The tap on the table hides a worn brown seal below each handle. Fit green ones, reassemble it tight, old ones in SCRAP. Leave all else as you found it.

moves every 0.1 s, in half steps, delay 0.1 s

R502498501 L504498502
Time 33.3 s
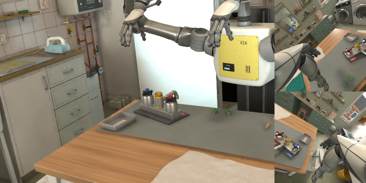C518 R488572654500600500430500429104t509490633i525612635m507613635r489613631e489562747 L571567577500600500570500571104t509510633i525388635m506387635r489387631e653541542

hold
Lr499511501
R504498500 Lr499545493
Li501500500r500563468
Lr501553444
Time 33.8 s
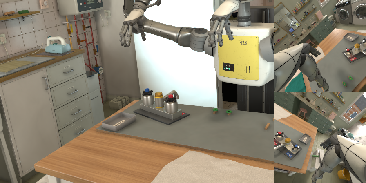C518 R489572654500600500430500429104t509490633i525612635m507613635r489613631e489562747 L571567577500600500570500571104t509510633i525388635m506387635r487433622e653541542

Lr502523451
Lr501504474
Lr500500492
Lr500500497
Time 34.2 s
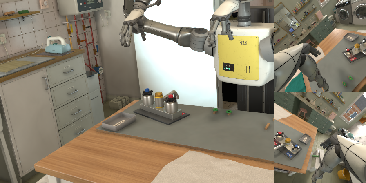C518 R489572654500600500430500429104t509490633i525612635m507613635r489613631e489562747 L571567577500600500570500571104t509510633i526388635m506387635r489457573e653541542

Ri499500500m500498500 L503500499
Ri497500500m499479498r500489501
Ri494500500m498453484r499455493
Ri493500499m500442458r499437468
Rm501459454r500448443
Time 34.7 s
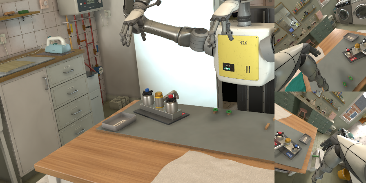C518 R489572654500600500430500429088t509490633i520612635m505575626r488581629e489562747 L570567577500600500570500571104t509510633i526388635m506387635r489457571e653541542

Rm502483468r500477450
Rr501495477
Rm500499493r501499493
Rm500500495r501500497
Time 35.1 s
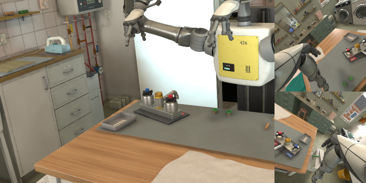C518 R489572654500600500430500429073t509490633i517612634m507547585r488543574e489562747 L571567577500600500570500571104t509510633i526388635m506387635r489457571e653541542

Rt500504501i499493502 Lt501496501i500502501m500502500
Rt501507501i499490502 Lt501493501i500506501m500505500
Ri500491501 Lt501491500i500509500m500508500
Lt502490500i500508499m500510500
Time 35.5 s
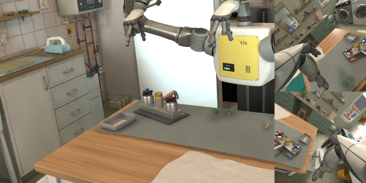C518 R489572654500600500430500429064t510495634i516604636m507547580r489543571e489562747 L571567577500600500570500571096t510504634i526394637m506391635r489457571e653541542

Rt500503500i500497500 Lt502490500i500505498m500511500
Rt501503500i500495500 Lt502490500i500505499m500511500
Rt501503500 Lt501495500i500507500m500511500
Rt500503500i500496500 Lt501496500m500505500
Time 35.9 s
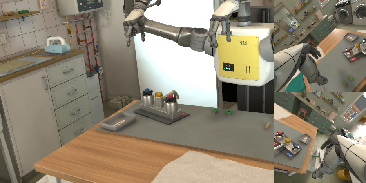C518 R489572654500600500430500429057t510500634i516598636m507547580r489543571e489562747 L571567577500600500570500571072t512492634i526402635m506405635r489457571e653541542

Rt501503500i500496500 Lt501496500i500506500m500504500
Rt501503500i500496500 Lt500499500i500501500m500501500
Rt501503500i500496500 Lt500490499i500506500m500506499r500500499
Rt501503500i500496500 Lt500499500i500502500m500501500r501500500
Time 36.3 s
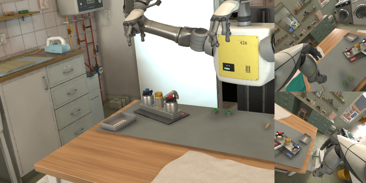C518 R489572654500600500430500429050t511503634i516593636m507547580r489543571e489562747 L571567577500600500570500571064t512489634i526408635m506410635r489457571e653541542

Rt501503500i500496500 Lt500493500i500505500m500503500
Rt501503500i500496500 Lt499503500i500500501m500498500r500500501
Rt501503500i500495500 Li500499500
Rt501503500i500495500 Li500499500
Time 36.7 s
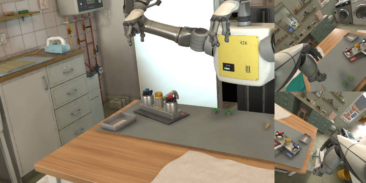C518 R489572654500600500430500429044t511507634i516588636m507547580r489543571e489562747 L571567577500600500570500571057t513485634i526411636m506412635r490457571e653541542

Rt501503500i500495500
Rt501503500i500495500
Ri500495500
Rt501503500i500494500
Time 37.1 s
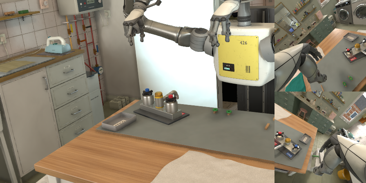C518 R489572654500600500430500429038t512510634i516582636m507547580r489543571e489562747 L571567577500600500570500571060t512487634i526411636m506411635r489457572e653541542

Ri500494500
Rt501503500i500494500
Rt501504500i500494500
Rt501504500i500494500
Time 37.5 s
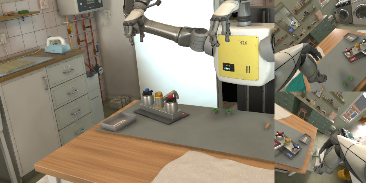C518 R489572654500600500430500429031t513514634i517575636m507547580r489543571e489562747 L571567577500600500570500571060t512487634i526411636m506411635r489457572e653541542

Rt501505500i500494500
Rt501505500i500494500
Rt501505500i500494500
Rt501505500i500494500
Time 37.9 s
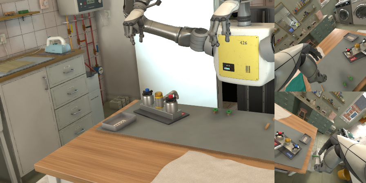C518 R489572654500600500430500429021t513520634i517568636m507547580r489543571e489562747 L571567577500600500570500571060t512487634i526411636m506411635r489457572e653541542

Rt501505500i501493499
Rt501505500i501493499
Rt501505500i501494500
Rt501505500
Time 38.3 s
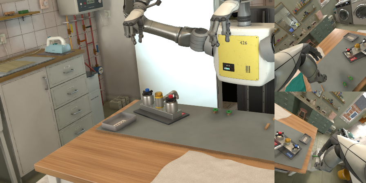C518 R489572654500600500430500429011t514526634i518559635m507547580r489543571e489562747 L571567577500600500570500571060t512487634i526411636m506411635r489457572e653541542

Rt501505500i500496500
Rt501505500
Rt501505500
Rt501505501
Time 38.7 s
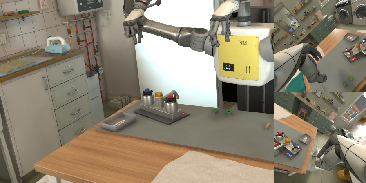C518 R489572654500600500430500429003t515532634i518555636m507547580r489543571e489562747 L571567577500600500570500571060t512487634i526411636m506411635r489457572e653541542

Rt501505500
Rt501505500
Rt501506500
Rt501505500
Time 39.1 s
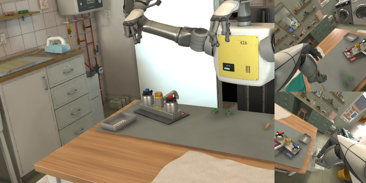C518 R489572654500600500430500429000t516538634i518555635m507547580r489543571e489562747 L571567577500600500570500571060t512487634i526411636m506411635r489457572e653541542

Rt501505500
Rt501505500
Rt500503500i500499500
Rt501512496i502488496m500500498r500500499
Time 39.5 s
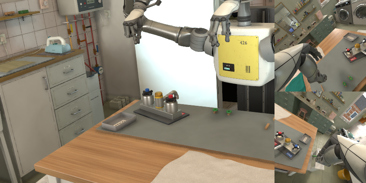C518 R489572654500600500430500429000t517542635i518556636m507547580r489543571e489562747 L571567577500600500570500571060t512487634i526411636m506411635r489457572e653541542

Rt501505498i501494498m500500496r500500497
R504496502t500504498r500500497 L504498502
R505496503t500503499i500499499m500500497r500500497 L506496501
Rm500500499r500501499
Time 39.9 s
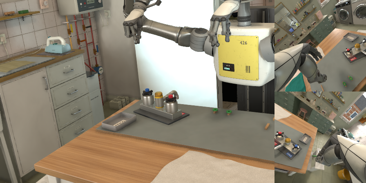C518 R489572654500600500430500429000t517541635i518553635m507547577r489543568e489562747 L571567577500600500570500571060t512487634i526411636m506411635r489457572e653541542

R504498500m500500501r500501500
Ri500501500r500500501
Rt501504499m500500502r500500502 L502500501
hold
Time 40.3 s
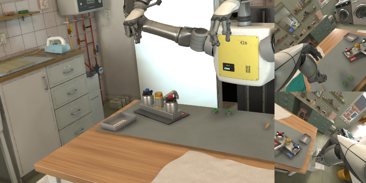C518 R489572654500600500430500429000t517541635i518553635m507547577r489544569e489562747 L571566577500600500570500571060t512487634i526411636m506411635r489457572e653541542

Rr500500501
hold
Re501494503 Le500496496
Re501488507 Le500492496
Ri500502500e501484507 Le501488494
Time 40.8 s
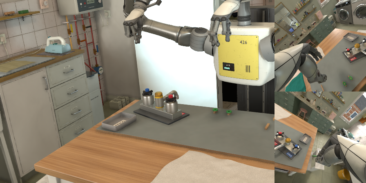C518 R489572654500600500429500429000t517541635i518553635m507547578r489544570e489560748 L571566577500600500570500571060t512487634i526411636m506411635r489457572e653539542

Re501484507 Le501488494
R502500501t501503498e502482510 L503500499e501488494
Re504480511 Le501486494
R504500502t501504499i500501500e504476511 Le502482492
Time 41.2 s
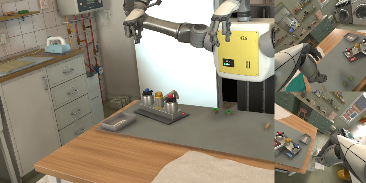C518 R489572654500600500429500429000t517540634i519553635m507547578r489544570e490556750 L571567577500600500570500571060t512487634i526411636m506411635r489457572e654536541

Rt501506499i500499500m500500499r500500499e503472512 L504500502e500480491
Rm500500498r500500497e504470511 Le500480491
Rt501504499i500501500m500500497e504468511 Le500480491
Rt501504498i501498499e504468511 Le500480491
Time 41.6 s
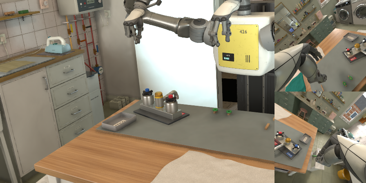C518 R489572654500600500430500429000t517542634i518555635m507547576r489544567e491549753 L571567577500600500570500571060t512487634i526411636m506411635r489457572e654532539

Rr500501499e502468510 Le498478490
Rt501504499i500501500e503466508 Le498476490
Rt501505499i500500499e503464508 Le497476492
Ri500501500m500501499e503464508 Le497478492
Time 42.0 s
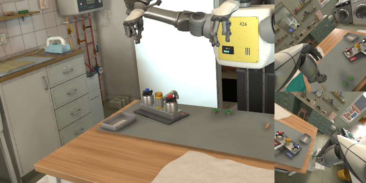C518 R489572654500600500430500429000t517540634i519553635m507547575r489545566e493542756 L571567577500600500570500571060t512487634i526411636m506411635r489457572e654526537

Rt501505498e502466505 Le497478492
Rt501504498e500468504 Le497478492
R503498499m500500501e499468502 Le497478492
Rm500499500e499468502 Le495480491
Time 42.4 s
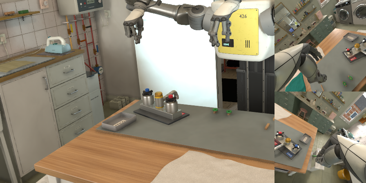C518 R489572654500600500430500429000t517540634i519553635m507548574r489545566e493534758 L571567577500600500570500571060t512487634i526411636m506411635r489457572e653521536

Re499468502 Le494480493
Rm500500499r500500499e497470501 Le494480493
Re497470501 Le494480493
Re496470498 Le494480493
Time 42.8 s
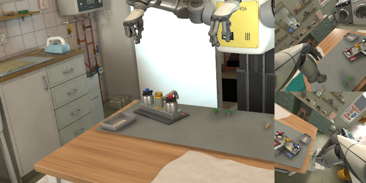C518 R489572654500600500430500429000t517540634i519553635m507547574r489545565e493527759 L571567577500600500570500571060t512487634i526411636m506411635r489457572e652516535

Ri500502500e496472498 Le494482493
Ri500502500e495474497 Le494482493
R504496502i500502500e495476497 Le494482493
Ri500502500e495480497 Le495486496
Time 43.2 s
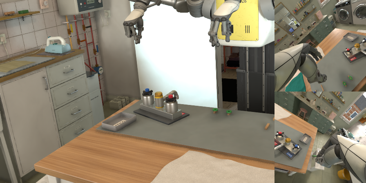C518 R489572654500600500430500429000t517540634i519553635m507547574r489545565e493520759 L571567577500600500570500571060t512487634i526411636m506411635r489457572e651512534

Ri500502500e495486496 L504496502e497490496
Ri500502500e495492496 Le497494496
Ri500502500e495494496 Le497494496
Rt501504499i500502500
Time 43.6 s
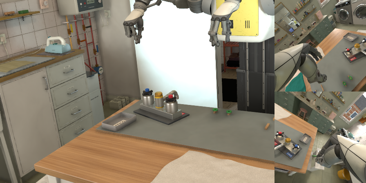C518 R489572654500600500430500429000t517540634i520553635m507547574r489545565e493517759 L571567577500600500570500571060t512487634i526411636m506411635r489457572e650510533

Ri500502500
Ri500502500
Ri500502500
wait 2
B500499501
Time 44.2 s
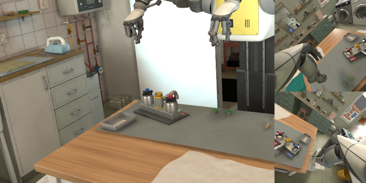C518 R489572654500600500430500429000t517540634i520553635m507547574r489545565e493517759 L571567577500600500570500571060t512487634i526411636m506411635r489457572e650510533

Ri500503500 B500491504
Rt501503499i500503500 B501479509
Ri500503500 B502466516
Ri500502500 B503456521
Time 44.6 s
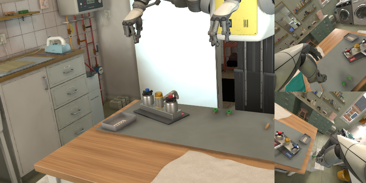C518 R485571655500600500431500427000t517540634i520553635m507547574r489545565e485517761 L569567580500600501568500573060t512487634i526411636m506411635r489457572e648510539

B503447524
B503442526
B504440528
B504441528
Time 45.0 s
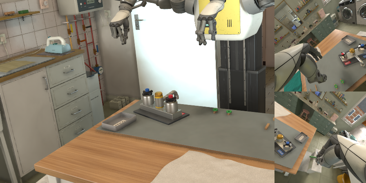C518 R468572661500600500437500422000t517540634i520553635m507547574r489545565e461517765 L557566592500600500563500578060t512487634i526411636m506411635r489457572e641510556

B503446525
B503453521
B502463517
B501475512
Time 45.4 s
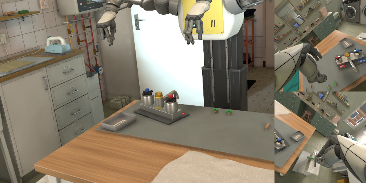C518 R454572664501600500442500418000t517540634i520553635m507547574r489545565e441517766 L547566601501600500557500582060t512487634i526411636m506411635r489457572e634510570

B501488506
hold
hold
hold
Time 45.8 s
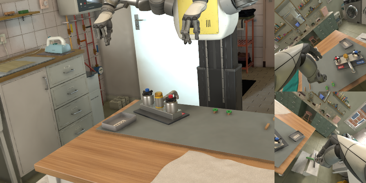C518 R453572663500600500443500418000t517540634i520553635m507547574r489545565e437518766 L548567601500600500557500582060t512487634i526411636m506411635r489457572e633510572

L498498504
hold
hold
hold
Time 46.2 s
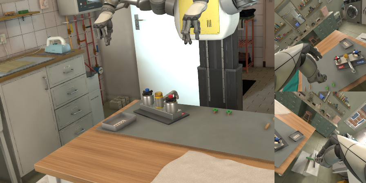C518 R452572664500600500443500418000t517540634i520553635m507547574r489545565e438517767 L547566602500600500557500582060t512487634i526411636m506411635r489457572e632510572

hold
Ri500502500
L504500502
L501502507504500502500
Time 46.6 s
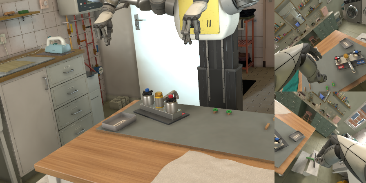C518 R453572663500600500443500418000t517540634i520553635m507547574r489545565e438517767 L547567601500600500557500582060t512487634i526411636m506411635r489457572e632510572

L501506516509502504500
L502510523514504504500e512508499
L502514529519504507500e515504500
L502514538526504510500e521508503
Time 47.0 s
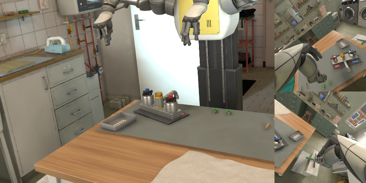C518 R453572663500600500443500418000t517540634i520553635m507547574r489545565e438517767 L546569607496599512559492581060t512487634i526411636m506411635r489457572e634511572

L502516547532504511500e525510503
L501514555538504513500e527514504
L499508564543502516500e532516502
L500500571549500518500e539520503
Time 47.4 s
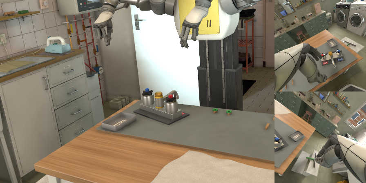C518 R453572663500600500443500418000t517540634i520553635m507547574r489545565e438517767 L545572618489593535561479576060t512487634i526411636m506411635r489457572e640513573

L498490574554498521500e542520504
L498480574560494523500e547516509
L495464573565490526500e546518510
L488448567574482526500e545524508
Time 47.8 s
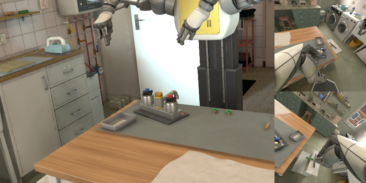C518 R453572663500600500443500418000t517540634i520553635m507547574r489545565e438517767 L543567635473568568564459566060t512487634i526411636m506411635r489457572e648516574

L477430558591474523500e537534506
L460414539611462517500e525550498
L440408501629450507500e510564493
L424418455639442496500e493574490
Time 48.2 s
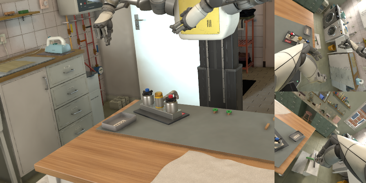C518 R453572663500600500443500418000t517540634i520553635m507547574r489545565e438517767 L534547644447502585556426537060t512487634i526411636m506411635r489457572e653524574

L414446405640436488500e488588488
L416484364640430484500
L426532333638424478500
L443582330627428473500e488596503
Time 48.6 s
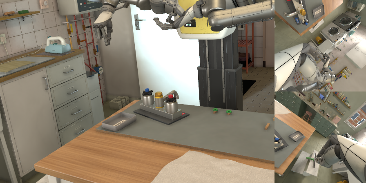C518 R452572663500600500443500418000t517540634i520553635m507547574r489545565e438517767 L515541615415452520543413474060t512487634i526411636m506411635r489457572e650541573

L457610361608444473500e485608508
Rt501504499 L464610412584470477500e480616515
L466574464560498495500e478620523
L468532489546514515500e477622531
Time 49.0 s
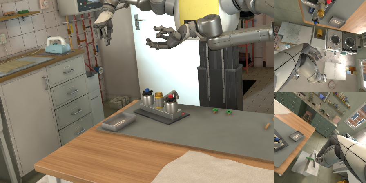C518 R453572663500600500443500418000t517540634i520553635m507547574r489545565e438517767 L506561592409468474541436435060t512487634i526411636m506411635r489457572e647563576

L475506473549508523500e480612537
L484510431566488511500e487586533
L495540396591470481500e492548521
L509566392605460454500e494512504
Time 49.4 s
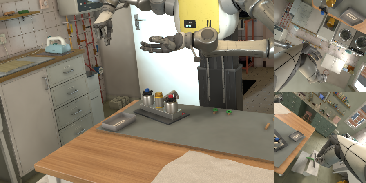C518 R453572663500600500443500418000t517540634i520553635m507547574r489545565e438517767 L501567578412481456548476416060t512487634i526411636m506411635r489457572e644580581

L525576414606458444500e496490494
L540570439601456444500e495482491
Ri500503500 L549560461593456448500e496478489
Ri500503500 L554552479584458453500e496478489
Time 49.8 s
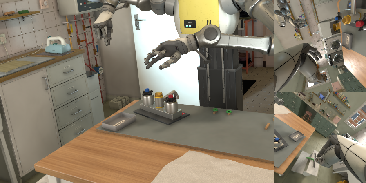C518 R453572663500600500443500418000t517540634i520553635m507547574r489545565e438517767 L509585563435552444570513430060t512487634i526411636m506411635r489457572e644577580

Ri500503500 L556542493576460456500e496480489
Ri500502500 L556532502568462459500e496480489
L556522508560464462500e495482491
Rt501503499 L553514514552466465500e497482492
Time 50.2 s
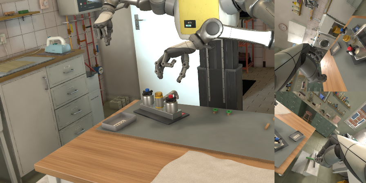C518 R453572663500600500443500418000t517540634i520553635m507547574r489545565e438517767 L522595564470590468591517461060t512487634i526411636m506411635r489457572e644573578

L548508516543470469500e496486494
L541504517537474473500e496488494
L535502514531478477500e496488494
L530500512522484482500e495490496
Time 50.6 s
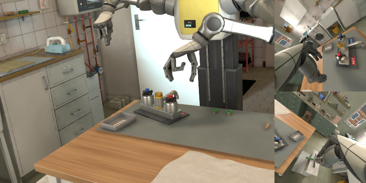C518 R453572663500600500443500418000t517540634i520553635m507547574r489545565e438517767 L532597568493599492598506484060t512487634i526411636m506411635r489457572e644570577

L522498510515488487500e497492496
L514498507509492491500e495496497
L509498504
L504498502503500499500
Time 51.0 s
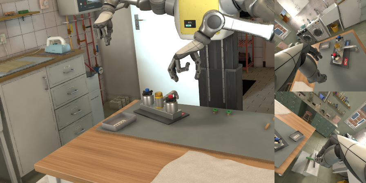C518 R453572663500600500443500418000t517540634i520553635m507547574r489545565e438517767 L535597570500600500600500490060t512487634i526411636m506411635r489457572e644569577

hold
hold
hold
R504498502
R511502501498500495500
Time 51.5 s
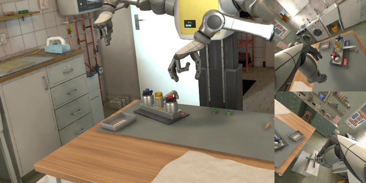C518 R453572663500600500443500418000t517540634i520553635m507547574r489545565e438517767 L535597570500600500599500490060t512487634i526411636m506411635r489457572e644569577

R526508497496502485500
R540514494495504473500
R557516491494506462500
R572516487492510450500
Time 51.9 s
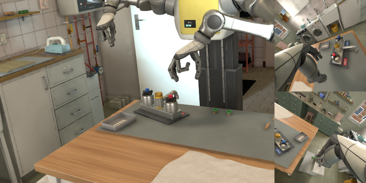C518 R461575662518598497442508419000t517540634i520553635m507547574r489545565e437519767 L535597570500600500599500490060t512487634i526411636m506411635r489457572e644569577

R585512484491516438500
R591502481492520428500
R592490477491528414500
R584476471494536404500
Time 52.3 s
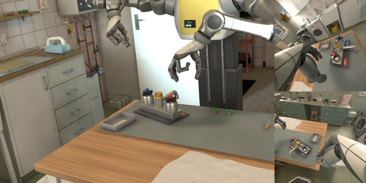C518 R481575657563577486441534427000t517540634i520553635m507547574r489545565e436526766 L535597570500600500599500490060t512487634i526411636m506411635r489457572e644569577

R570462464496544395500
R543450456502554388500
R508446449508564380500
R470450442511572373500
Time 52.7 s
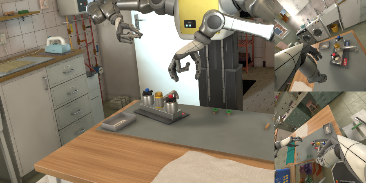C518 R492563647588513455462576448000t517540634i520553635m507547574r489545565e436537767 L535597570500600500599500490060t512487634i526411636m506411635r489457572e644569577

R429464440517582364500e509572518
R389488444525588357500e511566518
R363514454530592346500
R357540466532592341500
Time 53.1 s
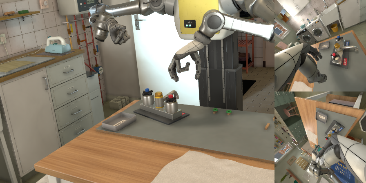C518 R468557633525460412530590468000t517540634i520553635m507547574r489545565e438550771 L535597570500600500599500490060t512487634i526411636m506411635r489457572e644569577

R377554480530584342500
R411558487526574349500
R446556492521564355500e504552478
R477550493517558364500e501546470
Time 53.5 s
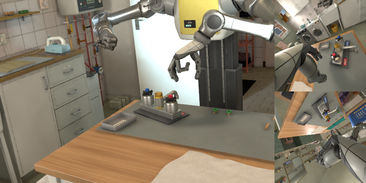C518 R444570629447499415581530450000t517540634i520553635m507547574r489545565e440562769 L535597570500600500599500490060t512487634i526411636m506411635r489457572e644569577

R501548494516552371500e499544464
R521546497516548377500e498540462
R538542500517546382500e498536462
R550536501518544391500e499532460
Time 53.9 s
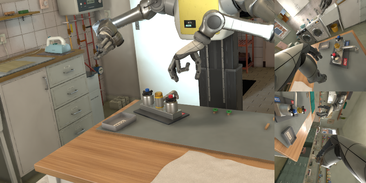C518 R447583629449561440556471423000t517540634i520553635m507547574r489545565e440570763 L535597570500600500599500490060t512487634i526411636m506411635r489457572e644569577

R558534503519540398500e499528460
R561530506521538408500e500526462
R562528509524536416500e500524462
R564522510523534427500e501520465
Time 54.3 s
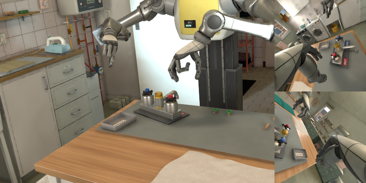C518 R461592631490592462506462408000t517540634i520553635m507547574r489545565e440576755 L535597570500600500599500490060t512487634i526411636m506411635r489457572e644569577

R561518511523532436500
R556512513524528445500
R550510512522524453500
R542508513520520463500
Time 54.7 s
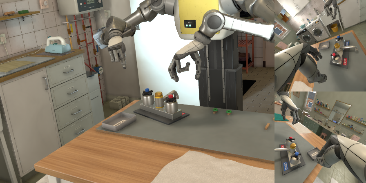C518 R474595634523594477474483405000t517540634i520553635m507547574r489545565e441580750 L535597570500600500599500490060t512487634i526411636m506411635r489457572e644569577

R534506512516516470500
R526502510513514477500
R519500507509510485500
R514500504506504492500
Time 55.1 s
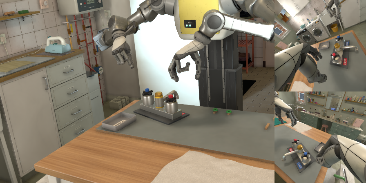C518 R481596636538591483462498408000t517540634i520553635m507547574r489545565e441582747 L535597570500600500599500490060t512487634i526411636m506411635r489457572e644569577

hold
hold
R501498503500500500500
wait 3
R499498502
hold
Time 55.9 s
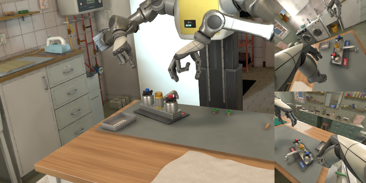C518 R481597636539591484462500408000t517540634i520553635m507547574r489545565e441582747 L535597570500600500599500490060t512487634i526411636m506411635r489457572e644569577

hold
R501500503
hold
hold
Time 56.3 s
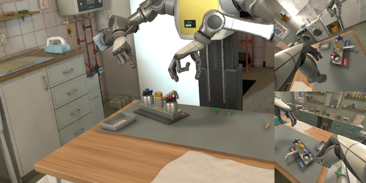C518 R481597636539591484462500408000t517540634i520553635m507547574r489545565e441582747 L535597570500600500599500490060t512487634i526411636m506411635r489457572e644569577

R510498489 L491498514
R520498476 L479498526
R532498460 L464500543
R541498444 L451504557
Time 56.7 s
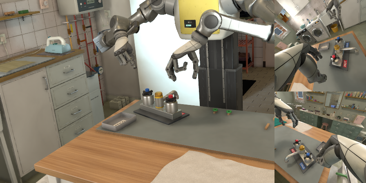C518 R485597631539591484462500408000t517540634i520553635m507547574r489545565e442584740 L531597575500600500599500490060t512487634i526411636m506411635r489457572e640571577

R549498432 L447516561
R557498425 L454532556
R561498421 L467546542497498501500
R561502422 L481552526
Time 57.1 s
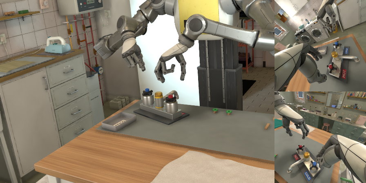C518 R496597615539591484462500408000t517540634i520553635m507547574r489545565e446589718 L521603586500600500600499491060t512487634i526411636m506411635r489457572e630577578

R555514431 L493546514
R544528443 L498534508
R529542463 L500518504
R516548479
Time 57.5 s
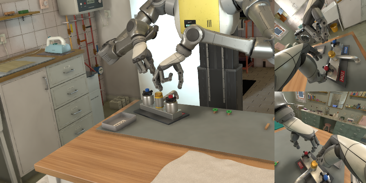C518 R505602603539591484462500408000t517540634i520553635m507547574r489545565e453594704 L520611587500600499600500491060t512487634i526411636m506411635r489457572e629582580

R509544491
R503532499
R501516503
R501504503
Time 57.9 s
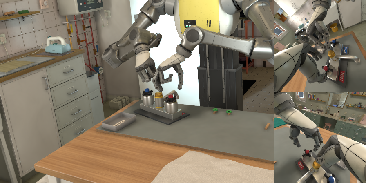C518 R506610601539591484462500408000t517540634i520553635m507547574r489545565e456598706 L519611587500600499600500491060t512487634i526411636m506411635r489457572e629582580

hold
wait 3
L499498502
L498498504
hold
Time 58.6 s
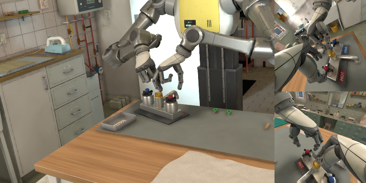C518 R506610601539591484462500408000t517540634i520553635m507547574r489545565e456598706 L519611587500600499600500491060t512487634i526411636m506411635r489457572e629582580

hold
hold
R501512503 L501510503
R501526503e501506507 L501522503
R499530502 L501532503500502500500
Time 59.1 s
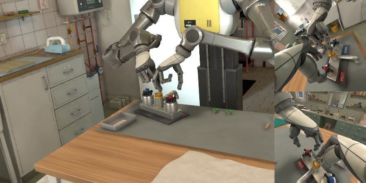C518 R506613601539591484462500408000t517540634i520553635m507547574r489545565e456599707 L519614588500600499600500491060t512487634i526411636m506411635r489457572e629584581

R498524504 L500534500
R501520503 L502534501
R501520503 L501534503
R501518503 L501534503
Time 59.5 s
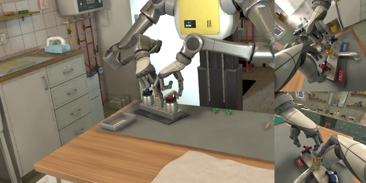C518 R506616601539591484462500408000t517540634i520553635m507547574r489545565e457601708 L519620588500600499599500490060t512487634i526411636m506411635r489457572e630587583

R502524501t503518493i502487493 L500534500
R500526500t507531484i506472482m500500499r500500499 L501532498
Rt508538477i504466474m500500497r500501498 L501526498
Rt508536478i502471478r500501497 L499516497
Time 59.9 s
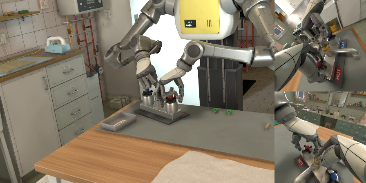C518 R506617603539590483462500408000t518544632i522552634m507547573r489545565e457601709 L519627588500600499599500490060t512487634i526411636m506411635r489457572e631590585

Rt508534478i508467476m500500497r500501497
R498522495t508536479i509467477m500501497
Rt499492502i500510503m500500510r500498509
Rt499497503i500507503
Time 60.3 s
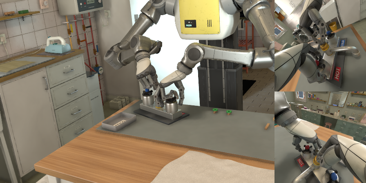C518 R506617602539590484462500408000t518543631i519552633m507548569r489546562e457601709 L519628588500600499600500490060t512487634i526411636m506411635r489457572e630591585

Ri500505503
L499500497
Ri499501501 L500500496
Rt500500501
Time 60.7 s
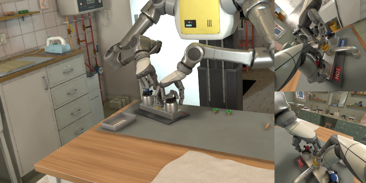C518 R506617602539590483462500408000t517541633i519556636m507547580r489544571e457601708 L519628588500600499600500490060t512487634i526411636m506411635r489457572e630591585

hold
hold
Rt500501501 Lt501496501i500503500m500503501
Ri500499500 Lt501495501i500505500m500504501
Rt500502501 Lt501495500i500505500m500505500
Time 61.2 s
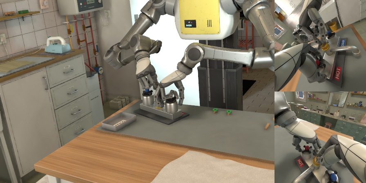C518 R506617602539590484462500408000t517542634i518556636m507547580r489544571e457601708 L519628587500600499600500490055t513484634i526414636m506413636r489457572e630590585

Rt500503501 Lt501496500i500505500m501505500
Rt501503501 Lt501496500i500505500m501505500
Rt500506498i501491497m500500499 Lt500501500i500505500m500505500
Rt503523490i505475489m500500497r500500498 Li500501500m500502500
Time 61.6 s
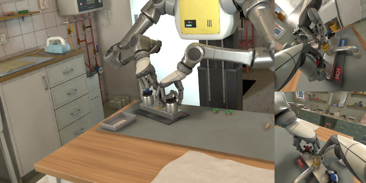C518 R506616602539590484462500408000t517543635i518556636m507547580r489544571e457601708 L519628587500600499600500490047t513482634i526418636m507418636r489457572e630590585

Rt505538479i508461477m500500496r500500497 Lt501483497i499508499m500508498r500500498
Rt509542475i509460473r500500497 Lt503466491i498516496m499515495r500500497
Rt509541475m500500497r500500497 Lt505455484i498523494m499522492r500500497
Rt509540476i509462474m500500497r500500497 L498498499t504457485r500500497
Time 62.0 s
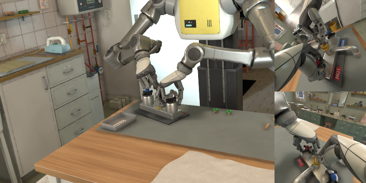C518 R506617602539590484462500408000t517544634i519553635m507547576r489544568e457601708 L519628587500600499599500490043t514479634i526420635m506420635r489456569e630590585

Rt508536478i508466477m500500497r500500497 L498492499t505456484i497524494m500523492r500500497
Rt506529484i506473483m500500497r500501497 L498488499t505456484r500500497
Rt504520490i505481490m500500497r500501497 L500484500t505456483i497524493r500500497
Rt507532481i508470480m500500497r500501497 L500480500t505455483r500499497
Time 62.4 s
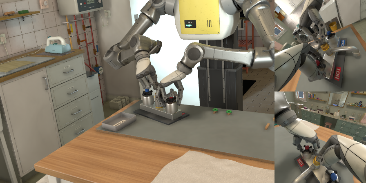C518 R506617602540590484462500408000t517543633i518553634m507548572r489545564e457601708 L519628587500600499600500490042t514479634i526420636m507420636r489456565e630590585

Rt508538477i509465475m500500497r500501497 L500476500t505456483m499523491r500499497
Ri509465476m500500497 L500478500t505455483i497523493m499522491r500499497
Rt509539478i509464476m500501497r500501498 L500478500t505455483
Rr500501499 L500478500t505455483r500499498
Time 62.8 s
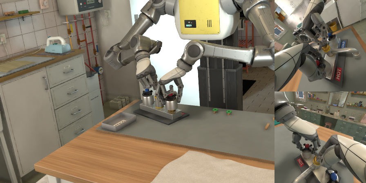C518 R506617602539590484462500408000t518543632i519552634m507548568r489546560e457601709 L519624587500600499599500490042t514479634i527421636m507420636r489455562e630589584

Rt499497502i499504502m500499512r500498511 L500480500t505455483
Rt500500502 L500486500t505455483r500498499
Rt500501502r500498509 Lt505455483
Lt505455483
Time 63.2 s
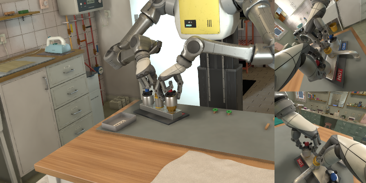C518 R506617602539590483462499408000t517543634i518556636m507547580r489544571e457601709 L519621588500600499599500490042t514479634i527421635m507421635r489453560e630587583

Rt500502501 Lt505455483
Rt500505498i501491497 Lt505455483
Rt502522491i505474489m500500497r500501497 L499492497t505455483
Rt505536480i509461477r500500497 L498478499t505455483
Rt506541476i510459472m500500496r500500497 L498456499t505455483
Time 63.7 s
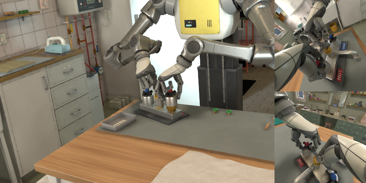C518 R506617602539590483462500408000t517544634i518553635m507547578r489544570e457601708 L519620587500600499600500490042t514479634i527421635m507421635r489453560e630586583

Rt505536481i508465479m500500497r500500497 L499436497t505455483
Rt506542476i509460473m500500497r500500497 L484440488t505455483
Rt506541476m500500497r500500497 L456456475t505455483
Rt508537480i508464477m500500497r500501497 L436474463t505455483
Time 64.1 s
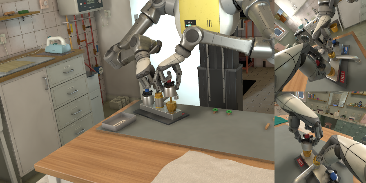C518 R506617602539590483462500408000t518544633i518553635m507547574r489544566e457601709 L517609586500600499600500490042t514479634i527421635m507421635r489453560e624580579

Rt506530485i506470483m500500497r500501497 L425488456t505455483
Rt505522490i505479489m500500497r500501497 L425504456t506455483
Rt507533481i508467479m500500497r500501497 L429516458t506455483
Rt508537476i509463474m500500497 L442528464t506455483
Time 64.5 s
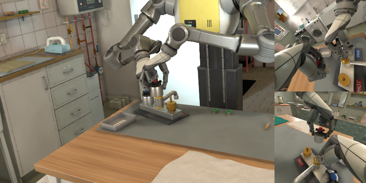C518 R506617602539590484462500408000t518544633i518554635m507547570r489545562e457601708 L501607577500600500599499490042t514479634i527421635m507421635r489453560e609576578

Rt508538476i509463474m500501498r500501498 L457536473t506455483
Ri509463474r500501499 L471542482t506455483m499521492
Rt509539478i509463475m500501499 L484546488t506455483
L490548493t506455483
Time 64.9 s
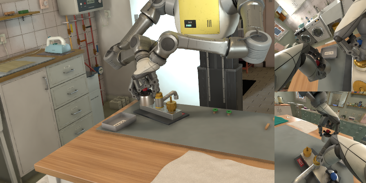C518 R506617602539590483462500408000t518544632i518553634m507548568r489546560e457601709 L493615572500600500599500490042t514479634i527421635m506421635r489453560e603578580

Rt509540478i509462475 L495548496t506455483
L497550496t506455483
L499550497t506455483
Ri509461474 L501550498t506455483
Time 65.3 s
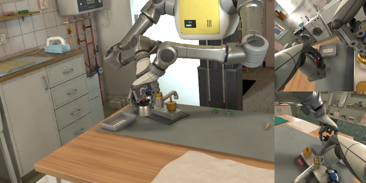C518 R506617602539590483462499408000t518544633i518553635m507548567r489546560e457601709 L492625571500600499599500490042t514479634i527421635m506421635r489453560e602583583

Rt506541478i509460474 L501550498t506455482
Rt506541477 L500546500t506455482
Rt506541477 L500540500t506455482
Rt505540477i509459473 L501526498t506455483i496523493
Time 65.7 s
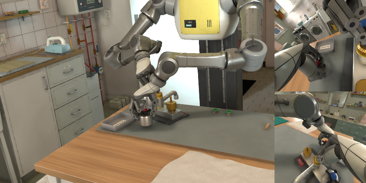C518 R506617602539590483462499408000t518545633i518554635m507548567r489546560e457601709 L491635572500600499599500490042t514479634i527421635m506421635r489453560e602587586

Rt505540477 Lt505455483
Rt505540477 Lt505455483
Rt505540477 Lt505455483
Rt505540477 Lt505455483
Rt505540477 Lt502476495i498512498m500511497
Rt505540477 Lt500500499i500501500m500501500
Rt505540477 Lt500501500i500499500m500499500
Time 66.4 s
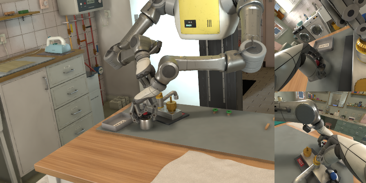C518 R506617602539590483462499408000t518545633i518554635m507548567r489546560e457601709 L491637572500600499599500490043t514479634i526420636m506420635r489453560e602588586

Rt505540477
Rt505540477 Lt500499500i500499500m500499500
Rt505540477 L501504498t500499500i500499500m500499500
Rt505540477 Lt499503500i500495500m500495500
Rt505540477 Lt499508500i499491500m500491500r500502505
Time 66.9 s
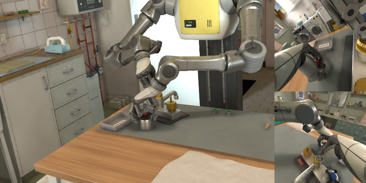C518 R506617602539590483462500408000t518545633i518554635m507548567r489546560e457601709 L492637571500600499600500490048t513482634i526418635m506418636r489453560e602588586

Rt505540477 Lm501492500
Rt505540477 L501500498t500503500i500497500m501497500r500501506
Rt505540477 Li500501500m501501500r500501506
Rt505540477 Lt500498500i500502500m500502500r500501505
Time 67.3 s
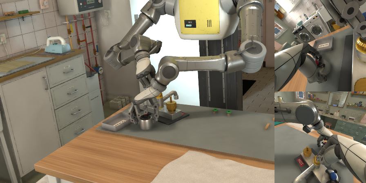C518 R506617602539590483462500408000t518545633i518554635m507548567r489546560e457601709 L492637571500600499599500490062t512488634i526410636m507410636r489455566e602588586

Rt505540477 L501492498r500501504
Rt505540477 L501480498r500501502
Rt505540477 L501460498
Rt505540477 L501440498
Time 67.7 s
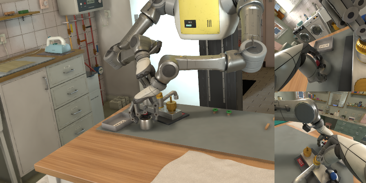C518 R506617602539590483462500408000t518545633i518554635m507548567r489546560e457601709 L492634571500600499600500490059t512487634i526411636m507412636r489457571e602586585

Rt505540477 L500424500
Rt505540477 L504420502
Rt505540477 L515420505
Rt505540477 L529426514
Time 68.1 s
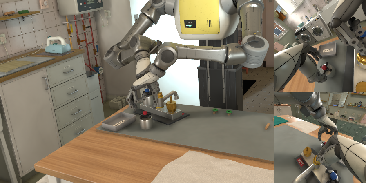C518 R506617602539590483462500408000t518545633i518554635m507548567r489546560e457601709 L492618572500600499600500490059t512487634i526412636m507412636r489457571e603579581

Rt505540477 L546438524503502499500
Rt505540477 L567458536503506499500
Rt505540477 L581480544501508498500
Rt505540477 L586496547501508498500
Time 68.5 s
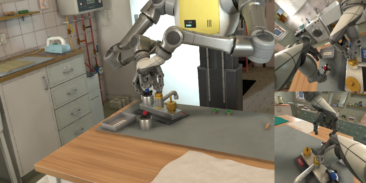C518 R506617602540590483462500408000t518545633i518554635m507548567r489546560e457601709 L504607578500600499599500488059t512487634i526412636m507412636r489457571e615578578

Rt505540477 L575516542503506499500
Rt505540477 L556534531503506499500
Rt505540477 L535542519503506499500
Rt505540477 L516538508
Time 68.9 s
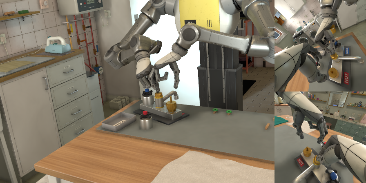C518 R506617602539590483462499408000t518545633i518554635m507548567r489546560e457601709 L518610586499600499599500483059t512487634i526412636m507412636r489457571e628582580

Rt505540477 L505528503501502498500
Rt505540477 L500514500
Rt505540477
Rt505540477
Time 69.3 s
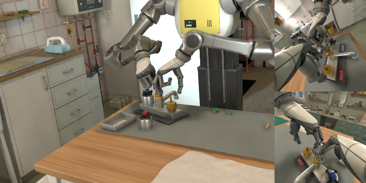C518 R506617602539590483462500408000t518545633i518554635m507548567r489546560e457601709 L519615587500600499598500482059t512487634i526412636m507412636r489457571e629583581

Rt505540477
Rt505540477 Lt501497500i500503500m500504500
Rt505540477 Lt501495500i500505500m500505500
Rt505540477 Li500505500m500505500
Rt505540477 Lt501496500i500505500m500504500
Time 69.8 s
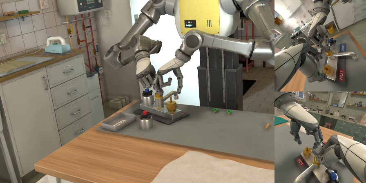C518 R506617602539590483462500408000t518545633i518554635m507548567r489546560e457601709 L519615587500600499598500482051t513483634i525416636m507416636r489457571e628583581

Rt505540477 Lt500496500i500502500
Rt505540477 Lt501484498i499508499m500508498r500500498
Rt505540477 Lt500499500i500501500m500501500r500499500
Rt505540477 Lr500500501
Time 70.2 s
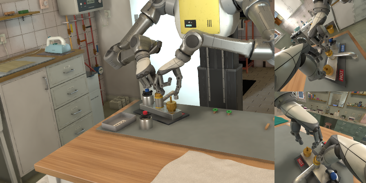C518 R506617602539590483462500408000t518545633i518554635m507548567r489546560e457601709 L519615587500600499598500482034t515473633i525422635m507422635r489456570e628583581

Rt505540477 L500502500500512500500r500500501
Rt505540477 L500502500500534500500
Rt505540477 L501500498500558500500m500499500
Rt505540477 L500500496500574500500
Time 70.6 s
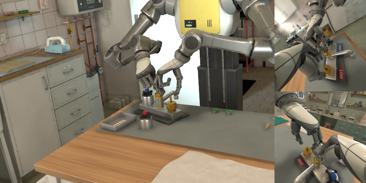C518 R506617602539590483462499408000t518545633i518554635m507548567r489546560e457601709 L519615587500600499591500460044t514480634i525419636m507419636r489456571e627579578

Rt505540477 L499500497502582501500
Rt505540477 L498500499503584499500
Rt505540477 L500498500501586498500
Rt505540477 L501498498501586498500
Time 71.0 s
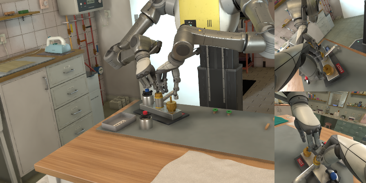C518 R506617602539590483462500408000t518545633i518554635m507548567r489546560e457601709 L519615587499600499552500415044t514480634i525419636m507419636r489456571e615572576

Rt505540477 L501500498501586498500
Rt505540477 L498500499501586498500
Rt505540477 L498500499499586497500
Rt505540477 L500500500499586497500e416442505
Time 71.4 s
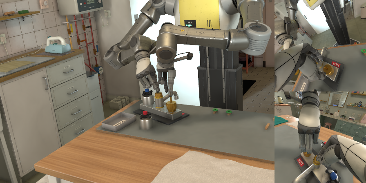C518 R506617602539590483462500408000t518545633i518554635m507548567r489546560e457601709 L519615587499600500484500401044t514480634i525419636m507419636r489456571e598567577

Rt505540477 L500500500499586497500e425410500
Rt505540477 L502498496498586499500e423406504
Rt505540477 L502500496500578500500e436418510
Rt505540477 L501500498501566498500e445432514
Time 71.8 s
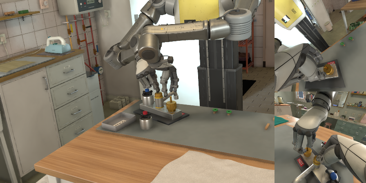C518 R506617602539590483462500408000t518545633i518554635m507548567r489546560e457601709 L519615587499600501436500423044t514480634i525419636m507419636r489456571e584549577

Rt505540477 L501506498499546497500e458452514
Rt505540477 L499520497498522499500e475474510
Rt505540477 L500534496e481496509
Rt505540477 L502544496e485514508
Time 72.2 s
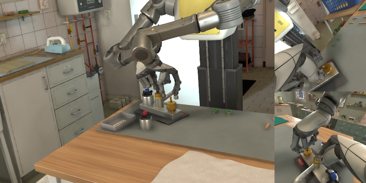C518 R506617602539590483462499408000t518545633i518554635m507548567r489546560e457601709 L519619587500600500421500438044t514480634i525419636m507419636r489456571e577543579

Rt505540477 L501544498
Rt505540477 L501536498
Rt505540477 L501524498
Rt505540477
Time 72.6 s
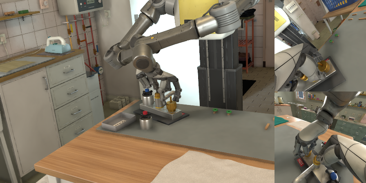C518 R506617602539590483462500408000t518545633i518554635m507548567r489546560e457601709 L519626587500600500422500438044t514480634i525419636m507419636r489456571e576547581

Rt505540477
Rt505540477
Rt505540477
Rt505540477 Lt501497500i500504500m500504500
Rt505540477 Lt501495500i500505500m500505500
Rt505540477 Li500505500m500505500
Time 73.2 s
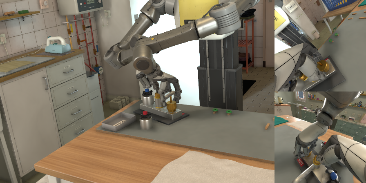C518 R506617602539590483462499408000t518545633i518554635m507548567r489546560e457601709 L519627587500600500422500438041t514478634i525421636m507421636r489456571e576547581

Rt505540477 Lt501496500i500501500m500505500
Rt505540477 Lt500500501m500500499
Rt505540477 Lt501487497i499509498m500507497r500500499
Rt505540477 L501502498t502473492i498516496m500513495r500500497
Rt505540477 Lt502473492i498516496m499514496r500500497
Rt505540477 L501500498500488500500t502474492i498517496m499514496r500500497
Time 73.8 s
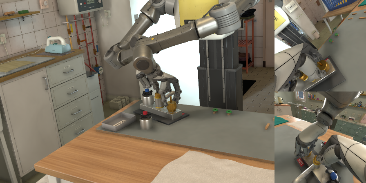C518 R506617602539590483462499408000t518545633i518554635m507548567r489546560e457601709 L519627587500600500422500438033t515473634i526423635m507424635r489456569e576547581

Rt505540477 L502500496500464500500t503470490i498518495m499516495r500500497
Rt505540477 L502500496502440501500t503466488i498520495m500517494r500500497
Rt505540477 L502500496502422501500t504463485i498522494m500518493r500500497e550500477
Rt505540477 L504500497500412500500t504463485r500499497
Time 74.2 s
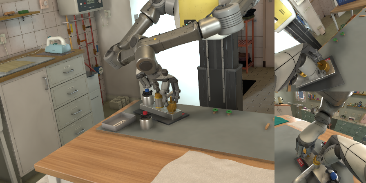C518 R506617602540590483462499408000t518545633i518554635m507548567r489546560e457601709 L518627587500600500444500417032t515474634i526424635m506426635r489456566e583548578

Rt505540477 L503500499500410500500t504462485r500499497e571496471
Rt505540477 L503500499502410501500t504462485r500499497
Rt505540477 L503500499501410503500t504462485i496520494r500499498e585490474
Rt505540477 L503500499501408503500t504462485r500499498
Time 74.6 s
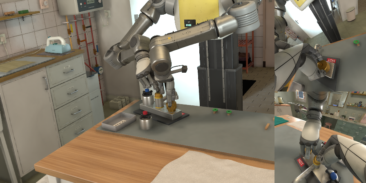C518 R506617602540590483462500408000t518545633i518554635m507548567r489546560e457601709 L518627587500600499514499401032t515474634i527425636m507426635r489455561e598546572

Rt505540477 L503500499501408503500t504462485r500499499e582476481
Rt505540477 L502502501501408503500t504461485r500499499e569462486
Rt505540477 L502502501501408503500t504461485
Rt505540477 L502502501501418503500t504461485m499516494e526424497
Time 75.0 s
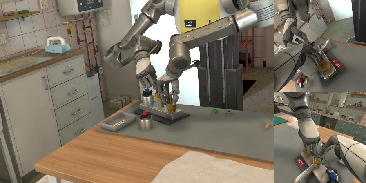C518 R506617602539590483462500408000t518545633i518554635m507548567r489546560e457601709 L519627586501600499567498425032t515474634i526425636m507426635r489454560e613538569

Rt505540477 L502502501501434503500t504461485
Rt505540477 L501500503502444501500t504461485e518476500
Rt505540477e507512503 L499502506502448501500t504461485e553556496
Rt505540477 L499502506501436503500t504461485
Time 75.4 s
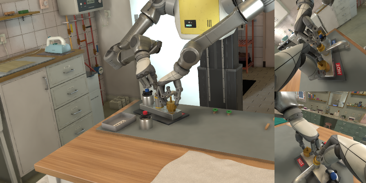C518 R506617602539590483462499408000t518545633i518554635m507548567r489546560e457601708 L519627586501600499593499464032t515474634i526425636m506427635r489454560e618533568

Rt505540477 L500502504499422502500t504461485
Rt506541477 L498502504499412502500t504461485
Rt506540477 L497500505499408502500t504461485
Rt505540477 L496500505499408502500t504461485
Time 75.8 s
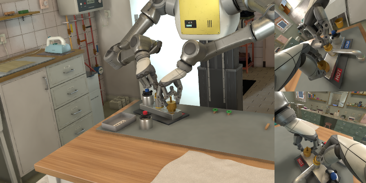C518 R506617602539591483462500408000t518545633i518554635m507548567r489546560e457601709 L519627586501600500598499520032t514474634i526425636m506427635r489454560e627557571

Rt505540477 L496500505499410502500t504461485e460570519
Rt505540477 L496500505499420502500t503461485
Rt505540477 L494500504499436502500t503461484
Rt505540477 L494500504497462501500t503461485
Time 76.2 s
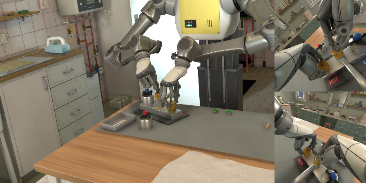C518 R506617602539591483462500408000t518545633i518554635m507548567r489546560e457601709 L520626587500600500568500573032t514474634i526425636m506427635r489454560e619569574

Rt505540477 L494500504498486499500t503461485
Rt505540477 L495500502t503461484
Rt505540477 L495500502500500500500t503461484
Rt505540477 Lt502468489i498516496m501513496
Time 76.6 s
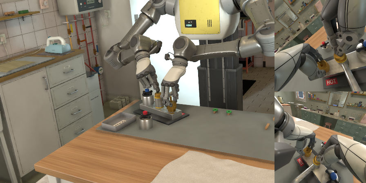C518 R506617602539591483462500408000t518545633i518554635m507548567r489546560e457601709 L520626587501600499560500580032t514474634i526425636m506427635r489454560e618570575

Rt505540477 Lt500487498i499506499m500505499
Rt505540477 Lt500501500i500499500m499500500
Rt505540477 Lm499500500
Rt505540477 Li500499500m500499500
Rt505540477 Lt500499500i500499500
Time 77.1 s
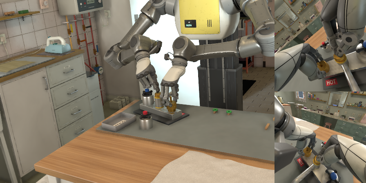C518 R506617602539590483462500408000t518545633i518554635m507548567r489546560e457601709 L519626587500600499560500580037t514478634i525423636m505425636r489454560e617570575

Rt505540477 Lt500501500i500497500m501497500
Rt505540477 Lt499505499i500494499m501493499r500501503
Rt505540477 Li500495499m501492499r500502506
Rt505540477 Lt500502500i500498500m501496500r500503507
Rt505540477 Lt500499500m501500500r500502507
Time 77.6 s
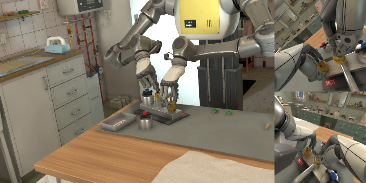C518 R506617602539590483462500408000t518545633i518554635m507548567r489546560e457601709 L519626587500600499560500580048t513482634i525418635m506418635r489455564e617570575

Rt505540477 Lt500498500
Rt505540477 Lt500498500m500501500r500500503
Rt505540477 L501494498
Rt505540477 L501488498500502500500r500500501
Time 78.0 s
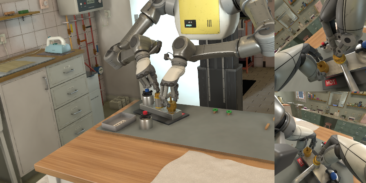C518 R506617602539590483462500408000t518545633i518554635m507548567r489546560e457601709 L519626587500600499560500580045t514480634i525419635m507419635r489457570e617570575

Rt505540477 L500480500500514500500e509476491
Rt505540477 L500478500500530500500e519464487
Rt505540477 L499484497500544500500
Rt505540477 L501494498502554501500
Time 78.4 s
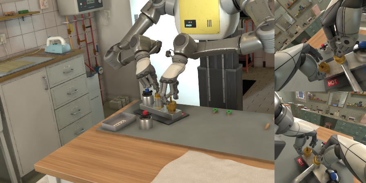C518 R506617602539590483462500408000t518545633i518554635m507548567r489546560e457601709 L519622587500600499571500570045t514480634i525419635m507419635r489457571e621564573

Rt505540477 L501500498503570499500
Rt505540477 L501500498502584501500e533438487
Rt505540477 L501500498502592501500
Rt505540477 L502500496502592501500
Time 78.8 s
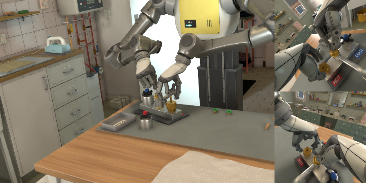C518 R506617602539590483462500408000t518545633i518554635m507548567r489546560e457601709 L519622587501600499597499524045t514480634i525419635m507419635r489457571e627552570

Rt505540477 L499498497502582501500
Rt505540477 L499498497502570501500
Rt505540477 L498498495502562501500
Rt505540477 L499498493500560500500e453458502
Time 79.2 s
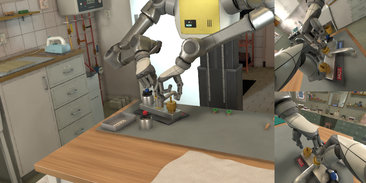C518 R506617602539590483462500408000t518545633i518554635m507548567r489546560e457601709 L519622587500600499595500467045t514480634i525419635m507419635r489457571e619532568

Rt505540477 L499498497500562500500
Rt505540477 L501500503501566498500
Rt505540477 L499498502501578498500
Rt506540477 L499500502502588496500e438550509
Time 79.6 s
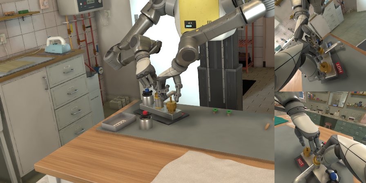C518 R506617602539590483462500408000t518545633i518554635m507548567r489546560e457601708 L519622587499600498570499428045t514480634i525419635m507419635r489457571e613538569

Rt505540477 L499500502504592497500
Rt505540477 L499500502503592499500e412526518
Rt506540477 L499502502501592498500
Rt505540477 L498500499499592497500
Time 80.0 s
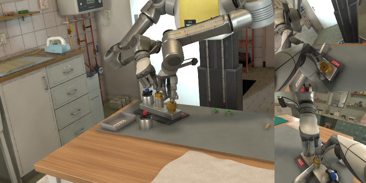C518 R506617602539590483462500408000t518545633i518554635m507548567r489546560e457601709 L519622587498600500511500401045t514480634i525419635m507419635r489457571e597544572

Rt505540477 L500502500499592497500e409510530
Rt505540477 L500500500499590497500
Rt505540477 L500500500499578497500
Rt505540477 L501504498499566497500
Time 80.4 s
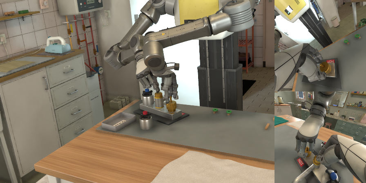C518 R506617602539590483462500408000t518545633i518554635m507548567r489546560e457601709 L519622587498600501448500414045t514480634i525419635m507419635r489457571e583545577

Rt505540477 L504514497499552497500e460504519
Rt505540477 L504520497499540497500
Rt505540477 L503522499498522499500
Rt505540477 L501520498
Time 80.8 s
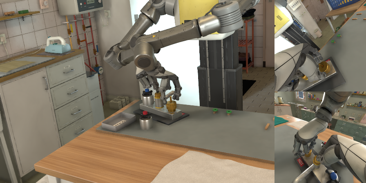C518 R506617602539590483462499408000t518545633i518554635m507548567r489546560e457601708 L519625587500600501422500437045t514480634i525419635m507419635r489457571e577547580

Rt505540477 L501512498
Rt505540477 L501504498500500500500
Rt505540477
Rt505540477
Rt505540477
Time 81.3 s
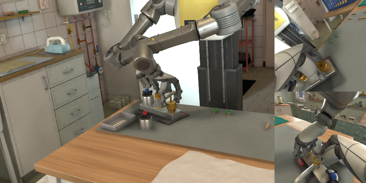C518 R506617602539590483462499408000t518545633i518554635m507548567r489546560e457601709 L519627587500600500422500438045t514480634i525419635m507419635r489457571e577548580

Rt505540477
Rt505540477
Rt505540477
Rt505540477
Rt505540477
Rt505540477
Rt505540477
Rt505540477 Lt500497500i500504500m500503500
Rt505540477 Lt501496500i500505500m500504500
Rt505540477 Lt501496500i500505500m500504500
Rt505540477 Lt501496500i500505500m500504500
Rt505540477 Lt500501500i500500499m500504500
Rt505540477 Lt500495499i500503499m500502499
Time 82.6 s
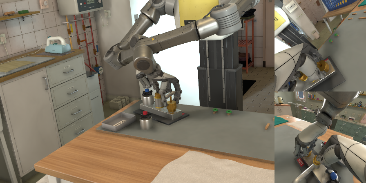C518 R506617602539590483462499408000t518545633i518554635m507548567r489546560e457601709 L519627587500600500422500438037t514476634i526423635m507423635r489457571e577548580

Rt505540477 Lt501485497i499508498m500506498r500499498
Rt505540477 Lt501482496i499509498m500507497r500500497
Rt505540477 L503500499500486500500t501483497r500500497
Rt505540477 L503500499500462500500t501483496i499510498m500508497r500500497
Rt505540477 L503500499500438500500t501483496m500508498r500500497e532502484
Rt505540477 L503500499502422501500t501482496r500500497
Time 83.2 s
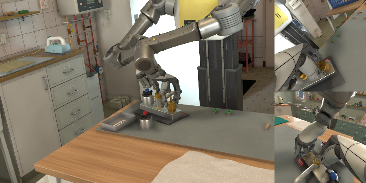C518 R506617602540590483462499408000t518545633i518554635m507548567r489546560e457601708 L519627587500600500434500425034t514475634i526425635m507424634r489456567e581548578

Rt505540477 L503500499502412501500t502479495i498511498m499509498r500499497e561500473
Rt505540477 L503500499502410501500t502476494i498512498m499510497r500499497
Rt505540477 L503500499502408501500t502475492i498512497m499511496r500499497
Rt505540477 L501500498501408503500t502475493e583490475
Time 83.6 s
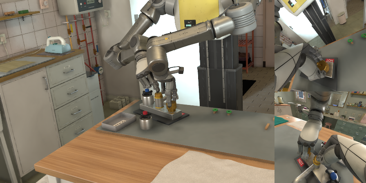C518 R506617602539590483462500408000t518545633i518554635m507548567r489546560e457601709 L519627587500600499491499400034t514475634i526425635m506425635r489456563e596548573

Rt505540477 L501502498501410503500t502475493r500499498
Rt505540477 L501500498501410503500t502475493m500510497
Rt505540477 L501500498500410500500t502475493r500498499e572466487
Rt505540477 L501502498499408502500t502475493e551442491
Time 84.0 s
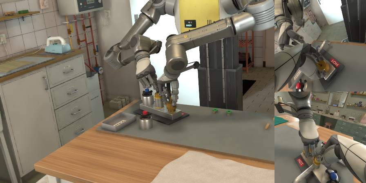C518 R506617602539590483462499408000t518545633i518554635m507548567r489546560e457601709 L519627587500600499554499416033t514474634i526425635m506425635r489454561e611542569

Rt505540477 L501502498499418502500t502476493i498513497e529428496
Rt505540477 L501500498501432503500t502476493
Rt505540477e509510504 L502502501501442503500t502476493e534504498
Rt505540477 L501502503501440503500t501476493e566584500
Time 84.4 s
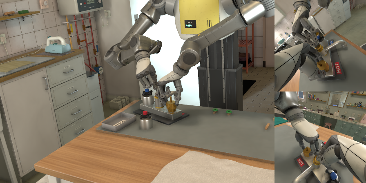C518 R506617602539590483462499408000t518545633i518554635m507548567r489546560e457601708 L519627587501600499591499458034t514474634i526424635m506425635r489453560e618533568

Rt505540477 L502502501499428502500t501476493
Rt505540477 L502502501499416502500t501475493
Rt505540477 L500502500499410502500t501476493e525604518
Rt505540477 L500500500499408502500t501476493
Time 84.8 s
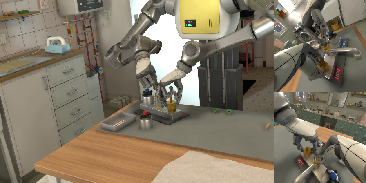C518 R506617602539590483462500408000t518545633i518554635m507548567r489546560e457601709 L519627587501600500599499511033t515474634i526425635m506424635r489453560e628556571

Rt505540477 L500500500499410502500t501476493
Rt505540477 L498502499500414500500t501476493e457562517
Rt505540477 L498500499498426499500t501476493
Rt505540477 L500500500498444499500t501476493
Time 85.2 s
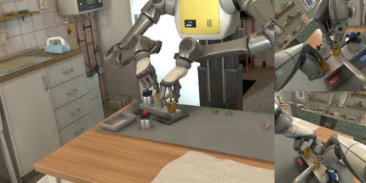C518 R506617602539590483462499408000t518545633i518554635m507548567r489546560e457601709 L519627587500600500569500572033t514474634i526425635m506425635r489453560e621570575

Rt505540477 L501500498499472497500t501476493
Rt505540477 L501500498499492497500t501476493
Rt505540477 Lt501476493
Rt505540477 Lt501476493
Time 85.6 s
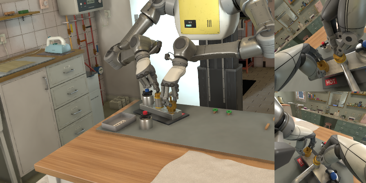C518 R506617602539590483462499408000t518545633i518554635m507548567r489546560e457601709 L519627587500600500560500580033t515474634i526425635m506425635r489453560e618572576

Rt505540477 Lt500485497i499508499m500507498
Rt505540477 Lt500497500i500501500m500501500
Rt505540477 Lt500501500i500499500m500499500
Rt505540477
Rt505540477 Lt500500499i500499500m500499500
Rt505540477 Lt500501500
Rt505540477 Lt499503500i500496500m500496500
Rt505540477 Lt499504500i499495500
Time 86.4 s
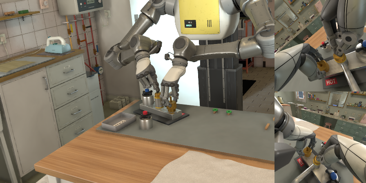C518 R506617602539590483462499408000t518545633i518554635m507548567r489546560e457601709 L519627587500600500560500580040t514478634i526422636m506422636r489453560e618572575

Rt505540477 Lt500502500i499497500r500501502
Rt505540477 Lr500502505
Rt505540477 Lr500501506
Rt505540477 Lr500501506
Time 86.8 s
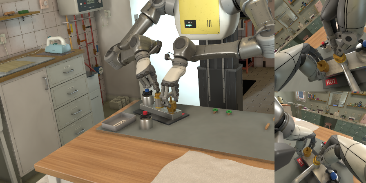C518 R506617602539590483462499408000t518545633i518554635m507548567r489546560e457601709 L519627587500600500560500580045t514480634i525419636m506419635r489455565e618572575

Rt505540477 L500498500m501500500r500501505
Rt505540477 L498492499r500502504
Rt505540477 L499486497500506500500r500501503
Rt505540477 L501480498500520500500
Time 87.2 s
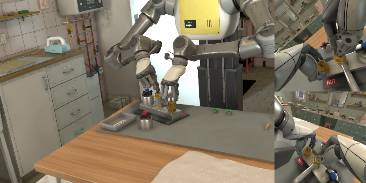C518 R506617602539590483462499408000t518545633i518554635m507548567r489546560e457601709 L519625587500600500561500579045t514480634i525419636m507419635r489457571e618571575

Rt505540477 L501480498500534500500
Rt505540477 L501488498500548500500e533460487
Rt505540477 L500496500502562501500e540452486
Rt505540477 L501500498502576501500
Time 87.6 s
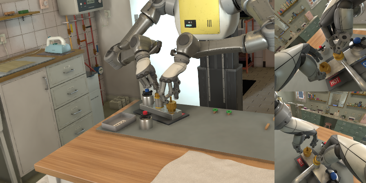C518 R506617602539590483462499408000t518545633i518554635m507548567r489546560e457601709 L519622587501600499584500554045t514480634i525419636m507419635r489456571e625563572

Rt505540477 L501502498502586501500
Rt505540477 L500500500502592501500
Rt505540477 L500500500503588499500
Rt505540477 L499498497502578501500
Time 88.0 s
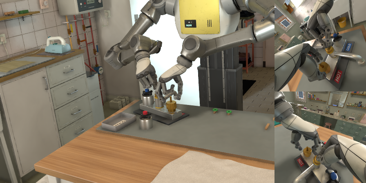C518 R506617602539590483462499408000t518545633i518554635m507548567r489546560e457601709 L519623587501600499600499493045t514480634i525419636m507419635r489456571e627548569

Rt505540477 L500498496502572501500
Rt505540477 L501498494500568500500
Rt505540477 L498498495500566500500e460494501
Rt505540477 L497498501501568498500
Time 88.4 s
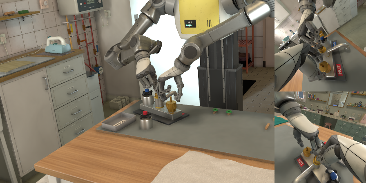C518 R506617602539590483462499408000t518545633i518554635m507548567r489546560e457601709 L519622586499600498584499446045t514480634i525419636m507419635r489456571e618535568

Rt505540477 L501500503504576497500
Rt505540477i509459473 L501500503503586499500
Rt505540477 L499500502503592499500
Rt505540477 L499500502501594498500e413526517
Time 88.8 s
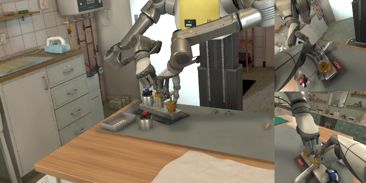C518 R506617602539590483462499408000t518545633i518554635m507548567r489546560e457601709 L519622587498600500531500405045t514480634i525419636m507419635r489456571e608544570

Rt505540477 L499500502499592497500
Rt505540477 L498500499499592497500
Rt505540477 L500500500500592496500e407504529
Rt505540477 L500502500500592496500e412488532
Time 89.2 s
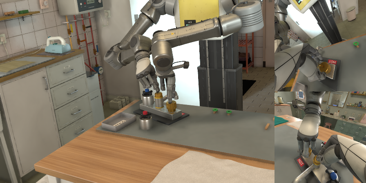C518 R506617602539590483462499408000t518545633i518554635m507548567r489546560e457601709 L519622587498600501473500404045t514480634i525419636m507419635r489456571e591547574

Rt505540477 L500500500499582497500
Rt505540477 L500502500499568497500
Rt505540477 L503510499499554497500e462502520
Rt505540477 L501520498498542499500e466504517
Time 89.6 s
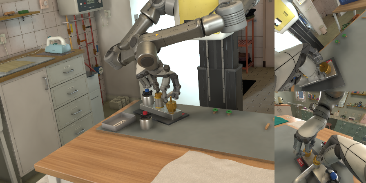C518 R506617602539590483462499408000t518545633i518554635m507548567r489546560e457601709 L519623587499600501429500430045t514480634i525419636m507419635r489456571e579546579

Rt505540477 L501522498498524499500
Rt505540477 L501520498
Rt505540477 L501512498
Rt505540477 L501506498
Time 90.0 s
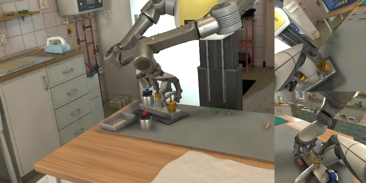C518 R506617602539590483462499408000t518545633i518554635m507548567r489546560e457601709 L519627587500600501422500438045t514480634i525419636m507419635r489456571e577547580

Rt505540477
Rt505540477
Rt505540477 Lt500499500i500503500m500502500
Rt505540477 Lt501495500i500506500m500505500
Rt505540477 Li500506500m500505500
Rt505540477 Li500506500m500505500
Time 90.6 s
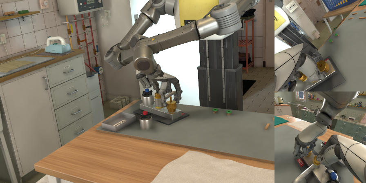C518 R506617602539590483462499408000t518545633i518554635m507548567r489546560e457601709 L519627587500600501422500438039t514477634i525423636m507422635r489456571e577548580

Rt505540477 Lt500501500i500502500m500505500
Rt505540477 Lt500496499i500504499m500502499
Rt505540477 Lt501486497i499508498m499506498r500500498
Rt505540477 Lt502476494i499512497m499510496r500500497
Rt505540477 L501500498500498500500t502474493i498514496m499512496r500500497
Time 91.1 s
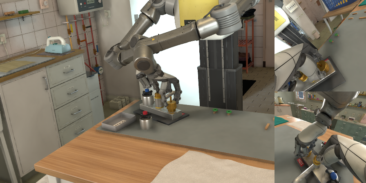C518 R506617602539590483462499408000t518545633i518554635m507548567r489546560e457601709 L519627587500600501422500438034t514476634i526425636m507425635r489456569e577548580

Rt505540477 L501500498500480500500t502474493i498515496r500500497
Rt505540477 L503500499500456500500t502474493m500512496r500500497
Rt505540477 L503500499500432500500t502475493r500500497
Rt505540477 L504500497500418500500t502474493r500500497e556500475
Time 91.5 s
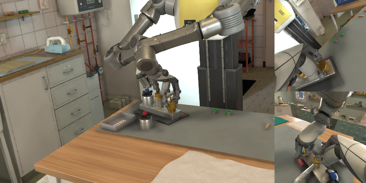C518 R506617602540590483462499408000t518545633i518554635m507548567r489546560e457601709 L519627587500600500443500418034t514476634i525426636m507426635r489456566e582549578

Rt505540477 L502500496502410501500t502474493r500499497
Rt505540477 L502500496502408501500t502474493r500499497e577494472
Rt505540477 L504500497501408503500t502474493
Rt505540477 L504500497499410502500t502474493r500499498
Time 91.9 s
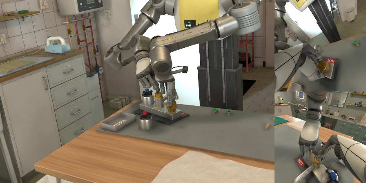C518 R506617602540590483462499408000t518545633i518554635m507548567r489546560e457601709 L519627587500600499505499400034t514476634i525426636m507426635r489455562e597547572

Rt505540477 L504500497502410501500t502474493e580480480
Rt505540477 L504500497502408501500t502474493r500499499
Rt505540477 L504500497499408502500t502474493r500499499
Rt505540477 L504502497499410502500t502475493e553444491
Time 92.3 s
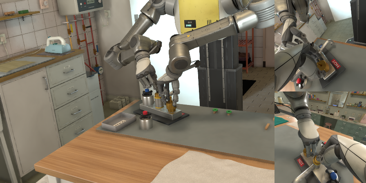C518 R506617602539590483462499408000t518545633i518554635m507548567r489546560e457601709 L519627587501600499565498424033t514475634i526425636m507425635r489454561e612541569

Rt505540477 L504500497501422503500t502475493e521428497
Rt505540477 L503500499501436503500t501475493e516456499
Rt505540477e506508505 L504502502502442501500t501475493e543526498
Rt505540477 L503502504502436501500t501475493
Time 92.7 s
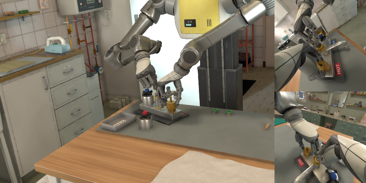C518 R506617602540590483462499408000t518545633i518554635m507548567r489546560e458601709 L519627587501600499594499465034t514475634i526425636m507425635r489454560e618534568

Rt505540477 L504502502499424502500t501475493
Rt505540477 L504500502499414502500t501475493
Rt505540477 L502500501499408502500t501475493
Rt505540477 L502500501499408502500t501475493
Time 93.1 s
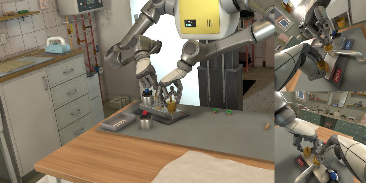C518 R506617602539590483462499408000t518545633i518554635m507548567r489546560e457601709 L519627587501600500597499524034t514475634i526425636m507425635r489454560e627557571

Rt505540477 L502500501499410502500t501475493
Rt505540477 L500500500497418501500t501476493
Rt505540477 L499500502498430499500t501475493e449544514
Rt505540477 L500500500498452499500t501475493
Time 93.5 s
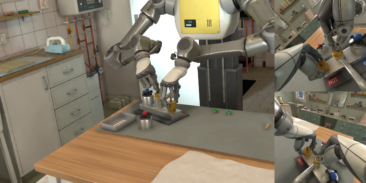C518 R506617602539590483462499408000t518545633i518554635m507548567r489546560e457601709 L519627587500600500567500574033t514475634i526425636m507425635r489454560e621570575

Rt505540477 L500500500498478499500t501475493
Rt505540477 Lt501475493
Rt505540477 Lt501475493
Rt505540477 Lt501476493
Rt505540477 Lt500489497i499507498m500506498
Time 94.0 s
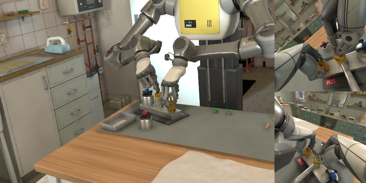C518 R506617602539590483462499408000t518545633i518554635m507548567r489546560e457601709 L519627587500600499560500580034t514475634i526425636m507425635r489454560e618572575

Rt505540477 Lt500501500i500499500m500500501
Rt505540477 Lm500499500
Rt505540477 Li500499500
Rt505540477 Lt500500499m500499499
Rt505540477 L500500500t500501500i500499500m500499500
Rt505540477 Lt499505500i500495500m500495500r500501501
Rt505540477 Lt499504501i500494500m500495500r500502505
Rt505540477 Lt500502500i500497499r500503507
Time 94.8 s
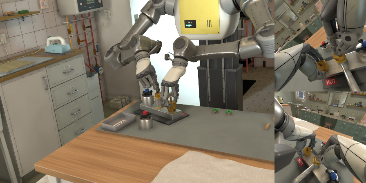C518 R506617602539590483462499408000t518545633i518554635m507548567r489546560e457601709 L519627587501600499560500580043t514480634i526420636m507420636r489454561e618572575

Rt505540477 Lt500499500m500499500r500502507
Rt505540477 Li500501500m500501500r500500506
Rt505540477 Lr500500504
Rt505540477 L501496498
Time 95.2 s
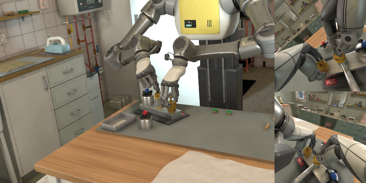C518 R506617602539590483462499408000t518545633i518554635m507548567r489546560e457601709 L519627587500600499560500580045t514480634i526418635m507418636r489457570e618572575

Rt505540477 L501490498i500501500
Rt505540477 L500482500500510500500
Rt505540477 L500478500500524500500
Rt505540477 L501482498502540501500
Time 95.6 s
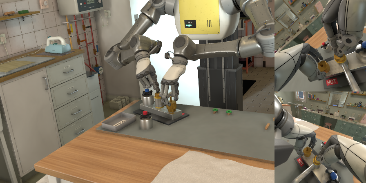C518 R506617602539590483462499408000t518545633i518554635m507548567r489546560e457601709 L519624587500600499564500577044t514480634i526419635m507419636r489457571e619569574

Rt505540477 L501492498502552501500e537458486
Rt505540477 L501498498500566500500
Rt505540477 L501500498500580500500
Rt505540477 L501502498503588499500
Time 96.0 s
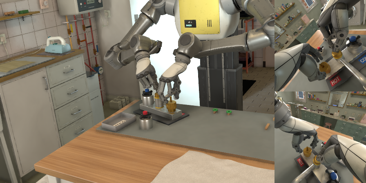C518 R506617602539590483462499408000t518545633i518554635m507548567r489546560e457601709 L519622587501600499590500544044t514480634i526419635m507419636r489457571e627559571

Rt505540477 L501500498503592499500
Rt505540477 L501500498502586501500
Rt505540477 L499498497502576501500
Rt505540477 L500498496502568501500
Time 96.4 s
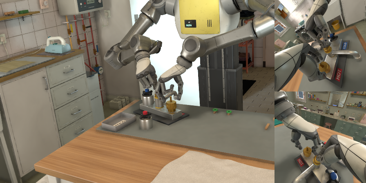C518 R506617602539590483462499408000t518545633i518554635m507548567r489546560e457601709 L520623587501600499598499482044t514480634i526419635m507419636r489457571e625541569

Rt505540477 L498498495502566501500
Rt505540477 L497500496500564500500e464504501
Rt505540477 L499498502501568498500
Rt505540477 L502500501504578497500
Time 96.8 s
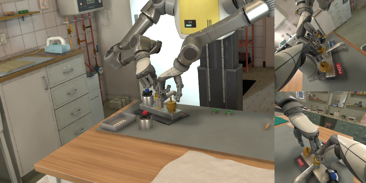C518 R506617602539590483462499408000t518545633i518554635m507548567r489546560e457601709 L519622586499600498579499439044t514480634i526419635m507419636r489457571e617537569

Rt505540477 L499500502503588499500
Rt505540477 L498500504501592498500
Rt505540477 L499500502501592498500e410522518
Rt505540477 L498500499501592498500
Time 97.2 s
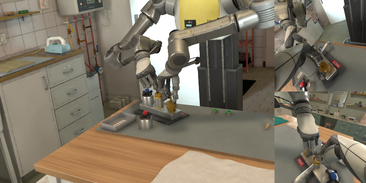C518 R506617602539590483462499408000t518545633i518554635m507548567r489546560e457601709 L519622587498600500519500402044t514480634i526419635m507419636r489457571e603545571

Rt505540477 L498500499499592497500
Rt505540477 L499502502499592497500e407502529
Rt505540477 L500500500499590497500e413488530
Rt505540477 L500500500497578496500
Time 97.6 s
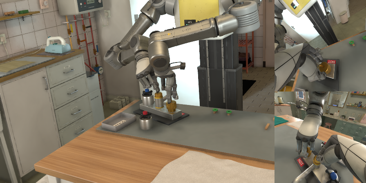C518 R506617602539590483462499408000t518545633i518554635m507548567r489546560e457601709 L519622587498600501462500408044t514480634i526419635m507419636r489457571e586546576

Rt505540477 L501502498497564496500
Rt505540477 L503512499499552497500
Rt505540477 L501520498499540497500e467506518
Rt505540477 L501524498498522499500
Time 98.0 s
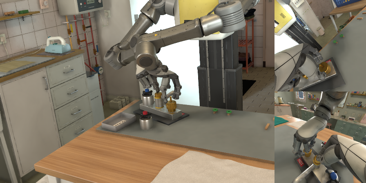C518 R506617602539590483462499408000t518545633i518554635m507548567r489546560e457601709 L519624587499600501426500433044t514480634i526419635m507419636r489457571e578546580

Rt505540477 L501520498
Rt505540477
Rt505540477
Rt505540477
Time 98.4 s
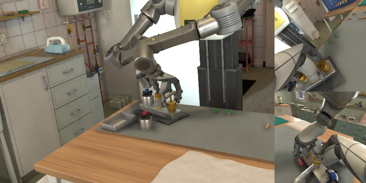C518 R506617602539590483462499408000t518545633i518554635m507548567r489546560e457601709 L519627587499600500422500438044t514480634i526419635m507419636r489457571e577547580

Rt505540477
Rt505540477 Lt500498500i500502500m500503500
Rt505540477 Lt501495500i500505500m500505500
Rt505540477 Li500505500m500505500
Rt505540477 Lt500499500i500505500m500505500
Rt505540477 Lt500501500i500505500m500501500
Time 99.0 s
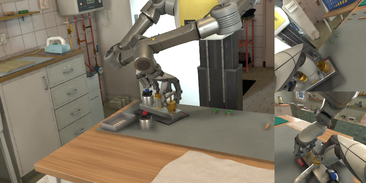C518 R506617602539590483462499408000t518545633i518554635m507548567r489546560e457601709 L519627587500600500422500438037t514477634i526424636m507423636r489457571e577547580

Rt505540477 Lt500499500i500501500m500501500
Rt505540477 Lt501488498i499504499m500506498r500500499
Rt505540477 Lt502479495i498508497m499510496r500500497
Rt505540477 L501502498500494500500t502481496
Rt505540477 L501500498500474500500t501481496i499509498m500510497r500500497
Rt505540477 L501500498500450500500t501482496r500500497
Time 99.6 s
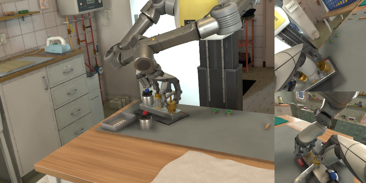C518 R506617602539590483462499408000t518545633i518554635m507548567r489546560e457601709 L519627587500600500424500435034t514476634i525425635m506425635r489457568e578548580

Rt505540477 L501500498502430501500t501482496r500500497e540502481
Rt505540477 L503500499502416501500t501479495i498511498m499511497r500500497
Rt505540477 L503500499500410500500t502477494i498512497m499512496r500499497
Rt505540477 L501500498502410501500t502474493i498513497m499513496r500499497e574496473
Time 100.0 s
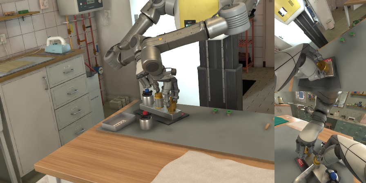C518 R506617602539590483462499408000t518545633i518554635m507548567r489546560e457601709 L519627587500600500468499405034t514475634i526426635m507425635r489457564e589548575

Rt505540477 L501500498502410501500t502474493
Rt505540477 L501500498501408503500t502474493r500499498
Rt505540477 L501500498501408503500t502475492m500513495e586480481
Rt505540477 L501502498501408503500t501475492r500499499
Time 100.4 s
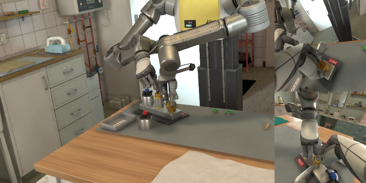C518 R506617602539590483462499408000t518545633i518554635m507548567r489546560e457601709 L519627587500600499532499405033t514475634i526426636m506425636r489455561e606545570

Rt505540477 L501502498499408502500t501475493r500498499e561452489
Rt505540477 L501502498499412502500t501475493
Rt505540477 L502500496499426502500t501475493e514430498
Rt505540477 L501500498501440503500t501475493e521464499
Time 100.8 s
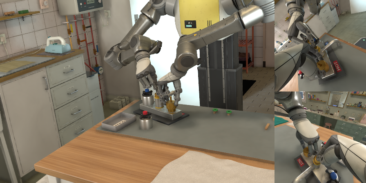C518 R506617602539590483462499408000t518545633i518554635m507548567r489546560e457601709 L519627587501600499583499444033t514475634i526425636m506425635r489453560e615533569

Rt505540477e506506505 L502502501502444501500t501475493i498514496e545536499
Rt505540477 L504502502502436501500t501475493
Rt505540477 L503502499499422502500t501475493
Rt505540477 L503502499497414501500t501475493
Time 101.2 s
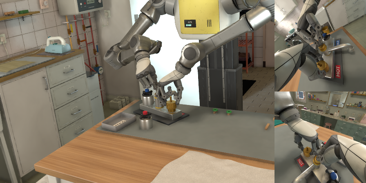C518 R506617602539590483462499408000t518545633i518554635m507548567r489546560e457601709 L519627587501600500599499485033t514474634i526425636m506425635r489453560e625546569

Rt505540477 L503500499499410502500t501475493
Rt505540477 L501500498499408502500t500476493
Rt505540477 L500500500497408501500t500476493
Rt505540477 L501500498497418501500t500476493e455556516
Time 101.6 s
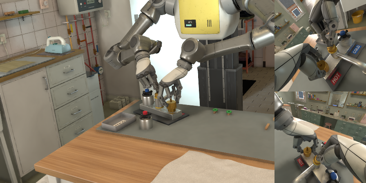C518 R506617602539590483462499408000t518545633i518554635m507548567r489546560e457601709 L519627587501600500587499549033t514474634i526425635m506425635r489453560e625566573

Rt505540477 L501500498498432499500t500476493
Rt505540477 L503500499498456499500t500476493
Rt505540477 L503500499498482499500t500477494m500513496
Rt505540477 L503500499500496500500t499483496i498511497m500510497
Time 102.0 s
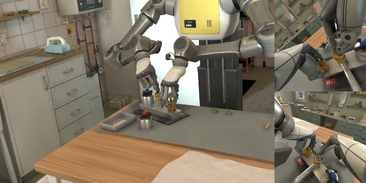C518 R506617602540590483462499408000t518545633i518554635m507548567r489546560e457601709 L519627587500600500560500580033t515474634i526425635m506425635r489453560e618572575

Rt505540477 Lt500480495i498512497m500511497
Rt505540477 Lt500480495
Rt505540477 Lt500491498i499505499m500505498
Rt505540477 Lt500501500i499500500m500500499
Rt505540477 Li500499500m500499500
Rt505540477
Rt505540477 Lt500501500i500499500m500499500
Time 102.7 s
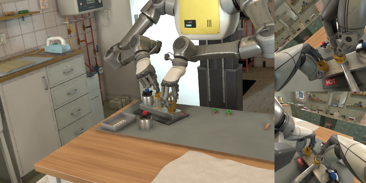C518 R506617602539590483462499408000t518546633i518554635m507548567r489546560e457601709 L519627587500600500559500581038t514476634i527423636m507422636r489453560e618572575

Rt505540477 Lt500502500i500499500m500499500
Rt505540477 Lt499505500i499495500m500496500r500501502
Rt505540477 Lt499503500r500502505
Rt505540477 Lr500501506
Rt505540477 Li500500499m500500499r500501506
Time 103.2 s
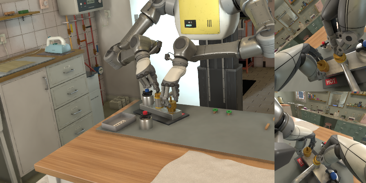C518 R506617602539590483462499408000t518545633i518554635m507548567r489546560e457601709 L520627587500600500559500581046t514480634i526418636m507418636r489455565e618572575

Rt505540477 Lr500501505
Rt505540477 Li500501500r500502504
Rt505540477 L498496499r500501503
Rt505540477 L498488499
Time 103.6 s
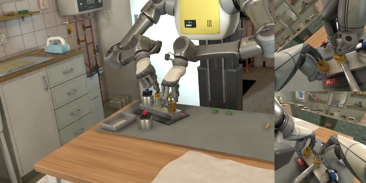C518 R506617602539590483462499408000t518545633i518554635m507548567r489546560e457601709 L519626587500600500559500580045t514480634i526419635m507419635r489457570e618572575

Rt505540477 L500482500500512500500
Rt505540477 L501478498500526500500
Rt505540477 L501484498500542500500e528462487
Rt505540477 L501492498500552500500e535456486
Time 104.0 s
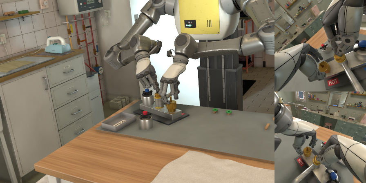C518 R506617602539590483462499408000t518545633i518554635m507548567r489546560e457601709 L519622587500600499572500569045t514480634i526419635m507419635r489456571e621567573

Rt505540477 L501498498500568500500
Rt505540477 L501500498503582499500
Rt505540477 L503500499503590499500
Rt505540477 L501500498502590501500
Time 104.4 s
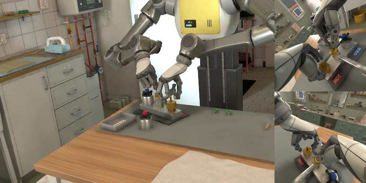C518 R506617602539590483462499408000t518545633i518554635m507548567r489546560e457601709 L520622587501600499598499519045t514480634i526419635m507419635r489456571e628555570

Rt505540477 L500500500502584501500
Rt505540477 L499500497502574501500
Rt505540477 L500498496502566501500
Rt505540477 L498498495502564501500
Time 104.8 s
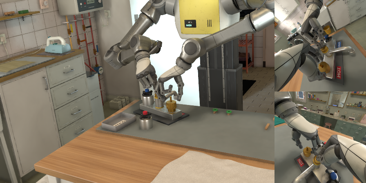C518 R506617602539590483462499408000t518545633i518554635m507548567r489546560e457601709 L520623587500600499593500464045t514480634i526419635m507419635r489456571e622536568

Rt505540477 L497498496501564498500e464508501
Rt505540477 L499498502501568498500
Rt505540477 L502500501503578499500
Rt505540477 L499500502503588499500
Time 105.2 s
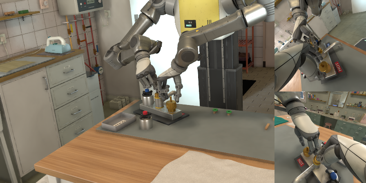C518 R506617602539590483462499408000t518545633i518554635m507548567r489546560e457601709 L520622586499600499564500423045t514480634i526419635m507419635r489456571e615540569

Rt505540477 L498500504501592498500e419532513
Rt505540477 L499500502501592498500
Rt505540477 L498500499501592498500
Rt505540477 L500502500499592497500e404510526
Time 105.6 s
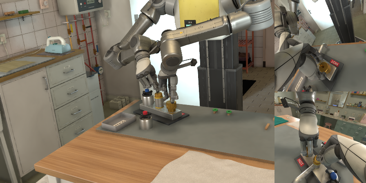C518 R506617602539590483462499408000t518545633i518554635m507548567r489546560e457601709 L519622586498600500503500400045t514480634i526419635m507419635r489456571e599546572

Rt505540477 L499500502499592497500
Rt505540477 L500500500499590497500e415488531
Rt505540477 L500502500499578497500
Rt505540477 L500502500497564496500
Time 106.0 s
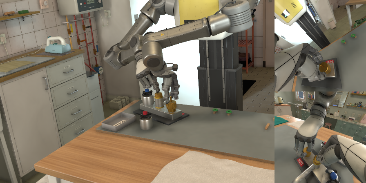C518 R506617602539590483462499408000t518545633i518554635m507548567r489546560e457601709 L519622587498600501443500418045t514480634i526419635m507419635r489456571e583545577

Rt505540477 L503512499497552496500
Rt505540477 L501520498498540499500
Rt505540477 L501524498498522499500
Rt505540477 L501520498e488506507
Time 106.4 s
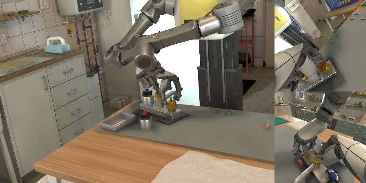C518 R506617602539590483462499408000t518546633i518554635m507548567r489546560e457601709 L519625587499600500422500438045t514480634i526419635m507419635r489456571e578547580

Rt505540477 L501512498
Rt505540477
Rt505540477 L503500499
Rt505540477
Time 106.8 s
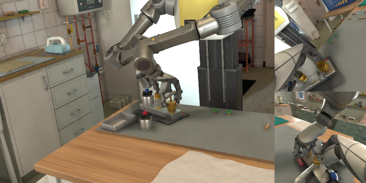C518 R506617602539590483462499408000t518546633i518554635m507548567r489546560e457601709 L519627587500600500422500438045t514480634i526419635m507419635r489456571e577547580

Rt505540477 Lt500498500i500503500m500501500
Rt505540477 Lt501495500i500505500m500504500
Rt505540477 Li500505500
Rt505540477 Lt500499500i500505500m500504500
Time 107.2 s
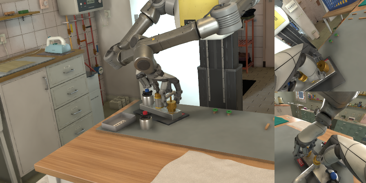C518 R506617602539590483462499408000t518546633i518554635m507548567r489546560e457601709 L519627587500600500422500438039t514478634i526424636m507422635r489456571e577547580

Rt505540477 Lt500501500i500506500m500504500
Rt505540477 Li500501500m500504501
Rt505540477 Lm500501501
Rt505540477 Lt501489498i499506498m500503498r500500499
Rt505540477 Lt502479495i498512497m499508496r500500497
Rt505540477 Lt501481496
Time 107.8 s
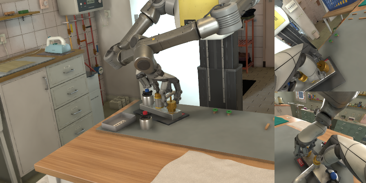C518 R506617602539590483462499408000t518546633i518554635m507548567r489546560e457601709 L519627587500600500422500438035t514477634i526426635m507425635r489456570e577547580

Rt505540477 L501500498502494501500t501482497r500500497
Rt505540477 L501500498502474501500t501483496m500507498r500500497
Rt505540477 L501500498500450500500t501483496r500500497
Rt505540477 L500500500500428500500t501483496r500500497e540502481
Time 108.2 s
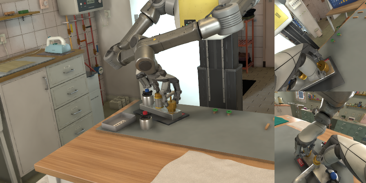C518 R506617602539590483462499408000t518546633i518554635m507548567r489546560e457601709 L519627587500600500435500424034t514476634i526426635m506425635r489456566e580548579

Rt505540477 L501500498500416500500t501480495i499513497m500509497r500499497
Rt505540477 L501500498502410501500t501478495i498514497m500510497r500499497e568498472
Rt505540477 L501500498502410501500t501475493i498515496m500511496r500499497
Rt505540477 L503500499501408503500t501475494
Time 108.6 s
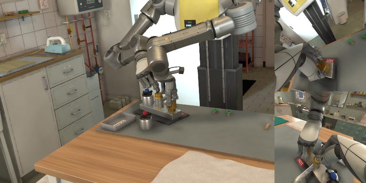C518 R506617602539590483462499408000t518546633i518554635m507548567r489546560e457601709 L519627587500600499492499400034t514476634i526426636m507425635r489455562e593547573

Rt505540477 L503500499501408503500t501476494r500499499e586486476
Rt505540477 L503500499501408503500t501476494m499511497r499498499
Rt505540477 L501500498502410501500t501475493e573470486
Rt505540477 L502502496499408502500t501476493
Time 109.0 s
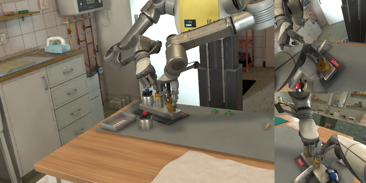C518 R506617602539590483462499408000t518546633i518554635m507548567r489546560e457601709 L519627587500600499555499416034t514476634i526426636m506426635r489453560e610543569

Rt505540477 L502502496499412502500t501476493e539434492
Rt505540477 L502500496501426503500t501476493
Rt505540477 L503500499501438503500t500476493e521464499
Rt505540477e505508504 L504502502502444501500t500477494e546534497
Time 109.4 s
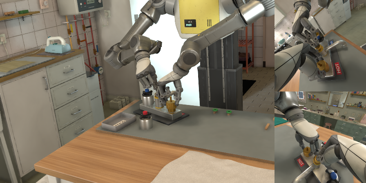C518 R506617602539590483462499408000t518546633i518554635m507548567r489546560e457601709 L519627587501600499591499458033t514475634i526425636m506425635r488453560e616531569

Rt505540477 L504502502500436500500t500477494
Rt505540477 L504502502499420502500t500476493m500511496
Rt505540477 L503502499499410502500t500476494
Rt505540477 L503500499499408502500t500476493
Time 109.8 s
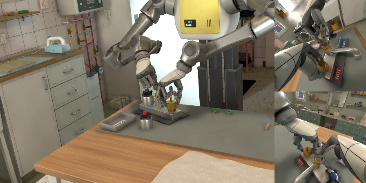C518 R506617602539590483462499408000t518546633i518554635m507548567r489546560e457601709 L519627587501600500599499511034t514475634i526425636m507425635r488453560e627552570

Rt505540477 L502500501499408502500t500477493
Rt505540477 L502500501497408501500t500477493i497516495
Rt505540477 L502500501498418499500t500477493e453554516
Rt505540477 L502500501498434499500t500477494
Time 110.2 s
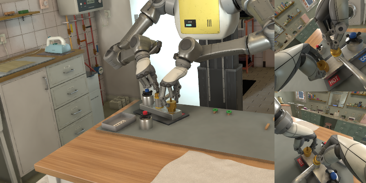C518 R506617602539590483462499408000t518546633i518554635m507548567r489546560e457601709 L519627587500600500573500568034t514475634i526425636m507425635r488453560e622568574

Rt505540477 L502496501498458499500t500477494
Rt505540477 L503494499t499477494
Rt505540477 L503490499t499477494
Rt505540477 L503488499t499477493
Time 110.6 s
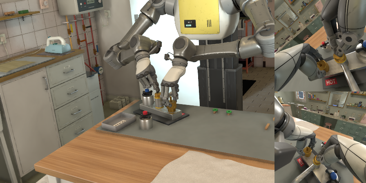C518 R506617602539590483462499408000t518546633i518554635m507548567r489546560e457601709 L519626587501600500559500580034t514475634i526425636m507425635r488453560e618571575

Rt505540477 Lt499477493
Rt505540477 L502488501t499477494
Rt505540477 Lt499477494
Rt505540477 Lt499477494
Rt505540477 Lt499481495i498514497m500510497
Rt505540477 Lt499492498i499506499m500504499
Rt505540477 Lt500501500i500500499m500500499
Rt505540477 Li500500499m500500499
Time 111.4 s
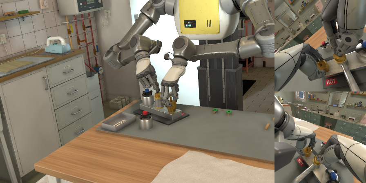C518 R506617602539590483462499408000t518546633i518554635m507548567r489546560e457601709 L519626587501600500559500580035t514475634i526424636m507424636r488453560e618571575

Rt505540477 Lt500501500i500500499m500500499
Rt505540477 Lt500501500
Rt505540477 Lt500502500i500499500m500498500
Rt505540477 Lt499504500i499496500m500496500r500501502
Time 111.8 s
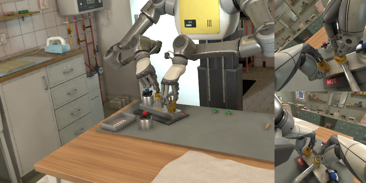C518 R506617602539590483462499408000t518546633i518554635m507548567r489546560e457601709 L519625587501600499559500580039t514477634i526422635m507422635r488453560e618571575

Rt505540477 Li499496500r501502506
Rt505540477 Lt500502500i499498500r501503507
Rt505540477 Lr500502507
Rt505540477 Lr500501505
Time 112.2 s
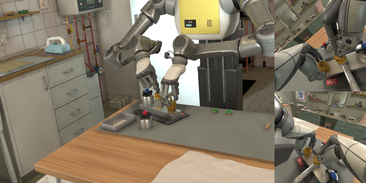C518 R506617602539590483462499408000t518546633i518554635m507548567r489546560e457601709 L519625587501600499560500580045t514480634i525419635m507418636r489456568e618571575

Rt505540477
Rt505540477 L501494498r500500502
Rt505540477 L501488498
Rt505540477 L501482498500512500500
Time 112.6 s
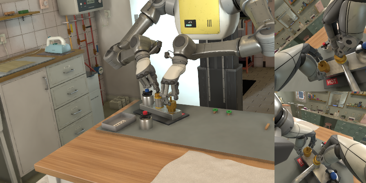C518 R506617602539590483462499408000t518546633i518554635m507548567r489546560e457601709 L519624587501600499559500580045t514480634i525419635m507418636r489457571e618570575

Rt505540477 L500478500500528500500
Rt505540477 L501482498500542500500e531460486
Rt505540477 L499492497502554501500e537458486
Rt505540477 L501500498502568501500e541454488
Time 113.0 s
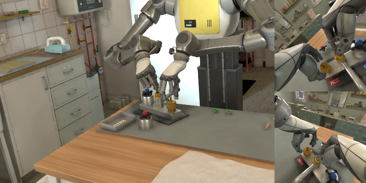C518 R506617602539590483462499408000t518546633i518554635m507548567r489546560e457601709 L519620587501600499580500560045t514480634i525419635m507418636r489456571e624563572

Rt505540477 L501500498502582501500
Rt505540477 L501500498500590500500
Rt505540477 L501500498502592501500
Rt505540477 L499498497502584501500
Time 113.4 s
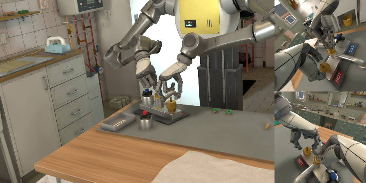C518 R506617602539590483462499408000t518546633i518554635m507548567r489546560e457601709 L520621587501600499600499501045t514480634i525419635m507418636r489456571e628549570

Rt505540477 L499498497502574501500
Rt505540477 L500498496503568499500
Rt505540477 L498498495501566498500e454468499
Rt505540477 L498498499500568500500
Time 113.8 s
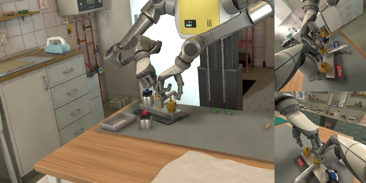C518 R506617602539590483462499408000t518546633i518554635m507548567r489546560e457601709 L519621586500600498588499452045t514480634i525419635m507418636r489456571e620534568

Rt505540477 L501500503503574499500
Rt505540477 L500498500503582499500
Rt505540477 L499500502501590498500
Rt505540477 L499500502501592498500
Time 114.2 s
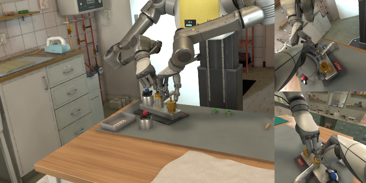C518 R506617602539590483462499408000t518546633i518554635m507548567r489546560e457601709 L519620586499600499546500411045t514480634i525419635m507418636r489456571e611543569

Rt505540477 L499500502501592498500e412520518
Rt505540477 L499500502501592498500
Rt505540477 L500500500499592497500
Rt505540477 L500502500497592496500e407496529
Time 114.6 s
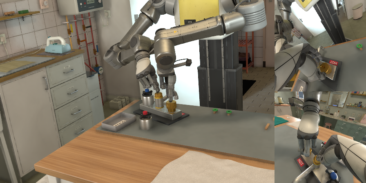C518 R506617602539590483462499408000t518546633i518554635m507548567r489546560e457601709 L519620587498600501481500402045t514480634i525419635m507418636r489456571e594546573

Rt505540477 L500500500497586496500
Rt505540477 L500498500499574497500e435490525
Rt505540477 L501504498499560497500
Rt505540477 L501516498499548497500
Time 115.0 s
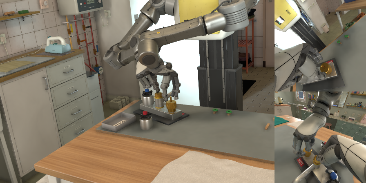C518 R506617602539590483462499408000t518546633i518554635m507548567r489546560e457601709 L519621587499600501433500426045t514480634i525419635m507418636r489456571e581544578

Rt505540477 L501526498499534497500
Rt505540477 L501532498498518499500
Rt505540477 L501526498
Rt505540477 L503514499
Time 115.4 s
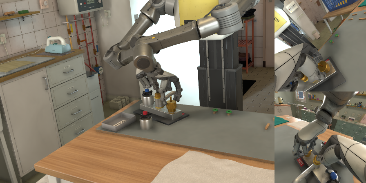C518 R506617602539590483462499408000t518546633i518554635m507548567r489546560e457601709 L519627587499600501422500438045t514480634i525419635m507418636r489456571e577548580

Rt505540477
Rt505540477
Rt505540477
Rt505540477 Lt500497500i500503500m500504500
Rt505540477 Lt501495500i500505500m500505500
Rt505540477 Lm500506500
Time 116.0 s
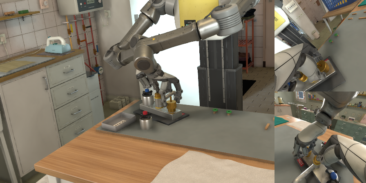C518 R506617602539590483462499408000t518546633i518554635m507548567r489546560e457601709 L519627587499600500422500438042t514479634i525420635m507420636r489456571e578548580

Rt505540477 Lt500501500i500505500m500506500
Rt505540477 Lt500501500i500505500m500502500
Rt505540477 Lt500499500i501500500
Rt505540477 Lt501490498i500503499m500505498r500500499
Rt505540477 Lt502481496i499507498m500509497r500500497
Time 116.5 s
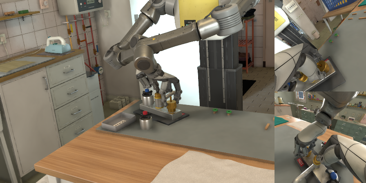C518 R506617602539590483462499408000t518546633i518554635m507548567r489546560e457601709 L519627587499600500422500438037t514477634i526425635m507424636r489456571e578548580

Rt505540477 L501502498500488500500t501481496i499509498m499510497
Rt505540477 L501500498500466500500t501482496i499509498m499511497r500500497e514500493
Rt505540477 L501500498500444500500t501482496i499509498r500500497
Rt505540477 L501502498500426500500t501481496r500500497e544502481
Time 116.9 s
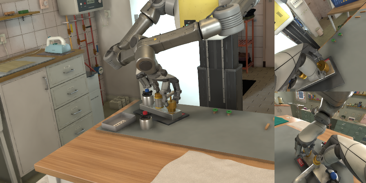C518 R506617602539590483462499408000t518546633i518554635m507548567r489546560e457601709 L519627587500600500438500422034t514476634i526426635m506425636r489456567e581548578

Rt505540477 L501500498502414501500t501478495i498511498m500511496r500500497
Rt505540477 L501500498502410501500t502476494i498512497m500513495r500499497e570498473
Rt505540477 L503500499502410501500t502475493r500499497
Rt505540477 L501500498499408502500t502475493r500499497e585488474
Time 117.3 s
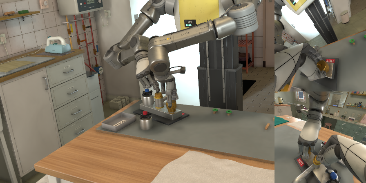C518 R506617602539590483462499408000t518546633i518554635m507548567r489546560e457601709 L519627587500600500496500400034t514476634i526426635m507426635r489456563e595548573

Rt505540477 L501500498499408502500t502475493r500499498
Rt505540477 L504500497501408503500t502475493r500499498e584480482
Rt505540477 L504502497501408503500t501475493r500498499
Rt505540477 L502502496499410502500t501475493e555454490
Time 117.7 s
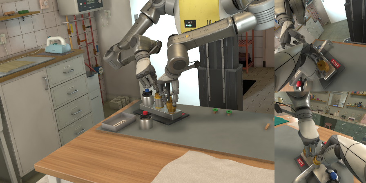C518 R506617602539590483462499408000t518546633i518554635m507548567r489546560e457601709 L519627587500600499559499419033t514475634i526425635m507425635r489454560e611543569

Rt505540477 L501502498499416502500t501476493i498513496e532432493
Rt505540477 L504502497501428503500t501476493
Rt505539477e505510503 L503502499502438501500t501476493e534500498
Rt505539477 L504502502502438501500t501476493e557572500
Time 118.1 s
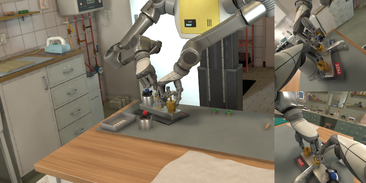C518 R506617602540590483462499408000t518546633i518555635m507548567r489546560e457601709 L519627587501600499592499462033t514475634i526425635m507425635r489453560e618534568

Rt505539477 L504502502499428502500t501476494i498513497
Rt505540477 L504500502499418502500t501476493
Rt505540477 L502500501499410502500t501476494
Rt505540477 L500500500499408502500t501477493
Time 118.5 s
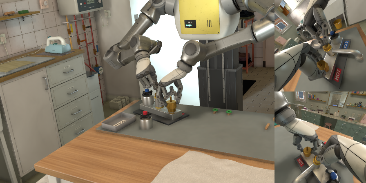C518 R506617602539590483462499408000t518546633i518554635m507548567r489546560e457601709 L519627587501600500598499518033t514475634i526425635m507425635r489453560e628556571

Rt505540477 L502500501497408501500t501477493m500514495
Rt505540477 L500500500497412501500t500477493e458562518
Rt505540477 L500500500498424499500t500477493i498514496
Rt505540477 L500498500498442499500t500477493
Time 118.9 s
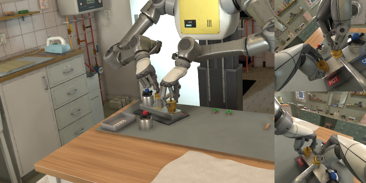C518 R506617602539590483462499408000t518546633i518555635m507548567r489546560e457601709 L519627587500600500570500571033t514475634i526425635m507425635r489453560e621570575

Rt505540477 L502496501498468499500t500477493
Rt505540477 L502492501t500476493
Rt505540477 L503490499t500477493
Rt505540477 L503488499t500477494
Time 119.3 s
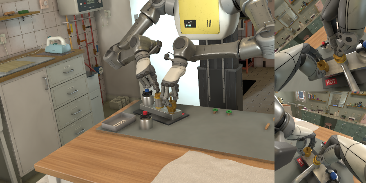C518 R506617602539590483462499408000t518546633i518554635m507548567r489546560e457601709 L519626587501600500559500581033t514475634i526425635m507425635r489453560e618573576

Rt505540477 Lt500477494
Rt505540477 L500488500t500477494
Rt505540477 Lt500477494
Rt505540477 Lt500477494
Rt505540477 Lt500484496i498509498m500510497
Rt505540477 Lt500496499i500502499m500502499
Rt505540477 Lt500501500i500499500m500499500
Rt505540477
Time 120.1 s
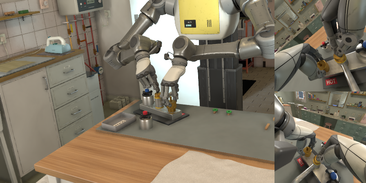C518 R506617602539590483462499408000t518546633i518554635m507548567r489546560e457601709 L519626587501600500559500581036t514475634i527424635m507423636r489453560e618572576

Rt505540477i509458473 Lt500501500
Rt505540477 Lt500501500i500499500m500500499
Rt505539477 Lt499504499i500497499m500497499
Rt505539476i509458472 Lt499503500i499495500m500495499r500502504
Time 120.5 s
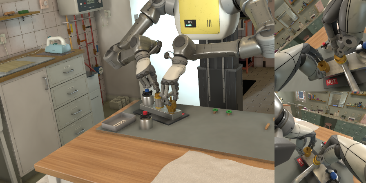C518 R506617602539590483462499408000t518546633i518555635m507548567r489546560e457601709 L519625587501600499559500581039t514477634i527422635m507422636r489453560e618572576

Rt505539476 Li499497500m500496500r500503507
Rt505539477 Lm500499500r500503507
Rt505539477 Lr500501506
Rt505539477 Lr500500504
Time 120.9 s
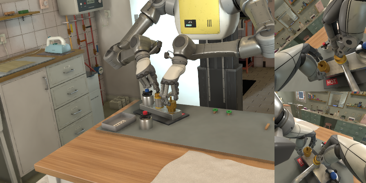C518 R506617602539590483462499408000t518546633i518555635m507548567r489546560e457601709 L519625587501600499559500580046t514480634i526419635m507418635r489456568e618572575

Rt505539477 L501498498
Rt505539477 L501492498
Rt505539477 L500486500500504500500r500500501
Rt505539477 L500480500500518500500
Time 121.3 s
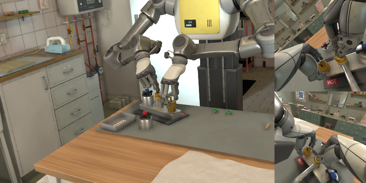C518 R506617602539590483462499408000t518546633i518555635m507548567r489546560e457601709 L519624587501600499560500580045t514480634i526419635m507418635r489456571e618571575

Rt505539477 L500478500500534500500
Rt505539477 L501486498502548501500e535460486
Rt505539477 L501496498502560501500e542456486
Rt505539477 L501500498500574500500
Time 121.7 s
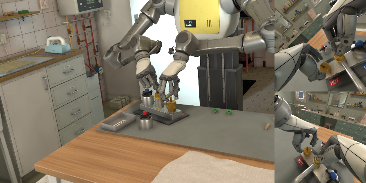C518 R506617602539590483462499408000t518546633i518555635m507548567r489546560e457601709 L519620587501600499579500561045t514480634i526419635m507418635r489456571e625563572

Rt505539477 L501502498500586500500
Rt505539477 L501502498503592499500
Rt505539477 L501500498503590499500
Rt505539477 L500498500504580502500e471394486
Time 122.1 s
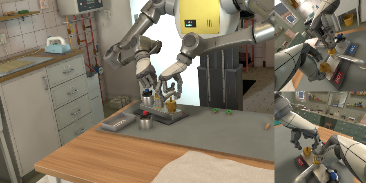C518 R506617602539590483462499408000t518546633i518555635m507548567r489546560e457601709 L519621587501600499600499503045t514480634i526419635m507418635r489456571e628548569

Rt505539477 L499498497502572501500
Rt505539477 L501498494500568500500
Rt505539477e505510503 L500500496500566500500e446460501
Rt505539477 L498498499503568499500
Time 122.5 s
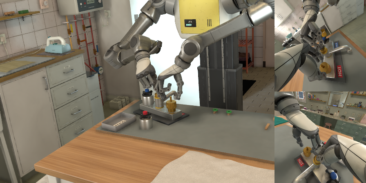C518 R506617602539590483462499408000t518546633i518555635m507548567r489546560e457600709 L520621586500600498585499447045t514480634i526419635m507418635r489456571e619532568

Rt505539477 L499498502503576499500
Rt505539477 L501500503503586499500
Rt505539477 L501500503501592498500e424542511
Rt505539477 L499500502502592496500
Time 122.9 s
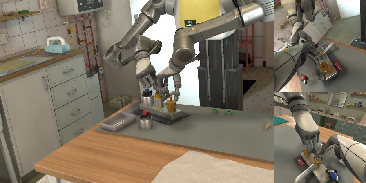C518 R506617602539590483462499408000t518546633i518555635m507548567r489546560e457600709 L520620586498600499548500412045t514480634i526419635m507418635r489456571e608541569

Rt505539477 L497500501502592496500e408518521
Rt505539477 L499502502499592497500
Rt505539477 L500500500499594497500
Rt505539477 L500500500499592497500e415502531
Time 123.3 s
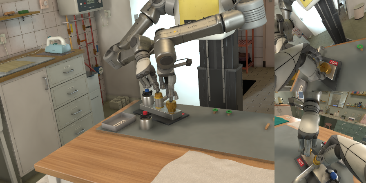C518 R506617602539590483462499408000t518546633i518555635m507548567r489546560e457601709 L519620587498600500483500402045t514480634i526419635m507418635r489456571e591545574

Rt505539477 L500500500499582497500
Rt505539477 L500502500499570497500
Rt505539477 L503510499499556497500
Rt505539477 L501520498499544497500
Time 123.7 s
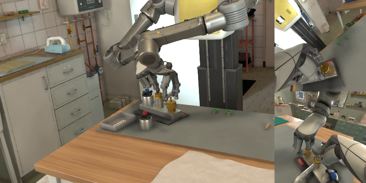C518 R506617602539590483462499408000t518546633i518555635m507548567r489546560e457600709 L519620587499600501433500426045t514480634i526419635m507418635r489456571e580545578

Rt505539477 L500530500499526497500
Rt505539477 L500534500498510499500e484514510
Rt505539477 L503524499
Rt505539477
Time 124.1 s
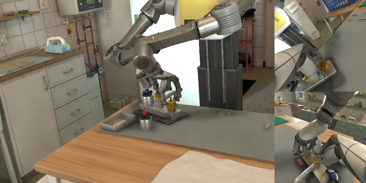C518 R506617602539590483462499408000t518546633i518555635m507548567r489546560e457601709 L519626587500600500422500438045t514480634i526419635m507418635r489456571e577548580

Rt505539477
Rt505539477
Rt505539477 Lt500499500m500501500
Rt505539477 Lt501495500i500504500m500505500
Rt505539477
Rt505539477 Lt501495500i500505500m500505500
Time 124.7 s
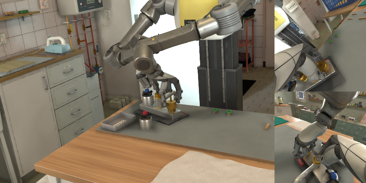C518 R506617602539590483462499408000t518546633i518555635m507548567r489546560e457601709 L519627587500600500422500438041t514478634i526421635m507421635r489456571e577548580

Rt505539477 Lt500501500i500504500m500505500
Rt505539477 Li500504500m500505500
Rt505539477 Lt500496499i500501500m500501499
Rt505539477 Lt501484497i499504499m499505498r500500498
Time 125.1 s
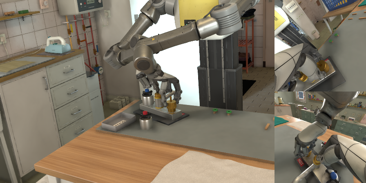C518 R506617602539590483462499408000t518546633i518555635m507548567r489546560e457601709 L519627587500600500422500438037t514478634i526425635m507425636r489456571e577548580

Rt505539477 Lt502475494i499508498m499509496r500500497
Rt505539477 Lt503473493i499511497m499512496r500500497
Rt505539477 Lt502474493i499512497r500500497
Rt505539477 L503500499500480500500t502474493m500512496r500500497
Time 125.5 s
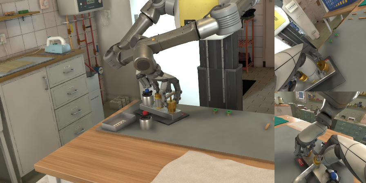C518 R506617602539590483462499408000t518546633i518555635m507548567r489546560e457601709 L519627587500600500422500438034t514475634i526425635m506425635r489456568e577548580

Rt505539477 L503500499500456500500t502474493r500500497
Rt505539477 L503500499500434500500t502474492r500499497
Rt505539477 L503500499502420501500t502474492r500499497e553502476
Rt505539477 L504500497502412501500t502474492r500499497
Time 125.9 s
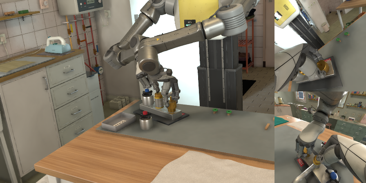C518 R506617602539590483462499408000t518546633i518555635m507548567r489546560e457601709 L519627587500600500463500407033t514475634i526425635m507425635r489455563e584548577

Rt505539477 L503500499502410501500t502474493i498512497r500499497
Rt505539477 L503500499502408501500t502474493e581496474
Rt505539477 L503500499501408503500t502474493r500499498
Rt505539477 L503500499501408503500t502474493r500499499e583482479
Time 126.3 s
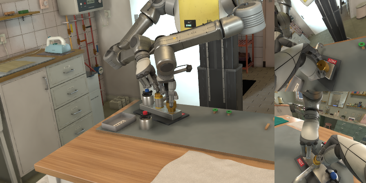C518 R506617602539590483462499408000t518546633i518555635m507548567r489546560e457601709 L519627587500600499520499402034t514475634i526425635m507425635r489454561e601547571

Rt505539477 L503500499501410503500t502474493
Rt505539477 L503500499500410500500t502474492e568460487
Rt505539477 L503502499500410500500t502474493
Rt505539477e505508503 L501502498499418502500t502474493e526430497
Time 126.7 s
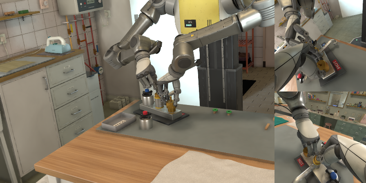C518 R506617602539590483462499408000t518546633i518555635m507548567r489546560e457601709 L519627586501600499576498435033t514475634i526425635m507425635r489453560e614539569

Rt505539477 L503500499501432503500t501474493e523456498
Rt505539477e505508504 L503500504501442503500t501475493e543524498
Rt505539477 L503502504501436503500t501475493
Rt505539477 L502502501499424502500t501475493
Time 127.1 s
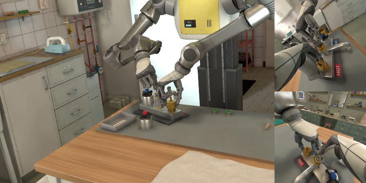C518 R506617602539590483462499408000t518546633i518555635m507548567r489546560e457600709 L519627586501600500597499477033t514475634i526425635m507425635r489453560e623541569

Rt505539477 L502500501499414502500t501475493
Rt505539477 L500500500499410502500t501475493
Rt505539477 L500500500498408504500t501475493
Rt505539477 L500500500499408502500t501475493
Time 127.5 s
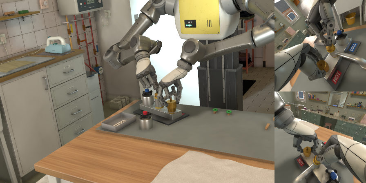C518 R506617602539590483462499408000t518546633i518555635m507548567r489546560e457600709 L519627586501600500592499540033t514474634i526424635m507425635r489453560e627562572

Rt505539477 L500500500497416501500t501475493
Rt505539477 L499500502498430499500t501475493e449542516
Rt505539477 L499496502498454499500t501475493
Rt505539477 L500494500498480499500t501475493
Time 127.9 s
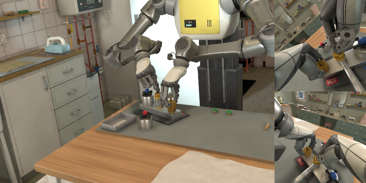C518 R506617602539590483462499408000t518546633i518555635m507548567r489546560e457600709 L519626587500600500561500579033t514474634i526425635m507425635r489453560e619572575

Rt505539477 L500492500t501475493
Rt505539477 L500492500t501475493
Rt505539477 L500492500t501475493
Rt505539477 Lt500475493
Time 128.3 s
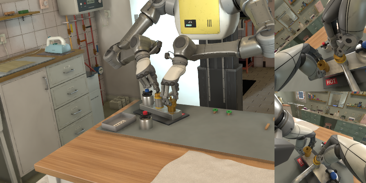C518 R506617602539590483462499408000t518546633i518555635m507548567r489546560e457600709 L519625587500600500560500580033t514474634i526425635m507425635r489453560e618572575

Rt505539477 Lt500475493
Rt505539477 Lt500475493
Rt505539477 Lt500475493
Rt505539477 Lt500475493
Rt505539477 Lt500475493
Rt505539477 Lt500475493
Rt505539477 L498500499t500475493
Rt505539477 Lt500475493
Rt505539477 Lt500475493
Rt505539477 Lt500475493
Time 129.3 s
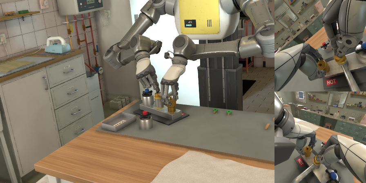C518 R506617601539590483462499408000t518546633i518555635m507548567r489546560e457600709 L519625587500600500560500580033t514474634i526425635m507425635r489453560e618571575

Rt505539477 L500494500t500475493
Rt505539477 L500482500t500475493
Rt505539477 L500464500t500475493
Rt505539477 L501440498t500475493
Rt505539477 L500428496t500475493e496456485
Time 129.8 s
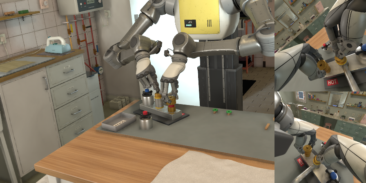C518 R506617601539590483462499408000t518546633i518555635m507548567r489546560e457600709 L519620587500600500560500580033t514474634i526425635m507425635r489453560e618568574

Rt505539477 L497438488500504500500t500475493e498454486
Rt505539477 L496456480500510500500t499475493
Rt505539477 L497472474500520500500t499475493
Rt505539477 L496482467500530500500t499475493
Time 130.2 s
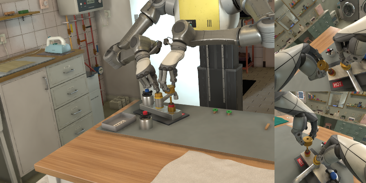C518 R506617601539590483462499408000t518546633i518555635m507548567r489546560e457600709 L518608584500600500564500577033t514475634i526425635m507425635r489453560e619560571

Rt505539477 L495492464501536498500t499475493
Rt505539477 L494496460500538500500t499475493
Rt505539477 L493498457500538500500t499475493
Rt505539477 L493500457502538501500t499475493
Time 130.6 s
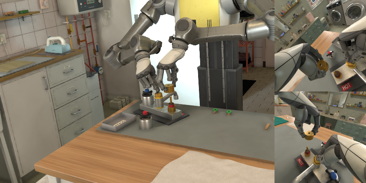C518 R506617601539590483462499408000t518546633i518555635m507548567r489546560e457600709 L517606575501600499584499555033t514475634i526425635m507425635r489453560e626554570

Rt505539477 L493500457501536503500t499475493
Rt505539477 L493502459499536502500t499475493
Rt505539477 L494504462500536500500t499475493e504470495
Rt505539477 L494506466500536500500t499475493e500468496
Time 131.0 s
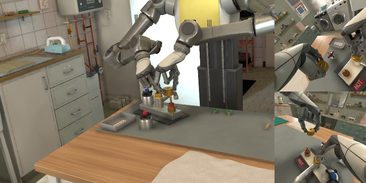C518 R506617601539590483462499408000t518546633i518555635m507548567r489546560e457600709 L516607568501600499594499533033t514475634i526425635m507425635r489453560e628549570

Rt505539477 L495510469500536500500t499475493
Rt505539477 L496512471499536502500t499475493
Rt505539477 L497516474501532503500t499475493
Rt505539477 L495522473500524500500t499475493
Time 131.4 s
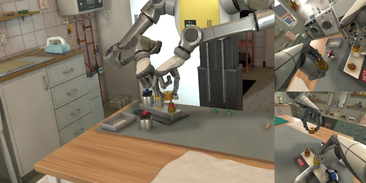C518 R506617601539590483462499408000t518546633i518555635m507548567r489546560e457600709 L515609561500600499600500508033t514475634i526425635m507425635r489453560e627545569

Rt505539477 L494536475500514500500t499475493
Rt505539477 L497548479t498475493
Rt505539477 L499556484t498475493i498513497
Rt505539477 L499558488t498475493
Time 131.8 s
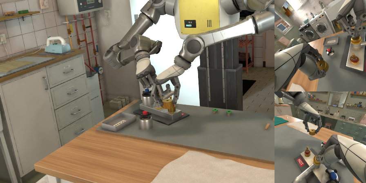C518 R506617601539590483462499408000t518546633i518555635m507548567r489546560e457600709 L514617556500600500600500499033t514475634i526425635m507425635r489453560e624549569

Rt505539477 L500560496t498475493
Rt505539477 L500558500t498475493
Rt505539477 L500560500t498475493e490530507
Rt505539477 L499556502t498475493e484528506
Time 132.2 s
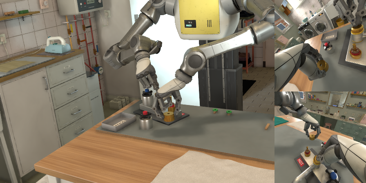C518 R506617601539590483462499408000t518546633i518555635m507548567r489546560e457601709 L514630555500600500600500499033t514475634i525425635m507425635r489453560e621556571

Rt505539477 L500548500t498475493
Rt505539477 L500536500t498475493
Rt505539477 L500518500t498475493
Rt505539477 Lt498475492
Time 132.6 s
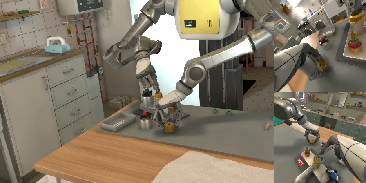C518 R506617601539590483462499408000t518546633i518555635m507548567r489546560e457600709 L514639555500600500600500499033t514475634i525425635m507425635r489453560e620560572

Rt505539477 Lt498475492
Rt505539477 Lt498475493
Rt505539477 L500502500t498482496i499510498m500508498
Rt505539477 Lt499495499i500503499m500503499
Rt505539477 Lt500501500i500499500m500499500
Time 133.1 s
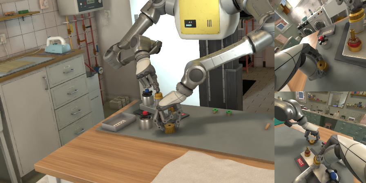C518 R506617601539590483462499408000t518546633i518555635m507548567r489546560e457600709 L514639555500600500600500499034t514475634i526424635m507425635r489453560e620560572

Rt505539477
Rt505539477 Li500499500m500499500
Rt505539477 Lt500500499i500499500m500499500
Rt505539477 Lt500503500i500496500m500497500
Rt505539477 Lt499505500i500494500m500494500r500501504
Rt505539477 Li500496500m500495500r500503507
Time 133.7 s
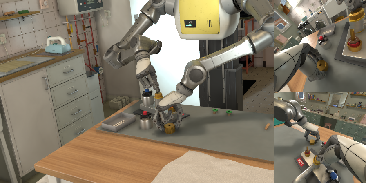C518 R506617601539590483462499408000t518546633i518555635m507548567r489546560e457600709 L514640555500600500600500499043t514479634i526419635m507420635r489454561e620561572

Rt505539477 Lt500502500r500503507
R502522501t505539477 L500496500r500501506
R502514501t505539477 L500486500t500499500r500500504
R502504501t505539477 L500474500r500500503
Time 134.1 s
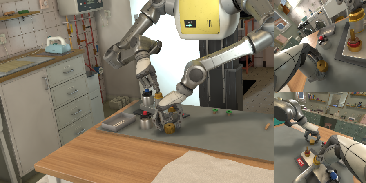C518 R506617601539590483462499408000t518546633i518555635m507548567r489546560e457600709 L514639555500600500600500499047t513481634i526418635m507417635r489456570e620560572

R502488501t505539477 L500456500
R504472502t505539477 L501442503
R504466502t505539477i509458472 L503434504
R503474504t505539477 L503438504
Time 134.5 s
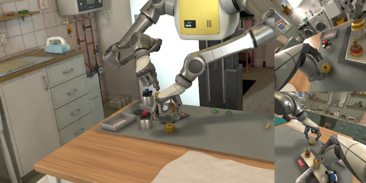C518 R506613601539591484462500408000t518546633i518555636m507548567r489546560e456599707 L514628555500600499600500499047t513480634i526418635m507417635r489457571e623554570

R503486504t505539477 L500454504
R501496503t505539477 L499470502
Rt505539477 L501488503
Rt505539477
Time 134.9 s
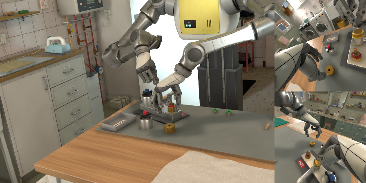C518 R506611601539591484462500408000t518547633i518555636m507548567r489546560e455598706 L514621555500600499600500499047t513480634i526418635m507417635r489457571e624550569

Rt507531483i508464479m500501498r500501498
Rt505523489i506472486m500501497
Rt503515493i504481492r500501498
Rt501506496i502490496m500501497r499501498
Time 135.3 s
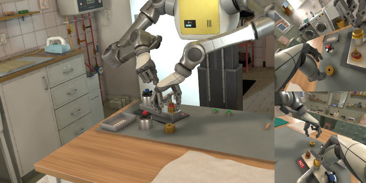C518 R506611601539591484462500408000t518546633i518555636m507549565r489547558e455598706 L514621555500600500600500499047t513480634i526418635m507417635r489457571e624550570

Rt500499499i501498500m500501500r499501499 L500498504
Rt500499499i501499500m500499504r500499503 L502498505
Rm500498506r500499505
Rm500498506r500498505
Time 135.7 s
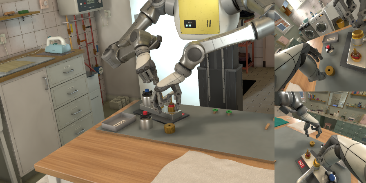C518 R506611601539591484462500408000t517542633i519556636m507549568r489546560e455598706 L514621555500600500600500499047t513480634i526418635m507417635r489457571e624550570

Rt502510496i502489496m500499505r500499504
Rt505526488i505474486
Rt508538478i508462474m500501500r501500500 Lt500501501i500498501m500502499
Rt508537477m500501498r500501498 Lt499508502i498490502m499514492
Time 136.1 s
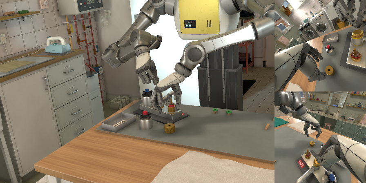C518 R506611601539591484462500408000t518544632i518553635m507548572r489545564e455598706 L514621555500600500600500499047t513481634i526417636m507418635r489457571e624550570

Rt508535477i509465475m500500497 Lt497518501i495480501m499530474
Rm500500497r500501498 Lt496525499i494476499m499530459
Rt507531479i509465476 Lt497521497i496482497m498519461
Rt507530479i510465476r500500499 Li496488497m500508476
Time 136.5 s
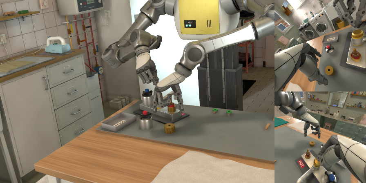C518 R506611601539591484462500408000t518547630i518555635m507548569r489546561e455598706 L514621555500600500600500499068t509506634i521392636m505451594r489457571e624550570

Rt507529479i510466476r500500499 Li495496499m501503490
Ri510467477m500500499 Lm501500494
Lt500501500m501499495
Rt506527483i509469480r500501499
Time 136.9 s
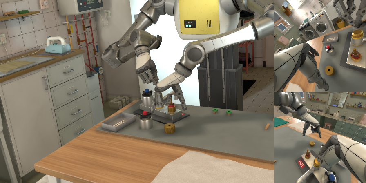C518 R506611601539591484462500408000t518546628i518554634m507549568r489546560e455598706 L514621555500600500600500499073t509510633i516389635m506453581r489457571e624550570

Rt505521488i505482491m500499502
Rt499496502i501507504m499496518r500500501
Rt494466507i502537506m498518554r500498505
Rt490441503i506557500m499554562r500497508
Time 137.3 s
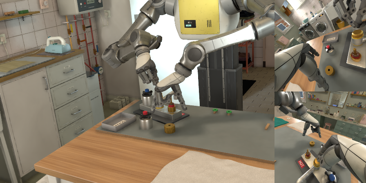C518 R506611601539591484462500408001t517538632i518566638m506545592r489546561e455598706 L514621555500600500600500499073t509510633i516390635m507453580r489457571e624550570

Rt491447500i505548496m501560543r500497510
Rt496471496i506525495m502546513
Rt499491498i503508498m501521501
Rt500499500
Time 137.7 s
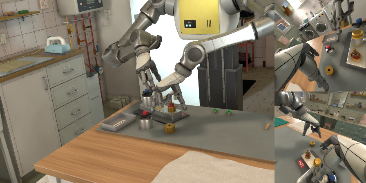C518 R506611601539591484462500408104t508487632i525613635m507609635r489543571e455598706 L514621555500600500600500499073t509510633i516390635m507453580r489457571e624550570

Rt501505501i501500500m500497500 L500498504500498500500t500499500i500501500
Rt501510501i500497501m500491500 L508496511505492504500t501496501i500505501
Rt502511501i500493501m500489500 L518496517510484511500t501493500i500507500
Rt502511500i500491500m500489500 L527496523517478517500t501490500i500506499e552520507
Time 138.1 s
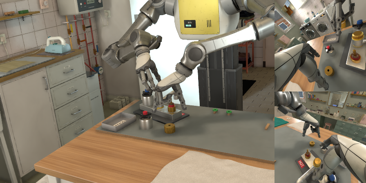C518 R506611601539591484462500408094t510496633i525608636m507603635r489543571e455598706 L515621557496600503600504505065t509506634i516397637m507453580r489457571e628552570

Rt502511500m500489500 L529496527518474519500t502490500i500505499e559524510
Rt502511500i500497498m500489500 L531496528518474519500t502490500i500506499e559536515
Rt502511500i500496499m500489500 L528496529518474519500t502490500i500508500
Rt502511501i500492500m500489500 L528498529518474519500t502489500i500510500
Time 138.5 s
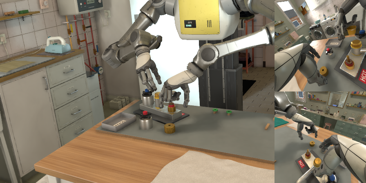C518 R506611601539591484462500408069t512510633i525600635m507589635r489543571e455598706 L521620563481597513596515525047t512493634i516406635m507453580r489457571e641559573

Rt502512501i500489500m500489500 L528498531519474520500t502489500i500510500
Rt502510501i500489500m500490500 L528498531519474520500t502489501i500511500
Rt501509500i500489500m500495500 L528498529518474519500t501491501i500511500
Rt501509500i500489500m500495500 L528498529518474519500t501492500i500505500
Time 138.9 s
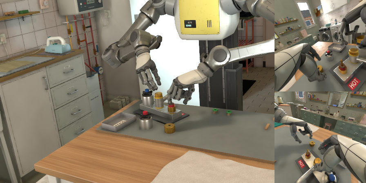C518 R506611601539591484462500408043t514523634i525587635m507576635r489543571e455598706 L526619569464591521586524545027t514479634i516419636m507453580r489457571e654572581

R502498501500502500500t500502500i500489500m500496500 L528498531518474519500i500505500
R506498496503510504500t500502500i500489500 L527498532518474519500t500499500i500504500
R511498490507522508500t500502500i500495500 L528500531518474519500t500501500i500503500
R518498484509530509500t500502500i500499500m500499500 L528500531519474520500t501492498i501510498m500500498r500500499
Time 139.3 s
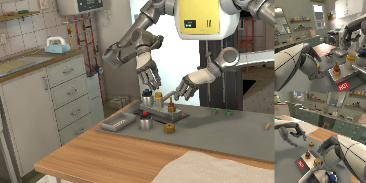C518 R507611600536592483455501411030t515527634i525574635m507573635r489543571e458599702 L531618575448582523572528564021t514476634i516424636m507453580r489457571e664588594

R519498482510532511500t501511497i500496499m500494498r500500498 L528500529519474520500t500499500i500502500m500501500r500500501
R521498483510532511500t500501500i500499500m500499500r500501500 L528500531518474519500t500500501i499499500m500500501r500500501
R519496482510532511500i500499500m500501500r500500501 L527500532518474517500t499503501i499496501
R519496482510532511500m500503501r500500501 L525500532518474517500
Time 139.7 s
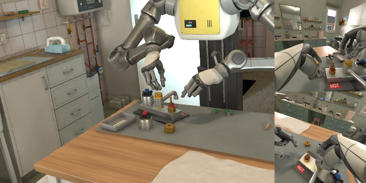C518 R511611596525595483435503424025t515531634i525572635m507571635r489544571e467600689 L537618581433570523554526580018t514474635i516426635m507453580r489457572e669604612

R518498484510532511500 L522500528516474518500
R519498482510530511500 L515504525516474518500
R519498482510530511500 L507508523518474519500
R522498482510532511500e534466436 L500512520518474519500
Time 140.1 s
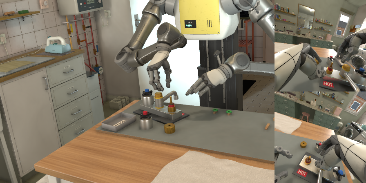C518 R515611592514598486419503441027t515529634i525572635m507572635r489544571e477599676 L540618586420558517535522591019t514474634i516425636m507453580r489457572e668618633

R525498481508530511500e480392420 L494514517518474519500e454556598
R517500483510530511500e459348413 L488516512518474517500
R507502486510532511500e478350419 L479520508518474517500
R508504488511532510500e511378430 L473522505516474518500
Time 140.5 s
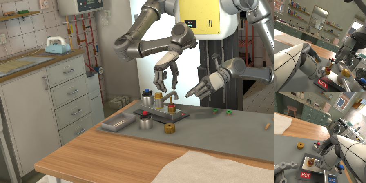C518 R518612588502600490408498461027t515529634i525572635m507572635r489544571e474573659 L537621587411545508514512598019t514474634i516425636m507453580r489457572e656629654

R511506492511532510500e528402440 L472524507516474518500e416532595
R506508496509530509500e535426453 L475520506517476517500e427520576
R505510498507526508500e536446461 L478518505513478515500e439512555
R502506501506518505500e523470480 L485510504509486509500
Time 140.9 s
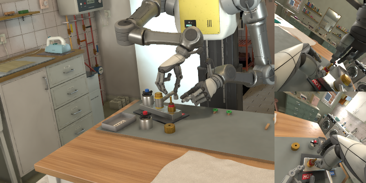C518 R520615586493600498402493484027t515529634i525572635m507572635r489544571e481557649 L531626587405532495495500600019t514474634i516425636m507453580r489457572e641634671

L492504503
hold
R499498502
hold
hold
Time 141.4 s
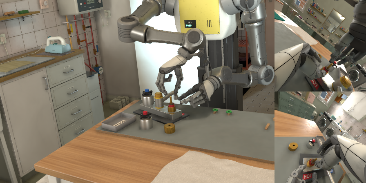C518 R519615586493600499401493485027t515529634i525572635m507572635r489544571e482556647 L531626587405532494494499600019t514474634i516425636m507453580r489457572e640634672

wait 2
R498498504 L501496503
hold
L499498502
hold
R501504503e500496500 L495500502
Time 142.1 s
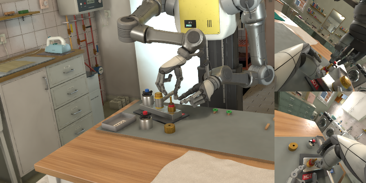C518 R519615586493600499401493485027t515529634i525572635m507572635r489544571e482556648 L531626587405532494494499600019t514474634i516425636m507453580r489457572e640634672

R501516503e502486496 L484502501e487502494
R501528503e503480493 L475506502e484502486
R498538504e506482492 L469510501e481504484
R498540504e507490494 L469508501e475504488
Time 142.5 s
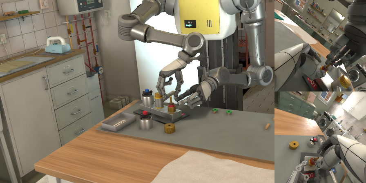C518 R519621586493600499401493485027t515529634i525572635m507572635r489544571e483553646 L526628587405532494494499600019t514474634i516425636m507453580r489457572e637634670

R499534502e506504496 L472506503e474502494
R501526503e504512500 L477506502e477502498
R500520504 L479504501e477502498
R500514504 L484504501e483502499
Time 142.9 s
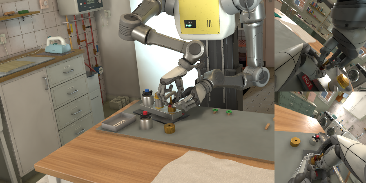C518 R519628586493600499401493485026t515529634i525572635m507572635r489544571e484554646 L521629586405532494494499600019t514474634i516425636m507453580r489457572e632635670

R499506502 Le490500498
R501502503
hold
Rt499497500
Rt500502500i500497500m500497500
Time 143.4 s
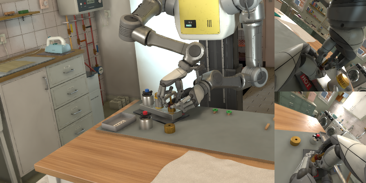C518 R519628586493600499401493485025t515531634i525572635m507572635r489544571e484555646 L520630586405532494494499600019t514474634i516425636m507453580r489457572e631635670

Rt501503500i500494500m500494500
Ri500491500m500495500
Rt500498500i500495500m500495500
Rt500501500i500500499m500498499 Lm499501499
Rt501509498i499498499m500495498r500500498
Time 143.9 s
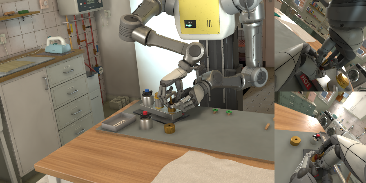C518 R519628586493600499401493485019t516532634i526566636m507567636r489544571e484555646 L520630586405532494494499600019t514474634i516425636m507453580r489457572e631635670

Rt502517495i499494498m500493496r500500497
Rt502518495i499492498m500491496r500500497
Rt501517495i499491497m500489495r500500497
R500494500t501516495r500500497 Lm501500501
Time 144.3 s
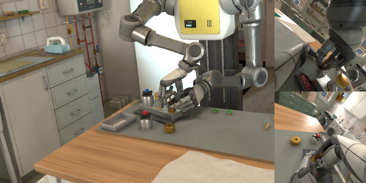C518 R519628587493600499401493485016t516535633i526567635m507568636r489544568e484555646 L520629587405532494494499600019t514474634i516425636m506453580r489457572e631635670

Rt501515495i498491497r500500497
R500494500t501516495r500501497
Rt501516495m499492497r500501497
Rt501516495r500501497
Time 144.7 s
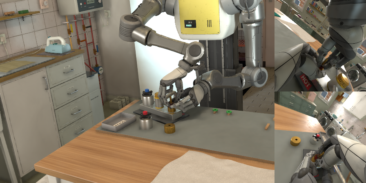C518 R519628586493600499401493485015t516535634i526566635m507566635r489544564e484554646 L520630586405532494494499600019t514474634i516425636m507454580r489457572e631635670

Rt501516495r500501497
Rt501517495 Lt501496500i500504500
Rt501517495m500493497r500501498 Lt501494500i500506500
Rt501517494r500501499 Li500506500
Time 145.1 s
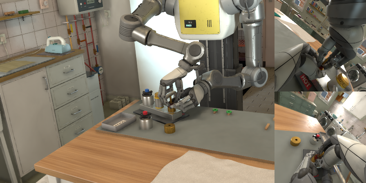C518 R519628586493600499401493485015t516535634i526566635m507565635r489545561e484554646 L520630586405532494494499600016t515472634i516427636m507454580r489457572e631635670

Rt501517494 Lt501495500i501507500
Rt501517494 Lt500499500i500503500
Rt501516495 Lt501488497i502514496m500499498r500500498
Rt501516495 Lt502475491i504526489m500500497r500500497
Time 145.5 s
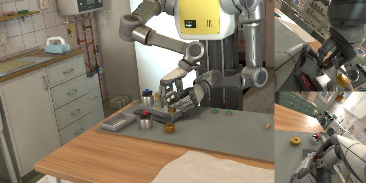C518 R519627586493600499401493485015t516535634i525566635m507566635r489546560e484554646 L520629586405532494494499600010t515469634i516432636m507453580r489457571e631635670

Rt501517494 Lt504464484i507536482m500500496r500500497
R499498502t501517494 Lt504463482i508537480m500500496r500500497
Rt501517494 L501502503t504463482i508538479r500500497
Rt501517494 L501504503t504464483m500500497r500500497
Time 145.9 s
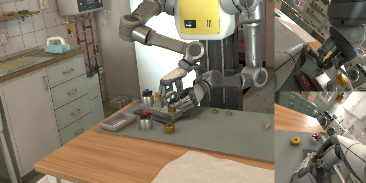C518 R519627586493600499401493485015t516535634i525566635m507565635r489546560e484554646 L520630586405532494494499600006t516465633i517434635m507453575r489457567e630635670

Rt501517494 L501506503t504464483m500500497r500500497
Rt501517495 Lt504464483m500500497r500499497
Rt501517495 L502506501t504464483m500500497r500499497
Rt501517495 Lt504464483m500500497r500499497
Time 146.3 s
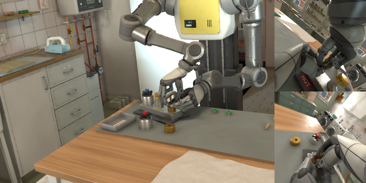C518 R519627586493600499401493485015t516535634i525566635m507565635r489546560e484554646 L520630586405531494494499600006t516465633i517434635m507453572r489456563e630635670

Rt501517494 Lt504464483m500500497
Rt501517494 Lt504464483m500499497r500499498
Rt501517494 L501506503498500499500t504464483
R499496502t501517495 Lt504464483r500498499
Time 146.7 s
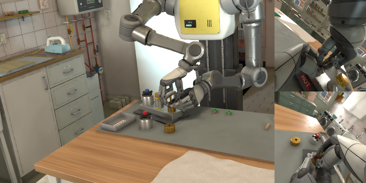C518 R519628586493600499401493485015t516535634i525566635m507565635r489546560e484554646 L520630586405531494494500600006t516465633i517434635m507452568r489455561e630635671

R499492502t501517495 Lt504464483
R499490502t501517495 Lt504464483
R500488500t501517494 Lt504464483
R500486500t501517494e499482497 Lt504464483
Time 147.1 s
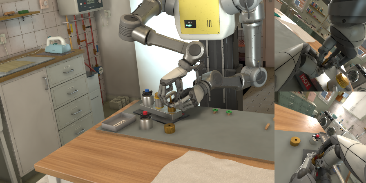C518 R519627586493600499401493485015t516535634i525566635m507565635r489546560e484554646 L520630586405531494494500600006t516465633i517434635m507452568r489453560e630635671

R501486503t501517494e501470494 Lt504464483
R501484503t501517494e501468494 Lt504464483
R499482502t501518494i499491497e500476496 Lt504464483
R499482502t501517495e498486499 Lt504464483
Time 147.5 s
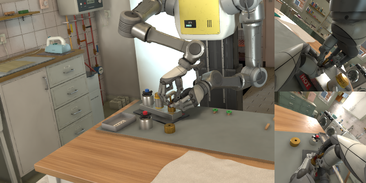C518 R519625586493600499401493485013t516536633i526566635m507564635r489546560e484549645 L520630587405531494494500600006t516465633i517434635m507452568r489453560e630635671

R499488502t501516495e497494501 Lt504464483
R499488502t500516495i498491497e501496498 Lt504464483
Rt500516495e501496498 Lt504464483
Rt500516495 Lt504464483
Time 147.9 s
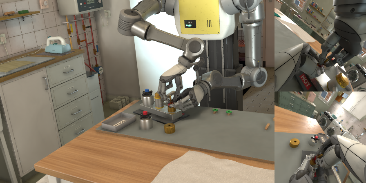C518 R519623586493600499401493485013t516536634i526565635m507564635r489546560e484548645 L520630587405531494494500600006t516465633i517434635m507452568r489453560e630635671

Rt500516495 Lt504464483
R499500502t500509497i499495499m500496499 Lt504464483
Rt500501500i500499500m500499500 Lt504464483
Rt500499500i500501500m500501500 Lt504464483
Lt504464483
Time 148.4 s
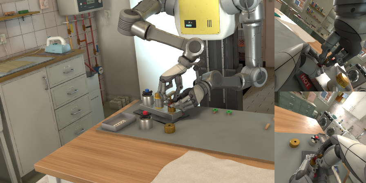C518 R519624586493600499401493485015t516535634i526566635m507565635r489546560e484548645 L520630587405531494494500600006t516465633i517434635m507452568r489453560e630635671

Rt500500499i500501500m500502500 Lt504464483
Ri500501500 Lt504464483
Rt500498500i500503500m500504500 Lt504464483
Rm500503500 Lt504464483
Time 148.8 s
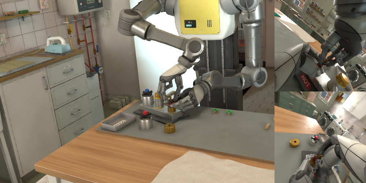C518 R519624586493600499401493485018t516533634i526568635m507567635r489546560e484548645 L520630587405531494494500600006t516465633i517434635m507452568r489453560e630635671

Ri500501500 Lt504464483
Rr500499502 Lt504464483
Rt500499500i500501500m500501500r500499506 Lt504464483
Rr500497507 Lt504464483
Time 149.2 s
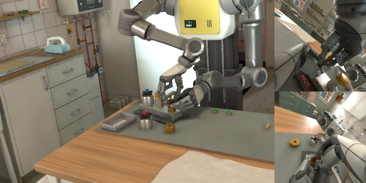C518 R519624586493600499401493485022t515532634i526569635m507570635r489545563e484548645 L520630587405531494494500600006t516465633i517434635m507452568r489453560e630635671

Rr500498507 Lt504464483
Rt500499500r500499505 Lt504464483
R501502503 Lt504464483
R501506503r500500502 Lt504464483
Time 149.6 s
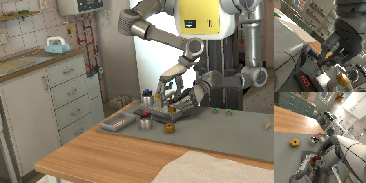C518 R519624586493600499401493485023t515531634i526571635m507570635r489543570e484548645 L520630587405531494494500600006t516465633i517434635m507452568r489453560e630635671

R502510501 Lt504464483
R500512500 Lt504464483
R499510502 Lt504464483
Lt504464483
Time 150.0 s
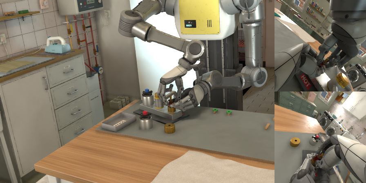C518 R519626586493600499401493485024t515531634i526571635m507570635r489543571e485550645 L520630587405531494494500600006t516465633i517434635m507452568r489453560e630635671

Lt504464483
Lt504464483
Lt504464483
Rt500502500i500497500m500498500 Lt504464483
Rt501504500i500495500m500496500 Lt504464483
Lt504464483
Rt501503500i499495500m500496500 Lt504464483
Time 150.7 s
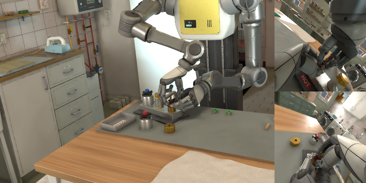C518 R519626586493600499401493485018t516533634i526567635m507567635r489543571e485550645 L520630587405531494494500600006t516465633i517434635m507452568r489453560e630635671

Rt500499500i499499500m500501500 Lt504464483
Rt500506498i499497499m500498499r500500499 Lt504464483
Rt501509498i499496499m500497499r500500497 Lt504464483
Rt500507499i500497499m500498500 Lt504464483
Rt500506499i500496499m500498500r500500497 Lt504464483
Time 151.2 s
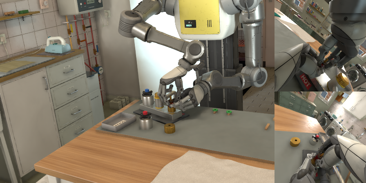C518 R519626586493600499401493485015t516534634i525565636m507565635r489543569e485550645 L520630587405531494494500600006t516465633i517434635m507452568r489453560e630635671

R499496502t500506499r500501497 Lt504464483
R499494502t500507498i499495499m500497499 Lt504464483
R499492502t500507498i499496499 Lt503464483
R501492503t500507498m500497499 Lt503464483
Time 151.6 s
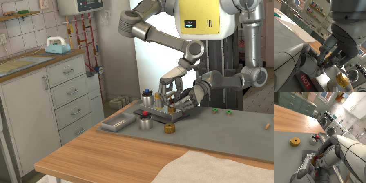C518 R519626586493600499401493485012t516535634i525563635m507564635r489544566e485549645 L520630587405531494494500600006t516465633i517434635m507452568r489453560e630635671

R502490501t500507498i500497499m500496498r500500499 Lt504464483
R502486501t500508498i500496499 Lt504464483
R499484502t500509498m499495498r500501498 Lt504464483
R499484502t500510497i499495498m499495498 Lt504464483
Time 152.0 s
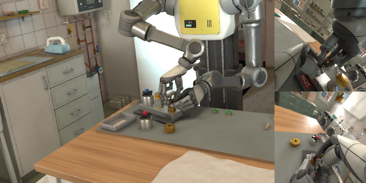C518 R519624586493600499401493485010t516537634i526563635m507564634r489544565e484548645 L520630586405531494494500600006t516465633i517434635m507452568r489453560e630635671

R499484502t500511497i499494498m499494498 Lt504464483
R501480503t500513496m500494498 Lt504464483
R501480503t500514495i499494498r500500499 Lt504464483
R499482502t500515495i498493498m500493497 Lt504464483
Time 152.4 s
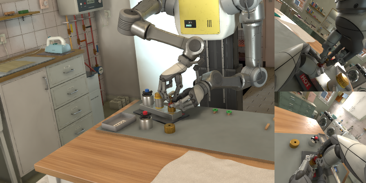C518 R519622586493600499401493485009t516538634i526562635m506562635r489545564e484547645 L520630587405531494494500600006t516465633i517434635m507452568r489453560e630635671

R499484502t500515495i498492497m500492496r500501498 Lt504464483
R499486502t500516495e502484496 Lt504464483
R499486502t500516494i498491497m499492496e502478496 Lt504464483
R501490503t499510497i499494499m500498500r500500499e501480498 Lt503465483
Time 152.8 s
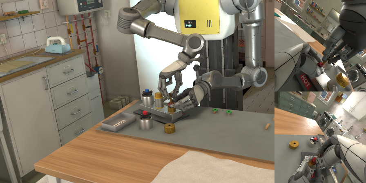C518 R519619586493600499401493485000t517543632i525558634m507557632r489546562e484544645 L520630587405531494494500600006t516465633i517434635m507452568r489453560e630635671

R499488502t498507498i499497500e504476495 Lt503465483
R499488502t497505499i499496499m500502502e504476495 Lt503464483
R499490502t497501500i500498500r500501498e501488498 Lt503464483
R499490502t499495502i501501501m500505503r500501500e501494498 Lt503465483
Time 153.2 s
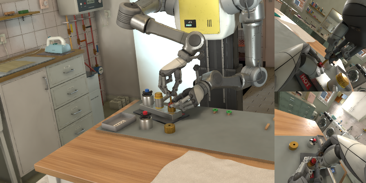C518 R519617586493600499401493485000t517543633i525559635m506557633r489546561e484540644 L520630587405531494494500600006t516465633i517434635m507452568r489453560e630635671

R499488502t499496501r500499504e500490500 Lt503465483
R501490503r500497507 Lt503464483
R501494503i499502500m500502500r500498507 Lt503464483
Rt500501500r500499505 Lt503464483
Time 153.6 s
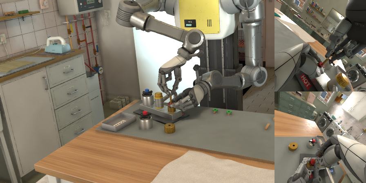C518 R519615586493600499401493485006t517539634i526560636m507561636r489544565e484538644 L520630587405531494494500600006t516465633i517434635m507452568r489453560e630634671

Lt503465483
Lt503464483
Rr500500501 Lt502479493i504522491
Lt500498500i500502500
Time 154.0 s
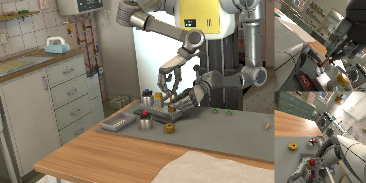C518 R519615586493600499401493485007t517539634i525562636m507562635r489544569e484538644 L520630587405531494494500600006t516465633i517434635m507452568r489453560e630634671

Lt500501500i499500500
Li499500500
Lt500501499i500500499
Lt500501500i500500499
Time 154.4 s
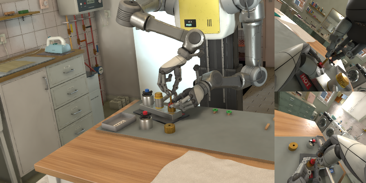C518 R519615586493600499401493485007t517539634i525562636m507562635r489544570e484538644 L520630587405531494494500600009t516467633i517431636m507452568r489453560e630634671

Lt499505500i499496499
Lt498509501i499493500m500501505r500502505
Lt498510501i499492500m500502508r500503507
Lt498510502i499493501m499502508r500503507
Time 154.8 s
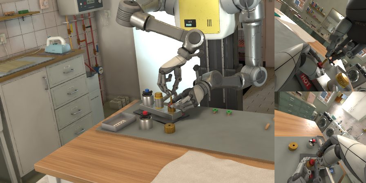C518 R519615586493600499401493485007t517539634i525562636m507562635r489544570e484538644 L520630587405531494494500600015t515471633i516426635m507453571r489455563e630634671

R499490502 L506496501t499503501i500499500m499500507r500501506e509506491
R496474503e496482500 L521488503t500498500i500502500m500500502e507504490
R485462504500496500500e489452506 L535480505m500500502r500500503e536500490
R462458502501486498500e470436517 L547474504m500499502e552492483
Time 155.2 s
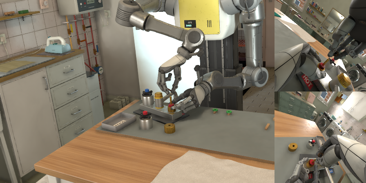C518 R519612586493600499401493485007t517539634i525562636m507562635r489544570e483533644 L523629586405532494494500600021t514476634i516424635m507454578r489456570e634635671

R440466501501478498500e448450531 L547476500499504497500m500499502e565490460
R423482499502472496500e434472542 L533480496494512489500t500499500m500499502e569486428
R415494498502472496500 L517482492491520482500e569478400
R413498497502470496500e425502556 L511482490488524479500e568466384
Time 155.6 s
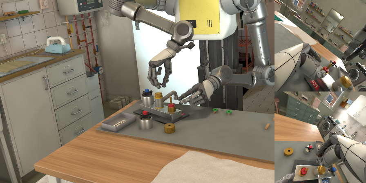C518 R506607586495600499405495469007t517539634i525562636m507562635r489544570e470525652 L531625586407536498499503600019t514474634i516424635m507453580r489457571e649632658

R414498500499470497500 L511482490488526479500e564456378
R416498500499470497500 L511482490487526476500e558446377
R416498500501472498500 L511482490487526476500e550436378
R414498500501472498500 L510480489487526476500e542428381
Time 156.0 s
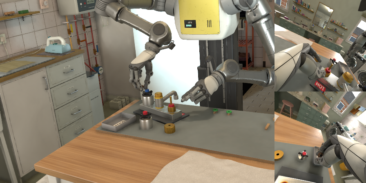C518 R488607584497600499414497449007t517539634i525562636m507562635r489544570e456525664 L534622584415552511518510598019t515474634i516424635m507453580r489457571e661621633

R414504500500470496500 L510482489487528476500e535422386
R417512499500466496500 L508482488487528476500e528416392
R425522500499468497500 L508482488487526476500
R440532501499476497500 L509480491489526477500
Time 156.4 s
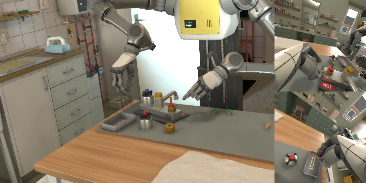C518 R470608584499600500429499430007t517539634i525562636m507562635r489544570e447525676 L536620581428567520539515591019t515474634i516424635m507453580r489457571e668604611

R457542502499486497500 L509480491489526477500
R473546501 L510482489487526476500
R484550501 L510482489487526476500
R490554502 L509482491487528476500
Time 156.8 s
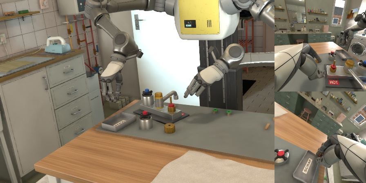C518 R462618583500600500435500424007t517539634i525562636m507562635r489544570e444533679 L539617579445580525558514580019t515474634i516424635m507453580r489457571e669585595

R495554502e506540492 L509482491487528476500
R500556504e509536485 L507482490487526476500
R500554504e509538491 L507482490487526476500
R501554503 L508482493488526474500
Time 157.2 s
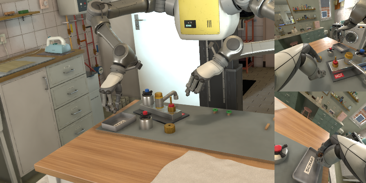C518 R461630583500600500435500424007t517539634i525562636m507562635r489544570e446540677 L541614577465590526574510566019t515474634i516424635m507453580r489457571e666567584

R501548503 L508482493489526477500
R500544504 L507486494490524478500
R501528503 L504486495491518482500
R499512502
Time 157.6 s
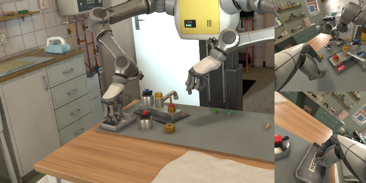C518 R461640583500600500435500424007t517539634i525562636m507562635r489544570e447548676 L543612574485596523586501551019t515474634i516424635m507453580r489457571e662554579

L501496503
hold
hold
hold
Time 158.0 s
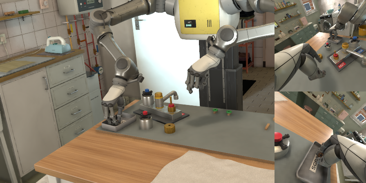C518 R461641583500600500435500424006t517540634i525562636m507562635r489544570e447548677 L544611574487597522587500550019t515474634i516424635m507453580r489457571e661554579

hold
L496500503
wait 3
Lt500501500i500499500
Lt499507502i501491502m499499510
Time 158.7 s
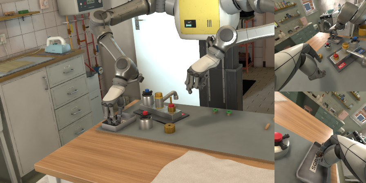C518 R461641583500600500435500424006t517540634i525562636m507562635r489544570e447548677 L543611574487597522587500550019t515474634i516424635m507453580r489457571e661554579

Lt497520502i501479502m498490532
Lt495529500i505471500m497460549
Lt496528497i505477498m499446542
Li507484497m502454520
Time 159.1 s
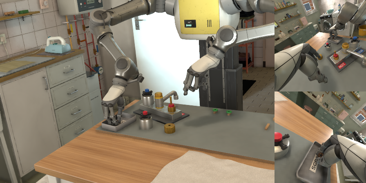C518 R461641583500600500435500424006t517540634i525562636m507562635r489544570e447548677 L543611574487597522587500550080t510502635i521395636m504418631r489457571e661554579

Lm503473503
Lm502485500
Li501499500
hold
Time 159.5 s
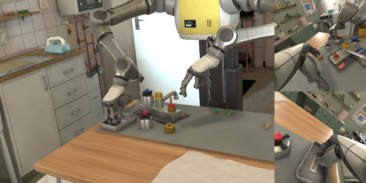C518 R461641583500600500435500424006t517540634i525562636m507562635r489544570e447548677 L543611574487597522587500550104t509510633i525387634m507388635r489457571e661554579

L500498504500502500500t501496501i501504501m500501500
Rt500498500i501502500m500502500 L511498510497508501500t501492501i500508501m500505500
Rt499493500i501507500m500506500r500499501 L523498517496516500500t502490501i500510501m500509500
Rt498490500i501511500m500510500r500499502 L538498527493524501500t502490500i500510500m500510500
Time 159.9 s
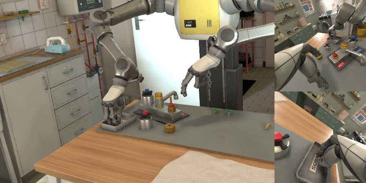C518 R461641583500600500435500424010t517538634i526563635m507565635r489544570e447548677 L546611576488597521590501544092t510502634i525395636m507393635r489457571e663552579

Rt498490500i500510500 L547498531490532502500t502490500i500510500m500511500
Rt499491500i500508500m500505500 L550500534490534502500t502490500i500510500m500511500
Rt499493500i500505500 L546502533491534500500t502490500i500510500m500511500
L544508529491536500500t502489500i500510500m500511500
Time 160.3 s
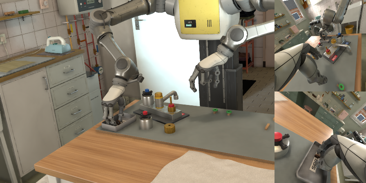C518 R461641583500600500435500424030t515527634i526574635m507573635r489543572e447548677 L556612582492598516597505522066t512490634i525408636m507407635r489457571e672545583

L538512527490536502500t502490500i500510500m500511500
Rt500502500m500499500 L533520524490536502500t502490500i500511500m500511500
R501498503t501509499i499497500m500497499r500501498e503504499 L529524522489536499500t501491501i500511500m500511500e499480497
R501486503t501514497i499494499m500495498r500500497e502490496 L524530520489534499500t501492501i500506500m500505500e494488493
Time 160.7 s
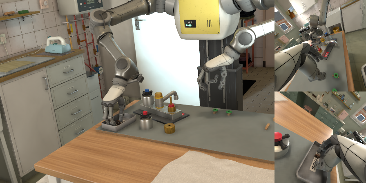C518 R461641583500600500435500424029t515528634i526575635m507572635r489543571e447548677 L564616586494599510600507495039t514477634i525422636m507421636r489457571e675540584

R499470502t501512498r500500497e499476497 L518536517491534500500t500498500i500505500m500505500e489498490
R499446502t499495501i501501500m500503501r500500502e495460502 L514542513490536502500t501497500m500503500e484508488
R499426502i501503501e492450503 L510544511490536502500t500495499i500504499m500503499r500500499e479512488
R501416503r500500502e494442504 L507542508491530500500t500498500i500500499m500501500r500500501e475516486
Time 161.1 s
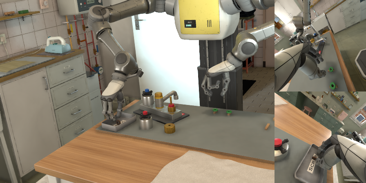C518 R461631583500600500435500424024t516532633i526572635m507572635r489543571e445540677 L567625588495600505595507469029t515472634i525427636m507426635r489457571e673540583

R505414504 L502534505493524501500r500500501
R514416509 L498520504496514500500t500501500i500499500
R526422515 L500508504
R543434522496494494500 L501500503r500500499
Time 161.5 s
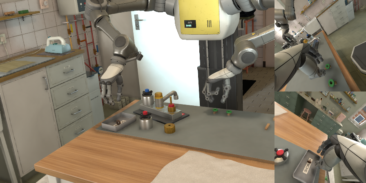C518 R464613584500600499435500424028t515529634i526573635m507573635r489543571e444529680 L567630589495600502591506458029t515472634i525427635m507426635r489457572e670542582

R558452527492486485500e483476532
R565472530490484480500e483490532
R572488534488484479500
R574498535490484480500
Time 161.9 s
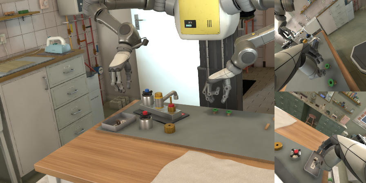C518 R480606591514599492444501417028t515529634i526573635m507573635r489543571e440526687 L567630589495600502591506458029t515472634i525427635m507426635r489457571e670542582

R574500535489484482500
R576502536489486482500
R576500536489486482500e492528516
R575502533491486481500e492532512
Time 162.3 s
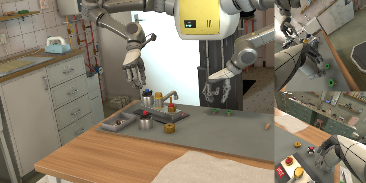C518 R494607597526596487452501412028t515529634i526573635m507573635r489543571e438533691 L567630589495600502591506458029t515472634i525427635m507426635r489457571e670543582

R572504531491486482500e494540513 Le496502498
R553514525490488484500
R528524515493490488500
R510520507497494492500
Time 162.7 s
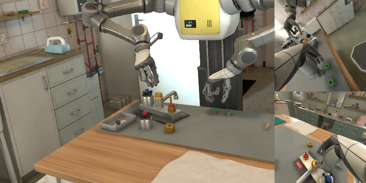C518 R506609601537591484460500408028t515529634i526573635m507573635r489543571e436541695 L567630589495600502591506458029t515472634i525427635m507426635r489457571e670543582

L498498504
hold
R500498504498500499500
R500498504
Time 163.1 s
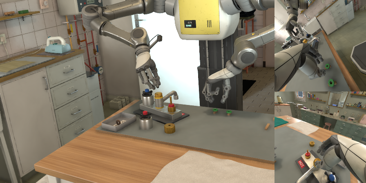C518 R506610601539591484461500408028t515529634i526573635m507573635r489543571e436543695 L567630589495600502591506458029t515472634i525427635m507426635r489457571e670543582

hold
hold
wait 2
L502498501
hold
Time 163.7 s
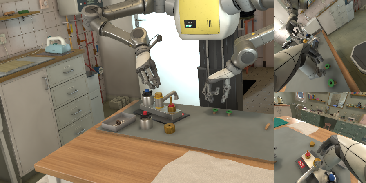C518 R506610601539591483461500408028t515529634i526573635m507573635r489543571e436543696 L567630589495600502591506458029t515472634i525427635m507426635r489457571e670543582

L501498503
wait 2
Rt500499500i500501500
Rt499493502i499509502m500494496
Rt496480503i497521503m499481480
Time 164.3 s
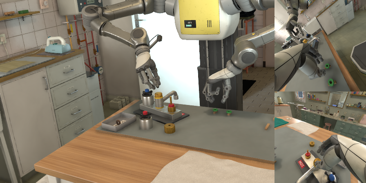C518 R506610601539591483461500408030t515527634i526576636m507571634r489543571e436543696 L568630589495600502591506458029t515472634i525427635m507426635r489457571e670542582

Rt496473501i493532500m499476462
Rt496473498i494525498m500484459
Rt497481497i494517496m501495469
Rt498488497
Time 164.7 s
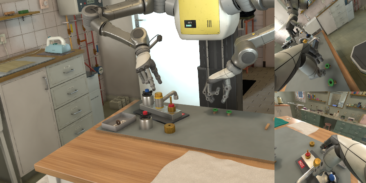C518 R506610601539591483461500408067t509495635i518609636m506548588r489543571e436543696 L568630589495600502591506458029t515472634i525427635m507426635r489457571e670542582

Rm501499493
Rm500499497
Re499506502
Re502542510
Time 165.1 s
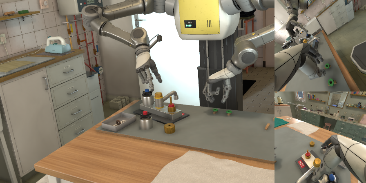C518 R506610601539591483461500408074t509490633i517612634m506547580r489543571e436544696 L568630589495600502591506458029t515472634i525427635m507426635r489457571e670543582

Re503574521
R501498503e509592524
Re514594522
Re521596521
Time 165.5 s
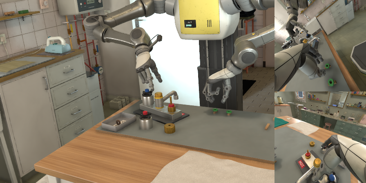C518 R506610601539591484461500408074t509490633i517612634m506547580r489543571e437561700 L568630589495600502591505458029t515472634i525427635m507426635r489457571e670542582

Re528598520
Re536600517
Re542598513
Re532568506
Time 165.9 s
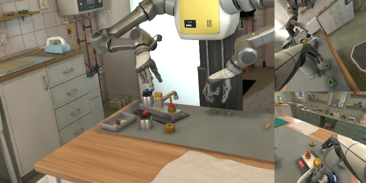C518 R506610601539590484462500408074t509490633i517612634m506547580r489543571e444581705 L568630589495600502591506458029t515472634i525427635m507426635r489457571e670542582

R499500502
hold
hold
hold
Le499516502
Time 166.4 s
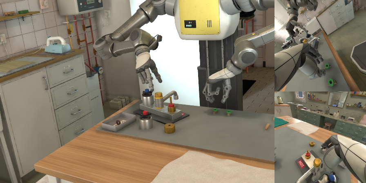C518 R506610601539591484461500408074t509490633i517612634m506547580r489543571e446585705 L568630589495600502591506458029t515472634i525427635m507426635r489457571e670542582

Le511536510
Le517556517
Le517568521
Le516568523
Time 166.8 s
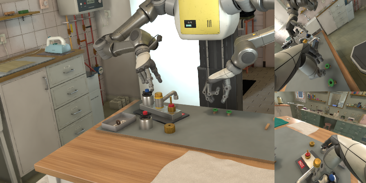C518 R506610601539591483461500408074t509490633i517612634m506547580r489543571e446584705 L568630589495600502591505458029t515472634i525427635m507426635r489457571e674552585

Le512574526
L498498504e509580528
Le504584533
Le501586536
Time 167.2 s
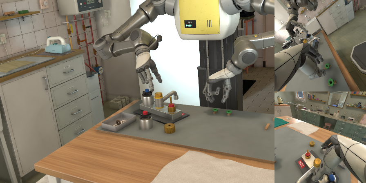C518 R506610601539591484461500408074t509490633i517612634m506547580r489543571e446584705 L567630589495600502591506458029t515472634i525427635m507426635r489457571e677568591

Le493590539
Le485594542
Le482572534
hold
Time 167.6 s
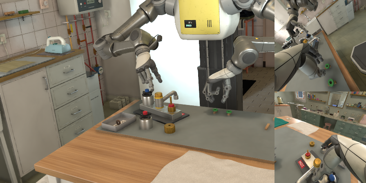C518 R506610601539591483461500408074t509490633i517612634m506547580r489543571e446584705 L568630589494600502591506459029t515472634i525427635m507426635r489457571e675586600

L499498502
hold
hold
Rt501506501i500497501 L497508507
Rt501508501i499495501 L495518511
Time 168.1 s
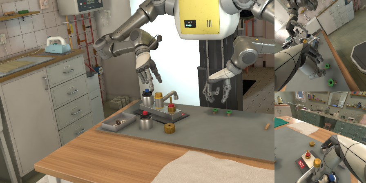C518 R506610601539591484461500408073t509490633i517612634m506547580r489543571e446584705 L567630589495600502591506458029t515472634i525427635m507426635r489457571e675587601

Rt501507501 L492526516
Rt501505500i500495500 L491530515
Rt500504500i500495500 L494530513
Rt500504500i500495500 L498526508
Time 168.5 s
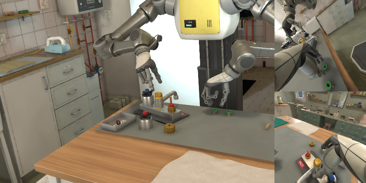C518 R506610601539591483461500408061t510499634i516605635m506547580r489543571e446584705 L566636591495600502591506458029t515472634i525427635m507426635r489457571e673591602

Rt501505500i500495500 L500520504
Ri500496500 L499516502
Rt501504500i500496500 L499510502
Rt501504500i500495500
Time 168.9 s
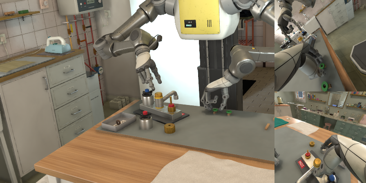C518 R506610601539591483461500408052t511504634i516599635m506547580r489543571e446584705 L566641592495600502591506458029t515472634i525427635m507426635r489457571e673593604

Rt501504500i500495500
Rt501504500i500495500
Rt501504500i500495500
Rt501504500i500495500
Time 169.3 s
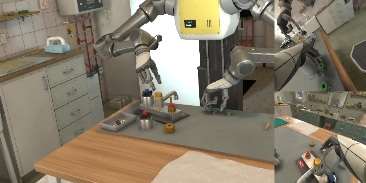C518 R506610601539591483461500408044t512509634i516592635m506547580r489543571e446584705 L566641592495600502591505458029t515472634i525427635m507426635r489457571e673593604

Rt501504500i500495500 Lt500497500i500501500m500503500
Rt501503500i500495500 Lt501494500i500505500m500507500
Rt500503500i500495500 Lt501495500i500508500m500505500
Rt500503500i500495500 Lt501496500m500506500
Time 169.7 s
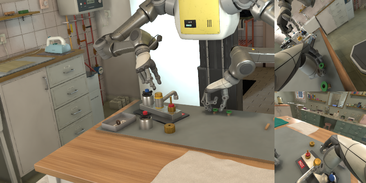C518 R506610601539591483461500408036t513514634i516585636m506547580r489543571e446584705 L566641592495600502591506458019t516467634i525432635m507432636r489457571e673593604

Ri500495500 Lt501496500m500505500
Rt500502500i500495500 Lt500499499i500499500m500501499
Rt500502500i500495500 Lt500493498i500502499m500502498r500500499
Rt501503500i500495500 Lt501488496i499505498m500505497r500500497
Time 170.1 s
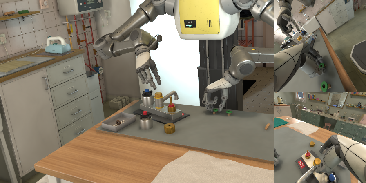C518 R506610601539591483461500408031t513516634i516580636m506547580r489543571e446584705 L566641592495600502591506458017t516467634i525434635m507433636r489457571e673593604

Rt501504500i500495500 L499492502t501486496i499506498m500507497r500500497
Rt501504500i500495500 L499478502t501488496r500500497
Rt501504500i500494500 L501460503t501488497r500500497
Rt501504500i500494500 L501440503t500489497r500500497
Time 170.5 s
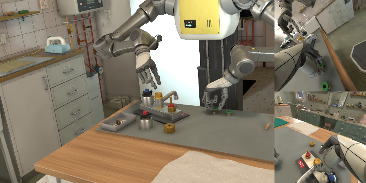C518 R506610601539591484461500408024t514520634i517575636m506547580r489543571e446584705 L566638592495600502591506458014t516464633i525435635m507433635r489457567e673591603

Rt501504501i500494500 L499424502t500489497r500499497
Rt501504501i500494500 L495416502t500488497r500499497e491472472
Rt501504500i500494500 L482416500t500488497r500499497
Rt501506500i500494500 L465422499t500488496r500499497
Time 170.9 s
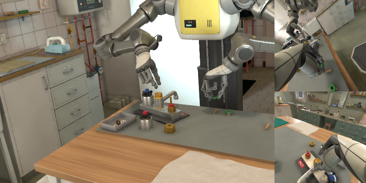C518 R506610601539591484461500408014t514526635i517566636m506547580r489543571e446585705 L564621591495600502591506458014t516464634i525435635m507433635r489455563e672584597

Rt501506500i501494500 L443434495500498500500t500488496
Rt501505500i501493500 L420456496500496500500t500488496r500499498
Rt501505500i501493500 L404474493500494500500t500489496r500499499
Rt501506500 L398488492500494500500t500489496
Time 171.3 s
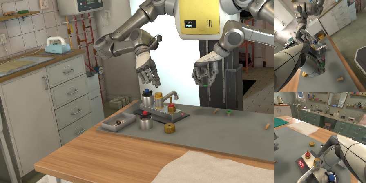C518 R506610601539591484461500408004t516532634i518558636m506547580r489543571e446585705 L549611590495600502592505461014t516464634i525435635m507433635r489454560e656584588

Rt501505500i500497499 L396496491t500489497r500499500
Rt501506500 L398498492499496502500t500489497
Rt501505500i500499500 L406502494499494502500t500489497
Rt501505500 L423510495t500488497
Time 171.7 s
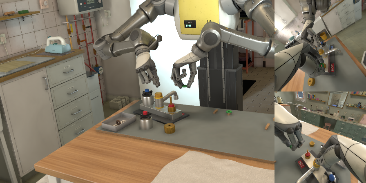C518 R506610601539591484461500408000t517539635i518555635m506547580r489543571e446584705 L529610587496600502593505463014t516464634i525435635m507434635r489453560e635587583

Rt501505500 L444518498497496501500t500488497
Rt501505500 L471526500t500488497
Rt501509497i502491497m500500499 L493526501t500488496
Rt502518492i503481492m500500496r500500497 L502514501t500488496
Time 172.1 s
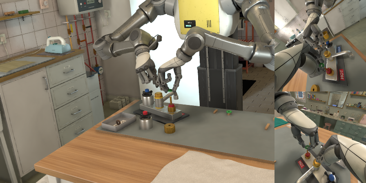C518 R506610601539591483461500408000t517543635i518556636m506547580r489543571e446585705 L519614587496600501594504465014t516464634i525435635m507433635r489453560e628589584

Rt501508497i501491497 Lt500488496
Rt500504499i499496499m500500497r500500497 Lt500489497
Rm500500497r500500497 Lt500489497
Rt501504499i500497499m500500497r500500497 L501502503t500488497
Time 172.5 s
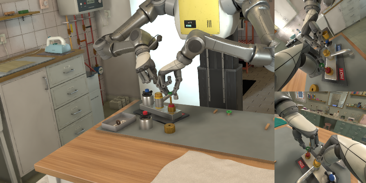C518 R506610601539591483461500408000t517542635i518554635m506547576r489543568e446585705 L519616586495600501594505465014t516464634i525435635m507434635r489453560e628589584

Rt500503499i500499500m500500499r500501498 L502508501t500488496
Rm500500501r500501501 L504512502t500488496
Rt501505498i501497499m500500502 L504510502t500488496
Rm500500501r500500501 L501506503t500488497
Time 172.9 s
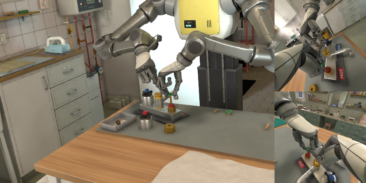C518 R506610601539591483461500408000t517542635i518556636m506547575r489544566e446585705 L519618586495600501594505465014t516464634i525435635m507433635r489453560e629590585

Rm500500499r500500499 L501506503t500488497
L501506503t500488496
Lt500488496
Ri500497499 Lt500488496
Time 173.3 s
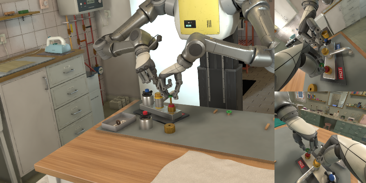C518 R506610601539591483461500408000t517543634i519555636m506547574r489544566e446585705 L519619586495600501594505465014t516464634i525435635m507433635r489453560e629591585

Lt500488496
Lt500488496
Lt500493498i500503500m499504499
Rm500500499 Lt500499500i500501500m500501500
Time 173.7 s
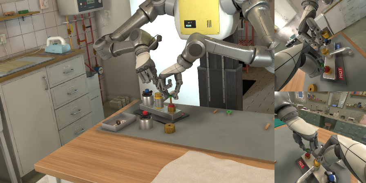C518 R506610601539591483461500408000t517543634i518556636m506547574r489544566e446585705 L519619586495600501594505465014t516464634i526435635m507433635r489453560e629591585

Lt500501500i500499500m500499500
hold
Rt501503499 Lt500501500i500499500m500499500
Li500499500m500499500
Lt499504500i500496500m500496500
Lt499508500i500492500m500492500r500502504
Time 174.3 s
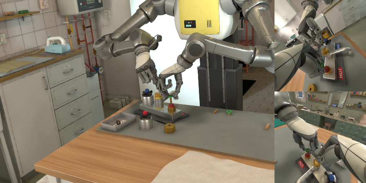C518 R506610601539591483461500408000t517543634i518556636m506547573r489544566e446585705 L519619586495600501594505465020t516467634i526432635m507431635r489453560e629591585

Lt498511500i500488500m500490500r500501505
Lt498511500i500487500m500489500r500501506
Lt499508500i500492500r500501506
Lr500501505
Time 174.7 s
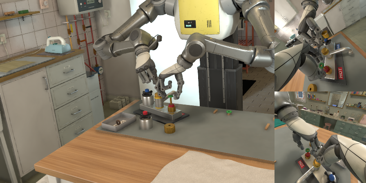C518 R506610601539591483461500408000t517543634i518556636m506547573r489544566e446585705 L519619586495600501594505465046t514480634i526418635m507418635r489455567e629591585

Lr500501504
Lr500501502
Ri501497499
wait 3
L502492501
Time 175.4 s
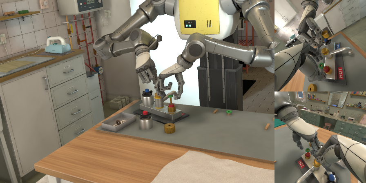C518 R506610601539591483461500408000t517543634i519556636m506547573r489544566e446585705 L519619586495600501594505465048t513481634i526417635m507417635r489457571e629591585

L500480500
L499472493500498500500
L498470471500490500500
L498474444501482498500e488486492
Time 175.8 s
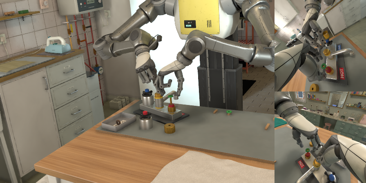C518 R506610601539591483461500408000t517543634i519556636m506547573r489544566e446585705 L519614584495600501595505468048t513481634i526417635m507417635r489457571e628588584

L495484420499476497500
L493498411499472497500
L492508413499468497500
L494518422499468497500
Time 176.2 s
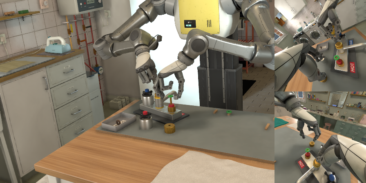C518 R506611601539591483461500408000t517543634i519556636m506547573r489544566e446584705 L518614565497600501599503487048t513481634i526417635m507417635r489457571e625586582

L495532440497468496500
Ri500498499 L498544457496470498500
L499552473496474498500
L500550487498478499500
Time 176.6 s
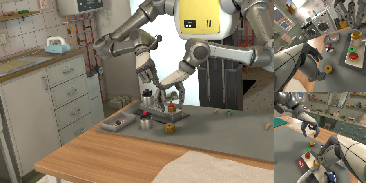C518 R506610601539591483461500408000t517543634i519556636m506547573r489544566e446584705 L517622555499600500600501509048t513481634i526417635m507417635r489457571e624589584

L500540496498484499500
L500528500498490499500
L501512503
hold
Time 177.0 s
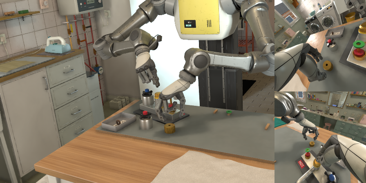C518 R506610601539591483461500408000t517543634i519556635m506547573r489544566e446584705 L517629554500600500599500517048t513481634i526417635m507417635r489457571e623593587

Ri500497499
hold
L496502505
L487512509
L482524511
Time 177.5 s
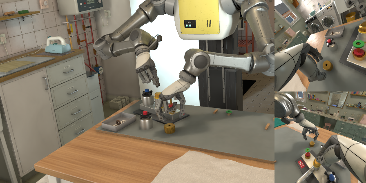C518 R506610601539591483461500408000t517543634i518556635m506547573r489544566e446584705 L516629554500600499599500517048t513481634i526417635m507417635r489457571e622594587

L487532509
L494536508
L497534505
L501526503
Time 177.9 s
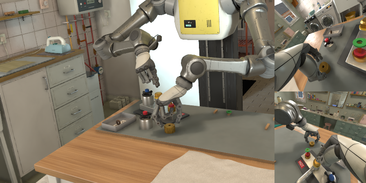C518 R506610601539591483461500408000t517543634i518556635m506547573r489544566e446584705 L514637556500600500599500517048t513481634i526417635m507417635r489457571e620597590

L502512501
hold
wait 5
L504496502
hold
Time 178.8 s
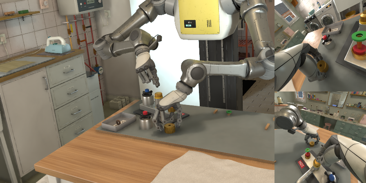C518 R506610601539591483461500408000t517543634i518556635m506547573r489544566e446584705 L514639556500600499599500517048t513481634i526417635m507417635r489457571e620597590

L501498503
hold
Lt500497500i500502500m500503500
Lt501495500i500504500m500505500
Lt501495500i500504500m500505500
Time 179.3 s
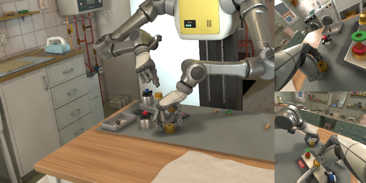C518 R506610601539591483461500408000t517543634i518556635m506547573r489544566e446584705 L514639556500600499599500517044t514479634i526419635m507420635r489457571e620597590

Lt501496500i500504500m500505500
Lt501496500i500504500m500505500
Lt500501500i500504500m499500500
Li500504501
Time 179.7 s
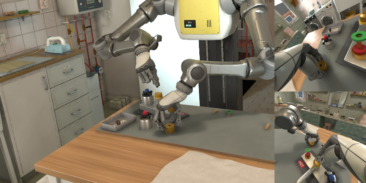C518 R506610601539591483461500408000t517543634i518556635m506547573r489544566e446584705 L514639556500600499599500517038t514477634i526424635m507423636r489457571e620597590

Lt500497499i500499500m500502499
Lt501489498i499501499m500506498r500500498
Lt501488498i499502499r500500497
L502492501t501489498i499504499m500506499r500500497
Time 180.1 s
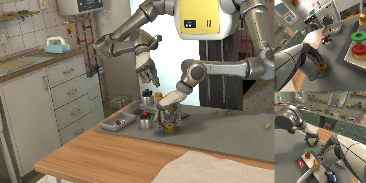C518 R506610601539591483461500408000t517543634i518556635m506547573r489544566e446584705 L514639556500600499599500517036t514476634i525424635m507423635r489457569e620598590

L502478501t501489498i500505499r500500497
L501458503t501489498m500507498r500500497
L501436503t501489498r500500497
L503420504t501488498i499505499r500499497
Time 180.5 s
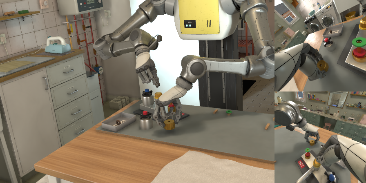C518 R506610601539591483461500408000t517543634i518556635m506547573r489544566e446584705 L514632556500600499599500517035t514476634i526424635m507424635r489456565e621595588

L501412507t501486497i499506499m500508498r500499497
L502414514t501484497r500499497
L505428522t501484497r500499497
L506444529500496500500t501485497m500509497
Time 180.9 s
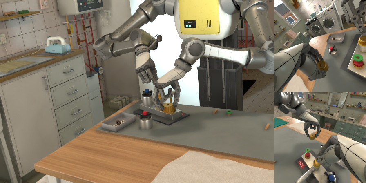C518 R506610601539591483461500408000t517543634i518556635m506547573r489544566e446584705 L514615558500600499599501517035t514475634i526424635m507423636r489455562e621589584

L505464531500482500500t501485497r500499499
L505474531501470498500t501485497r500499499
L506482534501464498500t501485497
L506486538500464500500t501485497
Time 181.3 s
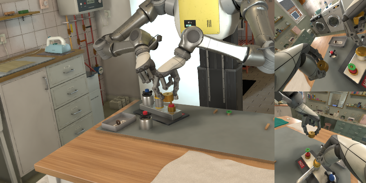C518 R506610601539591483461500408000t517543634i518556635m506547573r489544566e446584705 L515609565500600499594500535035t514475634i526424635m507424635r489454560e620591585

L507492543500466500500t501485496
R501502503 L507494545500466500500t501485496
R502514501 L508498550500464500500t501485497m499509497
R500526500 L509498551501464498500t501485497
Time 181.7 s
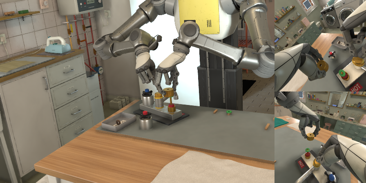C518 R506612601539591483461500408000t517543634i518556635m506547573r489544566e446585705 L517608574500600499581501558035t514475634i526424635m507424635r489454560e617596590

R500528500 L509498553501466498500t501485497
R500524500 L508500550500466500500t501485497
R502520501 L507506545498468499500t501485497
R502518501 L507512536499474497500t501485497
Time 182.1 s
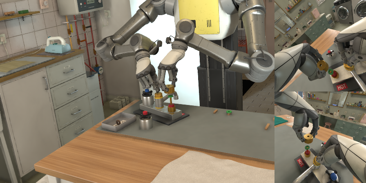C518 R506617601539590483461500408000t517543634i518556635m506547573r489544566e448588707 L518608584500600499564501577035t514475634i526424635m506424635r489454560e611602595

R502524501t503514494i503485494m500500501 L505520522501486498500t501485497
R502528501502500501500t506529486i506469484m500501500r500500499 L501524507t501485497
Rt509540477i508459473m500501498r500501498 L501516498t501485497
Rt508538478m501500497r500501497 Lt501485497
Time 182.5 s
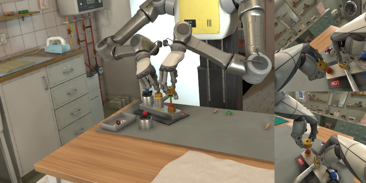C518 R506617601539590483462499408000t518545633i519554635m506548573r489545565e448588707 L519612587500600500559500581035t514475634i526424635m506424635r489454560e611605598

Ri508460473m500500497r500501497 Lt500485497
Rt509539477m500500497r500501497 Lt500485497
Lt500485496
Rm500501498 Lt500485496
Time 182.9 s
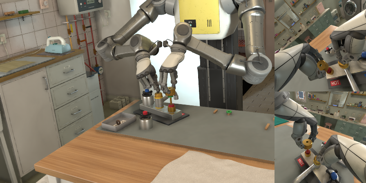C518 R506617601539590483462499408000t518545633i519554635m507548569r489546561e448588707 L519612587500600500559500581035t514475634i526424635m506424635r489454560e611605598

Rt506541477i509459473 L500500496t500485496
Rt506541477 Lt500485497
Rt506541477 L500500496t500485497
Rt506540477 Lt500485497
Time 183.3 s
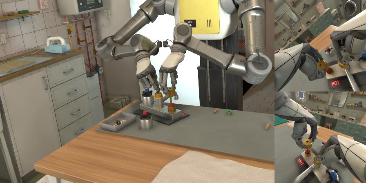C518 R506617601539590483462499408000t518546633i519554635m507549568r489546561e448588707 L519612586500600500559500580035t514475634i526424635m506424635r489454560e611605598

Rt506540477 Lt500485497
Rt506540477 L501500498t500485497i499507499
Rt506540477 L501508498t501480495i499509498m500511496
Rt506540477 L501520498t501479495
Rt506540477 L501528498t501478495i499510498m500512496
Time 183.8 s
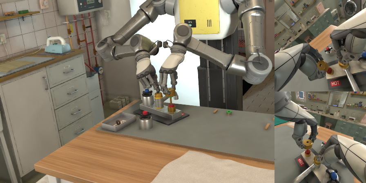C518 R506617601539590483462499408000t518546633i519554635m507549568r489546561e448588707 L519614586500600500559500581034t514475634i526425635m506424635r489454560e611606598

Rt506540477 L501530498t501478495
Rt506540477 L501524498t501479494
Rt506540477 L503518499t501479494
Rt506540477 L501514498t501478494
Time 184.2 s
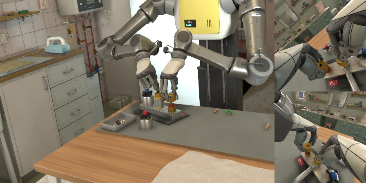C518 R506617601539590483462499408000t518546633i519554635m507549568r489546561e448588707 L519619586500600500559500580034t514475634i526425635m507424635r489454560e613608600

Rt506540477 L501512498t501479494
Rt506540477 L501514498t501479494
Rt506540477 L501516498t501479494
Rt506540477 L501512498t501479495
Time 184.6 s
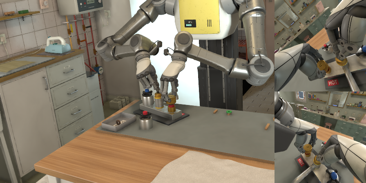C518 R506617601539590483462499408000t518546633i519554635m507549568r489546561e448588707 L519622586500600500559500580034t514475634i526425635m507424635r489454560e614608601

Rt506540477 Lt500479495
Rt506540477 Lt500479495
Rt506540477 Lt500479495
Rt506540477 Lt501478494m500513496
Rt506540477 L501506498t502470491i498514496m500516494
Rt506540477 L501512498t502469490m499517494
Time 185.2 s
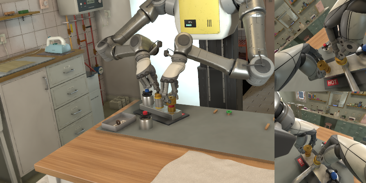C518 R506617601539590483462499408000t518546633i519554635m507549568r489546561e448588707 L519622586500600500559500580034t514475634i526425635m507424635r489454560e614609601

Rt506540477 L501514498t502469490e505500498
Rt506540477 L501516498t502469490i498514496
Rt506540477 L501516498t502469490m500516494
Rt506540477 L501516498t502469490
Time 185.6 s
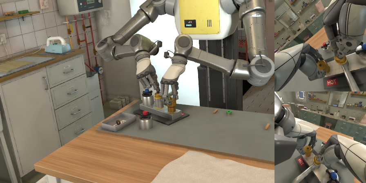C518 R506617601539590483462499408000t518546633i519554635m507549568r489546561e448588707 L519625586500600500559500581033t514475634i526426635m506425635r489454560e616609601

Rt506540477 L501514498t502469490
Rt506540477 L501514498t502469490
Rt506540477 L501510498t502469490
Rt506540477 L501510498t502469490
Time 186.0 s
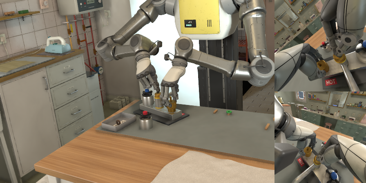C518 R506617601539590483462499408000t518546633i519555635m507549568r489546561e448588707 L519627586500600499559500581033t514475634i526426635m506425635r489454560e616610602

Rt506540477 Lt501469490
Rt506540477 Lt501469490
Rt506540477 Lt501470490
Rt506540477 L501510498500518500500t501470491m500515495
Rt506540477 L501510498500542500500t501471491i498513496
Rt506540477 L501510498501566498500t501471491
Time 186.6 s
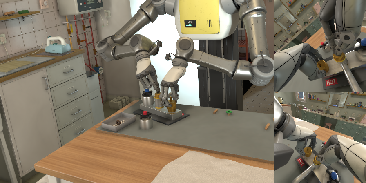C518 R506617601539590483462499408000t518546633i519555635m507549568r489546561e448588707 L519627586500600499570501571033t514475634i526426635m506425635r489454560e619608600

Rt506540477 L501510498501582498500t501471491
Rt506540477 L503510499502590501500t501471491
Rt506540477 L503510499502592501500t501471491i498512497m500514495
Rt506540477 L503510499502594501500t501471491
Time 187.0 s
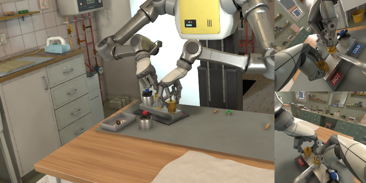C518 R506617601539590483462499408000t518546633i519555635m507549568r489546561e448588707 L519627586500600498599500517033t514475634i526426635m506425635r489454560e629596589

Rt506540477 L503510499503594499500t501471491
Rt506540477 L502510496503592499500t501471492
Rt506540477 L502510496503592499500t501471492
Rt506540477 L502510496503592499500t501471492
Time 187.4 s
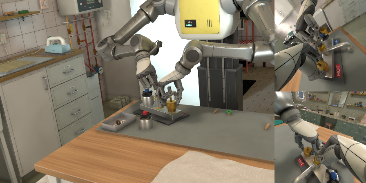C518 R506617601539590483462499408000t518546633i519555635m507549568r489546561e448588707 L519627586500600498588499452033t514475634i525426635m506425635r489454560e627579579

Rt506540477 L502510496503594499500t500471492
Rt506540477 L502510496503594499500t500472492
Rt506540477 L502510496501592498500t500472492
Rt506540477 L502510496501594498500t500472492
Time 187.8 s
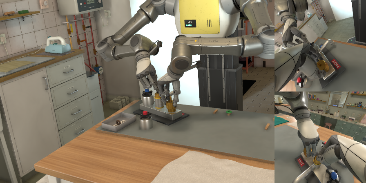C518 R506617601539590483462499408000t518546633i519555635m507549568r489546561e448588707 L519627586499600499539500408033t514475634i526425635m506425635r489454560e611572576

Rt506540477 L502510496501594498500t500472492
Rt506540477 L502510496501594498500t500472492
Rt506540477 L501510498499592497500t500472492e409478519
Rt506540477 L501510498499594497500t500472492e412450514
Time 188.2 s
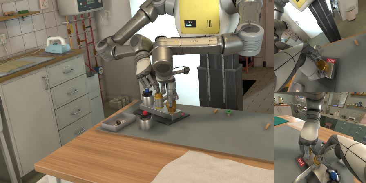C518 R506617601539590483462499408000t518546633i519555635m507549568r489546561e448588707 L519627586499600500465500406033t514475634i525426635m506425635r489454560e593568579

Rt506540477 L501510498499594497500t500472492e418426510
Rt506540477 L499510497501584498500t500472492e426422512
Rt506540477 L501510498501570498500t500472492m500514496e439432513
Rt506540477 L502506496500546500500t500472492e463454509
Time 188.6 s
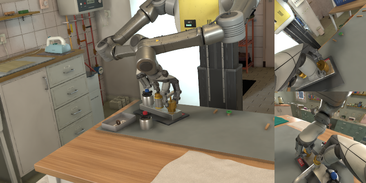C518 R506617601539590483462499408000t518546633i518555635m507549568r489546561e448588707 L519627586499600501423500436033t514475634i526426635m506425635r489454560e578552580

Rt506540477 L502502496500520500500t500472492
Rt506540477 L501498498t500472492
Rt506540477 L501496498t500472492m500515495
Rt506540476 L501496498t500472492
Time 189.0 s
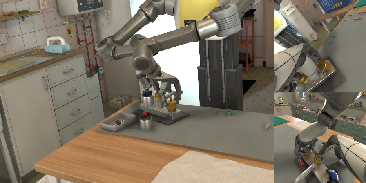C518 R506617601540590483462499408000t518546633i518555635m507549568r489546561e448588707 L519627586499600501418500443034t514475634i525425635m507424635r489454560e577549581

Rt506540476 Lt499472492
Rt506540477 L501496498t499472492
Rt506540477 Lt499472492
Rt506540477 Lt499475493i499512497m500514495
Rt506540476 Lt499488498i499505499m500506498
Rt506540476 Lt500501500i499500500m499500500
Rt506540477 Li500499500m500499500
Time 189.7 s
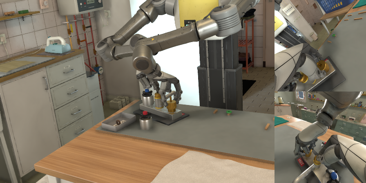C518 R506617601540590483462499408000t518546633i518555635m507549568r489546561e448588707 L519626586499600501418500443035t514475634i526425635m507424635r489454560e577549580

Rt506540477
Rt506540477 Lt500500499i500499500m501500500
Rt506540476 Lt500501500i500499500m500499500
Rt506540476 Lt499504500i499496500m500496500
Rt506540477 Li500497500m500496499
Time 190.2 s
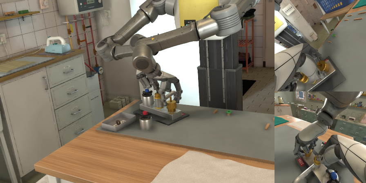C518 R506617601539590483462499408000t518546633i518555635m507549568r489546561e448588707 L519626586499600501418500443040t514478634i526422635m507421636r489454560e577549580

Rt506540477 Lm500498500r500501503
Rt506540477 Lt500501500r500501506
Rt506540476 Lt500499500m500501500r500501506
Rt506540476 Lr500501506
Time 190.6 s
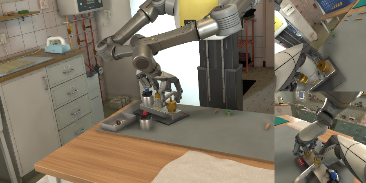C518 R506617601539590483462499408000t518546633i518555635m507549568r489546561e448588707 L519626586499600501418500443045t513481634i526420635m507418636r489455564e577549580

Rt506540477 L501496498r500501505
Rt506540477 L501490498i500499500r500501504
Rt506540477 L501482498500490500500
Rt506540476 L504478497500474500500
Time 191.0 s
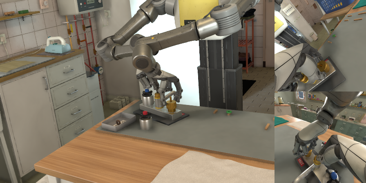C518 R506617601540590483462499408000t518546633i518555635m507549568r489546561e448588707 L519624586499600501418500443044t514480634i526419635m507419635r489456570e577548580

Rt506540476 L502482496500458500500r500500501e518488489
Rt506540477 L501494498500446500500e528494487
Rt506540477 L501500498500430500500
Rt506540477 L504502497502416501500
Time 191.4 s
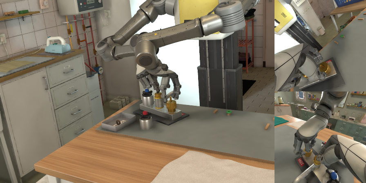C518 R506617601540590483462499408000t518546633i518555635m507549568r489546561e448589707 L519622586500600500442499419045t514480634i526419635m507419635r489456571e584546577

Rt506540476 L504500497502408501500e573498472
Rt506540476 L504500497502406501500
Rt506540477 L501500498501406503500
Rt506540477 L501500498501408503500e587486479
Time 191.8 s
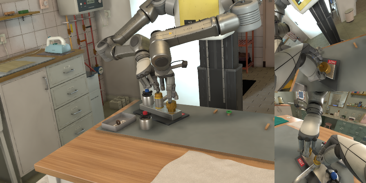C518 R506617601539590483462499408000t518546633i518555635m507549568r489546561e448588707 L519622586500600499504499400045t514480634i526419635m507419635r489456571e600546571

Rt506540477 L501500498501406503500
Rt506540476 L501500498501406503500e577468487
Rt506540476 L503502499501412503500
Rt506540477 L501500498499422502500
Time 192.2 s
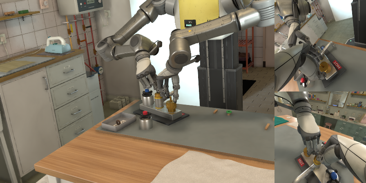C518 R506617601539590483462499408000t518546633i518555635m507549568r489546561e448588707 L519622586501600499566499425045t514480634i526419635m507419635r489456571e615539569

Rt506540477 L501500498499428502500
Rt506540477e506512501 L501500503501432503500e542506500
Rt506540476 L502502505501434503500e558574503
Rt506540476 L501504503499430502500
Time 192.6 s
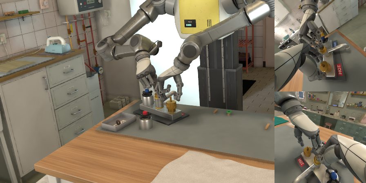C518 R506617601540590483462499408000t518546633i518555635m507549568r489546561e448588707 L519622586502600500595498468045t514480634i526419635m507419635r489456571e624540569

Rt506540477 L501502498498418504500
Rt506540477 L498500499498410504500
Rt506540477 L499500497498404504500
Rt506540476 L496500498497410501500
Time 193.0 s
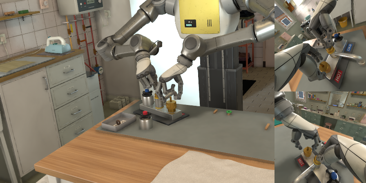C518 R506617601539590483462499408000t518546633i518555635m507549568r489546561e448588707 L520622586501600500596499528045t514480634i526419635m507419635r489456571e628560572

Rt506540476 L498500499497424501500
Rt506540477 L498504499497438501500e455540512
Rt506540477 L499516502498450499500
Rt506540477 L497522501498464499500
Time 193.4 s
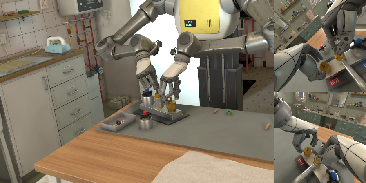C518 R506617601539590483462499408000t518546633i518555635m507549568r489546561e448588707 L519622586500600500569500573045t514480634i526419635m507419635r489456571e621570575

Rt505540476 L498524499498482499500
Rt506540476 L501520498
Rt506540477 L503512499
Rt506540477
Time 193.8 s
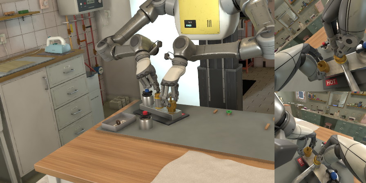C518 R506617601539590483462499408000t518546633i518555635m507549568r489546561e448588707 L519627586500600500559500580045t514480634i526419635m507419635r489456571e619574576

Rt506540477
Rt506540476
Rt506540476 Lt500497500i500503500m500503500
Rt506540477 Lt501495500i500505500m500505500
Rt506540477 Lt501495500i500505500m500505500
Rt506540477 Lt501495500i500505500m500505500
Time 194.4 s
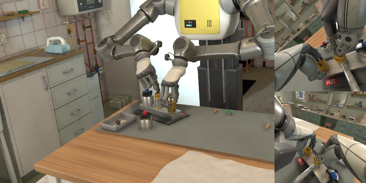C518 R506617601539590483462499408000t518546633i518555635m507549568r489546561e448588707 L519627586500600500560500580038t514477634i526422635m507423635r489456571e619574576

Rt506540476 Lt500499500i499500500m500501500
Rt506540476 Lt501492498i499503499m500504498r500500499
Rt506540477 Lt501483496i499507498m500507497r500500497
Rt506540477 Lt502476493i499511497m499511496
Rt506540477 L498500499500508500500t502478494r500500497
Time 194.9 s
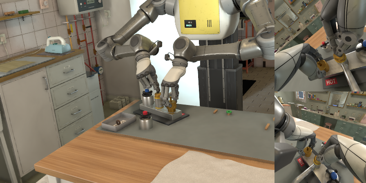C518 R506617601539590483462499408000t518546633i518555635m507549568r489546561e448588707 L519627586500600500560500580034t514475634i525424635m507425635r489456569e619574576

Rt506540476 L498500499500530500500t502477494i499511498r500500497
Rt505540476 L498500499500556500500t502478494r500500497e538462485
Rt506540477 L501500498500576500500t501477494r500500497
Rt506540477 L500502500502586501500t501477494r500499497
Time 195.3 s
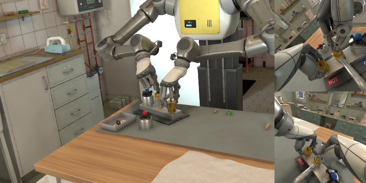C518 R506617601539590483462499408000t518546633i518555635m507549568r489546561e448588707 L519627586501600499584500554034t514474634i525424635m506425635r489456565e625567574

Rt506540477 L500502500503592499500t501478494r500499497
Rt506540476 L500502500503592499500t501477494r500499497e501408478
Rt506540476 L500502500502588501500t501478494
Rt506540477 L502502501502582501500t501477494r500499498
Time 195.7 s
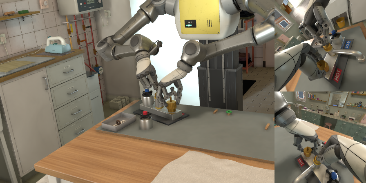C518 R506617601539590483462499408000t518546633i518555635m507549568r489546561e448588707 L519627586500600499600500490033t514474634i525424635m506425635r489455562e626549569

Rt506540477 L500502500502572501500t501478494m501510497
Rt506540477 L499502497501564498500t501478494r500499499e444440498
Rt506540476 L501502498499564497500t501478494e466510502
Rt505540476 L501502498501576498500t500478494
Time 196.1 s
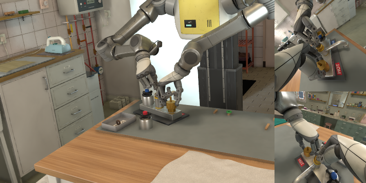C518 R506617601539590483462499408000t518546633i518555635m507549568r489546561e448588707 L519627586499600498583500444033t514474634i526424635m507425635r489454560e617537569

Rt505540477 L503502499501586498500t500478494
Rt505540477 L502502501501592498500t500478494
Rt505540477 L502502501501594498500t500478494e420532516
Rt505540476 L502502501501594498500t500478494
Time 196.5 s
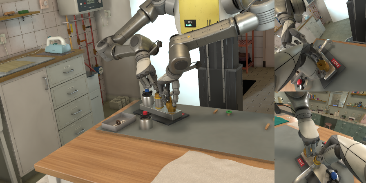C518 R506617601539590483462499408000t518546633i518555635m507549568r489546561e448588707 L519627586498600500532500405034t515474634i526424635m507425635r489454560e605546570

Rt506540476 L502502501499594497500t500478494
Rt506540477 L503502499499592497500t500478494e409508528
Rt506540477 L503502499499592497500t500478494
Rt506540477 L503502499499592497500t500478494e419492533
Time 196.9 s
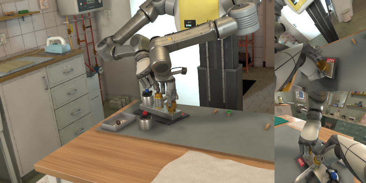C518 R506617601539590483462499408000t518546633i518555635m507549568r489546561e448588707 L519627586498600501466500406034t514474634i526424635m507425635r489454560e587549576

Rt505540476 L503502499496590498500t500478494
Rt505540476 L504502497496578498500t500478494
Rt505540477 L504502497498562499500t500478494e463496518
Rt505540477 L502502496498534499500t500477494
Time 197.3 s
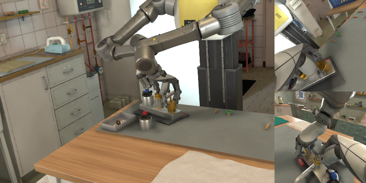C518 R506617601540590483462499408000t518546633i518555635m507549568r489546561e448588707 L519627586499600501421500439034t514475634i526424635m507425635r489454560e577547580

Rt505540477 Lt500477494
Rt505540476 Lt500478494
Rt505540476 L504502497500500500500t500478494
Rt505540477 Lt500478494
Rt505540477 Lt500484496i499508498m500507498
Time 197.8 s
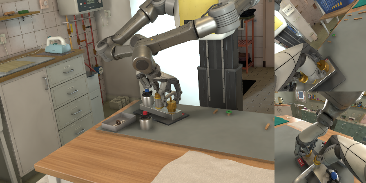C518 R506617601540590483462499408000t518546633i518555635m507549568r489546561e448588707 L519627586500600501417500444034t514475634i526424635m507425635r489454560e575547581

Rt505540477 Lt500495499i500502499m500502499
Rt505540476 Lt500501500i500499500m500499500
Rt505540476
Rt505540477 Li500499500m500499500
Rt505540477 Lt500500499i500499500m500499500
Rt505540477 Lt500502500i500497500m500496500
Rt505540476 Lt499503500i500496500m500495500
Rt505540476 L501500498i500497500m500497500
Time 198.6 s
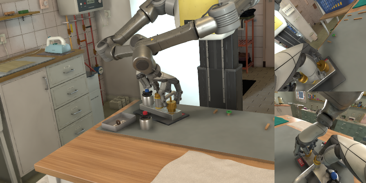C518 R506617601540590483462499408000t518546633i518555635m507549568r489546561e448588707 L519627586500600501418500443041t514478634i526421635m507421635r489454560e576547581

Rt505540477 Lr500501503
Rt505540477 Lr500502506
Rt505540477 Lr500503507
Rt505540476 L501500498r500501506
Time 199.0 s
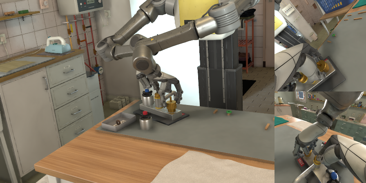C518 R506617601539590483462499408000t518546633i518555635m507549568r489546561e448588707 L519627586500600501418500443045t514480634i526419635m507419635r489456565e576547581

Rt505540476 L501494498r500500505
Rt505540477 L501486498500496500500r500500503
Rt505540477 L501480498500482500500t500499500r500500502
Rt505540477 L501478498500468500500
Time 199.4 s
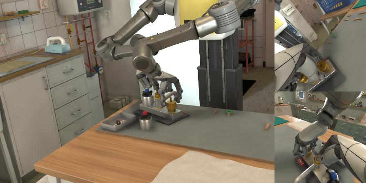C518 R506617601540590483462499408000t518546633i518555635m507549568r489546561e448588707 L519625586500600500419500441045t514480634i526419635m507419635r489456571e577545580

Rt505540476 L502486496500454500500
Rt505540476 L504496497500440500500e532498484
Rt505540477 L503502499502424501500
Rt505540477 L503500499502414501500e561498473
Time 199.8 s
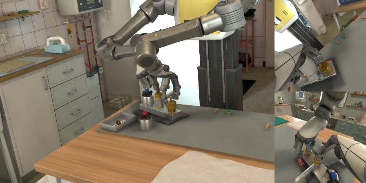C518 R506617601540590483462499408000t518546633i518555635m507549568r489546561e448588707 L519622586500600500447499415044t514479634i526419635m507419635r489456571e584544576

Rt505540477 L502500496502408501500
Rt505540476 L502500496502406501500
Rt505540476 L501500498501406503500e589486475
Rt505540477 L503500499501406503500
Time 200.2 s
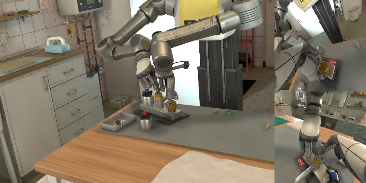C518 R506617601539590483462499408000t518546633i518555635m507549568r489546561e448589707 L519623586500600499520499402044t514479634i526419635m507419635r489456571e601543571

Rt505540477 L503500499501406503500e580466484
Rt505540477 L501502498501410503500
Rt505540476 L501500498499422502500e540448494
Rt505540476 L500502500499432502500
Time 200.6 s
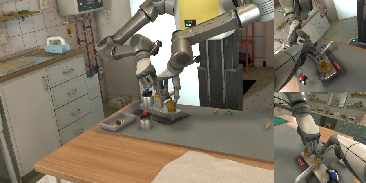C518 R506617601539590483462499408000t518546633i518555635m507549568r489546561e448588707 L519623586501600499570499429044t514479634i526419635m507419635r489456571e614534569

Rt505540477 L499500497499436502500
Rt505540477 L502500501501444503500e520478500
Rt505540477 L501500507501450503500e546544495
Rt505540476e507512503 L502502505501450503500e563594497
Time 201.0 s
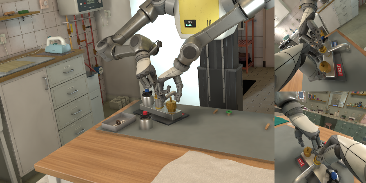C518 R506617601540590483462499408000t518546633i518555635m507549568r489546561e448588707 L519623586501600500594499466044t514479634i526419635m507419635r489456571e619530569

Rt505540476 L503502499499438502500
Rt505540477 L501504498497422501500
Rt505540477 L499500497496410503500
Rt505540477 L499500497498406504500
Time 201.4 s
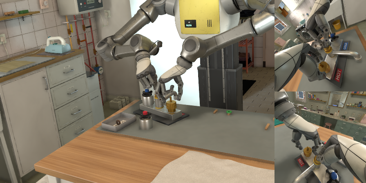C518 R506617601539590483462499408000t518546633i518555635m507549568r489546561e448588707 L519623586501600500599499515044t514479634i526419635m507419635r489456571e627552570

Rt505540476 L499500497499412502500e470564512
Rt505540476 L498500499498426499500
Rt505540477 L498506499496442498500
Rt505540477 L498518499498454499500
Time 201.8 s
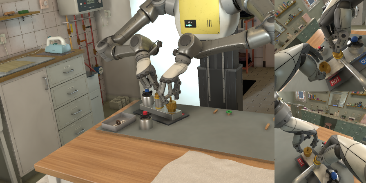C518 R506617601539590483462499408000t518546633i518555635m507549568r489546561e448588707 L519622586500600501574500568044t514479634i526419635m507419635r489456571e621563572

Rt505540477 L500522500498468499500
Rt505540476 L500520500498484499500
Rt505540476 L501514498
Rt505540477 L501508498
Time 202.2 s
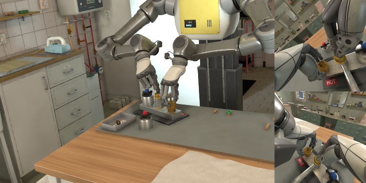C518 R506617601539590483462499408000t518546633i518555635m507549568r489546561e448588707 L519626586500600500559500581044t514479634i526419635m507419635r489456571e617568574

Rt505540477
Rt505540477
Rt505540476
Rt505540476
Rt505540477
Rt505540477
Rt505540477 L500502500
Rt505540476
Rt505540476
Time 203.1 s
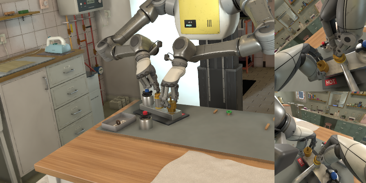C518 R506617601539590483462499408000t518546633i518555635m507549568r489546561e448588707 L519627586500600500559500580044t514479634i526419635m507419635r489456571e617569574

Rt505540477
Rt505540477
Rt505540477 Le505526509
Rt505540476 Le510556522
Rt505540476 Le512574532
Rt505540477 Le509576537
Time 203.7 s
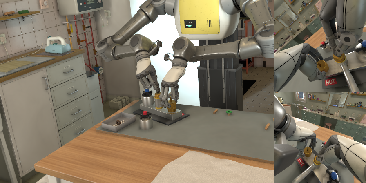C518 R506617601539590483462499408000t518546633i518555635m507549568r489546561e448588707 L519627586500600500559500580044t514479634i526419635m507419635r489456571e619578578

Rt505540477 Le504566535
Rt505540477
Rt505540476
Rt505540476
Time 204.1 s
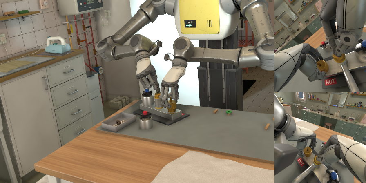C518 R506617601539590483462499408000t518546633i518555635m507549568r489546561e448588707 L519627586500600500559500580044t514479634i526419635m507419635r489456571e619586582

Rt505540477
Rt505540477
Rt505540477 L501500498t500498500i500502500m500503500
Rt505540476 Lt501495500i500505500m500505500
Rt505540476
Rt505540477 Lt501496500i500505500m500505500
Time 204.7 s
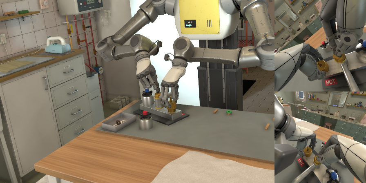C518 R506617601539590483462499408000t518546633i518555635m507549568r489546561e448588707 L519627586500600500559500580038t514476634i526423635m507423635r489456571e620586582

Rt505540477 Lt500501500i499500500m500501500
Rt505540477 Lt500493499i499503500m500503499r500500499
Rt505540476 Lt501484496i499507498m500507497r500500497
Rt505540476 Lt502477494i499511497m499511496
Rt505540477 L501500498500508500500t502478494r500500497
Rt505540477 L501500498500532500500t502478495i499511498m499511497r500500497
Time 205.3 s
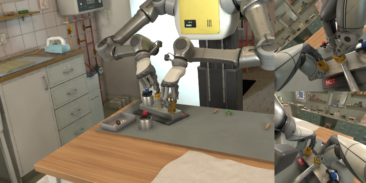C518 R506617601539590483462499408000t518546633i518555635m507549568r489546561e448588707 L519627586500600500561500579034t515474634i525424635m506424635r489456568e620586582

Rt505540477 L501500498500556500500t501478495m500511497r500500497
Rt505540476 L501500498500576500500t501478494r500500497
Rt505540476 L501500498500588500500t501478494r500499497
Rt505540477 L501502498502592501500t501478494r500499497
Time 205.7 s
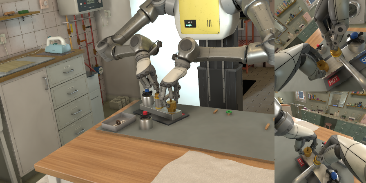C518 R506617601539590483462499408000t518546633i518555635m507549568r489546561e448588707 L519627586501600499588500547034t514474634i526424635m506424635r489456565e629576577

Rt505540477 L500502500503592499500t501478494r500499497
Rt505540477 L500502500503594499500t501478494r500499498
Rt505540476 L501502498503592499500t501478494r500499498
Rt505540476 L501502498502588501500t501478494r500499499
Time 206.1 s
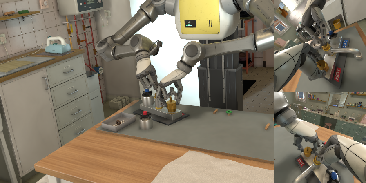C518 R506617601539590483462499408000t518546633i518555635m507549568r489546561e448588707 L519627586501600499598499481034t515474634i526425635m506424635r489455561e628556571

Rt505540477 L499502497502588501500t501478494
Rt505540477 L499502497501590498500t501478494
Rt505540477 L498502499501592498500t501478494
Rt505540476 L500502500501594498500t501478494
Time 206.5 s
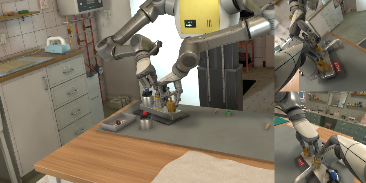C518 R506617601539590483462499408000t518546633i518555635m507549568r489546561e448588707 L519627586499600499567500426034t515474634i526424635m507424635r489454560e615552570

Rt505540476 L500502500501594498500t501478494
Rt505540477 L500502500502592496500t501478494
Rt505540477 L500502500500592496500t501478494e400502524
Rt505540477 L499502502499594497500t500478494
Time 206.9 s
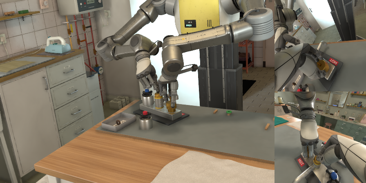C518 R506617601539590483462499408000t518546633i518555635m507549568r489546561e448588707 L519627586498600501506501400034t515474634i526425635m506424635r489454560e597554573

Rt505540476 L499502502499594497500t500478494
Rt505540476 L500502500499594497500t500478494e421496532
Rt505540477 L500502500496588498500t500478494
Rt505540477 L500502500496578498500t500478494e441480523
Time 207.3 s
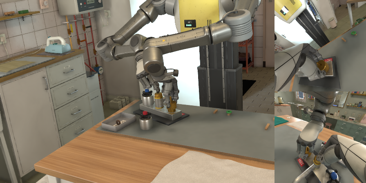C518 R506617601539590483462499408000t518546633i518555635m507549568r489546561e448588707 L519627586498600501442500418033t514474634i526425635m507425635r489454560e582554579

Rt505540477 L500500500499560497500t500478494e454472518
Rt505540476 L500500500499532497500t500478494i498511497
Rt505540476 Lt500478494
Rt505540477 L502502501498502499500t500478494
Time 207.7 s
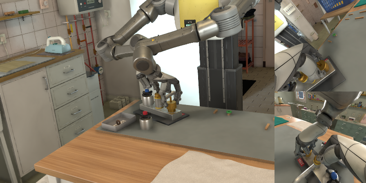C518 R506617601539590483462499408000t518546633i518555635m507549568r489546561e448588707 L519627586499600501418500443034t514474634i526425635m507425635r489454560e577550581

Rt505540477 Lt500478494
Rt505540477 Lt500485497i499507499m500507498
Rt505540476 Lt500496500i500502500m500502500
Rt505540476 Lt500501500i500499500m500499500
Rt505540477
Rt505540477 L500502500i500499500m500499500
Rt505540477 Lt500500499i500499500m500499500
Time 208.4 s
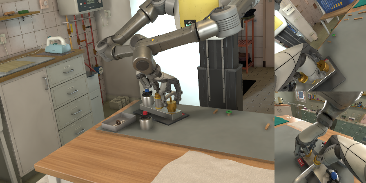C518 R506617601539590483462499408000t518546633i518555635m507549568r489546561e448588707 L519627586500600501418500443038t514477634i526423635m507423635r489454560e577550581

Rt505540476 Lt500503500i500496500m500496500
Rt505540476 Lt499504500i500495500
Rt505540477 Li500497500
Rt505540477 Lt500501500m500499500r500502504
Rt505540477 Lr500501506
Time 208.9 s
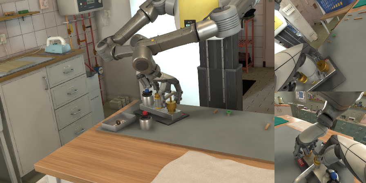C518 R506617601539590483462499408000t518546633i518555635m507549568r489546561e448588707 L519627586500600501418500443045t513480634i526419636m507419635r489454560e576550581

Rt505540476 Lr500501506
Rt505540476 L501498498r500501506
Rt505540477 L501492498r500501505
Rt505540477 L501484498500496500500
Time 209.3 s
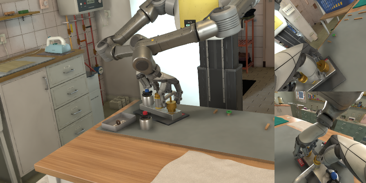C518 R506617601539590483462499408000t518546633i518555635m507549568r489546561e448588707 L519627586500600500418500443045t514480634i526419636m507419635r489456569e577549581

Rt505540477 L501480498500482500500
Rt505540476 L501480498500466500500r500500501
Rt505540476 L504488497500452500500e524494487
Rt505540477 L504496497502438501500e534498483
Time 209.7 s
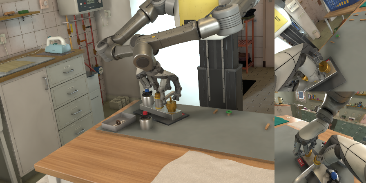C518 R506617601539590483462499408000t518546633i518555635m507549568r489546561e448588707 L519623586500600500429500430045t514480634i526419636m507419635r489456571e580548579

Rt505540477 L501500498502424501500
Rt505540477 L501502498502412501500
Rt505540476 L503502499502408501500e577498472
Rt505540476 L504500497501406503500
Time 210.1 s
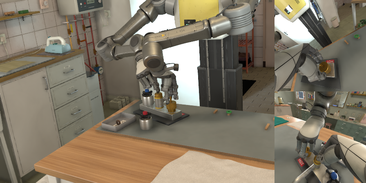C518 R506617601540590483462499408000t518546633i518555635m507549568r489546561e448588707 L519623586500600500478500402045t514480634i526419636m507419635r489456571e593548574

Rt505540477 L503500499501406503500
Rt505540477 L501500498501406503500e586488481
Rt505540477 L501500498502406501500
Rt505540476 L501500498499408502500e569462488
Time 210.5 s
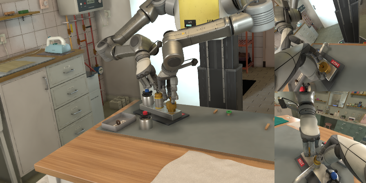C518 R506617601539590483462499408000t518546633i518555635m507549568r489546561e448588707 L519623586500600499545499411045t514480634i526419636m507419635r489456571e611544569

Rt505540476 L503502499499414502500
Rt505540477 L501500498501422503500
Rt505540477e510512502 L501500503501426503500e543498498
Rt505540477 L499502506501430503500e556564504
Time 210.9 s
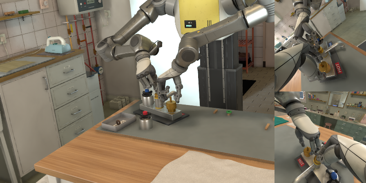C518 R506617601539590483462499408000t518546633i518555635m507549568r489546561e448589707 L519623585501600499588498453045t514480634i526419636m507419635r489456571e621538568

Rt505540476 L500502504500428504500
Rt505540476 L503502499498418504500
Rt505540477 L501500498497410501500
Rt505540477 L498500499497406501500
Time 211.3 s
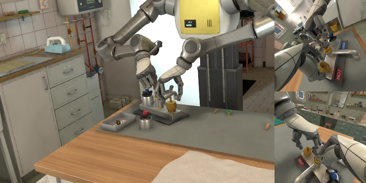C518 R506617601539590483462499408000t518546633i518555635m507549568r489546561e448589707 L520623586501600500600499508045t514480634i526419636m507419635r489456571e629557571

Rt505540477 L496500500497408501500
Rt505540476 L497502501497420501500
Rt505540476 L498504499497434501500
Rt505540477 L499512497497448501500
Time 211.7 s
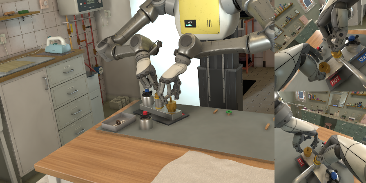C518 R506617601539590483462499408000t518546633i518555635m507549568r489546561e448589707 L519623586500600500577499564045t514480634i526419636m507419635r489456571e623571575

Rt505540477 L501520498498460499500
Rt505540477 L501520498498478499500
Rt505540476 L500516500
Rt505540476
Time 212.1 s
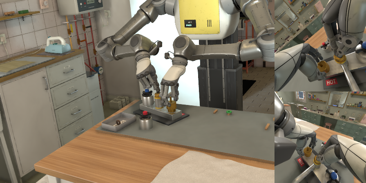C518 R506617601539590483462499408000t518546633i518555635m507549568r489546561e448589707 L519626586500600500559500581045t514480634i526419636m507419635r489456571e619577578

Rt505540477
Rt505540477
Rt505540477
Rt505540476 Lt500498500i500503500m500502500
Rt505540476 Lt501495500i500505500m500505500
Rt505540477 Li500505500m500505500
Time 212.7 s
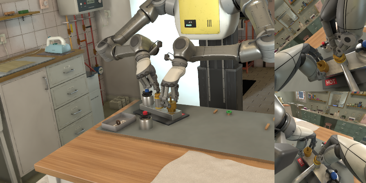C518 R506617601539590483462499408000t518546633i518555635m507549568r489546561e448589707 L519627586500600499560500580043t514479634i526420636m507420635r489456571e619577578

Rt505540477 Lt501496500i500506500m500505500
Rt505540477 Lt500501500i500506500m500501500
Rt505540476 Lt500496499i499502499m500503499
Rt505540476 Lt501487497i499505498m500506497r500500497
Rt505540477 Lt502478495i498509497m500510496
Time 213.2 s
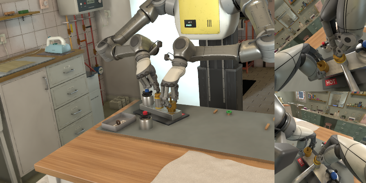C518 R506617601539590483462499408000t518546633i518555635m507549568r489546561e448589707 L519627586500600499560500580037t514477634i526425635m507424635r489456571e619577578

Rt505540477 L501500498500504500500t502477494i498511497m500511496r500500497
Rt505540477 L501500498500526500500t502478495r500500497
Rt505540476 L501500498500552500500t502478495r500500497e536464484
Rt505540476 L501500498500572500500t502478495i499511498r500500497
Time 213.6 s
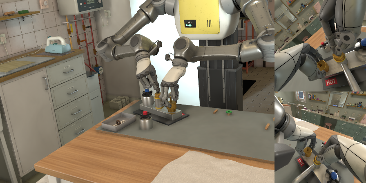C518 R506617601539590483462499408000t518546633i518555635m507549568r489546561e448589707 L519627586501600499569500572034t514475634i525425635m507424635r489456567e623574576

Rt505540477 L501500498502586501500t501478495r500499497
Rt505540477 L501500498502592501500t501478495r500499497e531422477
Rt505540477 L501502498502594501500t501478494r500499497
Rt505540476 L500502500502590501500t501478494r500499497
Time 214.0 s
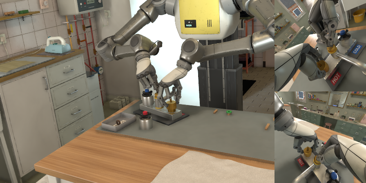C518 R506617601539590483462499408000t518546633i518555635m507549568r489546561e448589707 L519627586501600499598499518034t514475634i526425635m507424635r489455563e629558571

Rt505540476 L500502500503588499500t501478494
Rt505540477 L501502498503580499500t501478494r500499499
Rt505540477 L500502496500570500500t501478494e449444496
Rt505540477 L500502496500570500500t501478494e466514502
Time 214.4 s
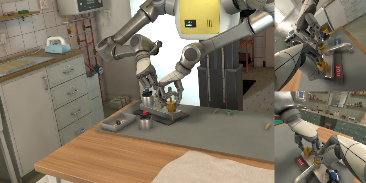C518 R506617601539590483462499408000t518546633i518555635m507549568r489546561e448589707 L519627586500600499591500458034t514475634i526425635m507424635r489454561e619539568

Rt505540476 L501502498501580498500t501478494
Rt505540476 L501502498501590498500t501479494
Rt505540476 L500502500501594498500t501479494
Rt505540477 L500502500501594498500t501479494e415530517
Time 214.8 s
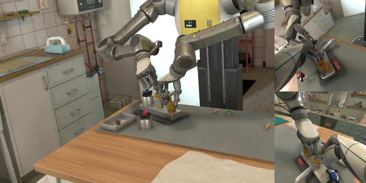C518 R506617601539590483462499408000t518546633i518555635m507549568r489546561e448589707 L519627586499600499552500415034t514475634i526425635m507424635r489454561e609548570

Rt505540477 L500502500501594498500t501478494
Rt505540476 L500502500499592497500t501478494
Rt505540476 L500502500499592497500t501478494m499510497e407506529
Rt505540476 L500502500499594497500t501478494e408492532
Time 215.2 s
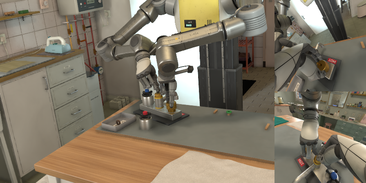C518 R506617601539590483462499408000t518546633i518555635m507549568r489546561e448589707 L519627586498600500488500401034t514475634i526425635m507425635r489454561e591550574

Rt505540477 L500500500499594497500t501478494
Rt505540477 L500502500497588496500t501478494m500510497e433494530
Rt505540476 L500502500496576498500t501478494
Rt505540476 L500500500498556499500t500478494
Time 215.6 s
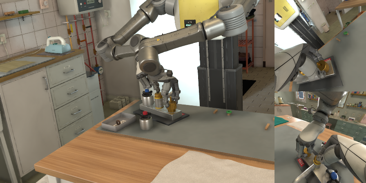C518 R506617601539590483462499408000t518546633i518555635m507549568r489546561e448589707 L519627586499600501430500428034t514475634i526425635m506425635r489454561e578548580

Rt505540476 L500502500499530497500t500478494
Rt505540477 Lt500478494
Rt505540477 Lt500478494
Rt505540476 Lt500478494
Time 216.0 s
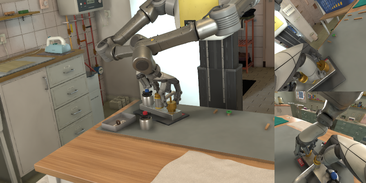C518 R506617601539590483462499408000t518546633i518555635m507549568r489546561e448589707 L519627586500600501418501443034t514475634i526425635m506425635r489454561e576548581

Rt505540476 Lt500487497i499507498m500506498
Rt505540476 Lt500498500i500501500m500501500
Rt505540477 Lt500501500i500499500m500499500
Rt505540477
Rt505540476 Lt500501500i500499500m500499500
Rt505540476 L503500499i500499500m500499500
Rt505540476 Lt500503500i500496500m500496500
Rt505540477 Lm500497500
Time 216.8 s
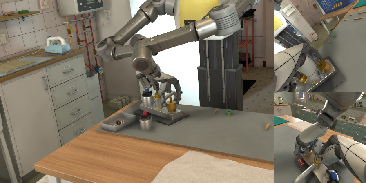C518 R506617601539590483462499408000t518546633i518555635m507549568r489546561e448589707 L519627586500600501418500443039t514478634i526422636m506422635r489454561e576548581

Rt505540477 L501502498i500498500
Rt505540476 Li500499500r500502505
Rt505540476 Lm500499500r500501506
Rt505540476 Lr500501506
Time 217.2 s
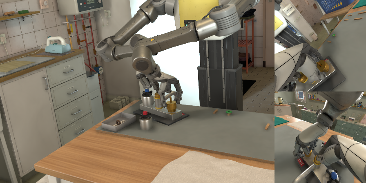C518 R506617601539590483462499408000t518546633i518555635m507549568r489546561e448589707 L519627586500600500418500443044t514480634i526419636m506420635r489455563e576549581

Rt505540477 L501498498r500501506
Rt505540477 L501492498
Rt505540476 L501484498500494500500
Rt505540476 L501478498500480500500r500500501
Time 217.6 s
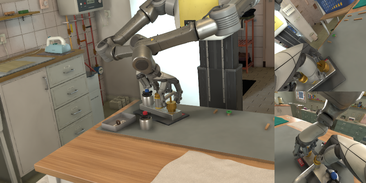C518 R506617601539590483462499408000t518546633i518555635m507549568r489546561e448589707 L519626586500600500418500443045t514480634i526419636m506419635r489456570e576548580

Rt505540476 L501480498500464500500r500500501e518486491
Rt505540477 L503488499500450500500e524490487
Rt505540477 L503496499502438501500e534498483
Rt505540476 L503500499502422501500
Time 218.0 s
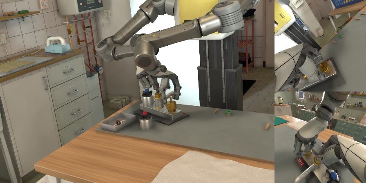C518 R506617601539590483462499408000t518546633i518555635m507549568r489546561e448589707 L519623586500600500438500422045t514480634i526419636m506419635r489457571e582546578

Rt505540476 L502502496501412503500
Rt505540476 L504502497501408503500e580498471
Rt505540477 L502500496502406501500
Rt505540477 L503500499502406501500e582486476
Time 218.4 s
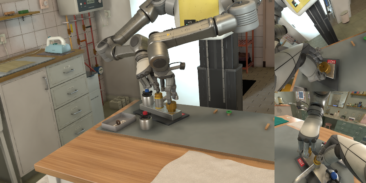C518 R506617601539590483462499408000t518546633i518555635m507549568r489546561e448589707 L519623586500600499497499400045t514480634i526419636m506419635r489457571e598545572

Rt505540476 L503500499501406503500
Rt505540476 L501500498501406503500
Rt505540476 L501500498501410503500e564460490
Rt505540477 L500500500499422502500
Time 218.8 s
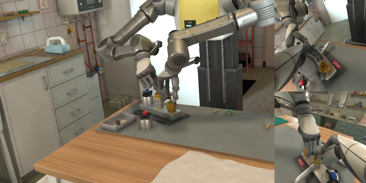C518 R506617601539590483462499408000t518546633i518555635m507549568r489546561e448589707 L519623586501600499561499421045t514480634i526419636m506419635r489457571e613538569

Rt505540477 L500500500499432502500e521438499
Rt505540476 L502502501501436503500
Rt505540476 L501500503501440503500e534504498
Rt505540476e505510503 L501502507501446503500e556576498
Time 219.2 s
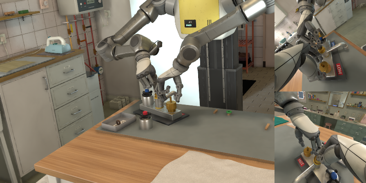C518 R506617601539590483462499408000t518546633i518555635m507549568r489546561e448589707 L519623586501600499592499460045t514480634i526419636m506419635r489457571e618530569

Rt505540477 L502504501499442502500e563614503
Rt505540477 L502502496497426501500
Rt505540476 L501500498497412501500
Rt505540476 L498500499498406504500
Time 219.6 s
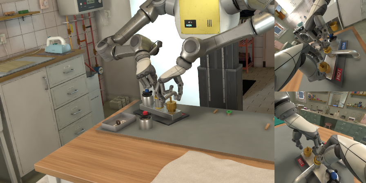C518 R506617601539590483462499408000t518546633i518555635m507549568r489546561e448588707 L519623586501600500600499508045t514480634i526419636m506419635r489457571e628553570

Rt505540476 L498502499498408504500
Rt505540477 L498502499497420501500
Rt505540477 L498502499498434499500e455540512
Rt505540476 L500512500498448499500
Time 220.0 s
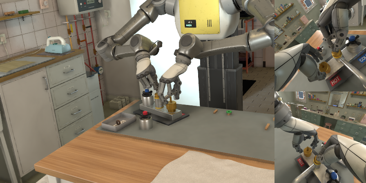C518 R506617601539590483462499408000t518546633i518555635m507549568r489546561e448588707 L519623586500600500576500564045t514480634i526419636m506419635r489457571e622566573

Rt505540476 L501520498498462499500
Rt505540476 L501522498498478499500
Rt505540477 L501518498
Rt505540477i509458473 L500510500
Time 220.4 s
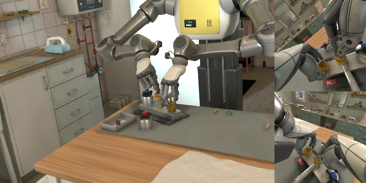C518 R506617601539590483462499408000t518546633i518555635m507549568r489546561e448588707 L519626586500600500559500581045t514480634i526419636m506419635r489457571e618572575

Rt505540476
Rt505540476
Rt505540476
Rt505540476i509458472
Rt505540476 Le501528512
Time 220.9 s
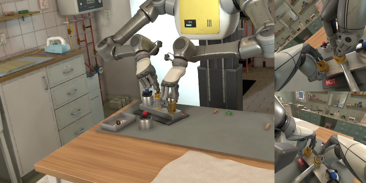C518 R506617601539590483462499408000t518546633i518555635m507549568r489546561e448588707 L519627586500600500559500581045t514480634i526419636m506419635r489457571e618572575

Rt505540476 Le506556525
Rt505540476 Le507570532
Rt505540476 Le506566534
Rt505540476
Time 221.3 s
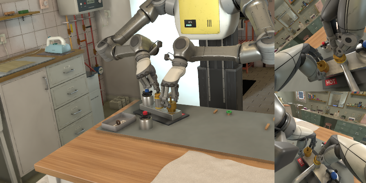C518 R506617601539590483462499408000t518546633i518555635m507549568r489546561e448589707 L519627586500600500559500581045t514480634i526419636m506419635r489457571e620584581

Rt505540476
Rt505540476
Rt505540476
Rt505540476
Rt505540476 Lt500499500i499503500m500502500
Rt505540476 Lt501496500i499506500m500505500
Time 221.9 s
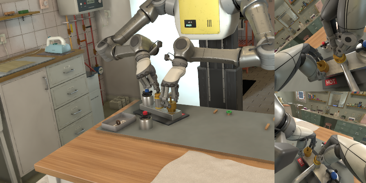C518 R506617601539590483462499408000t518546633i518555635m507549568r489546561e448589707 L519627586500600500559500581044t514480634i526419636m506419635r489457571e620586582

Rt505540476 Li500506500
Rt505540476 Lt501496500i500506500m500505500
Rt505540476 Lt501497500i500501499m500505500
Rt505540476 Lt500501500m500502500
Rt505540476 Lt500493499i499506499m500503499r500500499
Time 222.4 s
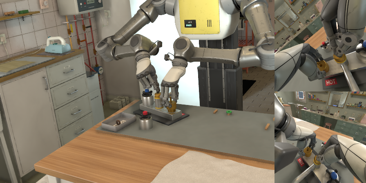C518 R506617601539590483462499408000t518546633i518555635m507549568r489546561e448588707 L519627586500600500559500581037t514477634i526424635m506424636r489456571e620586582

Rt505540476 Lt501485497i499510498m500506497r500500497
Rt505540476 L500500500500504500500t501484497i499511498m500507497
Rt505540476 L500500500500524500500t501485497m500507498r500500497
Rt505540476 L500500500500548500500t501485497r500500497
Rt505540476 L500502500501572498500t501485497r500500497
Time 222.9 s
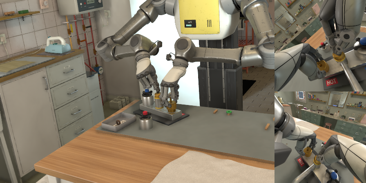C518 R506617601539590483462499408000t518546633i518555635m507549568r489546561e448588707 L519627586500600499572500569034t514476634i526425635m506425635r489456567e623583580

Rt505540476 L500502500500586500500t501482496i499511498m500508497r500500497
Rt505540476 L502502501502592501500t501480495i499512497m500509497r500499497
Rt505540476 L502502501502592501500t502478494i498513497m500510497r500499497
Rt505540476 L502502501503592499500t501478494r500499497
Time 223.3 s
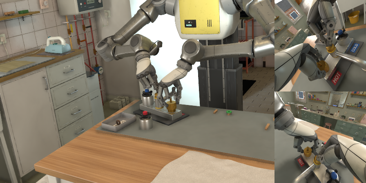C518 R506617601539590483462499408000t518546633i518555635m507549568r489546561e448588707 L519627586500600498599500511034t514475634i526425635m506426635r489456563e631568574

Rt505540476 L503502499503592499500t501478494
Rt505540476 L502502496503590499500t501478495r500499498
Rt505540476 L502502496503586499500t501479495
Rt505540476 L501502498501588498500t501479495r500498499
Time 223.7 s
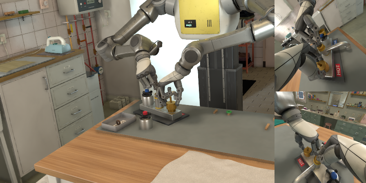C518 R506617601539590483462499408000t518546633i518555635m507549568r489546561e448589707 L519627586500600499586500448033t514475634i526425636m506425635r489454561e623550570

Rt505540476 L501502498501592498500t501479494
Rt505540476 L501502498501594498500t501479494
Rt505540476 L500502500501594498500t501479494
Rt505540476 L500502500501592498500t501479494
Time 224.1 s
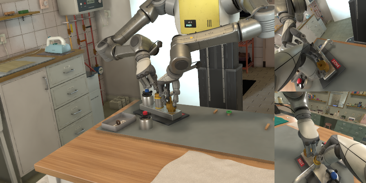C518 R506617601539590483462499408000t518546633i518555635m507549568r489546561e448589707 L519627586498600499535500406034t514475634i526425636m506425635r489453560e608554571

Rt505540476 L501502498499592497500t501479494e406506522
Rt505540476 L501502498499594497500t501479494
Rt505540476 L500502500499594497500t501479494
Rt505540476 L500502500497592496500t501479494m500510496e413492530
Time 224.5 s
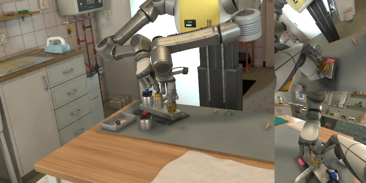C518 R506617601539590483462499408000t518546633i518555635m507549568r489546561e448588707 L519627586498600501469500405034t514475634i526425636m506426635r489453560e590555576

Rt505540476 L501502498497592496500t501478494
Rt505540476 L501502498497582496500t501478495e437484526
Rt505540476 L500500500499566497500t501478495e449474520
Rt505540476 L501500498499540497500t501479495
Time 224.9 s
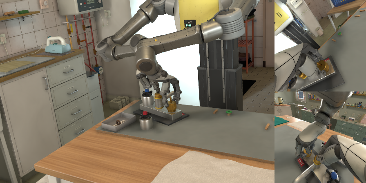C518 R506617601539590483462499408000t518546633i518555635m507549568r489546561e448588707 L519627586499600501422500438034t514475634i526425636m506426635r489453560e578550580

Rt505540476 L501502498498516499500t501478494
Rt505540476 Lt501478494
Rt505540476 Lt501478494m500510497
Rt505540476 Lt500482496i499511498m500508498
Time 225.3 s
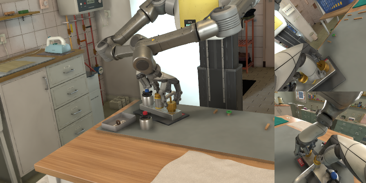C518 R506617601539590483462499408000t518546633i518555635m507549568r489546561e448588707 L519627586499600501418500443034t514475634i526425636m506425635r489453560e577550581

Rt505540476 Lt500493499i500504499m500503499
Rt505540476 Lt500501500i499500500m500500499
Rt505540476 Li499499500m500499500
Rt505540476 Lt500501500
Rt505540476 Li500499500m500499500
Rt505540476 Lt500502500i500498500m500498500
Rt505540476 Lt499504500i500496500m500496500
Rt505540476
Rt505540476 Lt500501500r500502504
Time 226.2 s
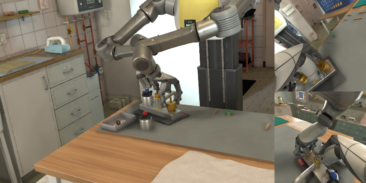C518 R506617601539590483462499408000t518546633i518555635m507549568r489546561e448588707 L519627586500600501418500443043t514480634i526420636m506421635r489453560e577550581

Rt505540476 Lm500499500r500501505
Rt505540476 Lr500501506
Rt505540476 Lr500501506
Rt505540476 L501494498r500501505
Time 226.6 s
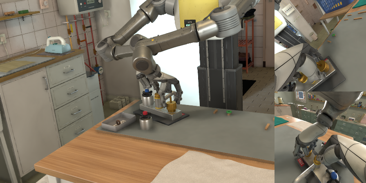C518 R506617601539590483462499408000t518546633i518555635m507549568r489546561e448588707 L519627586500600501418500443045t514480634i526419636m506419635r489455566e577550581

Rt505540476 L501486498500498500500r500502504
Rt505540476 L501480498500486500500
Rt505540476 L503478499500470500500
Rt505540476 L503484499500456500500
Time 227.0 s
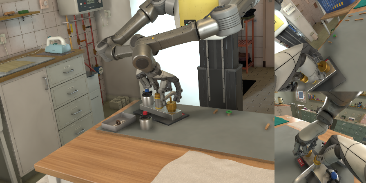C518 R506617601539590483462499408000t518546633i518555635m507549568r489546561e448588707 L519624586500600500422500438045t514480634i526419636m506419635r489457571e579548579

Rt505540476 L501494498502444501500e526496486
Rt505540476 L501500498502428501500
Rt505540476 L502502496500414500500
Rt505540476 L504502497502408501500e573500472
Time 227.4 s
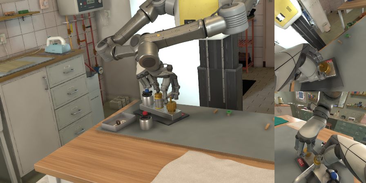C518 R506617601540590483462499408000t518546633i518555635m507549568r489546561e448588707 L519623586500600500457499409045t514480634i526419636m506419635r489457571e588548575

Rt505540476 L503500499502406501500
Rt505540476 L501500498501406503500
Rt505540476 L501500498501406503500e587486479
Rt505540476 L503500499501406503500
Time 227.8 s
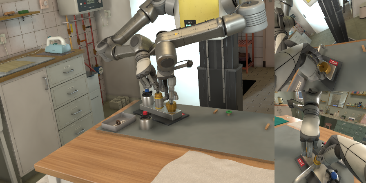C518 R506617601539590483462499408000t518546633i518555635m507549568r489546561e448589707 L519623586500600499524499403045t514480634i526419636m506419635r489457571e605546570

Rt505540476 L501500498501406503500
Rt505540476 L501502498501412503500
Rt505540476 L501500498499420502500e542456495
Rt505540476 L502500501499426502500e540474499
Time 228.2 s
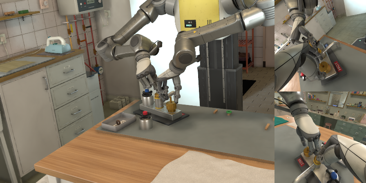C518 R506617601539590483462499408000t518546633i518555635m507549568r489546561e448588707 L519623585501600499579499438045t514480634i526419636m506419635r489457571e618538568

Rt505540476 L499500506501430503500e550536501
Rt505540476 L501502507501428503500e558592507
Rt505540476 L502502501499420502500
Rt505540476 L501502498496412503500
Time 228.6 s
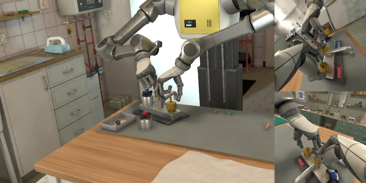C518 R506617601539590483462499408000t518546633i518555635m507549568r489546561e448589707 L519623586502600500599498487045t514480634i526419636m506419635r489457571e628551570

Rt505540476 L498500499496408503500
Rt505540476 L498500499498406504500
Rt505540476 L498500499499416502500
Rt505540476 L498502499497430501500
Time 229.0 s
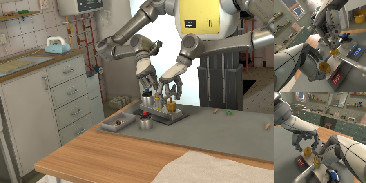C518 R506617601539590483462499408000t518546633i518555635m507549568r489546561e448589707 L519623586500600501586500551045t514480634i526419636m506419635r489457571e626568574

Rt505540476 L497510501496444498500
Rt505540476 L499520502498456499500
Rt505540476 L498520499498474499500e475522510
Rt505540476 L500518500498490499500e487508505
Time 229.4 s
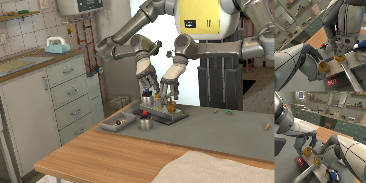C518 R506617601539590483462499408000t518546633i518555635m507549568r489546561e448589707 L519625586500600500561500579045t514480634i526419636m506419635r489457571e619576577

Rt505540476 L500510500
Rt505540476
Rt505540476 L501502498
Rt505540476
Rt505540476 Lt500499500i500503499m500501500
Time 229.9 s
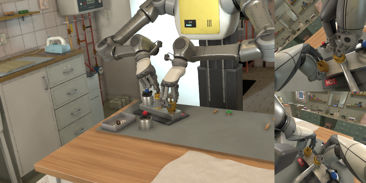C518 R506617601539590483462499408000t518546633i518555635m507549568r489546561e448588707 L519627586500600499559500580045t514480634i526419636m506419635r489457571e619576577

Rt505540476 Lt501496500i500506499m500504500
Rt505540476 Lt501495500i500506500m500505500
Rt505540476 Li500504500m500505500
Rt505540476 Lt500501500i499500500m501500500
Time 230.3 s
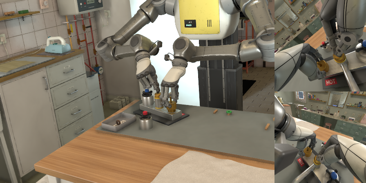C518 R506617601539590483462499408000t518546633i518555635m507549568r489546561e448588707 L519627586500600499560500580038t514477634i525423635m507423636r489457571e619576577

Rt505540476 Lt500493499i499503499m500503499r500500499
Rt505540476 Lt501484496i499507498m500507497r500500497
Rt505540476 Lt502477494i499511497m499511496
Rt505540476 Lt502478495r500500497
Rt505540476 L500500500500518500500t502478495i499511498m500511497r500500497
Rt505540476 L500500500500544500500t501478495r500500497
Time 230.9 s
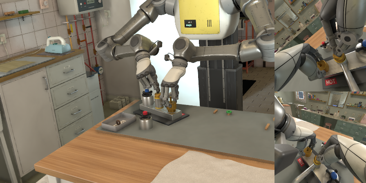C518 R506617601539590483462499408000t518546633i518555635m507549568r489546561e448588707 L519627586500600499561500580034t514475634i526425635m506424635r489457567e620575577

Rt505540476 L501500498500568500500t501478494r500500497
Rt505540476 L500500500500584500500t501478494r500499497
Rt505540476 L500500500502590501500t501478494r500499497e535426477
Rt505540476 L500502500503592499500t501478494
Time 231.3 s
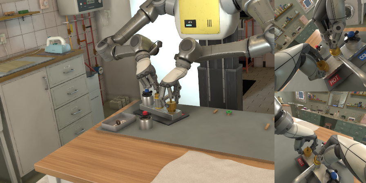C518 R506617601539590483462499408000t518546633i518555635m507549568r489546561e448588707 L519627586501600498592500539034t514475634i526425635m507424635r489456563e628564573

Rt505540476 L500502500503590499500t501478494r500499498
Rt505540476 L500502500503590499500t501478494
Rt505540476 L500502500502582501500t501478494r500499499
Rt505540476 L499502497500572500500t501478494r500498499e441426494
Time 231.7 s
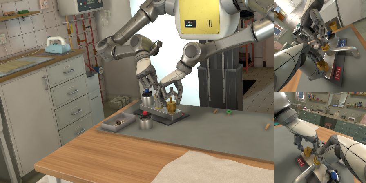C518 R506617601539590483462499408000t518546633i518555635m507549568r489546561e448588707 L519627586500600499597499474034t514475634i526425635m507424635r489455561e622542569

Rt505540476 L499500497500570500500t501478494e458492500
Rt505540476 L501502498501578498500t501478494
Rt505540476 L500502500501588498500t501478494
Rt505540476 L500500500501592498500t501479494i498511497
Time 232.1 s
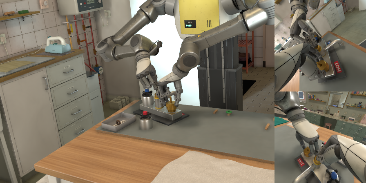C518 R506617601539590483462499408000t518546633i518555635m507549568r489546561e448589707 L519627586499600499570500428034t514475634i526425635m507424635r489453560e614544569

Rt505540476 L500500500501594498500t501479494
Rt505540476 L499502502502594496500t501479494e410524522
Rt505540476 L500500500500594496500t501478494
Rt505540476 L500500500499594497500t501478494e405504528
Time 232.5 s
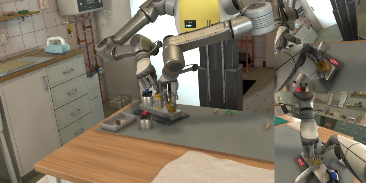C518 R506617601539590483462499408000t518546633i518555635m507549568r489546561e448588707 L519627586498600500509501400034t514475634i526425635m507424635r489453560e597550573

Rt505540476 L500502500499592497500t501478494
Rt505540476 L500500500499592497500t501478494e414492533
Rt505540476 L500500500499592497500t501478494
Rt505540476 L500500500496582498500t501478494
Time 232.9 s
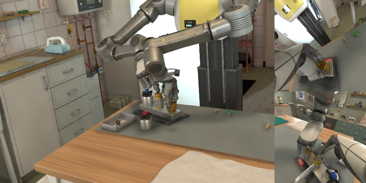C518 R506617601539590483462499408000t518546633i518555635m507549568r489546561e448589707 L519627586498600501445500416034t514475634i526425635m507424635r489453560e581548578

Rt505540476 L500500500496564498500t501478494e462496520
Rt505540476 L502500501499538497500t501478494
Rt505540476 Lt501478494
Rt505540476 Lt501478494
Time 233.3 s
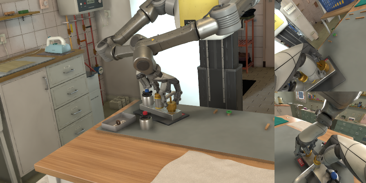C518 R506617601539590483462499408000t518546633i518555635m507549568r489546561e448589707 L519627586499600502418500443034t514475634i526425635m507424635r489453560e576548581

Rt505540476 L502500501498500499500t501478494
Rt505540476 Lt500483496i499508498m500508497
Rt505540476 Lt500494499i500503499m500503499
Rt505540476 Lt500501500i500499500m500499500
Rt505540476
Rt505540476 Li500499500m500499500
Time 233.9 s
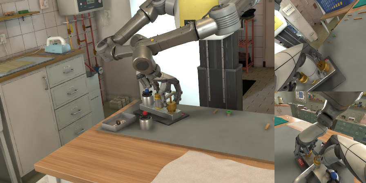C518 R506617601539590483462499408000t518546633i518555635m507549568r489546561e448589707 L519627586500600501418500443038t514477634i526423635m507423635r489453560e576548581

Rt505540476 Lt500501500i500499500m500499500
Rt505540476 Lt500502500i500497500m500497500
Rt505540476 Lt500503500m500497500
Rt505540476
Rt505540476 Lt500501500r500501503
Rt505540476 Li499499500r500501505
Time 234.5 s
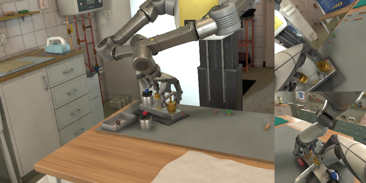C518 R506617601539590483462499408000t518546633i518555635m507549568r489546561e448589707 L519627586500600501418500443044t514480634i526420635m507420635r489453560e576548581

Rt505540476 Lr500501506
Rt505540476 L501500498r500501506
Rt505540476 L501494498i500499500r500501505
Rt505540476 L501486498500498500500r500502504
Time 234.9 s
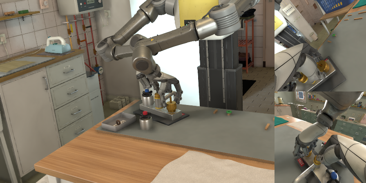C518 R506617601539590483462499408000t518546633i518555635m507549568r489546561e448589707 L519627586500600501418500443044t514480634i525420635m507419635r489455568e576548581

Rt505540476 L501480498500484500500
Rt505540476 L501478498500468500500
Rt505540476i509458472 L501486498500454500500r500500501
Rt505540476 L503496499500442500500e529498485
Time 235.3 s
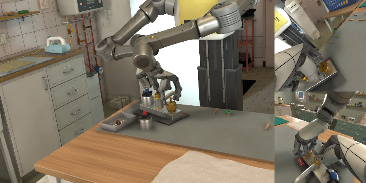C518 R506617601539590483462499408000t518546633i518555635m507549568r489546561e448589707 L519623586500600500428500431045t514480634i526419635m507419635r489457571e579546579

Rt505540476 L503500499502428501500
Rt505540476 L502500496501414503500
Rt505540476 L504500497501408503500e573498470
Rt505540476 L503500499502406501500
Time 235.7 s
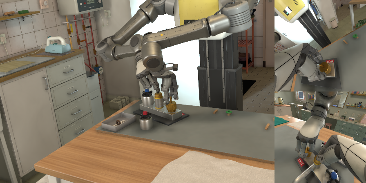C518 R506617601539590483462499408000t518546633i518555635m507549568r489546561e448589707 L519623586500600499483499401045t514480634i526419635m507419635r489456571e592545574

Rt505540476 L503500499502406501500e584486475
Rt505540476 L501500498501406503500
Rt505540476 L501500498501406503500
Rt505540476 L501502498501408503500e569460488
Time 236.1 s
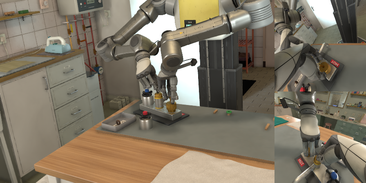C518 R506617601539590483462499408000t518546633i518555635m507549568r489546561e448589707 L519623586500600499542499409045t514480634i526419635m507419635r489456571e609542569

Rt505540476 L501500498499418502500
Rt505540476 L500500500499428502500
Rt505540476 L500500500499436502500e515442500
Rt505540476 L501500503501442503500e522478499
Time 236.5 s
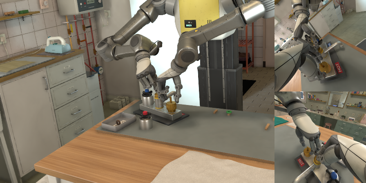C518 R506617601539590483462499408000t518546633i518555635m507549568r489546561e448589707 L519623585501600499585498448045t514480634i526419635m507419635r489456571e616530569

Rt505540476e505510503 L501500507501446503500e547548498
Rt505540476 L502504505501446503500e560600499
Rt505540476 L503502499499434502500e558622507
Rt505540476 L502502496497418501500
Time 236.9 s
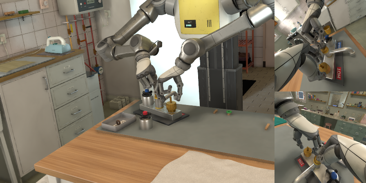C518 R506617601539590483462499408000t518546633i518555635m507549568r489546561e448589707 L519623586501600500599499486045t514480634i526419635m507419635r489456571e626545569

Rt505540476 L499500497496408503500
Rt505540476 L498500499496404503500e483584517
Rt505540476 L498500499499414502500
Rt505540476 L498502499497428501500
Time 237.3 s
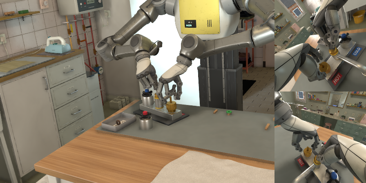C518 R506617601539590483462499408000t518546633i518555635m507549568r489546561e448588707 L519622586500600500587500550045t514480634i526419635m507419635r489456571e625563572

Rt505540476 L498510499498444499500
Rt505540476 L499518502498456499500
Rt505540476 L500522500498472499500e473522510
Rt505540476 L500520500
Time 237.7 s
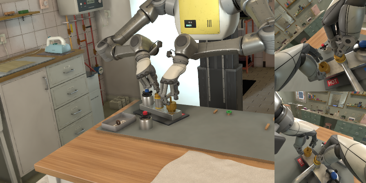C518 R506617601539590483462499408000t518546633i518555635m507549568r489546561e448588707 L519625586500600500561500579045t514480634i526419635m507419635r489456571e618570575

Rt505540476 L500512500
Rt505540476 L500506500
Rt505540476
Rt505540476
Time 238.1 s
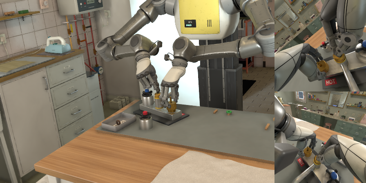C518 R506617601539590483462499408000t518546633i518555635m507549568r489546561e448588707 L519627586500600500559500580045t514480634i526419635m507419635r489456571e618571575

Rt505540476
Rt505540476 Le500522509
Rt505540476 Le506550520
Rt505540476 Le508566530
Rt505540476 Le505570536
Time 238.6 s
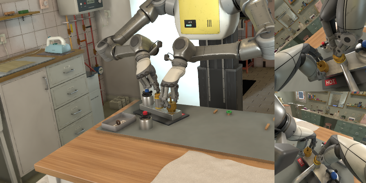C518 R506617601539590483462499408000t518546633i518555635m507549568r489546561e448588707 L519627586500600500560500580045t514480634i526419635m507419635r489456571e619579579

Rt505540476 Le503552528
Rt505540476
Rt505540476
Rt505540476
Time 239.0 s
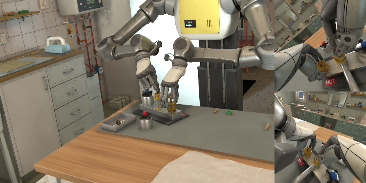C518 R506617601539590483462499408000t518546633i518555635m507549568r489546561e448588707 L519627586500600500560500580045t514480634i526419635m507419635r489456571e620586582

Rt505540476
Rt505540476
Rt505540476 Lt501496500i500503500m500504500
Rt505540476 Lt501495500i500504500m500505500
Rt505540476 Li500504500m500505500
Rt505540476 Lt500501500i500504500m500505500
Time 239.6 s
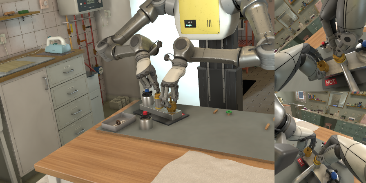C518 R506617601539590483462499408000t518546633i518555635m507549568r489546561e448588707 L519627586500600499560500580038t514477634i526423635m507423636r489456571e620586582

Rt505540476 Li500504500m500500499
Rt505540476 Lt500499500i500499500m500501500
Rt505540476 Lt501492499i500502500m500504499r500500499
Rt505540476 Lt501485497i499505499m500507498r500500497
Rt505540476 Lt501487498m500507498
Rt505540476 Lt501487498i499506499m500508498r500500497
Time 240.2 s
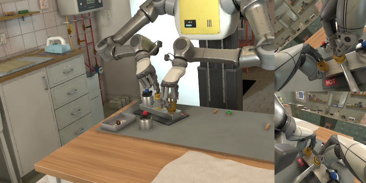C518 R506617601539590483462499408000t518546633i518555635m507549568r489546561e448588707 L519627586500600499560500580035t514476634i525424635m507424635r489456569e620586582

Rt505540476 L500500500500514500500t501487498i499507499r500500497
Rt505540476 L500500500500538500500t501486497m500508497r500500497
Rt505540476 L500500500500564500500t501486497r500500497
Rt505540476 L501500498501582498500t501485497m500508497r500499497
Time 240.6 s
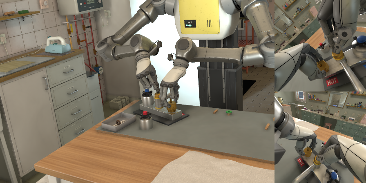C518 R506617601539590483462499408000t518546633i518555635m507549568r489546561e448588707 L519627586501600499578500562035t514476634i525425636m507425635r489456565e625581580

Rt505540476 L501500498502590501500t501484496i500507498m500509497r500499497
Rt505540476 L500502500502592501500t501482496i499508498r500499497
Rt505540476 L502502501502592501500t501481496i499508498m499510497
Rt505540476 L500502500503594499500t501482496r500499498
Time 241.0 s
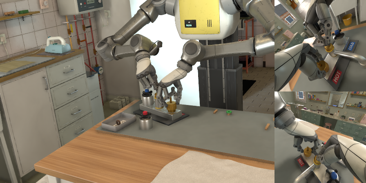C518 R506617601539590483462499408000t518546633i518555635m507549568r489546561e448588707 L519627586500600498600500501034t514475634i525425635m507425635r489455562e630565573

Rt505540476 L501502498503592499500t501482496
Rt505540476 L501502498503588499500t501482495r499498499
Rt505540476 L501502498501588498500t501482495
Rt505540476 L501500498501592498500t500482496
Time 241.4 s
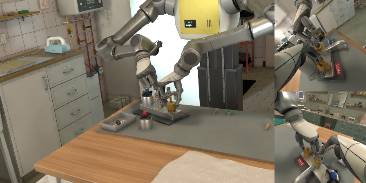C518 R506617601539590483462499408000t518546633i518555635m507549568r489546561e448588707 L519627586500600498580499439034t514475634i525424635m506425635r489453560e621550570

Rt505540476 L500500500503594499500t500483496i499509498
Rt505540476 L500500500503594499500t500483496
Rt505540476 L500500500501594498500t500483496e404512517
Rt505540476 L500500500499596497500t500483496
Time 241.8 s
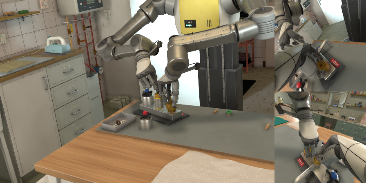C518 R506617601539590483462499408000t518546633i518555635m507549568r489546561e448588707 L519627586498600500524500403034t514475634i525424635m506425635r488453560e605554572

Rt505540476 L500500500499588497500t500483496
Rt505540476 L500500500500576496500t499483496i500510498m501509497
Rt505540476 L500500500499554497500t499483496
Rt505540476 L502500501499528497500t499483496
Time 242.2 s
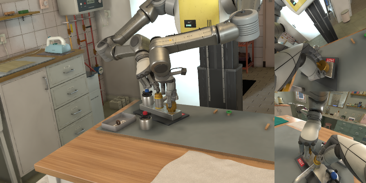C518 R506617601539590483462499408000t518546633i518555635m507549568r489546561e448588707 L519627586498600501473500404034t514475634i525423635m505426635r488453560e591555576

Rt505540476 Lt499483496
Rt505540476 Lt499483496
Rt505540476 Lt499483496
Rt505540476 Lt500473492i499516496m501512496r500501501
Rt505540476 Lt501463487i498521494m501516493
Rt505540476 L504500500499510497500t501463486m501517493e487496505
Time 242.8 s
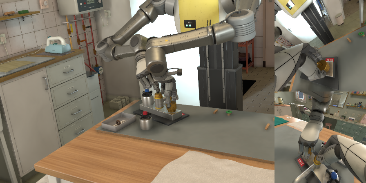C518 R506617601539590483462499408000t518546633i518555635m507549568r489546561e448588707 L518627586499600501470500405033t514475634i526424635m506427635r488454561e589555576

Rt505540476 L505500498499520497500t502462486i497522494m500517493r500500499
Rt505540476 L505500498498530499500t501462486
Rt505540476 L507500499498538499500t501463486i498522493
Rt505540476 L507500499499544497500t501463486m501517493
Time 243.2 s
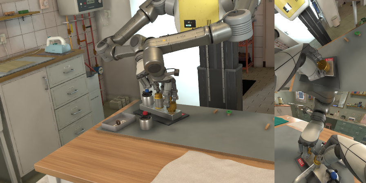C518 R506617601540590483462499408000t518546633i518555635m507549568r489546561e448588707 L518627586499600500457500410031t515473634i525423636m505428635r488454560e585554577

Rt505540476 L505500498499546497500t501463486e466492515
Rt505540476 L505500498498546499500t501463486
Rt505540476 L506500496498546499500t500463486
Rt505540476 L509500495499542497500t500464486i498523493e468480512
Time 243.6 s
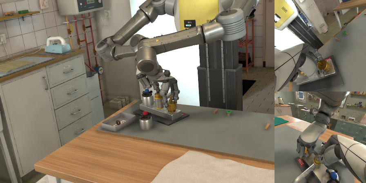C518 R506617601540590482462499408000t518546633i518555635m507549568r489546561e448589707 L518627587499600501433500426030t515473634i525424635m504429635r488454560e580553580

Rt505540476 L508500493499536497500t500464486e473472510
Rt505540476 L508500493498528499500t500463486
Rt505540476 L508500493498518499500t499464486
Rt505540476i509458472 Lt499464486
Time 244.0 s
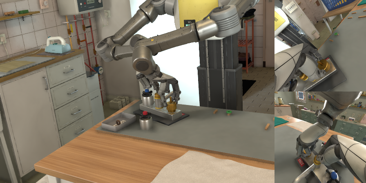C518 R506617601540590482462499408000t518546633i518555635m507549568r489546561e448589707 L518627587499600501420500440030t515473634i524423635m504430635r488454560e576550581

Rt505540476 Lt499464486
Rt505540476 Lt499464486
Rt505540476 Lt498481495i500512497m501507497
Rt505540476 Lt500499500i500500501m500501500
Rt505540476 Lt500501500i500499500m500499500
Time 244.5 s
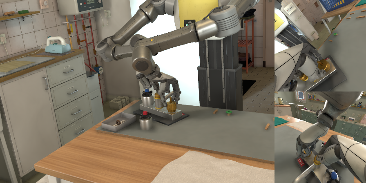C518 R506617601540590482462499408000t518546633i518555635m507549568r489546561e448589707 L518627587499600502419500441031t515473634i524422635m504430635r488454560e576550581

Rt505540476
Rt505540476 Lt500500499i500500499m501498500
Rt505540476 Lt500501500i500499500
Rt505540476 Lt499504500i500496500m501493500r500500501
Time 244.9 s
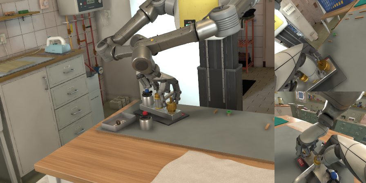C518 R506617601540590482462499408000t518546633i518555635m507549568r489546561e448589707 L518627587499600501418500442034t514475633i524420635m503429635r488454560e576549581

Rt505540476 Lt499508500i501493500m502487500r500502505
Rt505540476 Lt499505500i501495499m503485500r501501506
Rt505540476 Li501499499m503492500r501501506
Rt505540476 Li501502500m502499500r500501506
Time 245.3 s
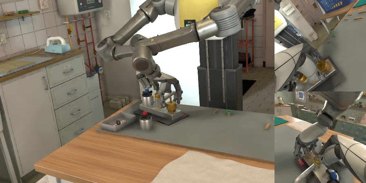C518 R506617601539590483462499408000t518546633i518555635m507549568r489546561e448588707 L519627586499600501418500443050t513481634i525414635m505416635r489455565e576549581

Rt505540476 Li500502501m501503501r500501505
Rt505540476 Li500503501
Rt505540476 Li500502500
Rt505540476 L503496499
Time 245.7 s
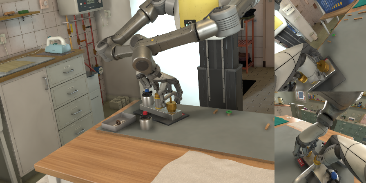C518 R506617601539590483462499408000t518546633i518555635m507549568r489546561e448588707 L519627586500600501418500443048t513481634i525417636m507418636r489456571e576549581

Rt505540476 L503488499
Rt505540476 L501476498
Rt505540476 L500464500e497472496
Rt505540476 L501456498e497452496
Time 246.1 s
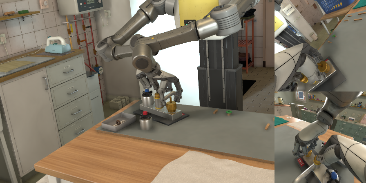C518 R506617601539590483462499408000t518546633i518555635m507549568r489546561e448588707 L519624586500600501418500443047t513481634i526418635m507418636r489456571e577546580

Rt505540476 L501452498e495452497
Rt505540476 L501464498500486500500e502468496
Rt505540476 L503484499500464500500
Rt505540476 L502496496500440500500
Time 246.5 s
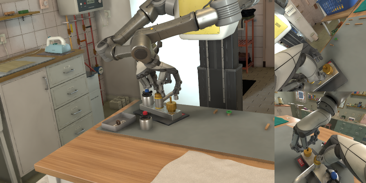C518 R506617601539590483462499408000t518546633i518555635m507549568r489546561e448588707 L519615586499600500422500437047t513481634i526418635m507418636r489456571e578538579

Rt505540476 L501502498502422501500
Rt505540476 L501500498502412501500
Rt505540476 L503500499502410501500
Rt505540476 L503500499502408501500
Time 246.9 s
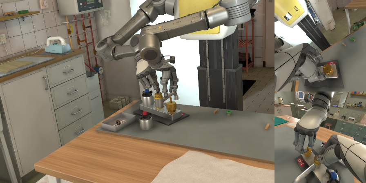C518 R506617601539590483462499408000t518546633i518555635m507549568r489546561e448588707 L519615586500600499469499405047t513481634i526418635m507418636r489456571e590540574

Rt505540476 L503500499502408501500e584490475
Rt505540476 L501500498501408503500
Rt505540476 L500500500501410503500e581472483
Rt505540476 L500500500501410503500
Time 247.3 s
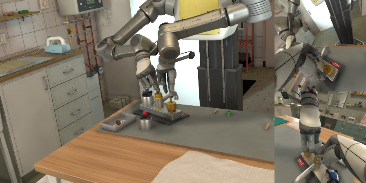C518 R506617601539590483462499408000t518546633i518555635m507549568r489546561e448589707 L519615586500600499534499406047t513481634i526418635m507418636r489456571e607536569

Rt505540476 L501500498499408502500
R499522502t505540476 L501500498499416502500e540442499
R499514502t505540476 L500500500501430503500
R499506502t505540476 L499500502501442503500
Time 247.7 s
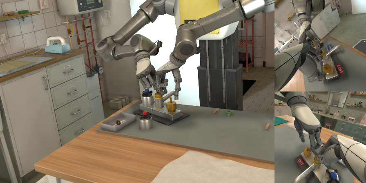C518 R506617601539590483462499408000t518546633i518555635m507549568r489546561e448588707 L519615585501600499583499444047t513481634i526418635m507418636r489456571e616524569

R500496500t505540476 L502498505499446502500e524486500
R499484502t505540476 L502498510499446502500
R502476501t505539476r500501499 L504498506498450504500
R504482502t505539477 L503498504498468504500
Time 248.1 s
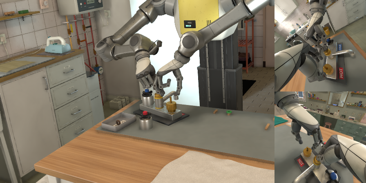C518 R506615601539591484461500408000t518547633i518556636m507549568r489546561e447587706 L519615586501600500598499482047t513481634i526418635m507418636r489456571e623529569

Rt505539477
Rt505539477
Rt505539477
Rt505538477
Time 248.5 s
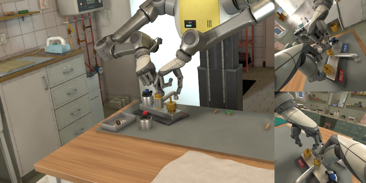C518 R506614601539591484461500408000t518548633i518556636m507549568r489547560e447586705 L519615586500600499600500491047t513481634i526418635m507418636r489456571e625531568

Rt507533481i508461477m500501498r500500499
Rt505526486i506468483m500501497r500501498 L503498504
R504500502t504517491i505477489 L502498505
Rt502509495i503486494m500501497r500501498
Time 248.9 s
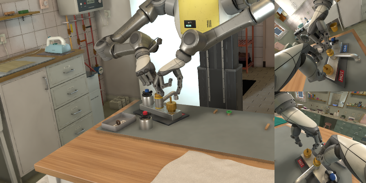C518 R506614601539591484461500408000t518547633i518556636m507550566r489548559e447587705 L519615586500600499600500491047t513481634i526418635m507418636r489456571e625531568

Rt500501498i501496499r499501498
Rt500499499i501499500m500499502r500500501
Rm500498505r500499503 Li500501500m500501500
R492496507501498503500t500497500i500502501m500499505r500498504 L496492498t500497501i500504500m500505500
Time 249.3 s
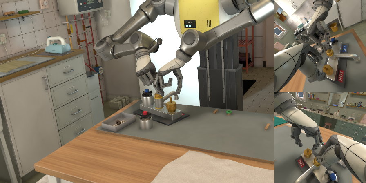C518 R506614601539591484461500408000t517543633i519556636m507549565r489547558e447587705 L519615586500600499600500491047t513481634i526418635m507418636r489456571e625531568

R481490513502498505500t498489500i498513502m500499506r500498505 L489484495t501493501i500505500m500506500
R464484521503496508500t497482500i497525502m500500506r500496508 L470484484t501496500i500505500m500506499
R448478531505494513500t497483501i498520500m500498509r500497508 L448492469t501495500i500505500m500505500
R434472538505490518500m500499507r500499506 L430496456t500498500i500501500m500501500
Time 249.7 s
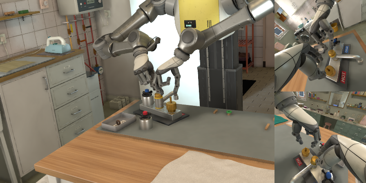C518 R501612604535593486464500407015t515529633i517573638m507548573r489543566e443581709 L515613583500600499600500491036t514476634i526424635m507425635r489456571e619528569

R425470542506490520500t499497501m500499504r500501503 L420498449t501488498i499505499m500505499r500500499
R427472543509490519500m500500502r500501502 L425504452t500499500i500502500m500501500r500500501
R436472538508492517500t500501500i499501500e470434535 L435510459t500498500m500502500e423502513
R453478529505494513500 L460518472t499503501i501499501m500498501r500500501e447510510
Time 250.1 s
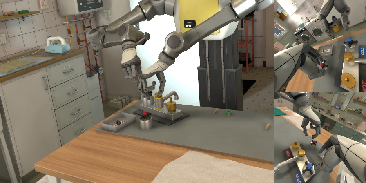C518 R484606612523597493470500405024t514523634i517579637m507547579r489543571e435567718 L498614572501600500600499490026t515470634i525428635m507428635r489456571e602526571

R471484520504494511500t500501500 L482524487m500499500
R487492509 L498520495
R496496503
hold
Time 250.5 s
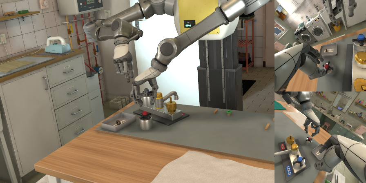C518 R478604616517598495473500404023t514524634i516580637m507547580r489544571e433563721 L494618569500600499600500491029t515472634i526427636m507427635r489456572e599529571

hold
hold
hold
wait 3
Rt500501500 Le500510500
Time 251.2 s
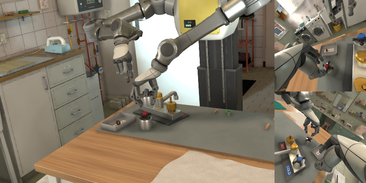C518 R478604616517598495473500404023t514524634i516580637m507547580r489544571e433563721 L494618569500600499600500491029t515472634i526427636m507427635r489456572e599529571

L503498504e516542494
Le525576494
Le528592497
Le521594503
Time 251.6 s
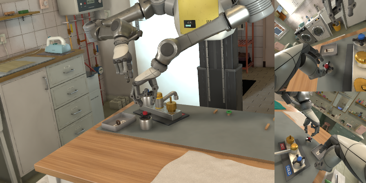C518 R478604616517598495473500404022t514525634i516580637m507547580r489544571e433563721 L494618569500600499600500491029t515472634i526427636m507427635r489456572e604541570

Le514592509
Le508594515
Le501594521
Le499592526
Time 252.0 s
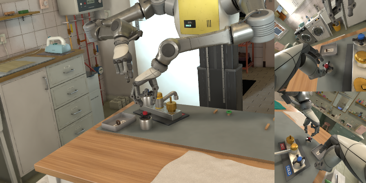C518 R478604616517598495473500404022t514525634i516580637m507547580r489544571e433563721 L494618570500600499600500490029t515472634i526427636m507427635r489456572e607560573

Le492592532
L502498501e484590539
Le477586544
Le470582550
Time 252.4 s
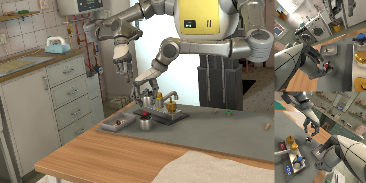C518 R478604616517598495473500404022t514525634i516580637m507547580r489544571e433563721 L494618569500600500600500491029t515472634i526427636m507427635r489456572e605579580

Le476556537
hold
L502498501
hold
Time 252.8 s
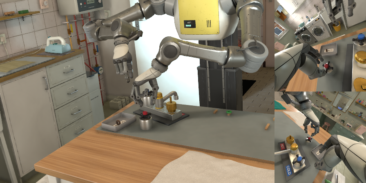C518 R478604616517598495473500404022t514525634i516580637m507547580r489544571e433563721 L494618569500600499600500491029t515472634i526427636m507427635r489456572e602587585

hold
L497510507
L490524511
L489532508
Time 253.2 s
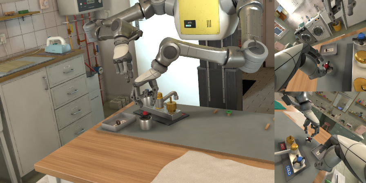C518 R478604616517598495473500404022t514525634i516580637m507547580r489544571e433563721 L493621570500600499600500491029t515472634i526427636m507427635r489456572e602588586

L492530507
L497528505
L501522503
L504512502
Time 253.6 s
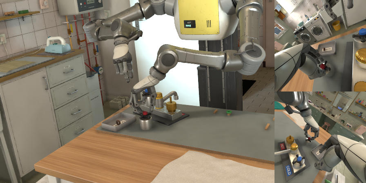C518 R478604616517598495473500404022t514525634i516580637m507547580r489544571e433563721 L492627571500600499600500491029t515472634i526427636m507427635r489456572e601590588

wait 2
L502498501
Lt500497500i500504500m500502500
Lt501494500i500507500m500505500
Li500507500
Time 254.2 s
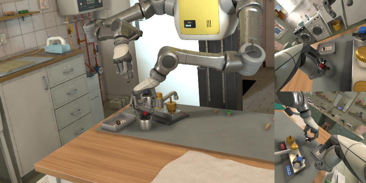C518 R478604616517598495473500404022t514525634i516580637m507547580r489544571e433563721 L492628571500600499600500491026t515471634i526429636m507428635r489456572e601591588

Lt501495500i499507499m500505500
Lt501496500i499507499m500505500
Lt501496500m500505500
Lt500500499i500499500m500505500
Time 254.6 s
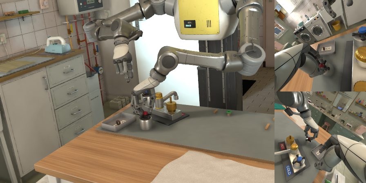C518 R478604616517598495473500404022t514525634i516580637m507547580r489544571e433563721 L492628571500600499600500491013t516465635i525437635m507435635r489456572e601591588

Lt500497499i500501499m500501499
Lt501492498i500504499m500502499r500500498
Lt501489497i499505499m500503498r500500497
L504496502t501491498i499504499r500500497
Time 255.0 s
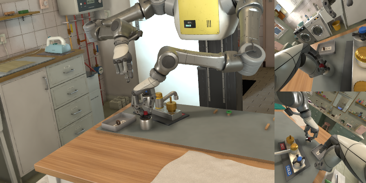C518 R478604616517598495473500404022t514525634i516580637m507547580r489544571e433563721 L492628571500600499600500491011t516464634i526437635m507435635r489456571e601591588

L504484500t501491498i499504499m500504498r500500497
L509472495t501492498i499505498r500500497
L531470481t501492497r500500497
R504498500 L555478464t501492497r500500497
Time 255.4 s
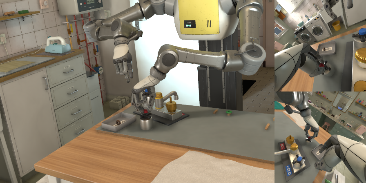C518 R478604616517598495473500404022t514525634i516580637m507547580r489544571e433563721 L493624570500600499600500491010t516463634i526438635m507436635r489456567e603589586

R509498486 L575490449t501491497r500499497
R512498470501498503500 L580502442t501491498i499504499r500499497
R517498449502496505500 L569518451
R522498429501494507500 L552532465t500492498r500499498
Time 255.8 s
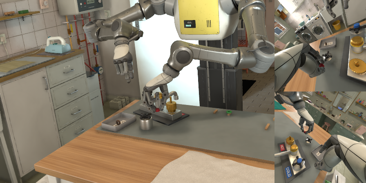C518 R479604611516599496474500403022t514525634i516580637m507547580r489544571e435564714 L508623560500600499600500491011t516463634i526438635m507436635r489455563e616588584

R527498413500492509500 L532544479
R531498406500490509500 L518550489
R531502404500490509500 L511552496t500492498r500499499
R530508408499492511500 L504552500
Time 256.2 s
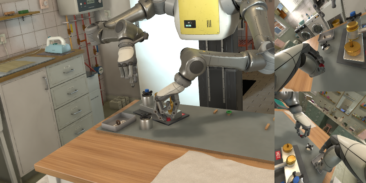C518 R485604593511599498480500402022t514525634i516580637m507547580r489544572e441564694 L514633555500600499600500491011t516463634i525438635m507436635r489454561e619591585

R526524421499492511500e541502422 L501546503
R519538440500492509500 L501532503
R513548462500492509500 L501516503
R508552477498494508500
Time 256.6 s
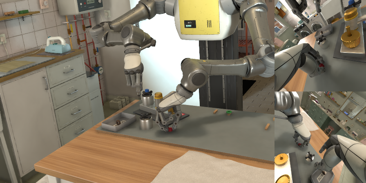C518 R490612576503600500487501401022t514525634i516580637m507547580r489544572e449566681 L514642555500600499600500491011t516464634i525438635m507436635r489453561e619594587

R504546491499496506500 Lt501490497i499505498m499505498
R501534498498496504500 Lt501489497i499506498
R501518503 Lt501488496m500506498
Lt501488496i499506498m500505498
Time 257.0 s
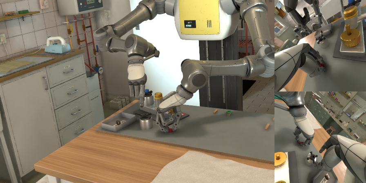C518 R490619575500600500490500400022t514525634i516580637m507547580r489544572e451570680 L514642555500600499600500491010t516464634i525438635m506436635r489453561e618594587

Lt501487496
Lt501488497m500506498
Lt501488497i499506498
Lt500488497
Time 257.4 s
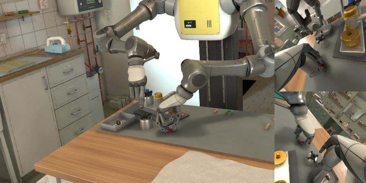C518 R490619575500600500490500400022t514525634i516580637m507547580r489544572e451570680 L514642555500600499600500491010t516463634i526438635m507436635r489453561e618594587

R499498502 Lt500488496
Lt501488496
Lt501488496
Lt501488496
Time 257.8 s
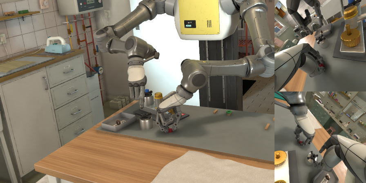C518 R490619575500600500490500400022t514525634i516580637m507547580r489544572e451570680 L514642555500600499600500491010t516463634i526438635m507436635r489453561e618594587

Lt501488496
Lt501488497
R501504498 Lt500494499i499503499m500503499
R506514492 Lt500499500i500499500m500500501
R509524485 Lt500501500m500499500
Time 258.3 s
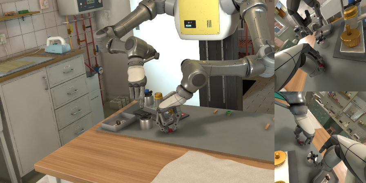C518 R490621574500600500490500400022t514525634i516580637m507547580r489544572e452571679 L514642555500600499600500490011t516464634i526438635m507436636r489453561e618594587

R510528483
R508530488 Lt500501500i500499500m500498500
R504528495 Lt500502500
R502524501 Lt499506500i500494500m500494500r500500501
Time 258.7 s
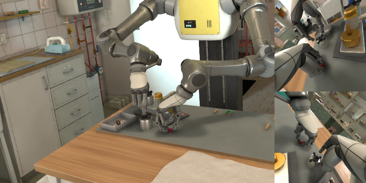C518 R492627571500600500490500400022t514525634i516580637m507547580r489544572e456574677 L514642555500600499600500491013t516464634i526436635m507434636r489453561e618594587

R501520503 Lt498511500i500488500m500490500r500502505
R499514502 L501492503t498515499i500483499m500486499r500501506
R499506502 L501478503t497518499i499481499m500484499r500501506
R501500503 L502458501t498513500i499487500m500488500r500501505
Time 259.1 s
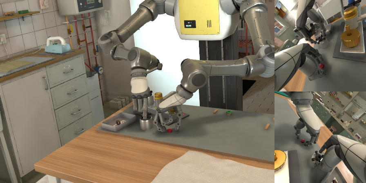C518 R492631571500600500490500400022t514525634i516580637m507547580r489544572e456576677 L514639555500600499600500491049t513482633i526416634m507417635r489455567e619593587

L504442500t499508501i500492501m500492501r500502504
L511436492m500496501r500501503
L521440479m500498500
L526452472
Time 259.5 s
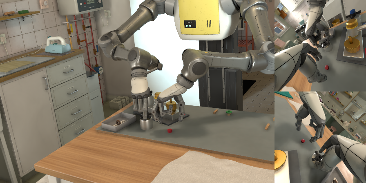C518 R492631571500600500490500400022t514525634i516580637m507547580r489544572e456576677 L517628552500600499600500491060t512487634i526411635m507411636r489456571e621588584

L522464477
L513478486
hold
hold
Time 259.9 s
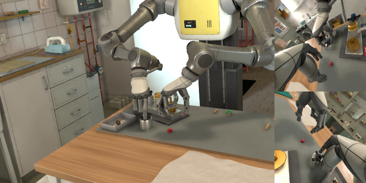C518 R492631571500600500490500400022t514525634i516580637m507547580r489544572e456576677 L520623549500600499600500491060t512487634i526411635m507411635r489456571e623585582

hold
L501498503
hold
hold
L499498502
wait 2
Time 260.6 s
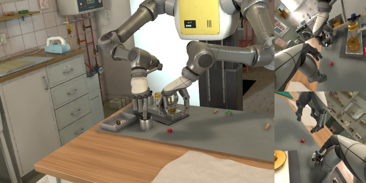C518 R492631571500600500490500400022t514525634i516580637m507547580r489544572e456576677 L520623548500600499600500491060t512487634i526411635m507411635r489456571e623585582

hold
Rt500502501i500493500
Rt500504501i500492500
Rt501504500i501492500
Rt501506500i501492500
Rt501506500i501492500
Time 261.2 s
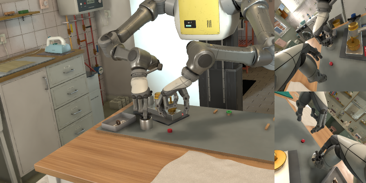C518 R492631571500600500490500400014t515529635i517572637m507547580r489544572e456576677 L520623548500600499600500491060t512487634i526411635m507411635r489456571e623585582

Ri501492500
Rt500501499i500496499
Rt501507498i501490497m500500499r500500499
Rt503514495i502484494m500500497r500500497
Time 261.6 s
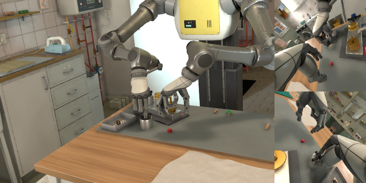C518 R492631571500600500490500400009t515531635i517566637m507547580r489544571e456576677 L520623549500600499600500491060t512487634i526411635m507411635r489456571e623585582

Rt504520494i503481493m500500496
R501490503r500500497
R501476503m500500497r500500497e494480493
R498454504t502513497i501487496m500500497r500500497
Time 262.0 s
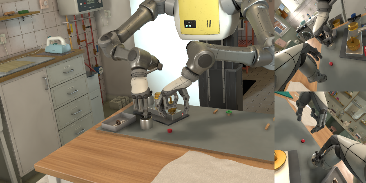C518 R492630571500600500490500400007t516532634i518564636m507547576r489544568e456575677 L519623548500600499600500491060t512487634i526411635m507411635r489456571e623585582

R498432504t502508498i501491497m500500497r500500497
R499420511t501509498m500500497r500501497
R496414518t501510498i502489497m500500497r500501497
R490424540t501511497m500500497r500501497
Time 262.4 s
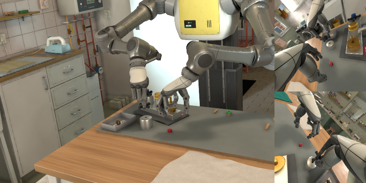C518 R492616572500600499490499401008t515532634i517565636m507547572r489544564e452567677 L520623548500600499600500491060t512487634i526411635m507411635r489456571e623585582

R482436562t501513497i501487496m500500497
R474456583t502515496i502485495m500501498r500501498 L494498508
R470476597t502517495i503483494m500501498e454482575 L485498517
R470492603t502518494i503482493r500502499 L469498529500498500500
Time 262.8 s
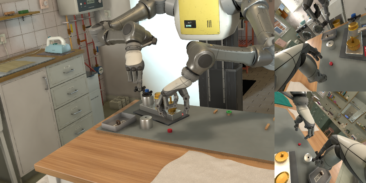C518 R487604585500600499490499401008t515532634i517565636m507548569r489545561e442562690 L519624549500600499600500491060t512487634i526411635m507411635r489456571e622585582

R469498605t502519494i503481493 L454498542500494500500
R470502601t502518495i502481493 L441500554500492500500
R475502592t502518495 L433500559500492500500
R480502572t502518495 L433500559499494502500
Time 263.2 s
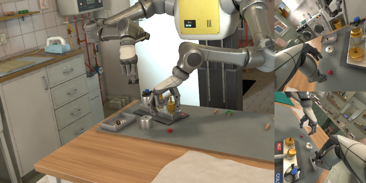C518 R481603606500600499490499401008t516532634i517564636m507548568r489547560e435560709 L508624558500600500600500495060t512487634i526411635m507411635r489456571e613588584

R485500550t502518494 L439500555499494502500
R493500530t502516496i503484495 L453500544
Rt501510498i502489497 L469500529500496500500
Rt501509498i502491497 L484498515
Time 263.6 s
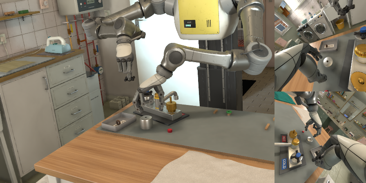C518 R478604615500600499490499400008t516532634i517565636m507548568r489547560e433559717 L496624569500600500600500498060t512487634i526411635m507411635r489456571e604590587

Rt501509498r500499500 L495498506
R504498502502500501500t501510497
Rt501510497m500500501
hold
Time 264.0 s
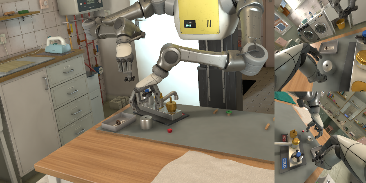C518 R478604615500600500490500400009t515532634i518565636m507548568r489546560e433559716 L494624570500600500600500499060t512487634i526411635m507411635r489456571e603590588

hold
hold
R504498500 L504500500
hold
L503498499
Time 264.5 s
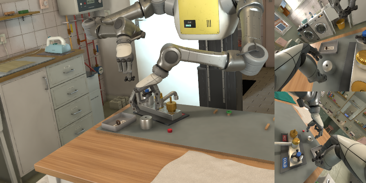C518 R478604615500600500490500400009t516532634i518565636m507548569r489546560e433559716 L494624570500600500600500499060t512487634i526411635m507411635r489456571e603591588

hold
hold
L499506506
L493518510
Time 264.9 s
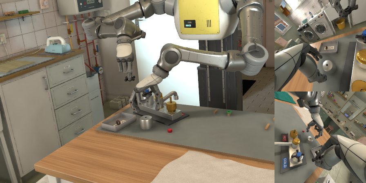C518 R478604615500600500490500400009t516532634i518565636m507548569r489546560e433559716 L494624569500600500600500499060t512487634i526411635m507411635r489456571e603591588

L490528513
L490532513
L496534509
L500532504
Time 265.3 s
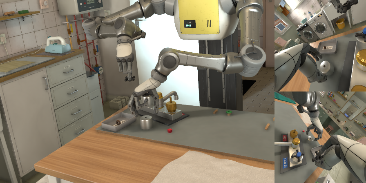C518 R478604615500600500490500400009t516532634i518565636m507548569r489546560e433559716 L492631572500600500600500499060t512487634i526411635m507411635r489456571e601594590

L504526502
L502520501
L502510501
hold
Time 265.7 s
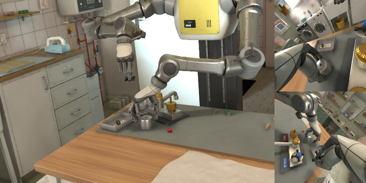C518 R478604615500600500490500400009t516532634i518565636m507548569r489546560e433559716 L492636572500600500600500499060t512487634i526411635m507411635r489456571e601595592

hold
hold
Lt501497500i500504500m500503500
Lt501495500i500505500m500505500
Lt501495500i500505500m500505500
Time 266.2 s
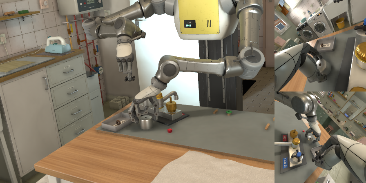C518 R478604615500600500490500400009t516532634i518565636m507548569r489546560e433559716 L492636572500600500600500499055t513485634i526414635m507414635r489456571e601595592

Lt501496500i500505500m500505500
Lt501496500i500505500m500505500
Lt501496500i500505500m500505500
Lt500501500i499500500m500505500
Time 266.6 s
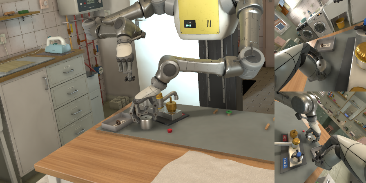C518 R478604615500600500490500400009t516532634i518565636m507548569r489546560e433559716 L492636572500600500600500499046t513482634i526419636m507420636r489456571e601595592

Lt500496499i499502499m500501499
Lt501487498i499505499m500504499r500500498
Lt502479496i500509498m500507497r500500497
L502490501t502479496i499510498m499509497r500500497
L502476501t501480496i499512498m499510497r500500497
L502454501t501480496r500500497
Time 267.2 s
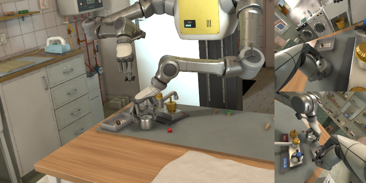C518 R478604615500600500490500400009t516532634i518565636m507548569r489546560e433559716 L492635572500600500600500499044t514480634i526420635m507421635r489456568e601595591

L503434504t501480496r500500497
L505420503t501479496m500509498r500499497
L507412503t501479496i499511498r500499497
L520416509500502500500t501479496r500499497
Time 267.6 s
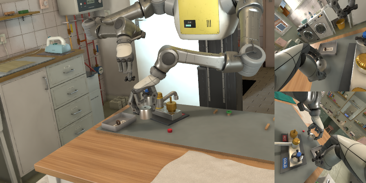C518 R478604615500600500490500400009t516532634i518565636m507548569r489546560e433559716 L492621572500600499600500500043t514480634i526420635m507421635r489456564e601589587

L543430522500504500500t501479496r500499497
L568450534500506500500t501479496
L588474543500508500500t501479496r500499499
L592492545501508498500t501479496r500499499
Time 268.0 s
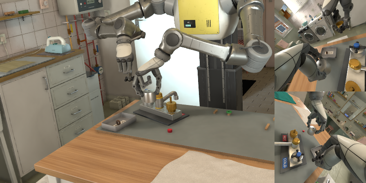C518 R478604615500600500490500400009t516532634i518565636m507548569r489546560e433559716 L502608577499600499600501496043t514480634i526420635m507421635r489454561e612588584

L584500542503506499500t501479496
L565506535503506499500t501479496
L543514522t501479496
L521514512501504498500t501479496
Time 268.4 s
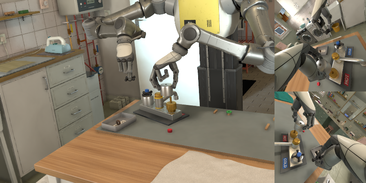C518 R478604615500600500490500400009t516532634i518565636m507548569r489546560e433559716 L518609585499600499600501492043t514480634i526420635m507421635r489454560e625591585

Lt501479496
Lt501479496
L502498501t501479496
Lt501479496
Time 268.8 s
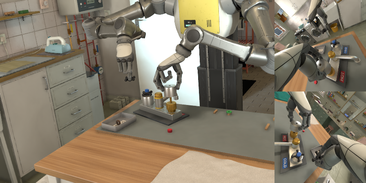C518 R478604615500600500490500400009t516532634i518565636m507548569r489546560e433559716 L519610586500600499600500491043t514480634i526420635m507421635r489454560e626591586

L504504502t501479496
L504516502t501479496
L502528501t501479496
L501536503t501479496
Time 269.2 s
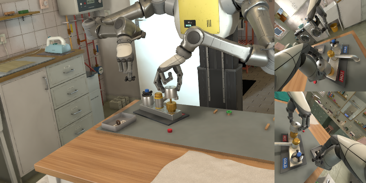C518 R478604615500600500490500400009t516532634i518565636m507548569r489546560e433559716 L519613586500600499600500491043t514480634i526420635m507421635r489454560e626593587

L503536504t501479496
L501530503t501479496
L502522501t501479496
L504518502t501479496
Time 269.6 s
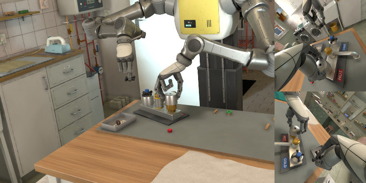C518 R478604615500600500490500400009t516532634i518565636m507548569r489546560e433559716 L519620586500600499600500491043t514480634i526420635m507421635r489454560e627596589

L504514502t501479496
L502512501t501480496
L501510503t501480496
L503506504t501480496
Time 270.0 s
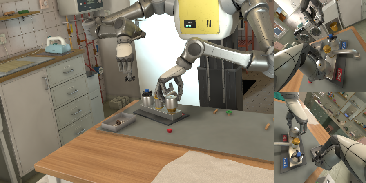C518 R478604615500600500490500400009t516532634i518565636m507548569r489546560e433559716 L519623586500600499600500491043t514480634i526420635m507421635r489454560e628597590

Lt501480496
Lt501480496
Lt501480496
L504504502t501480496
L504516502t501480496
Rt503510498i500490497r500500501 L503522504t501480496
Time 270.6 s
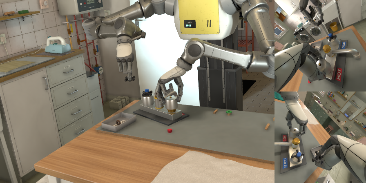C518 R478604615500600500490500400009t516532634i518565636m507548569r489546560e433559716 L519624586500600499600500491043t514480634i526420635m507421635r489454560e628598591

Rt503510498 L503520504t501480496
Rt503510498 L503512504t501480496
Rt503510498 Lt501480496
Lt500480496
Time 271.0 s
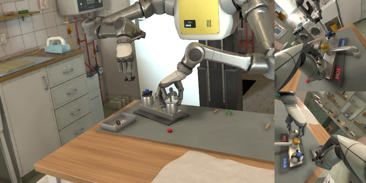C518 R478604615500600500490500400009t515532634i517565636m507548569r489546561e433559716 L519628586500600499600500491043t514480634i526420635m507421635r489454560e629599591

Lt500480496
Lt500480496
Lt500490498i499506499m500505499
Lt500499500i500500501m500501500
Lt500501500i500499500m500499500
hold
Lt500501500i500499500m500499500
Li500499500m500499500
R502498501 L502500501t499505500i500495500m500495500r500500501
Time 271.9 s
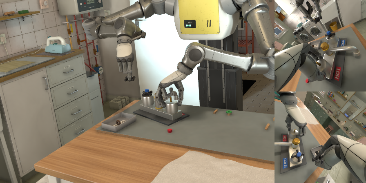C518 R478604615500600500490500400009t515532634i517565636m507548569r489546561e433559716 L519628586500600499600500491048t513482634i526417636m507418635r489454560e629599592

Li500495500m500493500r500502505
Lt500503500r500503507
Li500499500m500498500r500503507
L501490503r500501506
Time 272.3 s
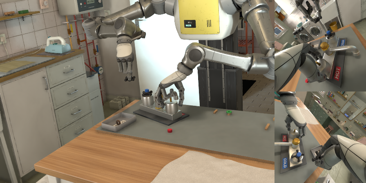C518 R478604615500600500490500400009t515532634i517565636m507548569r489546561e433559716 L519628586500600499600500491058t513486634i526413636m507412635r489456566e629599592

L501478503m500501500
L502458501
L502438501r500500501
L500436485e484472477
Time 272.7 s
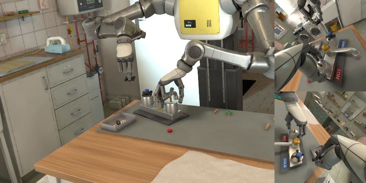C518 R478604615500600500490500400009t515532634i517565636m507548569r489546561e433559716 L519622586500600499600500491057t513486634i526413635m507412635r489457570e628596589

L499450455r500500501
R508498497 L496470428
R518498489 L494486409
R535500477 L494502404
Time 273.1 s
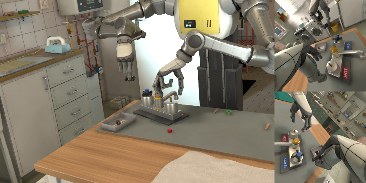C518 R479604615500600500490500400009t515532634i517565636m507548569r489546561e434560714 L518613575500600499600500490057t513486634i526413635m507413635r489457571e625589584

R553498463e515508439 L496518410
R567498452e527516420 L497530426
R576498445e536520409 L499542446
R582498443e541518407 L500550467
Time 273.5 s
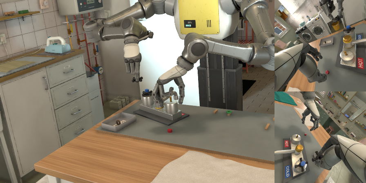C518 R490604606500600501490501401009t515532634i517565636m507548569r489546561e439563699 L517618557500600500600500490057t513486634i526413635m507413635r489457571e622586582

R584496442e549516406 L501554483
R584498442e553516410 L501550494
R579500444e553510419 L501538498
R566506454t502511497i502489497m500500499r500500499e548510434 L501524503
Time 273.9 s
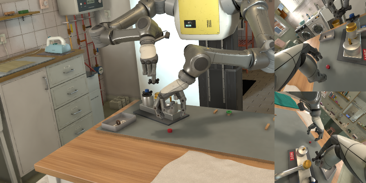C518 R508604593500600501490501400009t515532634i517565636m507548569r489546561e450566680 L517629553500600500600500490057t513486634i526413635m507413635r489457571e621590584

R552516465t502513496i502487496e539514454 L500510504
R534526479t502515496i503485496
R521532488t502515496i503484495
R511534496t502515496
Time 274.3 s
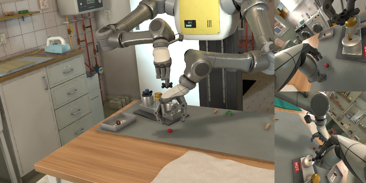C518 R518608586500600501490501400008t516533634i517565637m507548568r489546560e457569672 L517632553500600499600500491057t513486634i526413635m507413635r489457571e621590585

R504532500t501512497i501486496m500501500r500501500
R501522503t501509498i500490497
Rt501509498
Rm500500501r500500501
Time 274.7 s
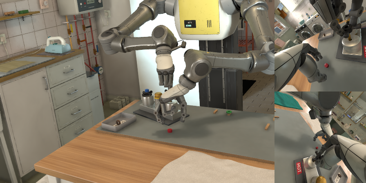C518 R519614585500600500490500400009t516532634i517565637m507549568r489547560e458572673 L517632553500600499600500491057t513486634i526413635m507413635r489457571e621590585

hold
hold
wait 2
R496498503 L498498504
hold
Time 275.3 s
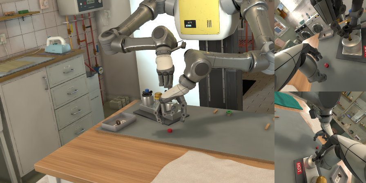C518 R519614585500600500490500400009t515532634i517565637m507549568r489547561e458572673 L517632553500600499600500491057t513486634i526413635m507413635r489457571e621590585

R498498504 L498496504
hold
hold
R503504504 Lt500498500i500502500m500502500
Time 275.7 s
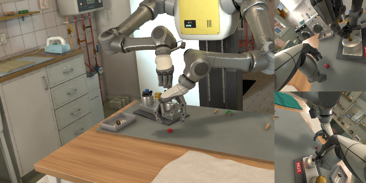C518 R519614585500600500490500400009t515532634i517565637m507549568r489547561e458572673 L517631553500600499600500491057t513486634i526413635m507413635r489457571e621590585

R503510504 Lt501495500i500505500m500505500
R501510503 Lt501492500i500508500m500508500
R501506503 Lt502490500i500510500m500510500
R501506503 Lt500499500i500501500m500501500
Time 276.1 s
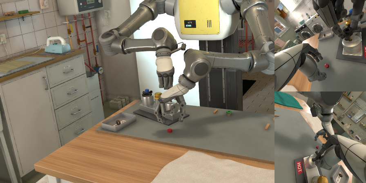C518 R519616585500600500490500400009t515532634i517565637m507549568r489547561e458574674 L517631553500600499600500491041t514478634i526421636m507421635r489457571e621590585

R501506503 Lt500495499i500503499m500502499r500500499
R499506502 Lt500501500i500502500m500502500r500499500
R499506502t501509497i502491497m500499501r500499501 Lt501497500i500505500m500505500r500499500
Rt501511497i502490497r500499500 Lt500497500i500504500m500504500r500500501
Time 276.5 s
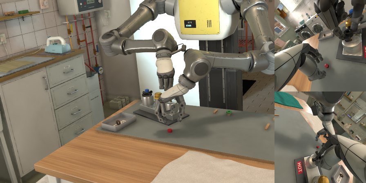C518 R519617585500600500490500400009t515532634i517565636m507548569r489547561e458574674 L517631553500600499600500491036t514477634i526424635m507424635r489456571e621590585

Rt501513496i502488496m500500499 Lt501496500m500503500
R500504504t501514497i502486496r500500499 Lt500499500i500499500m501500500
Rt501516496i502485495 Lt500496499i500503499m500503499r500500499
Rt501512497i502488496 Lt500500501i500501500m500501500
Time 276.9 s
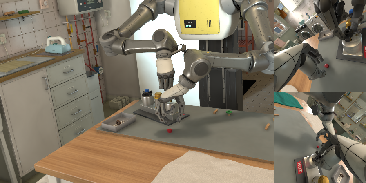C518 R519618585500600500490500400008t516532634i517565636m507548568r489546561e458575674 L517631553500600499600500491030t515473634i526427635m507427635r489456572e621590585

Rt500504499i500496499 Lt500499500i500500501
Rt500499500i500500499m500500501 Lt500494499i499502500m500503500r500500499
Rt500499500i500501500 Lt500498500i499500500m500501500r500500501
Rt500499500 Lt500501500i500499500m500499500r500500501
Rt500499500i500501500
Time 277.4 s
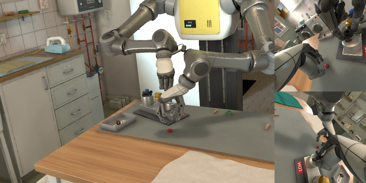C518 R519618585500600500490500400011t515531634i517567636m507548569r489546561e458575674 L517631553500600499600500491024t515469634i525428635m507429635r489456571e621590585

Rt500497500i500502500 Li501499500
Rt499492500i499508499m500500502r500499503
Ri499510499r500498506
Rt499496500i499506499m500497505r500497507
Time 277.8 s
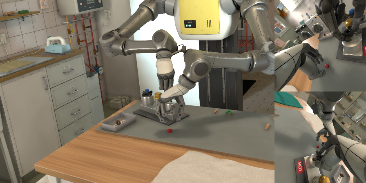C518 R519618585500600500490500400018t514526634i517572636m507548570r489545562e458575674 L517631553500600499600500491029t515472634i526427635m507427635r489456572e621590585

Rt500501500m499500506r500499506
Ri500499500m499500507r500500504
Rt500503500m500500506r500500503
R499492502
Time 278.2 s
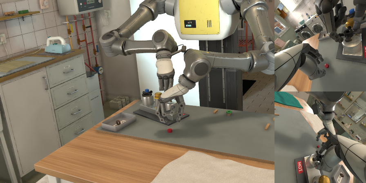C518 R519618585500600500490500400021t514525634i516576635m507547577r489544570e458575674 L517631553500600499600500491029t515472634i526427635m507427635r489456572e621590585

R499484502t500501500m500500502
R501474503
R501470503500496500500
R499478502500482500500
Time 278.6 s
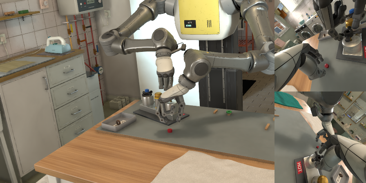C518 R519615585500600500490500400019t515526634i516576635m507547580r489543571e458572673 L517631553500600499600500491029t515472634i526427635m507427635r489456572e621590585

R499490502498464499500e477472511
R500498504498448499500
R498498504500438500500
R499498502501432498500
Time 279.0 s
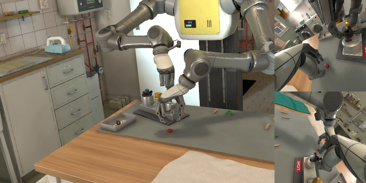C518 R519613585499600500520500402019t515526634i516576635m507547580r489543571e452566676 L517631553500600499600500491029t515472634i526427635m507427635r489456572e621590585

R499498502501434498500
R501496503499442497500
R501496503499454497500
R499496502500474500500
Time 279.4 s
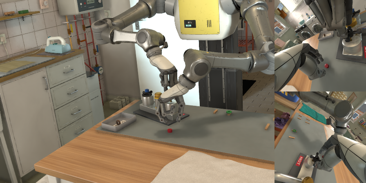C518 R519613585500600500560500420019t515526634i516576635m507547580r489543571e450556675 L517631553500600499600500491029t515472634i526427635m507427635r489456572e621590585

R501498503500490500500
R501498503
hold
Rt500501500i500499500
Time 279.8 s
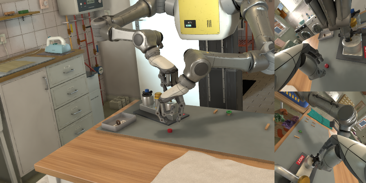C518 R519613585500600500566500425019t515526634i516576635m507547580r489543571e450555675 L517631553500600499600500491029t515472634i526427635m507427635r489456572e621590585

Rt501504500i500496500
hold
Rt501504500i500496500
Rt500501500
Rt500510498i501490498m500500499r500500499
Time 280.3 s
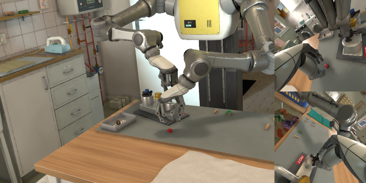C518 R519613585500600500566500425012t515531634i517572635m507547580r489543571e450555675 L517631553500600499600500491029t515472634i526427635m507427635r489456572e621590585

Rt500500501i500499500m500500501r500500501
Rt500502499i500497499r500500501
Rt501514495i502486495m500500498r500501498
R500504504t500499500i499501501m500501500r500501500
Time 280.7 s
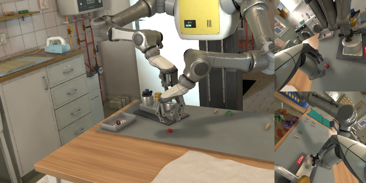C518 R519613585500600500566500425006t516534634i517567634m507547580r489543572e450555675 L517631553500600499600500491029t515472634i526427635m507427635r489456572e621590585

R498510508500502500500t500502500i500500501m500500499r500500499
R499514506t498491503i498509503m500500501r500499501
R500514504m500500501 L498500504
R500516504i499505501r500500501 L492512507
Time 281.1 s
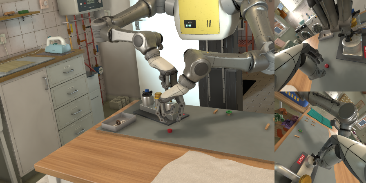C518 R519615586500600500566500425004t516536633i517565635m507547580r489543571e450557675 L517631553500600499600500491029t515472634i526427635m507427635r489456572e621590585

R500522504t499496501 L489526510
R498526504t499495501i499506501 L487536509
R498530504 L489536506
R498532504t499494501i499507502 L493532506
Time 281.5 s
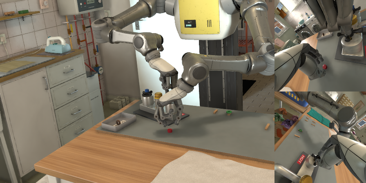C518 R519617586500600499566499425005t516535634i517565634m507547580r489543572e450559675 L514637555500600499600500491029t515472634i526427635m507427635r489456572e618593587

R498530504i499508502 L498526504
R498524504t499493501 L502516501
Rt499493502i499509502
Rt498492502i498510502
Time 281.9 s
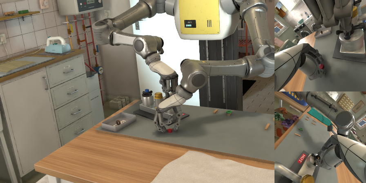C518 R519619586500600499566499425005t516535633i517565634m507547580r489543572e451560676 L514642555500600499600500491029t515472634i526427635m507427635r489456572e618594588

Ri498510502 Lt500495500i499502500m500502500r500500499
R498516504t498491502i498510502 Lt501491498i499505499m500504499r500500497
R498522504i498510502 Lt501488498i499506499m500505499
R497528505t498490502 Lt500494498i500503499m500502499r500500497
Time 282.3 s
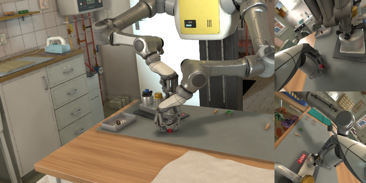C518 R519620586500600499566499425006t516535634i517568635m507547581r489543572e451560675 L514642555500600499600500491017t516464632i525431635m507431634r489456569e618594588

R497530505 Lt499508502i501496501m500496501r500500502
R498536504i498510502 Lt498511502m500495501
Rt498489502
Rt498489502
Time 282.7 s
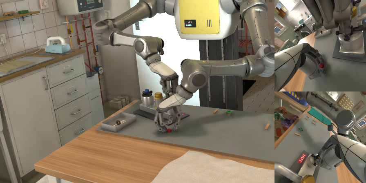C518 R519620586500600499566499425007t516535634i516568635m507547581r489543572e451561675 L514642556500600499600500491028t515471634i526427635m507427635r489456571e618594588

Rt498488502 Lt500501500i500499500
Ri498511502
R497534505t498488502 Lt500498500i500501500m500501500
R497522505t498487503 Lt501496500i500504500m500505500
R497504505
R497476505i498512503 Lt501496500i500505500m500505500
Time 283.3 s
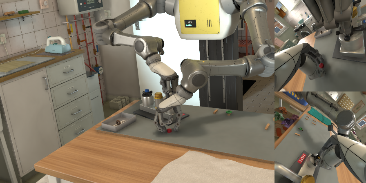C518 R519620586500600499566500425006t516535634i516568635m507547581r489543572e451560675 L514642555500600499600500491025t515470634i526429635m507429635r489456571e617594588

R495448506t497486502i498511502 Lt501496500i499505500m500505500
R493438510500502500500t500499500i500499500e484456506 Li499505500m500505500
R489450515501506498500t501508498i501492498 Lt501496500i500506500m500505500
R488470516502516492500t502510498i502491498 Lt501496500i500506500m500505500
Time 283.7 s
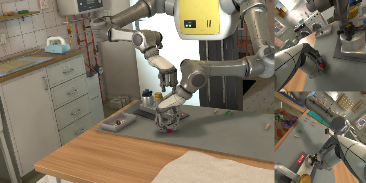C518 R518610587500600500565500424022t514524636i515576637m507547581r489543572e448553677 L513642555500600499600500490016t516467634i525434636m507436635r489456571e618595588

R486484516501526487500i501494499 Li500505500
R485490517502532486500 L501502503t500497499i499502499m500501499
R483494517502532486500 L501500503t501491497i499504498m500503498r500500498
R483496517501532487500 L502488501t501485495i498507497m499506497r500500497
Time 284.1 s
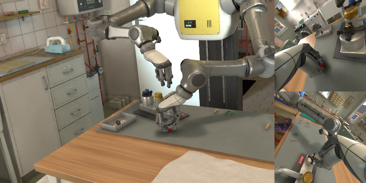C518 R515607590509600500549496413010t516532634i517569636m507547580r489543572e444557684 L513642555500600499600500491012t516466634i526437636m507438635r489456571e618594588

R482500520501532487500 L502472501t501485495r500500497
R481500522501532487500 L501448503t501486496i499508497m499507497r500500497
R480500524502534486500 L501432503t501486496i499509497r500500497
R481500522502534486500 L502420505t501487496r500500497
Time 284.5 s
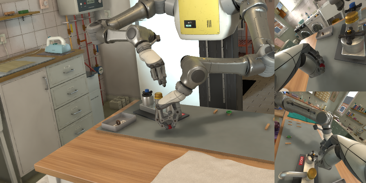C518 R511607593519598498526494404009t516532634i517568636m507547580r489543572e442564692 L514634555500600499600500491009t516463633i526437635m506439635r489456567e619591585

R481502522503532488500 L502418510t501486496r500499497
R481502522503532488500 L505422522t501486495r500499497
R480502524501532487500 L506428538500498500500t500486495r500499497
R480502524502532486500 L511444562501494498500t500486495r500499497
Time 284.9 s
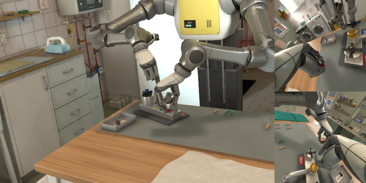C518 R507607598528596495501494400009t516532634i517568636m507547580r489543572e441570700 L514618558500600499600500491009t516463634i526437635m506439635r489455563e620586582

R480500524502532486500 L515460582501492498500t500487496
R481502522501532487500 L519480593502492501500t500487496r500499499
R481502522501532487500e503522528 L517494592502492501500t500487496r500499499
R484502521503530488500 L515508577503494499500t500486496
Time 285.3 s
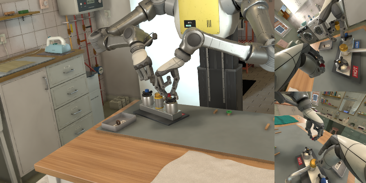C518 R503607602536593488477497403009t516532634i517568636m507547580r489543572e441576707 L517611575499600499600500497009t516463633i526438635m506439635r489454561e625590585

R485500517502526490500 L510514558501496498500t500486496
R490500511501516494500 L506520534t500486496
L504522515t500486496
L502516505t500486496
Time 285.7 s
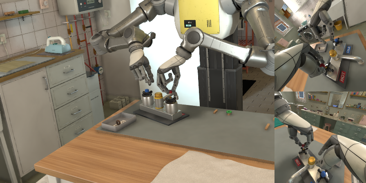C518 R500607605539590484462500408009t516532634i517568636m507547580r489543572e441579710 L519614585500600499600500499009t516464634i526438635m506439635r489454560e626594588

Lt500486496
Lt500486495
Lt500486495m501505498
Lt500486495
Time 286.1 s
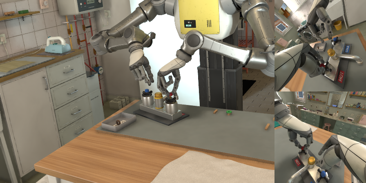C518 R500607605539591484462500408009t516532634i517568636m507547580r489543572e441579710 L519615586500600499600500499009t516463634i526438635m506439635r489454560e626595588

Lt499486496
R504500502 Lt499486496
L503500499t499486495
R504500502 Lt500486495
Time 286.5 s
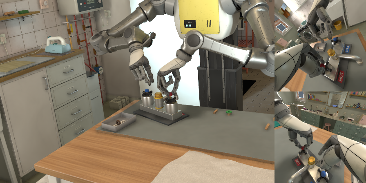C518 R500608605539591484462500408009t516532634i517568636m507547580r489543572e442579710 L519615586500600499600500499009t516464634i526438635m507439635r489454560e626595588

Lt500486495
Lt499486495
Lt499486496
Rt500503500i500495500 L501500503t499486496
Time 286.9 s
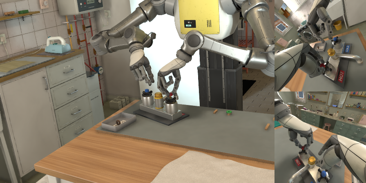C518 R500608605539591484462500408009t516532634i517568636m507547580r489543572e442579710 L519616585500600499600500499009t516464634i526438635m507439635r489454560e626595588

Rt501504500i501493500 L501504503t499486496
Rt501504500i501493499 L501508503t500486495
Rt501504500i501493499 L502508501t500486495
Rt501504500i501494500 L502504501t500486495
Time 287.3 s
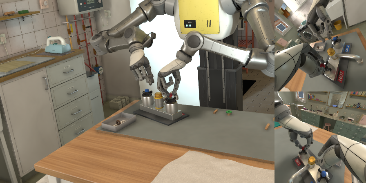C518 R500608605539591484462500408002t516536634i517561635m507547580r489543572e442579710 L519617585500600499600500499009t516464634i526438635m507439635r489454560e627595589

Rt500504500i500496500 Lt499486496
Rt500504500i500496500 L501500503t499486496
Rt501504500 Lt499486496
Rt501504500 Lt500486495
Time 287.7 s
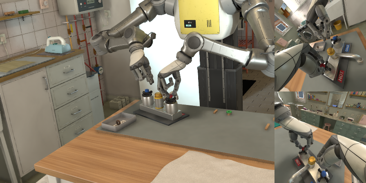C518 R500608605539591484462500408000t517541634i518556636m507547580r489543572e442579710 L519617585500600499600500499009t516464634i526438635m507439635r489454560e627596589

Rt501505500 L502500501t500486495
Rt501510496i502489496m500500499r500500499 L502502501t500486495
Rt502515494i503483494m500500496r500500497 L502504501t499486496
Rt500506498i501492498r500500497 L502504501t499487496m499506497
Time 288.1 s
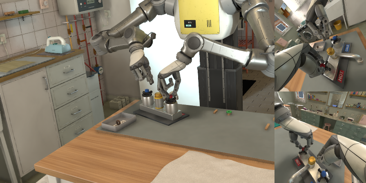C518 R500608605539591484462500408000t517544634i518555636m507547580r489544571e442579710 L519618585500600499600500499009t516463634i526437635m507439635r489454560e627596589

Rt500504499i500495499m500500497r500500497 L502502501t499487496
Rt501503499i501496499m500500497r500500497 Lt500486496
Rm500500497r500500497 Lt500486496
Rm500500497r500501498 Lt500486496
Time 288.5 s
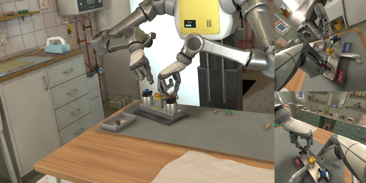C518 R500608605539591484462500408000t517542635i518555635m507547575r489544567e442579710 L519618585500600499600500499009t516464634i526437635m507439635r489454560e627596589

Rm500500499 Lt499486496m500505498
Ri500497499 Lt500493498i499504499m500503499
Lt500500499i500501500m500501500
Lt500501500i500499500m500499500
hold
Rt501503499 Lt500501500i500499499m500499499
Li500499500m500499500
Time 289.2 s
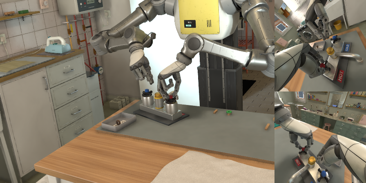C518 R500608605539591484462500408000t517542634i518555636m507547573r489544565e442579710 L519619585500600499600500499013t516466634i527436635m507437635r489454560e627596589

Ri501497499 Lt499505500i500494500m500494500r500500501
L501500503t499508500i500489500m500488500r500502505
Lt499506500i499491500m500490500r500503507
Li499496500r500503507
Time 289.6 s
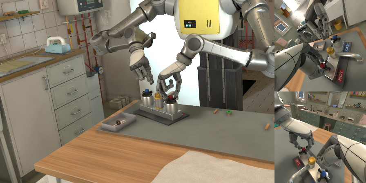C518 R500608605539591484462500408000t517542634i519555636m507547573r489544565e442579710 L519619585500600499600500499029t515472634i526426635m507427635r489456564e627596589

Lr500501506
Lr500500504
L502490501t500499500
L502478501r500500501
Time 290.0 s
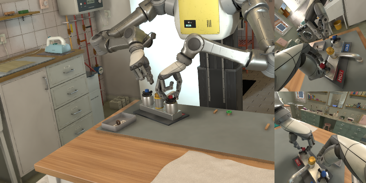C518 R500608605539591484462500408000t517542634i519555636m507547573r489544565e442579710 L519618585500600499600500499031t515473634i526426635m507426635r489457571e627596589

L505460498
L511442492
L522440473506496501500
L538454447514488502500e524478487
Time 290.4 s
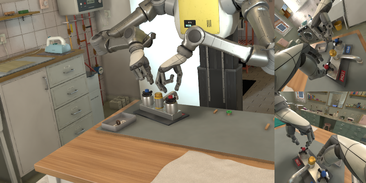C518 R500608605539591484462500408000t517542634i519555636m507547573r489544565e442579710 L521608583500600501600500500030t515472634i526426635m507426635r489457571e628590585

R509498495501500503500 L552474427522482501500
R518498486502500505500 L558490419523480502500
R531500472504500511500 L557498421523482502500
R542500458506500516500 L554500428519486502500
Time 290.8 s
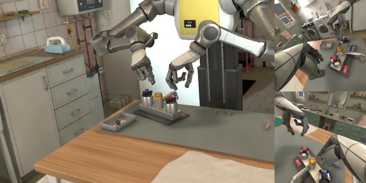C518 R503608602536592485462500407000t517542634i519555636m507547573r489544565e444579704 L532605567497598517599501514030t515472634i526426635m507426635r489457571e637587584

R551498449509500519500 L541500444514488502500
R556498447509502519500e543482394 L529498463509492500500
R554502450509502519500 L516498481504494500500
R548506454507500519500 L505496494
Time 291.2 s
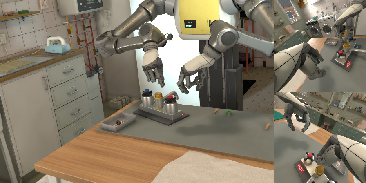C518 R514609590522597491461501408000t517542634i519555636m507547573r489544565e452577683 L539605558495597525598500520030t515472634i526426635m507426635r489457571e641586584

R535512468504500515500 L501498503500500500500
R518518484501500507500
R505518498
R499508502
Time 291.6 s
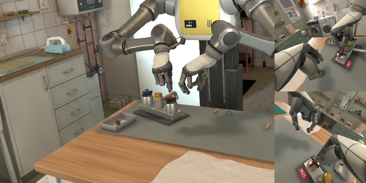C518 R519612585516599494462500408000t517542634i519555636m507547573r489544565e458577676 L539605558495597525598500520030t515472634i526426635m507426635r489457571e642586584

hold
hold
hold
hold
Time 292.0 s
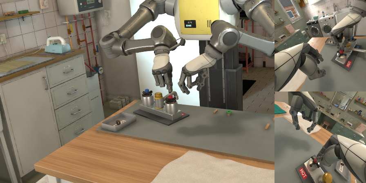C518 R519613585516598493462500408000t517542634i519555636m507547573r489544565e458577676 L539605558495597525598500520030t515472634i526426635m507426635r489457571e642586584

hold
R496498505 L497498505
hold
hold
hold
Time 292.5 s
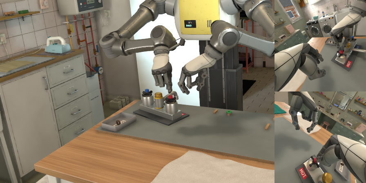C518 R518613585516598493462500408000t517542634i519555636m507547573r489544565e458577676 L539605558495597525598500520030t515472634i526426635m507426635r489457571e641586584

hold
Lt499504501i499495501m500504498
Lt497516503i497482503m499517486
Lt495528501i494471501m499527464
Lt495531498i493471498m500520459
Lt497523497i494480496m501508464
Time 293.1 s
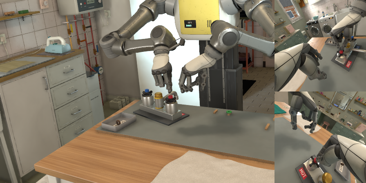C518 R518613585516598493462500408000t517542634i519555636m507547573r489544565e458577676 L539605558495597525598500520051t511493636i521402638m505450608r489457571e641586584

Lm501502483
Lm500501493
Lm500500496
Lt501495501i500502501m500499497
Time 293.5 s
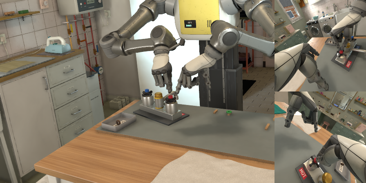C518 R518613585516598493462500408000t517542634i519555636m507547573r489544565e458577676 L539605558495597525598500520073t509510633i517388634m506454583r489457571e642586584

R500506504 Lt501492501i499505501
R500514504
R501516503 Lt501495500i500505500
R499514502 Lt501496500i500505500
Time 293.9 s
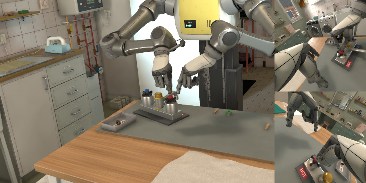C518 R518615586516598493462500408000t517542634i519555636m507547573r489544565e458579677 L539605558495597525598500520063t510502634i516393635m507453580r489457571e641586584

R498512504 Lt501495500i500505500
R500512504 Lt501495500i500506500
R500518504t501506497i501493497m500500501r500500501 L499498502t501495500i500505500
R499522502t501507497i501492497m500500502 Lt501495500i500505500
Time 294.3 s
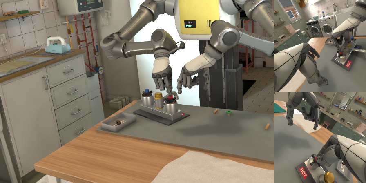C518 R518616586516598493462500408000t517543634i519556636m507547573r489544565e459580677 L539605558495597525598500520054t511496634i516400635m507453580r489457571e641586584

R499526502t502509497i502490496 Lt501495500i500505500
R500532504t502511497i501489496r500500501 Lt501495500i500505500
R500536504t502513497i501488496e503510504 Lt501495500i500505500
R501540503t503514496i502486495 Lt501496500i500505500
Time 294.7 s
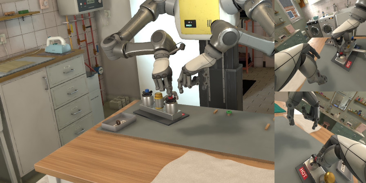C518 R518617585516598492462499408000t517542634i518555635m507547575r489544567e459580678 L539605559495597525598500520044t512490634i516407635m507453580r489457571e641586584

Rt503515495i503486494 Lt501496500i500505500
Rt502517495i503485494m500500499r500500499 Lt501496500i500505500
R501540503t502518495i501483493 Li500505500
Rt502518494i498483492 Li500505500
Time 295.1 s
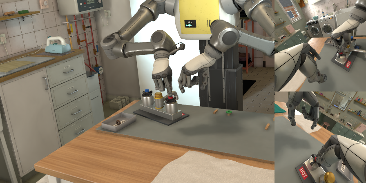C518 R518617586517598492462499408000t517543634i526552635m507547575r489544566e458580678 L539605559495597525598500520036t513485634i516413635m507453580r489457571e641586584

Rt501517494m500500499r500500499 L499500497t500499500i500505500
Rt502519493i501479491 Lt500498500i500505500
Rt502522492i503478490 L496500498t500498500i500505500
Rt502523491i504477490m500500499 L495500496t501497500i500505500
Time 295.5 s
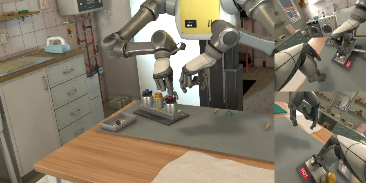C518 R519617585517598492462499407000t517542634i518555635m507547574r489544565e459580677 L539605558495597525598500520031t513484634i516419635m507453580r489457571e641586584

Rt503524491i504476489r500500499 Lt501497500i500505500
Rt503525490i504475488 Lt501496500i500505500
Rt503526489i504474487m500500499 Lt501496500i500505500
Rt503527488i504473486 Lt501496500i500505500
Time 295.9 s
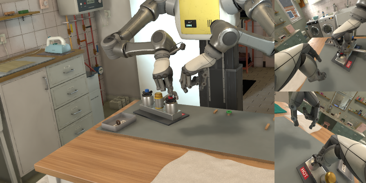C518 R519617585517598492462499407000t517542634i519555635m507547573r489544565e459580677 L539605558495597525598500520025t514480634i517425635m507453580r489457571e641586584

Rt503528488i505472486r500501499 Lt501496500i500505500
Rt503529487i505471485m500500499 Li500505500
R494528504t503530486i505470484 Lt501497501i500505500
R494514504t504531486i506469483 Lt500497501i500505500
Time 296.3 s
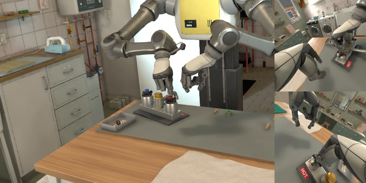C518 R519617585517598492462499407000t517542634i519555636m507547572r489545564e459580677 L539605558495597525598500520017t514475634i517431636m507453580r489457571e641586584

R493490506t504532485i506468482r500500499 L498500499t501496500i500505500
R491462509t504533484i506467481m500500499 Lt501494500i500506500
R478442523497500496500t504534483i506465480 Lt501494500i501506500
R466432544492500489500t505535483i507465480 Lt501495500i501506500
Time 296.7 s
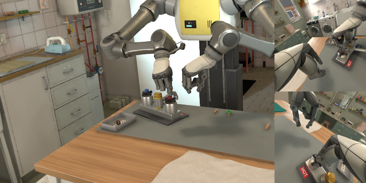C518 R518613585517598493462501408000t517543634i519555636m507547571r489545563e456577678 L538606556495597525598500520009t515470634i517437636m507453580r489457571e641586584

R452464561491500482500t505536482i507464479e447496581 Lt501495500i501506500
R438490566490500478500t505537481i507463478m500501499r500500499 Lt501495500i501505500
R438504562493500477500t505538480i508462477 Lt501495500i500504499
R448508555494500480500t505539479i508461476r500501499 Lt501495500
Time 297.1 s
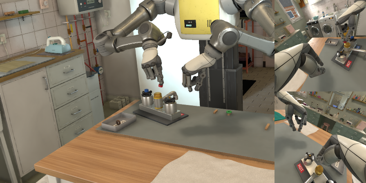C518 R507607597530595487461500408000t517543634i519555636m507548570r489545562e445578698 L538605558495597525598500520000t516464634i518444636m507453580r489457571e641585584

R463504542493500486500t505539478i508460475m500500499 Lt501495500
R478502527495500491500t504535482i507464479r500501499 Lt501495500
R489500515t504531485i506468483m500500498 Lt501495500
R497500505501500498500t502524490i504475488m500501498r500501498
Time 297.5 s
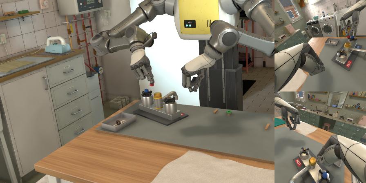C518 R500607605539591484461500408000t517543634i519555636m507548569r489547561e442580710 L538605558495597525598500520000t517459635i518445635m507453580r489457571e641585584

Rt502521492i503478490 Lt501495498i501505498m500500499
Rt502521492 Lm500500497r500499498
Rt502521492i503478490 Lm500500496r500500497
Rt502522491r500499501 Li501505499r500500497
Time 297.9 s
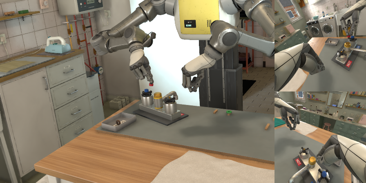C518 R500607605539591484461500408000t517543635i520555636m507549567r489547559e442579710 L538605557495597525598500520000t517458634i518445635m507453578r489456570e641585584

Rt502522491 Lm500500497r500500497
R501500503t502522491 L504498506r500499498
Rt503522491 L503498508m500500498r500499498
Rt503522491 Li500504499
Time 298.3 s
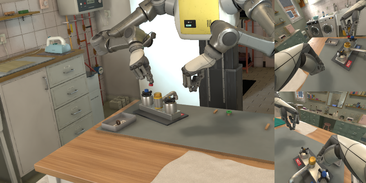C518 R500607605539591484461500408000t517542635i518555636m507549567r489546560e442579710 L539605558495597525598500520000t517458634i519446635m507453575r489456566e642585584

Rt503522491
R502500501t503522491 L501498503
Rt503522491 Li501502499
Rt503522491
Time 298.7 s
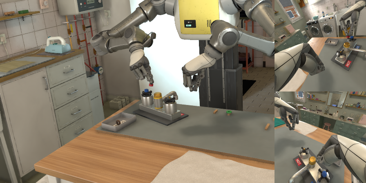C518 R500608605539591484461500408000t517542635i518555636m507549567r489546560e442580710 L539605558495597525598500520000t517459634i519447635m507453574r489455565e642585584

Rt503522491 Lt501496499i501501500m500500501r500500501
Rt503522491
Rt503522491 Lm500500502
Rt503522491 Lt501495498i500502499m500500501
R506498496501500503500t503522491 L493504501497506501500m500500499
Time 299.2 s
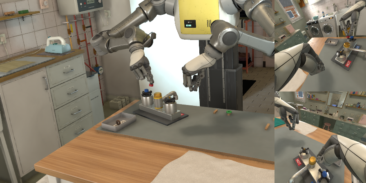C518 R500608605539591484461500408000t517542635i518555636m507549567r489546560e442580710 L539605558495597525598500520000t517458634i519445636m507453575r489455566e642585584

R518498486502500505500t503522491 L482510500493514501500r500500499
R524498476503500508500t503522491 L470518499489522499500t501496499
R529500472504502511500t503522491 L461524497487528500500
R530498470505502513500t503522491e518490438 L456528499486530502500
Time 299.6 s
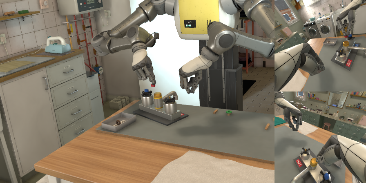C518 R504608601535593486461500408000t517542635i518555636m507549567r489546560e445580701 L534608558498598520600501508000t517458634i519445635m507453574r489455566e635585583

R531498471505500513500t503522491 L458526500486530502500
R531498471506500511500t503522491 L458526500484532501500
R531498472504500511500t503522491 L458526500484532501500
R531498472504502511500t503522491 L458526500484532501500
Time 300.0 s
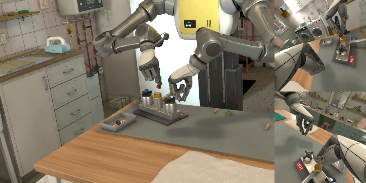C518 R510608594527596489461500408000t517542635i518555636m507549567r489546560e450578689 L525614556500600510599501484000t517457634i519445635m507453574r489455565e625584581

R531498471504502511500t503522491 L462528502486532502500
R529500472504500511500t503522491 L469532505488524503500
R525504474503500512500t503522491 L475534506492514503500
R519510482502500510500t503522491 L482536509496506500500
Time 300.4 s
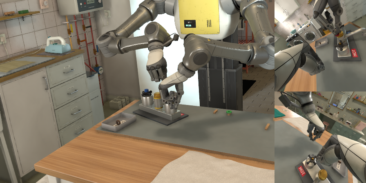C518 R515609588519598492460500408000t517542635i518555636m507549567r489546560e456576678 L517621556500600501594500465000t517457634i519445635m507453574r489455565e617585582

R512514493t503522491 L488536512
R504512500t503522491 L491536514i500503499
Rt503522491 L492530512
Rt503522491 L496518509t501497499
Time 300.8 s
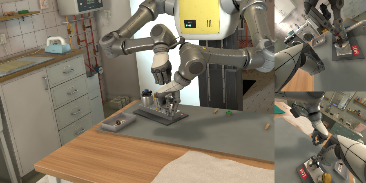C518 R518611586516599493460500408000t517542635i518555636m507549567r489546560e458577676 L515630558500600500593500464000t517457634i518445635m507453574r489455565e615588584

Rt503522491
Rt503522491 L501500503
Rt503522491
Rt503522491
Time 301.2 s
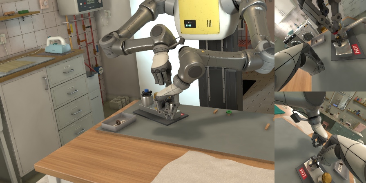C518 R518611586516598493460500408000t517542635i518555636m507549567r489546560e458577676 L514631558500600499593500464000t517458634i518445635m507453574r489455565e615589584

R499500502500492500500t503522491e493490501
R499498502500480500500t503522491
R499498502500470500500t503522491
R499498502500464500500t503522491
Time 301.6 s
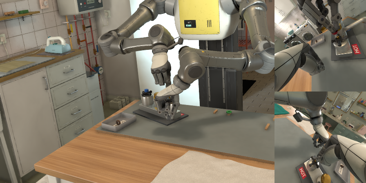C518 R518611586516599495472500404000t517542635i518555636m507549567r489546560e456575677 L514631558500600500593500464000t517458634i518445635m507453574r489455565e615589584

R499498502500462500500t503524490i504476489 Li501502499
R499496502501464498500t503528488i505472486
R499496502501464498500t504532484i506468482
R502498501498464499500t505536481i507464479 Li500503499
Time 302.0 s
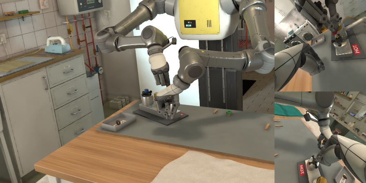C518 R517611586517599500499500400000t517542635i519555635m507549567r489546560e452570679 L514631558500600500593500464000t517457634i519444635m507453574r489455565e615589584

R501498503498464499500t505540478i508461475
R499498502500464500500t506544475i509458472e489466495
R499498502501464498500t506544475
R502498501501464498500t506544475
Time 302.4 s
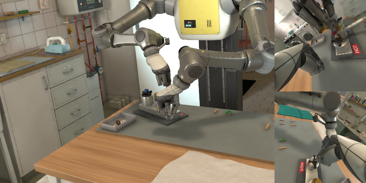C518 R517611586517599505526500403000t517542635i519554635m507549567r489546560e449564679 L514631558500600500593500464000t517457634i518444635m507453574r489455565e615589584

R502498501500464500500t506543475
R502496501500462500500t506543475
R501498503500464500500t506543475
R501498503498468499500t506543475
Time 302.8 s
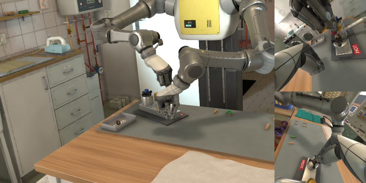C518 R517611586515598509551500414000t517543635i519555635m507549567r489546560e449558677 L514631558500600499593500464000t517457634i518444635m507453574r489455565e615589584

R501496503498478499500t506543475
R501496503500490500500t506543475
R501498503t506543475
Rt506543475
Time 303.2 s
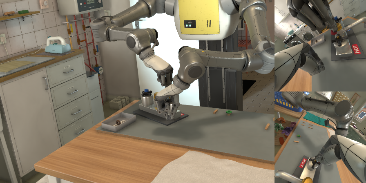C518 R518611586514598510559500419000t517543635i519555635m507549567r489546560e449556676 L514631558500600500593500464000t517457634i518444635m507453574r489455565e615589584

Rt506543475
R500500500505500498500t506543475 L507500499
R500502500511500496500t506543475 L518502491
R501504498514500493500t506543475e515492478 L530504483
R502504496517500492500t506543475 L539506478
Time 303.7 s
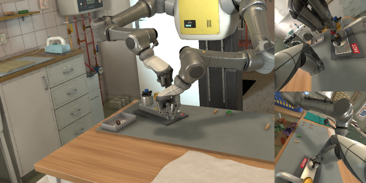C518 R518612585516598515559503419000t517543635i519555635m507549567r489546560e451555674 L517632557500600499593500464000t517457634i518444635m507453574r489455565e618589584

R502504496517500492500t506543475 L538506480
R503504499517500492500t506543475 L532506484
R500504500516500494500t506543475 L519502491
R500504500516500494500t506543475 L508500497
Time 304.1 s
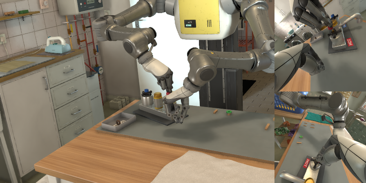C518 R518613585522594527560509420000t517543635i519555635m507549567r489546560e454555669 L524634552500600500593500464000t517457634i518444635m507453574r489455565e622589584

R501504498517500492500t506543475
R501504498517500492500t506543475
R501502498516500494500t506543475
R503502499516500494500t506543475
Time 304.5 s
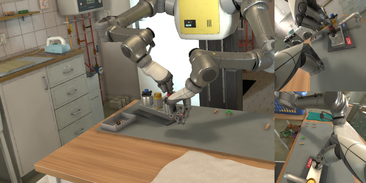C518 R518614584526588539560516422000t517543635i519555635m507549567r489546560e458556665 L524634552500600500593500464000t517457634i518444635m507453574r489455565e622588584

R502502501511500494500t506543475
Rt506543475
Rt506543475
Rt506543475
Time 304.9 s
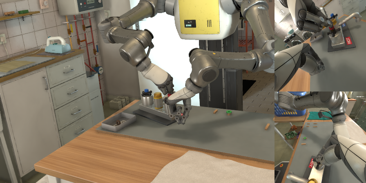C518 R519615584529585545561520423000t517543635i519555635m507549567r489546560e460557663 L524634552500600500593500464000t517457634i518444635m507453574r489455565e622588584

Rt506543475
Rt506543475
Rt506543475
Rt506543475
R498496504t506543475
Rt506543475
Rt506543475
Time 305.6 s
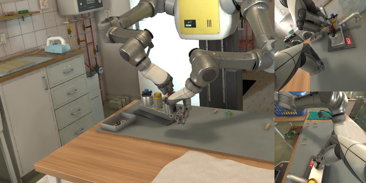C518 R519614584529585544561520423000t517543635i519555635m507549567r489546560e460557663 L524634552500600500593500464000t517457634i518444635m507453574r489455565e622588584

Rt506543475
R501500503t506543475
R501502503t506543475
R500504504t506543475
R500504504t506543475
R500504504t506543475
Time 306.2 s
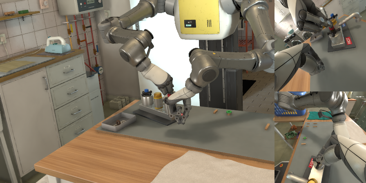C518 R519615584529585544561520423000t517543635i519554635m507549567r489546560e460557663 L524634552500600500593500464000t517457634i518444635m507453574r489455565e622588584

R501504503t506543475
R501504503t506543475
R501506503t506544475
R501506503t506543475
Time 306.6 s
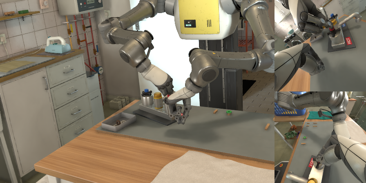C518 R518616584529585544561520423000t517542635i519554635m507549567r489546560e461558663 L524634552500600499593500464000t517457634i518444635m507453574r489455565e622588584

R501502503500500500500t506543475
Rt506544475
Rt506543475
Rt506543475
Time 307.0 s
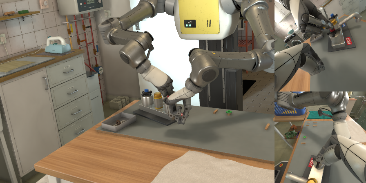C518 R518617584529585545561520423000t517542635i519554635m507549567r489546560e461558663 L524634552500600500593500464000t517457634i518444635m507453574r489455565e622588584

Rt506542476i509459473m500499501
Rt503530485i505472485m500499504r500499503
Rt500506496i500500499m500499506r500497507
Rt499491499i498515500m500499510r500499508
Rt498489500i497519501m500500507r500499506
Rt498488501i497518500m500500506r500499505
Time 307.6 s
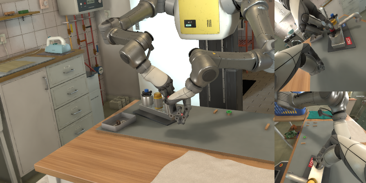C518 R519617584529585545561520423000t517539633i518561635m507547576r489544568e461558663 L524634552500600500593500464000t517457634i518444635m507453574r489455565e622588584

Rt499494501i499506500r500499503
Rt500499500i500499500
Ri500497500
hold
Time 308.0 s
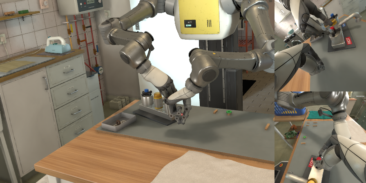C518 R519617584529585545561520423013t515530634i516571636m507548580r489543571e461558663 L524634552500600500593500464000t517457634i518444635m507453574r489455565e622588584

Rt500501500
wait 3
R500490504
R500484504
R499480502
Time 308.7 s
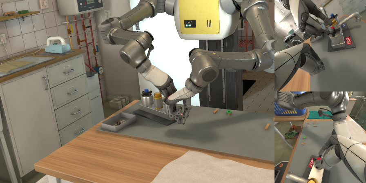C518 R519615584529585545561520423011t515532634i516570635m507548580r489543572e460557664 L524634552500600500593500464000t517457634i518444635m507453574r489455565e622588584

R499482502e502484492
Re503492493
hold
hold
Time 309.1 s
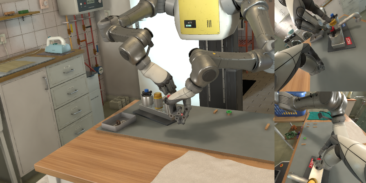C518 R519613584529585545561520423011t515532634i516570635m507548580r489543572e460556663 L524634552500600500593500464000t517457634i518444635m507453574r489455565e622589584

R500498504
R500498504499502502500t500501500i500499500
R499498506497512505500t501504500i501495500
R499496506494522508500
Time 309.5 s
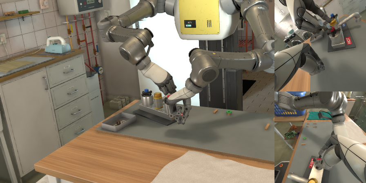C518 R519613584529586543558520421009t516533634i516569635m507548580r489543572e459555664 L524634552500600500593500464000t517457634i518444635m507453574r489455565e622589584

R497496507491530509500t501504500i501495500
R498496508491532509500t500504500i500495500
R498496508493532510500t501504500i500495500
R498496508493532510500t500504500i500495500e480484519
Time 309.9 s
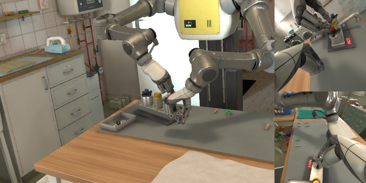C518 R518613585531590532537519409001t516538634i517562636m507548580r489543572e453552670 L524634552500600500593500464000t517457634i518444635m507453574r489455565e622589584

R498498508491532509500t501504500i501495500e483488518
R501498507491532509500t501504500i501495500
R501496507491532509500t501504500i501496500
R500498509493532510500t500504500
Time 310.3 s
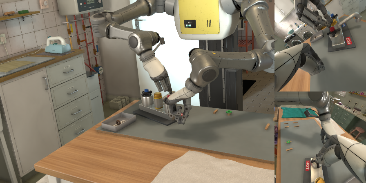C518 R518613585530593519514515402000t517542634i518557636m507548580r489543572e449551674 L524634552500600500593500464000t517457634i518444635m507453574r489455565e622589584

R500498509492532512500t500503499i500495498
R501498507490532511500t502517493i503480492m500499498r500500498
R502498505491530509500t502523490i504476489m500500496r500500497
R501498507493530510500t501514495i502486494r500500497
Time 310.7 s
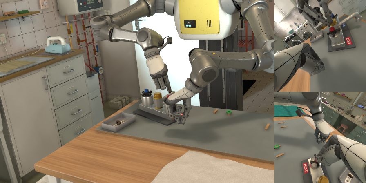C518 R518613586526596507490510401000t518544634i519555635m507547578r489543570e449556676 L524634552500600500593500464000t517457634i518444635m507453574r489455565e622589584

R502498505492532512500t501503499i500496499m500500497r500500497
R502498505492532512500t501502499i501497499m500500497r500500497
R502498505493530510500i501497499m500500497r500500497e516516485
R502498505494526508500m500500497r500501498
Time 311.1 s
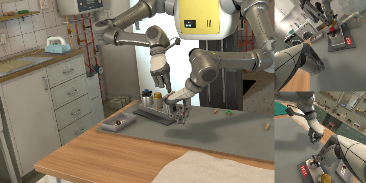C518 R518613586519598496467503406000t517542634i519554635m507548574r489543566e452561674 L524634552500600500593500464000t517457634i518444635m507453574r489455565e622589584

R500498504496516505500t501504499i500501500m499500500
Ri500501500m500500502r500501501
R500498504499500502500m500500503r500500502
hold
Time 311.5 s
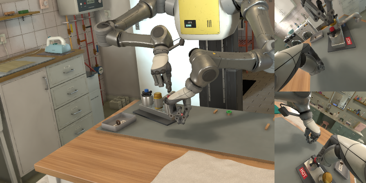C518 R517612586516598493460500408000t517541634i519554635m507547575r489544566e453562673 L524634552500600500593500464000t517457634i518444635m507453574r489455565e622589584

R501498503t501504499m500500502r500500502
Rr500500501
Rt501503499
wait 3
Rt501504498
hold
Rm500500499
Rt501505499i500500499r500500499
R497504501m500500498r500500498
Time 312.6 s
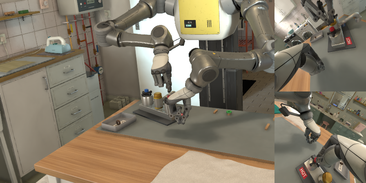C518 R517613586516598493460500408000t517541634i519553635m507547576r489544567e453562673 L524634552500600500593500464000t517457634i518444635m507453574r489455565e622589584

R496510500i500501500
R496514500t501505498
R497516501t501504498m500500499
R499514502
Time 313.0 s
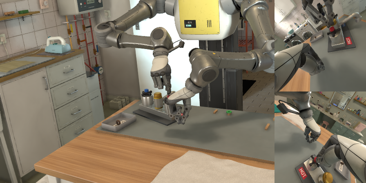C518 R517616585516598493460500408000t517541634i519553635m507547574r489544566e453564674 L524634552500600500593500464000t517457634i518444635m507453574r489455565e622589584

R499512502
R499514502t503513496i502492496
R501518503t506530488i505476487
R501522503t509543476i508462473m500500498r500501498
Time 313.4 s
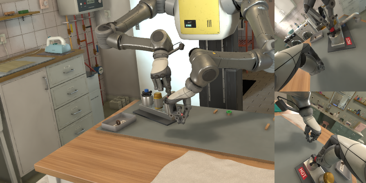C518 R517617585516598492460499408000t517541634i520552635m507547574r489544566e453565674 L524634552500600499593500464000t517457634i518444635m507453574r489455565e622589584

R501528503t509544476i508461472m500500497r500501497
R501534503m500500497
R500540504m500500497r500501497
R500542504t509545475m500501497e506516501
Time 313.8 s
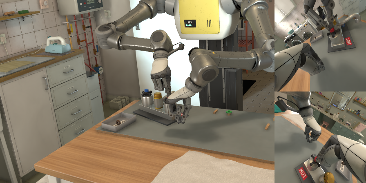C518 R517617585516598491460498408000t517541634i518553635m507548570r489546562e454566674 L524633553500600499593500464000t517457634i518444635m507453574r489455565e622589584

Ri509460472r500501498 L499500497
hold
Rt506545475i509459472
Rt506545475
Rt506545475
Rt506545475
Rt506545475 L499502493
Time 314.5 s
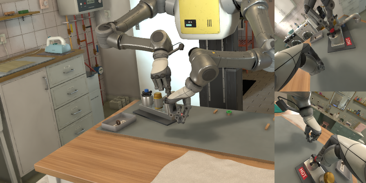C518 R517617585516598491461498408000t517542634i518554635m507548568r489547560e453565674 L524633553500600499593500464000t517457634i518444635m507453574r489455565e621588584

Rt506545475
Rt506544475 L498502495
Rt506544475
Rt506544475
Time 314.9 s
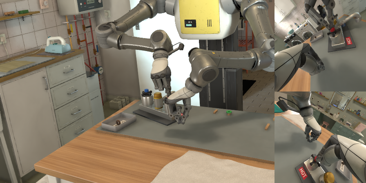C518 R517617585516598491461499408000t517542634i518554635m507548568r489547560e453565674 L524634552500600499593500464000t517457634i518444635m507453574r489455565e621588584

Rt506544475
R500536500t506544475
R499524502t506544475
R499512502t506544475 Lt501496499
R499502502t506544475
R501496503t506545475
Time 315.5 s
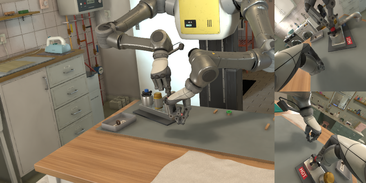C518 R517617585516598493460500408000t517542634i519554635m507548568r489547560e453564674 L524634551500600500593500464000t517457634i518444635m507453574r489455565e621588584

Rt506545475
Rt506544475 Lt501497499
Rt506544474
Rt506543475
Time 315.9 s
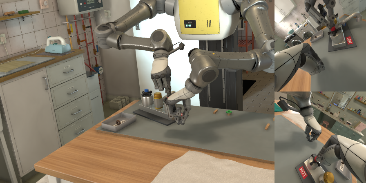C518 R517617585516598493460500408000t517543635i518554635m507548568r489547560e453564674 L524634551500600500593500464000t517457634i518444635m507453574r489455565e621588584

Rt505538480i508463477m500500501r500500501
Rt502518492i503484492m500499505r500498505
Rt498495499i498511501m500499509r500500507
R499498502t498488500i498515500m500501508r500498509
Rt498487500i498517500m500500506
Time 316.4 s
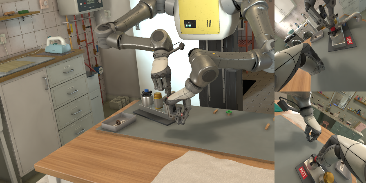C518 R517616585516598493460500408000t517539634i517561635m507548576r489545568e453564674 L524634551500600500593500464000t517457634i518444635m507453574r489455565e622588584

Rt499491500i499509500m500499504
Rt500498500
hold
R501490503i500499500
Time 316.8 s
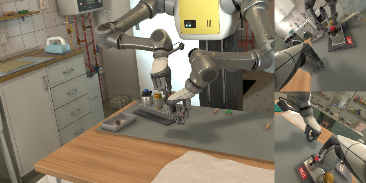C518 R517616585516598493460500408012t515531634i516570635m507547580r489544571e453564674 L524634551500600500593500464000t517457634i518444635m507453574r489455565e622588584

R501478503
R492462512499500497500
R479452526497500492500e469472528
R461460546493500486500
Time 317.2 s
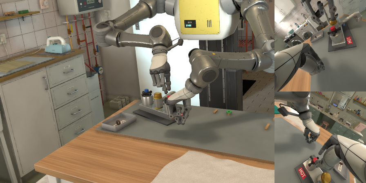C518 R515610587518598492460500408011t515531634i516570635m507547580r489544571e450560676 L524634551500600500593500464000t517457634i518444635m507453574r489455565e622588584

R444480564490500478500
R436498571490500475500
R442504568490500478500
R455504554493500481500e468504591
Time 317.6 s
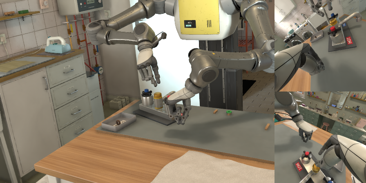C518 R503607600533593485460499408011t515531634i516569635m507547580r489544571e439563699 L524634551500600499593500464000t517457634i518444635m507453574r489455565e622588584

R470502537497500488500
R484500519498500495500
hold
hold
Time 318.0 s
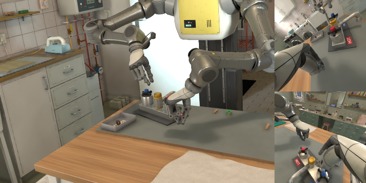C518 R499607605538591483460500408011t515531634i516569635m507547580r489544571e436563708 L524634551500600499593500464000t517457634i518444635m507453574r489455565e621588584

hold
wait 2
R504500502
Lt501497499
R502500501
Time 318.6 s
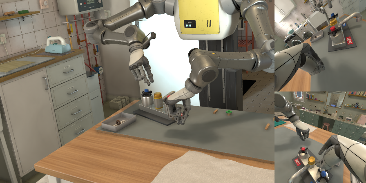C518 R499608605538591483460500408011t515531634i516569635m507547580r489544571e436563708 L524634551500600499593500464000t517457634i518444635m507453574r489455565e621588584

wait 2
Ri500501500
Rt499495501i500508502m499500505
Rt497482502i499522502m498507526
Rt495468501i505533501m498532547
Rt495466498i506529499m496558546 Lt501498499
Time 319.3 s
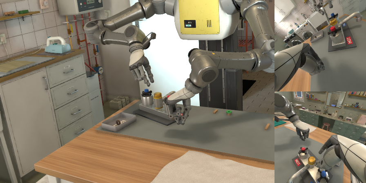C518 R499608605538591483460500408031t513520636i516585638m507549599r489544571e436563708 L524634551500600499593500464000t517457634i518444635m507453574r489455565e621588584

Rt496476496i506521497m501556526
Ri505509498m503533506
Rm503514500
Rt500499500
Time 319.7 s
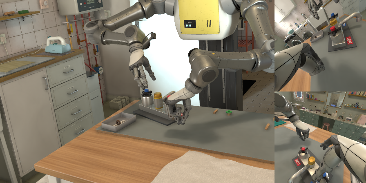C518 R499608605538591483460500408104t509490633i524611635m505609635r489544571e436563708 L524634551500600499593500464000t517458633i519444635m507453574r489455565e621588584

R500498504500498500500t501505501i501499500m501497500 L501496503
R498494510503492508500t501509501i501495500m500491500 L501484503502498501500
R496490518505488518500t502511501i500492500m500489500 L502466501504494500500
R493492525507486523500i500491500m500489500 L502444501509490500500t501497499
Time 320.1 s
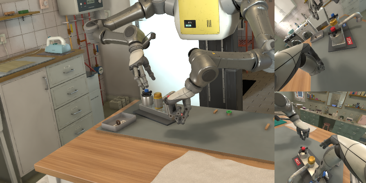C518 R499607606535592486463499407095t510495634i526607635m506606636r489544571e435560708 L524632551500600500594500465000t517458633i519444635m507453574r489455565e622587583

R491494529506484525500i500491500m500489500 L501430503512486499500
R491500529506482525500i500490500m500489500 L498420510513482500500
R492504527508482526500t500502498i500490500m500495500 L492420521516480499500
R496510522508482526500t501505499i500495500m500496500 L486430540517478497500
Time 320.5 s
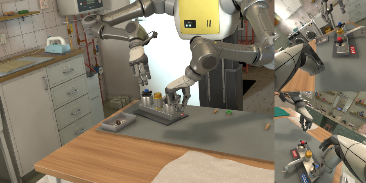C518 R496607612519598493475498403075t511502634i525595635m506592636r489544571e434553707 L523617553500600509597503476000t517457633i519444635m507453574r489455565e623583580

R497514516507484523500t501509500i500496500 L478442556519478498500
R500518509506486520500t500504500i500497500m500497499 L472464575519478498500
R502516505505488518500t501518499i499489499m500490498r500500498 L467482589518478500500
R503510504504492511500t500501500i500499500m501500500r500499500 L467494595518480500500
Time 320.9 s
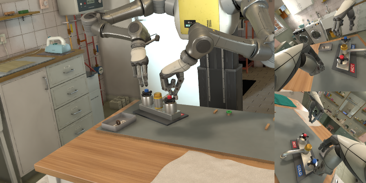C518 R495611615503600499486499401063t512510634i525589635m506588635r489544571e434552704 L518607566499598522600503492000t517457633i519444635m507453574r489455565e622585582

Rt500505500i500499500m500500501 L467498595516482499500
Rt499495500i501505500m500505501r500500501 L467500595516480499500
L468500593516480499500
Rm500502500 L470504583516482499500
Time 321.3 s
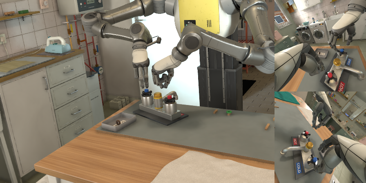C518 R495611615500600500489500401057t513514634i526588635m507588635r489543571e434552703 L511607586496594533600502507000t517457633i519444635m507453574r489455565e618592587

L475508568513486500500
L487516542509490500500
L497520521506492501500
hold
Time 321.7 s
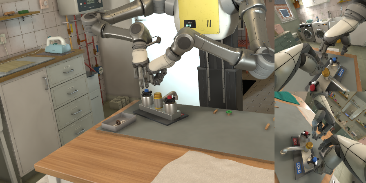C518 R495611615500600500489500401060t512513634i526589635m507589635r489544571e434552703 L506609598493591540599500517000t517457633i519444635m507453574r489455565e616598591

L501504503
L502498501500500500500
hold
L502498501
Re504532506
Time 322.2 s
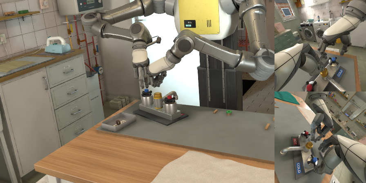C518 R495611615500600500489500401060t512513634i526589635m507589635r489544571e434552703 L506610599492591541598500518000t517457633i519444635m507453574r489455565e616599591

Re512570512
Re519592516
Re526596515
Re532594511
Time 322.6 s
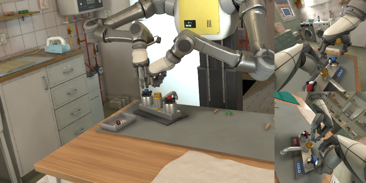C518 R495611615501600500489500401060t512513634i526589635m507589635r489544571e438568707 L506610599492591541598500518000t517457633i519444635m507453574r489455565e616599591

R504500502499500502500e540596508
Re542588504
R502500501e528554502
Re512520499
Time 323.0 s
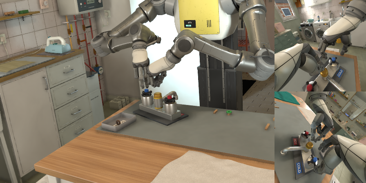C518 R495612615501600500489500401060t512513634i526589635m507589635r489544571e445585708 L506610599492591541598500518000t517457633i519444635m507453574r489455565e616599591

hold
hold
R503510504 L504512502
R503522504 L504526502t501496499
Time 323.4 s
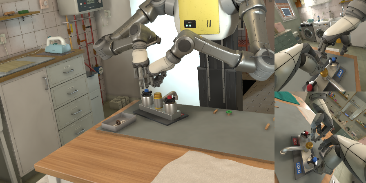C518 R495612615500600500489500401060t512513634i526589635m507589635r489544571e446586709 L506611599492591541598500518000t517457633i519444635m507453574r489455565e616599592

R504530502 L503530504
R504534502 L503526504
R501536503 L503522504
R501534503 L502518501
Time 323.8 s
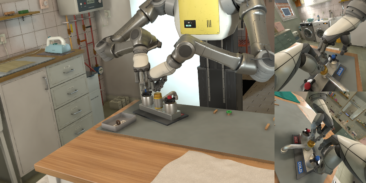C518 R495619615500600500489500401060t512513634i526589635m507589635r489544571e447590711 L506617599492591541598500518000t517457633i518444635m507453574r489455565e617601593

R502534501 L502522501t502490497i502510496
R500534500 L501528503t505475489i505526487
R498532499 L499530502t508461479i508540475m500500498r500499498
R496526498 Lt508460477i508541473m500500497r500499497
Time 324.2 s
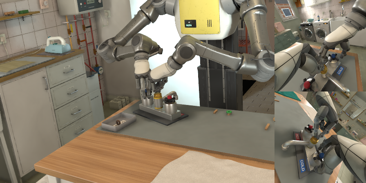C518 R495626616500600500489500401060t512513634i526589635m507589635r489544571e449593713 L506617599492591541598501518000t518455633i519446635m507453574r489455565e617601594

R497514496 Li509540474m500500497
Lm500500497r500499497
R498500499 Lm500499497
Lt506459477i509541473
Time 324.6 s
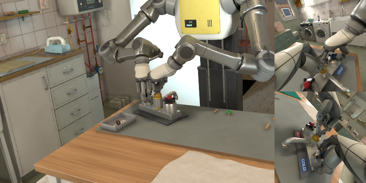C518 R495628615500600500489500401060t512513634i526589635m507589635r489544571e450594713 L506617599492591541598501518000t518455633i518446635m507453570r489454561e617601593

Lt506459477
Lt506459477
R496500498 Lt506459477
R493500497 Lt506459477
Lt506459477
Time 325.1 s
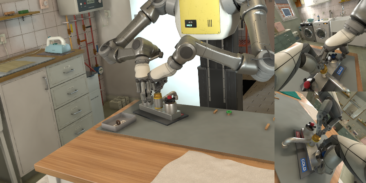C518 R495628615500600500489500401060t512513634i526589635m507589635r489544571e450594713 L506617599492591541598501518000t518454633i518446635m507452568r489454561e617601593

Lt506460477
Lt505460476
Lt505460476
Rt501504500i500497500m500497500 Lt505460476
Rt501506500i500495500m500495500 Lt505460476
Ri500495500m500495500 Lt505460476
Rt501504500i500495500m500495500 Lt505460476
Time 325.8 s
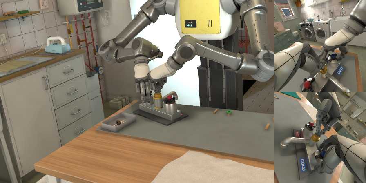C518 R495628615500600500489500401053t513517634i526585635m507585635r489544571e450594713 L506617599492591541598501518000t518454633i518446635m507452568r489454561e617601593

Rt501504500i500495500m500495500 Lt505460476
Ri500496500m500495500 Lt505460476
Rt500503500i500499500m500498499 Lt505460476
Rt501520496i499491499m500490497r500500498 Lt505460476
Rt503536489i498483496m500483494r500500497 Lt505460476
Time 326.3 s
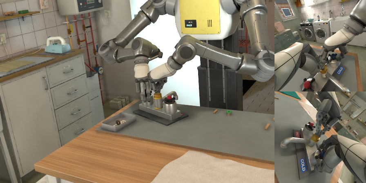C518 R495628615500600500489500401045t514520634i526581635m507581635r489544571e450594713 L506617599492591541598501518000t518454633i518446635m507452568r489454561e617601593

Rt505543484i497479494m499479492r500500497 Lt505460476
Rt504542485i497479495r500500497 Lt505460476
R498494499t505543484i497477494m500477492r500500497 Lt505460476
R498490499t504543484r500500497 Lt505460476
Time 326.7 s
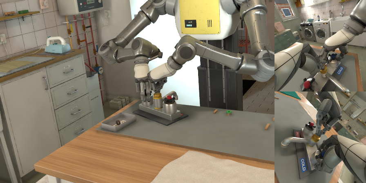C518 R495628615500600500489500401042t514522634i526581635m506581635r489544566e450594714 L506617599492591541598501518000t518454633i518445635m507452568r489454561e617601593

R498486499t504543484r500501497 L501530503t505460476
R500482500t504543484r500501497 Lt505460476
R500478500t504543484r500501497 Lt505460476
R501474498t505543483r500501497 Lt506460476
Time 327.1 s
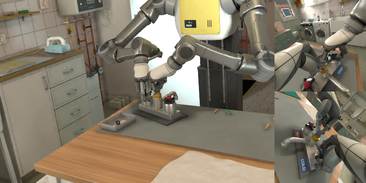C518 R495627615500600500489500401043t514522634i526580635m507581635r489545563e449593713 L506617599492591541598501518000t518454633i518445635m507452568r489454561e617601593

R500480500t505543483 Lt505460476
R498478499t505543483r500501499 Lt505460476
R498480499t505543483r500501499 Lt505460476
R498484499t505543483 Lt505460476
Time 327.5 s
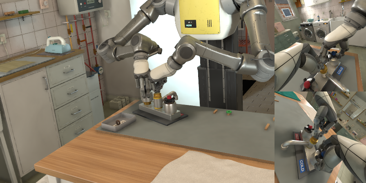C518 R495622615500600499489499401042t514522634i526580635m507581635r489546560e448592712 L506617599492591541598501518000t518454633i518445635m507452568r489454561e617601593

R500494500t505543483 Lt505460476
Rt505543483 Lt505460476
Rt505543483 Lt505460476
Rt505543483 Lt505460476
R498496499t505543483 L501524503t505460476
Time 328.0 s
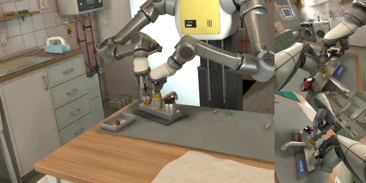C518 R495622615500600500489500401042t514522634i526581635m507581635r489546560e448591711 L506617599491591541598501518000t518454633i518445635m507452568r489454561e617601593

R498482499t505543483 L501510503t505460476
R498460499t505543483e488476488 L501488503t505460476
R500438500t505543483e483464479 L504454500t505460476
R501432487t505543483e487460467 L515426492t505460476m500499499
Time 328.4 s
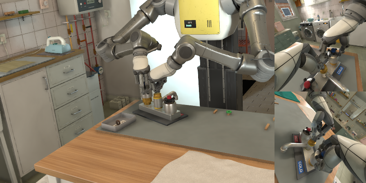C518 R494616614500600500489500401042t514522634i526581635m507581635r489546560e446587709 L506615599493591541598500518000t518453633i518445636m507452568r489454561e617600592

R501446461t505543483e498466448 L538426476t505461476e515468474
R501466432t505543483e508474435 L558444456500498500500t505461477
R498486415t505543483 L575472438t505461477
R494494409t505543483 L581490430500498500500t505461477
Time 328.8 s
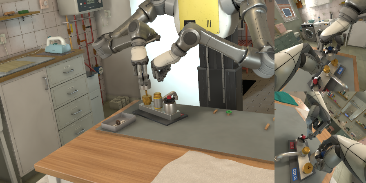C518 R494606604500600500489500401042t514522634i526581635m507581635r489546560e447581697 L515602592492591541598500519000t518453633i518445636m507451567r489454561e625594587

R494500409t505543483 L584498429500498500500t505461477
R495502412t505543483 L585498432501498498500t507466481i508538477m500500498r500499498
R495512416t505543483 L584498433501498498500t505474487i506530484m500499497
R494522427t505543483 L582500433500498500500t504482491i505521490r500499498
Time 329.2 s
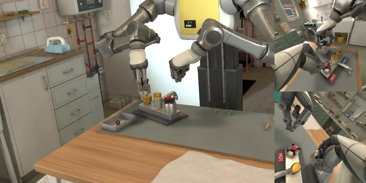C518 R492607582500600501489501401042t514522634i526581635m507581635r489546560e453578683 L535601575491591541598500521000t518454633i518445636m507451566r489453559e641589586

R496532443t505543483 L581500430500498500500t502491495i503512495m500499497r500499498e552482502
R496538461t505543483 L580500433t500499498i501503499r500499498e545484503
R496542476t505543483 L572498441501498498500t500500499i501501500m500501503r500500501
R497548488t505543483 L560498451t500500499m500502506r500501504
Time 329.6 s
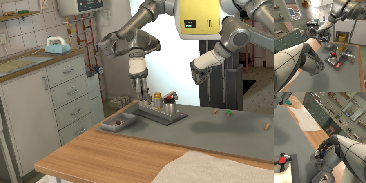C518 R492614573500600501489501401042t514522634i526581635m507581635r489546560e458580678 L550602562490591541597500522000t518457633i519444636m507450563r489453558e652586587

R498550495t505543483 L543498465498498499500m500502507r500502505
R498550499t505543483 L526498481m500501505r500502505
R499550502t505543483 L510498493t501494498i501505498m500501504
R498548504t505543483e511518505 Lt504478491i504522489r500501502
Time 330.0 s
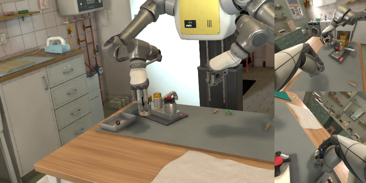C518 R492624571500600500489500401042t514522634i526581635m507581635r489546560e461585679 L558601555490591541597500524000t517458632i519444636m507452571r489455564e656584587

R500550504t505543483e512518503 L498498504t499506501i499497501m500500505r500501504
R498546504t505543483e512518503 Lt499507501i500495502m500500508r500501507
R501538503t505543483 Lt499505501r500501506
R501528503t505543483 Lt500502501i500498501
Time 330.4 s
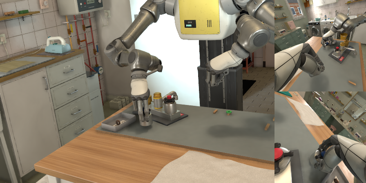C518 R492635571500600500489500401042t514522634i526581635m507581635r489546560e463589680 L558601554490591540597500524000t517462633i518442636m507453579r489456570e656584587

Rt505543483 Li500501500
Rt505543484
Rt505543484 Lt500498500i499501499
Rt505543484m499477492 Li499501499
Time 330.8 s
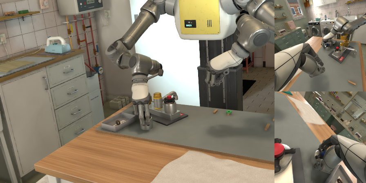C518 R492637571500600500489500401042t514522634i526580635m507581635r489546560e464590680 L558601555490591540597500524000t517462634i518443636m507453581r489457571e656584587

Rt505543483 Li500501500
Rt505543483 Lt500498500
Rt505543484 L499498506
Rt505543484 L498496508t500498501
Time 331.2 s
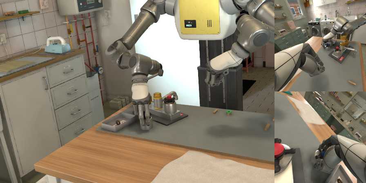C518 R492637571500600500489500401042t514522634i526580635m506581635r489546560e464590680 L558601555490591540597500524000t517460634i518444636m507453581r489457571e656584587

Rt505543484 Lt501497501i500501500
Rt505543484 Lt501496501
Rt505543484 Li500502500
Rt505543483 Lt502485494i503517494m500500498r500500499
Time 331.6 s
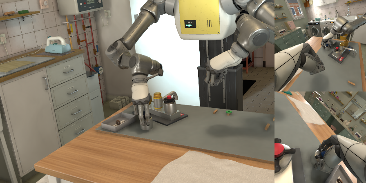C518 R492637571500600500489500401042t514522634i526580635m506581635r489546560e464590680 L558601555490591540597500524000t517457635i518443636m507453581r489457571e656584587

Rt502525493i498487497m500487496 Lt502476490i504525489m500500496r500500497
Rt500502500i500499500m500499500 Lt501495498i499504498
Rt500499500i500501500m500501500 Lt501497499i497499500m500500497r500500497
Lt502489496i500509497m500500497r500500497
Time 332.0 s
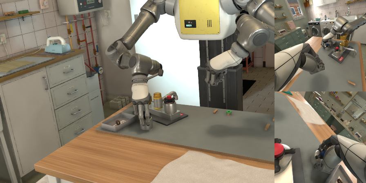C518 R492637571500600500489500401045t514520634i526581635m506582635r489546560e464590680 L558601555490591540597500524000t517457635i519445636m507453577r489457569e656584587

R498502504t500501500i500501500m500501500 Lt501495498i501504499m500500497r500500497
Rt500500499i500501500 Lm500500497r500499497
Rt500497500i500505500m500504500 Lt501496498i501503499
Rt499492500i499509500m500509500r500498505 Lr500499500
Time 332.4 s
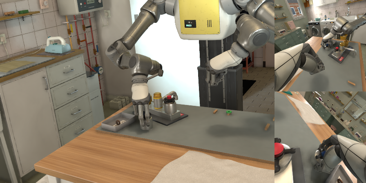C518 R492637571500600500489500401048t513519633i527583635m506583635r489546560e464590680 L558601555490591540597500524000t517457634i519445636m507453573r489456565e656584587

Rt499492500
Rt499496500i499503500m501504500r500499506 Lt501496499i500501500m500500501r500500501
R501490503t500500501i500499500m501499500r500499506 L497498507m500500502r500500501
R501478503t500501500i500498500m500497500r500499506 L486498516t501495498i500501499r500500501
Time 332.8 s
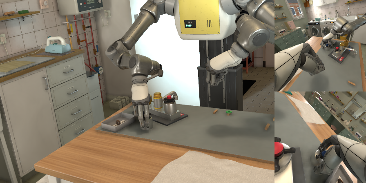C518 R492638571500600500489500401063t512512634i525591635m507591635r489544566e464590680 L558601555490591540597500524000t517458634i519445636m507453573r489455565e656584587

R498460504t500501500i500498500 L469498528
R498438504t500501500m500499500 L453498544500502500500
R499424506 L439498555m500500499
R500416509 L428498564500502500500r500500499
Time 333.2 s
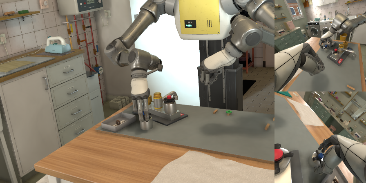C518 R492628571500600500489500401059t512513634i525589635m507589635r489543571e461585679 L551601561491591541597500523000t517457633i519444635m507453575r489455566e651586587

R500416518500502500500 L424496568
R503422537500504500500e474466503 L423496570500502500500
R504436557500510500500 L423498570
R504456581503516499500 L423498570499502502500
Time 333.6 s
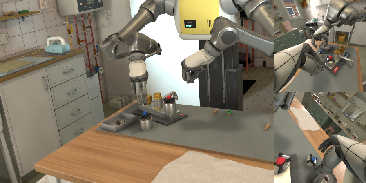C518 R492611576500600499486499401059t512513634i525589635m507589635r489543571e455579681 L534601575492591541598499521000t517456633i519444635m507453574r489455565e639590586

R507474598503520499500 L423498570
R508488605500522500500 L423498570e423520508
R508500605502520501500 L424500568500502500500e422520510
R507506603503520499500 L429510562
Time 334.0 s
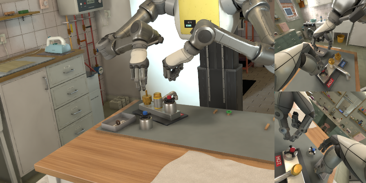C518 R493606596500600498472498404059t512513634i525589635m507589635r489543571e451584692 L518601589492591541598500520000t517456633i519444635m507453574r489455565e624594587

R508516592503520499500 L441524552499502502500
R506530571503518499500 L460538539499502502500
R505540546503516499500 L478542523
R505538522502512501500 L493538510
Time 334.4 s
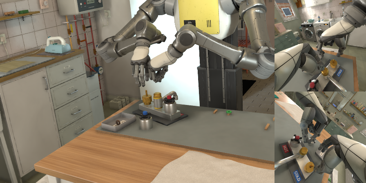C518 R494610613501600499459499409059t512513634i525589635m507589635r489543571e451591702 L506607599493591541598500519000t517456633i519444635m507453574r489455565e616598591

R503528508502506501500 L499526502t500497499
R503514504502502501500e500500500 L502512501
hold
hold
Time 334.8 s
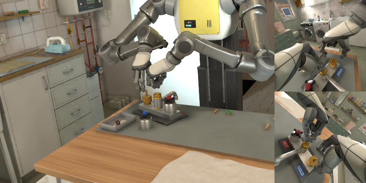C518 R494615615500600500455500411059t512513634i525589635m507589635r489543571e452592703 L506612599492591541598500519000t517457633i519444635m507453574r489455565e616600592

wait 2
R502498501
R504498502 L503498499
R505498503 L504498500
hold
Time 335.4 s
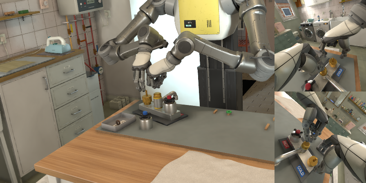C518 R494615615500600500455500411059t512513634i525589635m507589635r489543571e452592703 L506612599492591541598500519000t517457633i519444635m507453574r489455565e616600592

R503498504
hold
Li500502499
Rt501503500i500496500m500496500 L501506503
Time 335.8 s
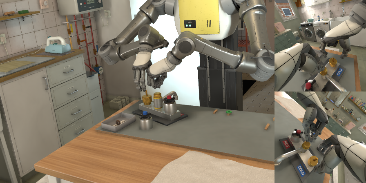C518 R495615615500600500455500411059t512513634i525589635m507589635r489543571e452592703 L506612599492591541598500519000t517457633i519444635m507453574r489455565e617600592

Rt501504500i500495500m500495500 L501516503
R502498501500514500500t501504500i500495500m500495500 L502520501
R502498501500536500500t501504500i500496500m500496500 L502518501
R502498501500552500500t500505500 L502518501
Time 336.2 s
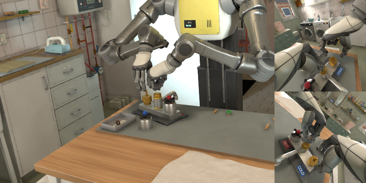C518 R495615615500600500449500414050t513517634i525583635m507583635r489543571e455594701 L506615599492591541598500519000t517456633i519443635m507453574r489455565e617601593

R502498501500556500500t501518497i499491499m500491498r500500498 L502516501
R504498502501540503500t500501500i500499500m500499500r500500501e530512463 L504518502t502489496i502511496r500500501
R502498501501518503500r500500501 L501524503t505474488i505528487r499500500
R498500499m500504501 L501528503t509461477i509541474m500500498r500499498
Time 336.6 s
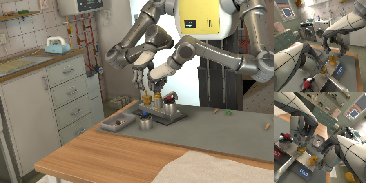C518 R495615615500600500424500435036t515526633i525579635m507578635r489543571e461598694 L506617599491591541598501519000t518455633i519444635m507453574r489455566e618602594

Lt508460477i508540473m500500497
Lm500500497r500499497
Lt509460477i509540474m500500497r500499497
Lm500499498
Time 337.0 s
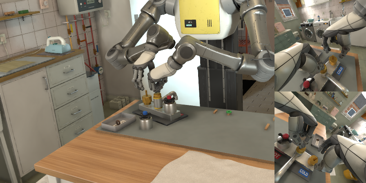C518 R495615615500600500424500435044t514520634i525581635m507581635r489543571e461598694 L506617599491591541598501519000t518455633i518446635m507453570r489454563e617602594

Lt509460477m500499498
hold
R496500498 Lt506459477i509541473r500500499
Lt506459477
R496500498 Lt506459477
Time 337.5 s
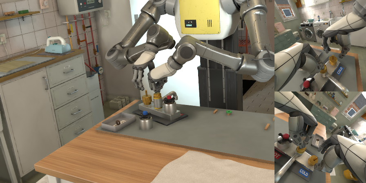C518 R495615615500600500424500435044t514520634i525581635m507581635r489543571e461598694 L506617599491591541598501519000t518454633i518445635m507452568r489454560e618602594

Lt506459477
L499528502t506459476
R498504499 Lt506460476
R498516499 Lt506460476
R496530500 Lt506460476
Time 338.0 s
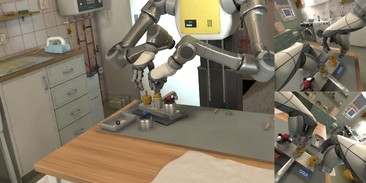C518 R495616615500600500424500435044t514520634i525581635m507581635r489543571e461598694 L507617599491591541598501519000t518453633i518445635m507452568r489454560e618602594

R496540500 Lt506460476
R496544500 Lt506460476
R498538499 Lt506460476
R498530499 Lt506460476
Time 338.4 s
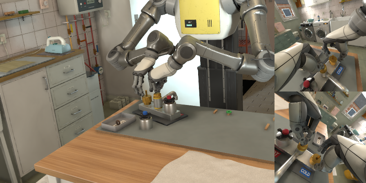C518 R494624615500600500424500435044t514520634i525581635m507581635r489543571e462601698 L506617599491591541598501519000t518453633i518445635m507452568r489454560e617602594

R498516499 Lt506460476
Lt506460476
Lt506460476
Lt506460476
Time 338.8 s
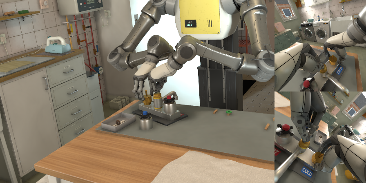C518 R494627615500600500424500435044t514520634i525581635m507581635r489543571e462602699 L506617599491591541598501519000t518453633i518445635m507452568r489454560e617602594

Rt501504500i500498500m500498500 Lt506460476
Rt501506500i500495500m500495500 Lt506460476
Rt501506500m500495500 Lt506460476
Rt500501500i500495500m500495500 Lt506460476
Rt501508499m500496499r500500499 Lt506460476
Rt502523494i499490498m500490497r500500497 Lt506460476
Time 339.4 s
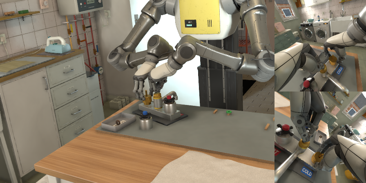C518 R494627615500600500424500435036t514524634i526577636m507577636r489543571e462602699 L506617599491591541598501519000t518453633i518445635m507452568r489454560e617602594

Rt504537487i498483495m499484493 Lt506460476
Rt504539485i498481494m499482493r500500497 Lt506460476
R498500499500496500500t504539485i498480494m499481493r500500497 Lt506460476
R498500499500476500500t504539485r500500497e473480516 Lt506460476
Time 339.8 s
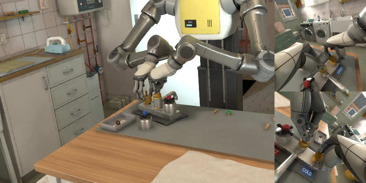C518 R494627615499600500425500434033t515527634i526576635m506575635r489544567e462602699 L506617599491591541598501519000t518453633i518445635m507452568r489454560e617602594

R498500499500450500500t504539485i497480494r500500497 Lt506460476
R498500499501428498500t504539485r500501497 Lt506460476
R498500499501416498500t504539485r500501497 Lt506460476
R498500499499410497500t504539485r500501497e436432552 Lt506460476
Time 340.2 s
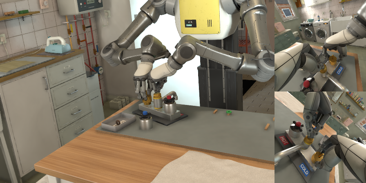C518 R494627615499600501471500404033t515526634i525576635m506575635r489544563e451593708 L506617599491591541598501519000t518453633i518445635m507452568r489454560e618601594

R500500500499410497500t504539484 Lt506460476
R500500500499410497500t504539484r500501498 Lt506460476
R501500498499410497500t504539484 Lt506459476
R501500498501410498500t504539485r500502499 Lt506459476
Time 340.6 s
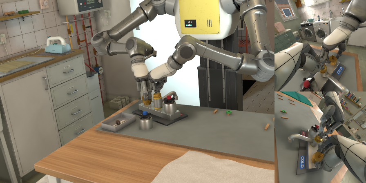C518 R494627615499600500528500404033t515526634i525576635m506575635r489545561e439576713 L506617599491591541598501519000t518453633i518445635m507452568r489454560e618601594

R500500500501412498500t504539485 Lt506459476
R500500500501412498500t504539485 Lt506459476
R500500500501410498500t504539484 Lt506459476
R500500500501410498500t504539484 Lt506459476
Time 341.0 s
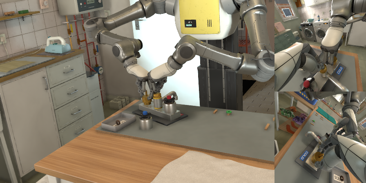C518 R494627615499600500581500441033t515526634i525576635m506575635r489547560e435557704 L506617599491591541598501519000t518453633i518445635m507452568r489454560e618601594

R500500500503410499500t503539484 Lt506459476
R502500501503410499500t503539485 Lt506460476
R502500501503408499500t503538485 Lt506460476
R502500501502408501500t503539485 Lt506459476
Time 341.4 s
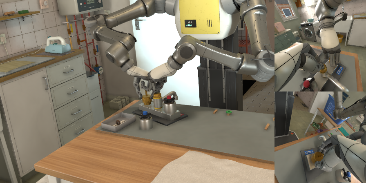C518 R494627615500600500600500502033t515527634i525576635m506575635r489547560e441556690 L506617599491591541598501519000t518453633i518445635m507452568r489454560e618601594

R501500503502408501500t503539485 Lt506459476
R501500503502410501500t503539485 Lt506459476
R501500503502412501500t503539484e547492427 Lt506459476
R501500503502424501500t503539484 Lt506459476
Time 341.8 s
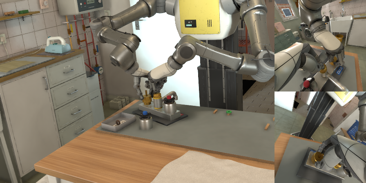C518 R494627614501600499578500563033t515526634i525576635m506575635r489547560e450556675 L506617599491591541598501519000t518453633i518445635m507452568r489454560e618602594

R501500503502440501500t503539484 Lt506459476
R501500503501466503500t503539484 Lt506460476
Rt503539484 Lt506460476
R498500504t503539484 Lt506460476
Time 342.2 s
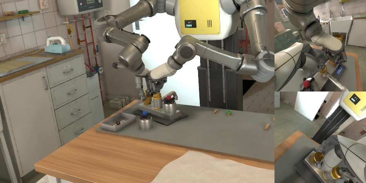C518 R494627614500600500557500582033t515526634i525575635m506574635r489547560e454555669 L506617599491591541598501519000t518453633i518445635m507452568r489454560e618602594

Rt503540484 Lt506459476
Rt501529491i498486497m500488496 Lt506459476
Rt500509498i500496499m500496499 Lt506460476
Rt500499500i500501500m500501500 Lt506460476
Lt506460476
Ri500501500m500501500 Lt506460476
Rt500501500i500501500m500501500 Lt506460476
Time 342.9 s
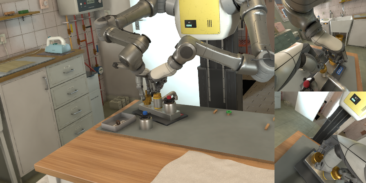C518 R494627615500600500557500582038t514523634i526577635m506576635r489547560e454555669 L506617599491591541598501519000t518453633i518445635m507452568r489454560e618602594

Rt500499500i500503500m500503500 Lt506460476
Rt499495499i500506500m500506500r500498504 Lt506460476
Ri500505500r500499505 Lt506460476
Rt500498500i500502500m500502500r500499506 Lt506460476
Rt500501500i500499500r500499506 Lt506460476
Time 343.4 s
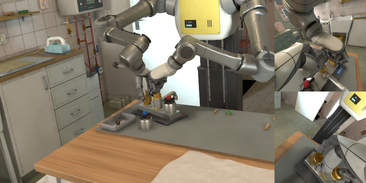C518 R494627615500600500557500582047t513518634i526582635m506581635r489545566e454555669 L506617599491591541598501519000t518453633i518445635m507452568r489454560e618602594

Rm501500500 Lt506460476
R498498499r500498504 Lt506460476
R498492499t500501500 Lt506460476
R498486499501502498500 Lt506460476
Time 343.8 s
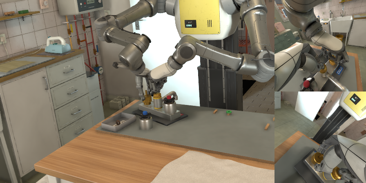C518 R494626615500600500557500582046t514520634i526581635m507581635r489543571e454555669 L506617599491591541598501519000t518453633i518445635m507452568r489454560e618602594

R497480501501516498500 Lt506460476
R497480501500532500500 Lt506460476
R497488501500546500500 Lt506460476
R498496499500558500500e471496537 Lt506460476
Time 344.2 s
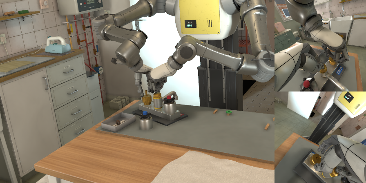C518 R494622615500600500573500568045t514520634i526581635m507581635r489543571e450554673 L506617599491591541598501519000t518453633i518445635m507452568r489454560e618602594

R497500501500574500500 Lt506460476
R497502501498586499500 Lt506460476
R497502501499592497500 Lt506460476
R497502501499592497500e458496580 Lt506460476
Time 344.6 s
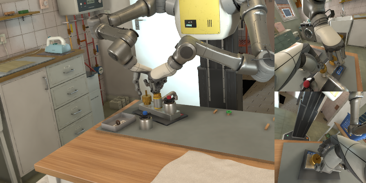C518 R494622615499600501599501515045t514520634i526581635m507581635r489543571e442554686 L506617599491591541598501519000t518453633i518445635m507452568r489454560e618602594

R497502501498592499500 Lt506460476
R497502501498592499500 Lt506459476
R498502499498592499500 Lt506459476
R500502500498592499500 Lt506460476
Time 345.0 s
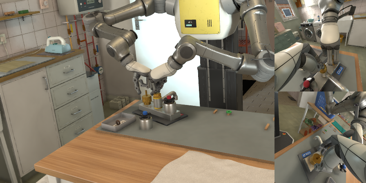C518 R494622615499600501587502450045t514520634i526581635m507581635r489543571e435552701 L506617599491591541598501519000t518453633i518445635m507452568r489454560e618601594

R502500501498590499500 Lt506460476
R502500501496590498500 Lt506460476
R500500500496592500500 Lt506460476
R501502498497592501500 Lt506459476
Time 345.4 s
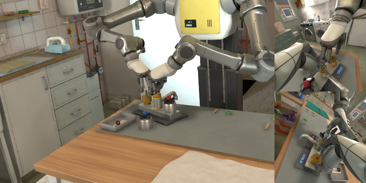C518 R494622615500600501538501407045t514520634i526581635m507581635r489543571e435563711 L506617599491591541598501519000t518453633i518445635m507452568r489454560e618601594

R501502498497592501500 Lt506459476
R499502497499594502500 Lt506459476
R499502497499592502500 Lt506460476
R501500498499590502500 Lt506460476
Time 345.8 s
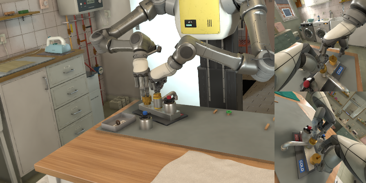C518 R494622615501600500472501404045t514520634i526581635m507581635r489543571e443581707 L506617599491591541598501519000t518453633i518445635m507452568r489454560e618601594

R500500500501578503500 Lt506460476
R500504500501564503500e546540449 Lt506459476
R499514497501552503500 Lt506460476
R498522499501540503500 Lt506460476
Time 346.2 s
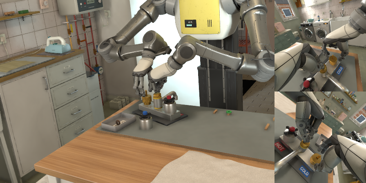C518 R494623615501600499430500429045t514520634i526581635m507581635r489543571e453591698 L506617599491591541598501519000t518453633i518445635m507452568r489454560e617602594

R498522499501522503500 Lt506460476
R498518499 Lt506460476
R498512499 Lt506460476
Lt506460476
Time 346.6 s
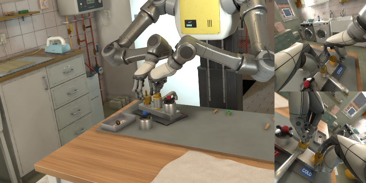C518 R494627615500600500423500436045t514520634i526581635m507581635r489543571e456594697 L506617599491591541598501519000t518453633i518445635m507452568r489454560e617602594

Lt506460476
Lt506460476
Rt500501500i500498500m500498500 Lt506460476
Rt501504500i500495500m500495500 Lt506460476
Ri500495500 Lt506460476
Rt501504500i500495500m500495500 Lt506460476
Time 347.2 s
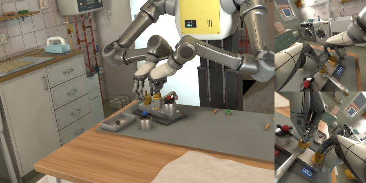C518 R494627615500600500423500436039t514523634i526577635m507578636r489543571e456594696 L506617599491591541598501519000t518453633i518445635m507452568r489454560e617602594

Rt501503500i500495500m499500500 Lt506460476
Rt500505499i500497499m500497499 Lt506460476
Rt501515497i499493498m500492497r500501497 Lt506460476
Rt502521495i498490497m500489496r500500497 Lt506460476
R499500502500494500500t501516496i499492498m499491497r500500497 Lt506460476
R497500501500474500500t501517496i499491498m499490497r500500497 Lt506460476
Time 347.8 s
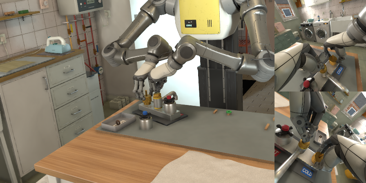C518 R494627615500600500424500435035t514526634i526576635m507577635r489543568e456594697 L506617599491591541598501519000t518453633i518445635m507452568r489454560e617602594

R498500499500450500500t501517496i499490498r500500497e458464533 Lt506460476
R497500501500430500500t501518496i499489498m500489497r500500497 Lt506460476
R497500501501416498500t501521495i498488498m500488497r500501497 Lt506460476
R497500501501410498500t501524494i498487497m500487496r500501497e442430553 Lt506460476
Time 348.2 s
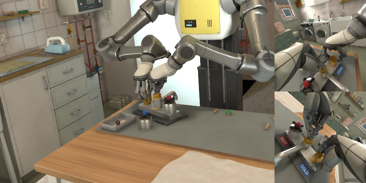C518 R494627615499600500462500408034t514525634i526575635m506576635r489544564e446585705 L506617599491591541598501519000t518453633i518445635m507452568r489454560e618602594

R497500501499410497500t501524493r500501497 Lt506460476
R497500501499408497500t501524493r500501498 Lt506460476
R498500499499408497500t501524493r500501498 Lt506460476
R498502499501408498500t501524493r500501499 Lt506459476
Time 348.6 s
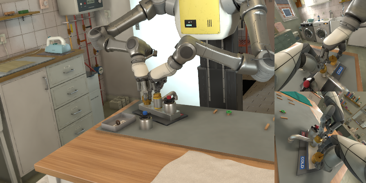C518 R494627615499600500527500404034t514525634i525575635m506576635r489545561e437568711 L506617599491591541598501519000t518453633i518445635m507452568r489454560e618602594

R500502500501410498500t501524493r500501499 Lt506459476
R498500499501414498500t501524493 Lt506459476
R496500498501416498500t501525493 Lt506460476
R496500498503414499500t501525493m500488496 Lt506460476
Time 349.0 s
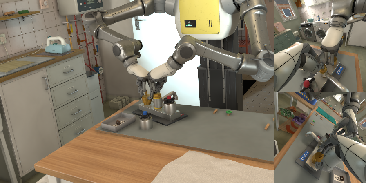C518 R494627615499600500579500439034t514525634i526575635m506576635r489546560e435547701 L506617599491591541598501519000t518453633i518445635m507452568r489454560e617602594

R498500499503410499500t501524493 Lt506460476
R498500499501408498500t501524493 Lt506460476
R500500500501408498500t501524493 Lt506460476
R500500500502410501500t500524493 Lt506459476
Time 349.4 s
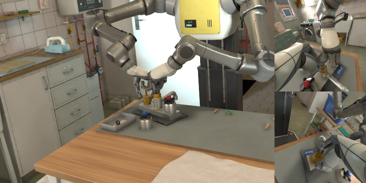C518 R494627615500600499600500501034t514525634i526575635m506576635r489546560e440549689 L506617599491591541598501519000t518453633i518445635m507452568r489454560e618602594

R501500498502410501500t500524493e547506418 Lt506459476
R501500498502408501500t500525493 Lt506459476
R500500500502410501500t500525493 Lt506459476
R500500500501422503500t500525493 Lt506460476
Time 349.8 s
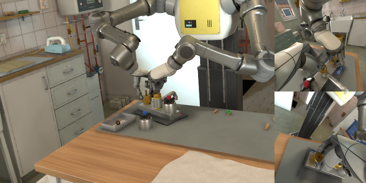C518 R494627615501600499579500561034t514525634i526574635m506575635r489546560e449551674 L506617599491591541598501519000t518453633i518445635m507452568r489454560e617602594

R500500500501438503500t500525493 Lt506459476
R500500500501464503500t500525493 Lt506459476
R500500500502486501500t500525493 Lt506460476
R500500500502496501500t500525493 Lt506460476
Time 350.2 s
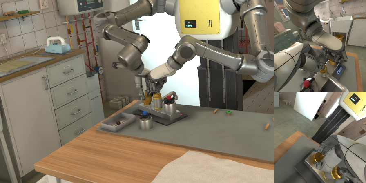C518 R494627615501600500558500581034t514525634i526574635m506575635r489546560e454551669 L506617599491591541598501519000t518453633i518445635m507452568r489454560e617602594

Rt500525493 Lt506460476
Rt500519495i499491497m500492497 Lt506459476
Rt500506499i500497499m500497499 Lt506460476
Rt500499500i500501500m500501500 Lt506460476
Lt506460476
Ri499501500m500501500 Lt506460476
Rt500500499i500501500m500501500 Lt506460476
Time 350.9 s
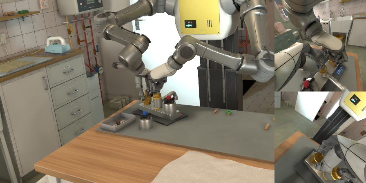C518 R494626615500600500558500582038t514522634i526576635m506577635r489546560e454551668 L506617599491591541598501519000t518453633i518445635m507452568r489454560e618602594

Rt500498500i500503500m500503500 Lt506460476
Rt499496500i500504500m500503500 Lt506460476
Lt506460476
Rt500499500i500502500r500499503 Lt506460476
Rt500501500i500501500m500501500r500499506 Lt506460476i509542472
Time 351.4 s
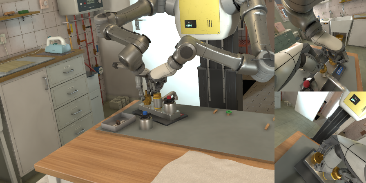C518 R494626615500600500558500582045t513519634i526580635m506580635r489546560e454551668 L506617599491591541598501519000t518453633i518445635m507452568r489454560e618602594

Rr500499506 Lt506460476
R498500499r500499506 Lt506460476
R498494499r500499505e502490496 Lt506460476
R498486499500502500500r500499504 Lt506460476
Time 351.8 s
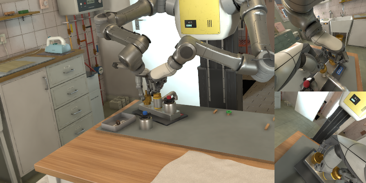C518 R494626615500600500558500582045t514520634i526581635m506581635r489544568e454550668 L506617599491591541598501519000t518453633i518445635m507452568r489454560e618602594

R497480501500516500500 Lt506460476
R499478502500532500500 Lt506460476
R497486501500546500500 Lt506460476
R497496501500556500500e472498536 Lt506460476
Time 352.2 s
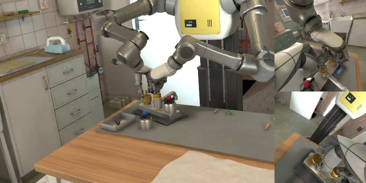C518 R494622615500600500570500572045t514520634i526581635m506581635r489544571e450548672 L506617599491591541598501519000t518453633i518445635m507452568r489454560e618601594

R497502501501572498500 Lt506460476
R497500501501584498500e456496566 Lt506460476
R496500500498590499500 Lt506460476
R496500500498592499500e457482573 Lt506460476
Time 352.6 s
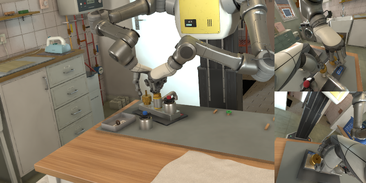C518 R494622615499600501597500525045t514520634i526581635m506581635r489544571e442547684 L506617599491591541598501519000t518453633i518445635m507452568r489454560e618602594

R497502501498592499500 Lt506460476
R498502499498592499500 Lt506460476
R498502499498588499500 Lt506460476
R499500502498584499500e481492551 Lt506460476
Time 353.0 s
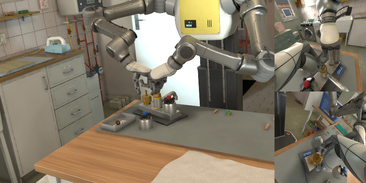C518 R494622615499600501588502452045t514520634i526581635m506581635r489544571e435541697 L506617599491591541598501519000t518453633i518445635m507452568r489454560e618602594

R503500504498584499500e485546561 Lt506460476
R504502502496586498500 Lt506460476
R500502500496588498500 Lt506460476
R500504500497590501500 Lt506459476
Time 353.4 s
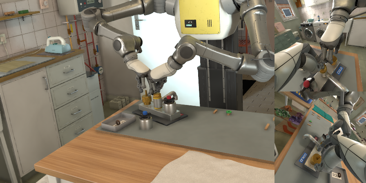C518 R494622615500600501551501414045t514520634i526581635m506581635r489544571e434555708 L506617599491591541598501519000t518453633i518445635m507452568r489454560e618601594

R499500497497594501500 Lt506460476
R499500497497594501500 Lt506460476
R499502497499592502500 Lt506460476
R499502497499592502500e545568446 Lt506460476
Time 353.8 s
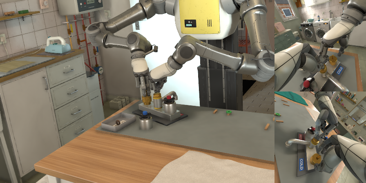C518 R494622615501600500486501401045t514520634i526581635m506581635r489544571e440573707 L506617599491591541598501519000t518453633i518445635m507452568r489454560e618601594

R501502498499584502500e540542437 Lt506460476
R500502500500570504500 Lt506460476
R498508499503556504500 Lt506460476
R498518499501544503500 Lt506460476
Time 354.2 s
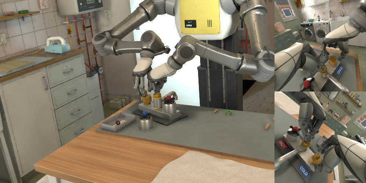C518 R494623615501600500432500427045t514520634i526581635m506581635r489544571e448582696 L506617599491591541598501519000t518453633i518445635m507452568r489454560e617602594

R498522499501528503500e525522479 Lt506460476
R500522500501512503500e511510490 Lt506460476
R498516499 Lt506460476
Lt506460476
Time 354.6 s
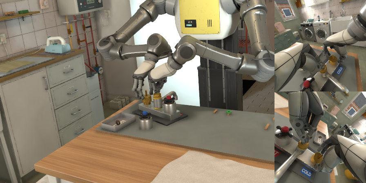C518 R494627615500600500423500436045t514520634i526581635m506581635r489544571e451585694 L506617599491591541598501519000t518453633i518445635m507452568r489454560e617602594

Lt506460476
Lt506460476
Ri500499500m500499500 Lt506460476
Rt501504500i500496500m500496500 Lt506460476
Ri500495500m500495500 Lt506460476
Rt501504500i500495500m500495500 Lt506460476
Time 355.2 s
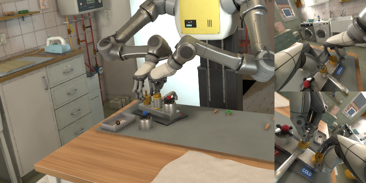C518 R494627615499600500423499436040t514522634i526578635m506579635r489544571e451585694 L506617599491591541598501519000t518453633i518445635m507452568r489454560e617602594

Rt501504500i500495500m500495500 Lt506460476
Rt500501500i500499500m500499500 Lt506460476
Rt501511498i499495499m500495498r500500499 Lt506460476
Rt502521495i498490497m500491496r500500497 Lt506460476
Rt502525493i498487496m500488495 Lt506460476
R500500500501484498500t502524493m500489496r500500497 Lt506460476
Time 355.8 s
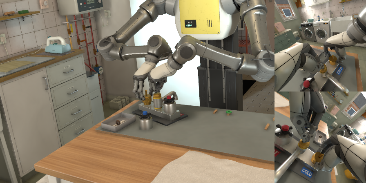C518 R494627615499600500423499436034t514525634i526575635m506575635r489544569e451585694 L506617599491591541598501519000t518453633i518445635m507452568r489454560e617602594

R500500500501460498500t502525493i499486497m500488496r500500497 Lt506460476
R500500500500436500500t502525493r500500497 Lt506460476
R500500500500420500500t502524493r500500497e449444553 Lt506460476
R500500500499412497500t502525493r500501497 Lt506460476
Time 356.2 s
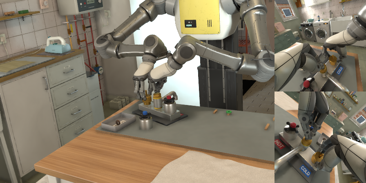C518 R494627615499600500449500414034t514525634i526575635m507575635r489544565e443577702 L506617599491591541598501519000t518453633i518445635m507452568r489454560e617602594

R500500500499410497500t502525493r500501497 Lt506460476
R500500500499410497500t502525493r500501497e462424533 Lt506459476
R500500500501410498500t502525493r500501498 Lt506459476
R502502501501410498500t502525493 Lt506460476
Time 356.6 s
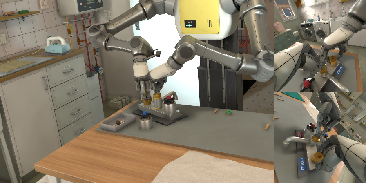C518 R494627615499600500513500401034t514525634i526575635m507575635r489545561e435561708 L506617599491591541598501519000t518453633i518445635m507452568r489454560e618601594

R502502501501410498500t502525493r500502499 Lt506460476
R502502501502416496500t502525493 Lt506459476
R500502500501428498500t502525493 Lt506459476
R498500499502434501500t502525493e518436442 Lt506459476e500510509
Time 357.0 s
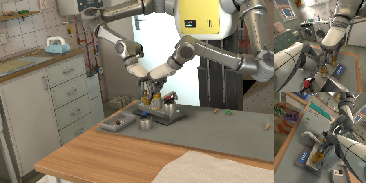C518 R494627615500600500569500427034t514525634i526575635m507575635r489547560e435538699 L506617599491591541598501519000t518453633i518445635m507452568r489454560e618601594

R498502499502426501500t502525493e515500458 Lt506460476
R499500502503416499500t502525493 Lt506460476
R499500502503412499500t502525493 Lt506460476
R499500502503410499500t502525493 Lt506460476
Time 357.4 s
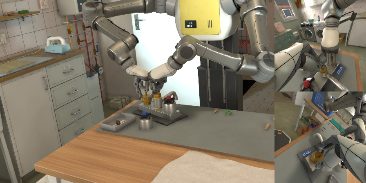C518 R494627615500600499597500474034t514525634i526575636m507575635r489547560e438542690 L506617599491591541598501519000t518453633i518445635m507452568r489454560e617602593

R501500503502408501500t502525493e540530433 Lt506460476
R501500503502408501500t502525493 Lt506460476
R499500502502410501500t502525493e551510424 Lt506460476
R499500502502412501500t502525493 Lt506460476
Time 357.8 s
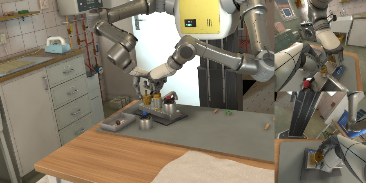C518 R494627615501600499592499539034t514525634i526574636m507574635r489547560e447547676 L506617599491591541598501519000t518453633i518445635m507452568r489454560e618601594

R499500502501422503500t502526493 Lt506460476
R499500502501436503500t502526493e537500453 Lt506460476
R497500501501460503500t502526493 Lt506460476
Rt502526493m499490497 Lt506460476
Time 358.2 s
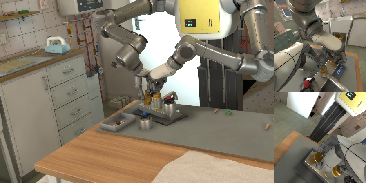C518 R494626615501600500560500580033t514524634i526574635m507574635r489547560e454547667 L506617599491591541598501519000t518453633i518445636m507452568r489454560e617602594

Rt502526493 Lt506460476
Rt502526493 Lt506460476
Rt502521494i498490497m500492497 Lt506460476
Rt501508498i499496499m500497499 Lt506460476
Rt500499500i501500500m501500500 Lt506460476
Ri500501500m500501500 Lt506460476
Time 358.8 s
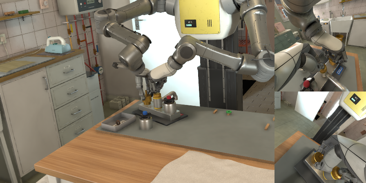C518 R494626615500600500558500582036t514523634i527575636m507575635r489547560e455547667 L506617599491591541598501519000t518453633i518445636m507452568r489454560e618602594

Ri500501500 Lt506460476
Rt500500499i500501500m500501500 Lt506460476
Rt500498500i500502500m500503500 Lt506460476
Rt499496500i500505500m500506500r500499503 Lt506460476
Rm500505500r500499505 Lt506460476
Rt500499500i499503500r500499506 Lt506460476
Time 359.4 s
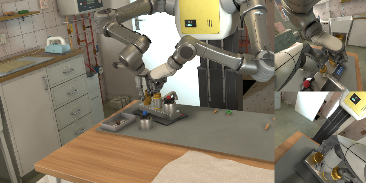C518 R494626615500600500558500582044t514520634i526580636m506580635r489546562e455547667 L506617599491591541598501519000t518453633i518445636m507452568r489454560e618602594

Rt500501500r500499506 Lt506460476
Rr500498505 Lt506460476
Rr500498504 Lt506460476
R500494500 Lt506460476
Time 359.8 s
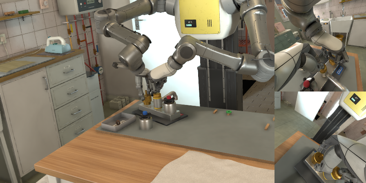C518 R494626615500600500558500582046t514520634i525581636m506582635r489544569e455547667 L506617599491591541598501519000t518453633i518445636m507452568r489454560e618602594

R500488500 Lt506460476
R498482499500514500500r500500501 Lt506460476
R498478499500530500500 Lt506460476
R497484501500544500500e476490528 Lt506460476
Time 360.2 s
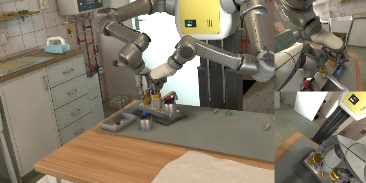C518 R494623615499600500563500578046t514520634i525581636m506582635r489544571e453545669 L506617599491591541598501519000t518453633i518445636m507452568r489454560e617602594

R497494501501556498500e470490537 Lt506460476
R497500501499570497500 Lt506460476
R497502501498584499500 Lt506460476
R496500500498590499500e456488570 Lt506460476
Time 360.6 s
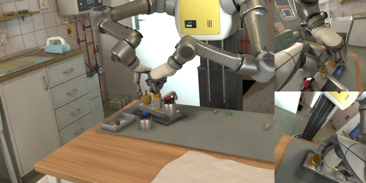C518 R494622615499600500591500542046t514520634i525581636m506582635r489544571e445543679 L506617599491591541598501519000t518453633i518445636m507452568r489454560e617602594

R497500501499592497500 Lt506460476
R497500501499592497500e466472564 Lt506460476
R497504501498590499500 Lt506460476e497516505
R498502499497584501500 Lt506460476
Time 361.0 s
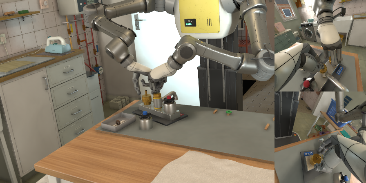C518 R494622615499600501597501477046t514520634i525581636m506582635r489544571e437537692 L506617599491591541598501519000t518453633i518445635m507452568r489454560e618601594

R500502500498574499500 Lt506460476
R500498500499568497500e485496537 Lt506460476
R504500502498568499500 Lt506460476
R504502502498570499500 Lt506460476
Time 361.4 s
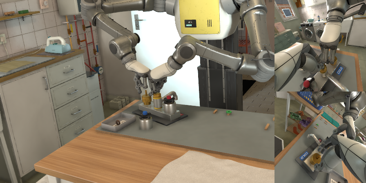C518 R494622615500600502571501430046t514520634i525581636m506582635r489544571e434536700 L506617599491591541598501519000t518453633i518445636m507452568r489454560e617601594

R502502501496576500500 Lt506460476
R498502499497584501500 Lt506460476
R499502497497590501500 Lt506460476
R499502497497592501500e522582486 Lt506460476
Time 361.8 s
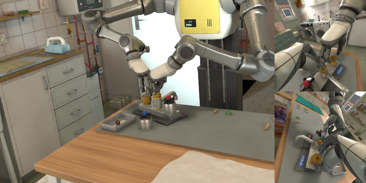C518 R494622615500600501521501402046t514520634i525581636m506582635r489544571e435557707 L506617599491591541598501519000t518453633i518445635m507452568r489454560e618601594

R499500497497592501500 Lt506460476
R499500497499592502500 Lt506460476
R499500497499586502500 Lt506460476
R500502500501572503500e541546444 Lt506460476
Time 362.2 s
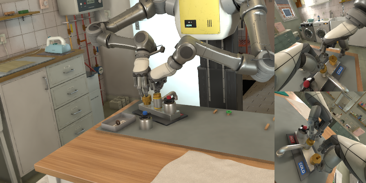C518 R494622615501600500456500410046t514520634i525581636m506582635r489544571e441571699 L506617599491591541598501519000t518453633i518445635m507452568r489454560e617602594

R500508500501558503500 Lt506460476
R500518500501546503500 Lt506460476
R500524500501530503500 Lt506460476
R498522499 Lt506460476
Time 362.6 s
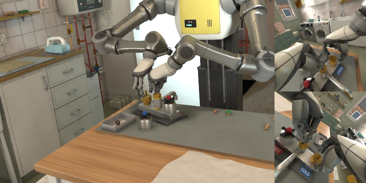C518 R494624615501600499425500434046t514520634i525581636m506582635r489544571e448579692 L506617599491591541598501519000t518453633i518445636m507452568r489454560e617602594

R498516499 Lt506460476
Lt506460476
Lt506460476
Lt506460476
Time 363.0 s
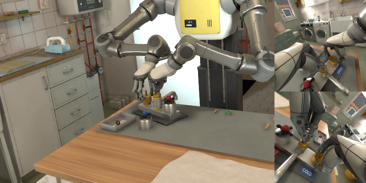C518 R494627615500600500423500436046t514520634i525581636m506582635r489544571e449580692 L506617599491591541598501519000t518453633i518445636m507452568r489454560e617602594

Ri500499500 Lt506460476
Rt501504500i500496500m500496500 Lt506460476
Rt501505500i500494500m500495500 Lt506460476
Ri500494500m500495500 Lt506460476
Rt501504500i500497500m500495500 Lt506460476
Ri500497499m500497499 Lt506460476
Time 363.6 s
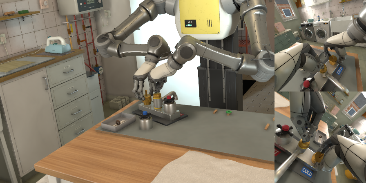C518 R494627615500600500423500436037t514524634i526577636m506577636r489544571e449580692 L506617599491591541598501519000t518453633i518445636m507452568r489454560e617602594

Rt501514497i499492498m500494497r500500497 Lt506460476
Rt502523494i499488497m500489496 Lt506460476
Rt502525493i498487497m500488496r500500497 Lt506460476
R498500499500486500500t502525493i498486497m500487496r500500497e489484506 Lt506460476
R498500499500462500500t502525493r500500497 Lt506460476
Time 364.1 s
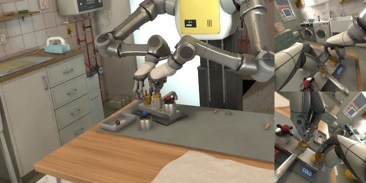C518 R494627615500600500426500433034t515526634i526576635m506576635r489544568e448579693 L506617599491591541598501519000t518453633i518445636m507452568r489454560e617602594

R498500499500440500500t502525493r500500497 Lt506460476
R498500499501422498500t502525493r500501497 Lt506460476
R500500500501412498500t502525492r500501497e454438556 Lt506460476
R500500500499410497500t502525492r500501497 Lt506460476
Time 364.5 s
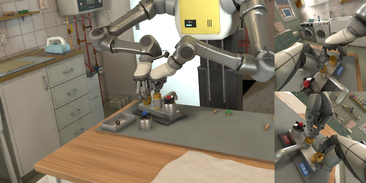C518 R494627615499600501470500405034t514526634i526575636m506576635r489545564e439568702 L506617599491591541598501519000t518453633i518445635m507452568r489454560e617602594

R500500500499410497500t502525492r500501497 Lt506460476
R500500500499408497500t502525493e473416516 Lt506460476
R502502501501408498500t502525493r500501499 Lt506460476
R502502501501410498500t502525493r500501499 Lt506460476
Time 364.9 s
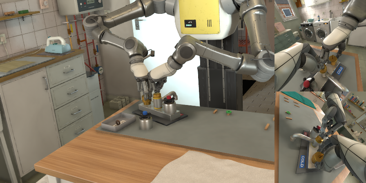C518 R494627615499600500536500407034t515526634i526575636m506576635r489546561e434551705 L506617599491591541598501519000t518453633i518445635m507452568r489454560e617602594

R502500501501422498500t502525493 Lt506460476
R502500501501442498500t502525493 Lt506460476
R500500500500454500500t502525493 Lt506460476
R498500499502458501500t502525493e531430439 Lt506460476
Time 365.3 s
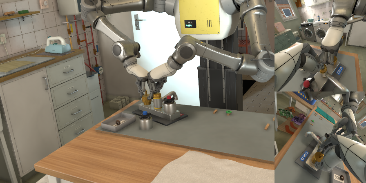C518 R494627615500600499574499433034t514526634i526575636m506576635r489546560e437528693 L506617599491591541598501519000t518453633i518445635m507452568r489454560e617602594

R499502497502452501500t501525493e510510474 Lt506460476
R500502500502436501500t501525493i498486496 Lt506460476
R499500502502420501500t501525493m500489497 Lt506460476
R500500500503412499500t501525493 Lt506460476
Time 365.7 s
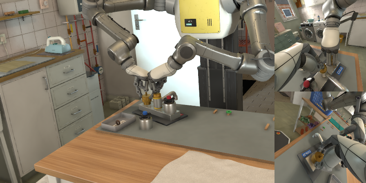C518 R494627615499600499596500471034t514526634i526575635m506576635r489546560e439535689 L506617599491591541598501519000t518453633i518445635m507452568r489454560e618601594

R502500501503410499500t501525493m500488496 Lt506460476
R502500501502408501500t501525493 Lt506460476
R502500501502408501500t501526493m500489496e546524429 Lt506460476
R500500500502410501500t501526493i498487497 Lt506460476
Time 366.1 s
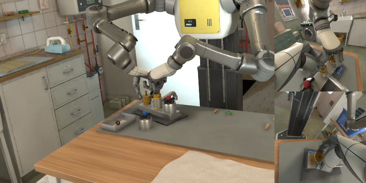C518 R494627615501600499593500536034t514525634i526574635m506575635r489546560e446543678 L506617599491591541598501519000t518453633i518445635m507452568r489454560e618601594

R500500500502414501500t501526493e549508432 Lt506460476
R500500500502424501500t501526493 Lt506460476
R500500500501442503500t502526493 Lt506460476
R500500500501468503500t501526493 Lt506460476
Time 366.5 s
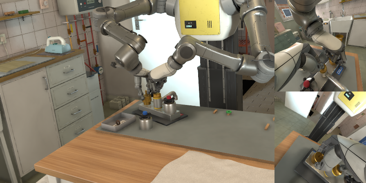C518 R494627615501600500562500579034t514525634i526575636m506575635r489546560e454545667 L506617599491591541598501519000t518453633i518445635m507452568r489454560e617602594

Rt501526492 Lt506460476
Rt501526492 Lt506460476
Rt501526493 Lt506460476
Rt501518496i499492498m500493498 Lt506460476
Rt500504500i500498500m500498500 Lt506460476
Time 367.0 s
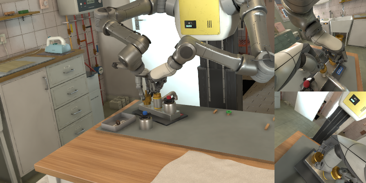C518 R494626615500600500558500582036t514523634i526575636m506575635r489546560e455545666 L506617599491591541598501519000t518453633i518445636m507452568r489454560e617602594

Rt500499500i500501500m500501500 Lt506460476
Lt506460476
Rt500500499i500501500m500501500 Lt506460476
Ri500501500m500501500 Lt506460476
Rt500497500i500504500m500504500 Lt506460476
Rt499497500i499506500m500505500r500498504 Lt506460476
Ri499504500m500503500r500499506 Lt506460476
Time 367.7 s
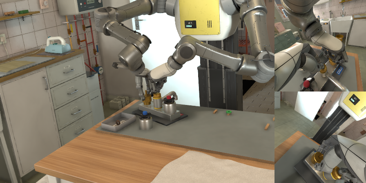C518 R494626615500600500558500582043t514520634i526580636m506580635r489546561e455545666 L506617599491591541598501519000t518453633i518445636m507452568r489454560e617602594

Rt500499500r500499507 Lt506460476
Rt500501500r500499506 Lt506460476
Rr500499505 Lt506460476
R497498501 Lt506460476
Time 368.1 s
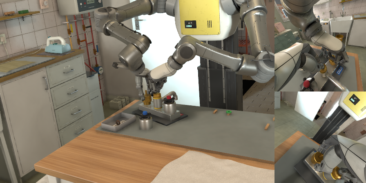C518 R494626615500600500558500582045t514520634i525581636m506581635r489544569e455545666 L506617599491591541598501519000t518453633i518445636m507452568r489454560e617602594

R497492501 Lt506460476
R498486499500504500500 Lt506460476
R500480500500518500500r500499501e492484507 Lt506460476
R499480502500534500500e483482518 Lt506460476
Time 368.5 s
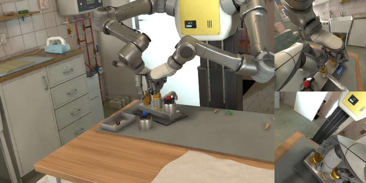C518 R494624615500600500562500578045t514520634i525581636m506581635r489544571e454543667 L506617599491591541598501519000t518453633i518445636m507452568r489454560e617602594

R497488501500548500500e476490528 Lt506460476
R497498501501560498500e467496542 Lt506460476
R497500501499574497500 Lt506460476
R497500501498586499500 Lt506460476
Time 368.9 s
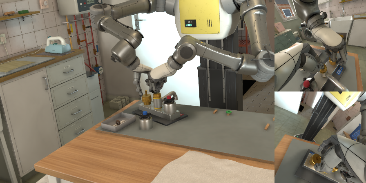C518 R494622615500600500589500545045t514520634i525581636m506581635r489543572e447541675 L506617599491591541598501519000t518453633i518445636m507452568r489454560e617602594

R496500500498592499500e458484566 Lt506460476
R497500501499592497500 Lt506460476e501508507
R498500499498592499500e468460558 Lt506460476
R500502500498586499500 Lt506460476
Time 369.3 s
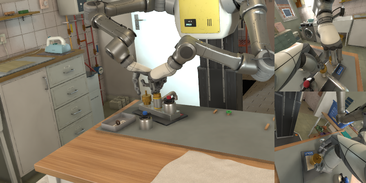C518 R494622615499600501598501480045t514520634i525581636m506581635r489543572e439535689 L506617599491591541598501519000t518453633i518445636m507452568r489454560e618602594

R498498499498570499500e490442526 Lt506460476
R500500500498556499500 Lt506460476
R498500499498550499500 Lt506460476
R500500500498548499500e492502523 Lt506460476
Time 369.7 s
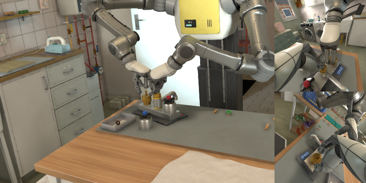C518 R494622615499600501579501439045t514520634i525581636m506581635r489543572e438523692 L506617599491591541598501519000t518453633i518445636m507452568r489454560e617602594

R503502504498550499500 Lt506460476
R501502503498554499500 Lt506460476
R498500499498560499500 Lt506460476
R498502499497572501500 Lt506460476
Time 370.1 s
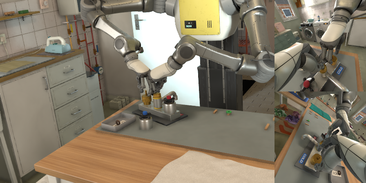C518 R494622615500600501549501413045t514520634i525581636m506581635r489543572e433539702 L506617599491591541598501519000t518453633i518445635m507452568r489454560e617602593

R498502499497584501500 Lt506460476
R499500497497592501500 Lt506460476
R499500497497592501500e524576476 Lt506460476
R499502497499592502500 Lt506460476
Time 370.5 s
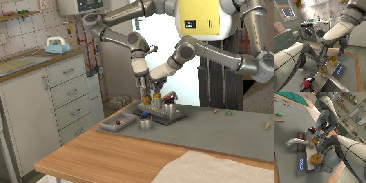C518 R494622615501600500488500401045t514520634i525581636m506581635r489543572e436558704 L506617599491591541598501519000t518453633i518445635m507452568r489454560e617602594

R500502500501590503500 Lt506460476
R500502500501578503500e539548441 Lt506460476
R499504497501564503500 Lt506460476
R498514499501552503500 Lt506460476
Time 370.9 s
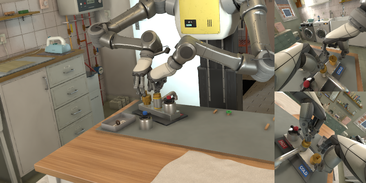C518 R494622615501600499432500426045t514520634i525581636m506581635r489543572e443568694 L506617599491591541598501519000t518453633i518445636m507452568r489454560e617602594

R500522500501538503500 Lt506460476
R500524500501520503500 Lt506460476
R498520499502508501500 Lt506460476
R497512501 Lt506460476
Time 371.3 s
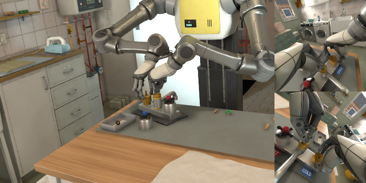C518 R494626615500600499423500436045t514520634i525581636m506581635r489543572e447574690 L506617599491591541598501519000t518453633i518445636m507452568r489454560e617602594

Lt506460476
Lt506460476
Lt506460476
Rt500502500i500497500m500498500 Lt506460476
Rt501504500i500494500m500495500 Lt506460476
Rt501504500i500494500 Lt506460476
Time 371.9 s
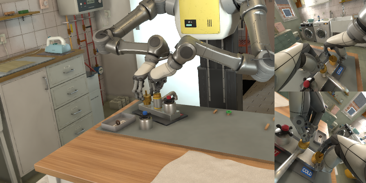C518 R494627615500600500423500436040t514522634i525578636m506579635r489543572e447575690 L506617599491591541598501519000t518453633i518445636m507452568r489454560e617602594

Rt501504500i500494500m501495500 Lt506460476
Rt500500501i500499500m501500500 Lt506460476
Rt500508498i500494498m500495498r500501499 Lt506460476
Rt501519496i499489497m499491497r500500497 Lt506460476
Rt502525493i499486496m499488496r500500497 Lt506460476
R500500500500494500500t502524493r500500497e494488499 Lt506460476
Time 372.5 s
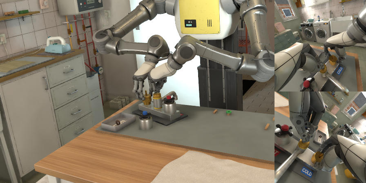C518 R494627615500600500423500436034t514525634i526576635m506576635r489543570e447575690 L506617599491591541598501519000t518453633i518445636m507452568r489454560e617602594

R500500500500474500500t502521495r500500497 Lt506460476
R500500500500450500500t501516496i498488497m500491497r500500497 Lt506460476
R500500500500428500500t501517496i498488498r500500497 Lt506460476
R500500500501416498500t501518495r500501497e459446556 Lt506460476
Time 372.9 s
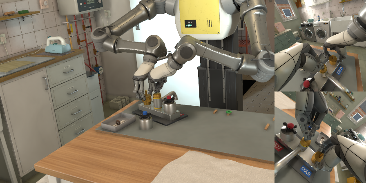C518 R494627615499600500441500419034t514526634i526576635m506575635r489543566e442568696 L506617599491591541598501519000t518453633i518445635m507452568r489454560e617602594

R500500500499410497500t502521495i499487497m500489497r500501497 Lt506460476
R500500500499408497500t502524493i499485496m500488496r500501497e466432544 Lt506460476i509542472
R500500500499410497500t502525493 Lt506460476
R502500501501410498500t502525493i498485496m500488496r500501498 Lt506460476
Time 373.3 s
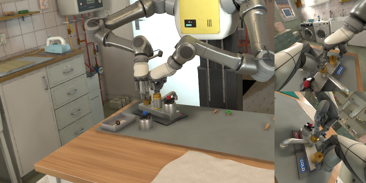C518 R494627615499600500503500400034t514526634i526575636m506575635r489545562e435554705 L506617599491591541598501519000t518453633i518445635m507452568r489454560e617602594

R502500501501408498500t502525493e495394473 Lt506460476
R504502502501414498500t502525493r500502499 Lt506460476
R502500501501436498500t502525493 Lt506460476
R504500502501458498500t502525492e534390428 Lt506460476
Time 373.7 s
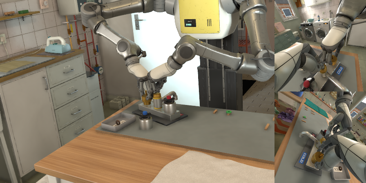C518 R494627615499600499561500421034t514525634i526575636m506575635r489546560e436531696 L506617599491591541598501519000t518453633i518445635m507452568r489454560e618601594

R506502501503468499500t502525492 Lt506460476
R507504499503470499500t502526492e596362375 Lt506460476
R501500498502470501500t502526493i498487497e617372372 Lt506460476
R498498499501466503500t503527493i499489497m500492497e588430411 Lt506459476
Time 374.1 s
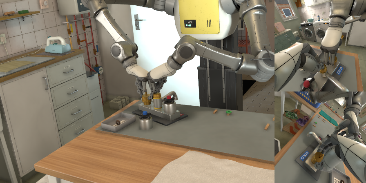C518 R494627614501600499579499438034t514523634i526573635m506573635r489547560e452506675 L506617599492591541598501519000t518453633i518445635m507452568r489454560e617602594

R500498500502458501500t503528492m500491497e540488457 Lt506460476
R499500502503452499500t503528492e513516477 Lt506460476
R498500504503450499500t503528493e510522478 Lt506460476
R499500502502438501500t503527492e519524469 Lt506460476
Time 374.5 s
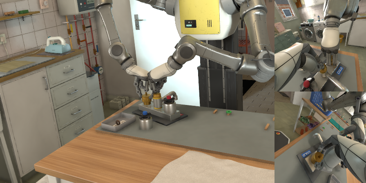C518 R494627614500600499594499465034t514524634i526574635m507574635r489547560e457507669 L506617599491591541598501519000t518453633i518445635m507452568r489454560e618602594

R502500501502422501500t502521495i498490497m500492497e528532458 Lt506460476
R502500501503412499500t502521494i498489497e526544459 Lt506460476
R502500501503410499500t502524494i498488497m500491497e519556465 Lt506460476
R500500500500410500500t503527492i498487497m500490496e516558470 Lt506460476
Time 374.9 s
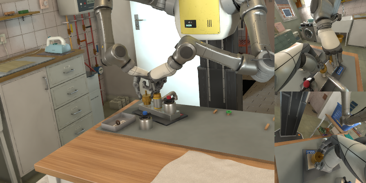C518 R494627615500600500597500522034t514524634i526574635m507574635r489547560e461515662 L506617599491591541598501519000t518453633i518445636m507452568r489454560e618602594

R499500502500412500500t503527492e519560469 Lt506460476
R500500500502420501500t503527492e515558478 Lt506460476
R500500500502434501500t503527492e513550482 Lt506460476
R499500502502460501500t503526492 Lt506460476
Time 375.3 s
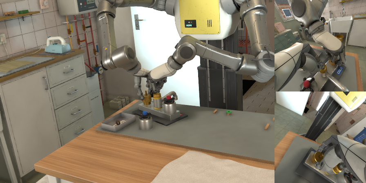C518 R494627615500600500567500574034t514525634i525575636m507574635r489547560e464525657 L506617599491591541598501519000t518453633i518445636m507452568r489454560e618602594

Rt502525494i499487497 Lt506460476
Rt502520495i499490497m499492497 Lt506460476
R499500502500500500500t502523494i499488497m499491497 Lt506460476
Rt502521495i499490498m500492498 Lt506460476
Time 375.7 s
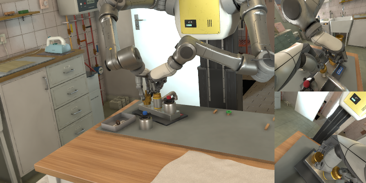C518 R494627615500600500558500582034t514524634i526575635m506574635r489547560e465526656 L506617599491591541598501519000t518453633i518445636m507452568r489454560e618602594

Rt501509498i500496499m500497499 Lt506460476
Rt500499500i499500500m501500500 Lt506460476
Ri500501500m500501500 Lt506460476
R498500499i500501500 Lt506460476
Rt500500499i500501500m500501500 Lt506460476
Rt500499500i500502500m500502500 Lt506460476
Rt499496500i500506500m500506500r500499502 Lt506460476
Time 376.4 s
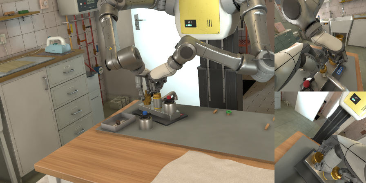C518 R494626615500600500558500582038t514522634i526577636m507576635r489547560e465526656 L506617599491591541598501519000t518453633i518445636m507452568r489454560e618602594

Ri500504500r500498506 Lt506460476
Rt500499500m500503500r500497507 Lt506460476
Rt500501500r500498507 Lt506460476
Rr500499505 Lt506460476
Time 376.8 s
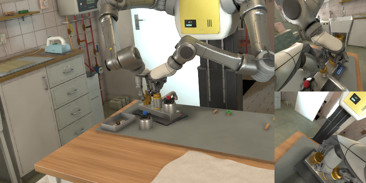C518 R494626615500600500558500582046t513519634i526581636m507581635r489544567e465526656 L506617599491591541598501519000t518453633i518445636m507452568r489454560e618602594

Lt506460476
R499496502r500500502 Lt506460476
R499488502 Lt506460476
R498480499500512500500 Lt506460476
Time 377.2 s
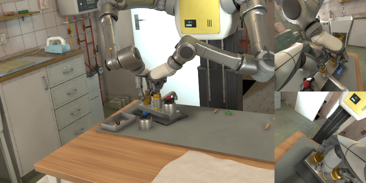C518 R494626615500600500558500582045t514520634i526581636m507581635r489543571e465525656 L506617599491591541598501519000t518453633i518445636m507452568r489454560e618602594

R498478499501528498500 Lt506460476
R498484499501544498500 Lt506460476
R497494501500554500500 Lt506460476
R497500501498568499500 Lt506460476
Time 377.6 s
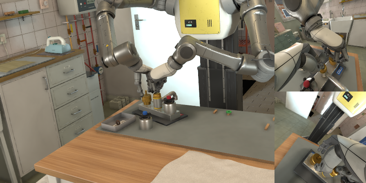C518 R494622615500600501575500566045t514520634i526581636m507581635r489544571e459523662 L506617599491591541598501519000t518453633i518445636m507452568r489454560e618602594

R497500501498582499500 Lt506460476
R497500501500590500500 Lt506460476
R497500501499592497500 Lt506460476
R497500501499592497500 Lt506460476
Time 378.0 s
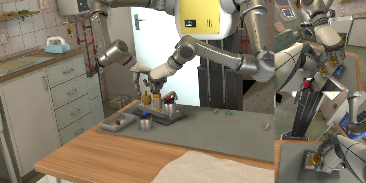C518 R494622615499600501599501512045t514520634i526581636m507581635r489544571e448521675 L506617599491591541598501519000t518453633i518445636m507452568r489454560e618602594

R497500501498592499500 Lt506460476
R500500500498592499500 Lt506460476
R500500500498592499500 Lt506460476
R500500500498592499500 Lt506460476
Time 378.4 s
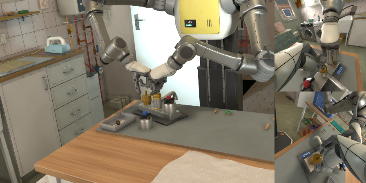C518 R494622615500600501585500447045t514520634i526581636m507581635r489544571e442517686 L506617599491591541598501519000t518453633i518445636m507452568r489454560e618602594

R500500500497592501500 Lt506460476
R500502500499592502500 Lt506460476
R498502499500592500500 Lt506460476
R500502500500592500500e505518485 Lt506460476
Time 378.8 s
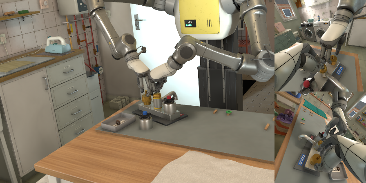C518 R494622615501600500534500406045t514520634i526581636m507581635r489544571e443513686 L506617599491591541598501519000t518453633i518445636m507452568r489454560e617602594

R500500500499592502500e498540486 Lt506460476
R498502504501592503500 Lt506460476
R499502502501590503500 Lt506460476
R502502501501580503500e534520441 Lt506460476
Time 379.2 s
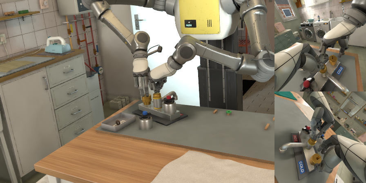C518 R494622615501600500468501405045t514520634i526581636m507581635r489544571e445520680 L506617599491591541598501519000t518453633i518445636m507452568r489454560e617602594

R502502501501568503500 Lt506460476
R500510500501554503500e531514453 Lt506460476
R500520500501542503500 Lt506460476
R501524498501526503500 Lt506460476
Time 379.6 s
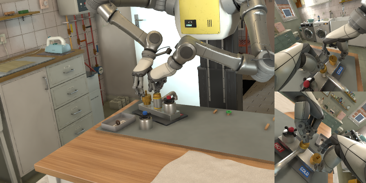C518 R494623615501600500428501430045t514520634i526581636m507581635r489544571e450523671 L506617599491591541598501519000t518453633i518445636m507452568r489454560e617602594

R501522498 Lt506460476
R498514499499502502500 Lt506460476
Lt506460476
Lt506460476
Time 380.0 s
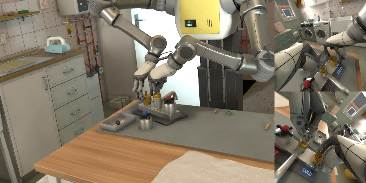C518 R494627615500600500423500436045t514520634i526581636m507581635r489544571e452526669 L506617599491591541598501519000t518453633i518445636m507452568r489454560e617602594

Lt506460476
Lt506460476
Re487528514 Lt506460476
Re470570532 Lt506460476
Re465594547 Lt506460476
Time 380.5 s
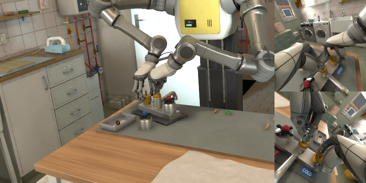C518 R494627615499600500423499436045t514520634i526581636m507581635r489544571e449533672 L506617599491591541598502519000t518453633i518445636m507452568r489454560e617602594

Re474604547 Lt506460476
Re483604545 Lt506460476
Re490604546 Lt506460476
Re499606544 Lt506460476
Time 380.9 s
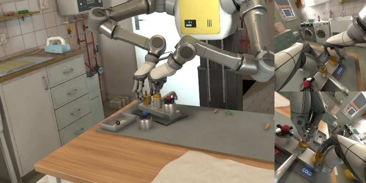C518 R494627615500600500423500436045t514520634i526581636m507581635r489544571e445554682 L506617599491591541598501519000t518453633i518445636m507452568r489454560e618602594

Re508608544 Lt506460476
Re518608542 Lt506460476
Re526606539 Lt506460476
Re537604535 Lt506460476
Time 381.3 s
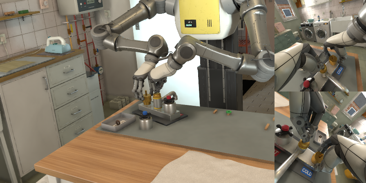C518 R494626615500600500423500436045t514520634i526581636m507581635r489544571e448576691 L506617599491591541598501519000t518453633i518445636m507452568r489454560e617602594

Re536586528 Lt506460476
Lt506460476
Lt506460476
Lt506460476
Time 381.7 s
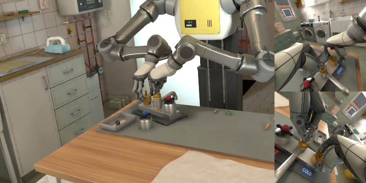C518 R494627615500600500423500436045t514520634i526581636m507581635r489544571e452587694 L506617599491591541598501519000t518453633i518445636m507452568r489454560e617602594

Lt506460476
Ri500498500 Lt506460476
Rt501503500i500495500m500496500 Lt506460476
Rt501504500i500494500m500495500 Lt506460476
Rt501504500i500494500m500495500 Lt506460476
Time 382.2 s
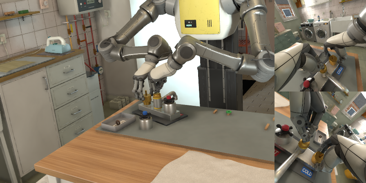C518 R494627615499600500423499436039t514522634i526577636m507578635r489544571e452587694 L506617599491591541598501519000t518453633i518445636m507452568r489454560e617602594

Rt501504501i500498500m500498500 Lt506460476
Rt500499500i500497499 Lt506460476
Rt501509498i499493498m500494498r500500499 Lt506460476
Rt501519495i498488497m500490497r500500497 Lt506460476
Rt502525493i498485496m500487495 Lt506460476
R500500500501486498500t502524494r500500497 Lt506460476
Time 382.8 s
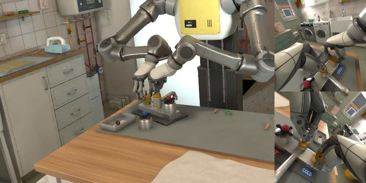C518 R494627615499600500423499436034t514525634i526575635m507576635r489544569e452587694 L506617599491591541598501519000t518453633i518445636m507452568r489454560e617602594

R500500500501462498500t502524493i498485496m500487496r500500497 Lt506460476
R500500500500438500500t502524493r500500497 Lt506460476
R500500500500422500500t502524493r500500497 Lt506460476
R500500500499412497500t502524493r500501497e450438556 Lt506460476
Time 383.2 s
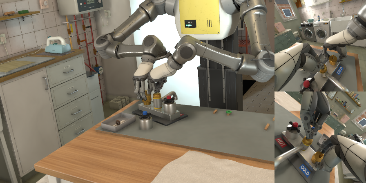C518 R494627615499600500454500411034t514525634i526575635m507576635r489544565e445580702 L506617599491591541598501519000t518453633i518445636m507452568r489454560e617602594

R500500500499410497500t502524493r500501497 Lt506460476
R500500500499410497500t502525493r500501497 Lt506460476
R500500500501410498500t502525493r500501498 Lt506460476
R502500501501410498500t502525493r500501498e472400494 Lt506460476
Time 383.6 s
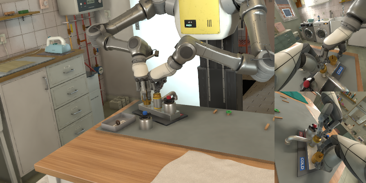C518 R494627615499600500519500402034t514525634i526575635m507576635r489545561e436565709 L506617599491591541598501519000t518453633i518445636m507452568r489454560e617602594

R502502501501410498500t502525493r500501499 Lt506460476
R500502500501414498500t502525493r500501499 Lt506460476
R500500500501422498500t502525493e507392437 Lt506460476
R498500499501428498500t502525493e515438443 Lt506460476
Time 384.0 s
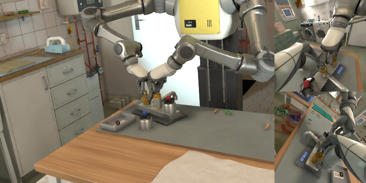C518 R494627615499600500573500432034t514525634i526574635m507575635r489546560e434541700 L506617599491591541598501519000t518453633i518445636m507452568r489454560e617602594

R498500499502424501500t502525493e517502455 Lt506460476e500510509
R500500500502416501500t502525493 Lt506460476
R499500502503410499500t502525493 Lt506460476
R500500500503410499500t502525493 Lt506460476
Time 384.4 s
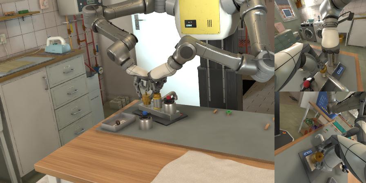C518 R494627615500600499599500483034t514525634i526575635m507575635r489546560e438544690 L506617599491591541598501519000t518453633i518445636m507452568r489454560e617602594

R502500501503408499500t502525493e542528429 Lt506460476
R502500501502408501500t502525493 Lt506460476
R500500500502408501500t502525493e550512426 Lt506460476
R500500500502412501500t502525493i498486497 Lt506460476
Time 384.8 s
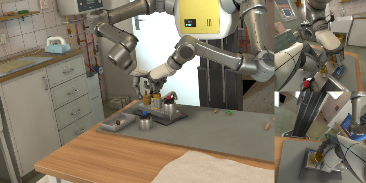C518 R494627615501600499588500548034t514525634i526574635m507575635r489546560e447548677 L506617599491591541598501519000t518453633i518445636m507452568r489454560e617601594

R500500500504422502500t502525493m499489496e546498440 Lt506460476
R500500500501438503500t502525493 Lt506460476
R500500500501462503500t502525493 Lt506460476
Rt502525493 Lt506460476
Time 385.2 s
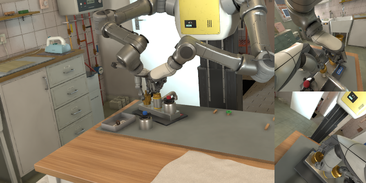C518 R494627615501600500559500581034t514525634i526574636m506575635r489546560e454548668 L506617599491591541598501519000t518453633i518445636m507452568r489454560e617602594

Rt502525493 Lt506460476
Rt501525493 Lt506460476
Rt501519495i498490497m500491497 Lt506460476
Rt500507499i499496499m500497499 Lt506460476
Rt500499500i500501500m500501500 Lt506460476
Lt506460476
Ri500501500m500501500 Lt506460476
Rt500500499i500501500m500501500 Lt506460476
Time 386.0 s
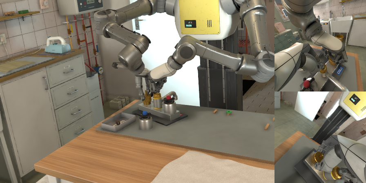C518 R494626615500600500558500582038t514523634i527576636m506577635r489546560e454548667 L506617599491591541598501519000t518453633i518445636m507452568r489454560e617602594

Rt500498500i500503500m500503500 Lt506460476
Rt499496500i500507500m500505500r500499503 Lt506460476
Ri499505500m500503500r500499506 Lt506460476
Rt500499500i499502500r500499506 Lt506460476
Rm501500500r500499506 Lt506460476
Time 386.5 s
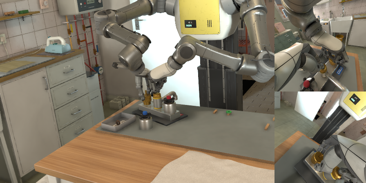C518 R494626615500600500558500582046t513519634i526582636m506581635r489545564e454548667 L506617599491591541598501519000t518453633i518445636m507452568r489454560e617602594

Rt500501500r500499505 Lt506460476
Rr500499504 Lt506460476
R497494501 Lt506460476
R499486502500502500500 Lt506460476
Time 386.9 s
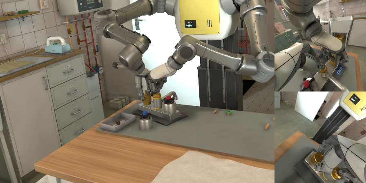C518 R494626615500600500558500582045t514520634i526582636m507581635r489544570e454548667 L506617599491591541598501519000t518453633i518445636m507452568r489454560e617602594

R500480500500516500500 Lt506460476
R498478499500532500500 Lt506460476
R496486500500544500500 Lt506460476
R497494501501556498500e471496537 Lt506460476
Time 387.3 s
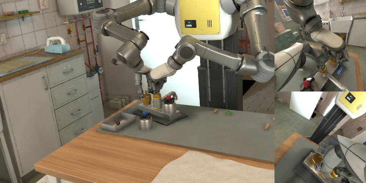C518 R494622615499600500573501568045t514520634i526582636m507581635r489544571e451546671 L506617599491591541598501519000t518453633i518445636m507452568r489454560e617602594

R499500502501572498500 Lt506460476
R497502501498584499500e457494564 Lt506460476
R497502501498590499500 Lt506460476
R497500501498592499500e458480571 Lt506460476
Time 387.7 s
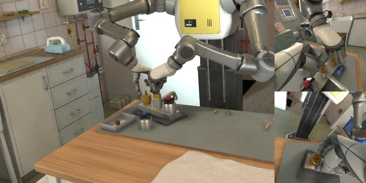C518 R494622615499600500597501525045t514520634i526582636m507581635r489544571e442544684 L506617599491591541598501519000t518453633i518445636m507452568r489454560e618601594

R498500499498592499500 Lt506460476
R498500499498590499500 Lt506460476
R497502501498584499500e478456547 Lt506460476
R499502502498578499500e484470539 Lt506460476e503510508
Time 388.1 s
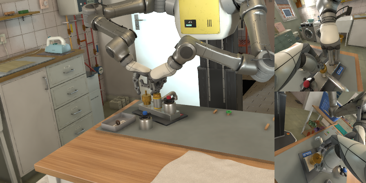C518 R494622615499600501592501460045t514520634i526582636m507581635r489544571e436537695 L506617599491591541598501519000t518453633i518445636m507452568r489454560e617602594

R502500501498574499500e485516546 Lt506460476e503510508
R504500502498574499500 Lt506460476
R502502501498576499500 Lt506460476
R500500500496582500500 Lt506460476
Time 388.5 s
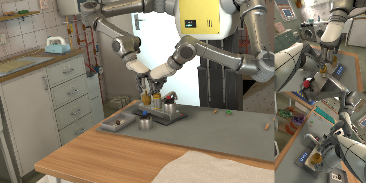C518 R494622615500600502557502418045t514520634i526582636m507581635r489544571e433546705 L506617599491591541598501519000t518453633i518445636m507452568r489454560e617602594

R501500498496588500500 Lt506460476
R499500497497592501500 Lt506460476
R499502497499594502500 Lt506460476
R499502497499594502500 Lt506460476
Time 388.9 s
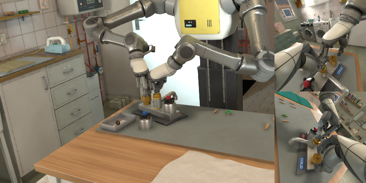C518 R494622615501600501496501400045t514520634i526582636m507581635r489544571e437566706 L506617599491591541598501519000t518453633i518445636m507452568r489454560e617602594

R501502498499590502500e542560443 Lt506460476
R501500498500576504500 Lt506460476
R501502498500564504500 Lt506460476
R500512500501552503500 Lt506460476
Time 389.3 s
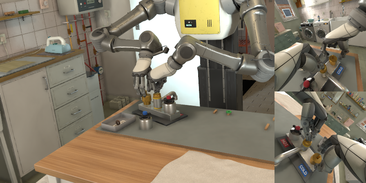C518 R494622615501600499440500420045t514520634i526582636m507581635r489544571e445577696 L506617599491591541598501519000t518453633i518445636m507452568r489454560e617602594

R498522499501538503500 Lt506460476
R498524499501522503500 Lt506460476
R500520500 Lt506460476
R498512499 Lt506460476
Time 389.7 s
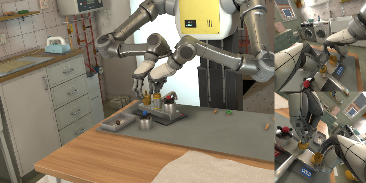C518 R494626615500600499423500436045t514520634i526582636m507581635r489544571e450582693 L506617599491591541598501519000t518453633i518445636m507452568r489454560e617602594

Lt506460476
Lt506460476
R500500500 Lt506460476
Lt506460476
Ri500498499m500499500 Lt506460476
Rt501503501i500494500m500496500 Lt506460476
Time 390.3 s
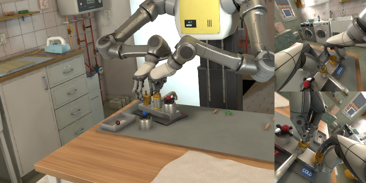C518 R494627615499600500423499436045t514520634i525581636m507581635r489544571e450583693 L506617599491591541598501519000t518453633i518445636m507452568r489454560e617602594

Rt501505500i500494500m500495500 Lt506460476
Ri500495500m500495500 Lt506460476
Rt501505500i500499500m500495500 Lt506460476
Rt500506499i500496499m500497499 Lt506460476
Rt501515497i499491498m499493497r500500498 Lt506460476
Rt501519495i499489497m499492496r500500497 Lt506460476
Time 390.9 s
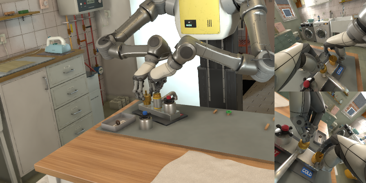C518 R494627615499600500423499436035t514525634i526576636m507576635r489544570e450583693 L506617599491591541598501519000t518453633i518445636m507452568r489454560e617602594

Rt501518496r500500497 Lt506460476
R500500500501484498500t501518496i499489498m500491498r500500497e486482507 Lt506460476
R500500500501462498500t501518496m500491498r500500497 Lt506460476
R498500499500440500500t501518496r500500497 Lt506460476
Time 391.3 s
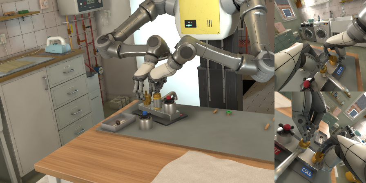C518 R494627615500600500432500427034t514525634i526576636m507575635r489544566e447579695 L506617599491591541598501519000t518453633i518445636m507452568r489454560e617602594

R498500499500422500500t501518495r500501497e453446553 Lt506460476
R500500500501412498500t501521495i498488497m500490497r500501497 Lt506460476
R500500500499410497500t502524493i498487496m500489496r500501497 Lt506460476
R500500500499410497500t502526492i498486496e463426536 Lt506460476
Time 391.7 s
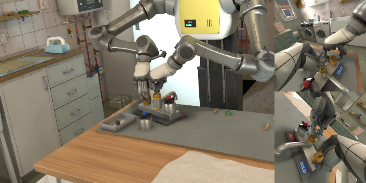C518 R494627615499600500486500401034t514525634i526575636m507575635r489545562e438568705 L506617599491591541598501519000t518453633i518445636m507452568r489454560e617602594

R500500500501410498500t502526492r500501498 Lt506460476
R500500500501408498500t502526493m499488496 Lt506460476
R502500501501408498500t502526493r500501499 Lt506460476
R502500501501420498500t502526493 Lt506460476
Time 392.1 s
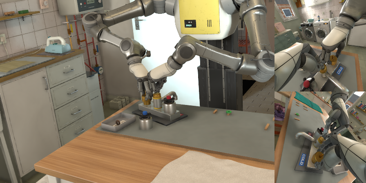C518 R494627615499600500551501414034t514525634i525575635m506575635r489546560e434547704 L506617599491591541598501519000t518453633i518445636m507452568r489454560e617602594

R500500500501434498500t502526493 Lt506460476
R496500498501442498500t502526492e524412434 Lt506460476e505510509
R496500498502440501500t501526492e515492463 Lt506460476
R500500500502430501500t501526493 Lt506460476
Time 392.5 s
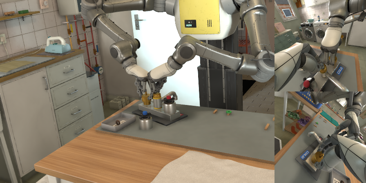C518 R494627614499600499584500445033t514525634i526575635m506575635r489546560e437532693 L506617599491591541598502519000t518453633i518444636m507452568r489454560e617602594

R499500502503420499500t501526493 Lt505460476i509543472
R500500500503414499500t501525493m500488496 Lt506460476
R500500500503410499500t501526493 Lt506460476
R502498501503408499500t501526493e541530431 Lt506460476
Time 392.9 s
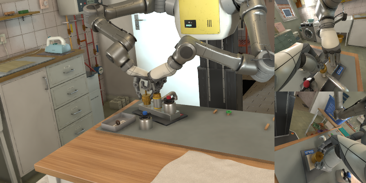C518 R494627615500600499600500503034t514525634i526575635m506575635r489546560e441543685 L506617599491591541598501519000t518453633i518445636m507452568r489454560e617602594

R500500500502408501500t501526493 Lt506460476
R500500500502410501500t501526492 Lt506460476
R500500500502414501500t501526492e551508433 Lt505460476
R500498500501424503500t501526492m500489496 Lt505460476
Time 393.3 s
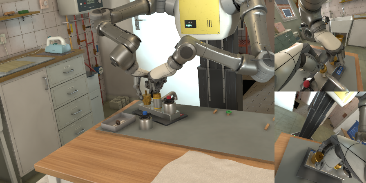C518 R494627614501600499573500569034t514525634i526575635m507575635r489546560e450546672 L506617599491591541598501519000t518453633i518445636m507452568r489454560e618602594

R500498500501442503500t501526493 Lt506460476
R499496502503468504500t501526493 Lt506460476
R497494501t501526493 Lt505460476
R497492501t500525493 Lt505460476
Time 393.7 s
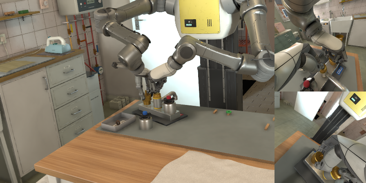C518 R494626615500600500558500582034t514525634i526575635m507575635r489546560e455546667 L506617599491591541598502519000t518453633i518444636m507452568r489454560e618601594

R497492501500500500500t499518495i499490497m500492497 Lt505460476
Rt499518495 Lt505460476
Rt499519495i498490498 Lt505460476
R500500500t499519495 Lt505460476
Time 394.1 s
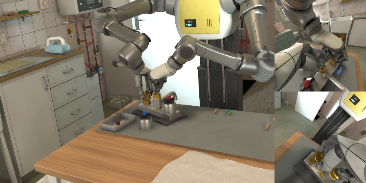C518 R494625615500600500558500582034t514524634i526575635m507575635r489546560e454545667 L506617599491591541598502519000t518453633i518444636m507452568r489454560e618602594

Rt499519495 Lt505460476
Rt499519496 Lt505460476
Rt499519496 Lt505460476
R497500501500518500500t499519496 Lt505460476
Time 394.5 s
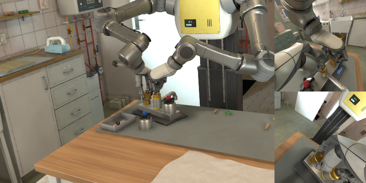C518 R494625615500600500558500582034t514525634i525575636m507575635r489546560e454545667 L506617599491591541598502519000t518453633i518444636m507452568r489454560e618602594

R497500501500540500500t499519496e481500522 Lt505460476
R497500501500564500500t500521494i499489497 Lt505460476
R498500499500580500500t500524493i499487497m500490497e459492549 Lt505460476
R497500501499588497500t500526492i498486496m499489496 Lt505460476
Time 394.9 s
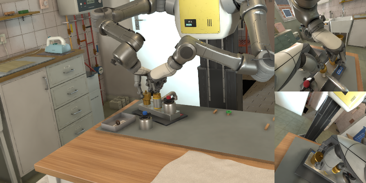C518 R494625615499600500586501551034t514525634i526575635m507575635r489546560e448545674 L506617599491591541598502519000t518453633i518444636m507452568r489454560e618602594

R497498501499590497500t500526492 Lt505460476
R497498501498590499500t500526492e459482569 Lt505460476
R499500502498590499500t500526492 Lt506460476
R500498500498592499500t500526493e469454556 Lt505460476
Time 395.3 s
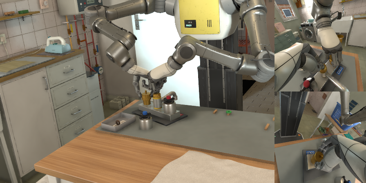C518 R494625614499600500599501488034t514525634i525575635m506575635r489546560e439540688 L506617599491591541598501519000t518453633i518445636m507452568r489454560e618601594

R498502499498592499500t500526493 Lt506460476
R496498498498582499500t500526492e491434524 Lt505460476
R502496501499568497500t500526492e488486530 Lt505460476
R507498503499560497500t499526492e477564558 Lt505460476e502502510
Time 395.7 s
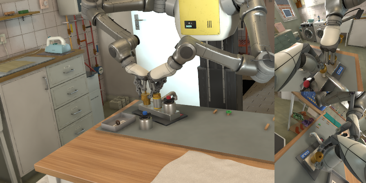C518 R494625614499600501576502435034t514525634i525575635m506575635r489546560e436531695 L506617599491591541598502519000t518453633i518444636m507452568r489454560e617602594

R505500504498568499500t499526492e481628575 Lt505460476
R499502502497580501500t499526492 Lt505460476
R496500498496588500500t499526492 Lt505460476
R499500497496590500500t499526492 Lt505460476
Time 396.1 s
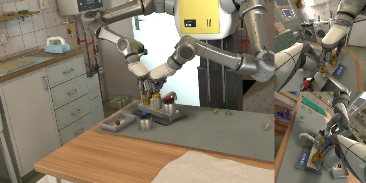C518 R494625615500600501530501405034t514525634i525575635m506575635r489546560e434556707 L506617599491591540598502519000t518453633i518444636m507452568r489454560e618602594

R499500497497582501500t499526492 Lt505460476
R501498498499570502500t499526492e523560480 Lt505460476
R501488498499544502500t499526492 L503516504t505460476
R501474498499520502500t499526492 L503500504t505460476
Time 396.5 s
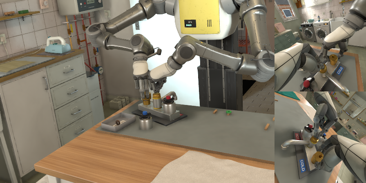C518 R494624615501600500482500402034t514525634i525575635m506575635r489546560e438569706 L506617599491591541598501519000t518453633i518444636m507452568r489454560e617602594

R501448498t498525493 L505472503t505460476
R503426499t497518496i499489498m501492498 L509440500t505460476
R511422481t497520495i499488497m501491497e496448465 L525424485t505461477
R520436452t498523494i499487497m500490497e511458439 L544432468t505461477
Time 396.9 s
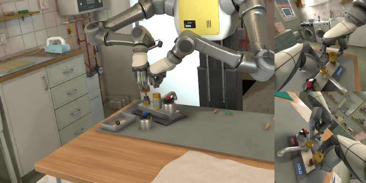C518 R494611613500600500479500402034t514525634i526575636m507575635r489546560e437561702 L508607598492591541598500519000t518451633i518443636m507452568r489454560e618597590

R529462423t498526492i498486496m499489496e524474421 L565454446t505462476
R534484403t498526492 L578480433502498501500t505462476
R538496396t498526492 L584496429t505462476
R537498398t498526492m500489496 L583500431501498498500t507467480i508540476m500499498r500499499
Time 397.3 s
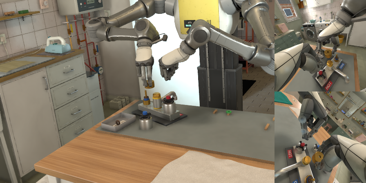C518 R501607594500600501479501402034t514525634i526575636m507575635r489546560e444558684 L523601584491591541598501520000t518451633i518442636m507452568r489454560e631592586

R536498400t498526492 L583498431501498498500t506475486i507533483m500499497r500499498
R534498399t498526492 L582498433500498500500t504483491i505525489r500499498e559484501
R534500399t498526492 L582500433500498500500t502491495i503515494m500499497r500499498e554486503
R534502399t498526492 L581500430t500499498i501505498r500499498
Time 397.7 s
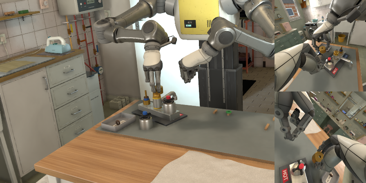C518 R508607572500600501479501402034t514525634i526575636m507575635r489546560e457558667 L541601570490591541598501522000t518454633i518444636m507450565r489453558e645588587

R529514414t498526492 L575498434499498497500t500500499i501502500m500500502r500500501
R522526435t498526492e556512456 L568498444t500500499m500502505r500501504
R512542461t498526492e541520473 L553498458498498499500m500502507r500502505
R505550480t498526492e527526489 L535498472t500498499m500501505r500502505
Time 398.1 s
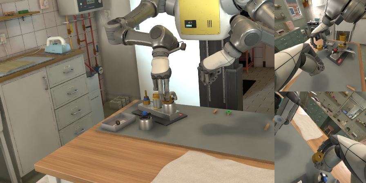C518 R514612556500600501479501402034t514525634i526575636m507575635r489546560e469559657 L555601556490591541597500523000t517457633i519444636m507452569r489454561e654584587

R501558494t498526492 L517498488m500501504
R498560499t498526492 L505498498r500500502
R499560502t498526492 Lr500500501
R498558504t497526492 Lm500500501
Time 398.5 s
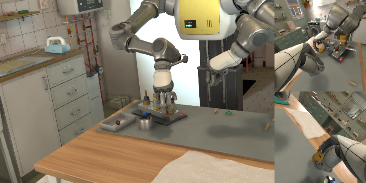C518 R514625555500600500479501402034t514525634i526575636m507575635r489546560e473566657 L558601555490591540597500523000t517457633i519444636m507453573r489455564e656583587

R500558504t497526492
R500558504t497526492 Li500503499r500500501
R501548503t497526492e518524500
R498538504t497526492 L499498502
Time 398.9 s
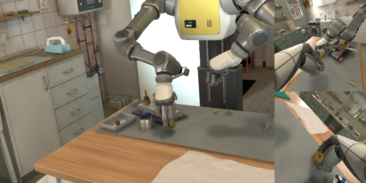C518 R514637555500600500479500402034t514525634i526575636m507575635r489546560e476573658 L558601555490591540597500523000t517457633i519444636m507453573r489455565e656583587

R498522504t497526492
Rt497526492
Rt497526492 Lt500497499
Rt497526493
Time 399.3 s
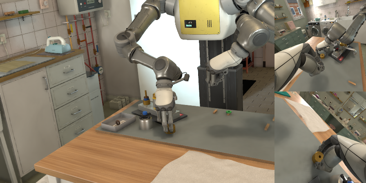C518 R514640555500600500479500402034t514525634i525574635m507574635r489546560e476575658 L558601554490591540597500523000t517457633i518444636m507453573r489455565e655583587

Rt497526493
Rt497526493
Rt497526493 L498498504
Rt497526493 L497498505
Rt497527493
Rt497527492
Rt497527492
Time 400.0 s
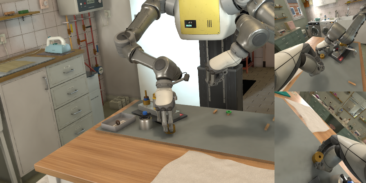C518 R514640555500600500479500402034t514525634i525575635m507574635r489546560e476575658 L558601555490591540597500523000t517457633i518444636m507453573r489455565e655583587

Rt497526492
Rt498517496i499491498m500493498
Rt499504500i500498500m500498500
Rt500499500i500501500m500501500
hold
Ri500501500m500501500
Rt500500499i500501500m500501500
Rt500497500i500504500m500504500
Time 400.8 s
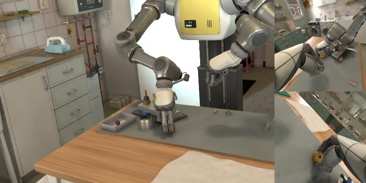C518 R514640555500600500479500402038t514522634i526576636m507576635r489546560e476575658 L558601555490591540597500523000t517457633i518444636m507453573r489455565e655583587

Rt499495500i500507500m500507500r500498504
Rt499496500i500505500r500497507 Lt500496499
R501498503t500499500m500503500r500498508
R501494503r500499506
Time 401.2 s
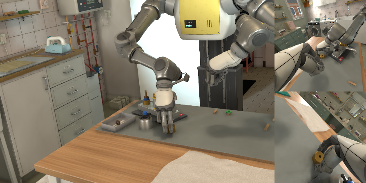C518 R514640555500600500479500402048t513518634i526582636m507583635r489543567e476575658 L558601555490591540597500523000t518457633i518444636m507453573r489455565e655583587

R500484504m500499500r500500504
R498470504t500501500
R499452502
R501440503
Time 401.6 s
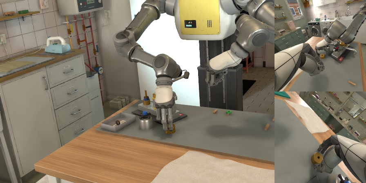C518 R514635555500600500479500402047t513519634i526582636m507582635r489543571e475572658 L558601555490591540597500523000t518456633i518444636m507453573r489455565e655583587

R498434504e486460491
R498440504
R501454503
R501472503
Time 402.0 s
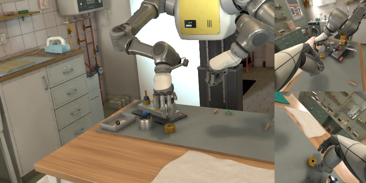C518 R514623555500600500479500402047t513519634i526582636m507582635r489543571e472565657 L558601555490591540597500523000t518456633i518444636m507453573r489455565e655583587

R499486502
hold
hold
R500498504
hold
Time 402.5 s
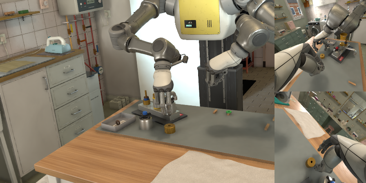C518 R514621555500600500479500402047t513519634i526582636m507582635r489543571e472564657 L558601555490591540597500523000t518456633i518444636m507453573r489455565e655583587

Rt499496501i498506501m499493497
Rt498486502i496516502m498477483
Rt496477500i494524500m499467462
Rt497476498i494522498m501476455
Ri495513497m501490466
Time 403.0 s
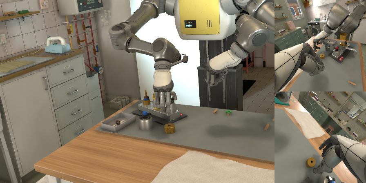C518 R514621555500600500479500402060t510501635i521604637m505551606r489543571e472564657 L558601555490591540597500523000t518456633i518444636m507453573r489455565e655583587

Ri497505498m501497487
Rm500500494
Rm500500497
Lt500498499i500502499
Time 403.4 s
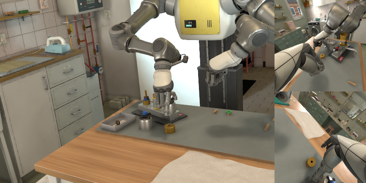C518 R514621555500600500479500402072t509490633i517609635m507547582r489543571e472564657 L558601555490591540597500523000t518456633i518444636m507453573r489455565e655583587

Lt499506501i500490502m500501507
Lt496521504i500475504m499498528r500501501
Lt493542503i504453501m499468554r500501503
Lt493547499i506459498m500442552r500501505
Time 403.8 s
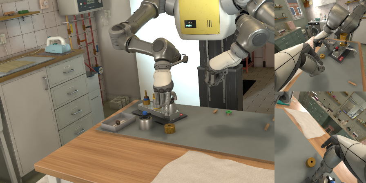C518 R514621555500600500479500402072t509490633i517609635m506547580r489543571e472564657 L558601555490591540597500523014t515470636i518425639m506454593r489456566e655583587

Lm501445529r500501505
Lt498516496i504486496
Li502493498m501484500
hold
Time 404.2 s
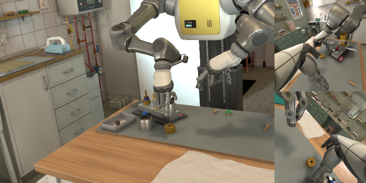C518 R514621555500600500479500402072t509490633i517609635m506547580r489543571e472564657 L558601555490591540597500523101t509510633i525391636m506395635r489457571e655583587

hold
R498482504498502499500t500504501i499500500 Lt501495501i500501500m500502500
R497462505497506496500t501507501i499497500 Lt501491502i500506501m500507500
R491440520497514492500t502510501i500493500 Lt502488501i500508501m500510500
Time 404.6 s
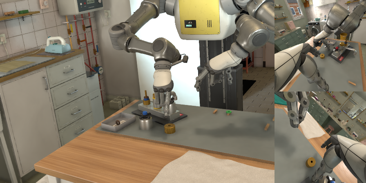C518 R514619555501600499478499402070t509492634i516608636m506547580r489543571e471563657 L558601555490591540597500523103t509508633i525389635m507389636r489457572e655583587

R483430541494520489500t502510500i500491500 Lt502489500i500509500m500511500
R470442568493524488500t502509500i500490500e443494546 Lt502490500i500510500m500511500
R459466593493524488500t502509500i500490500e434508566 L497496507500498500500t501491500i500510500m500511500
R453486606494524489500t502510500i500490500e434522580 L486496516499492497500t502490500i501510500m500511500
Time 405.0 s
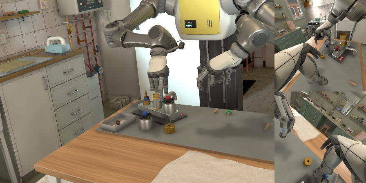C518 R510607565508599494464497407051t511505634i516596636m506547580r489543571e459563667 L558601555490591540597500523075t511494634i525401636m507404636r489457572e655583587

R452494608494524489500t502510500i500490500e438524586 L475498526497486496500t502490500i500510500m500510500
R452498608497522488500t502509500i500490500 L461500541494478495500t502490500i500510500m500510500
R452498608497520488500t502509500i500489500 L451498552493470492500t502490501i500510500m500511500
R454498609496522489500t501508500i500495500 L444496558493466492500t501491501i500511500m500511500
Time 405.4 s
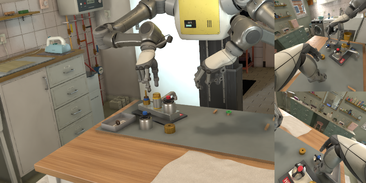C518 R500606586515598487449497414032t513517634i516583636m506547580r489543571e446568686 L551601560488592537593498536050t513482634i525414636m507417636r489457572e654586588

R454498609496522489500t501507500i500494500 L443496561493464492500t501491500i500511500m500505500
R454500609496522489500t499499500i500495499e462510606 L443498561493464492500t501496500i500506500m500505500e443532504
R455500607496520489500t500507498i501485497m500500498r500500499e466504610 L441498561493466492500m500501500e430534503
R461504599496518489500t500501500i500498500m500501500r500500501e476506604 L441498561493466492500t501492498i500504499m500506499r500500499
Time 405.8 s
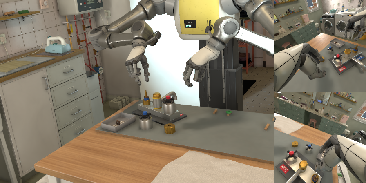C518 R490605608520596480435498424023t514522634i517576635m507547580r489543571e438571709 L539601572486595529581494559031t515473635i525426636m507426636r489457572e643592589

R470510588496518489500i500501500m500500501r500500501e484508596 L442498559493466492500t500498500i500502500m500502500r500499500
R483514569492516489500t500509499i500495499m500500499r500500499 L442498559491466491500t500495499i500504499m500503499r500500499
R493516552485514489500t500501500i499502500m500500501r499500500 L442498557491464491500t500502500i500499500m500499500r500500501
R499520539478514485500r500500501 L443498560493464492500t500502500i500499500
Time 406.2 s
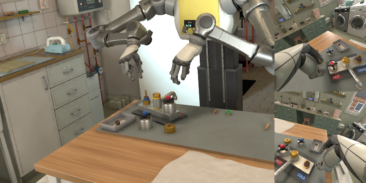C518 R485607624525593472426499432013t515529634i517569634m507547579r489544571e437575728 L526601584485597519563494578023t515469634i525429635m507429635r489456571e624596589

R501522536473516483500m500500501r500500501 L443498560493466492500
R504524533470516484500 L442498559493466490500e390480504
R507526532470516484500 L441498561493466490500r500500499e395452488
R511530527470516484500 L441496561493466492500e403394457
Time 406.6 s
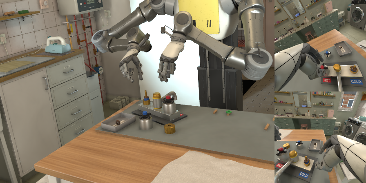C518 R485611631531582451419496442019t515526634i516574635m507547580r489543572e443586746 L513601596487599511540495591027t515471634i525428635m507428635r489457572e601593590

R512530521470516484500 L444498558493466492500e401344443
R512530512470516484500 L450502550493466490500e398334459
R512532503470516484500 L454506547495466491500e392358494
R513532495469516481500 L458514542495466491500e398388519
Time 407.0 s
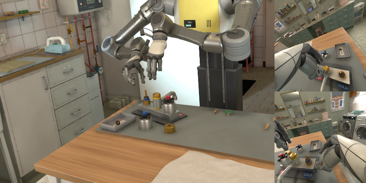C518 R486617634533566432412495452019t515526634i516575635m507547580r489543572e456600759 L501602607492600502516500599027t515471634i525428635m507428635r489457571e579562583

R513530486468516483500e580570527 L465524537495466491500e409420535
R515528478470516484500 L474536528494466493500e423452541
R515528472470516484500 L483544518494466493500e432474546
R513526473474514485500 L492542512494472493500e452486537
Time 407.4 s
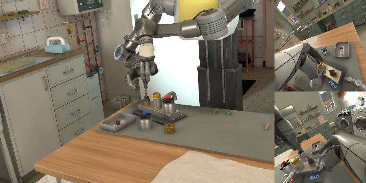C518 R489623630531545416407497464019t515526634i516575635m507547580r489543572e474615763 L494609614499600495490504599027t515471634i525428635m507428635r489457571e562550591

R512522479477512487500e598558499 L497534505497482496500e468486525
R510512489e571538500 L501518503498492499500e483488512
R505504498495504497500e529516498
Re503502499
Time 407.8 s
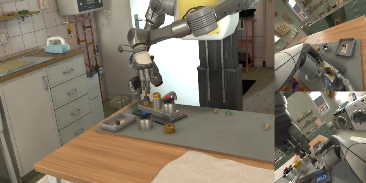C518 R490626625528531409405500470019t515526634i516575635m507547580r489543572e488622763 L493615615502600493479507597027t515471634i525428635m507428635r489457571e557548594

R500500500500500500500
R500498500
hold
hold
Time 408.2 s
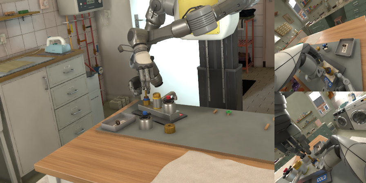C518 R490626626528531409404500471019t515526634i516575635m507547580r489543572e487622763 L493615615502600493479507598027t515471634i525428635m507428635r489457571e557548594

hold
R505498503 L504498500
R508496502 L507498499
hold
hold
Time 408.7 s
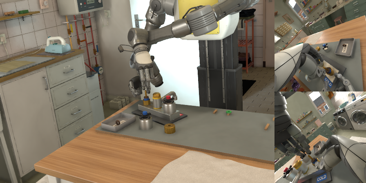C518 R491626626528531409404500471019t515526634i516575635m507547580r489543572e488622763 L494615615502600493479507598027t515471634i525428635m507428635r489457571e558548594

hold
R504502491 L502512501e494490504
R508506479 L502526501e488480507
R509508471 L502536501e487480509
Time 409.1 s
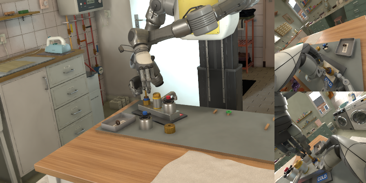C518 R491626624528531409404500471019t515526634i516575635m507547580r489543572e488623761 L494617615502600493479507598027t515471634i525428635m507428635r489457571e557546594

R510508469 L503540499e486486511
R510508474 L503534499e491500509
R510506478 L502528501e497512505
R510504483 L504522502e497518505
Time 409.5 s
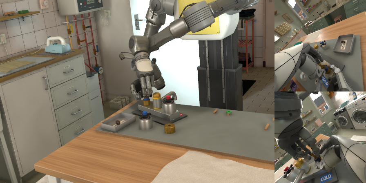C518 R492629618528531409404500471019t515526634i516575635m507547580r489543572e490625755 L493625615502600493479507598027t515471634i525428635m507428635r489457571e554545596

R509504485 L504518502e498514504
R507502490 L502510501
hold
hold
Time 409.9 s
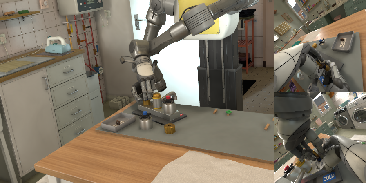C518 R493630616528531409404501471019t515526634i516575635m507547580r489543572e491626753 L493628615502600493479507598024t515468633i525428635m507428635r489457571e554547597

hold
Lt500500501i500503500m500503500
Lt501496501i500507500m500507500
Lt501493501i500510500
Lt500503500i500505500m500505500
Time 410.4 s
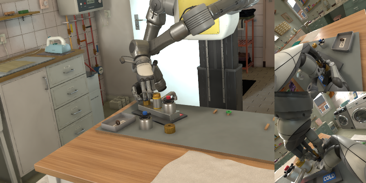C518 R494630616528531409404500471019t515526634i516575635m507547580r489543572e491626753 L493628615502600493479507598017t516466635i526433636m507432636r489457571e554547597

Lt500497499i500501499m500502499
Lt501490497i499504498m500505498r500500498
Lt502482495i499507498m499507497r500500497
Lt502481494i498508497m499509496r500500497
L504498500t502481494i498509497m499510496r500500497
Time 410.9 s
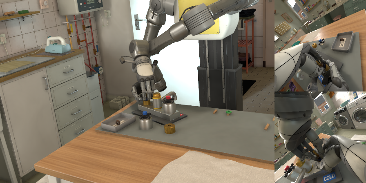C518 R494629616528531409404500471019t515526634i516575635m507547580r489543572e490626753 L493628615502600493479507598015t516465634i526434635m507433635r489457569e554547597

L504494500t502482494r500500497
L503492499t501487496i499507498m500507497r500500497
R502498501 Lt501487496r500499497
Lt501487496r500499497
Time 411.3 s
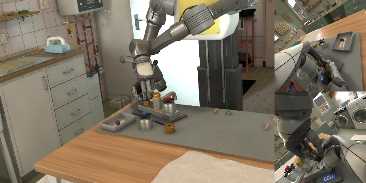C518 R494629615528531409404500471019t515526634i516575635m507547580r489543572e490626753 L493627615502600493479507598015t516465634i526434635m506434635r489457565e554547597

Lt501487496i499506498r500499497
Lt501487496m500506498
Rt500501500 Lt501486496r500499498
Rt501505500i500496500 Lt501486496
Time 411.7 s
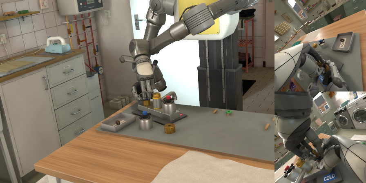C518 R493629616528531409404500471019t515526634i516575635m507547580r489543572e490626753 L493627615502600493479507598015t516465634i526434635m506434635r489455562e554547597

Lt501487496r500498499
Rt501504500i500496500 Lt501487496
Rt500503500i500496500 Lt501487496
Rt500503500i500496500 Lt501487496
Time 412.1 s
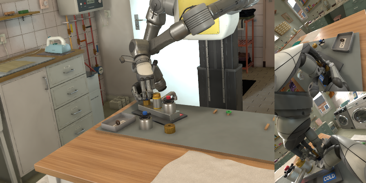C518 R493629616528531409404500471011t515531634i516570635m507547580r489543572e490626753 L493627615502600493479507598015t516465634i526434635m506433635r489453560e554547597

Rt500503500i500495500 Lt500487496
Rt500499500i501495500 Lt500487496
Rt500505499i501494499 Lt500487496
Rt502516495i503484494m500500497r500500497 Lt500487496
Rt502520494i503481493 Lt500487496
R503500499t502519494i503481493m500500496r500500497 Lt500485496m500507497
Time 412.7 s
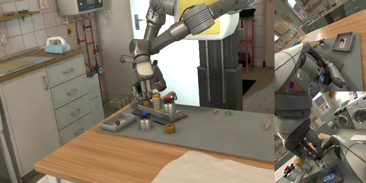C518 R493629616528531409404501471008t516534634i517567635m507547578r489544570e490626753 L493627615502600493479507598015t516465634i526434635m506434635r489453560e554547597

R502502501t501518495m500500497r500500497 Lt501483495i499507498m500508497
R502504501t501518495m500500497r500500497e512506499 Lt501482494i499508498m500509496
R502506501t502522492i503477491m500500497r500500497e520508500 Lt501481493i499509497
Rt502526490i504474489m500500497r500501497 Lt501481494
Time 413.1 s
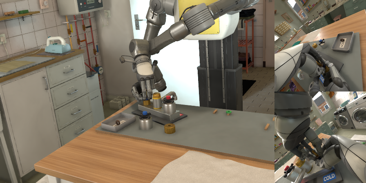C518 R493630616528531409404500471007t516534634i517567635m507547574r489544566e492627753 L493627615502600493479507597015t516465634i526434635m507434635r489453560e554547597

R502506501t503530488i506470487m500500497r500501497 Lt501481494
Rt504533486i507466484m500500497r500501497 Lt501481494
Rt504536483i507463481m500500497r500501497 Lt501481493
Rt504538482i508462480m500501497 Lt501481493
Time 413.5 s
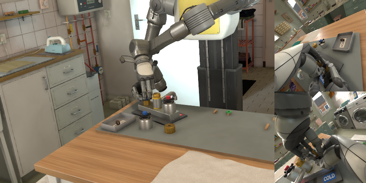C518 R493630616528530409404500470006t516535634i517567635m507547571r489545562e493627753 L493627615502600493479507597014t516465634i526435635m507434635r489453560e554547597

Rt505538482r500501499 L502496501t501481493
Rt504537482r500501499 L502494501t501481494
Rt504537482 L503490499t501481494
Rt504537482 L503488499t501481494
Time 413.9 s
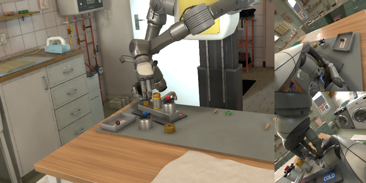C518 R493630616528530409404500471006t516535633i517567635m507548568r489546560e493627753 L493627615502600493479507597014t516465634i526434635m507434635r489453560e554547597

Rt504537482 L502488501t501481494
R502506501t504537482 L502486501t501481493
Rt504537482 L502484501t501481493
Rt504537482 L503482499t501481493m499509496
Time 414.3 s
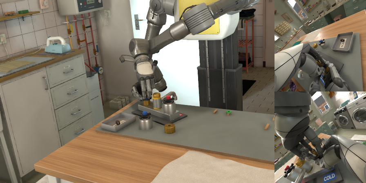C518 R494630615528530409404500471006t516536633i517567635m507548568r489546560e493627753 L493626615502600493479507598012t516464634i526436635m507435635r489453560e554546596

Rt504537482 L503484499t500482494
Rt504537482 L503486499t500483494
Rt504537482 L502488501t500483494m500509496
Rt504537482 L502486501t500483494
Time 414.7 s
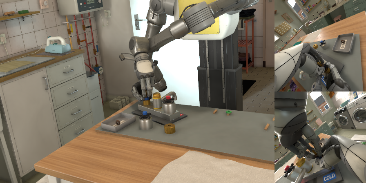C518 R494630615528530409404500470006t516536633i517567635m507548568r489546560e493627753 L493624615502600493479507598012t516463634i526436635m506435635r489453560e555545596

Rt504537482 Lt500483494
Rt504537482 Lt500483494
Rt504537482 L502500501t500486496i498506498m500507497
Rt504537482 Lt500495499i499502500m500503499
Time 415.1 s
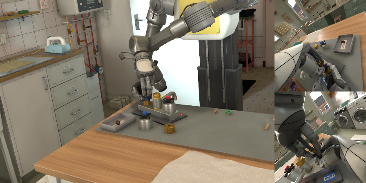C518 R494630615528530409404500470006t516536633i517567635m507548568r489546560e493627753 L493624615502600493479507598012t516463634i526436635m506435635r489453560e555545596

Rt504537482 Lt500501500i500499500m500499500
Rt504537482
Rt504537482
Rt504537482 Lt500500499i500499500m500499500
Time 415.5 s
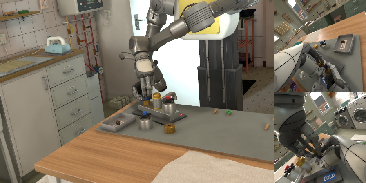C518 R494630616528530409404500470006t516536633i517567635m507548568r489546560e493627753 L493624615502600493479507598016t516466634i526434635m506433636r489453560e555545596

Rt503537482 Lt500502500i500497500m500498500
Rt503537482 Lt500503500i500496500m500497500
Rt503537482 Li500498500m500497499
Rt503537482 Li500499500r500501503
Rt503537482 Lt500501500r500501505
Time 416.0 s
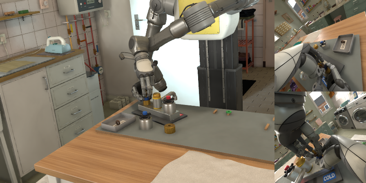C518 R494630616528530409404500470006t516536633i517567635m507548568r489546560e493627753 L493624615502600493479507598022t515468634i526431635m506429635r489453560e555545596

Rt503537482 Li500499500r500501506
Rt503537482 Lr500501506
Rt503537482 Lr500501505
Rt503537482 Lr500502504
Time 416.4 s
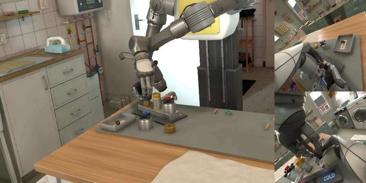C518 R494630616528530409404500470006t516536633i517567635m507548568r489546560e493627753 L493624615502600493479507598023t515469634i526430635m506429635r489455568e555545596

Rt503537482 L503504499i499500500
Rt503537482 L503508499
Rt503537482 L502510501
Rt503537482 L502510501
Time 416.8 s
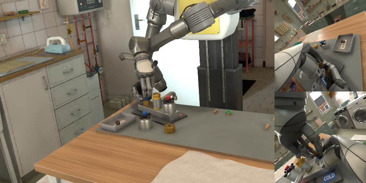C518 R494630616528530409404500470006t516536633i517567635m507548568r489546560e493627753 L493625615502600493479507598023t515469634i525430635m506429635r489457571e555546596

Rt503537482 L502508501
Rt503537482
Rt503537482
Rt503537482
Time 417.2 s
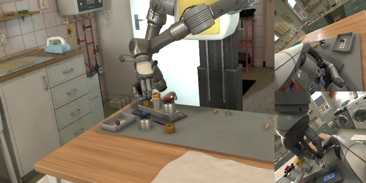C518 R494630616528530409404500470006t516536633i517567635m507548568r489546560e493627753 L493626615502600493479507598023t515469634i525430635m506429635r489457571e554547597

Rt503537482
Rt503537482 Lt501497500i500504500m500504500
Rt503537482
Rt503537482 Lt500497500i500504500m500504500
Rt503537482 Lt500497500i500504500m500504500
Rt503537482 Li500504500m500504500
Rt503537482 Lt500501500i500501500m500501500
Rt503537482 Lt500494498i500502499m500502499
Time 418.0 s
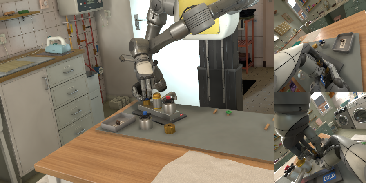C518 R494630616528530409404500470006t516536633i517567635m507548568r489546560e493627753 L493626615502600493479507598014t516466634i525435636m506435635r489457571e554547596

Rt503537482 Lt500494498r500500498
Rt503537482 L502498501t500493498i500503499m500502499r500500497
Rt503537482 L502494501t500495499m500503499
Rt502537482 L503492499t500495499r500499498
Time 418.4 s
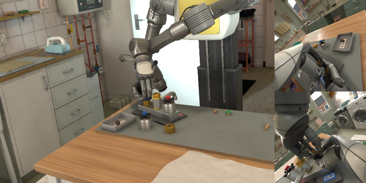C518 R494630616528530409404500470006t516536633i517567635m507548568r489546560e493627753 L493626615502600493479507598011t516463633i526436635m506435635r489457568e554547596

Rt502537482 L503492499t500496499r500499498
Rt502537482 L502490501t500494499i499503499m500504498
Rt502537482 L502486501t500493498i499504499m500505498r500500498
Rt502537482 L502484501t500492498
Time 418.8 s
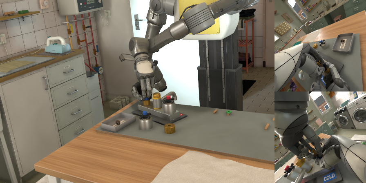C518 R494630616528530409404500470006t516536633i517567635m507548568r489546560e493627753 L493625615502600493479507598011t516463634i526436635m507435635r489456566e555546596

Rt502537482i507461479 L503482499t500490497i499505499m500506498r500499498
Rt502537482 L503482499t501488496i499506498
Rt502537482i507461479 L502482501t501487496m500507497r500499498
Rt502537482 L502476501t501485496i499507498m500508497
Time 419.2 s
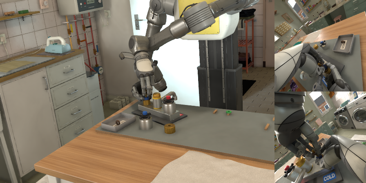C518 R494630615528530409404500470006t516536633i518567635m507548568r489546560e493627753 L493623615502600493479507598010t516463634i526438635m507436635r489455564e555545596

Rt502537482 L502478501t501484495m499508496r500500498e498484499
Rt502537482 L502482501t501483494i498507498m499509496e495478502
Rt502537482 L502484501t501482494i498508498r500499498e491474505
Rt503537482 L502484501t501484495i499507498m500508497e494470504
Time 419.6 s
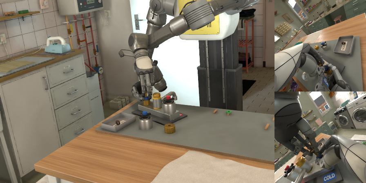C518 R494630616528530409404500470006t516536633i518567635m507548568r489546560e493627753 L493620615502600493479507598008t517462634i525439635m506438635r489454562e554541596

Rt503537482 L503484499t501486496i499506498m500506498e494474504
Rt503537482 L504488500t500492498i499506498m500500501e497482501
Rt503537482 L504490500t499495498i499505498m500497501r500500499e497492501
Rt503537482 L502490501t499497499i499504499m500496502e500492500
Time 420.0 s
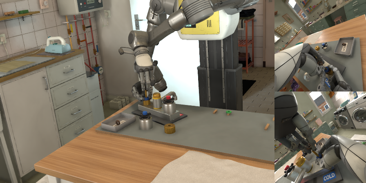C518 R494630616528530409404501470006t516536633i518567635m507548568r489546560e493628753 L493617615502600493479507598004t517460634i526438635m506442634r489454561e554536596

Rt503537482 L502490501t499499499i499503499m500498500r500501501
Rt503537482 L502490501t499499500r500501503
Rt503537482 L503488499t499499500i500502499m500499500r500501504
Rt503537482 L503492499t499497499i500503499m500500501r500501504
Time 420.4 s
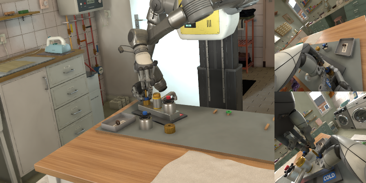C518 R494630616528530409404501470006t516536633i518567635m507548568r489546560e493627753 L493615615502600493479507598007t516462634i525438635m506439634r489455563e554535596

Rt503537482 Lt499495498r500501502
Rt503537482 Lt499496499m500501500
Rt503537482 Lt499497499
Rt501530487i505467485 Lt499496499
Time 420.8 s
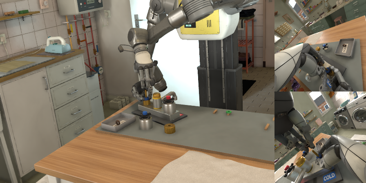C518 R494630616528530409404501470006t516536633i518567635m507548568r489546560e493627753 L493615615502600493479507598007t517462634i526438635m506440635r489456565e554534596

Rt500512496i501487496 Lt499496499
Rt500499500i500501500 Lt499497499
Lt499497500
Ri500501500 Lt499497500i499502500
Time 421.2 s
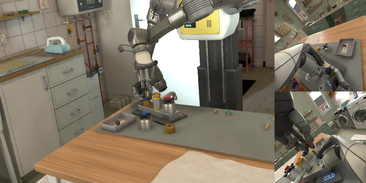C518 R494630616528530409404501470009t516534633i517569635m507548568r489546560e493627753 L493615615502600493479507598007t517462634i526438635m506440635r489456565e554534596

Rt500499500 Lt499497499
Rt500498500i500502500 Lt499498499r500500501
Rt499492500i500507500m500499503r500499503 Lt499498499m500499500r500500502
Rt498491501i499509500m500499506r500499506 Lt499499499i500501499
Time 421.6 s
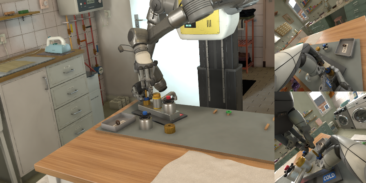C518 R494630616528531409404501470011t516533633i518571635m507548569r489546561e493627753 L493615615502600493479507598007t516462634i525439636m506440635r489456566e554534596

Rt498490501i498508500m500498508r500499507 Lt499499500i500501500r500500502
Ri499501500m500500507r500499506 Lt499499500
Rt500500501i500498500m500500505r500499505e540512499 Lt499495499i500502500m500501500
Rt500502500i500497500e581524501 Lt499496499r500500499
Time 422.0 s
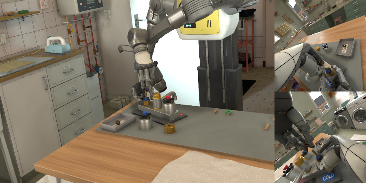C518 R493631615528531409404501471023t514523634i516577635m507547578r489544569e496628754 L493615615502600493479507598007t516462634i526439636m506439635r489456568e554534596

Rt501503500m500500502r500499502e599528496 Lt499497499
Re597522490 Lt499498499
Re594518487 Lt499499499r500500501
R500496504e579510486 Lt499499500
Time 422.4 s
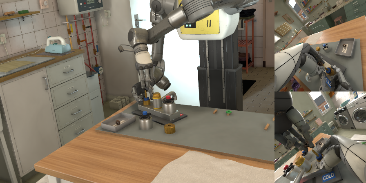C518 R494631615529531409405500470019t514526634i516576635m507546580r489543571e516633753 L493615615502600493479507598006t517462634i526439636m506440635r489456567e554534596

R497492516e540504503 Lt499499500m500499500
R495486531e503496521 Lt499499500r500501501
R489478543
R487474547502500501500 Li500501500r500500501
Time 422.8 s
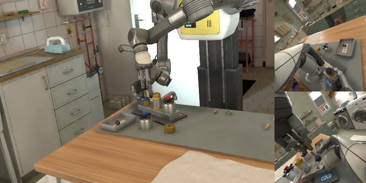C518 R492628621528531409404500471019t515526634i516576635m507546580r489543571e520633758 L493615615502600493479507598007t516462634i526439636m506439635r489456569e554534596

R492476536508496506500 Lr500500501
R497478525515490511500
R496478518522486515500
R495478515525484516500 L503494499
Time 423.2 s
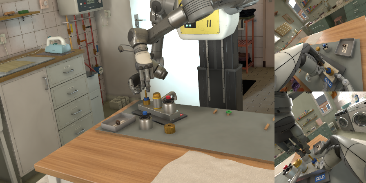C518 R490624628531542414406497465019t515526634i516576635m507546580r489543571e505629763 L493615615502600493479507598007t516462634i526439636m506439635r489456570e554534596

R498478514527484517500e378460496 L501480498
R500478515527484517500 L497466496e498458504
R500478515529484518500 L493468490500506500500e497446505
R500478515529482518500 L491474487500516500500e502462501
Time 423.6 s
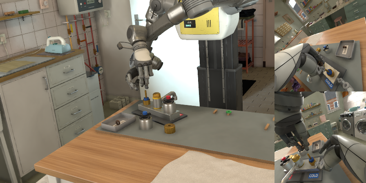C518 R489621631533561428412494454019t515526634i516576635m507546580r489543571e482620762 L492610614502600493481507598007t516462634i526439636m506439635r489456570e554527596

R499478513527482517500 L487480485503526499500e514476489
R499478513527484517500 L486486482503532499500e518484484
R501478512527484517500 L484490482502536501500e522486482
R501478512527484517500 L484492482502536501500e518492484
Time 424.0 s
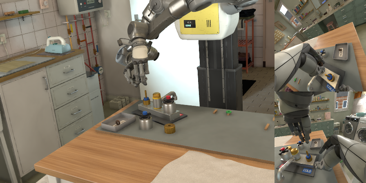C518 R488617635532578446419493442019t515526634i516576635m507546580r489543571e465610755 L488607610501600494503506600007t516462634i526439636m506439635r489456570e557523594

R501482512524486515500 L485494484500530500500e519504482
R502480505518488513500e519526460 L488496483500524500500e519512482
R502482505516488512500e617604449 L489498486502524501500
R503484508516490512500e681634424 L490498484502524501500
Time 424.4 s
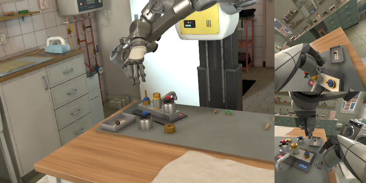C518 R487614637527589463426495433019t515526634i516576635m507546580r489543571e470616747 L484606606501600495525505597007t516462634i526439636m506439635r489456570e561523590

R503490512519490511500e695610399 L490498484502524501500
R502492514521490512500e632558403 L486498482502526501500
R500490513523490513500e555518420 L481498480502530501500
R499488511522490515500e507498437 L477500478502534501500
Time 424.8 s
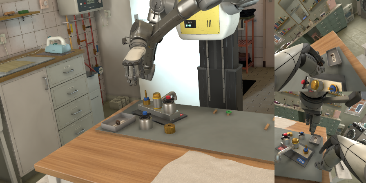C518 R487612640523594476431498427019t515526634i516576635m507546580r489543571e497630729 L481606603500600496542504591007t516462634i526439636m506439635r489456570e564523588

R499490506514494509500e498494462 L477500478502538501500
Re499496484 L480498477502538501500
L483498479502536501500
L482500481502536501500
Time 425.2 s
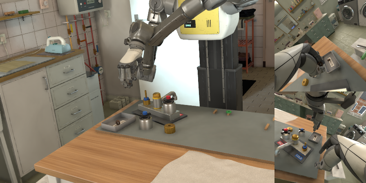C518 R487611641520596483434500425019t515526634i516576635m507546580r489543571e497630725 L476607598500600497565502576007t516462634i526439636m506439635r489456570e569523585

L481502480502536501500
L482506481503538499500
L484508482503538499500
L486508482502536501500e510506493
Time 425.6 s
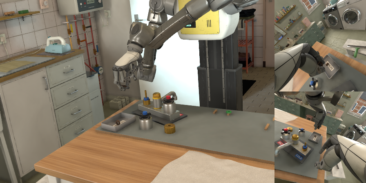C518 R487611641520596483433500425019t515526634i516576635m507546580r489543571e497630725 L472608594501600498583500556007t516462634i526439636m506439635r489456570e572524582

L489510486502536501500e506502496
L488512488502534501500
L486518487502526501500
L485528484502514501500
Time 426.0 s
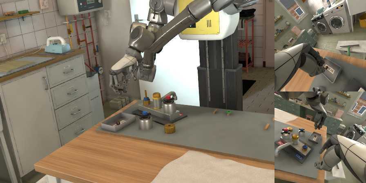C518 R487611641520596483433500425019t515526634i516576635m507546580r489543571e497630725 L468612590501600499594500533007t516462634i526439636m506439635r489456570e573525582

L487540485
L490548489
L496552494
L498552499e489542508
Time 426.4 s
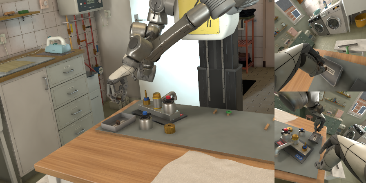C518 R487611641520596483433500425019t515526634i516576635m507546580r489543571e497630725 L466621588501600500595499532007t516462634i526439636m506439635r489456570e570533583

L500552500
L502554501
L504554502
L504550502
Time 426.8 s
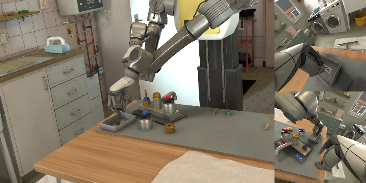C518 R487611641520596483433500425019t515526634i516576635m507546580r489543571e497630725 L466633588500600500595500532007t516462634i526439636m506439635r489456570e569543584

L504544502
L502532501
L502516501
hold
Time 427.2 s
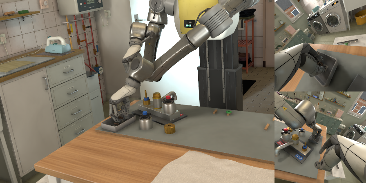C518 R487611641520596483433500425019t515526634i516576635m507546580r489543571e497630725 L466641588500600500595500532007t516462634i526439636m506439635r489456570e569549585

hold
hold
Rt499496501i501506501m499500506
Rt497484502i500518502m499503524
Rt495472501i506529501m497534549
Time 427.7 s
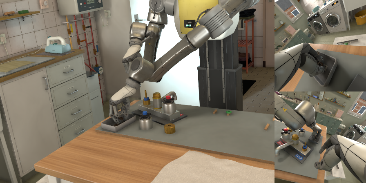C518 R487611641520596483433500425028t513520636i517584637m507546589r489543571e497630725 L466640588500600500595500533007t516462634i526439636m506439635r489456570e569549585

Rt495470498i507527499m499559547
Rt497480496i507518497m500554526
Ri504508498m503532505
Rm502515500
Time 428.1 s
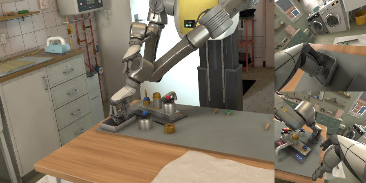C518 R487611641520596483433500425101t509491633i524611635m506605635r489543571e497630725 L466640588500600500595500533007t516462634i526439636m506439635r489456570e569549585

hold
hold
Lt500499500
Lt500501500i500501500
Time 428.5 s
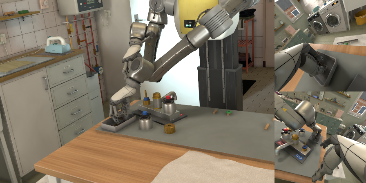C518 R487611641520596483433500425104t509490633i525613635m507613635r489543571e497630725 L466640588500600500595500533007t516463634i526439636m506439635r489456570e569549585

Li500499500m500499500
Lt500501500
Lt500501500i500498500m500498500
Li500498500m500498500
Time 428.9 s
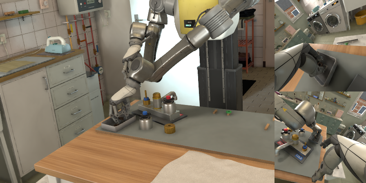C518 R487611641520596483433500425104t509490633i525613635m507613635r489543571e497630725 L466641588500600500595500533009t516464634i526439636m506438635r489456570e569549585

Lt499505500i500493500m500495500
Lt498510499i500487499m500491500r500500501
Lt498512499
Lt499508500i500494500m500495501r500500501
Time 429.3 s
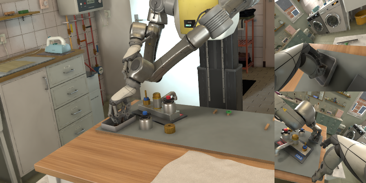C518 R487611641520596483433500425104t509490633i525613635m507613635r489543571e497630725 L466641588500600500595500533028t515472634i526427635m506429635r489456570e569549585

Lt500500501i500499500r500500501
hold
L504490502t501496500i500501500m500499500
L502476501
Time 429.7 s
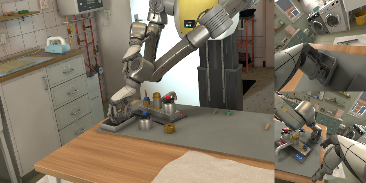C518 R487611641520596483433500425104t509490633i525613635m507613635r489543571e497630725 L466640588500600500595500533030t515473635i526426635m506427636r489456571e569549585

L502454501e495462496
L504432502e499440493
L504416500e502432492
L502410501e503426495
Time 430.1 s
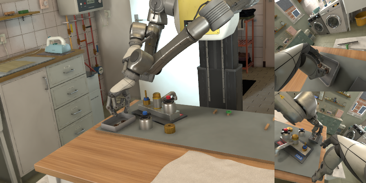C518 R487611641520596483433500425104t509490633i525613635m507613635r489543571e497630725 L466627588500600499595500533029t515472634i526427635m506427635r489456571e570538583

L502412501
L502416501
L504430502
L502448501
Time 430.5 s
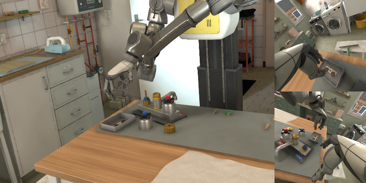C518 R487611641520596483433500425104t509490633i525613635m507613635r489543571e497629725 L466610588500600499595500533029t515472634i526427635m506427635r489456571e571524583

L502468501
L504486502
hold
hold
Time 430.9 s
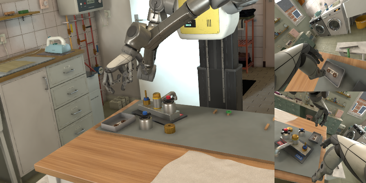C518 R487611641520596483433500425104t509490633i525613635m507613635r489543571e497629725 L466606588500600500595500533029t515472634i526427635m506427635r489456571e572521583

hold
Le501514498
L501498503e512550488
Re496500494 Le522586482
Le525600485
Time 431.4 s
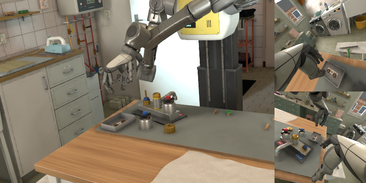C518 R487611641520596483433500425104t509490633i525613635m507613635r489543571e497630724 L465606588500600500595500532029t515472634i526427635m506427635r489456571e574530581

Le519606493
Le512608503
Le507608512
Le502608523
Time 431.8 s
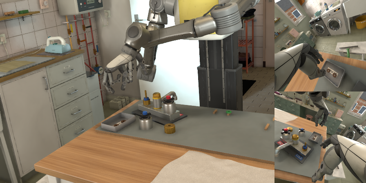C518 R487611641520596483433500425104t509490633i525613635m507613635r489543571e497630725 L466606588500600500595500532029t515472634i526427635m506427635r489456571e578552581

L502498501e496608533
Le489602543
Le483596551
Le478590561
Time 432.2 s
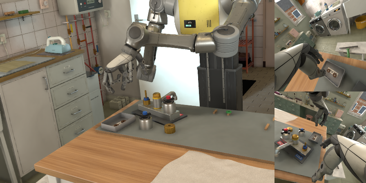C518 R487611641520596483433500425104t509490633i525613635m507613635r489543571e497630725 L466606588500600500595500532029t515472634i526427635m506427635r489456571e577574589

Le472582569
L502500501e478552552
Le486522525
hold
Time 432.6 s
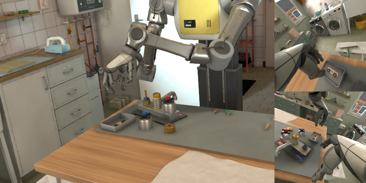C518 R487611641520596483433500425104t509490633i525613635m507613635r489543571e497630725 L466607588500600500595500532029t515472634i526427635m506427635r489456571e573586599

hold
hold
L517496501500504500500e517494483
L538498500500506500500e535500477
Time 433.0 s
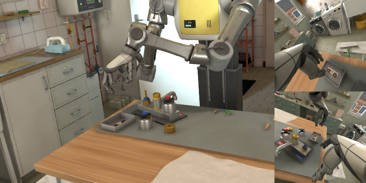C518 R487611641520596483433500425104t509490633i525613635m507613635r489543571e497630724 L467607588500600500595500532029t515472634i526427635m506427635r489456571e574585597

L563498497499510502500e557514473
L582498494499512502500
L598498493502514501500
L607498493502516501500
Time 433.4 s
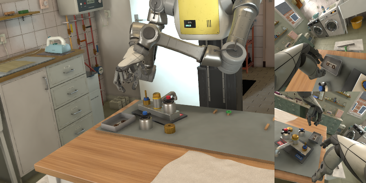C518 R487611641520596483433500425104t509490633i525613635m507613635r489543571e497630725 L482606586499600499597501524029t515472634i526427635m506427635r489456571e589590592

L611498494500518500500
L612498493501518498500
L612498493503518499500
L612498493503518499500
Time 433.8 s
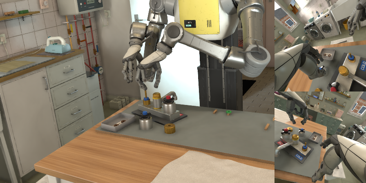C518 R487611641520596483433500425104t509490633i525613635m507613635r489543571e497630725 L505606585498600499599502511029t515472634i526427635m506427635r489456571e611593588

L611498494503518499500
L609498494500518500500
L609500494500518500500
L611498494503516499500
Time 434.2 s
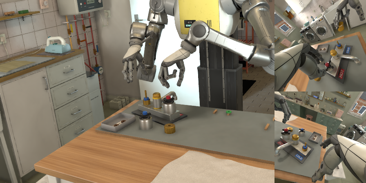C518 R487611641520596483433500425104t509490633i525613635m507613635r489543571e497630725 L528606583497600499600503498029t515472634i526427635m506427635r489456571e634593587

L611498494503516499500
L610498492502518501500
L610498492502518501500
L609500494501518498500e600470527
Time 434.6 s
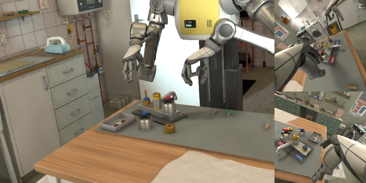C518 R487611641520596483433500425104t509490633i525613635m507613635r489543571e497630725 L554606582496600500599504484029t515472634i526427635m506427635r489456571e659587591

L608504495501518498500e597468532
L605510494500518500500e593464537
L588524495502518501500e575472537
L570540497503518499500e551488533
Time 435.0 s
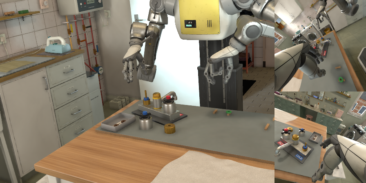C518 R487611641520596483433500425104t509490633i525613635m507613635r489543571e497630725 L573609580495600500596505473029t515472634i526427635m506427635r489456571e678581599

L547552498501516498500
L529558500500514500500
L515562500500512500500
L505562503500512500500
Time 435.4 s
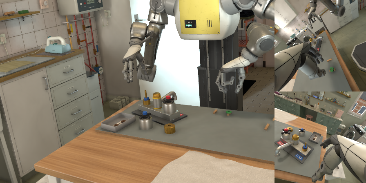C518 R487611641520597483433500425104t509490633i525613635m507613635r489543571e497630725 L580621580495600502593505463029t515472634i526427635m506427635r489456571e683583604

L501550503500508500500
L501534503500506500500
L501516503
hold
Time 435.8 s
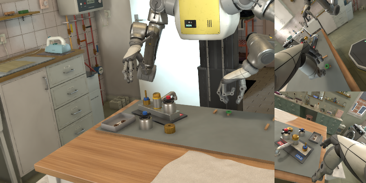C518 R487611641520597483433500425104t509490633i525613635m507613635r489543571e497630724 L581630580495600502591506458029t515472634i526427635m506427635r489456571e682586606

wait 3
L498498504
L496498505
hold
hold
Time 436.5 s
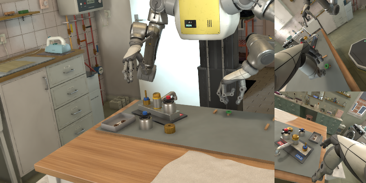C518 R487611641520597483433500425104t509490633i525613635m507613635r489543571e497630725 L580630580495600502591506458029t515472634i526427635m506427635r489456571e681586605

L499498502
hold
L498500504
L497506507
L493516510
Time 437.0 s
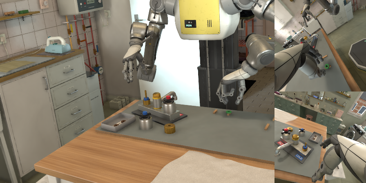C518 R487611641520597483433500425104t509490633i525613635m507613635r489543571e497630725 L580630580495600502591506458029t515472634i526427635m506427635r489456571e681587606

L490526513
L489530515
L491530514
L494524508
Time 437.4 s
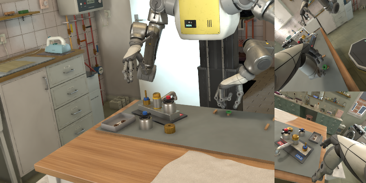C518 R487611641520597483433500425104t509490633i525613635m507613635r489543571e497630724 L578637582495600502591506458029t515472634i526427635m506427635r489456571e679591607

L498520504
L499518502
L499510502
hold
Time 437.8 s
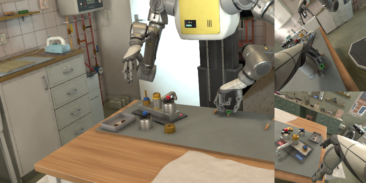C518 R487611641520597483433500425104t509490633i525613635m507613635r489543571e497630724 L577641583495600502591506458029t515472634i526427635m506427635r489456571e679592608

L501498503
hold
Lt500499500i500501500m500502500
Lt501495500i500504500m500505500
Lt501492500i500507500m500505500
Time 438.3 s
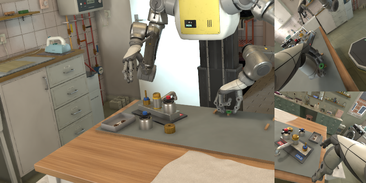C518 R487611641520597483433500425104t509490633i525613635m507613635r489543571e497630724 L577641583495600502591506458027t515471634i526427635m506428636r489456571e679592608

Lt501496500i500507500m500505500
Lt501496500m500505500
Lt500501500i500504500m500506500
Lt500495499i499501500m500502499
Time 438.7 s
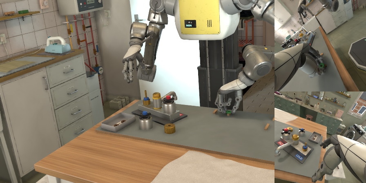C518 R487611641520597483433500425104t509490633i525613635m507613635r489543571e497630724 L577641583495600502591506458016t516466635i526434635m506433636r489456571e679592608

Lt501488497i499503499m500503498r500500497
L499496502t502483495i499504498m500504497
L499484502t501486495r500500497
L498466504t501486496i499507498m500509497r500500497
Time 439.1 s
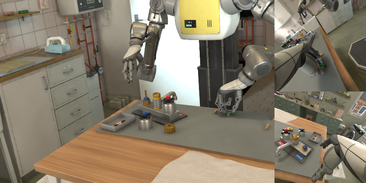C518 R487611641520597483433500425104t509490633i525613635m507613635r489543571e497630724 L577640583495600502591506458013t516463634i526434635m506433636r489456569e679592608

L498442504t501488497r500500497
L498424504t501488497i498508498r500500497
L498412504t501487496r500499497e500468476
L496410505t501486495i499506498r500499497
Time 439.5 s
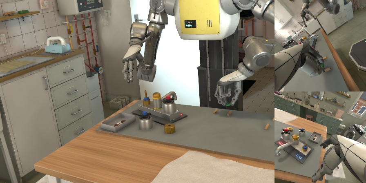C518 R487611641520597483433500425104t509490633i525613635m507613635r489543571e497630725 L577628583495600502591505458013t516464634i526436635m507434636r489456565e680586604

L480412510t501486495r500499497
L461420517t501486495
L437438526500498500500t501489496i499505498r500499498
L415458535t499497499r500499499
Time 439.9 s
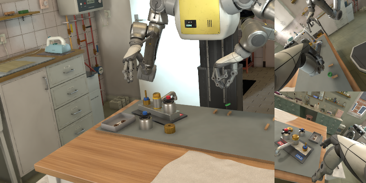C518 R487611641519597483433500425104t509490633i525613635m507613635r489543571e497630725 L572610585495600502591505459000t518452630i525440634m506441633r489455561e674581596

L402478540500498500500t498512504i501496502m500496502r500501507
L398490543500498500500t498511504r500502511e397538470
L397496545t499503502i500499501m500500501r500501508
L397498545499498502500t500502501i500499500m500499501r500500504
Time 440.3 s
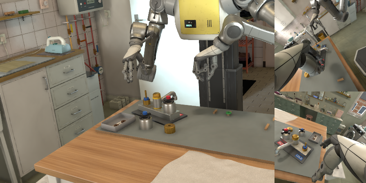C518 R487611641519597483433500425104t509490633i525613635m507613635r489543571e497630724 L551606593496600502592505460008t517461634i526437635m506438635r489456569e653588589

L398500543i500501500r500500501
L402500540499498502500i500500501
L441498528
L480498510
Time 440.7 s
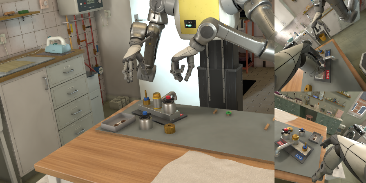C518 R487611641520597483433500425104t509490633i525613635m507613635r489543571e497630725 L530606601496600502592504461008t517462634i526437636m507438635r489456571e634591586

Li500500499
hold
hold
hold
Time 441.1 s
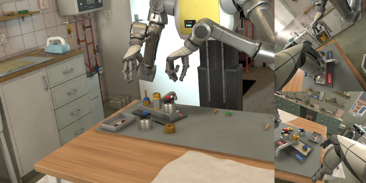C518 R487611641520597483433500425104t509490633i525613635m507613635r489543571e497630725 L530606601495600501592505461008t516462634i526438635m507438635r489456571e634591586

L512498497t500503500i500497500m500496500
L531498490t499506500i500493500m500493500
L556498480t499509500i500490500m500490500
L576500469
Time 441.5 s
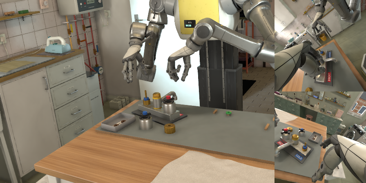C518 R487611641520596483433500425104t509490633i525613635m507613635r489543571e497630725 L534606599495600501592505461017t516466634i526433635m507433635r489456571e641590587

L588498462500502500500
L594498460
L597500457501502498500e594470522
L598500460e589470526
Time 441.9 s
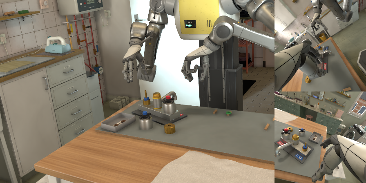C518 R487611641520596483433500425104t509490633i525613635m507613635r489543571e497630725 L553606591494600501592506460028t515471634i526427635m507427635r489456571e661584590

L596506459
L591516461501502498500
L574530469
L554544479
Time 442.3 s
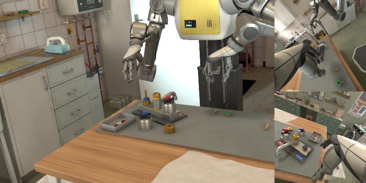C518 R487611641520596483433500425104t509490633i525613635m507613635r489543571e497630725 L573609582495600502591506459028t515471634i526427635m507427635r489456571e678578598

L535554487
L521558492
L510562498498502499500
L504562502
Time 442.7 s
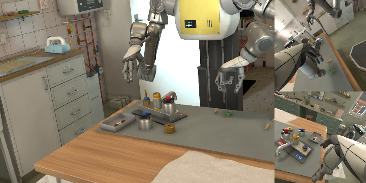C518 R487611641520597483433500425104t509490633i525613635m507613635r489543571e497630725 L580621579495600502591506459028t515471634i526427635m507427635r489456571e682582603

L501550503
L501536503
L498516504500500500500
L498504504
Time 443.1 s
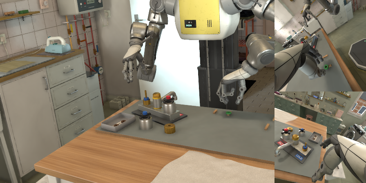C518 R487611641520597483433500425104t509490633i525613635m507613635r489543571e497630725 L580631579495600502591505458028t515471634i526427635m507427635r489456571e681586605

hold
hold
L496506505
L490516507
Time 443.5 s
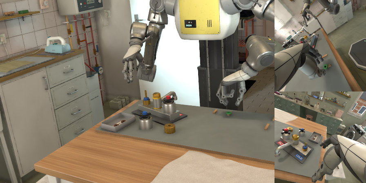C518 R487611641520597483433500425104t509490633i525613635m507613635r489543571e497630725 L579632579495600502591505458028t515471634i526427635m507427635r489456571e681586605

L488526507
L487528509
L490526507
L496522505
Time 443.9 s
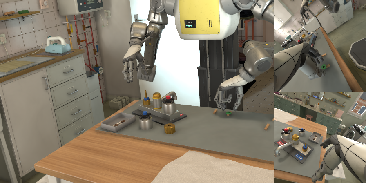C518 R487611641520597483433500425104t509490633i525613635m507613635r489543571e497630725 L577638580495600502591505458028t515471634i526427635m507427635r489456571e678590606

L498518504
L501516503
L501508503
hold
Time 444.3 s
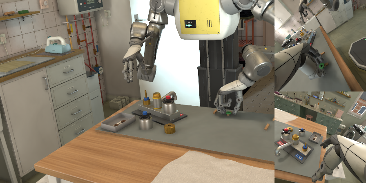C518 R487611641520597483433500425104t509490633i525613635m507613635r489543571e497630725 L577641580495600502591505458028t515471634i526427635m507427635r489456571e678591607

hold
Lt501496500i500502500m500504500
Lt501494500i500506500m500507500
L499500502i500509500m500505500
Lt501496500i500504500m500505500
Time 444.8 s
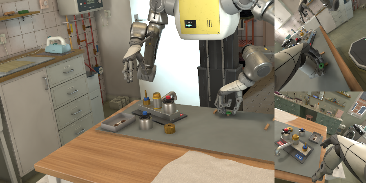C518 R487611641520597483433500425104t509490633i525613635m507613635r489543571e497630725 L577641580495600502591505458018t516466634i526432635m507433635r489456571e678591607

Lt501496500i500504500m500505500
Lt500497499i500501500m500502499
Lt501492498i499503499m500503498r500500498
Lt501490497i499504499r500500497
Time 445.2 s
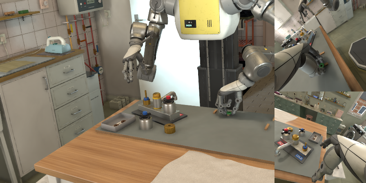C518 R487611641520597483433500425104t509490633i525613635m507613635r489543571e497630725 L577641580495600502591505458015t516465634i526434635m507434635r489456571e678591607

Lt501490497i499505498m500505498r500500497
Lt501491497r500500497
Lt500491497i499506498r500500497
Lt500491498i499505499r500500497
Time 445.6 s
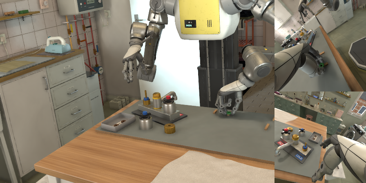C518 R487611641520597483433500425104t509490633i525613635m507613635r489543571e497630725 L577641580495600502591505458013t516464634i526434635m507435635r489456567e678591607

Lt500491498r500500497
Lt500491498r500499497
Lt500491497r500499497
Lt500491497
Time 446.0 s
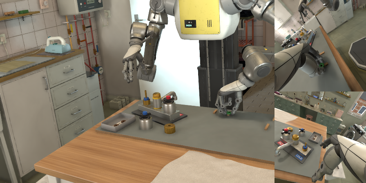C518 R487611641520597483433500425104t509490633i525613635m507613635r489543571e497630725 L577641580495600502591505458013t516464634i526434635m507435635r489455563e678591607

L501492503t500491497r500499498
L500484504t500491498
L500478504t500491498r499499499
L499476502t500491498r499499499e497498496
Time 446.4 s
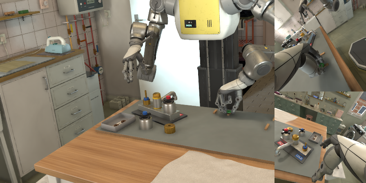C518 R487611641520597483433500425104t509490633i525613635m507613635r489543571e497630725 L577639581495600502591505458013t516464634i526434635m507435635r489454561e678590606

L499482502t500491497
L499490502t500491497
Lt500491497
Lt500491498
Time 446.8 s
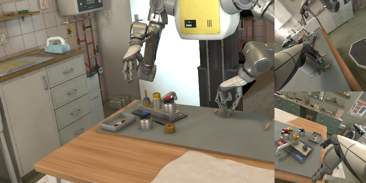C518 R487611641520597483433500425104t509490633i525613635m507613635r489543571e497630725 L577637580495600502591505458013t516464634i526434635m507435635r488454560e678590606

Lt500491498m500504499
L498490504t500491498
L498476504t500491497
L499454502t500491497
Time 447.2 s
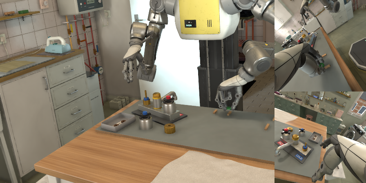C518 R487611641520597483433500425104t509490633i525613635m507613635r489543571e497630725 L577635580495600502591505458013t516464634i526434635m507435635r488454560e678589605

L501434503t500491497
L498418504500498500500t500491497
L490414507t500491497i499506498m500505498
L474416512t500489497
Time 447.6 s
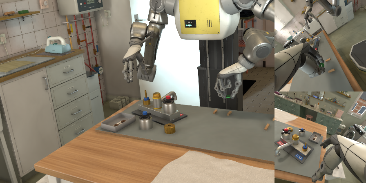C518 R487611641520597483433500425104t509490633i525613635m507613635r489543571e497630725 L576619581495600502591505459013t516464634i526434635m507435635r488454560e679582601

L457424522t500488497i499507498m500506498
L435442529500498500500t500489497i499506498m500505498
L416466538t500491497i499505498m500504498
L404484541500498500500t500491497e408534466
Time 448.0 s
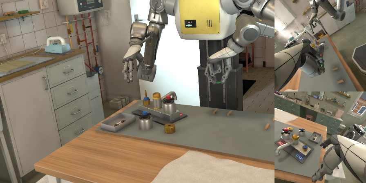C518 R487611641519597483433500425104t509490633i525613635m507613635r489543571e497630725 L563607586495600502592505460013t516464634i526435635m507435635r488454560e669581593

L400492544t500490497e400540473
L402496545502498501500t500489497m500505498
L402498545t500487496i499506498
L402498545499498502500t500487496i499507498m499506497
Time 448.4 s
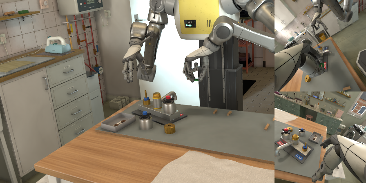C518 R487611641519597483433500425104t509490633i525613635m507613635r489543571e497630725 L542606594496600503592505461013t516464634i526435635m507435635r488454560e648588587

L402498545t500487496
L402498545499498502500t500487496m500506498
L402500545499498502500t500487496
L402500545499498502500t500487496e396518511
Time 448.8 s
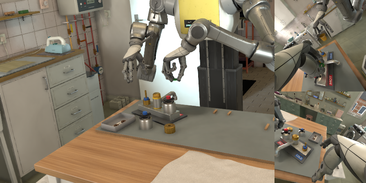C518 R487611641519597483433500425104t509490633i525613635m507613635r489543571e497630725 L521606603496600502592505462013t516464634i526435635m507435635r488454560e626591586

L402500545499498502500t500487496
L405502542t500487496
L412504538499498502500t500487496
L430514531t500487496
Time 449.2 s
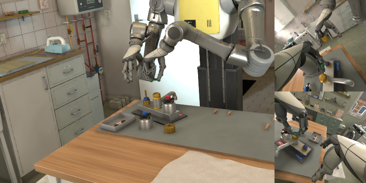C518 R487611641520597483433500425104t509490633i525613635m507613635r489543571e497630725 L501607612496600502593504463013t516464634i526435635m507435635r488454560e604592589

L455530521t500487496
L477540511t500487496
L491536505t500487496
L499526502t500489497i498505498m499505498
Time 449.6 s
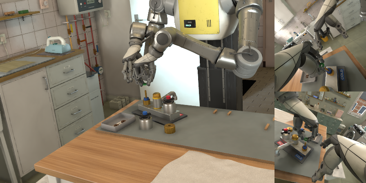C518 R487611641520597483433500425104t509490633i525613635m507613635r489543571e497630725 L494614615496600502593504463013t516464634i526435635m507435635r488454560e599595592

Lt500492498i498504499m500504498
Lt500492498
Lt500491498i499505499
Lt500491498
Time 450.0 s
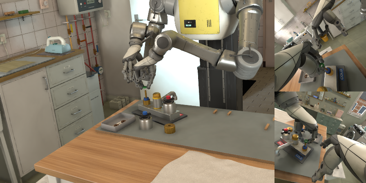C518 R487611641520596483433500425104t509490633i525613635m507613635r489543571e497630725 L494615615496600502593505464014t516465634i525435635m507435635r488454560e600596593

Lt500491498
Lt500491497
L504500500t500490497
Lt500490497
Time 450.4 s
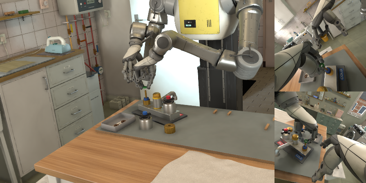C518 R487611641520596483433500425104t509490633i525613635m507613635r489543571e497630725 L494616615496600502593505464013t516465634i526435635m507435635r488454560e600596593

Lt500491497
Lt500491497
Lt500491498
Lt500491498
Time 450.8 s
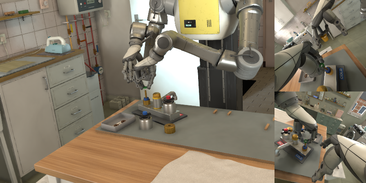C518 R487611641520596483433500425104t509490633i525613635m507613635r489543571e497630725 L494616615495600502593505464013t516465634i526435635m507435635r488454560e600596593

L502504501t500491498
L502512501t500491497
L502512501t500491497
L501508503t500491497
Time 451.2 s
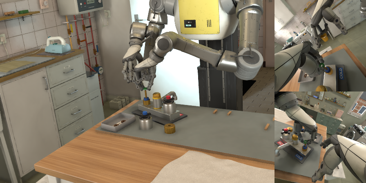C518 R487611641520596483433500425104t509490633i525613635m507613635r489543571e497630725 L494618614496600502593505464013t516465634i526435635m507435635r488454560e601597593

L501506503t500491498
L502506501t500491498
L502504501t500491498
Lt500491497m499503499
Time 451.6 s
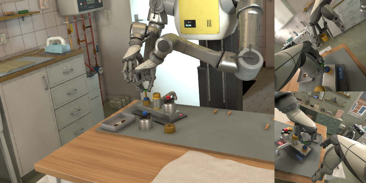C518 R487611641520596483433500425104t509490633i525613635m507613635r489543571e497630725 L494619615495600502593505464013t516465634i526435635m507435635r488454560e601598594

Lt500491497
Lt500490497m500504499
Lt500493498i500504498m500503499
Lt500498500i500501500m500501500
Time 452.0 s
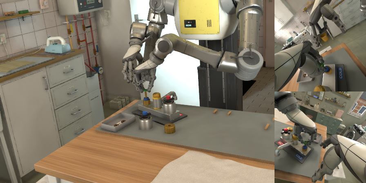C518 R487611641520596483433500425104t509490633i525613635m507613635r489543571e497630725 L494619615495600502593505464013t516464634i526435635m507435635r488454560e601598594

L504498502t500501500i500499500m500499500
hold
Lt500501500i500499500m500499500
Lt500501500i500499500m500499500
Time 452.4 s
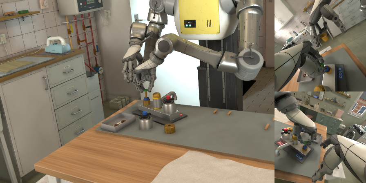C518 R487611641520596483433500425104t509490633i525613635m507613635r489543571e497630725 L494619615495600502593505464017t516466634i526433636m506433635r488454560e601598594

Lt500503500i499497500m500497500
Lt499506500i499492500m500492500r500501503
Lt499506500i500493500m500492500r500501506
Lm500495500
Lr501501506
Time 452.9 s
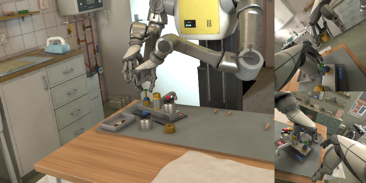C518 R487611641520596483433500425104t509490633i525613635m507613635r489543571e497630725 L494619615496600502593505464031t515472634i526426636m506425635r488455565e601598594

Lr501501505
Lr501502504
Lr500501503
hold
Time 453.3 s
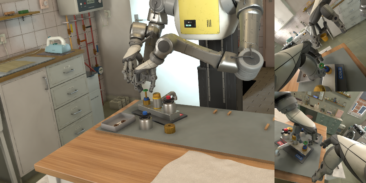C518 R487611641520596483433500425104t509490633i525613635m507613635r489543571e497630725 L494619615495600502593505464032t515473634i526425636m506425635r489457571e601598594

hold
L501496503
L501482503
L502466501
L502446501
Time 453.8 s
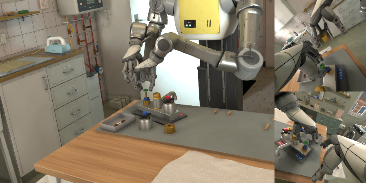C518 R487611641520596483433500425104t509490633i525613635m507613635r489543571e497630725 L494616615495600502593505464032t515473634i526425636m506425635r489457572e600596593

L502434501
L502440501
L502460501
L501478503
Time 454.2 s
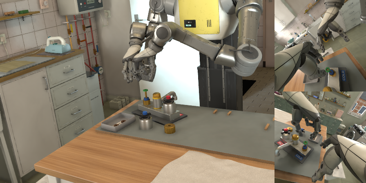C518 R487611641520596483433500425104t509490633i525613635m507613635r489543571e497630725 L494604615495600502593505464032t515473634i526425636m506425635r489457572e598591589

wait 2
L502498501
hold
Lt499504501i499494501m500504498
Lt497515502i497482502m499518485
Lt495527501i494473501m499525467
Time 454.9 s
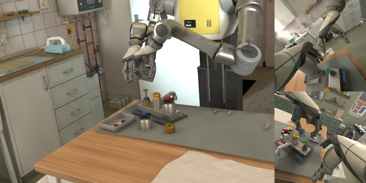C518 R487611641520596483433500425104t509490633i525613635m507613635r489543571e497630725 L494603615496600502593505464034t514475635i525421636m506428634r489457572e597590589

Lt495531498i493472498m500521456
Lt497522497i494481497m501508466
Lm501500481
Lm501500491
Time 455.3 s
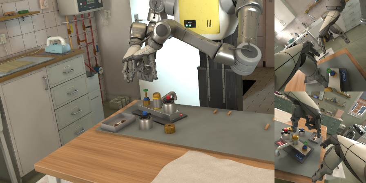C518 R487611641520596483433500425104t509490633i525613635m507613635r489543571e497630725 L494603615495600502593505464071t509508634i517389635m506452586r489457572e597590589

hold
hold
hold
hold
hold
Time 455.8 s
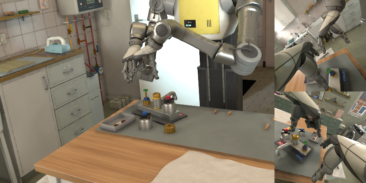C518 R487611641520596483433500425104t509490633i525613635m507613635r489543571e497630725 L494603615496600502593505464072t509510633i517390635m507453580r489457572e597590589

hold
Rt501507501i500496501m500496500 L509490495502496501500t501495501i500503501
Rt502510501i500493501m500493500 L518482486504492500500t501494501i499505501
Rt502512501i500491500m500490500 L535486468509488500500t501495500e532504493
R503496499t502511501i501490500m500490500 L551494451512486499500t501497500i500503500e551508491
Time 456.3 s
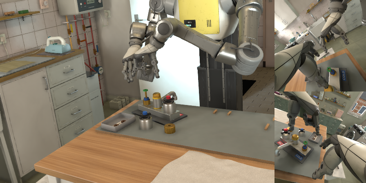C518 R487611641520596483433500425089t510500634i525605636m507606635r489543571e497630725 L497601611495600505595506469064t510504634i516395636m507453580r489457572e601590588

R504484495501498503500t502511500i501490500m500490500e504498473 L566498438512484497500t500497500i500503500e567508489
R509474485503496504500t502511500i500490500m500489500 L574498431513482495500t501496500i500503499
R518476457502492505500t502511500i500490500m500489500e467480447 L576500427515482496500t501496500i500503499
R523484431504490506500t501504500i500490500m500489500e455472439 L575500429515480496500t501496500i500503500
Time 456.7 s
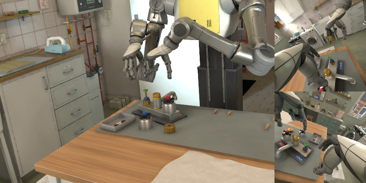C518 R489607637518597484436499423062t513514634i526592636m507592635r489543571e495628717 L512601597496599514598507481057t510499634i516399635m507453580r489457572e617592586

R528492412506488507500t500502500i500496500m500495500e465468428 L575500429515480496500t501496500i500505500
R533496401504488506500t500502500i500496500m500495500e460460426 L575498429514482498500t501496500i500505500
R534498399503488508500i500497500e466460427 L575498429512482497500t501496500i500504500
R534498399503488508500t500504499i500496499m500497499e478460424 L574498431513480495500t501496500i500505500
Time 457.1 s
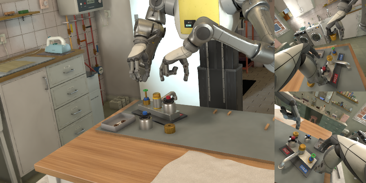C518 R495607617514599490443499418052t513517634i526585636m507584635r489543571e487620702 L528601582495597524600506496050t511495634i516404635m507453580r489457572e633591586

R534498399503488508500t501516498i499491499m500492498r500500498e472450423 L574500431515480496500t501496500i500505500
R534498399503488508500t499500500i500499500m500499500r500500501e471446425 L574500431514482498500t501496500i500505500
R531498400502488505500t499497501m500502501r500500501e470438427 L572498430512482497500t501496500i500505500
R532496398502488505500e479436426 L572498432513482495500t501496500i500505500
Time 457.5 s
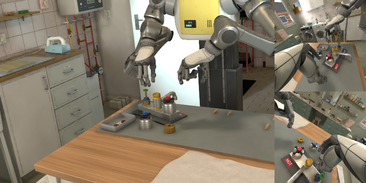C518 R502607595509599495450500413044t514521634i525582635m507582635r489543571e482609685 L544601567492594534599504511042t512490634i516411635m507453580r489457572e646588587

R531496400501488507500e482428425 L564498439513482495500i500505500
R534498399501488507500i500501500e483420424 L557500449511484496500t501497500i500505500
R533500401502488505500e489416424 L541498464505490498500i500505500
R532502403502488505500e499414427 L525498479504494497500t501497500i500505500
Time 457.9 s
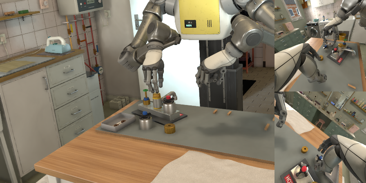C518 R509607573503600499458500409048t513519634i526583636m507583635r489543571e479592669 L556601556490591540598501522035t513486634i516417635m507453580r489457572e654585587

R526514417500490504500e514438442 L511498490503496499500i500505500
R517532440500492504500e527470462 L503498499t501497500i500505500
R512550466e525502485 Lt501497500i500505500
R506560487 Lt501496500i500505500
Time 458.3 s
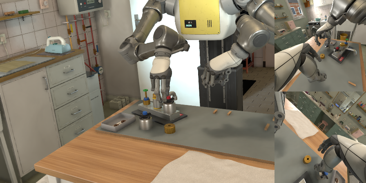C518 R513613559500600501463501407048t513519634i526583635m507583635r489543571e483584660 L557601554490590541597500524029t513483634i516423636m507453580r489457572e654584587

R503566499 Lt501496500i500505500
R501564503 Lt501496500i500505500
R500552504 Lt501496501i500505500
R498536504 Lt501496501i500506500
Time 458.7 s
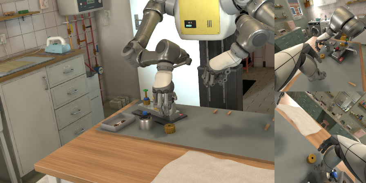C518 R513626558500600501463501407048t513519634i526583635m507583635r489543571e485590662 L557601554490591541597500524021t514478634i517429636m507453580r489457572e654584587

R499516502 Lt501495500i500506500
Lt501494500i500506500
R500498504 Lt501494500i501506500
Lt501495500i501506500
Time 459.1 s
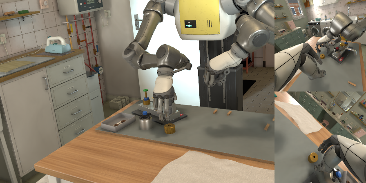C518 R513629558500600500463500407048t513519634i526583635m507583635r489543571e486591663 L557601554490591541597500524011t515471634i517437636m507453580r489457572e654584587

Lt501495500i501506500
Lt501495500i501506500
R498498504 Lt501495500
R496498505 L497496505t501495500i500503499
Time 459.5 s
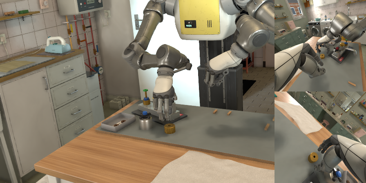C518 R513629558500600500463500407048t513519634i526583635m507583635r489543571e485591663 L557601554490591541597500524001t516465634i518443636m507453580r489457572e654584587

Lt501495500
Lt501495500
Lt501495500
Lt501495500
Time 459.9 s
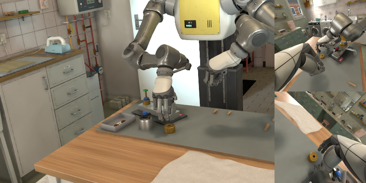C518 R513629559500600500463500407048t513519634i526583635m507583635r489543571e485591663 L557601555490591541597500524000t517460635i518445635m507453580r489457572e654584587

R501502498 Lt501495500
R506512487 Lt501496499i501504499
R508524484 Lt502483493i503518493m500500498r500500498
R506532487 Lt501487495i502514495m500500496r500500497
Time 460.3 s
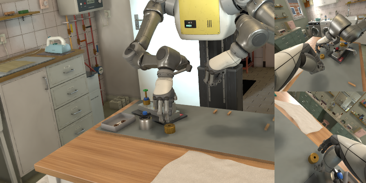C518 R514632556500600500463500407048t513519634i526583635m507583635r489543571e488591661 L557601555490591541597500524000t517456634i520445635m507453580r489457571e654584587

R503536495 Lt500496499i499504499r500500497
R500532500 Lt500497499m500500497r500500497
R500524504 Lm500500497r500500497
Lm500500497r500500497
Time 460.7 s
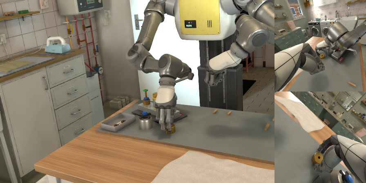C518 R514639555500600500463500407048t513519634i526583635m507583635r489543571e490593662 L557601555490591541597500524000t517458635i518445635m507453575r489456567e654584587

Li501503499r500499498
hold
Li501502499r500499500
Lt501496499i500499500m500500502r500500502
Lt501496499m500500504r500501503
Rt500501500i500499500m500499500 Lt501496499r500501503
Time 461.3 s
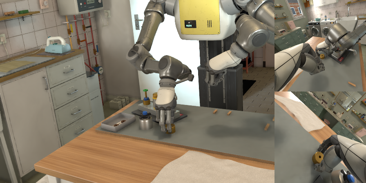C518 R514639555500600500463500407048t513519634i526583635m507583635r489543571e490593662 L557601555490591541597500524000t517459635i519446635m507453574r489456566e654584587

Rt501505500i500496500m500496500 Lt501496499m500500503r500500502
Rt501506500i500495500m500495500 Lr500500502
Rt501505500i500495500m500495500
Rt501505500i500495500m500495500 Lt501497498i500498500m500500501
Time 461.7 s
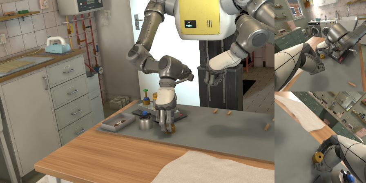C518 R514639555500600500463500407040t514523634i526579635m507579635r489543571e490593662 L557601555490591541597500524000t517459635i519447635m507453578r489456569e654584587

R499498502t500500499i500495500m500498500
Rt500501500i500499500 Lt501496498i500499500
Rt501508498i500498499m500497498r500500499 Lt501494498i500501499m500500499r500500499
Rt501515497i499496499m500494498r500500497 Lm500500497r500500498
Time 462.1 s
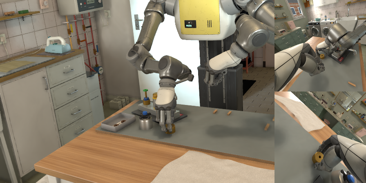C518 R514639555500600500463500407038t514523634i526576636m507577636r489543571e490593662 L557601555490591541597500524000t517460634i519447635m507453579r489456570e654584587

Rt502518496i499493499m500493498 Li500500499m500500497r500500497
Rt501516496i499492498m500492498r500500497 Li500499500m500500497r500499497
R500488504t501516497r500500497 Lm500500498
R500472504t501516497r500500497e493484492
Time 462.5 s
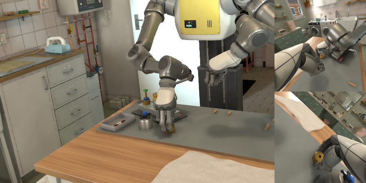C518 R514639555500600500463500407035t514526634i526576635m507577635r489543568e490593662 L557601555490591541597500524000t517460634i519447635m507453575r489456566e654584587

R499446502t501516497r500500497 Lt501495499m500500499
R499424502t501516497r500501497
R500410504t501516496r500501497 Li500498500
R499404506t501516496r500501497 L500498504t501495498
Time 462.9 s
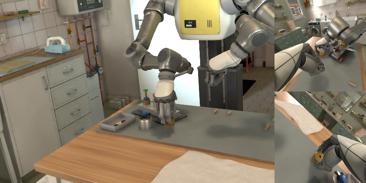C518 R514627555500600500463500407035t514525634i526576635m507577635r489544564e487588660 L557601555490591541597500524000t517460634i519447635m507453574r489455566e654584587

R495410515500498500500t501516496e477464487
R491420529t501516496r500501498e470472497
R486438540500488500500t501516497e462482511 L491498509
R485456546502474501500t501516497r500502499 L483496518i500498500
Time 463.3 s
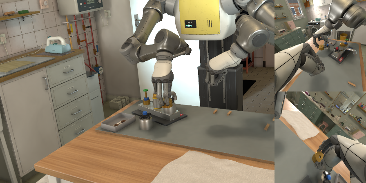C518 R513610559500600499465499406035t514526634i526576635m507577635r489545561e480583660 L557601555490591541597500524000t517460634i519447635m507453574r489455566e654585587

R481472555502466501500t501516497 L467496533500502500500i500498500
R477482562501464498500t501516496 L450498545t501496499i500498500
R476492570501462498500t501516496 L436498556498502499500i500498500
R476496575501462498500t501516496 L426498565
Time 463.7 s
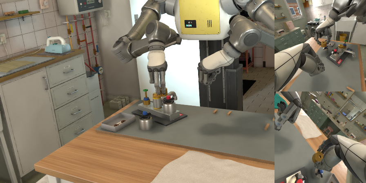C518 R509604570500600499488499401035t514526634i526576635m507577635r489547560e468584670 L549601562490590542597500523000t517460634i519447635m507453574r489455566e649587587

R474498579500462500500t501516496 L424498568500502500500
R474500579503462499500t501516496 L423498570
R474500579503462499500t501516496 L423496570
R475498577501462498500t501516496 L422498567499502502500i500497500
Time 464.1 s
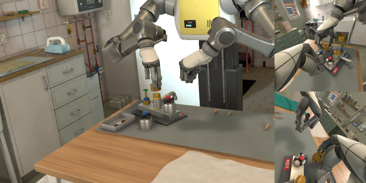C518 R504604586500600500516500401035t514526634i526576635m507577635r489547560e456584684 L532601576491591541598499522000t517460634i519447635m507453574r489455566e637590586

R474498579501462498500t501516496 L422498567t501496498i500497500e426520507
R474500579501460498500t501516496 L421498569500502500500i500497500e422520510
R475502577501462498500t501516496 L427504567500502500500i500498500
R476502575503462499500t501516496 L431512563
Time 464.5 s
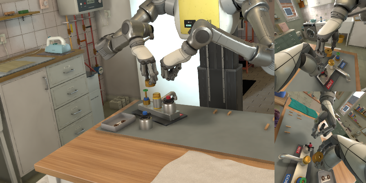C518 R498604602500600499543499410035t514526634i526576635m507577635r489547560e447582699 L516601589492591542598499520000t517460633i520447635m507453574r489455566e621594588

R478510565502466501500t501516496 L446526550499502502500
R483522551500474500500t501516496 L464540534i500497500
R491534533501484498500t501516497 L483542518i500497500
R499534517t501516497 L494536508i500497500
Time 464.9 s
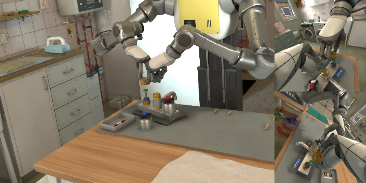C518 R494608614500600499561500421035t514526634i526576635m507577635r489547560e442581710 L505608599493591541598500519000t517460633i520447635m507453574r489455566e614598591

R502526505t501516496 L501522503i500497500
R502510501502500501500t501516496i499493499 Li500497500
Rt501516496 L502500501i500497500
Rt501515496 Li500497500
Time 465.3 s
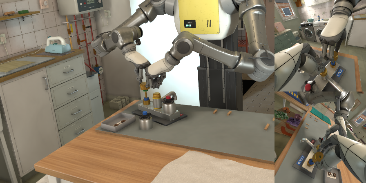C518 R494612615500600500562500422034t515526634i526575635m507577635r489547560e443582711 L504612599492591541598500519000t517460633i520447635m507453574r489455566e615600593

Rt501515496m500491497 L501498503500502500500i500497500
Rt501515496 Li500497500
Rt501515496 L504498502500500500500i500497500
R504498500t501515496 Li500497500
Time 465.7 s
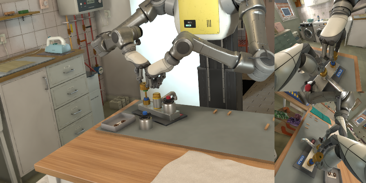C518 R493612615500600500562500422034t515526634i526575635m507577635r489547560e443582711 L504612599492591541598500518000t517460633i520447635m507453574r489455566e615600593

Rt501515496 Li500497500
Rt501515497 Li500497500
Rt501515497 Li500497500
Rt501515497 Li500497500
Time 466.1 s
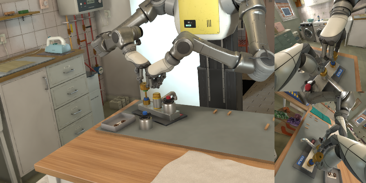C518 R494612615500600500562500422034t515526634i526575635m507577635r489547560e443582711 L505612599492591541598500518000t517460633i520447635m507453574r489455566e615600593

R502498501500496500500t501516497 L500500500i500497500
R502498501500476500500t501516496 L499510502i500497500
R502498501500454500500t501516496 L499518502i500497500
R502496501500434500500t501516496 L500522500i500497500
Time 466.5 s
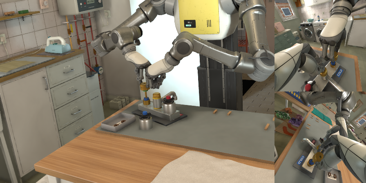C518 R494612615500600500571500430034t515526634i526575635m507577635r489547560e442579709 L504614599492591541598500518000t517460633i520447635m507453574r489455566e615600593

R502496501500422500500t501515496 L500518500
R502496501500418500500t500515496 L502516501
R504496502500416500500t501515496 L502516501
R502496501500418500500t500515497 L504522502t504480492i502514492
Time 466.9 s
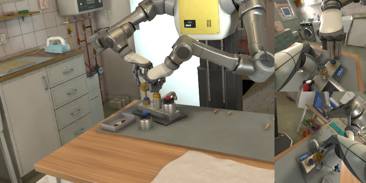C518 R494612615499600500598500478034t515526634i526575635m507577635r489547560e443572697 L504617599492591541598500518000t517459633i520447635m507453574r489455566e615601594

R500498500503416499500t500515497 L502526501t507467483i506528481m500500499r500500499
R499500497503416499500t500515497 L500526500t508461477i510534474m500500497r500499497
R499500497502416501500t501516496 Lt508461478i509534476m500500497
R498500499502418501500t501516496e524446430 Lt508461478m500500497r500499497
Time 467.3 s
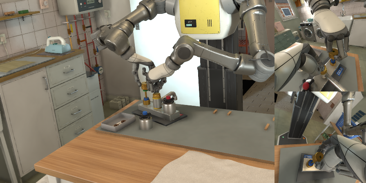C518 R495612615501600499592500538034t514526634i526575635m507577635r489547560e449568682 L505617599492591541598500518000t518456631i519447633m507453572r489455564e615601594

R498500499502420501500t501516496e517412431 Li509535477m500499497r500499497
R496498498501430503500t500515496e517412440 Lt509460478i509536476
R498498499501444503500t500515496e519438456 Lt499504502i499495502m500501511r500503510
R497498501500470500500t500515496 Lt500501502i500496502
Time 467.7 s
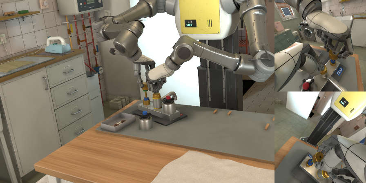C518 R495612615500600500559500581034t515526634i526575635m507577635r489547560e453552670 L504617599492591542598500518000t518456632i519447634m507452569r489454561e615601594

Rt500515497 Lt500500502
Rt500515497 Lt500500502
Rt500515497 L499528502t500499501
Rt500516497 Lt500498501i499501500
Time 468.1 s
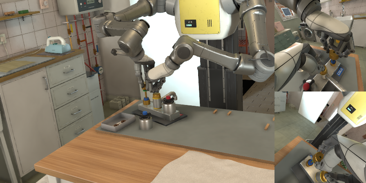C518 R494612615500600500552500585034t514526634i526575635m507577635r489547560e453552670 L504617599492591542598500518000t517457634i518443636m507453580r489457571e615601594

Rt500516496 Lt500496499i500506498
R496500500t500516496 Lt502480492i504523490m500500497r500499498
R494502499t500515496e502496496 Lt505465481i508538478m500500496r500500497
Rt500515496e502496496 Lt506459476i510541473r500500497
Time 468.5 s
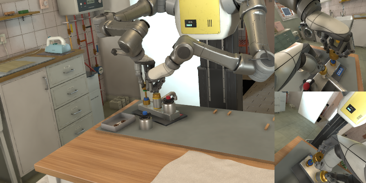C518 R494612615500600500552500585034t515526634i526575635m507577635r489547560e453551670 L504617599492591542598500518000t517456634i518446635m507453579r489456570e615601594

Rt500515496 Lt506459476i509540473m500500497r500500497
Rt500515497 Lt508461477i509539474m500500497r500500497
Rt500515497 Lm500500497r500500497
R494506499t501520495i499492498m499489497 Lm500500497r500500497
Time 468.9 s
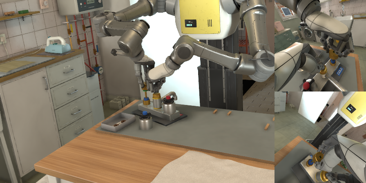C518 R494612615500600500552500585034t514526634i526575635m507577635r489547560e453551670 L505617599492591542598500518000t518455633i518446635m507453574r489457566e615601594

R491518500t501521495e502498496 Lt505460477i509540473m500500497r500499497
R491526500t501522494i499490497m499488496e503492495 Lt505460477m500500497r500499497
R494528499t501522494i499490498e503492493 Lt505460477m500500497r500499497
R497526501t501522494e503498495 Lt505460477m500499497r500499498
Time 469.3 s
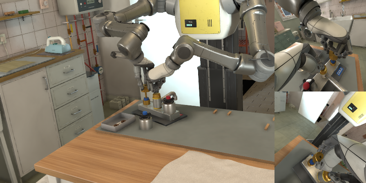C518 R493616615500600500552500585034t515526634i526574635m506577635r489547560e453550669 L504617599492591542598500518000t518455633i518446635m507453571r489456562e615601594

R497520501t501522494e504508497 Lt505460477
R496514500t501522494 Lt505460477m500499499r500498499
R497512501t501522494 Lt505460477m500499499
R497516501t501522494 Lt506460476
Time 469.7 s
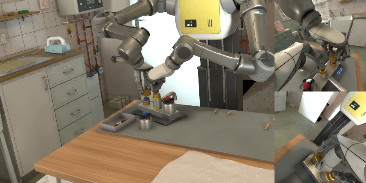C518 R493620615500600500552500585033t515526634i526574635m506577635r489547560e454552669 L505617599492591542598500518000t518455633i518446635m507452568r489453560e615601594

R496516498t501522494 Lt505460477
R498514499t501522494 Lt505460477
R497508501t501522494 Lt505460477
Rt501522494 Lt505460477
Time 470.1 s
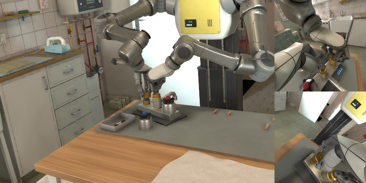C518 R493622615500600500552500585033t515526634i526574635m506577635r489547560e454553669 L504617599492591542598500518000t518455633i518446635m507451568r489453560e615601594

Rt501522494 Lt505460477
Rt501522494 Lt505460477
R498506499t502529491i498487496m500485495 Lt505460477
R498512499t502531490i498486496m500484495 Lt505460477
R497516501t502531490 Lt505460477
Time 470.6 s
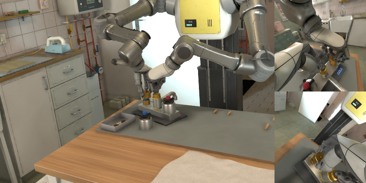C518 R493623615500600500552500585033t515526634i526574635m506577635r489547560e454554669 L504617599492591542598500518000t518455633i518446635m507451568r489453560e615601594

R497518501t502531489 Lt505460477
R497520501t502531489 Lt505460477
R496520498t502531489 Lt505460477
R498516499t502531490 Lt505460477
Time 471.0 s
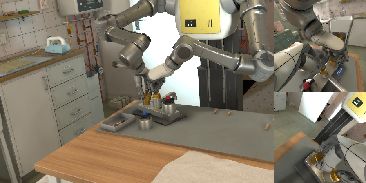C518 R493626615500600500552500585033t515526634i526574635m507576635r489547560e455556669 L504617599492591542598500518000t518455633i518446635m507451568r489453560e615601594

R500510500t502531490 Lt506460477
Rt502532490 Lt505460477
Rt502532490 Lt505460477
Rt502532490 Lt505460477
R500510500500512500500t502531490 Lt505460477
R500510500500536500500t502530490i498488497 Lt505460477
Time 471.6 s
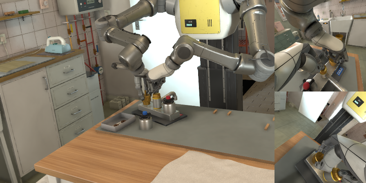C518 R493627615500600500553500585033t515526634i526573635m507576635r489547560e454556669 L504617599492591541598500518000t518455633i518446635m507451568r489453560e615601594

R499510502500560500500t501530491e471508537 Lt505460477
R501510503500578500500t501530491m499486495e461504550 Lt505460477
R501510503500590500500t501530491e455508567 Lt505460477
R500510500499594497500t501530491e455508574 Lt505460477
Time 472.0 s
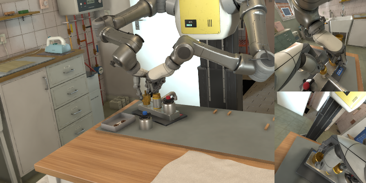C518 R493627615499600500585501552033t514525634i526573635m506576635r489547560e447556679 L504617599492591541598500518000t518455633i518446635m507451568r489453560e615601594

R500510500499594497500t501530491 Lt505460477
R500510500498594499500t501530491m500487496 Lt506460477
R500510500498594499500t501530491 Lt505460477
R498512499498592499500t501530491 Lt505460477
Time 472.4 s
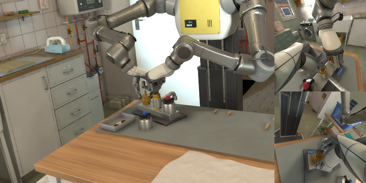C518 R493627615499600500599501487033t514525634i526573635m506576635r489547560e438556696 L504617599492591541598500518000t518455633i518446635m507451568r489453560e615601594

R498512499500592500500t501530491i498489497 Lt505460477
R498512499501592498500t501530491 Lt505460477
R500512500499592497500t501530491 Lt505460477
R500510500498592499500t501529491 Lt505460477
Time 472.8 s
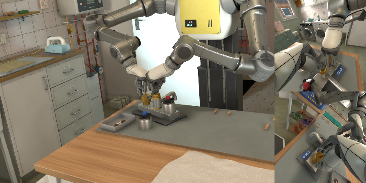C518 R494627615499600501564501423033t514526634i526573635m507576635r489547560e435559708 L504617599492591541598500518000t518455633i518446635m507451568r489453560e615601594

R500510500498594499500t501529491 Lt505460477
R498510499498594499500t501529491 Lt505460477
R498510499499594502500t501529491 Lt506460477
R498510499499594502500t501529491 Lt505460477
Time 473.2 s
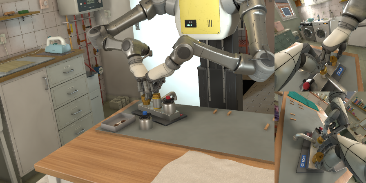C518 R494627615500600500510500401033t515526634i526574635m506576635r489547560e441579712 L504617599492591541598500518000t518455633i518446635m507451568r489453560e615601594

R498510499500594500500t501529491m500486496 Lt505460477
R498510499500594500500t501529491 Lt505460477
R498510499502588501500t501529491 Lt505460477
R498510499502574501500t501529491e560548447 Lt505460477
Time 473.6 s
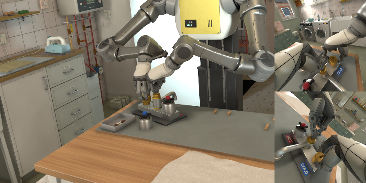C518 R494627614501600499446500416033t515526634i526574635m507577635r489547560e454595703 L504617599492591541598500518000t518455633i518446635m507451568r489453560e615601594

R497508501502552501500t500529491e543528460 Lt505460477
R497504501t500529491 Lt505460477
R497500501502508501500t500529491 Lt505460477
R497494501t500529491 Lt505460477
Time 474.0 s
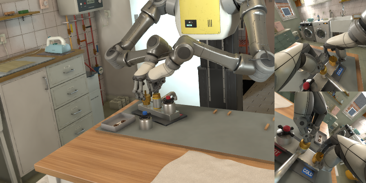C518 R494627614500600499423500436033t515526634i526574635m507577635r489547560e459598698 L504617599492591542598500518000t518455633i518446635m507451568r489453560e615601594

R497494501t500528491i498487497 Lt505460477
R497494501t500528491m499485495 Lt506460477
Rt500528491 Lt506460477
Rt500528491 Lt506460477
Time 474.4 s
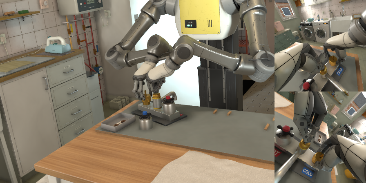C518 R494626614500600500423500436033t515527634i526575635m507577635r489547560e460598697 L504617599492591542598500518000t518455633i518446635m507451568r489453560e615601594

Rt500528491 Lt506460477
Rt500514497i499493499m500492498 Lt505460477
Rt500499500i500499500m500499500 Lt505460477
Ri500501500m500501500 Lt505460477
Lt505460477
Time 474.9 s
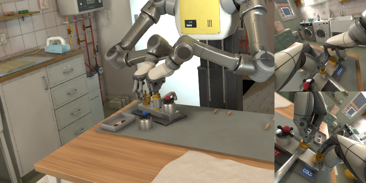C518 R494626614500600500423500436037t514524634i526576636m506579636r489547560e460598697 L504617599492591542598500518000t518455633i518446635m507451568r489453560e615601594

Rt500500499i500501500m500500499 Lt505460477
Rt500499500m500500499 Lt505460477
Rt499495500i500504500m500504500 Lt505460477
Ri500505499m500505500r500498505 Lt505460477
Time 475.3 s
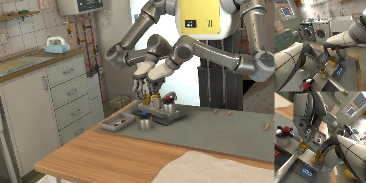C518 R494626614500600500423500436040t514523634i526578636m506580635r489547560e460598697 L504617599492591542598500518000t518455633i518446635m507451568r489453560e615601594

Ri500503500m500503500 Lt505460477
Rt500499500m500499500r500499506 Lt505460477
Rr500499506 Lt505460477
Rt500501500r500499505 Lt505460477
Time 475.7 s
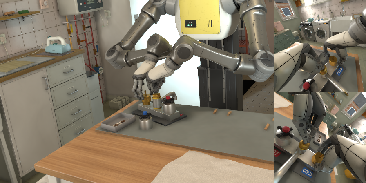C518 R494626614500600500423500436046t514520634i526581636m506582636r489545567e460598697 L504617599492591542598500518000t518455633i518446635m507451568r489453560e615601594

R498498499r500499504 Lt505460477
R498492499 Lt505460477
R497484501500492500500 Lt505460477
R497478501500476500500 Lt505460477
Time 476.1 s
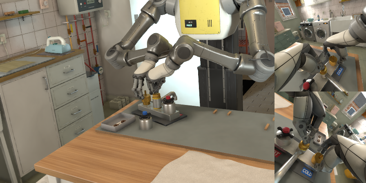C518 R494624614500600500424500435045t514520634i526581636m506582636r489544571e459597697 L504617599492591542598500518000t518455633i518446635m507451568r489453560e615601594

R497482501500460500500 Lt505460477
R496492500501448498500 Lt505460477
R496498500501434498500e450456545 Lt505460477
R497500501501420498500 Lt505460477
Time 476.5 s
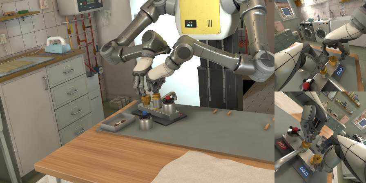C518 R494621614499600501453500412045t514521634i526581636m506582636r489544571e450590703 L504617599492591542598500518000t518455633i518446635m507451568r489453560e615601594

R497502501499410497500e441434554 Lt505460477
R497502501499406497500 Lt505460477
R496500500499406497500 Lt505460477
R496500498499406497500 Lt506460477
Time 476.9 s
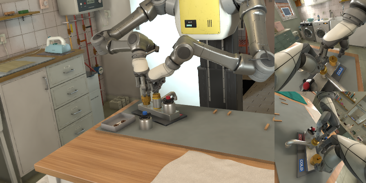C518 R494621614499600501526501404045t514521634i526581636m506582636r489544571e439575711 L504617599492591541598500518000t518455633i518446635m507451568r489453560e615601594

R496500498499406497500 Lt506460477
R496500500501408498500 Lt506460477
R496500498502408496500 Lt505460477
R497500496502406496500m501501500 Lt506460477
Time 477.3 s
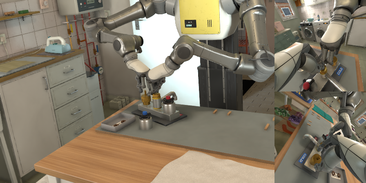C518 R494622615499600500576501435044t514521634i526581636m506581636r489544571e435557706 L504617599492591541598500518000t518455633i518446635m507451568r489453560e615601594

R499498497501406498500 Lt505460477
R501498498501406498500 Lt506460477
R501498498501404498500 Lt506460477
R500500500503404499500 Lt506460477
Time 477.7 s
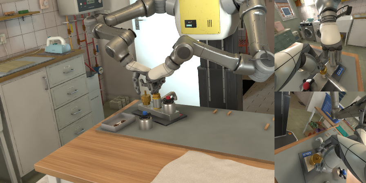C518 R494621614499600499600501498045t514521634i526581636m507582636r489544571e440555692 L504617599492591541598500518000t518455633i518446635m507451568r489453560e615601594

R500500500503406499500 Lt506460477
R500500500502406501500 Lt506460477
R498500499502414501500e547494427 Lt505460477
R498502499504426502500 Lt505460477
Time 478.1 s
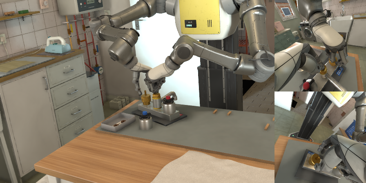C518 R494621614501600499580500560045t514521634i526581636m507582636r489544571e449555676 L504617599492591542598500518000t518455633i518446635m507451568r489453560e615601594

R497508501504440502500 Lt505460477
R495518502502452501500 Lt506460477
R492524503502468501500 Lt505460477
R495528502501484503500 Lt505460477
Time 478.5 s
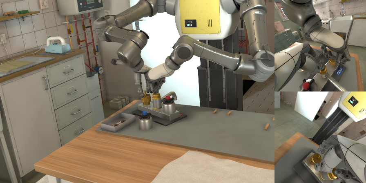C518 R494624614501600500554499584045t514521634i526581636m507582636r489544571e454556669 L504617599492591542598500518000t518455633i518446635m507451568r489453560e615601594

R497522501499496502500 Lt505460477
Lt505460477
R497502501500500500500 Lt505460477
Lt505460477
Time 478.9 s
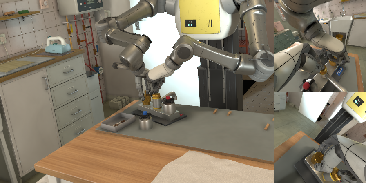C518 R494627615500600500552500585045t514521634i526581636m507582636r489544571e455558669 L504617599492591542598500518000t518455633i518446635m507451568r489453560e615601594

Lt505460477
Rt501503500i500495500m500496500 Lt505460477
Rt501505500i500493500m500494500 Lt505460477
Ri500493499 Lt505460477
Rt500499500i500493500m500494500 Lt505460477
Ri499498500m500494500 Lt505460477
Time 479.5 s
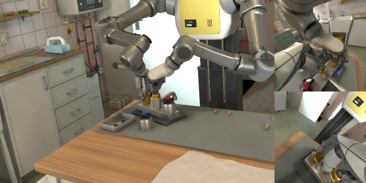C518 R493627615500600500552500585037t514523634i526575636m507576636r489544571e455558669 L504617599492591542598500518000t518455633i518446635m507451568r489453560e615601594

Rt500501500m500499500 Lt505460477
R496502498t501512498i499495498m499497498r500500499 Lt505460477
Rt502520496i499490497m499493497r500500497 Lt505460477
Rt501518496 Lt505460477
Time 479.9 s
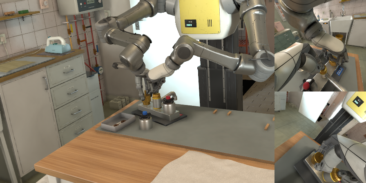C518 R493627615500600500552500585035t514523634i526575636m507575635r489544571e455558669 L504617599492591542598500518000t518455633i518446635m507451568r489453560e615601594

Rt501517497r500500497 Lt505460477
R497500501500514500500t501516497r500500497e494496504 Lt505460477
R498502499500536500500t501516497r500500497 Lt505460477
R497502501500560500500t501516497r500500497 Lt505460477
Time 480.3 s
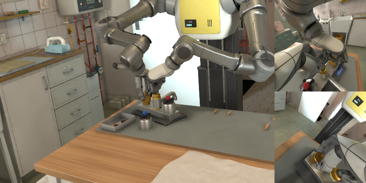C518 R494627615499600500558500581034t514524634i526574636m506574635r489544567e454557671 L504617599492591542598500518000t518455633i518446635m507451568r489453560e615601594

R497502501498580499500t501519496i498489497m500491497r500501497e459504554 Lt505460477
R497502501499590497500t501521495i498488497m500490497r500501497 Lt505460477
R496502500499592497500t501523494i498487497m500489496r500501497 Lt505460477
R496502500499592497500t501524494 Lt505460477
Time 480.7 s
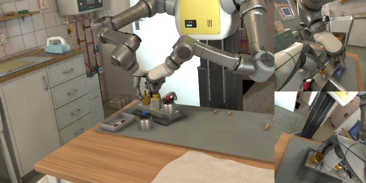C518 R494627614499600500593501536034t514524634i526574635m507574635r489545563e445559684 L504617599492591542598500518000t518455633i518446635m507451568r489453560e615601594

R497502501498592499500t501523494m500490496r500501498e460502581 Lt505460477
R495502502498592499500t501523494 Lt505460477
R495502502498592499500t501523494r500501499 Lt505460477
R496504503498592499500t501523494 Lt505460477
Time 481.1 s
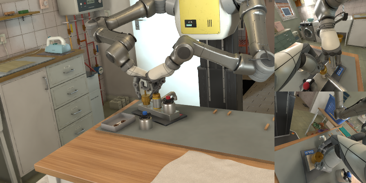C518 R493627614499600500596501470034t514525634i526574636m507574635r489546560e437558699 L504617599492591542598500518000t518455633i518446635m507451568r489453560e615601594

R496502503498592499500t501522494 Lt505460477
R498502504498592499500t501522494i498486496 Lt505460477
R499502502498592499500t501522494m499489496 Lt505460477
R499502502498594499500t501522494 Lt505460477
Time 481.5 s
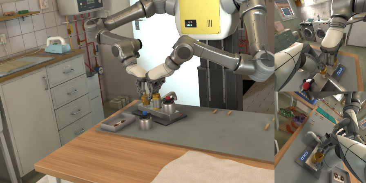C518 R493627614499600501557501418034t514525634i527574636m507575635r489546560e436567711 L504617599492591542598500518000t518455633i518446635m507451568r489453560e615601594

R499502502498594499500t501522494 Lt506460477
R499502502499594502500t501522494 Lt506460477
R499502502499594502500t500522494 Lt506460477
R499502502499592502500t500522494 Lt506460477
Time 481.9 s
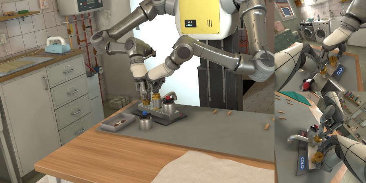C518 R493627614500600500492500400033t514525634i527575636m506574635r489546560e445586711 L504617599492591542598500518000t518455633i518446635m507451568r489453560e615601594

R500502500499592502500t500522494 Lt505460477
R500502500502586501500t500522494e564556439 Lt505460477
R499502502502574501500t500522494 Lt505460477
R499502502501552503500t500522494 Lt505460477
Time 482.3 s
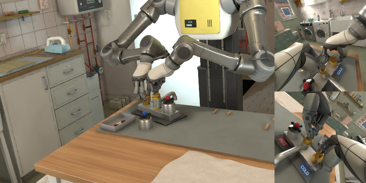C518 R493627614501600499435500424033t514525634i527574636m506574635r489546560e458598701 L504617599492591541598500518000t518455633i518446635m507451568r489453560e615601594

Rt500522494 Lt505460477
Rt500522494 Lt505460477
R499502502502502501500t500522494 Lt505460477
Rt500522494 Lt505460477
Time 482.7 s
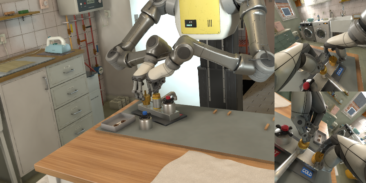C518 R493627614500600499423500436033t514525634i527575636m506574635r489546560e461600699 L504617599492591542598500518000t518455633i518446635m507451568r489453560e615601594

R500502500502500501500t500522494 Lt505460477
Rt500511498i498493499m500494499 Lt505460477
Rt500501500i500501500m500499500 Lt505460477
Rt500499500m500501500 Lt505460477
R499502502 Lt505460477
Rt500499500i500500499m500500499 Lt505460477
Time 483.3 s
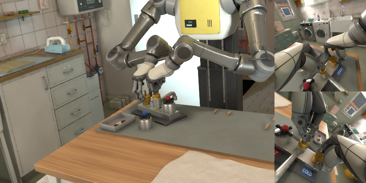C518 R493627615500600500423500437037t514523634i527577636m506577636r489546560e461600699 L504617599492591541598500518000t518455633i518446635m507451568r489453560e615601594

Rt500499500m500500499 Lt505460477
Rt499496500i500504500m500504500r500500501 Lt505460477
Ri499506500m500505500r500498505 Lt505460477
Rt500498500i499505500r500499506 Lt505460477
Ri499501500r500499506 Lt505460477
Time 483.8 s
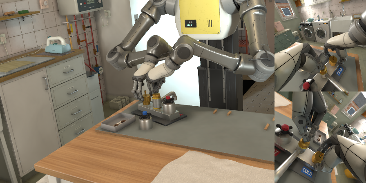C518 R493627615500600500423500437046t514520634i526583635m506582635r489545565e461600699 L504617599492591541598500518000t518455633i518446635m507451568r489453560e615601594

Rm501500500r500499506 Lt505460477
Lt505460477
R498496499i500499500r500499503 Lt505460477
R498490499 Lt505460477
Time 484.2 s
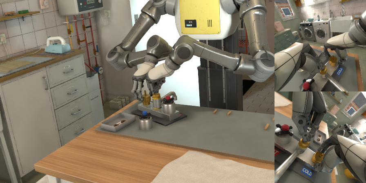C518 R494626615500600500423500437045t514520634i526582635m507582635r489543571e461600698 L504617599492591542598500518000t518455633i518446635m507451568r489453560e615601594

R498484499500492500500 Lt505460477
R497480501500476500500 Lt505460477
R497482501500460500500e461466522 Lt505460477
R497490501501448498500 Lt505460477
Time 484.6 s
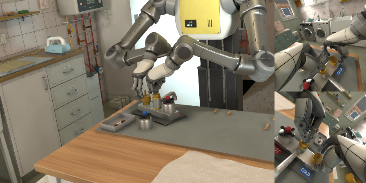C518 R494623615499600500434500425045t514520634i526581635m507582635r489543571e456596700 L504617599492591542598500518000t518455633i518446635m507451568r489453560e615601594

R496498498501434498500 Lt505460477
R496500498501420498500 Lt505460477
R497500501499410497500e440434553 Lt505460477
R497500501499406497500 Lt505460477
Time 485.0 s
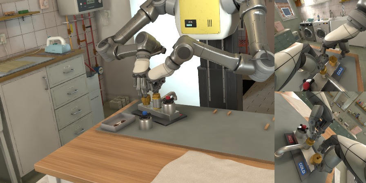C518 R494623615499600501483501401045t514520634i526581635m507582635r489543571e445585709 L504617599492591541598500518000t518455633i518446635m507451568r489453560e615601594

R497500501499406497500 Lt505460477
R496500500499406497500 Lt505460477
R498500499500406496500 Lt506460477
R496500498500406496500 Lt505460477
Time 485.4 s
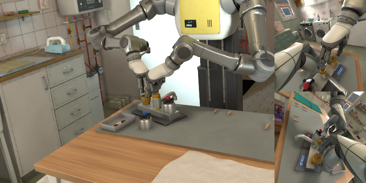C518 R494623615499600501550501414045t514520634i526581635m507582635r489543571e436567711 L504617599492591541598500518000t518455633i518446635m507451568r489453560e615601594

R495500497501408498500 Lt505460477
R495498497501408498500 Lt505460477
R499498497501406498500 Lt505460477
R501498498502406496500 Lt505460477
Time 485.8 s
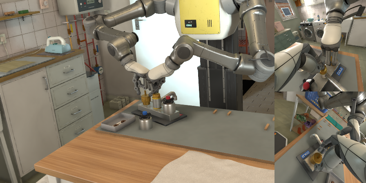C518 R493623615499600500593501464045t514520634i526581635m507581635r489543571e436555700 L504617599492591541598500518000t518455633i518446635m507451568r489453560e615601594

R503498499501406498500 Lt505460477
R501498498503404499500 Lt505460477
R501500498503404499500 Lt506460477
R501500498502406501500 Lt505460477
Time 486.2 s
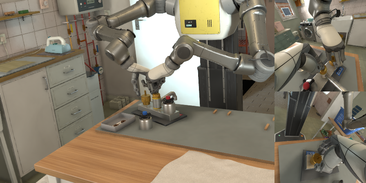C518 R493623615500600499595500532045t514520634i526581635m507581635r489543571e444557684 L504617599492591541598500518000t518455633i518446635m507451568r489453560e615601594

R500500500502414501500 Lt505460477
R497500501504426502500e541492440 Lt505460477
R497508501502438501500 Lt505460477
R498518499501452503500 Lt505460477i509540473
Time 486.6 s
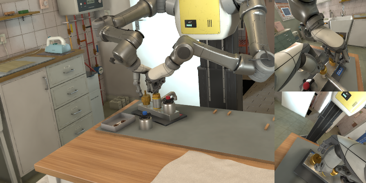C518 R493623615501600499564500577045t514520634i526581635m507581635r489543571e452556672 L504617599492591542598500518000t518455633i518446635m507451568r489453560e615601594

R498522499501468503500 Lt505460477
R498520499 Lt505460477
R497514501500496500500 Lt505460477
Lt505460477
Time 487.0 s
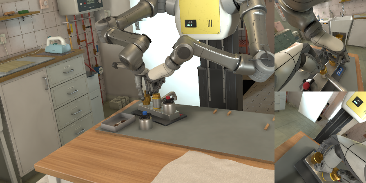C518 R493627614500600500552500585045t514520634i526581635m507581635r489543571e455558669 L504617599492591542598500518000t518455633i518446635m507451568r489453560e615601594

Lt505460477
Lt505460477
Lt505460477
Rt501503500i500496500m500497500 Lt505460477
Rt501505500i500495500m500495500 Lt505460477
Ri500495500 Lt505460477
Rt500499500i500495500m500495500 Lt505460477
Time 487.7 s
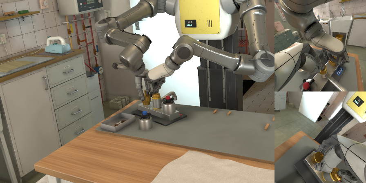C518 R493627614500600500552500585039t514522634i526577635m507578635r489543571e455558669 L504617599492591542598500518000t518455633i518446635m507451568r489453560e615601594

Ri500495500m500495500 Lt505460477
Rt500501500i500499500m499500500 Lt505460477
Rt501510499i499496499m499497499r500500499 Lt505460477
Rt502519496i498492497m499493497r500500497 Lt505460477
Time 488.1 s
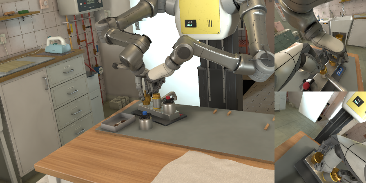C518 R493627615500600500552500585038t514522634i526575636m507576635r489543571e455558669 L504617599492591541598500518000t518455633i518446635m507451568r489453560e615601594

Rt502524494i498488497m500489496 Lt505460477
Rt501522494r500500497 Lt505460477
R497500501500512500500t501522494i499487497r500500497 Lt505460477
R497500501500536500500t501519495i499489497m500491497r500500497e484500519 Lt505460477
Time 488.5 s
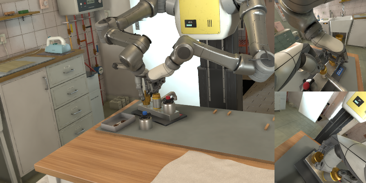C518 R493627614500600500553500585034t514524634i526575635m507574635r489543567e455558670 L504617599492591542598500518000t518455633i518446635m507451568r489453560e615601594

R497502501500562500500t500515497i499491498m500493498r500500497 Lt505460477
R496502503501580498500t500518496i498490497m500492497r500501497e461502550 Lt505460477
R496500503501590498500t501520495i498489497m499491497r500501497 Lt505460477
R496502503499592497500t501523494i498488497m499490497 Lt505460477
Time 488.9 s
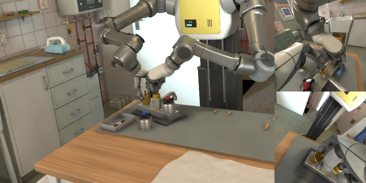C518 R493627614499600500585501552034t514524634i526574635m507574635r489544563e447558679 L504617599492591542598500518000t518455633i518446635m507451568r489453560e615601594

R496502503498592499500t501523494r500501498 Lt505460477
R497500501498594499500t501523494 Lt505460477
R496502503499594497500t501523494r500501499e463496580 Lt505460477
R496502503499594497500t501523494r500502499 Lt505460477
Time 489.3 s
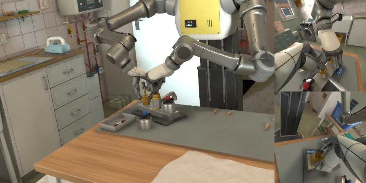C518 R493627614499600500599501487034t514524634i526574635m506574635r489545561e439559696 L504617599492591542598500518000t518455633i518446635m507451568r489453560e615601594

R496502503500594500500t500522494 Lt505460477
R496502503498592499500t500522494 Lt505460477
R498502504498592499500t500522495e499558564 Lt505460477
R500502504498592499500t500522495 Lt505460477
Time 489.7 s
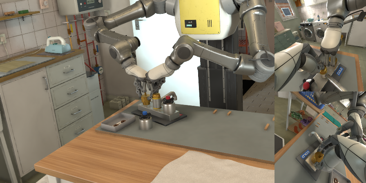C518 R493627614499600501570501428034t514525634i526575635m506575635r489547560e436563709 L504617599492591542598500518000t518455633i518446635m507451568r489453560e615601594

R499502502498594499500t500522495 Lt505460477
R501502503498594499500t499522494 Lt505460477
R501502503498594499500t499522494 Lt505460477
R500502500499594502500t499521494 Lt505460477
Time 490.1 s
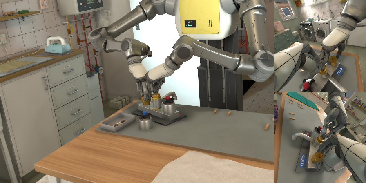C518 R493627614500600501510501400034t514525634i526575635m506575635r489547560e443582713 L504617599492591542598500518000t518455633i518446635m507451568r489453560e615601594

R500502500499594502500t499521494 Lt505460477
R502502501499592502500t499521494e563566446 Lt505460477
R500502500502586501500t499522494 Lt505460477
R500502500502574501500t498521494 Lt505460477
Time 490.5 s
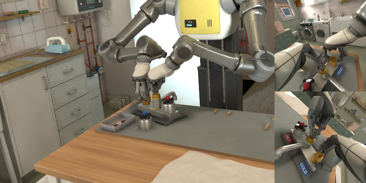C518 R493627614500600500446500416034t514525634i526575635m506575635r489547560e455596704 L504617599492591541598500518000t518455633i518446635m507451568r489453560e615601594

R502502501501552503500t498522494 Lt505460477
R500502500501524503500t498522494 Lt505460477
Rt498521494 Lt505460477
Rt498521494 Lt505460477
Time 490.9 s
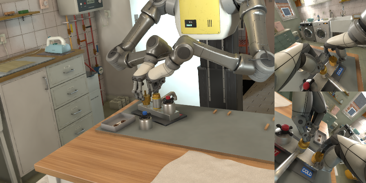C518 R493627614500600500423500436034t514525634i526575635m506575635r489547560e461601699 L504617599492591541598500518000t518455633i518446635m507451568r489453560e615601594

Rt498521494 Lt505460477
Rt499511498i499493499m500494499 Lt505460477
Rt500500501i500500501m500499500 Lt505460477
Rt500499500i500501500m500501500 Lt505460477
Lt505460477
R499502502t500500499i500501499m500501499 Lt505460477
Rt500499500m500501500 Lt505460477
Rt499496500i500504500m500504500 Lt505460477
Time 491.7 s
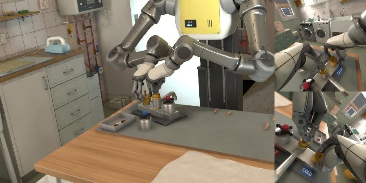C518 R493627615499600500423500436038t514523634i526578636m506577635r489547560e461601699 L504617599492591541598500518000t518455633i518446635m507451568r489453560e615601594

Rt499497500 Lt505460477
Rm500503500 Lt505460477
Rr500498505 Lt505460477
Lt505460477
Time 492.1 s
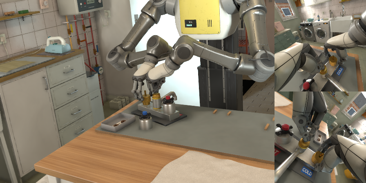C518 R493627615499600500423500436045t514520634i526581636m506581635r489547560e461601699 L504617599492591541598500518000t518455633i518446635m507451568r489453560e615601594

Rm501500500r500499506 Lt505460477
R498498499r500499506 Lt505460477
R498490499r500499505 Lt505460477
R498484499500492500500r500499504 Lt505460477
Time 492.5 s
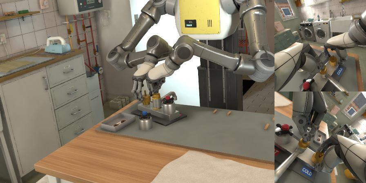C518 R493627615499600500423500436045t514520634i526581636m507581635r489544569e461600698 L504617599492591541598500518000t518455633i518446635m507451568r489453560e615601594

R498478499500478500500e474476508 Lt505460477
R497480501501462498500e459466521 Lt505460477
R497490501501448498500 Lt505460477
R497500501499434497500 Lt505460477
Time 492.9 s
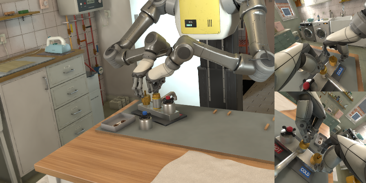C518 R494623615500600501437500422045t514520634i526581636m507581635r489544571e454595702 L504617599492591542598500518000t518455633i518446635m507451568r489453560e615601594

R496502500498420499500 Lt505460477
R497500501498410499500 Lt505460477
R498500499501406498500e443424542 Lt505460477
R498500499501406498500 Lt505460477
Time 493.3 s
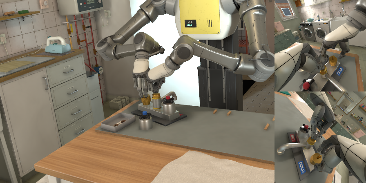C518 R494623615499600500492500400045t514520634i526581636m507581635r489544571e443582712 L504617599492591541598500518000t518455633i518446635m507451568r489453560e615601594

R496500498499406497500 Lt505460477
R496500500500406496500 Lt505460477
R496500500502406496500 Lt505460477
R496498498501406498500 Lt505460477
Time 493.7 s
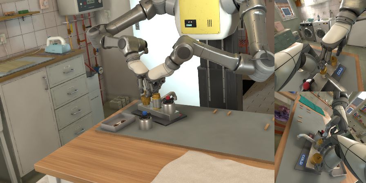C518 R493623615499600501557501418045t514520634i526581636m507581635r489544571e435563709 L504617599492591541598500518000t518455633i518446635m507451568r489453560e615601594

R497498496501408498500 Lt505460477
R499498497502408496500 Lt505460477
R501498498502406496500 Lt505460477
R501498498501404498500 Lt505460477
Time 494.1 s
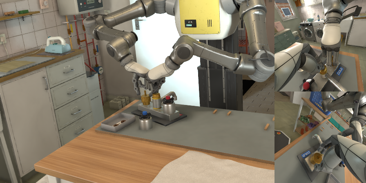C518 R493623615499600500596501472045t514520634i526581636m507581635r489544571e438556696 L504617599492591541598500518000t518455633i518446635m507451568r489453560e615601594

R501498498501404498500 Lt505460477
R500500500503406499500 Lt505460477
R500500500502406501500 Lt505460477
R500500500502412501500 Lt505460477
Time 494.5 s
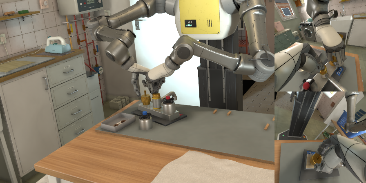C518 R493623615500600499592500539045t514520634i526581636m507581635r489544571e446557680 L504617599492591541598500518000t518455633i518446635m507451568r489453560e615601594

R498500499502426501500e540488437 Lt505460477
R498508499504440502500 Lt505460477
R498518499501452503500 Lt505460477
R498522499501468503500 Lt505460477
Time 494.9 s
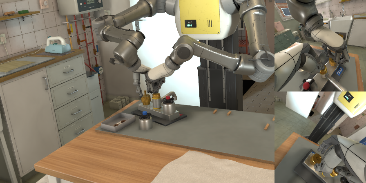C518 R493623615501600500561500579045t514520634i526581636m507581635r489544571e453556670 L504617599492591541598500518000t518455633i518446635m507451568r489453560e615601594

R497520501502484501500 Lt505460477
R497514501 Lt505460477
R497506501500500500500 Lt505460477
Lt505460477
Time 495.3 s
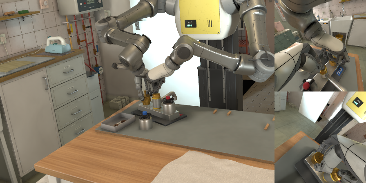C518 R493627614500600500552500585045t514520634i526581636m507581635r489544571e455558669 L504617599492591541598500518000t518455633i518446635m507451568r489453560e615601594

Lt505460477
Lt505460477
Rt500503500i500496500m500496500 Lt505460477
Rt501504500i500494500m500495500 Lt505460477
Rt501504500i500494500m500495500 Lt505460477
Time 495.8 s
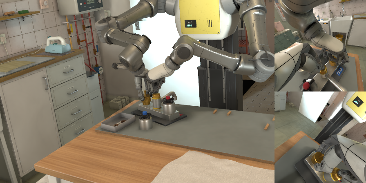C518 R493627614500600500552500585039t514522634i526577636m507577635r489544571e455558669 L504617599492591541598500518000t518455633i518446635m507451568r489453560e615601594

Rt500500501i500494500m500495500 Lt505460477
Rt500499500i500497500m500499500 Lt505460477
Rt500508499i499496499m500496499r500500499 Lt505460477
R498502499t501518496i499493498m499493497r500500497 Lt505460477
Rt502524494i498489497m499489496 Lt505460477
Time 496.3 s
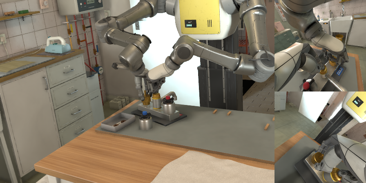C518 R493627615500600500552500585036t514523634i526574636m507576635r489544570e455558669 L504617599492591541598500518000t518455633i518446635m507451568r489453560e615601594

R498502499500512500500t502522494r500500497 Lt505460477
R497502501500536500500t502523494i498487497m500488496r500500497 Lt505460477
R497502501500560500500t502522495r500500497 Lt505460477
R497502501498578499500t502522495r500500497e460508557 Lt505460477
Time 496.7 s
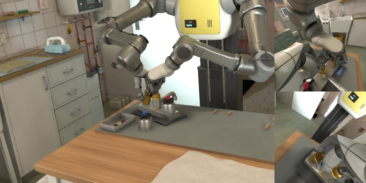C518 R493627614499600500571500570034t514524634i526574636m507575635r489544566e452559673 L504617599492591542598500518000t518455633i518446635m507451568r489453560e615601594

R497502501498590499500t502523494r500501497 Lt505460477
R497502501499592497500t502523494r500501497 Lt505460477
R497502501499592497500t502523494m500489497r500501497e456504579 Lt505460477
R497502501500594500500t501523494 Lt505460477
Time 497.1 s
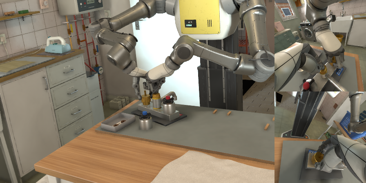C518 R493627614499600500599501512034t514524634i526574636m507575635r489545562e443560688 L504617599492591541598500518000t518455633i518446635m507451568r489453560e615601594

R496502500500594500500t501523494r500501498 Lt505460477
R496502500498592499500t501523494 Lt505460477
R495504502498592499500t501523494r500501499 Lt505460477
R496504503498592499500t501523494 Lt505460477
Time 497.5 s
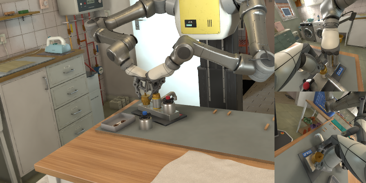C518 R493627614499600501585501447034t514525634i526574636m507575635r489546560e436560703 L504617599492591541598500518000t518455633i518446635m507451568r489453560e615601594

R498504504498592499500t501522494 Lt505460477
R499502502498592499500t501522494 Lt505460477
R499502502497592501500t501522494 Lt505460477
R499502502499594502500t501522494 Lt505460477
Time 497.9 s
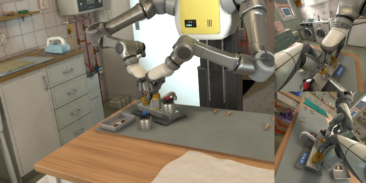C518 R493627614500600501534500406034t514525634i526574636m507575636r489546560e438573713 L504617599492591542598500518000t518455633i518446635m507451568r489453560e615601594

R499502502499594502500t501522494 Lt505460477
R499502502499594502500t501522494 Lt505460477
R499502502499594502500t501522494 Lt505460477
R499502502502592501500t501522494 Lt505460477
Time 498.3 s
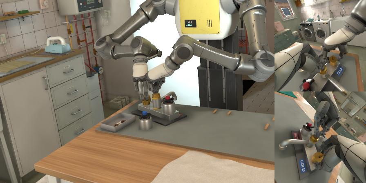C518 R493627614501600500467500406034t514525634i526574636m507575636r489546560e449591710 L504617599492591541598500518000t518455633i518446635m507451568r489453560e615601594

R499502502502586501500t501522494 Lt505460477
R499502502501574503500t501522494e559544444 Lt505460477
R499502502501550503500t501522494 Lt505460477
R499502502502524501500t501522494 Lt505460477
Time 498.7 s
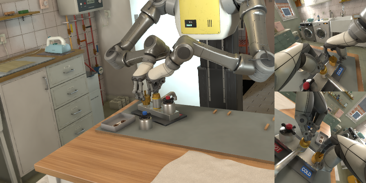C518 R493627614500600499425500434034t514525634i526574636m507575636r489546560e460600700 L504617599492591542598500518000t518455633i518446635m507451568r489453560e615601594

Rt501522494 Lt505460477
Rt500522494 Lt505460477
R499502502502500501500t500522494 Lt505460477
Rt500511498i499493498m500494498 Lt505460477
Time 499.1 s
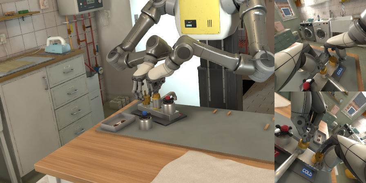C518 R493627614500600499423500437034t514525634i526574636m507575636r489546560e461601699 L504617599492591541598500518000t518455633i518446635m507451568r489453560e615601594

Rt500499500i500499500m500499500 Lt505460477
Ri500501500m500501500 Lt505460477
Lt505460477
Rt500499500i500501500m500501500 Lt505460477
Lt505460477
Rt499495500i499505500m500504500r500500501 Lt505460477
Rt499496500i499506499m500505499r500498505 Lt505460477
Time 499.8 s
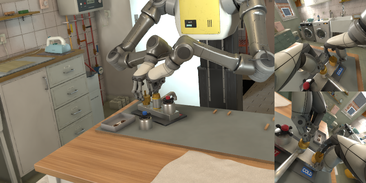C518 R493627615500600500423500437041t514522634i526578636m507579636r489546560e461601699 L504617599492591541598500518000t518455633i518446635m507451568r489453560e615601594

Rt500498500m500504499r500499506 Lt505460477
Rt500501500i500501499m500501499r500499506 Lt505460477
Ri500499500m500499500r500499506 Lt505460477
Lt505460477
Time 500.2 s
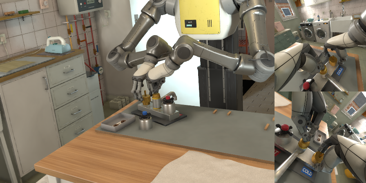C518 R493627615500600500423500437045t514520634i526582635m507582635r489544569e461601699 L504617599492591541598500518000t518455633i518446635m507451568r489453560e615601594

R498498499r500499503 Lt505460477
R498490499 Lt505460477
R498482499500492500500 Lt505460477
R498478499500476500500 Lt505460477
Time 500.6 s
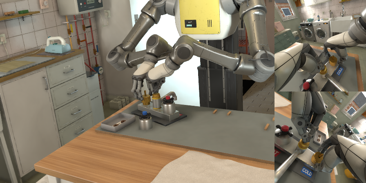C518 R493625614500600500426500433045t514520634i526581635m507581635r489543571e461600699 L504617599492591542598500518000t518455633i518446635m507451568r489453560e615601594

R497482501500460500500 Lt505460477
R497490501500448500500e453462533 Lt505460477
R497498501500434500500e446454545 Lt505460477
R497502501501420498500 Lt505460477
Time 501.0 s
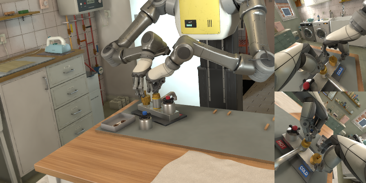C518 R493623614499600500453500412045t514520634i526581635m507581635r489543571e452593705 L504617599492591541598500518000t518455633i518446635m507451568r489453560e615601594

R497502501501410498500 Lt505460477
R496500500499406497500 Lt505460477
R497500501499406497500 Lt505460477
R498500499499406497500 Lt505460477
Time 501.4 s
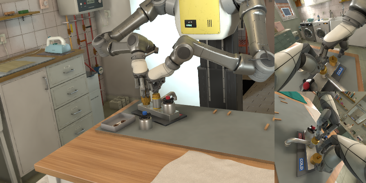C518 R493623615499600501518501402045t514520634i526581635m507581635r489543571e441578713 L504617599492591541598500518000t518455633i518446635m507451568r489453560e615601594

R498500499500406496500 Lt505460477
R496500498502406496500 Lt505460477
R495498497501408498500 Lt505460477
R496498498501408498500 Lt505460477
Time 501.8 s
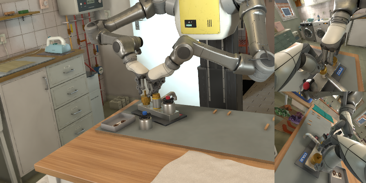C518 R493623615498600500576501435045t514520634i526581635m507581635r489543571e435560707 L504617599492591541598500518000t518455633i518446635m507451568r489453560e615601594

R498498499501406498500 Lt505460477
R501498498502406496500 Lt505460477
R501498498502406496500 Lt505460477
R501500498503404499500 Lt505460477
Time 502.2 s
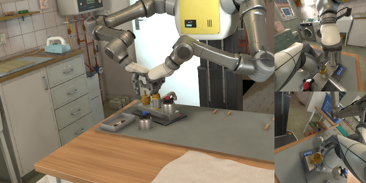C518 R493623615500600499600500497045t514520634i526581635m507581635r489543571e440557693 L504617599492591541598500518000t518455633i518446635m507451568r489453560e615601594

R501500498502404501500 Lt505460477
R500500500502406501500 Lt505460477
R500500500502412501500e546490425 Lt505460477
R500500500502426501500 Lt505460477
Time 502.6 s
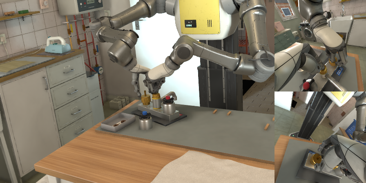C518 R493623615501600499580500560045t514520634i526581635m507581635r489543571e449557677 L504617599492591541598500518000t518455633i518446635m507451568r489453560e615601594

R498506499502440501500 Lt505460477
R497518501502452501500 Lt505460477
R497522501501466503500 Lt505460477
R498520499 Lt505460477
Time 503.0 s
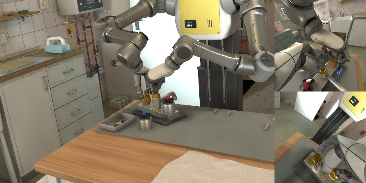C518 R493625615500600500554500584045t514520634i526581635m507581635r489543571e454557670 L504617599492591541598500518000t518455633i518446635m507451568r489453560e615602594

R497512501 Lt505460477
R497508501 Lt505460477
Lt505460477
Lt505460477
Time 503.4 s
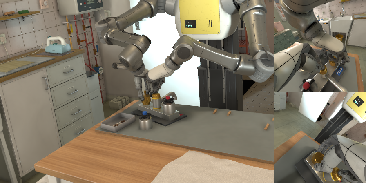C518 R493627614500600500553500585045t514520634i526581635m507581635r489543571e455558669 L504617599492591541598500518000t518455633i518446635m507451568r489453560e615602594

Lt505460477
Rt500503500i500497500m500497500 Lt505460477
Rt501504500i500495500m500495500 Lt505460477
Rt501504500m500495500 Lt505460477
Rt500499500i500495500m500495500 Lt505460477
Ri500495500m500495500 Lt505460477
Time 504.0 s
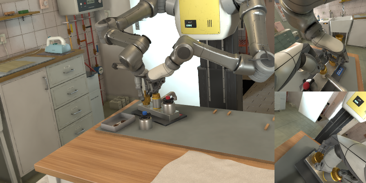C518 R493627614500600500553501585038t514523634i526577635m507576635r489543571e455558669 L504617599492591541598500518000t518455633i518446635m507451568r489453560e615602594

Rt500503500i500499500m500499500 Lt505460477
R498500499t501513498i499496499m500495498r500500498 Lt505460477
Rt502521495i499492497m499492496r500500497 Lt505460477
R498500499501512498500t502523494i499489497m499489496r500500497 Lt505460477
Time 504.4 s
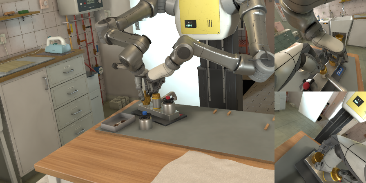C518 R493627614500600500553501585035t514524634i526575635m507575635r489543569e455558669 L504617599492591541598500518000t518455633i518446635m507451568r489453560e615602594

R497500501501536498500t502523494i499488497m499488496r500500497 Lt505460477
R499500502500560500500t501522494r500500497e472502536 Lt505460477
R499500502500578500500t501522494r500500497 Lt505460477
R497500501500590500500t501522494r500501497 Lt505460477
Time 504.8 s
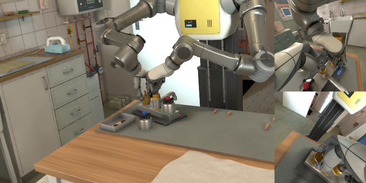C518 R493627614499600500581501558034t514524634i526575635m506574635r489543565e450559676 L504617599492591542598500518000t518455633i518446635m507451568r489453560e615601594

R497500501499592497500t501523494r500501497e454506575 Lt505460477
R497500501499592497500t501523494r500501497 Lt505460477
R497500501498592499500t501523494 Lt505460477
R497500501498594499500t501523494r500501498 Lt505460477
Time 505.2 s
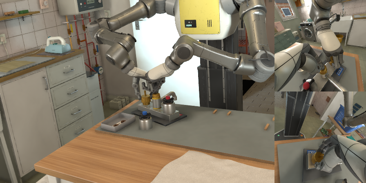C518 R493627614499600500600501495034t514525634i526575635m506574635r489545562e441560692 L504617599492591542598500518000t518455633i518446635m507451568r489453560e615601594

R496502503498594499500t501523494 Lt505460477
R496502503498592499500t501522494r500502499 Lt505460477
R496502503498592499500t501522494 Lt505460477
R499502502498592499500t501522494i498488497 Lt505460477
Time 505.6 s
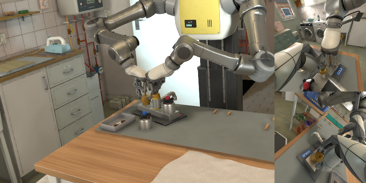C518 R493627614499600501575501434034t514525634i526575635m506575635r489547560e436562706 L504617599492591542598500518000t518455633i518446635m507451568r489453560e615601594

R499500502498592499500t500522494 Lt505460477
R499500502498592499500t500522494 Lt505460477
R499502502498592499500t500522494 Lt505460477
R499502502499594502500t500522494 Lt505460477
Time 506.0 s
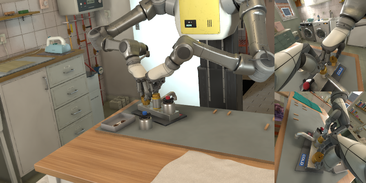C518 R493627614501600500509500400034t514525634i526575635m506575635r489547560e440578714 L504617599492591541598500518000t518455633i518446635m507451568r489453560e615601594

R499500502499594502500t500522494 Lt505460477
R500500500499594502500t500521494m500489496 Lt505460477
R500502500501592503500t500521494 Lt505460477
R499500502501586503500t500522494 Lt505460477
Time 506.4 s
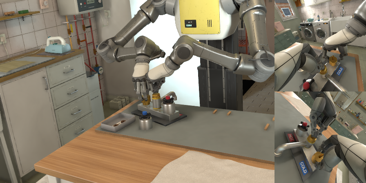C518 R493627614501600500452500412034t514525634i526575635m506575635r489547560e452595707 L504617599492591541598500518000t518455633i518446635m507451568r489453560e615601594

R499500502501574503500t500522494e560542447 Lt505460477
R499500502501550503500t500521494 Lt505460477
R499500502502524501500t499522494 Lt505460477
Rt499521494 Lt505460477
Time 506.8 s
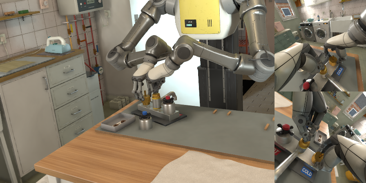C518 R493627614500600500423500436034t514525634i526575635m506575635r489547560e461601700 L504617599492591542598500518000t518455633i518446635m507451568r489453560e615601594

Rt499521494 Lt505460477
Rt499521494 Lt505460477
Rt499511498i499494499m500494499 Lt505460477
Rt500501500i500499500m500499500 Lt505460477
Rt500499500i500501500m500501500 Lt505460477
Lt505460477
Rt500499500i500501500m500500499 Lt505460477
R500502500500500500500m500501500 Lt505460477
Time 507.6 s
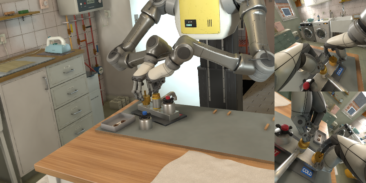C518 R493627615500600500423500436039t514523634i527578636m507577635r489547560e462601699 L504617599492591541598500518000t518455633i518446635m507451568r489453560e615601594

Rt499497500i500503500m500503500 Lt505460477
Ri500503500m500503500 Lt505460477
Lt505460477
Ri499501500m500502500r500498504 Lt505460477
Rm500501500r500499505 Lt505460477
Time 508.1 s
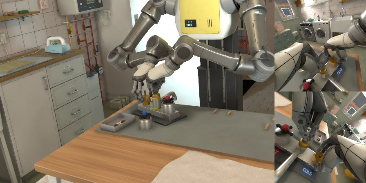C518 R493627615500600500423500436044t514521634i526581636m507581635r489546561e462601699 L504617599492591541598500518000t518455633i518446635m507451568r489453560e615601594

Rr500499506 Lt505460477
R497496501r500499506 Lt505460477
R497490501r500499505 Lt505460477
R498484499500492500500r500498504 Lt505460477
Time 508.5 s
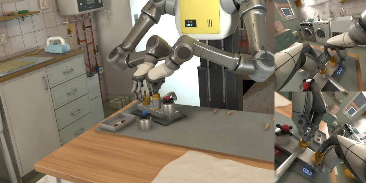C518 R493626615500600500423500436045t514520634i526581636m507581635r489544569e462601699 L504617599492591541598500518000t518455633i518446635m507451568r489453560e615601594

R498478499500478500500r500499502 Lt505460477
R496480498500462500500 Lt505460477
R496490500500448500500e452464533 Lt505460477
R497498501500434500500e443454546 Lt505460477
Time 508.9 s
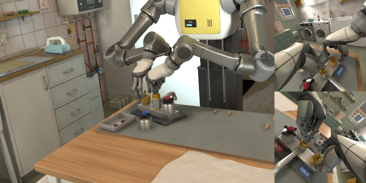C518 R493623614499600500441500419045t514520634i526581636m507581635r489543571e455596703 L504617599492591541598500518000t518455633i518446635m507451568r489453560e615601594

R497500501501420498500 Lt505460477
R497500501501408498500 Lt505460477
R497500501499406497500 Lt505460477
R497500501499406497500 Lt505460477
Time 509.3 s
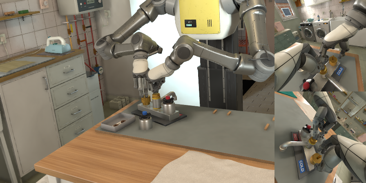C518 R493623615499600501501501400045t514520634i526581636m507581635r489543571e443583712 L504617599492591541598500518000t518455633i518446635m507451568r489453560e615601594

R498500499499406497500 Lt505460477
R496500498500406496500 Lt505460477
R496500498502406496500 Lt505460477
R496500498501408498500 Lt505460477
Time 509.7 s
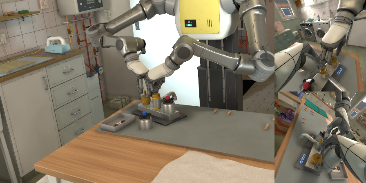C518 R493623615499600500570501429045t514520634i526581636m507581635r489543571e436564710 L504617599492591541598500518000t518455633i518446635m507451568r489453560e615601594

R496500498501408498500 Lt505460477
R499498497501408498500 Lt505460477
R501496498502406496500 Lt505460477
R501498498502404496500 Lt505460477
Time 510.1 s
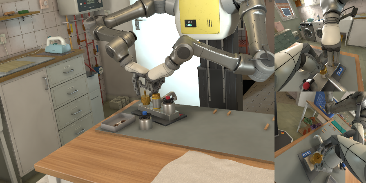C518 R493623615499600499598501480045t514520634i526581636m507581635r489543571e438557697 L504617599492591541598500518000t518455633i518446635m507451568r489453560e615601594

R500500500503404499500 Lt505460477
R501500498502406501500 Lt505460477
R500500500502406501500 Lt505460477
R500500500502412501500 Lt505460477
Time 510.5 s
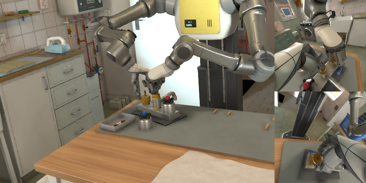C518 R493623615500600499588500547045t514520634i526581636m507581635r489543571e446558681 L504617599492591541598500518000t518455633i518446635m507451568r489453560e615601594

R500500500502424501500e541488435 Lt505460477
R500506500504440502500 Lt505460477
R497516501504452502500 Lt505460477
R497522501502468501500 Lt505460477
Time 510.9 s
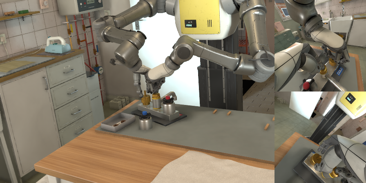C518 R493624615501600500558499582045t514520634i526581636m507581635r489543571e454557670 L504617599492591541598500518000t518455633i518446635m507451568r489453560e615601594

R498520499499486502500 Lt505460477
R497514501 Lt505460477
Lt505460477
Lt505460477
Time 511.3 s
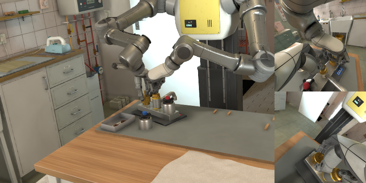C518 R493627615500600500553500585045t514520634i526581636m507581635r489543571e455558669 L504617599492591541598500518000t518455633i518446635m507451568r489453560e615601594

R498500499 Lt505460477
Lt505460477
Rt501503500i500496500m500497500 Lt505460477
Rt501505500i500495500m500495500 Lt505460477
Ri500495500m500495500 Lt505460477
Rt500499500i500495500m500495500 Lt505460477
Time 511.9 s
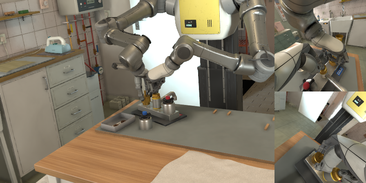C518 R493627614500600500553500585038t514523634i526577636m507577635r489543571e455558669 L504617599492591541598500518000t518455633i518446635m507451568r489453560e615601594

Ri500495500m500498500 Lt505460477
Rt500505499i500498499m500498499 Lt505460477
Rt501515497i499495498m500495498r500500498 Lt505460477
Rt502523495i499491498m500491497r500500497 Lt505460477
R498500499500512500500t502524494i499490497m500490496r500500497 Lt505460477
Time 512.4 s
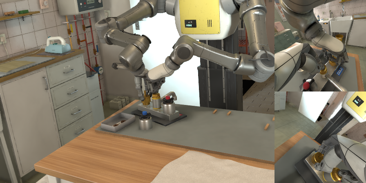C518 R493627614500600500553500585036t514523634i526575635m507575635r489543570e455558669 L504617599492591541598500518000t518455633i518446635m507451568r489453560e615601594

R499500502500536500500t502523494i499489497m500489496r500500497 Lt505460477
R499500502500560500500t502523494r500500497 Lt505460477
R497500501501578498500t502523495r500500497e462504553 Lt505460477
R497500501499588497500t502523494r500500497 Lt505460477
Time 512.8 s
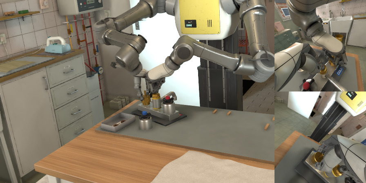C518 R493627614499600500576501565034t514524634i526574635m507575635r489544566e450559676 L504617599492591542598500518000t518455633i518446635m507451568r489453560e615601594

R497500501498592499500t502523494r500501497 Lt505460477
R497500501498594499500t502523494r500501497 Lt505460477
R497500501499594497500t502523494e460502581 Lt505460477
R497500501499592497500t502523494r500501498 Lt505460477
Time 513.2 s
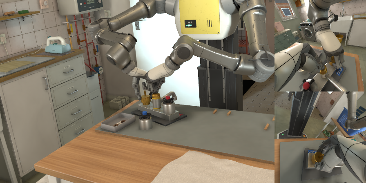C518 R493627614499600500600501503034t514524634i526574635m507575635r489544562e441560692 L504617599492591541598500518000t518455633i518446635m507451568r489453560e615601594

R497502501498592499500t502523494m499489497 Lt505460477
R496502503498592499500t502523494r499502499 Lt505460477
R496502503498592499500t502523494 Lt505460477
R499502502498592499500t502522494 Lt505460477
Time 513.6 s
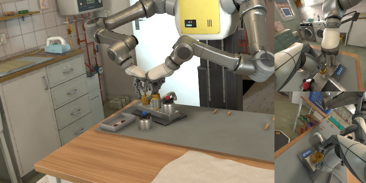C518 R493627614499600501580501440034t514525634i526575635m507576635r489546560e436561706 L504617599492591541598500518000t518455633i518446635m507451568r489453560e615601594

R499502502498592499500t502522494 Lt505460477
R499502502498594499500t502522494e530598536 Lt505460477
R500502500498594499500t502522495 Lt505460477
R500502500497594501500t502522495 Lt505460477
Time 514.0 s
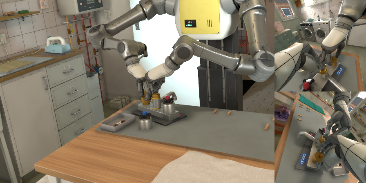C518 R493627615500600501526501403034t514525634i526575635m507576635r488547560e441579714 L504617599492591541598500518000t518455633i518446635m507451568r489453560e615601594

R500502500499592502500t502522495 Lt505460477
R500502500501592503500t502522494 Lt505460477
R500502500501594503500t502522494m500488496e564566444 Lt505460477
R500502500499588502500t502522494 Lt505460477
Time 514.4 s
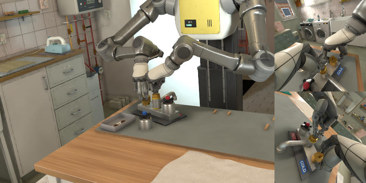C518 R493627614501600500460500408034t514525634i526575635m507576635r488547560e453595707 L504617599492591541598500518000t518455633i518446635m507451568r489453560e615601594

R500502500501574503500t502522494 Lt505460477
R499502502502550501500t502522494 Lt505460477
R499500502502524501500t502522494 Lt505460477
Rt502522494 Lt505460477
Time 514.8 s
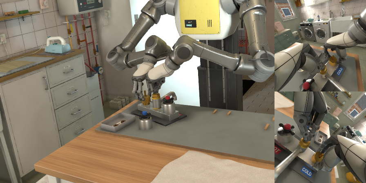C518 R493627614501600500423500436034t514525634i526575635m507576635r488547560e462602700 L504617599492591542598500518000t518455633i518446635m507451568r489453560e615601594

Rt502522494i498488497 Lt505460477
Rt502522494 Lt505460477
Rt501511498i499494499m499494498 Lt505460477
Rt500499500i500499500m500499500 Lt505460477
Ri500501500m500501500 Lt505460477
Lt505460477
Rt500499500i500501500m500501500 Lt505460477
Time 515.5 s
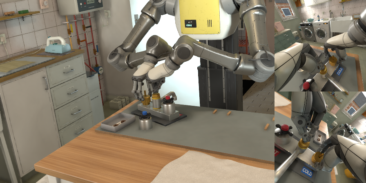C518 R493627615500600500423500437039t514523634i527578635m507579636r488547560e462602699 L504617599492591541598500518000t518455633i518446635m507451568r489453560e615601594

R498502499 Lt505460477
Rt499496500i500503500m500503500 Lt505460477
Lt505460477
Rt500498500r500499502 Lt505460477
Ri499501500r500499505 Lt505460477
Rr500499506 Lt505460477
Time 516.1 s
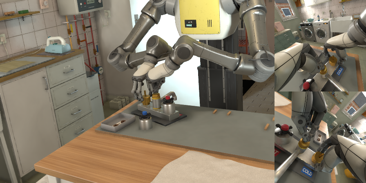C518 R493627615500600500423500437045t514520634i527580635m507581636r489546562e462602699 L504617599492591541598500518000t518455633i518446635m507451568r489453560e615601594

Rr500499506 Lt505460477
R497496501r501499505 Lt505460477
R497490501r501498504 Lt505460477
R498484499500492500500 Lt505460477
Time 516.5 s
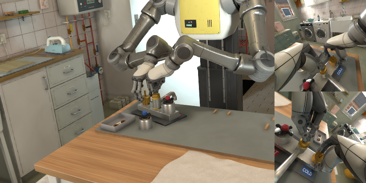C518 R493627615500600500423500437045t514520634i526581635m507581636r489544569e462602699 L504617599492591541598500518000t518455633i518446635m507451568r489453560e615601594

R500480500500478500500e474476508 Lt505460477
R498482499500460500500r500500501e459466521 Lt505460477
R496490500500448500500e453464535 Lt505460477
R497498501500434500500e448460546 Lt505460477
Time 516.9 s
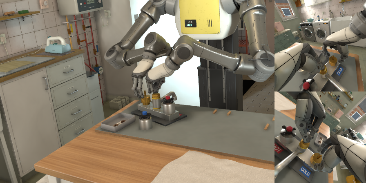C518 R493623614499600500437500422045t514520634i526581635m507581636r490543571e455596703 L504617599492591541598500518000t518455633i518446635m507451568r489453560e615601594

R497500501501420498500 Lt505460477
R497500501499410497500 Lt505460477
R497500501499406497500 Lt505460477
R498500499499406497500 Lt505460477
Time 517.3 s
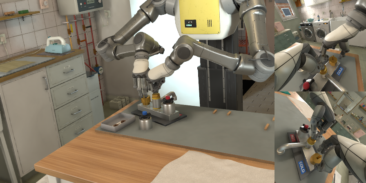C518 R493623615499600501491501400045t514520634i526581635m507581636r489543571e444584712 L504617599492591541598500518000t518455633i518446635m507451568r489453560e615601594

R496498498499406497500 Lt505460477
R496498498500406496500 Lt505460477
R496500498502406496500 Lt505460477
R496500498501408498500 Lt505460477
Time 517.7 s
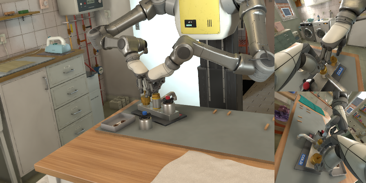C518 R493623615499600501557501418045t514520634i526581635m507581636r489543571e436565710 L504617599492591541598500518000t518455633i518446635m507451568r489453560e615601594

R496498498499408497500 Lt505460477
R498498499501406498500 Lt505460477
R501496498501404498500 Lt505460477
R501498498501406498500 Lt505460477
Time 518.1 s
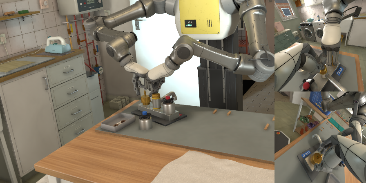C518 R493623615499600499596501472045t514520634i526581635m507581636r489543571e438557697 L504617599492591541598500518000t518455633i518446635m507451568r489453560e615601594

R501498498503406499500 Lt505460477
R501498498503404499500 Lt505460477
R501500498503404499500 Lt505460477
R500500500502414501500 Lt505460477
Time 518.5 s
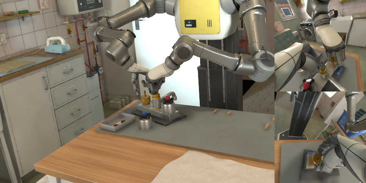C518 R493623615500600499592500539045t514520634i526581635m507581636r489543571e447558680 L504617599492591541598500518000t518455633i518446635m507451568r489453560e615601594

R500500500501426503500e540488439 Lt505460477
R498506499501440503500 Lt505460477
R498516499502452501500 Lt505460477
R498522499502468501500 Lt505460477
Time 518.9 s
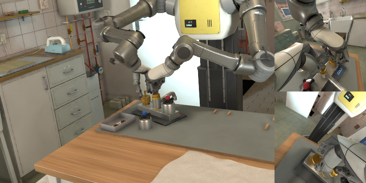C518 R493623614500600499561500579045t514520634i526581635m507581636r489543571e453557671 L504617599492591541598500518000t518455633i518446635m507451568r489453560e615601594

R498520499502484501500 Lt505460477
R497512501 Lt505460477
R499506502 Lt505460477
Lt505460477
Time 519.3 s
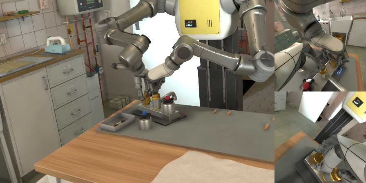C518 R493627614500600500552500585045t514520634i526581635m507581636r489543571e455559669 L504617599492591541598500518000t518455633i518446635m507451568r489453560e615601594

Lt505460477
Lt505460477
Rt501504500i500496500m500495499 Lt505460477
Rt501505500i500495500m500494499 Lt505460477
Rt501505500i500495500m500494500 Lt505460477
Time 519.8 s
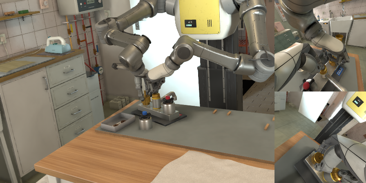C518 R493627615500600500552500585039t514522634i526577635m507577635r489543571e455559669 L504617599492591541598500518000t518455633i518446635m507451568r489453560e615601594

Rt500499500i500495500m500495500 Lt505460477
Rt500499500i500495500m499500500 Lt505460477
Rt501507499i499497499m499498499r500500499 Lt505460477
Rt501516497i499496499m500495498r500500497 Lt505460477
Rt501516497i499495498m500494498 Lt505460477
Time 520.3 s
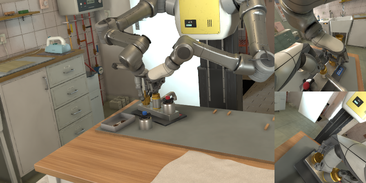C518 R493627615500600500553500585036t514523634i526575635m507575635r489543570e455559669 L504617599492591541598500518000t518455633i518446635m507451568r489453560e615601594

R498500499500514500500t501514497r500500497 Lt505460477
R497500501500536500500t501514497i499493498m500494498r500500497 Lt505460477
R497500501500560500500t501514497r500500497 Lt505460477
R497500501500580500500t501514497i499493499m500493498r500500497e460506557 Lt505460477
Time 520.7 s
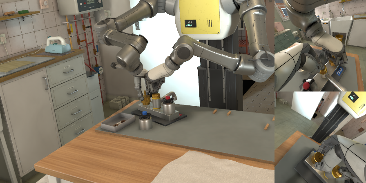C518 R493627614500600500571500570035t514524634i526575635m507575635r490543566e452560674 L504617599492591542598500518000t518455633i518446635m507451568r489453560e615601594

R497500501498590499500t501516497i499492499r500501497 Lt505460477
R497500501498592499500t501518496i499491498m499491497r500501497e454504575 Lt505460477
R497502501499594497500t501519496r500501497 Lt505460477
R497502501499594497500t501519496i498491498 Lt505460477
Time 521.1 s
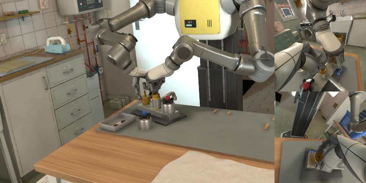C518 R493627614499600500599501511034t514524634i526574635m506575635r489545562e443561689 L504617599492591541598500518000t518455633i518446635m507451568r489453560e615601594

R497502501498594499500t501519496r500501498 Lt505460477
R497502501500594500500t501519496 Lt505460477
R497502501500594500500t501518496i499490498r499502499 Lt505460477
R497502501498594499500t501518496 Lt505460477
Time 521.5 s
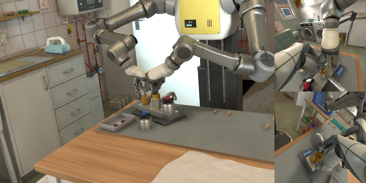C518 R493627614499600501584502446034t514525634i526575635m506575635r489546560e437561704 L504617599492591541598501518000t518455633i518446635m507451568r489453560e615601594

R499502502498594499500t501518496 Lt505460477
R499502502498592499500t501518495 Lt505460477
R499502502497594501500t501518495 Lt505460477
R499502502497594501500t501518495 Lt505460477
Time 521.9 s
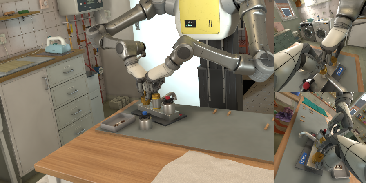C518 R493627614500600501532501405034t514525634i527575636m506575635r488547560e439575713 L504617599492591541598500518000t518455633i518446635m507451568r489453560e615601594

R499502502497588501500t501518495m500490497 Lt505460477
R498502499499576502500t501517496 Lt505460477
R498502499501554503500t501517496 Lt505460477
R497502501501528503500t501518496 Lt505460477
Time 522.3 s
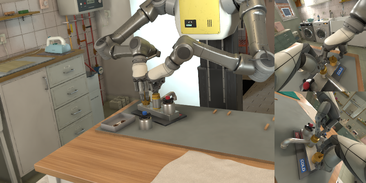C518 R493627614501600500481500402034t514525634i527575636m507576635r488547560e447589712 L504617599492591541598500518000t518455633i518446635m507451568r489453560e615601594

Rt501518496 Lt505460477
R497502501t501518496 Lt505460477
Rt501518496 Lt505460477
Rt503529492i497486496m499485495 Lt505460477
Rt504538486i496481494m499480492 Lt505460477
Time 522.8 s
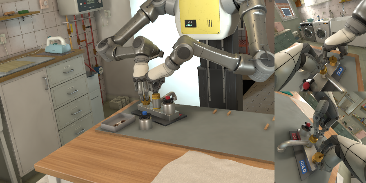C518 R493627614500600500478500403034t514525634i527574636m507576635r488547560e448590711 L504617599492591541598500518000t518455633i518446635m507451568r489453560e615601594

R497502501500510500500t504538486 Lt505460477
R497502501500520500500t505539485i496480493m498478492 Lt505460477
R497502501500530500500t505539486 Lt505460477
R496502500500538500500t505539486 Lt505460477
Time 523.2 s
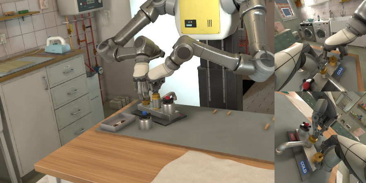C518 R493627614500600500464500407033t514526634i527573635m507576635r488547560e450592710 L504617599492591541598501518000t518455633i518446635m507451568r489453560e615601594

R496502500500542500500t505539485 Lt505460477
R496502503502544501500t505539485 Lt505461477
R496502503502546501500t505539485i496481494 Lt505461477
R496502503502546501500t505539485e533522467 Lt505461477
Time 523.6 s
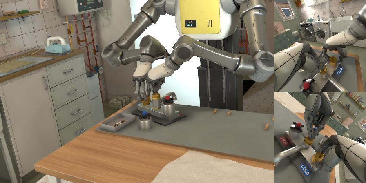C518 R493627614500600500442500419033t514526634i528573635m507576636r488547560e456598704 L504617599492591542598501518000t518455633i518446635m507451568r489453560e615601594

R496502503500542500500t505539485 Lt505460477
R494502504500536500500t505538485m498477490 Lt505461477
R496502505502528501500t505538485 Lt505461477
Rt505538485 Lt505461477
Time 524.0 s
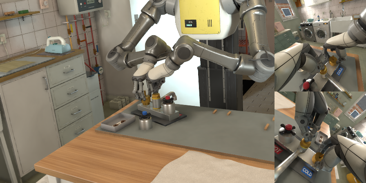C518 R493627614500600500425500434032t515526634i528572635m508576636r488547560e462602700 L504617599492591542598501518000t518455633i518446635m507451568r489453560e615601594

Rt505538485 Lt505461477
Rt505538485 Lt505461477
Rt505538485 Lt505461477
Rt502520495i497491498m499488496 Lt505461477
Rt500499500i500499500m500499500 Lt505461477
Ri500501500m499500500 Lt505461477
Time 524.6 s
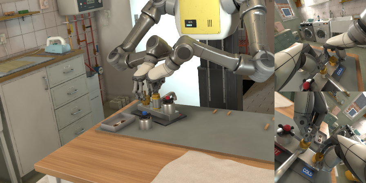C518 R493627614500600500424500435033t515526634i528573635m509577636r488547560e462602699 L504617599492591542598501518000t518455633i518446635m507451568r489453560e615601594

R494502504m499500500 Lt505461477
Rt500500499i499501500 Lt505461477
Rt500499500m500500499 Lt505461477
Rt499496500i499504500m500504500 Lt505461477
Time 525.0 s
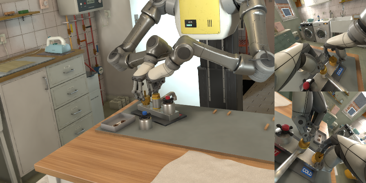C518 R493627614500600500423500436037t514524634i529575636m508579636r488547560e462602699 L504617599492591541598501518000t518455633i518446635m507451568r489453560e615601594

Rt499493500i499508499m500507499r500498505 Lt505461477
Rt499495500i498508499m499505500r500499505 Lt505461477
Rt500499500i498504500m499501500r500499506 Lt505460477
Rm499498500r501499506 Lt505460477
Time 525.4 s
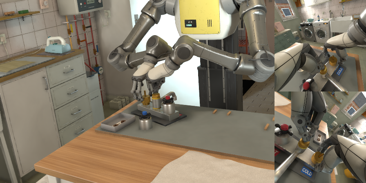C518 R493627615500600500423500437050t513518634i527583635m507585635r489546565e462602699 L504617599492591541598501518000t518455633i518446635m507451568r489453560e615601594

Ri499499501 Lt505460477
Rr500499504 Lt505461477
Rr500499502 Lt505461477
R498494499 Lt505461477
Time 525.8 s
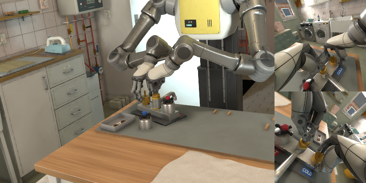C518 R493627615500600500423500437047t513519634i526583636m507583635r489544571e462602699 L504617599492591541598501518000t518455633i518446635m507451568r489453560e615601594

R498480499 Lt505460477
R500462500 Lt505460477
R500444500 Lt505460477
R495432502e481464474 L501522503t505461477
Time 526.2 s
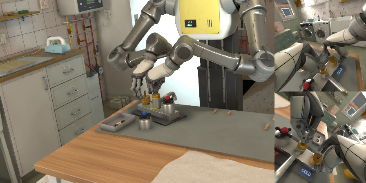C518 R493621615500600500423500437047t513519634i526582636m507583635r489543571e462600696 L504617599492591541598501518000t518455633i518446635m507451568r489453560e615601594

R489426506500500500500e448424474 L501512503t505461477
R474434517500492500500e421398499 L501494503t505461477
R458450533500480500500e413400539 L501472503t505461477
R448466544500474500500e423426575 L500452504t505461477i509541473
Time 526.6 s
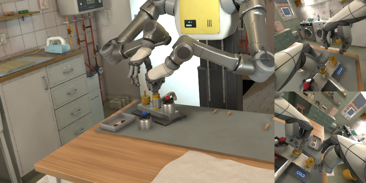C518 R489608616499600500425500433047t513519634i526582636m507583635r489543571e448583697 L504616599493591542598500518000t518455633i518446635m507451568r489453560e614601593

R449476549501474498500 L504444506t505461477
R455484541501478498500 L505450504t505461477
R467490529500484500500 L504464502t505461477
R482496516500490500500 L503480499t505461477
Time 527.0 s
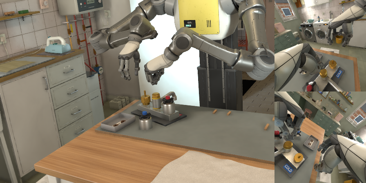C518 R479603625500600500438500422047t513519634i526582636m507583635r489543571e439575712 L504606599492591541598500519000t518454633i518445635m507451568r489453560e613597590

L503492499t505462477
L502498501t508466480i509539475m500499499r500500499
Lt506473485i507532482m500499497r499499498
Lt504481490i505524488
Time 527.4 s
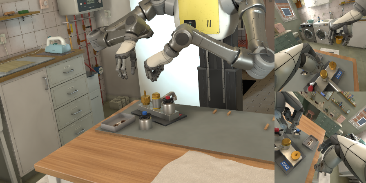C518 R477603626500600500441500420047t513519634i526582636m507583635r489543571e438574714 L504604599492591541598500518000t518454633i518445635m507451567r489453560e613596590

Lt502489494i503514494m500499497r500499498
Lt501497498i502504499m500499497r500499498
R504498502 L504502500t500501499i501500500m500500501r501500500
Li499500500m500502505r500501503
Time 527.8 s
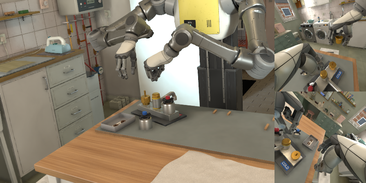C518 R477603626500600500440500420047t513519634i526582636m507583635r489543571e438574714 L504604599492591541598500518000t518457632i520445636m507450563r489453558e613596590

Lm500502507r500502505
L502498501m500502506r500502505
Lt503484494i502516493m500501505r500501504
Lt504480491i503521490
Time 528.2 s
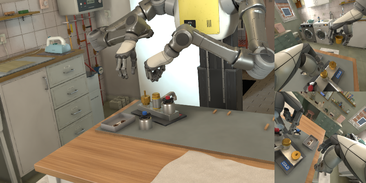C518 R477603626500600500440500420047t513519634i526582636m507583635r489543571e438574714 L504604599492591541598500518000t517458632i519445636m507453571r489455563e613596590

Lt502491496i501510495m500501505
Lt499508502i499483504m499499525r500501501
Lt494534504i500456503m498480549r500501503
Lt491554501i505447500m499443554r500501505
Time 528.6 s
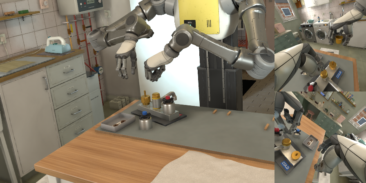C518 R477603626500600500440500420047t513519634i526582636m507583635r489543571e438574714 L504604599492591541598500518000t517459632i520437638m507455590r489456565e613596590

Lt493545499i506462496m501444535r500501506
Li505481496m502462511
Lt499509498i502488497m501482501
Lt500502499m500490499
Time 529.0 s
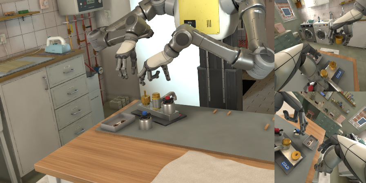C518 R477603626500600500440500420047t513519634i526582636m507583635r489543571e438574714 L504604599492591541598500518099t509510633i525394637m507396636r489457571e613596590

Li501494498m500493500
Ri500501500m500499500
Rt499494501i498508501m499489495 Lm500499500
Rt497484502i495518502m499476481 Lt500499501
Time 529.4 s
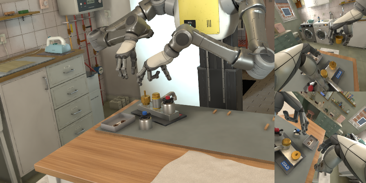C518 R477603626500600500440500420047t513519634i526583636m507582635r489543571e438574714 L504604599492591541598500518104t509512632i525390636m507387635r489457572e613596590

Rt496476500i494525499m499469460
Rt497478498i494520497m501477457 Lt500499501i500497499
Ri495511497m501490468
Rm501497488
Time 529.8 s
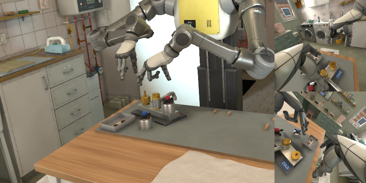C518 R477603626500600500440500420070t509493634i519610635m506548590r489543571e438574714 L504604599492591541598500518104t509510633i525390636m507387635r489457572e613596590

Rm500500494
hold
R501500498498496499500t501504501i500497501 L500498496498502499500t501494501i500501500m500503500
R501500489498488495500t501508500i500494501 L496498485496504500500t501491501i500505500m500507500
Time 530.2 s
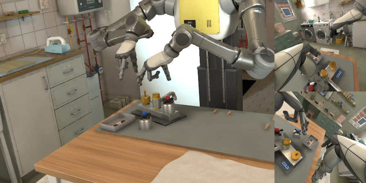C518 R477603626500600500441500420073t509490633i516612634m506547581r489543571e438574715 L504604599492591541598500518104t509510633i525389635m507387635r489457572e613596589

R498500481495480491500t502510500i500491501 L489498466488506501500t502489501i500507500m500510500
R495502478494476489500t502510500i500490500 L482496445482510500500t502490500i501505499m500511500
R496502476493474488500t502510500i500490500 L476498429478514499500t502490500m500510500
R497502474493474488500t502510500i500490500 L473500421474518499500t502490500i500505499m500510500
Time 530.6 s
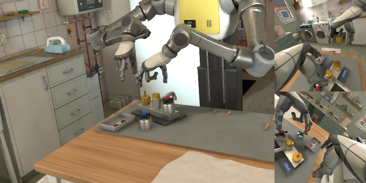C518 R477603622507600498453501412055t511503634i517600636m506547580r489543571e437573719 L501604589495594533599501512081t511496634i526399636m507399635r489457572e609589586

R496502476494474489500t502511500i500490500 L475506422471518500500t502490500i500507499m500511500
R497500479494478489500t502511500i500490500 L477518432471518500500t502490500i500510500m500511500
R499500484494484493500t502511500i500489500 L483532450473518501500t502490500i500510500m500511500
R501498494495492496500t502509500i500489500 L490546469473516501500t501491500i500511500m500511500
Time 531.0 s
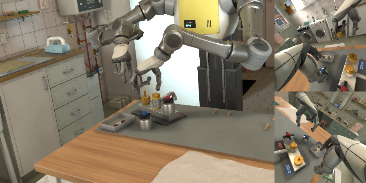C518 R476604616516599496469501405035t513516634i517587636m506547580r489543571e436572721 L496608573499599515600501498057t513484634i526408636m507413635r489457572e603583583

Rt500499500i500497500 L495548482478512501500t501491500i500511500m500511500
R504498502t500511498i501486497m500500498r500500498 L500540496484510501500t501492500i500511500m500505500
Rt500498500i500497500m501500500r500500501 L502526501491506500500t500498500i500505500m500505500
Rt500501500m500500501r500500501 L502512501496502500500t500498500i500505500
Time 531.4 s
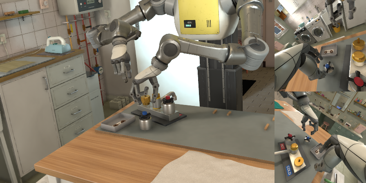C518 R476604616517598495471500404020t514525633i517574634m507547579r489543570e436572722 L495617569500600501599500489034t515474634i526422636m507424635r489457572e603585584

Rt499499501i499502501m500500501r500500501 Lt500498499
Rt501515497i501485496m500500498r500500498 Lt501486497i499508499m500506498r500500497
Rt500500501i499500500m500501500r500500499 Lt500499500i500502500m501500500r500500499
Rt500498501m500500501 Lt500494499i500505499m500503499r500500499
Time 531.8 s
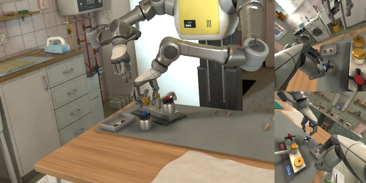C518 R476604616517598495471500404011t515531633i517568634m507547579r489543570e436572722 L494618569500600500599500489020t516466633i525429635m507430634r489457570e602585584

Rr500500501 Lt499506501i500498500m500497501r500500502
Ri500503500 L504496502t499504501r500500501
R504498502
hold
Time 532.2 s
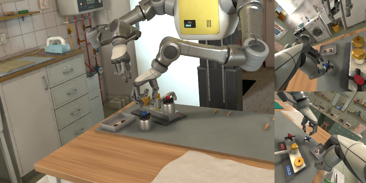C518 R476604616517598495471500404021t514525634i516576635m507547581r489543571e436572722 L494618569500600500599500489027t515471634i525427635m507427635r489457571e603585584

hold
hold
L495510506
L488522512
L487530514
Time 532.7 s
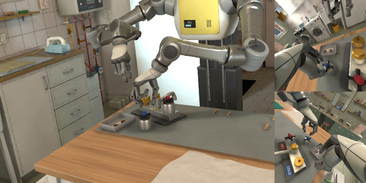C518 R476604616517598495471500404021t514525634i516577635m507547581r489543571e436572722 L493619569500600500599500489029t515472634i525427635m507427635r489457571e601586585

L490532511
L495530506
L501526503
hold
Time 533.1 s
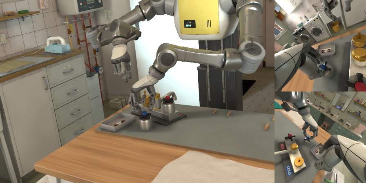C518 R476604616517598495471500404021t514525634i516577635m507547581r489543571e436572722 L491626571500600500599500489029t515472634i525427635m507427635r489457571e600589587

L504504502
hold
hold
L502496501t500498500i500501500m500502500
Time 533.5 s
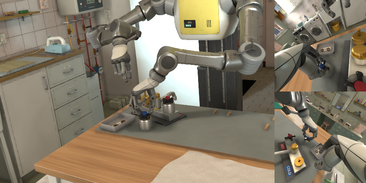C518 R476604616517598495471500404021t514525634i516577635m507547581r489543571e436572722 L491628571500600500599500489029t515472634i525427635m507427635r489457571e600589587

Lt501495500i500504500m500505500
Lt501495500
Lt501495500i500504500m500505500
Lt501496500i500504500m500505500
Lt501496500i500504500m500505500
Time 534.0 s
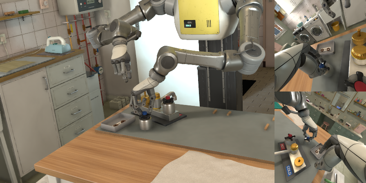C518 R476604616517598495471500404021t514525634i516577635m507547581r489543571e436572722 L491627571500600500599500489018t516466634i525431635m507433635r489457571e600589587

Lt501496500i500504500m500505500
Lt500501500i500504500m500500499
Li500504500m500500499
Lt500498499i501500500m500502499
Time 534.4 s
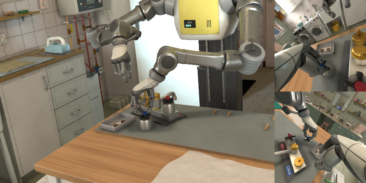C518 R476604616517598495471500404021t514525634i516577635m507547581r489543571e436572722 L491627571500600500599500489013t516465635i525436635m507435635r489457571e600589587

Lt501491498i500501499m500505499r500500499
Lt501488497i499502499m500506498r500500497
L504496502t501490498i499503499r500500497
L504484500t501491498i499504499r500500497
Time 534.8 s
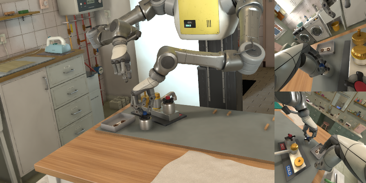C518 R476604616517598495471500404021t514525634i516577635m507547581r489543571e436572722 L491627571500600500599500489011t516463634i525436635m507436635r489457569e600589587

L509472495t501491498m499506498r500500497
L532470479t501491498r500500497
R504498497 L557478463t501490497r500499497
R509496486501498503500 L574490451t501490496m500506497r500499497
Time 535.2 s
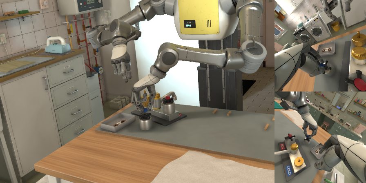C518 R476604616517598495471500404021t514525634i516577635m507547581r489543571e436572722 L495623568500600500599500489010t516463635i525436635m506436636r489457565e606587585

R514496469501496503500 L581502445t501489496i499505498m500507497r500499497
R522498448500496504500 L571518452t500489497r500499497
R527498429501494507500 L555532464t500489497
R532498413502492510500e524494401 L535544477t500489497i499504499r500499498
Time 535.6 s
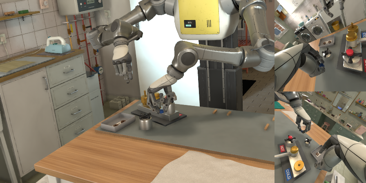C518 R479604608515599496474500404021t514525634i516577635m507547581r489543571e439573710 L510625558500600500599500489010t516463634i525437635m507437635r489455562e617587583

R535498406500492509500e531490395 L520550485t500489497r500498499
R536502404500492509500 L509554495t500489497
R535508406500490509500 L504552502t500489497
R531522420500490509500 L503542504t500489496
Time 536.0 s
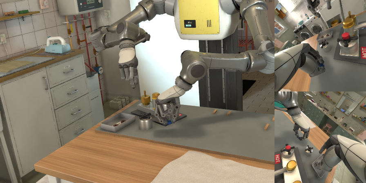C518 R486605585508600499481501402021t514525634i516577635m507547581r489543571e446571689 L514637555500600500599500489010t516463634i525437635m507437635r489453560e619591585

R524536439500492509500 L503532504t500488496
R516548461500492509500 L500516504t500488496
R510554478498492508500 L498504504t500488496
R504548491 Lt500488496i500505498m500507497
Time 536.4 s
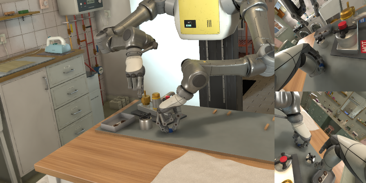C518 R490613575502600501487501401021t514525634i516577635m507547581r489543571e453574680 L514642555500600500599500489010t516463634i525437635m507437635r489453560e618593587

R501534498498498504500 Lt500488496
R499518502 Lt500488497
Lt500488497i499504499
Lt500488497
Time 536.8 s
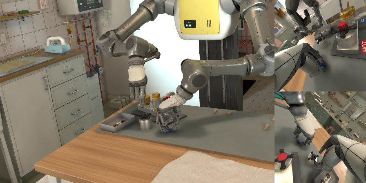C518 R490620574500600500488500401021t514525634i516577635m507547581r489543571e455576680 L514642555500600500599500489010t516463634i526437635m507437635r489453560e618592587

Lt500488496
Lt500488496
Lt500488496
R499498502 Lt500488496
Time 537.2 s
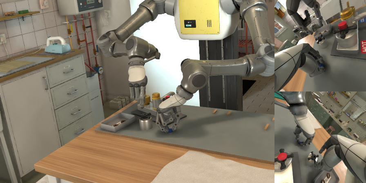C518 R490620574500600500488500401021t514525634i516577635m507547581r489543571e455576680 L514642555500600500599500489010t516463634i526437635m507437635r489453560e618592587

Lt500488496
Lt499488497
Lt499488497
Lt499488497
R499498502 Lt499488496
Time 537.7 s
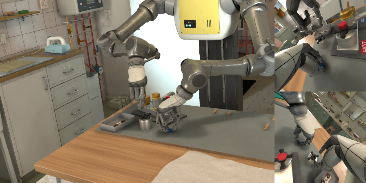C518 R490620574500600500488500401021t514525634i516577635m507547581r489543571e455576680 L514642555500600500599500489010t516463634i526437635m507437635r489453560e618592587

R500504500 Lt500494498i499502499m500504498
R503514493 Lt500500499i500501500m500501500
R506524487 Lt500501500i500499500m500499500
R507530486
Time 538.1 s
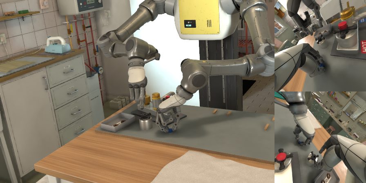C518 R490622573500600500488500401021t514525634i516577635m507547581r489543571e456578679 L514642555500600500599500489012t516464634i526437635m507436635r489453560e618593587

R504530491 Lt500501500i500498500m500498500
R504526497
R502522501 Lt499505500i500495500m500494500
R501520503e503504499 Lt498510500i500490500m500490500r500502505
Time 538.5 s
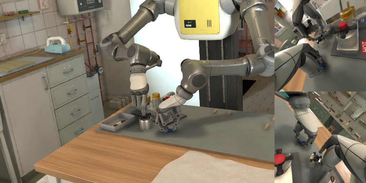C518 R491628571500600500488500401021t514525634i516577635m507547581r489543571e459581678 L514642555500600500599500489014t516465634i526435635m507434635r489453560e618593587

R501514503e501500498 L501492503t498514500i500487500m500486500
R499506502e504502497 L501478503t497517500i500485500m500484499r500501506
L502458501t498513500i500488500m500488500r500501506
L503442499t499509500i500491500m500492500
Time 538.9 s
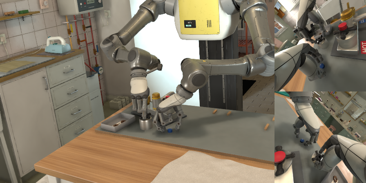C518 R491631571500600500488500401021t514525634i516577635m507547581r489543571e459581678 L514639555500600500599500489047t513481634i526419635m507417635r489455566e619591586

L511436492i500494500r500501504
L522440477500498500500i500497500m500498500
R501498503 L524450472
L523466475
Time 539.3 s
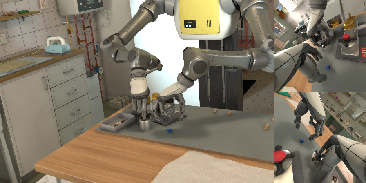C518 R491631571500600500488500401021t514525634i516577635m507547581r489543571e459581678 L518626551500600500599500490059t512487634i526411635m507412635r489456571e622586582

L515480487
L506490496
hold
hold
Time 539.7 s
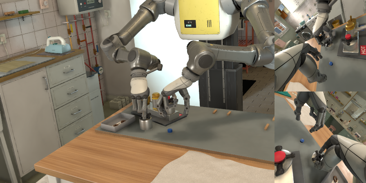C518 R491631571500600500488500401021t514525634i516577635m507547581r489543571e459581678 L520623548500600500599500490059t512487634i526411635m507411635r489456571e623584581

hold
hold
hold
L498498504
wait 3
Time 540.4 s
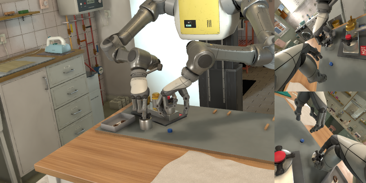C518 R491631571500600500488500401021t514525634i516577635m507547581r489543571e459581678 L519623549500600500599500490059t512487634i526411635m507411635r489456571e622584581

Rt501505500i500498500
Rt501506500i500496500
Rt501506500
Rt501505500i500496500
Rt501504500i500496500
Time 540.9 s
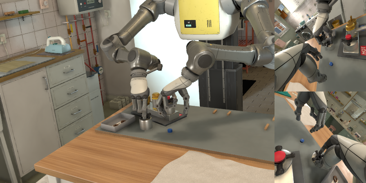C518 R491631571500600500488500401012t515532634i517573635m507547580r489543571e459581678 L519623549500600500599500490059t512487634i526411635m507411635r489456571e622584581

Rt501504500i500496500
Rt501504500i500496500
Rt500499500i500498500
Rt500506498i500494498m500500499r500500499
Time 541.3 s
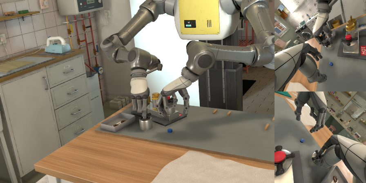C518 R491631571500600500488500401008t516534635i517570636m507547580r489543571e459581678 L519623549500600500599500490059t512487634i526411635m507411635r489456571e622584581

Rt501513496i502488497m500500497r500500497
Rt502518494i503485495m500500496
Rt501517494r500500497
R501490503t501516495i502484495m500500497r500500497
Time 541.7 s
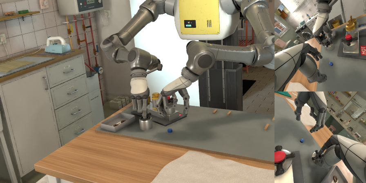C518 R491631571500600500488500401006t516536634i518569635m507547577r489543568e459581678 L519623549500600500599500490059t512487634i526411635m507411635r489456571e622584581

R501474503t501516495m500500497r500500497
R501452503t501516495m500500497r500500497
R498432504t501516495m500500497r500501497
R495420506t501516495m500500497r500501497
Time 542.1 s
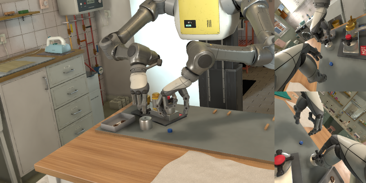C518 R491622571500600500488500401006t516536634i517569635m507547573r489544564e457577678 L519623549500600500599500490059t512487634i526411635m507411635r489456571e622584581

R490412513t501513496i502486496m500500497r500501497
R477418527t501508498i501492498m500500497e469452510
R458430542t501510497i501490497m500501497r500501498e457454531
R440452558t501512497i501488497r500502499 L494498508
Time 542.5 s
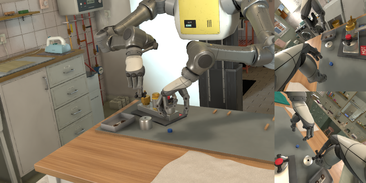C518 R486606575500600500488500401006t516536634i517569635m507547569r489545561e450568681 L519623548500600500599500490059t512487634i526411635m507411635r489456571e622584581

R428472570t501514496i502486496 L483498517
R422490576t501515495i502484495m500501499 L469498528498498499500
R421498575t501516495 L455500539498496499500
R424498573t501516495 L442500553500494500500
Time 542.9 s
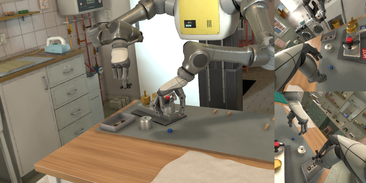C518 R470602590500600499488499401006t516536634i516569635m507549568r489547560e440565698 L513624553500600500600500491059t512487634i526411635m507411635r489456571e618585582

R434498566t501513496i503486496 L433500559499492502500
R449500553502498501500t500508498i501491498 L433500559499492502500
R463500538t500506498i501493498 L440500553500494500500
R480498519t500506498m500500501 L454500542500496500500
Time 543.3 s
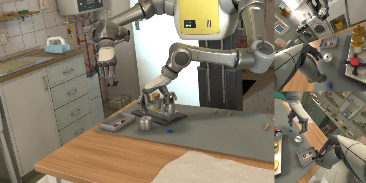C518 R458602602500600500489500401008t516535634i516569635m507549567r489547560e435563711 L498624566501600500600499497059t512487634i526411635m507411635r489456571e608589585

R494498508t500507498 L469498528
Rt500507498 L485498517499498502500
L497498507
Rt500507498
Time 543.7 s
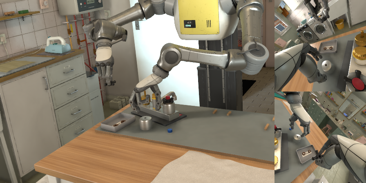C518 R457602602500600500489500401008t516535634i516569635m507549568r489547560e435562712 L494624569500600500600500498059t512487634i526411635m507411635r489456571e604589587

Rt500507498
Rt500507498
Rt500507498
Rt500507498
R504498500t500507498 L504498500
Rt500507498
R504498500t500507498 L504498500
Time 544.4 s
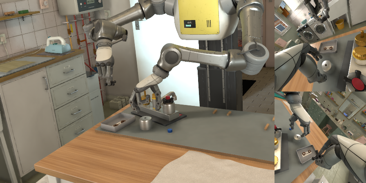C518 R457603602500600500489500401008t516535634i516569635m507549568r489547560e435562712 L495624569500600500600500498059t512487634i526411635m507411635r489456571e604589587

Rt500507498
Rt500507498
Rt500507498 L501500503
Rt499507498 L497508505
Rt499507498 L492518507
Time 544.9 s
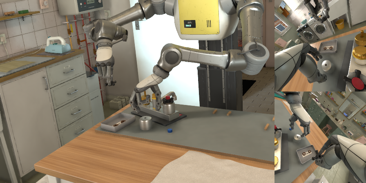C518 R458603602500600500489500401008t516535634i516569635m507549568r489547560e435562712 L494625569500600500600500498059t512487634i526411635m507411635r489456571e604590587

Rt499507498 L488526507
Rt499507498 L485532508
Rt499507498 L492534507
Rt499507498 L498530504
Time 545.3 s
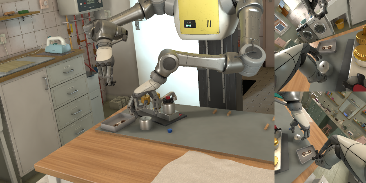C518 R457603602500600500489500401008t516535634i516569635m507549568r489547560e435563712 L491632570500600500600500498059t512487634i526411635m507411635r489456571e601592589

Rt499507498 L502526501
Rt499507498 L504520502
Rt499507498 L504512502
Rt499507498
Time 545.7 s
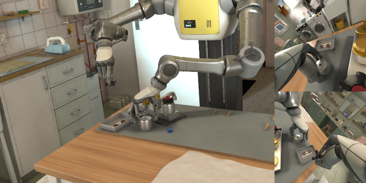C518 R458603602500600500489500401008t516535634i516569635m507549568r489547560e435563712 L491636570500600500600500498059t512487634i526411635m507411635r489456571e601594591

Rt499507498
Rt499507498
Rt499507498 Lt500497500i500502500m500501500
Rt499507498 Lt501494500i500505500m500505500
Rt499507498
Rt499507498 Lt501496500i500505500m500505500
Rt499507498 Lt501496500i500505500m500505500
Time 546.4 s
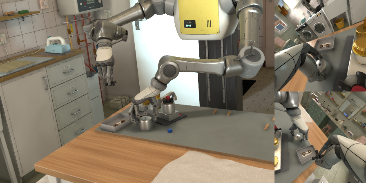C518 R458603602500600500489500401008t516535634i516569635m507549568r489547560e435563712 L491636570500600500600500498050t513482634i526416635m507416635r489456571e601594591

Rt499507498 Li500505500
Rt499507498 Lt500501500i500499500m500501500
Rt499507498 Lt500493499i499502499m500502499r500500499
Rt499507498 Lt501485497i499506499m500505498r500500497
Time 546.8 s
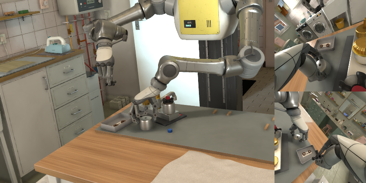C518 R458603602500600500489500401008t516535634i516569635m507549568r489547560e435563712 L491636570500600500600500498047t513482634i526418635m507418635r489456571e601594591

Rt499507498 Lt502479496i499510499m499509498
Rt499507498 L502496501t501481496r500500497
Rt499507498 L502484501t501481497i499511499m500510498r500500497
Rt499507498 L504468502t501481496i499511498r500500497
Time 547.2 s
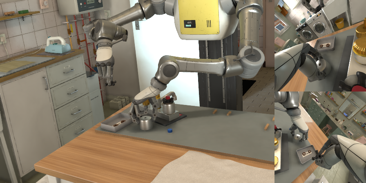C518 R458603602500600500489500401008t516535634i516569635m507549568r489547560e435563712 L491635570500600500600500498044t514479634i526419636m507419635r489456567e601594590

Rt498507498 L504446502t501481496r500500497
Rt498507498 L504428502t501480496r500499497
Rt498507498 L501416503t501480496r500499497
Rt498507498 L501416507t501480496r500499497
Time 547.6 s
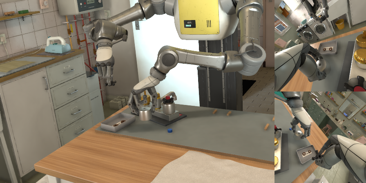C518 R458603602500600500489500401008t516535634i516569635m507549568r489547560e435563712 L492622571500600499600500498044t514479634i526420635m507420635r489455563e601589587

Rt498507498i501492498 L503418521t501480496r500499497
Rt498507498 L504428539t501480496
Rt498507498 L504448566501504498500t501480496r500499499
Rt498507498 L505468588501506498500t501480496
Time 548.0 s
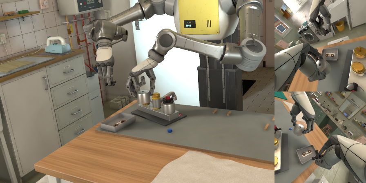C518 R458603602500600500489500401008t516535634i516569635m507549568r489547560e435563712 L492607578500600499600500497044t514479634i526420635m507420635r489454560e600584584

Rt498507498 L505486602502506501500t501480496
Rt498507498 L506494605502506501500t501480496
Rt498507498 L505498602500506500500t501480496
Rt498507498 L507500598501506498500t501480496
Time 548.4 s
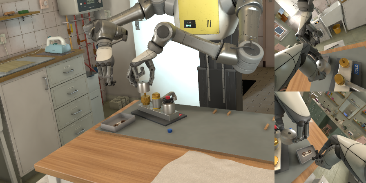C518 R457602602500600500489500401008t516535634i516569635m507549568r489547560e435562712 L492606600500600499600500493044t514479634i526420635m507420635r489454560e598589588

Rt498507498 L506506582t501480496
Rt498507498 L505512564502504501500t501480496
Rt498507498 L504518539500504500500t501480496
Rt498507498 L505520518t501480496
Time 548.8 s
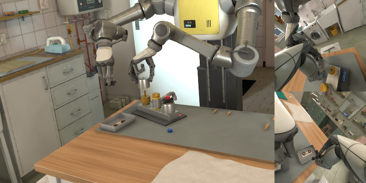C518 R457603602500600500489500401008t516535634i516569635m507549568r489547560e435563712 L493608614500600499599500490044t514479634i526420635m507420635r489454560e596593592

Rt498507498 L504514506503502499500t501480496
Rt498507498 Lt501480496
Rt498507498 Lt501480496
Rt498507498 Lt500480496
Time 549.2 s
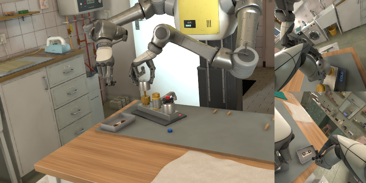C518 R457603602500600500489500401008t516535634i516569635m507549568r489547560e435563712 L493610615500600501599500489044t514479634i526420635m507420635r489454560e596594592

Rt498507498 L503500499t500480496
Rt498507498 L503510499t500480496
Rt498507499 L504522502t500480496
Rt498507498 L504532502499500502500t500480496
Rt498507498 L504536502t500480496
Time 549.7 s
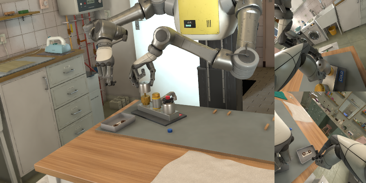C518 R457603602500600500489500401008t516535634i516569635m507549568r489547560e435563712 L493615615500600500599500489044t514480634i526420635m507420635r489454560e598596594

Rt498507498 L502532501t500480496
Rt498507498 L502526501t500480496
Rt498507498 L503520499t500480496
Rt498507498 L504516500t500480496
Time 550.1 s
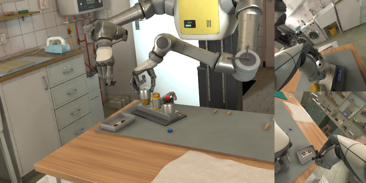C518 R457603602500600500489500401008t516535634i516569635m507549568r489547560e435563712 L493621614500600500599500489044t514480634i526420635m507420635r489454560e599599595

Rt498507498 L504512502t500480496
Rt498507498 L504510502t500480496
Rt498507498 Lt500480496
Rt498507498 Lt500480496
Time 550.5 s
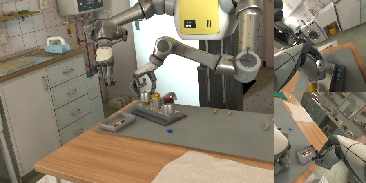C518 R457603602500600500489500401008t516535634i516569635m507549568r489547560e435563712 L493623615500600500599500489044t514480634i526420635m507420635r489454560e600600596

Rt498507498 Lt500480496
Rt498507498 Lt500480496
Rt498507498 L502500501t500480496
Rt498507498 L502510501t500480496
Rt498507498 L502520501t500480496
Rt498507498 L504522500t500480496
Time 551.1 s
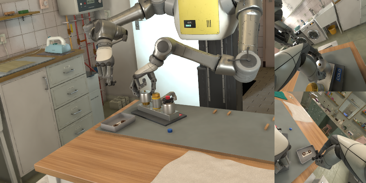C518 R457603602500600500489500401008t516535634i516569635m507549568r489547560e435563712 L493625615500600500599500489044t514480634i526420635m507420635r489454560e601601597

Rt498507498 L504516500t500480496
Rt498507498 Lt500480496
Rt498507498 L502500501t500480496
Rt498507498 Lt500480496
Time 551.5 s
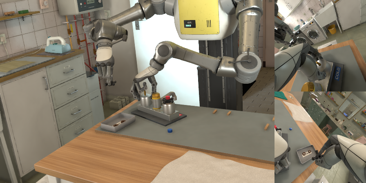C518 R458603602500600500489500401008t516535634i516569635m507549568r489547560e435563712 L493628614500600500599500489044t514480634i526420635m507420635r489454560e601602597

Rt498507498 Lt500480496
Rt498507498 Lt500485498i499507499m499507499
Rt498507498 Lt500495500i500502500m500502500
Rt498507498 Lt500501500i500499500m500499500
Rt498507498
Rt498507498 Li500499500m500499500
Rt498507498 Lt500500499i500499500m500499500
Rt498507498 Lt500502500i500497500m500497500
Rt498507498 Lt499505500i500495500m500495500r500501503
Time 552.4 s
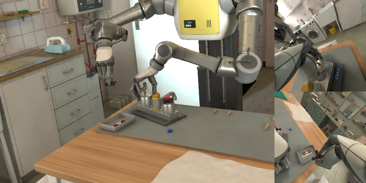C518 R457603602500600500489500401008t516535634i516569635m507549568r489547560e435563712 L493628614500600500599500489049t513482634i526417635m507417635r489454560e601602597

Rt498507498 Lt499504500r500502506
Rt498507498 Lr500503507
Rt498507498 L504496502r500501506
Rt498507498 L504484502r500500505
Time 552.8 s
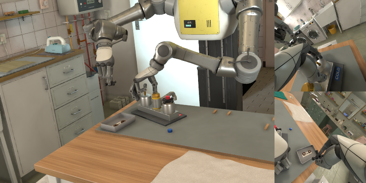C518 R457603602500600500489500401008t516535634i516569635m507549568r489547560e435563712 L493628615500600500599500489057t513486634i526413635m507413635r489456569e601602597

Rt498507498 L502468501r500500503
Rt498507498 L502444501t500499500
Rt498507498 L504428497r500500501
Rt498507498 L509420485
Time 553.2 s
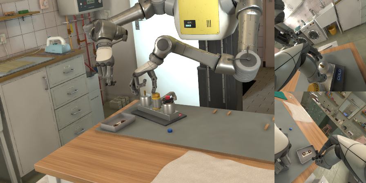C518 R457603602500600500489500401008t516535634i516569635m507549568r489547560e435563712 L493618614500600500599500489056t513486634i526413635m507413635r489457571e599598594

Rt498507498 L515426467
Rt498507498 L526448439
Rt498507498 L535472415
Rt498507498 L540488404
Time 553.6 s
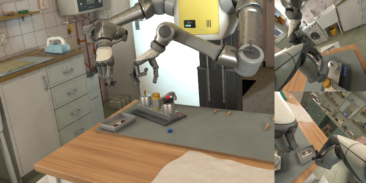C518 R457603602500600500489500401008t516535634i516569635m507549568r489547560e435563712 L498607602500600500599500489056t513485634i526413635m507413635r489456571e603590587

R506498501t498507498 L541496402
R515498505t498507498 L539500401
R530498512t498507498 L539498401e536482484
R551498519t498507498 L539498403
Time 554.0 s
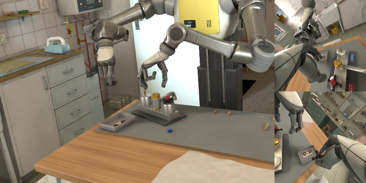C518 R462603604500600500489500401008t516535634i516569635m507549568r489547560e435563712 L507606579500600501599500489056t513485634i526413635m507413635r489456571e613586583

R570498526t498507498e504510495 L540500404
R585496531t498508498i502492498e506514492 L540508406498500499500
R593498532t498510497i502490497e509518485 L536518413
R593504532501500498500t498512497i502488497 L530532430
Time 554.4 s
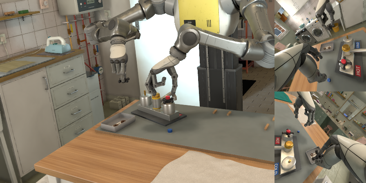C518 R477602609499600500489500401008t516535634i517569635m507549568r489547560e436566711 L514608561500600500599500489056t513485634i526413635m507413635r489456571e619582580

R583508530t498513496i502487496 L520544452
R564518523t498515495i502485495m500500499 L512554470
R543526516t498517495i502484495 L508560484
R525534512t499516495 L505562494
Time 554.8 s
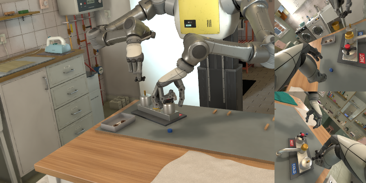C518 R491606614500600500489500401007t516535634i517568635m507549568r489547560e439572708 L517620553500600500599500489056t513485634i526413635m507413635r489456571e621585582

R516536508t498511497i502489497 L503560499
R509534504t497507498i501493498 L501550503
R503528504t498507498m500500501 L501534503
R501516503t497507498 L501516503
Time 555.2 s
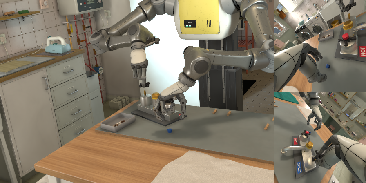C518 R493614615500600500489500401008t516535634i517568635m507549568r489547560e441578709 L517631553500600500599500489056t513485634i526413635m507413635r489456571e621589584

Rt498507498 L501504503
Rt498507498i501493498
Rt498507498
Rt498508498
Rt498508498
R499498502t498508498
Rt498508498 L498498504
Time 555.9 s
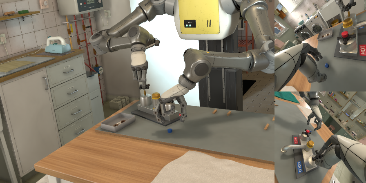C518 R493614615500600500489500401008t516535634i517568635m507549568r489547560e441578710 L517631553500600500599500489056t513485634i526413635m507413635r489456571e621589584

Rt498507498
Rt498507498
Rt498508498
Rt498508498
R501500503t498507498 Lt501496500i500504500m500503500
R501506503t498507498r500499501 Lt501493501i500507500m500507500
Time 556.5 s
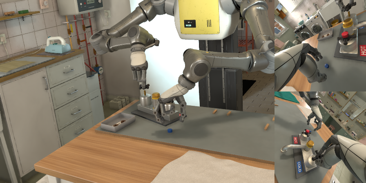C518 R493614615500600500489500401008t516535634i517568635m507549568r489547560e441578710 L517631553500600500599500489055t513485634i526414635m507414635r489456571e620589584

R499510502t498507498m500500501 Lt502490501i500510500m500510500
R502510501t498507498i501494498 Lt502490500i500510500m500511500
R502508501t498507498 Lt500497499i499502499m500502499
R501506503t498507498 Lt500501500i500501500m500501500
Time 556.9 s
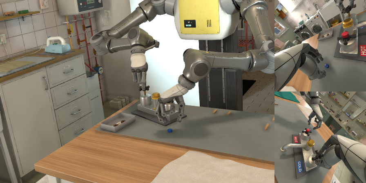C518 R492617615500600500489500401008t516535634i517569635m507549569r489546561e442579710 L517631553500600500599500489033t515474634i526425635m507425635r489456571e620589584

R501504503t498507498 Lt500499500i500502500m500502500
R501506503t498507498 Lt500498500i500501500m500501500
Rt498507498 Lt501491498i499504499m500504499r500500498
Rt498508498i500493499 Lt500498500i500502500m500501500r500501500
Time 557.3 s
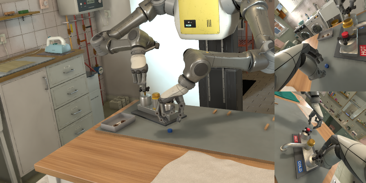C518 R492618615500600500489500401008t516535634i517569635m507549569r489546561e442580711 L517631553500600500599500489030t515472634i525426635m507426635r489456571e620589584

R502502501t499509497i501491498 L502498501t500498500i500501500r500501500
Rt499511497i501490497m500500499r500501499 Lt500494499i500503500m500503499r500500498
Rt499512496i502488496 Lt500501500i500499500m500500501r500499500
Rt499506499i500494499 Lt500496500i500502500m500502500r500499500
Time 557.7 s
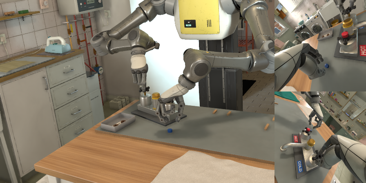C518 R492618615500600500489500401007t516535634i517568635m507549568r489547560e442580711 L517631553500600500599500489024t516468633i525428635m507428635r489456570e620589584

Rt500500501i500501500m500500501r500499501 Lt499504502i500498501m500499501r500500502
Rt500499500 Lt499503501m500499500
Ri500501500 Li500499500
Rt500499499i500501500
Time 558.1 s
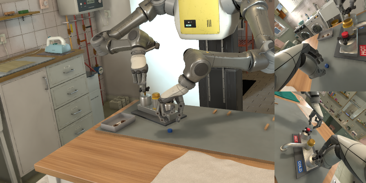C518 R492618615500600500489500401010t516533634i517570635m507549569r489546561e442580711 L517631553500600500599500489028t515471634i525427636m507427635r489457571e620589584

Ri500502500
Rt499495500i500505500
Rt499492500i500505500m500499505r500499504
Rt499494500m500498508r500499506
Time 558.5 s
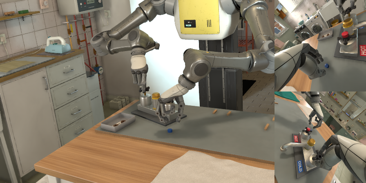C518 R492618615500600500489500401016t515529634i517574635m507548570r489545562e442580711 L517631553500600500599500489028t515472634i525427635m507427635r489457571e620589584

Rm499499508r500499506
R501494503m499500505r500499505
R501488503r500499504
R501480503i499499500m500500502
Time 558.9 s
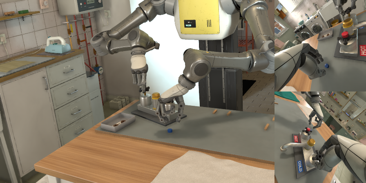C518 R492617615500600500489500401020t515526634i517576635m506547578r489544570e442580711 L517631553500600500599500489028t515472634i525427635m507427635r489457571e620589584

R502472501
R502474501500490500500
R502484501500474500500e482468505
R499494502500456500500e478458514
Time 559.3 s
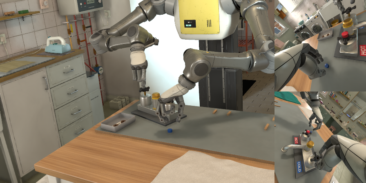C518 R493613615500600500498500400019t514526634i516575635m507547580r489543571e440575710 L517631553500600500599500489029t515472634i525427635m507427635r489457571e620589584

R499498502500442500500
R499498502498434499500
R501498503498432499500
R501498503498438499500
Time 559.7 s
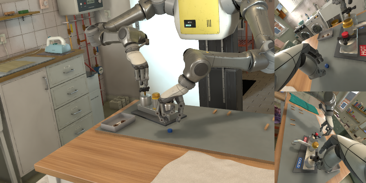C518 R492613615499600500542500409019t514526634i516575635m507547580r489543571e435565713 L517631553500600500599500489029t515472634i525427635m507427635r489457571e620589584

R502498501501448498500
R502498501501464498500
R502496501500482500500
R501498503
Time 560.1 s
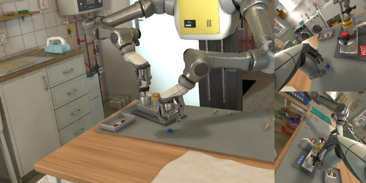C518 R492613614500600500565500424019t514526634i516575635m507547580r489543571e434558710 L517631553500600500599500489029t515472634i525427635m507427635r489457571e620589584

hold
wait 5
Rt500503500i500498500
Rt501504500i500496500
Rt501504500
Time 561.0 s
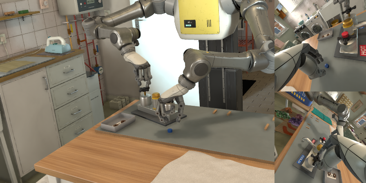C518 R492613615500600500565500424017t515527634i516575635m507547580r489543571e434558710 L517631553500600500599500489029t515472634i525427635m507427635r489457571e621589584

Rt501504500i500496500
Ri500496500
Rt500504499i500496499
Rt501517495i502483495m500500498r500500498
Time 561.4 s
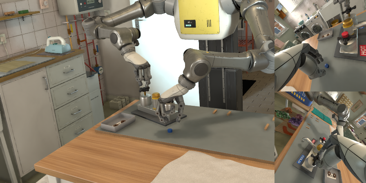C518 R492613615500600500565500424011t515532634i516570635m507547580r489543571e434558710 L517631553500600500599500489029t515472634i525427635m507427635r489457571e620589584

Rt500500501i500499500m500500501r500500501
Rt500506499i501494499m500500499r500500499
Rt499492503i499508503m500500501r500500501
R502502501500506500500t499495501
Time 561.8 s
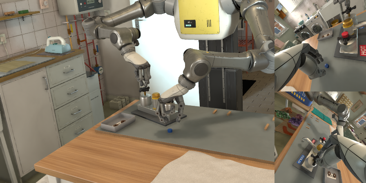C518 R492613615500600500565500424000t517539633i518562634m507547579r489543570e434558710 L517631553500600500599500489029t515472634i525427635m507427635r489457571e621589584

R502508501500516500500m500500501
R502512501500516500500
R501514503500510500500
R501514503 L497504505
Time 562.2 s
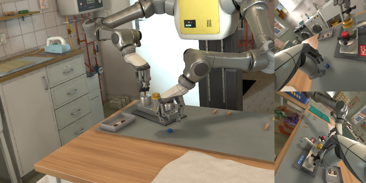C518 R492615614500600500558500419008t516533634i517567635m507547580r489543571e435561711 L517631553500600500599500489029t515472634i525427635m507427635r489457571e621589584

R501520503i499501500 L491520509
R499522502i499502500 L489532510
R498526504t499497501 L489536508
R498526504 L492534507
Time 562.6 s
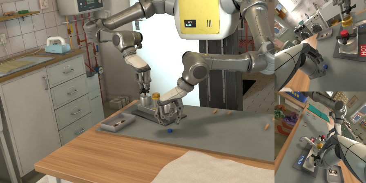C518 R493617614500600500557500418006t516535634i517567635m507547580r489543571e435563711 L515636554500600500599500489029t515472634i525427635m507427635r489457571e618592586

R498526504t499496501 L496530505
R498522504i499503501 L499520502
Rt499495501 L500508500
hold
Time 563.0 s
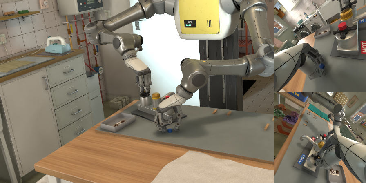C518 R493620614500600500557500418006t516535634i517567635m507547580r489543571e435564711 L514642555500600500599500489029t515472634i525427635m507427635r489457571e617593587

Rt499494502i499504501
hold
R498514504t499493502
R498520504i499505501
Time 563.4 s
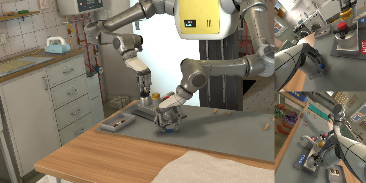C518 R493620614500600500557500418006t516535634i517567635m507547580r489543571e435564711 L514642555500600500599500489029t515472634i525427635m507427635r489457571e617593587

R498528504t499492501
R498534504
R496538503t499492501i499506501
Rt499492501
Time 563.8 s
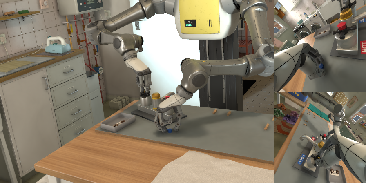C518 R493620614500600499557499418007t516534634i517566635m507547580r489543571e436565711 L514642555500600500599500489029t515472634i525427635m507427635r489457571e617593588

Ri499508502
Rt499495501i499505501
Rt500505499i500497499m500500499r500500499
R495528506t500506499m500500497r500500498 Lt501496500i500503500m500503500
R495512506t500506499r500500497 Lt501494500i500504500m500505500
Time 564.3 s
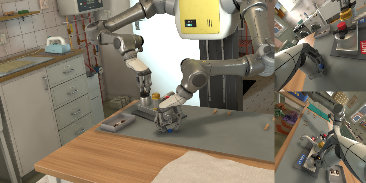C518 R493620614499600499557500418007t516533633i517566634m507547579r489543570e436565711 L514642555500600500599500489028t515472634i525428635m507427635r489457571e617593588

R495486506t500505500m500500497 Li500504500m500505500
R497454505r500501498 Lt501494500i500504500m500505500
R497434507498500499500t500502500i501497500 Lt501494500i500504500m500505500
R493442514499504497500t499495501i499505502m500499503r500500504 Lt501494500i500504500m500505500
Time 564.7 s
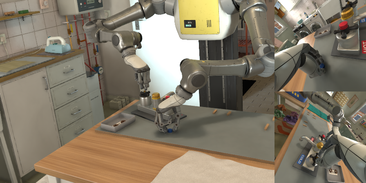C518 R492613615500600500557500418001t517538633i517563634m507547576r489544567e434560712 L514641555500600500599500489017t516467635i525433635m507434635r489457571e617593587

R489464519501512494500r500499504 Lt501493499i500505500m500505500
R483478517501524489500m500500502 Lt500498499i500505500m500504500
R489490510502522490500m500501502 Lt501495499i500501500m500502499
Lt501488497i499503499m499504498r500500498
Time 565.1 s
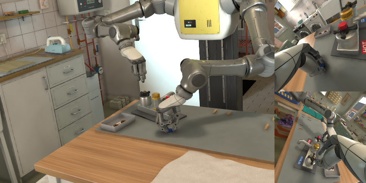C518 R489607618506600500546497411008t516533634i516568635m507547579r489543571e433558718 L514641555500600500599500489012t516465635i526437636m507438636r489457571e618593587

Lt502482495i499505498m499506497r500500497
Lt502482494i499507497m499507496r500500497
R497498505499506497500 L502494501t502482494i499509497m500508496r500500497
R490498513501516494500 L502484501t501483495i498509497r500500497
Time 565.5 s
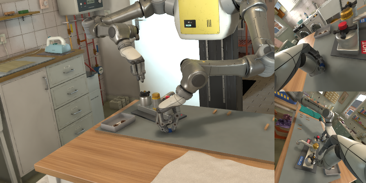C518 R489607618507600500544497410009t516533634i516568635m507547581r489543571e432558718 L514641555500600500599500489009t516462634i526436636m506438635r489457568e618593587

R484498519501524489500 L501472503t501484495r500500497
R484500521501530487500 L501464503t501484495r500500497
R482500520501530487500 L502464501t501483494r500499497
R482500520500530487500 L502470501t501483494r500499497
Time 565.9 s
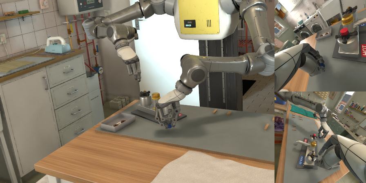C518 R485607622516599499525495403009t516533634i516568635m507547581r489543571e432561726 L514635555500600500599500489009t516462635i526436636m507438635r489456564e618591586

R482500520500530487500 L502482501t501483494r500499497
R484502521502530486500 Lt501484495r500499498
R484500521502530486500 Lt501484495
R483500523501530487500 Lt501484494r500498499
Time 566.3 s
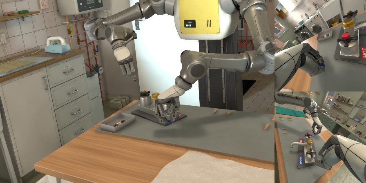C518 R482607626526596495502495400009t516533634i516568635m507547581r489543571e433563735 L514633555500600500599500489009t516462635i526436636m507438635r489455561e618590585

R483502523501530487500 Lt501483494
R484502521501530487500 Lt501484494m500507497
R484500521501530487500 Lt501484495i498510497
R482500520501530487500 Lt501484495
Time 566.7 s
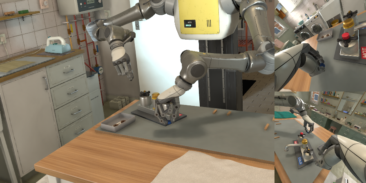C518 R478607630533594490479497402009t516533634i516568635m507547581r489543571e434566743 L514633555500600500599500489009t516462634i526436636m507438635r489453560e618590585

R484500521501528487500 Lt501484495
R486500520501526489500 Lt501483494
R491500515500520491500 Lt501483494
R497500507 Lt501483494
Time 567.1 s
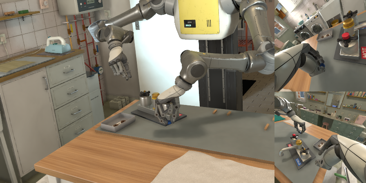C518 R474607633539591483461500408009t516533634i516568635m507547581r489543571e436569750 L514633555500600500599500489009t516462634i526436636m507438635r489453560e618590585

R500498500500502500500 Lt501483494
R503498499 L502498501t501484494
Lt501484494
L504502502501500507500t501484495
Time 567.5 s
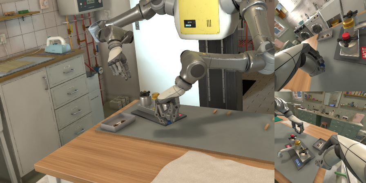C518 R474607633539591483460500408009t516533634i516568635m507547581r489543571e436569750 L514633555500600500599500489009t516462634i526436636m507438635r489453560e618590585

L508512502502500519500t501484495
L513522501504500529500t501484495
L513526500504500533500t501483494
L512524499502500529500t501483495
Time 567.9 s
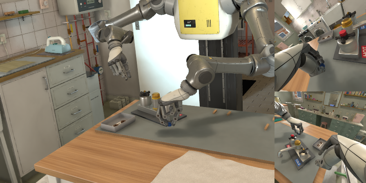C518 R474607633539591483461500408009t516533634i516568635m507547581r489543571e436569750 L515637555483598502598518489009t516463634i526436636m507438635r489453560e625596590

L507518499500500518500t501483495
L504512500501500507500t500483495
L502508501t500483494
L501506503t500483494
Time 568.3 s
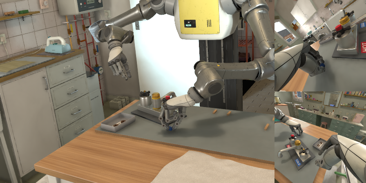C518 R474607633539591483461500408009t516533634i516568635m507547581r489543571e436569750 L515640555474597503596526489009t516463635i526436636m507438635r489453560e627600592

Lt500483494
L502500501t500484494
Lt500484494i498510496
Lt500484495
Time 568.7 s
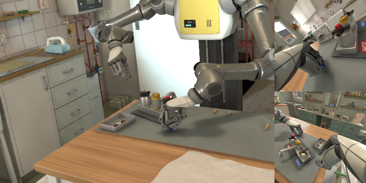C518 R474607633539591483461500408009t516533634i516568635m507547581r489543571e436569750 L515641555475597503596526489009t516463634i526436636m507438635r489453560e627600592

Lt500483495
Lt500487496i499507497m499505498
Lt500496499i500502500m500502500
Lt500500499i500499500m500499500
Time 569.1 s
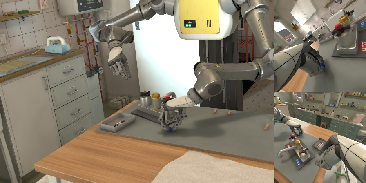C518 R474607633539591483461500408009t516533634i516568635m507547581r489543571e436569750 L515641555475597503596526489010t516463635i526436635m507437635r489453560e627600592

Lt500501500
Lt500501500i499500500m500499499
Lt500501500i500499500
Lt499503500i500497500m500497500
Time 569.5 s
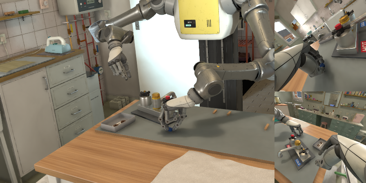C518 R474607633539591483461500408009t516533634i516568635m507547581r489543571e436569750 L515641555475597503596526489013t516464634i526434636m507435635r489453560e627600592

Lt499508500i500493500m500492500r500501503
Lt498511500i499492500m500489500r500503506
Lt498511500i500495500m500494500r500503507
Lt499509500i500499500r500502507
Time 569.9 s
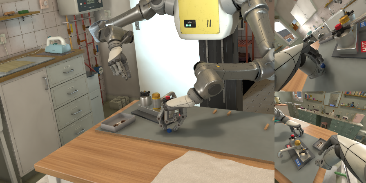C518 R474607633539591483461500408009t516533634i516568635m507547581r489543571e436569750 L515640555475597503596526489028t515470634i525426636m507426635r489456566e627600592

Lt499507500m500501500
Lr500500503
Lt499505501
Lr500500501
L500500500498500490500
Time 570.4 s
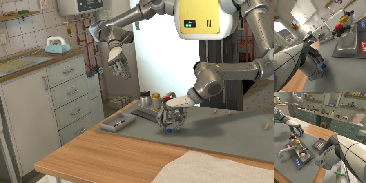C518 R474607633539591483461500408009t516533634i516568635m507547581r489543571e436569750 L515640555475597503596526489030t515473633i526427636m507427635r489457571e627600592

L497498501498500481500
L495496502498500477500t499504501
L495496502496500476500t500501501
L495494502496500476500t500497500
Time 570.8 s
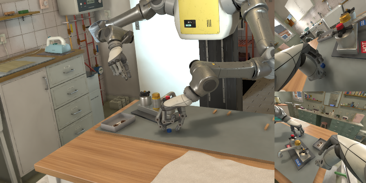C518 R474608633539591483461500408009t516533634i516568635m507547581r489543571e436569750 L514640555488599502599512489034t514477634i526427636m507427635r489457571e622596589

L495494502497500479500t501495500
hold
L502498501500500496500
hold
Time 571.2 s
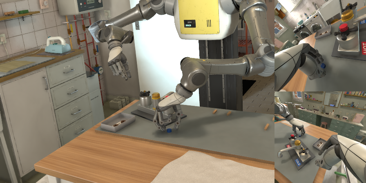C518 R474607633539591483461500408009t516533634i516568635m507547581r489543571e436569750 L514640555500600500599500489030t515473634i526427636m507427635r489457571e618593587

hold
L501502503
L500506504
L500508504
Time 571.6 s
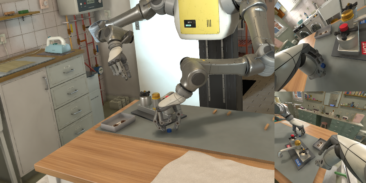C518 R474607633539591483461500408009t516533634i516568635m507547581r489543571e436569750 L514641555500600500599500489029t515472634i526427636m507427635r489457571e617593587

L500508504
hold
hold
R502500501 Lt500498500i500502500m500501500
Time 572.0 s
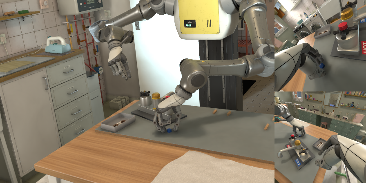C518 R474607633539591483461500408009t516533634i516568635m507547581r489543571e436569750 L513642555500600500599500489029t515472634i525427636m507427635r489457571e617593587

Lt501495500i500506500m500505500
hold
Lt501494500i500507500m500505500
Lt501495500i500507500m500505500
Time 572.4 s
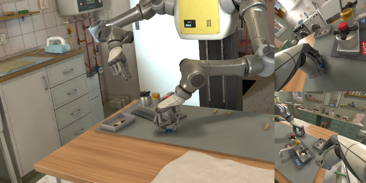C518 R474608633539591483461500408009t516533634i516568635m507547581r489543571e436569750 L513642555500600500599500489019t516467634i526432636m507432635r489457571e617594588

Lt501495500i500507499m500505500
Lt501495500i500506499m500505500
Lt500500499i500503499m500502500
Lt500495498i499504499m500502499
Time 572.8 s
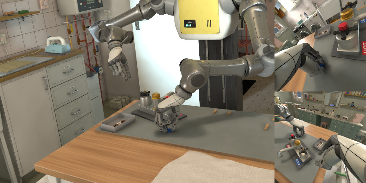C518 R474608633539591483461500408009t516533634i516568635m507547581r489543571e436569750 L513641555500600500599500489012t516464635i526437636m507436636r489457571e617593588

Lt501490497i498506498m499504498r500500497
Lt501485496i498507498m499505497
L503494499t501487496r500500497
L503482499t501488496i499508497r500500497
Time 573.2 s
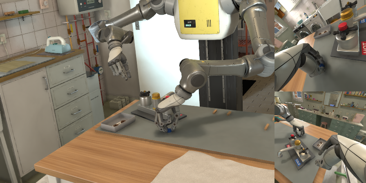C518 R474608633539591483461500408009t516533634i516568635m507547581r489543571e436569750 L513641555500600500599500489010t516463634i526437636m506436635r489457568e617593587

L502468501t501488496m500505498r500500497
L504462502t501488496r500500497
L504466502t500490497i498506498r500499497
L502476501t500492498i498505499m500504499r500499497
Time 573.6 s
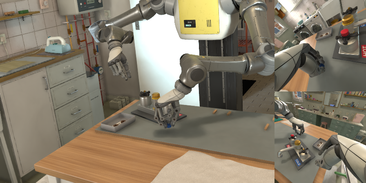C518 R474608633539591483461500408009t516533634i516568635m507547581r489543571e436569750 L513635555500600500599500489009t516463634i526438635m506436635r489456564e618591586

L502488501t500492498r500499497
Lt500492498
Lt500491497r500499498
Lt500491497
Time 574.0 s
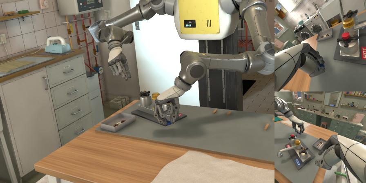C518 R474608633539591483461500408009t516533634i516568635m507547581r489543571e436569750 L513633555500600500599500489010t516464634i526438636m506436635r489455561e618591585

Lt500491497r500498499
Lt500491498
Lt500491498
Lt500491498
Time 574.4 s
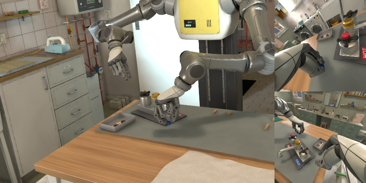C518 R474608633539591483461500408009t516533634i516568635m507547581r489543571e436569750 L513633555500600500599500489010t516463634i526438636m506436635r489453560e618591585

Lt500491497
L504498502t499491497
Lt499491497
Lt499491498
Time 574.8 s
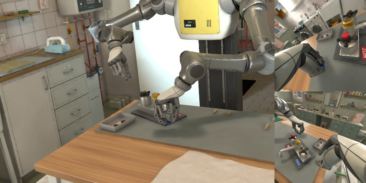C518 R474608633539591483461500408009t516533634i516568635m507547581r489543571e436569750 L513633555500600500599500489010t516463634i526438636m506436635r489453560e618591585

L502490501t499491498
L502476501t499491498
L501456503500498500500t499491497
L501434503t499491497
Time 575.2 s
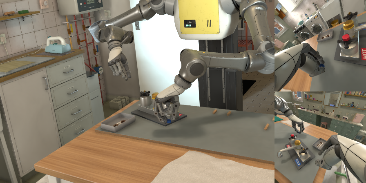C518 R474608633539591483461500408009t516533634i516568635m507547581r489543571e436569750 L513629555500600500599500489010t516464634i526438636m506436635r489453560e618589584

L499420511500498500500t499491497
L495418524500496500500t499491497
L487430547500496500500t499491497
L479444569500496500500t499489497i499506498m500504498
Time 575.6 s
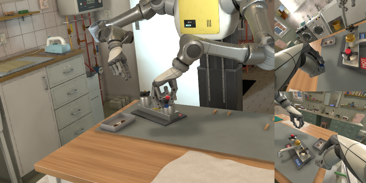C518 R474608633539591483461500408009t516533634i516568635m507547581r489543571e436569750 L512613560500600500600500492010t516463634i526438636m506436635r489453560e618584581

L473464587t499488496i499507497m500505497
L469482596502498501500t499487496
L469494600502496501500t499487496m500505498
L468500602t499488496
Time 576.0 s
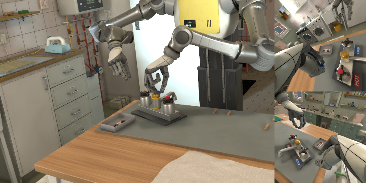C518 R474608633539591483461500408009t516533634i516568635m507547581r489543571e436569750 L505608580500600500600500494010t516463634i526438635m507436635r489453560e612587584

L469500600500498500500t499488496
L468498602500498500500t499488496
L469498598t498488497
L472500593502498501500t498488497
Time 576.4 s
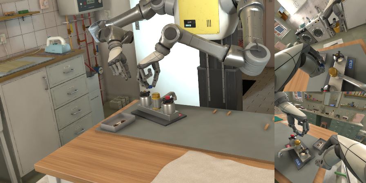C518 R474608633539591483461500408009t516533634i516568635m507547581r489543571e436569750 L498608601500600500600500496010t516463634i526438635m507436635r489453560e603592589

L477508578t498488497
L485520557500498500500t498488496
L492528532t498488496
L498528514t498488496
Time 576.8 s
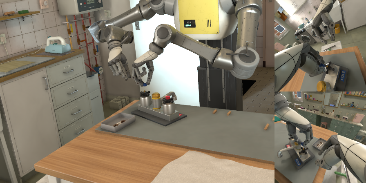C518 R474608633539591483461500408009t516533634i516568635m507547581r489543571e436569750 L493612613500600500600500498010t516463634i526438635m507436635r489453560e597596594

L502522505t498488496
Lt498488496
Lt498488496
Lt498488496
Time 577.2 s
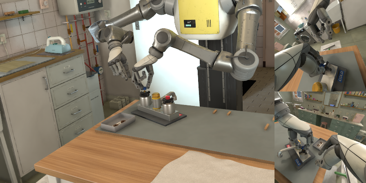C518 R474608633539591483461500408009t516533634i516568635m507547581r489543571e436569750 L493615614500600500600500497010t516463634i526438635m507436635r489453560e598598595

Lt498488496
Rt500503500i500496500 L504500502t498488496
Rt501504500i501495500 L503506504t498488496
Rt501504500i501495500 L503510504t498488496
Rt501504500i501495500 L504508502t498488496
Ri500495500 L503506499t498488496
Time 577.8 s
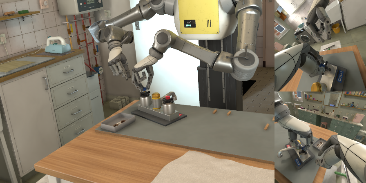C518 R474608633539591483461500408002t516537634i517563636m507547581r489543571e436569750 L493617614500600500600500497010t516463634i526438635m507436635r489453560e598599596

Rt500503500i500495500 L503502499t498488496
Rt500503500i500494500 Lt498488496
Rt501504501 Lt497490497i499505498m500504498
Rt501504500 Lt497492498i499504499
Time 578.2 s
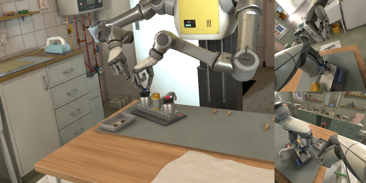C518 R474608633539591483461500408000t517541634i518557636m507547581r489543571e436569750 L493617614500600500600500497009t516463634i526438635m507436635r489453560e598599596

Rt501505500 Lt497492498
Rt500506498i501493498m500500499 Lt497492498
R504496500t502519492i504479491m500500497r500501498 Lt497491498m500503499
Rt501512495i502486495m500500496r500500497 Lt497491497
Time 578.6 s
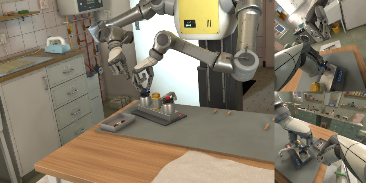C518 R474608633539591483461500408000t517544635i518556636m507547580r489543571e436569750 L493617614500600500600500497010t516464634i526438636m507436635r489453560e598599596

Rt500504499i501495499r500500497 Lt497491497
Rt501503499i501497499m500500497r500500497 Lt497491497
Rm500500497r500500497 Lt497492497m500504498
Rt500503499i500499500r500501498 Lt497492497
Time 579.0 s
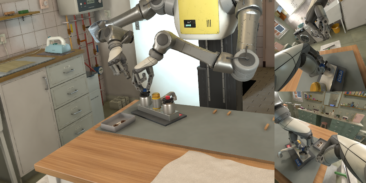C518 R474607633539591483461500408000t517542635i518554635m507547576r489544567e436569750 L493617614500600500600500497010t516463634i526438636m507436635r489453560e598599596

Ri500501500m500500501r500500501 L504500500t497492497
Rt501505498i500498499 L504502500t497492497
Rt501505498m500500501r500500501 L503504499t497492498i498505498
Rm500500499r500501499 L503504499t497492498i498506498
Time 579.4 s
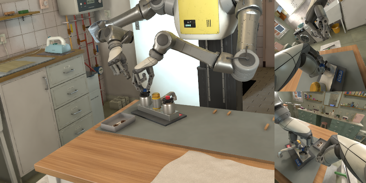C518 R474607633539591483461500408000t517543634i518556636m507547576r489544567e436569750 L493618614500600500600500497010t516463634i526438636m507436635r489453560e598599596

Ri501496499 Lt497490498m500505498
Rr500500499 Lt497489497i499507498
Rm500500499r500500499 Lt497488496
Lt497488496
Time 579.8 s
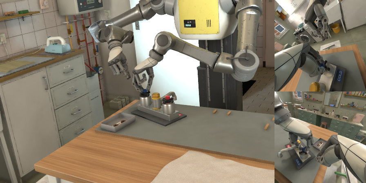C518 R474607633539591483461500408000t517543634i518556636m507547575r489545566e436569750 L493618614500600500600500497010t516463634i526438636m507436635r489453560e599599596

L503500499t497489496m499506498
Lt498494499i499504499m500503499
Lt500500501i499500500m501500500
Lt500501500i500499500m500499500
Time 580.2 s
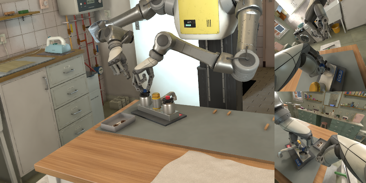C518 R474607633539591483461500408000t517543634i519556636m507547574r489545566e436569750 L493618614500600500600500497011t516464635i526437636m507436635r489453560e598599596

Lm500499500
Lt500501499i500499499
Rt501503499 Li500499500m500499500
Lt499505500i500495500m500495500
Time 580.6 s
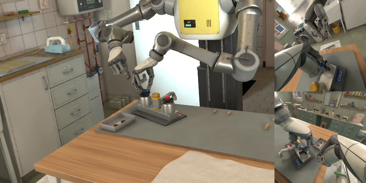C518 R474607633539591483461500408000t517543634i519556636m507547574r489545566e436569750 L493619614500600500600500497014t516465634i526435636m507434635r489453560e599599596

Ri501497499 Lt499508500i500489500m500490500r500502505
Li499490499m500492500
Ri500497499 L504498502i499495499m500497500r500501506
Lt500501500r500501506
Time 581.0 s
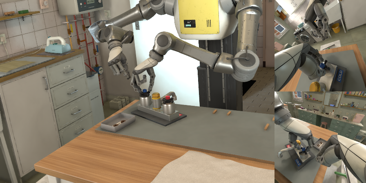C518 R474607633539591483461500408000t517543634i519556636m507547574r489545566e436569750 L493619614500600500600500497031t515472634i526425635m507425635r489455565e599600596

Li500501500r500501505
L502492501r500501504
L502478501
L506458496
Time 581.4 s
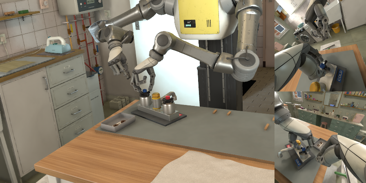C518 R474607633539591483461500408000t517543634i518556636m507547574r489545566e436569750 L493617614500600500600500497030t515472634i526426635m507426635r489456571e598599596

L512442488
L522442471506496501500
L539454445515488500500
R510498493501500503500 L552474427522482501500
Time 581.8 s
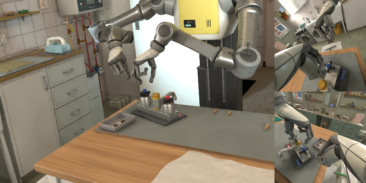C518 R474607633539591483461500408000t517543634i518556636m507547574r489545566e436569750 L497606608500600505600500501030t515472634i526426635m507426635r489456571e601594591

R518498484504500506500 L557490416523482502500
R531498471506500511500 L556498418522482501500
R544500457506500516500 L550500426519484502500
R553500448507500519500 L541498442514488502500
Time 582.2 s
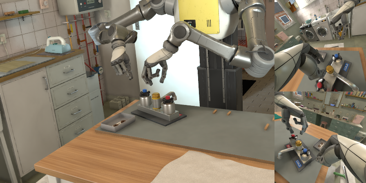C518 R480608627532594486460500408000t517543634i518556636m507547574r489545566e437574739 L508605592497598520599500514030t515472634i526426635m507426635r489456571e614594588

R557500445509500519500 L528498460511492501500
R555502448509500519500e517516384 L517498477
R551506453509500519500e519510394 L508500493502498501500
R536512466507502514500
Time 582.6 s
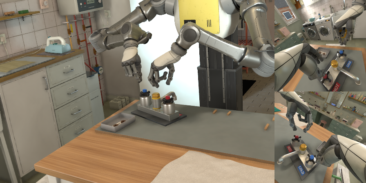C518 R490609616519598492460500408000t517543634i518556636m507547574r489545566e440578716 L512605586495597525598500518030t515472634i526426635m507426635r489456571e619594588

R521520483 L503498504
R508518497499500502500
hold
R501500503i501497499
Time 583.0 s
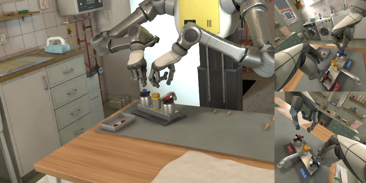C518 R492612614516599493460500408000t517543634i518556636m507547574r489545566e442581711 L512605586495597525598500518030t515472634i526426635m507426635r489456571e619594588

hold
hold
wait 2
R499498502 L500498504
hold
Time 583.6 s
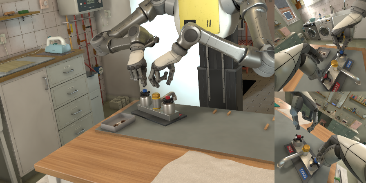C518 R492612614516598493460500408000t517543634i519556636m507547574r489545566e442581712 L512605586495597525598500518030t515472634i526426635m507426635r489456571e619594588

hold
hold
R500506504
R497514505
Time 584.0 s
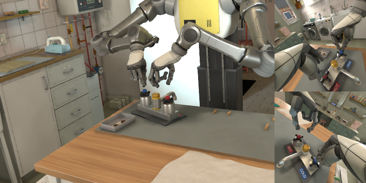C518 R492613614516598493460500408000t517543634i519556636m507547574r489545566e442581712 L512605586495597525598500518030t515472634i526426635m507426635r489456571e619594588

R498516504
R501514503
R502514501
R502514501
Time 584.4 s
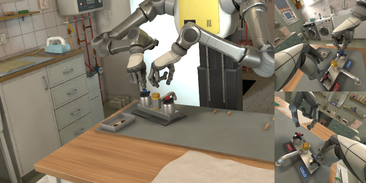C518 R492616614516598493460500408000t517543634i519556636m507547574r489545566e443583713 L512605586495597525598500518030t515472634i526426635m507426635r489456571e619594588

R503516504t502510496i501490496
R503522504t505526488i505472486
R503526504t506529487i506469484m500500498r500500499
R503532504t505525490i505475488r500500498
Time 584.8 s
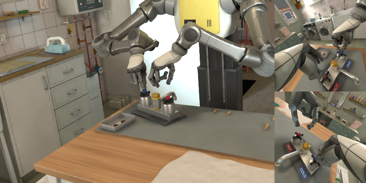C518 R492616614515598491460498408000t517542634i518554635m507547573r489545565e443583714 L512605587495597525598501518030t515472634i526426635m507426635r489456571e619594588

R502538505t505524491i505477489 L498500499
R502542505t505526490i505477489
R502544505t505527489i505476488
Rt506528488i505474487
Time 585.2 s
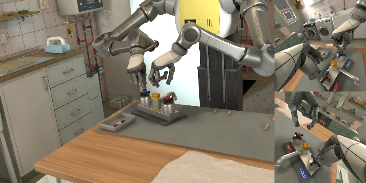C518 R492617614515598490460497408000t517542634i518553635m507547572r489545564e443584714 L512605587495597525598501518030t515472634i526426635m507426635r489456571e618594588

Rt504530487i506473486
Rt504531487i506472485
R502540505t504532486i506471484m500500499r500501500
R502532505t504533485i506470484
R502520505t504534484i506469483r500501499
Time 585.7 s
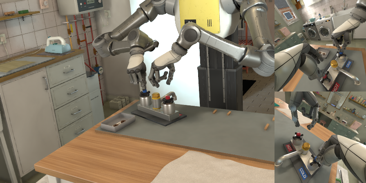C518 R492617614516598491460498408000t517542635i519553635m507547571r489546564e443584714 L512605586495597525598501518030t515472634i526426635m507426635r489456571e618594588

R502508505t504535484i506468482
R502498505t505535483i507467481m500501499
Rt505536482i507467480
R503498504t501504499i500501500
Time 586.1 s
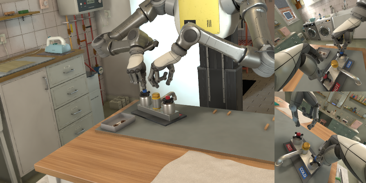C518 R492616614516598493460500408000t517543635i519552635m507548570r489546563e443583714 L512605586495597526598500518030t515472634i526426635m507426635r489456571e618594588

Rt501508498i501496499m500499503r500499503
Rt505540479i507465478r500499502
Rt506540478i508462477m500500501r499500500
Rt506540478i508462476m500501498r500501498
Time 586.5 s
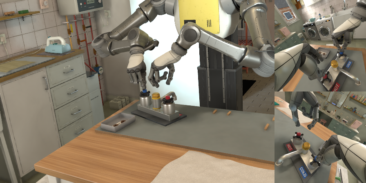C518 R492616615516598493460500408000t518545634i519554635m507547573r489545564e443583713 L512605586495597525598500518030t515472634i526426635m507426635r489456571e619594588

Rt505540477i508461475m500500497r500501497
R502502501t506541476i509460474m500500497
Rt506542476i509459474
Rt506542475i509458473m500501498r500500499
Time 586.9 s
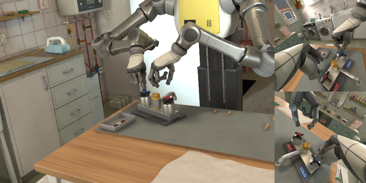C518 R492616615516598493460500408000t518546634i518555636m507548569r489546561e443583713 L512605586495597525598500518030t515472634i526426635m507426635r489456571e619594588

Rt506541476i509459474
Rt504535481i507464479
Rt504531484i507468482m500500501r500500501
Rt501514493i503485493m500499505r500499504
Rt498494499i499507499m500500506r500499507
Rt498486500i498515500m500498509r500499506
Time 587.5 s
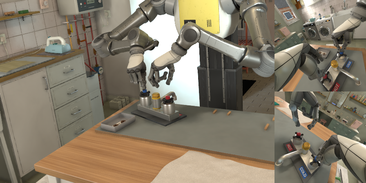C518 R492616614516598493460500408000t518544633i521556635m507548572r489545565e443583713 L512605586495597525598500518030t515472634i526426635m507426635r489456571e619594588

Ri496514500m500499508r500499506
Rm500500502r500499504
Rm499500502
hold
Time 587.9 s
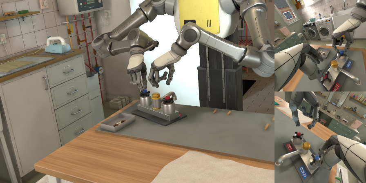C518 R492617614516598493460500408011t515532634i517569635m507547578r489544571e443583713 L512605586495597525598500518030t515472634i526426635m507426635r489456571e619594588

R501490503m500500502
R501478503e491480491
R494464508499500497500e483470503
R482450520498500495500e478466523
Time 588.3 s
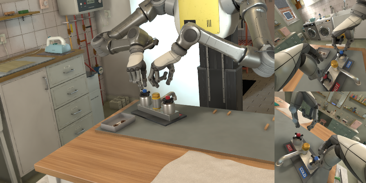C518 R491613615516598493460500408011t515531634i517570635m507547580r489544571e441580713 L512605586495597525598500518030t515472634i526426635m507426635r489456571e619594588

R465456541495500487500
R446476563490500478500
R436492571489500477500
R439498569490500478500
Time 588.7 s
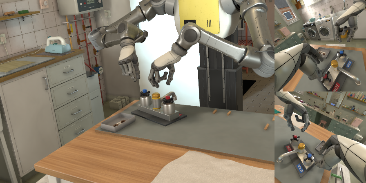C518 R481607626529595487460500408011t515531634i517570635m507547580r489544571e436574734 L512605586495597525598500518030t515472634i526426635m507426635r489456571e619594588

R454502551492500483500
R471506533495500487500
R488506516497500492500
R495502506
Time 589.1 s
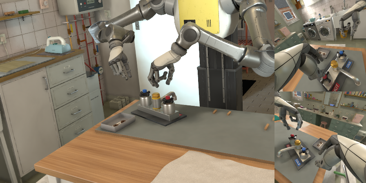C518 R474607633538591483460500408011t515531634i517570635m507547580r489544571e436569750 L512605586495597525598500518030t515472634i526426635m507426635r489456571e619594588

hold
hold
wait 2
R504498500
R506498501
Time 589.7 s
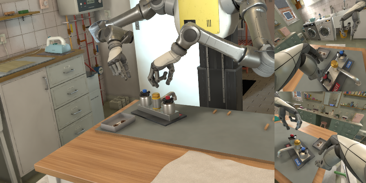C518 R474608634538591483460500408011t515531634i517570635m507547580r489544571e436569750 L512605586495597525598500518030t515472634i526426635m507426635r489456571e619594588

hold
hold
hold
R500488504501500503500t499496500i499504500 L516494494t499504500i500496500m500496500
R498476508503502508500t499492500i500508500 L529488485498498499500t499508500i500492500m500492500e517498497
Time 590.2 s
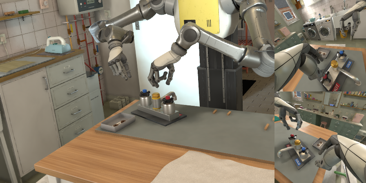C518 R474607634538591483460500408011t515531634i517570635m507547580r489544571e436569750 L512605586495597525598500518030t515473634i526426635m507426635r489456571e619594588

R498460514507504514500t498490500i499511500 L547480475t498510500i500490500m499489500
R497448521509504518500t498489500i500511500 L562474467498498499500t498511500i500489500m499489500
R494444522509504519500t498489500i500511500 L572472463498498499500t498511500i500489500m500489500
R497446516509504519500t498489500i500511500e488468479 L575470462496496498500t499509500i500491500m500491500
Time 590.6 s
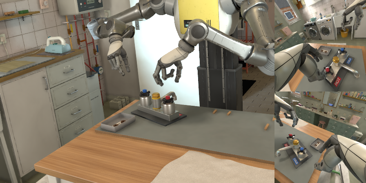C518 R472599637528595487458500409030t513519634i516583635m507547580r489544571e433561749 L522601580495597524598500520055t513484634i526413635m506413635r489456571e629591586

R505454503505500518500t499491500i500509500e517574450 L574470460
R501468507506500511500e557680439 L572470459498498499500m500498500
R493490514505504503500e560654457 L569474461498498499500
Re531566481 L564474466496496498500
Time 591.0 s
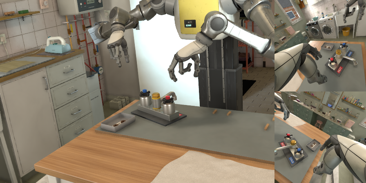C518 R471591639519598490456499410045t512509634i516593635m507547580r489544571e441583741 L538595572495597522598500522069t512491634i526407635m507406635r489456571e642586585

L550480477
R501500503 L534484485
L517492492
hold
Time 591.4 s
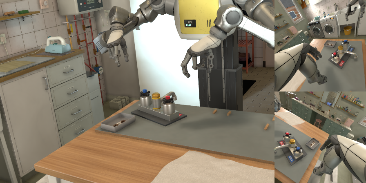C518 R471591640519598491455500411046t512508634i516593635m507547580r489544571e442584740 L547591567495598520597500524069t512492634i526407635m507406635r489456571e648583585

hold
hold
hold
hold
R501498503e504508495
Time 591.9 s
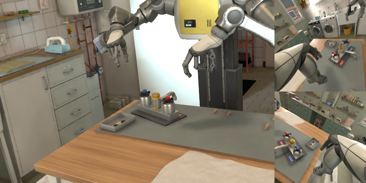C518 R471591640519598491455500411046t512508634i516593635m507547580r489544571e442584740 L547591566495598520597500524069t512492634i526407635m507406635r489456571e648583585

R500498504e507514494
hold
hold
hold
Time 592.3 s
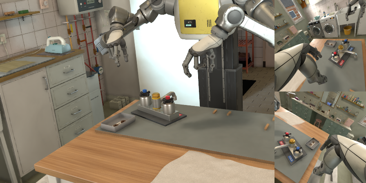C518 R471591640519598491455500411046t512508634i516593635m507547580r489544571e443586740 L547591566495598520597500524069t512492634i526407635m507406635r489456571e648583585

hold
hold
hold
hold
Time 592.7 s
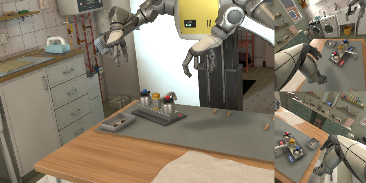C518 R471591640519598491455500411046t512508634i516593635m507547580r489544571e443586740 L547591566495598520597500524069t512492634i526407635m507406635r489456571e648583585

hold
hold
hold
hold
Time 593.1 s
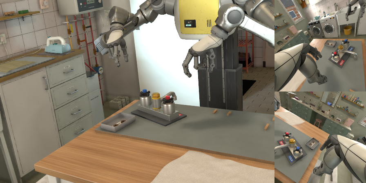C518 R471591640519598491455500411046t512508634i516593635m507547580r489544571e443586740 L547591566495598520597500524069t512492634i526407635m507406635r489456571e648583585

done
